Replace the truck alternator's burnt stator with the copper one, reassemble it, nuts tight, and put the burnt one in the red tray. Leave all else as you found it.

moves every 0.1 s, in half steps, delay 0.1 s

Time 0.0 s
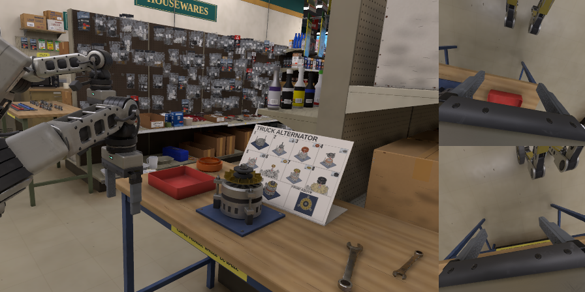C513 R446577414500600500431500572110e422538348 L408549488500600500431500572110e337510491

hold
R500496500 L500496500
R500488500e500488500 L500488500e500488500
R500474500e500474500 L500476500e500472500
R500462500e500462500 L500462500e500460500
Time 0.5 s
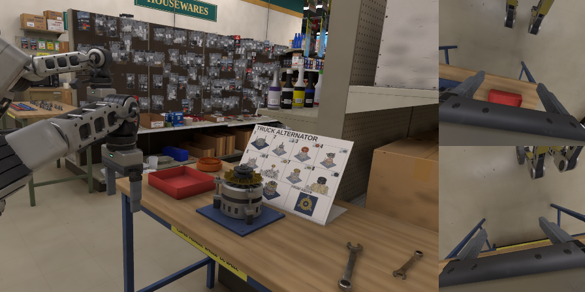C513 R446573414500600500431500572110e422535348 L408545488500600500431500572110e337508491

R500454500e498456500 L500452500e502458500
R500448500e498452502 L500448500e504458497
R500452500e498454500 L500454500e502458500
R500456500e498456500 L500456500e500458500
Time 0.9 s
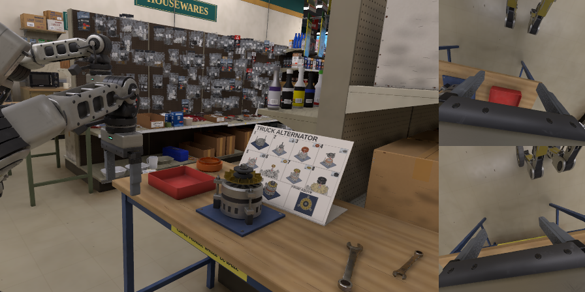C513 R446563414500600500431500572110e422525348 L408535488500600500431500572110e338499491

R500456500e500458500 L500456500e500458500
R500456500e500458500 L500456500e500458500
R500458500e500458500 L500458500e500458500
R500460500e500458500 L500460500e500458500
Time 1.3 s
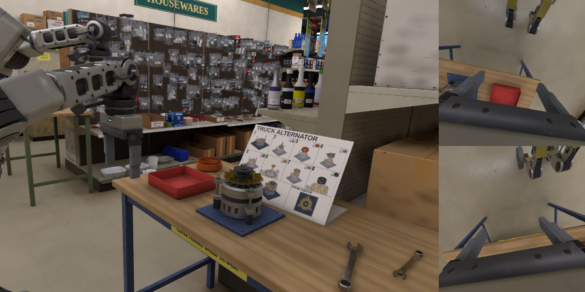C513 R446553414500600500431500572110e422516348 L408525488500600500431500572110e338489491

R500460500e500460500 L500460500e500458500
R500462500e500460500 L500462500e500458500
R500462500e500460500 L500460500e500458500
R500460500e500460500 L500458500e500458500
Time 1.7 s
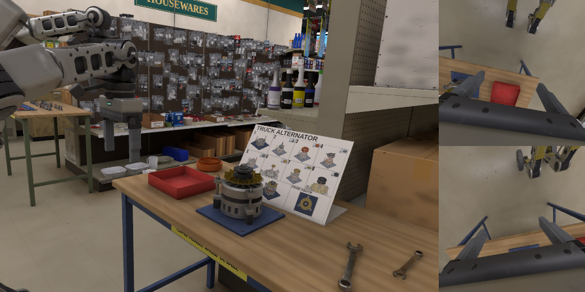C513 R446546414500600500431500572110e422507348 L408518488500600500431500572110e338480491

R500458500e500460500 L500458500e500458502
R500462500e502460500 L500464500e498458502
R500472500e504466497 L500472500e496456503
R500484500e502480498 L500484500e496472501
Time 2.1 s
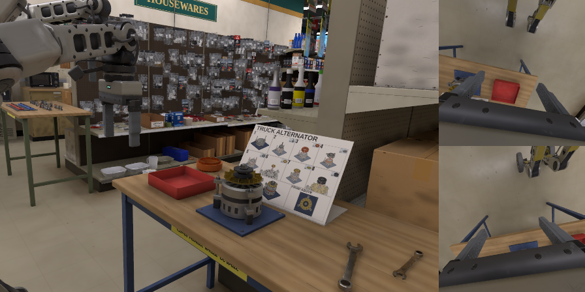C513 R446537414500600500431500572110e422498348 L408509488500600500431500572110e337471491

hold
hold
hold
hold
hold
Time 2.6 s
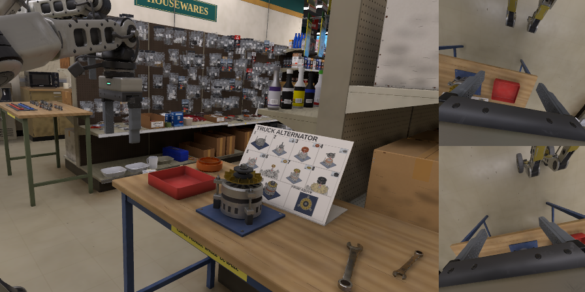C513 R446537414500600500431500572110e422498348 L408509488500600500431500572110e337470491

hold
R504502501502500498500
R509504505503500495500
R515508508507500493500
R524512512511500490500e501512492
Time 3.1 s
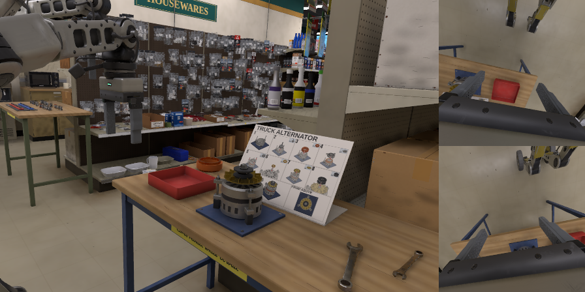C513 R449539415504600504431500572110e422499347 L408509488500600500431500572110e337470491

R531514517514500486500e500514490
R538516520517500481500e502522490
R542516526521500479500e504528487
R547514531522498474500e504532487
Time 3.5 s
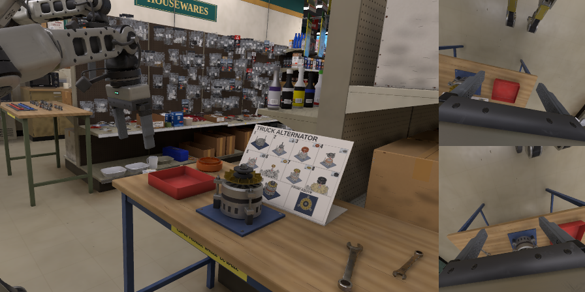C513 R456542419516598515431500572110e423503345 L408509488500600500431500572110e337470491

R551510539526494472500e506536489
R552506547530492469500e506538489
R551500555531490465500e511544490
R544494564533486463500e513550492
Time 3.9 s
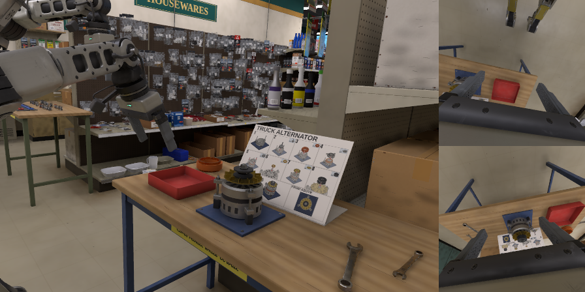C513 R468543431538584539426502567110e425511343 L408509488500600500431500572110e337470491

R538484573536480460500e514554496
R525472581540476455500e514556500
R510460590542472455500
R496460594544470459500
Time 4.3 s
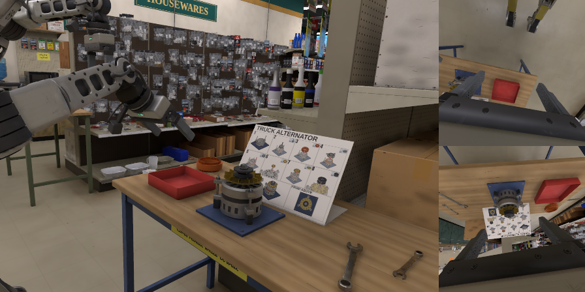C513 R472537449549554568416509554110e428523343 L408509488500600500431500572110e337470491

R489478587542474469500
R482500578537476480500
R481512572531472481500e519546517
R482508566523466464500e517534518
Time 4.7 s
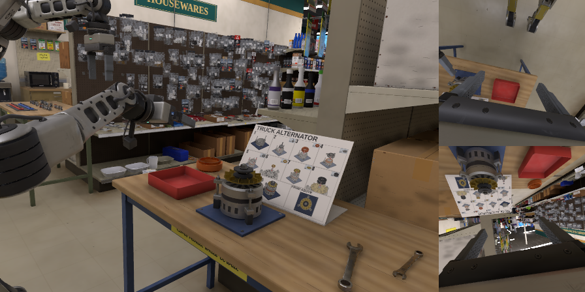C513 R469536465540525588408513538110e432534347 L408509488500600500431500572110e337470491

R481486560514462435500e518522522
R468444554513460401500
R446404543518460372500
R420394531522464357500
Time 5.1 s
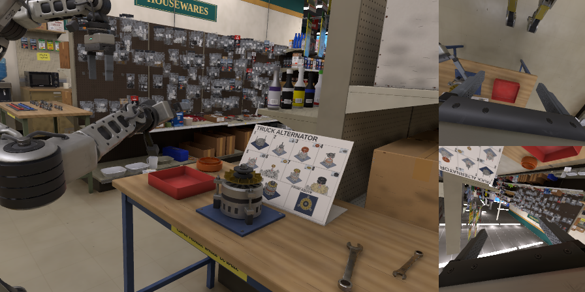C513 R459523476517490598437575519110e435538351 L408509488500600500431500572110e337470491

R398404520524468353500
R384430512525468352500e516502522
R377460503528468354500e516496522
R376490495530468356500e516494522
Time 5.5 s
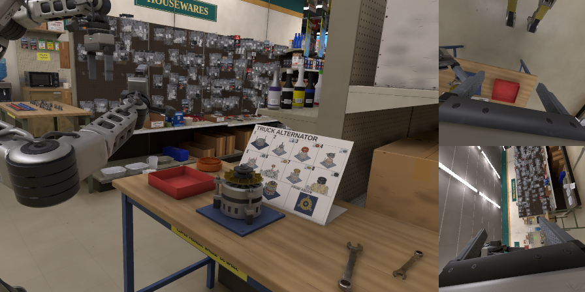C513 R434510477471475592532589534110e438538356 L408509488500600500431500572110e337469491

R382520486531466360500e516492524
R396546480531462364500e516488524
R415566475530458370500e516484524
R437582469527456374500e514482524
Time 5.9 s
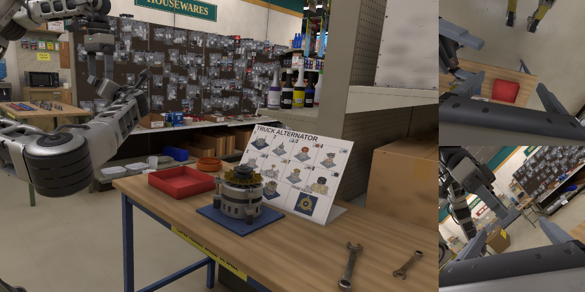C513 R413521473434506575574516565110e442536361 L408509488500600500431500572110e337470491

R462592465524452381500e512486522
R486594462519448390500e512482522
R508592458514446399500e511478520
R528586457509446405500e509478519 Le500504500
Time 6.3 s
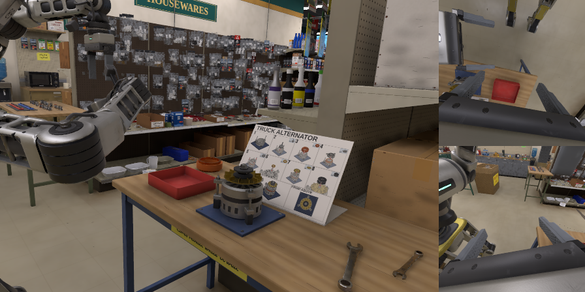C513 R412541464433553552532457585110e444532366 L408509488500600500431500572110e337469492

R546576456503448413500e507478517
R556562455496450422500e507478517
R562548456493452428500e504476515
R564536458488456437500e504478514
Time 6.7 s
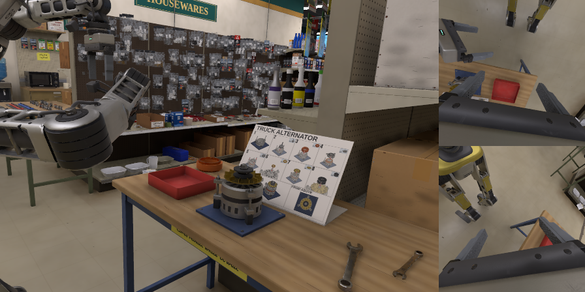C513 R422553456454583532479455587110e445527369 L408509488500600500431500572110e337470491

R565524460485460446500e504482512
R563514462485466454500e502480510
R557506465484470460500e501484508
R552500468483474466500e501486508
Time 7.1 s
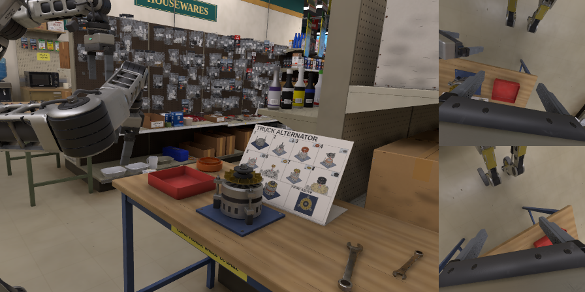C513 R436556448481597513444478580110e445523371 L408509488500600500431500572110e337470491

R542496471484480472500e501486506
R535494476486484478500e501490504
R526494484489488483500e501492504
R519496489492492489500e498490502
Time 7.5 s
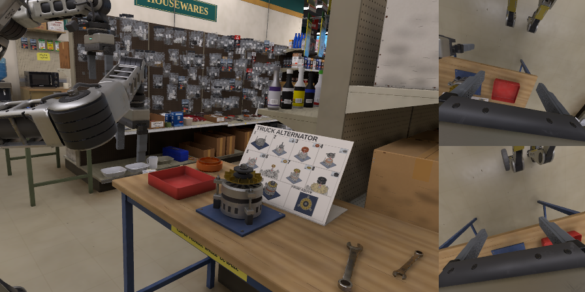C513 R444555442498600501431498573110e446521372 L408509488500600500431500572110e337470491

R509496495e500498500
R504498497500500498500
hold
hold
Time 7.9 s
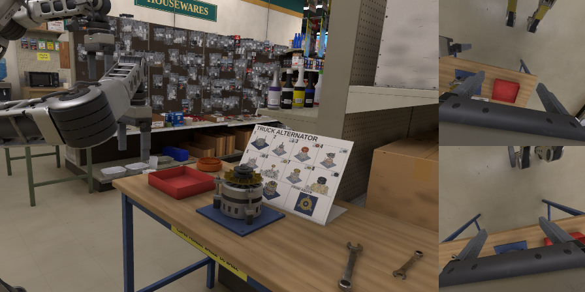C513 R445555442500600500431500572110e445521372 L408509488500600500431500572110e337470491

hold
B500500499
B500500493
B500500483
B500500471
R500500498 L502500498 B500500459
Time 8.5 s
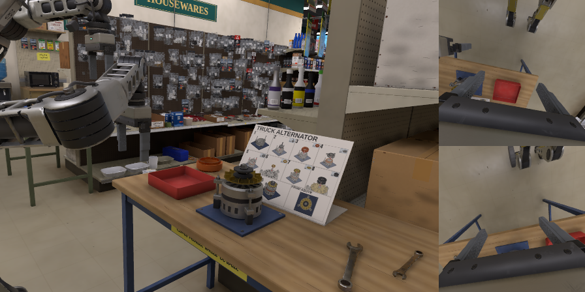C513 R446555438500600500433500575110e443521367 L410509485500600500433500574110e340470491

B500500449
R500500498 B500500441
R500500498 L500500498 B500500434
B500500428
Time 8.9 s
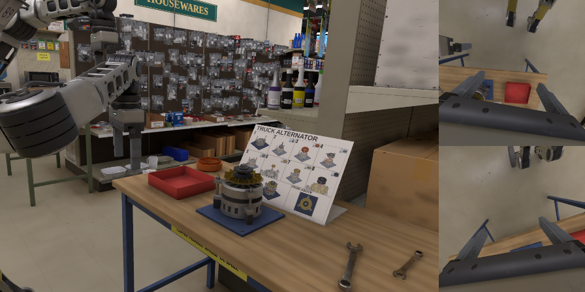C513 R446555418500600500446500584110e431521348 L418509471500600500446500584110e351470488

B500500424
B500500422
B500500421
B500500423
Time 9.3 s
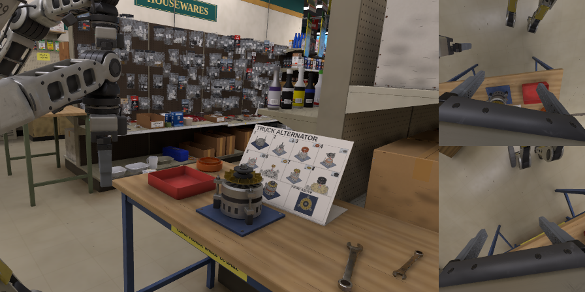C513 R440555388500600500470500595110e409521326 L427509446500600500469500595110e365470480

B500500427
B500500433
B500500439
B500500447
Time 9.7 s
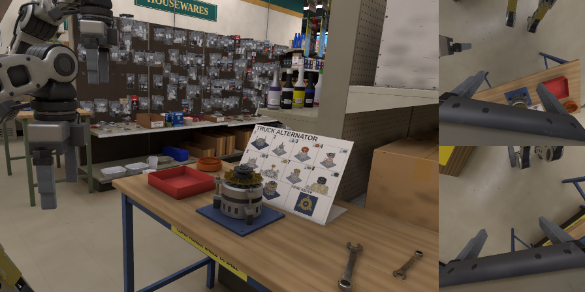C513 R431555368500600501488499599110e387521311 L429509428500600500487500599110e375470472

B500500457
B500500468
L500500502 B500500480
R502500502 B500500491
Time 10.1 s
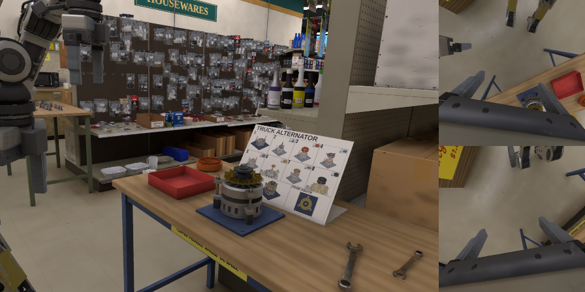C513 R423555356500600501500499600110e375521306 L428509416500600500499500600110e380470466

B504500499
L500500502 B513500501
B524500500
B534500500
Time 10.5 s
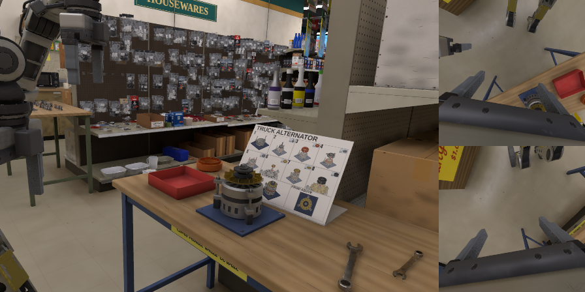C513 R427555356500600500500500600110e380521306 L433509415500600500500500600110e385470467

B542500500
B550500500
B556500499
B561500500
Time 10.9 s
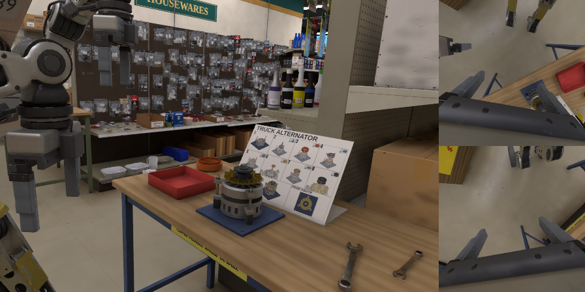C513 R445555356500600500500500600110e401521306 L450509415500600500500500600110e406470467

B565500500
R500500502 B568500500
B569500500
B568500500
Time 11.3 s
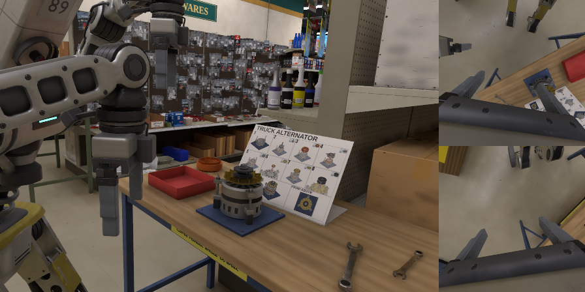C513 R474555356500600500500500600110e430521306 L479509415500600500500500600110e435470467

B565500500
B561500500
B556500500
B550500500
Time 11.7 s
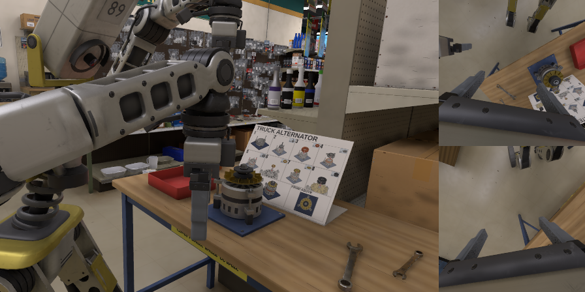C513 R502555356500600500500500600110e457521306 L507509415500600500500500600110e462470466

B543500500
B534500500
B524500500
B514500500
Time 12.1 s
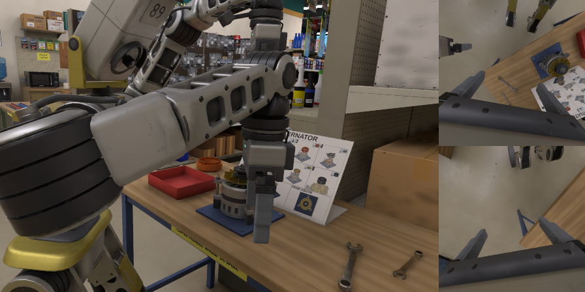C513 R520555356500600500500500600110e472521306 L526509415500600500500500600110e477470466

B505500501
B502500508
B503500519
L502500502 B507500532
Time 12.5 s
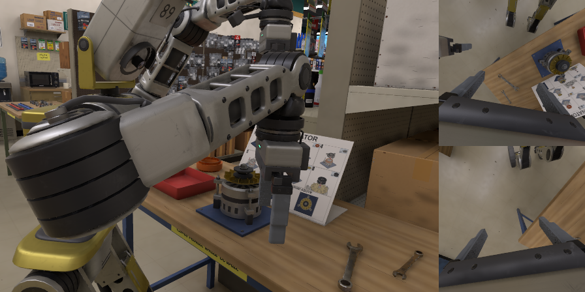C513 R523555358500600500498500600110e477521307 L527509418500600500498500600110e478470468

B510500544
R502500502 B512501554
L500500502 B513501561
R500500502498498500500 B514501568
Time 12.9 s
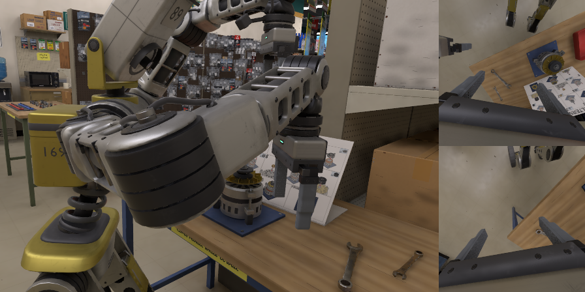C513 R538555375500600500482500598110e500521317 L532509434500600500482500598110e476470476

L500500502 B515501573
R500500502500500500500 B516501577
B516501577
B516501576
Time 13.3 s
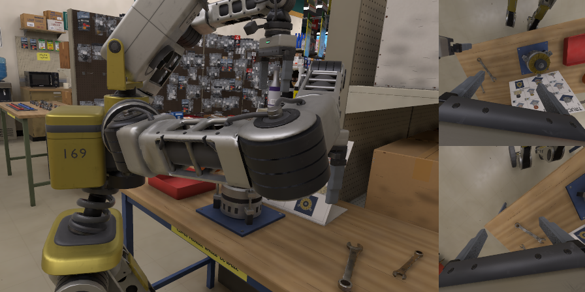C513 R553555402500600500460500592110e530521337 L535509459500600500460500592110e470470486

B515501573
B514501568
B512501561
R500500498 B510500552
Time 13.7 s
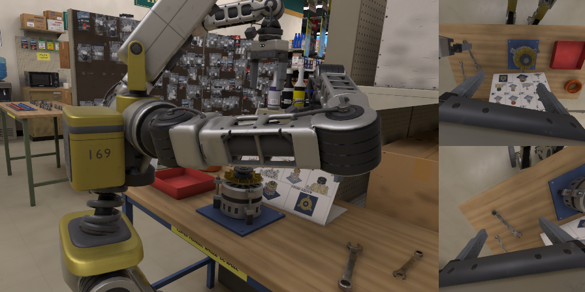C513 R561555427500600500444500583110e552521361 L532509479500600500444500583110e463470495

B509500542
B507500531
B504500519
R500500498 L500500498
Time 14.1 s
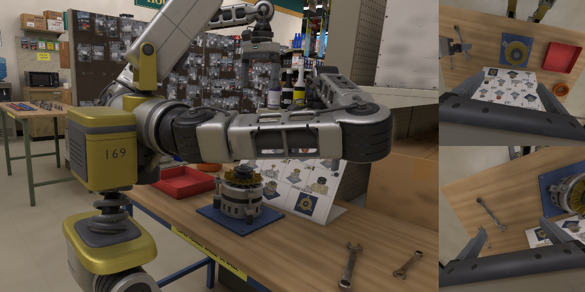C513 R564555442500600500435500576110e561521374 L529509491500600500435500576110e459470498

hold
L501500496
R500500500
hold
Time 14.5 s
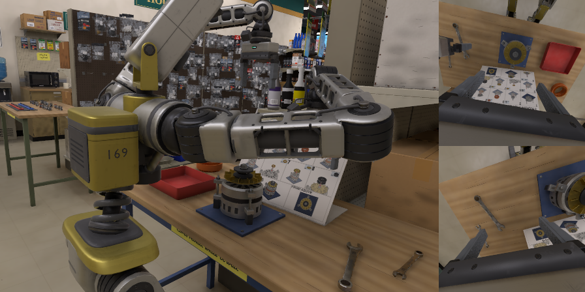C513 R564555442500600500434500575110e561521373 L529509491500600500435500576110e459470498

hold
R500480500500500500460 L495508507500478500497e494500513
R498462502500504500460 L488518514500454500491e487500530
R490462512500524500460 L481526523500428500500e478496538
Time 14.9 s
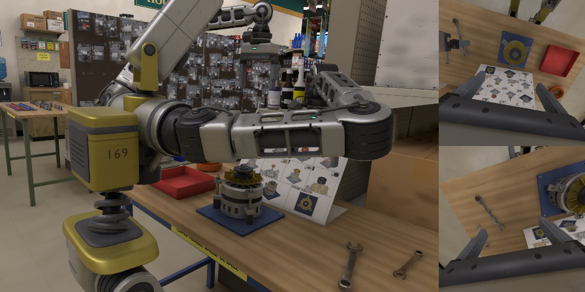C513 R563550443500600500437500578067e561519374 L527512493500600500419500559101e458470501

R483474521500548500460 L478530526500408500493e474496539
R475492532500576500460 L474534528500398500500e470498541
R466508540500598500500 L474538530500394500494e470500543
R462516544500608500500 L474538530500392500500e472504543
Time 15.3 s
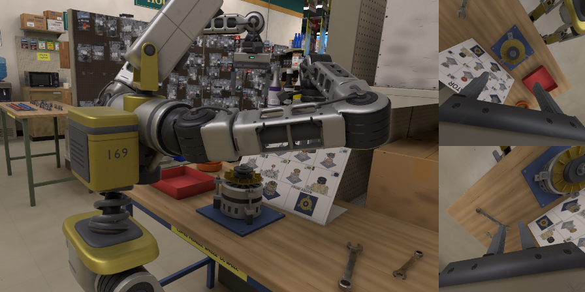C513 R558548449500600500482500598027e562516380 L523518498500600500400500496088e452469510

R462518544500610500500 L474536530500392500497e474506541
R462516544500610500500 L474536530500392500500e473506537
R462516544500612500500 L472538531500390500500e473506537
R462516544500612500500 L471540533500390500500e473506533
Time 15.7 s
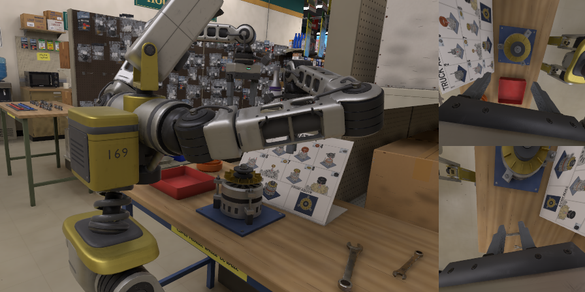C513 R549552460500600499568500573027e563512389 L516528505500600500442500419085e446471518

R463516546500610500500 L473540533500392500500e473508533
R463516546502610500500 L472538531500392500500e475512534
R462518544502612500500 L474538530500392500500e477512532
R462518544500612500500 L476540528500392500500e480514529
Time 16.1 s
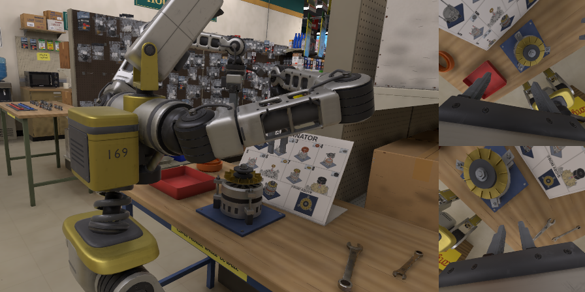C513 R542556468500600500599500510027e562508400 L511535511500600500508500400085e440473525

R462516544500610500500 L479540523498392500500e483516531
R462516544500610500500 L480538517492392503500e485522535
R462516544500612500500 L482536513485392504500e483522533
R462516544500612498500 L487536508477394506500e480528538
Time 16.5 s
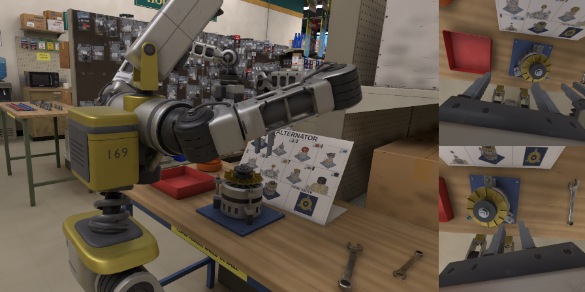C513 R533560479500600499568499427027e560503411 L506544516501600492584495445085e436477532

R462516544502610498500 L488536504474396504500e476534542
R462516544502608500500 L494538501474396504500e472534541
R464514542500602500500 L498536498474394504500e469532535
R471512533500584500500 L503536493472394504500e469532533
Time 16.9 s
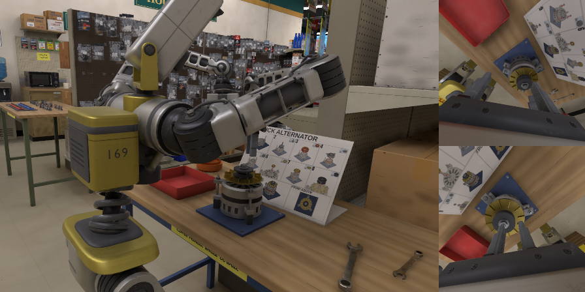C513 R525563488500600499498499400027e555498422 L505552516511596476597494522085e430484540

R479510523500562500500 L508538489470402503500e469542537
R490504514502534500500 L522542470453438487500e466570552
L531546455436474467500
R500500500500502500500 L538546445433492458500
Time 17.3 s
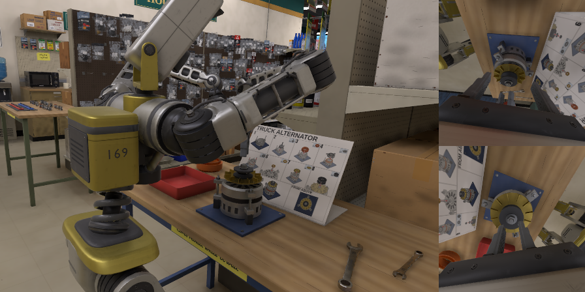C513 R523564491500600500476500403027e552496426 L509561510532583454582500558085e423499551

L540540443439498457500
L533530454452500463500
R500500500 L523520468465500473500
L514510484481500485500
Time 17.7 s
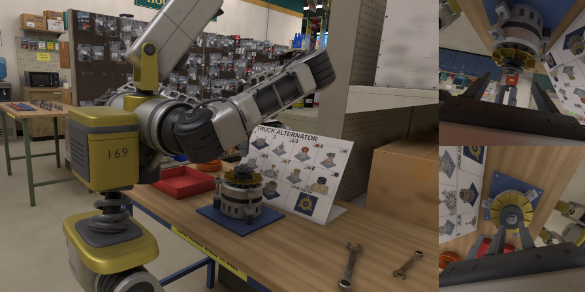C513 R523564491500600500476500403027e552496426 L516568499551549429581500559085e421522558

hold
L502500500498500498500
hold
hold
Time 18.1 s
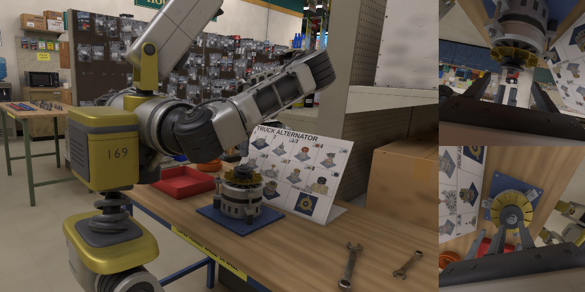C513 R523564491500600500476500403027e552496426 L517568499552547428581500559085e421524558

R500512500 L506508489
R500524500500502500500 L513516478
R502532500500504500500 L516520473
R502532500500506500500 L516522473
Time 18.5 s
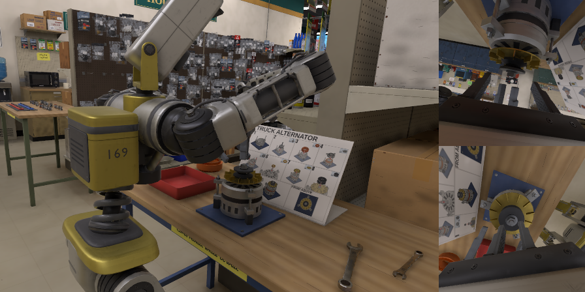C513 R523569490500600499474499403027e553498427 L520571495552547428581500559085e425525558

R500532500 L518522475
R500528500500504500500 L518524475
R500518500 L518522475
L517520477
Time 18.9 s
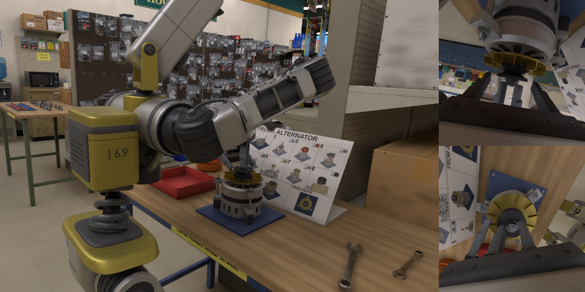C513 R523574491500600499472499404027e553500428 L523575490552547428581500559085e432527557

L508512487
L501504496
L500500500
hold
R500500500500500500472 L500500500500500500460
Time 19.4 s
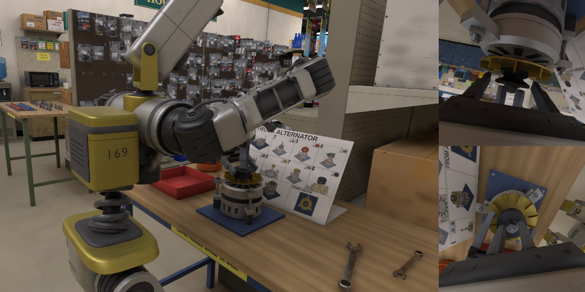C513 R523574491500600499472499404027e553500428 L524577488552547428581500559085e434528557

L500500500500500500460
L500500500500500500460
L500500500500500500490
R500500500500498500500 L500500500500500500490
R500500500500492500500 L500500500500500500490
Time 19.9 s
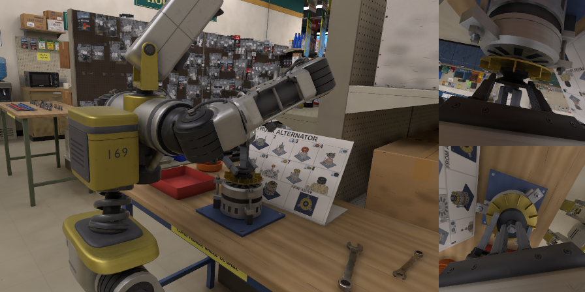C513 R523574491500600499472499404018e553500428 L524577488552547428581500559065e434528557

R500500500500484500500
R500500500500474500500
R500500500500466500500
R500500500500458500500
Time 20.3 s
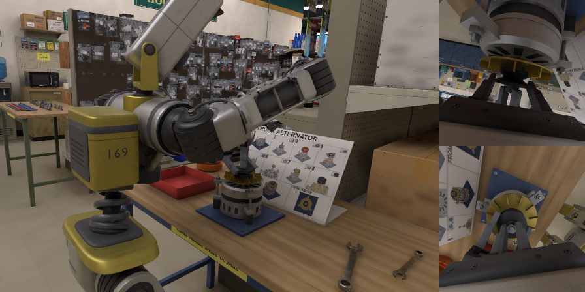C513 R523574491500600499488499401018e554501428 L524577488552547429581500559065e434528557

R500500500500450500500
R500500500500442502500
R500500500500440502500
R500500500500462500500
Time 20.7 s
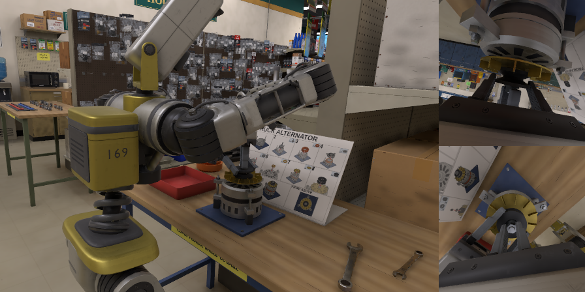C513 R523574491500600499523499403018e555504428 L525577488552547429581500559065e434528557

R500500500500486500500
hold
hold
R500500500500456502504
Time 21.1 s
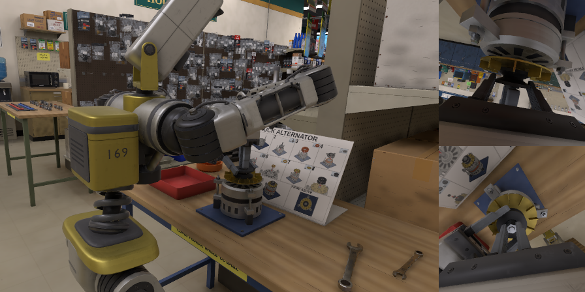C513 R523574491500600500534499406018e555504428 L524577488552547429581500559065e434528557

R500500500500410502500
R500500500500392500500e506514499
R500500500500392500500
R500500500500392500500
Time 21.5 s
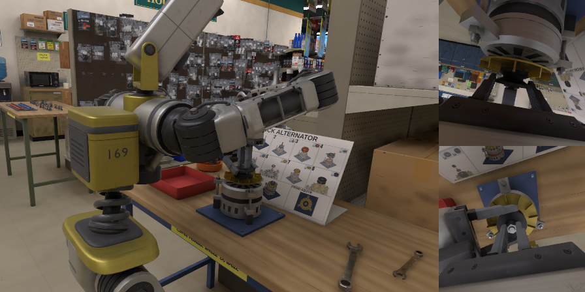C513 R523574491500600500588500452018e557508428 L524577488552547428581500559065e434528557

R500500500500390502500
R500500500500390502500
R500500500500392500500
R500500500500392500500e502512502
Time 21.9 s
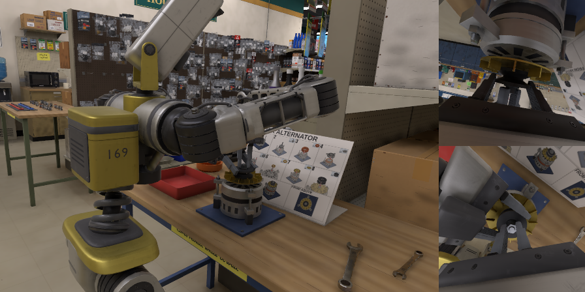C513 R523574491500600500595500531018e558512428 L524577488552547428581500559065e434528557

R500500500500390500500
R500500500500390500500
R500500500500390500500
R500500500500392500500
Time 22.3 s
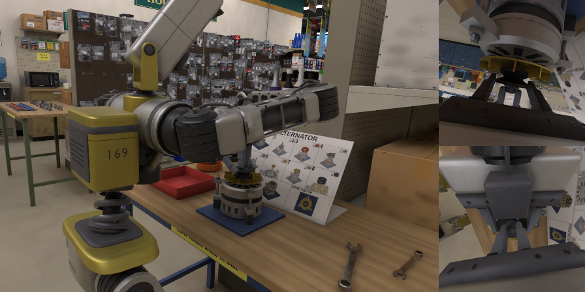C513 R523574491500600500552500586018e559515428 L524577488552547428581500559065e434528557

R500500500498392500500e502506500
R500500500498390500500
R500500500500390500500
R500500500500390500500
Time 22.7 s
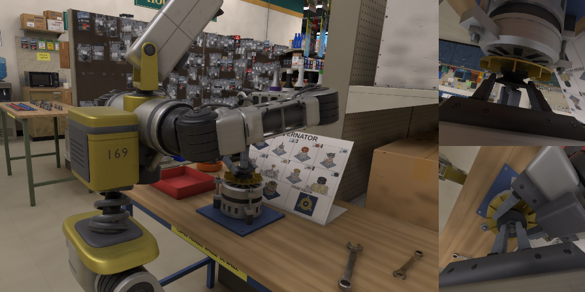C513 R523574491500600500473500596018e559518428 L524577488552547428581500559065e434528557

R500500500498392500500
R500500500498392500500
R500500500500390500500
R500500500500390500500e502504498
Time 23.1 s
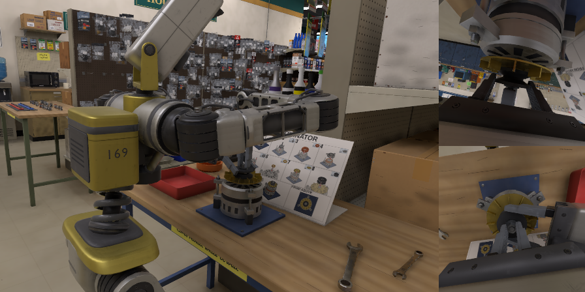C513 R523574491500600500407500538018e560521429 L524577488552547428581500559065e434528557

R500500500500398500510
R500500500500436500500
hold
hold
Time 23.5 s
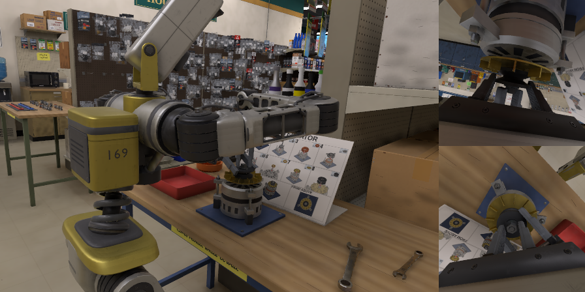C513 R523574491500600500401500490028e560521429 L524577488552547428581500559065e434528557

R500500500500508500500
R500500500500548500500
R500500500500594500500
R500500500500616500500
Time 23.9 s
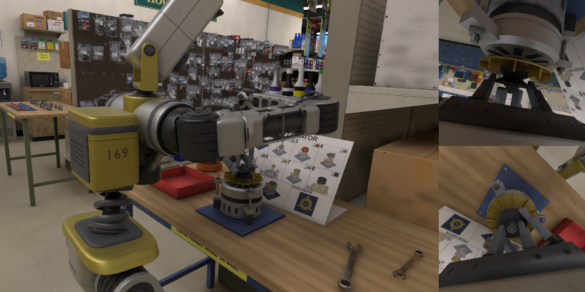C513 R523574491500600500403500525028e560521428 L524577488552547428581500559065e434528557

R500500500500620500500e498482498
R500500500500620500500
R500498500500618500500
R500500500500618500500
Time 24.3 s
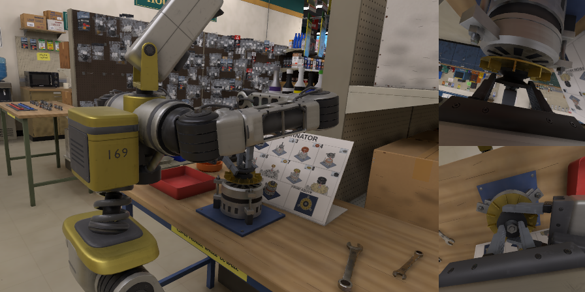C513 R523574491500600500449500586028e559518428 L524577488552547428581500559065e434528557

R500500500500620500500
R500500500500620500500
R500500500500620500500e496480499
R500500500500620500500
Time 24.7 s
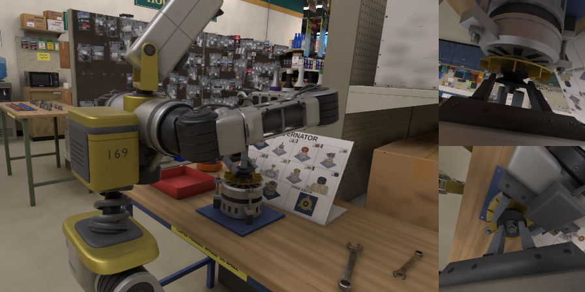C513 R523574491500600500534500594028e559515428 L524577488552547428581500559065e434528557

R500500500500620500500
R500500500500620500500
R500500500500620500500
R500500500500618500500e494478499
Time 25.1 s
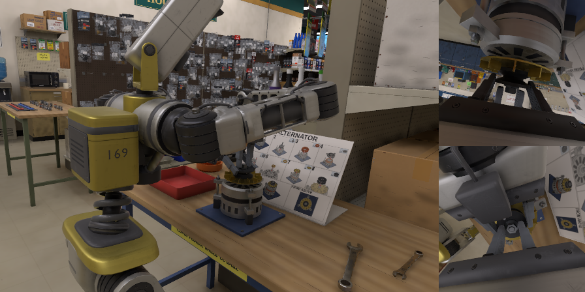C513 R523574491500600500595500532028e558512428 L524577488552547428581500559065e434528557

R500500500500618500500
R500498500500620500500
R500500500500620500500
R500500500500620498500
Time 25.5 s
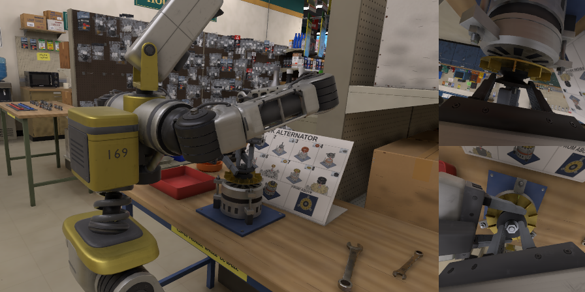C513 R523574491500600500578500438028e556507428 L524577488552547428581500559065e434528557

R500500500500620500500e490474500
R500500500500618500500
R500500500500618500500
R500500500500620500500
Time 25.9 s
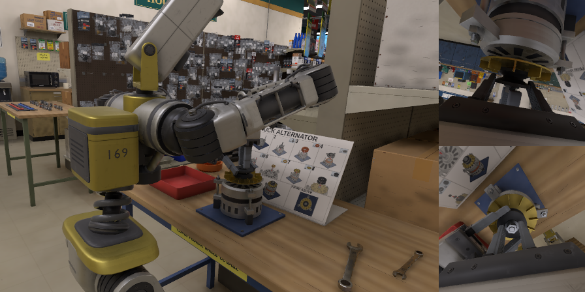C513 R523574491500600500513500401028e554502428 L524577488552547428581500559065e434528557

R500500500500612500493
R500500500500570500500
R500500500500526500493
hold
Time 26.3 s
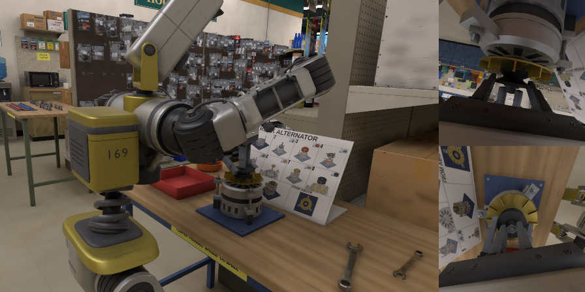C513 R523574491500600500450500414018e553499428 L524577488552547428581500559065e434528557

R500500500500490500500
R500500500500450500500
R500500500500406500493
R500500500500384500504
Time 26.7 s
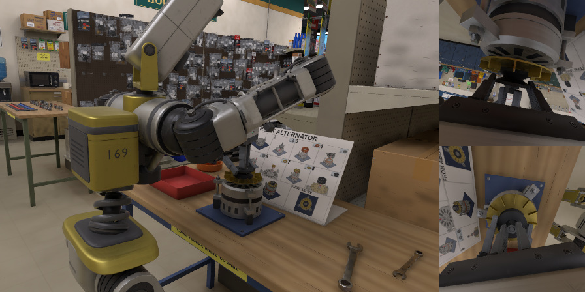C513 R523574491500600500473500404018e554502428 L524577488552547428581500559065e434528557

R500498500500382500500e508518501
R500498500500380500500
R500500500500380500500
R500500500500380500500
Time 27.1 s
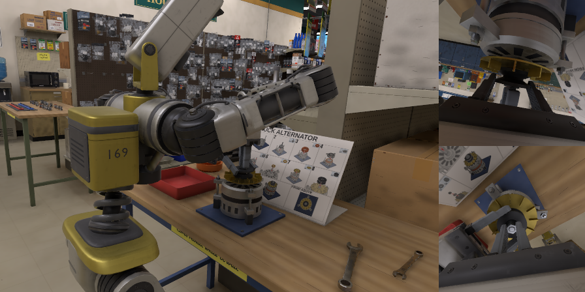C513 R523574491500600500566500425018e556506428 L524577488552547428581500559065e434528557

R500500500500380500500
R500500498500380500500
R500500498500382500500e504512499
R500500500500382500500
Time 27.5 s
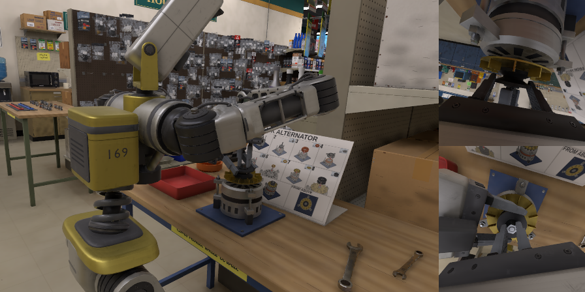C513 R523574491500600500600500493018e558511428 L524577488552547428581500559065e434528557

R500500500500380500500
R500500500500380500500
R500500498500380500500
R500500500500380500500
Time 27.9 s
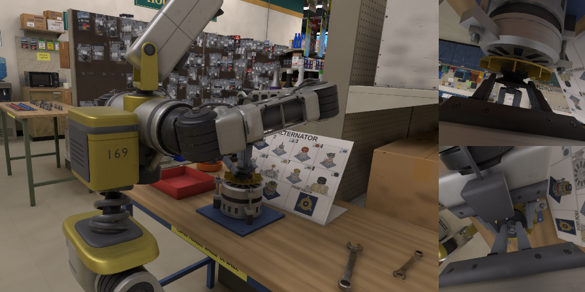C513 R523573491500600500560500580018e559515428 L524577488552547428581500559065e434528557

R502500500500380500500e502508500
R502500500500382500500
R500500500500382500500
R500500500500380500500
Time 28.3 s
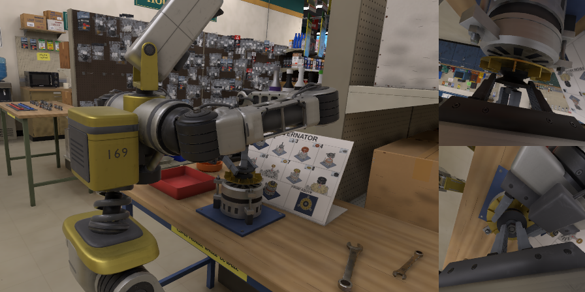C513 R523573491500600500487500599018e559517428 L524577488552547428581500559065e434528557

R500500500500380500500
R500500500500380500500
R500500500500380500500
R500500500500380500500e500502500
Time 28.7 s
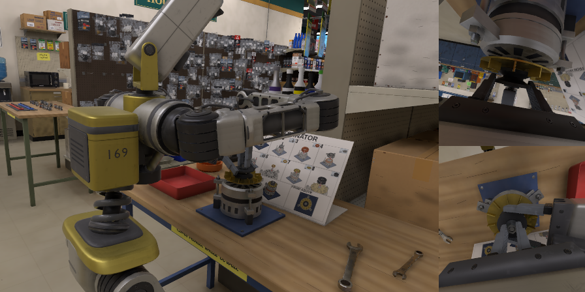C513 R523573490500600500409500542018e560521429 L524577488552547428581500559065e434528557

R500500500500388500510
R500500500500430500500
hold
R500498500500496500500
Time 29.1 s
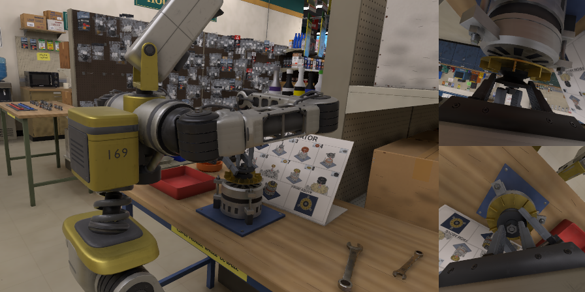C513 R523573490500600500400500490028e560521429 L524577488552547428581500559065e434528557

hold
hold
hold
R500500500500550500500
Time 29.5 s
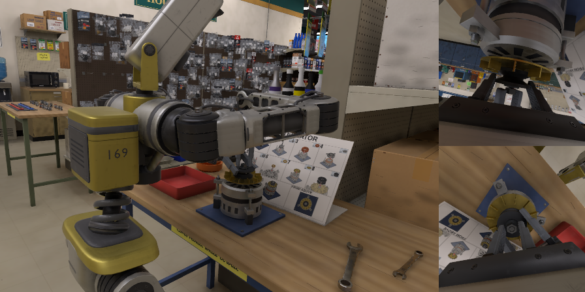C513 R523573490500600500401500489028e560521429 L524577488552547428581500559065e434528557

R500500500500600500500
R500500500500618500500
R500502500500618500500
R500502500500620500500
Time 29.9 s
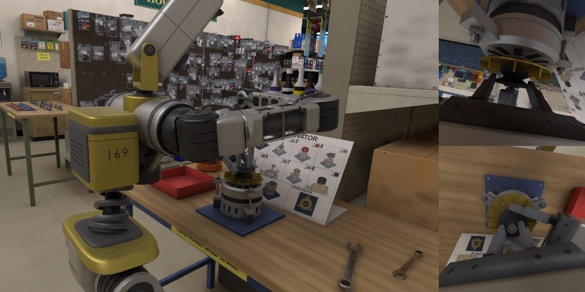C513 R523573490500600500431500572028e559519428 L524577488552547428581500559065e434528557

R500500500500620500500e498482498
R500498500500620500500
R500500500500620500500
R500500500500620500500
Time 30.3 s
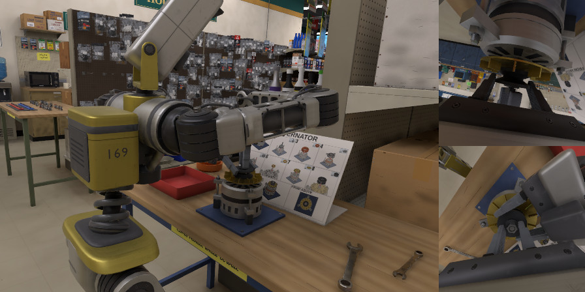C513 R523573491500600500502500600028e559516428 L524577488552547428581500559065e434528557

R500500500500620500500
R500500500500618500500e496480499
R500500500500618500500
R500500500500620500500
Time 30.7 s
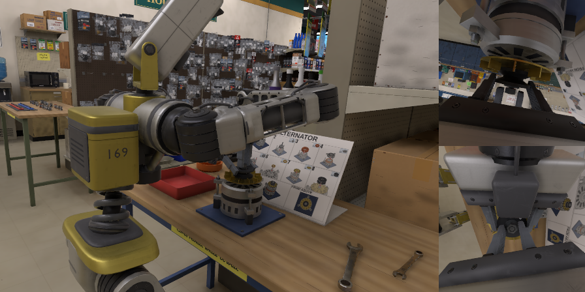C513 R523573490500600500578500562028e558513428 L524577488552547428581500559065e434528557

R500500500500620500500
R500500500500620500500
R500500500500620500500e492476499
R500500500500620498500
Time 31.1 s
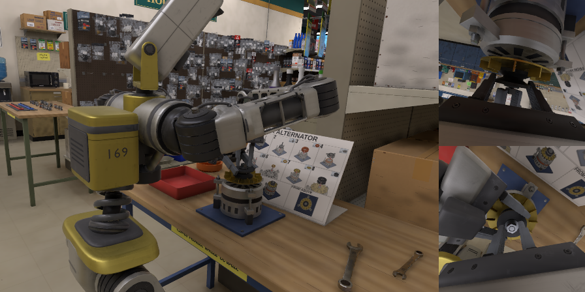C513 R523573491500600500597500478028e557509428 L524577488552547428581500559065e434528557

R500498500500618498500
R500500500500618500500
R500500500500620500500
R500500500500620500500
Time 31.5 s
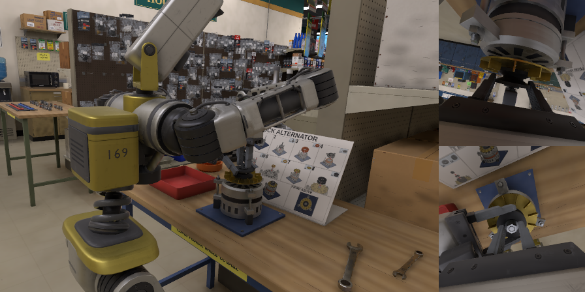C513 R523573491500600500534500406028e556505428 L524577488552547428581500559065e434528557

R500500500500620500500e488474500
R500500500500620500500
R500500500500610500493
R500500500500570500500
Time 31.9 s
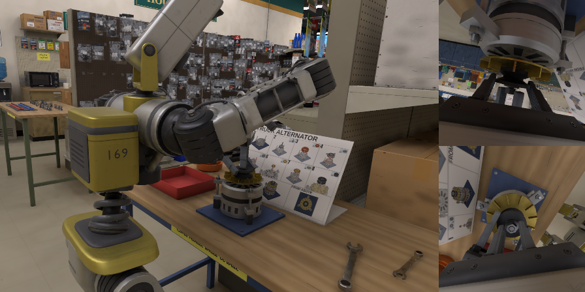C513 R523573491500600500454500411021e553500428 L524577488552547428581500559065e434528557

R500500500500526500493
hold
R500500500500490500500
R500500500500450500500
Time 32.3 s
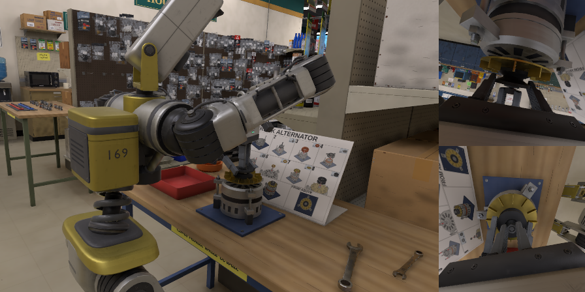C513 R523573491500600500456500410018e553499428 L524577488552547428581500559065e434528557

R500498500500406500493
R500498500500384500504
R500498500500382500500
R500498500500382500500e508518501
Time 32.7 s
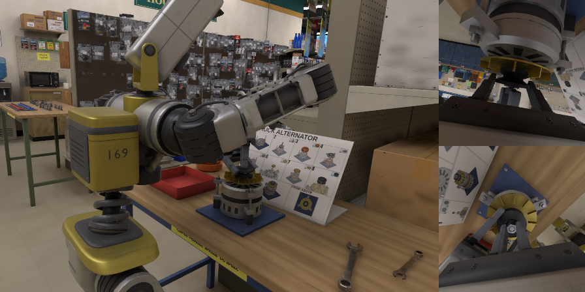C513 R523573491500600500527500404018e555504428 L524577488552547428581500559065e434528557

R500498500500380500500
R500498500500380500500
R500498500500380502500
R500498500500380502500
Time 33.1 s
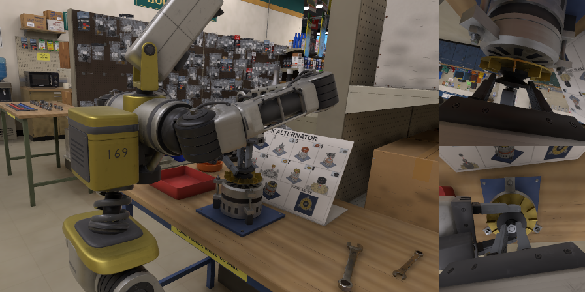C513 R523573491500600500596500471018e557509428 L524577488552547428581500559065e434528557

R500498500500380500500e504512499
R500498500500380500500
R500498500500380500500
R500498500500382502500
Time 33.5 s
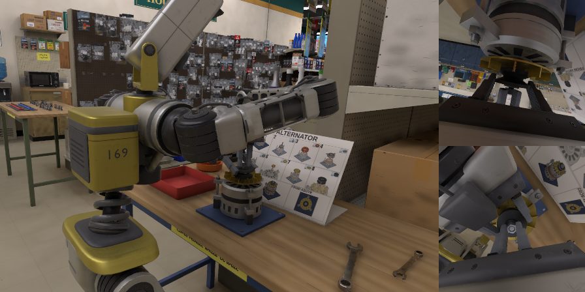C513 R523573491500600500588500547018e558513428 L524577488552547428581500559065e434528557

R500498500500382500500
R500498500500380500500e502510502
R500498500500380500500
R500498500500380500500
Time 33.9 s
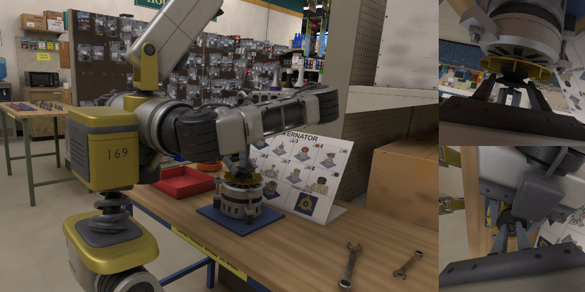C513 R523573491500600500520500598018e559516428 L524577488552547428581500559065e434528557

R500498500500380500500
R500498500500380500500
R500498500500380500500
R500498500498382500500e500506502
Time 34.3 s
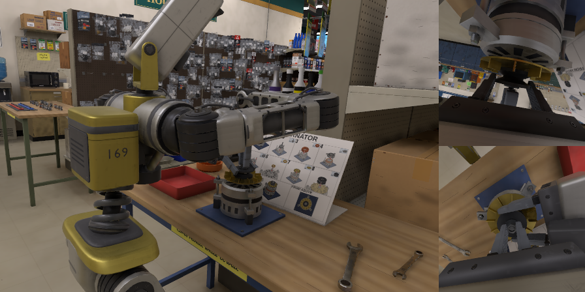C513 R523573491500600500428500569018e560519428 L524577488552547428581500559065e434528557

R500498500498382500500
R500498500500380500500
R500498500500388500510
R500498500500430500500
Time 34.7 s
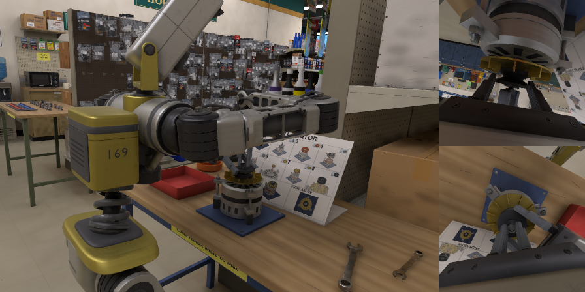C513 R523573491500600500400500501028e560521429 L524577488552547428581500559065e434528557

R500502500500482500500
R500502500500544500500
R500502498498594500500e496486503
R500500500500616500500
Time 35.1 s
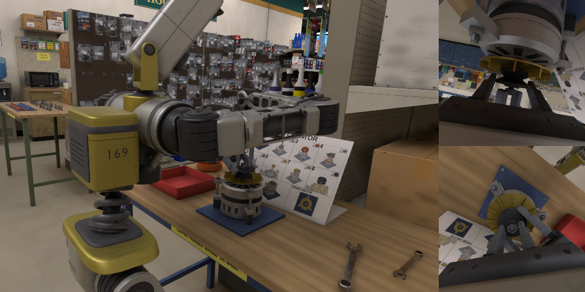C513 R523573491500600500406500535028e560521429 L524577488552547428581500559065e434528557

R500498500500620500500
R500500498500620500500
R500500500500620500500
R500500500500620500500e498484498
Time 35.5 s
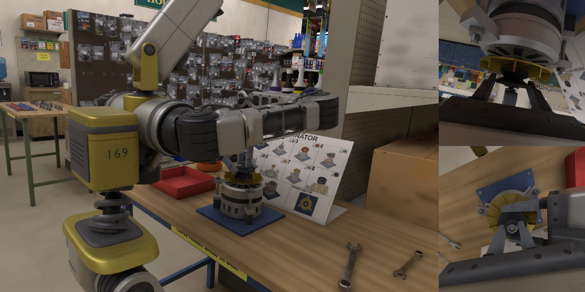C513 R523573491500600500469500595028e559518428 L524577488552547428581500559065e434528557

R500500500500620500500
R500500500500618500500
R500500500500618500500
R500500500500620500500e496480499
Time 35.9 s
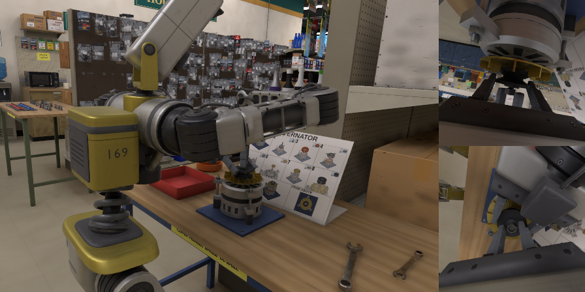C513 R523573491500600500554500584028e559515428 L524577488552547428581500559065e434528557

R500500500500620500500
R500498500500620500500
R500500500500620500500
R500500500500620500500
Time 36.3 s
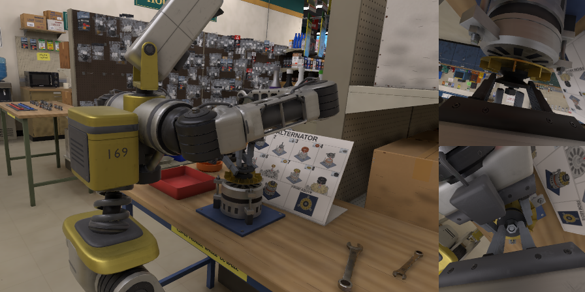C513 R523573491500600500598500522028e558512428 L524577488552547428581500559065e434528557

R500500500500618500500e492476499
R500500500500618500500
R500500500500620498500
R500500500500620500500
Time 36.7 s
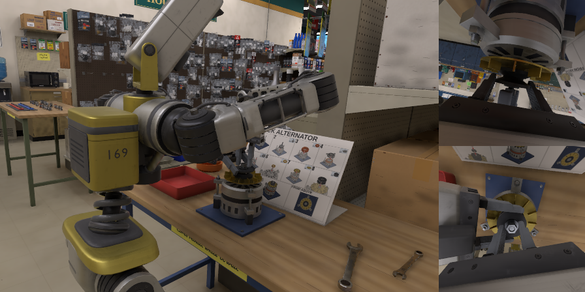C513 R523573491500600500578500438028e556507428 L524577488552547428581500559065e434528557

R500500500500620500500
R500500500500620500500
R500500500500620500500e488474502
R500498500500618500500
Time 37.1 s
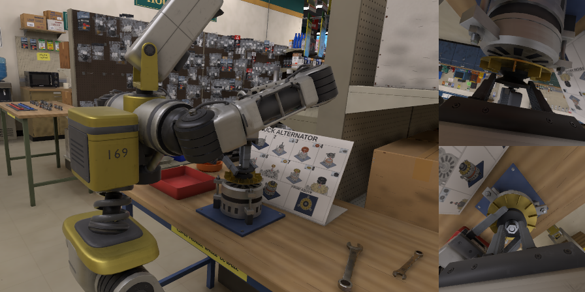C513 R523573491500600500501500400028e555503428 L524577488552547428581500559065e434528557

R500498500500610500493
R500500500500570500500
R500500500500526500493
hold
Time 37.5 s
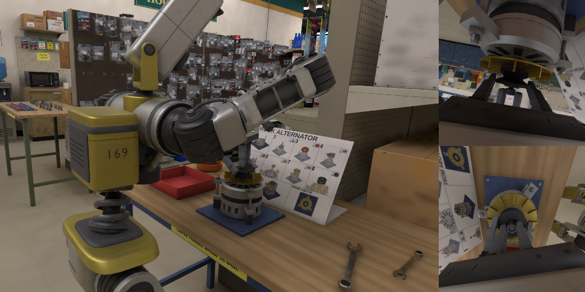C513 R523573491500600500450500414018e553499428 L524577488552547428581500559065e434528557

hold
R500500500500500500493
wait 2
R500500500500450500500
R500500500500400500500
R500500500500382500500
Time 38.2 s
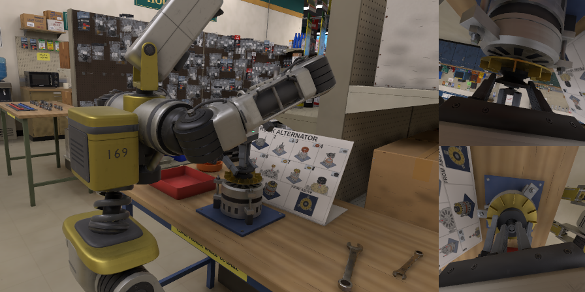C513 R523573491500600500483500401018e554502428 L524577488552547428581500559065e434528557

R500500500500382500500
R500500500500380500500e506518501
R500500500500380500500
R500500500500380500500
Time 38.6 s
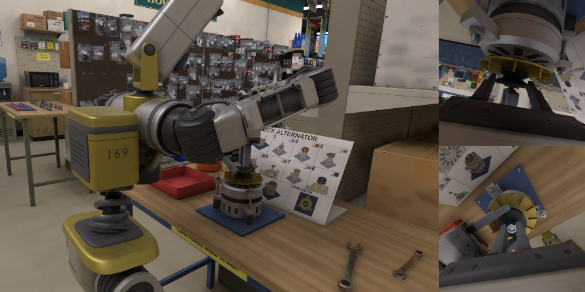C513 R523573491500600500566500425018e556506428 L524577488552547428581500559065e434528557

R500500500500380500500
R500500500500380500500
R500500500500382500500
R500500500500382500500e504510499
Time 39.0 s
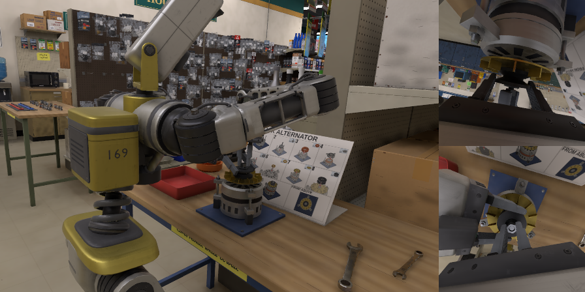C513 R523573491500600500600500493018e558511428 L524577488552547428581500559065e434528557

R500500500500380500500
R500500500500380500500
R500500500500380500500
R500500500500380500500
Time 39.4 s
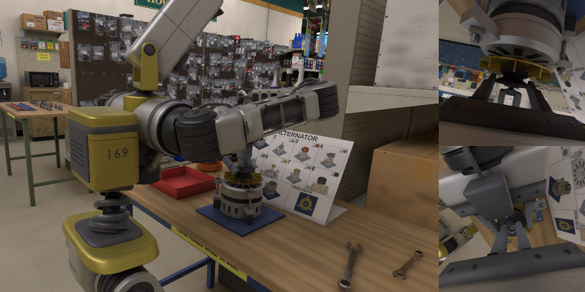C513 R523573491500600500569500573018e559514428 L524577488552547428581500559065e434528557

R500500500500380500500
R500500500500380500500e502508500
R500500500500380500500
R500500500500380500500
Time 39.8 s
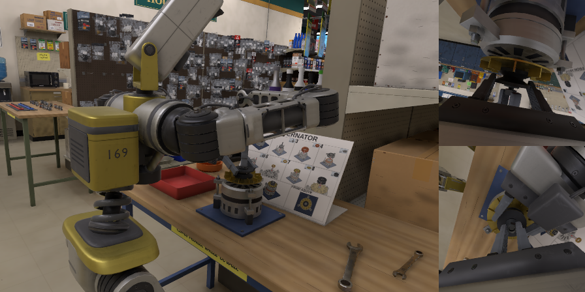C513 R523573491500600500475500597018e559517428 L524577488552547428581500559065e434528557

R500500500500382500500
R500500500500382500500
R500500500500380500500
R500500500500380500500e500508502
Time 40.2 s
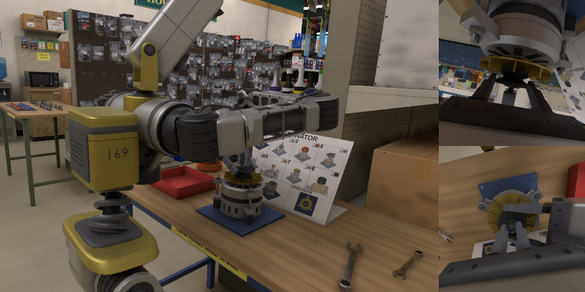C513 R523572491500600500415500552018e560520429 L524577488552547428581500559065e434528557

R500500500500388500510
R500500500500430500500
R500500500500482500500
R500500500500546500500
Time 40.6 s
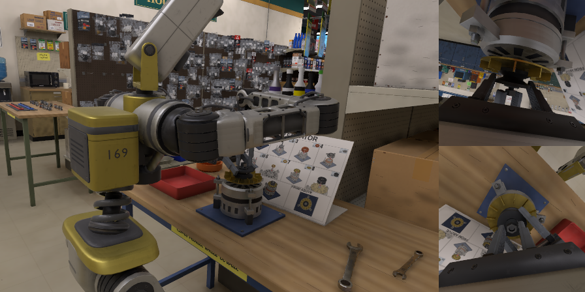C513 R523572491500600500400500491028e560521429 L524577488552547428581500559065e434528557

R500500500500594500500
R500500500500616500500e498482498
R500500500500620500500
R500500500500620500500
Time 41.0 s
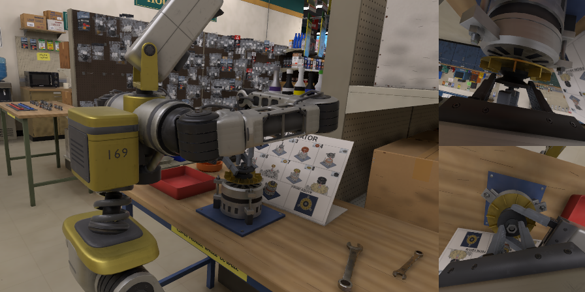C513 R523572491500600500423500564028e559519428 L524577488552547428581500559065e434528557

R500500500500618500500
R500500500500618500500
R500500500500620500500
R500500500500620500500e497480496
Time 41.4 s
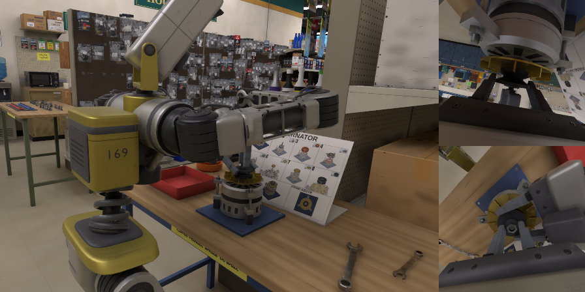C513 R523572491500600500490500599028e559517428 L524577488552547428581500559065e434528557

R500500500500620500500
R500500500500620500500
R500500500500620500500
R500500500500620500500
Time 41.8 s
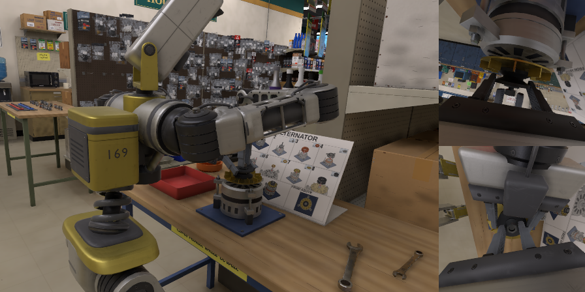C513 R523572491500600499579500562028e558513428 L524577488552547428581500559065e434528557

R500500500500620500500
R500500500500618500500e494478499
R500500500500618500500
R500500500500620498500
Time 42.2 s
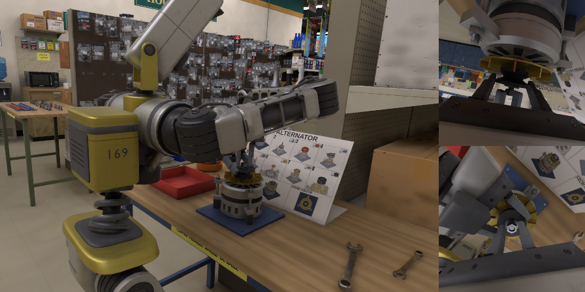C513 R523573491500600500599500489028e557509428 L524577488552547428581500559065e434528557

R500500500500620500500
R500500500500620500500
R500500500500620500500e490474500
R500500500500618500500
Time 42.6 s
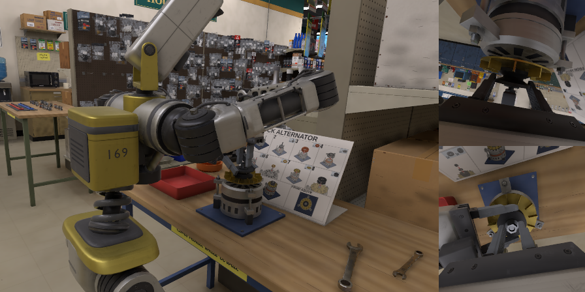C513 R523573490500600500554500416028e556505428 L524577488552547428581500559065e434528557

R500498500500618498500
R500500500500620500500
R500500500500612500493
R500500500500570500500
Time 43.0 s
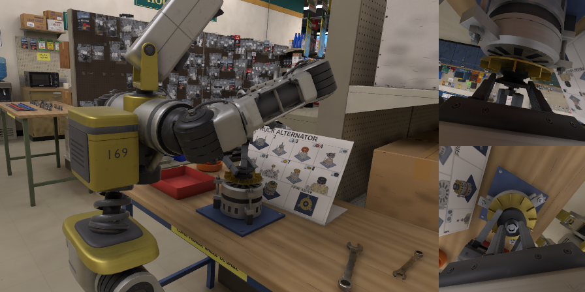C513 R523573491500600500469500405027e553500428 L524577488552547428581500559065e434528557

R500500500500526500493
hold
R502500500498492500500
R500500500498450500493
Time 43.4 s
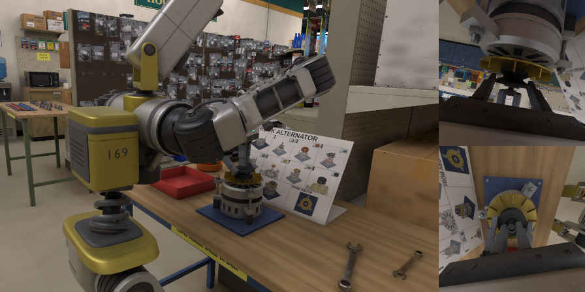C513 R523572491500600500451500413018e553500428 L524577488552547428581500559065e434528557

R500500500500406500500
R500500500500386500500
R500500500500382500500e510520498
R500498500500380502500
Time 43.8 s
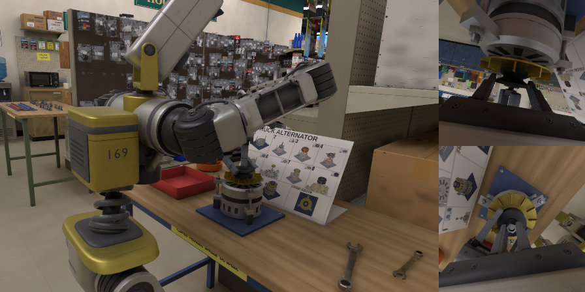C513 R523572491500600500526500404018e555504428 L524577488552547428581500559065e434528557

R500498500500380500500
R500498500500382500500
R500498500500382500500
R500498500500382500500e504514501
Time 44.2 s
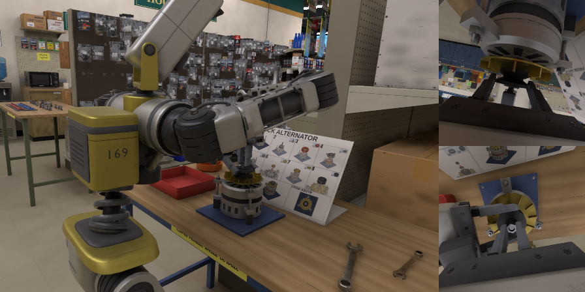C513 R523572491500600500591500459018e557509428 L524577488552547428581500559065e434528557

R500498500500382500500
R500498500500382500500
R500498500500380500500
R500496500500380500500
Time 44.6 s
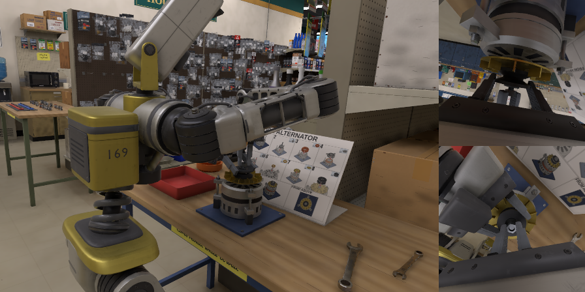C513 R523572491500600500594500535018e558513428 L524577488552547428581500559065e434528557

R500496500500382500500e502512502
R500496500500382500500
R500496500500382500500
R500496500500382500500
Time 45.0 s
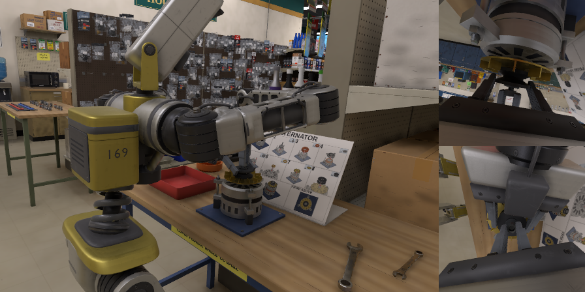C513 R523572491500600500522500597018e559516428 L524577488552547428581500559065e434528557

R500496500500382500500e500506502
R500496500500380500500
R498496500500380500500
R500494500500382500500
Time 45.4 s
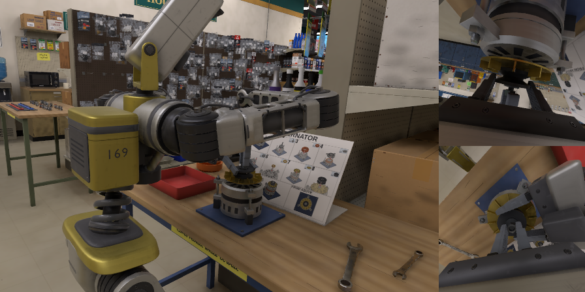C513 R523572491500600500448500585018e559519428 L524577488552547428581500559065e434528557

R500494500500382500500
R500494500500382500500
R500502498498388500500
R500502500500430500500e498498502
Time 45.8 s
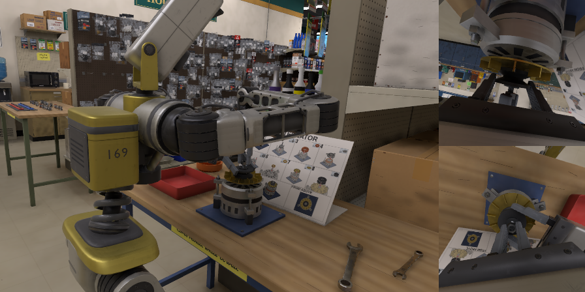C513 R523571491500600500400500505018e560522429 L524577488552547428581500559065e434528557

R498500500500474500500
hold
R500500500
L500500500500500500520
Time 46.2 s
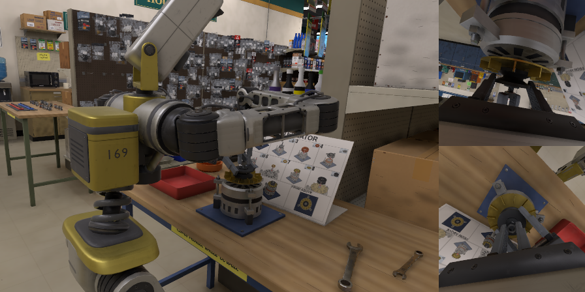C513 R523571491500600500400500493018e560521429 L524577488552547428581500559065e434528557

hold
hold
hold
R500498500 L498498502
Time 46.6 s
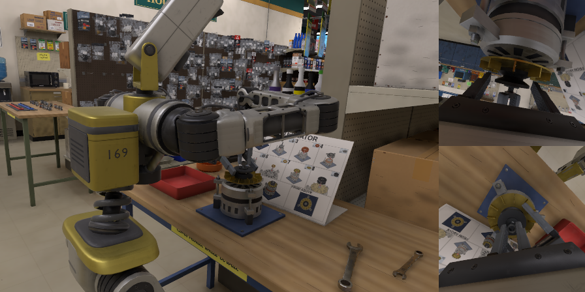C513 R523571491500600500400500493018e560521429 L524577488552547428581500559085e434528557

R500480498 L490488514
R502464498500504500500 L482476527
R514468486500518498500 L473468535
R530488471500536500500 L470466539
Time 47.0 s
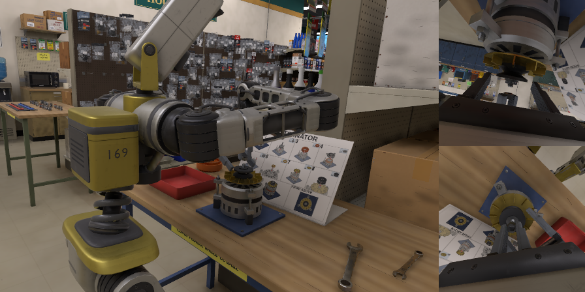C513 R524566489500600500400500499018e560518427 L521573493552547429581500559085e428526558

R549514454500560500500 L470466541
R563538439500578500500 L467470546505500503500
R572552430500590500500 L456474553516500512500
R575556423500596500500 L445480561530500522500
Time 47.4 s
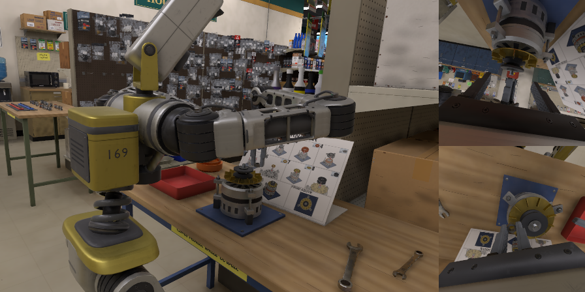C513 R539574475500600500419500559018e565522411 L511566505549555433581500559085e417521557

R575562423498600500500 L436482571539502528500
R575566425498600500500 L430482582543500532500
R574568430500600500500e494522412 L424482587546500533500
R572572430500600498500 L423482587546500533500
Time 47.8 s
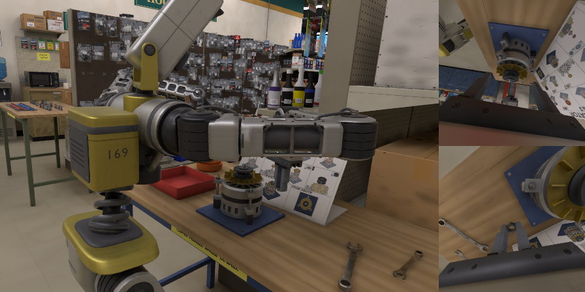C513 R555589460499600500481500598018e566528391 L496562522533583455581500559085e407509554

R572572430500600498500 L423480587546500533500
R570572430500598500500 L424478587546500533500e478476487
R563566438500588500500 L426478584546500533500e484482490
R554558447500576498500 L430478582543500532500e489492496
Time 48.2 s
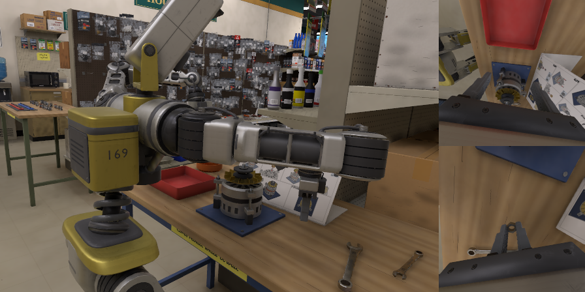C513 R568602447499600500542500591018e563533376 L481557538515597481581500559085e401504551

R539548462500558498500 L442482568534500525500e491498497
R525538476500540498500 L457486549525500518500
R514532488500520500500 L478492526514500512500
R507530493500506500500 L493496509
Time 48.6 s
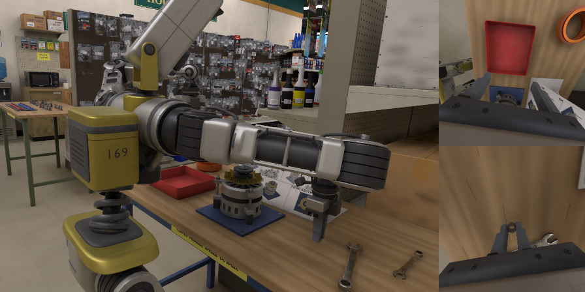C513 R575612441500600500569500573018e561536373 L472554549500600499581500559085e399503550

R502530498 L500500502502500502500
R500528500
R500516502
hold
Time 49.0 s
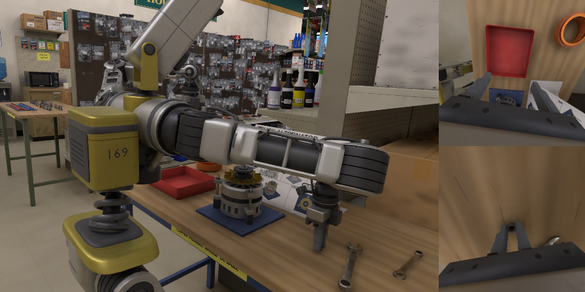C513 R575616441500600500569500573018e561538374 L472554549500600500581500559085e399503550

hold
R500502500500500500510
hold
hold
hold
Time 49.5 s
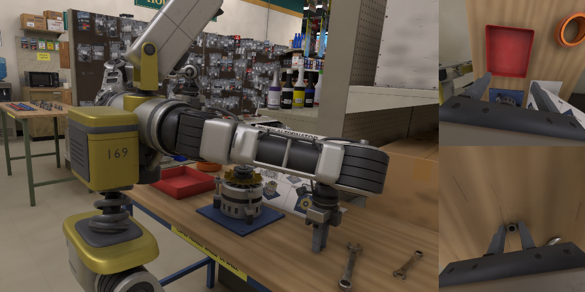C513 R575617441500600500569500573028e561538374 L472554549500600500581500559085e400503550

R500496500
R500480500
R498462502500500500514
R489448510
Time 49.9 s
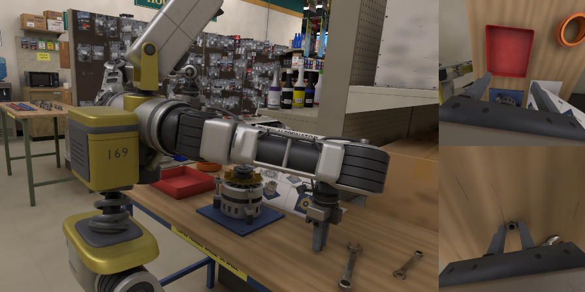C513 R574611441500600500569500573042e561537373 L472554549500600500581500559085e400503550

R481442519
R461438538
R444436555
R435432565
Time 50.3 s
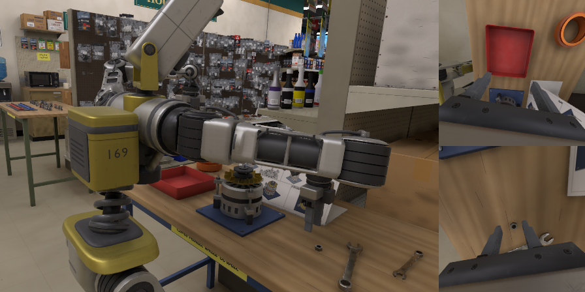C513 R567599448500600500569500573042e563533377 L472554549500600500581500559085e400503550

R432430567e518472564 Le502500500
R430428568
R430430568
R430432570
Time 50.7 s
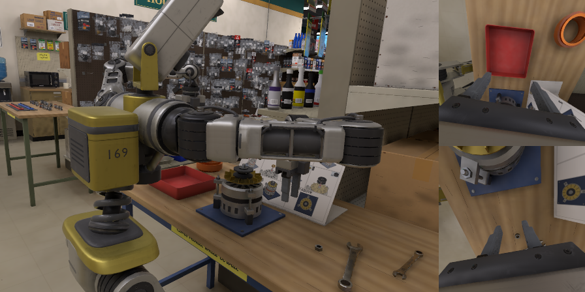C513 R552584463501600500569500573042e566527392 L472554549500600500581500559085e400503550

R428434572
R426436572
R426440572e485462596
R428450570e478462591
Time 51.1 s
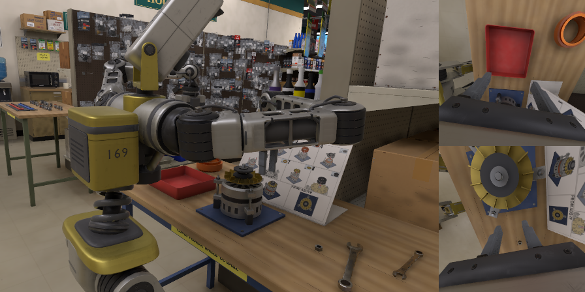C513 R534568480500600499569500573042e564520413 L472554549500600500581500559085e400503550

R432462567e473468585
R446474553
R461484538
R481494519
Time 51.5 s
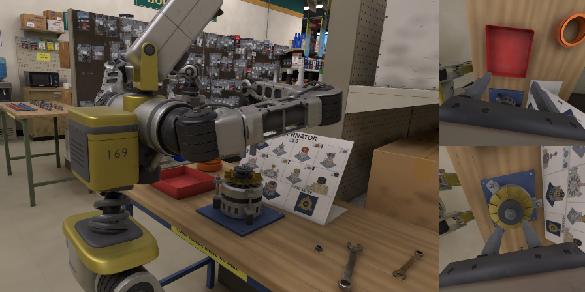C513 R523563490500600499569500573042e559515428 L472554549500600500581500559085e400503550

hold
R500500500
hold
R500502500
R500514500
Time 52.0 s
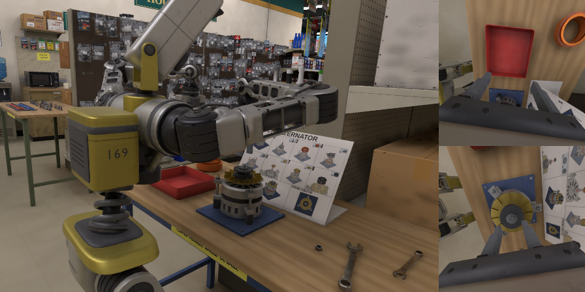C513 R523563491500600500569500573042e558515428 L472554549500600500581500559085e400503550

R502528500
R502536500
R500538500
R500538500
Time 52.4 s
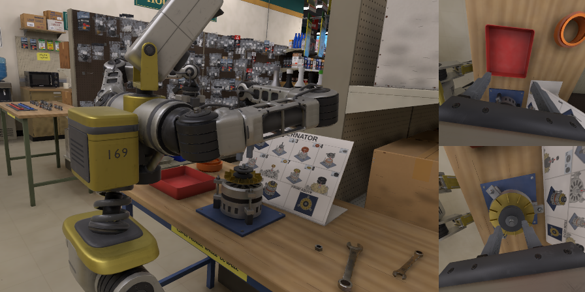C513 R523569491500600500569500573042e559518429 L472554549500600500581500559085e400503550

R500534500
R500520500
hold
hold
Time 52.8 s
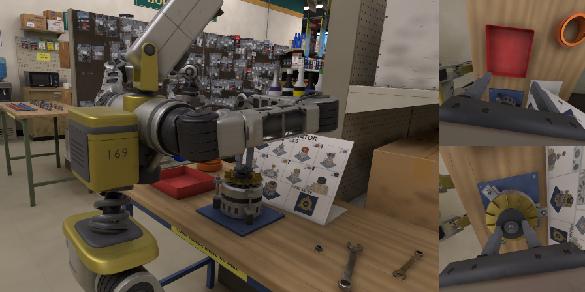C513 R523575491500600500569500573042e560521429 L472554549500600500581500559085e400503550

hold
R500500500500500500495
hold
R500500500500500500495
hold
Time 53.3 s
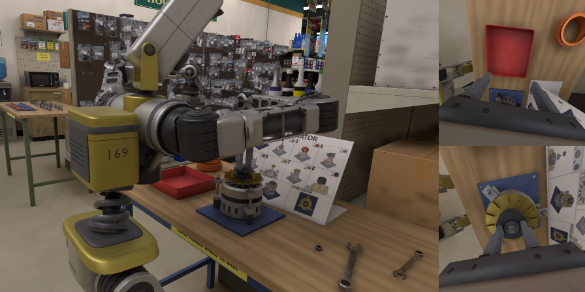C513 R523575491500600500569500573032e560521429 L472554549500600500581500559085e400503550

R500500500500500500495
hold
R500500500500500500495
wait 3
R500490500
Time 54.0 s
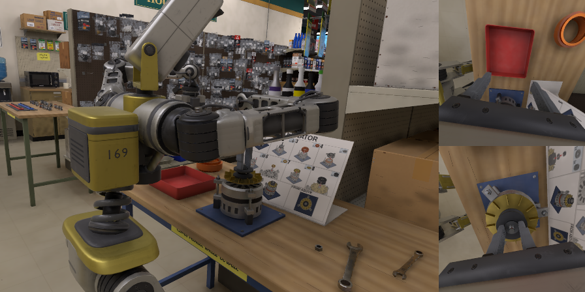C513 R523575491500600500569500573028e560521429 L472554549500600500581500559085e400503550

R500470500
R503456493
R507454481
R514472457
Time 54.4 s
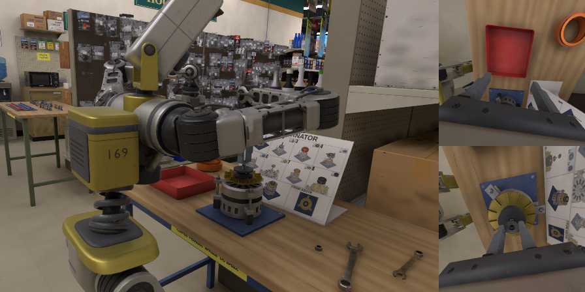C513 R524566488500600500568500573028e560517427 L472554549500600500581500559085e400503550

R523504428
R532534406
R535552399
R533562402e515532390
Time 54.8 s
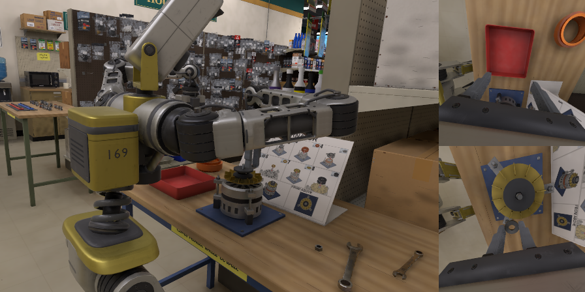C513 R530573471500600500569500573028e565521408 L472554549500600500581500559085e400503550

R532566404e505534390
R530568404e496536385
R530572404e485538389
R530572406e474532389
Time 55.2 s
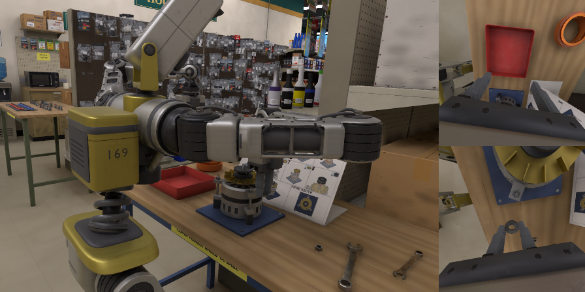C513 R537589447500600500569500573028e564529383 L472554549500600500581500559085e399503550

R532572408
R530570410
R529568412
R523560428
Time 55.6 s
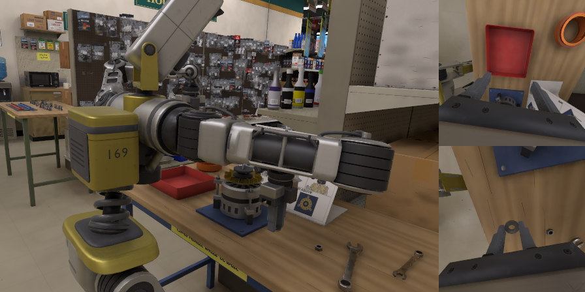C513 R544605428500600500569500573028e555534361 L472554549500600500581500559085e399503550

R516548449
R510540470
R506534487
R503530493
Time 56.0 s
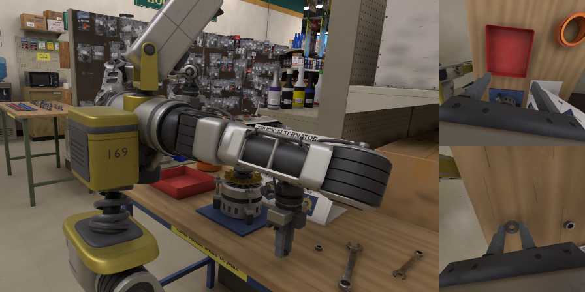C513 R546612423500600500568500573028e551535354 L472554549500600500581500559085e399503550

R502528498
R500522500
hold
hold
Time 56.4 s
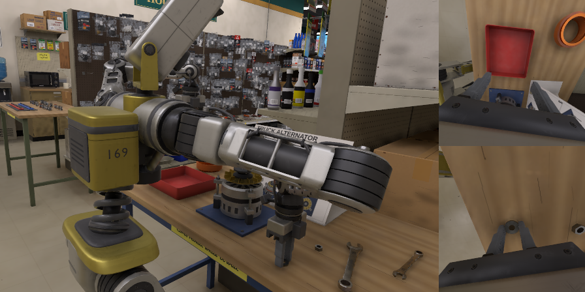C513 R546617422500600500569500573028e551536355 L472554549500600500581500559085e400503550

hold
R500500500500500500513
hold
hold
hold
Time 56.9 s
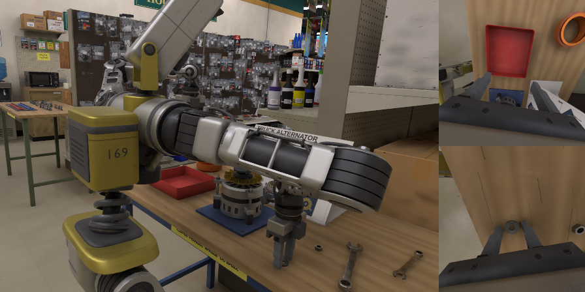C513 R546617422500600500569500573041e551536355 L472554549500600500581500559085e400503550

R500490500
R498472500
R497454507500500500538
R495446517
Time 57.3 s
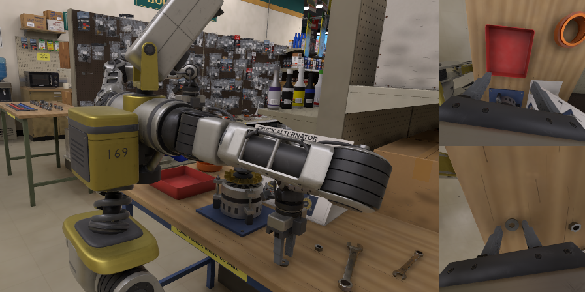C513 R546610423500600500569500573059e551535354 L472554549500600500581500559085e400503550

R489438536
R481432562
R474426579e551480581 Le502500500
R473424585
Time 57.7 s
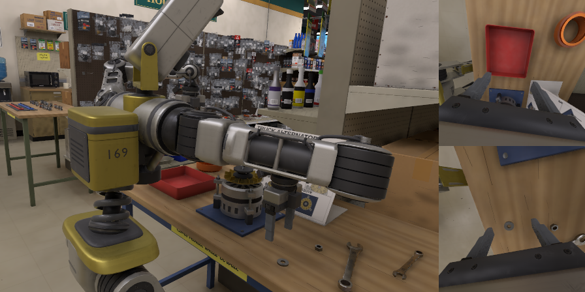C513 R541594437500600500568500573079e558533365 L472554549500600500581500559085e400503550

R473422587
R469424588
R470426592
R468432596e514456613
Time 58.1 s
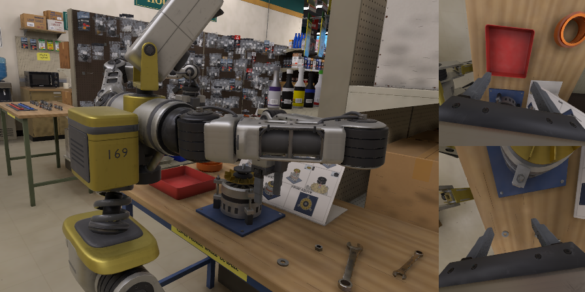C513 R535578456500600499569500573079e565526388 L472554549500600500581500559085e400503550

R467440598
R467446600
R467460602
R467476600
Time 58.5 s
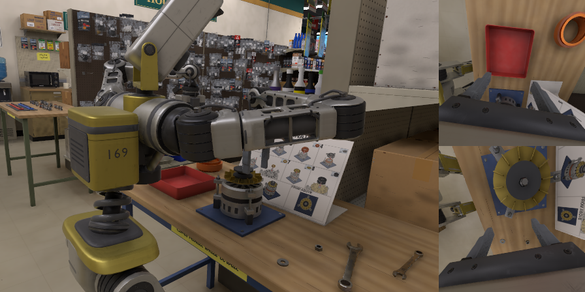C513 R528568476500600499569501573079e564518413 L472554549500600500581500559085e400503550

R471490588
R478498566
R488502540
R497502517
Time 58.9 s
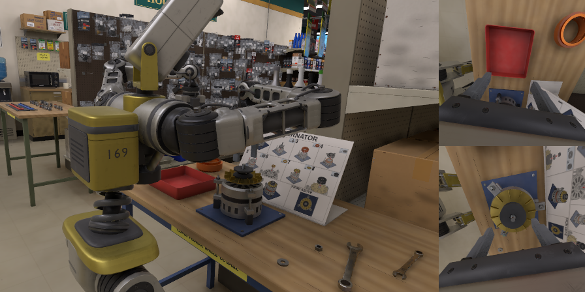C513 R523567491500600499569501573079e559517428 L472554549500600500581500559085e400503550

hold
hold
hold
hold
R500506500500480500500
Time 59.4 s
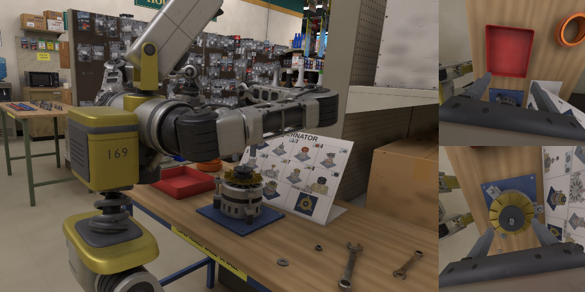C513 R523567491500600500569500573079e559517429 L472554549500600500581500559085e400503550

R500512500500458500500
R500516500500442500500
R500520498500438500500
R500526498502458500500e503510495
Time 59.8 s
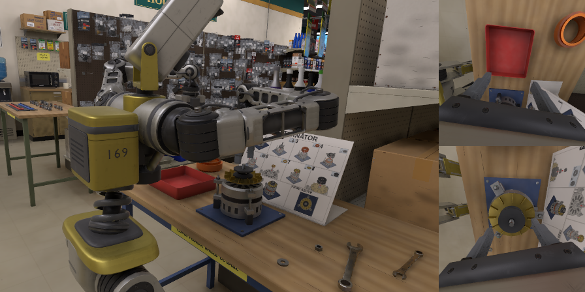C513 R523570491500600500536500593079e559520429 L472554549500600500581500559085e400503550

R498532500500482502500
R500534500500494500500
R500534500
R500522500
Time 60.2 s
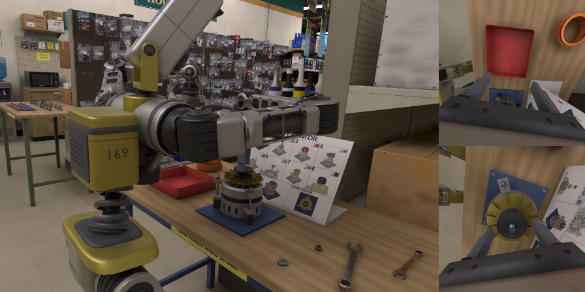C513 R523577490500600500528500596079e560523429 L472554549500600500581500559085e400503550

hold
hold
hold
R500500500500500500493
hold
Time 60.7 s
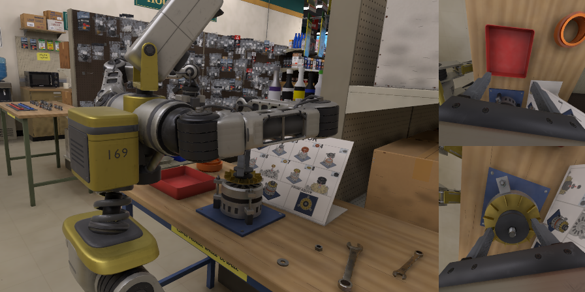C513 R523578490500600500528500596079e560523429 L472554549500600500581500559085e400503550

R500500500500500500493
hold
R500500500500500500493
hold
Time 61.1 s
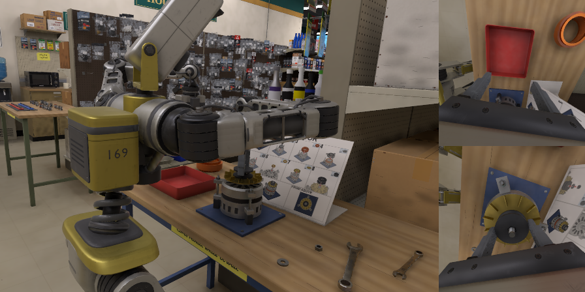C513 R523578491500600500528500596065e560523429 L472554549500600500581500559085e400503550

hold
R500500500500500500504
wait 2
R500488500
R500470500
R500450500
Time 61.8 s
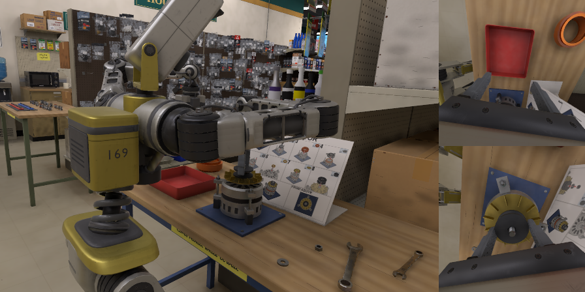C513 R523576491500600500528500596065e560522429 L472554549500600500581500559085e400503550

R498436500
R501436492
R504446475
R512470448
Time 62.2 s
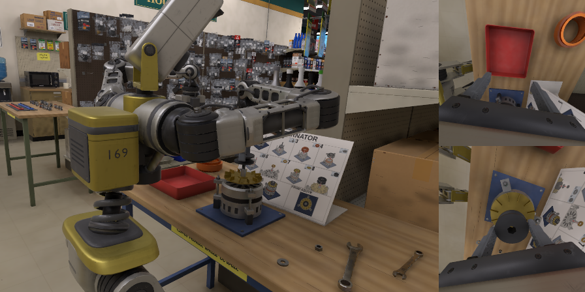C513 R523563487500600500528500596065e560516426 L472554549500600500581500559085e400503550

R520498418
R523524399
R523544391
R522560395
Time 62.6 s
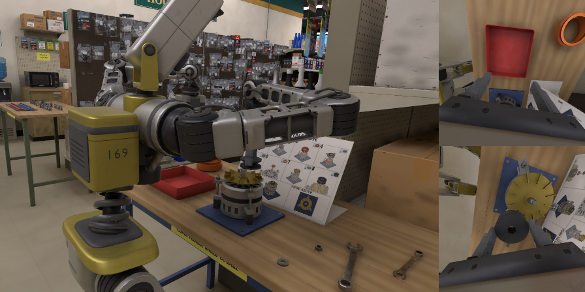C513 R529570465500600501528499596065e565520407 L472554549500600500581500559085e400503550

R519572402e504540394
R517584414e496540399
R513596429e491542416
R511600442
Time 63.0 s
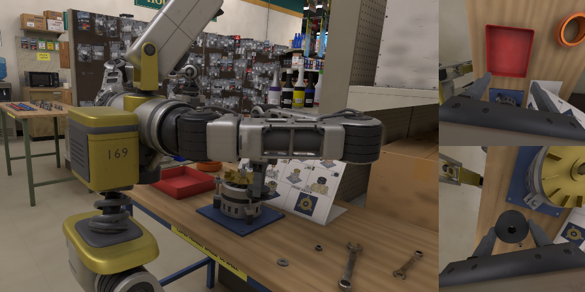C513 R532587450500600501528499596065e565530385 L472554549500600500581500559085e399503550

R508598450
R506584461
R504562475
R504542485
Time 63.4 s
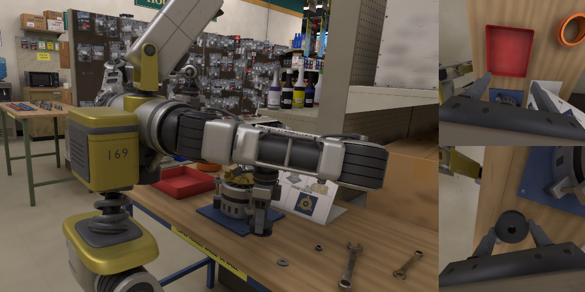C513 R534606441500600500528500596065e562538376 L472554549500600500581500559085e400503550

R503532493
R501528496
R500526500
R498520500
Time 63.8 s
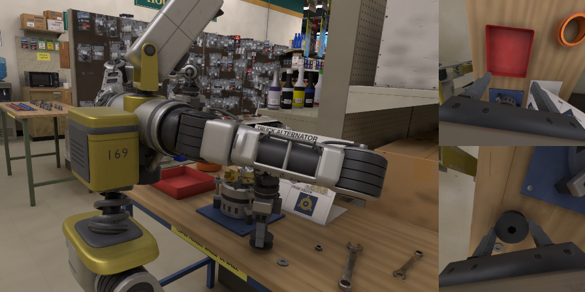C513 R534612440500600500528500596065e562541376 L472554549500600500581500559085e400503550

hold
R500500500
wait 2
R500502500500500500514
hold
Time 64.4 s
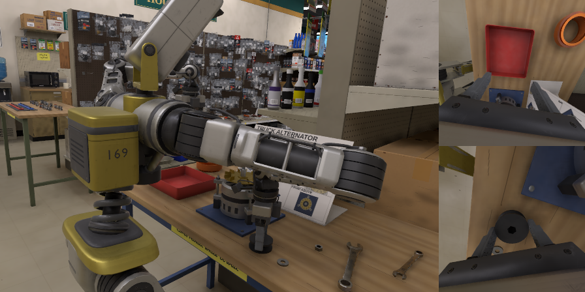C513 R534613440500600500528500596066e562541376 L472554549500600500581500559085e400503550

hold
hold
R500490500
R500472500
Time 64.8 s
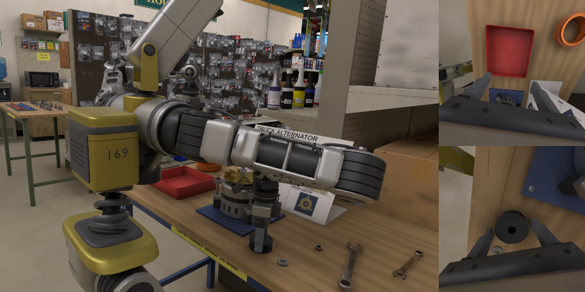C513 R534614440500600500528500596079e562541376 L472554549500600500581500559085e400503550

R500454502500500500493
R499444506e504472499
R496432515500500500493
R492420530
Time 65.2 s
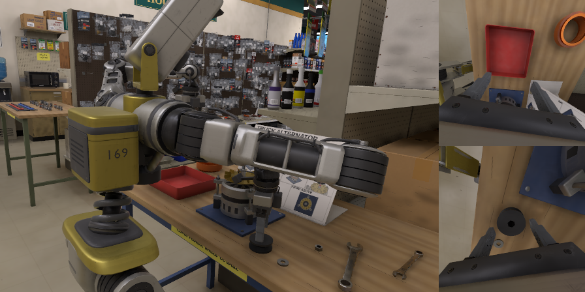C513 R534603441500600500528500596067e562536376 L472554549500600500581500559085e400503550

R491408544500500502493
R488402554
R486406569498500500493e515452585
R483418584e510452604
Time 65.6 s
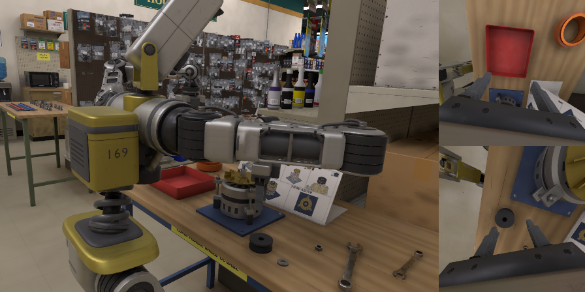C513 R531583451500600501528499596053e565527390 L472554549500600500581500559085e400503550

R481432596500500500493e501456609
R478444603
R478460607
R478476605
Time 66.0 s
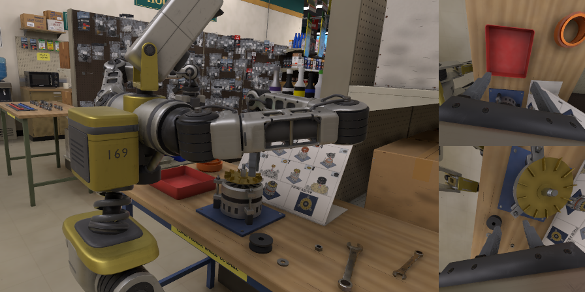C513 R527569472500600500528500596046e564519414 L472554549500600500581500559085e400503550

R482492590
R486500569
R492502542
R497502517
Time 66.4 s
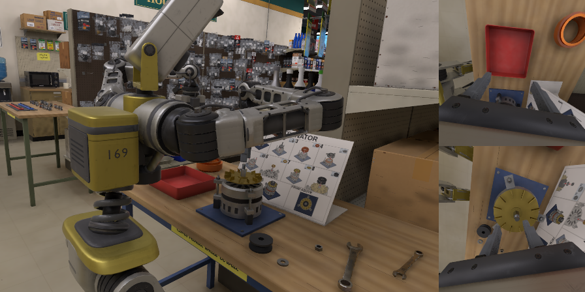C513 R523567490500600500528500596046e559518428 L472554549500600500581500559085e400503550

hold
hold
hold
R500520500
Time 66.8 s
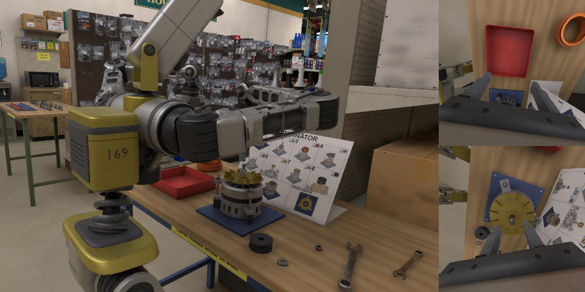C513 R523567490500600500528500596046e559518428 L472554549500600500581500559085e400503550

R500538500
R502550500
R500552502
R500550502
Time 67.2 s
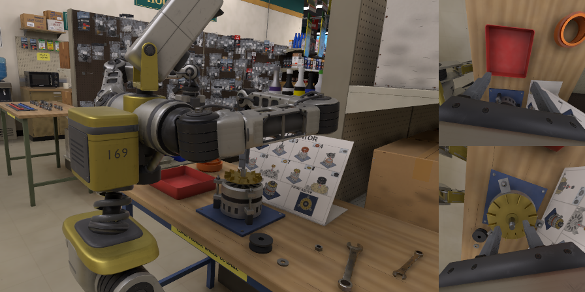C513 R523575491500600500528500596046e560523429 L472554549500600500581500559085e400503550

R500542500
R500526498
R500508500
hold
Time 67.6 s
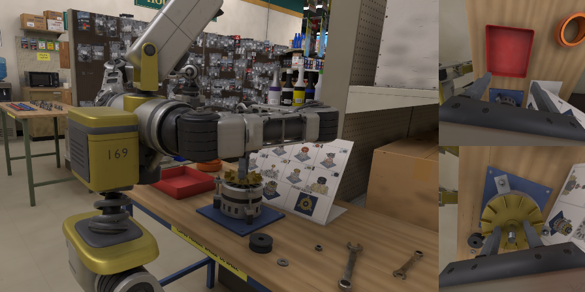C513 R523583491500600500528500596046e560527429 L472554549500600500581500559085e400503550

hold
R500500500500500500492
hold
R500500500500500500492
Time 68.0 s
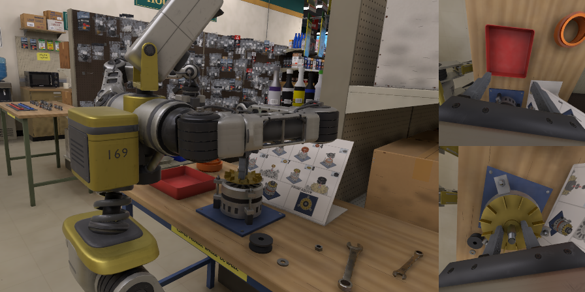C513 R523583491500600500528500596030e560527429 L472554549500600500581500559085e400503550

hold
R500500500500500500492
hold
hold
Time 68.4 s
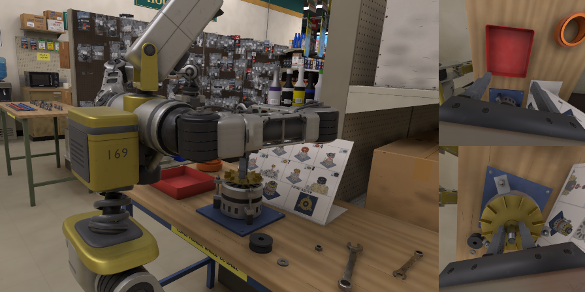C513 R523583491500600500528500596029e560527429 L472554549500600500581500559085e400503550

hold
R500500500500500500492
hold
R500488500
R500468500
R500446500
R500434500
R506436497500504500500
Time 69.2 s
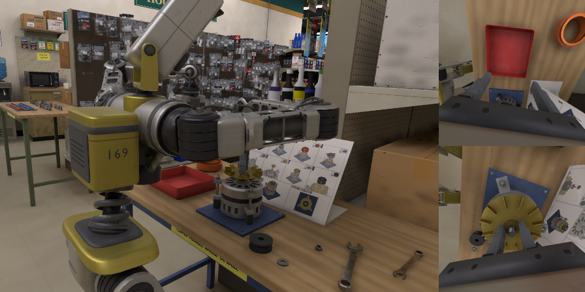C513 R523573491500600500528500596029e560522428 L472554549500600500581500559085e400503550

R515444494500510500500
R536460482500526500500
R563486466500548500500e516490447
R586510454500566500500e522500424
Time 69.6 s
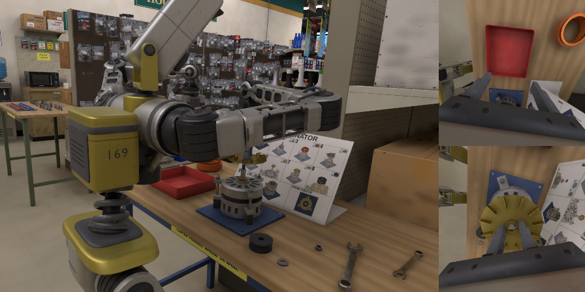C513 R528565488500600500541500591029e562518422 L472554549500600500581500559085e400503550

R601528446500578500500
R602544443500584500500
R601556446498586500500
R592572451498588500500
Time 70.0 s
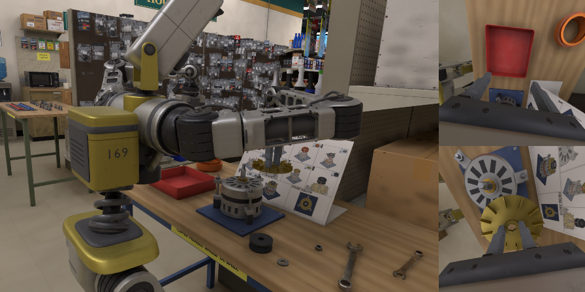C513 R550572477500600500585500552029e566523404 L472554549500600500581500559085e399503550

R577590460500588500500
R558602469500586498500
R541604477500580498500
R528590485500566498500e499534494
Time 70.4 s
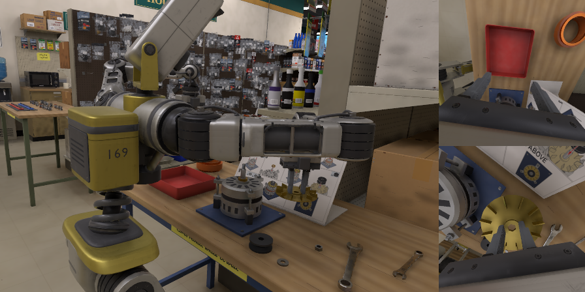C513 R565593469500600500599500490029e566532396 L472554549500600500581500559085e399503550

R519570491500550500500e499520496
R511550494500530500500
R506538497500512500500
R502530500
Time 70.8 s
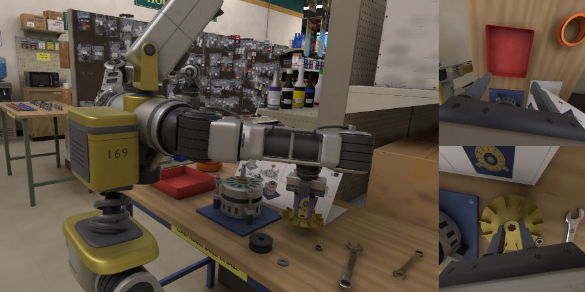C513 R569607467500600500591500459029e566536396 L472554549500600500581500559085e400503550

R500530500
R500530502
R498530500500500500500
R498522500
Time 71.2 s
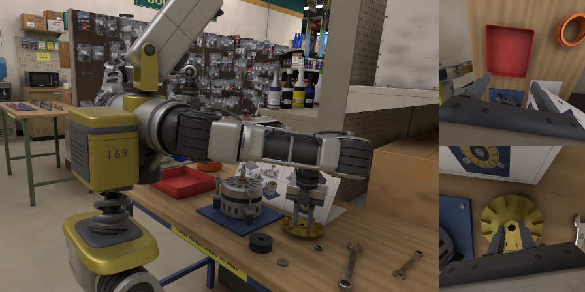C513 R569615467500600500591500459029e566539398 L472554549500600500581500559085e400503550

R500510500
hold
hold
R500502500500500500517
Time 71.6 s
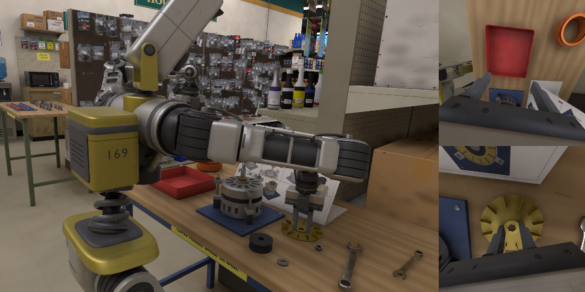C513 R569616467500600500591500459029e566540398 L472554549500600500581500559085e400503550

hold
hold
hold
R500498500
R500482500
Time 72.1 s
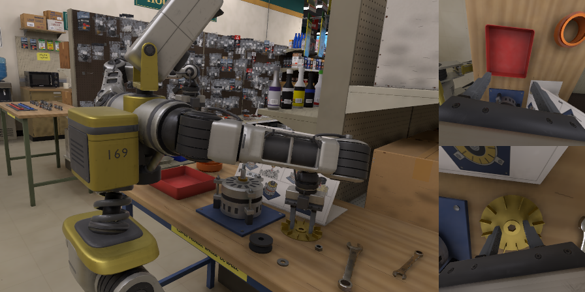C513 R569616467500600500591500459046e566540398 L472554549500600500581500559085e400503550

R500462500
R496446501500500500497
R487438506
R472426516
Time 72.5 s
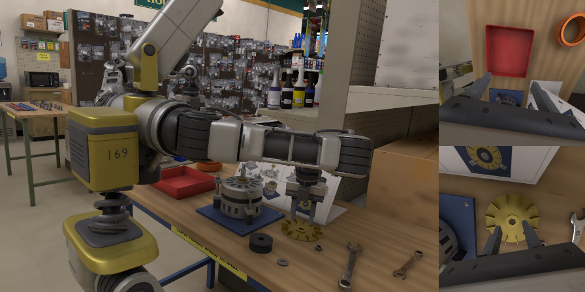C513 R567604468500600500591500458043e566536396 L472554549500600500581500559085e400503550

R457414523
R448404528
R440402532e499452533
R431408537
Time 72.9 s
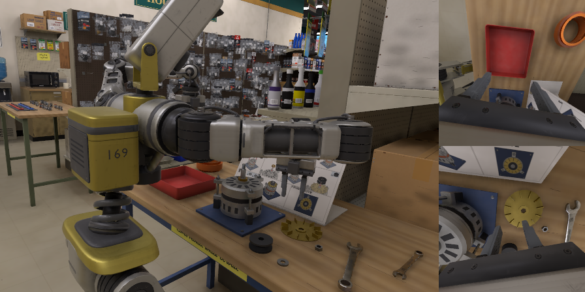C513 R557586473500600500591500459043e566527401 L472554549500600500581500559085e400503550

R423418540
R414430546
R408440549
R410452548
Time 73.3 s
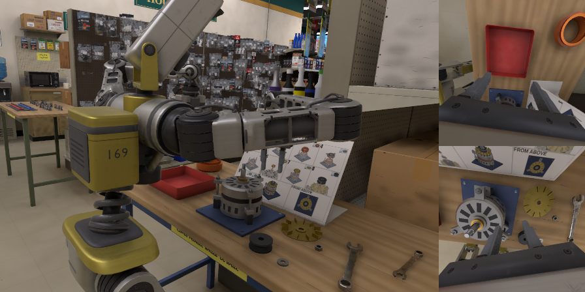C513 R536569484500600500591500459043e564519415 L472554549500600500581500559085e400503550

R416460546
R431474537
R451484526
R476494514
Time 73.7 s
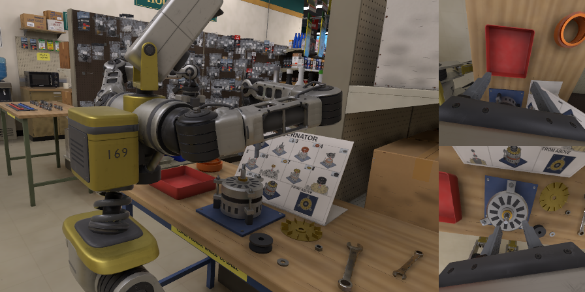C513 R524564490500600500591500459043e559515427 L472554549500600500581500559085e400503550

hold
hold
R500500500
R500502500
R500518500
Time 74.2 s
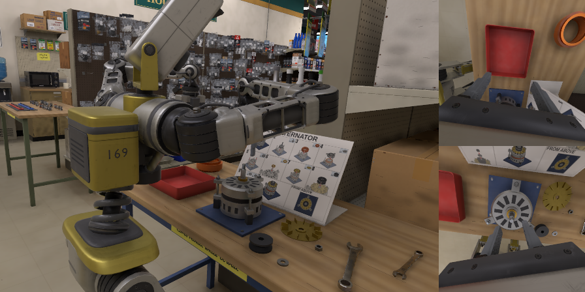C513 R523564491500600500591500459043e559515428 L472554549500600500581500559085e400503550

R500538500
R500550500
R500552500
R500554500e504520499
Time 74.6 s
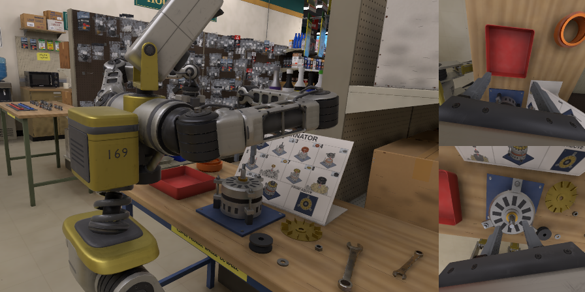C513 R523573491500600500591500459043e559520429 L472554549500600500581500559085e400503550

R500554500
R500550500
R500542500
R500526500
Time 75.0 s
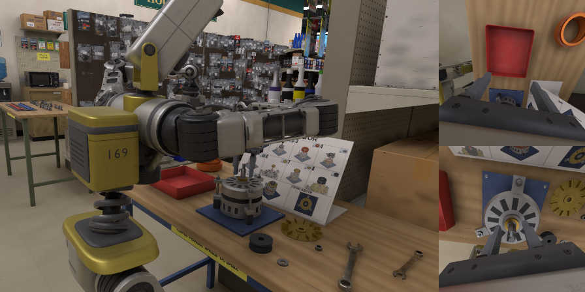C513 R523585491500600500591500459043e560524429 L472554549500600500581500559085e400503550

hold
hold
hold
R500500500500500500495
hold
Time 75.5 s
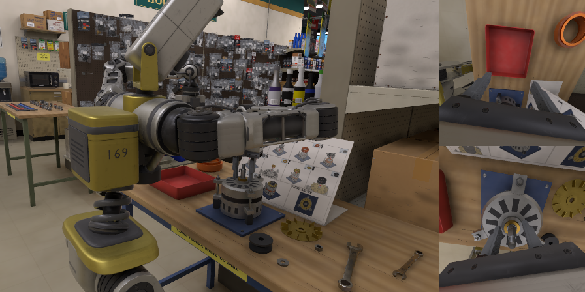C513 R523585491500600500591500459038e560525429 L472554549500600500581500559085e400503550

R500500500500500500495
hold
R500500500500500500495
hold
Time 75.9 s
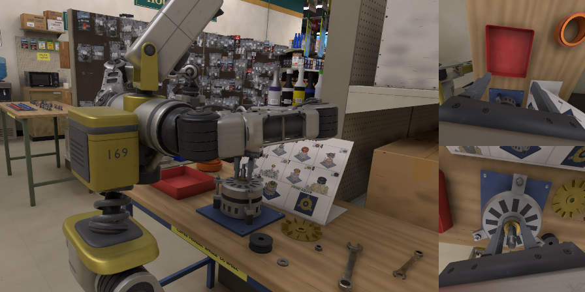C513 R523585491500600500591500459031e560525429 L472554549500600500581500559085e400503550

R500500500500500500495
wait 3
R500490500
R500470500
R500452500
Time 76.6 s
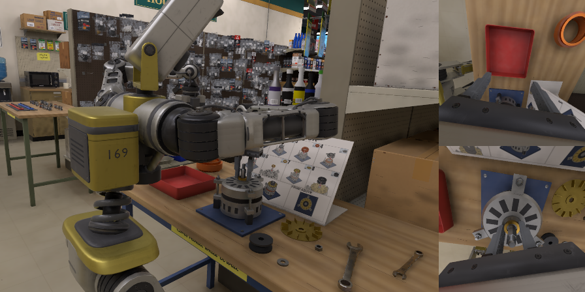C513 R523581491500600500591500459030e560523429 L472554549500600500581500559085e400503550

R500444500
R500440498
R502440498
R510452484500506500500
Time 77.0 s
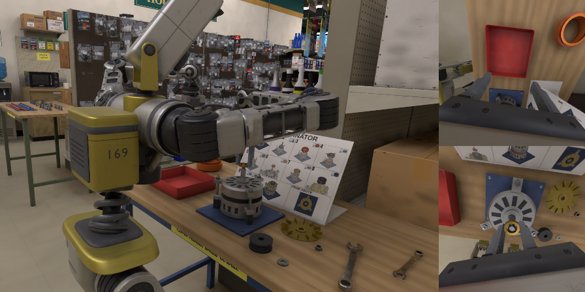C513 R523569490500600500591500459030e559517428 L472554549500600500581500559085e400503550

R522472462500516500500
R535498440500528500500
R546526422500538500500
R553546411500544500500
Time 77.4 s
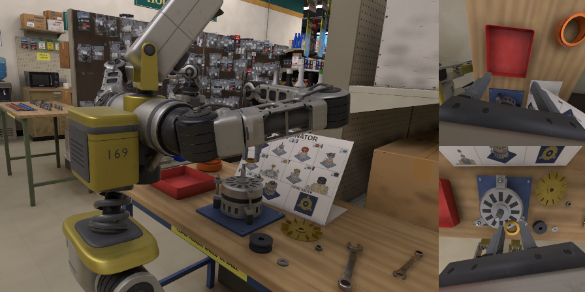C513 R532570476500600501579500438030e563517414 L472554549500600500581500559085e400503550

R555556408498544500500
R553562411498544500500e507530392
R551566413500544500500e497528391
R549566413500544500500
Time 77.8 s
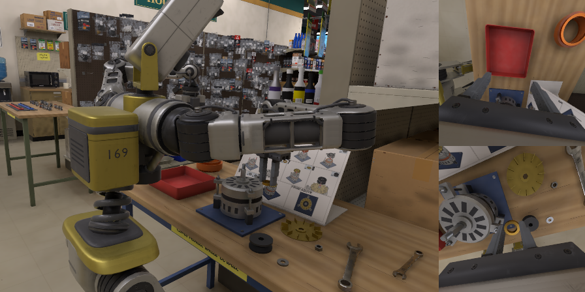C513 R543583457500600501554501416030e565524391 L472554549500600500581500559085e399503550

R549568413498544500500
R551570415498546500500
R550570415500546500500
R548566418500542500500
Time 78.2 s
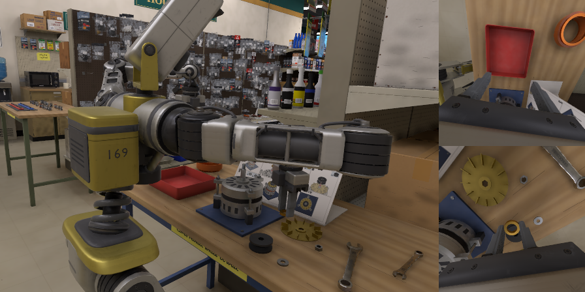C513 R554599439499600500523501403030e560531370 L472554549500600500581500559085e399503550

R545562424500540498500
R537554440500534498500
R526546458500524500500
R514536475500514500500
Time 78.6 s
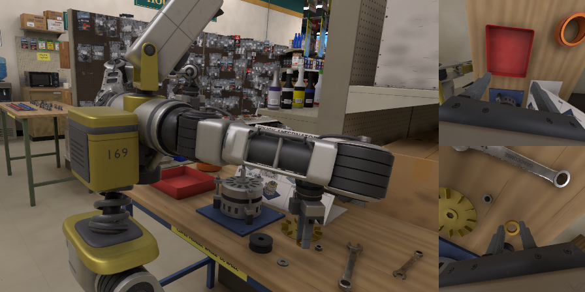C513 R561609428499600501502501400030e554534358 L472554549500600500581500559085e399503550

R508530489
R503530495
R500530500
R500522500
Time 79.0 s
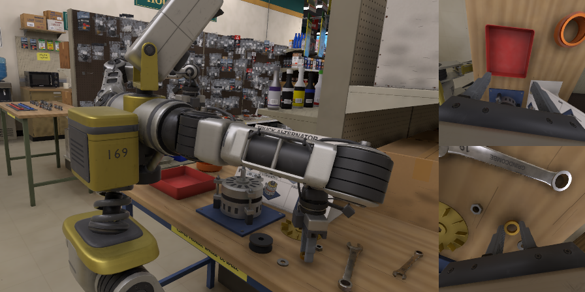C513 R562616426500600500500500400030e554536359 L472554549500600500581500559085e400503550

hold
R500502500
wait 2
R500502500500500500513
hold
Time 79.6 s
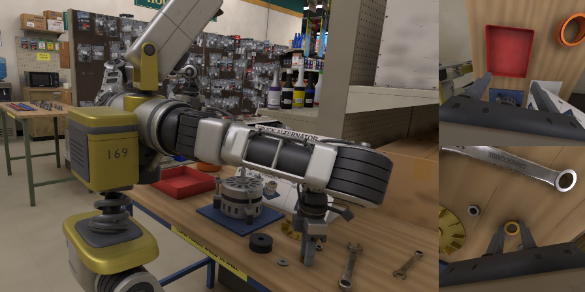C513 R562616426500600500500500400033e554536359 L472554549500600500581500559085e400503550

hold
hold
R500488500500500500495
R500470500
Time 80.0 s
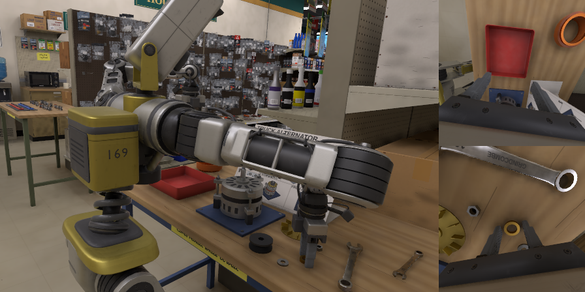C513 R562617426500600500500500400042e554536359 L472554549500600500581500559085e400503550

R497454509500500500495
R494446523500502500500
R485440549500506500495e524484535
R480436576500510500500e538480563
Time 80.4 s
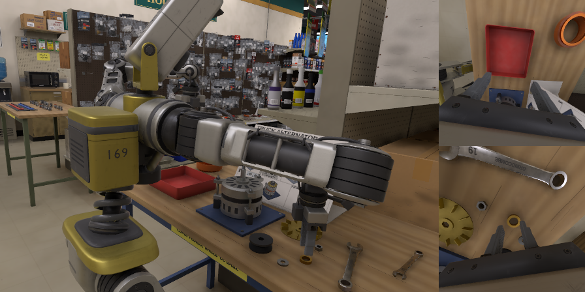C513 R561606429500600501498501400028e555533361 L472554549500600500581500559085e400503550

R474434593498510500495
R471434600498510500500
R471434600500512500496
R471434602502512500500
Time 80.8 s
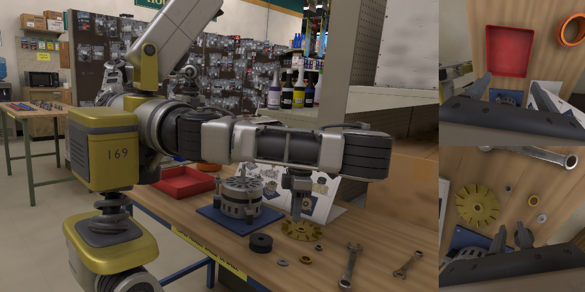C513 R555592449500600500491500400019e564529381 L472554549500600500581500559085e400503550

R470440604500512500500e517468609
R469452610500510500500e508468616
R467468614500510500500
R466484619500512502500
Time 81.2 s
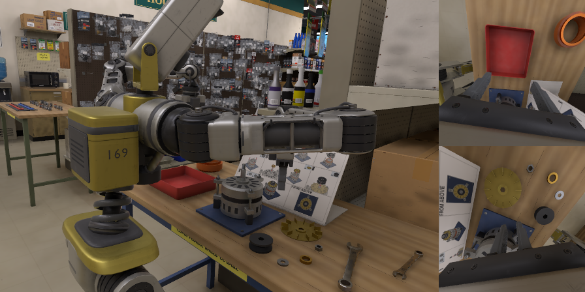C513 R548580473500600500482500402019e566523406 L472554549500600500581500559085e400503550

R466494617502512502500
R467496612502510500500
R473498597502508500500
R480500576502506500500
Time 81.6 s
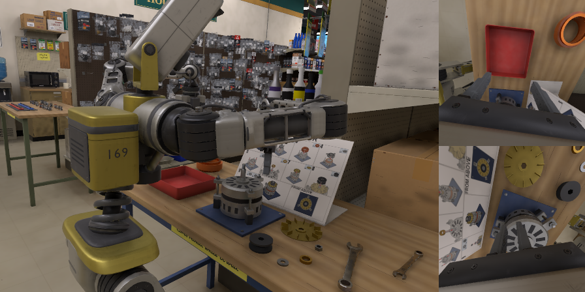C513 R540578499500600499473499404019e559522430 L472554549500600500581500559085e400503550

R489500546502504500500
R497500519
hold
hold
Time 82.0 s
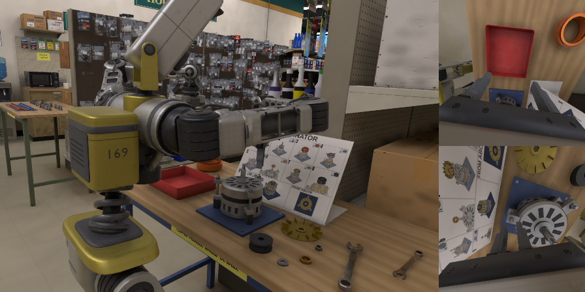C513 R538578505500600500472500404019e557522436 L472554549500600500581500559085e400503550

hold
hold
R500512500
R500524500
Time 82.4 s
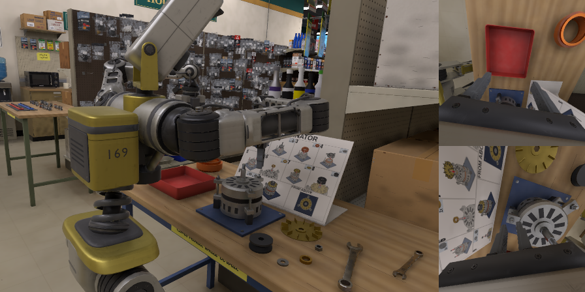C513 R538579505500600500472500404019e557523435 L472554549500600500581500559085e400503550

R500530500
R500530500
R500530500
R500528500
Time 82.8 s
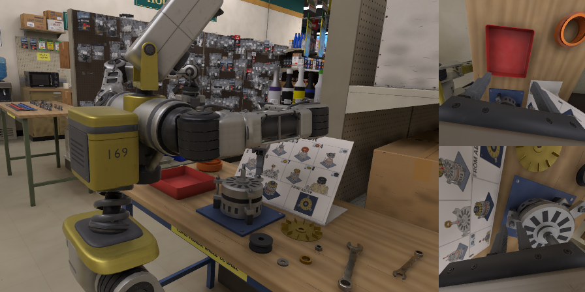C513 R538586505500600500472500404019e557526436 L472554549500600500581500559085e400503550

hold
R500506500
hold
hold
R500502500500500500480
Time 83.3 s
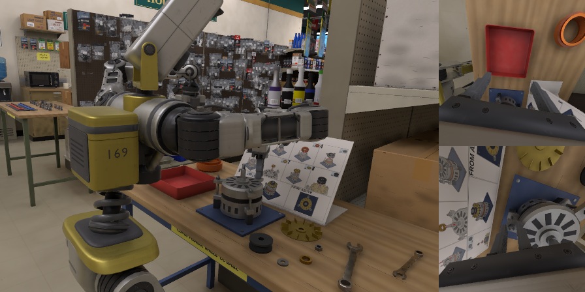C513 R538587505500600500472500404016e557527436 L472554549500600500581500559085e400503550

hold
R500502500
hold
R500502500500496500500
R500502500500488500500
R500502500500478500500
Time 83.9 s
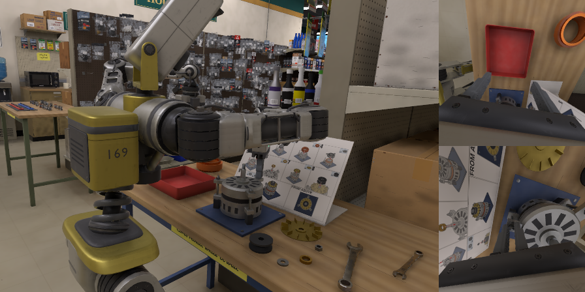C513 R538587505500600500474500403012e557527436 L472554549500600500581500559085e400503550

R500502500500470500500
R500502500500460500500
R500502500500452500500
R500502500500444498500
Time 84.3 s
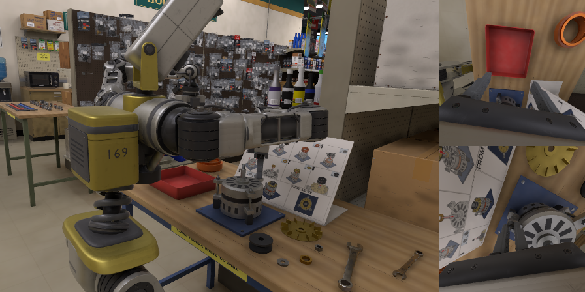C513 R538587505500600500495500400012e557528436 L472554549500600500581500559085e400503550

R500502500500436498500
R500502500500446500500
hold
R500502500500492500500
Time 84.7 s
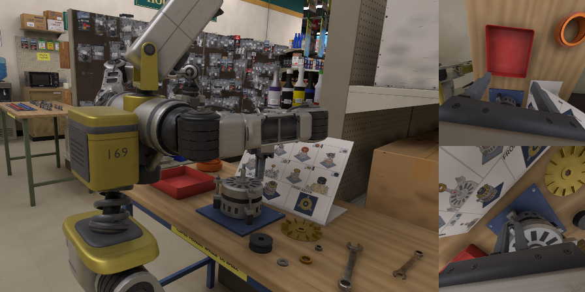C513 R538587505500600500533500406012e557528436 L472554549500600500581500559085e400503550

hold
R500502500500500500500
R500502500500476500505
R500502500500430500500
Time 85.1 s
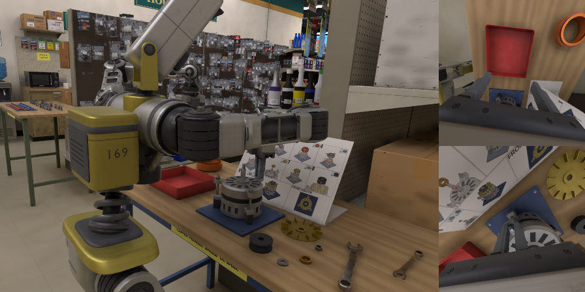C513 R538587505500600500540500408012e557528436 L472554549500600500581500559085e400503550

R500502500500396500500
R500502500500386500500
R500502500500384500500
R500502500500384500500
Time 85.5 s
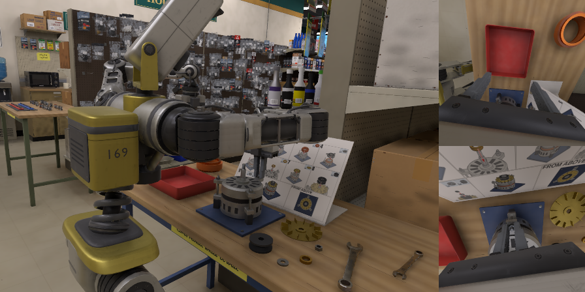C513 R538587505500600500589500455012e557529436 L472554549500600500581500559085e400503550

R500502500500384500500
R500502500500384500500
R500502500500384500500e500498500
R500502500500384500500
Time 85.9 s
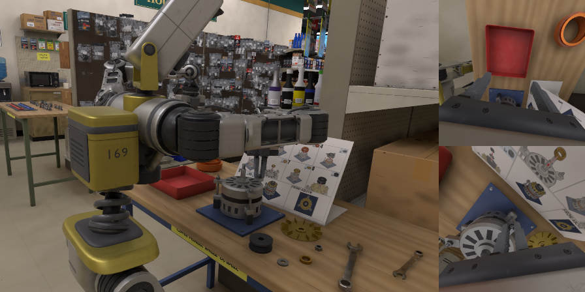C513 R538587505500600500592500538012e557529436 L472554549500600500581500559085e400503550

R500502500500384500500
R500502500500386500500
R500502500500386500500
R500502500500384500500
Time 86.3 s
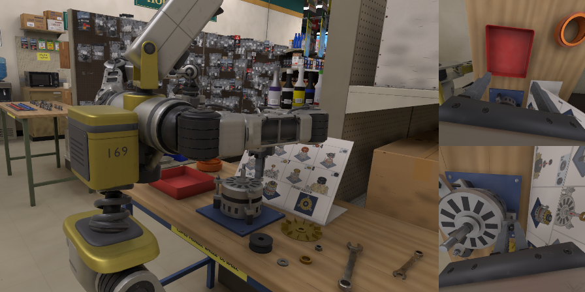C513 R538587505500600500521500598012e557529436 L472554549500600500581500559085e400503550

R500502500500384500500
R500502500500386500500
R500502500500386500500
R500502500500384500500
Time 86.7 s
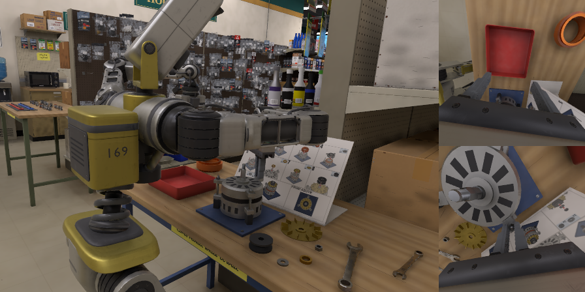C513 R538587505500600500440500580012e557530436 L472554549500600500581500559085e399503550

R500502500500384500500
R500502500500386500500
R500502500500412498510
R500502500500456500508
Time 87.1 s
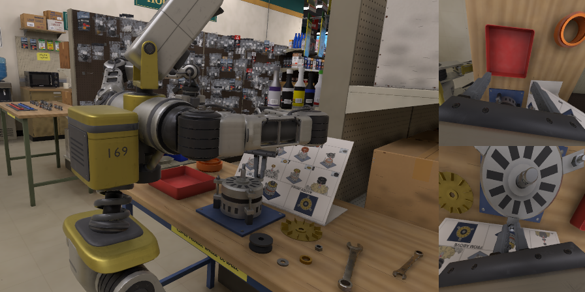C513 R538587505500600500401500514022e557530436 L472554549500600500581500559085e399503550

R500500500500488500500
hold
R500498500500528500500
R500500500500574500500
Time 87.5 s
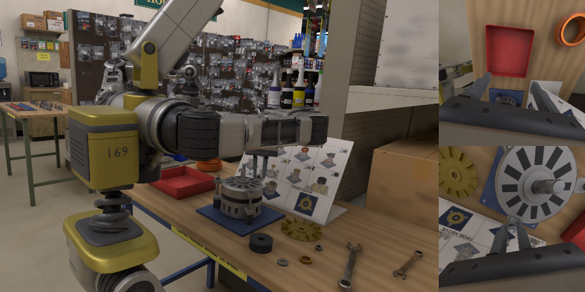C513 R538587505500600500401500511020e557530436 L472554549500600500581500559085e399503550

R500500500500608500500
R500500500500618500500
R500500500500618500500e498492502
R500500500500620500500
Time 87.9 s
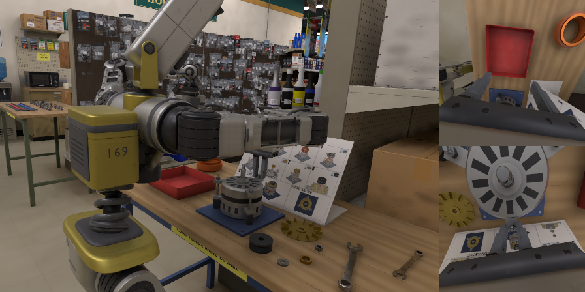C513 R538587505500600500437500578020e557530436 L472554549500600500581500559085e400503550

R500500500500620500500
R500500500500620502500
R500500500500620500500
R500500500500620500500
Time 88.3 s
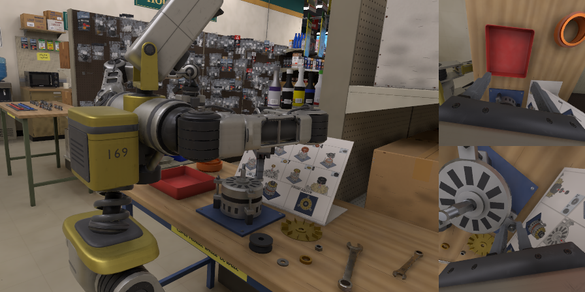C513 R538588505500600500521500598020e557529436 L472554549500600500581500559085e400503550

R500500502500618500500
R500500500500620500500
R500500500500620500500
R500500500500620500500e500494500
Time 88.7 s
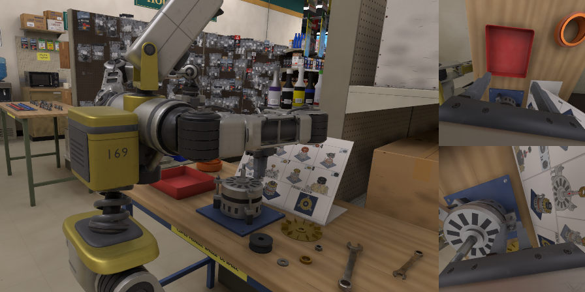C513 R538587505500600500589500545020e557529436 L472554549500600500581500559085e400503550

R500500500500620500500
R500500500500618500500
R500500500500618500500
R500500500500620500500
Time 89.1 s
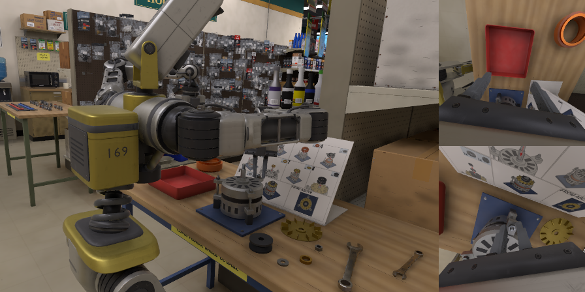C513 R538587506500600500586500450020e557528436 L472554549500600500581500559085e399503550

R500500500500620500500
R500500500500620500500e498488502
R500500500500620500500
R500500500500620500500
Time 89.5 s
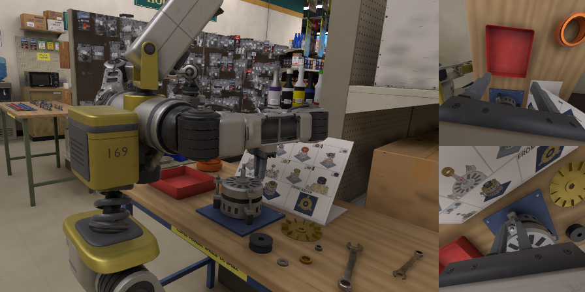C513 R538588506500600500515500401020e557527436 L472554549500600500581500559085e400503550

R500500500500620500500
R500500500500618500500
R500500500500592500495
R500500500498546500500
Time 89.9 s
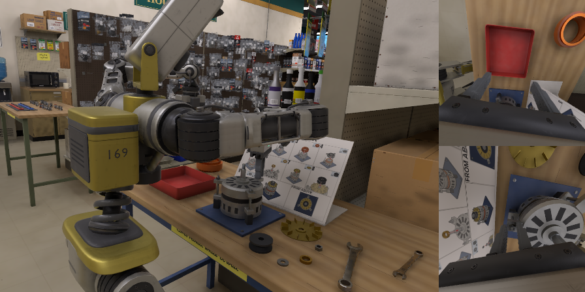C513 R538588506500600501438501421015e557526436 L472554549500600500581500559085e400503550

R500500500498512500495
hold
R500500500502500500496
hold
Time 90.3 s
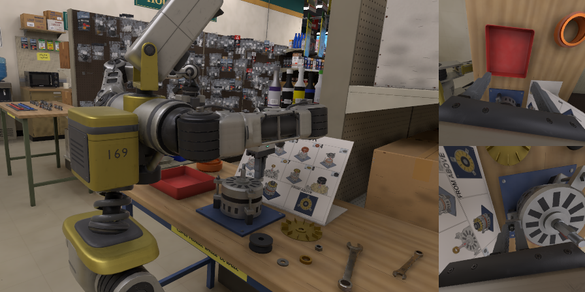C513 R538588505500600500434500425012e557526436 L472554549500600500581500559085e400503550

R500500500500472500500
R500500500500426500500
R500500500500392500500
R500500500500382500500
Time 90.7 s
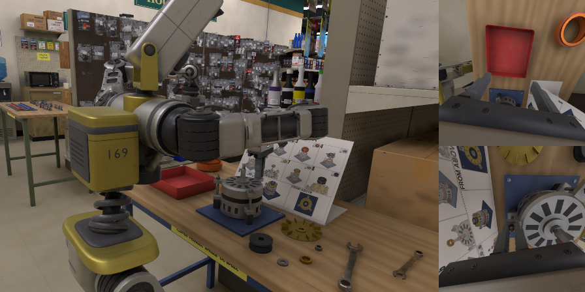C513 R538587505500600500475500403012e557527436 L472554549500600500581500559085e400503550

R500500500500382500500
R500500500500380500500
R500500500500380500500
R500500500500380500500
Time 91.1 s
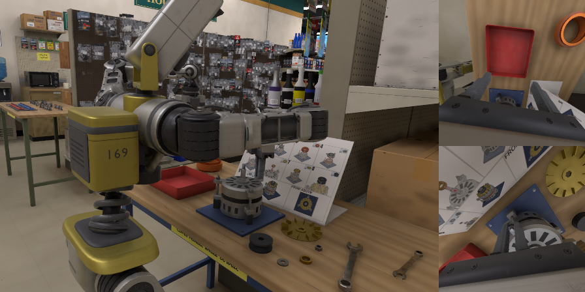C513 R538587505500600500559500420012e557528436 L472554549500600500581500559085e400503550

R500500500500380500500
R500500502502380500500
R500500502502382500500
R500500502500382500500
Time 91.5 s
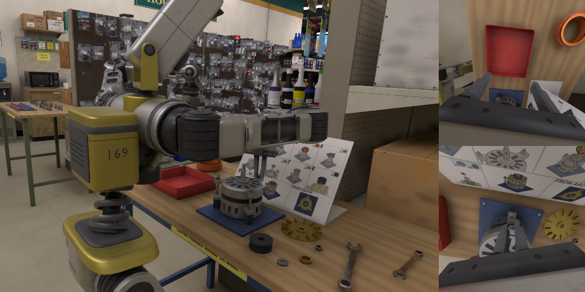C513 R538587505500600500600500495012e557529436 L472554549500600500581500559085e400503550

R500500500500380500500
R500500500502380500500
R500500500500380500500
R500500500500380500500
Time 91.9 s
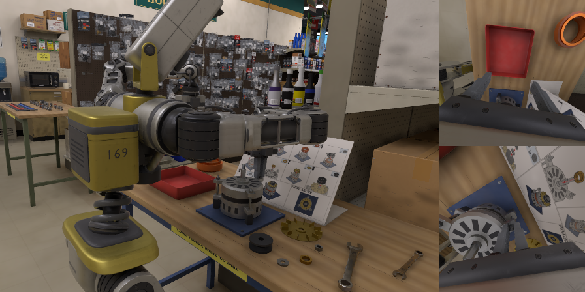C513 R538587505500600500574500567012e557529436 L472554549500600500581500559085e400503550

R500500500500380500500
R500500500500380500500e500496500
R500500500500380500500
R500500500500380500500
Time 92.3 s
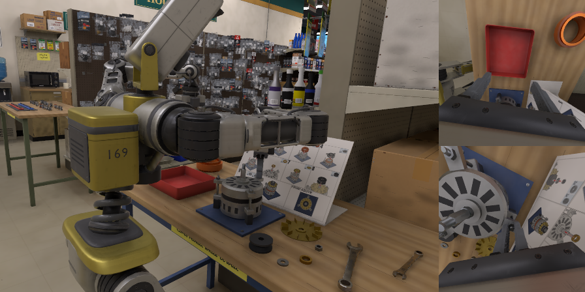C513 R538587505500600500494500600012e557529436 L472554549500600500581500559085e400503550

R500500500500382500500
R500500500500382500500
R500500500500380500500
R500500500500380500500
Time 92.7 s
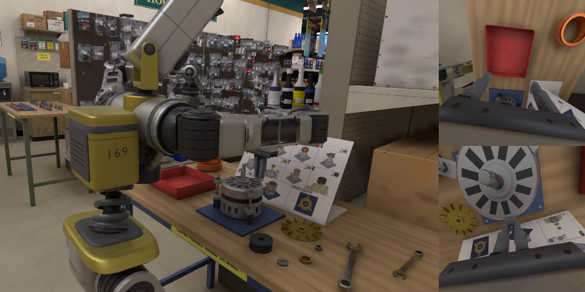C513 R538587505500600500413500549012e557530436 L472554549500600500581500559085e400503550

R500500500500406500510
R500500500500454498508
hold
hold
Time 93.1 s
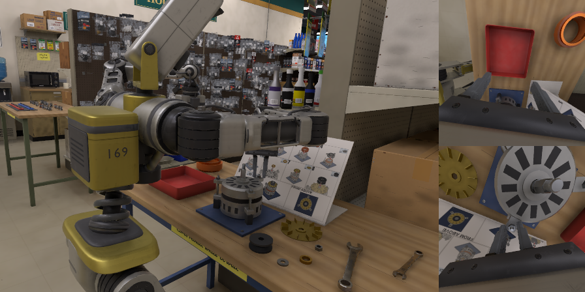C513 R538587505500600500400500509020e557530436 L472554549500600500581500559085e400503550

hold
hold
R500500500500550502500
R500500500500598502500
R500500500500618500500
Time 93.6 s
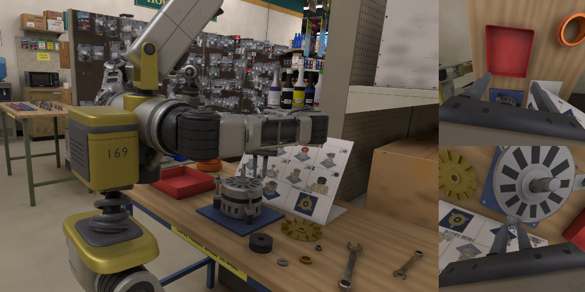C513 R538587505500600500406500533020e557530436 L472554549500600500581500559085e400503550

R500500500500620500500
R500500500500620500500e500492500 Le500502500
R500500500500620500500
R500498500500618500500
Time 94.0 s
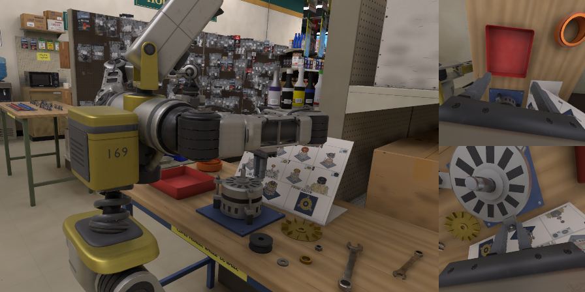C513 R539587505500600500466500594020e557529436 L472554549500600500581500559085e400503550

R500500500500618502500
R500500500500620502500
R500500500500620500500
R500500500500620500500
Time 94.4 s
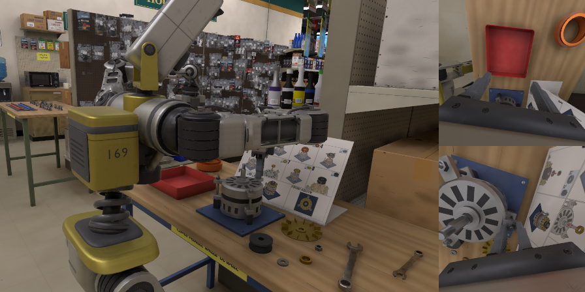C513 R538587505500600500561500579020e557529436 L472554549500600500581500559085e400503550

R500500500500620500500
R500500500500620500500
R500500500500620500500
R500500500500620500500e500488498
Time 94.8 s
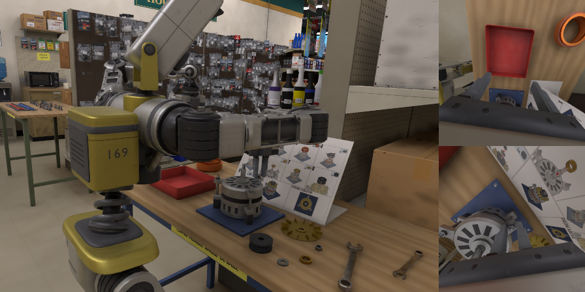C513 R538587505500600500599500514020e557529436 L472554549500600500581500559085e400503550

R500500500500618500500
R500500500500618500500
R500500500500620500500
R500500500500620500500
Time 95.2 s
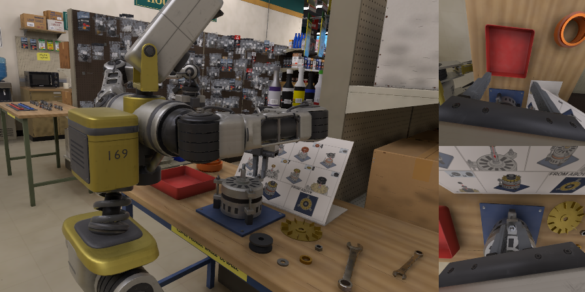C513 R538587505500600500565500424020e557527436 L472554549500600500581500559085e400504550

R500500500500620500500
R500500500500620500500
R500500500500620500500
R500500500500618500500
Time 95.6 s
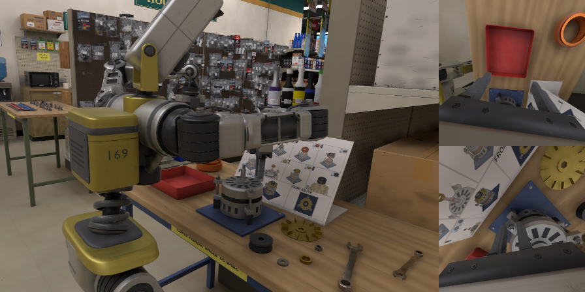C513 R538587505500600500493500400020e557527436 L472554549500600500581500559085e400504550

R500500500500610500495
R500500500500570500500
R500500500500526500495
hold
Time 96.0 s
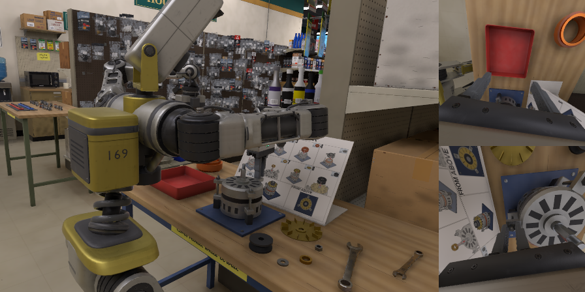C513 R538587505500600500434500425012e557526436 L472554549500600500581500559085e400504550

R500500500500500500496
hold
R500500500500492500500
R500500500500450500500
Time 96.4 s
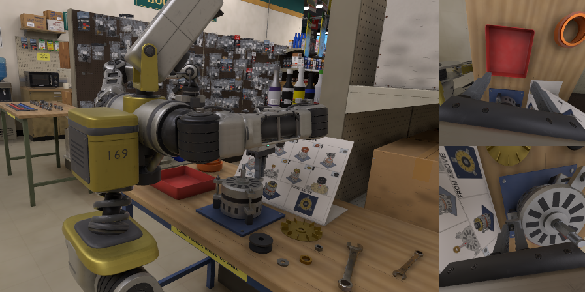C513 R538587505500600500436500423012e557526436 L472554549500600500581500559085e400504550

R500500500500406500500
R500500500500386500500
R500500500500382500500
R500500500500380500500
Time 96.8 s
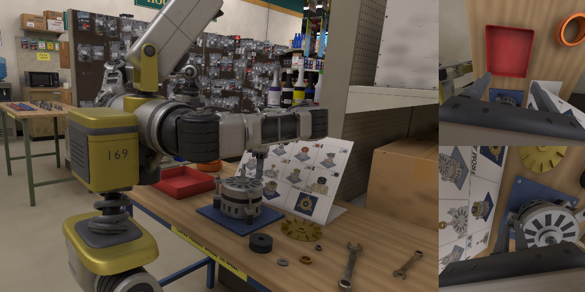C513 R538587505500600500497500400012e557527436 L472554549500600500581500559085e400504550

R500500500500380500500
R500500500500380500500
R500500500500380500500
R500500500500380500500
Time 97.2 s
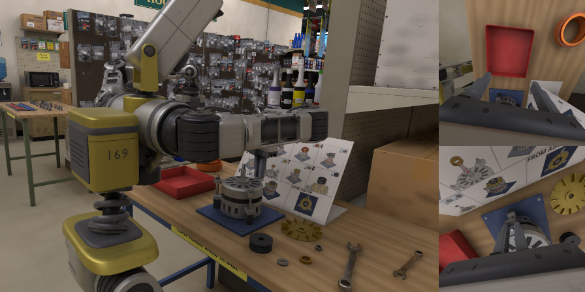C513 R538587505500600500583500444012e557528436 L472554549500600500581500559085e400504550

R500500500500380500500
R500500500500380500500e500498500
R500500500500380500500
R500500500500382500500
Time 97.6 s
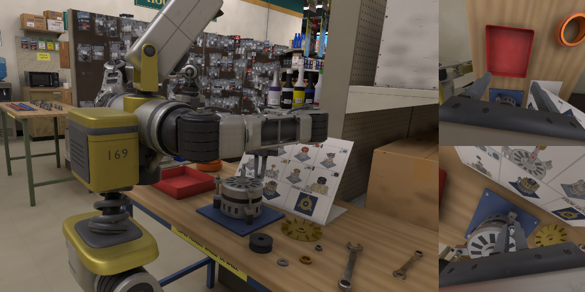C513 R538587505500600500598500518012e557528436 L472554549500600500581500559085e400503550

R500500500500382500500
R500500500500380500500
R500500500500380500500
R500500500500380500500
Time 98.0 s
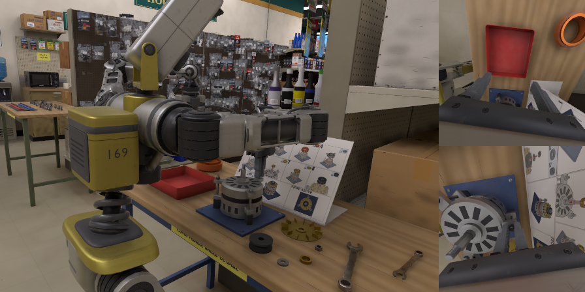C513 R538587505500600500538500592012e557529436 L472554549500600500581500559085e400503550

R500500500500380500500
R500500500500380500500
R500500500500380500500
R500500500500380500500
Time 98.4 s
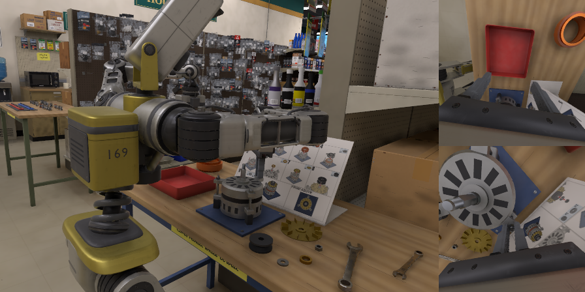C513 R538587505500600500462500593012e557530436 L472554549500600500581500559085e400503550

R500500500500382500500
R500500500500382500500
R500500500500388500510
R500500500500428500508
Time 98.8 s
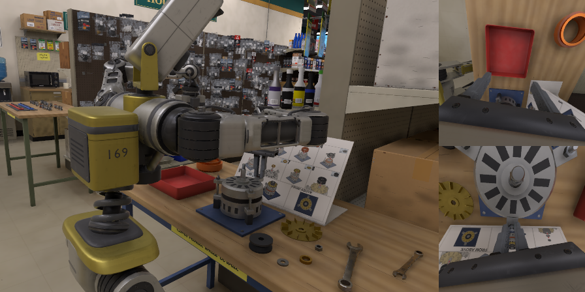C513 R538587505500600500405500530017e557530436 L472554549500600500581500559085e400503550

R500500500500482500500
R500500500500546500500
R500500500500594500500e500494500
R500500502500616500500
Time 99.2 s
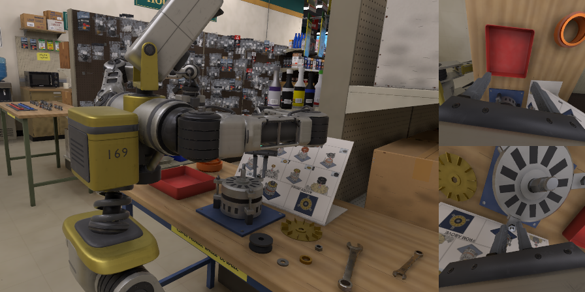C513 R538587505500600500410500543020e557530436 L472554549500600500581500559085e400503550

R500500502500620500500
R500500500500620500500
R500500498500620500500
R500500500500620500500
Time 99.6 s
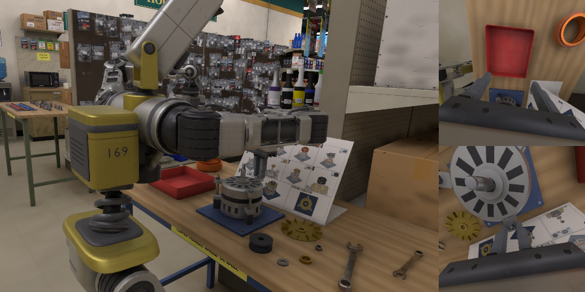C513 R538587506500600500477500597020e557530436 L472554549500600500581500559085e400503550

R500500500500620500500e500490498
R500500500500618500500
R500498500500618500500
R500498500500620500500
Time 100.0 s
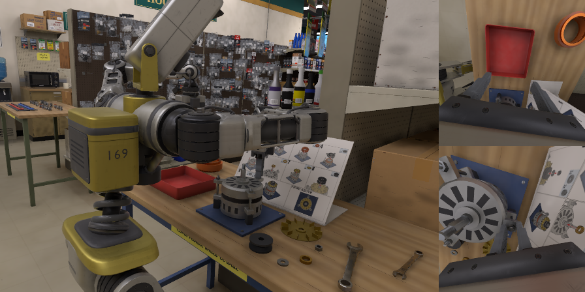C513 R538587505500600500551500586020e557528436 L472554549500600500581500559085e400504550

R500500500500620500500
R500500500502620500500
R500500500502620500500
R500500500500620500500
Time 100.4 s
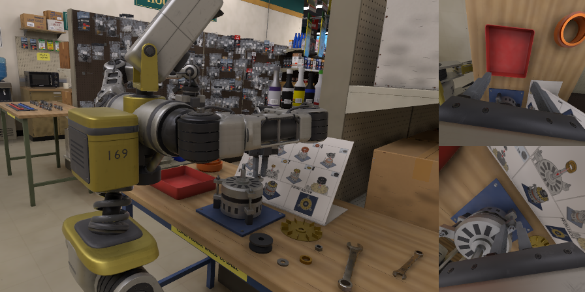C513 R538587505500600500599500514020e557528436 L472554549500600500581500559085e400504550

R500500500500620500500
R500500500500618500500
R500500500500618500500
R500500500500620502500
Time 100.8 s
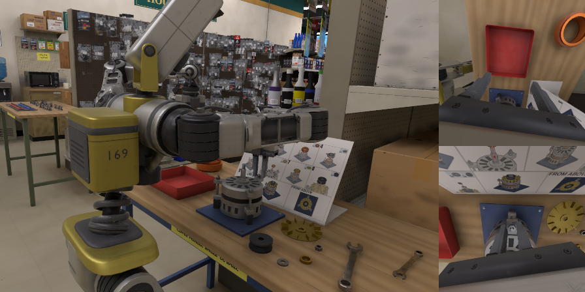C513 R538587505500600500565500424020e557528436 L472554549500600500581500559085e400504550

R500500500500620502500
R500500500500620500500
R500500500500620500500
R500500500500620500500e498488502
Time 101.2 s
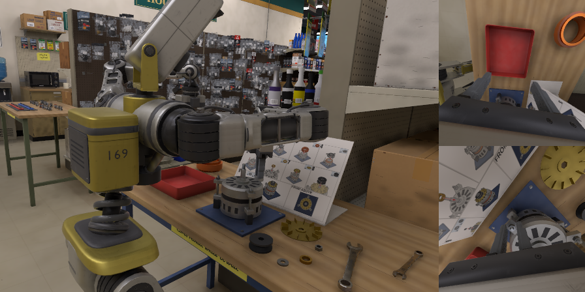C513 R538587506500600501482501402020e557527436 L472554549500600500581500559085e400504550

R500500500498612500495
R500500500500570500500
R500502500500524500495
R502500500500504500500
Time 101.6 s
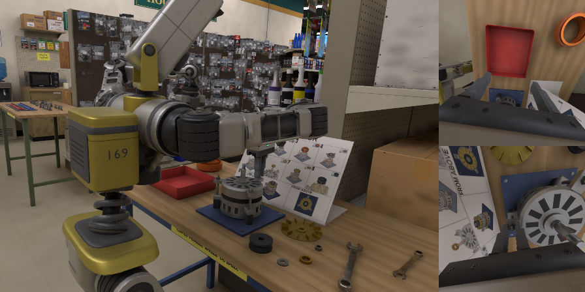C513 R538587505500600500434500425013e557526436 L472554549500600500581500559085e400503550

R500500500500500500496
hold
hold
R500500500500450500500
R500500500500400500500
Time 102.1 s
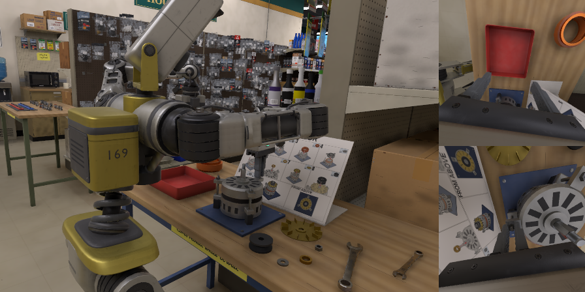C513 R538587505500600500445500416012e557526436 L472554549500600500581500559085e400503550

R500500500500382500500
R500500500500382500500
R502500500500380500500
R500500500500380500500
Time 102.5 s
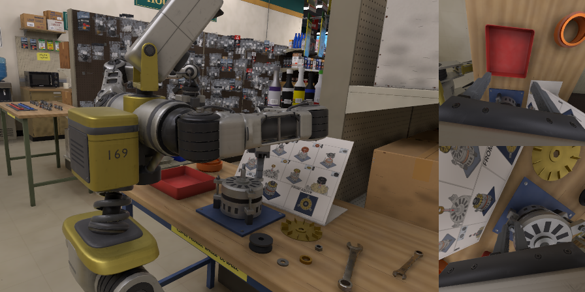C513 R538587505500600500530500405012e557527436 L472554549500600500581500559085e400503550

R500500500500382498500
R500500502500380500500
R500500502500380500500
R500500502502380500500
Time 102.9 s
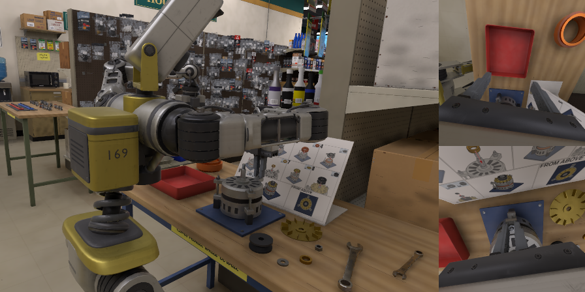C513 R538587505500600500588500453012e557528436 L472554549500600500581500559085e400503550

R500500502502380500500
R500500502500380500500
R500500502500380500500
R500500502502380500500
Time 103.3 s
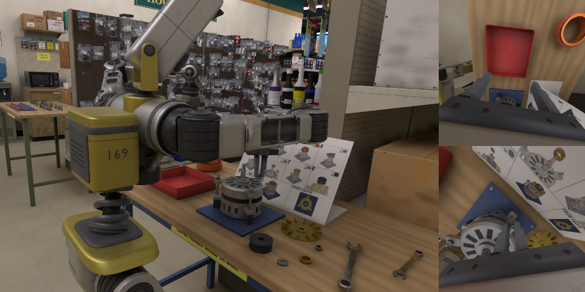C513 R538587505500600500587500549012e557529436 L472554549500600500581500559085e400503550

R500500500502382500500
R500500500500382500500
R500500500500380500500e500496500
R500500500500380500500
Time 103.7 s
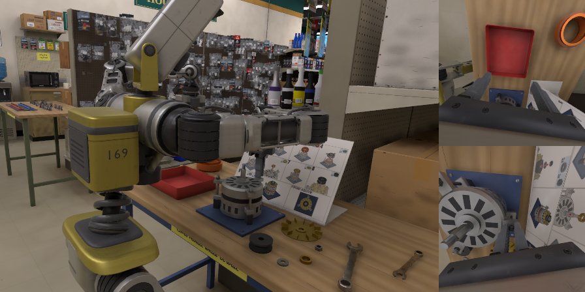C513 R538587505500600500528500596012e557529436 L472554549500600500581500559085e400503550

R500500500500380500500
R500500500500380500500
R500500500500380500500
R500500500500380500500
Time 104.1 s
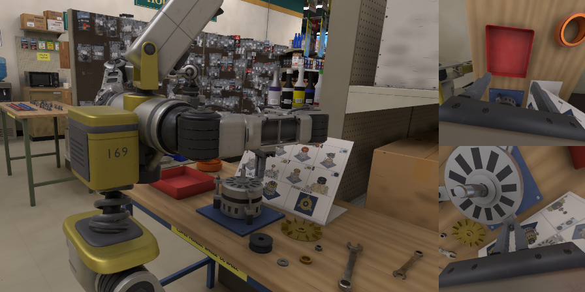C513 R538587505500600500443500582012e557529436 L472554549500600500581500559085e400503550

R500500500500380500500
R500500500500390500510
R500500500500430500508
hold
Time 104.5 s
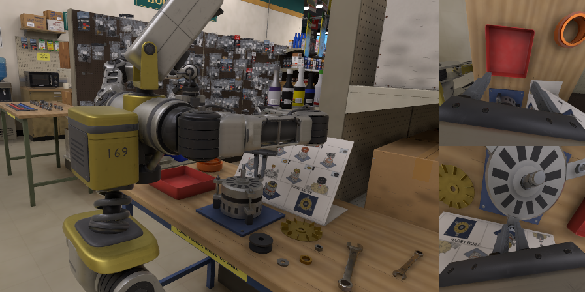C513 R538587505500600500401500511020e557530436 L472554549500600500581500559085e400503550

R500500500500496500500
R500500500500508500500
R500500500500550500500
R500500500500594500500
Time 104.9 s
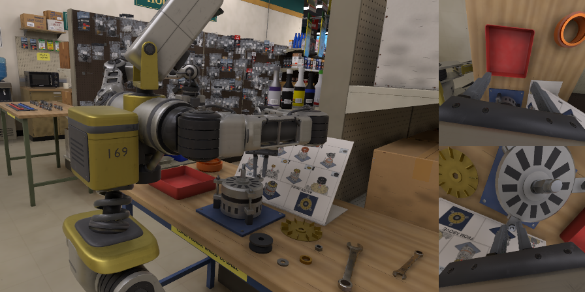C513 R538587505500600500403500524020e557530436 L472554549500600500581500559085e400503550

R500500500500616500500
R500500500500620500500
R500500500500620500500e500492500 Le500500498
R500500500500618500500
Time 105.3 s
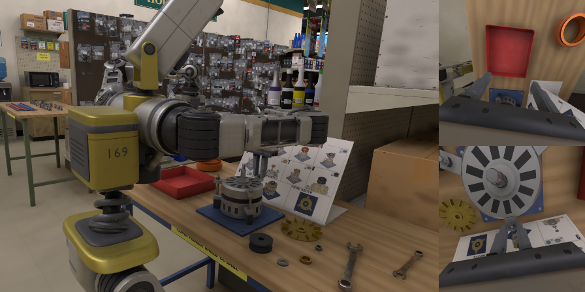C513 R538587505500600500446500584020e557529436 L472554549500600500581500559085e399503550

R500500500500618500500
R500500500500620500500
R500500500500620500500
R500500500500620500500
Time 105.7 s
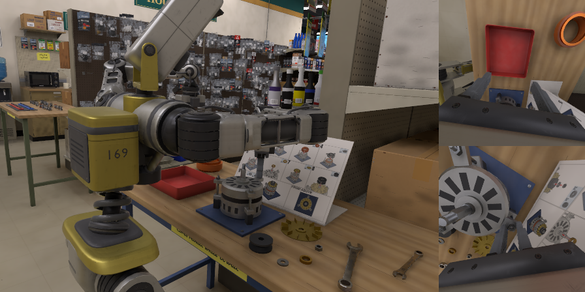C513 R538587505500600500542500591020e557529436 L472554549500600500581500559085e399503550

R500500500500620500500
R500500500500620500500
R500500500500620500500
R500500500500620500500
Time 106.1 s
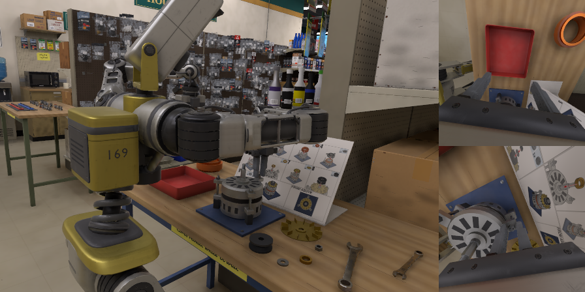C513 R538587505500600500597500524020e557529436 L472554549500600500581500559085e400503550

R500500500500618500500
R500500500500618500500e500488498
R500500500500620500500
R500498500500620500500
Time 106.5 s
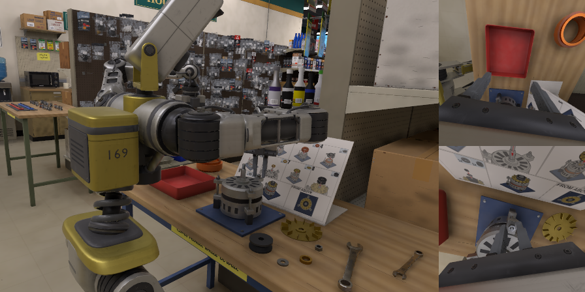C513 R538587506500600500580500440020e557527436 L472554549500600500581500559085e400503550

R500500500500620500500
R500500500500620500500
R500500500500620500500
R500500500500620500500
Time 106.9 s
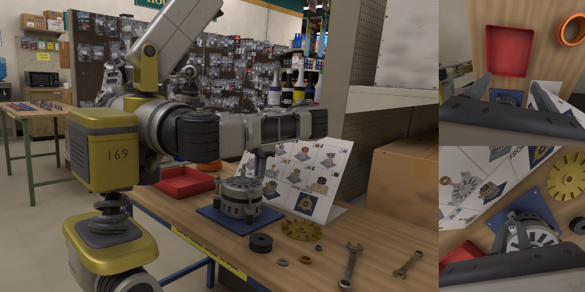C513 R538587506500600500515500401020e557526436 L472554549500600500581500559085e400503550

R500500500500618500500
R500500500500610500495
R500500500500570500500
R500500500500526500495
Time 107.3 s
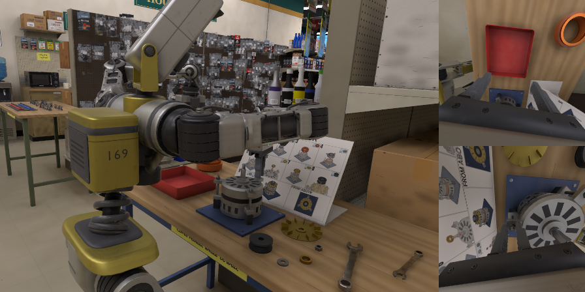C513 R538587505500600500438500422015e557526436 L472554549500600500581500559085e400503550

hold
R500500500500500500496
hold
R500500500500492500500
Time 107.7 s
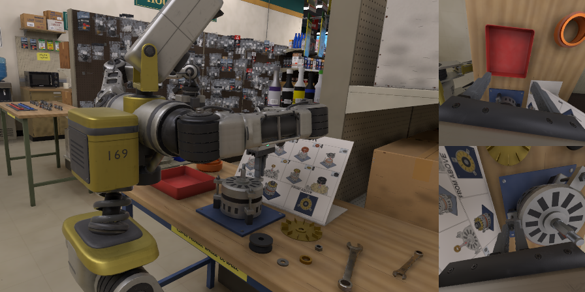C513 R538587505500600500434500425012e557526436 L472554549500600500581500559085e400503550

R500500500500452500500
R500500500500410500500
R500500500500392500500
R500498500500388500500
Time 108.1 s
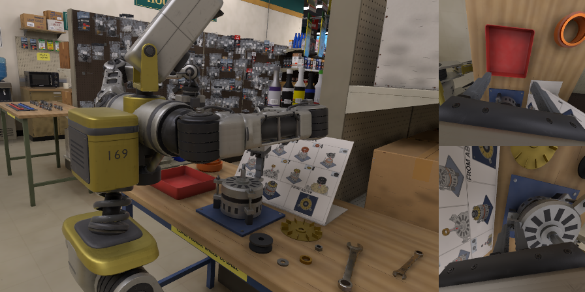C513 R538587505500600500493500400012e557527436 L472554549500600500581500559085e400503550

R500498500500386500500
R500498500500386500500
R500498500500386500500
R500498500500386500500
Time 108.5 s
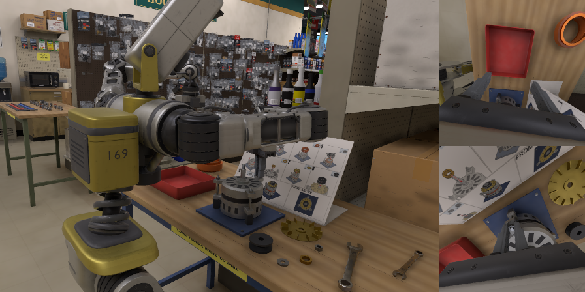C513 R538587505500600500563500422012e557528436 L472554549500600500581500559085e400503550

R500498500502386500500
R500498500502388500500
R500498500500388500500
R500498500500386500500e500496500
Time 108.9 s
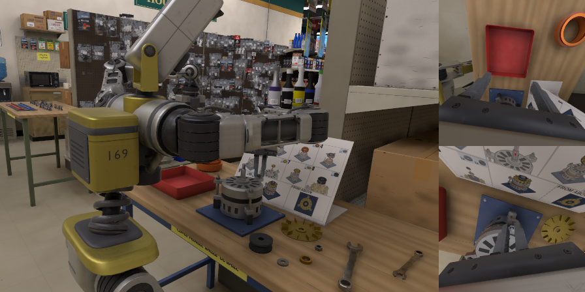C513 R538587505500600500600500495012e557529436 L472554549500600500581500559085e400503550

R500496500500386500500
R500496500500386500500
R500496500500386500500
R500496500500386500500
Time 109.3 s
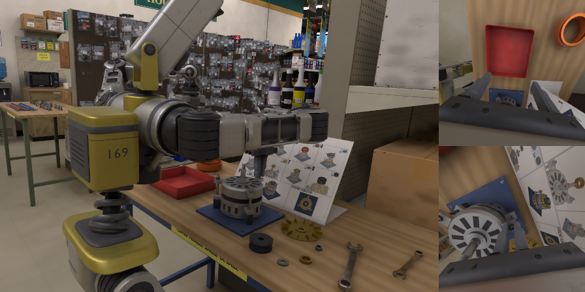C513 R538587505500600500562500578012e557529436 L472554549500600500581500559085e400503550

R500496500500386500500
R500496500500388500500
R500496500500388500500
R500496500500386500500
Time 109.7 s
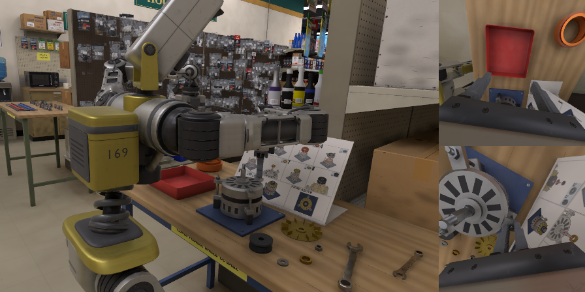C513 R538586505500600500483500599012e557529436 L472554549500600500581500559085e399503550

R500494500500386500500
R500494500500386500500
R500494500500386500500
R500494500500386500500
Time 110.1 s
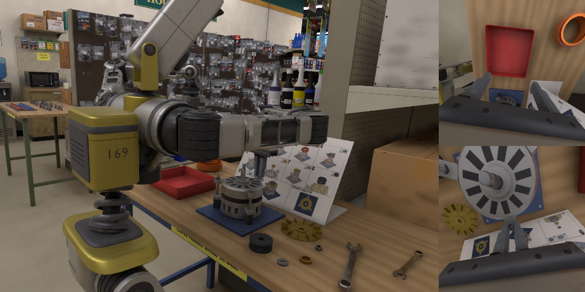C513 R538586506500600500421500561012e557530436 L472554549500600500581500559085e399503550

R500498500500388500500
R500502500500394500500
R500502500500434500500 L500500500
R500500500500476500500
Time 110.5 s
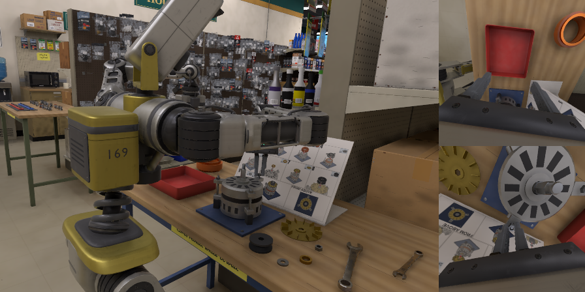C513 R538586506500600500400500494012e557530436 L472554549500600500581500559085e399503550

R500500500
hold
R500498500
R500480498
R501464496500502500500
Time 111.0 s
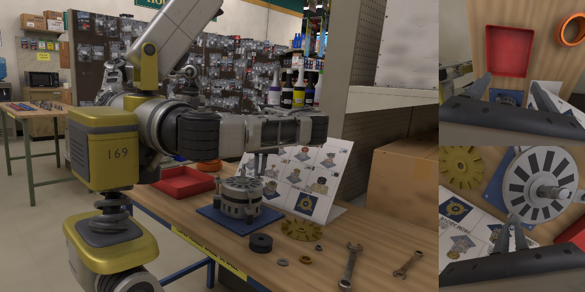C513 R538584505500600500400500494012e557529436 L472554549500600500581500559085e399503550

R504460485500518500500
R510468470500538500500
R519484451500564500500e521484452
R526500431498586500500e526488433
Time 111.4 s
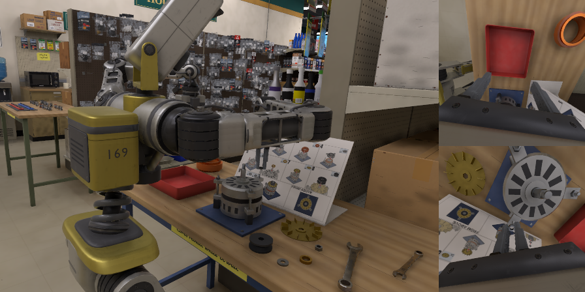C513 R540577501500600501401500514012e560525429 L472554549500600500581500559085e399503550

R528506421498598502500
R530506418500604502500
R526506423500606500500
R525510429498604500500
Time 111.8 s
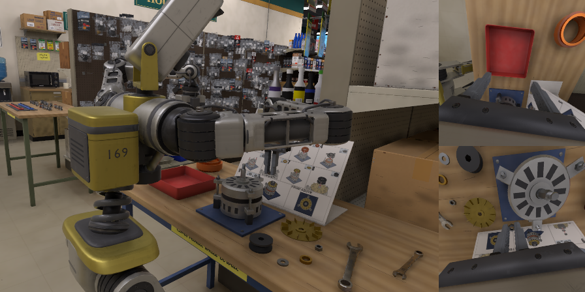C513 R547579482500600501444499583012e565525412 L472554549500600500581500559085e399503550

R524522432498594500500
R524536432498584500500
R524546435500590500500
R523550440500600500500e498516434
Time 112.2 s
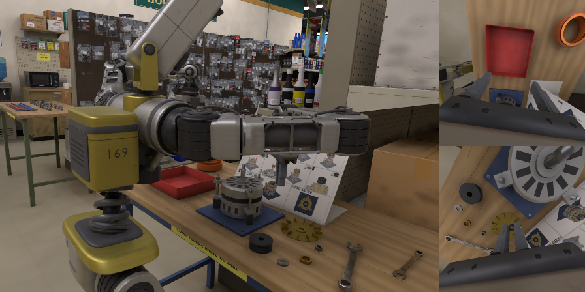C513 R552586468500600500509500600012e566529397 L472554549500600500581500559085e399503550

R521554438500606500500e496518434
R522554436500606500500e490520437
R524556433500606500500e488518433
R524556435500606500500
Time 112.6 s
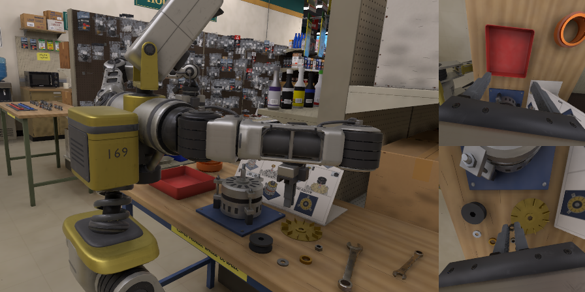C513 R557598454500600500577500564012e564532383 L472554549500600500581500559085e399503550

R521552440500600500500
R518548447500588500500
R514540461500568500500
R508534476500546500500
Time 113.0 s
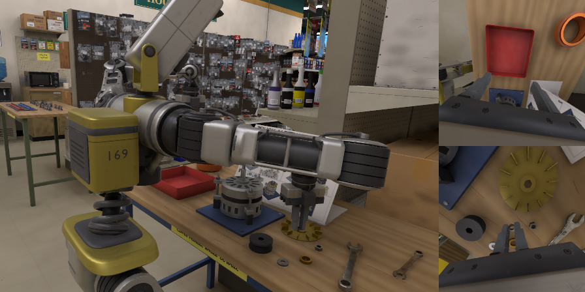C513 R561607443500600500600500509012e561536373 L472554549500600500581500559085e400503550

R504530487500524500500
R503530493
R501530496
R500528500
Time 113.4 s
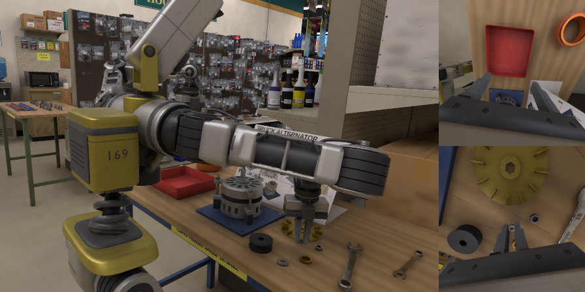C513 R562614441500600500600500493012e561539372 L472554549500600500581500559085e400503550

R500516500
hold
hold
R500500500500500500510
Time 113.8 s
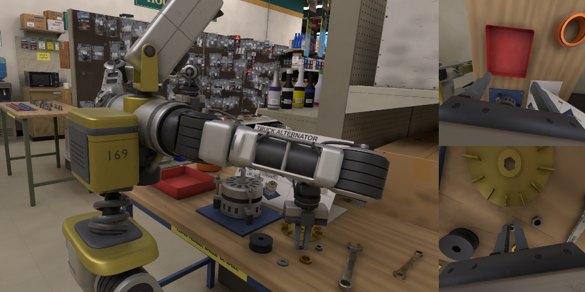C513 R562617441500600500600500493012e561539372 L472554549500600500581500559085e400503550

R500500500500500500508
hold
hold
R500490500
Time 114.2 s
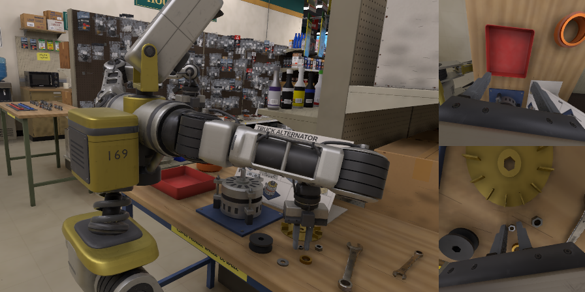C513 R562617441500600500600500493020e561539372 L472554549500600500581500559085e400503550

R500470500
R495454505500504500500
R486446512500512500500e503480504
R472440527500528500500e509476517
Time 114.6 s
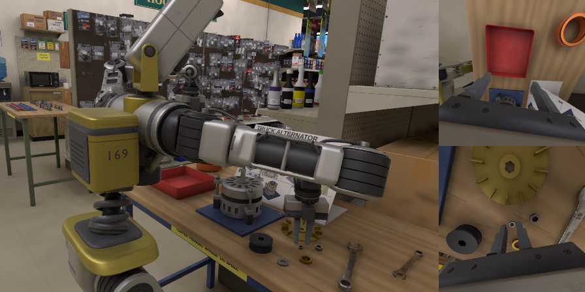C513 R561610441500600500600500491020e561536371 L472554549500600500581500559085e400503550

R454432546500544500500
R440428558498556500500
R435424563498562500500
R431422563500564500500
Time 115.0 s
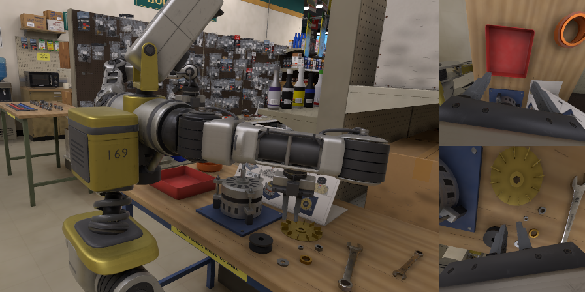C513 R551595451500600500591500458020e564532383 L472554549500600500581500559085e400503550

R429422566500566502500
R428426570500566502500
R424434573500566500500e499458608
R421442575500566500500e489454611
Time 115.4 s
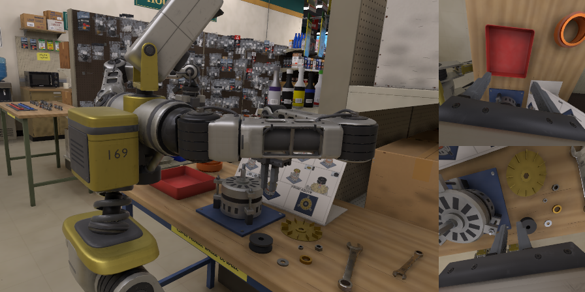C513 R533577468500600500556500417020e566524404 L472554549500600500581500559085e400503550

R421446575500570502500e479456609
R419462575500568502500
R419488577500562500500
R424516573500556500500
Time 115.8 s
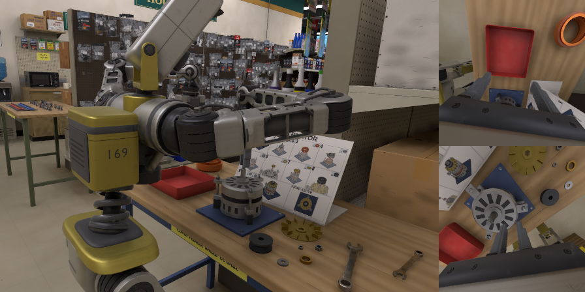C513 R515569484500600500510499401020e559517428 L472554549500600500581500559085e400503550

R433540563502556500500
R447548551502548502500
R461540538502536502500
R477524524502522500500
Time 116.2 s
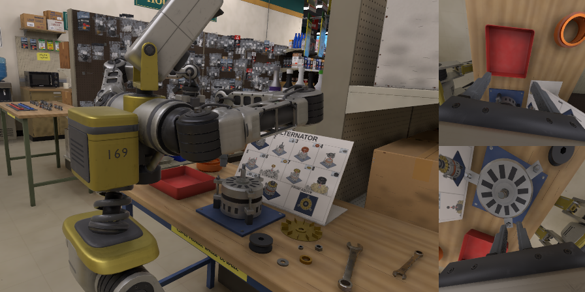C513 R503577496500600500476500403020e552519442 L472554549500600500581500559085e400503550

R491510509500510500500
hold
hold
hold
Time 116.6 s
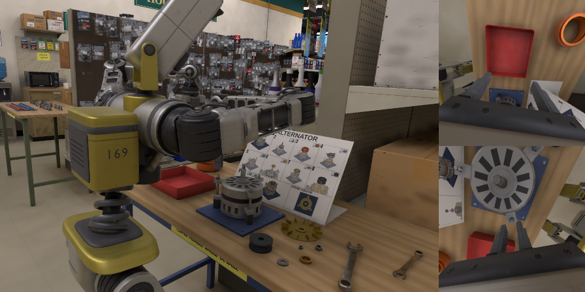C513 R502578497500600500471500404020e551519444 L472554549500600500581500559085e400503550

R500512500
R500524498
R502530498
R502530500
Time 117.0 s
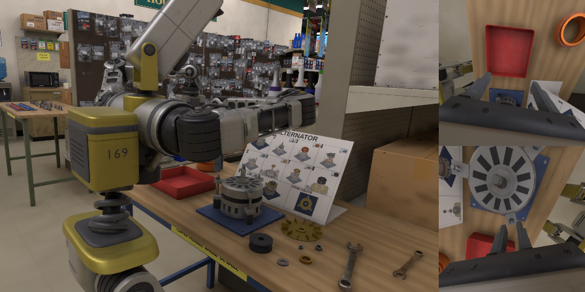C513 R502582497500600500472500404020e551522444 L472554549500600500581500559085e399503550

R500528500
R500526500
R500516500
R500506500
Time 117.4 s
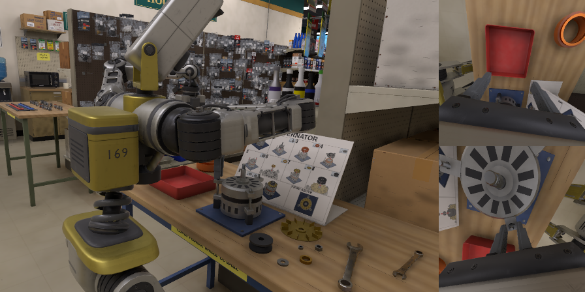C513 R502587497500600500471500404020e551524444 L472554549500600500581500559085e399503550

hold
hold
R500500500502500500480
hold
R500500498500500500500
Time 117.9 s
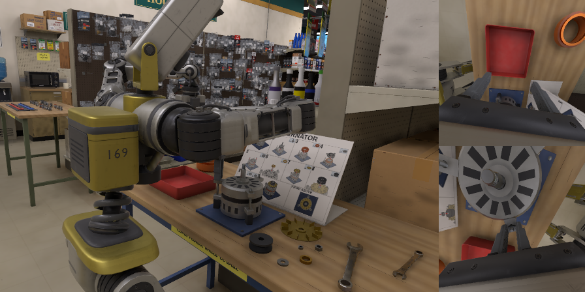C513 R502588497500600500472500404012e551524444 L472554549500600500581500559085e399503550

hold
R500500498500496500500
R500500500500488500500
R500500500500478500500
R500500500500470500500
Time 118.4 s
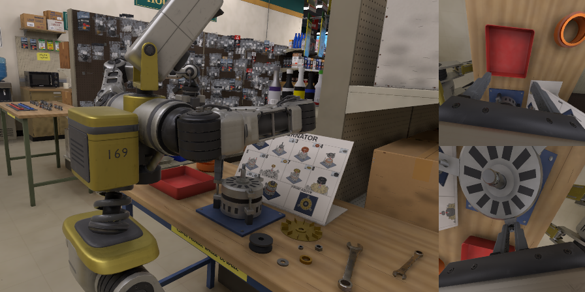C513 R502588497500600500478500402012e551524444 L472554549500600500581500559085e400503550

R500500500500462500500
R500500498500452500500
R500500498500444500500
R500500498500438500500
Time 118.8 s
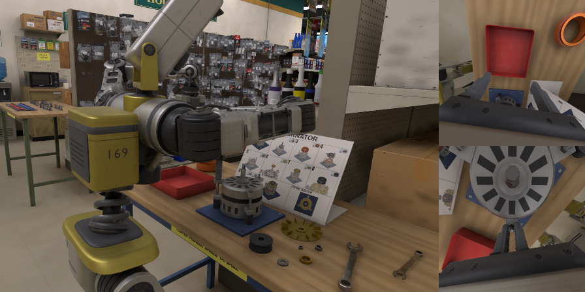C513 R502588497500600500510500401012e551525444 L472554549500600500581500559085e399503550

R500500498500448500500
R500500498500474500500
hold
hold
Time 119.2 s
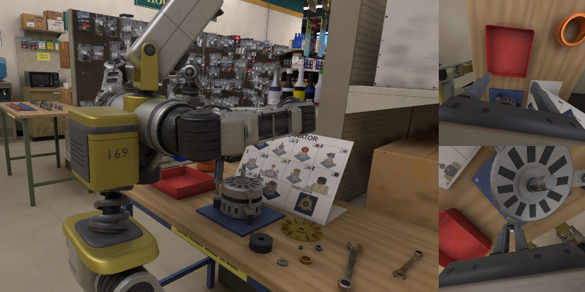C513 R502588497500600501533501406012e551525444 L472554549500600500581500559085e399503550

R500500498500452500505
R500500498500404500500
R500500498500386498500
R500500498500384498500
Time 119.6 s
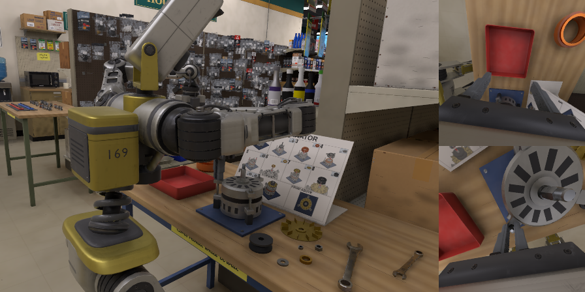C513 R502588497500600501571501430012e552526444 L472554549500600500581500559085e399503550

R502500498500384500500
R502500498498384500500
R502500498500384498500
R502500498500384498500
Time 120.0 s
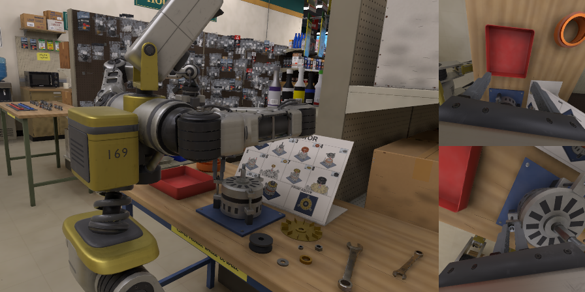C513 R502588497500600500600500509012e552527444 L472554549500600500581500559085e399503550

R502500498500384498500
R502500498500384498500
R502500498500382498500
R502500498498382498500
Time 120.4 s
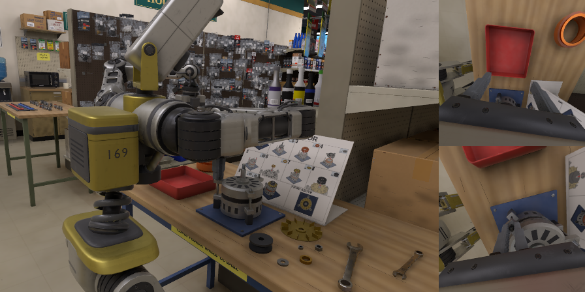C513 R502588497500600501558499582012e552528444 L472554549500600500581500559085e399503550

R502500498498384498500
R502500498500384500500
R502500500500384500500
R502500500500384498500e500494500
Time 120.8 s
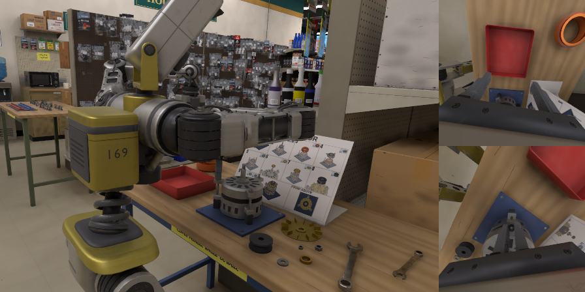C513 R502588497499600501464499593012e552529444 L472554549500600500581500559085e399503550

R502500500500384498500
R502500500500384498500
R502500500500384498500
R502500500500384498500
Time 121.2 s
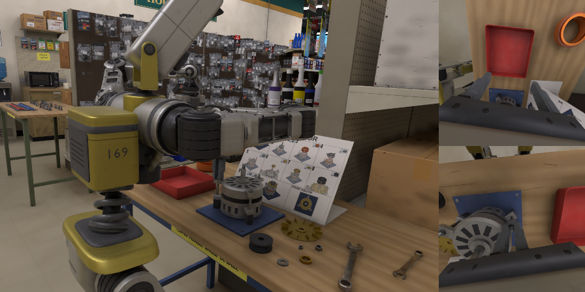C513 R502588497500600500406500534012e552528444 L472554549500600500581500559085e399503550

R502500500500384498500
R502500500500390500510
R502500500500430500508
hold
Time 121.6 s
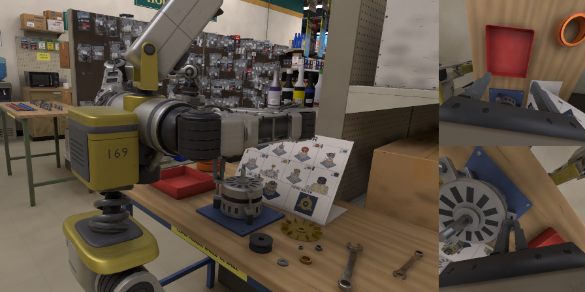C513 R502587496499600500407500463020e552529444 L472554549500600500581500559085e399503550

hold
R498500500500508500500
R498500500500548500500
R500500500500594500500
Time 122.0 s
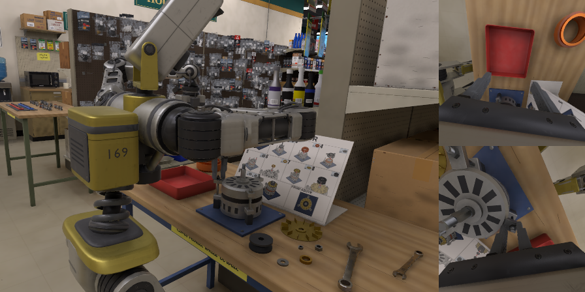C513 R502587496500600500405500467020e552529444 L472554549500600500581500559085e399503550

R500500500500616500500
R500500500500620500500
R500500500500620500500
R500500500500620500500
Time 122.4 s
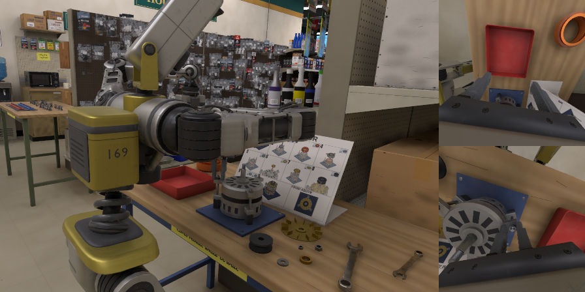C513 R502587496500600500419500558020e552529444 L472554549500600500581500559085e399503550

R500500500500618500500e502492498
R500500500500618500500
R500500500500620500500
R500500500500620500500
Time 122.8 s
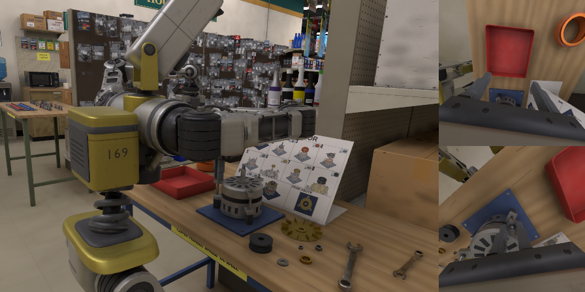C513 R502587497500600500494500600020e552528444 L472554549500600500581500559085e399503550

R500500500500620502500
R500500500500620502500
R500500500500620500500
R500500500500620500500
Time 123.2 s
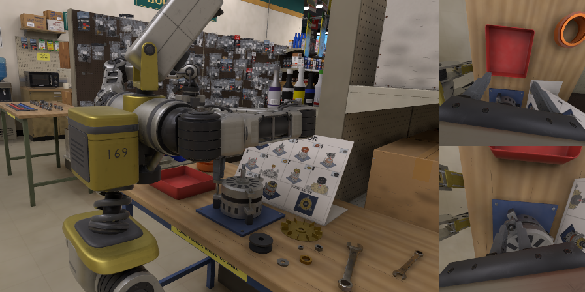C513 R502587497500600500574500567020e552528444 L472554549500600500581500559085e399503550

R500500500500618500500e500492500
R500500500500618500500
R500500500500620500500
R500500500500620500500
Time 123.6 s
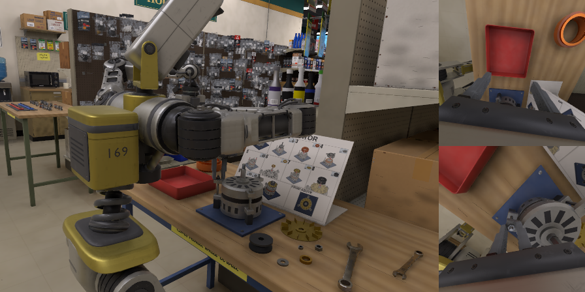C513 R502587497500600500600500496020e552526444 L472554549500600500581500559085e399502550

R500500500500620500500
R500500500500620500500e496490503
R500500500500620500500
R500500500500620500500
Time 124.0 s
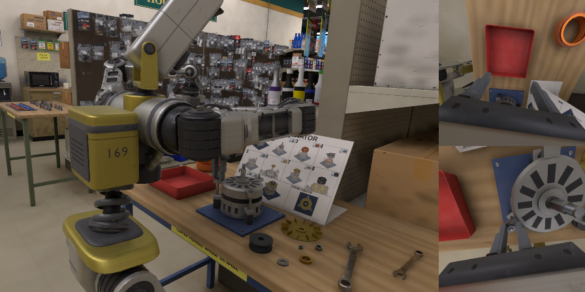C513 R502587497500600500550500414020e551525444 L472554549500600500581500559085e399503550

R500500500500618502500
R500500500500610502495
R500500500500570500500
R500500500500526500495
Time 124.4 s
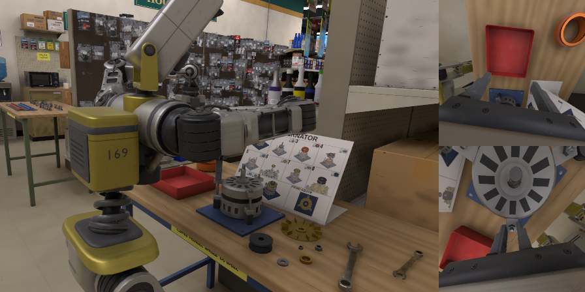C513 R502587497500600501479501402015e551524444 L472554549500600500581500559085e399503550

hold
R500500500498492500496
R500500500500450500500
R500500500500406500500
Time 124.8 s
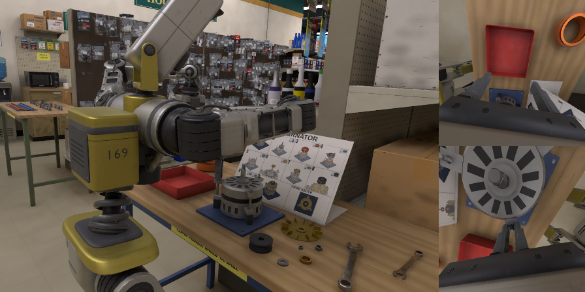C513 R502587497500600500484500401012e551524444 L472554549500600500581500559085e399503550

R500500498500384500500
R500500498500382498500
R500500498500380498500
R500500498500380500500
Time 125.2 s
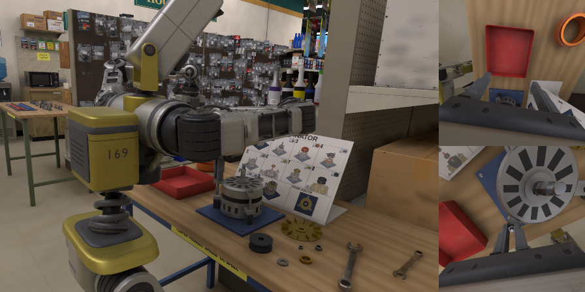C513 R502587497500600501571500430012e551526444 L472554549500600500581500559085e400503550

R500500498500380500500
R500500498500380500500
R502500498500380498500
R502500498500382498500
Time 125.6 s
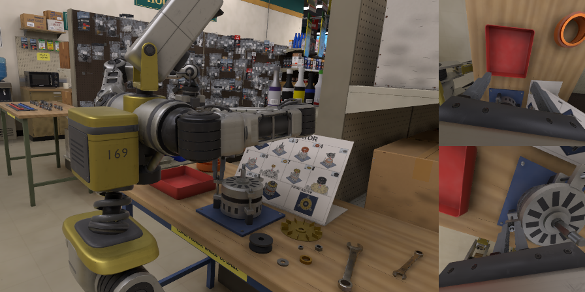C513 R502587497500600501599500511012e552527444 L472554549500600500581500559085e399503550

R502500498500382498500
R502500498500380500500
R502500498500380500500e502496498
R502500498500380498500
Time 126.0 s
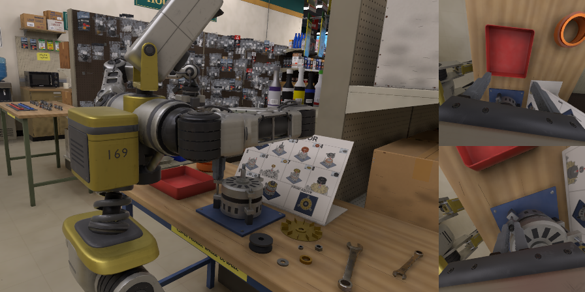C513 R502587497499600501554500584012e552528444 L472554549500600500581500559085e399503550

R504500497500380498500
R504500497500380498500
R504500499500380498500
R504500499500382498500
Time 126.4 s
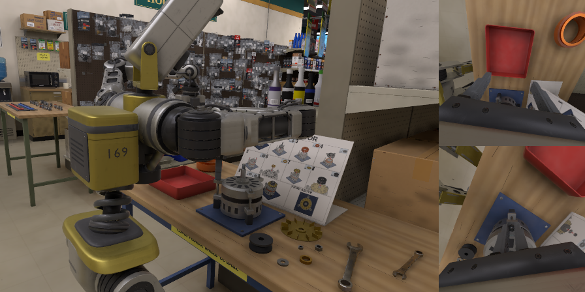C513 R502587497499600501479499598012e552528444 L471554549500600500581500559085e399503550

R502500500500382498500
R502500500500380498500
R502500500500380498500
R502500500500380500500
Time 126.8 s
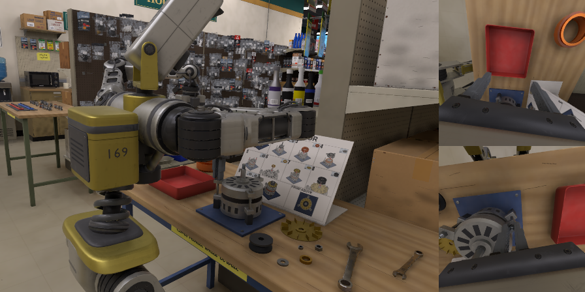C513 R502587497500600500406500535012e552529444 L472554549500600500581500559085e399503550

R502500500500380500500
R502500500500390498510
R502500500500430498508
R500500500500474500500
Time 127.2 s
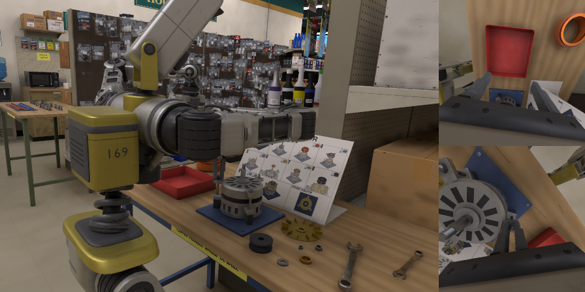C513 R502587496500600500406500466021e552529444 L472554549500600500581500559085e399503550

hold
hold
hold
R500500500500550500500
R500500500500598500500
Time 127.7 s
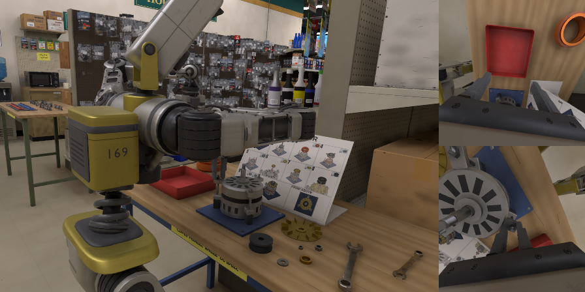C513 R502587496500600500406500465020e552529444 L472554549500600500581500559085e399503550

R500500500500618500500
R500500500500620500500
R500500500500620500500
R500500500500620500500e502490498
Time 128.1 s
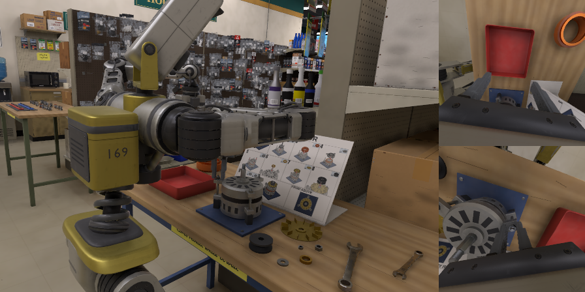C513 R502587496500600500413500549020e552529444 L472554549500600500581500559085e399503550

R500500500500620500500
R500500500500618500500
R500500500500618500500
R500500500500620500500
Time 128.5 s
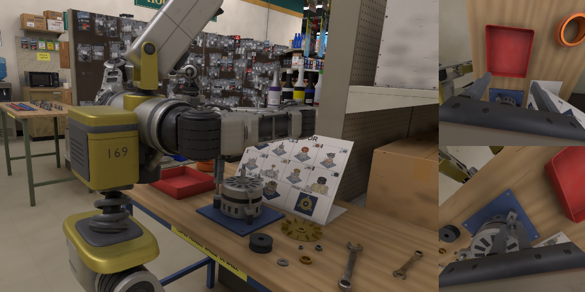C513 R502587497500600500494500600020e552528444 L472554549500600500581500559085e399502550

R500500500500620500500
R500500500500620500500
R500500500500620500500
R500500500500620500500
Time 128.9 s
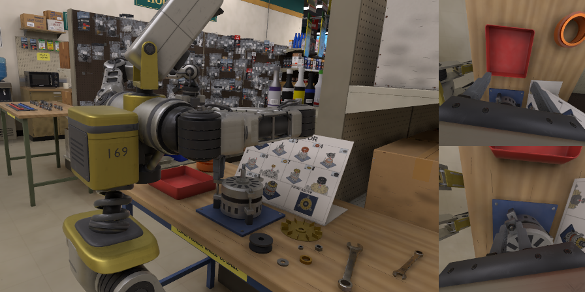C513 R502587497500600500566500575020e552527444 L472554549500600500581500559085e399502550

R500500500500620500500e502492498
R500500500500618500500
R500500500500618500500
R500500500500620500500
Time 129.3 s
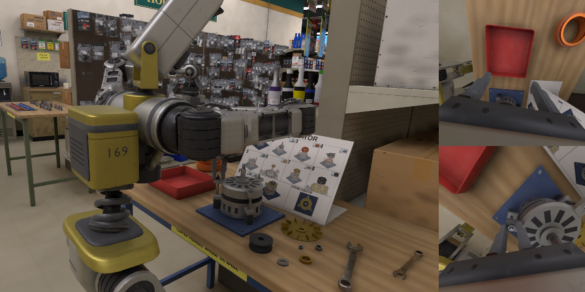C513 R502587496500600500600500496020e552526444 L472554549500600500581500559085e399502550

R500498500500620500500
R500500500500620500500
R500500500500620500500e498488500
R500500500500620500500
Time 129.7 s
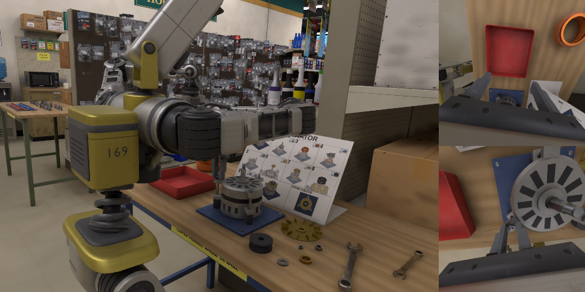C513 R502587497500600500550500414020e551525444 L472554549500600500581500559085e399503550

R500500500500618500500
R500500500500610500495
R500500500500570500500
R500500500500526500495
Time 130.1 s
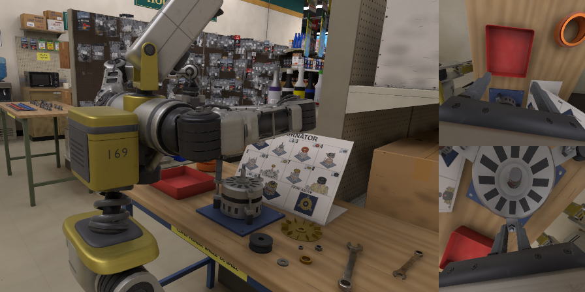C513 R502587497500600500479500402015e551524444 L472554549500600500581500559085e399503550

hold
R500500500500500500496
hold
R500500500500492500500
R500500500500450500500
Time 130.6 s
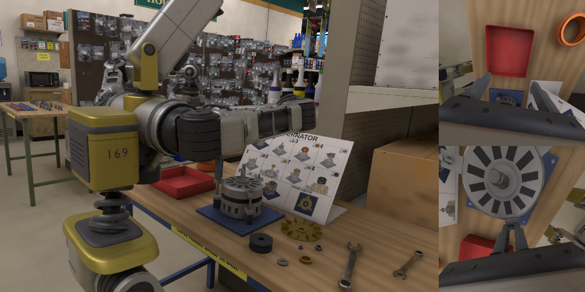C513 R502587497500600501479501402012e551524444 L472554549500600500581500559085e399503550

R500500500500406500500
R500500498500386500500
R500500498500382500500
R500500498500380498500
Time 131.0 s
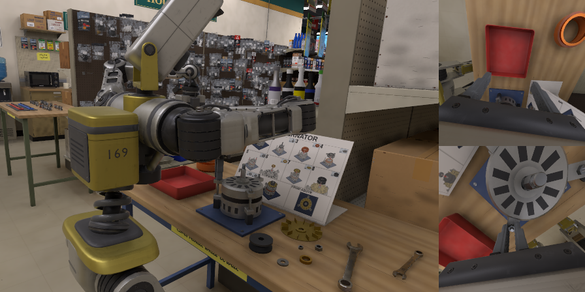C513 R502587497500600501544501410012e552525444 L472554549500600500581500559085e399503550

R500500498500380498500
R500500498500380500500
R500500498500380500500
R502500498500380498500
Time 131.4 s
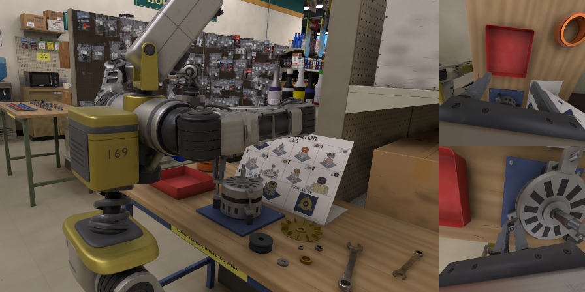C513 R502587497500600501599500489012e552526444 L472554549500600500581500559085e399503550

R502500498500380498500
R502500498500380498500
R502500498500380498500
R502500498500380498500
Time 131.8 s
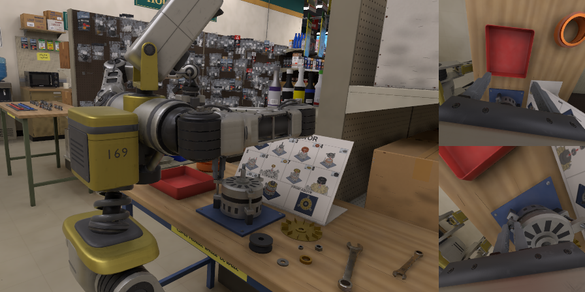C513 R502587497500600501571500570012e552527444 L472554549500600500581500559085e399503550

R502500498500380498500
R504500497500382498500
R504500497500382498500
R504500497500380498500
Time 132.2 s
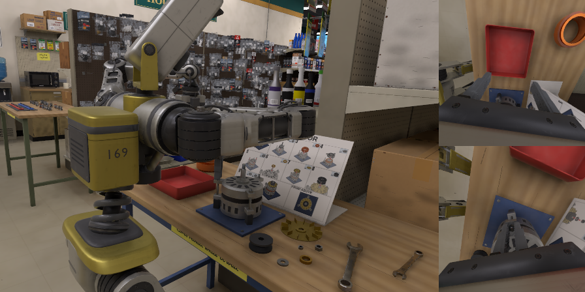C513 R502587497500600501501499600012e552528444 L472554549500600500581500559085e399503550

R504500499500380498500
R504500499500380498500
R502500500500382498500
R502500500500382498500
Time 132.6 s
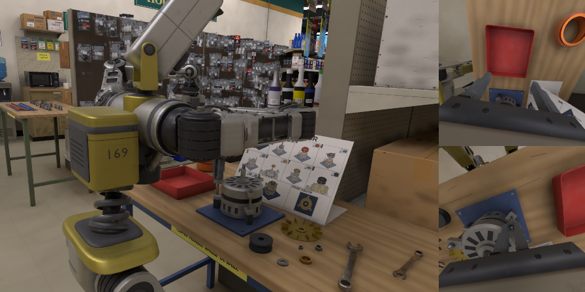C513 R502587497500600501423499564012e552529444 L472554549500600500581500559085e399503550

R502500500500380498500
R502500500500380498500
R502500500500388500510
R502500500500430500508
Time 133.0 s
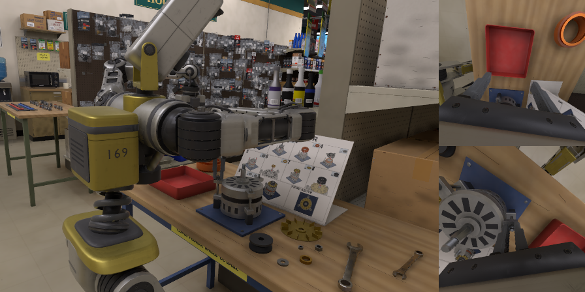C513 R502587496499600500404500472021e552530444 L472554549500600500581500559085e399503550

R500500500500474498500
hold
R500500500500508500500
R502500500500550500500
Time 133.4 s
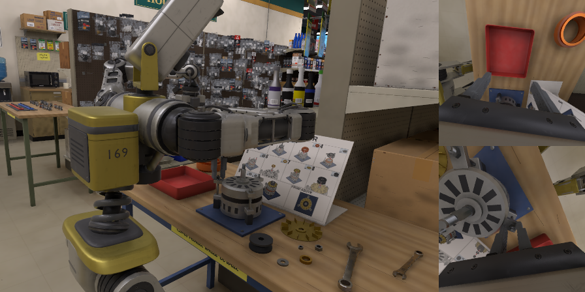C513 R502587496500600500407500463020e552529444 L472554549500600500581500559085e399503550

R500500500500594500500e502492498
R498500500500616500500
R498500500500620500500
R500500500500620500500
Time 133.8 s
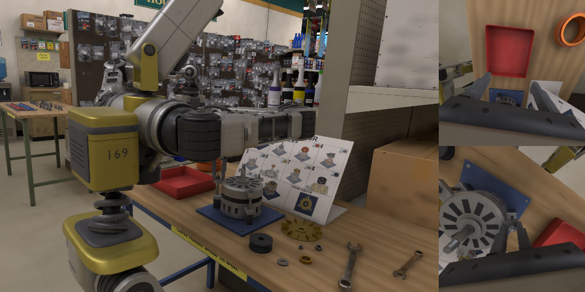C513 R502587496500600500408500539020e552528444 L472554549500600500581500559085e399503550

R500500500500620502500
R500500500500620502500
R500500500500620500500
R500500500500620500500
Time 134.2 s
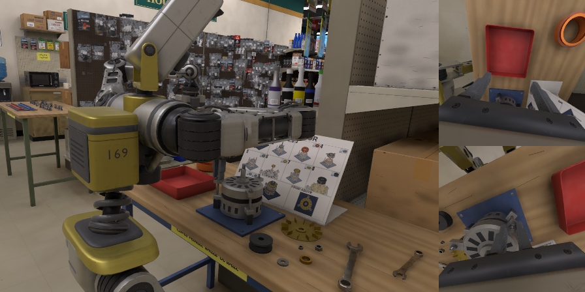C513 R502587496500600500462500593020e552528444 L472554549500600500581500559085e399503550

R500500500500618500500
R500500500500618500500
R500500500500620500500e502490498
R500498500500620500500
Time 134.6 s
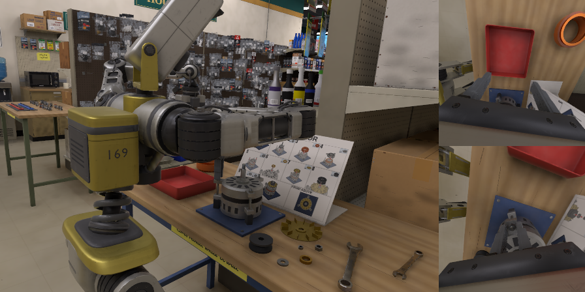C513 R502587497500600500557500582020e552527444 L472554549500600500581500559085e400503550

R500500500500620500500
R500502500500620500500
R500500500500620500500
R500498500500618500500
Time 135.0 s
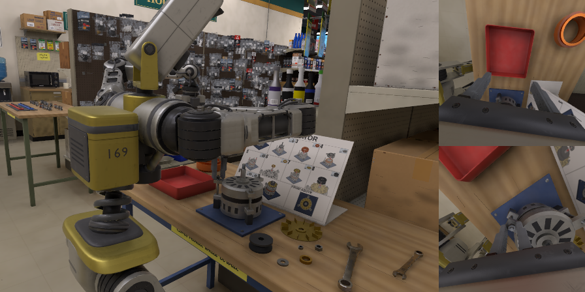C513 R502587496500600500598500518020e552526444 L472554549500600500581500559085e399503550

R500500500500618500500
R500500500500620500500
R500500500500620500500
R500500500500620500500e498488500
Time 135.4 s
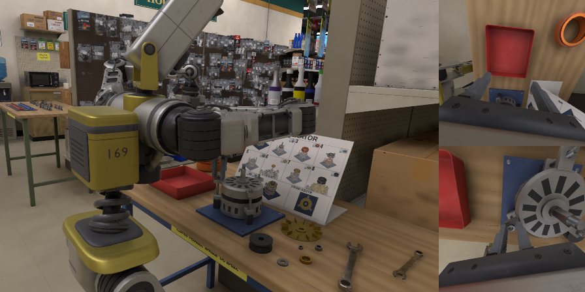C513 R502587496500600500576500435020e552526444 L472554549500600500581500559085e399503550

R500500500500620500500
R500500500500620500500
R500500500500610500495
R500500500500570500500
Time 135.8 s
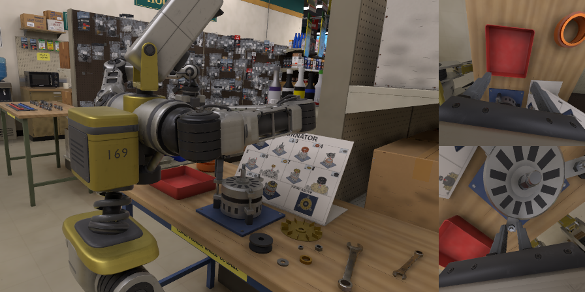C513 R502587497500600500489500401015e551524444 L472554549500600500581500559085e399503550

R500500500500526500495
hold
R500500500500500500496
hold
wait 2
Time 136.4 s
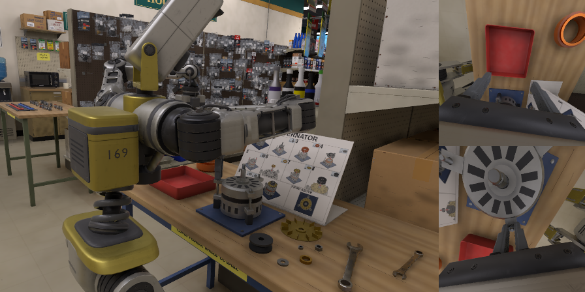C513 R502587497500600500477501403012e551524444 L472554549500600500581500559085e399503550

R500500500500450500500
R500500500500400500500
R500500498500382500500
R500500498500382500500
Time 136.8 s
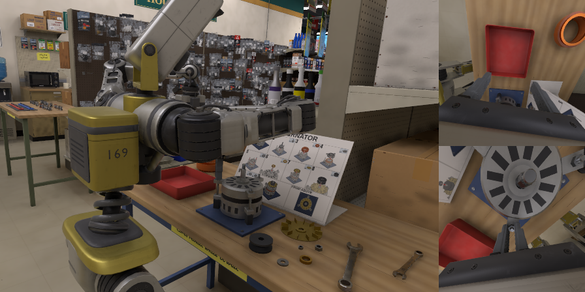C513 R502587497500600501534501406012e551525444 L472554549500600500581500559085e399503550

R500500498500380500500
R500500498500380500500
R500500498498380498500
R500500498500380498500
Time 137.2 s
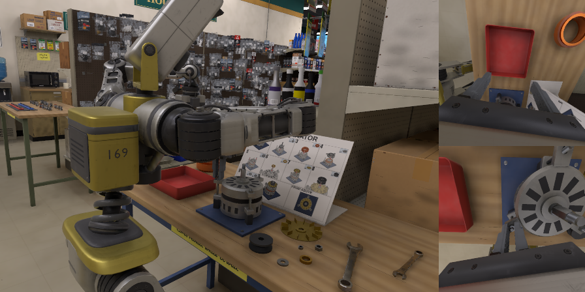C513 R502587497500600500598500478012e551526444 L472554549500600500581500559085e399503550

R502500498500380500500
R502500498500380500500
R502500498500382498500
R502500498500382498500
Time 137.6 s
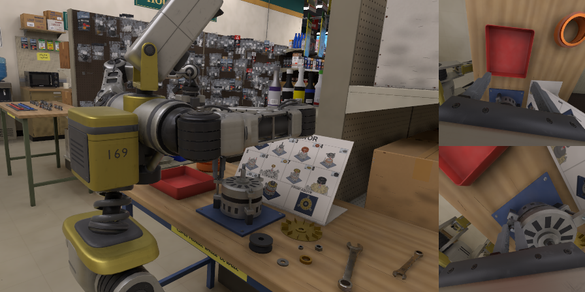C513 R502587497500600501585500553012e552527444 L472554549500600500581500559085e399503550

R502500498500380498500
R502500498500380498500
R504500497500380498500
R504500497500380498500
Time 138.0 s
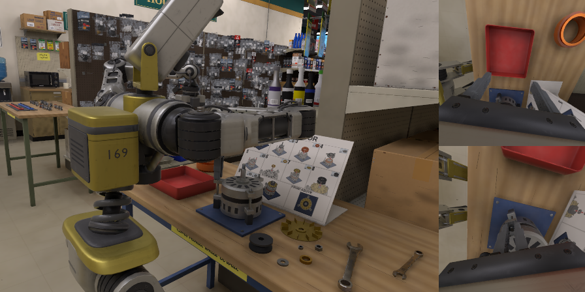C513 R502587497500600501512499599012e552528444 L472554549500600500581500559085e399503550

R504500497500380498500
R504500499500382498500
R502500500500382498500
R502500500500380498500
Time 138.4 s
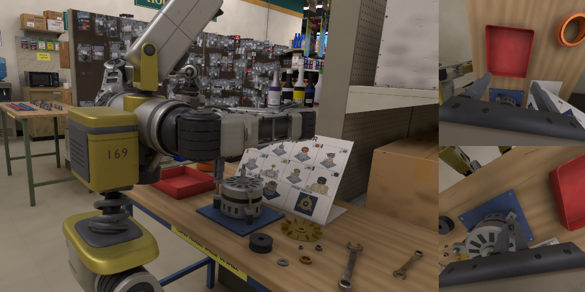C513 R502587497500600501431499572012e552529444 L472554549500600500581500559085e399503550

R502500500500380498500
R502500500500380498500
R502500500500380498500
R502500500500390500510e502494498
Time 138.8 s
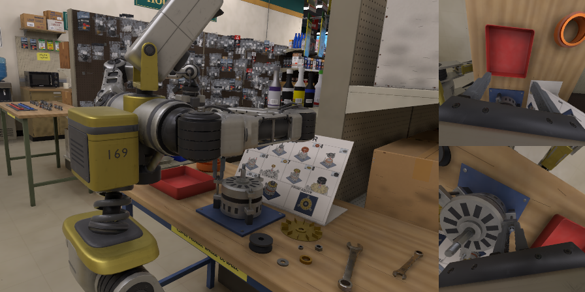C513 R502587497500600500400500491012e552529444 L472554549500600500581500559085e400503550

R502500500500430500508
hold
hold
R498500500500508500500
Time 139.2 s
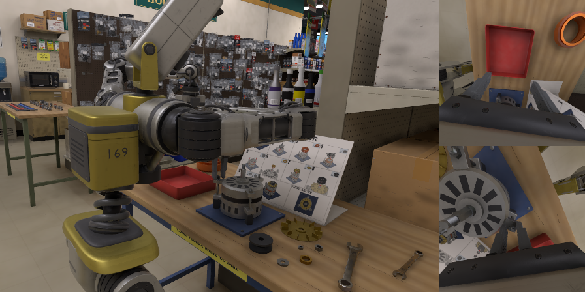C513 R503587496500600500408500462020e552529444 L472554549500600500581500559085e400503550

R498500500500548500500
R500500500500594500500
R500500500500616500500
R500500500500620500500
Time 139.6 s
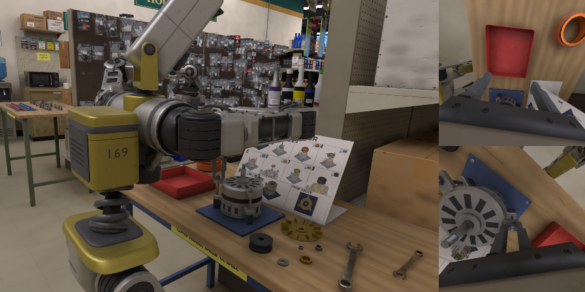C513 R502587496500600500404500529020e552528444 L472554549500600500581500559085e399503550

R500500500500620500500
R500500500500620500500
R500500500500620500500
R500500500500618502500
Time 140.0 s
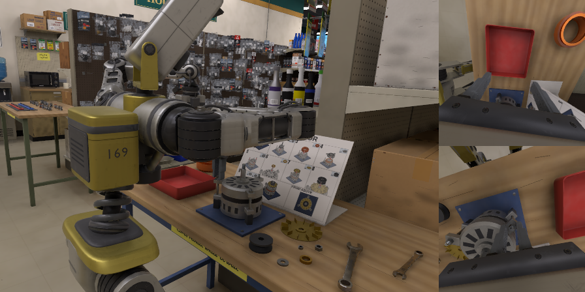C513 R502587496500600500462500592020e552528444 L472554549500600500581500559085e399503550

R500500500500618502500
R500500500500620500500e502490498
R500500500500620500500
R500498500500620500500
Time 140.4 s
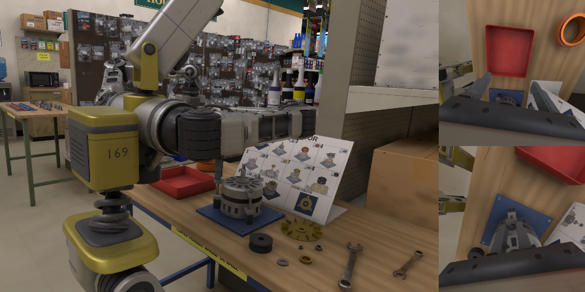C513 R502587497500600500548500588020e552527444 L472554549500600500581500559085e399502550

R500500500500620500500
R500500500500620500500
R500500500500620500500
R500500500500620500500
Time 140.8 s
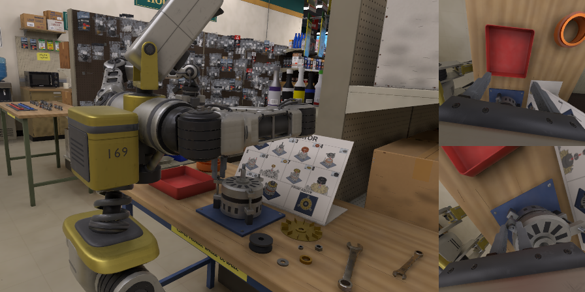C513 R502587497500600500596500529020e552527444 L472554549500600500581500559085e399503550

R500500500500618500500
R500500500500618500500e498488500
R500500500500620500500
R500500500500620500500
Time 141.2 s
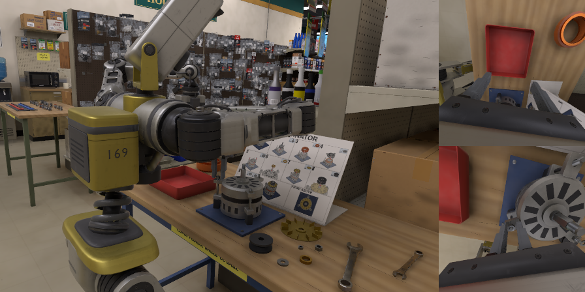C513 R502587497500600500583500444020e551525444 L472554549500600500581500559085e399503550

R500500500500620500500
R500500500500620500500
R500500500500620500500
R500500500500610500495
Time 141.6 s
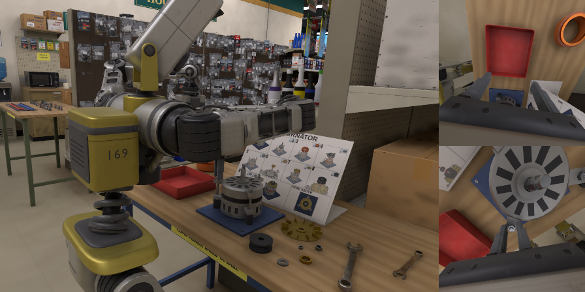C513 R502587496500600500498500400018e551524444 L472554549500600500581500559085e399503550

R500500500500570500500
R500500500500526500495
hold
R500500500500500500496
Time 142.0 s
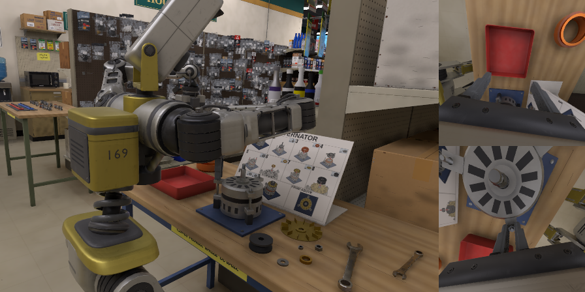C513 R502587497500600500477500403012e551523444 L472554549500600500581500559085e400503550

hold
R500500500500492500500
R500498500500452500500
R500498500500412500500
R500498498500392500500
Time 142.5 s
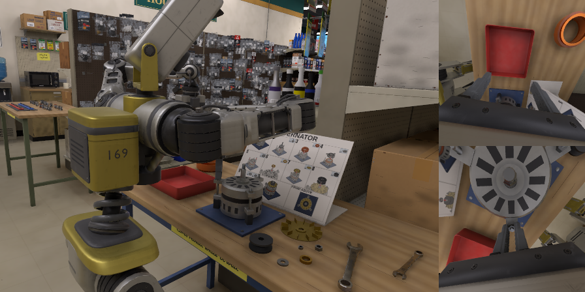C513 R502587497500600500510500401012e551524444 L472554549500600500581500559085e400503550

R500498498500388500500
R500498498500388500500
R500498498500388500500
R500498498500388500500
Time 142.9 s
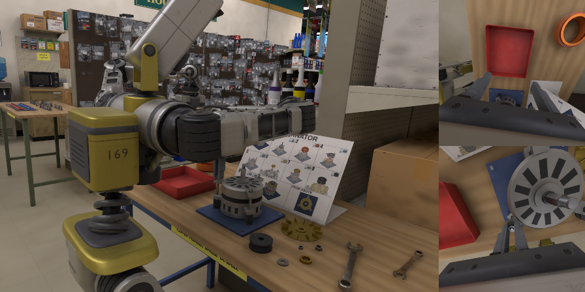C513 R502587497500600501586500450012e551526444 L472554549500600500581500559085e400503550

R500498498500388500500
R502496498500388500500
R502496498500388498500
R502496498500388498500
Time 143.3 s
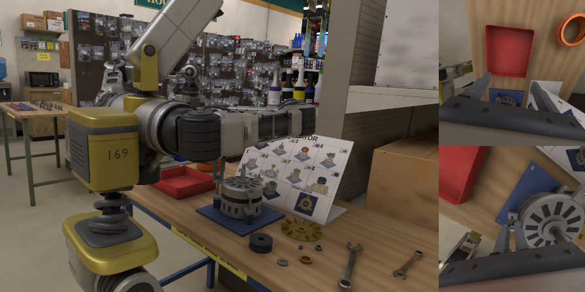C513 R502587497500600501595500530012e552527444 L472554549500600500581500559085e399503550

R502496498500388498500
R502496498500388500500
R502496498500388498500
R504496497500390498500e502494498
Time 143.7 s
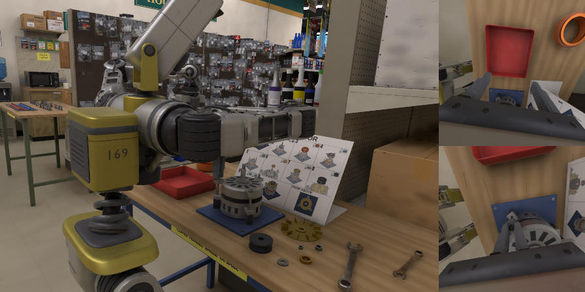C513 R502587497500600501551500586012e552528444 L472554549500600500581500559085e399503550

R504496497500390498500
R504494497500388498500
R504494499500388498500
R504494499500388498500
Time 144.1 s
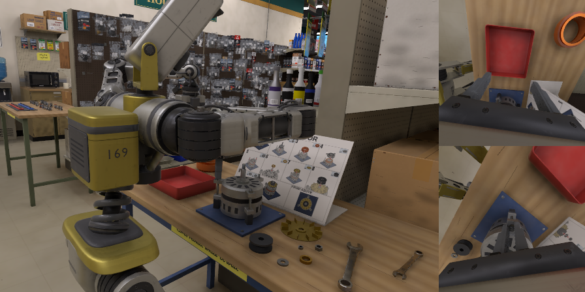C513 R502587497499600501461499592012e552528444 L472554549500600500581500559085e399503550

R504494499500388498500
R502494500500388498500
R502494500500388498500
R502496500500388500500
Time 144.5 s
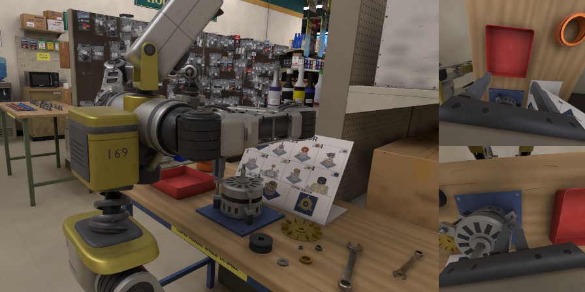C513 R502586497500600500406500533012e552528444 L472554549500600500581500559085e400503550

R500500500500396500500
R500500500500436500500
R500500500500476500500
hold
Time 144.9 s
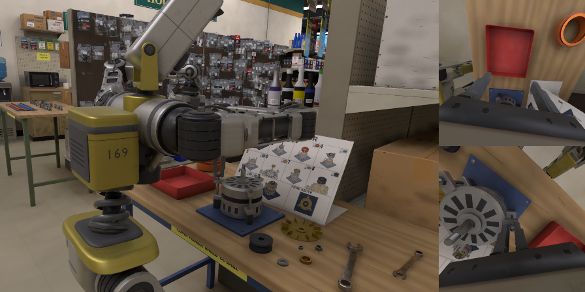C513 R502586497500600500400500494012e552529444 L472554549500600500581500559085e399503550

hold
R500480500
R503460495500504500500
R514458486500520500500
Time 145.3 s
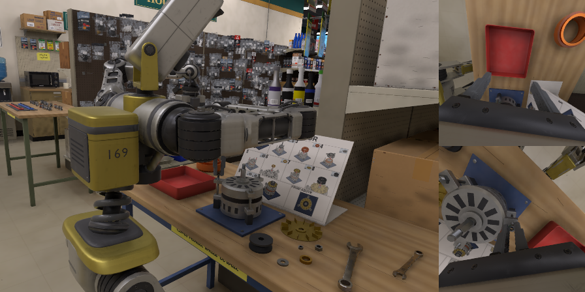C513 R503581496500600500400500495012e552527443 L472554549500600500581500559085e399503550

R528470471500540500500
R547486454500568500500
R561498438498590500500e541490423
R570504428498604500500e540494409
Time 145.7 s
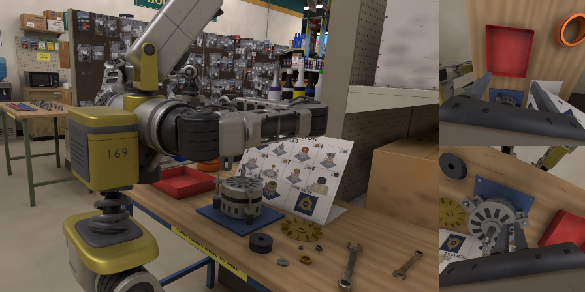C513 R512578487500600501409500541012e559524432 L472554549500600500581500559085e399503550

R573506424500610500500e535498399
R573506424500610500500e528500394
R573508426498610500500e520498394
R572516428498610500500
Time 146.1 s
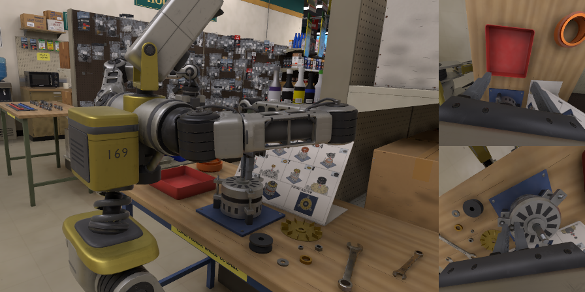C513 R530579469500600501478499597012e565524409 L472554549500600500581500559085e399503550

R570526430500610500500
R561544436500610500500
R552560445498610500500
R547572452498612500500
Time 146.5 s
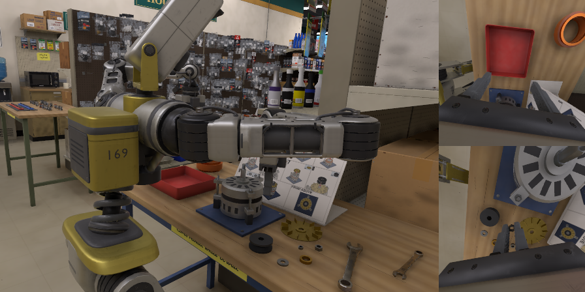C513 R541588457500600500548500588012e565529389 L472554549500600500581500559085e399503550

R544576457500610500500e489528443
R537576462500600500500e489526457
R530572469500586500500e491524467
R521558480500564498500
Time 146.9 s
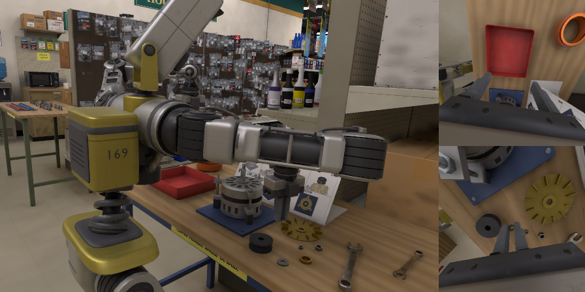C513 R550604449499600500595501532012e563535380 L472554549500600500581500559085e399503550

R513544490500542498500
R503536495500522500500
R502532498
R500532500
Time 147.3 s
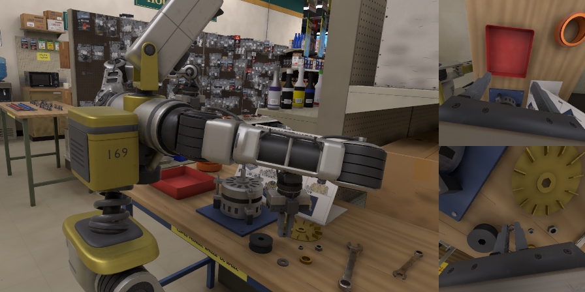C513 R551613447500600500599500512012e563538379 L472554549500600500581500559085e399503550

R500528500
R500518500
hold
hold
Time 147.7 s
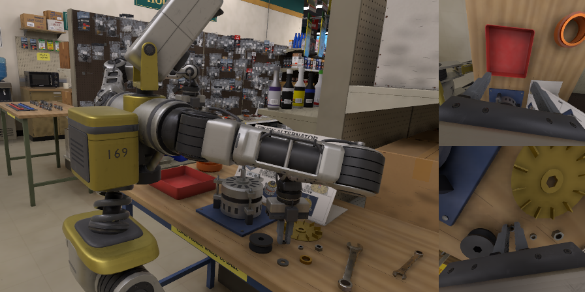C513 R551617447500600500599500513012e563540380 L472554549500600500581500559085e399503550

hold
R500502500500500500510
R500502500500500500508
hold
hold
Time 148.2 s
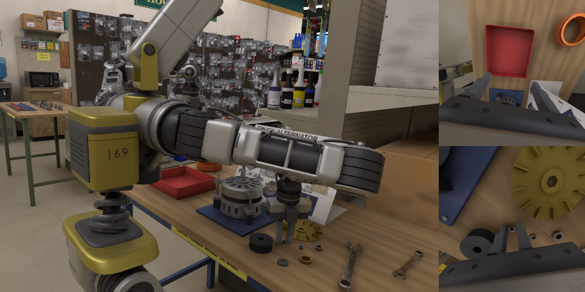C513 R551617447500600500599500512020e563540380 L472554549500600500581500559085e399503550

R500490500
R500474500
R498458502500504500500
R496450503500512500500
R491444507500532500500
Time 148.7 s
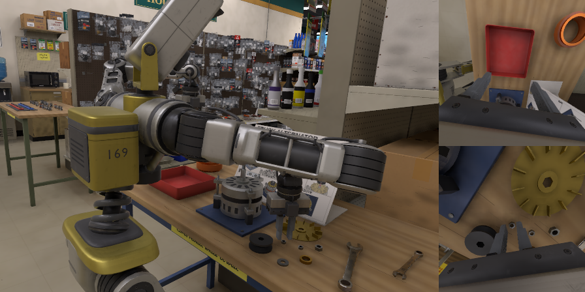C513 R551611448500600500599500510020e563537378 L472554549500600500581500559085e399503550

R482438517500556500500
R476436526500574500500e508478527
R472438529500590500500e510474535
R466440532500600500500
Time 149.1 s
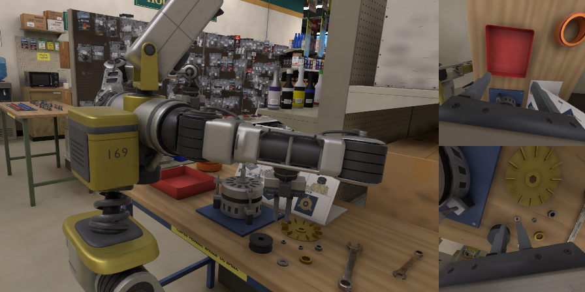C513 R547597452500600500594500466020e564533383 L472554549500600500581500559085e399503550

R463438536500602502500
R459440539500602502500
R456448543500602500500e506470564
R454460544498598500500
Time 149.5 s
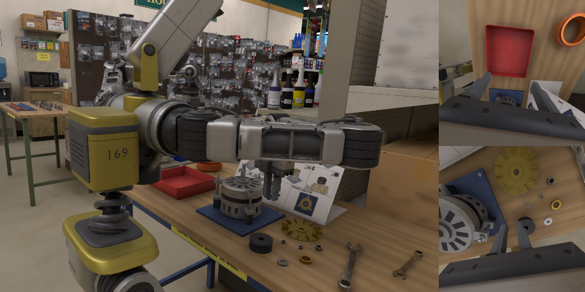C513 R537583461500600501537500407020e566528394 L472554549500600500581500559085e400503550

R454472544500588502500
R461484538500572502500
R470492529500554500500
R481496519500534500500
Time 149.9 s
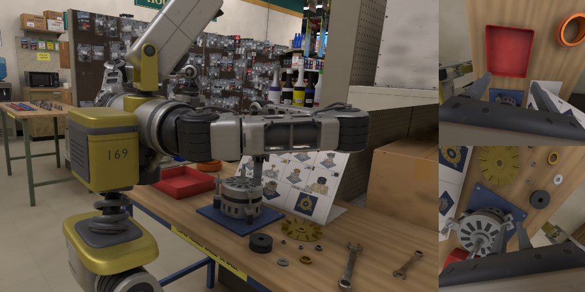C513 R530579468500600500487500401020e566524406 L472554549500600500581500559085e400503550

hold
hold
hold
R500500500500500500500
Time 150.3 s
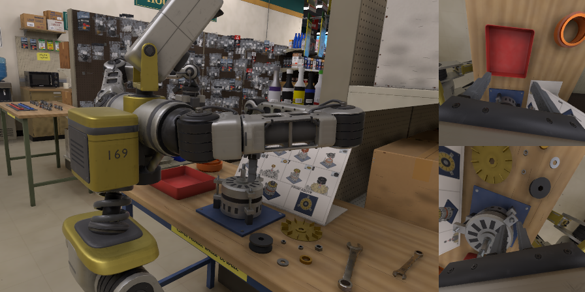C513 R528578470500600500477500403020e565524408 L472554549500600500581500559085e400503550

R500502500
R500512500500502500500
R500522500500504500500
R500528500500504500500
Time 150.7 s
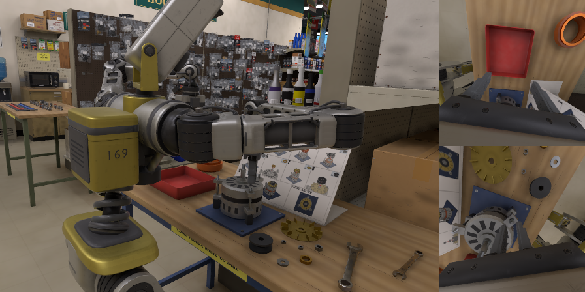C513 R528581470500600500475500403020e566525408 L472554549500600500581500559085e400503550

R500530500500504500500
R500530500500504500500
R500526500500504500500
hold
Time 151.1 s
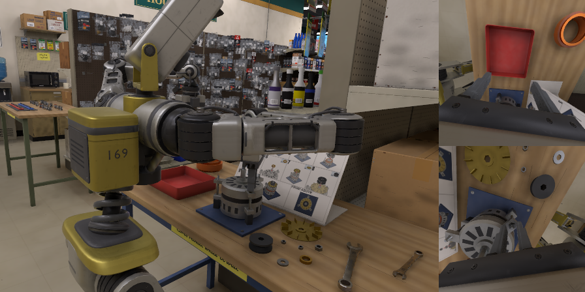C513 R528587470500600500472500404020e566529408 L472554549500600500581500559085e399503550

R500504500
hold
hold
R500500500500500500480
hold
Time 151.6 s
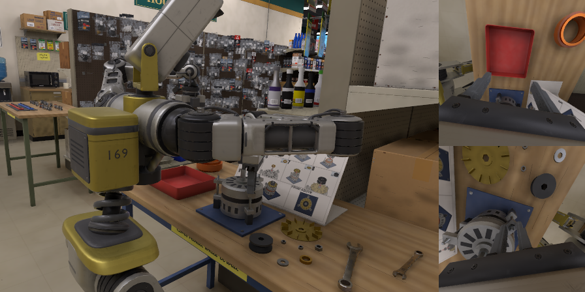C513 R528588470500600500472500404012e566529408 L472554549500600500581500559085e399503550

hold
hold
R500500500500496500500
R500500500500488500500
R500500500500478500500
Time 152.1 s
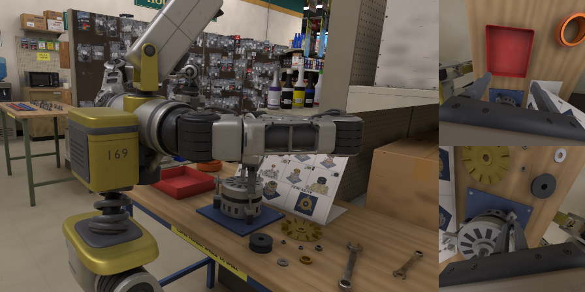C513 R528588470500600500474500403012e566529408 L472554549500600500581500559085e400503550

R500500500500470500500
R500500500500462500500
R500500500500452500500
R500500500500444500500e500494500
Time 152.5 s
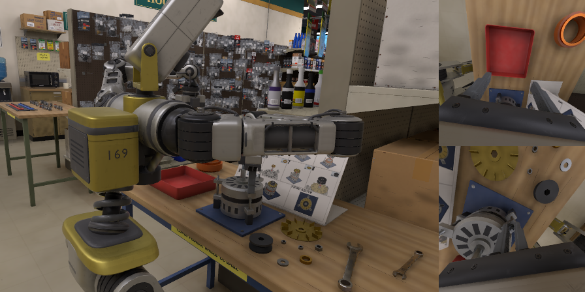C513 R528588470500600500495500400012e566529408 L472554549500600500581500559085e400503550

R500500500500438500500
R500500500500448500500
R500500500500474500500
hold
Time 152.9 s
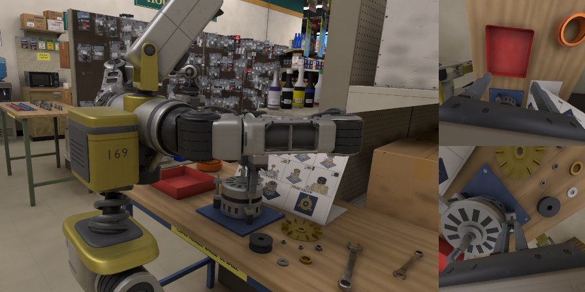C513 R528588470500600500533500406012e566529408 L472554549500600500581500559085e400503550

hold
R500500500500454500505
R500500500500408500500
R500500500500390500500
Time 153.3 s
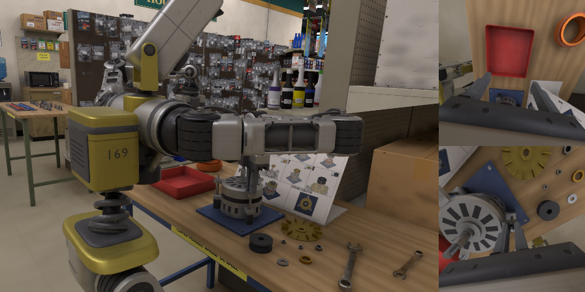C513 R528588470500600500555500416012e566529408 L472554549500600500581500559085e399503550

R500500500500390500500e500494500
R500500500500388500500
R500500500500388500500
R500500498500388500500
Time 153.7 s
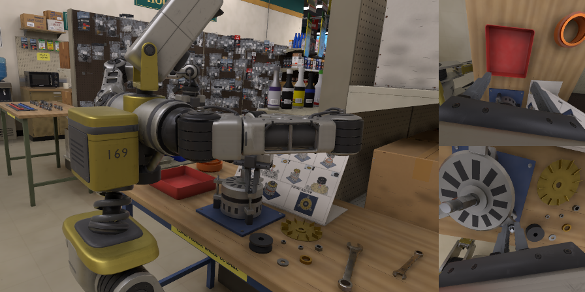C513 R528587470500600500600500494012e566529409 L472554549500600500581500559085e399503550

R500500498500388500500
R500500500500390500500
R502500500500390500500e501496496
R502500500500388500500
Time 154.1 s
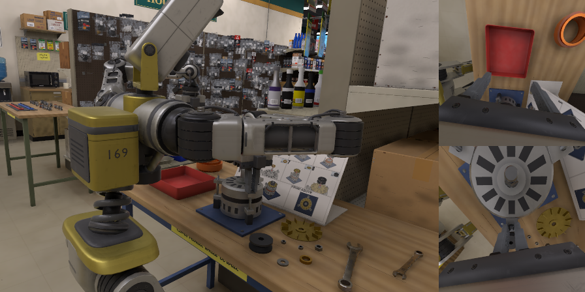C513 R528587470500600500579500561012e566529408 L472554549500600500581500559085e399503550

R502500500500388500500
R502500500500388500500
R502500500500388500500
R502500500500390500500e498496502
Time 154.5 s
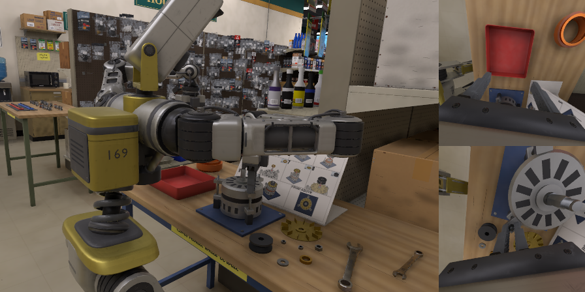C513 R528587470500600500507500600012e566530408 L472554549500600500581500559085e399503550

R502500500500390500500
R502500500500388500500
R502500500500388500500
R502500500500388498500e502496498
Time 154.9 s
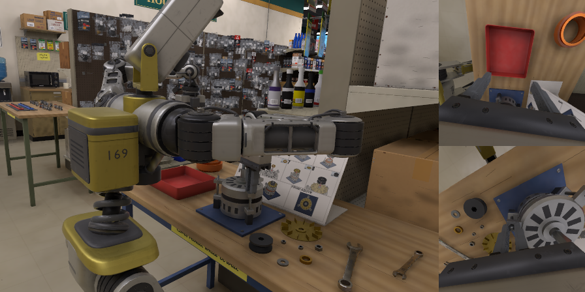C513 R528587470499600500424500565012e566530408 L472554549500600500581500559085e399503550

R502500500502388498500
R500500500500388500500
R500500500500396500510
R500500500500436500508
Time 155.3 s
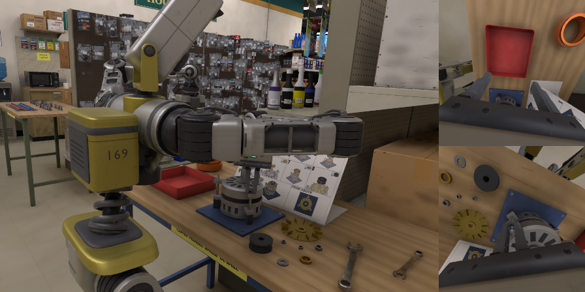C513 R528587470500600500400500499012e566530408 L472554549500600500581500559085e400503550

R500500500500476500500
hold
R500500500500508500500
R500500500500550500500e500492500
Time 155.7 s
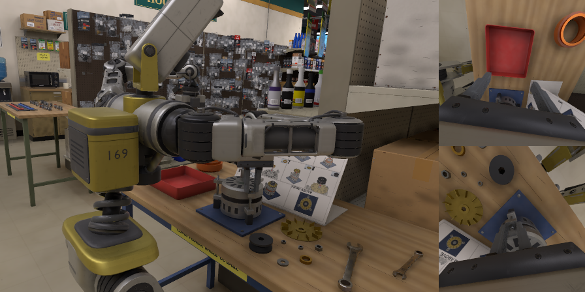C513 R528587470500600500402500482020e566530408 L472554549500600500581500559085e400503550

R500500500500594500500
R500500500500616500500
R500502500500620500500
R500500500500620500500
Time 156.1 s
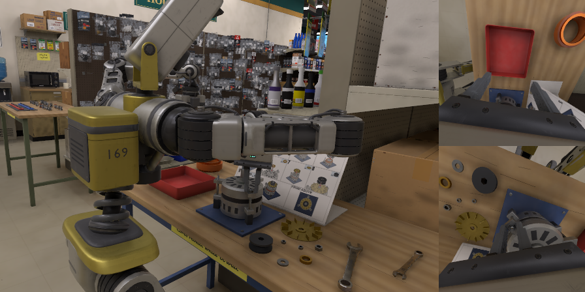C513 R528587470500600500417500556020e566529408 L472554549500600500581500559085e399503550

R500500500500620500500e500496500
R500500500500620500500
R500500500500620500500
R500500500500618502500
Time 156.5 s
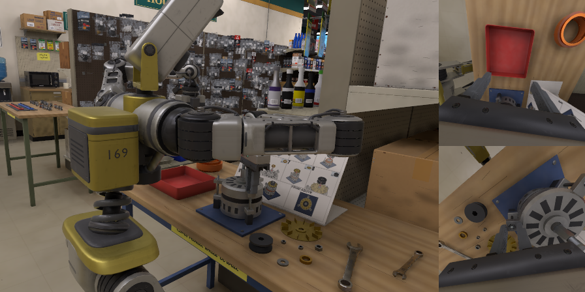C513 R528587470500600500492500600020e566529408 L472554549500600500581500559085e399503550

R500500500500618502500e500494498
R500500500500620500500
R500500500500620500500
R500500500500620500500
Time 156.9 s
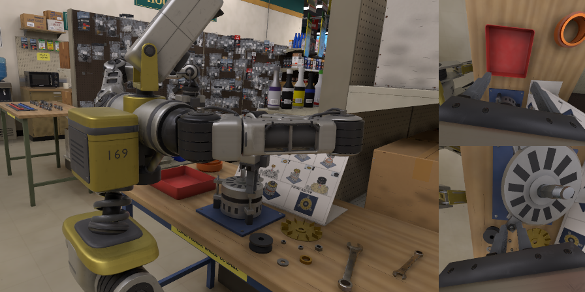C513 R528587470500600500564500577020e566529408 L472554549500600500581500559085e399503550

R500500500500620500500
R500500500500620500500
R500500500500618500500e500494500
R500500500500618500500
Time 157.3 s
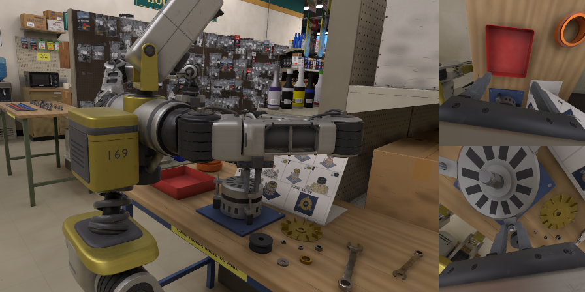C513 R528587470500600500600500498020e566529408 L472554549500600500581500559085e400503550

R500500500500620500500
R500500500500620500500
R500500500500620500500
R500500500500620500500e500492500
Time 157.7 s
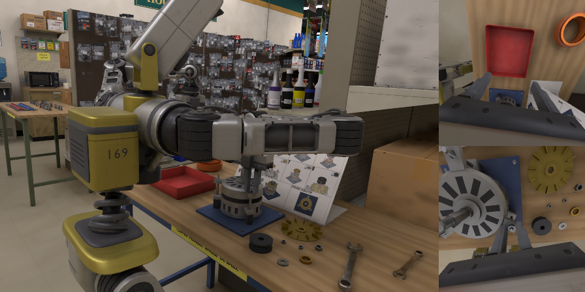C513 R528587470500600500553500415020e566529408 L472554549500600500581500559085e400503550

R500500500500620500500
R500500500500620500500
R498500500500610502495
R500500500500570502500
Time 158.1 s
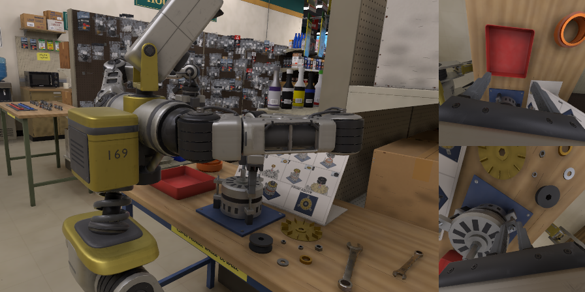C513 R528587470500600500469500405014e566528408 L472554549500600500581500559085e399503550

R500500500500526500495
hold
R500500500500492500496
R500500500500450500500
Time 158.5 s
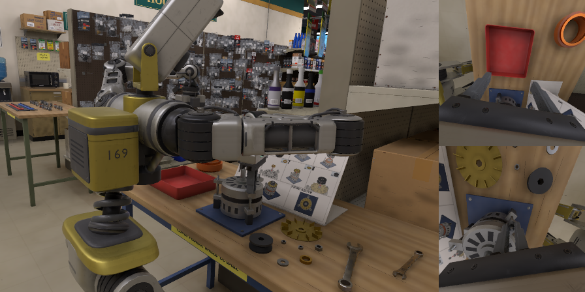C513 R528587470500600501460501408012e566529408 L472554549500600500581500559085e400503550

R500500500500406500500
R500500500500384500500e500498500
R500500500500380500500
R500500500500380498500
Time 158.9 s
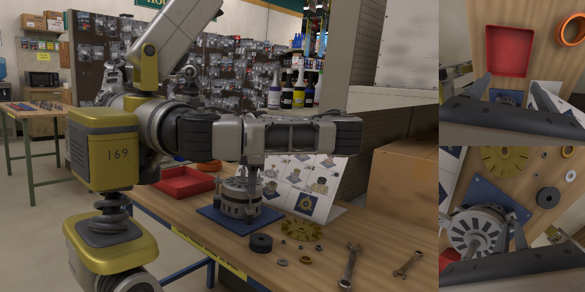C513 R528587470500600500537500407012e566529408 L472554549500600500581500559085e400503550

R500500500500380500500
R500500500500380500500e500496500
R500500500500382500500
R500500500500382500500
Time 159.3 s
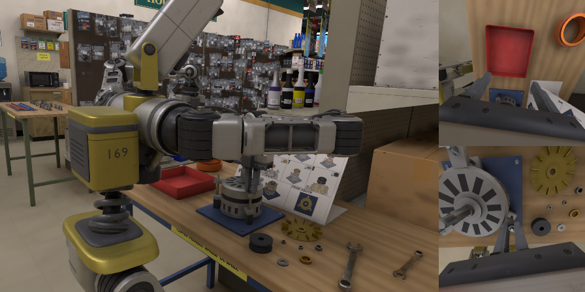C513 R528587470500600500595500469012e566528408 L472554549500600500581500559085e399502550

R500500500500380500500
R500500500500380500500
R500500500502380500500
R500500500502380500500e500498498
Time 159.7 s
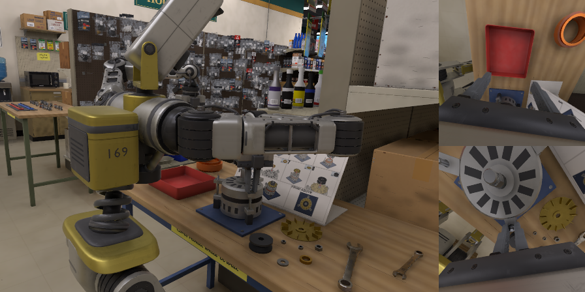C513 R528587470500600500584500555012e566529408 L472554549500600500581500559085e399503550

R502500500500380500500
R502500500500380500500
R502500500500380500500
R502500500500382500500e498496502
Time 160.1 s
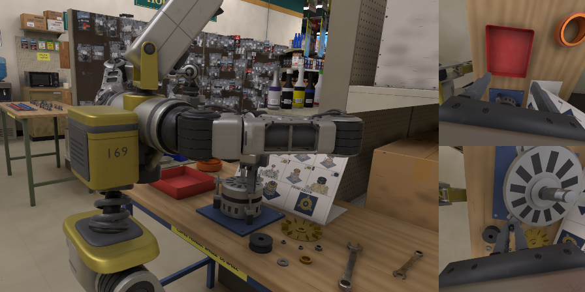C513 R528587470500600500521500598012e566529408 L472554549500600500581500559085e399502550

R502500500500382500500
R502500500500380498500
R502500500502380498500
R500500500502380500500
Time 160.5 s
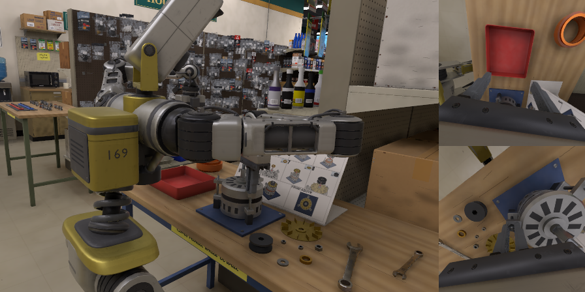C513 R528587470500600500437500578012e566529408 L472554549500600500581500559085e399503550

R500500500500380500500e500494500
R500500500500380500500
R500500500500388498510
R500500500500430500508
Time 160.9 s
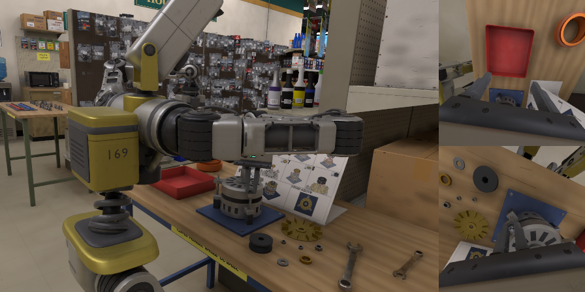C513 R528587470500600500400500501012e566529408 L472554549500600500581500559085e400503550

R500500500500474500500
hold
hold
hold
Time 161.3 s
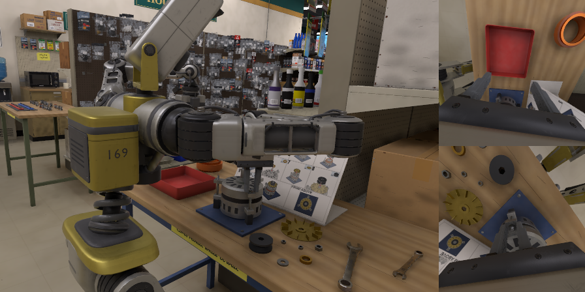C513 R528587470500600500402500480020e566529408 L472554549500600500581500559085e400503550

R500500500500550500500
R500500500500600500500
R500500500500618500500e500494500
R500500500500618500500
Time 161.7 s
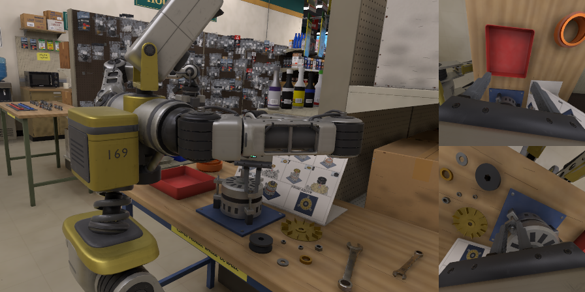C513 R528587470500600500411500546020e566529408 L472554549500600500581500559085e399503550

R500500500500620500500
R500500500500620502500
R500500500500620502500
R500500500500620500500e500496500
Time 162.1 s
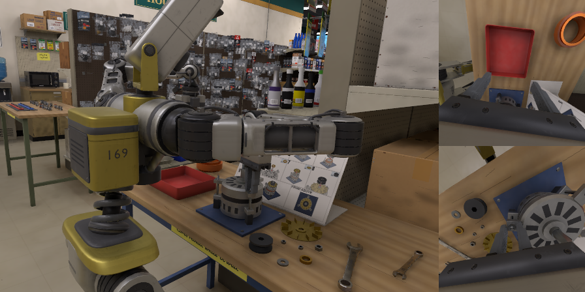C513 R528587470500600500481500598020e566529408 L472554549500600500581500559085e399503550

R500500500500620500500
R500500500500620500500
R500500500500620500500
R500500500500620500500e500496500
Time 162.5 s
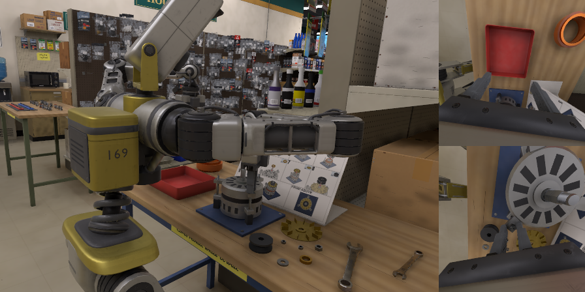C513 R528587470500600500564500577020e566529408 L472554549500600500581500559085e400503550

R500500500500618500500
R500500500500618500500
R500500500500620500500
R500500500500620500500e500498500
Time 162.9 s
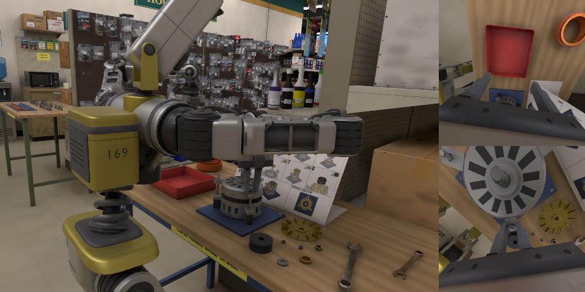C513 R528587470500600500600500510020e566529408 L472554549500600500581500559085e399503550

R500500500500620500500
R500500500500620500500
R500500500500620500500e500498500
R500500500500618500500
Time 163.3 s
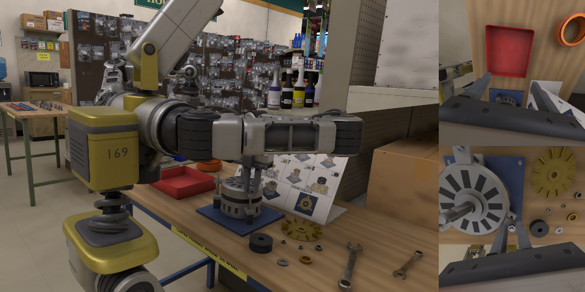C513 R528587470500600500570500428020e566529408 L472554549500600500581500559085e399503550

R500500500500618500500
R500500500500620500500e500496500
R500500500500620500500
R500500500500612500495
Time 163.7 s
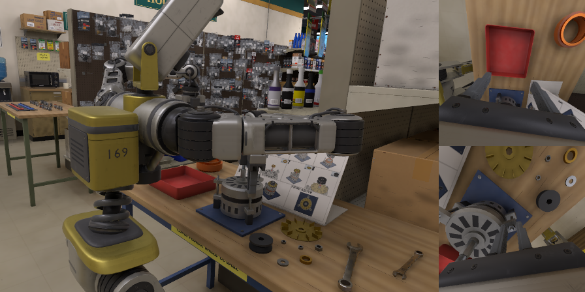C513 R528587470500600500478500402020e566528408 L472554549500600500581500559085e399503550

R500500500500570500500
R500500500500526500495
hold
R500500500500500500496
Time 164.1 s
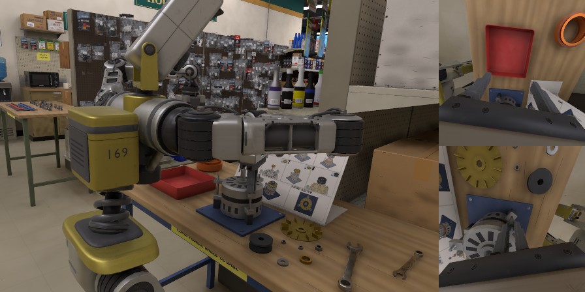C513 R528587470500600500458500409012e566528408 L472554549500600500581500559085e399503550

hold
R500500500500490500500
R500500500500450500500
R500500500500406500500e498496502
R500500500500386500500
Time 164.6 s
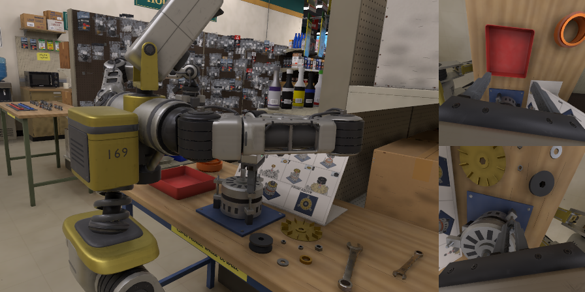C513 R528587470500600500493500400012e566528408 L472554549500600500581500559085e399503550

R500500500500382500500
R500500500500380500500
R500500500500380500500e500494500
R500500498500380500500
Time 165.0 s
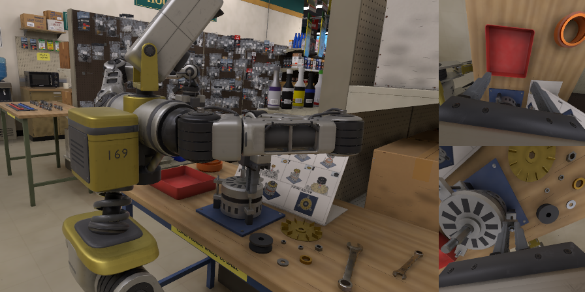C513 R528587470500600500565500424012e566528408 L472554549500600500581500559085e400503550

R500500498500380500500
R500500498500380500500
R500500498500380500500
R500500498500380498500
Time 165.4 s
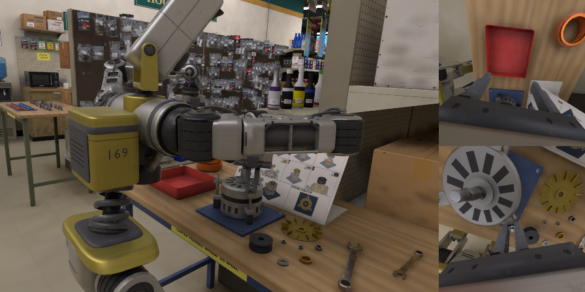C513 R528587470500600500599500514012e566529408 L472554549500600500581500559085e399503550

R502500498500380498500e500496500
R502500498500380500500
R502500498500382500500
R502500500500382500500
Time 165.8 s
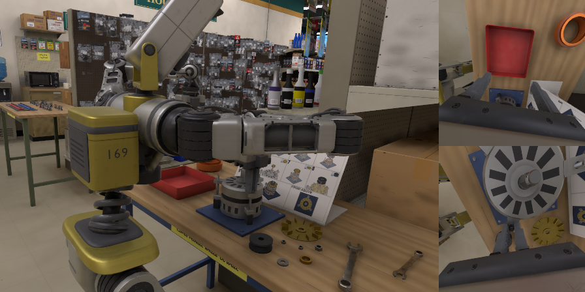C513 R528587470500600500552500586012e566529408 L472554549500600500581500559085e399503550

R502500500500380500500
R502500500500380498500e502496498
R502500500500380498500
R502500500500380498500
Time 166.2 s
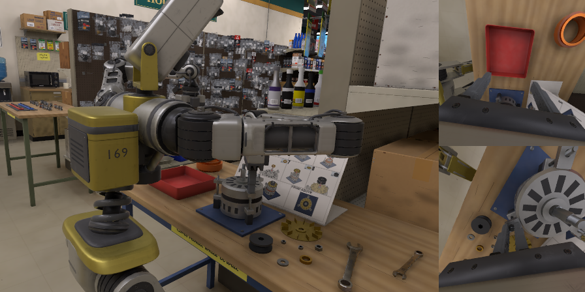C513 R528587470500600500477500597012e566529408 L472554549500600500581500559085e399502550

R502500500500382500500
R502500500500382500500
R502500500500380500500e498496502
R502500500500380500500
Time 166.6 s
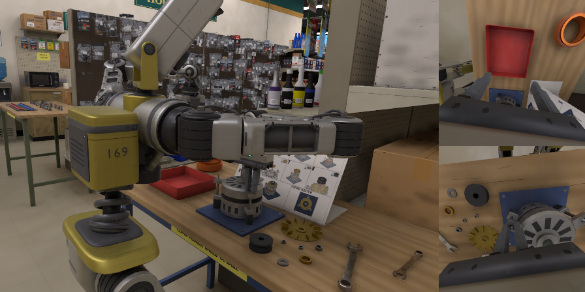C513 R528587470500600500410500543012e566529408 L472554549500600500581500559085e399503550

R500500500500388498510
R500500500502430500508
R500500500500482500500
R500500500500546500500
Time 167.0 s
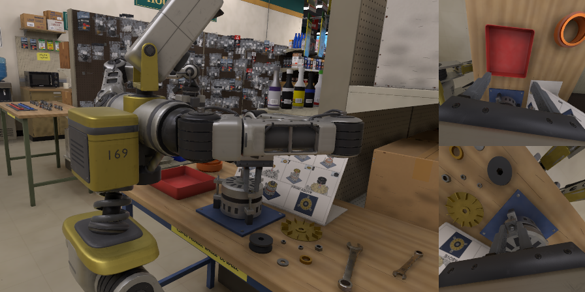C513 R528587470500600500402500482020e566529408 L472554549500600500581500559085e400503550

R500500500500594500500
R500500500500616500500e500494500
R500500500500620500500
R500500500500620500500
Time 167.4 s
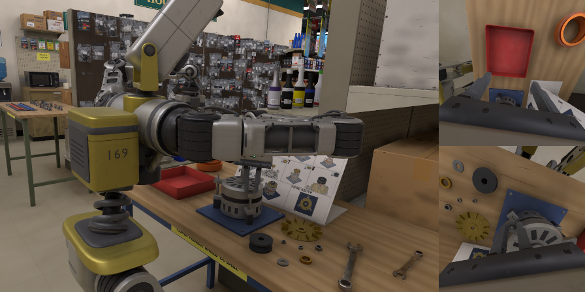C513 R528587470500600500417500556020e566529408 L472554549500600500581500559085e400503550

R500500500500618500500
R500500500500620502500e500494498
R500500500500620502500
R500500500500620500500
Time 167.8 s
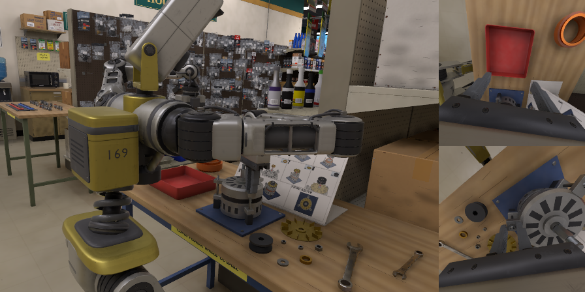C513 R528587470500600500492500600020e566528408 L472554549500600500581500559085e399503550

R500500500500620500500
R500500500500618500500
R500500500500618500500
R500500500500620500500e500494500
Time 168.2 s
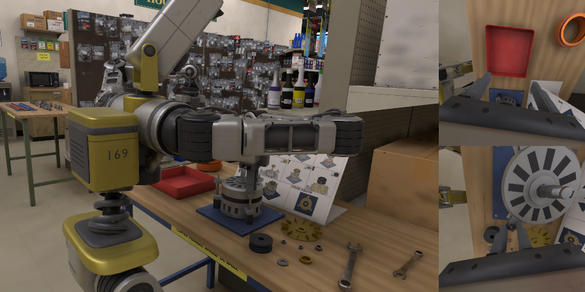C513 R528587470500600500564500577020e566529408 L472554549500600500581500559085e399503550

R500500500500620500500
R500500502500620500500
R500500500500620500500
R500500500500620500500
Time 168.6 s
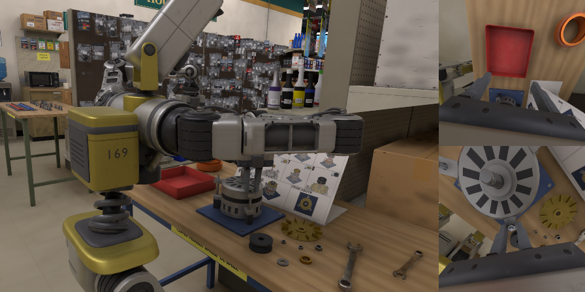C513 R528587470500600500599500487020e566529408 L472554549500600500581500559085e400503550

R500500500500620500500e500496500
R500500500500618500500
R500500500500618500500
R500500500500620500500
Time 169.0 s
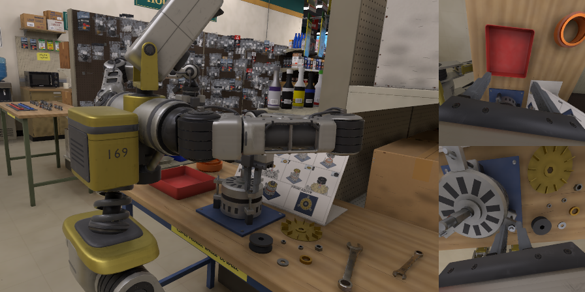C513 R528587470500600500553500415020e566528408 L472554549500600500581500559085e399503550

R500500500500620500500e500494500
R500500500500620500500
R498500500500612500495
R500500500500570500500
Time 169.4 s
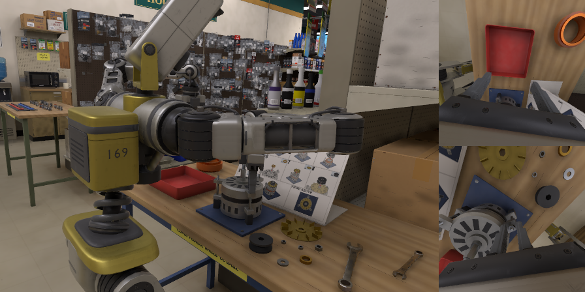C513 R528587470500600500478500402017e566528408 L472554549500600500581500559085e399503550

R500500500500526500495
hold
R500500500500500500496
hold
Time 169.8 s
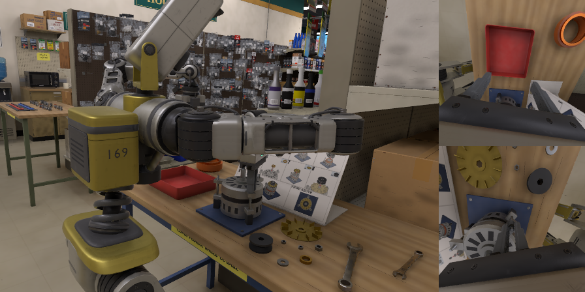C513 R528587470500600500458500409012e566528408 L472554549500600500581500559085e399503550

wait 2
R500500500500450500500
R500500500500400500500
R500500500500382500500e498496502
R500500500500380500500
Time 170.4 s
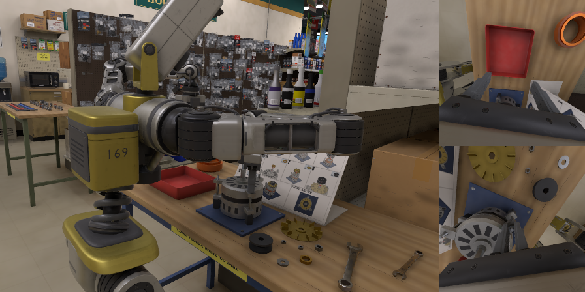C513 R528587470500600500515500401012e566528408 L472554549500600500581500559085e399503550

R500500500500380500500
R500500500500380500500
R500500500500380500500
R500500498500380500500e498496502
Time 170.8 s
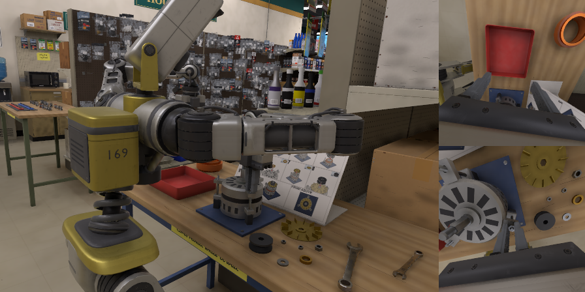C513 R528587470500600500580500440012e566529408 L472554549500600500581500559085e399503550

R500500498500382500500
R500500498500382500500
R500500498500380500500
R500500498500380500500
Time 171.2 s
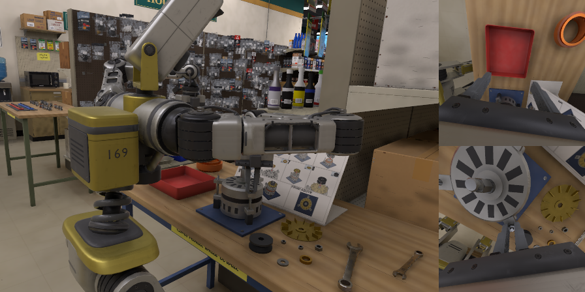C513 R528587470500600500594500535012e566529408 L472554549500600500581500559085e400503550

R502500498500380500500e500494498
R502500500500380500500
R502500500500380498500
R502500500500380498500
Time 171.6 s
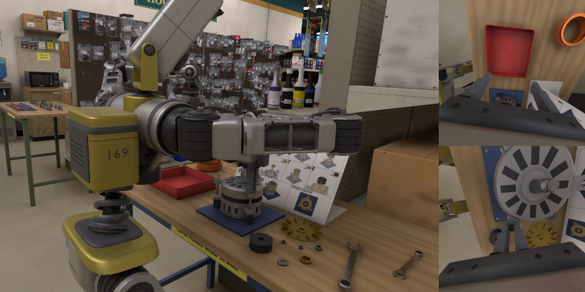C513 R528587470500600500542500591012e566528408 L471554549500600500581500559085e399503550

R502500500500382500500
R502500500500382500500
R502500500500380500500e500498500
R502500500500380500500
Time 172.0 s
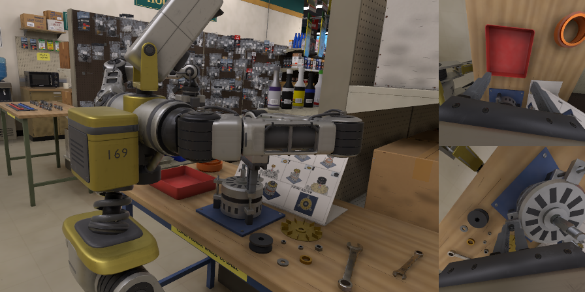C513 R528587470500600500446500584012e566529408 L472554549500600500581500559085e399503550

R502500500502380500500
R502500500502380500500
R502500500500380498500
R500500500500390498510e499494504
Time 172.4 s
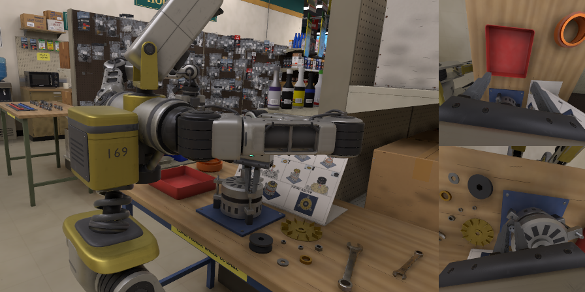C513 R528587470500600500402499522012e566530408 L472554549500600500581500559085e399503550

R500500500500430500508
R500500500500474500500
hold
R500500500500508500500
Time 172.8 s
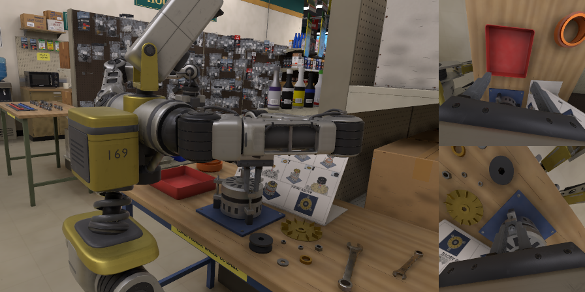C513 R528587470500600500402500480020e566529408 L472554549500600500581500559085e399503550

R500500500500550500500
R500500500500594500500
R500500500500616500500
R500500500500620500500e500496500
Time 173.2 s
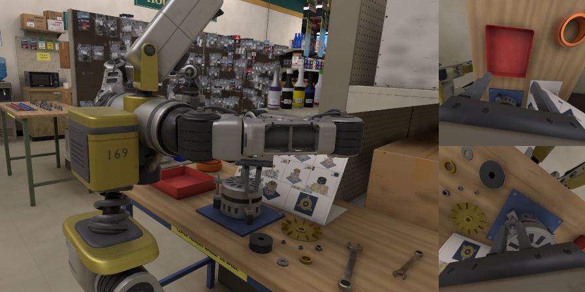C513 R528587470500600500403500526020e566529408 L472554549500600500581500559085e399503550

R500500500500620500500
R500500500500618500500
R500500500500618500500
R500500500500620500500e500494500
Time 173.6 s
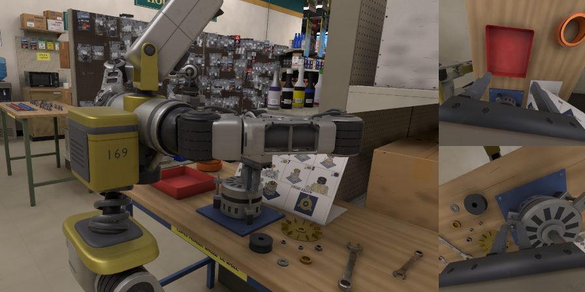C513 R528587470500600500470500595020e566529408 L472554549500600500581500559085e400503550

R500500500500620500500
R500500500500620500500
R498500500500620502500
R500500500502620500500
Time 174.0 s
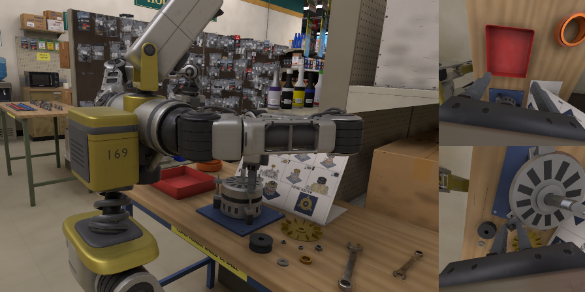C513 R528587470500600500555500583020e566529408 L472554549500600500581500559085e399503550

R500500500500620500500e498494502
R500500500500618500500
R500500502500618500500
R500500500500620500500
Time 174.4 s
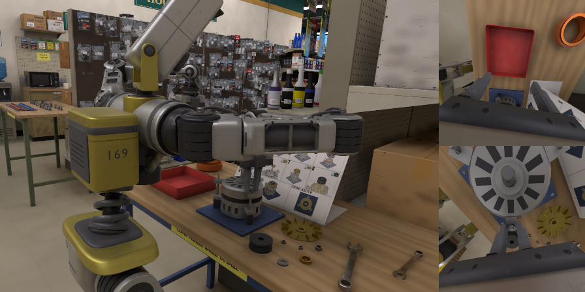C513 R528587470500600500599500510020e566528408 L472554549500600500581500559085e399503550

R500500500500620500500
R500500500500620500500e500496500
R500500500500620500500
R500500500500620500500
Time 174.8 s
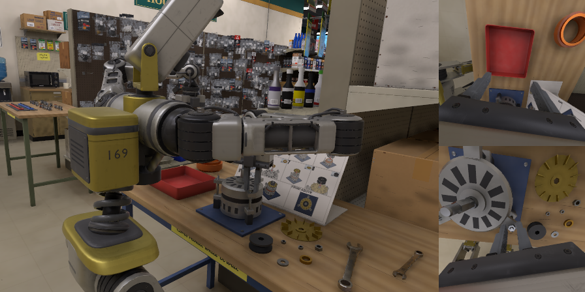C513 R528587470500600500578500437020e566528408 L472554549500600500581500559085e400503550

R500500500500620500500
R500500500500618500500e500496500
R500500500500618500500
R500500500500612500495
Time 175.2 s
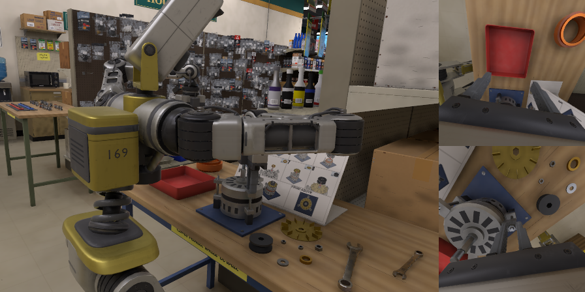C513 R528587470500600500500500400020e566528408 L472554549500600500581500559085e399503550

R500500500500570500500
R500500500500526500495
hold
R500500500500500500496
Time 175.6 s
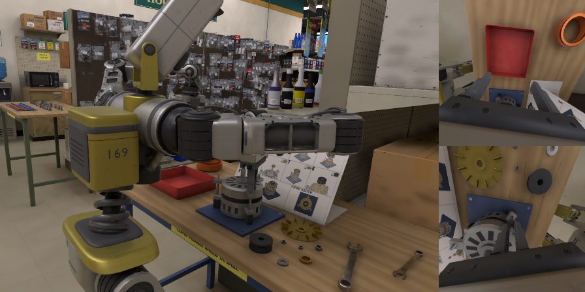C513 R528587470500600500458500409012e566528408 L472554549500600500581500559085e399503550

hold
R500500500500492500500
R500500500500452500500
R500500500500408500500e498496502
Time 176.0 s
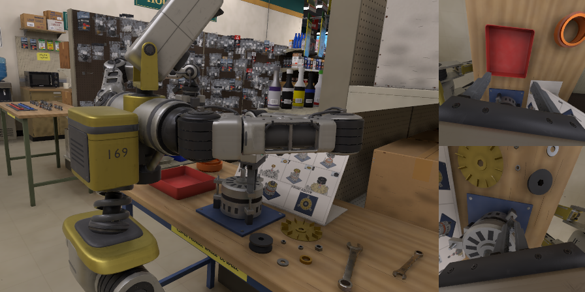C513 R528587470500600500481500402012e566528408 L472554549500600500581500559085e399503550

R500500500500388500500
R500498500500384500500
R500498500500382500500
R500498500500384500500e500498500
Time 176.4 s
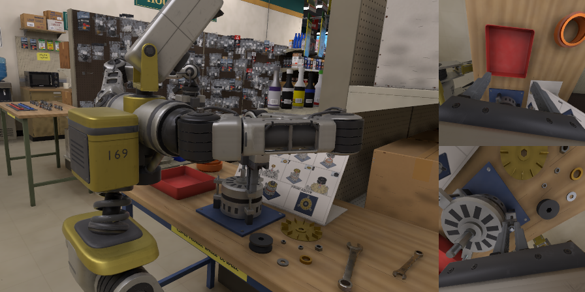C513 R528587470500600500563500422012e566528408 L472554549500600500581500559085e399503550

R500498500500384500500
R500498498500384500500
R500498498500384500500
R500498498500382500500e501496496
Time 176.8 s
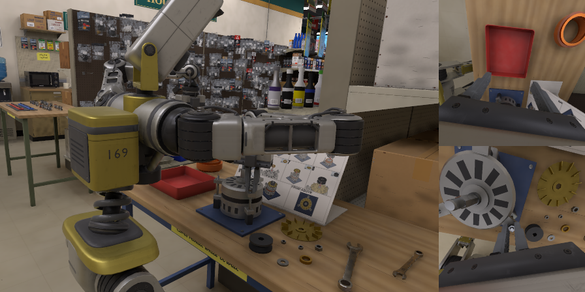C513 R528587470500600500600500497012e566529408 L472554549500600500581500559085e399503550

R500498498500382500500
R500496498500384500500
R502496498500384500500
R502496498500384500500
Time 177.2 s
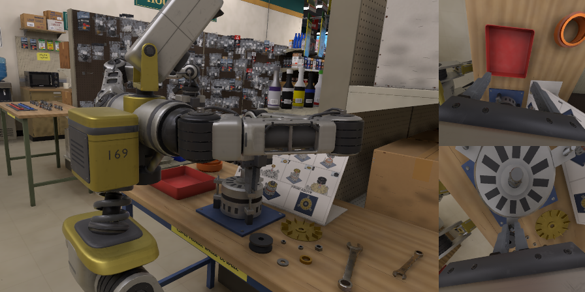C513 R528586470500600500567500575012e566529408 L472554549500600500581500559085e399503550

R502496500500384500500e500496500
R502496500500384498500
R502496500500384498500
R502496500500384500500
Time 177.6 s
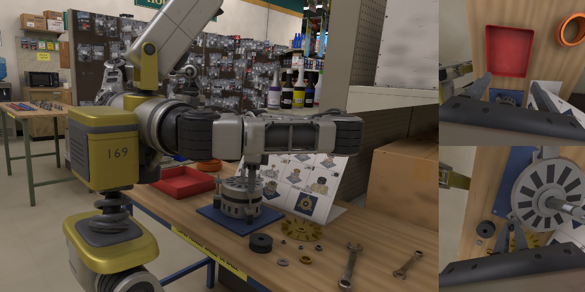C513 R528586470500600500497500600012e566529408 L472554549500600500581500559085e399503550

R502496500500384500500
R502494500502384500500e498494500
R502494500502382500500
R502494500502382498500
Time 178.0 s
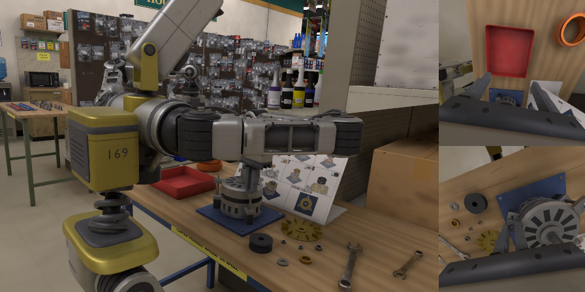C513 R528586470500600501415499553012e566529408 L472554549500600500581500559085e399503550

R500498500500384498500
R500502500500392500500
R500500500500432500500e500498500
R500500500500476500500
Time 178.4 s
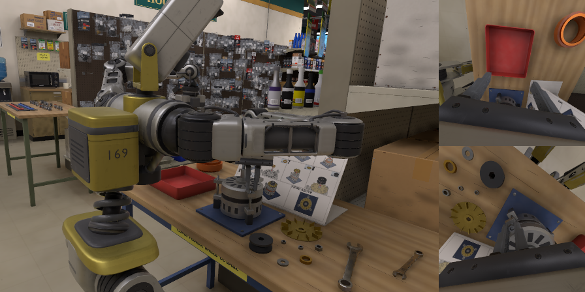C513 R528586470500600500400500495012e566529408 L472554549500600500581500559085e400503550

hold
R500502500500500500500
R500496500
R500478500
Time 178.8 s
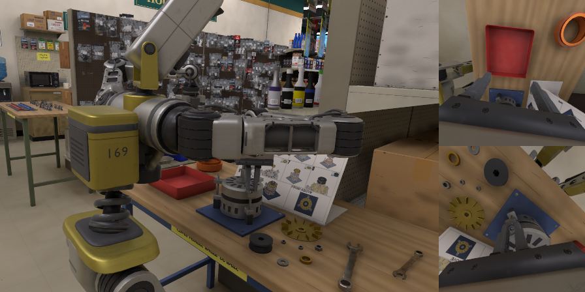C513 R528585470500600501400500493012e566529408 L472554549500600500581500559085e399502550

R502462498500504500500
R506464489500522500500
R515474477498544500500
R525494466498572500500
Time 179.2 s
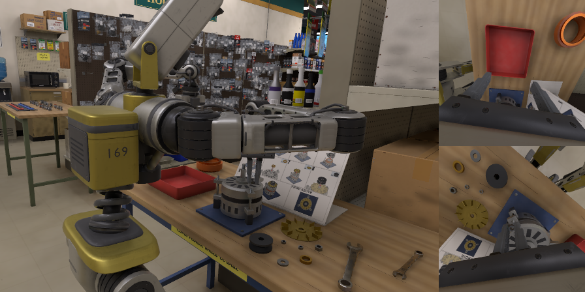C513 R530578466500600500401500517012e566526405 L472554549500600500581500559085e399502550

R532512457500594500500e501500439
R531526455500604500500e498502438
R528532461500608500500
R528538461500608500500
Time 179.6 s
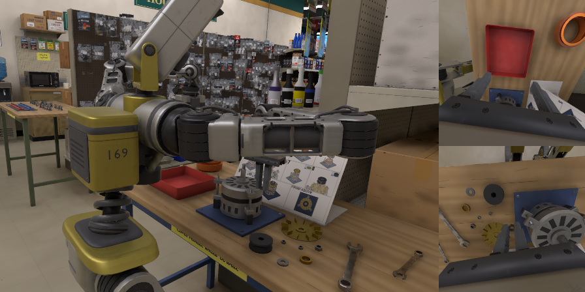C513 R537584457500600500442500581012e566527393 L472554549500600500581500559085e399503550

R528544461500608500500
R526544461500608500500
R525544464500608500500
R525542466500610500500e489514455
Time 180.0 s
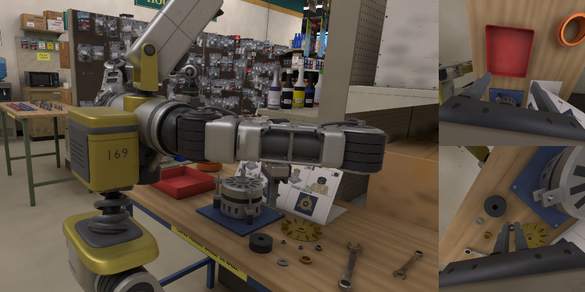C513 R542592450500600500509500600012e564532382 L472554549500600500581500559085e399503550

R527542463500610500500e487508455
R527542463500608500500
R527544463500608500500
R525544464500606500500
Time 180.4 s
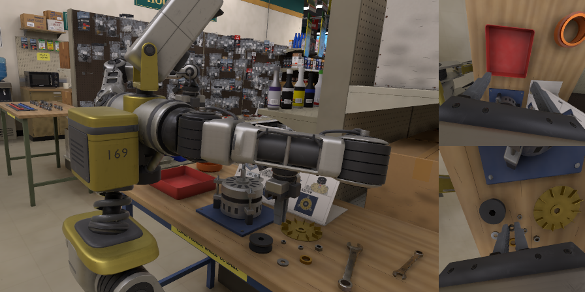C513 R549603441500600500584500554012e561535373 L472554549500600500581500559085e399503550

R523540466500598500500
R516534475500576500500
R510528486500554500500
R507528493500528500500
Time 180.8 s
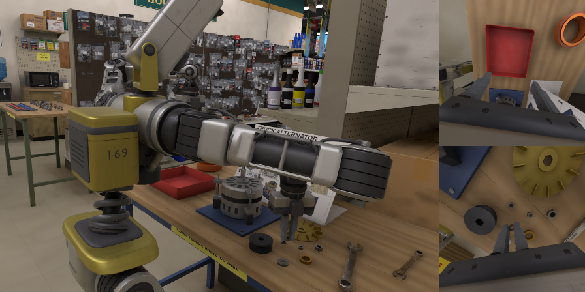C513 R552610437500600500600500508012e559537367 L472554549500600500581500559085e399503550

R505530493
R501530496
R500528500500500498500
R500518502
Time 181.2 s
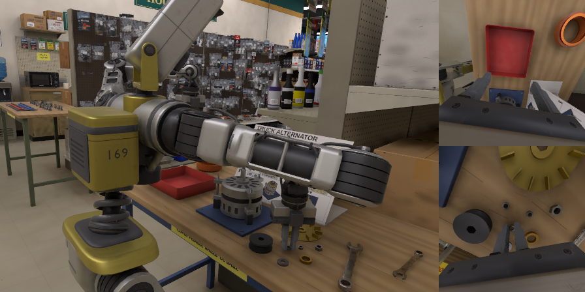C513 R552616436500600500600500504012e559540368 L472554549500600500581500559085e399503550

hold
hold
R500500498500500502510
R500500498500500502508
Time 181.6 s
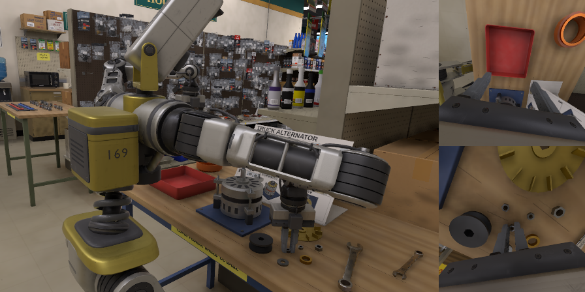C513 R552617436500600500600500504022e559540368 L472554549500600500581500559085e399503550

R500498500500500500500
R500482500
R500462502500500500538
R500448502
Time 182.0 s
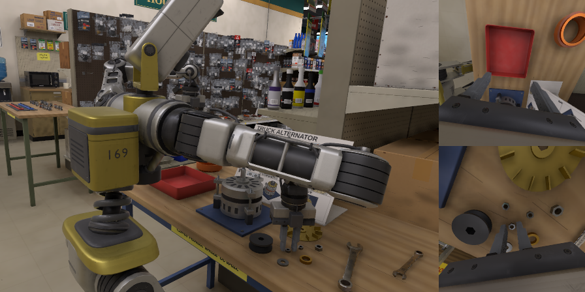C513 R552613436500600500600500504041e558539367 L472554549500600500581500559085e400503550

R497444505e500480500
R491440518500498500500e508476511
R481438535500496500500
R472430553500494500500
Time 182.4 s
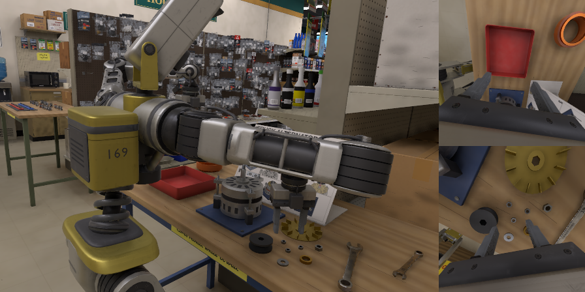C513 R549598442500600500600500506058e560534369 L472554549500600500581500559085e399503550

R464422568500492500500
R461420575500490500500
R459422577500492500500
R456428582500492500500
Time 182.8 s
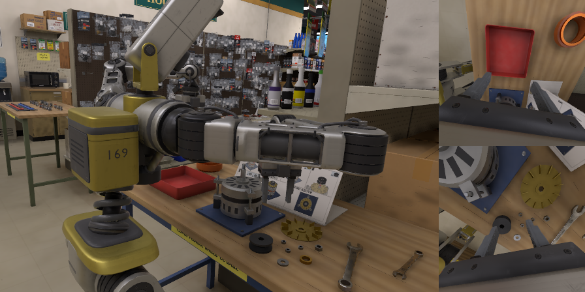C513 R542583455500600501599500512058e565529387 L472554549500600500581500559085e400503550

R455434586500490500500
R453442590500490500500e497462612
R452448593500492500500e489462609
R452464593500492500500
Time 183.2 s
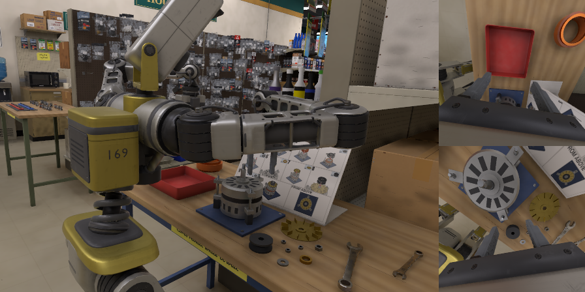C513 R530568477500600500598500519058e565521411 L472554549500600500581500559085e400503550

R455480586500492500500
R464494568500494502500
R475498546502496502500
R488502524502498500500
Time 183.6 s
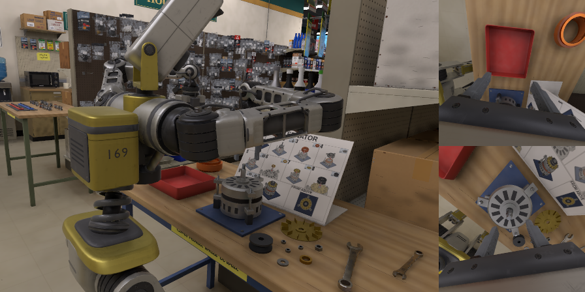C513 R523567490500600500597500523058e560519428 L472554549500600500581500559085e400503550

hold
hold
hold
hold
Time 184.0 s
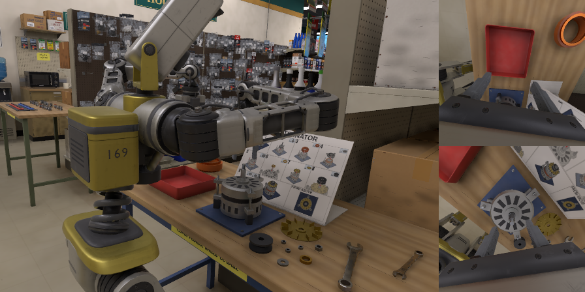C513 R523567491500600500597500523058e559519429 L472554549500600500581500559085e400503550

R500516500
R500534500
R500546500
R500548500
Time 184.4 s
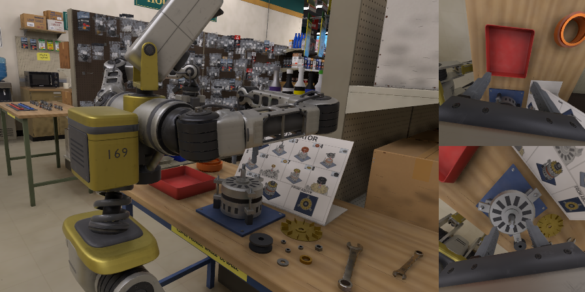C513 R523575491500600500597500523058e560522429 L472554549500600500581500559085e399503550

R500550500
R500550500
R500546500
R500540500
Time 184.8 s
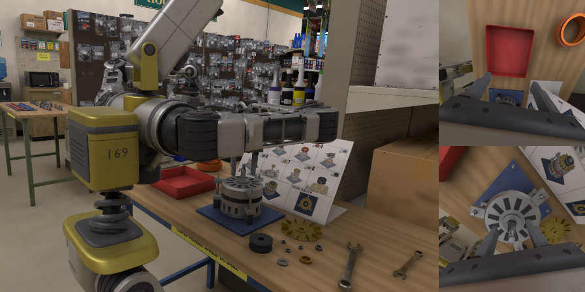C513 R523585491500600500597500523058e560528429 L472554549500600500581500559085e399503550

R500524502
hold
R500500500
hold
R500498500500500500460
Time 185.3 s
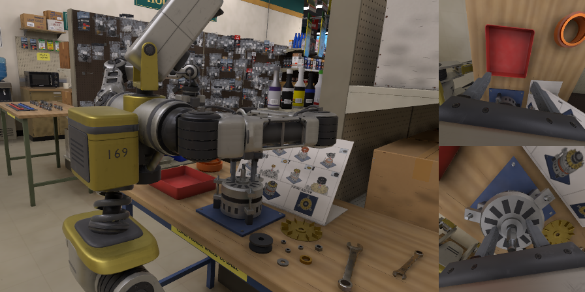C513 R523587491500600500597500523058e560529429 L472554549500600500581500559085e399503550

R500500500500500500460
R500500500500500500460
R500500500500500500490
R500500500500500500490
R500500500500500500490
R500496500
R500478500
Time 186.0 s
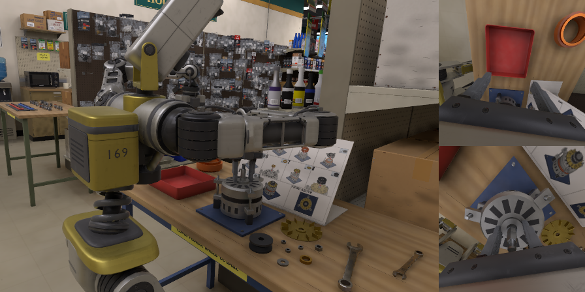C513 R523587491500600500597500523043e560529429 L472554549500600500581500559085e399503550

R500454500
R500438500
R500430500 L500496500500500500477
R500430500 L500480500
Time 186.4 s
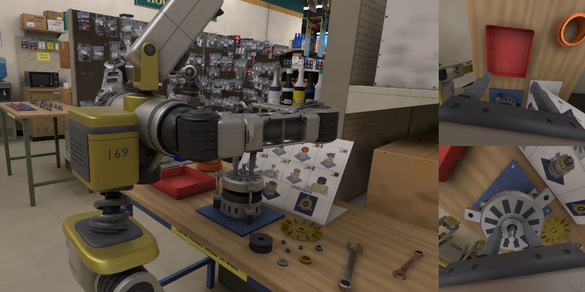C513 R523578490500600500597500523043e560524429 L472554549500600500581500559084e400503550

R500430500 L503464495500502500500
R500432500 L517468477500504500500
R502434498e495462495 L536482458500506500500
R516444483e503470477 L557504434500510500500
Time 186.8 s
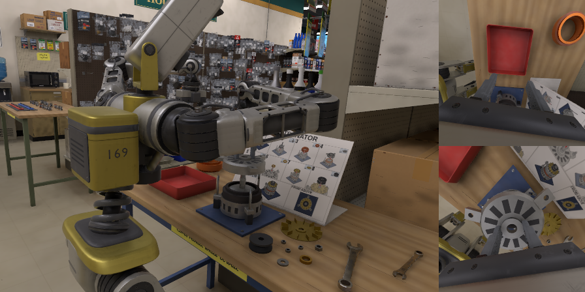C513 R523562490500600500597500523043e559517429 L476548544500600500582500557062e404498549

R531456463e512482458 L570522418500512500500
R549474440e521496430 L577532409500514500500
R565488423e526506407 L579534409500514498500
R570494416e522514397 L579534407500514498500
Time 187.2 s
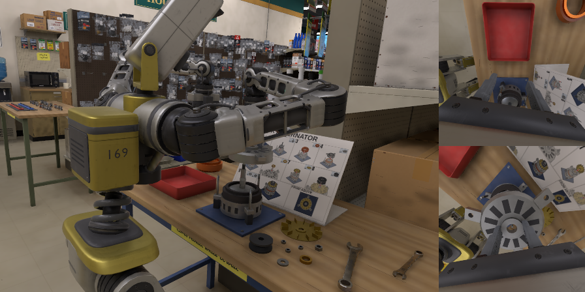C513 R533556479500600500597500524043e563515414 L492554526500600500588500548062e423492547

R570494416e514514399 L579534407500514500500
R570494416e507514400 L579534409500514500500
R572494416e499514401 L581532408498514498500
R570496414e491514404 L577532411498512498500
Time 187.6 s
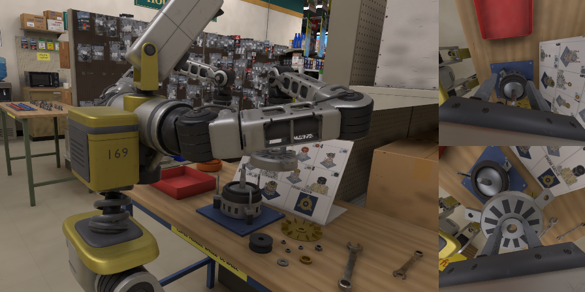C513 R547555463500600500597500524043e565519392 L507560509499600501592501540062e447490539

R570494416 L572532416500512498500
R570494416 L560526430500510498500
R568494418 L545518448500508498500
R556494431 L524508474
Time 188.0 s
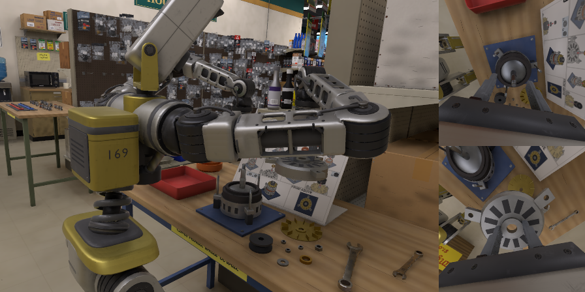C513 R562555445500600500597500524043e561522374 L521566492499600500595501532062e464493529

R543494449 L509502493
R522496472
R507496493
hold
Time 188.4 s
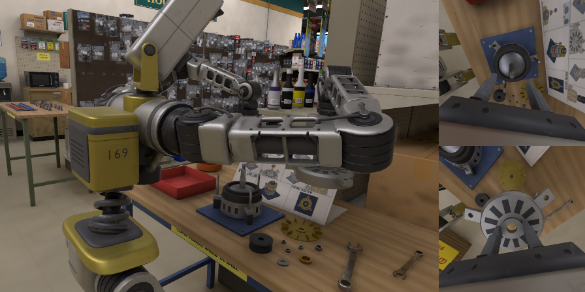C513 R570555435500600500597500523043e559524368 L523567490500600500595500531062e465493529

hold
hold
hold
R500496500 L500518500
L498536500
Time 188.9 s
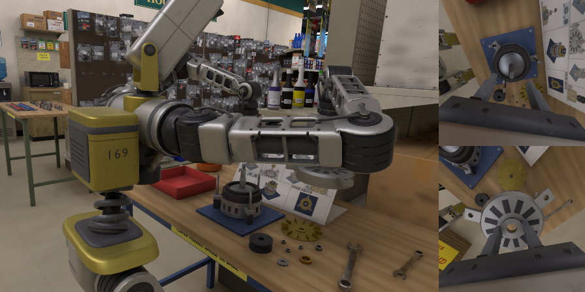C513 R570555435500600500597500523043e559524368 L523568490500600500595500531062e465494529

L498546500
L498548500
L500550500
L500550500
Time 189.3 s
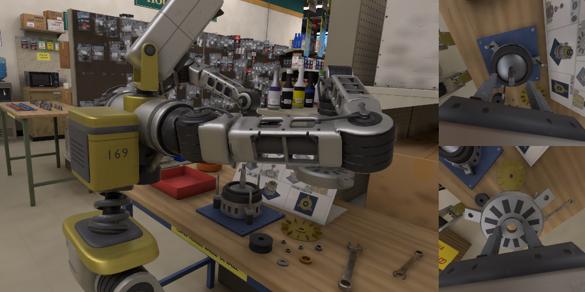C513 R570554435500600500597500523043e559524368 L523577490500600500595500531062e468498529

L498548500
L498548500
L500546500
L500540502
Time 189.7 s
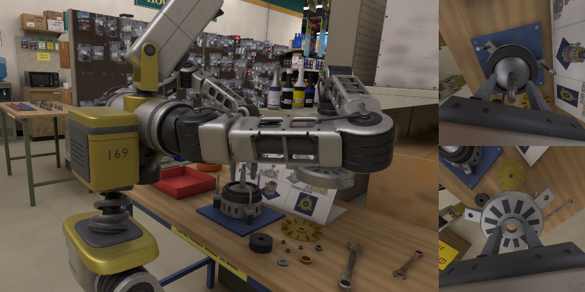C513 R570554435500600500597500523043e559524368 L523588490500600500595500531062e471503529

L498524500
hold
hold
L500498500500502500500
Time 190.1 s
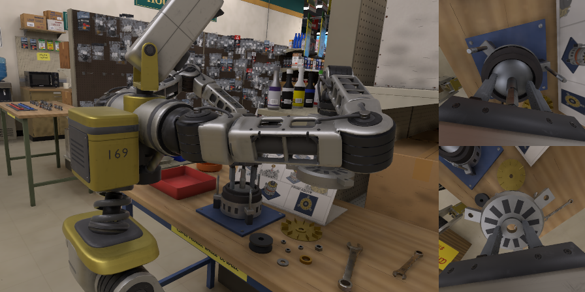C513 R570555435500600500597500523043e559524368 L523592491500600500595500531062e471505529

hold
hold
L500500500500498500526
L500500500500496500500
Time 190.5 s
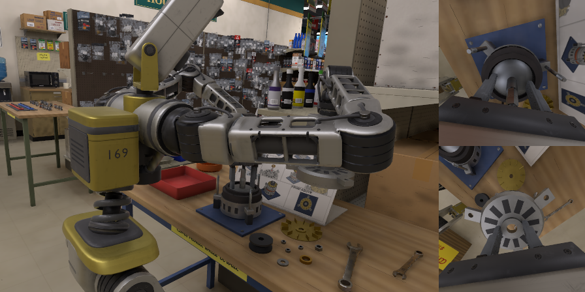C513 R570555435500600500597500523043e559524368 L523592491500600500595500531062e471505529

hold
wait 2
L500496500
L500478500
L500456500
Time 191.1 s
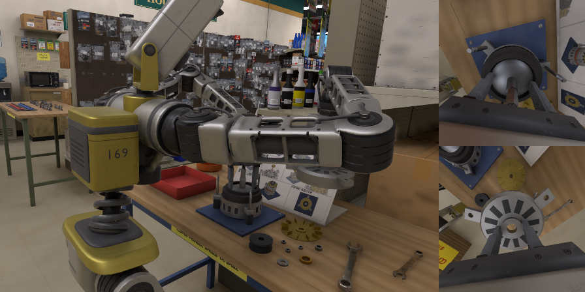C513 R570555435500600500597500523043e559524368 L523592491499600500595501532074e471504529

L502434500
L500428498
L500428500
L500430500
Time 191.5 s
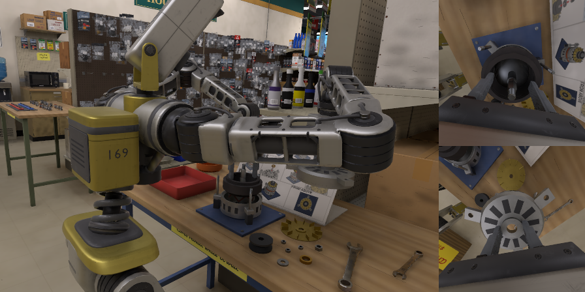C513 R570555435500600500597500523043e559524368 L523580491500600500595500532074e467498529

L500430500
L500430500
L500430500
L498432500
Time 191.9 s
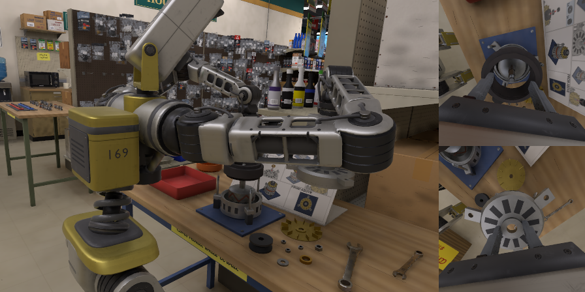C513 R570555435500600500597500523043e559524368 L523567491500600500595500532074e464493529

L491434507
L479444520500504500500
L458466541500508498500
L439492560500510498500
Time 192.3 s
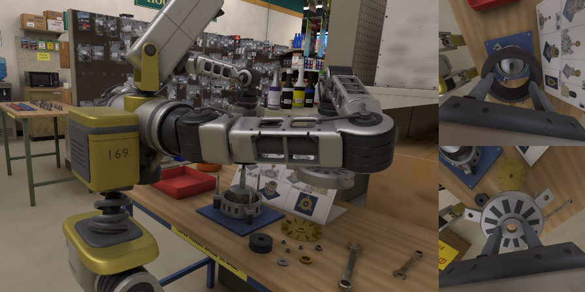C513 R570555435500600500597500523043e559524368 L518555495500600500596500529074e457489532

L429510574500510500500
L427520574500512500500
L428528570500512500500
L430536568500512502500e424524542
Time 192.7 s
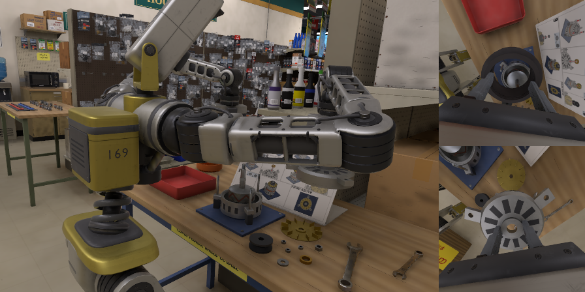C513 R570555436500600500597500523043e559524368 L503561511501600500598499521074e439493544

L432540567500512502500e423528536
L434540567500510500500e420534533
L434540567500510500500
L434540567500512500500
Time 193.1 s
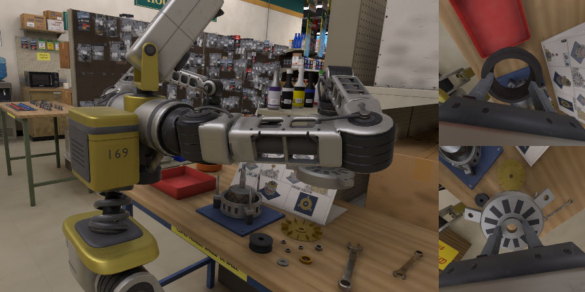C513 R570555436500600500597500523043e559524368 L488571526501600500599499512074e422501552

L432540567500512502500
L432540567500512502500
L433540565500512500500
L435538563500510500500
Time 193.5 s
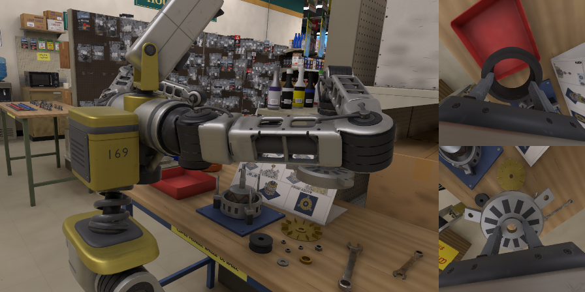C513 R570555436500600500597500523043e559524368 L476580539500600500600500504074e404512554

L446530553500508502500
L458520541500506502500
L479506521500504500500
L493496507
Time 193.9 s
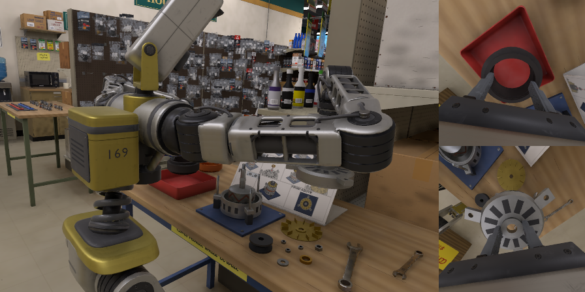C513 R570555436500600500597500523043e559524368 L464588549500600499600500497074e394519553

hold
hold
hold
L500492498
hold
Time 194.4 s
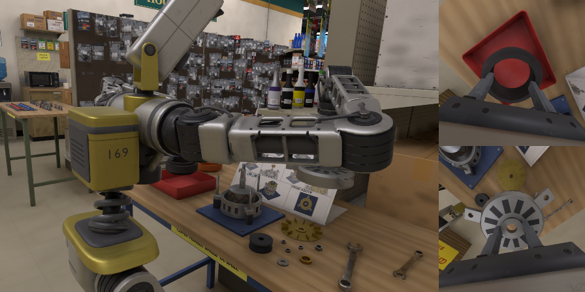C513 R570555436500600500597500523043e559524368 L464588550500600500600500497074e394519553

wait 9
L500508500e498514502
L500524500e501522504
L498532498
L500532498
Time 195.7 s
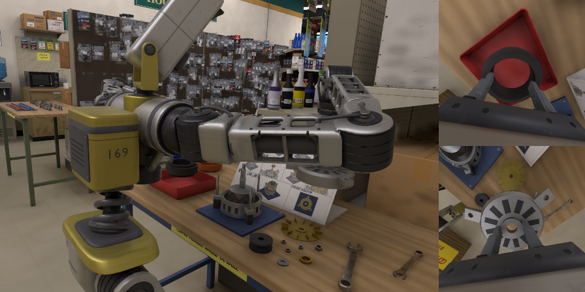C513 R570555436500600500597500523043e559524368 L465593550500600500600500497074e394523553

L500532498
L500532498
L500530500502500500500
L498528498
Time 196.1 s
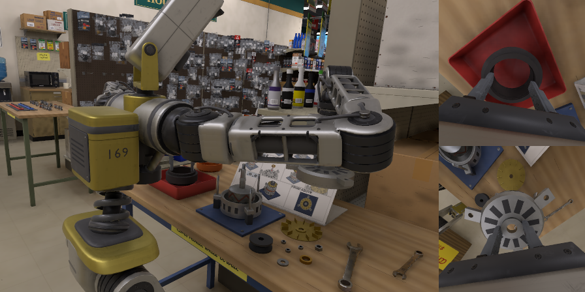C513 R570555436500600500597500523043e559524368 L465602549500600500600500497074e396525554

L500512498
L500498498
hold
hold
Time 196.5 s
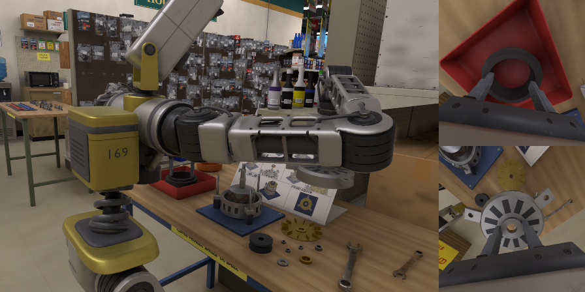C513 R570555436500600500597500523043e559524368 L465605550500600500600500497074e397525555

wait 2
L500496500500500500490
L500496500500500500490
L500496500500500500490
hold
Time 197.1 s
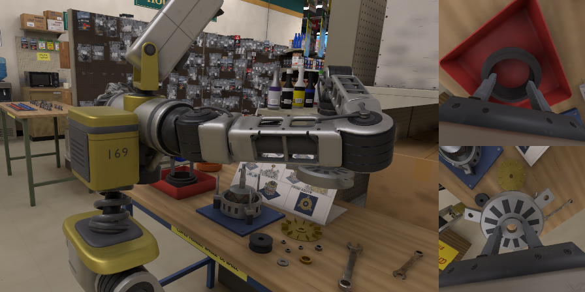C513 R570555435500600500597500523043e559524368 L465604549500600501600500497063e397525555

L498500500
L498486498
L498466498
L500450500
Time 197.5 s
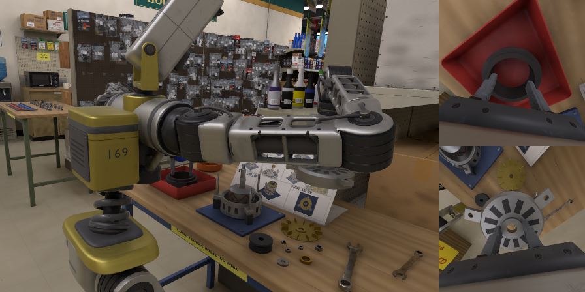C513 R570555435500600500597500523043e559524368 L465602549500600500600500497062e396525554

L504440499
L510424498
L514408500
L518394499
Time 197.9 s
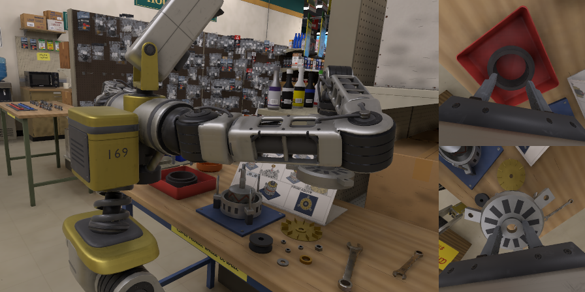C513 R570555435500600500597500523043e559524368 L466587549500600501600500497062e395521553

L518390497
L518392497
L516400498e522458497
L514418498
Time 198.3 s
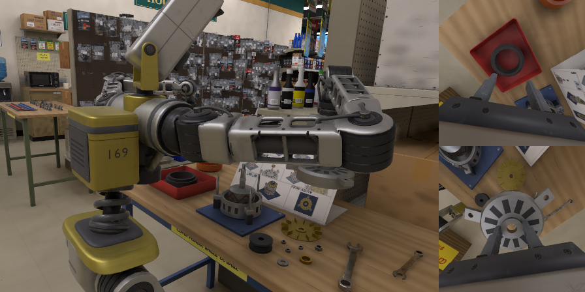C513 R570555435500600500597500523043e559524368 L470561549500600501600500497062e398513553

L510442500
L504470501
L500490500
hold
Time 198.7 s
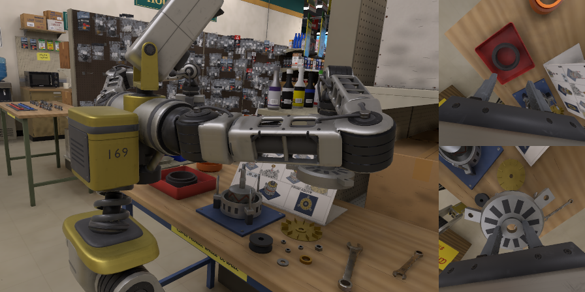C513 R570555435500600500597500523043e559524368 L472553549500600501600500497062e400510553

L500500500
B500500499
B500500492
B499500479
R500496498 L502500498 B498500464
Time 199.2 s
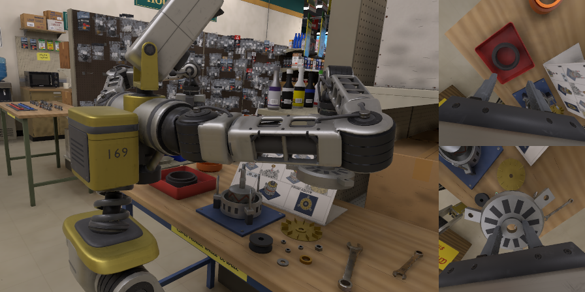C513 R570555434500600500598500522043e557524365 L473553548500600500600500496062e404510554

R499496496 B498500450
B498500439
L502500500 B497500432
B497500430
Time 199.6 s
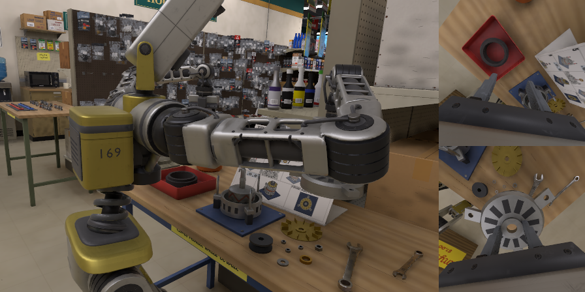C513 R568555413500600500600500506043e542524346 L491553542500600500598500480062e425510559

R498496498 B497500432
B498500438
L498500502 B498501447
R500496502 B498501460
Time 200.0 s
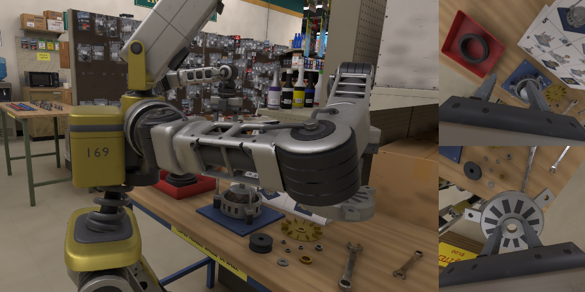C513 R559555386500600500599500485043e523524329 L512553529500600501591500460062e448510560

B499500475
L498500502 B500500490
R501496504 L498500502
R501496504
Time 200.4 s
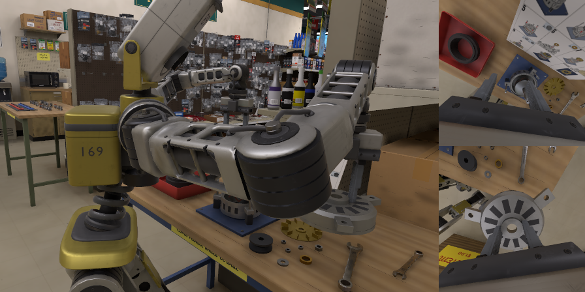C513 R557555381500600500598500480043e519524325 L516553526500600501590500455062e453510560

hold
hold
hold
hold
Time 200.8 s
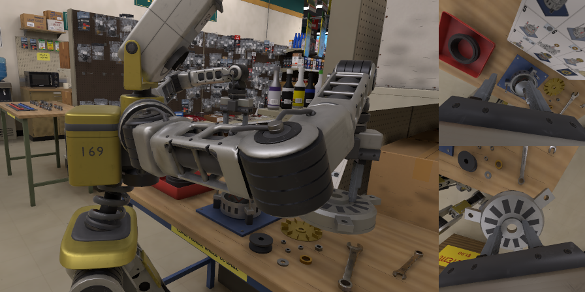C513 R557555382500600500598500480043e519524326 L516553526500600501590500456062e453510560

L498480500
L499464504
L494472525
L486494553
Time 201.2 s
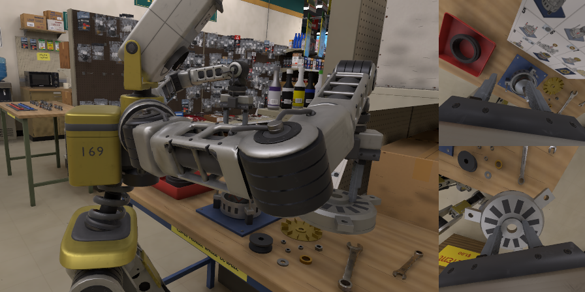C513 R557555382500600500598500480043e519524326 L516549527500600501589500455062e452509560

L478524578
L474546595
L472558604
L472560604
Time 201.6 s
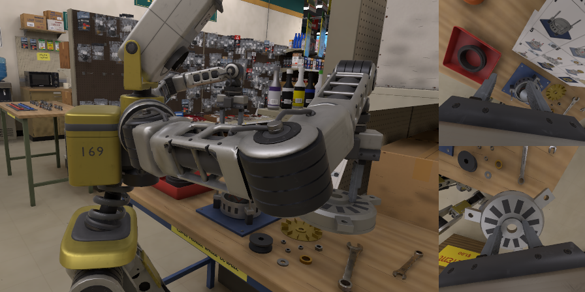C513 R557555382500600500598500480043e519524326 L510556547500600500590500456062e441518563

L472558604
L472558606
L472558606
L474558603
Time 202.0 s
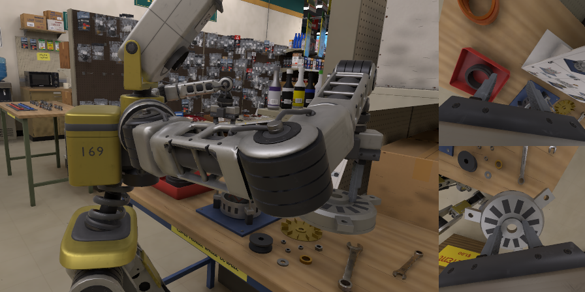C513 R557555382500600500598500480043e519524326 L504569570500600500590500456062e433526563

L474558603
L474558605
L474558605
L474558603e516498500
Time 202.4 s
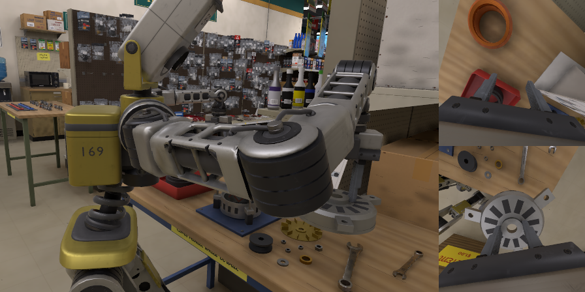C513 R557555382500600500598500480043e519524326 L498580589500600500590500456062e432528563

L475556601e531492501
L477552599
L482542582
L487532561
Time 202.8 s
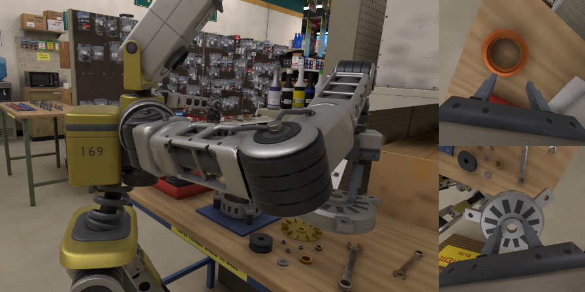C513 R557555382500600500598500480043e519524326 L492592611500600500590500456062e440528564

L495518533
L500506512
hold
hold
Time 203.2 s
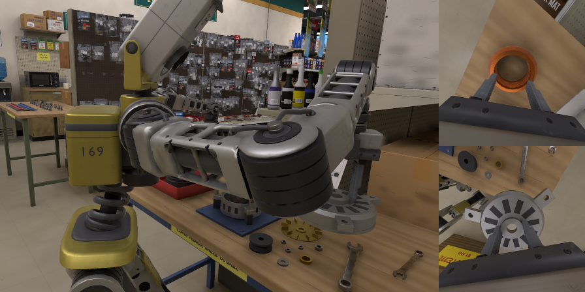C513 R557555382500600500598500480043e519524326 L491595617500600500590500455062e443528564

L502512500
L502526500
L502532500
L500532500
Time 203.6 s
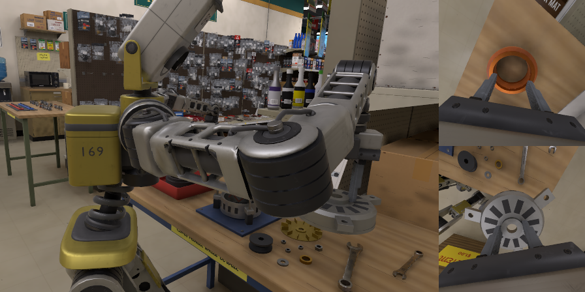C513 R557555382500600500598500480043e519524326 L491600617500600500590500456062e444529564

L500532500
L502530500
L502518500
hold
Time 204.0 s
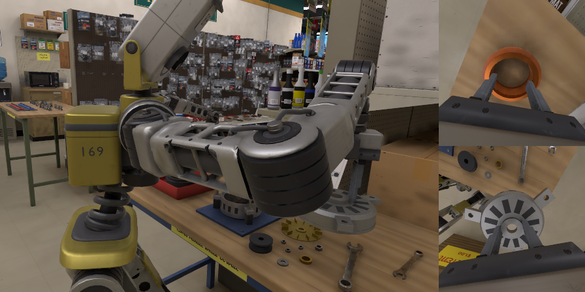C513 R557555382500600500598500480043e519524326 L492605616500600500590500456062e446531564

hold
hold
hold
L500500502500498500526
hold
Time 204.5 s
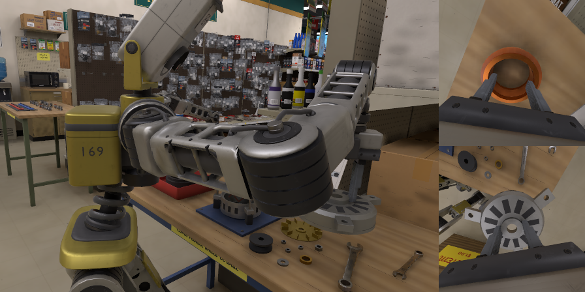C513 R557555382500600500598500480043e519524326 L491606617500600500590500456076e446531564

L500500500500498500500
L500500500
hold
L500498500
L500480500
L501460496
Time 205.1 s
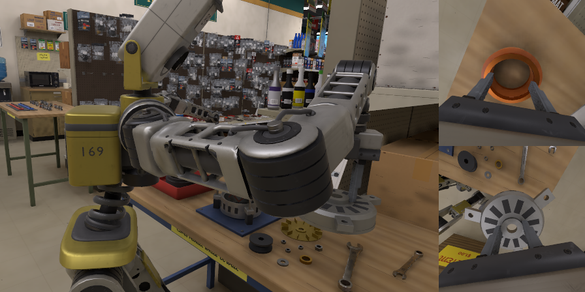C513 R557555382500600500598500480043e519524326 L491605617499600500590501457075e446531564

L503442481
L506436459
L507438430
L509442405
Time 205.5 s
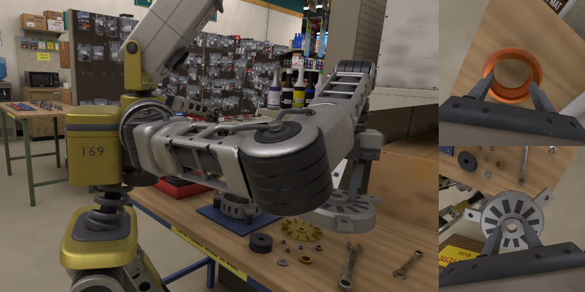C513 R557554382500600500598500480043e519524326 L492596611500600501590501457075e436529564

L511442389
L512440385
L512440385
L515442386498502498500
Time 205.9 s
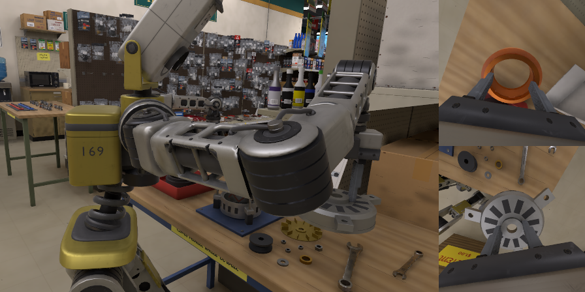C513 R557554382500600500598500480043e519524326 L495583585500600501590501457075e426531562

L523440387
L531440390
L540440391
L544442392e555460504
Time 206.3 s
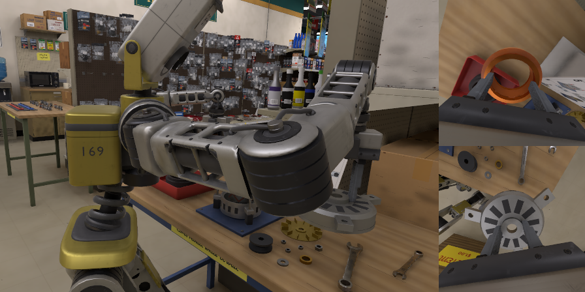C513 R557554382500600500598500480043e519524326 L501572561500600501590500457075e429528563

L546440392e563448500
L544440392
L542442396500502500500
L539446403
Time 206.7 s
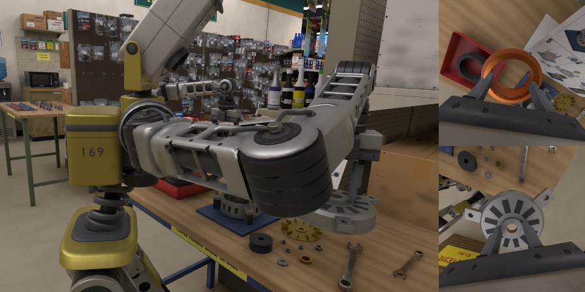C513 R557555382500600500598500480043e519524326 L509563542500600501590500457075e443518562

L532456420
L523466440
L513476468
hold
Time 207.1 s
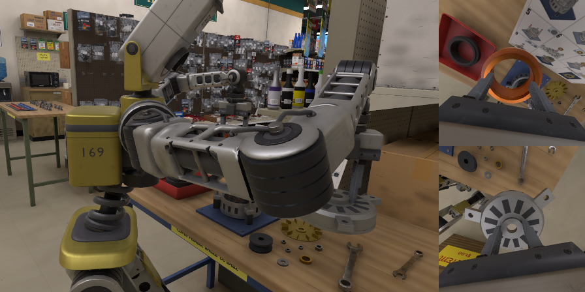C513 R557555382500600500598500480043e519524326 L516556527500600501590500456075e453511560

hold
hold
hold
L500492498 B500500503
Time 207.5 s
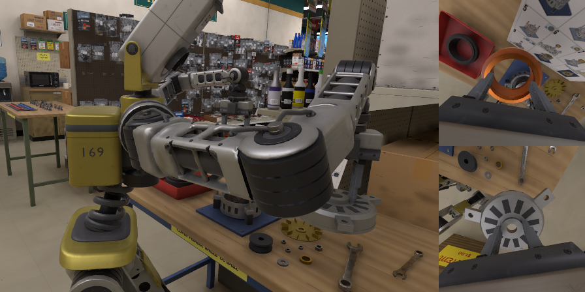C513 R557555382500600500598500480043e519524326 L516556526500600501590500456075e453511560

B500500512
B501500527
R498496502 B502500542
L496492503 B503500555
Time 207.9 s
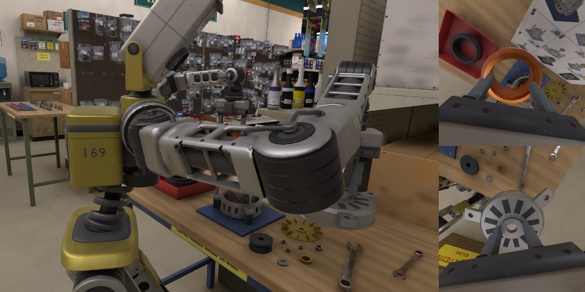C513 R562555393500600500599500490043e527524332 L507556533500600501593500465075e444511560

R500496502 B503500564
B502500569
B502500570
B503500567
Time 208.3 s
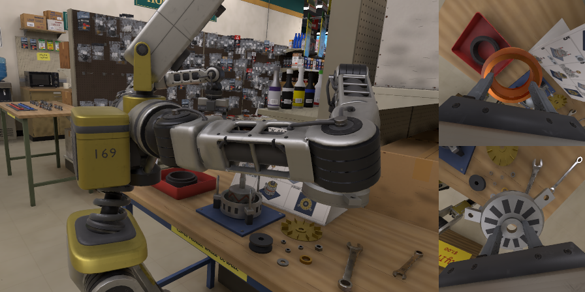C513 R568555416500600500600500508043e547524351 L489556543500600501598500482075e419511558

B503500560
B502500549
L500492498 B501500536
R497496496 B501500520
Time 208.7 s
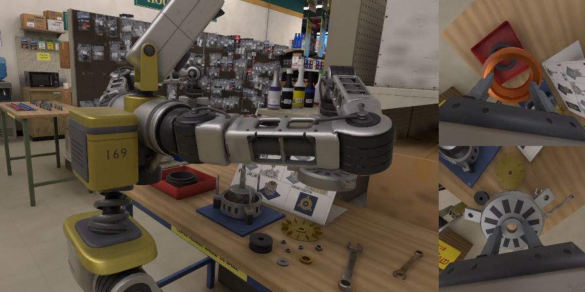C513 R570555436500600500597500524043e559524368 L471556549500600501600500498075e401511553

R499496496 L502492498
L504492497
R499496496
hold
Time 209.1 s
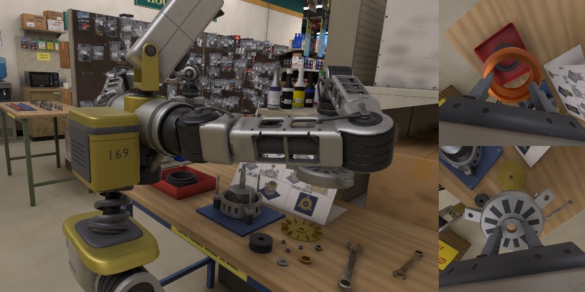C513 R570555436500600500597500524043e559524369 L472556549500600501600500498075e400511553

hold
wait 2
L500498498
hold
L498482498
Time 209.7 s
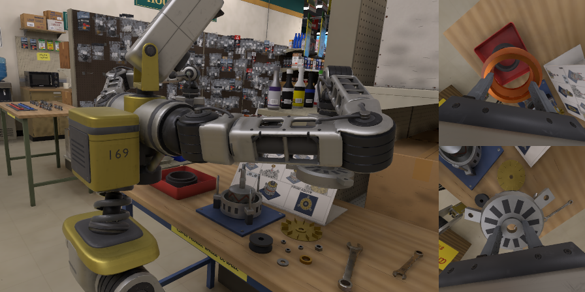C513 R570555436500600500597500524043e559524369 L472556549500600501600500498075e400511553

L500458498
L512452484
L531460463
L550476442
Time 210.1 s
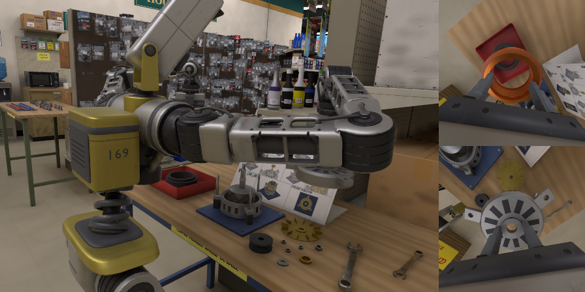C513 R570555436500600500597500524043e559524369 L474550546500600501600500498075e404508553

L563490425
L568502417e580462492
L570504416e587462484
L572502416e590466480
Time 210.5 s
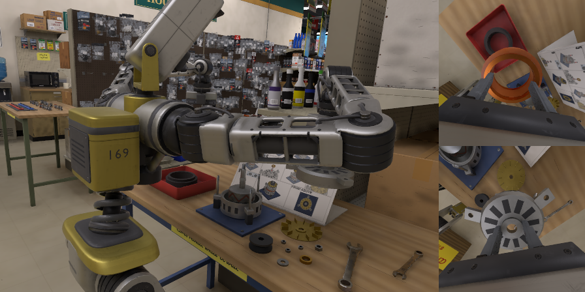C513 R570555436500600500597500524043e559524369 L489551529500600501600500498075e421500551

L572504418
L572504418
L570504416
L572502416
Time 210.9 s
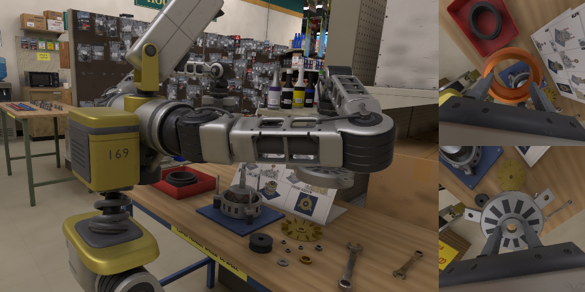C513 R570555436500600500597500524043e559524369 L503553514500600501600500498075e442496545

L572502418
L567504423
L562510428
L545520448
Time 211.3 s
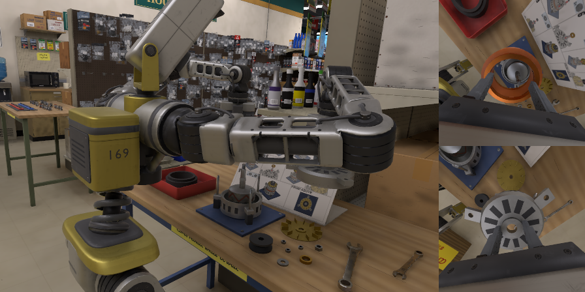C513 R570555436500600500597500524043e559524369 L518556496500600501600500498075e460496534

L524532474
L507544493
L500546500
L498544502
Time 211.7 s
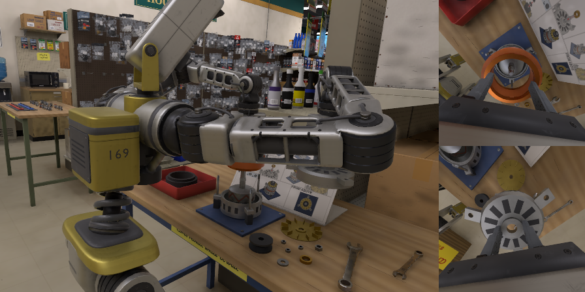C513 R570555436500600500597500524043e559524369 L523565491500600501600500498075e466500532

L498540502
L498526500
L498506500
hold
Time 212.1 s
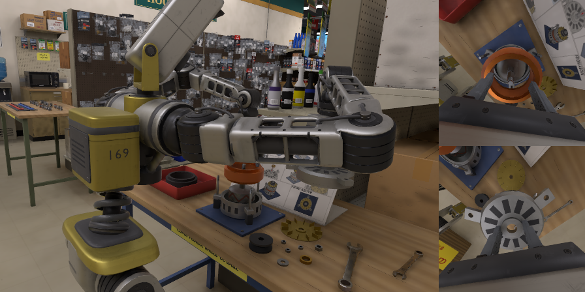C513 R570555436500600500597500524043e559524369 L523574491500600501600500498075e467503533

hold
hold
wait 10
L496502499
L495512497
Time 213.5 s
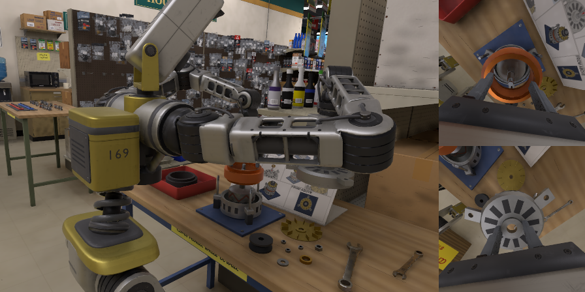C513 R570555436500600500597500524043e559524369 L523574491500600501600500498075e467504533

L496518499e504502497
L498518500
L498516500
L498516498
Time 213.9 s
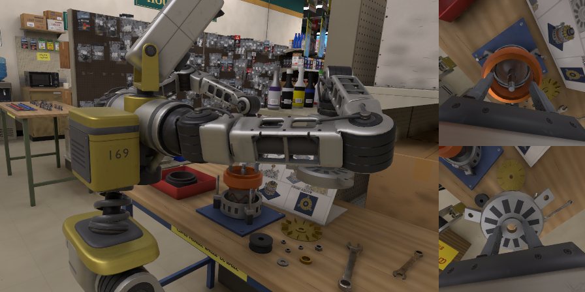C513 R570555436500600500597500524043e559524369 L523580491500600501600500498075e468505533

L500518498
L500516498
L498506500
hold
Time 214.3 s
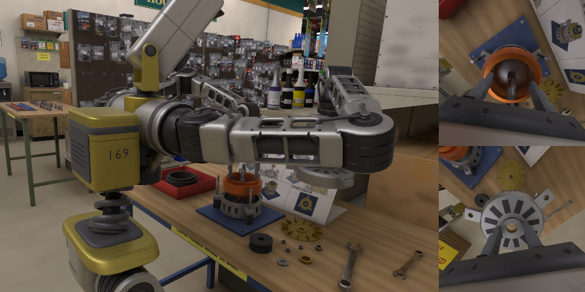C513 R570555436500600500597500524043e559524369 L523585491500600501600500498075e469508533

hold
hold
L500492500
L500502500
L498514498
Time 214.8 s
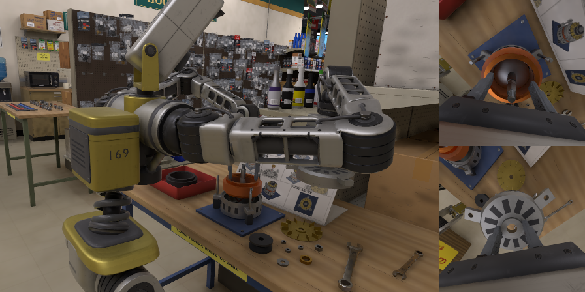C513 R570555436500600500597500524043e559524369 L523586491500600501600500498075e469508533

L498518498
L500518500
L500518500
L498516500
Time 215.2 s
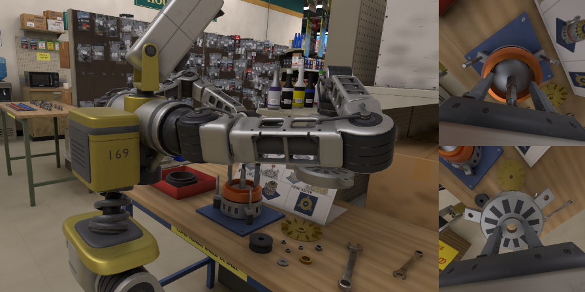C513 R570555436500600500597500524043e559524369 L523592491500600501600500498075e470511533

L498506500
hold
hold
hold
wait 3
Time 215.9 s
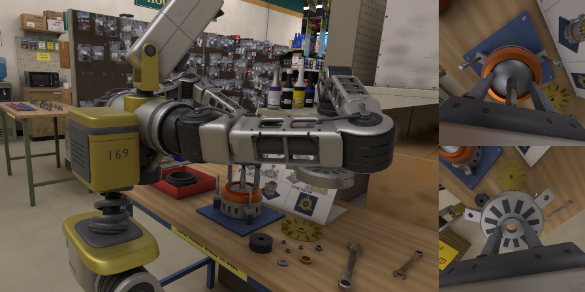C513 R570555436500600500597500524043e559524369 L523592491500600501600500498075e471511533

L498500500500500500490
L498500500500500500490
L498500500500500500490
hold
L500500500500500498497
hold
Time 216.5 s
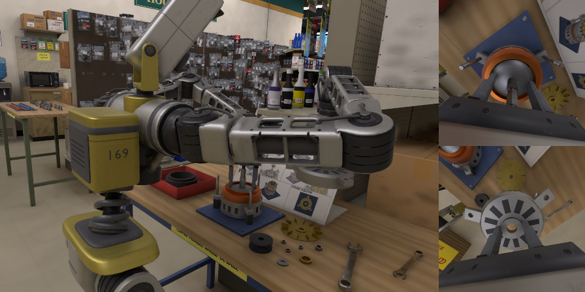C513 R570555436500600500597500524043e559524369 L523592491500600500600500498062e470511534

L500494500
L500476500
L500458500
L500446500
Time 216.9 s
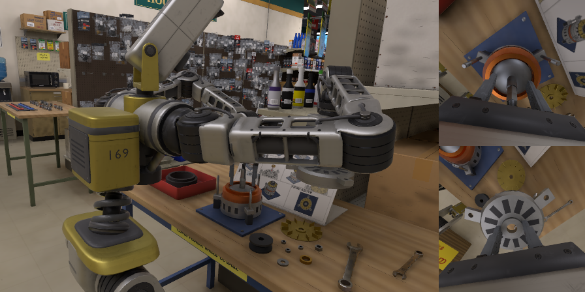C513 R570555436500600500597500524043e559524369 L523586491500600500600500498062e469509534

R500492500 L498440498
R498474500 L500438498
R495458505 L500438500
R479460523 L498438500
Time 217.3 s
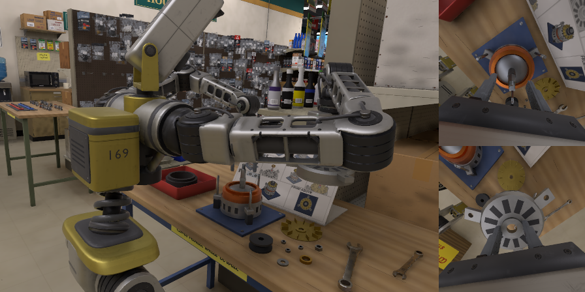C513 R569549437500600500597500524043e560523370 L523573491501600500600499498062e467503533

R462472544e509468533 L495440505
R445490563 L481450521
R435504575 L464460542
R430514582 L443472566
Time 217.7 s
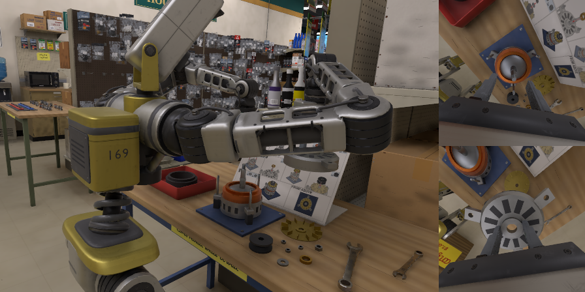C513 R557549451500600500597500524043e563517381 L517563497501600500600499498062e460498536

R430512584 L428480582
R430512582 L421484591
R429512580e501480587 L419484592e394504545
R429512580e496480590 L419484592
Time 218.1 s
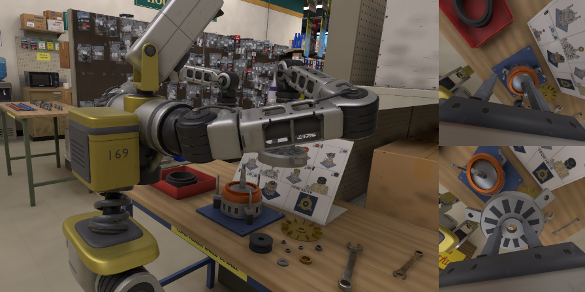C513 R544552466500600500597500524043e565514400 L502559514501600500600499498062e438499548

R432510582e491486595 L419484592
R432512582e485490596 L419484592
R433514577e478492591 L419484592
R443518566e478498576 L421484589
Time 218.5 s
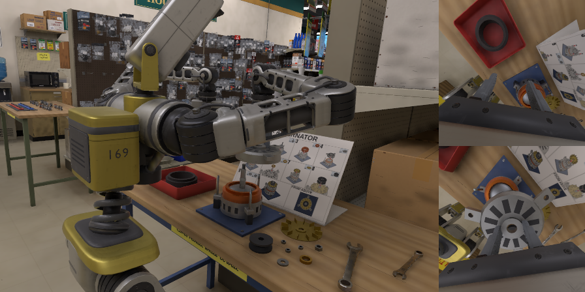C513 R529555484500600500597500524043e561512420 L485556533501600500600499498062e415504553

R457526549e483506557 L428486582
R478538528e493514531 L442488568
R493546509e502520510 L457492549
R500546500 L478494526
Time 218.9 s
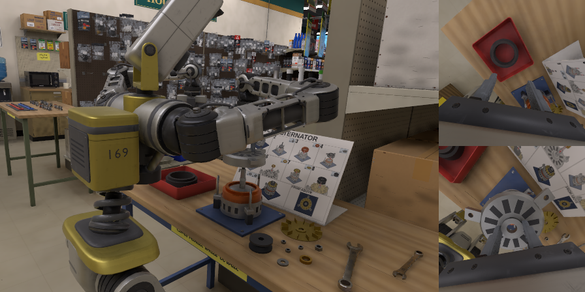C513 R523564491500600500597500524043e559515429 L472553548501600500600499498062e400509552

R500538498
R500520498
hold
R500496500
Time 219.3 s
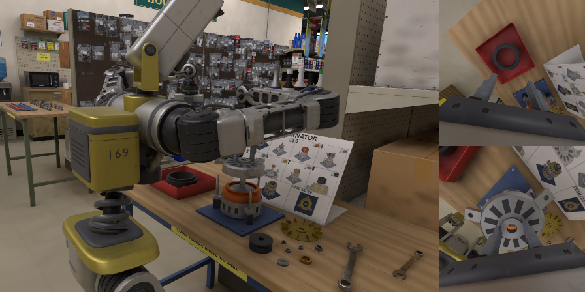C513 R523569491500600500597500524043e559518429 L471553549500600500600500498062e399510552

hold
R502500500
R502510500
R500520500
R500526498
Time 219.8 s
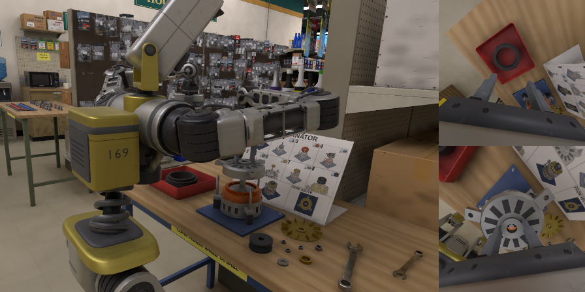C513 R523573491500600500597500524043e560519429 L471553549500600500600500498062e399510552

R500528500 L500500500
R500528500
R500526500
R500526498
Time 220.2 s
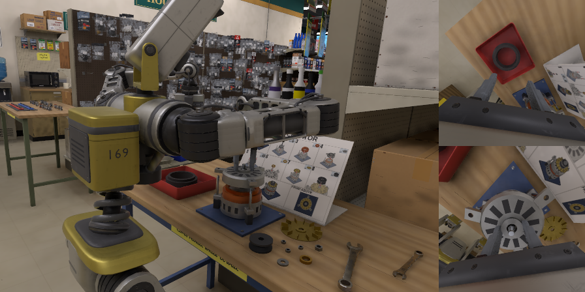C513 R523580491500600500597500524043e560523429 L471553549500600500600500498062e400510552

R500524498
R500512500
hold
hold
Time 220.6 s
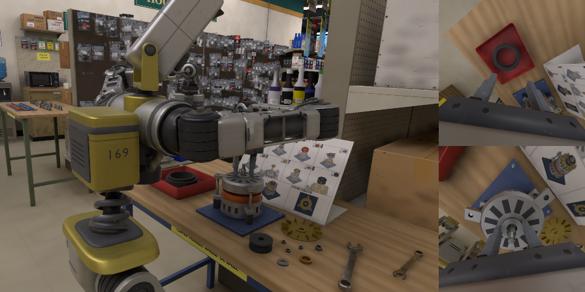C513 R523583491500600500597500524043e560525429 L471553549500600500600500498062e400510552

R500498500
R500506500
R500516500
R500520500
R500518498
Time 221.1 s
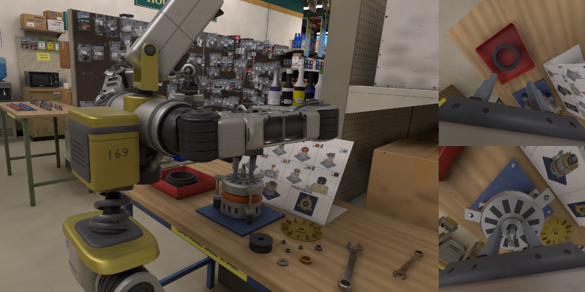C513 R523585491500600500597500524043e560526429 L471553549500600500600500498062e400510552

R500510498
hold
hold
R500506498500500500514
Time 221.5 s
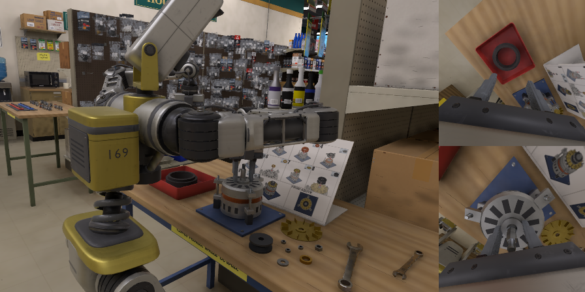C513 R523587491500600501597500524043e561527429 L471553549500600501600500498062e400510552

hold
hold
hold
R500498500
R500480500
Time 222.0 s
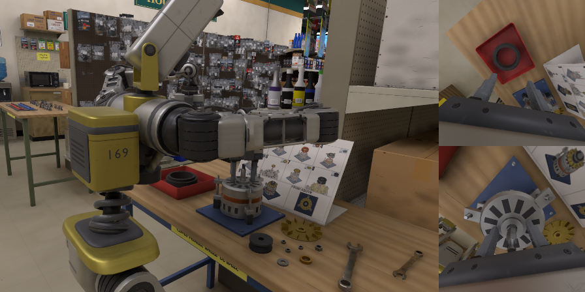C513 R523587490500600500597500524057e561527429 L471553549500600500600500498062e400510552

R500458502
R500444500
R500440500
R502438500
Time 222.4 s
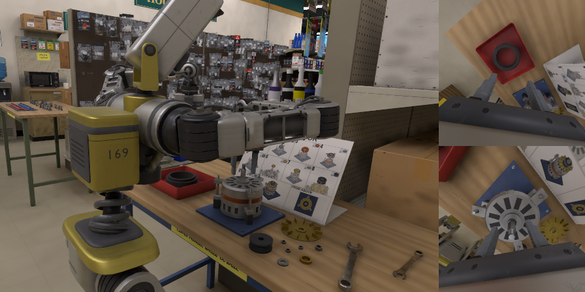C513 R523577490500600501597500524057e560522428 L471553549500600500600500498062e399510552

R504440497498502500463
R513452482498504500500
R528468461500506500500
R549498438500510500500e522498424
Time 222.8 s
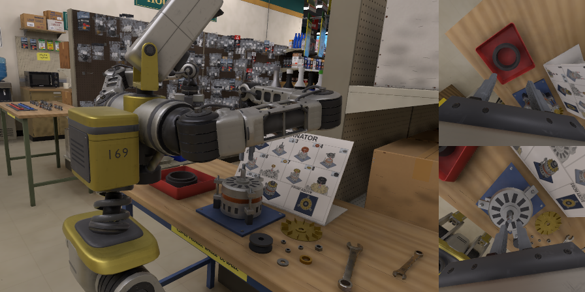C513 R526566486500600500598500521020e561517423 L471553549500600500600500498062e399510552

R564524419500512500500
R569546412500514500500
R567558413500516500500
R562568417498516500500
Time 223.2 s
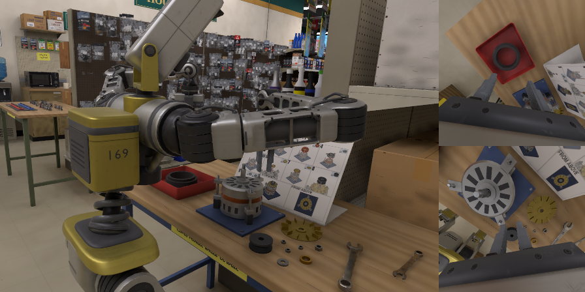C513 R542577466500600501600500509020e566523401 L471553549500600500600500498062e400510552

R561576422498514500500
R557582426500514500500
R556586429500516498500
R552586433500516498500e481524432
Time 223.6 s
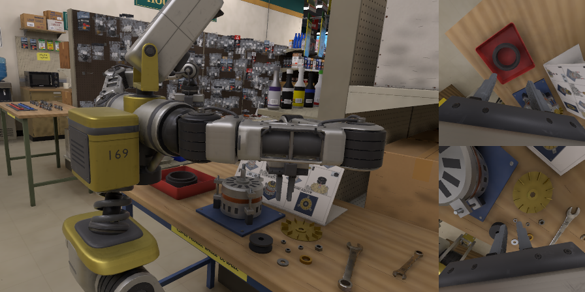C513 R553592452500600500600500499020e564531381 L471553549500600500600500498062e399510552

R547580438500514500500
R537562450500510500500
R527544463500508498500
R515524481
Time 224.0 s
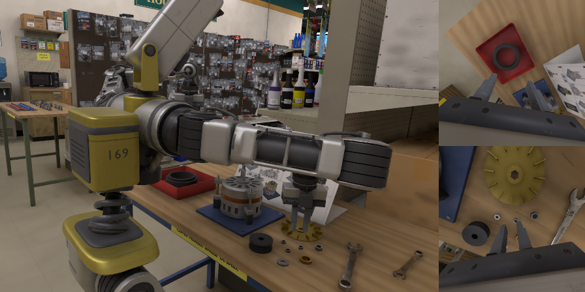C513 R561606441500600500600500491020e561535371 L471553549500600501600500498062e400510552

hold
hold
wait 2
R500510502
R500522502
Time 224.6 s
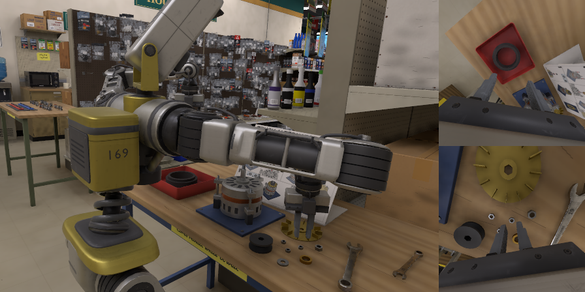C513 R562607441501600500600499491020e560535371 L471553549500600501600500498062e400510552

R500530500498498502500
R500530500
R500530500
R500526500
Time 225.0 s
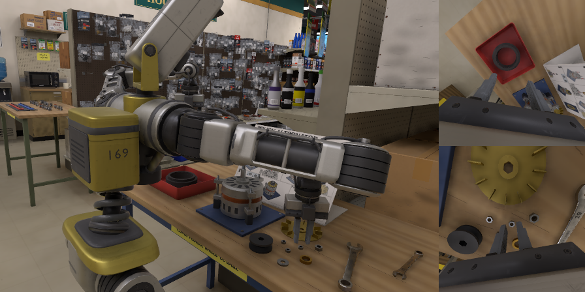C513 R562615441499600500600500492020e561538372 L471553549500600501600500498062e400510552

R500516500
hold
hold
hold
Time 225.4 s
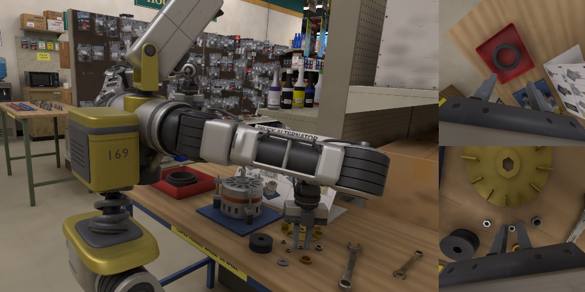C513 R562617441500600500600500492020e561538373 L471553549500600501600500498062e400510552

R500498500500500500495
hold
R500500500500500500495
R500500500500500500495
R500500500500500500496
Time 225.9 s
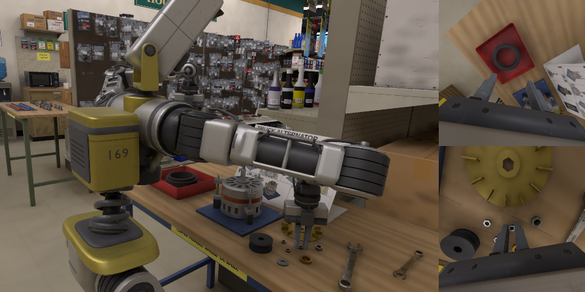C513 R562616441500600500600500492012e561538373 L471553549500600501600500498062e400510552

hold
R500500500500500500496
hold
R500490500
R500472500
R499458506500494500500
R496452513500482500500
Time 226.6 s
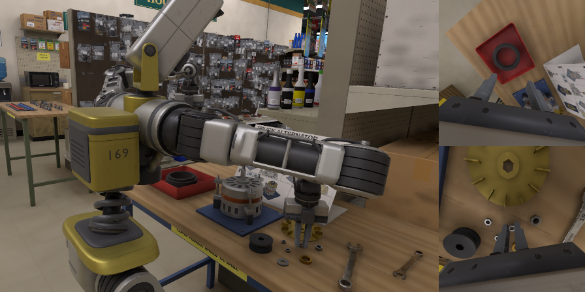C513 R562613441500600500600500492012e561537372 L471553549500600501600500498062e400510552

R490450526500462500500
R484452543500436500500e516478536
R480450556500414500500
R477446562500402500500
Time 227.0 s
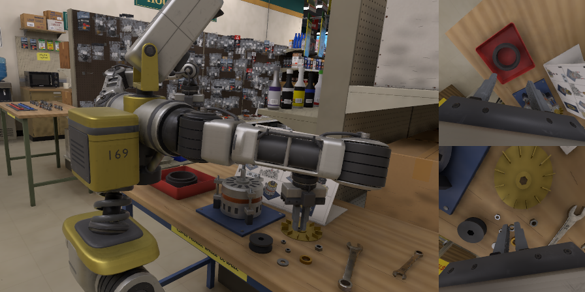C513 R559600450500600500593500537012e564533379 L471553549500600500600500498062e400510552

R476444567500398502500
R476446568500398500500
R478446566500396500500
R477448562500396500500
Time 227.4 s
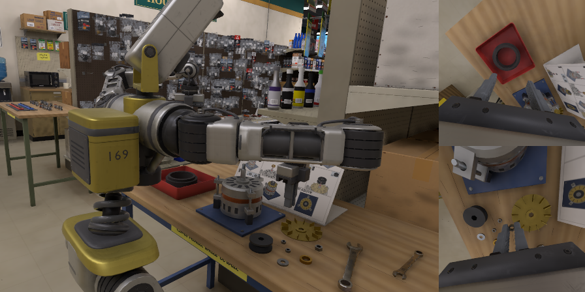C513 R554588464500600500541500591012e566529393 L471553549500600501600500498062e400510552

R477452562500404500500e502476564
R476458567500416500500e499478569
R475468571500418502500e495484572
R475484571500410502500e491492572
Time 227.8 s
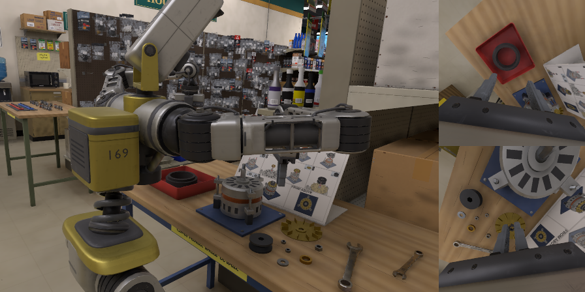C513 R548579478500600499476501597012e566525409 L471553549500600501600500498062e400510552

R475492573502400500500
R472494579502396500500
R472494579502400500500
R473496575502410500500
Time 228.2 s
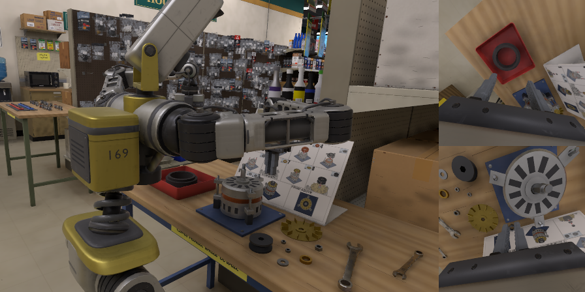C513 R543578493499600499421500562012e562525425 L471553549500600501600500498062e400510552

R477496562502424500500
R483496547500442500500
R490498528500464500500
R496500511502484500500
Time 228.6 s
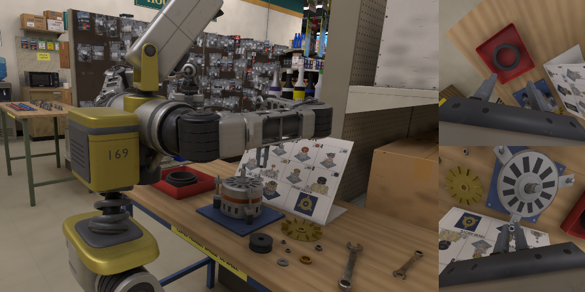C513 R539577505500600499401500516012e557525436 L471553549500600501600500498062e400510552

hold
R500500500
hold
R500508500
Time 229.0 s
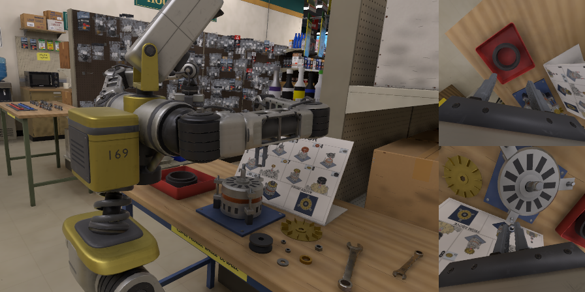C513 R538577506500600500401500512012e557525436 L471553549500600501600500498062e400510552

R500524500
R500534498
R500532498
R500528500
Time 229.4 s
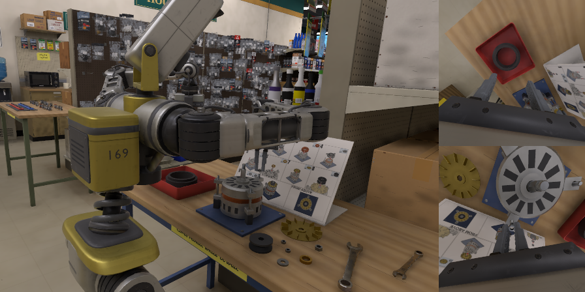C513 R538584505500600500401500512012e557528436 L471553549500600501600500498062e400510552

R500524500
R500518500
hold
hold
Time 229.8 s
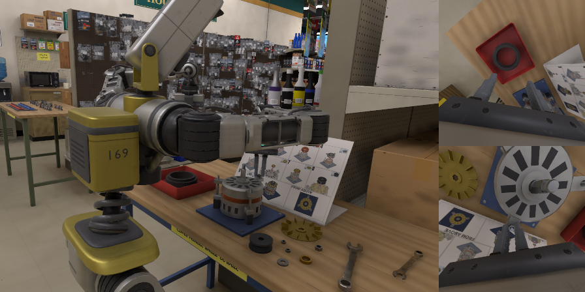C513 R538586505500600500401500512012e557530436 L471553549500600501600500498062e400510552

hold
R500504502498546500500
R500504502498592500500
R500504502500612500500
R500504502500614500500e500494500
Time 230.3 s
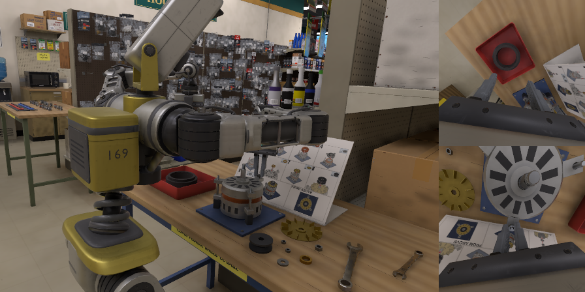C513 R538586505500600499415500552012e557530436 L471553549500600501600500498062e400510552

R502504502500612500500
R502504502500612498500
R502504500500614498500
R502504500500614500500
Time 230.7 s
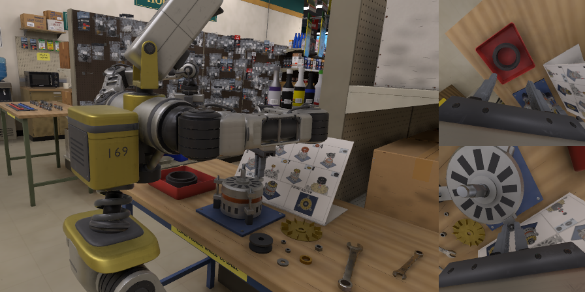C513 R538586505500600500491500600012e557529436 L471553549500600501600500498062e399509552

R502504500500614500500
R502504500500614500500
R502504500500614498500e498492502
R502504500500614498500
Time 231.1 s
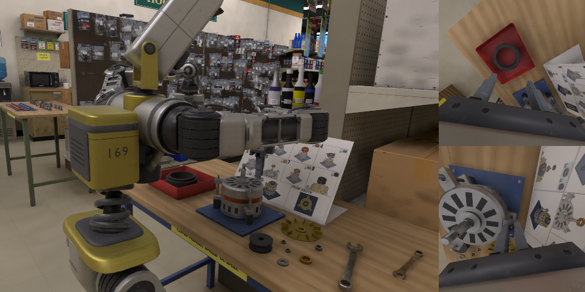C513 R538586506500600500568500573012e557528436 L471553549500600501600500498062e399509552

R502504500500614500500
R502504500500612500500
R502504500500612500500
R500504500500614500500
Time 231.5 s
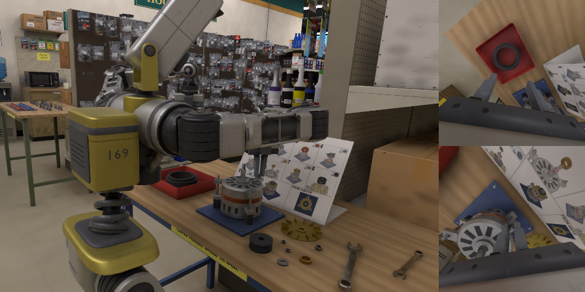C513 R538586506500600500600500499012e557527436 L471553549500600501600500498062e400510552

R500504498498614500500
R500504498498614500500
R500504498500614500500
R500504500500612500500e498490502
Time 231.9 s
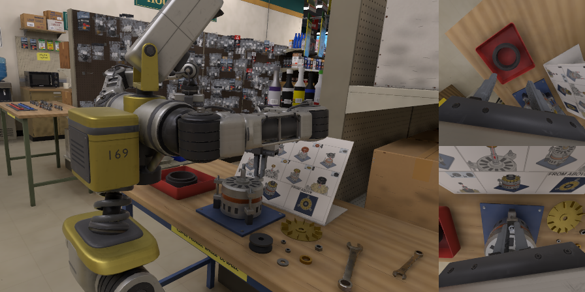C513 R538586506500600500574500432012e557527436 L471553549500600501600500498062e400510552

R500504500498612500500
R500504500498614500500
R500504500500614500500
R500504500500614500500
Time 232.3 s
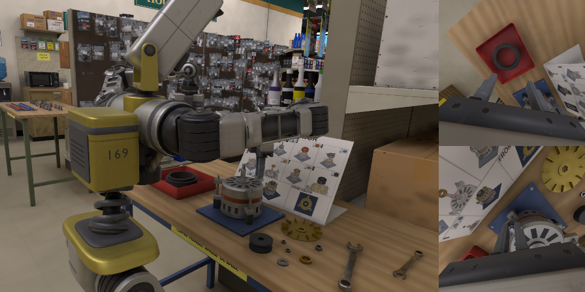C513 R539586505500600500499500400012e557525436 L471553549500600501600500498062e400510552

R500504500500614500500
R500504500500606500510
R500504500500566500508
R500502500500524500500
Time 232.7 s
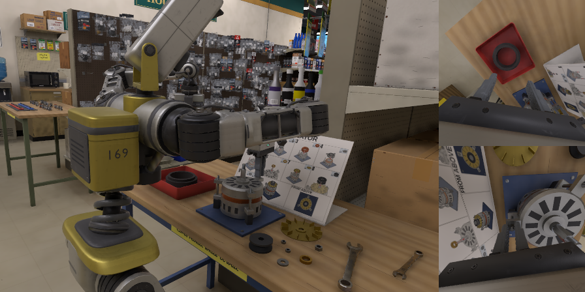C513 R539587505500600500430500429022e557524436 L471553549500600501600500498062e400510552

hold
R500498500500492500500
R500500502500452500500
R500500502500406500500
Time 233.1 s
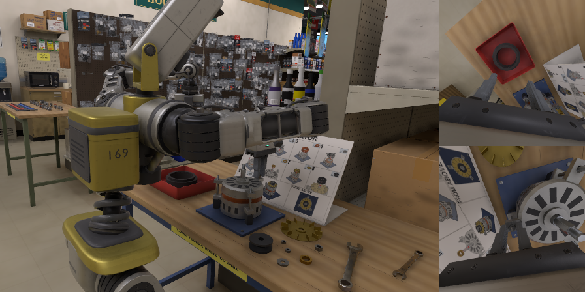C513 R539587505500600500431500427020e557525436 L471553549500600500600500498062e400510552

R500500500500384500500
R500500498500382500500
R500500498500380500500
R500500500500380500500
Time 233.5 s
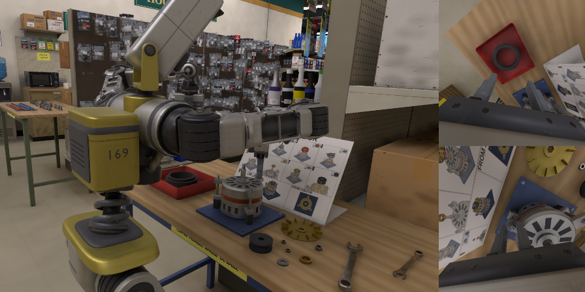C513 R538587505500600500508500400020e557526436 L471553549500600501600500498062e400510552

R500500502500380500500
R500500500500380500500
R500500500500380500500
R500500500500382500500
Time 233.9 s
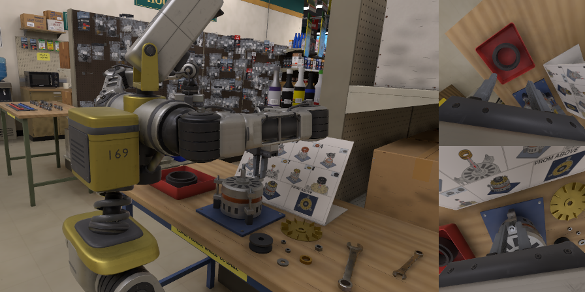C513 R538587505500600500583500444020e557527436 L471553549500600501600500498062e400510552

R500500500500382500500e499500504
R500500500500380500500
R500500500500380500500
R500500500500380500500
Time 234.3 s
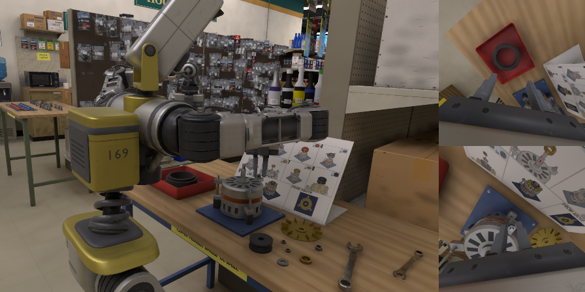C513 R539587505500600500592500539020e557528436 L471553549500600500600500498062e400510552

R500500500500380500500
R500500500500380500500
R500500500500380500500
R500500500500382500500
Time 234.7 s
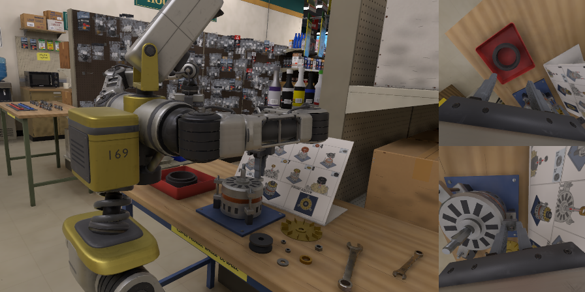C513 R538587505500600500537500593020e557529436 L471553549500600501600500498062e400510552

R500500500500382500500
R500500500498380500500
R500502500498380500500
R498502500500380500500
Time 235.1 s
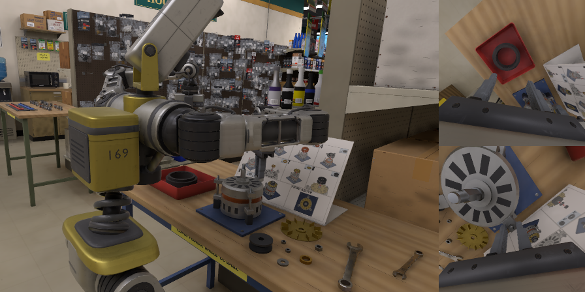C513 R539587505500600500452500588020e557530436 L471553549500600501600500498062e400510552

R500500500500380500500
R500498500500388500495
R500500500500430500500
R500500500500474500495
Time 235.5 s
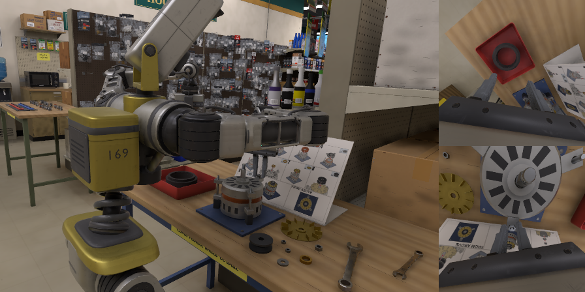C513 R538587505500600500403500524015e557530436 L471553549500600501600500498062e400510552

hold
R500500500500502500496
hold
R500500500500508500500e500494500
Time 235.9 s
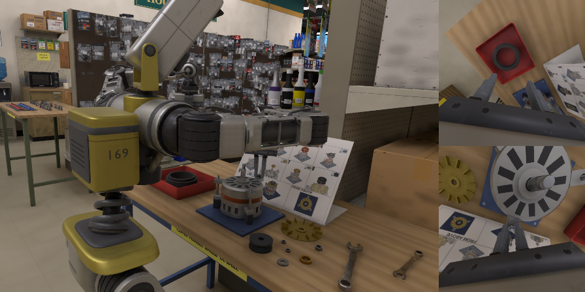C513 R538587505500600500402500520012e557530436 L471553549500600501600500498062e400510552

R500500500500548500500e500494500
R500500500500594500500
R500500500500616500500
R500500500500620500500
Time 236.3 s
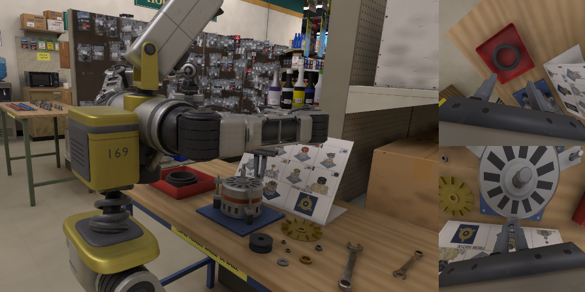C513 R538587505500600500421500562012e557529436 L471553549500600501600500498062e399509552

R500500500500620500500
R500500500500620500500e500490498
R500500500500618500500
R500500500500618500500
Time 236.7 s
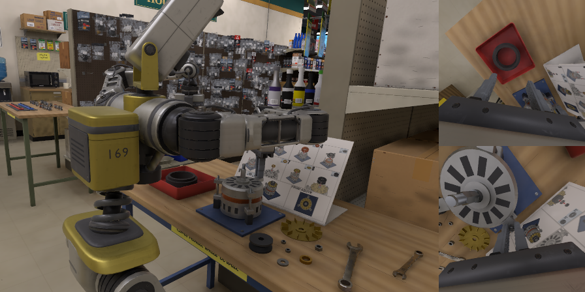C513 R538587505500600500498500600012e557528436 L471553549500600500600500498062e400510552

R500500500500620500500
R500500500500620500500
R500500500500620500500
R500500500500620500500
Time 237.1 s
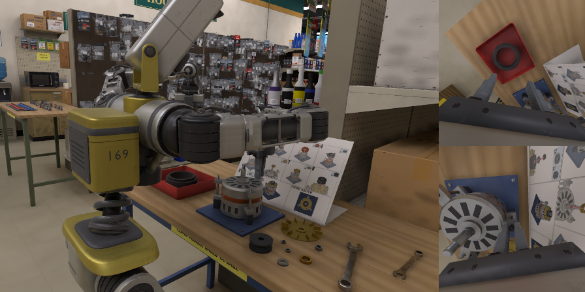C513 R538587505500600500576501564012e557528436 L471553549500600501600500498062e400510552

R500500500500620498500
R500500500500620498500
R500500500500618500500
R500500500500618500500
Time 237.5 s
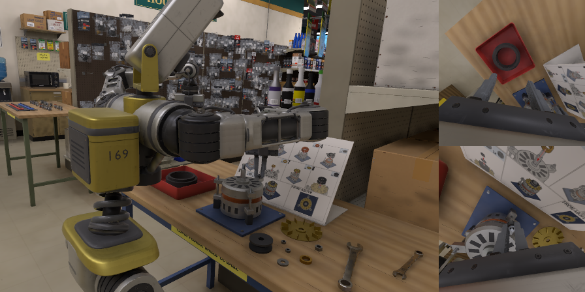C513 R538587505500600500598500481012e557527436 L471553549500600501600500498062e400510552

R500498500500620500500
R500498500500620500500
R500498500500620500500
R500498500500620500500e498486502
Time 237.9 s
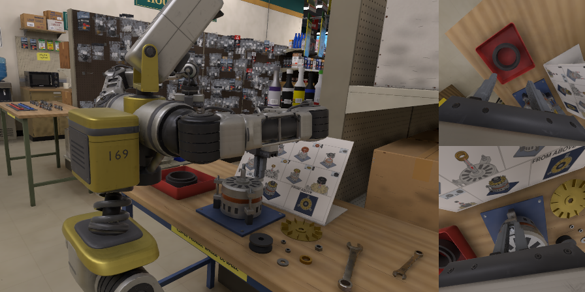C513 R538587505500600500547500412012e557527436 L471553549500600500600500498062e400510552

R500498500500620500500
R500498500500620500500
R500498500500620500500
R500498500500612500510
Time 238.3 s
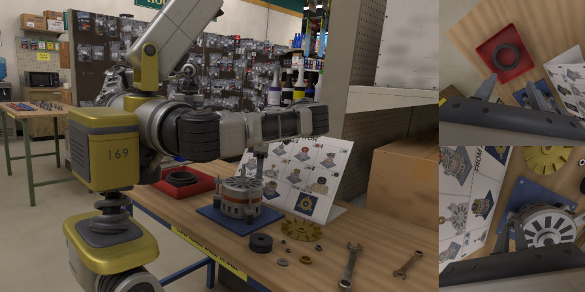C513 R538587505500600500461500408012e557525436 L471553549500600501600500498062e400510552

R500498500500570500508
hold
R500500500498504500500
hold
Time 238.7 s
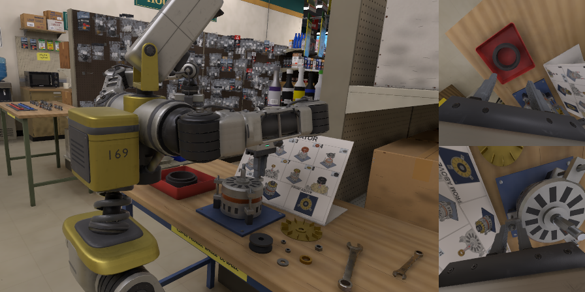C513 R538587505500600500427500432020e557524436 L471553549500600501600500498062e400510552

hold
hold
R500502500500450500500
R500502500500400500500
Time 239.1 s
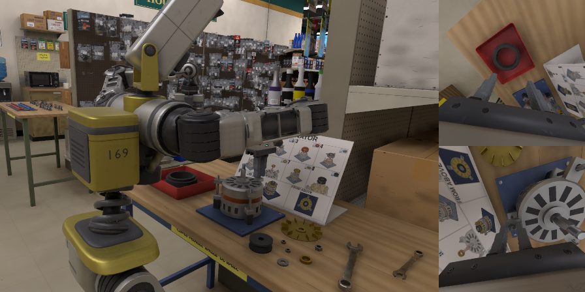C513 R538587506500600500429500429020e557524436 L471553549500600501600500498062e400510552

R500500500500382500500
R502500500500382500500
R500500500500380500500
R500500500500380500500
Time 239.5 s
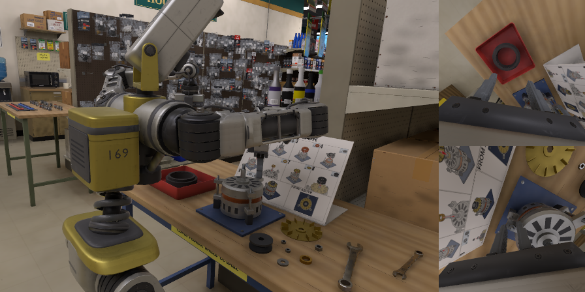C513 R538587506500600499519499402020e557526436 L471553549500600501600500498062e400510552

R500500500500380502500
R500500500500380502500
R500500500500380500500
R500500498500380500500
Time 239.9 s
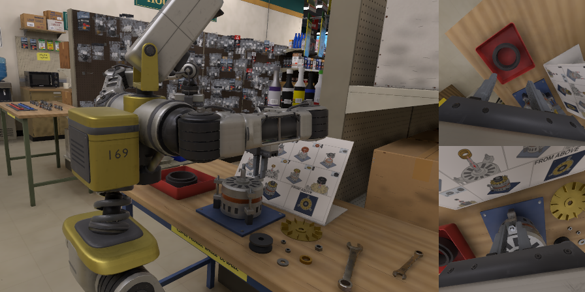C513 R538587506500600500583500444020e557527436 L471553549500600501600500498062e400510552

R500500500500380500500
R500500500500382500500
R500500500500382502500
R500500500500380502500e500496500
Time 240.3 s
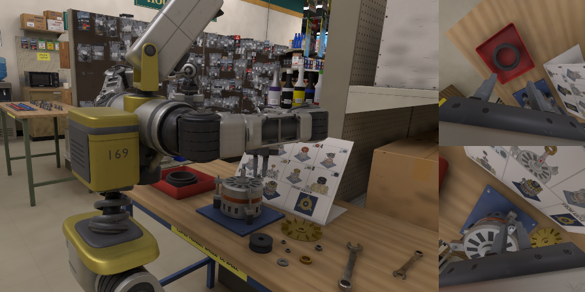C513 R538587505500600499592500539020e557528436 L471553549500600501600500498062e400510552

R500500500500380500500
R498500500502380500500
R500500500500380502500
R502500500500380500500
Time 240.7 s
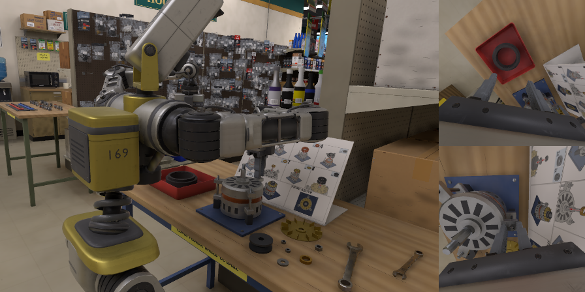C513 R538587505500600500538500593020e557528436 L471553549500600501600500498062e400510552

R500500500500380500500
R500500500500382500500
R500500500500382500500
R500500500500380500500
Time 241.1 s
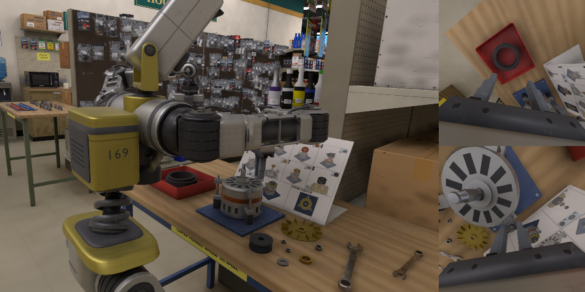C513 R538587505500600500443500582020e557529436 L471553549500600501600500498062e400510552

R500500500500380500500
R500500500500388500495
R500500500500430500500
R500500500500474500495
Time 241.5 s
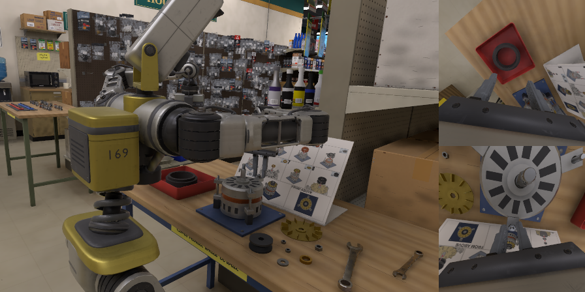C513 R538587505500600500403500524015e557530436 L471553549500600501600500498062e400510552

R500500500500496500495
R500500500500500500496
hold
R500500500500510500496
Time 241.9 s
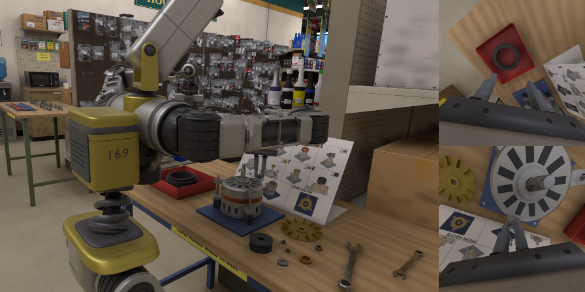C513 R538587505500600500402500520012e557530436 L471553549500600501600500498062e400510552

R500500500500550500500
R500500500500594500500
R500500500500616500500
R500500500500618500500e498490502
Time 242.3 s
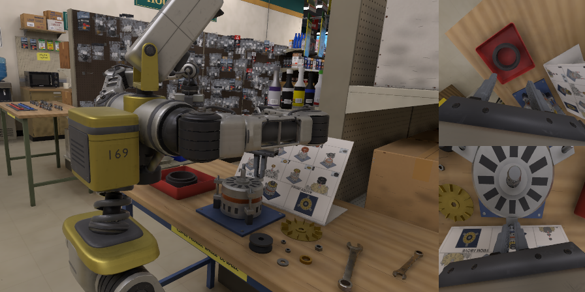C513 R538587505500600500429500570012e557530436 L471553549500600501600500498062e400510552

R500500500500618500500
R500500500500620500500
R500500500500620500500
R500500500500620500500
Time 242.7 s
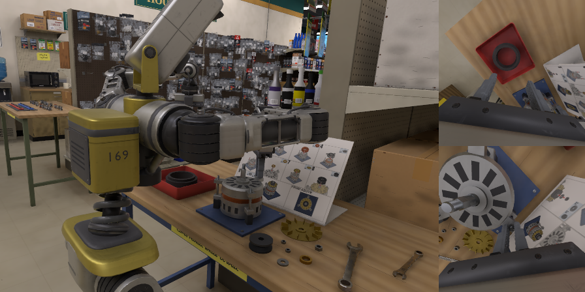C513 R538587505500600500509500600012e557528436 L471553549500600501600500498062e400510552

R500500500500620500500
R500500500500620500500
R500500500500620500500
R500500500500620500500
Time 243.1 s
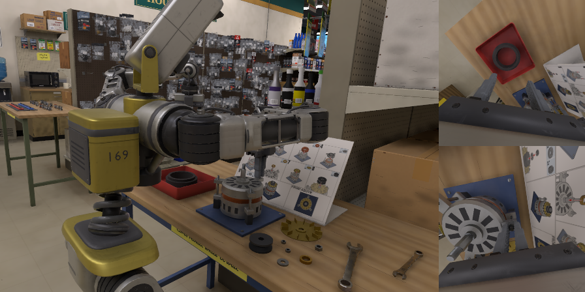C513 R538587505500600500583500555012e557528436 L471553549500600501600500498062e400510552

R500500500500620500500
R500500500500618500500
R500500500500618500500
R500500500500620500500
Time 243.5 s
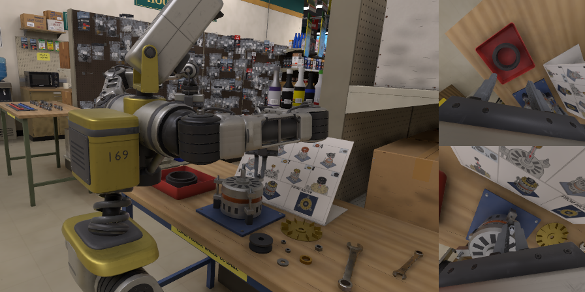C513 R538587505500600500592500460012e557528436 L471553549500600501600500498062e400510552

R500500500500620500500
R500500500500620500500
R500500500500620500500e498486502
R500500500498620500500
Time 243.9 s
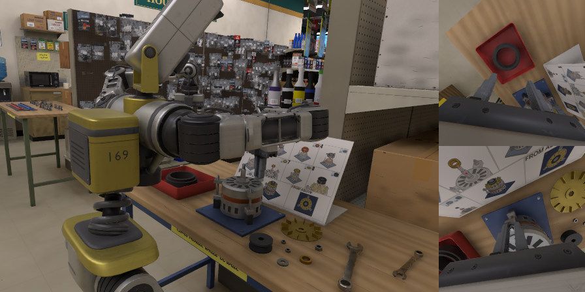C513 R538587505500600500537500407012e557526436 L471553549500600501600500498062e400510552

R500500500498620500500
R500500500500620500500
R500500500500618498500
R500500500500610500510
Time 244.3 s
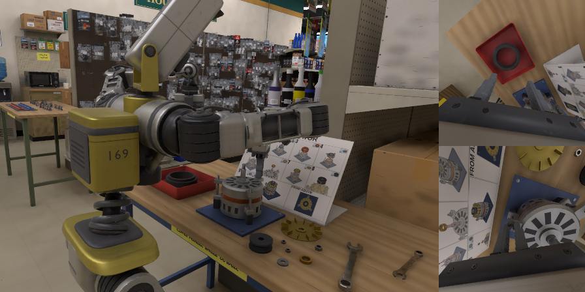C513 R538587505500600500443500418012e557525436 L471553549500600500600500498062e400510552

R500500500500570500508
R500500500500526500500
R500500500
R500500500498492500500
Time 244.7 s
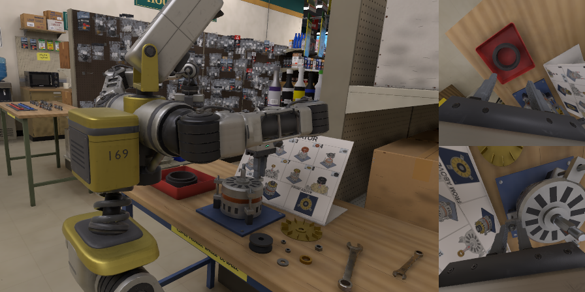C513 R538587505500600500427500432020e557524436 L471553549500600500600500498062e400510552

R500500500498450500500
R500500500500406500500
R502500500500386500500
R500500500500382500500
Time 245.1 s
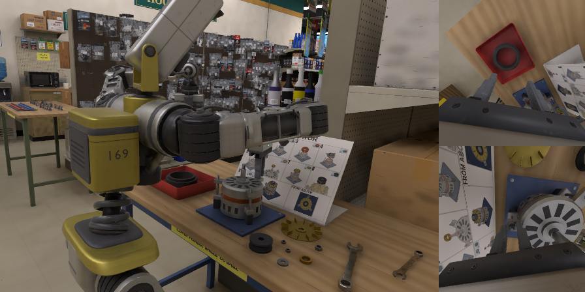C513 R538587505500600499475500403020e557525436 L471553549500600501600500498062e400510552

R500500500500380500500
R500500500500380502500
R500500500500380502500
R500500500500380500500
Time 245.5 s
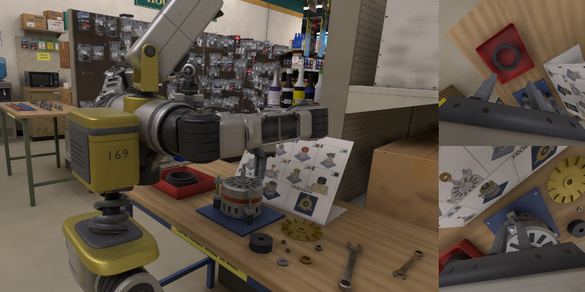C513 R538587505500600500560500420020e557527436 L471553549500600501600500498062e400510552

R500500500500380500500
R500500500500380500500
R500502500500380500500
R500500500500380500500
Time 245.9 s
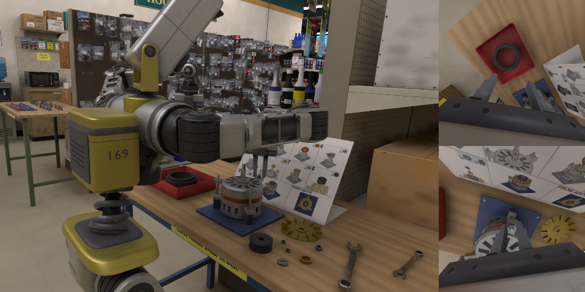C513 R538587505500600499600500496020e557528436 L471553549500600501600500498062e400510552

R500500500500382502500e501494496
R500500500500382502500
R500500500500380500500
R500500500500380500500
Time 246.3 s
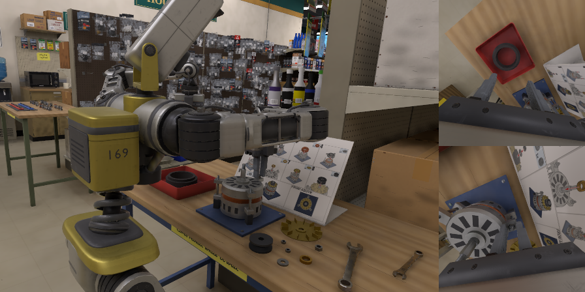C513 R538587505500600499557500582020e557528436 L471553549500600501600500498062e400510552

R500500500500380502500
R500500500500380502500
R500500500500380500500
R500500500500380500500
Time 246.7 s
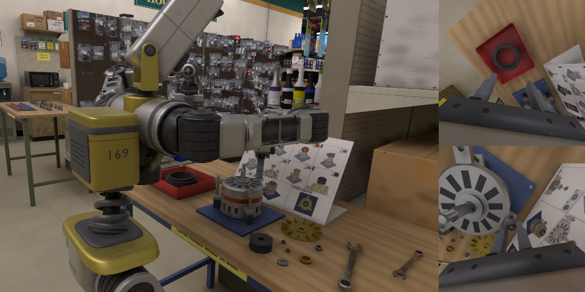C513 R538587505500600500472500596020e557529436 L471553549500600500600500498062e400510552

R500500500500380500500
R500500500500382500500
R500500500500382500500
R500500500500388500495
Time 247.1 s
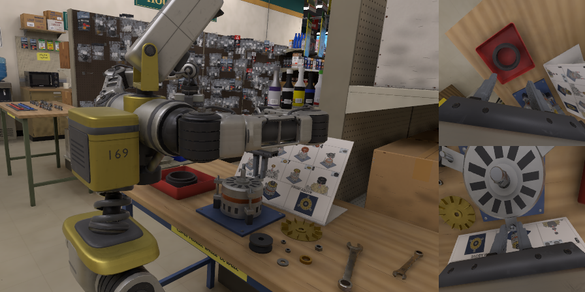C513 R538587505500600500413500549020e557530436 L471553549500600501600500498062e400510552

R500500500500430500500
R500500500500474500495
hold
R500500500500500500496
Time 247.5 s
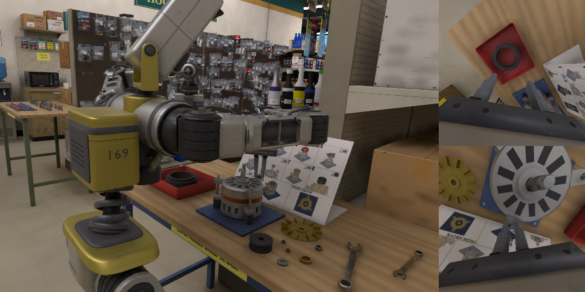C513 R538587505500600500402500519012e557530436 L471553549500600501600500498062e400510552

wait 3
R500500500500550500490
R500500500500600500500
R500500500500618500500
R500500500500618500500e500494500
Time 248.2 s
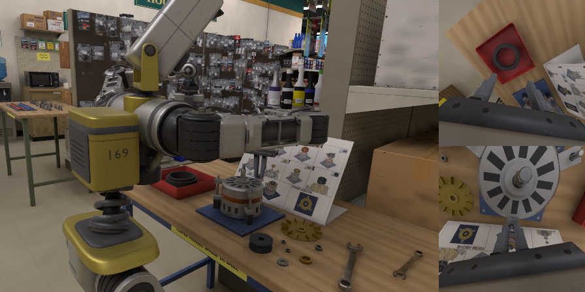C513 R538587505500600500428500570012e557530436 L471553549500600501600500498062e400510552

R500500500500620500500
R500500500500620500500
R500500500500620500500
R500500500500620500500
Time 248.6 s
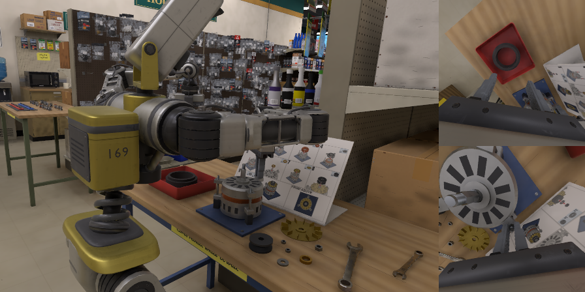C513 R538587505500600500498500600012e557529436 L471553549500600501600500498062e399509552

R500500500500620500500e498490502
R500500500500620500500
R500500500500618500500
R500500500500618500500
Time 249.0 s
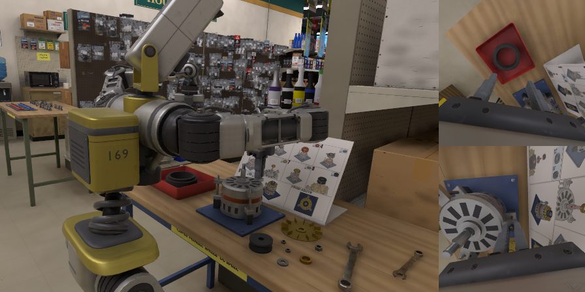C513 R538587505500600500583500556012e557528436 L471553549500600500600500498062e400510552

R500500500500620500500
R500500500500620500500
R500500500500620500500
R500500500500620500500
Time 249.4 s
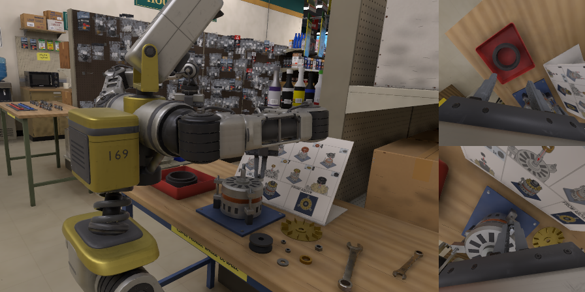C513 R538587505500600500598500481012e557527436 L471553549500600501600500498062e400510552

R500500500498620500500
R500500500498620500500
R500500500500620498500
R500500500500620498500
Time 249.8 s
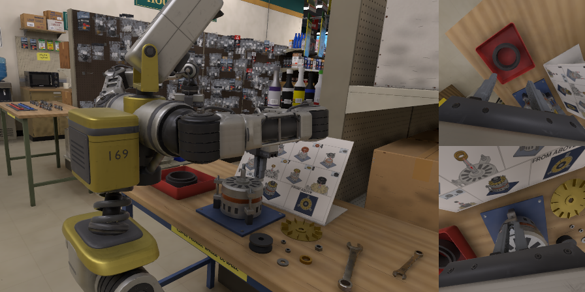C513 R538587505500600500537500407012e557527436 L471553549500600501600500498062e400510552

R500500500500618500500
R500500500500618500500
R500500500500620500500e498488502
R500500500500612500510
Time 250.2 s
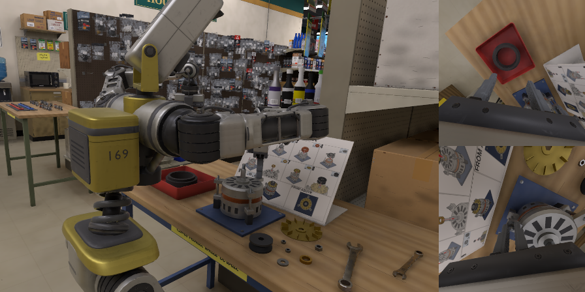C513 R538587505500600500461500408012e557525436 L471553549500600501600500498062e400510552

R500500500500570500508
R500500500500526500500
hold
R500500500498492500500
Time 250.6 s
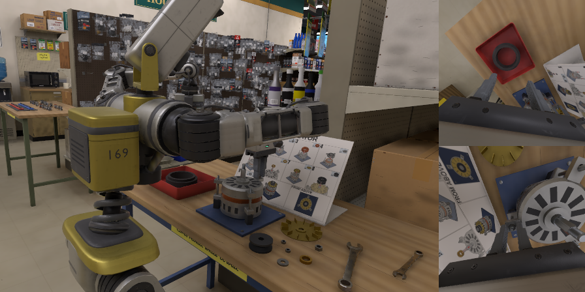C513 R538587505500600500426500433020e557525436 L471553549500600500600500498062e400510552

R500500500498450500500
R500500500500406500500
R502500500500384502500
R500500500500380502500
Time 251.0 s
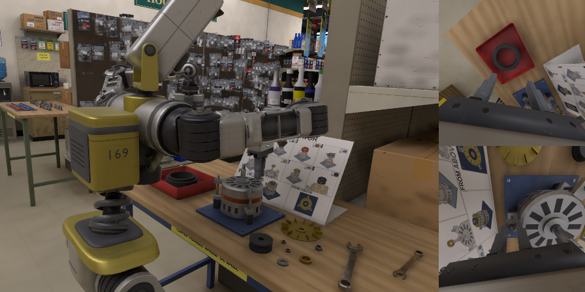C513 R538587505500600500465500406020e557526436 L471553549500600500600500498062e400510552

R500500500500380500500
R500500500500380500500
R500500500500380500500
R500500500502382500500
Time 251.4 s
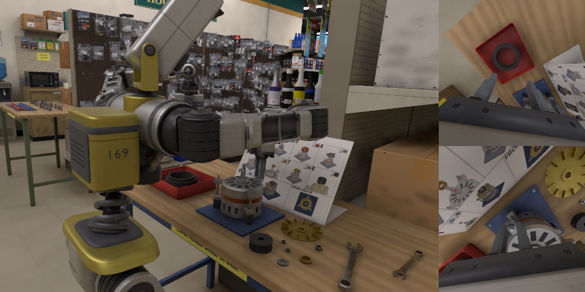C513 R538587505500600499551500414020e557527436 L471553549500600501600500498062e400510552

R500500500500382500500
R500500500500380500500
R500500500500380500500
R500500500500380500500
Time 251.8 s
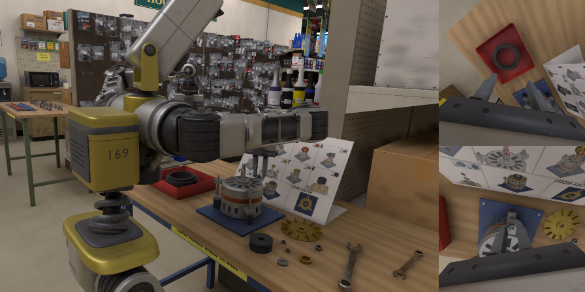C513 R538587505500600500600500496020e557528436 L471553549500600501600500498062e400510552

R500500500500380502500
R500500500500380502500
R500500500500382500500
R500500500500380500500e500494498
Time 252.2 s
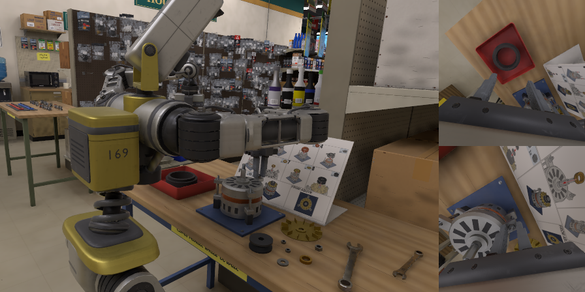C513 R539587505500600500566500575020e557529436 L471553549500600501600500498062e400510552

R500500500500380500500
R500500500500380500500
R500500500500380500500
R500500500500380500500
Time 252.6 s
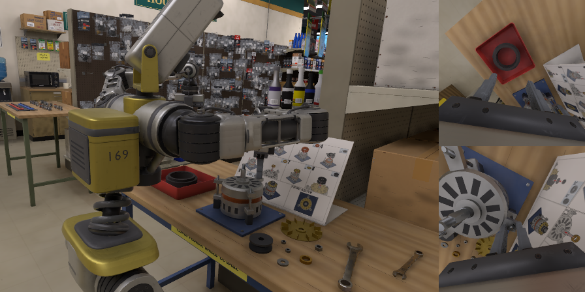C513 R538587505500600500483500598020e557529436 L471553549500600501600500498062e400510552

R500500500500382500500
R500500500500382500500
R500500500500380500500
R500500500500388500480
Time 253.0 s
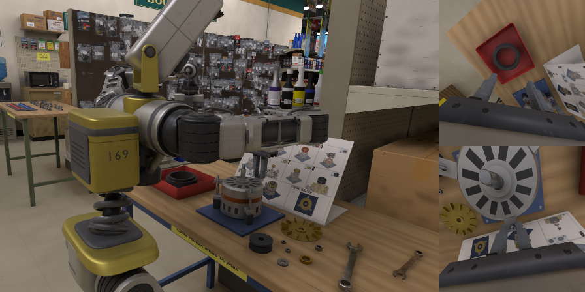C513 R538587505500600500419500558020e557530436 L471553549500600501600500498062e400510552

R500500500500430500500
R500500500500474500500
hold
R500500500498508500500
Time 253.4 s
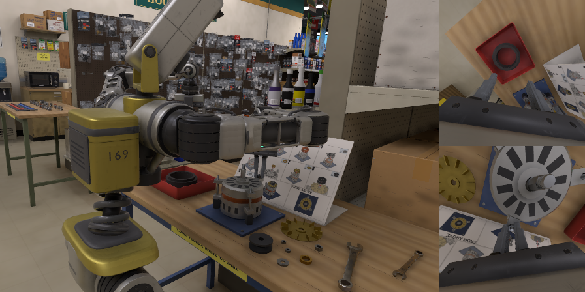C513 R538587505500600500402500519012e557530436 L471553549500600501600500498062e400510552

R500502500498546500500
R500502500500586500500
R500502500500606500500
R500502500500610500500e500492500
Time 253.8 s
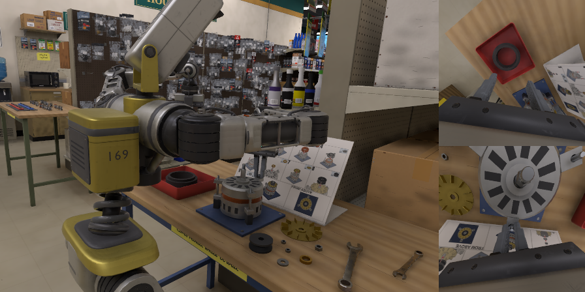C513 R538587505500600500425500566012e557530436 L471553549500600501600500498062e400510552

R500502500500610500500
R500502500500610500500
R500502500500610500500
R500502500500610500500
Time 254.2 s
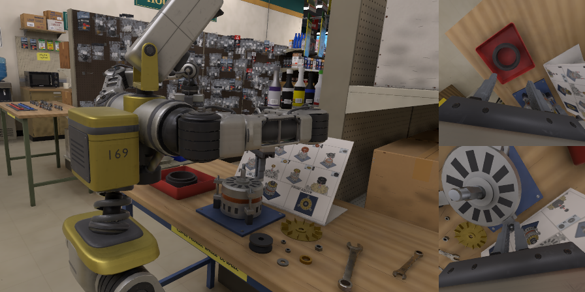C513 R538587505500600500487500599012e557529436 L471553549500600501600500498062e400510552

R500502500500610498500
R500502500500608498500
R500502500500608500500
R500502500500610500500
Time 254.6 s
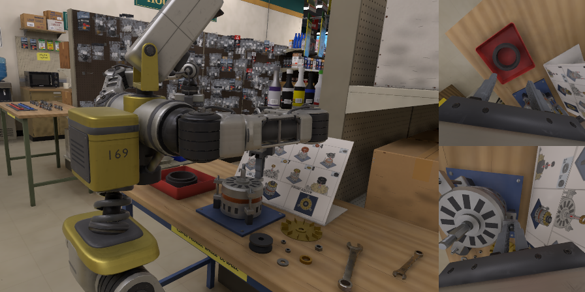C513 R538587505500600500563500577012e557529436 L471553549500600501600500498062e400510552

R500502500500610500500
R500502500500610500500
R500502500500610500500e498488502
R500502500500610500500
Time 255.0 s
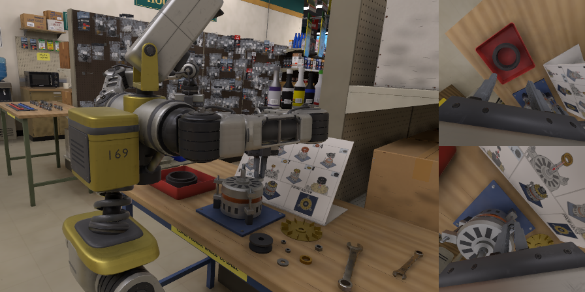C513 R538587505500600500600500496012e557528436 L471553549500600501600500498062e400510552

R500502500500610500500
R500502500500610500500
R500502500500610500500
R500502500500610500500
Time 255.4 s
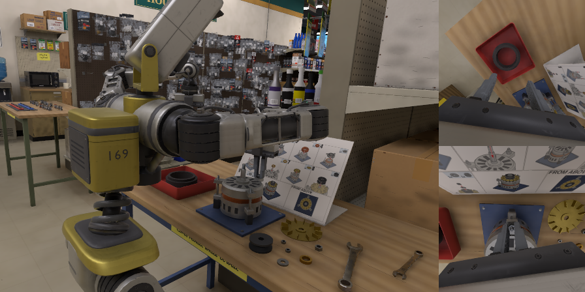C513 R538587505500600500565500424012e557527436 L471553549500600501600500498062e400510552

R500502500500608500500
R500502500500602500500
R500502500498564500500
R500500500498524500500
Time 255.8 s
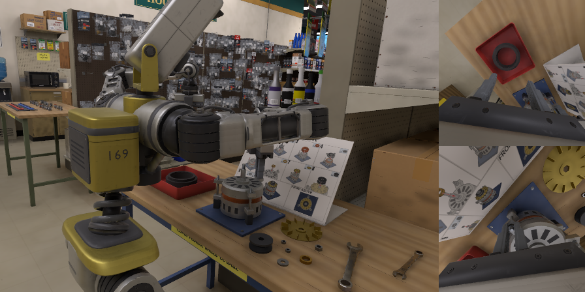C513 R538588505500600500506500400012e557526436 L471553549500600501600500498062e400510552

hold
R500500500500500500500
hold
R500500500500500500510
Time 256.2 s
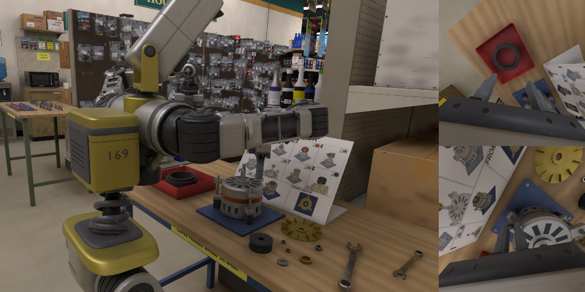C513 R538588505500600500502500400013e557526436 L471553549500600501600500498062e400510552

R500500500500500500508
hold
hold
R500498500
R500480500
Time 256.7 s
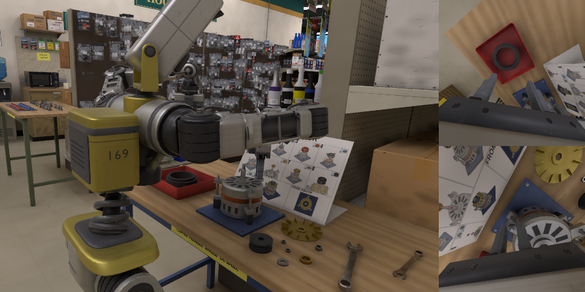C513 R538587505500600500502500400020e557526436 L471553549500600501600500498062e400510552

R502460498500498500500
R504454485500490500500
R507460467500478500500
R514478437500458500500
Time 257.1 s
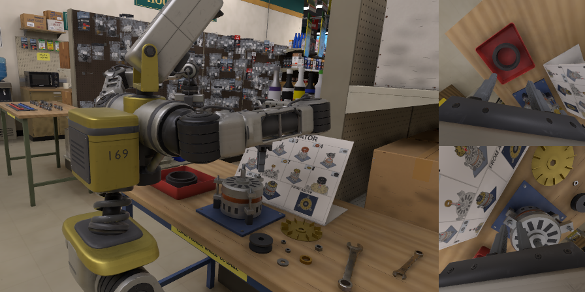C513 R539578500500600500514500401020e558522433 L471553549500600500600500498062e400510552

R520496410500438500500
R523506389500426500500
R526510381500420502500
R526526381498414502500
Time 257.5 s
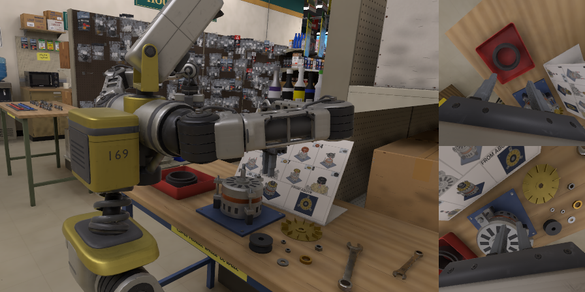C513 R544579480500600501558500419020e565523410 L471553549500600500600500498062e400510552

R523546387498412500500
R521570400498412500500e498530399
R519586412498416500500e492530412
R515588427500424500500
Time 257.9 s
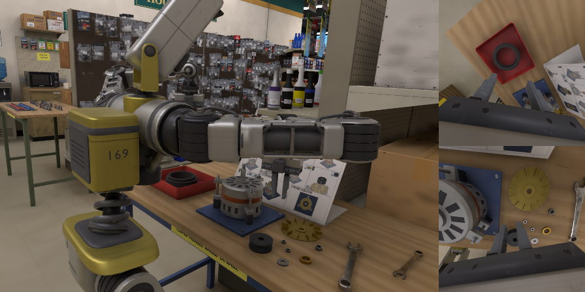C513 R549593458500600500595500470020e566530388 L471553549500600500600500498062e400510552

R511578440500434500500
R509558456500450500500
R506540471500466500500
R504522485500482500500
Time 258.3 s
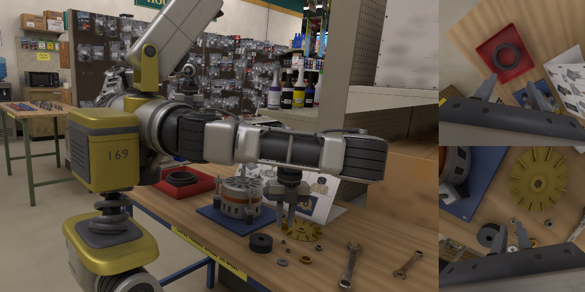C513 R551607447500600500599500510020e563535378 L471553549500600500600500498062e400510552

hold
hold
hold
R500510500
R500522500
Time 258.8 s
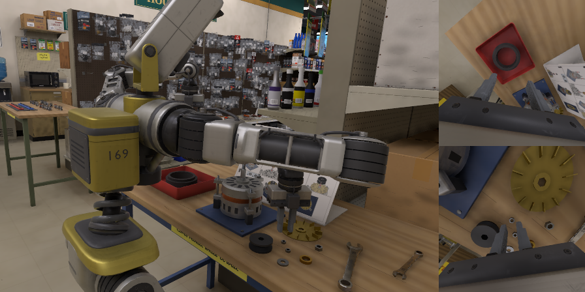C513 R551608447500600500599500511020e563535378 L471553549500600501600500498062e400510552

R500530500
R500532502
R500530502
R500526500
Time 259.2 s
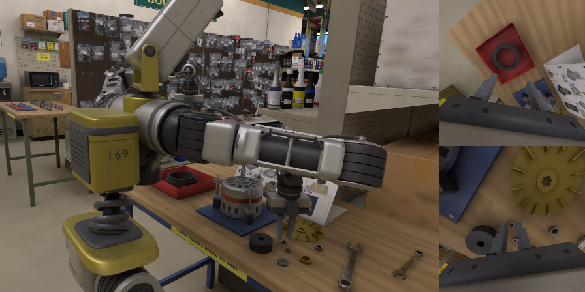C513 R551615447500600500599500511020e563538380 L471553549500600501600500498062e400510552

R500516500
hold
R500500500
hold
R500498500500500500495
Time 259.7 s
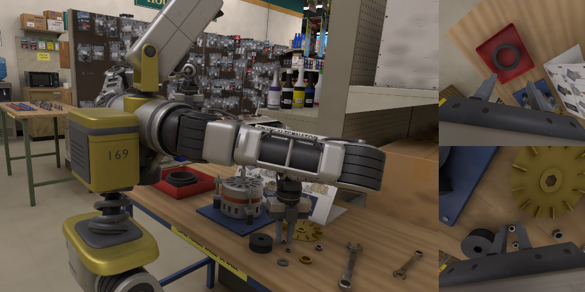C513 R551617447500600500599500511020e563539380 L471553549500600501600500498062e400510552

hold
R500500500500500500495
hold
R500500500500500500496
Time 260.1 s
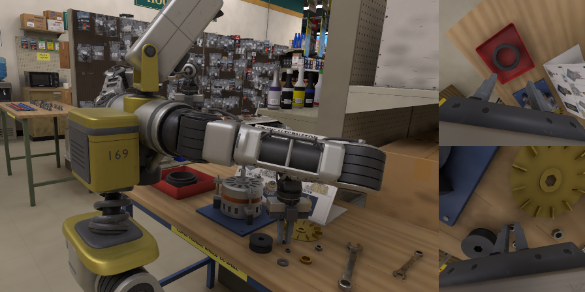C513 R551616447500600500599500511012e563539380 L471553549500600501600500498062e400510552

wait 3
R500498500
R500480500
R500462500500498500500
R496450503500488500500
R493444509500476500500e503472504
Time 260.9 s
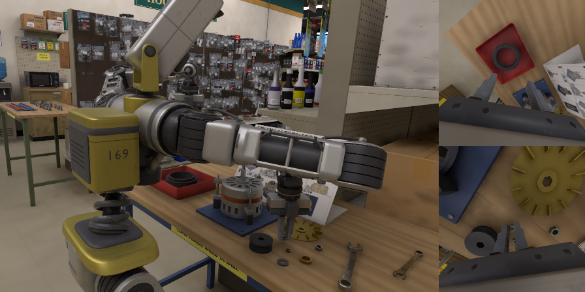C513 R551611447500600500599500513012e563536379 L471553549500600501600500498062e400510552

R483436521498452500500
R470430531498428500500
R460426541500410500500
R454424546500400500500
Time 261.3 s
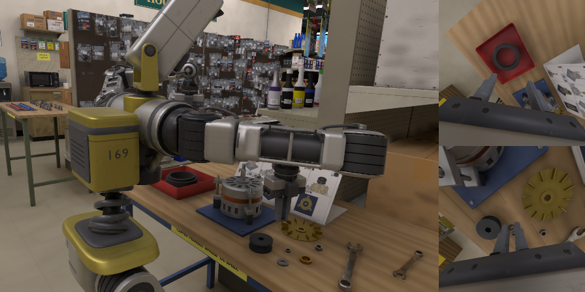C513 R547597452500600500585500552012e565530385 L471553549500600501600500498062e400510552

R451428550500394500500
R448434555500394500500e506466574
R439450562498396500500e500468593
R430468572498398502500e494480606
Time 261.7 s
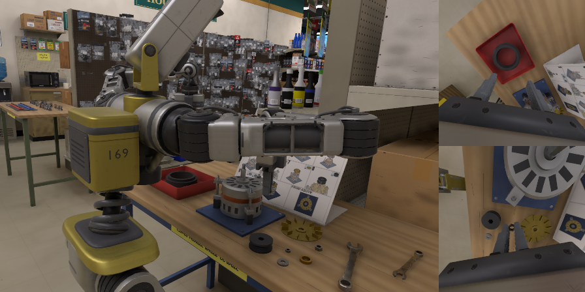C513 R534581465501600500514500599012e566523402 L471553549500600501600500498062e400510552

R427484574500398502500e488490605
R427494574502396502500e480498604
R427496576502394502500e472500604
R427496576500396500500
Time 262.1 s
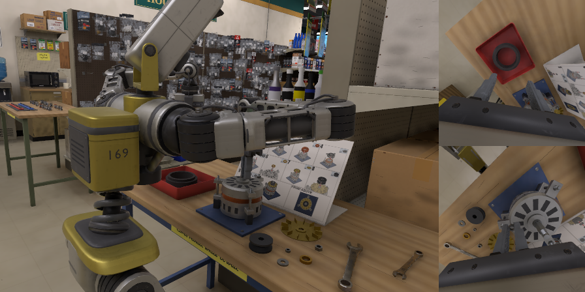C513 R519578479500600500449500586012e562522425 L471553549500600501600500498062e400510552

R432496569500404500500
R439496562502416500500
R455496548502436502500
R469498533500454502500
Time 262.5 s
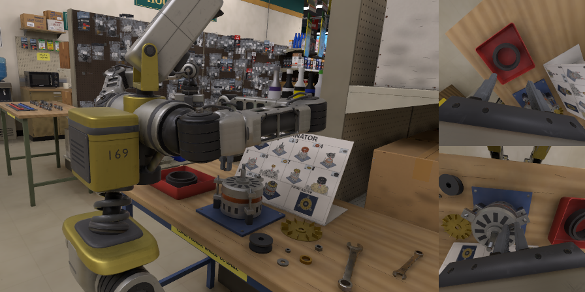C513 R504577495500600499405500531012e553523442 L471553549500600501600500498062e400510552

R482500517500476500500
R495500505502492500500
hold
hold
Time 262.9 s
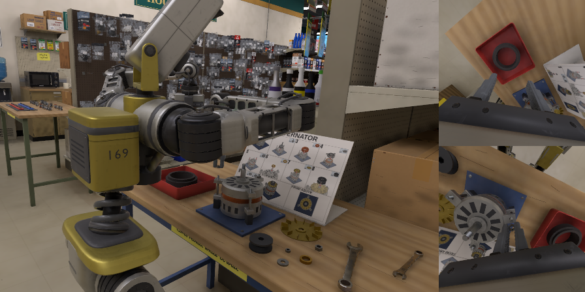C513 R502577497500600500402500520012e551523444 L471553549500600501600500498062e400510552

R500516500
R500532498
R502534498
R502530498
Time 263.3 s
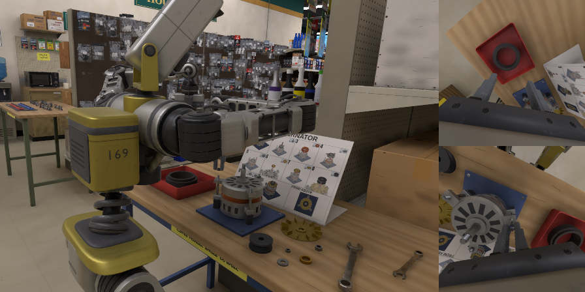C513 R502581497500600500402500520012e552526444 L471553549500600501600500498062e400510552

R500524500
R500522500
hold
hold
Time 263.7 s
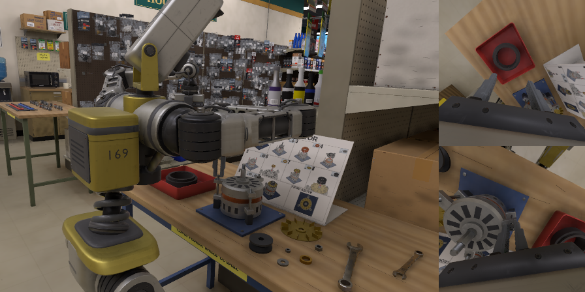C513 R502586497500600500402500520012e552528444 L471553549500600501600500498062e400510552

hold
R502504502500548500500
R502504502500598500500
R502504500500618500500
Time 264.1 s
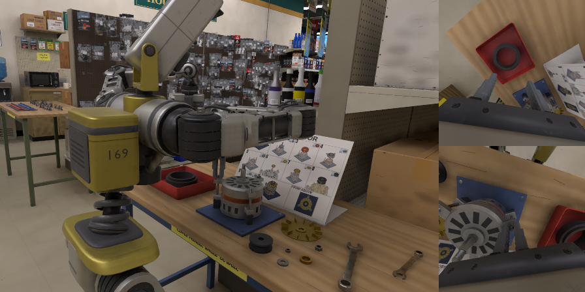C513 R502586497500600500421500561012e552528444 L471553549500600501600500498062e400510552

R502504500500620500500e498488500
R502504500500620500500
R502504500498620500500
R504504499498620500500
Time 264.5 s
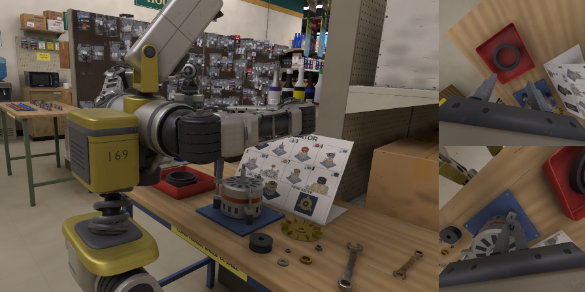C513 R502586497499600500497500600012e552526444 L471553549500600501600500498062e400510552

R504504499500620498500
R504504499500620498500
R504504499500618498500
R502504500498620500500
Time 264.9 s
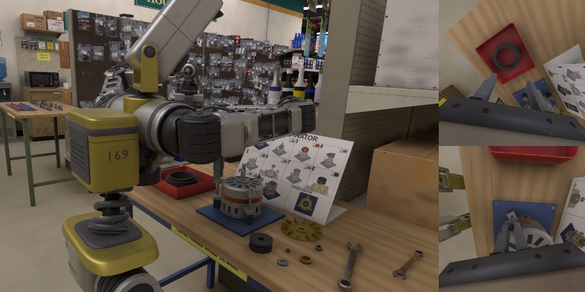C513 R502586497500600500567500574012e552525444 L471553549500600501600500498062e400510552

R502504500498620500500
R502504500500620498500
R502504500500620498500
R502504500500620500500
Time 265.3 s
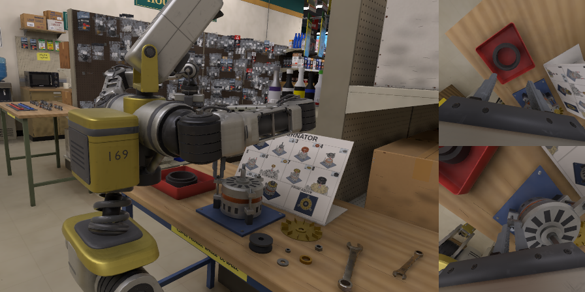C513 R502586497500600500600500495012e551524444 L471553549500600501600500498062e400510552

R502504500500620500500
R502504500498620500500
R502504500498620500500
R502504500500618500500
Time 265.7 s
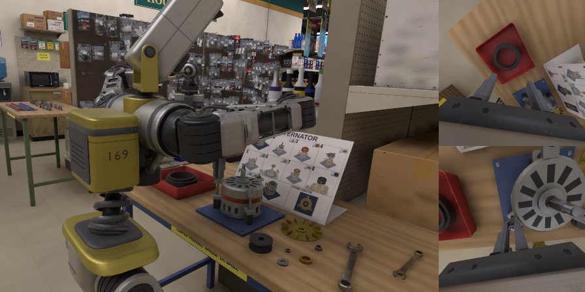C513 R502586497500600500560500420012e551522444 L471553549500600501600500498062e400510552

R502504500500618498500
R502504500500620498500
R502504500500612500510e498484500
R502504500500572500508
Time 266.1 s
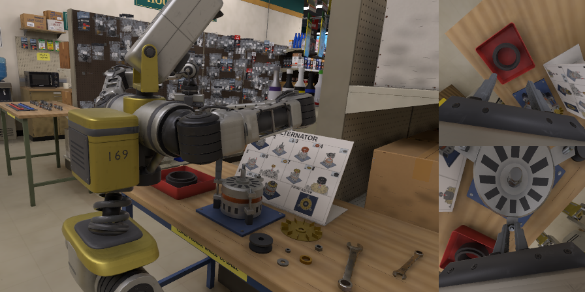C513 R503587497500600500472500404022e551520444 L471553549500600501600500498062e400510552

hold
hold
R500498500500492500500
R500498500500450500500
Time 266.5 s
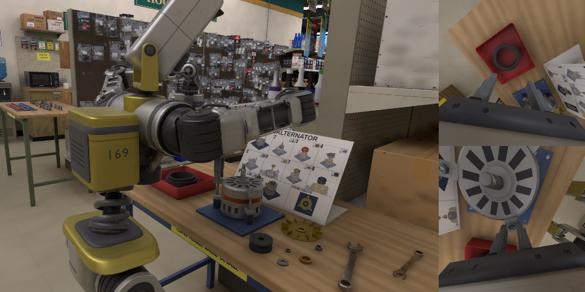C513 R503587497500600500474500404020e551519444 L471553549500600500600500498062e400510552

R500500500500406500500
R500500500500386500500
R500500500500382500500
R500500500500380500500
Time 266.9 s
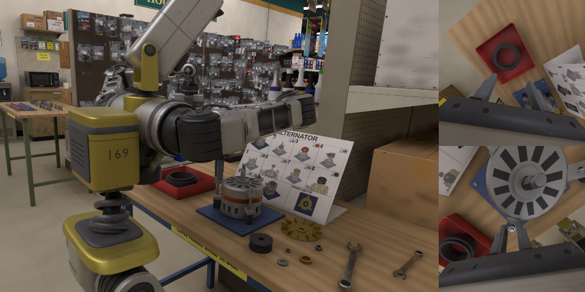C513 R503587497500600500554500416020e551521444 L471553549500600501600500498062e400510552

R500500500500380500500
R500500500500380500500
R500500500500380500500
R500500500500380500500
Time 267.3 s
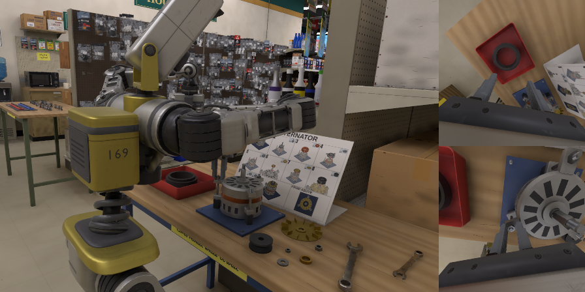C513 R503587497500600500599500490020e551524444 L471553549500600501600500498062e400510552

R500500500500382500500
R500500500500382500500
R500500500500380500500
R500500500500380500500
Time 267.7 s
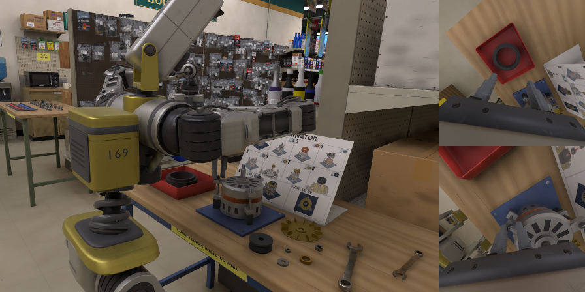C513 R503587497500600500578500562020e552525444 L471553549500600501600500498062e400510552

R500500500500380500500
R500500500500380500500
R500500500500380500500
R500502500498380500500
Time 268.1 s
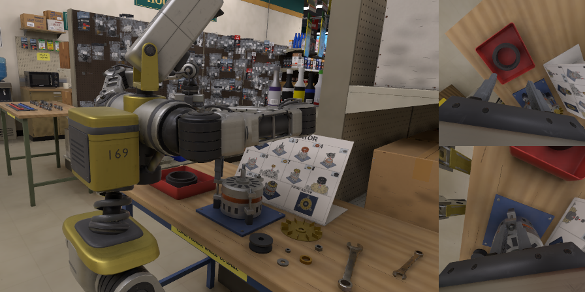C513 R503587497500600500489500599020e552527444 L471553549500600501600500498062e400510552

R500502500498380500500
R500500500500382500500
R500500500500382500500
R500500500500380500500e502496498
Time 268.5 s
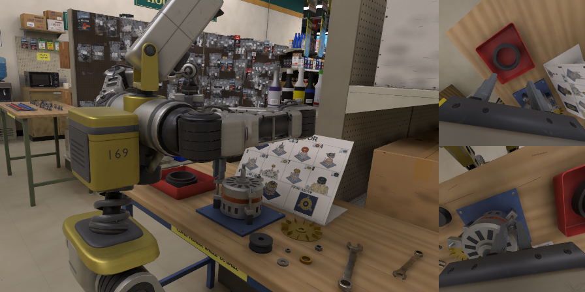C513 R503587497500600500423500564020e552528444 L471553549500600501600500498062e400510552

R498500500500380502500
R500498500500380500500
R500500500500388500495
R500500500500430500500
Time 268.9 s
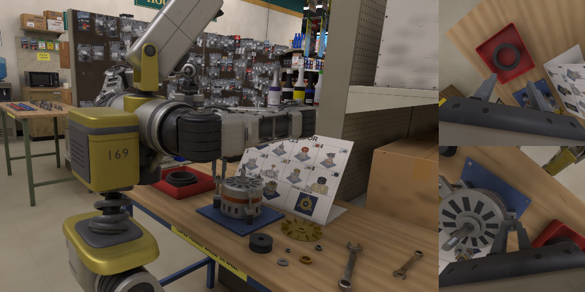C513 R502587497500600500403500475015e552528444 L471553549500600501600500498062e400510552

R500500500500474500495
hold
R502500502500502500496
hold
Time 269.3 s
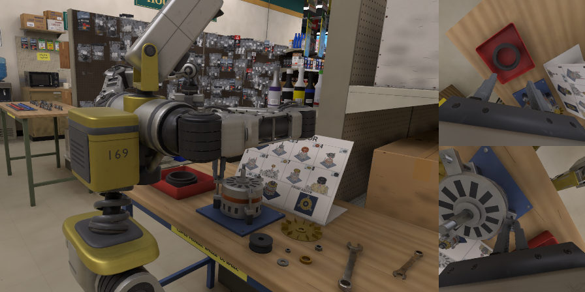C513 R502587497500600500404500471012e552528444 L471553549500600501600500498062e400510552

R502500500500510498500
R502500500500550498500
R502500500500594500500
R502500502500616500500
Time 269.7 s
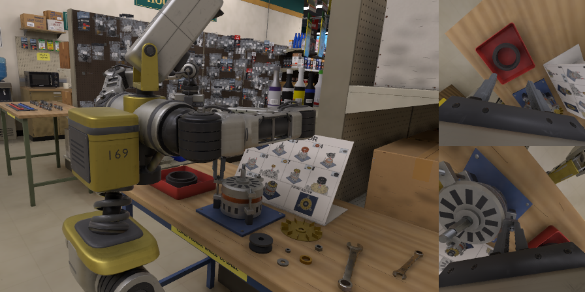C513 R502587497500600500401500517012e552528444 L471553549500600501600500498062e400510552

R502500502500620498500
R502500502500620498500
R502500500500620500500
R502500500500622500500e500486498
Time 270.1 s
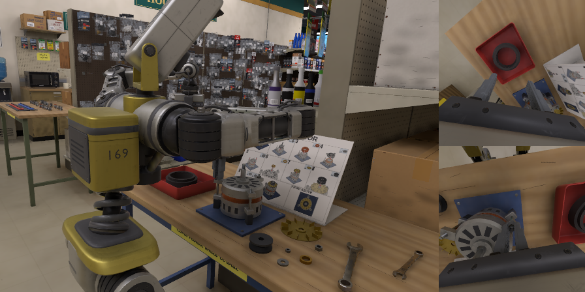C513 R502587497500600500441500581012e552528444 L471553549500600501600500498062e400510552

R502500500500622498500
R504500499500620498500
R504500499500620500500
R504500499500622500500
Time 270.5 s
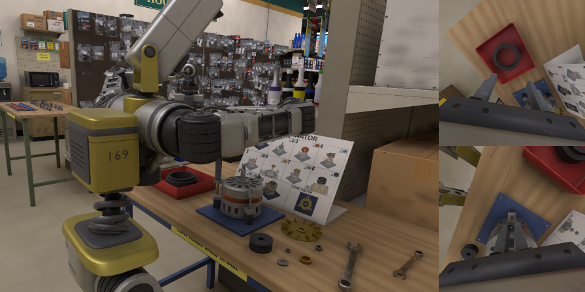C513 R502587497499600500526500597012e552526444 L471553549500600500600500498062e400510552

R504500499500622498500
R504500499498620498500
R502500500498620498500
R502498500500620498500
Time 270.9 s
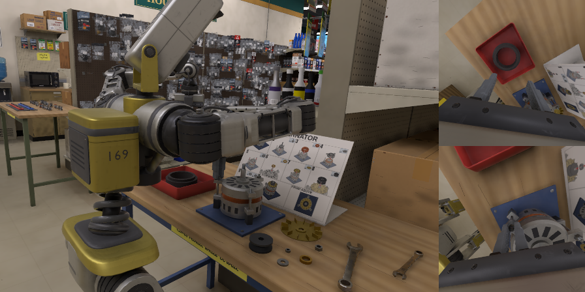C513 R502587497500600500595500530012e551525444 L471553549500600501600500498062e400510552

R502498500500620498500
R502498500500620498500
R502498500500620498500
R502498500500620500500
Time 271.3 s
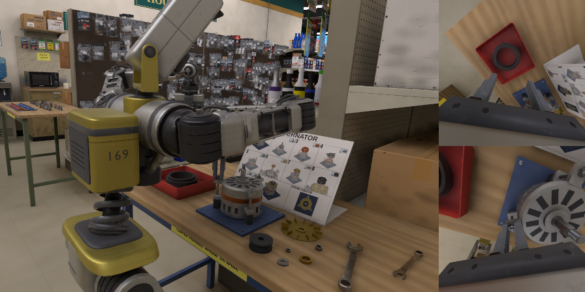C513 R502587497500600500583500444012e551523444 L471553549500600500600500498062e400510552

R502498500500620500500
R502498500500620498500
R502498500500620498500
R502498500500620500500
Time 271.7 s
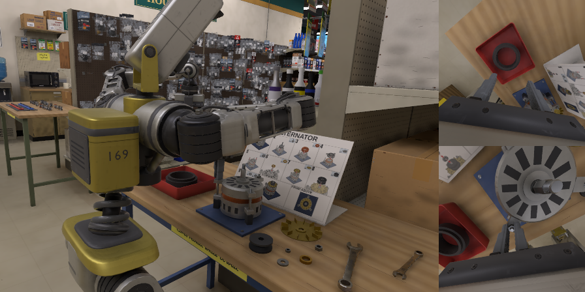C513 R502587497500600500509500400012e551522444 L471553549500600501600500498062e400510552

R502498500500610500510
R502498500498570500508
R500500500498526500500
hold
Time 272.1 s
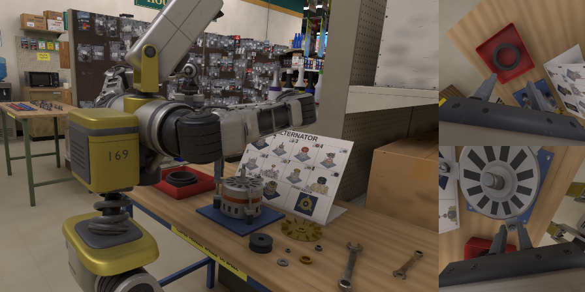C513 R503587497500600499467499406022e551520444 L471553549500600501600500498062e400510552

hold
hold
hold
hold
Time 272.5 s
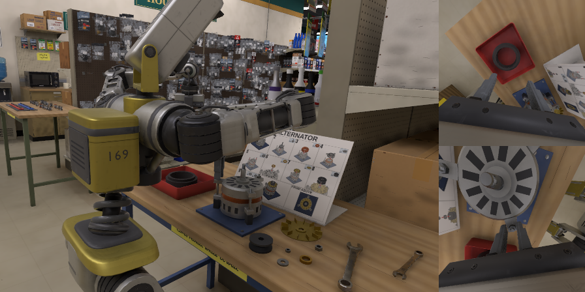C513 R503587497500600499467499406020e551520444 L471553549500600501600500498062e400510552

hold
R500500500500450500500
R500500500500402500500
R500500500500382500500e502502500
R500500500500380500500
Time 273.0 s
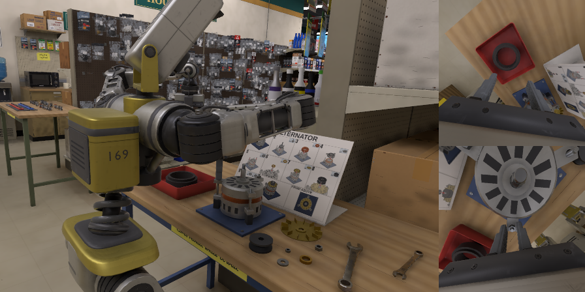C513 R503587497500600499535499406020e551521445 L471553549500600501600500498062e400510552

R500500500500380500500
R500500500500382502500
R500500500500382502500
R500500500500380500500
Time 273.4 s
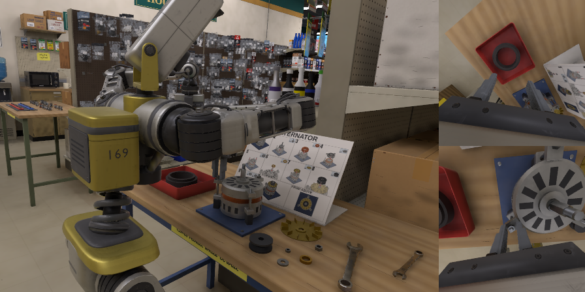C513 R503587497500600499590500457020e551523444 L471553549500600500600500498062e400510552

R500498500500380500500
R500500500500380500500
R500500500500380500500
R500500500500380502500
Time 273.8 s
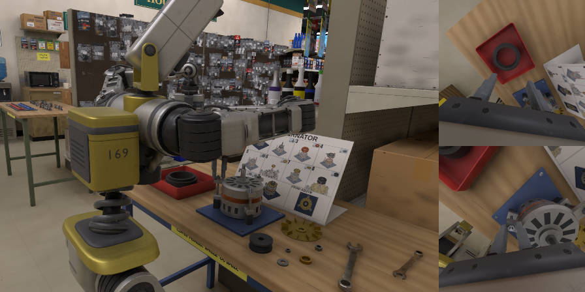C513 R503587497500600499590500544020e551525445 L471553549500600501600500498062e400510552

R500500500500380502500
R500500500500382500500
R500500500500382500500
R498500500500380500500
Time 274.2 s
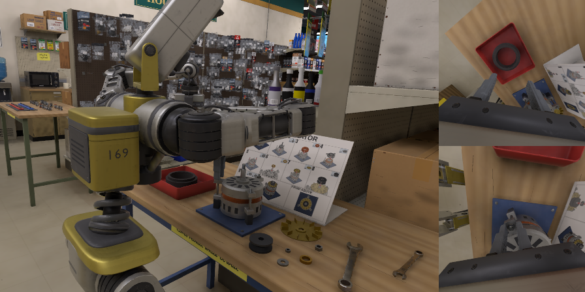C513 R502587497500600500523500597020e552527444 L471553549500600501600500498062e400510552

R500500500500380500500
R500500500500380500500
R500500500500380500500e502498498
R500500500500380500500
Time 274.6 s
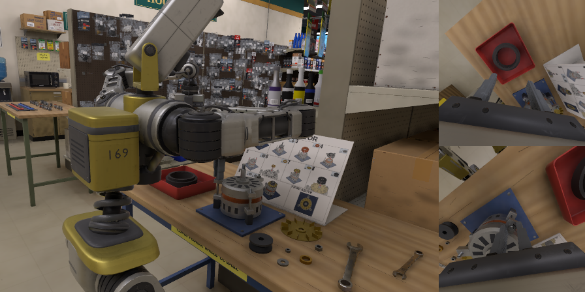C513 R502587497500600500430500572020e552527444 L471553549500600500600500498062e400510552

R500500500500380500500
R500500500498382500500
R500500500498382500500
R500500500500388500495
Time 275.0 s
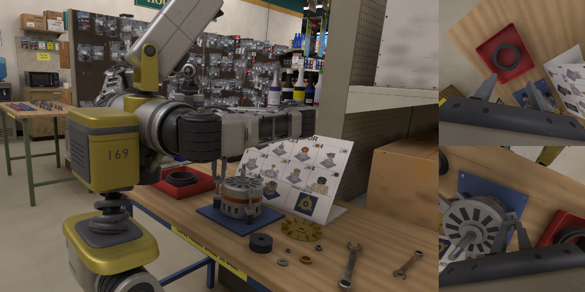C513 R502587497500600499400500492020e552528445 L471553549500600501600500498062e400510552

R500500500500428500500
R500500500500474500500
R500500500500496500495
hold
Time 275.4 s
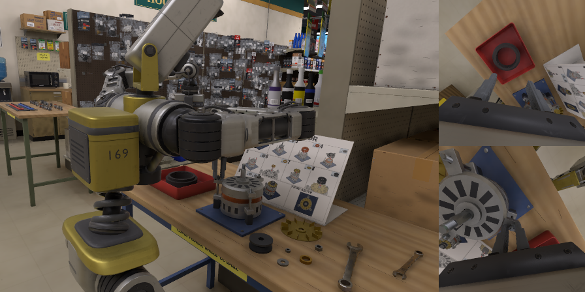C513 R502587497500600500405500470012e552529445 L471553549500600501600500498062e400510552

R502500500500502500496
hold
hold
R502500500500508500500
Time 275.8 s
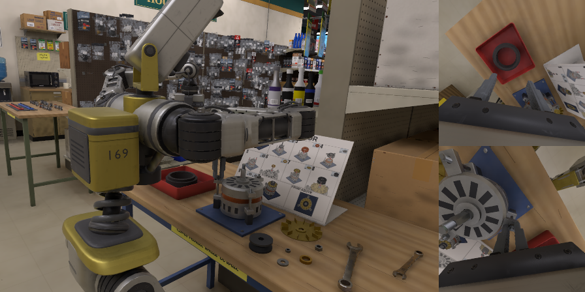C513 R502587497500600500404500471012e552528444 L471553549500600501600500498062e400510552

R502500500500550500500
R502500500500594500500
R502500500500616500500
R502500500500620500500
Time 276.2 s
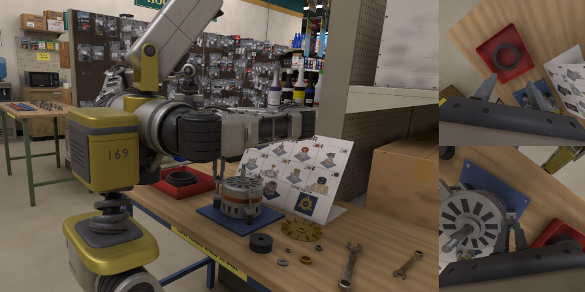C513 R502587497500600500404500527012e552528444 L471553549500600501600500498062e400510552

R502500500500622498500e502488498
R502500500500622498500
R502500500500622498500
R502500500500620500500
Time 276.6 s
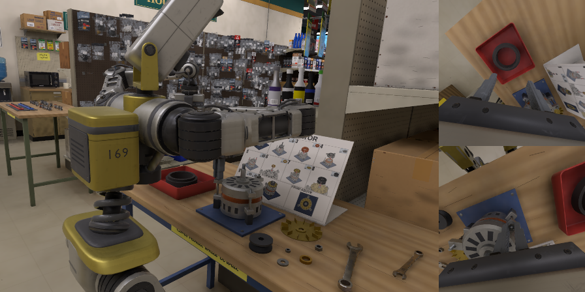C513 R502587497500600500472500596012e552527444 L471553549500600501600500498062e400510552

R502500500500620500500
R502500500500620500500
R502500500500620498500
R502500500500620498500e496488503
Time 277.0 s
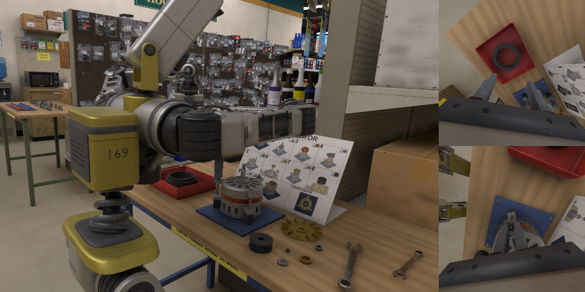C513 R502587497500600500557500582012e552526444 L471553549500600500600500498062e400510552

R502500500500620500500
R502500500500620500500
R502500500500620498500
R502500500500620498500
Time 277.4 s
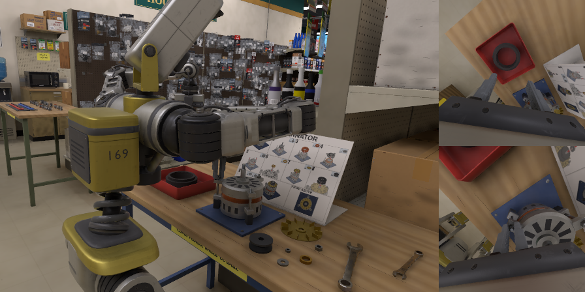C513 R502587497500600500600500508012e551525444 L471553549500600500600500498062e400510552

R502500500500620500500
R502500500500620500500
R502500500500618500500
R502500500498618500500e498486500
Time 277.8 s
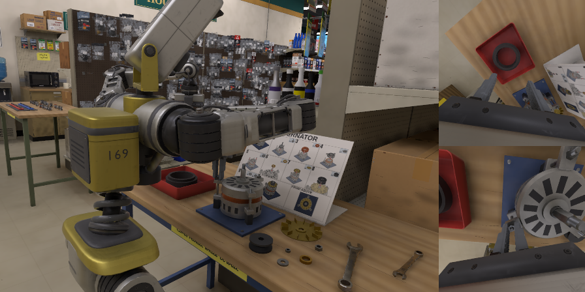C513 R502587497500600500569500428012e551524444 L471553549500600501600500498062e400510552

R502500500498620498500
R502500500500620498500
R502500500500620498500
R502500500500612500510
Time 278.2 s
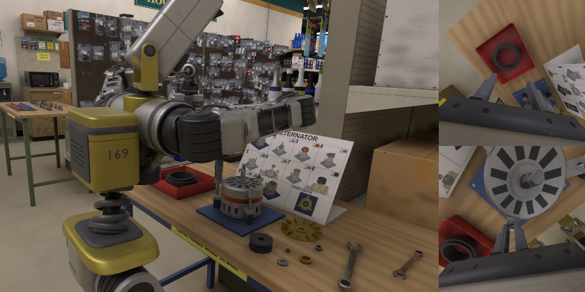C513 R502587497500600500498500400012e551521444 L471553549500600501600500498062e400510552

R502500500500570500508
R502500500500526500500
hold
R498500500500492500500
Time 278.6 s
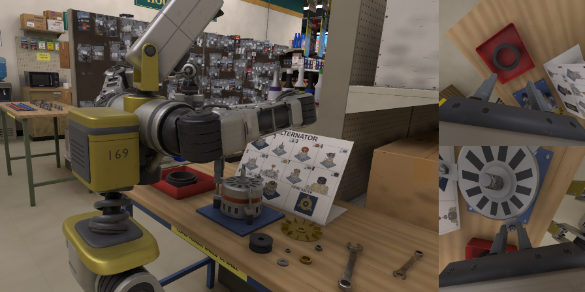C513 R503587497500600500467500406020e551520444 L471553549500600500600500498062e400510552

R498500500500450500500
R500500500500404500500
R500500500500384500500
R500500500500382500500
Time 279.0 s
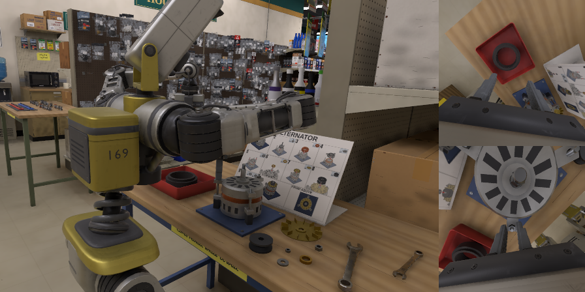C513 R503587497500600500524500403020e551522444 L471553549500600501600500498062e400510552

R500500500500380500500
R500500500500380500500
R500500500500380500500
R500500500500380500500
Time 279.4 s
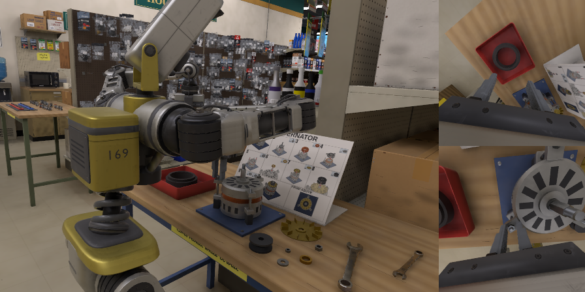C513 R503587497500600499595500468020e551524444 L471553549500600501600500498062e400510552

R500500500500380500500
R500500500500380500500
R500500500500382500500e500500500
R500500500500382502500
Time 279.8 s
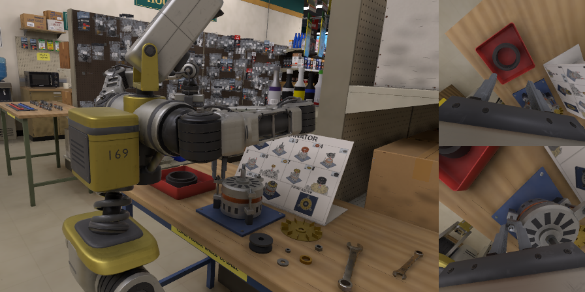C513 R502587497500600500585500553020e551525445 L471553549500600500600500498062e400510552

R500500500500380502500
R500500500500380500500
R500500500500380500500
R500500500500380500500
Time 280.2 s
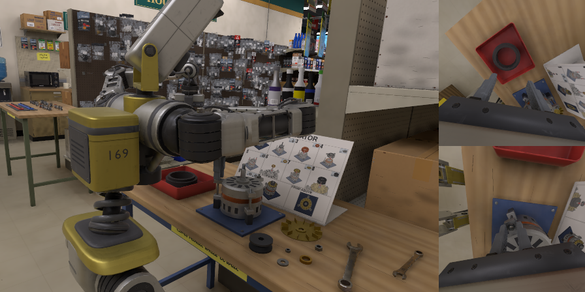C513 R502587497500600500512500599020e552526444 L471553549500600501600500498062e400510552

R500500500500380500500
R500500500500380500500
R500500500500382500500
R500500500500382500500
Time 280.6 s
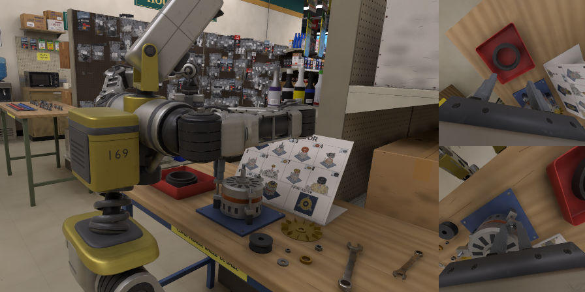C513 R503587497500600500430500572020e552528444 L471553549500600501600500498062e400510552

R500500500500380500500
R500500500500380500500
R500500500498380500500e500496500
R500500500498388500495
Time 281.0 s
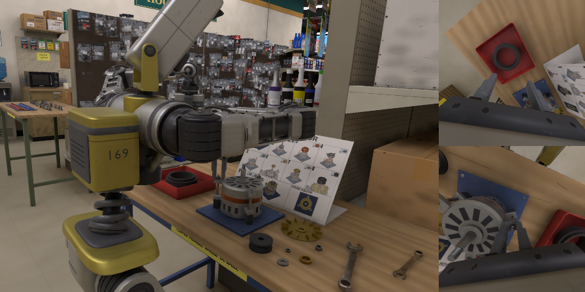C513 R503587497500600500400500502020e552528444 L471553549500600501600500498062e400510552

R500500500500430500500
R500500500500474500495
R500500500500496500495
R502500502500502500496
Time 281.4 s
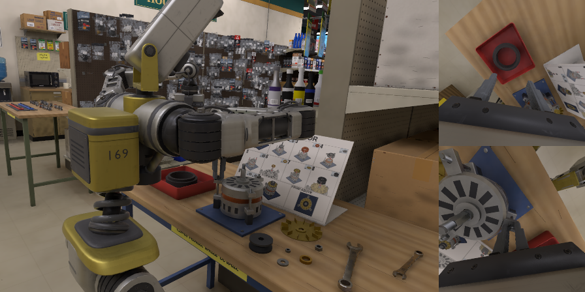C513 R502587497500600499405500470012e552528444 L471553549500600501600500498062e400510552

hold
R502500502500502500496
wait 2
R502500502502550500490
R502500502502598500500
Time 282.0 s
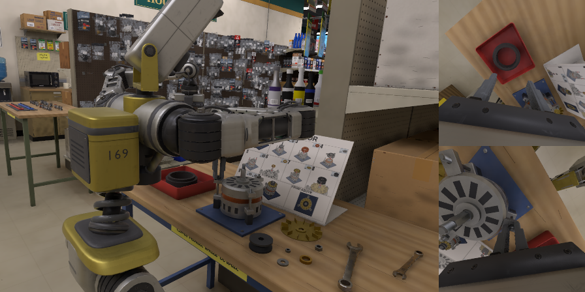C513 R502587497500600499401500484012e552528444 L471553549500600501600500498062e400510552

R502500502500618498500
R502500502500622498500
R502500502500622498500
R502500502500622498500
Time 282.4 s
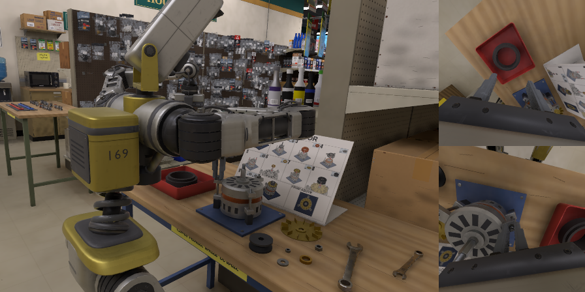C513 R502587497500600499425500566012e552528444 L471553549500600501600500498062e400510552

R502500500500622498500
R504500499500620498500
R504500499500620498500e502490498
R504500499500620498500
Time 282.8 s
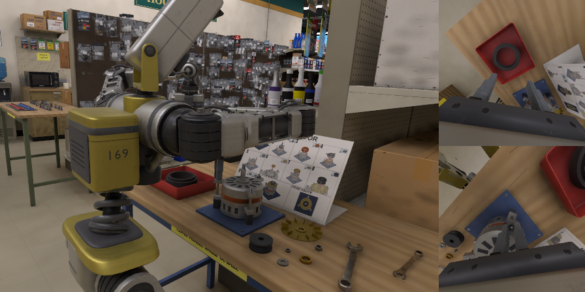C513 R502587497500600500493500600012e552527444 L471553549500600500600500498062e400510552

R504500499500620498500
R504500499500620498500
R504500499500622498500
R504500499500622498500e498488500
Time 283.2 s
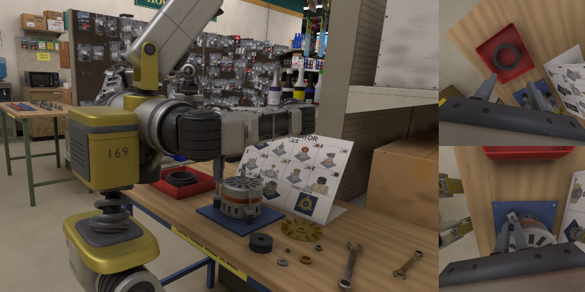C513 R502587497499600500580501559012e552526444 L471553549500600500600500498062e399509552

R502500500500620498500
R502500500500620498500
R502500500500620498500
R502500500500620498500
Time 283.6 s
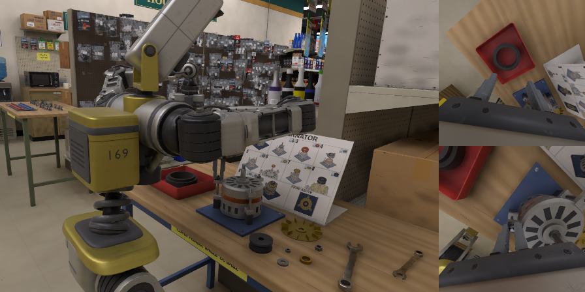C513 R502587497500600500597500475012e551524444 L471553549500600500600500498062e400510552

R502500500498620500500
R502500500498620500500
R502500500500620498500
R502500500500618498500e498486500
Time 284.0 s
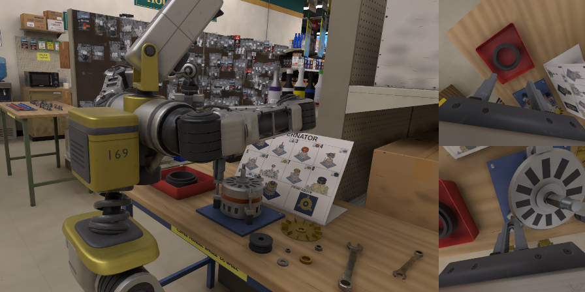C513 R502587497500600500541500409012e551523444 L471553549500600501600500498062e400510552

R502500500500618500500
R502500500500612500510
R502500500500572500508
hold
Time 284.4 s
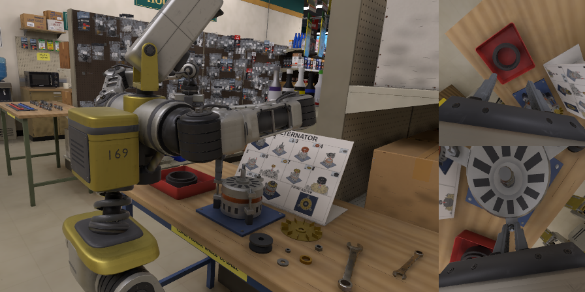C513 R503587497500600500469500405019e551521444 L471553549500600501600500498062e400510552

hold
R498500500498492500500
R498500500498450500500
R500500500500406500500
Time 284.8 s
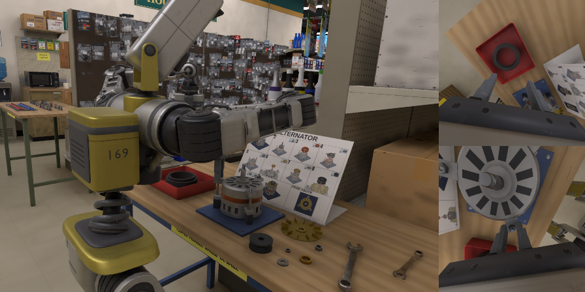C513 R502587497500600499473499404020e551521445 L471553549500600501600500498062e400510552

R500500500502384500500
R500500500500380500500
R500500500500380500500
R500500500500382500500
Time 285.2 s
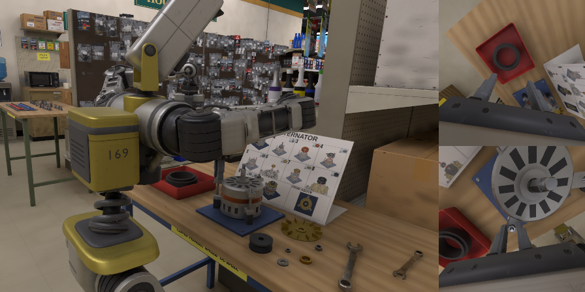C513 R503587497500600500555500416020e551524444 L471553549500600501600500498062e400510552

R500500500500382500500
R500500500500380500500
R500500500500380500500
R500500500500380500500e500502500
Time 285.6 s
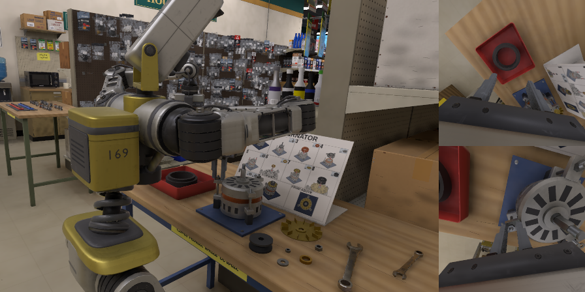C513 R503587497500600500600500501020e551525444 L471553549500600501600500498062e400510552

R500500500500380500500
R500500500500380500500
R500502500498380502500
R500500500498380502500
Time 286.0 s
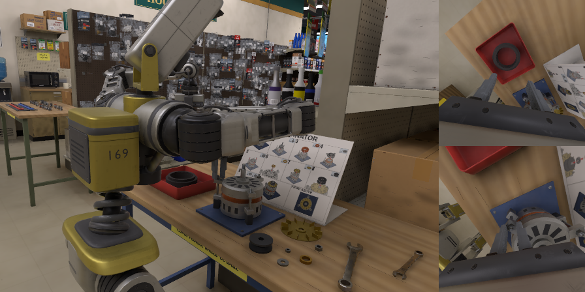C513 R503587497500600500571500571020e552526444 L471553549500600500600500498062e400510552

R500500500500382500500
R500500500502382500500
R500500500500380500500
R500500500500380500500
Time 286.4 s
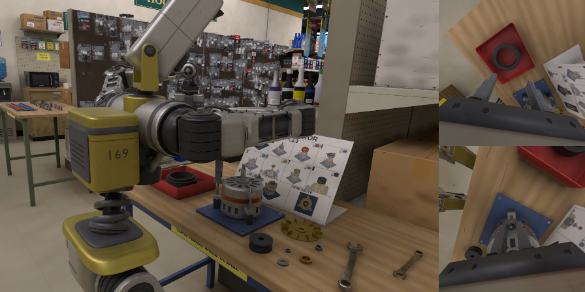C513 R503587497500600500479500598020e552528444 L471553549500600501600500498062e400510552

R500500500500380500500
R500500500500380500500e500498500
R500500500500380500500
R500500500500380500500
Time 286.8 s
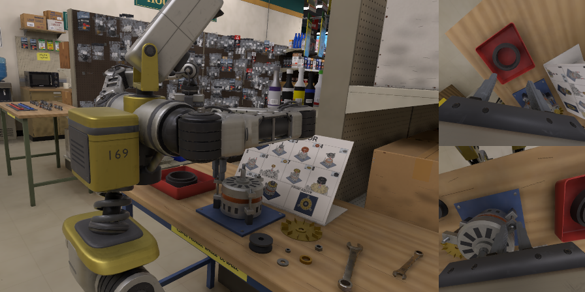C513 R503587497500600500410500545020e552528444 L471553549500600501600500498062e400509552

R500500500498382500500
R500500500500390500480
R500500500500430500500
R502500500500474500500
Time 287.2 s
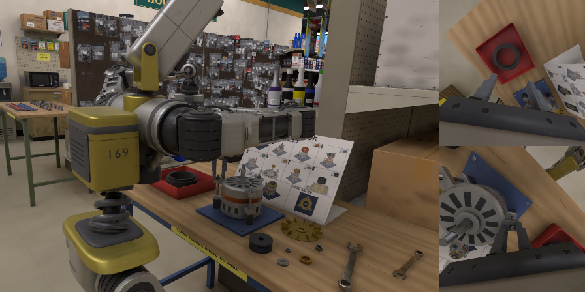C513 R502587497500600500404500473012e552529444 L471553549500600500600500498062e399510552

hold
R502500500500508500500
R502500500500548500500
R502500500500590498500
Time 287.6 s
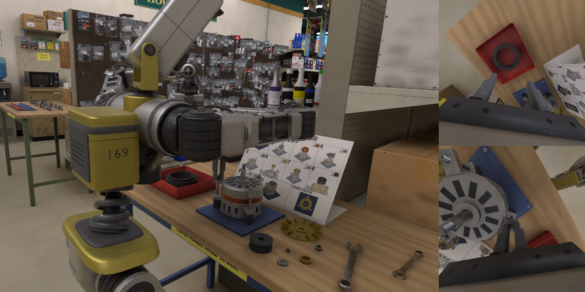C513 R502587497500600500401500484012e552529444 L471553549500600500600500498062e399509552

R502500500500612498500
R502500500500616500500
R502500500500614500500e498488500
R502500500500614500500
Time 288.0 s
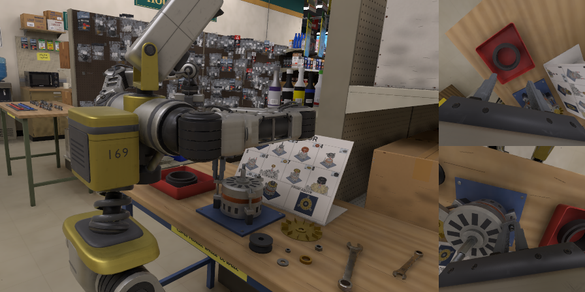C513 R502587497500600500422500563012e552528444 L471553549500600501600500498062e400510552

R502500500500614500500
R502500500500612500500
R502500500498612500500
R502500500498614498500
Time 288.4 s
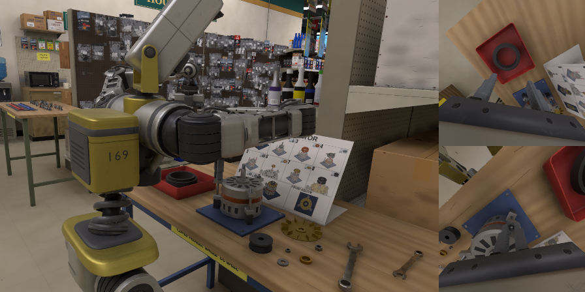C513 R502587497499600500495500600012e552527444 L471553549500600501600500498062e400510552

R502500500500614498500
R502500500500614498500
R502500500500614500500
R502500500500614500500
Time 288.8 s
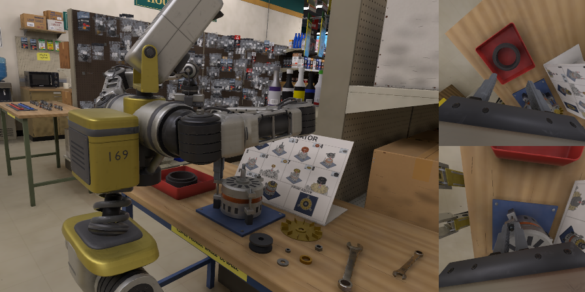C513 R502587497500600500564500577012e552526444 L471553549500600501600500498062e400510552

R502500500500614498500
R502500500500614498500
R502500500500612500500
R502500500500612500500
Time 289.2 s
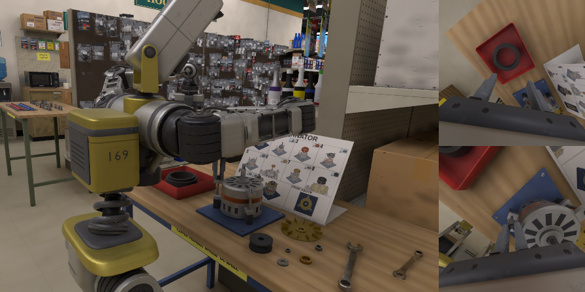C513 R502588497500600500600500503012e551525444 L471553549500600501600500498062e400510552

R502500500500614500500
R502500500498614500500
R502500500498614500500
R502500500500614498500
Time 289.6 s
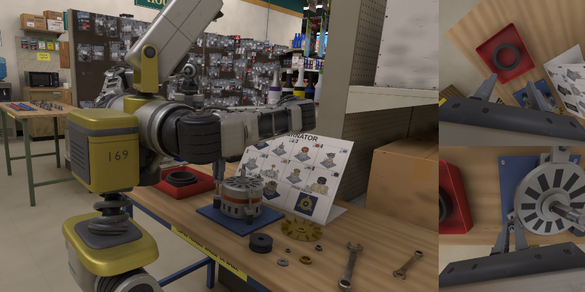C513 R502588497500600500569500428012e551524444 L471553549500600501600500498062e400510552

R502500500500614498500
R502500500500606500500
R502500500500568500500
hold
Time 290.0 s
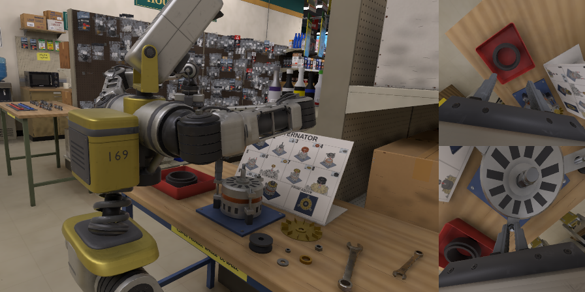C513 R502588497500600500496500400012e551522444 L471553549500600501600500498062e400510552

hold
hold
R502500500500502500510
R502500500500502500508
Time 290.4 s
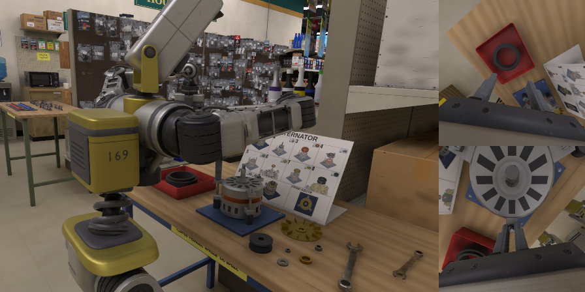C513 R502588497500600500494500400014e551522444 L471553549500600500600500498062e400510552

hold
hold
R500490500
R500470500
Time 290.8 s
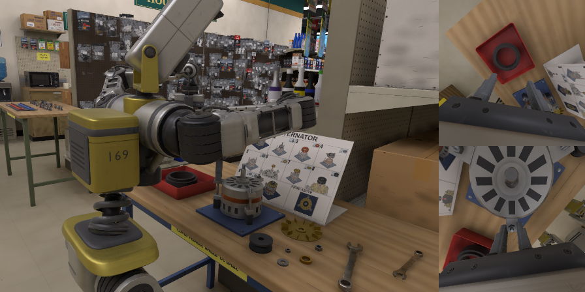C513 R503587497500600500494500400020e551522444 L471553549500600500600500498062e400510552

R505456493500496500500
R515456481498488500500
R532468461500472500500
R553486435500454500500
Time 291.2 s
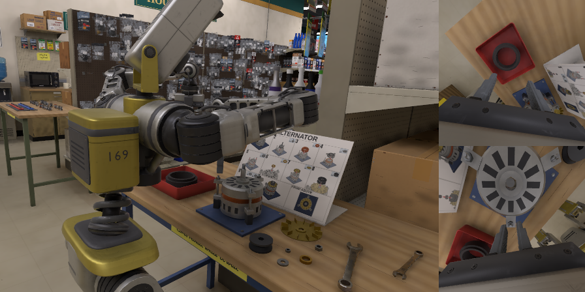C513 R505579494500600500500500400020e554518439 L471553549500600500600500498062e400510552

R568500417500442500500e550504403
R574506405500436500500e545508388
R578508401498432500500e539512372
R578510401498430500500
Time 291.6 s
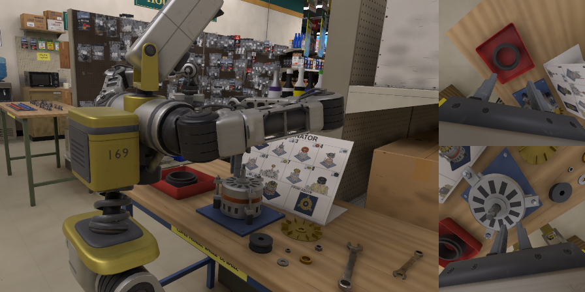C513 R520579476500600500543500410020e564520414 L471553549501600500600500498062e400510552

R576522405500430498500
R573544410500428498500
R568562417498428500500
R563576421498430500500
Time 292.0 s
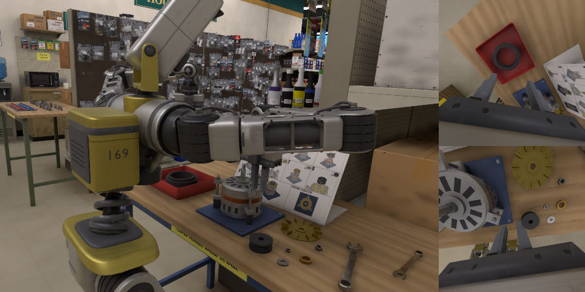C513 R538588454500600500586500449020e565527387 L471553549500600500600500498062e399510552

R558578428500432500500
R554574433500438498500e474520423
R546562444500448498500
R534546458500460500500
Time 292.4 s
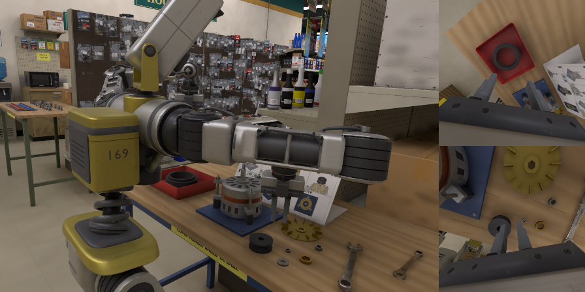C513 R548602440500600500599500487020e560533370 L471553549501600501600500498062e400510552

R520530473500474500500
R510512488
hold
hold
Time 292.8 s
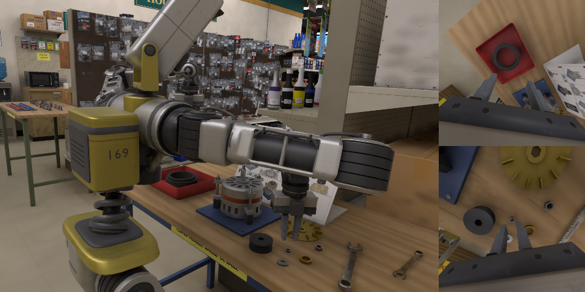C513 R552607436500600500600500503020e558534366 L471553549500600500600500498062e400510552

hold
hold
R498512500500498500500
R498524502
R500530502
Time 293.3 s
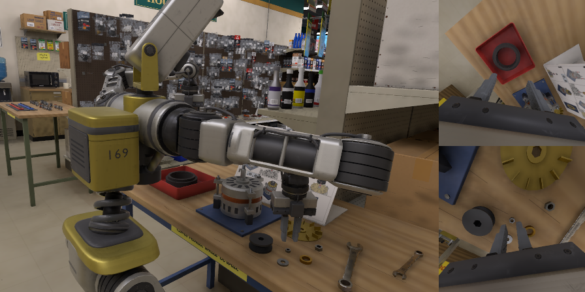C513 R552610436500600500600500504020e559535367 L471553549500600501600500498062e400510552

R502530502
R500530502
R498526500500498500500
R500516500
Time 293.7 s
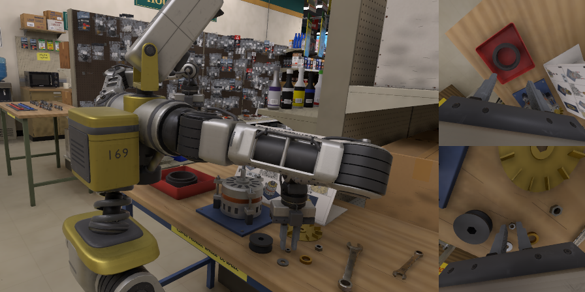C513 R552616436500600500600500504020e560537369 L471553549500600501600500498062e400510552

hold
hold
hold
R500500500500500500495
hold
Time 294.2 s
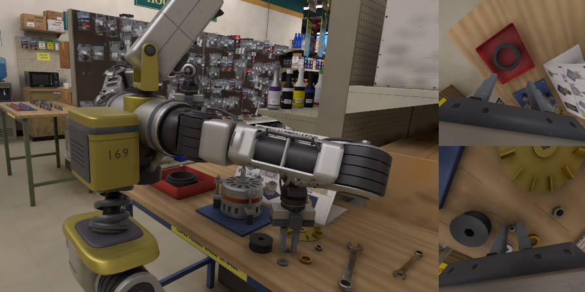C513 R552617436500600500600500505015e560537369 L471553549500600501600500498062e400510552

R500500500500500500495
hold
R500500500500500500496
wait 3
R500488500
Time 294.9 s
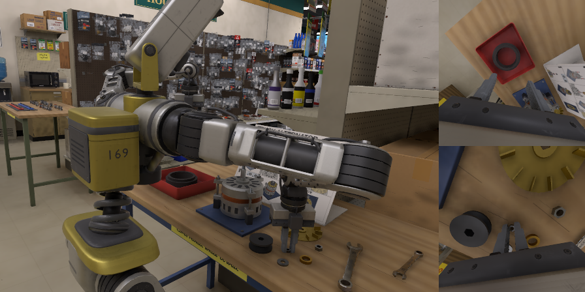C513 R552617436500600500600500505012e560537369 L471553549500600501600500498062e400510552

R498468500
R497454505500490500500
R494452511500472500500
R487454518500446500500
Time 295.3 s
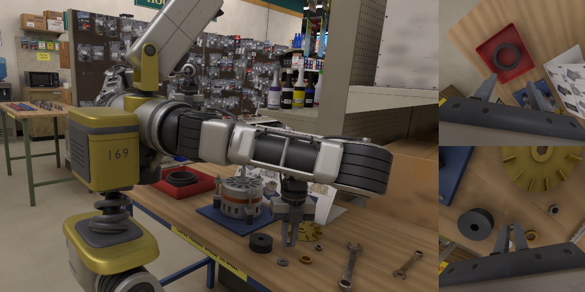C513 R552609437500600500599500510012e559535368 L471553549500600501600500498062e400510552

R480456529500416500500e515480528
R475458536500396500500e516480540
R473458537498388500500e516482540
R473458537498386500500e516482540
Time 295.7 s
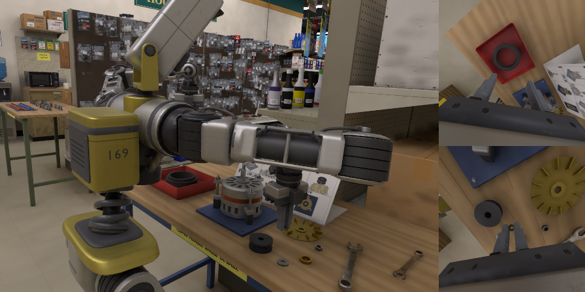C513 R546599444500600500565500576012e562531375 L471553549500600501600500498062e400510552

R473460537500386502500e513478543
R473460537500388502500
R473460537500388500500
R474458539500388500500
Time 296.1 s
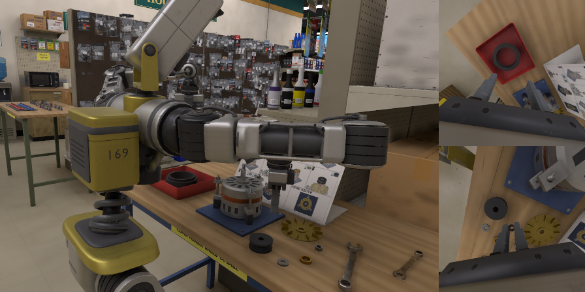C513 R541590452500600500487500599012e565526385 L471553549500600501600500498062e400510552

R472458541500388500500
R472458541500388500500e504478554
R470464543500386500500e503478556
R468470543500388502500e501484557
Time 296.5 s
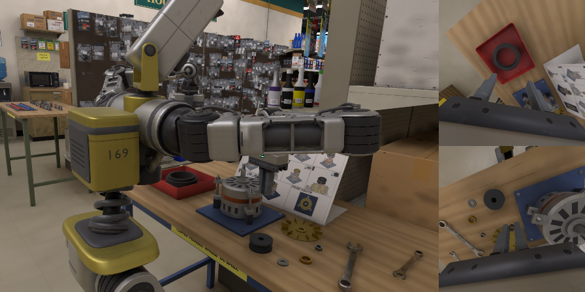C513 R535582460500600500424500565012e566522396 L471553549500600501600500498062e400510552

R470478543500392502500e498486555
R473486537500408500500e498492549
R478490530500430500500
R487494518500456500500
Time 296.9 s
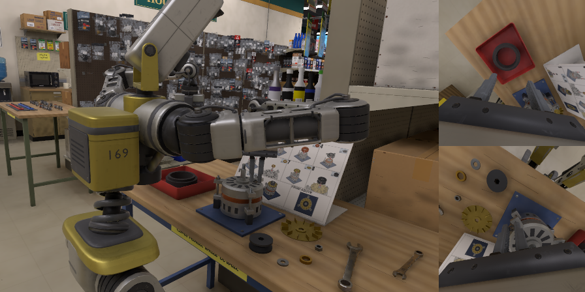C513 R528577469500600500400500491012e565520407 L471553549500600501600500498062e400510552

R495498507500480500500
hold
hold
R500518500
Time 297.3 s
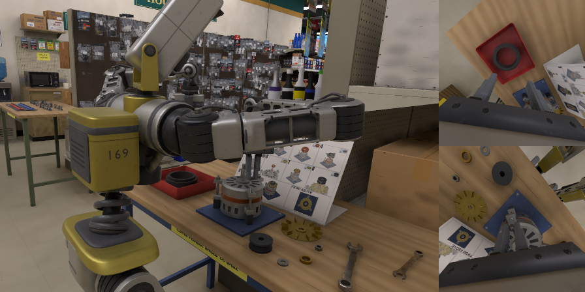C513 R528577470500600500402500482012e565520408 L471553549500600501600500498062e400510552

R502532498
R502534498
R500528498
R500526500
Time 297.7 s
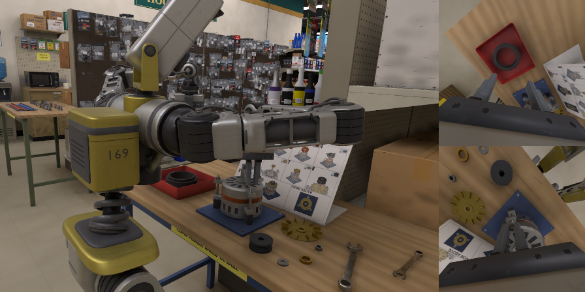C513 R528583470500600500402500483012e566524408 L471553549500600501600500498062e400510552

R500522500
R500512500
R500504500
hold
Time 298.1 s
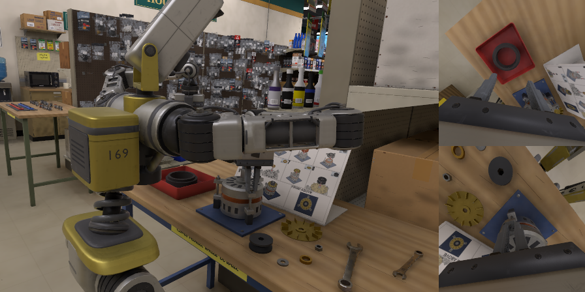C513 R528586470500600500402500483012e566525409 L471553549500600501600500498062e400510552

hold
R500502500500546500500
R500502500500594500500e500496500
R500502500500612500500
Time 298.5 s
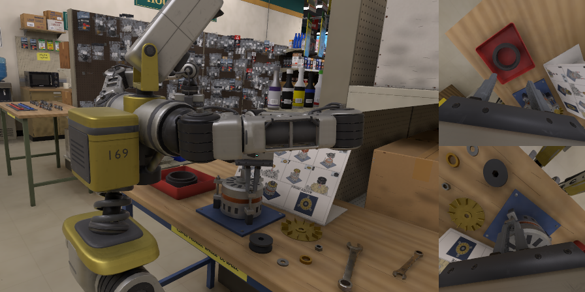C513 R528586470500600500403500526012e566525409 L471553549500600501600500498062e400510552

R500502500500612500500
R500502500500612500500
R502502500500612500500e500494498
R502502500500612500500
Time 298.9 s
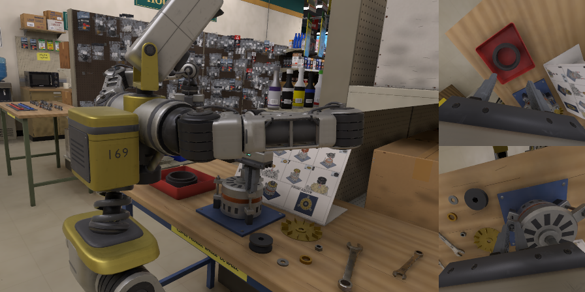C513 R528586470500600500454500589012e566525409 L471553549500600500600500498062e399510552

R502502500500612500500
R502502500500612500500
R502502500500612500500e498494502
R502502500500614500500
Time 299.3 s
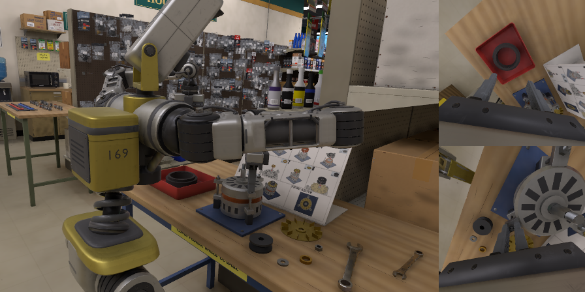C513 R528586470500600500535500594012e566524409 L471553549500600501600500498062e400510552

R502502498500614500500
R502502498500612500500
R502502498498612500500e498492502
R502502498498612500500
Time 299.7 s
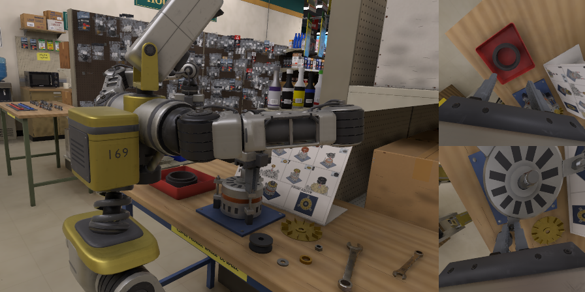C513 R528586470500600500589500546012e566523409 L471553549500600501600500498062e400510552

R502502498498612500500
R502502498500612500500
R500502498500612500500
R500502498498612500500e498490502
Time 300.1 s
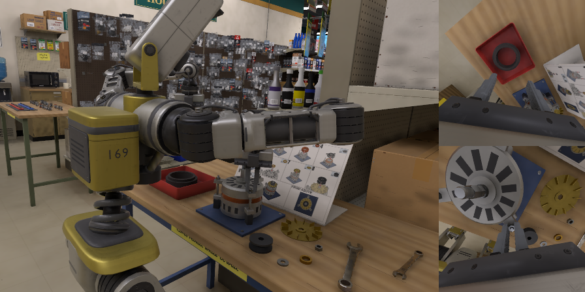C513 R528587470500600501594500465012e566523408 L471553549500600500600500498062e400510552

R500502498498612500500
R500502498498612500500
R500502498498612500500
R500502498498612500500
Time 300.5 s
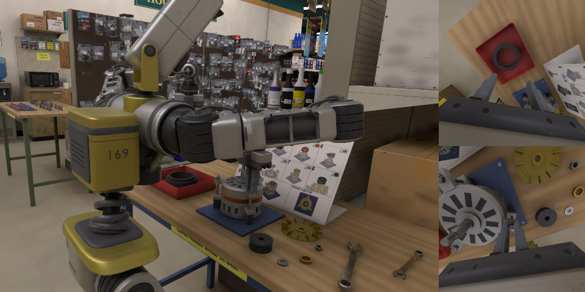C513 R528587470500600500537500407012e565521409 L471553549500600500600500498062e400510552

R500502498500612500500e497492505
R500502498500612500500
R500502498498604500510
R500502500498566500508
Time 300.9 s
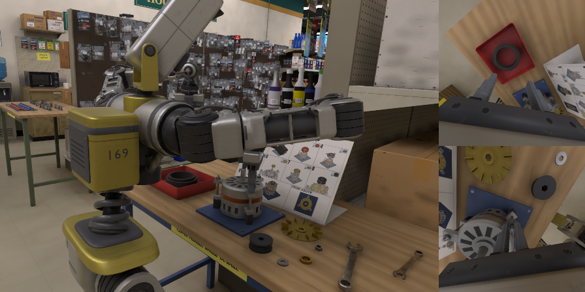C513 R528587469500600500453500412020e565520409 L471553549500600501600500498062e400510552

R500502500500524500500
hold
R500500500500492500500
R500500502500450500500
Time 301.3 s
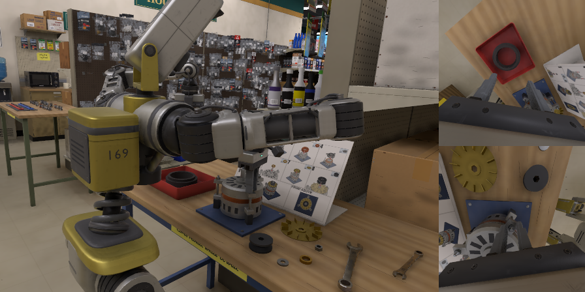C513 R528587469500600500450500413020e565520409 L471553549500600501600500498062e400510552

R500500502500406500500
R500500500500386500500e500500500
R500498500500382502500
R500498500500380502500
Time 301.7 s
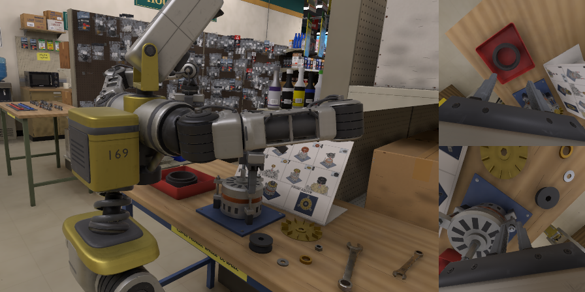C513 R528587470500600500525500403020e565521409 L471553549500600501600500498062e400510552

R500500500500380500500
R500500500502380500500e500498498
R500500500500380500500
R500500500500380500500
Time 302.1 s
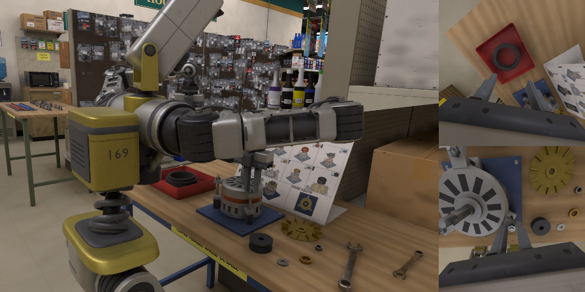C513 R528587470500600500595500469020e565522409 L471553549500600501600500498062e400510552

R500502500500380500500
R500500500500380500500
R500500500500380500500e500502500
R500500500500382500500
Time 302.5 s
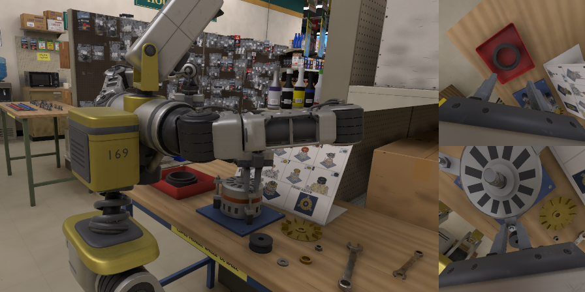C513 R528587470500600500584500555020e566523409 L471553549500600500600500498062e400510552

R500500500500382500500
R500500500500380500500
R500500500500380500500e500502500
R500500500500380500500
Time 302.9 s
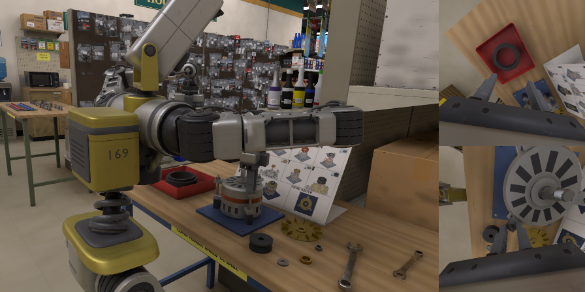C513 R528587470500600500521500598020e566524409 L471553549500600501600500498062e400510552

R500500500500380500500
R500500500500380500500e498500502
R500500500498380500500
R500500500498382500500
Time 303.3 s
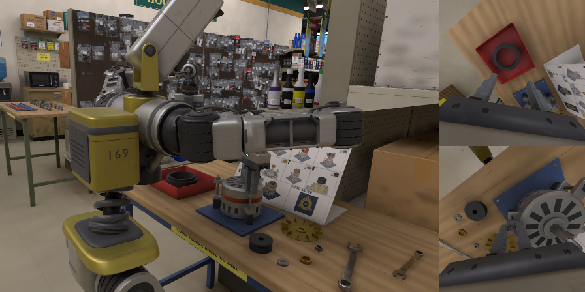C513 R528587470500600500429500570020e566524409 L471553549500600500600500498062e400510552

R500500500500382500500
R500500500500380500500e500498500
R500500500500388500495
R500500500500430500500
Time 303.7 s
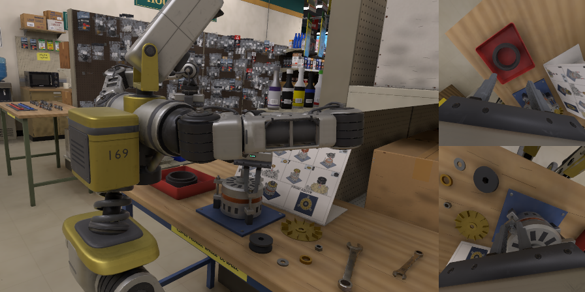C513 R528587470500600500400500503015e566525409 L471553549500600501600500498062e400510552

R500500500500474500495
R500500500
R500500500500500500496
hold
R500500500500510500500
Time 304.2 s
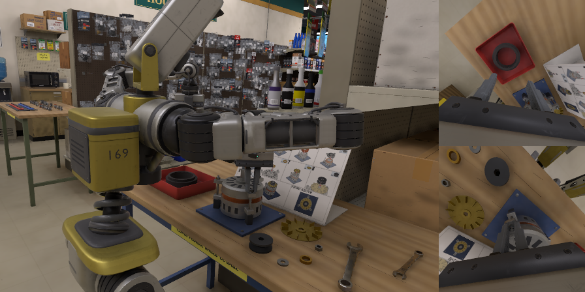C513 R528587470500600500400500491012e566525409 L471553549500600501600500498062e400510552

R500500500500550500500
R500500500500594500500
R500500500500614500500e500496500
R500500500500618500500
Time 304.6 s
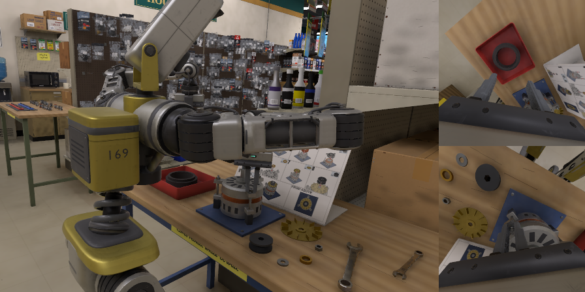C513 R528587470500600500412500547012e566525409 L471553549500600501600500498062e400510552

R500500500500620500500
R500500500500620500500e498494502
R502500500500620500500
R502500500500620500500
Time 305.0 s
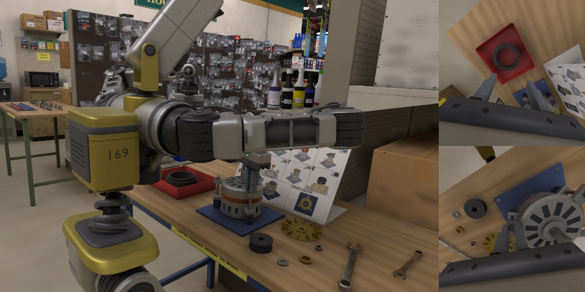C513 R528587470500600500470500595012e566524409 L471553549500600500600500498062e400510552

R502500500500620500500
R502500500500620500500e498492502
R502500500500620500500
R502500498500620500500
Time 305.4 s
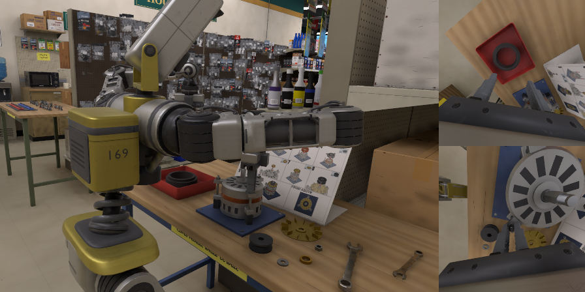C513 R528587470500600500555500583012e566523409 L471553549500600501600500498062e400510552

R502500498500620500500
R502500498500620500500e498492500
R502500498498620500500
R500498498498618500500
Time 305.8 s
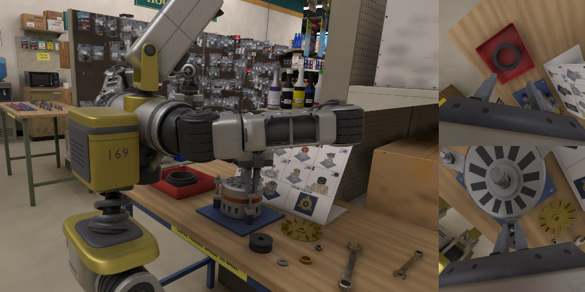C513 R528587470500600501600500509012e565523409 L471553549500600500600500498062e400510552

R500498498500618500500
R500498498500620500500e500492498
R500498498498620500500
R500498498498620500500
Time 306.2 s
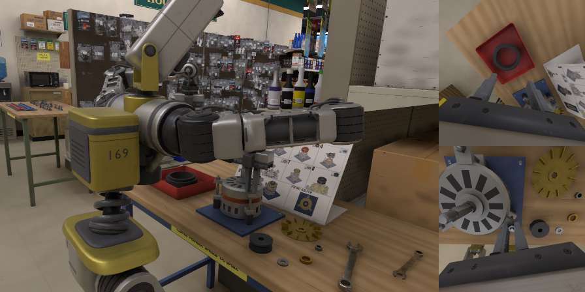C513 R528587470500600500562500421012e565522409 L471553549500600501600500498062e400510552

R500498498500620500500
R500498498500620500500e498490500
R500498498498620500500
R500498498498610500510
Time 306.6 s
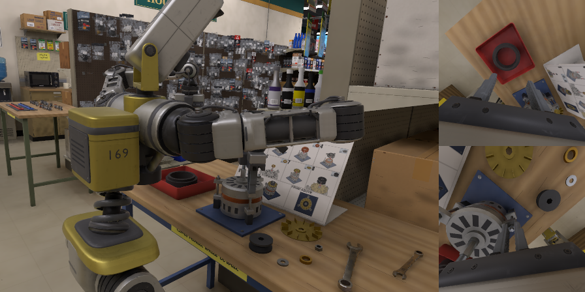C513 R528587470500600500488500401012e565521409 L471553549500600500600500498062e400510552

R500498500500570500508
R500500500500526500500
hold
R500500500
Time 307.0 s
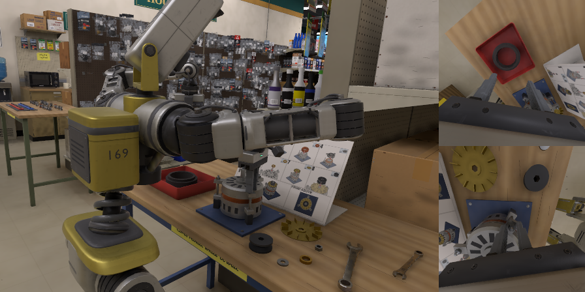C513 R528587470500600500448500415020e565521409 L471553549500600501600500498062e400510552

hold
hold
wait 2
R500500500500450500500
R500500500500402500500e500500500
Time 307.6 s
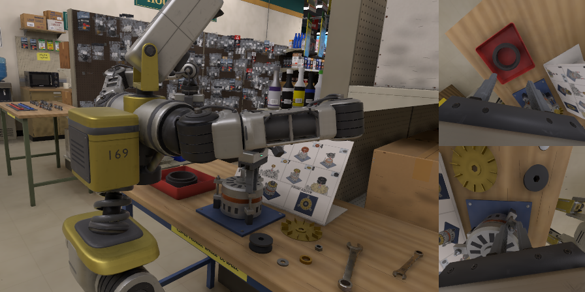C513 R528587470500600500471500404020e565521409 L471553549500600501600500498062e400510552

R500500500500382500500
R500500500500380500500
R500500500500380500500
R500500500500382500500e500502500
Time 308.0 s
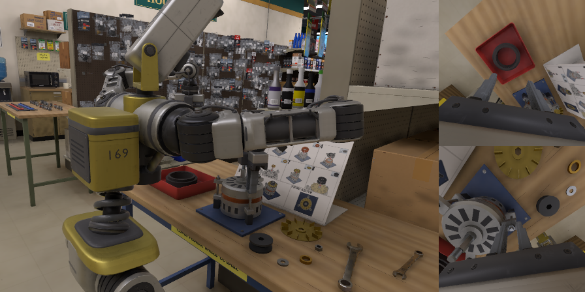C513 R528587470500600500546500411020e565522409 L471553549500600501600500498062e400510552

R500500500500380500500
R500500500500380500500
R500500500500380500500e500500500
R500500500500380500500
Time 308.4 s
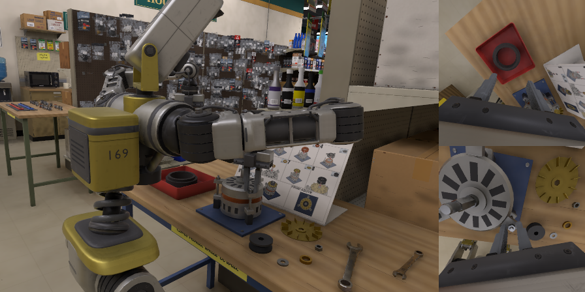C513 R528587470500600500600500491020e565522409 L471553549500600501600500498062e400510552

R500500500500380500500
R500500500500382500500
R500500500500382500500
R500500500500380500500e500502500
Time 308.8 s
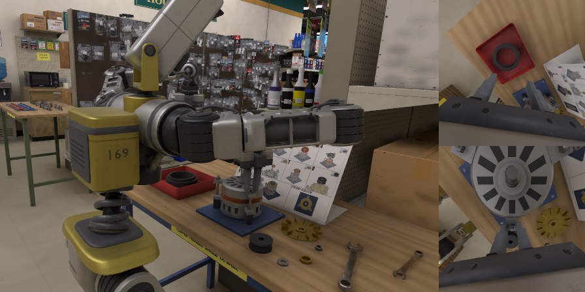C513 R528587470500600500577500563020e566524409 L471553549500600501600500498062e400510552

R500500500500380500500
R500500500500380500500
R500500500500380500500e498500502
R500500500498380500500
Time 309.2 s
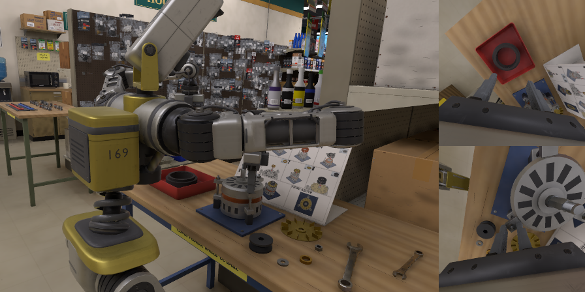C513 R528587470500600500488500599020e566524409 L471553549500600500600500498062e400510552

R500500500498382500500
R500500500500382502500
R500500500500380500500e500502500
R500500500500380500500
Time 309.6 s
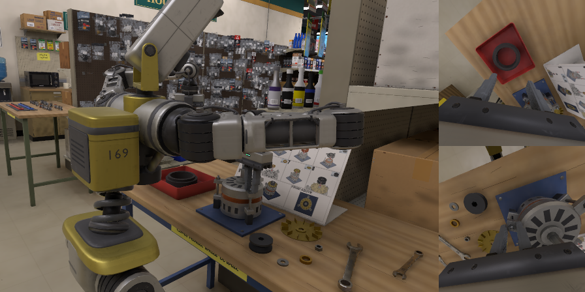C513 R528587470500600500422500562020e566525409 L471553549500600501600500498062e400510552

R500500500500380500500
R500500500500388500495e500500500
R500500500500430500500
R500500500500474500495
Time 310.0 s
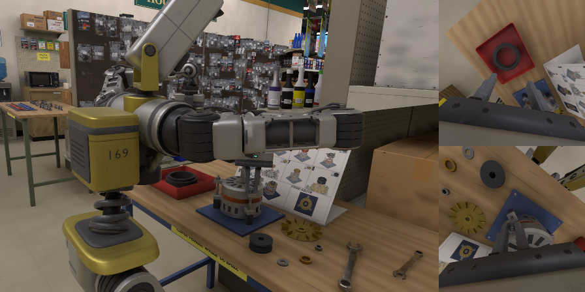C513 R528587470500600500400500491013e566525409 L471553549500600501600500498062e400510552

hold
R500500500500500500496
hold
R500500500500510500500
R500500500500550500500
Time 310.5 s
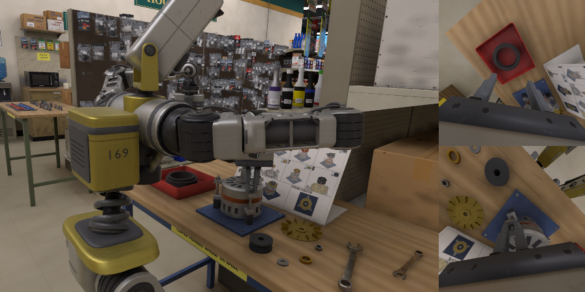C513 R528587470500600500400500492012e566525409 L471553549500600501600500498062e400510552

R500502500500594500500
R500502500500616500500e498494502
R500502500500620500500
R500502500500618500500
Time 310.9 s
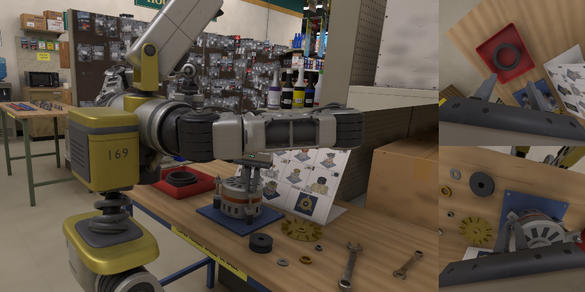C513 R528587470500600500418500557012e566524409 L471553549500600501600500498062e400510552

R502502500500618500500
R502502500500620500500
R502500500500620500500e500490498
R502500500500620500500
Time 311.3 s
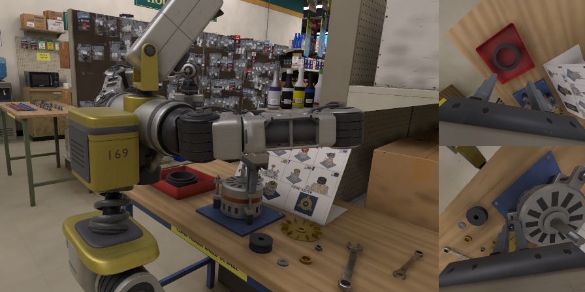C513 R528587470500600500503500600012e566524409 L471553549500600500600500498062e400510552

R502500500500620500500
R502500500500620500500
R502500498500620500500
R502500498498620500500e498492502
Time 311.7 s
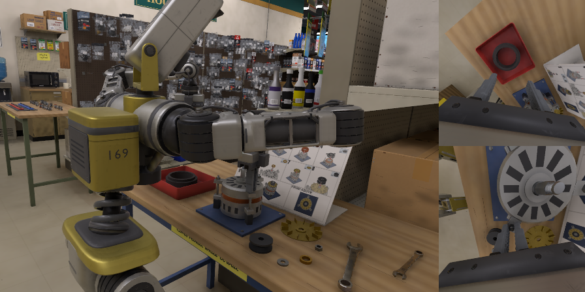C513 R528587470500600501580500561012e566524408 L471553549500600500600500498062e400510552

R502500498498620500500
R500502498500620500500
R500502498500620500500
R500500498498620500500e500492500
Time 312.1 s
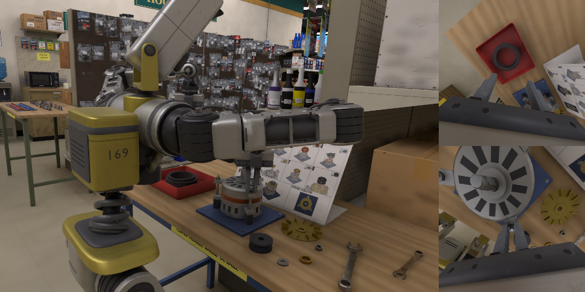C513 R528587470500600501599500487012e566523408 L471553549500600501600500498062e400510552

R500502498498618500500
R500502498498618500500
R500502498498620500500
R500502498498620500500e498492502
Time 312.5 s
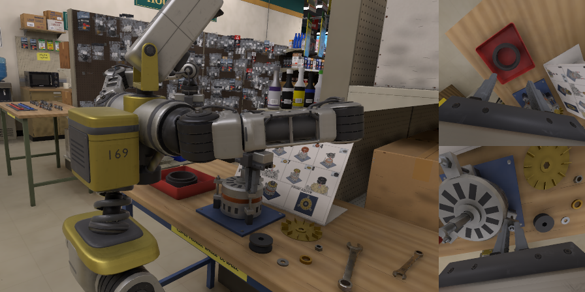C513 R528587470500600500553500415012e565522409 L471553549500600501600500498062e400510552

R500502498500620500500
R500500498500620500500
R500500498498612500510
R500500500498570500508
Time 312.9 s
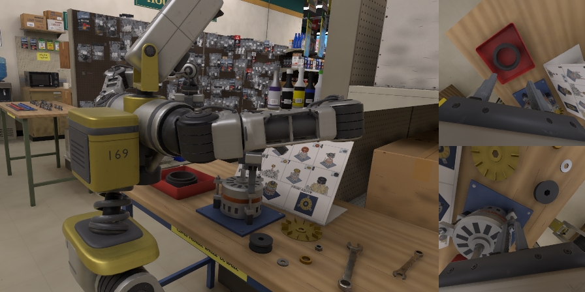C513 R528587470500600500458500409021e565521409 L471553549500600500600500498062e400510552

R500500500
hold
R500500500500492500500
R500500500500452500500e500496500
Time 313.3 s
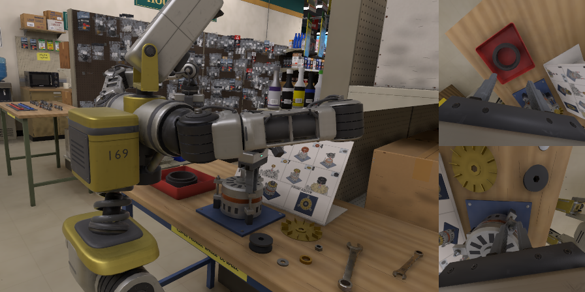C513 R528587469500600499450500413020e565521409 L471553549500600501600500498062e400510552

R500500500500406500500
R500500500500384500500
R500500500500380500500
R500500502500380502500e500500500
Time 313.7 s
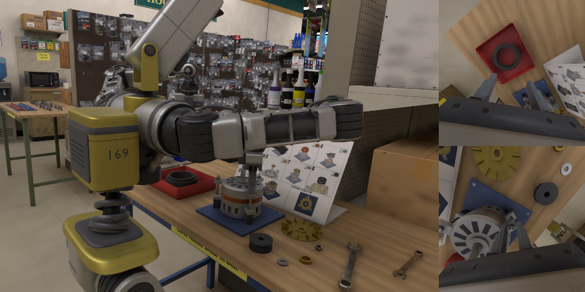C513 R528587469500600500526499403020e565522409 L471553549500600501600500498062e400510552

R500500500500380502500
R500500500502380500500
R500500500502380500500
R500500500500382500500
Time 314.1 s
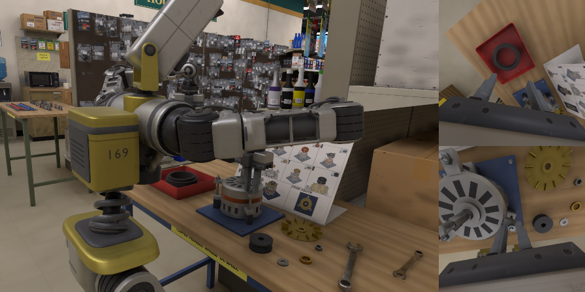C513 R528587470500600500591500459020e566523409 L471553549500600501600500498062e400510552

R500500500500382500500e500502500
R500500500500380500500
R500500500500380500500
R500500500500380500500e500500500
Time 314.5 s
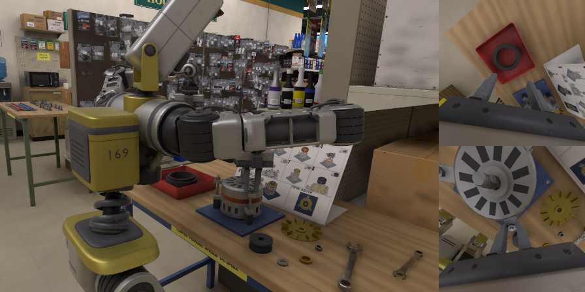C513 R528587470500600500589500545020e566524409 L471553549500600500600500498062e400510552

R500500500500380500500
R500500500500380500500
R500500500500382500500
R500500500500382500500e500500500
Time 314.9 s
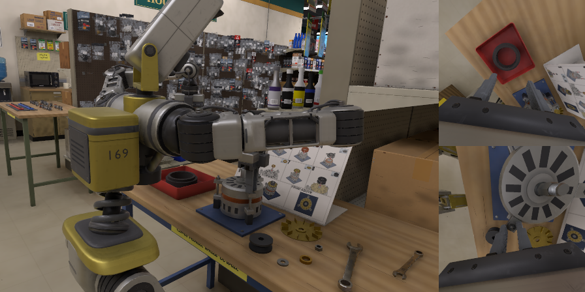C513 R528587470500600500521500598020e566525409 L471553549500600500600500498062e400510552

R500500500500380500500
R500500500500380500500
R500500500500380500500
R500500500500380500500e500500500
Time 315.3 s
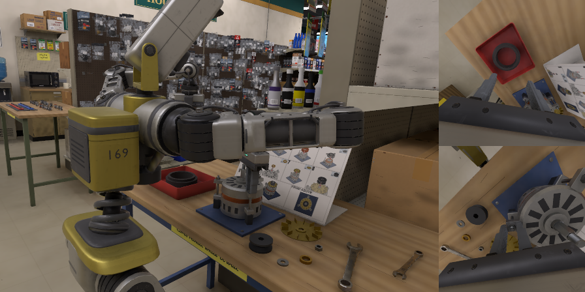C513 R528587470500600500437500578020e566525409 L471553549500600501600500498062e400510552

R500500500500380500500
R500500500500380500500
R500500500500390500495
R500500500500430500500
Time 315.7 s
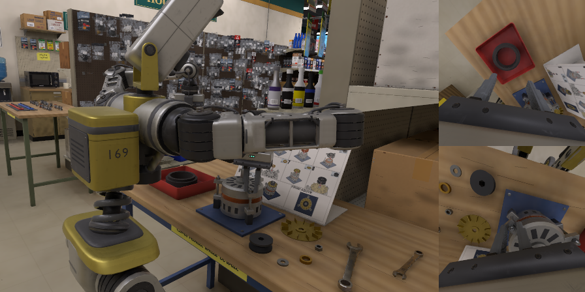C513 R528587470500600500401500512020e566526408 L471553549500600501600500498062e400510552

R500500500500474500495
hold
R500500500500500500496
hold
hold
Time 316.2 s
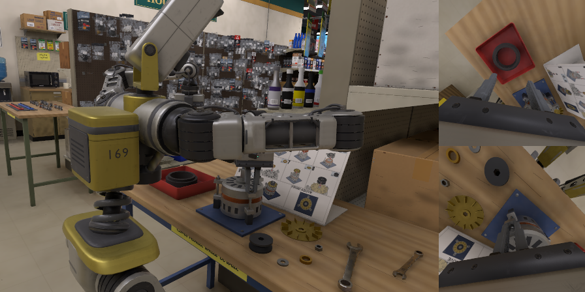C513 R528587470500600500400500491012e566526408 L471553549500600501600500498062e400510552

hold
R500500500498550500490e499494504
R500500500498600500500
R500500500500618500500
R500500500500620500500e500490498
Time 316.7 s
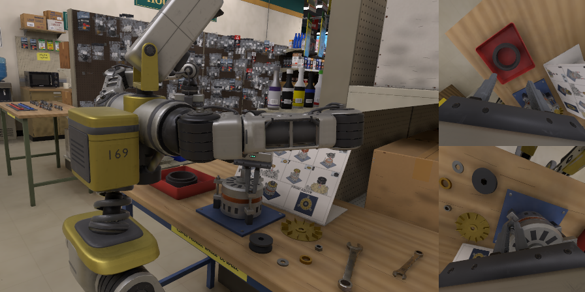C513 R528587470500600500412500547012e566526408 L471553549500600500600500498062e400510552

R500500500500620500500
R502500500500620500500
R502500500500620500500
R502500500500620500500
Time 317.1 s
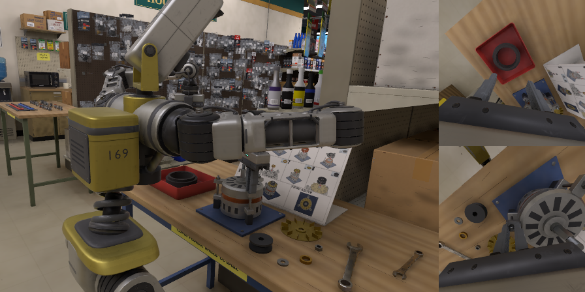C513 R528587470500600500481500598012e566525408 L471553549500600500600500498062e400510552

R502500500498618500500e500494500
R502500500500618500500
R502500498500620498500
R502500498498620498500
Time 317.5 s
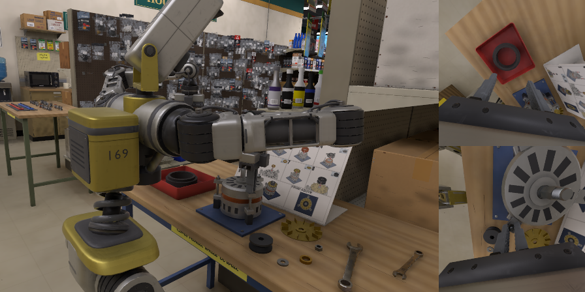C513 R528587470500600500572500569012e566524409 L471553549500600500600500498062e400510552

R502500498498620500500e498492502
R502500498500620500500
R502500498500620500500
R500500498498620500500
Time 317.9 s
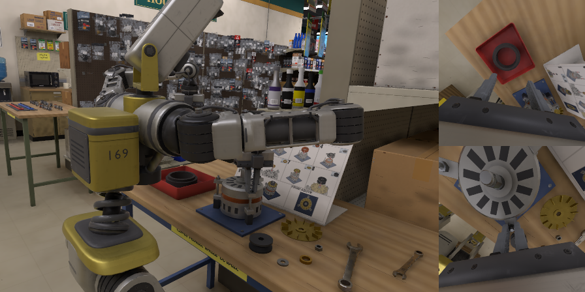C513 R528587470500600500600500498012e566523409 L471553549500600500600500498062e400510552

R500500498498620500500
R500500498498620500500e500492500
R500500498500618500500
R500500498498618500500
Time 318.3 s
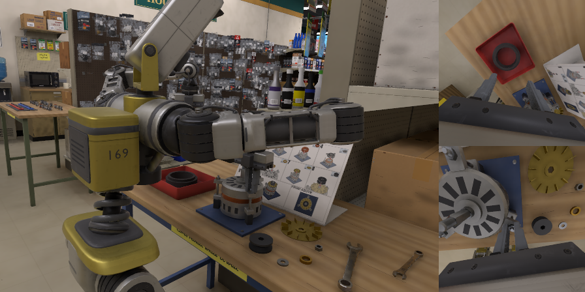C513 R528587470500600500553500415012e565522409 L471553549500600500600500498062e400510552

R500500498498620500500
R500500498500620500500e497492505
R500500498500620500500
R500500498500612500510
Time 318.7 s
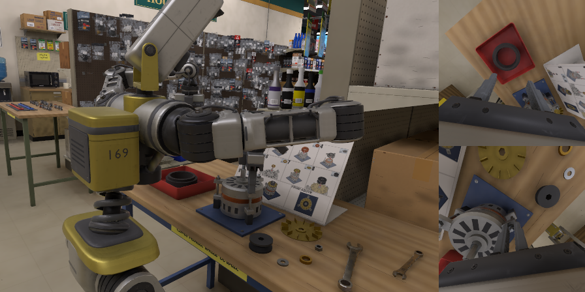C513 R528587470500600500477500403012e565521409 L471553549500600500600500498062e400510552

R500500500500570500508
R500500500500518500500
R500500500500454500500
R500500500500406500500e498498502
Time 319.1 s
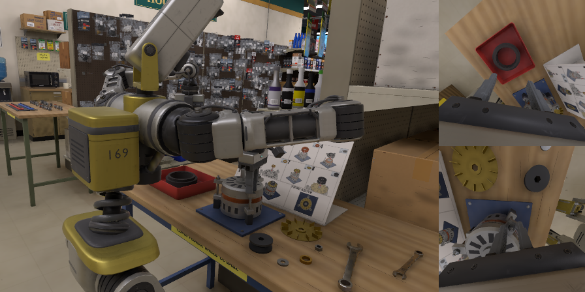C513 R528587469500600500471500404022e565522409 L471553549500600500600500498062e400510552

R500500500500384500500
R500500502500380500500
R500500500500380500500
R500500500500380500500e500500500
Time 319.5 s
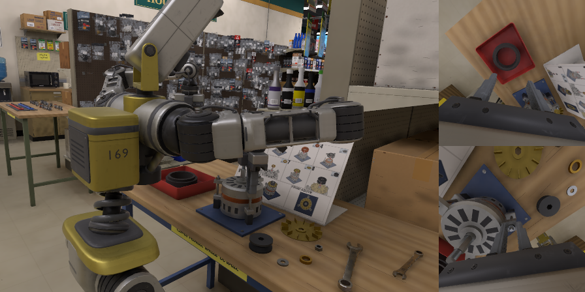C513 R528587470500600500556500417020e565522409 L471553549500600500600500498062e400510552

R500500500500380500500
R500500500500380500500
R500500500500382500500
R500500500500382500500
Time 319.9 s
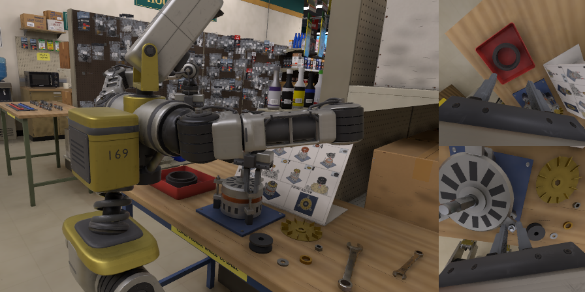C513 R528587470500600500598500480020e566523409 L471553549500600501600500498062e400510552

R500500500500380500500e500500500
R500500500500380500500
R500500500500380500500
R500500500500380500500
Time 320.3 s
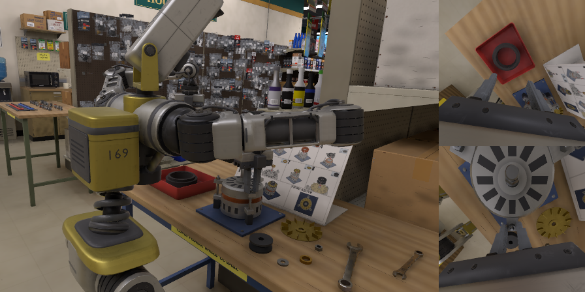C513 R528587470500600500577500564020e566524409 L471553549500600501600500498062e400510552

R500500500500380500500e500500500
R500500500500380500500
R500500500500380500500
R500500500500382500500
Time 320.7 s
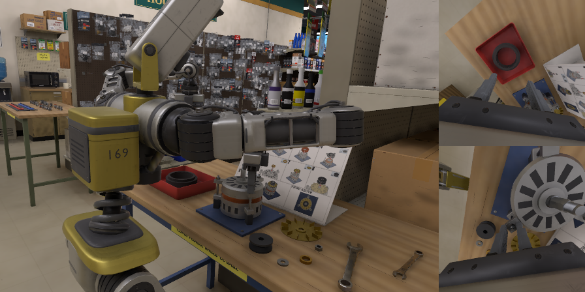C513 R528587469500600500499500600020e566525409 L471553549500600501600500498062e400510552

R500500500500382500500e498498502
R500500500498380500500
R500500500500380500500
R500500500500380500500
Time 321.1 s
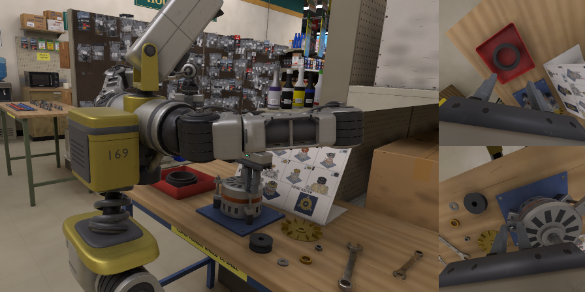C513 R528587470500600500422500562020e566525409 L471553549500600500600500498062e400510552

R500500500500380500500
R500500500498390500480e500500502
R500500500500430500500
R500500500500474500500
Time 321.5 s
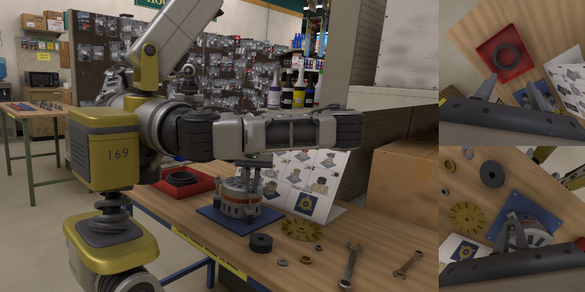C513 R528587470500600500400500493013e566526409 L471553549500600501600500498062e400509552

hold
R500500500500508500500
R500500500500546500500
R500500500500586500500e498494502
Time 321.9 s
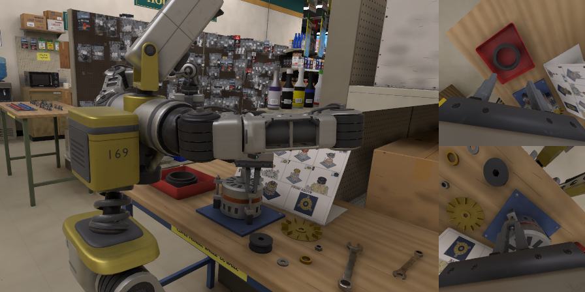C513 R528587470500600500400500505013e566526409 L471553549500600501600500498062e400510552

R500500500500606500500
R500500500500608500500
R502500500500610500500
R502500500500610500500e498496502
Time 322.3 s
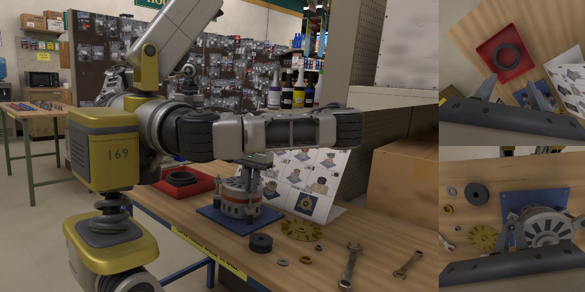C513 R528587470500600500442500581013e566525409 L471553549500600500600500498062e400510552

R502500500500610500500
R502500500500610500500
R502500500500610500500e497494505
R502500500500610500500
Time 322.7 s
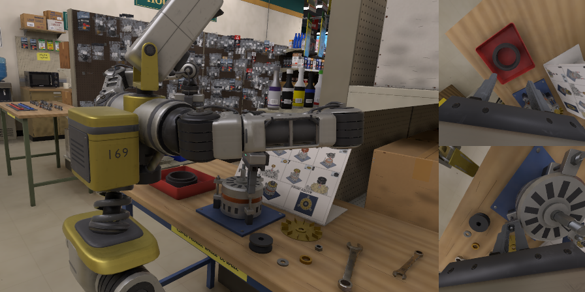C513 R528587470500600500510500600013e566524409 L471553549500600500600500498062e399510552

R502500500498610500500
R502500498498608500500
R502500498500608498500
R502500498500610498500e498490502
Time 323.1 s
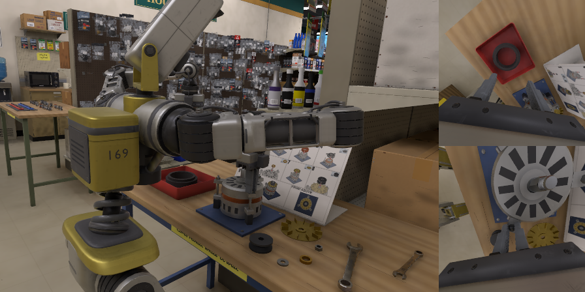C513 R528588470500600500585500553013e566524409 L471553549500600500600500498062e400510552

R502500498500610500500
R502500498498610500500
R502500498498610500500
R500500498500610500500
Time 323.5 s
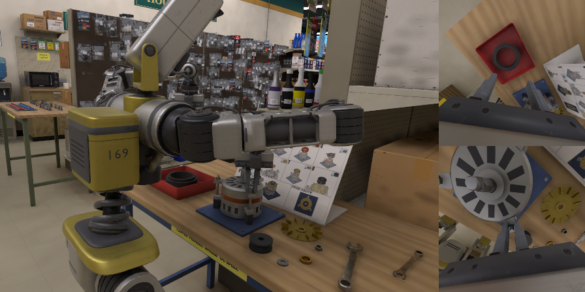C513 R528588470500600500599500484013e566523409 L471553549500600501600500498062e400510552

R500500498500610500500e500492498
R500500498498608500500
R500500498498608500500
R500500498500602500500
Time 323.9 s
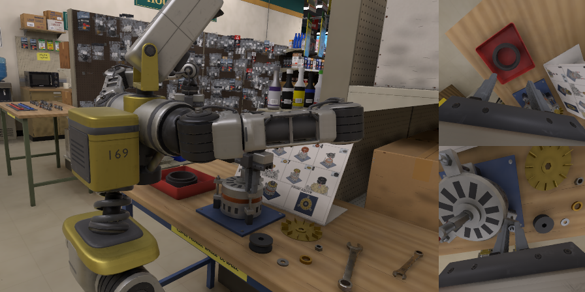C513 R528588470500600500557500418013e565523409 L471553549500600500600500498062e400510552

R500500498500564500500
R500500498500524500500
hold
hold
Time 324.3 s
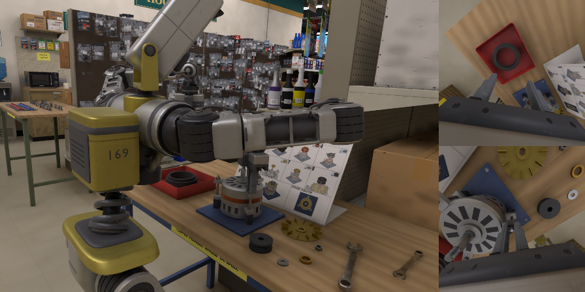C513 R528588470500600500531500405013e565523409 L471553549500600500600500498062e400510552

R500500498500500500510
R500500498498500500507
hold
R500500502500500500500
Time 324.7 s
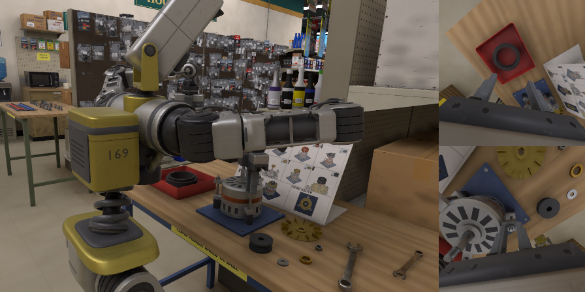C513 R528588469500600500531500405020e565523409 L471553549500600501600500498062e400510552

R500498502
R500480500
R502462498500502500514
R513456494500510500500e497472482
R528462485500522500500
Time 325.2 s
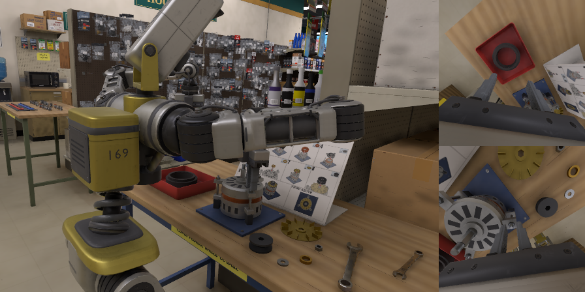C513 R528582469500600500529500404034e565519407 L471553549500600500600500498062e400510552

R556482473500540500500
R581504461500558500500
R598520452500574500500
R605526447500582500500
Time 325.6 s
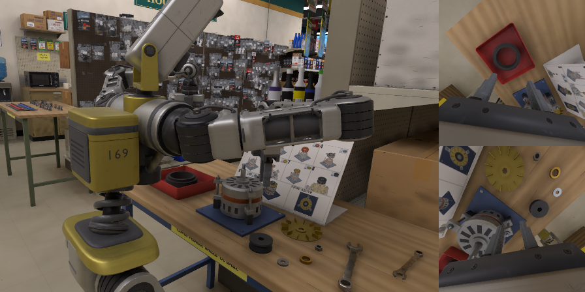C513 R542580463500600500495500400034e565520392 L471553549500600500600500498062e400510552

R609530447500584500500
R609532447498584500500
R609532447498582498500e489512453
R609532447500582498500
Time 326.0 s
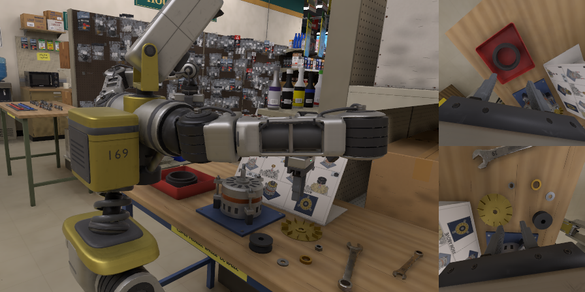C513 R569587450499600500431499428034e563525379 L471553549500600500600500498062e399510552

R609532448500584498500
R607532447500584500500
R607532447500582498500
R609532447500582498500
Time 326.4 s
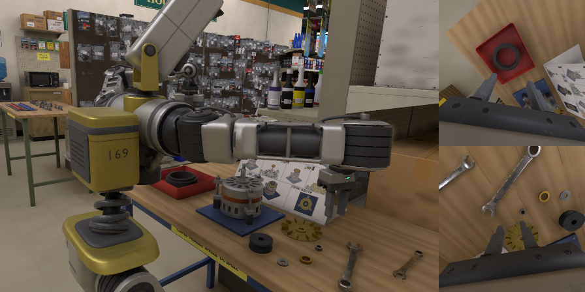C513 R592594439500600500402500482034e562528374 L471553549500600501600500498062e400510552

R609532448500584498500
R606532451500582500500e511510531
R598528454500576500500e512506539
R589524460500568498500e515512544
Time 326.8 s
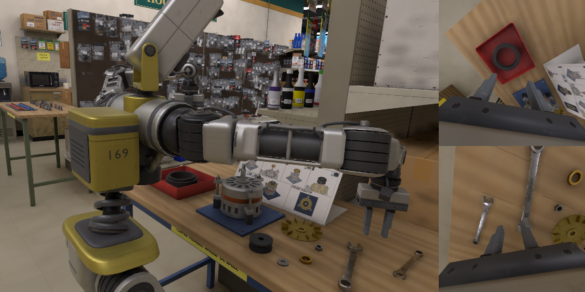C513 R615601428499600500409499542034e564530380 L471553549500600501600500498062e399510552

R570520469500554498500
R551516478500538498500
R527508492500520498500
R508502499
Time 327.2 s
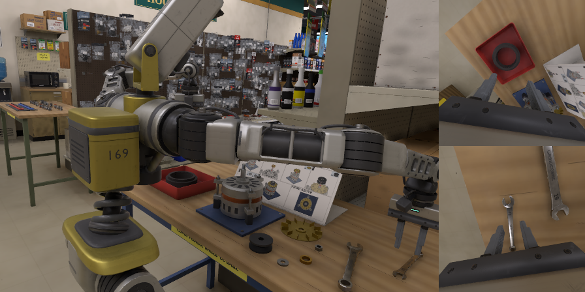C513 R626605422500600500426500568034e565533387 L471553549500600501600500498062e400510552

hold
hold
R501516504500496500500
R499532506500494500500
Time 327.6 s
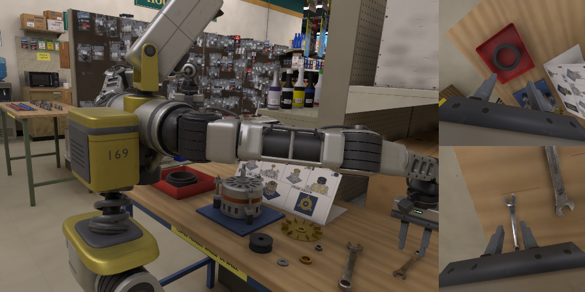C513 R627606422500600500426500567034e565534388 L471553549500600501600500498062e400510552

R499540506
R499538504500498500500
R498536502
R500532500
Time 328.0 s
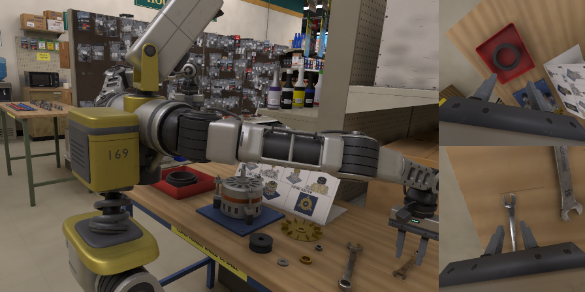C513 R626614423500600500424500565034e566538390 L471553549500600501600500498062e400510552

R500522500
hold
R500500500
hold
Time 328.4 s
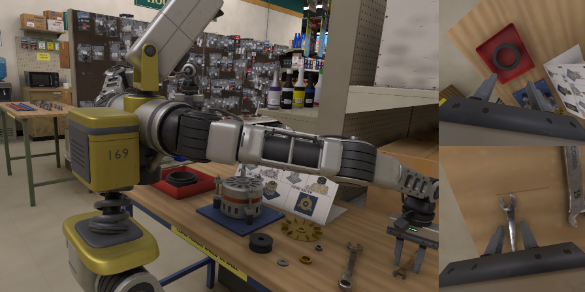C513 R626617423500600500424500565034e566539391 L471553549500600501600500498062e400510552

R500500500500500500466
hold
hold
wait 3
R500496500
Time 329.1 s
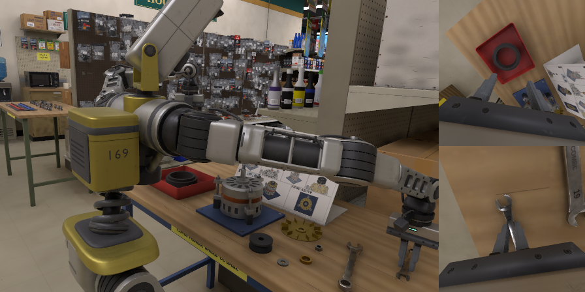C513 R626617423500600500424500565013e566539391 L471553549500600501600500498062e400510552

R500480500
R500460500500498500500
R493452507500486500500
R485452519500468500500
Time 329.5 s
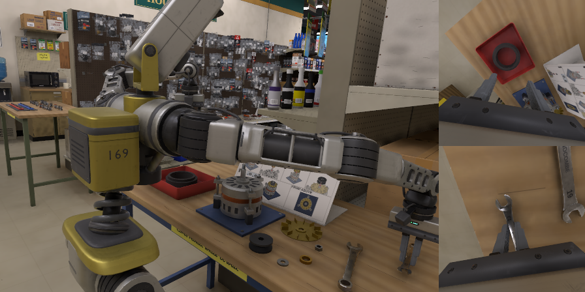C513 R626610424500600500422500562013e566536389 L471553549500600501600500498062e400510552

R471458533500440500500
R461464547500414500500
R454466554500398500500
R452466558500394502500
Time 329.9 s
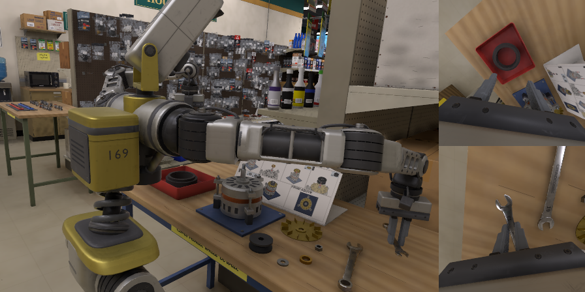C513 R618602433500600500400500508013e565532386 L471553549500600500600500498062e400510552

R450464558500392502500
R450466558500392500500e502480510
R450466556500392500500
R450466556500392500500
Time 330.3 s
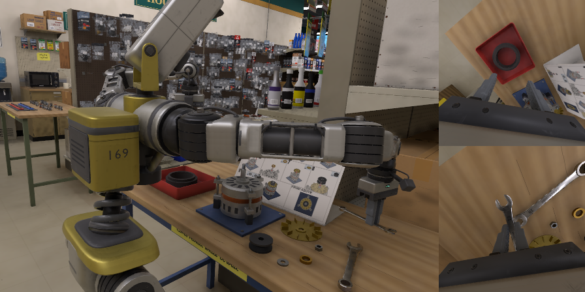C513 R607594445500600500425500433013e565528387 L471553549500600501600500498062e400510552

R450466556500392500500
R450464558500392500500
R450464558500392502500
R450466558500392502500
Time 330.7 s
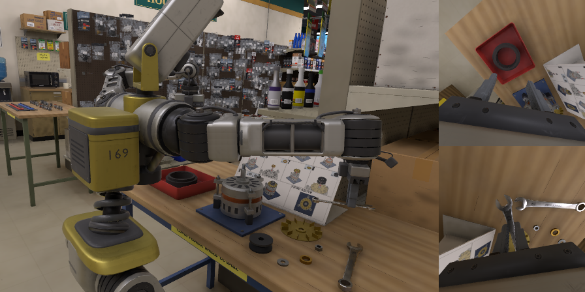C513 R595586459500600500507500400013e566526392 L471553549500600501600500498062e400510552

R450466556500392500500e501482534
R450466556500392500500e500478536
R450466558500392500500
R450466558500392502500
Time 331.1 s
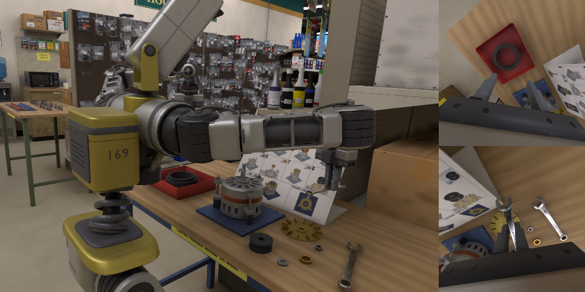C513 R584578471500600500577500437013e566522400 L471553549500600501600500498062e400510552

R452464556500392502500
R452464556500392500500
R450466558500392500500
R450468558500392500500
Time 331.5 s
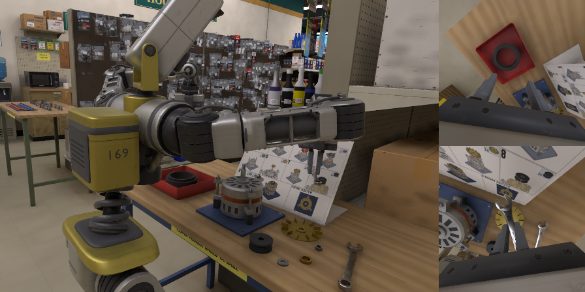C513 R573571484500600500599500512013e565520411 L471553549500600501600500498062e400510552

R450470556500392500500
R450474556500392500500e484484555
R450480558500394502500
R450486558500400502500
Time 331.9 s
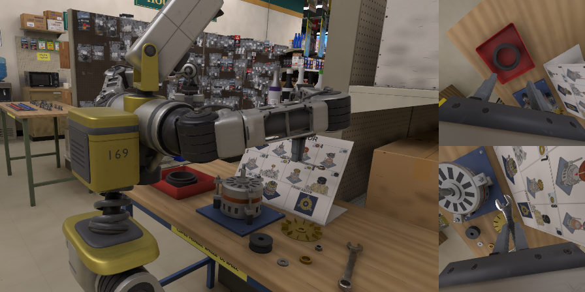C513 R564566495500600500568500573013e561517423 L471553549500600501600500498062e400510552

R459498547500414500500
R471508533502434500500
R485524519502464500500
R493540509
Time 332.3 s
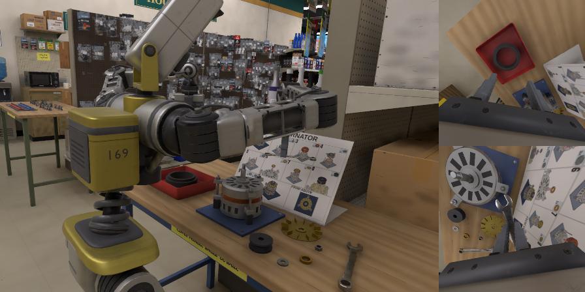C513 R557569502500600500525500597013e559519430 L471553549500600501600500498062e400510552

R497548505500498500500
R498550500
R500550500
R500548500
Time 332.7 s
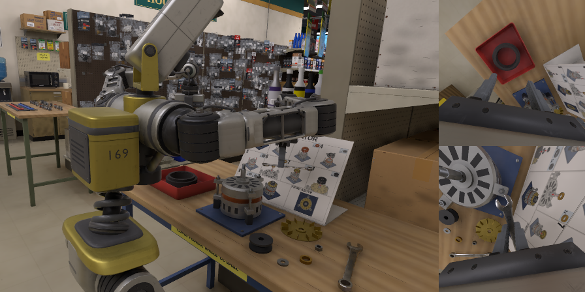C513 R556579503500600500524500597013e560524431 L471553549500600501600500498062e400510552

R500546500
R500540500
R502524500
hold
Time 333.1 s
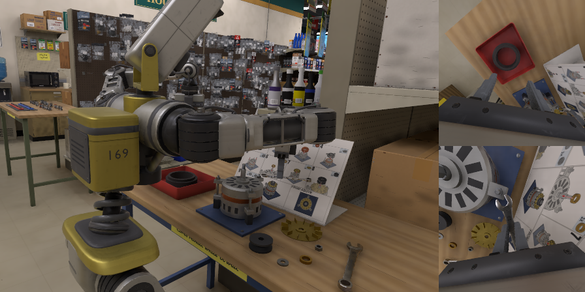C513 R556587503500600500524500597013e560528431 L471553549500600501600500498062e400510552

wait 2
R498500500
R496502501
R494502501
R494502499
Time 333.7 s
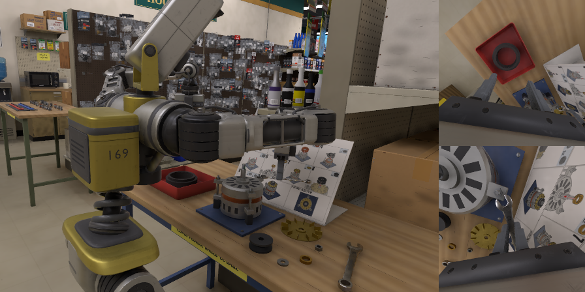C513 R556587503500600500525500597013e560528431 L471553549500600500600500498062e400510552

R492500499
R490500500
hold
hold
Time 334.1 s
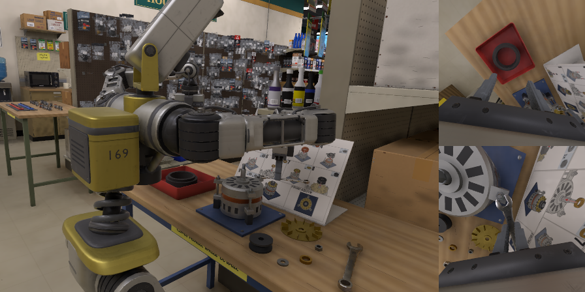C513 R554587503500600500525500597013e560528431 L471553549500600500600500498062e400510552

hold
R494498499
R488498500
R488498500
R490500500
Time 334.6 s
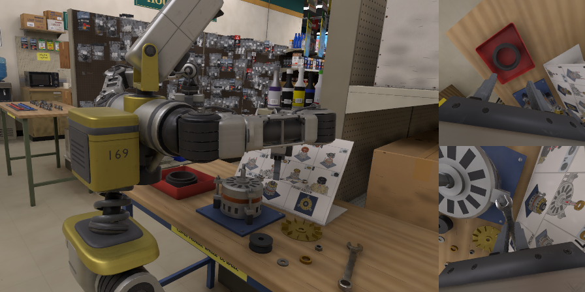C513 R553587503500600500525500597013e560528431 L471553549500600501600500498062e400510552

R493500493500514500500
R496500486500528500500
R494500485500534500500
R493500483498536500500
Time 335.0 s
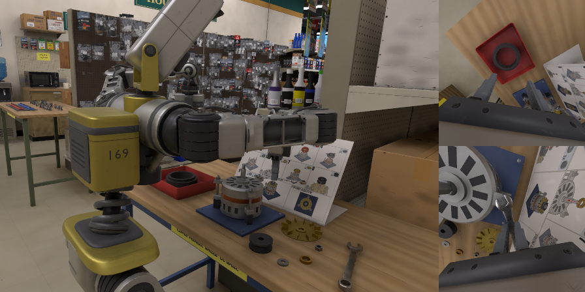C513 R551587501500600501540499592013e561528429 L471553549500600500600500498062e400510552

R491500483498538500500
R489500483498538500500
R490500485498538500500
R488500486498538502500e503492491
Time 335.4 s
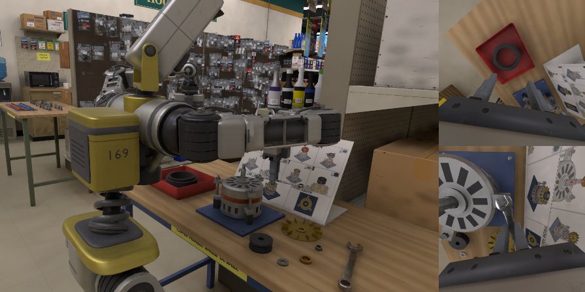C513 R550587498501600501559499580013e562528426 L471553549500600500600500498062e400510552

R486500486498540502500
R486500488498538502500
R491500491498524502500
hold
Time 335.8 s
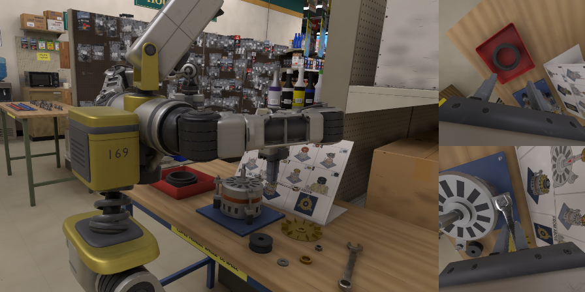C513 R548587495501600500577499564013e562527425 L471553549500600501600500498062e400509552

hold
R500498502498492500500
R505498505498482500500
R505496505500484502500
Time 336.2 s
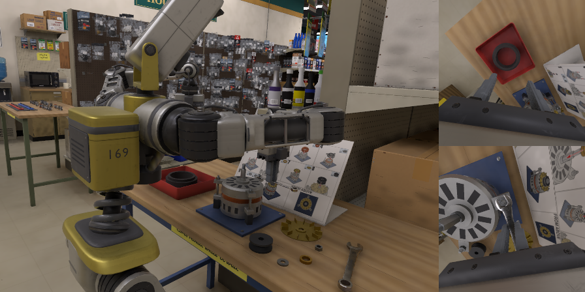C513 R548587496500600499574500567013e562527426 L471553549500600500600500498062e400509552

R501494504
R500486500500498500500
R500478500
R507472493
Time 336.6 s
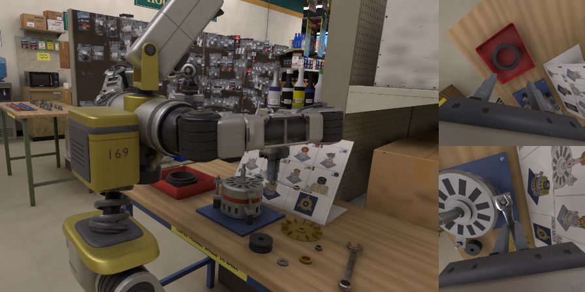C513 R548585496500600500572500570013e562526425 L471553549500600501600500498062e399509552

R517472479500502500500
R536478456500506500500
R548484432500510500500
R536488409500512500500
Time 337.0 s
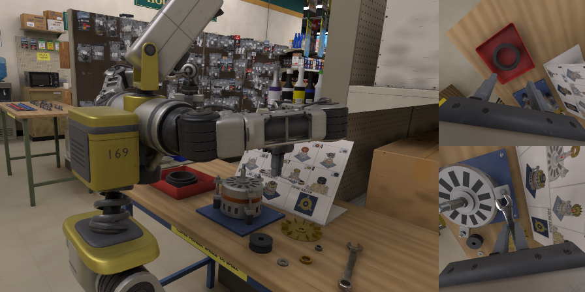C513 R554580490500600500574500568013e564524416 L471553549500600500600500498062e399509552

R508492396500514500500
R471496395500514500500
R442502404498512500500e497494417
R431506420498512500500
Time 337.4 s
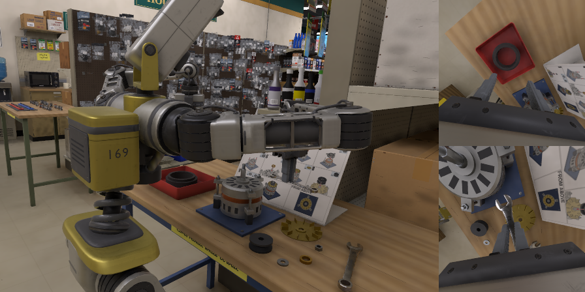C513 R553579468500600501580499560013e566523395 L471553549500600500600500498062e399510552

R432508438498510500500
R449516459498508502500
R468524477
R484532490
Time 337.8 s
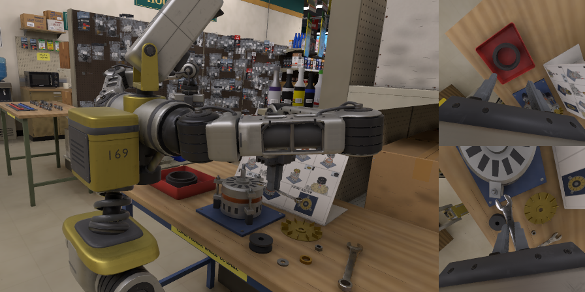C513 R541581456500600500584500555013e565524388 L471553549500600500600500498062e400510552

R493532497
R498520500
R500506500
hold
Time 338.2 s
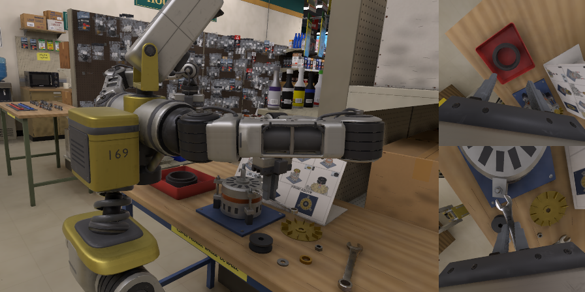C513 R539587455499600500584501555013e565527388 L471553549500600501600500498062e400510552

hold
R510502515500476498500
R518506526500454498500
R511504520500464500500
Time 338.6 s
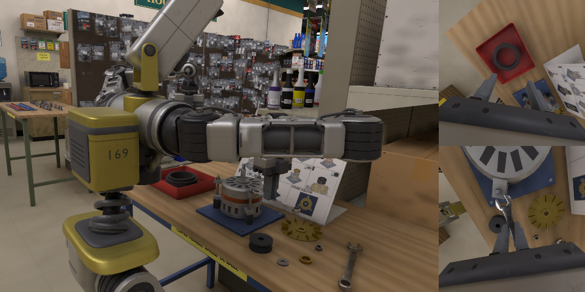C513 R542587459500600499571500570013e566527391 L471553549500600501600500498062e400510552

R500500510
R493500505
R491500505
hold
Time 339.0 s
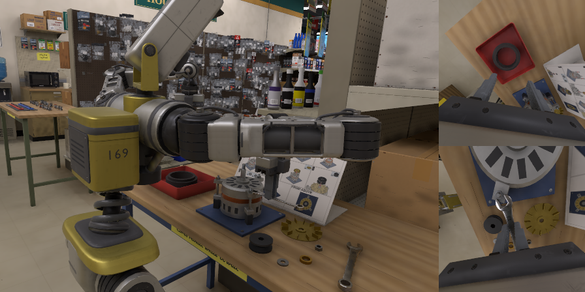C513 R541587459500600500569500572013e566527392 L471553549500600501600500498062e400510552

R496500503
hold
hold
R494500503
R489500506
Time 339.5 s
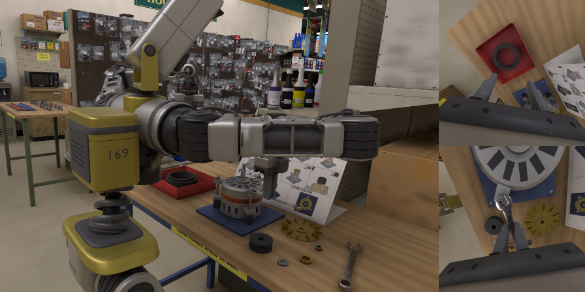C513 R539587460500600500569500572013e566527393 L471553549500600501600500498062e400510552

R489500506
R492500503500502500500
R491500497500514500500
R489498494500528500500e500492498
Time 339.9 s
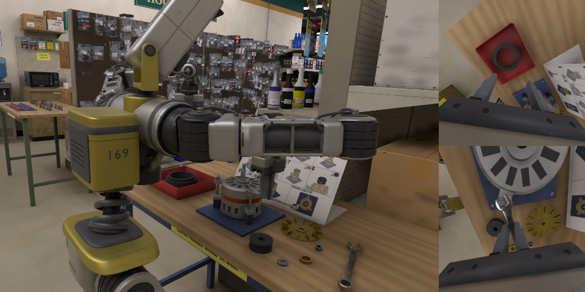C513 R537588460500600500574500567013e566527394 L471553549500600501600500498062e400510552

R487498492500534500500
R487498492500536500500
R485500492500536502500
R485498492500538502500
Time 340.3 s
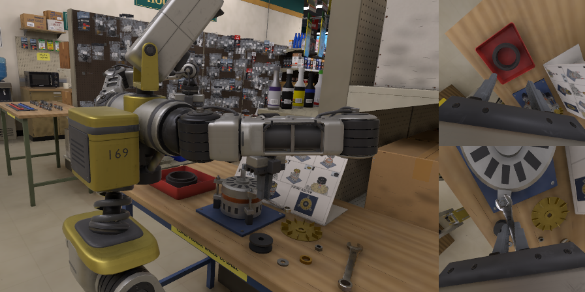C513 R535588458501600500587499549013e566526394 L471553549500600501600500498062e400510552

R483498495500538502500
R483498495500538502500
R483498497500538502500
R483498497500538500500
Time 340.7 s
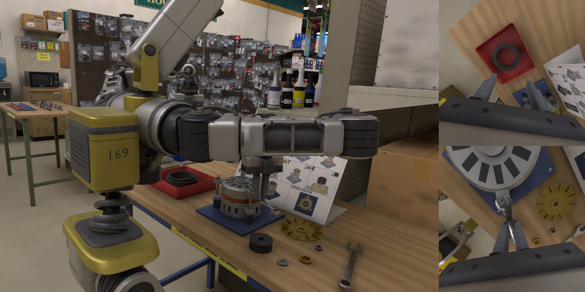C513 R532588457501600500598500522013e566526394 L471553549500600501600500498062e400510552

R482498499500538500500
R484498500502536500500
R488498502502524500500e499492506
hold
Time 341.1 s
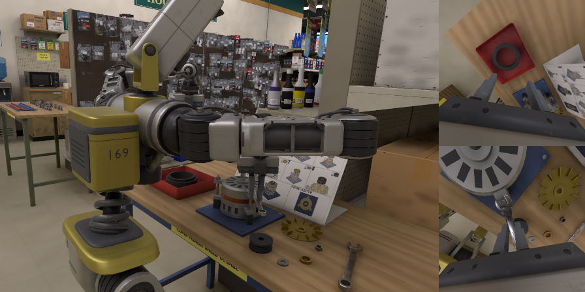C513 R529588456501600500600499504013e566526395 L471553549500600501600500498062e400510552

R496498503500506502500
hold
hold
R505498503500492502500
R509498503500480502500
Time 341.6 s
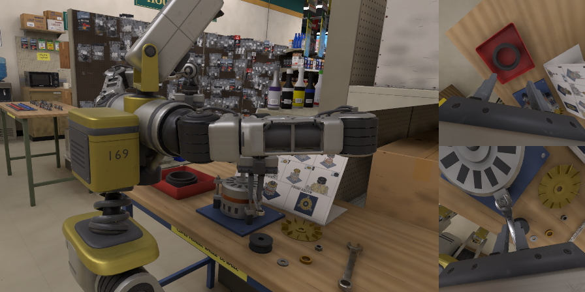C513 R529588456501600499600499504013e566526395 L471553549500600501600500498062e400510552

R509496503502484500500
R503492504
R500484502
R498476502
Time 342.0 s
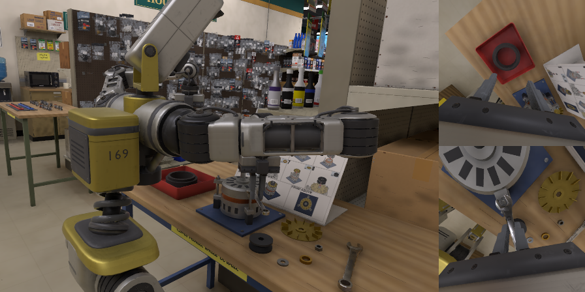C513 R530586456500600500599500513013e566525394 L471553549500600501600500498062e400510552

R490474502500504500500
R476474502500512500500
R449478508500528500500
R419484515500544500500
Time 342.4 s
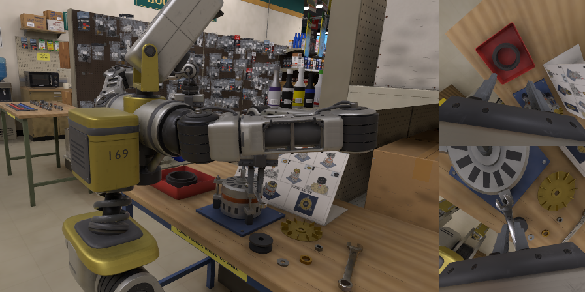C513 R525581457500600500600500502013e566522398 L471553549500600501600500498062e400510552

R399488528500556500500e490468605
R393492541500564502500
R400498560500568502500
R411502577500568502500
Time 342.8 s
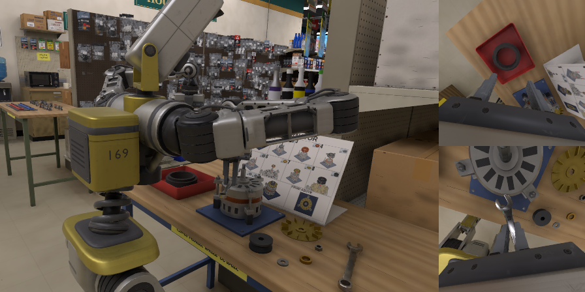C513 R503579466501600500591500458013e561516424 L471553549500600501600500498062e400510552

R430506582500560500500
R451508576500550500500
R470516555500536502500
R485524535502522502500
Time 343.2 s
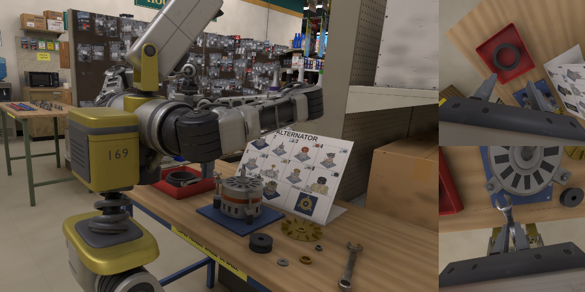C513 R491581481500600499569499428013e551516443 L471553549500600501600500498062e400510552

R495530517502510500500
R499530506
R500520500
hold
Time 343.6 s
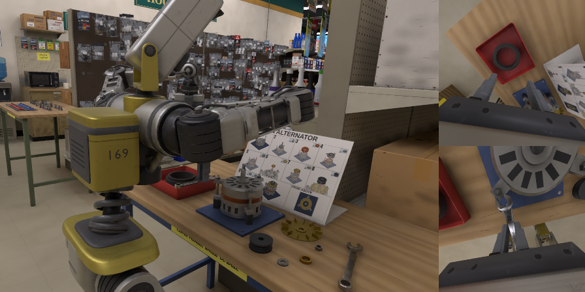C513 R490587483500600500566500425013e550519445 L471553549500600501600500498062e400510552

hold
hold
R502502502
R503502504500498500500
R505502505
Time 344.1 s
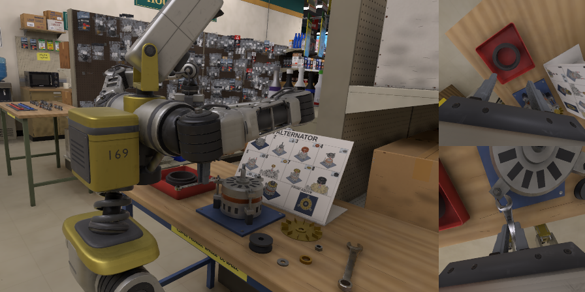C513 R490587483500600500567500425013e550519445 L471553549500600501600500498062e400510552

R505500505
R505500507
R505500509
hold
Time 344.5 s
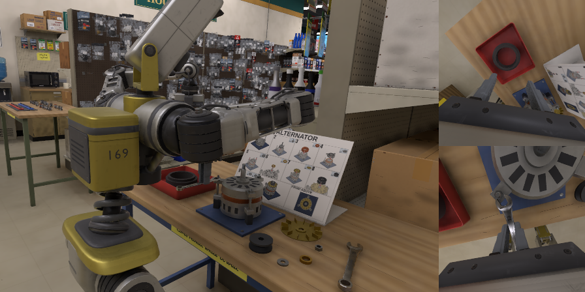C513 R491587484500600500567500426013e550520445 L471553549500600501600500498062e400510552

hold
hold
R505500503
R507500509
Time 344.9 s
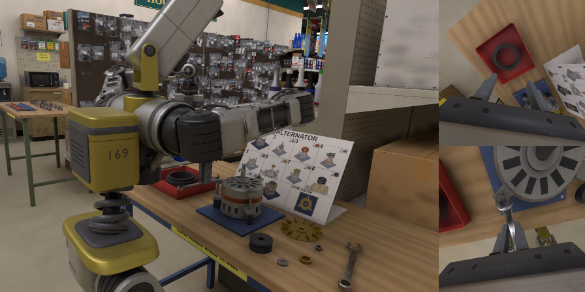C513 R492587486500600500567500426013e550520445 L471553549500600500600500498062e400510552

R508500511
R505498507500504500500
R499498508500516500500
R494500511500528500500
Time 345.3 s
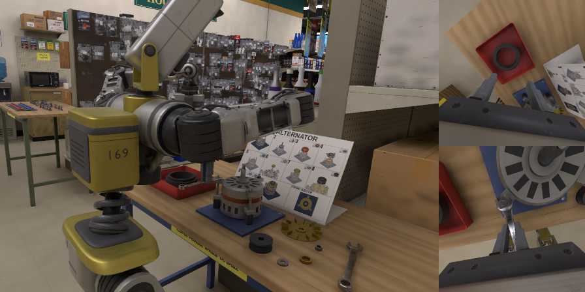C513 R492587487500600500564500423013e550520446 L471553549500600501600500498062e400510552

R492500513500534500500
R492500515500538500500
R495500517500538500500
R495500517500538500500
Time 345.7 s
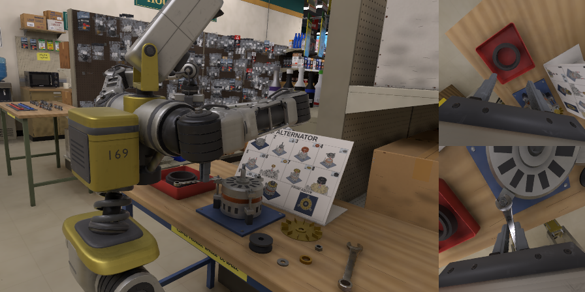C513 R490587490500600500541500409013e548520448 L471553549500600501600500498062e400510552

R497500517500540500500
R497500519500540500500
R499500518500540500500
R499500518500540500500
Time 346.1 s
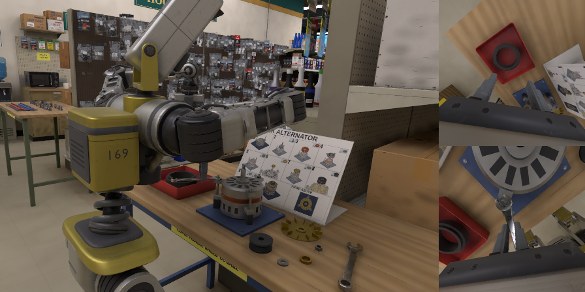C513 R489587494500600500516500401013e545519450 L471553549500600501600500498062e400510552

R501500518502540500500
R501500518502538500500
R502500514500528500500
hold
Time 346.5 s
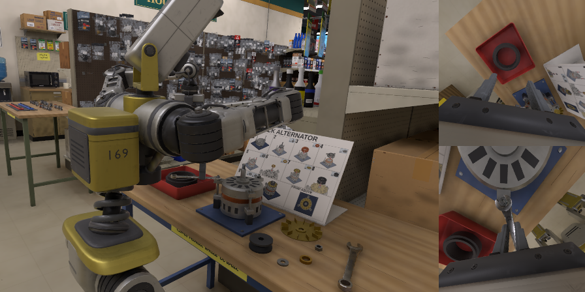C513 R489587496500600500498500400013e544519452 L471553549500600501600500498062e400510552

hold
hold
R504500497502494500500
R505500493502482500500
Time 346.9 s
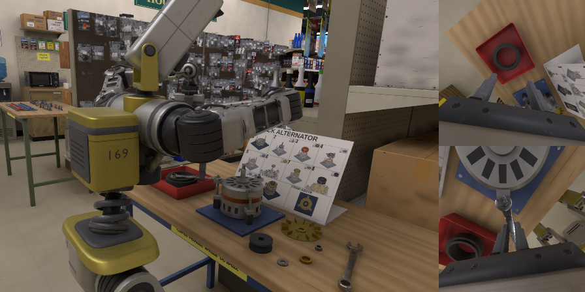C513 R489587496500600500501500400013e544519452 L471553549500600500600500498062e400510552

R505496493500484500500
R504492497
R504486499500498498500
R504476499
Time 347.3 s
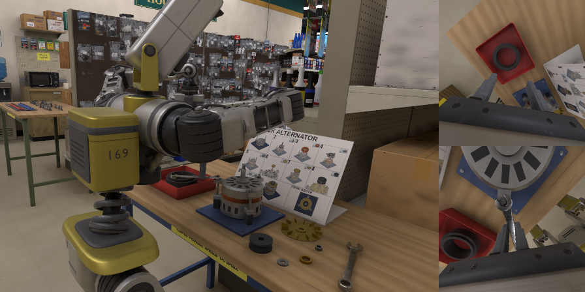C513 R489586495499600500506500400013e545519451 L471553549500600500600500498062e400510552

R502464500
R498454500
R500444500
R500440498
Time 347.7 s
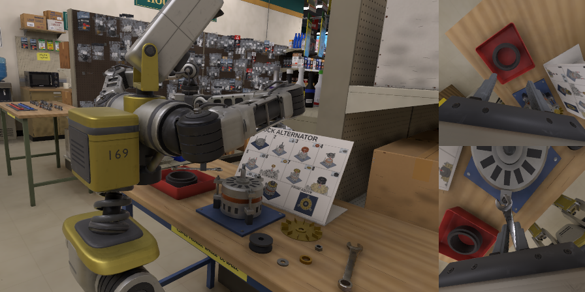C513 R489575495500600500506500400013e545514450 L471553549500600500600500498062e400510552

R506438497500502500500
R515444492500506500500
R543462477500518500500
R571484463500534500500
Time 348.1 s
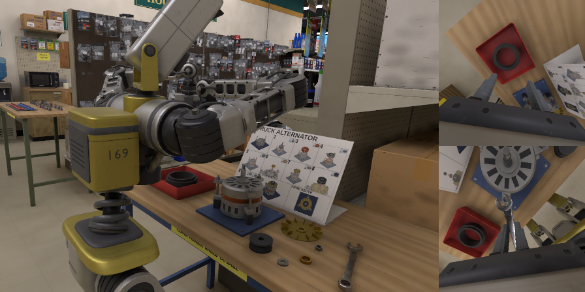C513 R496565492500600500496500400013e547508444 L471553549500600500600500498062e400510552

R594498451500546500500e553490413
R606502443498550500500e553498401
R612502440498552500500e550506391
R612504440498554500500
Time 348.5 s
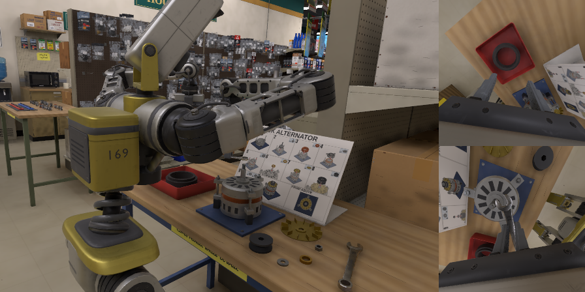C513 R519565480500600500459500409013e559508423 L471553549500600500600500498062e399510552

R612504442500554500500
R612504440500552498500
R612504440500552498500
R612506442498552498500
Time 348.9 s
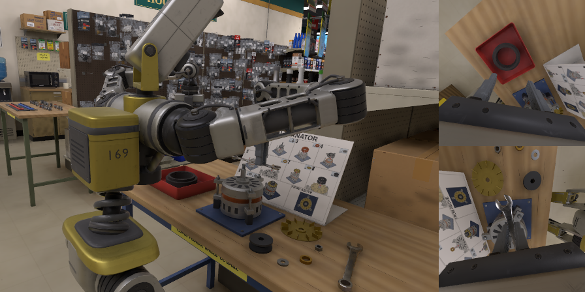C513 R543566467500600501427500432013e564512400 L471553549500600500600500498062e399510552

R610516442498552500500
R608530443500554500500
R604544443500554498500
R603552445500552498500e492522451
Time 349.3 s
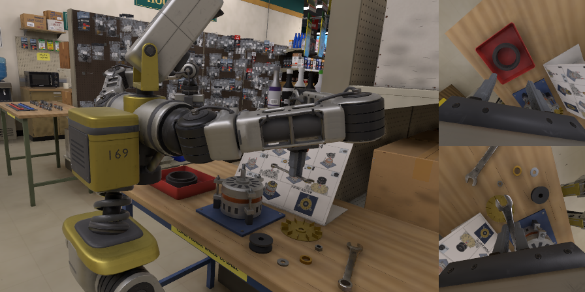C513 R566574455500600500406500466013e564518384 L471553549500600500600500498062e400510552

R601558448500552500500
R599556450500552498500
R599558448500552498500
R599558448500552498500
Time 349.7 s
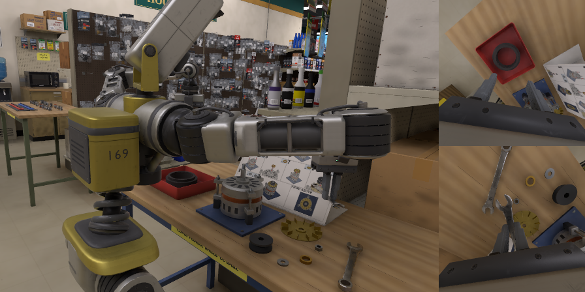C513 R585585445500600500400500499013e562524377 L471553549500600500600500498062e400510552

R601558448500552500500
R601556448500552500500
R599556450500552498500
R597556450500552498500
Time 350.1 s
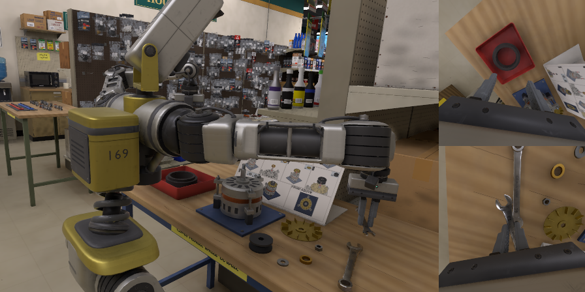C513 R607597433499600500408499538013e563529378 L471553549500600501600500498062e400510552

R588552456500548498500
R573546464502540498500
R551538478502526498500
R529532491500514498500
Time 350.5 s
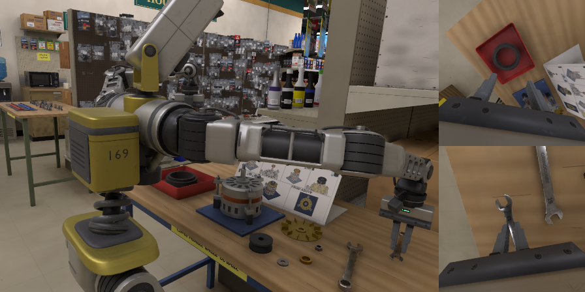C513 R623608425500600500423500564013e565535386 L471553549500600501600500498062e400510552

R512530500
R504530501
R502532502
R500528502
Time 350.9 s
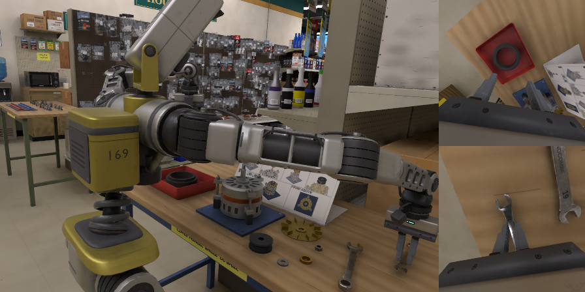C513 R625614425500600500424500565013e566538390 L471553549500600501600500498062e400510552

R500518500
hold
hold
hold
R498500500500502500521
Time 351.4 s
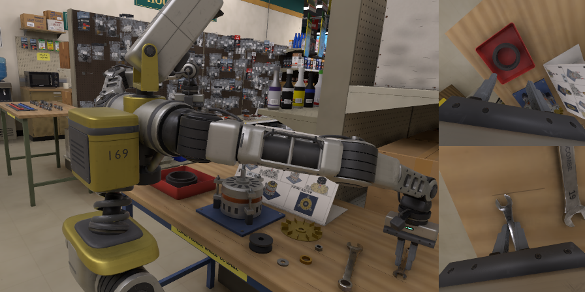C513 R625617425500600500424500565013e565539390 L471553549500600501600500498062e400510552

hold
R500500500
hold
R500490500
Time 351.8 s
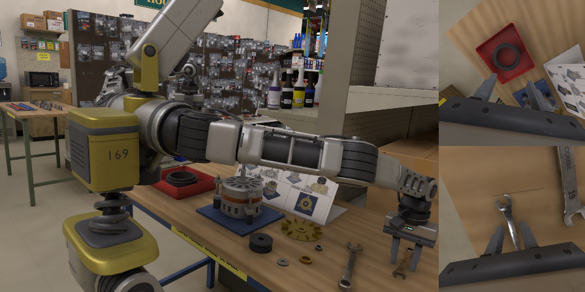C513 R625616425500600500425500566034e565539390 L471553549500600501600500498062e400510552

R500470500e501482494
R488458500500494500510e501470480
R468458501500484500500
R439470501500470502500
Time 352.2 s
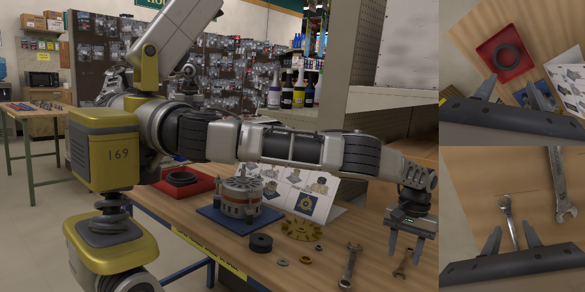C513 R622609425501600500421500562044e565534385 L471553549500600500600500498062e400510552

R411486502500456502500
R389496503500446500500
R377500505500440500500
R373500506500438502500
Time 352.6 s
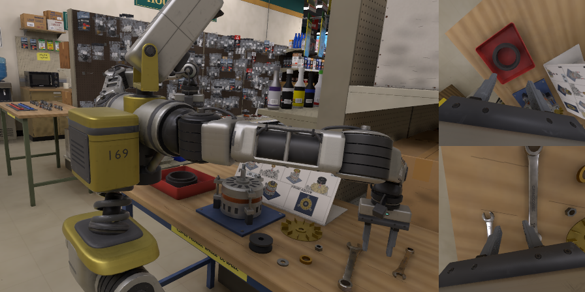C513 R599607425501600500404501528044e560531369 L471553549500600500600500498062e400510552

R373500504500438502500
R377498503500440502500
R383498504498442502500
R401500503498450500500
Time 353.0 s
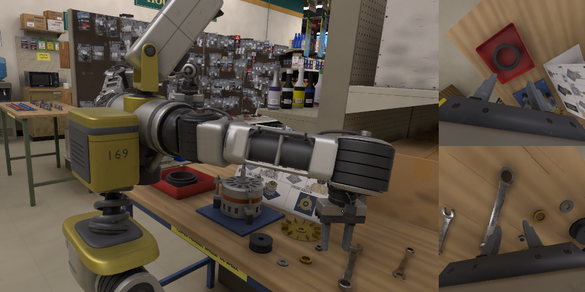C513 R570607426501600500402500479044e554532359 L471553549500600500600500498062e400510552

R423500502500462500500
R452500501500476502500
R478500501
hold
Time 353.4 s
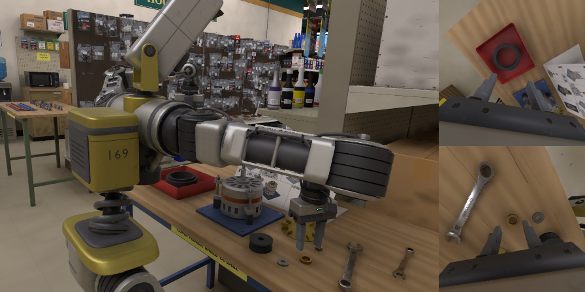C513 R562607426500600500406500465044e553532357 L471553549500600501600500498062e400510552

hold
hold
R500514500500498500500
R500526500500496500500
R500530500500494500500
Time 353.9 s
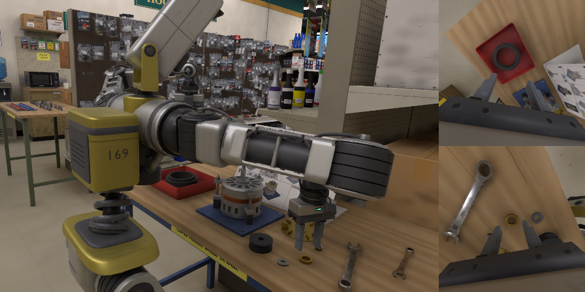C513 R562609426500600500407500464044e553533358 L471553549500600501600500498062e400510552

R500530500500494500500e507500509
R502530500500494500500e508498511
R502528500500494500500
R500518500
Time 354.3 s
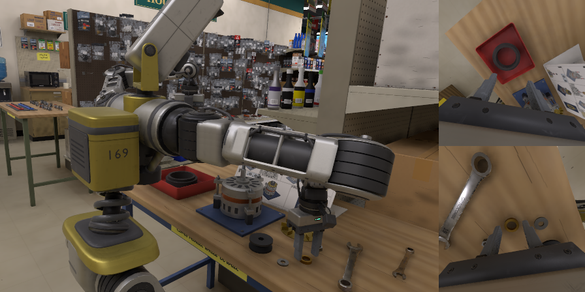C513 R562616426500600500409500459044e555533360 L471553549500600501600500498062e400510552

hold
hold
R500498500
hold
R500498500
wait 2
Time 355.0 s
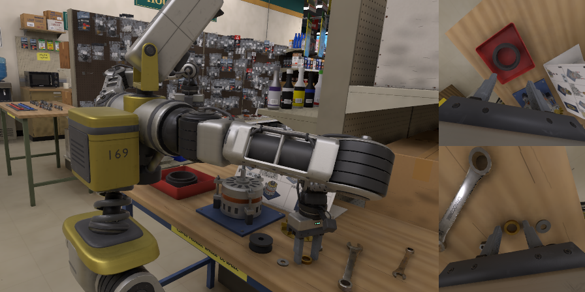C513 R562616426500600500409500459044e555533360 L471553549500600501600500498062e400510552

hold
R500500500500500500495
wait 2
R500500500500500500495
hold
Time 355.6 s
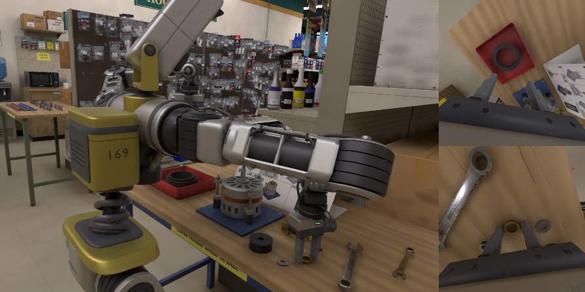C513 R562616426500600500409500459034e555533360 L471553549500600501600500498062e400510552

R500500500500500500495
hold
R500500500500500500495
hold
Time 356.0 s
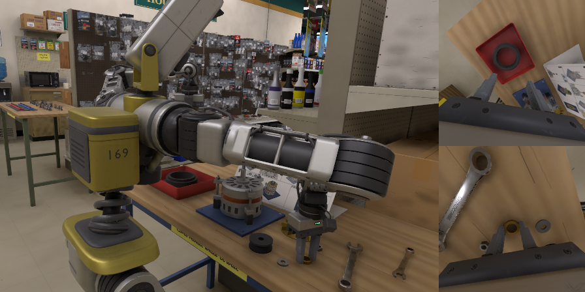C513 R562616426500600500409500459030e555533360 L471553549500600501600500498062e400510552

hold
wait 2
R500490500
R500470500
R495454507500496500500
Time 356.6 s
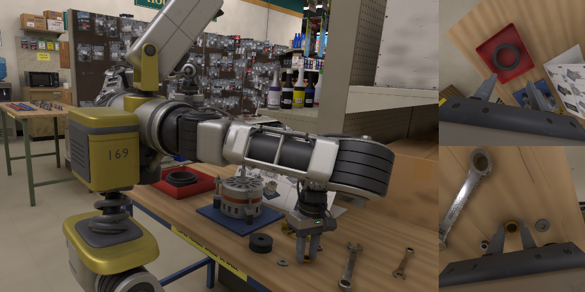C513 R562612426500600500409500459030e554533359 L471553549500600501600500498062e400510552

R489446518500492500500
R478440540500486500500
R463438562500476500500
R454436578500470500500
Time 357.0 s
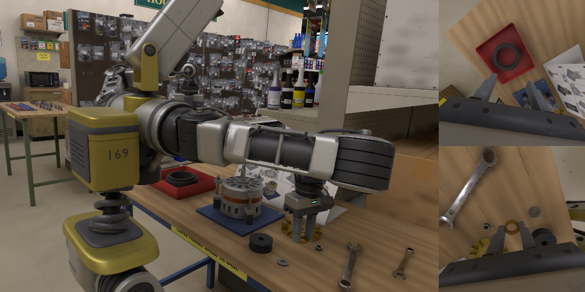C513 R556599436500600500416500446030e557530364 L471553549500600501600500498062e400510552

R449432587500468502500e538462587
R449430587500468502500e533458594
R449430587500468500500e526462599
R447432587500466500500e518458600
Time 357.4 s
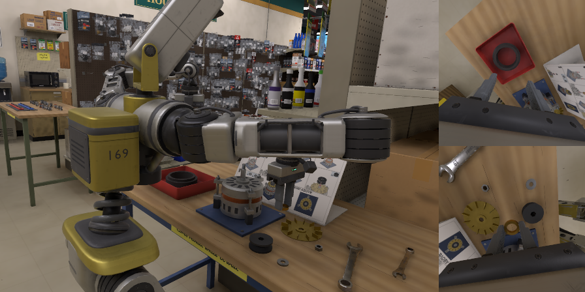C513 R544584455500600500431500428030e564522384 L471553549500600501600500498062e400510552

R447434589500466500500
R447436591502468500500
R445438592500468502500
R445448592500468502500
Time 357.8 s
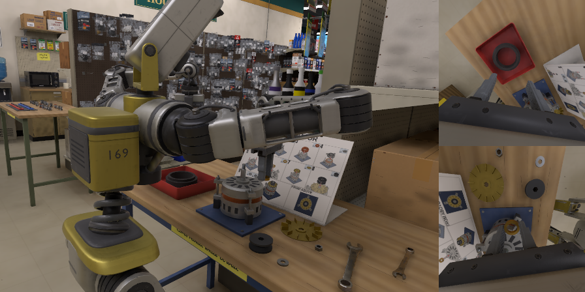C513 R532570475500600499451499413030e564514407 L471553549500600501600500498062e400510552

R447466591502470500500
R454484578502474500500
R465496558500480500500
R479502536502488500500
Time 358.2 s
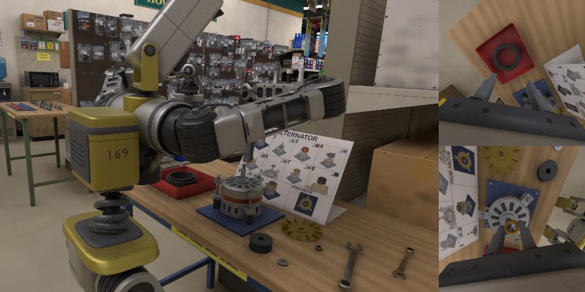C513 R523567490500600499467499406030e559511426 L471553549500600501600500498062e400510552

hold
hold
hold
hold
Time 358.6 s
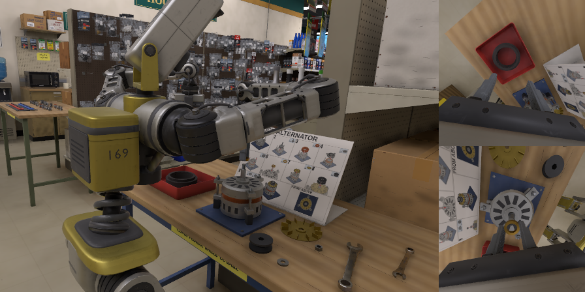C513 R523567490500600501468501405030e558511427 L471553549500600501600500498062e400510552

R500512502
R500522502
R500528502
R500528500
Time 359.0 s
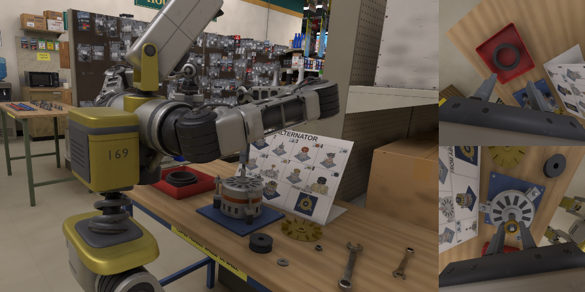C513 R523572491500600500468500405030e559513428 L471553549500600501600500498062e400510552

R500528500
R500528500
R500528500
R500526500
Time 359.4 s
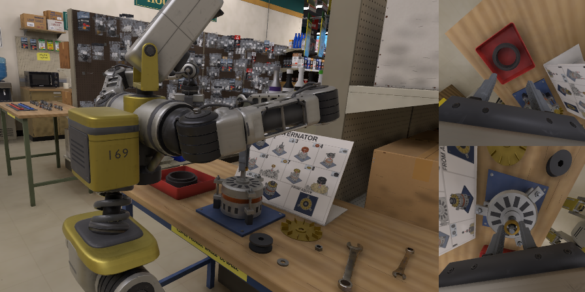C513 R523577491500600500468501405030e559516429 L471553549500600501600500498062e400510552

R500526498
R500528500
R500526500
R500524500
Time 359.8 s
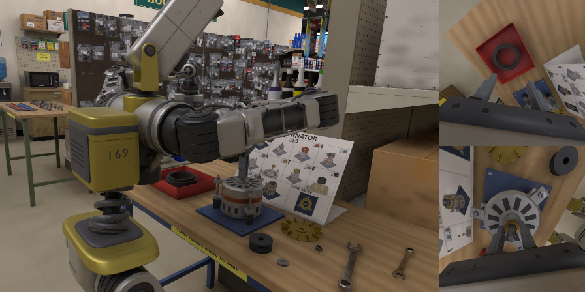C513 R523583491500600500468500405030e559519429 L471553549500600501600500498062e400510552

R500516500
hold
hold
R500502500498500502514
hold
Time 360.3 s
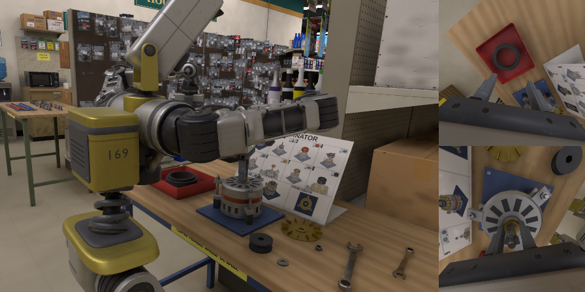C513 R523585491500600500468500405030e560520429 L471553549500600501600500498062e400510552

R500502500500500500500
hold
R500488500
R500468500e497476496
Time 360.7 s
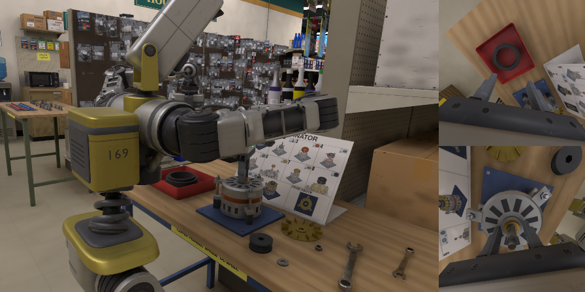C513 R523585491500600500468500405044e559520429 L471553549500600500600500498062e400510552

R500450500
R500442500
R504440499
R506438499
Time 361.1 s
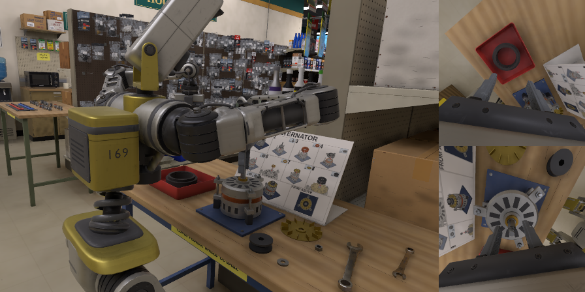C513 R523574491500600500468500405044e559513428 L471553549500600501600500498062e400510552

R522452488500496500500
R550478472500490500500
R577508460500484500500
R592536451500480500500
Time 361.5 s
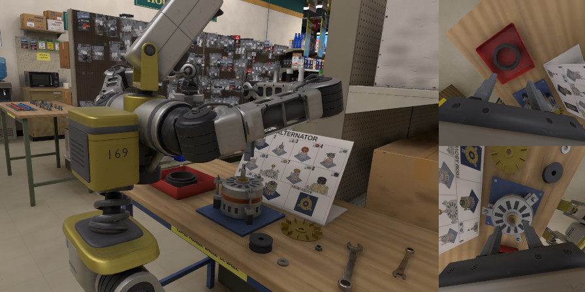C513 R533567486500600500474500403044e562512419 L471553549500600500600500498062e399510552

R595554449500478500500
R594564451500478500500
R588576454500478500500
R579588459500478498500
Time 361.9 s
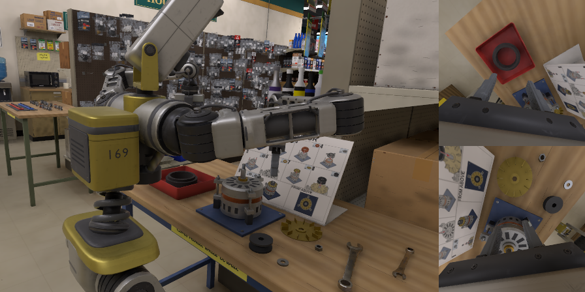C513 R553581475499600500490500400044e566522404 L471553549500600500600500498062e399510552

R567594463500478498500
R558594469500478498500
R549582474500482500500e501530480
R537564480500488500500e500520490
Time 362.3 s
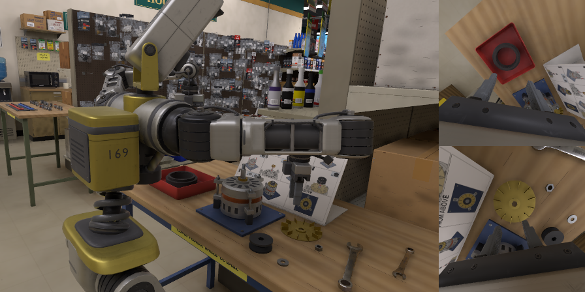C513 R565599469500600500505500400044e567530398 L471553549500600501600500498062e399509552

R522540488500492498500
R509516495
hold
hold
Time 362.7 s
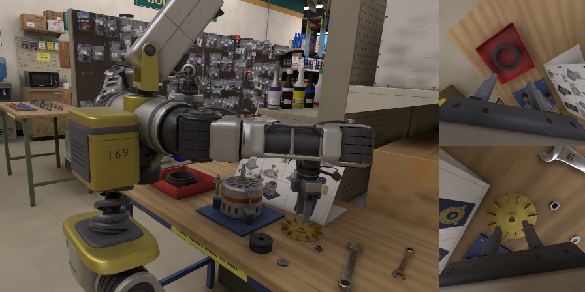C513 R569606467500600500510500400044e566532397 L471553549500600500600500498062e400510552

hold
R500512502
R500526502
R500534500
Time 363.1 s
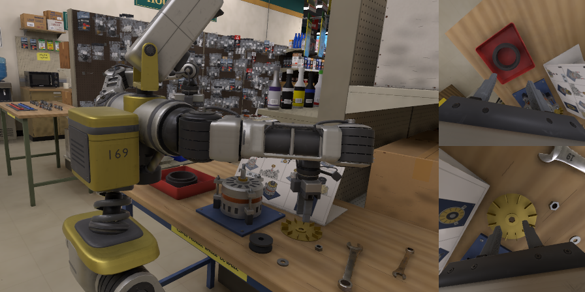C513 R569608467500600500509500400044e566533398 L471553549500600501600500498062e400510552

R500534500
R500532500
R500530500
R500518500
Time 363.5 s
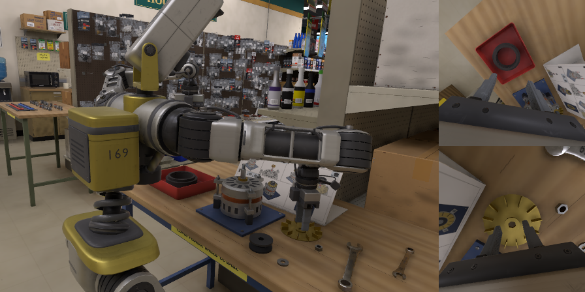C513 R569614467500600500510500400044e566536399 L471553549500600501600500498062e400510552

hold
R500500500
hold
R500500500500500500492
hold
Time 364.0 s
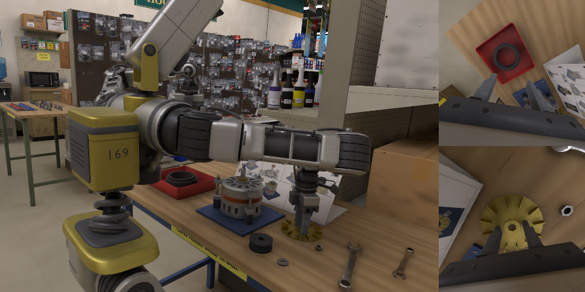C513 R569616467500600500510500400036e566537399 L471553549500600501600500498062e400510552

R500500500500500500492
hold
R500500500500500500492
hold
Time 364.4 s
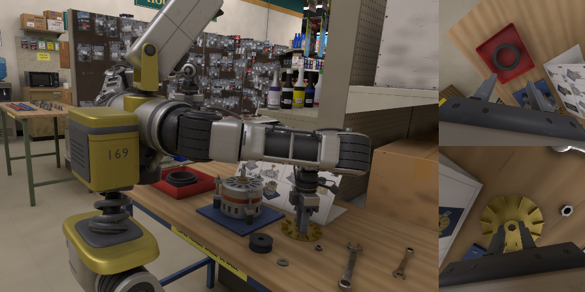C513 R569616467500600500510500400029e566537399 L471553549500600501600500498062e400510552

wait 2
R500496500
R500480500
R500458500
R498442502
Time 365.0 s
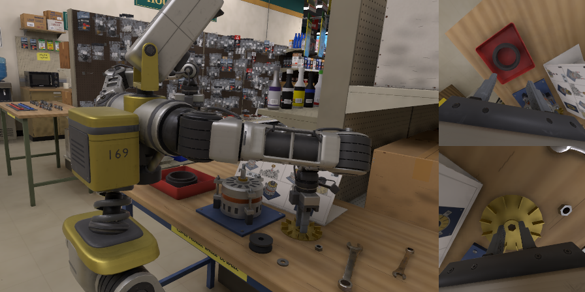C513 R569613467500600500510500400029e566535398 L471553549500600500600500498062e400510552

R493432505500502500500
R481416511500508502500
R470404515500514500500e499456506
R461394520500518500500e498452512
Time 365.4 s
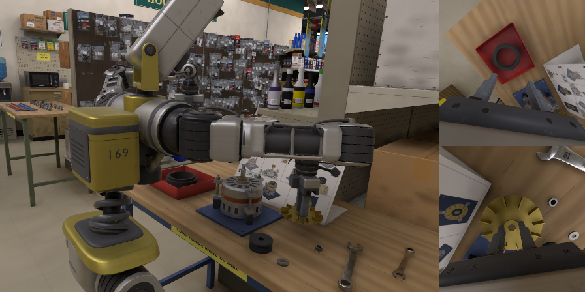C513 R566597468500600500505500400029e566528397 L471553549500600500600500498062e400510552

R451390526500518500500e495448523
R437400536500518500500
R420416543500518500500
R406432549500520500500
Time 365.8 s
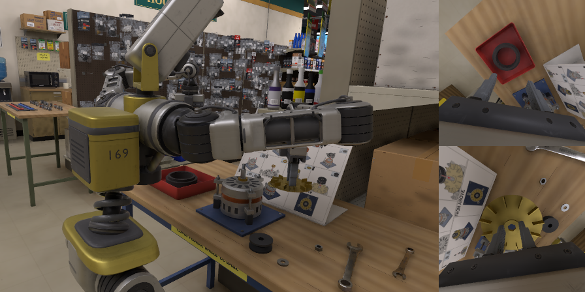C513 R552574476500600500490500401029e565518405 L471553549500600501600500498062e400510552

R401448554500520502500
R399470554500518502500
R405488551500516500500
R423500540500512500500
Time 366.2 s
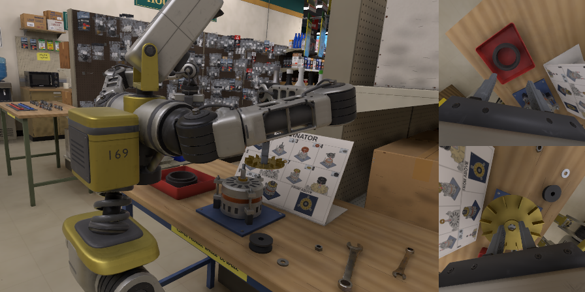C513 R530567487500600500476500403029e561512421 L471553549500600501600500498062e400510552

R446502529500508502500
R472500515500504502500
hold
hold
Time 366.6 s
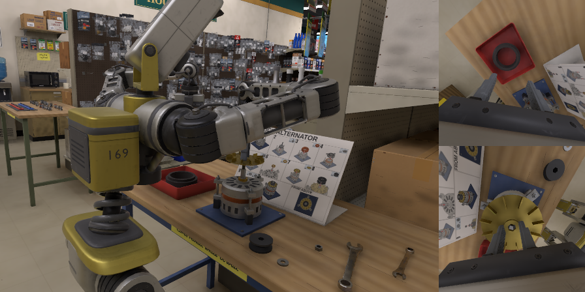C513 R523567491500600500473500404029e558511428 L471553549500600501600500498062e400510552

hold
hold
R500512500
R500524500
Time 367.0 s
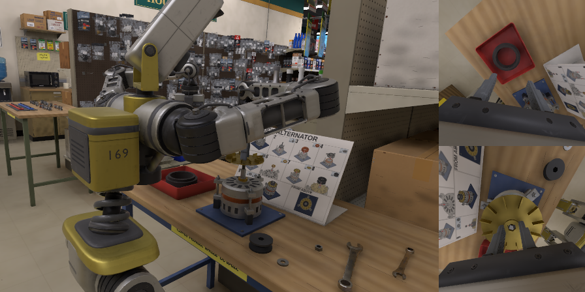C513 R523567491500600500473500404029e558512428 L471553549500600501600500498062e400510552

R500530498
R500530500
R500530500
R500526500
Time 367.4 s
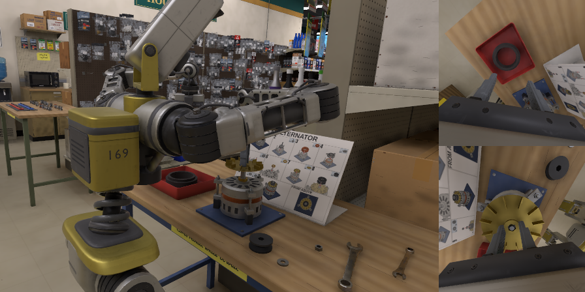C513 R523574491500600500473500404029e559515428 L471553549500600501600500498062e400510552

R498514500e500500500
R500504500502502498500
hold
R502498500500500500500
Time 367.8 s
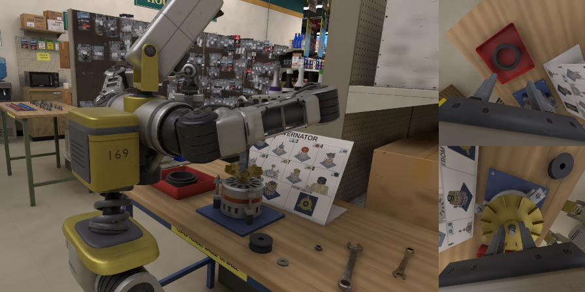C513 R523577491500600500472500404029e559515428 L471553549500600500600500498062e400510552

hold
hold
R500510500
R500522500
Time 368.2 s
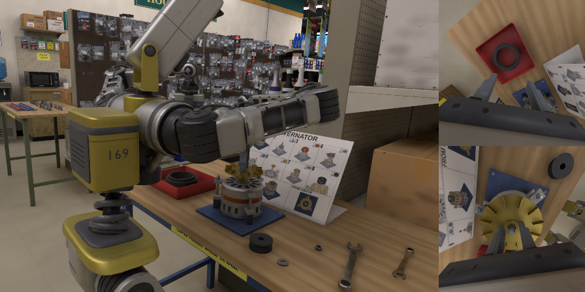C513 R523578491500600500472500404029e559516428 L471553549500600501600500498062e400510552

R500526500
R500524498
R500514498
R500504500
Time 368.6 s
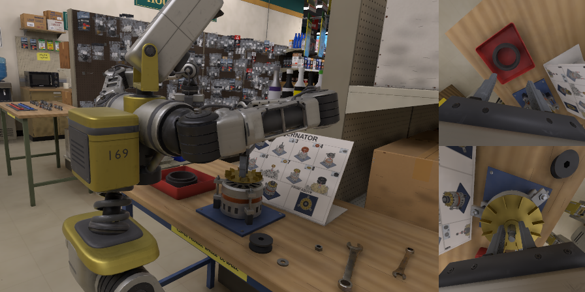C513 R523583490500600500472500404029e559518429 L471553549500600501600500498062e400510552

hold
hold
R500502500500500500517
hold
hold
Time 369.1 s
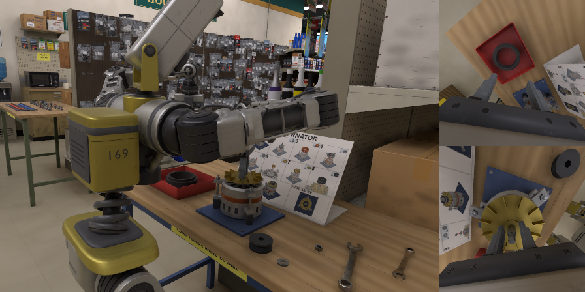C513 R523583491500600500472500404046e559518429 L471553549500600501600500498062e400510552

R500500500
R500490500
R500470500
R500454500
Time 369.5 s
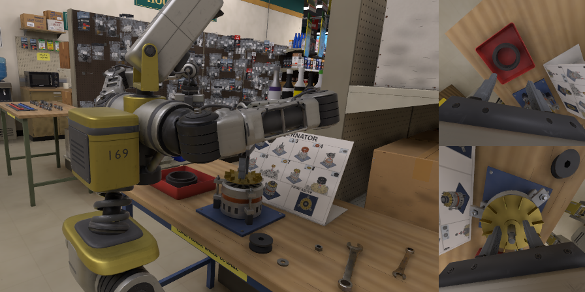C513 R523579491500600500472500404046e559517429 L471553549500600500600500498062e400510552

R500446500
R501442496500500500534
R504444487
R507460467
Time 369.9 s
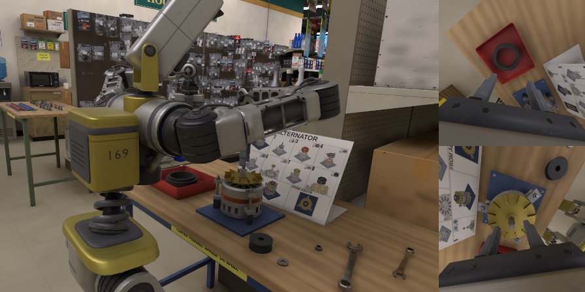C513 R524567489500600500472500404080e559511426 L471553549500600500600500498062e400510552

R514486435
R518512408
R522530395
R522546393
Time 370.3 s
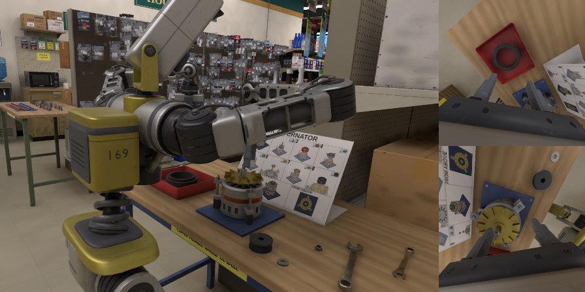C513 R528570469500600501472501404080e563513409 L471553549500600500600500498062e400510552

R520556398
R519568404e502534398
R517580414
R513588429
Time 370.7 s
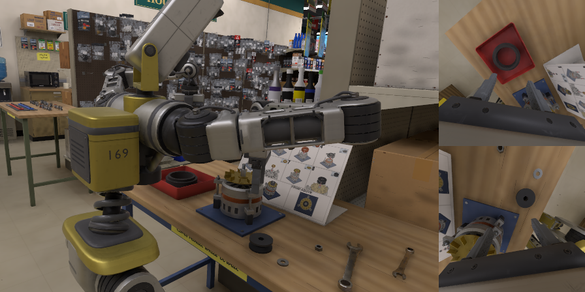C513 R532583451500600501472501404080e565521387 L471553549501600500600499498062e400510552

R511592444
R508580458
R505562469
R503538481
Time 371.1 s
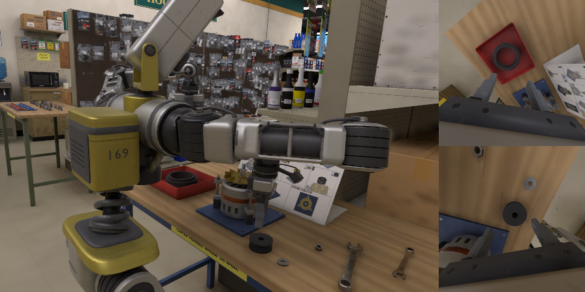C513 R533601441500600500472500404080e563530377 L471553549500600500600500498062e400510552

R503516491500502500500
hold
hold
hold
R500512500
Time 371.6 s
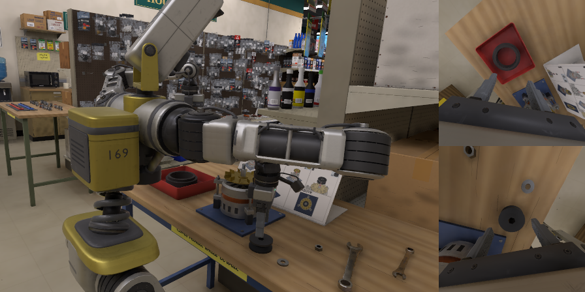C513 R534603440500600500472500404080e563531376 L471553549500600501600500498062e400510552

R500526500
R500534500
R500534502
R500534500500500498500e504506514
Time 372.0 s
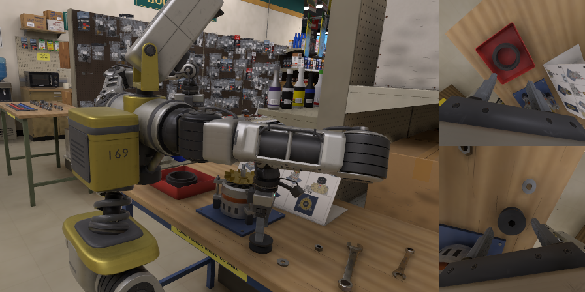C513 R534609440500600500472500404080e563534377 L471553549500600501600500498062e400510552

R500530500e504508510
R502518500e501508504
R500506500e500502502
hold
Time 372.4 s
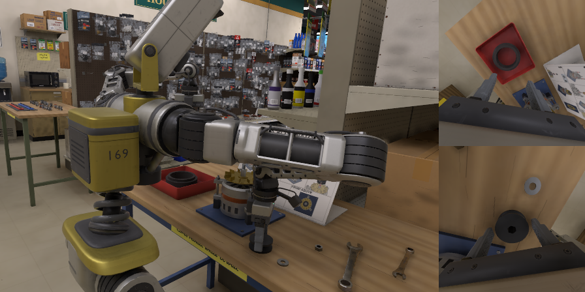C513 R534613440500600500472500404080e563535379 L471553549500600500600500498062e400510552

hold
R500500500500500500493
hold
R500500500500500500493
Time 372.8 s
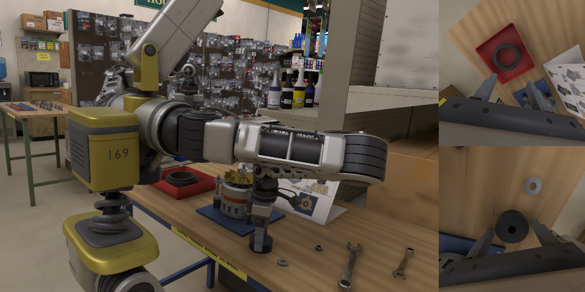C513 R534613440500600500472500404073e563535379 L471553549500600501600500498062e400510552

hold
R500500500500500500493
hold
hold
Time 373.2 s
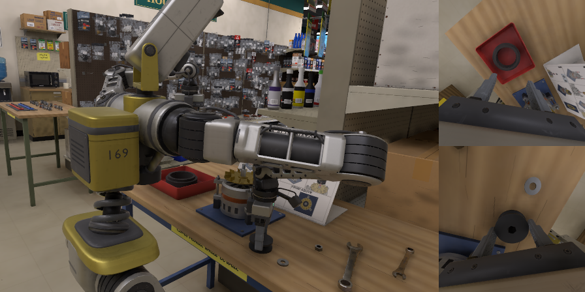C513 R534613440500600500472500404065e563535379 L471553549500600501600500498062e400510552

hold
R500496500
R500480500
R500460502
R499444508
R496432515
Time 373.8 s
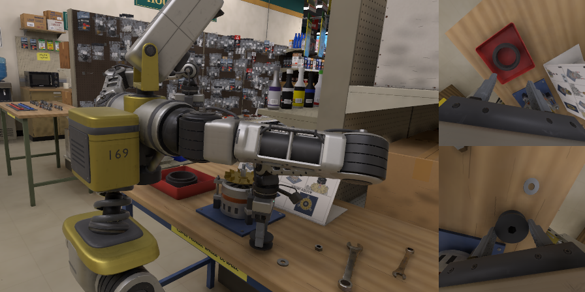C513 R534608440500600500472500404065e563532378 L471553549500600500600500498062e400510552

R494416529
R492404542e508454539
R490398552e508444551
R487396559e505444560
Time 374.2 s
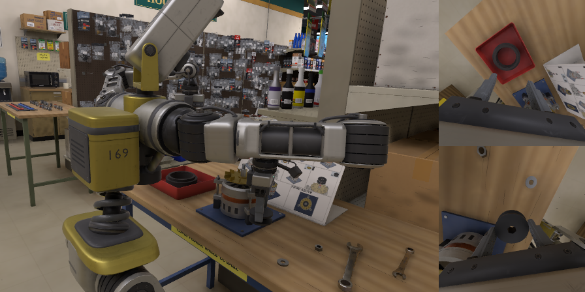C513 R532587449500600500472500404065e565523385 L471553549500600501600500498062e400510552

R485404571e502448577
R483416586e498450589
R481432596e491456599
R480444602e484462602
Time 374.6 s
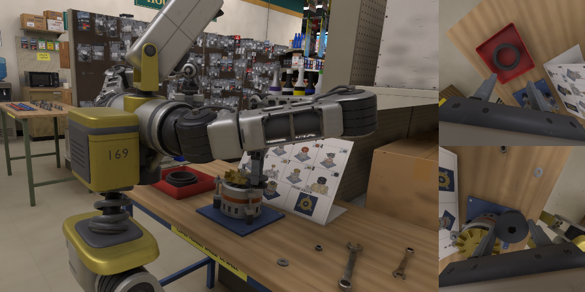C513 R528569467500600499472500404065e564512404 L471553549500600501600500498062e400510552

R478464605
R479482600
R484496579
R490500554
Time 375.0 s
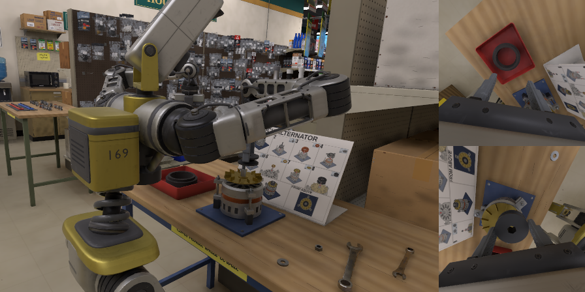C513 R524564485500600499472499404065e559509424 L471553549500600501600500498062e400510552

R496502527
R499500508
hold
hold
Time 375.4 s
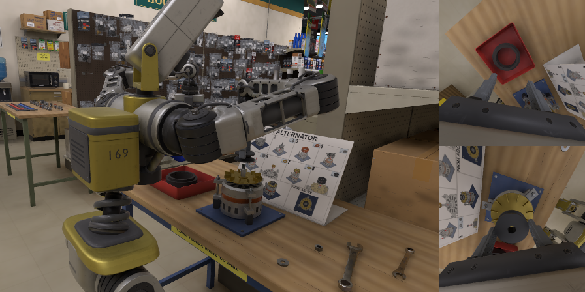C513 R523564491500600500472500404065e558509427 L471553549500600501600500498062e400510552

R500510500500498500500
R500522498
R500528498
R500528500
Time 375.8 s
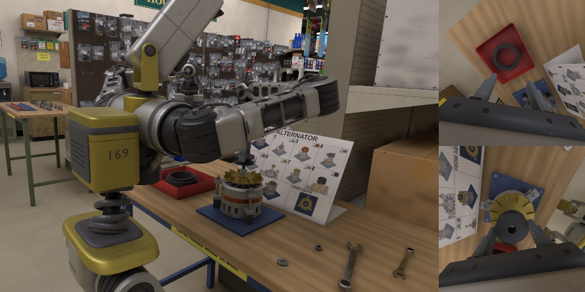C513 R523569490500600500472500404065e558511428 L471553549500600500600500498062e400510552

R498528500
R498524498
R500514498
hold
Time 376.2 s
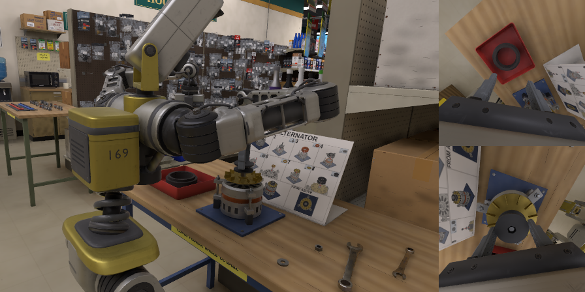C513 R523574490500600500473500404065e559514428 L471553549500600500600500498062e400510552

hold
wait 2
R500506500
R500514500
R500518500
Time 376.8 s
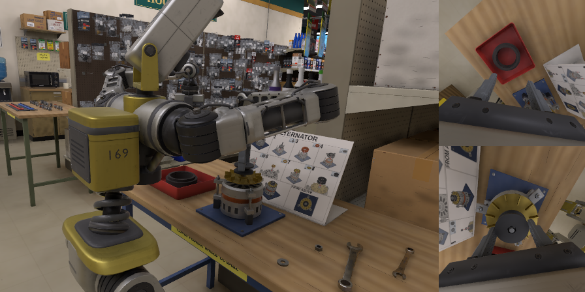C513 R523576491500600500472500404065e559515428 L471553549500600500600500498062e400510552

R500516500
R500510500
hold
hold
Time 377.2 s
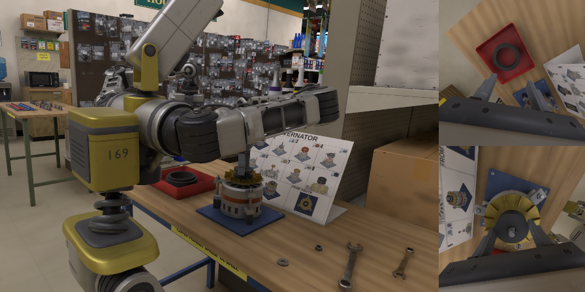C513 R523578491500600500472500404065e559516429 L471553549500600501600500498062e400510552

R500502500500500500514
hold
hold
hold
R500488498
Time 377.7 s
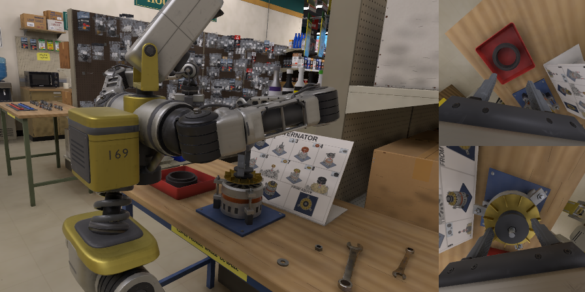C513 R523579491500600500472500404079e559516429 L471553549500600501600500498062e400510552

R500468498
R502450498500500500493
R503442495
R508452476500500500493
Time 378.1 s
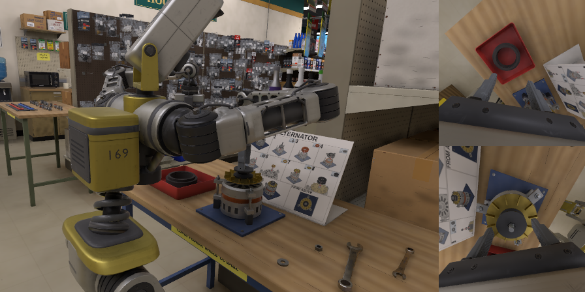C513 R523571490500600500472500404072e558511427 L471553549500600500600500498062e400510552

R517476443
R529504414500500500493
R536528395
R537546389500500502493
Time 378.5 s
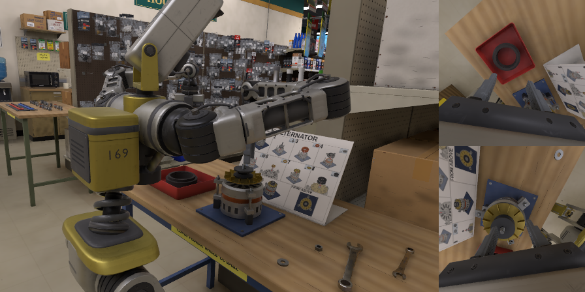C513 R528568477501600501472501404058e563512410 L471553549500600500600500498062e400510552

R536558391e510534381
R534566395498500500493
R533572400
R532578404
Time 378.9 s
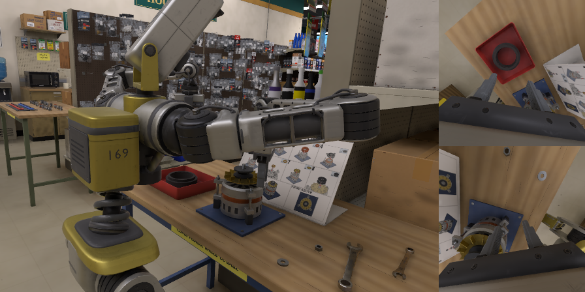C513 R536580453500600501472501404044e564521384 L471553549501600500600500498062e399510552

R530582406
R530580410
R529578412
R524568423500500498497
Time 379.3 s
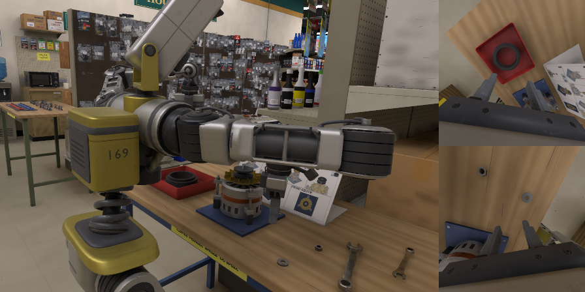C513 R543598433500600500472500404044e556531361 L471553549500600500600500498062e400510552

R519552442
R513532464
R506514485
hold
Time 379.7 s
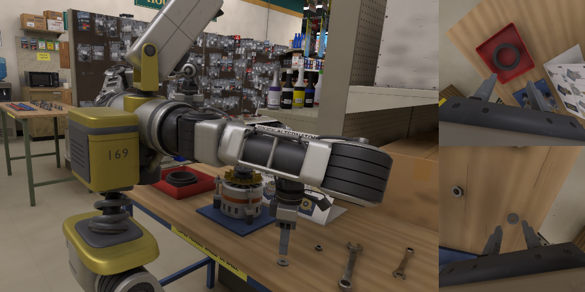C513 R546608422500600500473500404041e550533353 L471553549500600500600500498062e400510552

hold
R500500500
hold
R500500500
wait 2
R500516500
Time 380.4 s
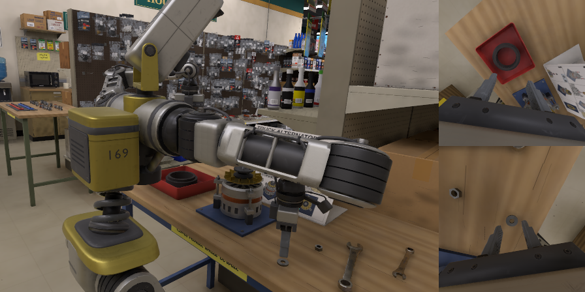C513 R546608423500600500472500404041e550533353 L471553549500600501600500498062e400510552

R500534500
R498542500
R498536502
R500522500
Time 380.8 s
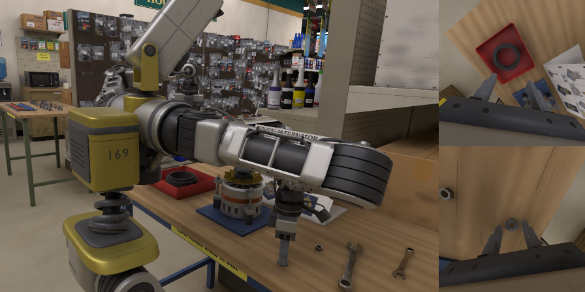C513 R546616423500600500472500404041e552535356 L471553549500600501600500498062e400510552

R500508500
hold
hold
R500500500500498502495
hold
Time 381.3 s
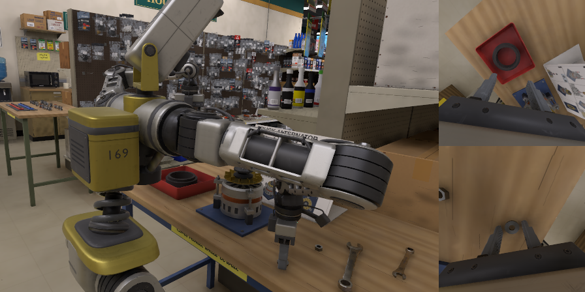C513 R546617423500600500473500404036e552535356 L471553549500600501600500498062e400510552

R500500500500500500495
hold
R500500500500500500495
hold
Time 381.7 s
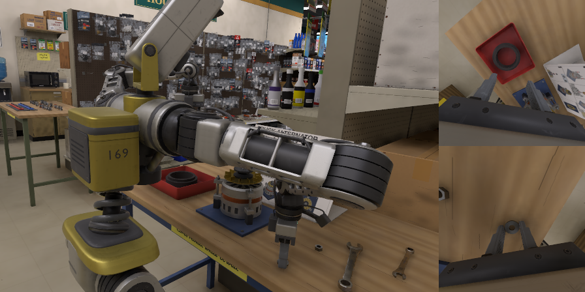C513 R546617423500600500473500404028e552535356 L471553549500600501600500498062e400510552

R500500500500500500495
hold
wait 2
R500490500
R500472500
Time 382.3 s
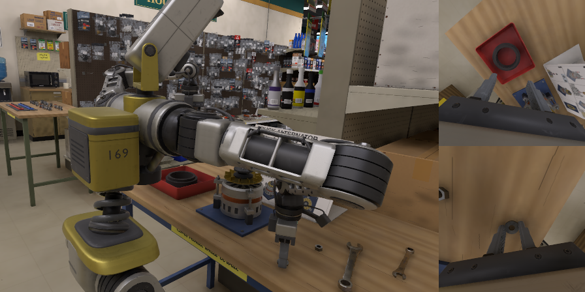C513 R546617423500600500473500404027e552535355 L471553549500600501600500498062e400510552

R499454506
R495446519
R488442540e525484532
R478438564e545476566 Le500500500
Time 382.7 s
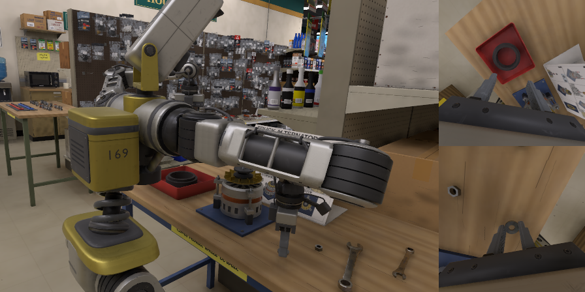C513 R545605427500600500473500404027e553533357 L471553549500600501600500498062e400509552

R472436581e551470593
R471434589
R470430592
R468430592
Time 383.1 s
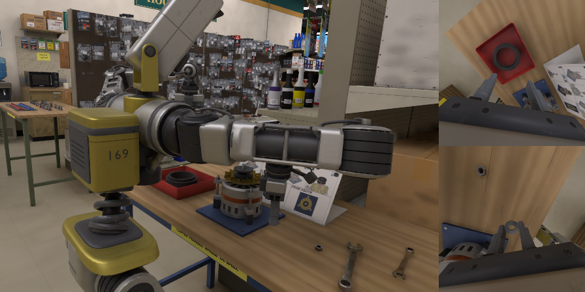C513 R539592443500600500473500404027e563525378 L471553549500600501600500498062e400510552

R468432594
R470434594
R470436596
R469438598e488456605
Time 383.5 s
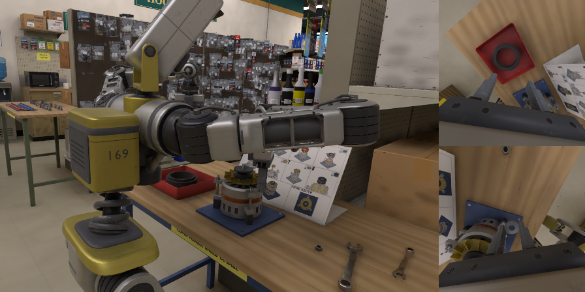C513 R532577463500600500473500404027e565517402 L471553549500600501600500498062e400510552

R466450596
R468466594
R473482583
R480494564
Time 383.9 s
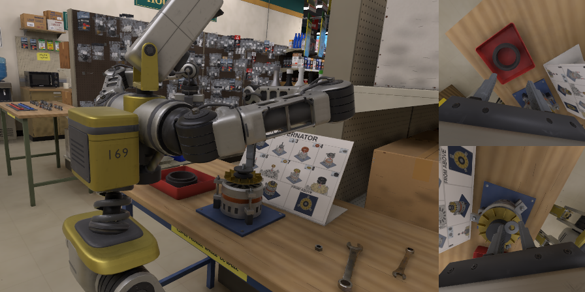C513 R525568484500600500473500404027e560511423 L471553549500600501600500498062e400510552

R488502538
hold
R500502502
hold
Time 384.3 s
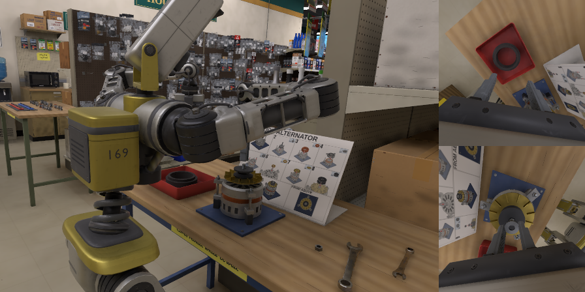C513 R523568491500600500473500404027e558511428 L471553549500600501600500498062e400510552

hold
R500510500
R502520498
R502524498
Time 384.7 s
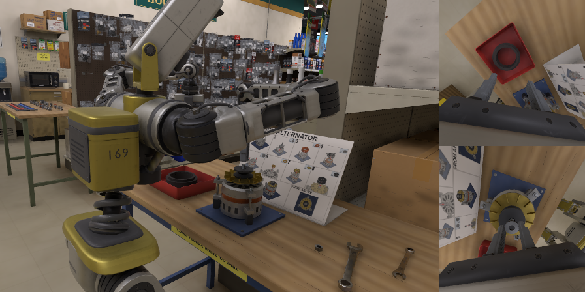C513 R523569491500600500473500404027e559512428 L471553549500600501600500498062e400510552

R500524500
R500522500
R500522500500502498505
R500514500500502500500
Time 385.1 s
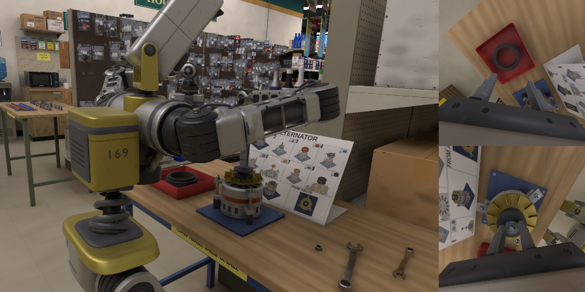C513 R523574490500600500473500404027e559514428 L471553549500600501600500498062e400510552

R500504500500500500505
hold
hold
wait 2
R500502500498500500515
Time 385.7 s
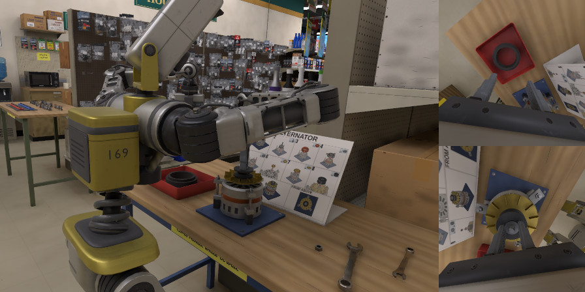C513 R523575490500600500473500404027e559515428 L471553549500600501600500498062e400510552

hold
hold
hold
R500490500
R502470500
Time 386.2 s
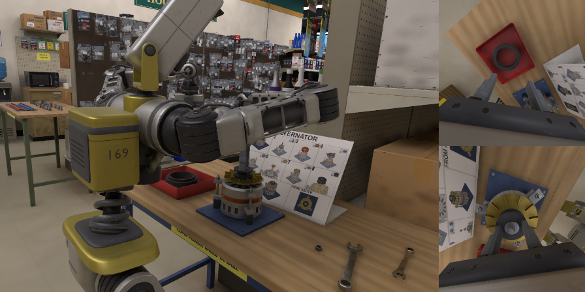C513 R523575490500600499473499404042e559514428 L471553549500600501600500498062e400510552

R505456495502496500495
R512454488500490500500
R528470471500478500495
R551496452500464500500
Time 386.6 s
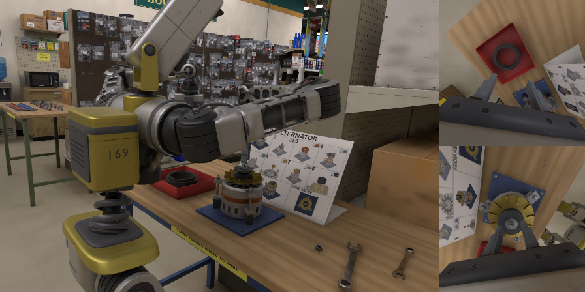C513 R525567489500600500478500402032e560511424 L471553549500600500600500498062e400510552

R567524435500448500496
R576546427500436500500
R575558425500430500500
R575564425498428500500e510538409
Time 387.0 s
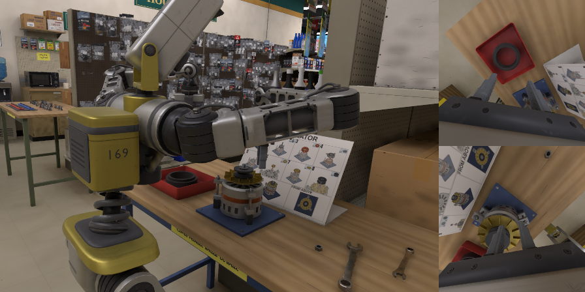C513 R542575473500600500525501403028e565519404 L471553549500600500600500498062e399510552

R574568428498430500500
R574570428500430500500
R572570430500430500500
R572570430500430498500
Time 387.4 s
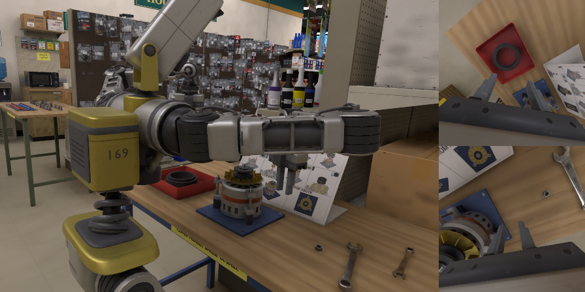C513 R558590457499600500570500428028e565527386 L471553549500600500600500498062e399510552

R568568433500434498500
R565564437500438500500
R554554447500448500500
R540540459502460500500
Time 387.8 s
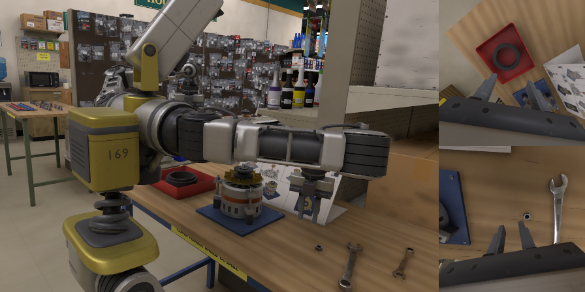C513 R572603444499600500594500466028e562533374 L471553549500600500600500498062e399510552

R524524474500474498500
R512510488500488498500
R502502500
hold
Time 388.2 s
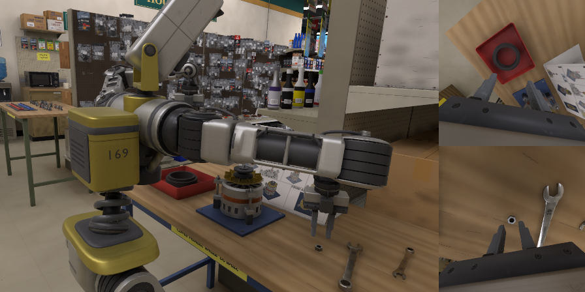C513 R575607441500600500597500477028e561534372 L471553549500600501600500498062e400510552

hold
hold
R500512500
R500524502e503500506
R500532500
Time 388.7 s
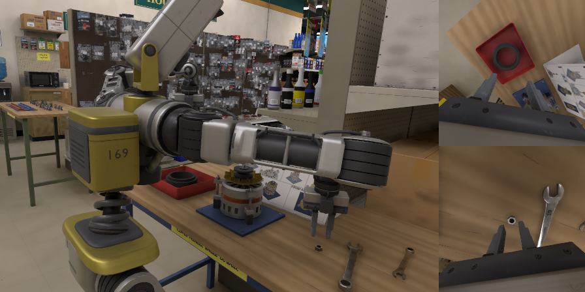C513 R575608441500600500597500477028e561534373 L471553549500600501600500498062e400510552

R500530502
R498532500
R500528500
R500518500
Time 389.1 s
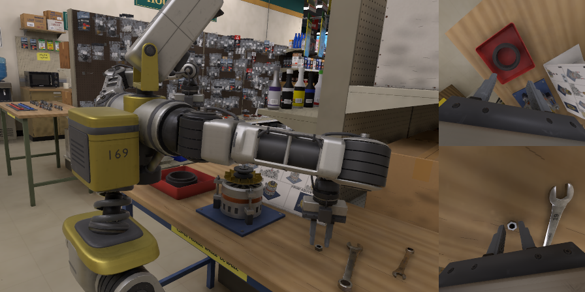C513 R575615441500600500597500477028e562536374 L471553549500600501600500498062e400510552

hold
hold
hold
R500500500500500500493
hold
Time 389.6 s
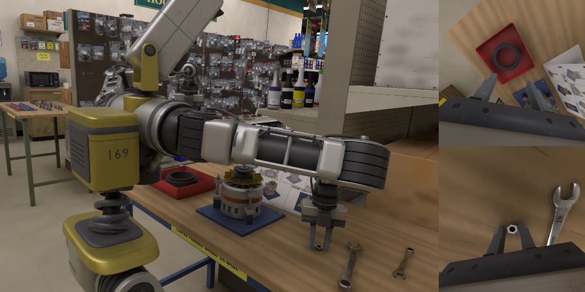C513 R575616441500600500597500477028e562536375 L471553549500600501600500498062e400510552

R500500500500500500493
hold
R500500500500500500493
hold
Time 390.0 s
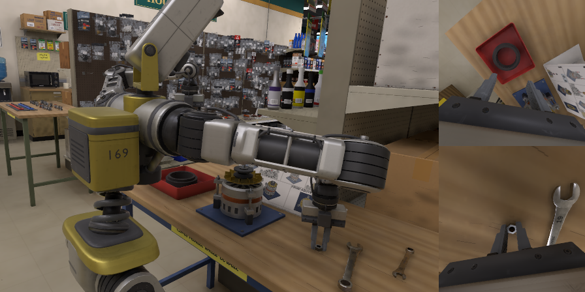C513 R575616441500600500597500477018e562536375 L471553549500600501600500498062e400510552

L509500491498496500503
R500500500500500500504 L523502476494486499500
R500488500 L542504457487476496505
R500468500 L559504438481466493500
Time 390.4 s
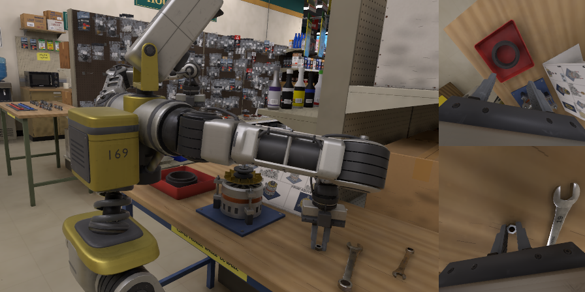C513 R575616441500600500597500477018e562536374 L474553546501600497600499505070e404508553

R497454505500492500500 L571504426477458494506
R487452510500478500500 L578504419477456494500
R475450524500452500500 L582506418474454492507e556482497
R461450538500424500500 L580510417474452490500
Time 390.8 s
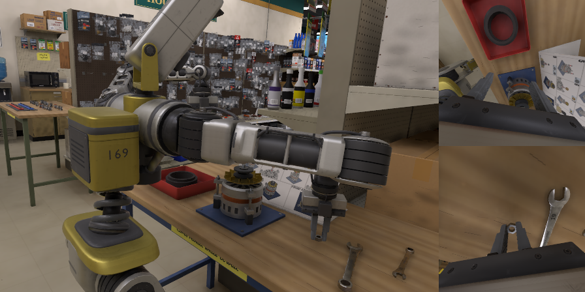C513 R573607443500600500599500489018e562533374 L490554530509598483594497535084e416505553

R451450548498404502500e512476539 L576516419467460485500
R448450553498394500500 L571524420454474475500
R446446555500392500500 L563532425442486463500
R444446555500392502500 L554536431436496455500
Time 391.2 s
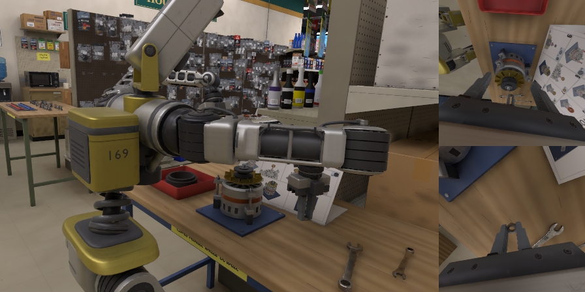C513 R562596453501600500582500558018e565528383 L506559512529587460581500558083e421512555

R446450553500390502500 L545534440438500455500
R451452548500390500500e506476554 L537530452447500462500
R449452548500394500500e503472560 L529526463463498473500
R444448553500402500500 L522524470483498484500
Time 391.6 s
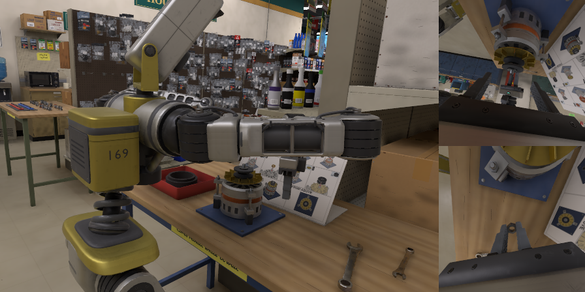C513 R549583465500600500504500600018e566523395 L516566499551550430581501559083e420530558

R442450558500404500500 L518524475495500493500
R446454555500400502500 L518524475
R448458553500394502500 L518524475
R446456555500390500500e486476569 L518524475
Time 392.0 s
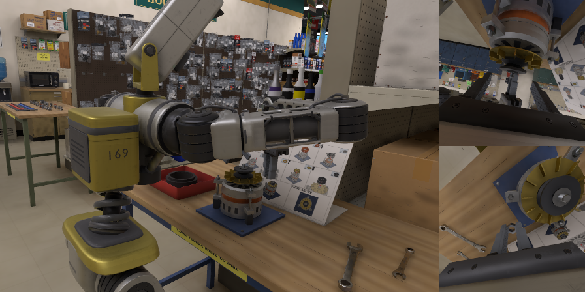C513 R537573477500600500435500576018e565520410 L520571494552547429581500559083e425534558

R444456555500394500500 L518524475
R446458553500400500500 L517522477
R454466544500416500500 L513516482
R466474532500436500500
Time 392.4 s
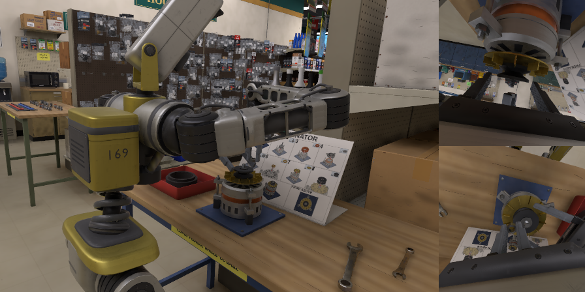C513 R526564488500600499401500513018e560516425 L524576489552547429581499559083e431535557

R479482520502460500500
R491492509502482500500
hold
hold
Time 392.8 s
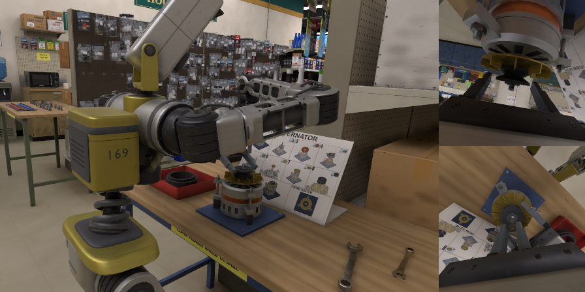C513 R523562491500600500400500494018e559515429 L524576488552547429581499559083e431535557

hold
L500500500500500500460
L500500500500500500460
L500500500500500500460
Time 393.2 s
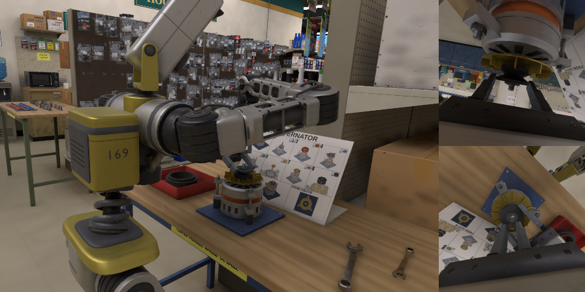C513 R523562491500600500400500494018e559515429 L524576489552547429581499559065e431535557

L500500500500500500490
L500500500500500500490
L500500500500500500490
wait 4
R500514498
R500526498
R500532498
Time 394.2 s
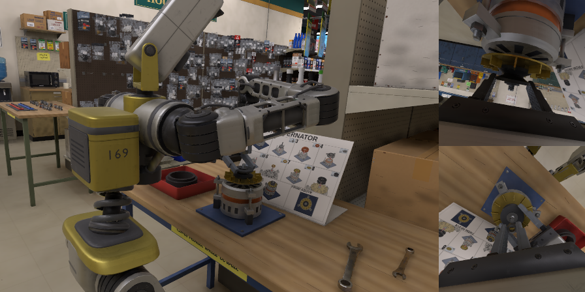C513 R523564490500600500400500494018e559517428 L524576489552547429581500559065e431535557

R498530500
R498526500
R500520500
R502518500
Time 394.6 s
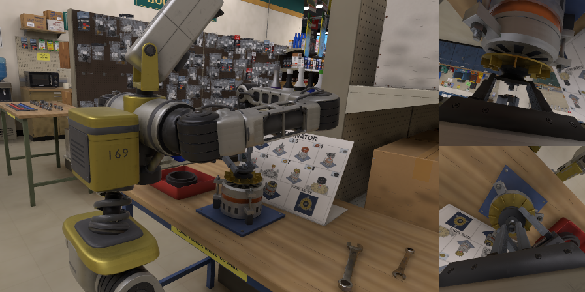C513 R523570490500600500400500494018e560520429 L524576489552547429581500559065e431535557

R500516500
R500510500
hold
R500502500
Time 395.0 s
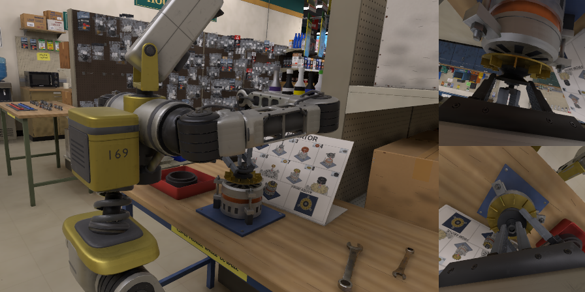C513 R523572490500600500400500494018e560521429 L524576489552547429581500559065e431535557

hold
R500502500500508500500
R500502500500548500500e498490500
R500502500500594500500
R500502500500616500500
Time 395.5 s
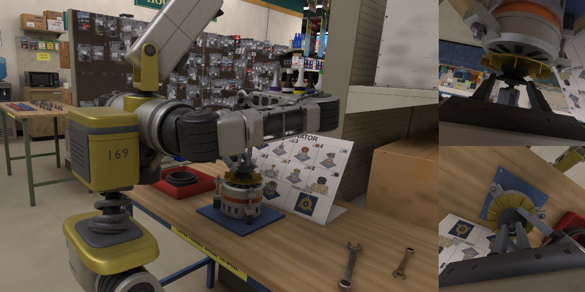C513 R523572490500600500408500540018e560519428 L524576489552547429581500559065e431535557

R502502500500618500500
R502502500500618500500e498486498
R502502500500620500500
R502502500500620500500
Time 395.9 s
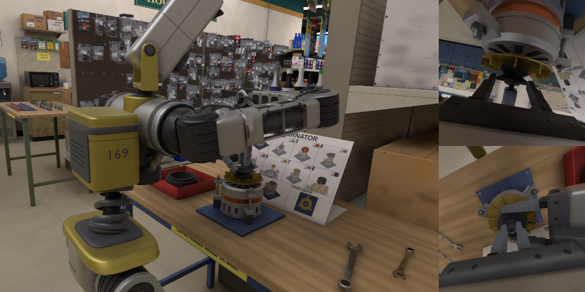C513 R523572490500600500462500592018e559517428 L524576489552547429581499559065e431535557

R502502500500620500500e496482499
R502502500500620500500
R502502500500620500500
R502502500498620500500
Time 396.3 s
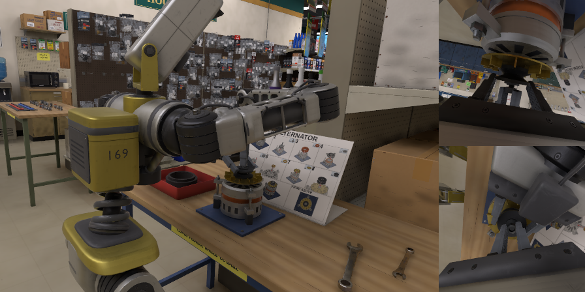C513 R523572491500600500557500582018e559513428 L524576488552547429581500559065e431535557

R502502498498620500500e496480499
R500502498500618500500
R500502498500618500500
R500502498498620500500
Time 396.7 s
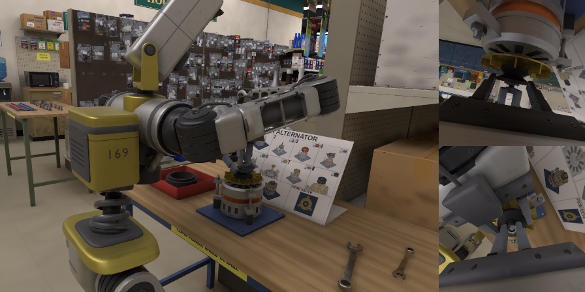C513 R523572491500600501600500507018e558509427 L524576488552547429581499559065e431535557

R500502498498620500500e490478502
R500502498498618500500
R500502498498618500500
R500502498498620500500
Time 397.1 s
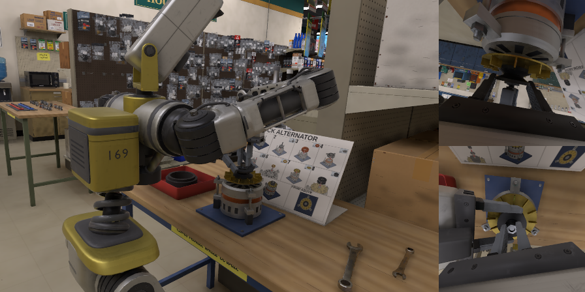C513 R523573491500600500569500427018e556505427 L524576489552547429581500559065e431535557

R500502498498620500500
R500502498498620500500e486472502
R500502498500618500500
R498502498500618500500
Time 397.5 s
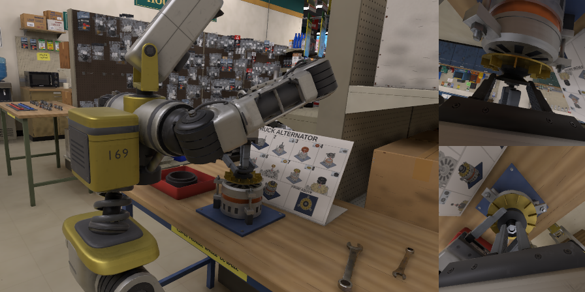C513 R523573491500600500498500400018e553500427 L524576489552547429581500559065e431535557

R500502498498612500510
R500502500498570500500
R500500502500526500500
hold
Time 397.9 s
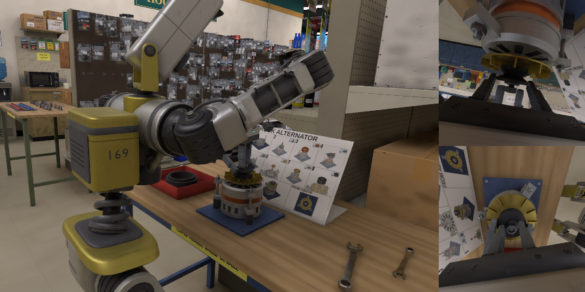C513 R523573490500600500447500415028e552496428 L524576489552547429581500559065e431535557

R500500500500492500500
R500500500500450500500
R500500500500406500500
R500500500500384500500
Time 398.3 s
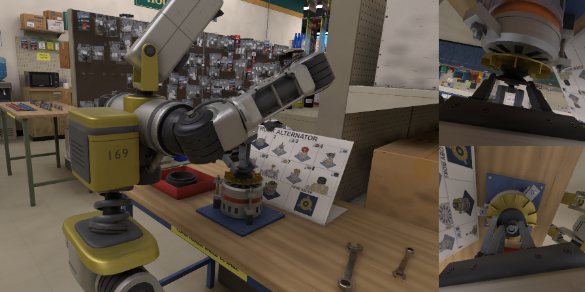C513 R523573490500600500480500402028e553499428 L524576489552547429581500559065e431535557

R500500500500380500500e512522498
R500500500500380500500
R500500500500380500500
R500500500500380502500
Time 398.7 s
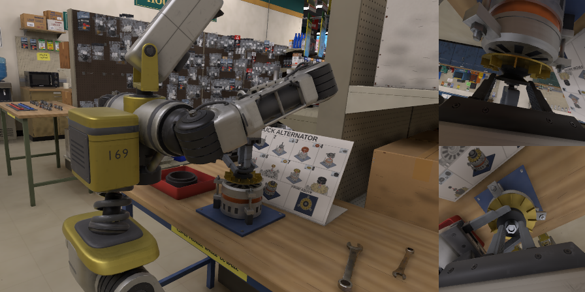C513 R523573490500600500564500423028e556504428 L524576489552547429581500559065e431535557

R500500500500382502500e508518499
R500500500500382500500
R500500500502380500500
R500502500500380500500
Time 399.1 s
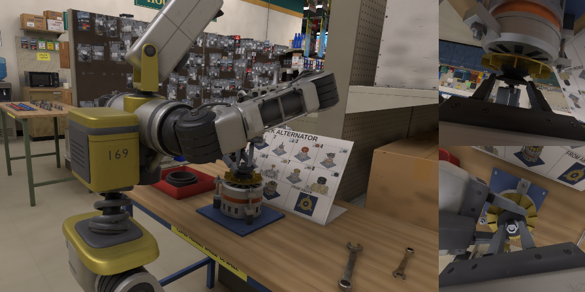C513 R523573490500600500599500512028e557509428 L524576489552547429581500559065e431535557

R500502500500380500500
R500500500500380500500e504514501
R500500500500380500500
R500500500500382500500
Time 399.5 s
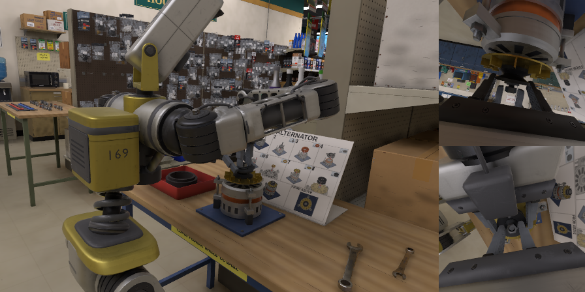C513 R523573490500600500553500585028e558513428 L524576489552547429581500559065e431535557

R500500500500382502500
R500500500500380502500
R500500500500380500500e502508500
R500500500500380500500
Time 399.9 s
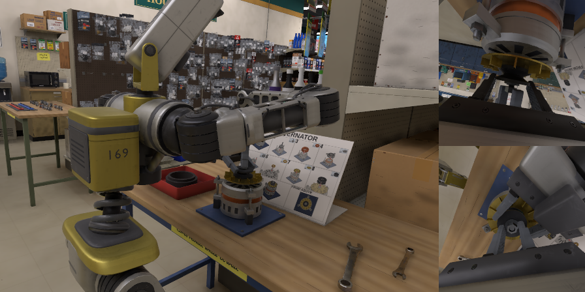C513 R523573490500600500479500598028e559516428 L524576489552547429581500559065e431535557

R500500500500380500500
R500502500500380500500
R500500500502382500500
R500500498500382500500
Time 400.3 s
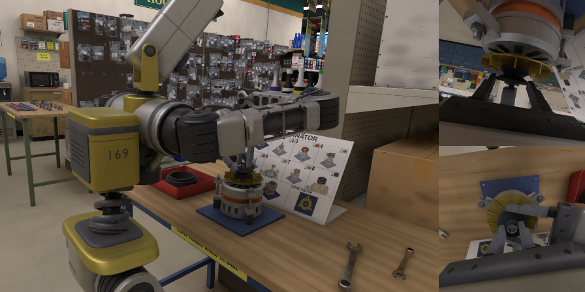C513 R523573490500600500411500545028e560520428 L524576489552547429581500559065e431535557

R500500500500388500493e500504502
R500500500500430500500
R500500500500474500493
hold
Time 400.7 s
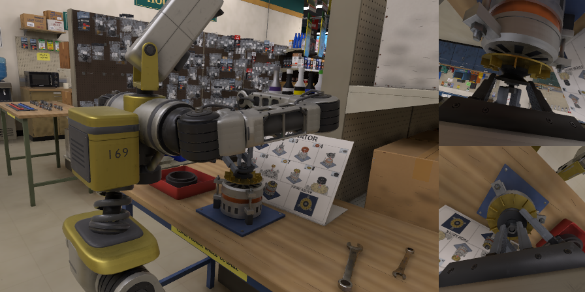C513 R523573490500600500400500492018e560520428 L524576489552547429581500559065e431535557

R500500500500500500493
hold
R500500500500510500500
R500500500500550500500
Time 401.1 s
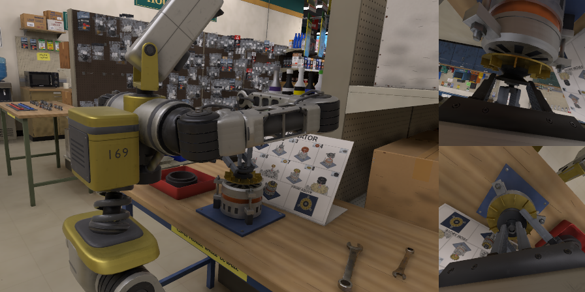C513 R523573490500600500400500495018e560520429 L524576489552547429581500559065e431535557

R500500500500594500500
R500500500500614500500
R500500500500618500500
R500500500500620500500e497480496
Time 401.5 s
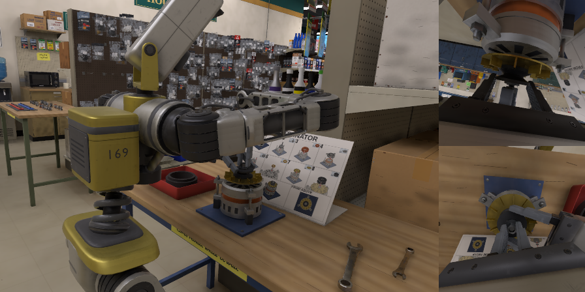C513 R523573490500600500433500574018e560519428 L524576489552547429581500559065e431535557

R502500500500620500500
R502500500500620500500
R502500500498620500500
R502500500498620500500
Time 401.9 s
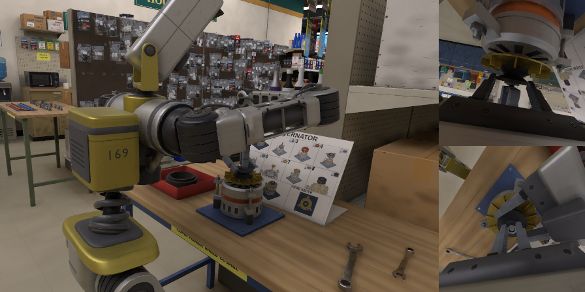C513 R523573491499600500516500599018e559515428 L524576489552547429581499559065e431535557

R500500498500620500500
R500500498500620498500e494476499
R502500498498620500500
R502500500498620500500
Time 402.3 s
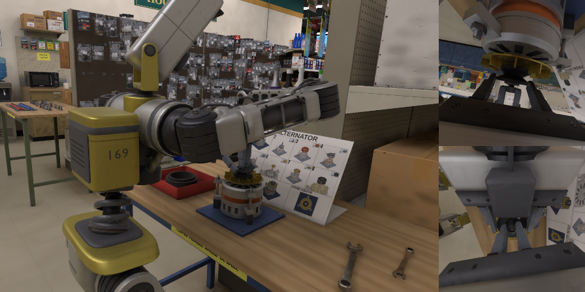C513 R523573491500600500581500559018e558512428 L524576489552547429581499559065e431535557

R500500498498620500500
R500500498498618500500
R500500498498618500500e492476499
R500500498498620500500
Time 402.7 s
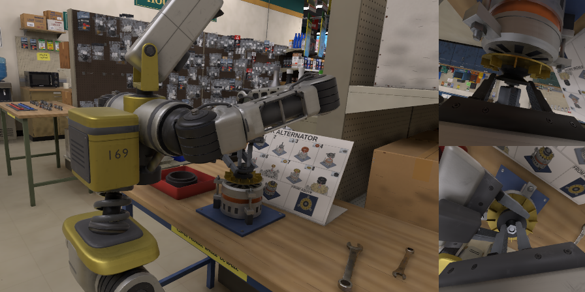C513 R523573491500600500597500475018e557508428 L524576489552547429581500559065e431535557

R500500498498620500500
R500498498498620500500
R500498498498620500500
R500498498498620500500e486472502
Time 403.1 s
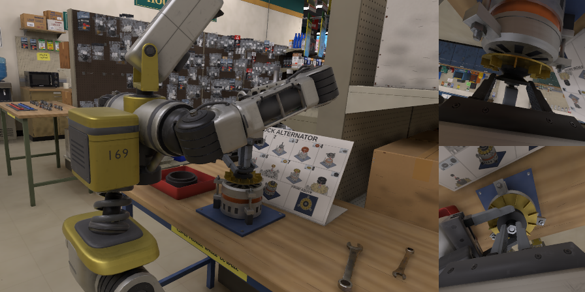C513 R523573491500600500531500405018e555503428 L524576489552547429581500559065e431535557

R498498498500618500500
R498498498500618500500
R500498500498612500510
R500498500498572500500
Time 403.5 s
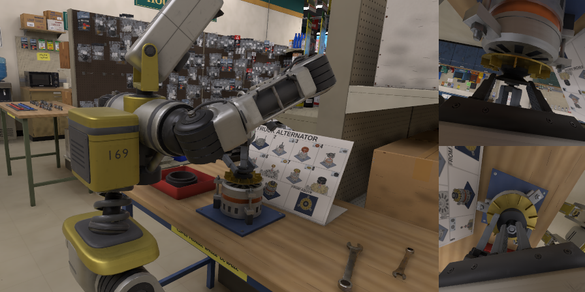C513 R523573490500600500451500413028e552498428 L524576489552547429581500559065e431535557

R500498500500526500500
L500500498
hold
hold
R500500500500450500500
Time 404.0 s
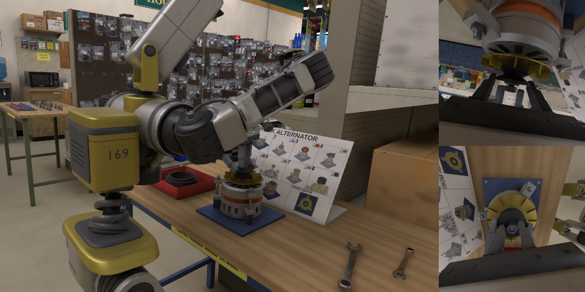C513 R523573490500600500447500415028e552497428 L524576489552547429581500559065e431535557

R500500500500400500500
R500500500500382500500
R500500500500382500500e510520500
R500500500500380500500
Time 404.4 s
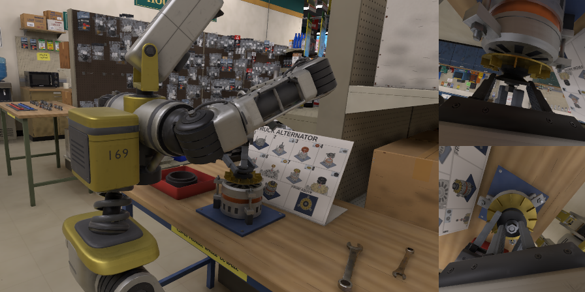C513 R523573490500600500513500401028e555502428 L524576489552547429581500559065e431535557

R500500500500380500500
R500500500500380500500
R500500500500380500500
R500500500500382500500e508518499
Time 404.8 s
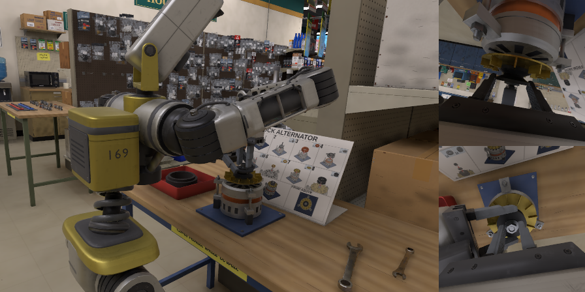C513 R523573491500600500591500458028e557507428 L524576489552547429581499559065e431535557

R500500498500382502500
R500500498500380502500
R500502500500380500500
R500502500502380500500e502512502
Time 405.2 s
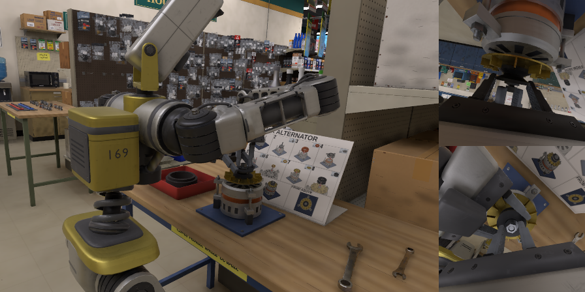C513 R523573490499600500594501533028e558512428 L524576489552547429581500559065e431535557

R500500500500380500500
R500500500500380500500
R500500500500382500500
R500500500500382500500
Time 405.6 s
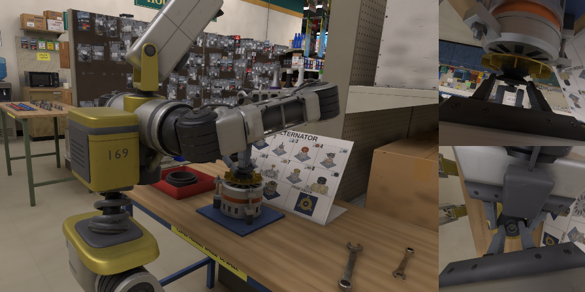C513 R523573490500600500523500597028e559515428 L524576489552547429581500559065e431535557

R500500500500380500500
R500500500500380500500e502508500
R500500500500380500500
R498500500500380500500
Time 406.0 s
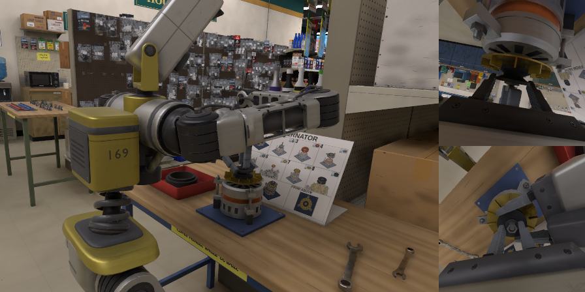C513 R523573490500600500448500585028e560518428 L524576489552547429581500559065e431535557

R500500500500382500500
R500500500500382500500
R500500500500388500493
R500500500500430500500
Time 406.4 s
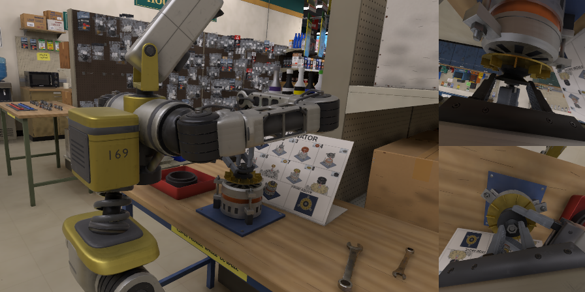C513 R523573490500600500400500504020e560521429 L524576489552547429581500559065e431535557

R500500500500474500493
hold
R500500500500508500500
R500500500500550500500e498488500
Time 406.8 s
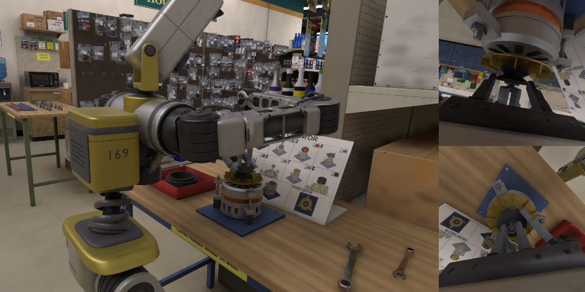C513 R523573490500600500400500495018e560521429 L524576489552547429581500559065e431535557

R500500500500594500493
R500500500500616500504
R500500500500620500500
R500500500500620500500e498484498
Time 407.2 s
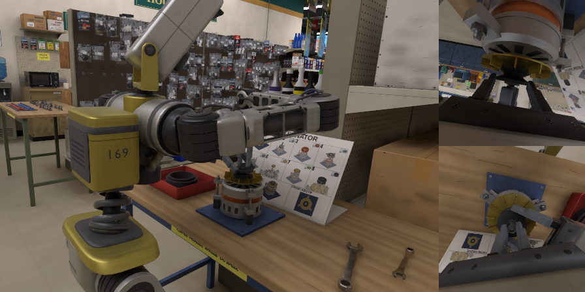C513 R523573491500600500425500567018e560519428 L524576489552547429581500559065e431535557

R500500500500620500500
R500500500500620500500
R500500500498618500500
R500500498498618500500e496482499
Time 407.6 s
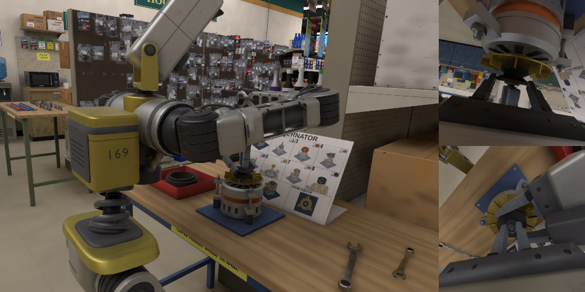C513 R523573491500600500504500600018e559516428 L524576489552547429581500559065e431535557

R500500498500620500500
R500500498500620500500
R502500500498620500500
R500500500498620500500e494480501
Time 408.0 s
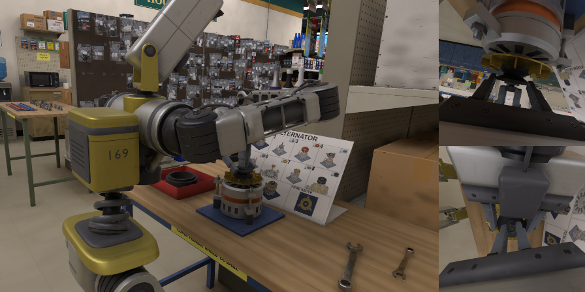C513 R523573490500600500573500568018e558513428 L524576488552547429581499559065e431535557

R500500500500620500500
R500500498500620500500
R500500498500620500500
R500500500498618500500e490474502
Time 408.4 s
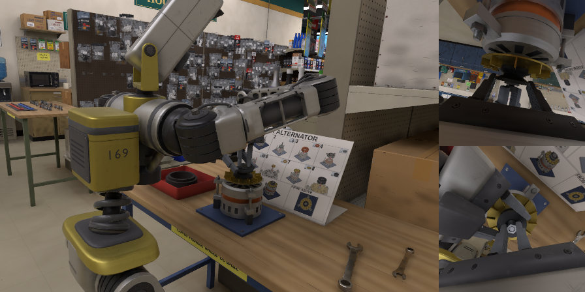C513 R523573490500600500599500485018e557509427 L524576488552547429581499559065e431535557

R500500500498618500500
R500500500498620500500
R500500498500620500500
R500500498500620500500
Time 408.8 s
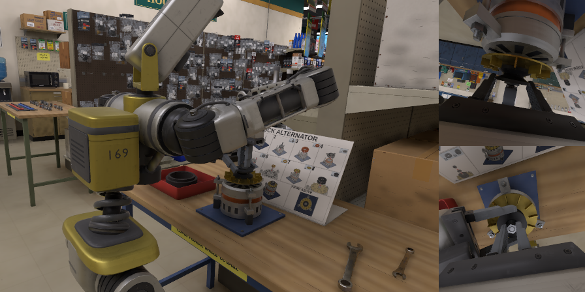C513 R523573491499600500541501409018e555504427 L524576488552547429581500559065e431535557

R500500500498620500500
R500500500498620500500
R500500500498610500510e484470502
R500500498498570500500
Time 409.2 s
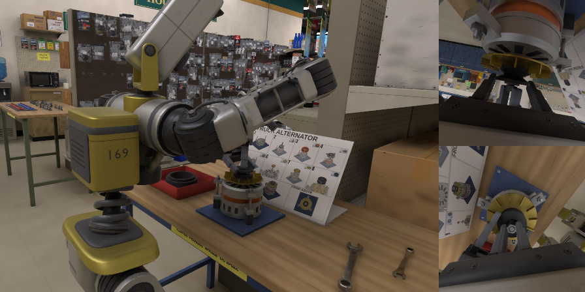C513 R523573491500600500466500406021e553498428 L524576489552547429581500559065e431535557

hold
R500500500500504500500
R500500500500492500500
R500500500500450500500
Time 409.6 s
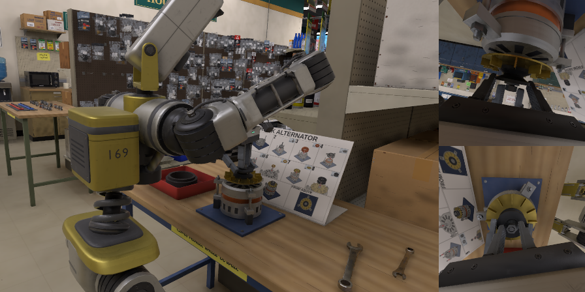C513 R523573490500600500447500415028e552497428 L524576489552547429581500559065e431535557

R500500500500406500500
R500500500500384500500
R500500500502380500500
R502500500502380500500
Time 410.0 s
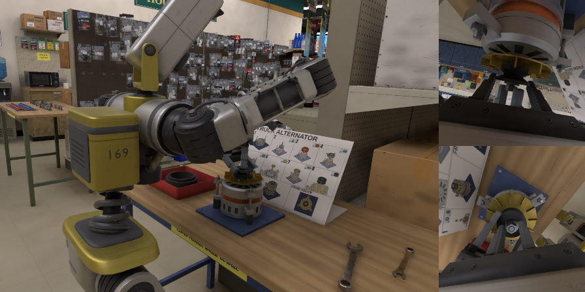C513 R523573490500600500513500401028e555503428 L524576489552547429581500559065e431535557

R500500500500380500500
R500500500500382500500
R500500500500382500500e506516499
R500500500500380500500
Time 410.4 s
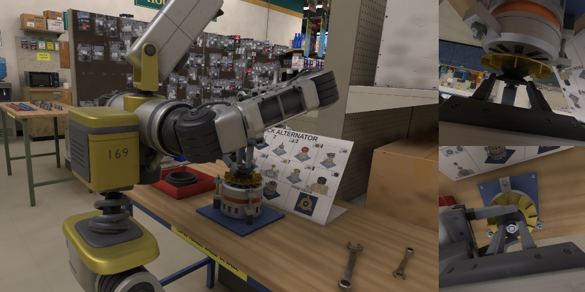C513 R523573490500600500590500457028e557508428 L524576489552547429581500559065e431535557

R500500500500380500500
R500500500500380500500
R500500500500380500500
R500500500500382500500e504512499
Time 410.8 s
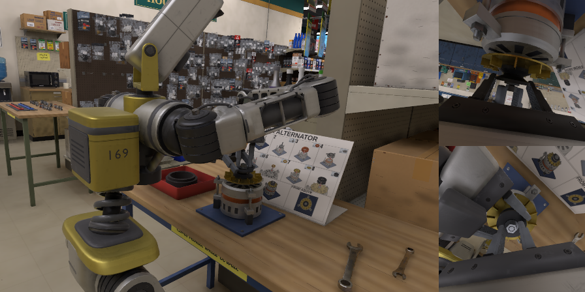C513 R523573490500600500590500544028e558512428 L524576489552547429581500559065e431535557

R500500500500382502500
R500500500500380500500
R500502500500380500500
R500502500500380500500
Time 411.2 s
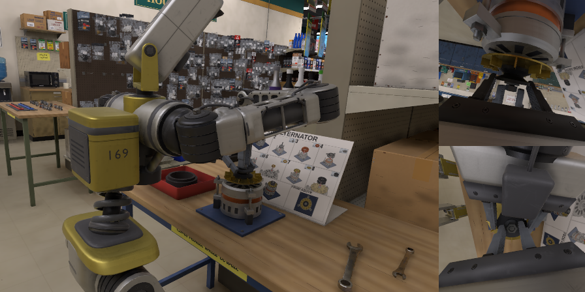C513 R523573490500600500533500594028e559516428 L524576489552547429581500559065e431535557

R500500500500380502500e502508500
R500500500500380500500
R500498500500382500500
R500500498500382500500
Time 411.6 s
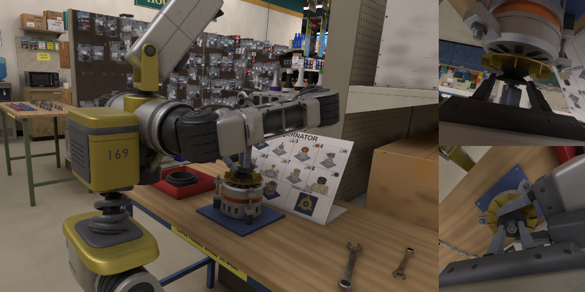C513 R523573490500600500439500579028e560518428 L524576489552547429581500559065e431535557

R500500500500380500500
R500500500500380500500
R500500500500388500493e500506502
R500500500500430500500
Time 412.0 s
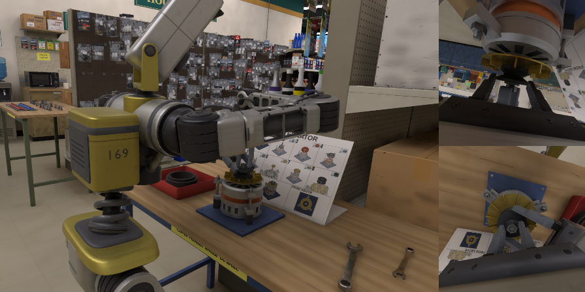C513 R523573490500600500401500514027e560521429 L524576489552547429581500559065e431535557

R500500500500474500493
hold
R500500500500500500493
hold
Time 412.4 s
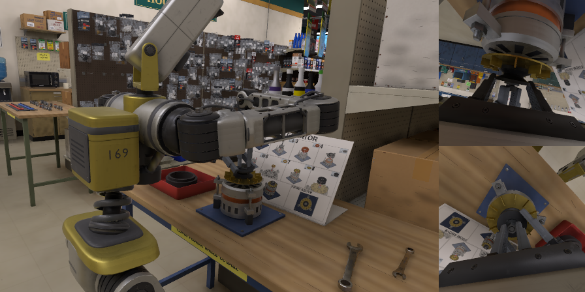C513 R523573490500600500400500492018e560521429 L524576489552547429581500559065e431535557

hold
R500500500500550500490
R500500500500600500500
R500500500500618500500
R500500500500620500500e498484498
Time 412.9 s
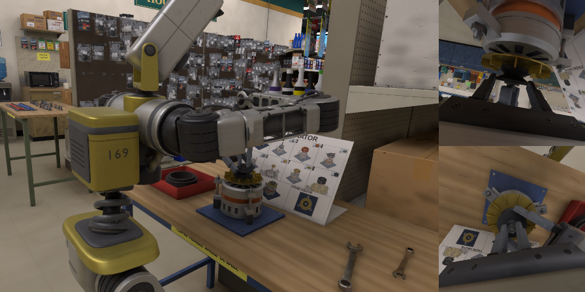C513 R523573490500600500412500548018e560520429 L524576489552547429581500559065e431535557

R500500500500620500500
R500500500500620500500
R500500500500620500500
R500500498500620500500e497482496
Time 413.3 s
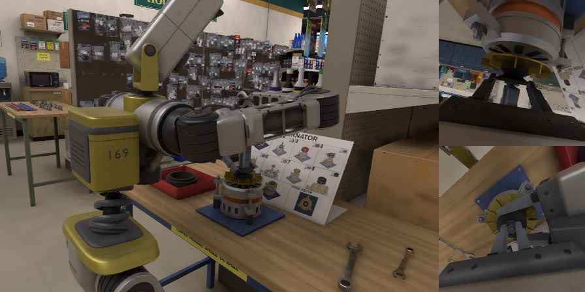C513 R523573491500600500483500598018e559517428 L524576489552547429581500559065e431535557

R500500498500618500500
R500500500498618500500
R500500500498620500500
R500500498498620500500
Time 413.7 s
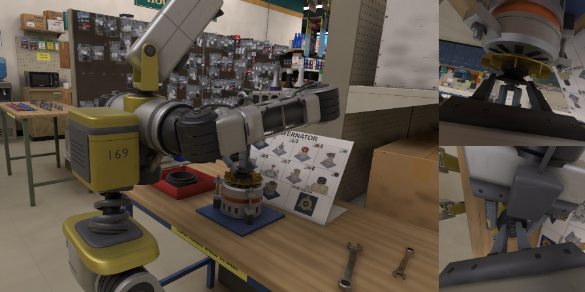C513 R523573491500600500573500568018e559514428 L524576489552547429581500559065e431535557

R500500498498620500500e494480501
R500500498498620500500
R500500498498620500500
R500500498498620500500
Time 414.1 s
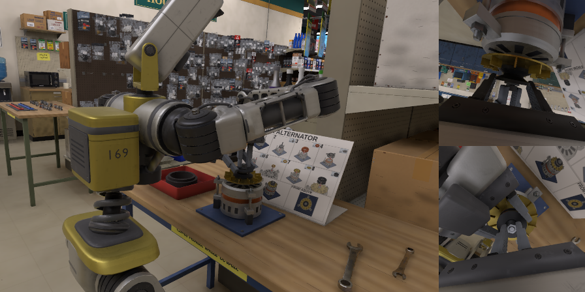C513 R523574491500600501600500497018e558510428 L524576489552547429581500559065e431535557

R500500498498620500500e492478501
R500500500498620500500
R500500500498618500500
R500500498498618500500
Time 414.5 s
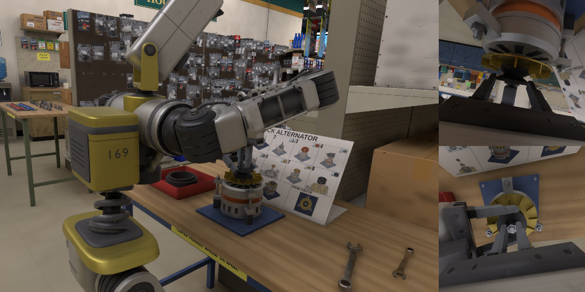C513 R523574491500600500551500414018e556506428 L524576489552547429581500559065e431535557

R500500498498620500500e488474500
R500500498498620500500
R500500500498620500500
R500500500500612500510
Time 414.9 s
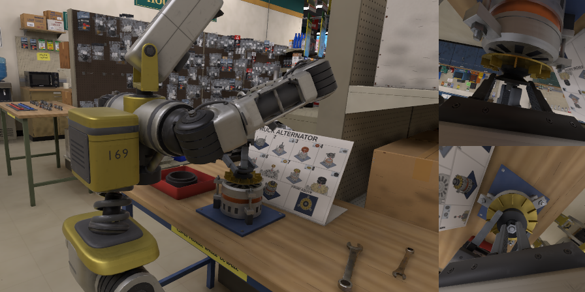C513 R523574491500600500476500403018e554500428 L524576489552547429581500559065e431535557

R500500500500570500500
hold
R502500500498504500500
R500500500500492500500
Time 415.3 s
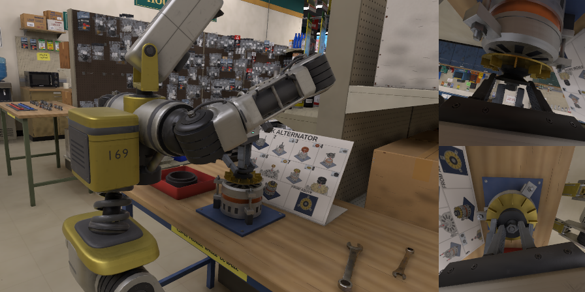C513 R523574490500600500447500415028e553499428 L524576489552547429581500559065e431535557

R500502500500450500500
R500500500500406500500
R500500500500386502500e512520498
R500500500500382500500
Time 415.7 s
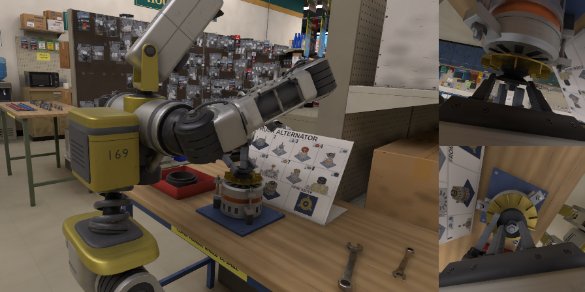C513 R523574490500600500502500400028e555502428 L524576489552547429581500559065e431535557

R500500500500380500500
R500500500500380500500
R500500498500380500500
R500500500502380500500
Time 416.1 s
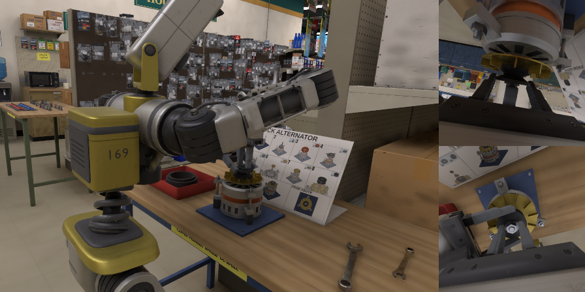C513 R523574490500600500585500448028e557507428 L524576489552547429581500559065e431535557

R500500500500380502500
R500500500500380500500e504512499
R500500500500382500500
R500500500500382500500
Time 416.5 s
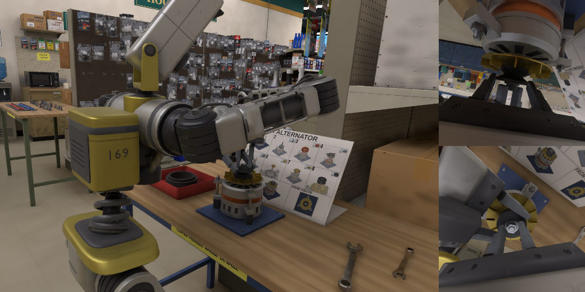C513 R523574490500600500597500523028e558511428 L524576489552547429581500559065e431535557

R500500500500380500500
R500500500500380500500
R500500500500380500500
R500500500500380502500e504514499
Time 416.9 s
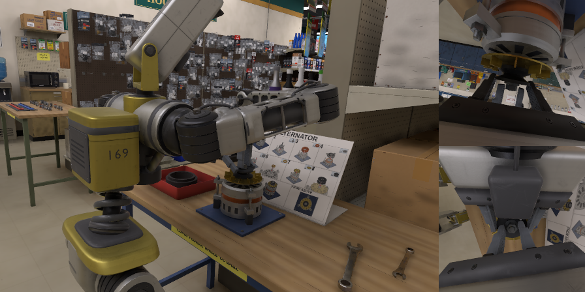C513 R523574490500600500543500590028e559515428 L524576489552547429581500559065e431535557

R500500500500380502500
R500500500500382500500
R500502500500382500500
R500500500500380500500e502508500
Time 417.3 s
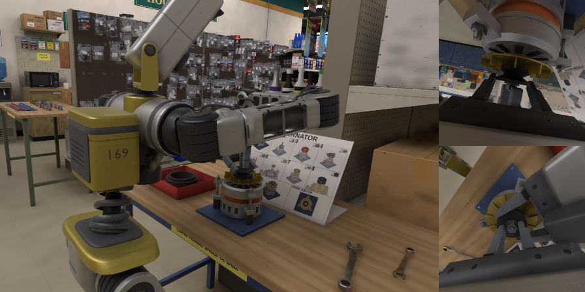C513 R523574491500600500448500585028e560518428 L524576489552547429581500559065e431535557

R500500500500380500500
R500500500500380500500
R500500500500380500500
R500500500500388500472
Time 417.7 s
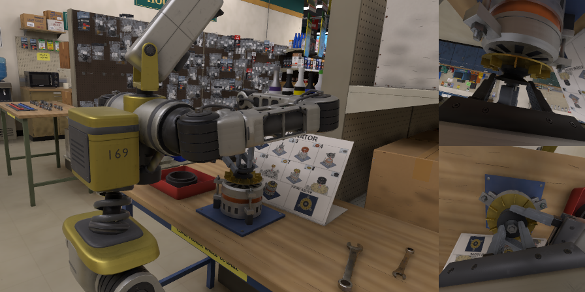C513 R523574491500600500403500524028e560521429 L524576489552547429581500559065e431535557

R500500498500430500500
hold
R500500500500496500500
R500500500500508500500
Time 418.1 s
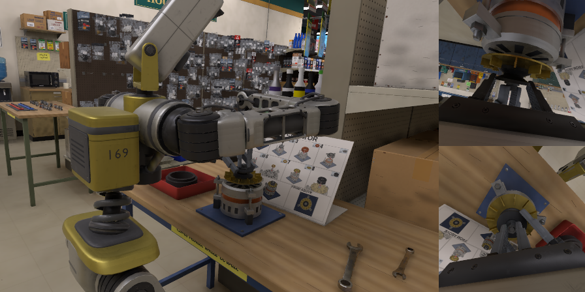C513 R523574490500600500400500493018e560522429 L524576488552547429581499559065e431535557

R500500500500548500500e499486496
R500500500500592500500
R500500500500612500500
R500500500500616500500
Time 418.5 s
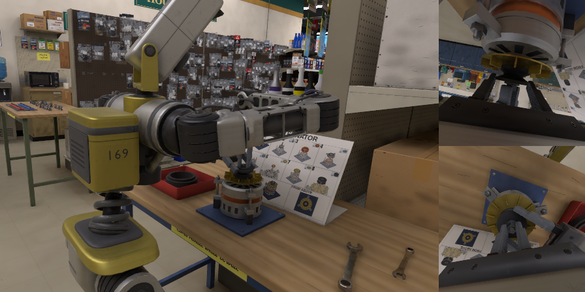C513 R523574490500600500412500547018e560520428 L524576489552547429581500559065e431536557

R500500500500616500500
R500500500500616500500
R502500500500616500500
R502500500500616500500e496482501
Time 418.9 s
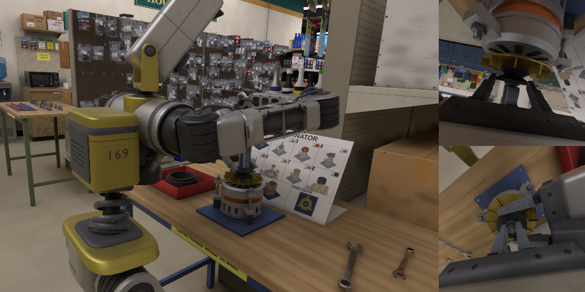C513 R523574491499600500489500599018e560518428 L524576489552547429581500559065e431536557

R500500500498616500500
R500500500498616498500
R500500498498616498500
R502500498500616500500e494478499
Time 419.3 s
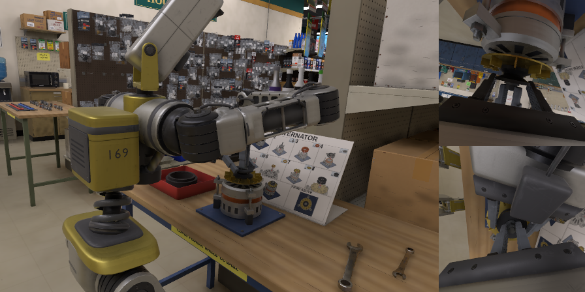C513 R523574491500600500568500573018e559515428 L524576489552547429581500559065e431535557

R502500498500616500500
R500500500498616500500
R500500500498616500500
R500500498498616500500
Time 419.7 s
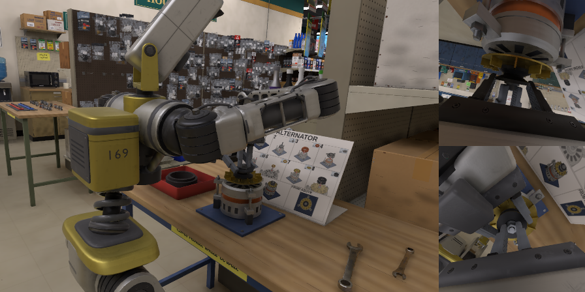C513 R523574491500600500600500495018e558511428 L524576489552547429581500559065e431535557

R500500498498616500500
R500500498498616500500
R500500498498616500500e490476502
R500500500498610500500
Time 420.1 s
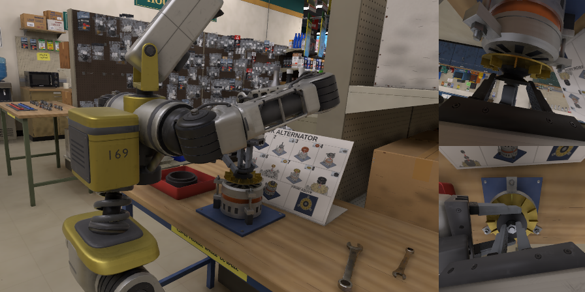C513 R523574490500600500563500422018e557507428 L524576488552547429581499558065e431536557

R500500500498572500500
hold
R500500500500506500500
hold
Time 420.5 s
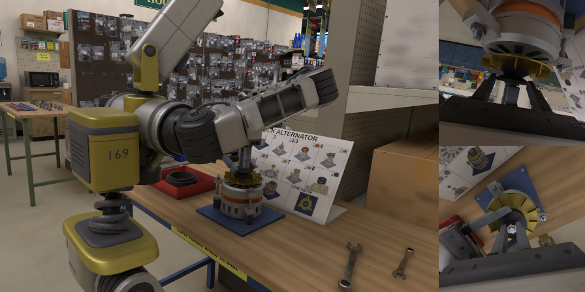C513 R523574490499600500545500411018e556505428 L524576488552547429581499558065e431536557

hold
R500500500500502500510
hold
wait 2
R500496500
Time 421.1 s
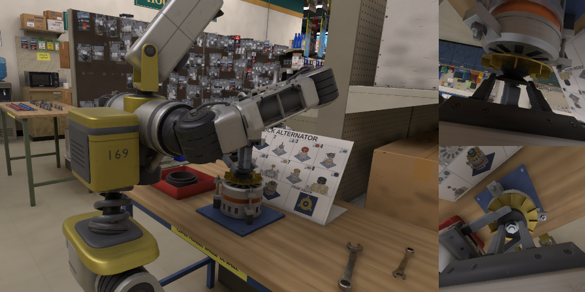C513 R523574490499600500545500410028e556505428 L524576488552547429581500559065e431536557

R500480500
R504464497500500500506
R514460488500498500500
R532470473500492500500
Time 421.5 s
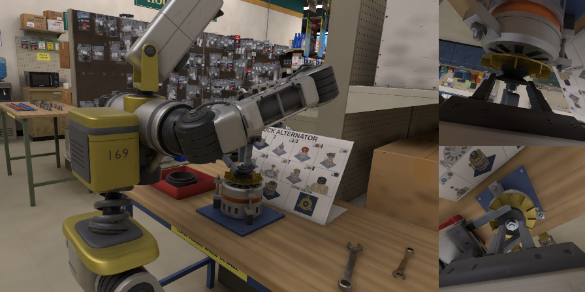C513 R523569490500600500545500410034e556503425 L524576488552547429581500559065e431536557

R554494455500488500500
R574520440500484500500
R583540432498480500500
R585548432498480500500e523534415
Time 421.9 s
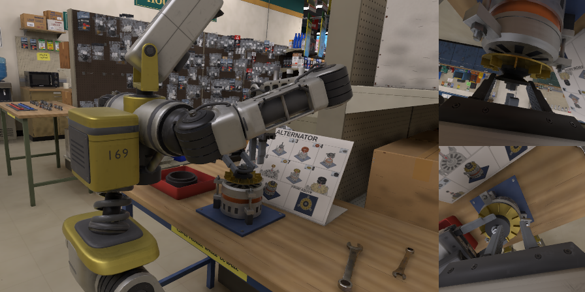C513 R536569480499600500553501415034e562507410 L524576489552547429581500559065e431535557

R585552432500480500500e515532417
R584552430500480498500
R586550430500480498500
R585550432500480500500
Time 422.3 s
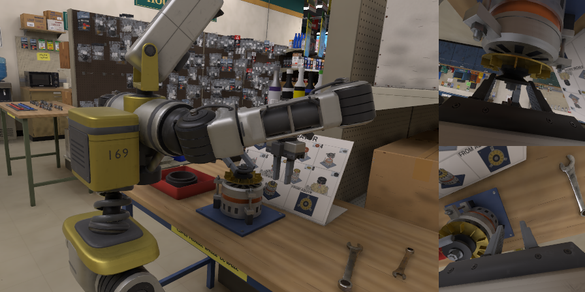C513 R555580465500600500566500424034e564515392 L524576488552547429581500559065e431535557

R585550432500480500500
R585552432500478498500
R585550432500478498500
R585550432500480500500e489518457
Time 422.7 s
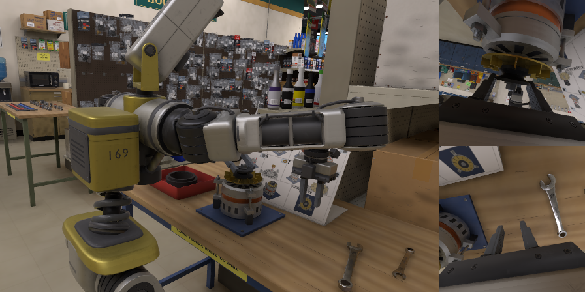C513 R574592450500600500577500436034e563523379 L524576489552547429581500559065e431535557

R583548432500482500500
R577544437500482498500
R563538448500484498500
R547528462500488498500
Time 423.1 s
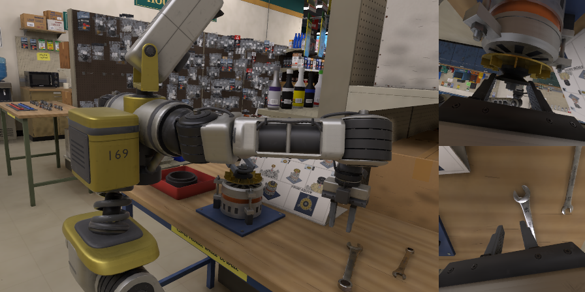C513 R592603435499600500585501448034e562527374 L524576488552547429581500559065e431535557

R525514480
R509504495500498500500
hold
hold
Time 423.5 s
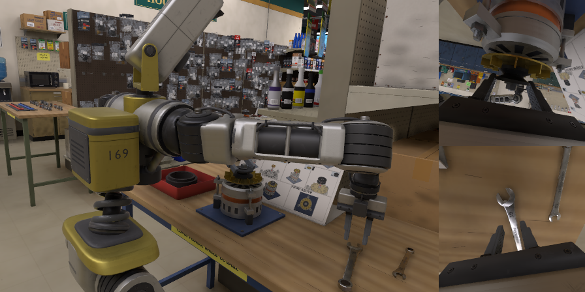C513 R596605433499600500587500450034e561528373 L524576489552547429581500559065e431535557

R500514500
R500530500500498498500
R500538500
R500538500500498500500
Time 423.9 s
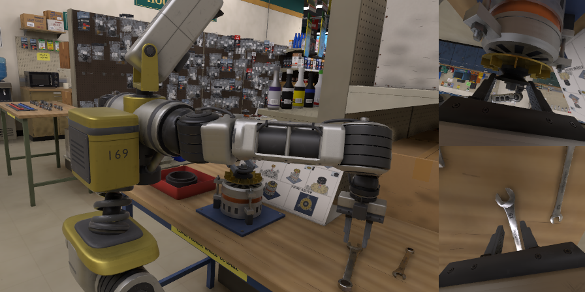C513 R596610433500600500587500451034e562529374 L524576489552547429581500559065e431535557

R500538500500498500500
R500534500500498500500
R500520500
hold
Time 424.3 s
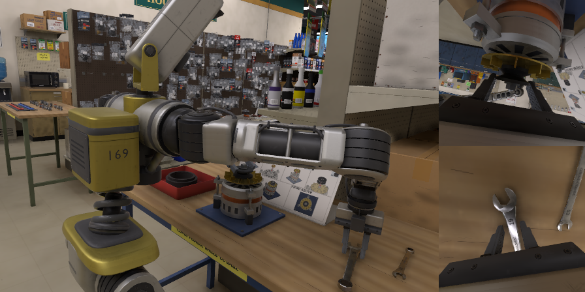C513 R596616433500600499588500452034e563531376 L524576489552547429581500559065e431535557

hold
R500500500
R500500500500500500466
hold
hold
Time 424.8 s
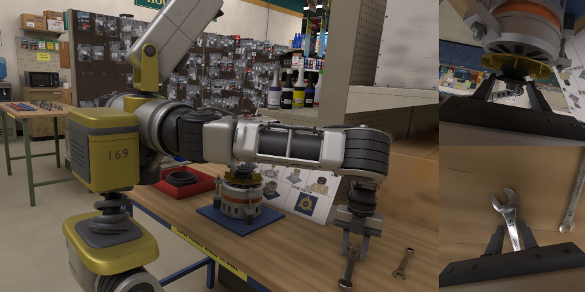C513 R596617433500600500588500452021e563531376 L524576489552547429581500559065e431535557

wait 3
R500496500
R500480500
R498458502500498500500
R491444507500494500500
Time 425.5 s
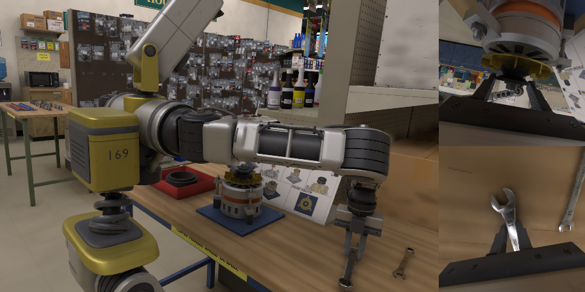C513 R596614433500600500588500452020e562530375 L524576489552547429581500559065e431535557

R482436515500486500500
R462426530500472500500e498472498
R444418543500460500500e498466502
R433414551500452502500
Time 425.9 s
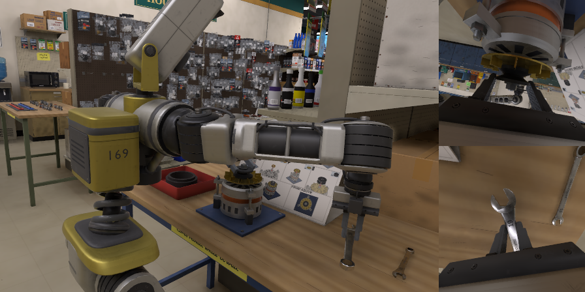C513 R590599438501600500594499466020e561525374 L524576488552547429581500559065e431535557

R431412553498448502500
R428412558498448500500
R422416561500448500500
R417426564500448502500
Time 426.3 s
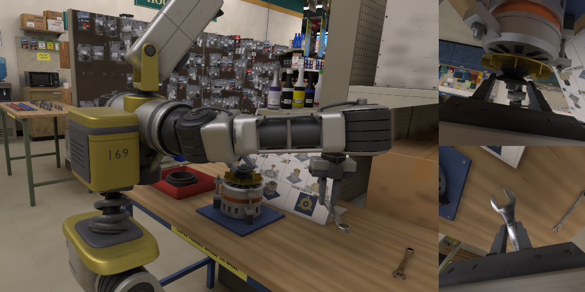C513 R572578451501600500600499509020e562518380 L524576489552547429581500559065e431535557

R413436566500448502500e505458560
R408450571500448500500e503458572
R404460574500450500500e501464581
R410474569500452502500e497474583
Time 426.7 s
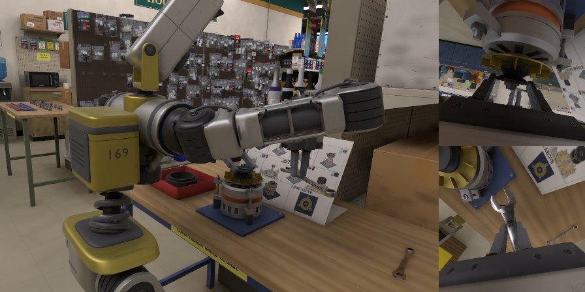C513 R552567466501600500589500546020e563510395 L524576488552547429581500559065e431535557

R420486561500458502500e496482576
R442508545500470502500e497494559
R464526528500482500500
R486538512
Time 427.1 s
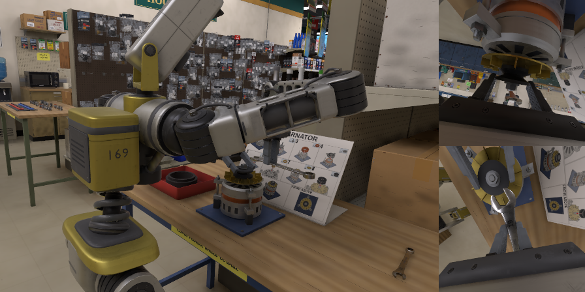C513 R539568476500600500575500566020e562508408 L524576489552547429581500559065e431535557

R496538503
R500524500
hold
hold
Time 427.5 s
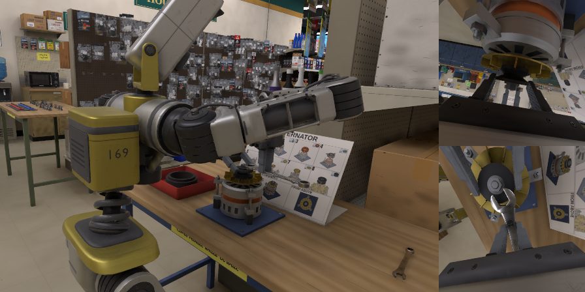C513 R538573476500600500575500566020e563510409 L524576489552547429581500559065e431535557

hold
R502500502500498500500
R503502504500496500500
R499502504
R495500505
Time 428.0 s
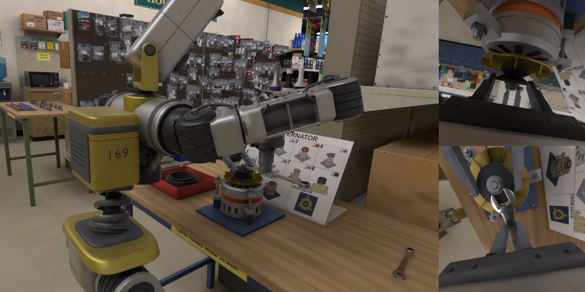C513 R539574477500600500574500568020e563510410 L524576489552547429581500559065e431535557

R493500505
R491500505
hold
hold
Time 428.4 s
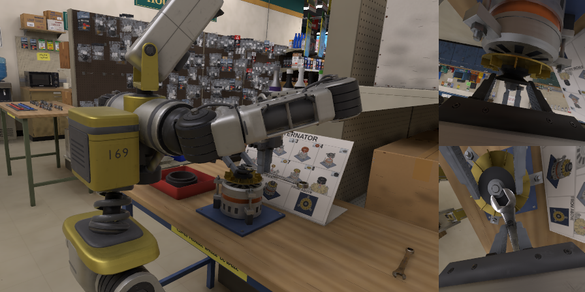C513 R537574478500600500574500568020e563510411 L524576489552547429581500559065e431535557

hold
R491498505
R483498511
R483498511
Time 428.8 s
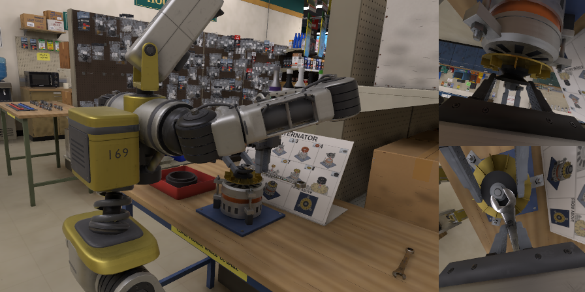C513 R535574479500600500574500568020e562510413 L524576489552547429581500559065e431535557

R487500506500502500500
R488500500500514500500
R487500492500528500500
R484498490500534500500
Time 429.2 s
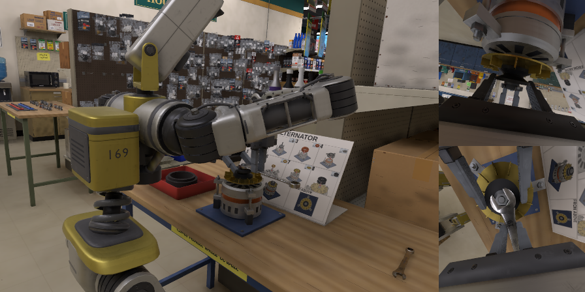C513 R532574479500600500582500558020e562510414 L524576488551547428581499558065e431536557

R484496490500538500500
R482496491500538500500
R483496493500538502500e496488499
R481496493500536502500e494484501
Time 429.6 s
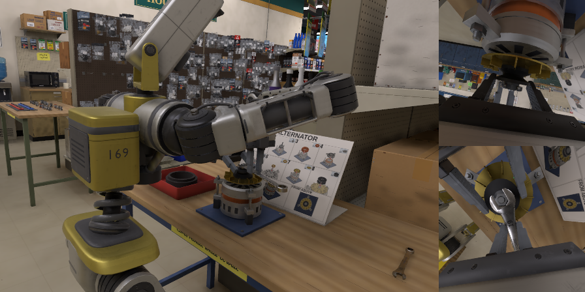C513 R529574477500600500593500537020e561508414 L524576488551547428582499558065e431536557

R481496495500536500500
R481496497500538500500
R479496497500538502500
R480496499502538502500
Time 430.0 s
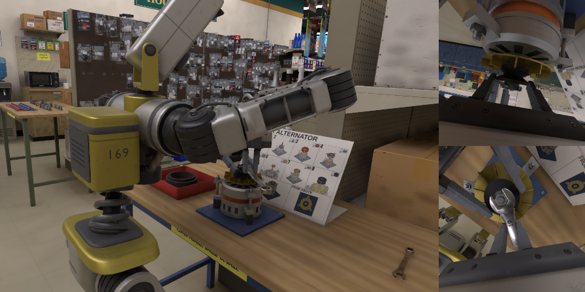C513 R526574476501600499599500513020e560506415 L524576488551547428582499557065e431536557

R480496499502536502500
R486496502500524502500
hold
hold
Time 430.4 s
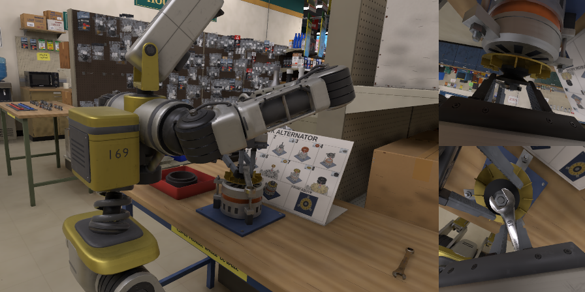C513 R524574476500600499600500498020e560505416 L524576488550547428582499557065e431536557

R502496502502492502500
R509496503502482502500
R507494503502484500500
R502490502500492500500
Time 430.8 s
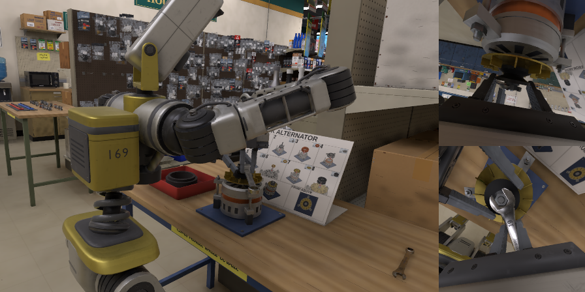C513 R525574476500600500600500505020e560505415 L524576489552547429581500559065e431535557

R500484502
R500476502
R500464500
R503458495
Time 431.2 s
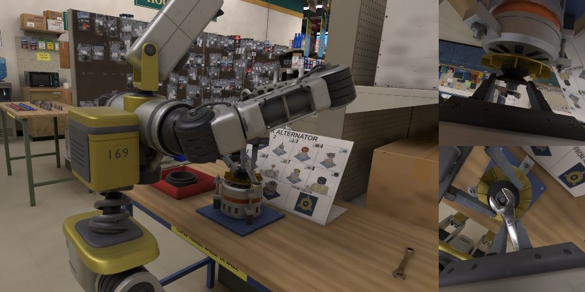C513 R525568476500600500600500507020e560504414 L524576489552547429581500559065e431535557

R522462486500504500500
R546472473500508500500e504494449 L500500500500500500520
R574490454500514500500e509508426
R592508441500518500500e511524413 L498498502
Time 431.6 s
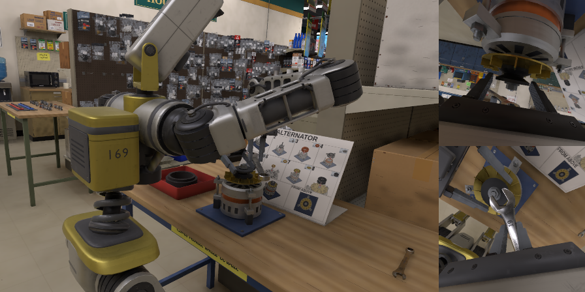C513 R537564469500600501600500499020e561503403 L524576489552547429581500559085e431535557

R601520436498520500500e510534409 L492488513
R603526435498522498500e503534418 L482478525
R602536438498522498500e500540425 L473470537
R598548438500520498500e496538434 L470464541
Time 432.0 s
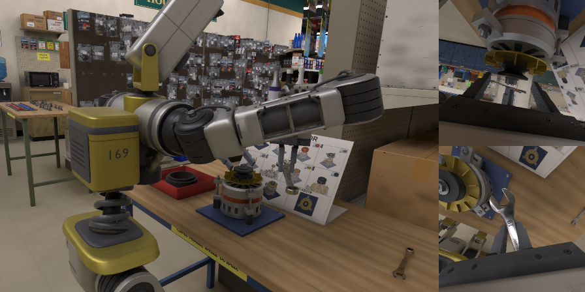C513 R556569457500600500599500485020e562511385 L520572493552547429581500559085e425534558

R594560441500520500500 L468466543
R591566445500522500500 L464470544503500504500
R585574448498522498500 L456474553516500512500
R579582451498520498500 L445478563530500522500
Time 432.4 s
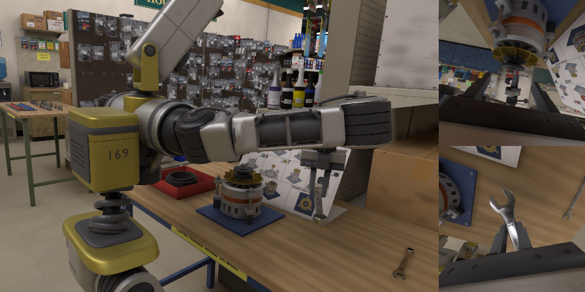C513 R578586444500600500595500468020e561519375 L511565505550556433580499559085e415530558

R576586454500520498500 L434482573539500528500
R572586454500520500500 L428482582543500532500
R563576462500518500500 L424482585546500533500
R550564470500514498500 L424482587546500533500
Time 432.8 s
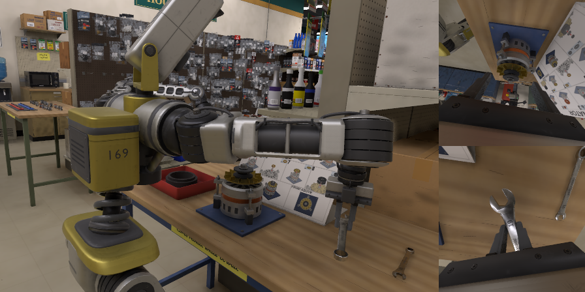C513 R591602435499600500590501456020e561526373 L497561520536580452580499559085e406520556

R532550483500510498500e506510511 L423480589546500533500e482464489
R517538491e504504512 L423478589546500533500e484464488
R508530497 L424476585544500534500e488470490
R502530500 L429478580541500532500e491476491
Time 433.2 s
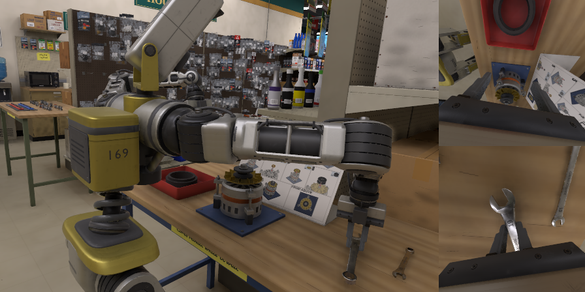C513 R596612432500600500588500452020e562528375 L479556540512598485581500559085e401513554

R500530502 L441480566534500525500
R500526500 L457486549525500518500
R500514500 L478492526514500512500
L493498509
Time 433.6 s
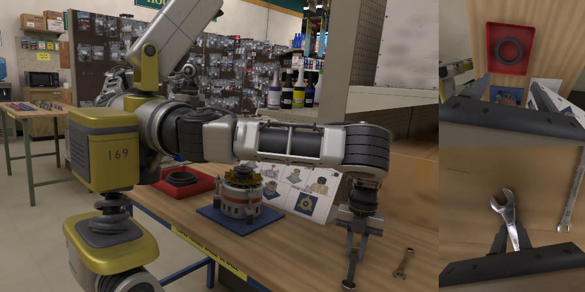C513 R596616432500600499588500452020e563530377 L471553549501600499581500559085e400511553

L500500502502500502500
hold
R500502500502500500513
hold
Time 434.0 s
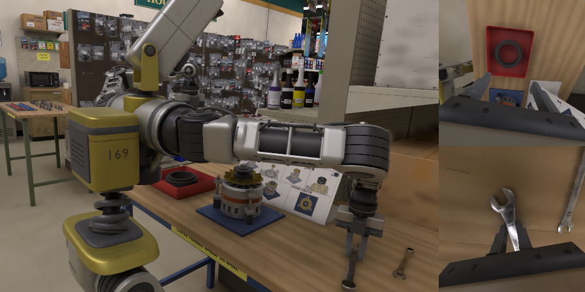C513 R596617432500600500588500452032e563530377 L471553549500600500581500559085e400510553

R500500500
hold
R500496500500500500540
R500478500500500500540
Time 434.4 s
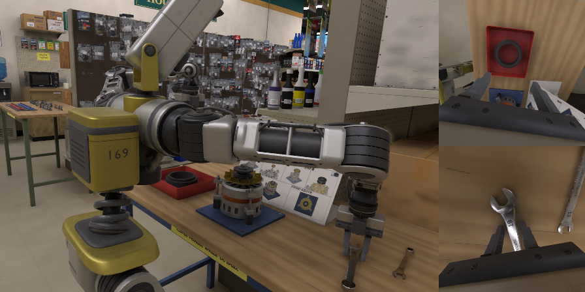C513 R596616432500600500588500452064e563530377 L471553549500600500581500559085e400510553

R498452500500500500521
R496420499
R493396497
R491380497
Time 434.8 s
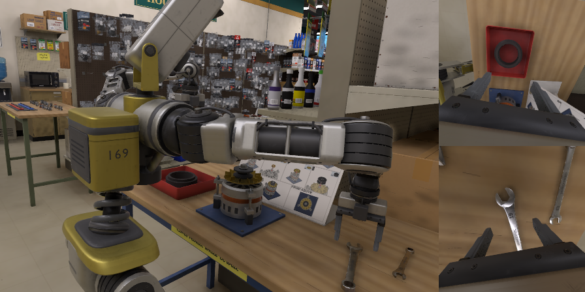C513 R595600432500600501588500453085e561526372 L471553549500600500581500559085e400510553

R490374498
R490374498e490464489
R490382498
R491404497
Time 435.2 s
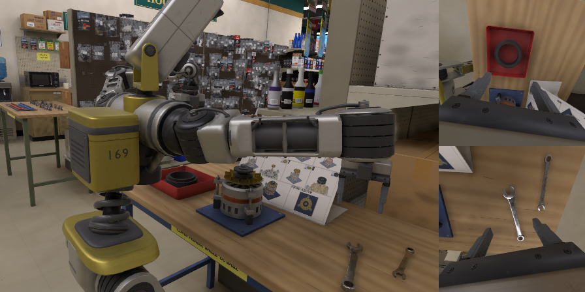C513 R593574432501600501588500453085e558519368 L471553549500600500581500559085e400510553

R493430497
R498464498
R498488500
hold
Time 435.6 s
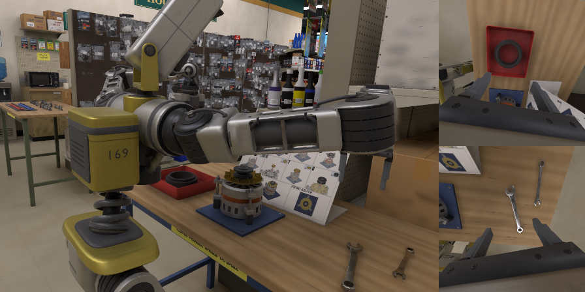C513 R592564431500600500588500452085e558517368 L471553549500600500581500559085e400510553

hold
hold
hold
hold
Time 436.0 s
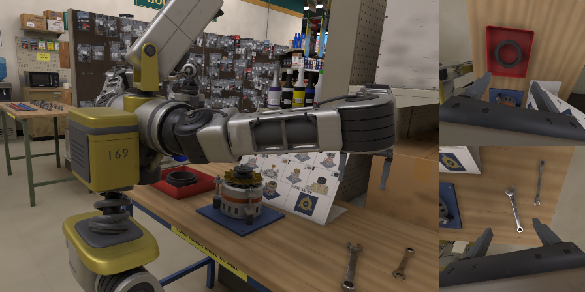C513 R592564431500600500588500452085e558517368 L471553549500600500581500559085e400510553

hold
hold
hold
hold
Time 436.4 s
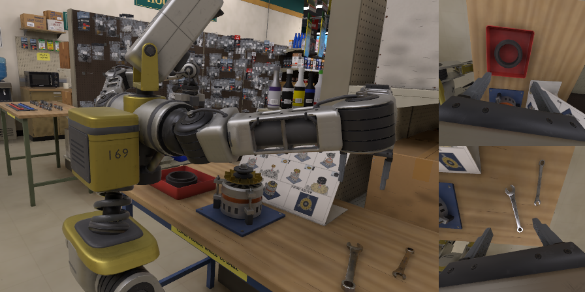C513 R592564431500600500588500452085e558517368 L471553549500600500581500559085e400510553

done
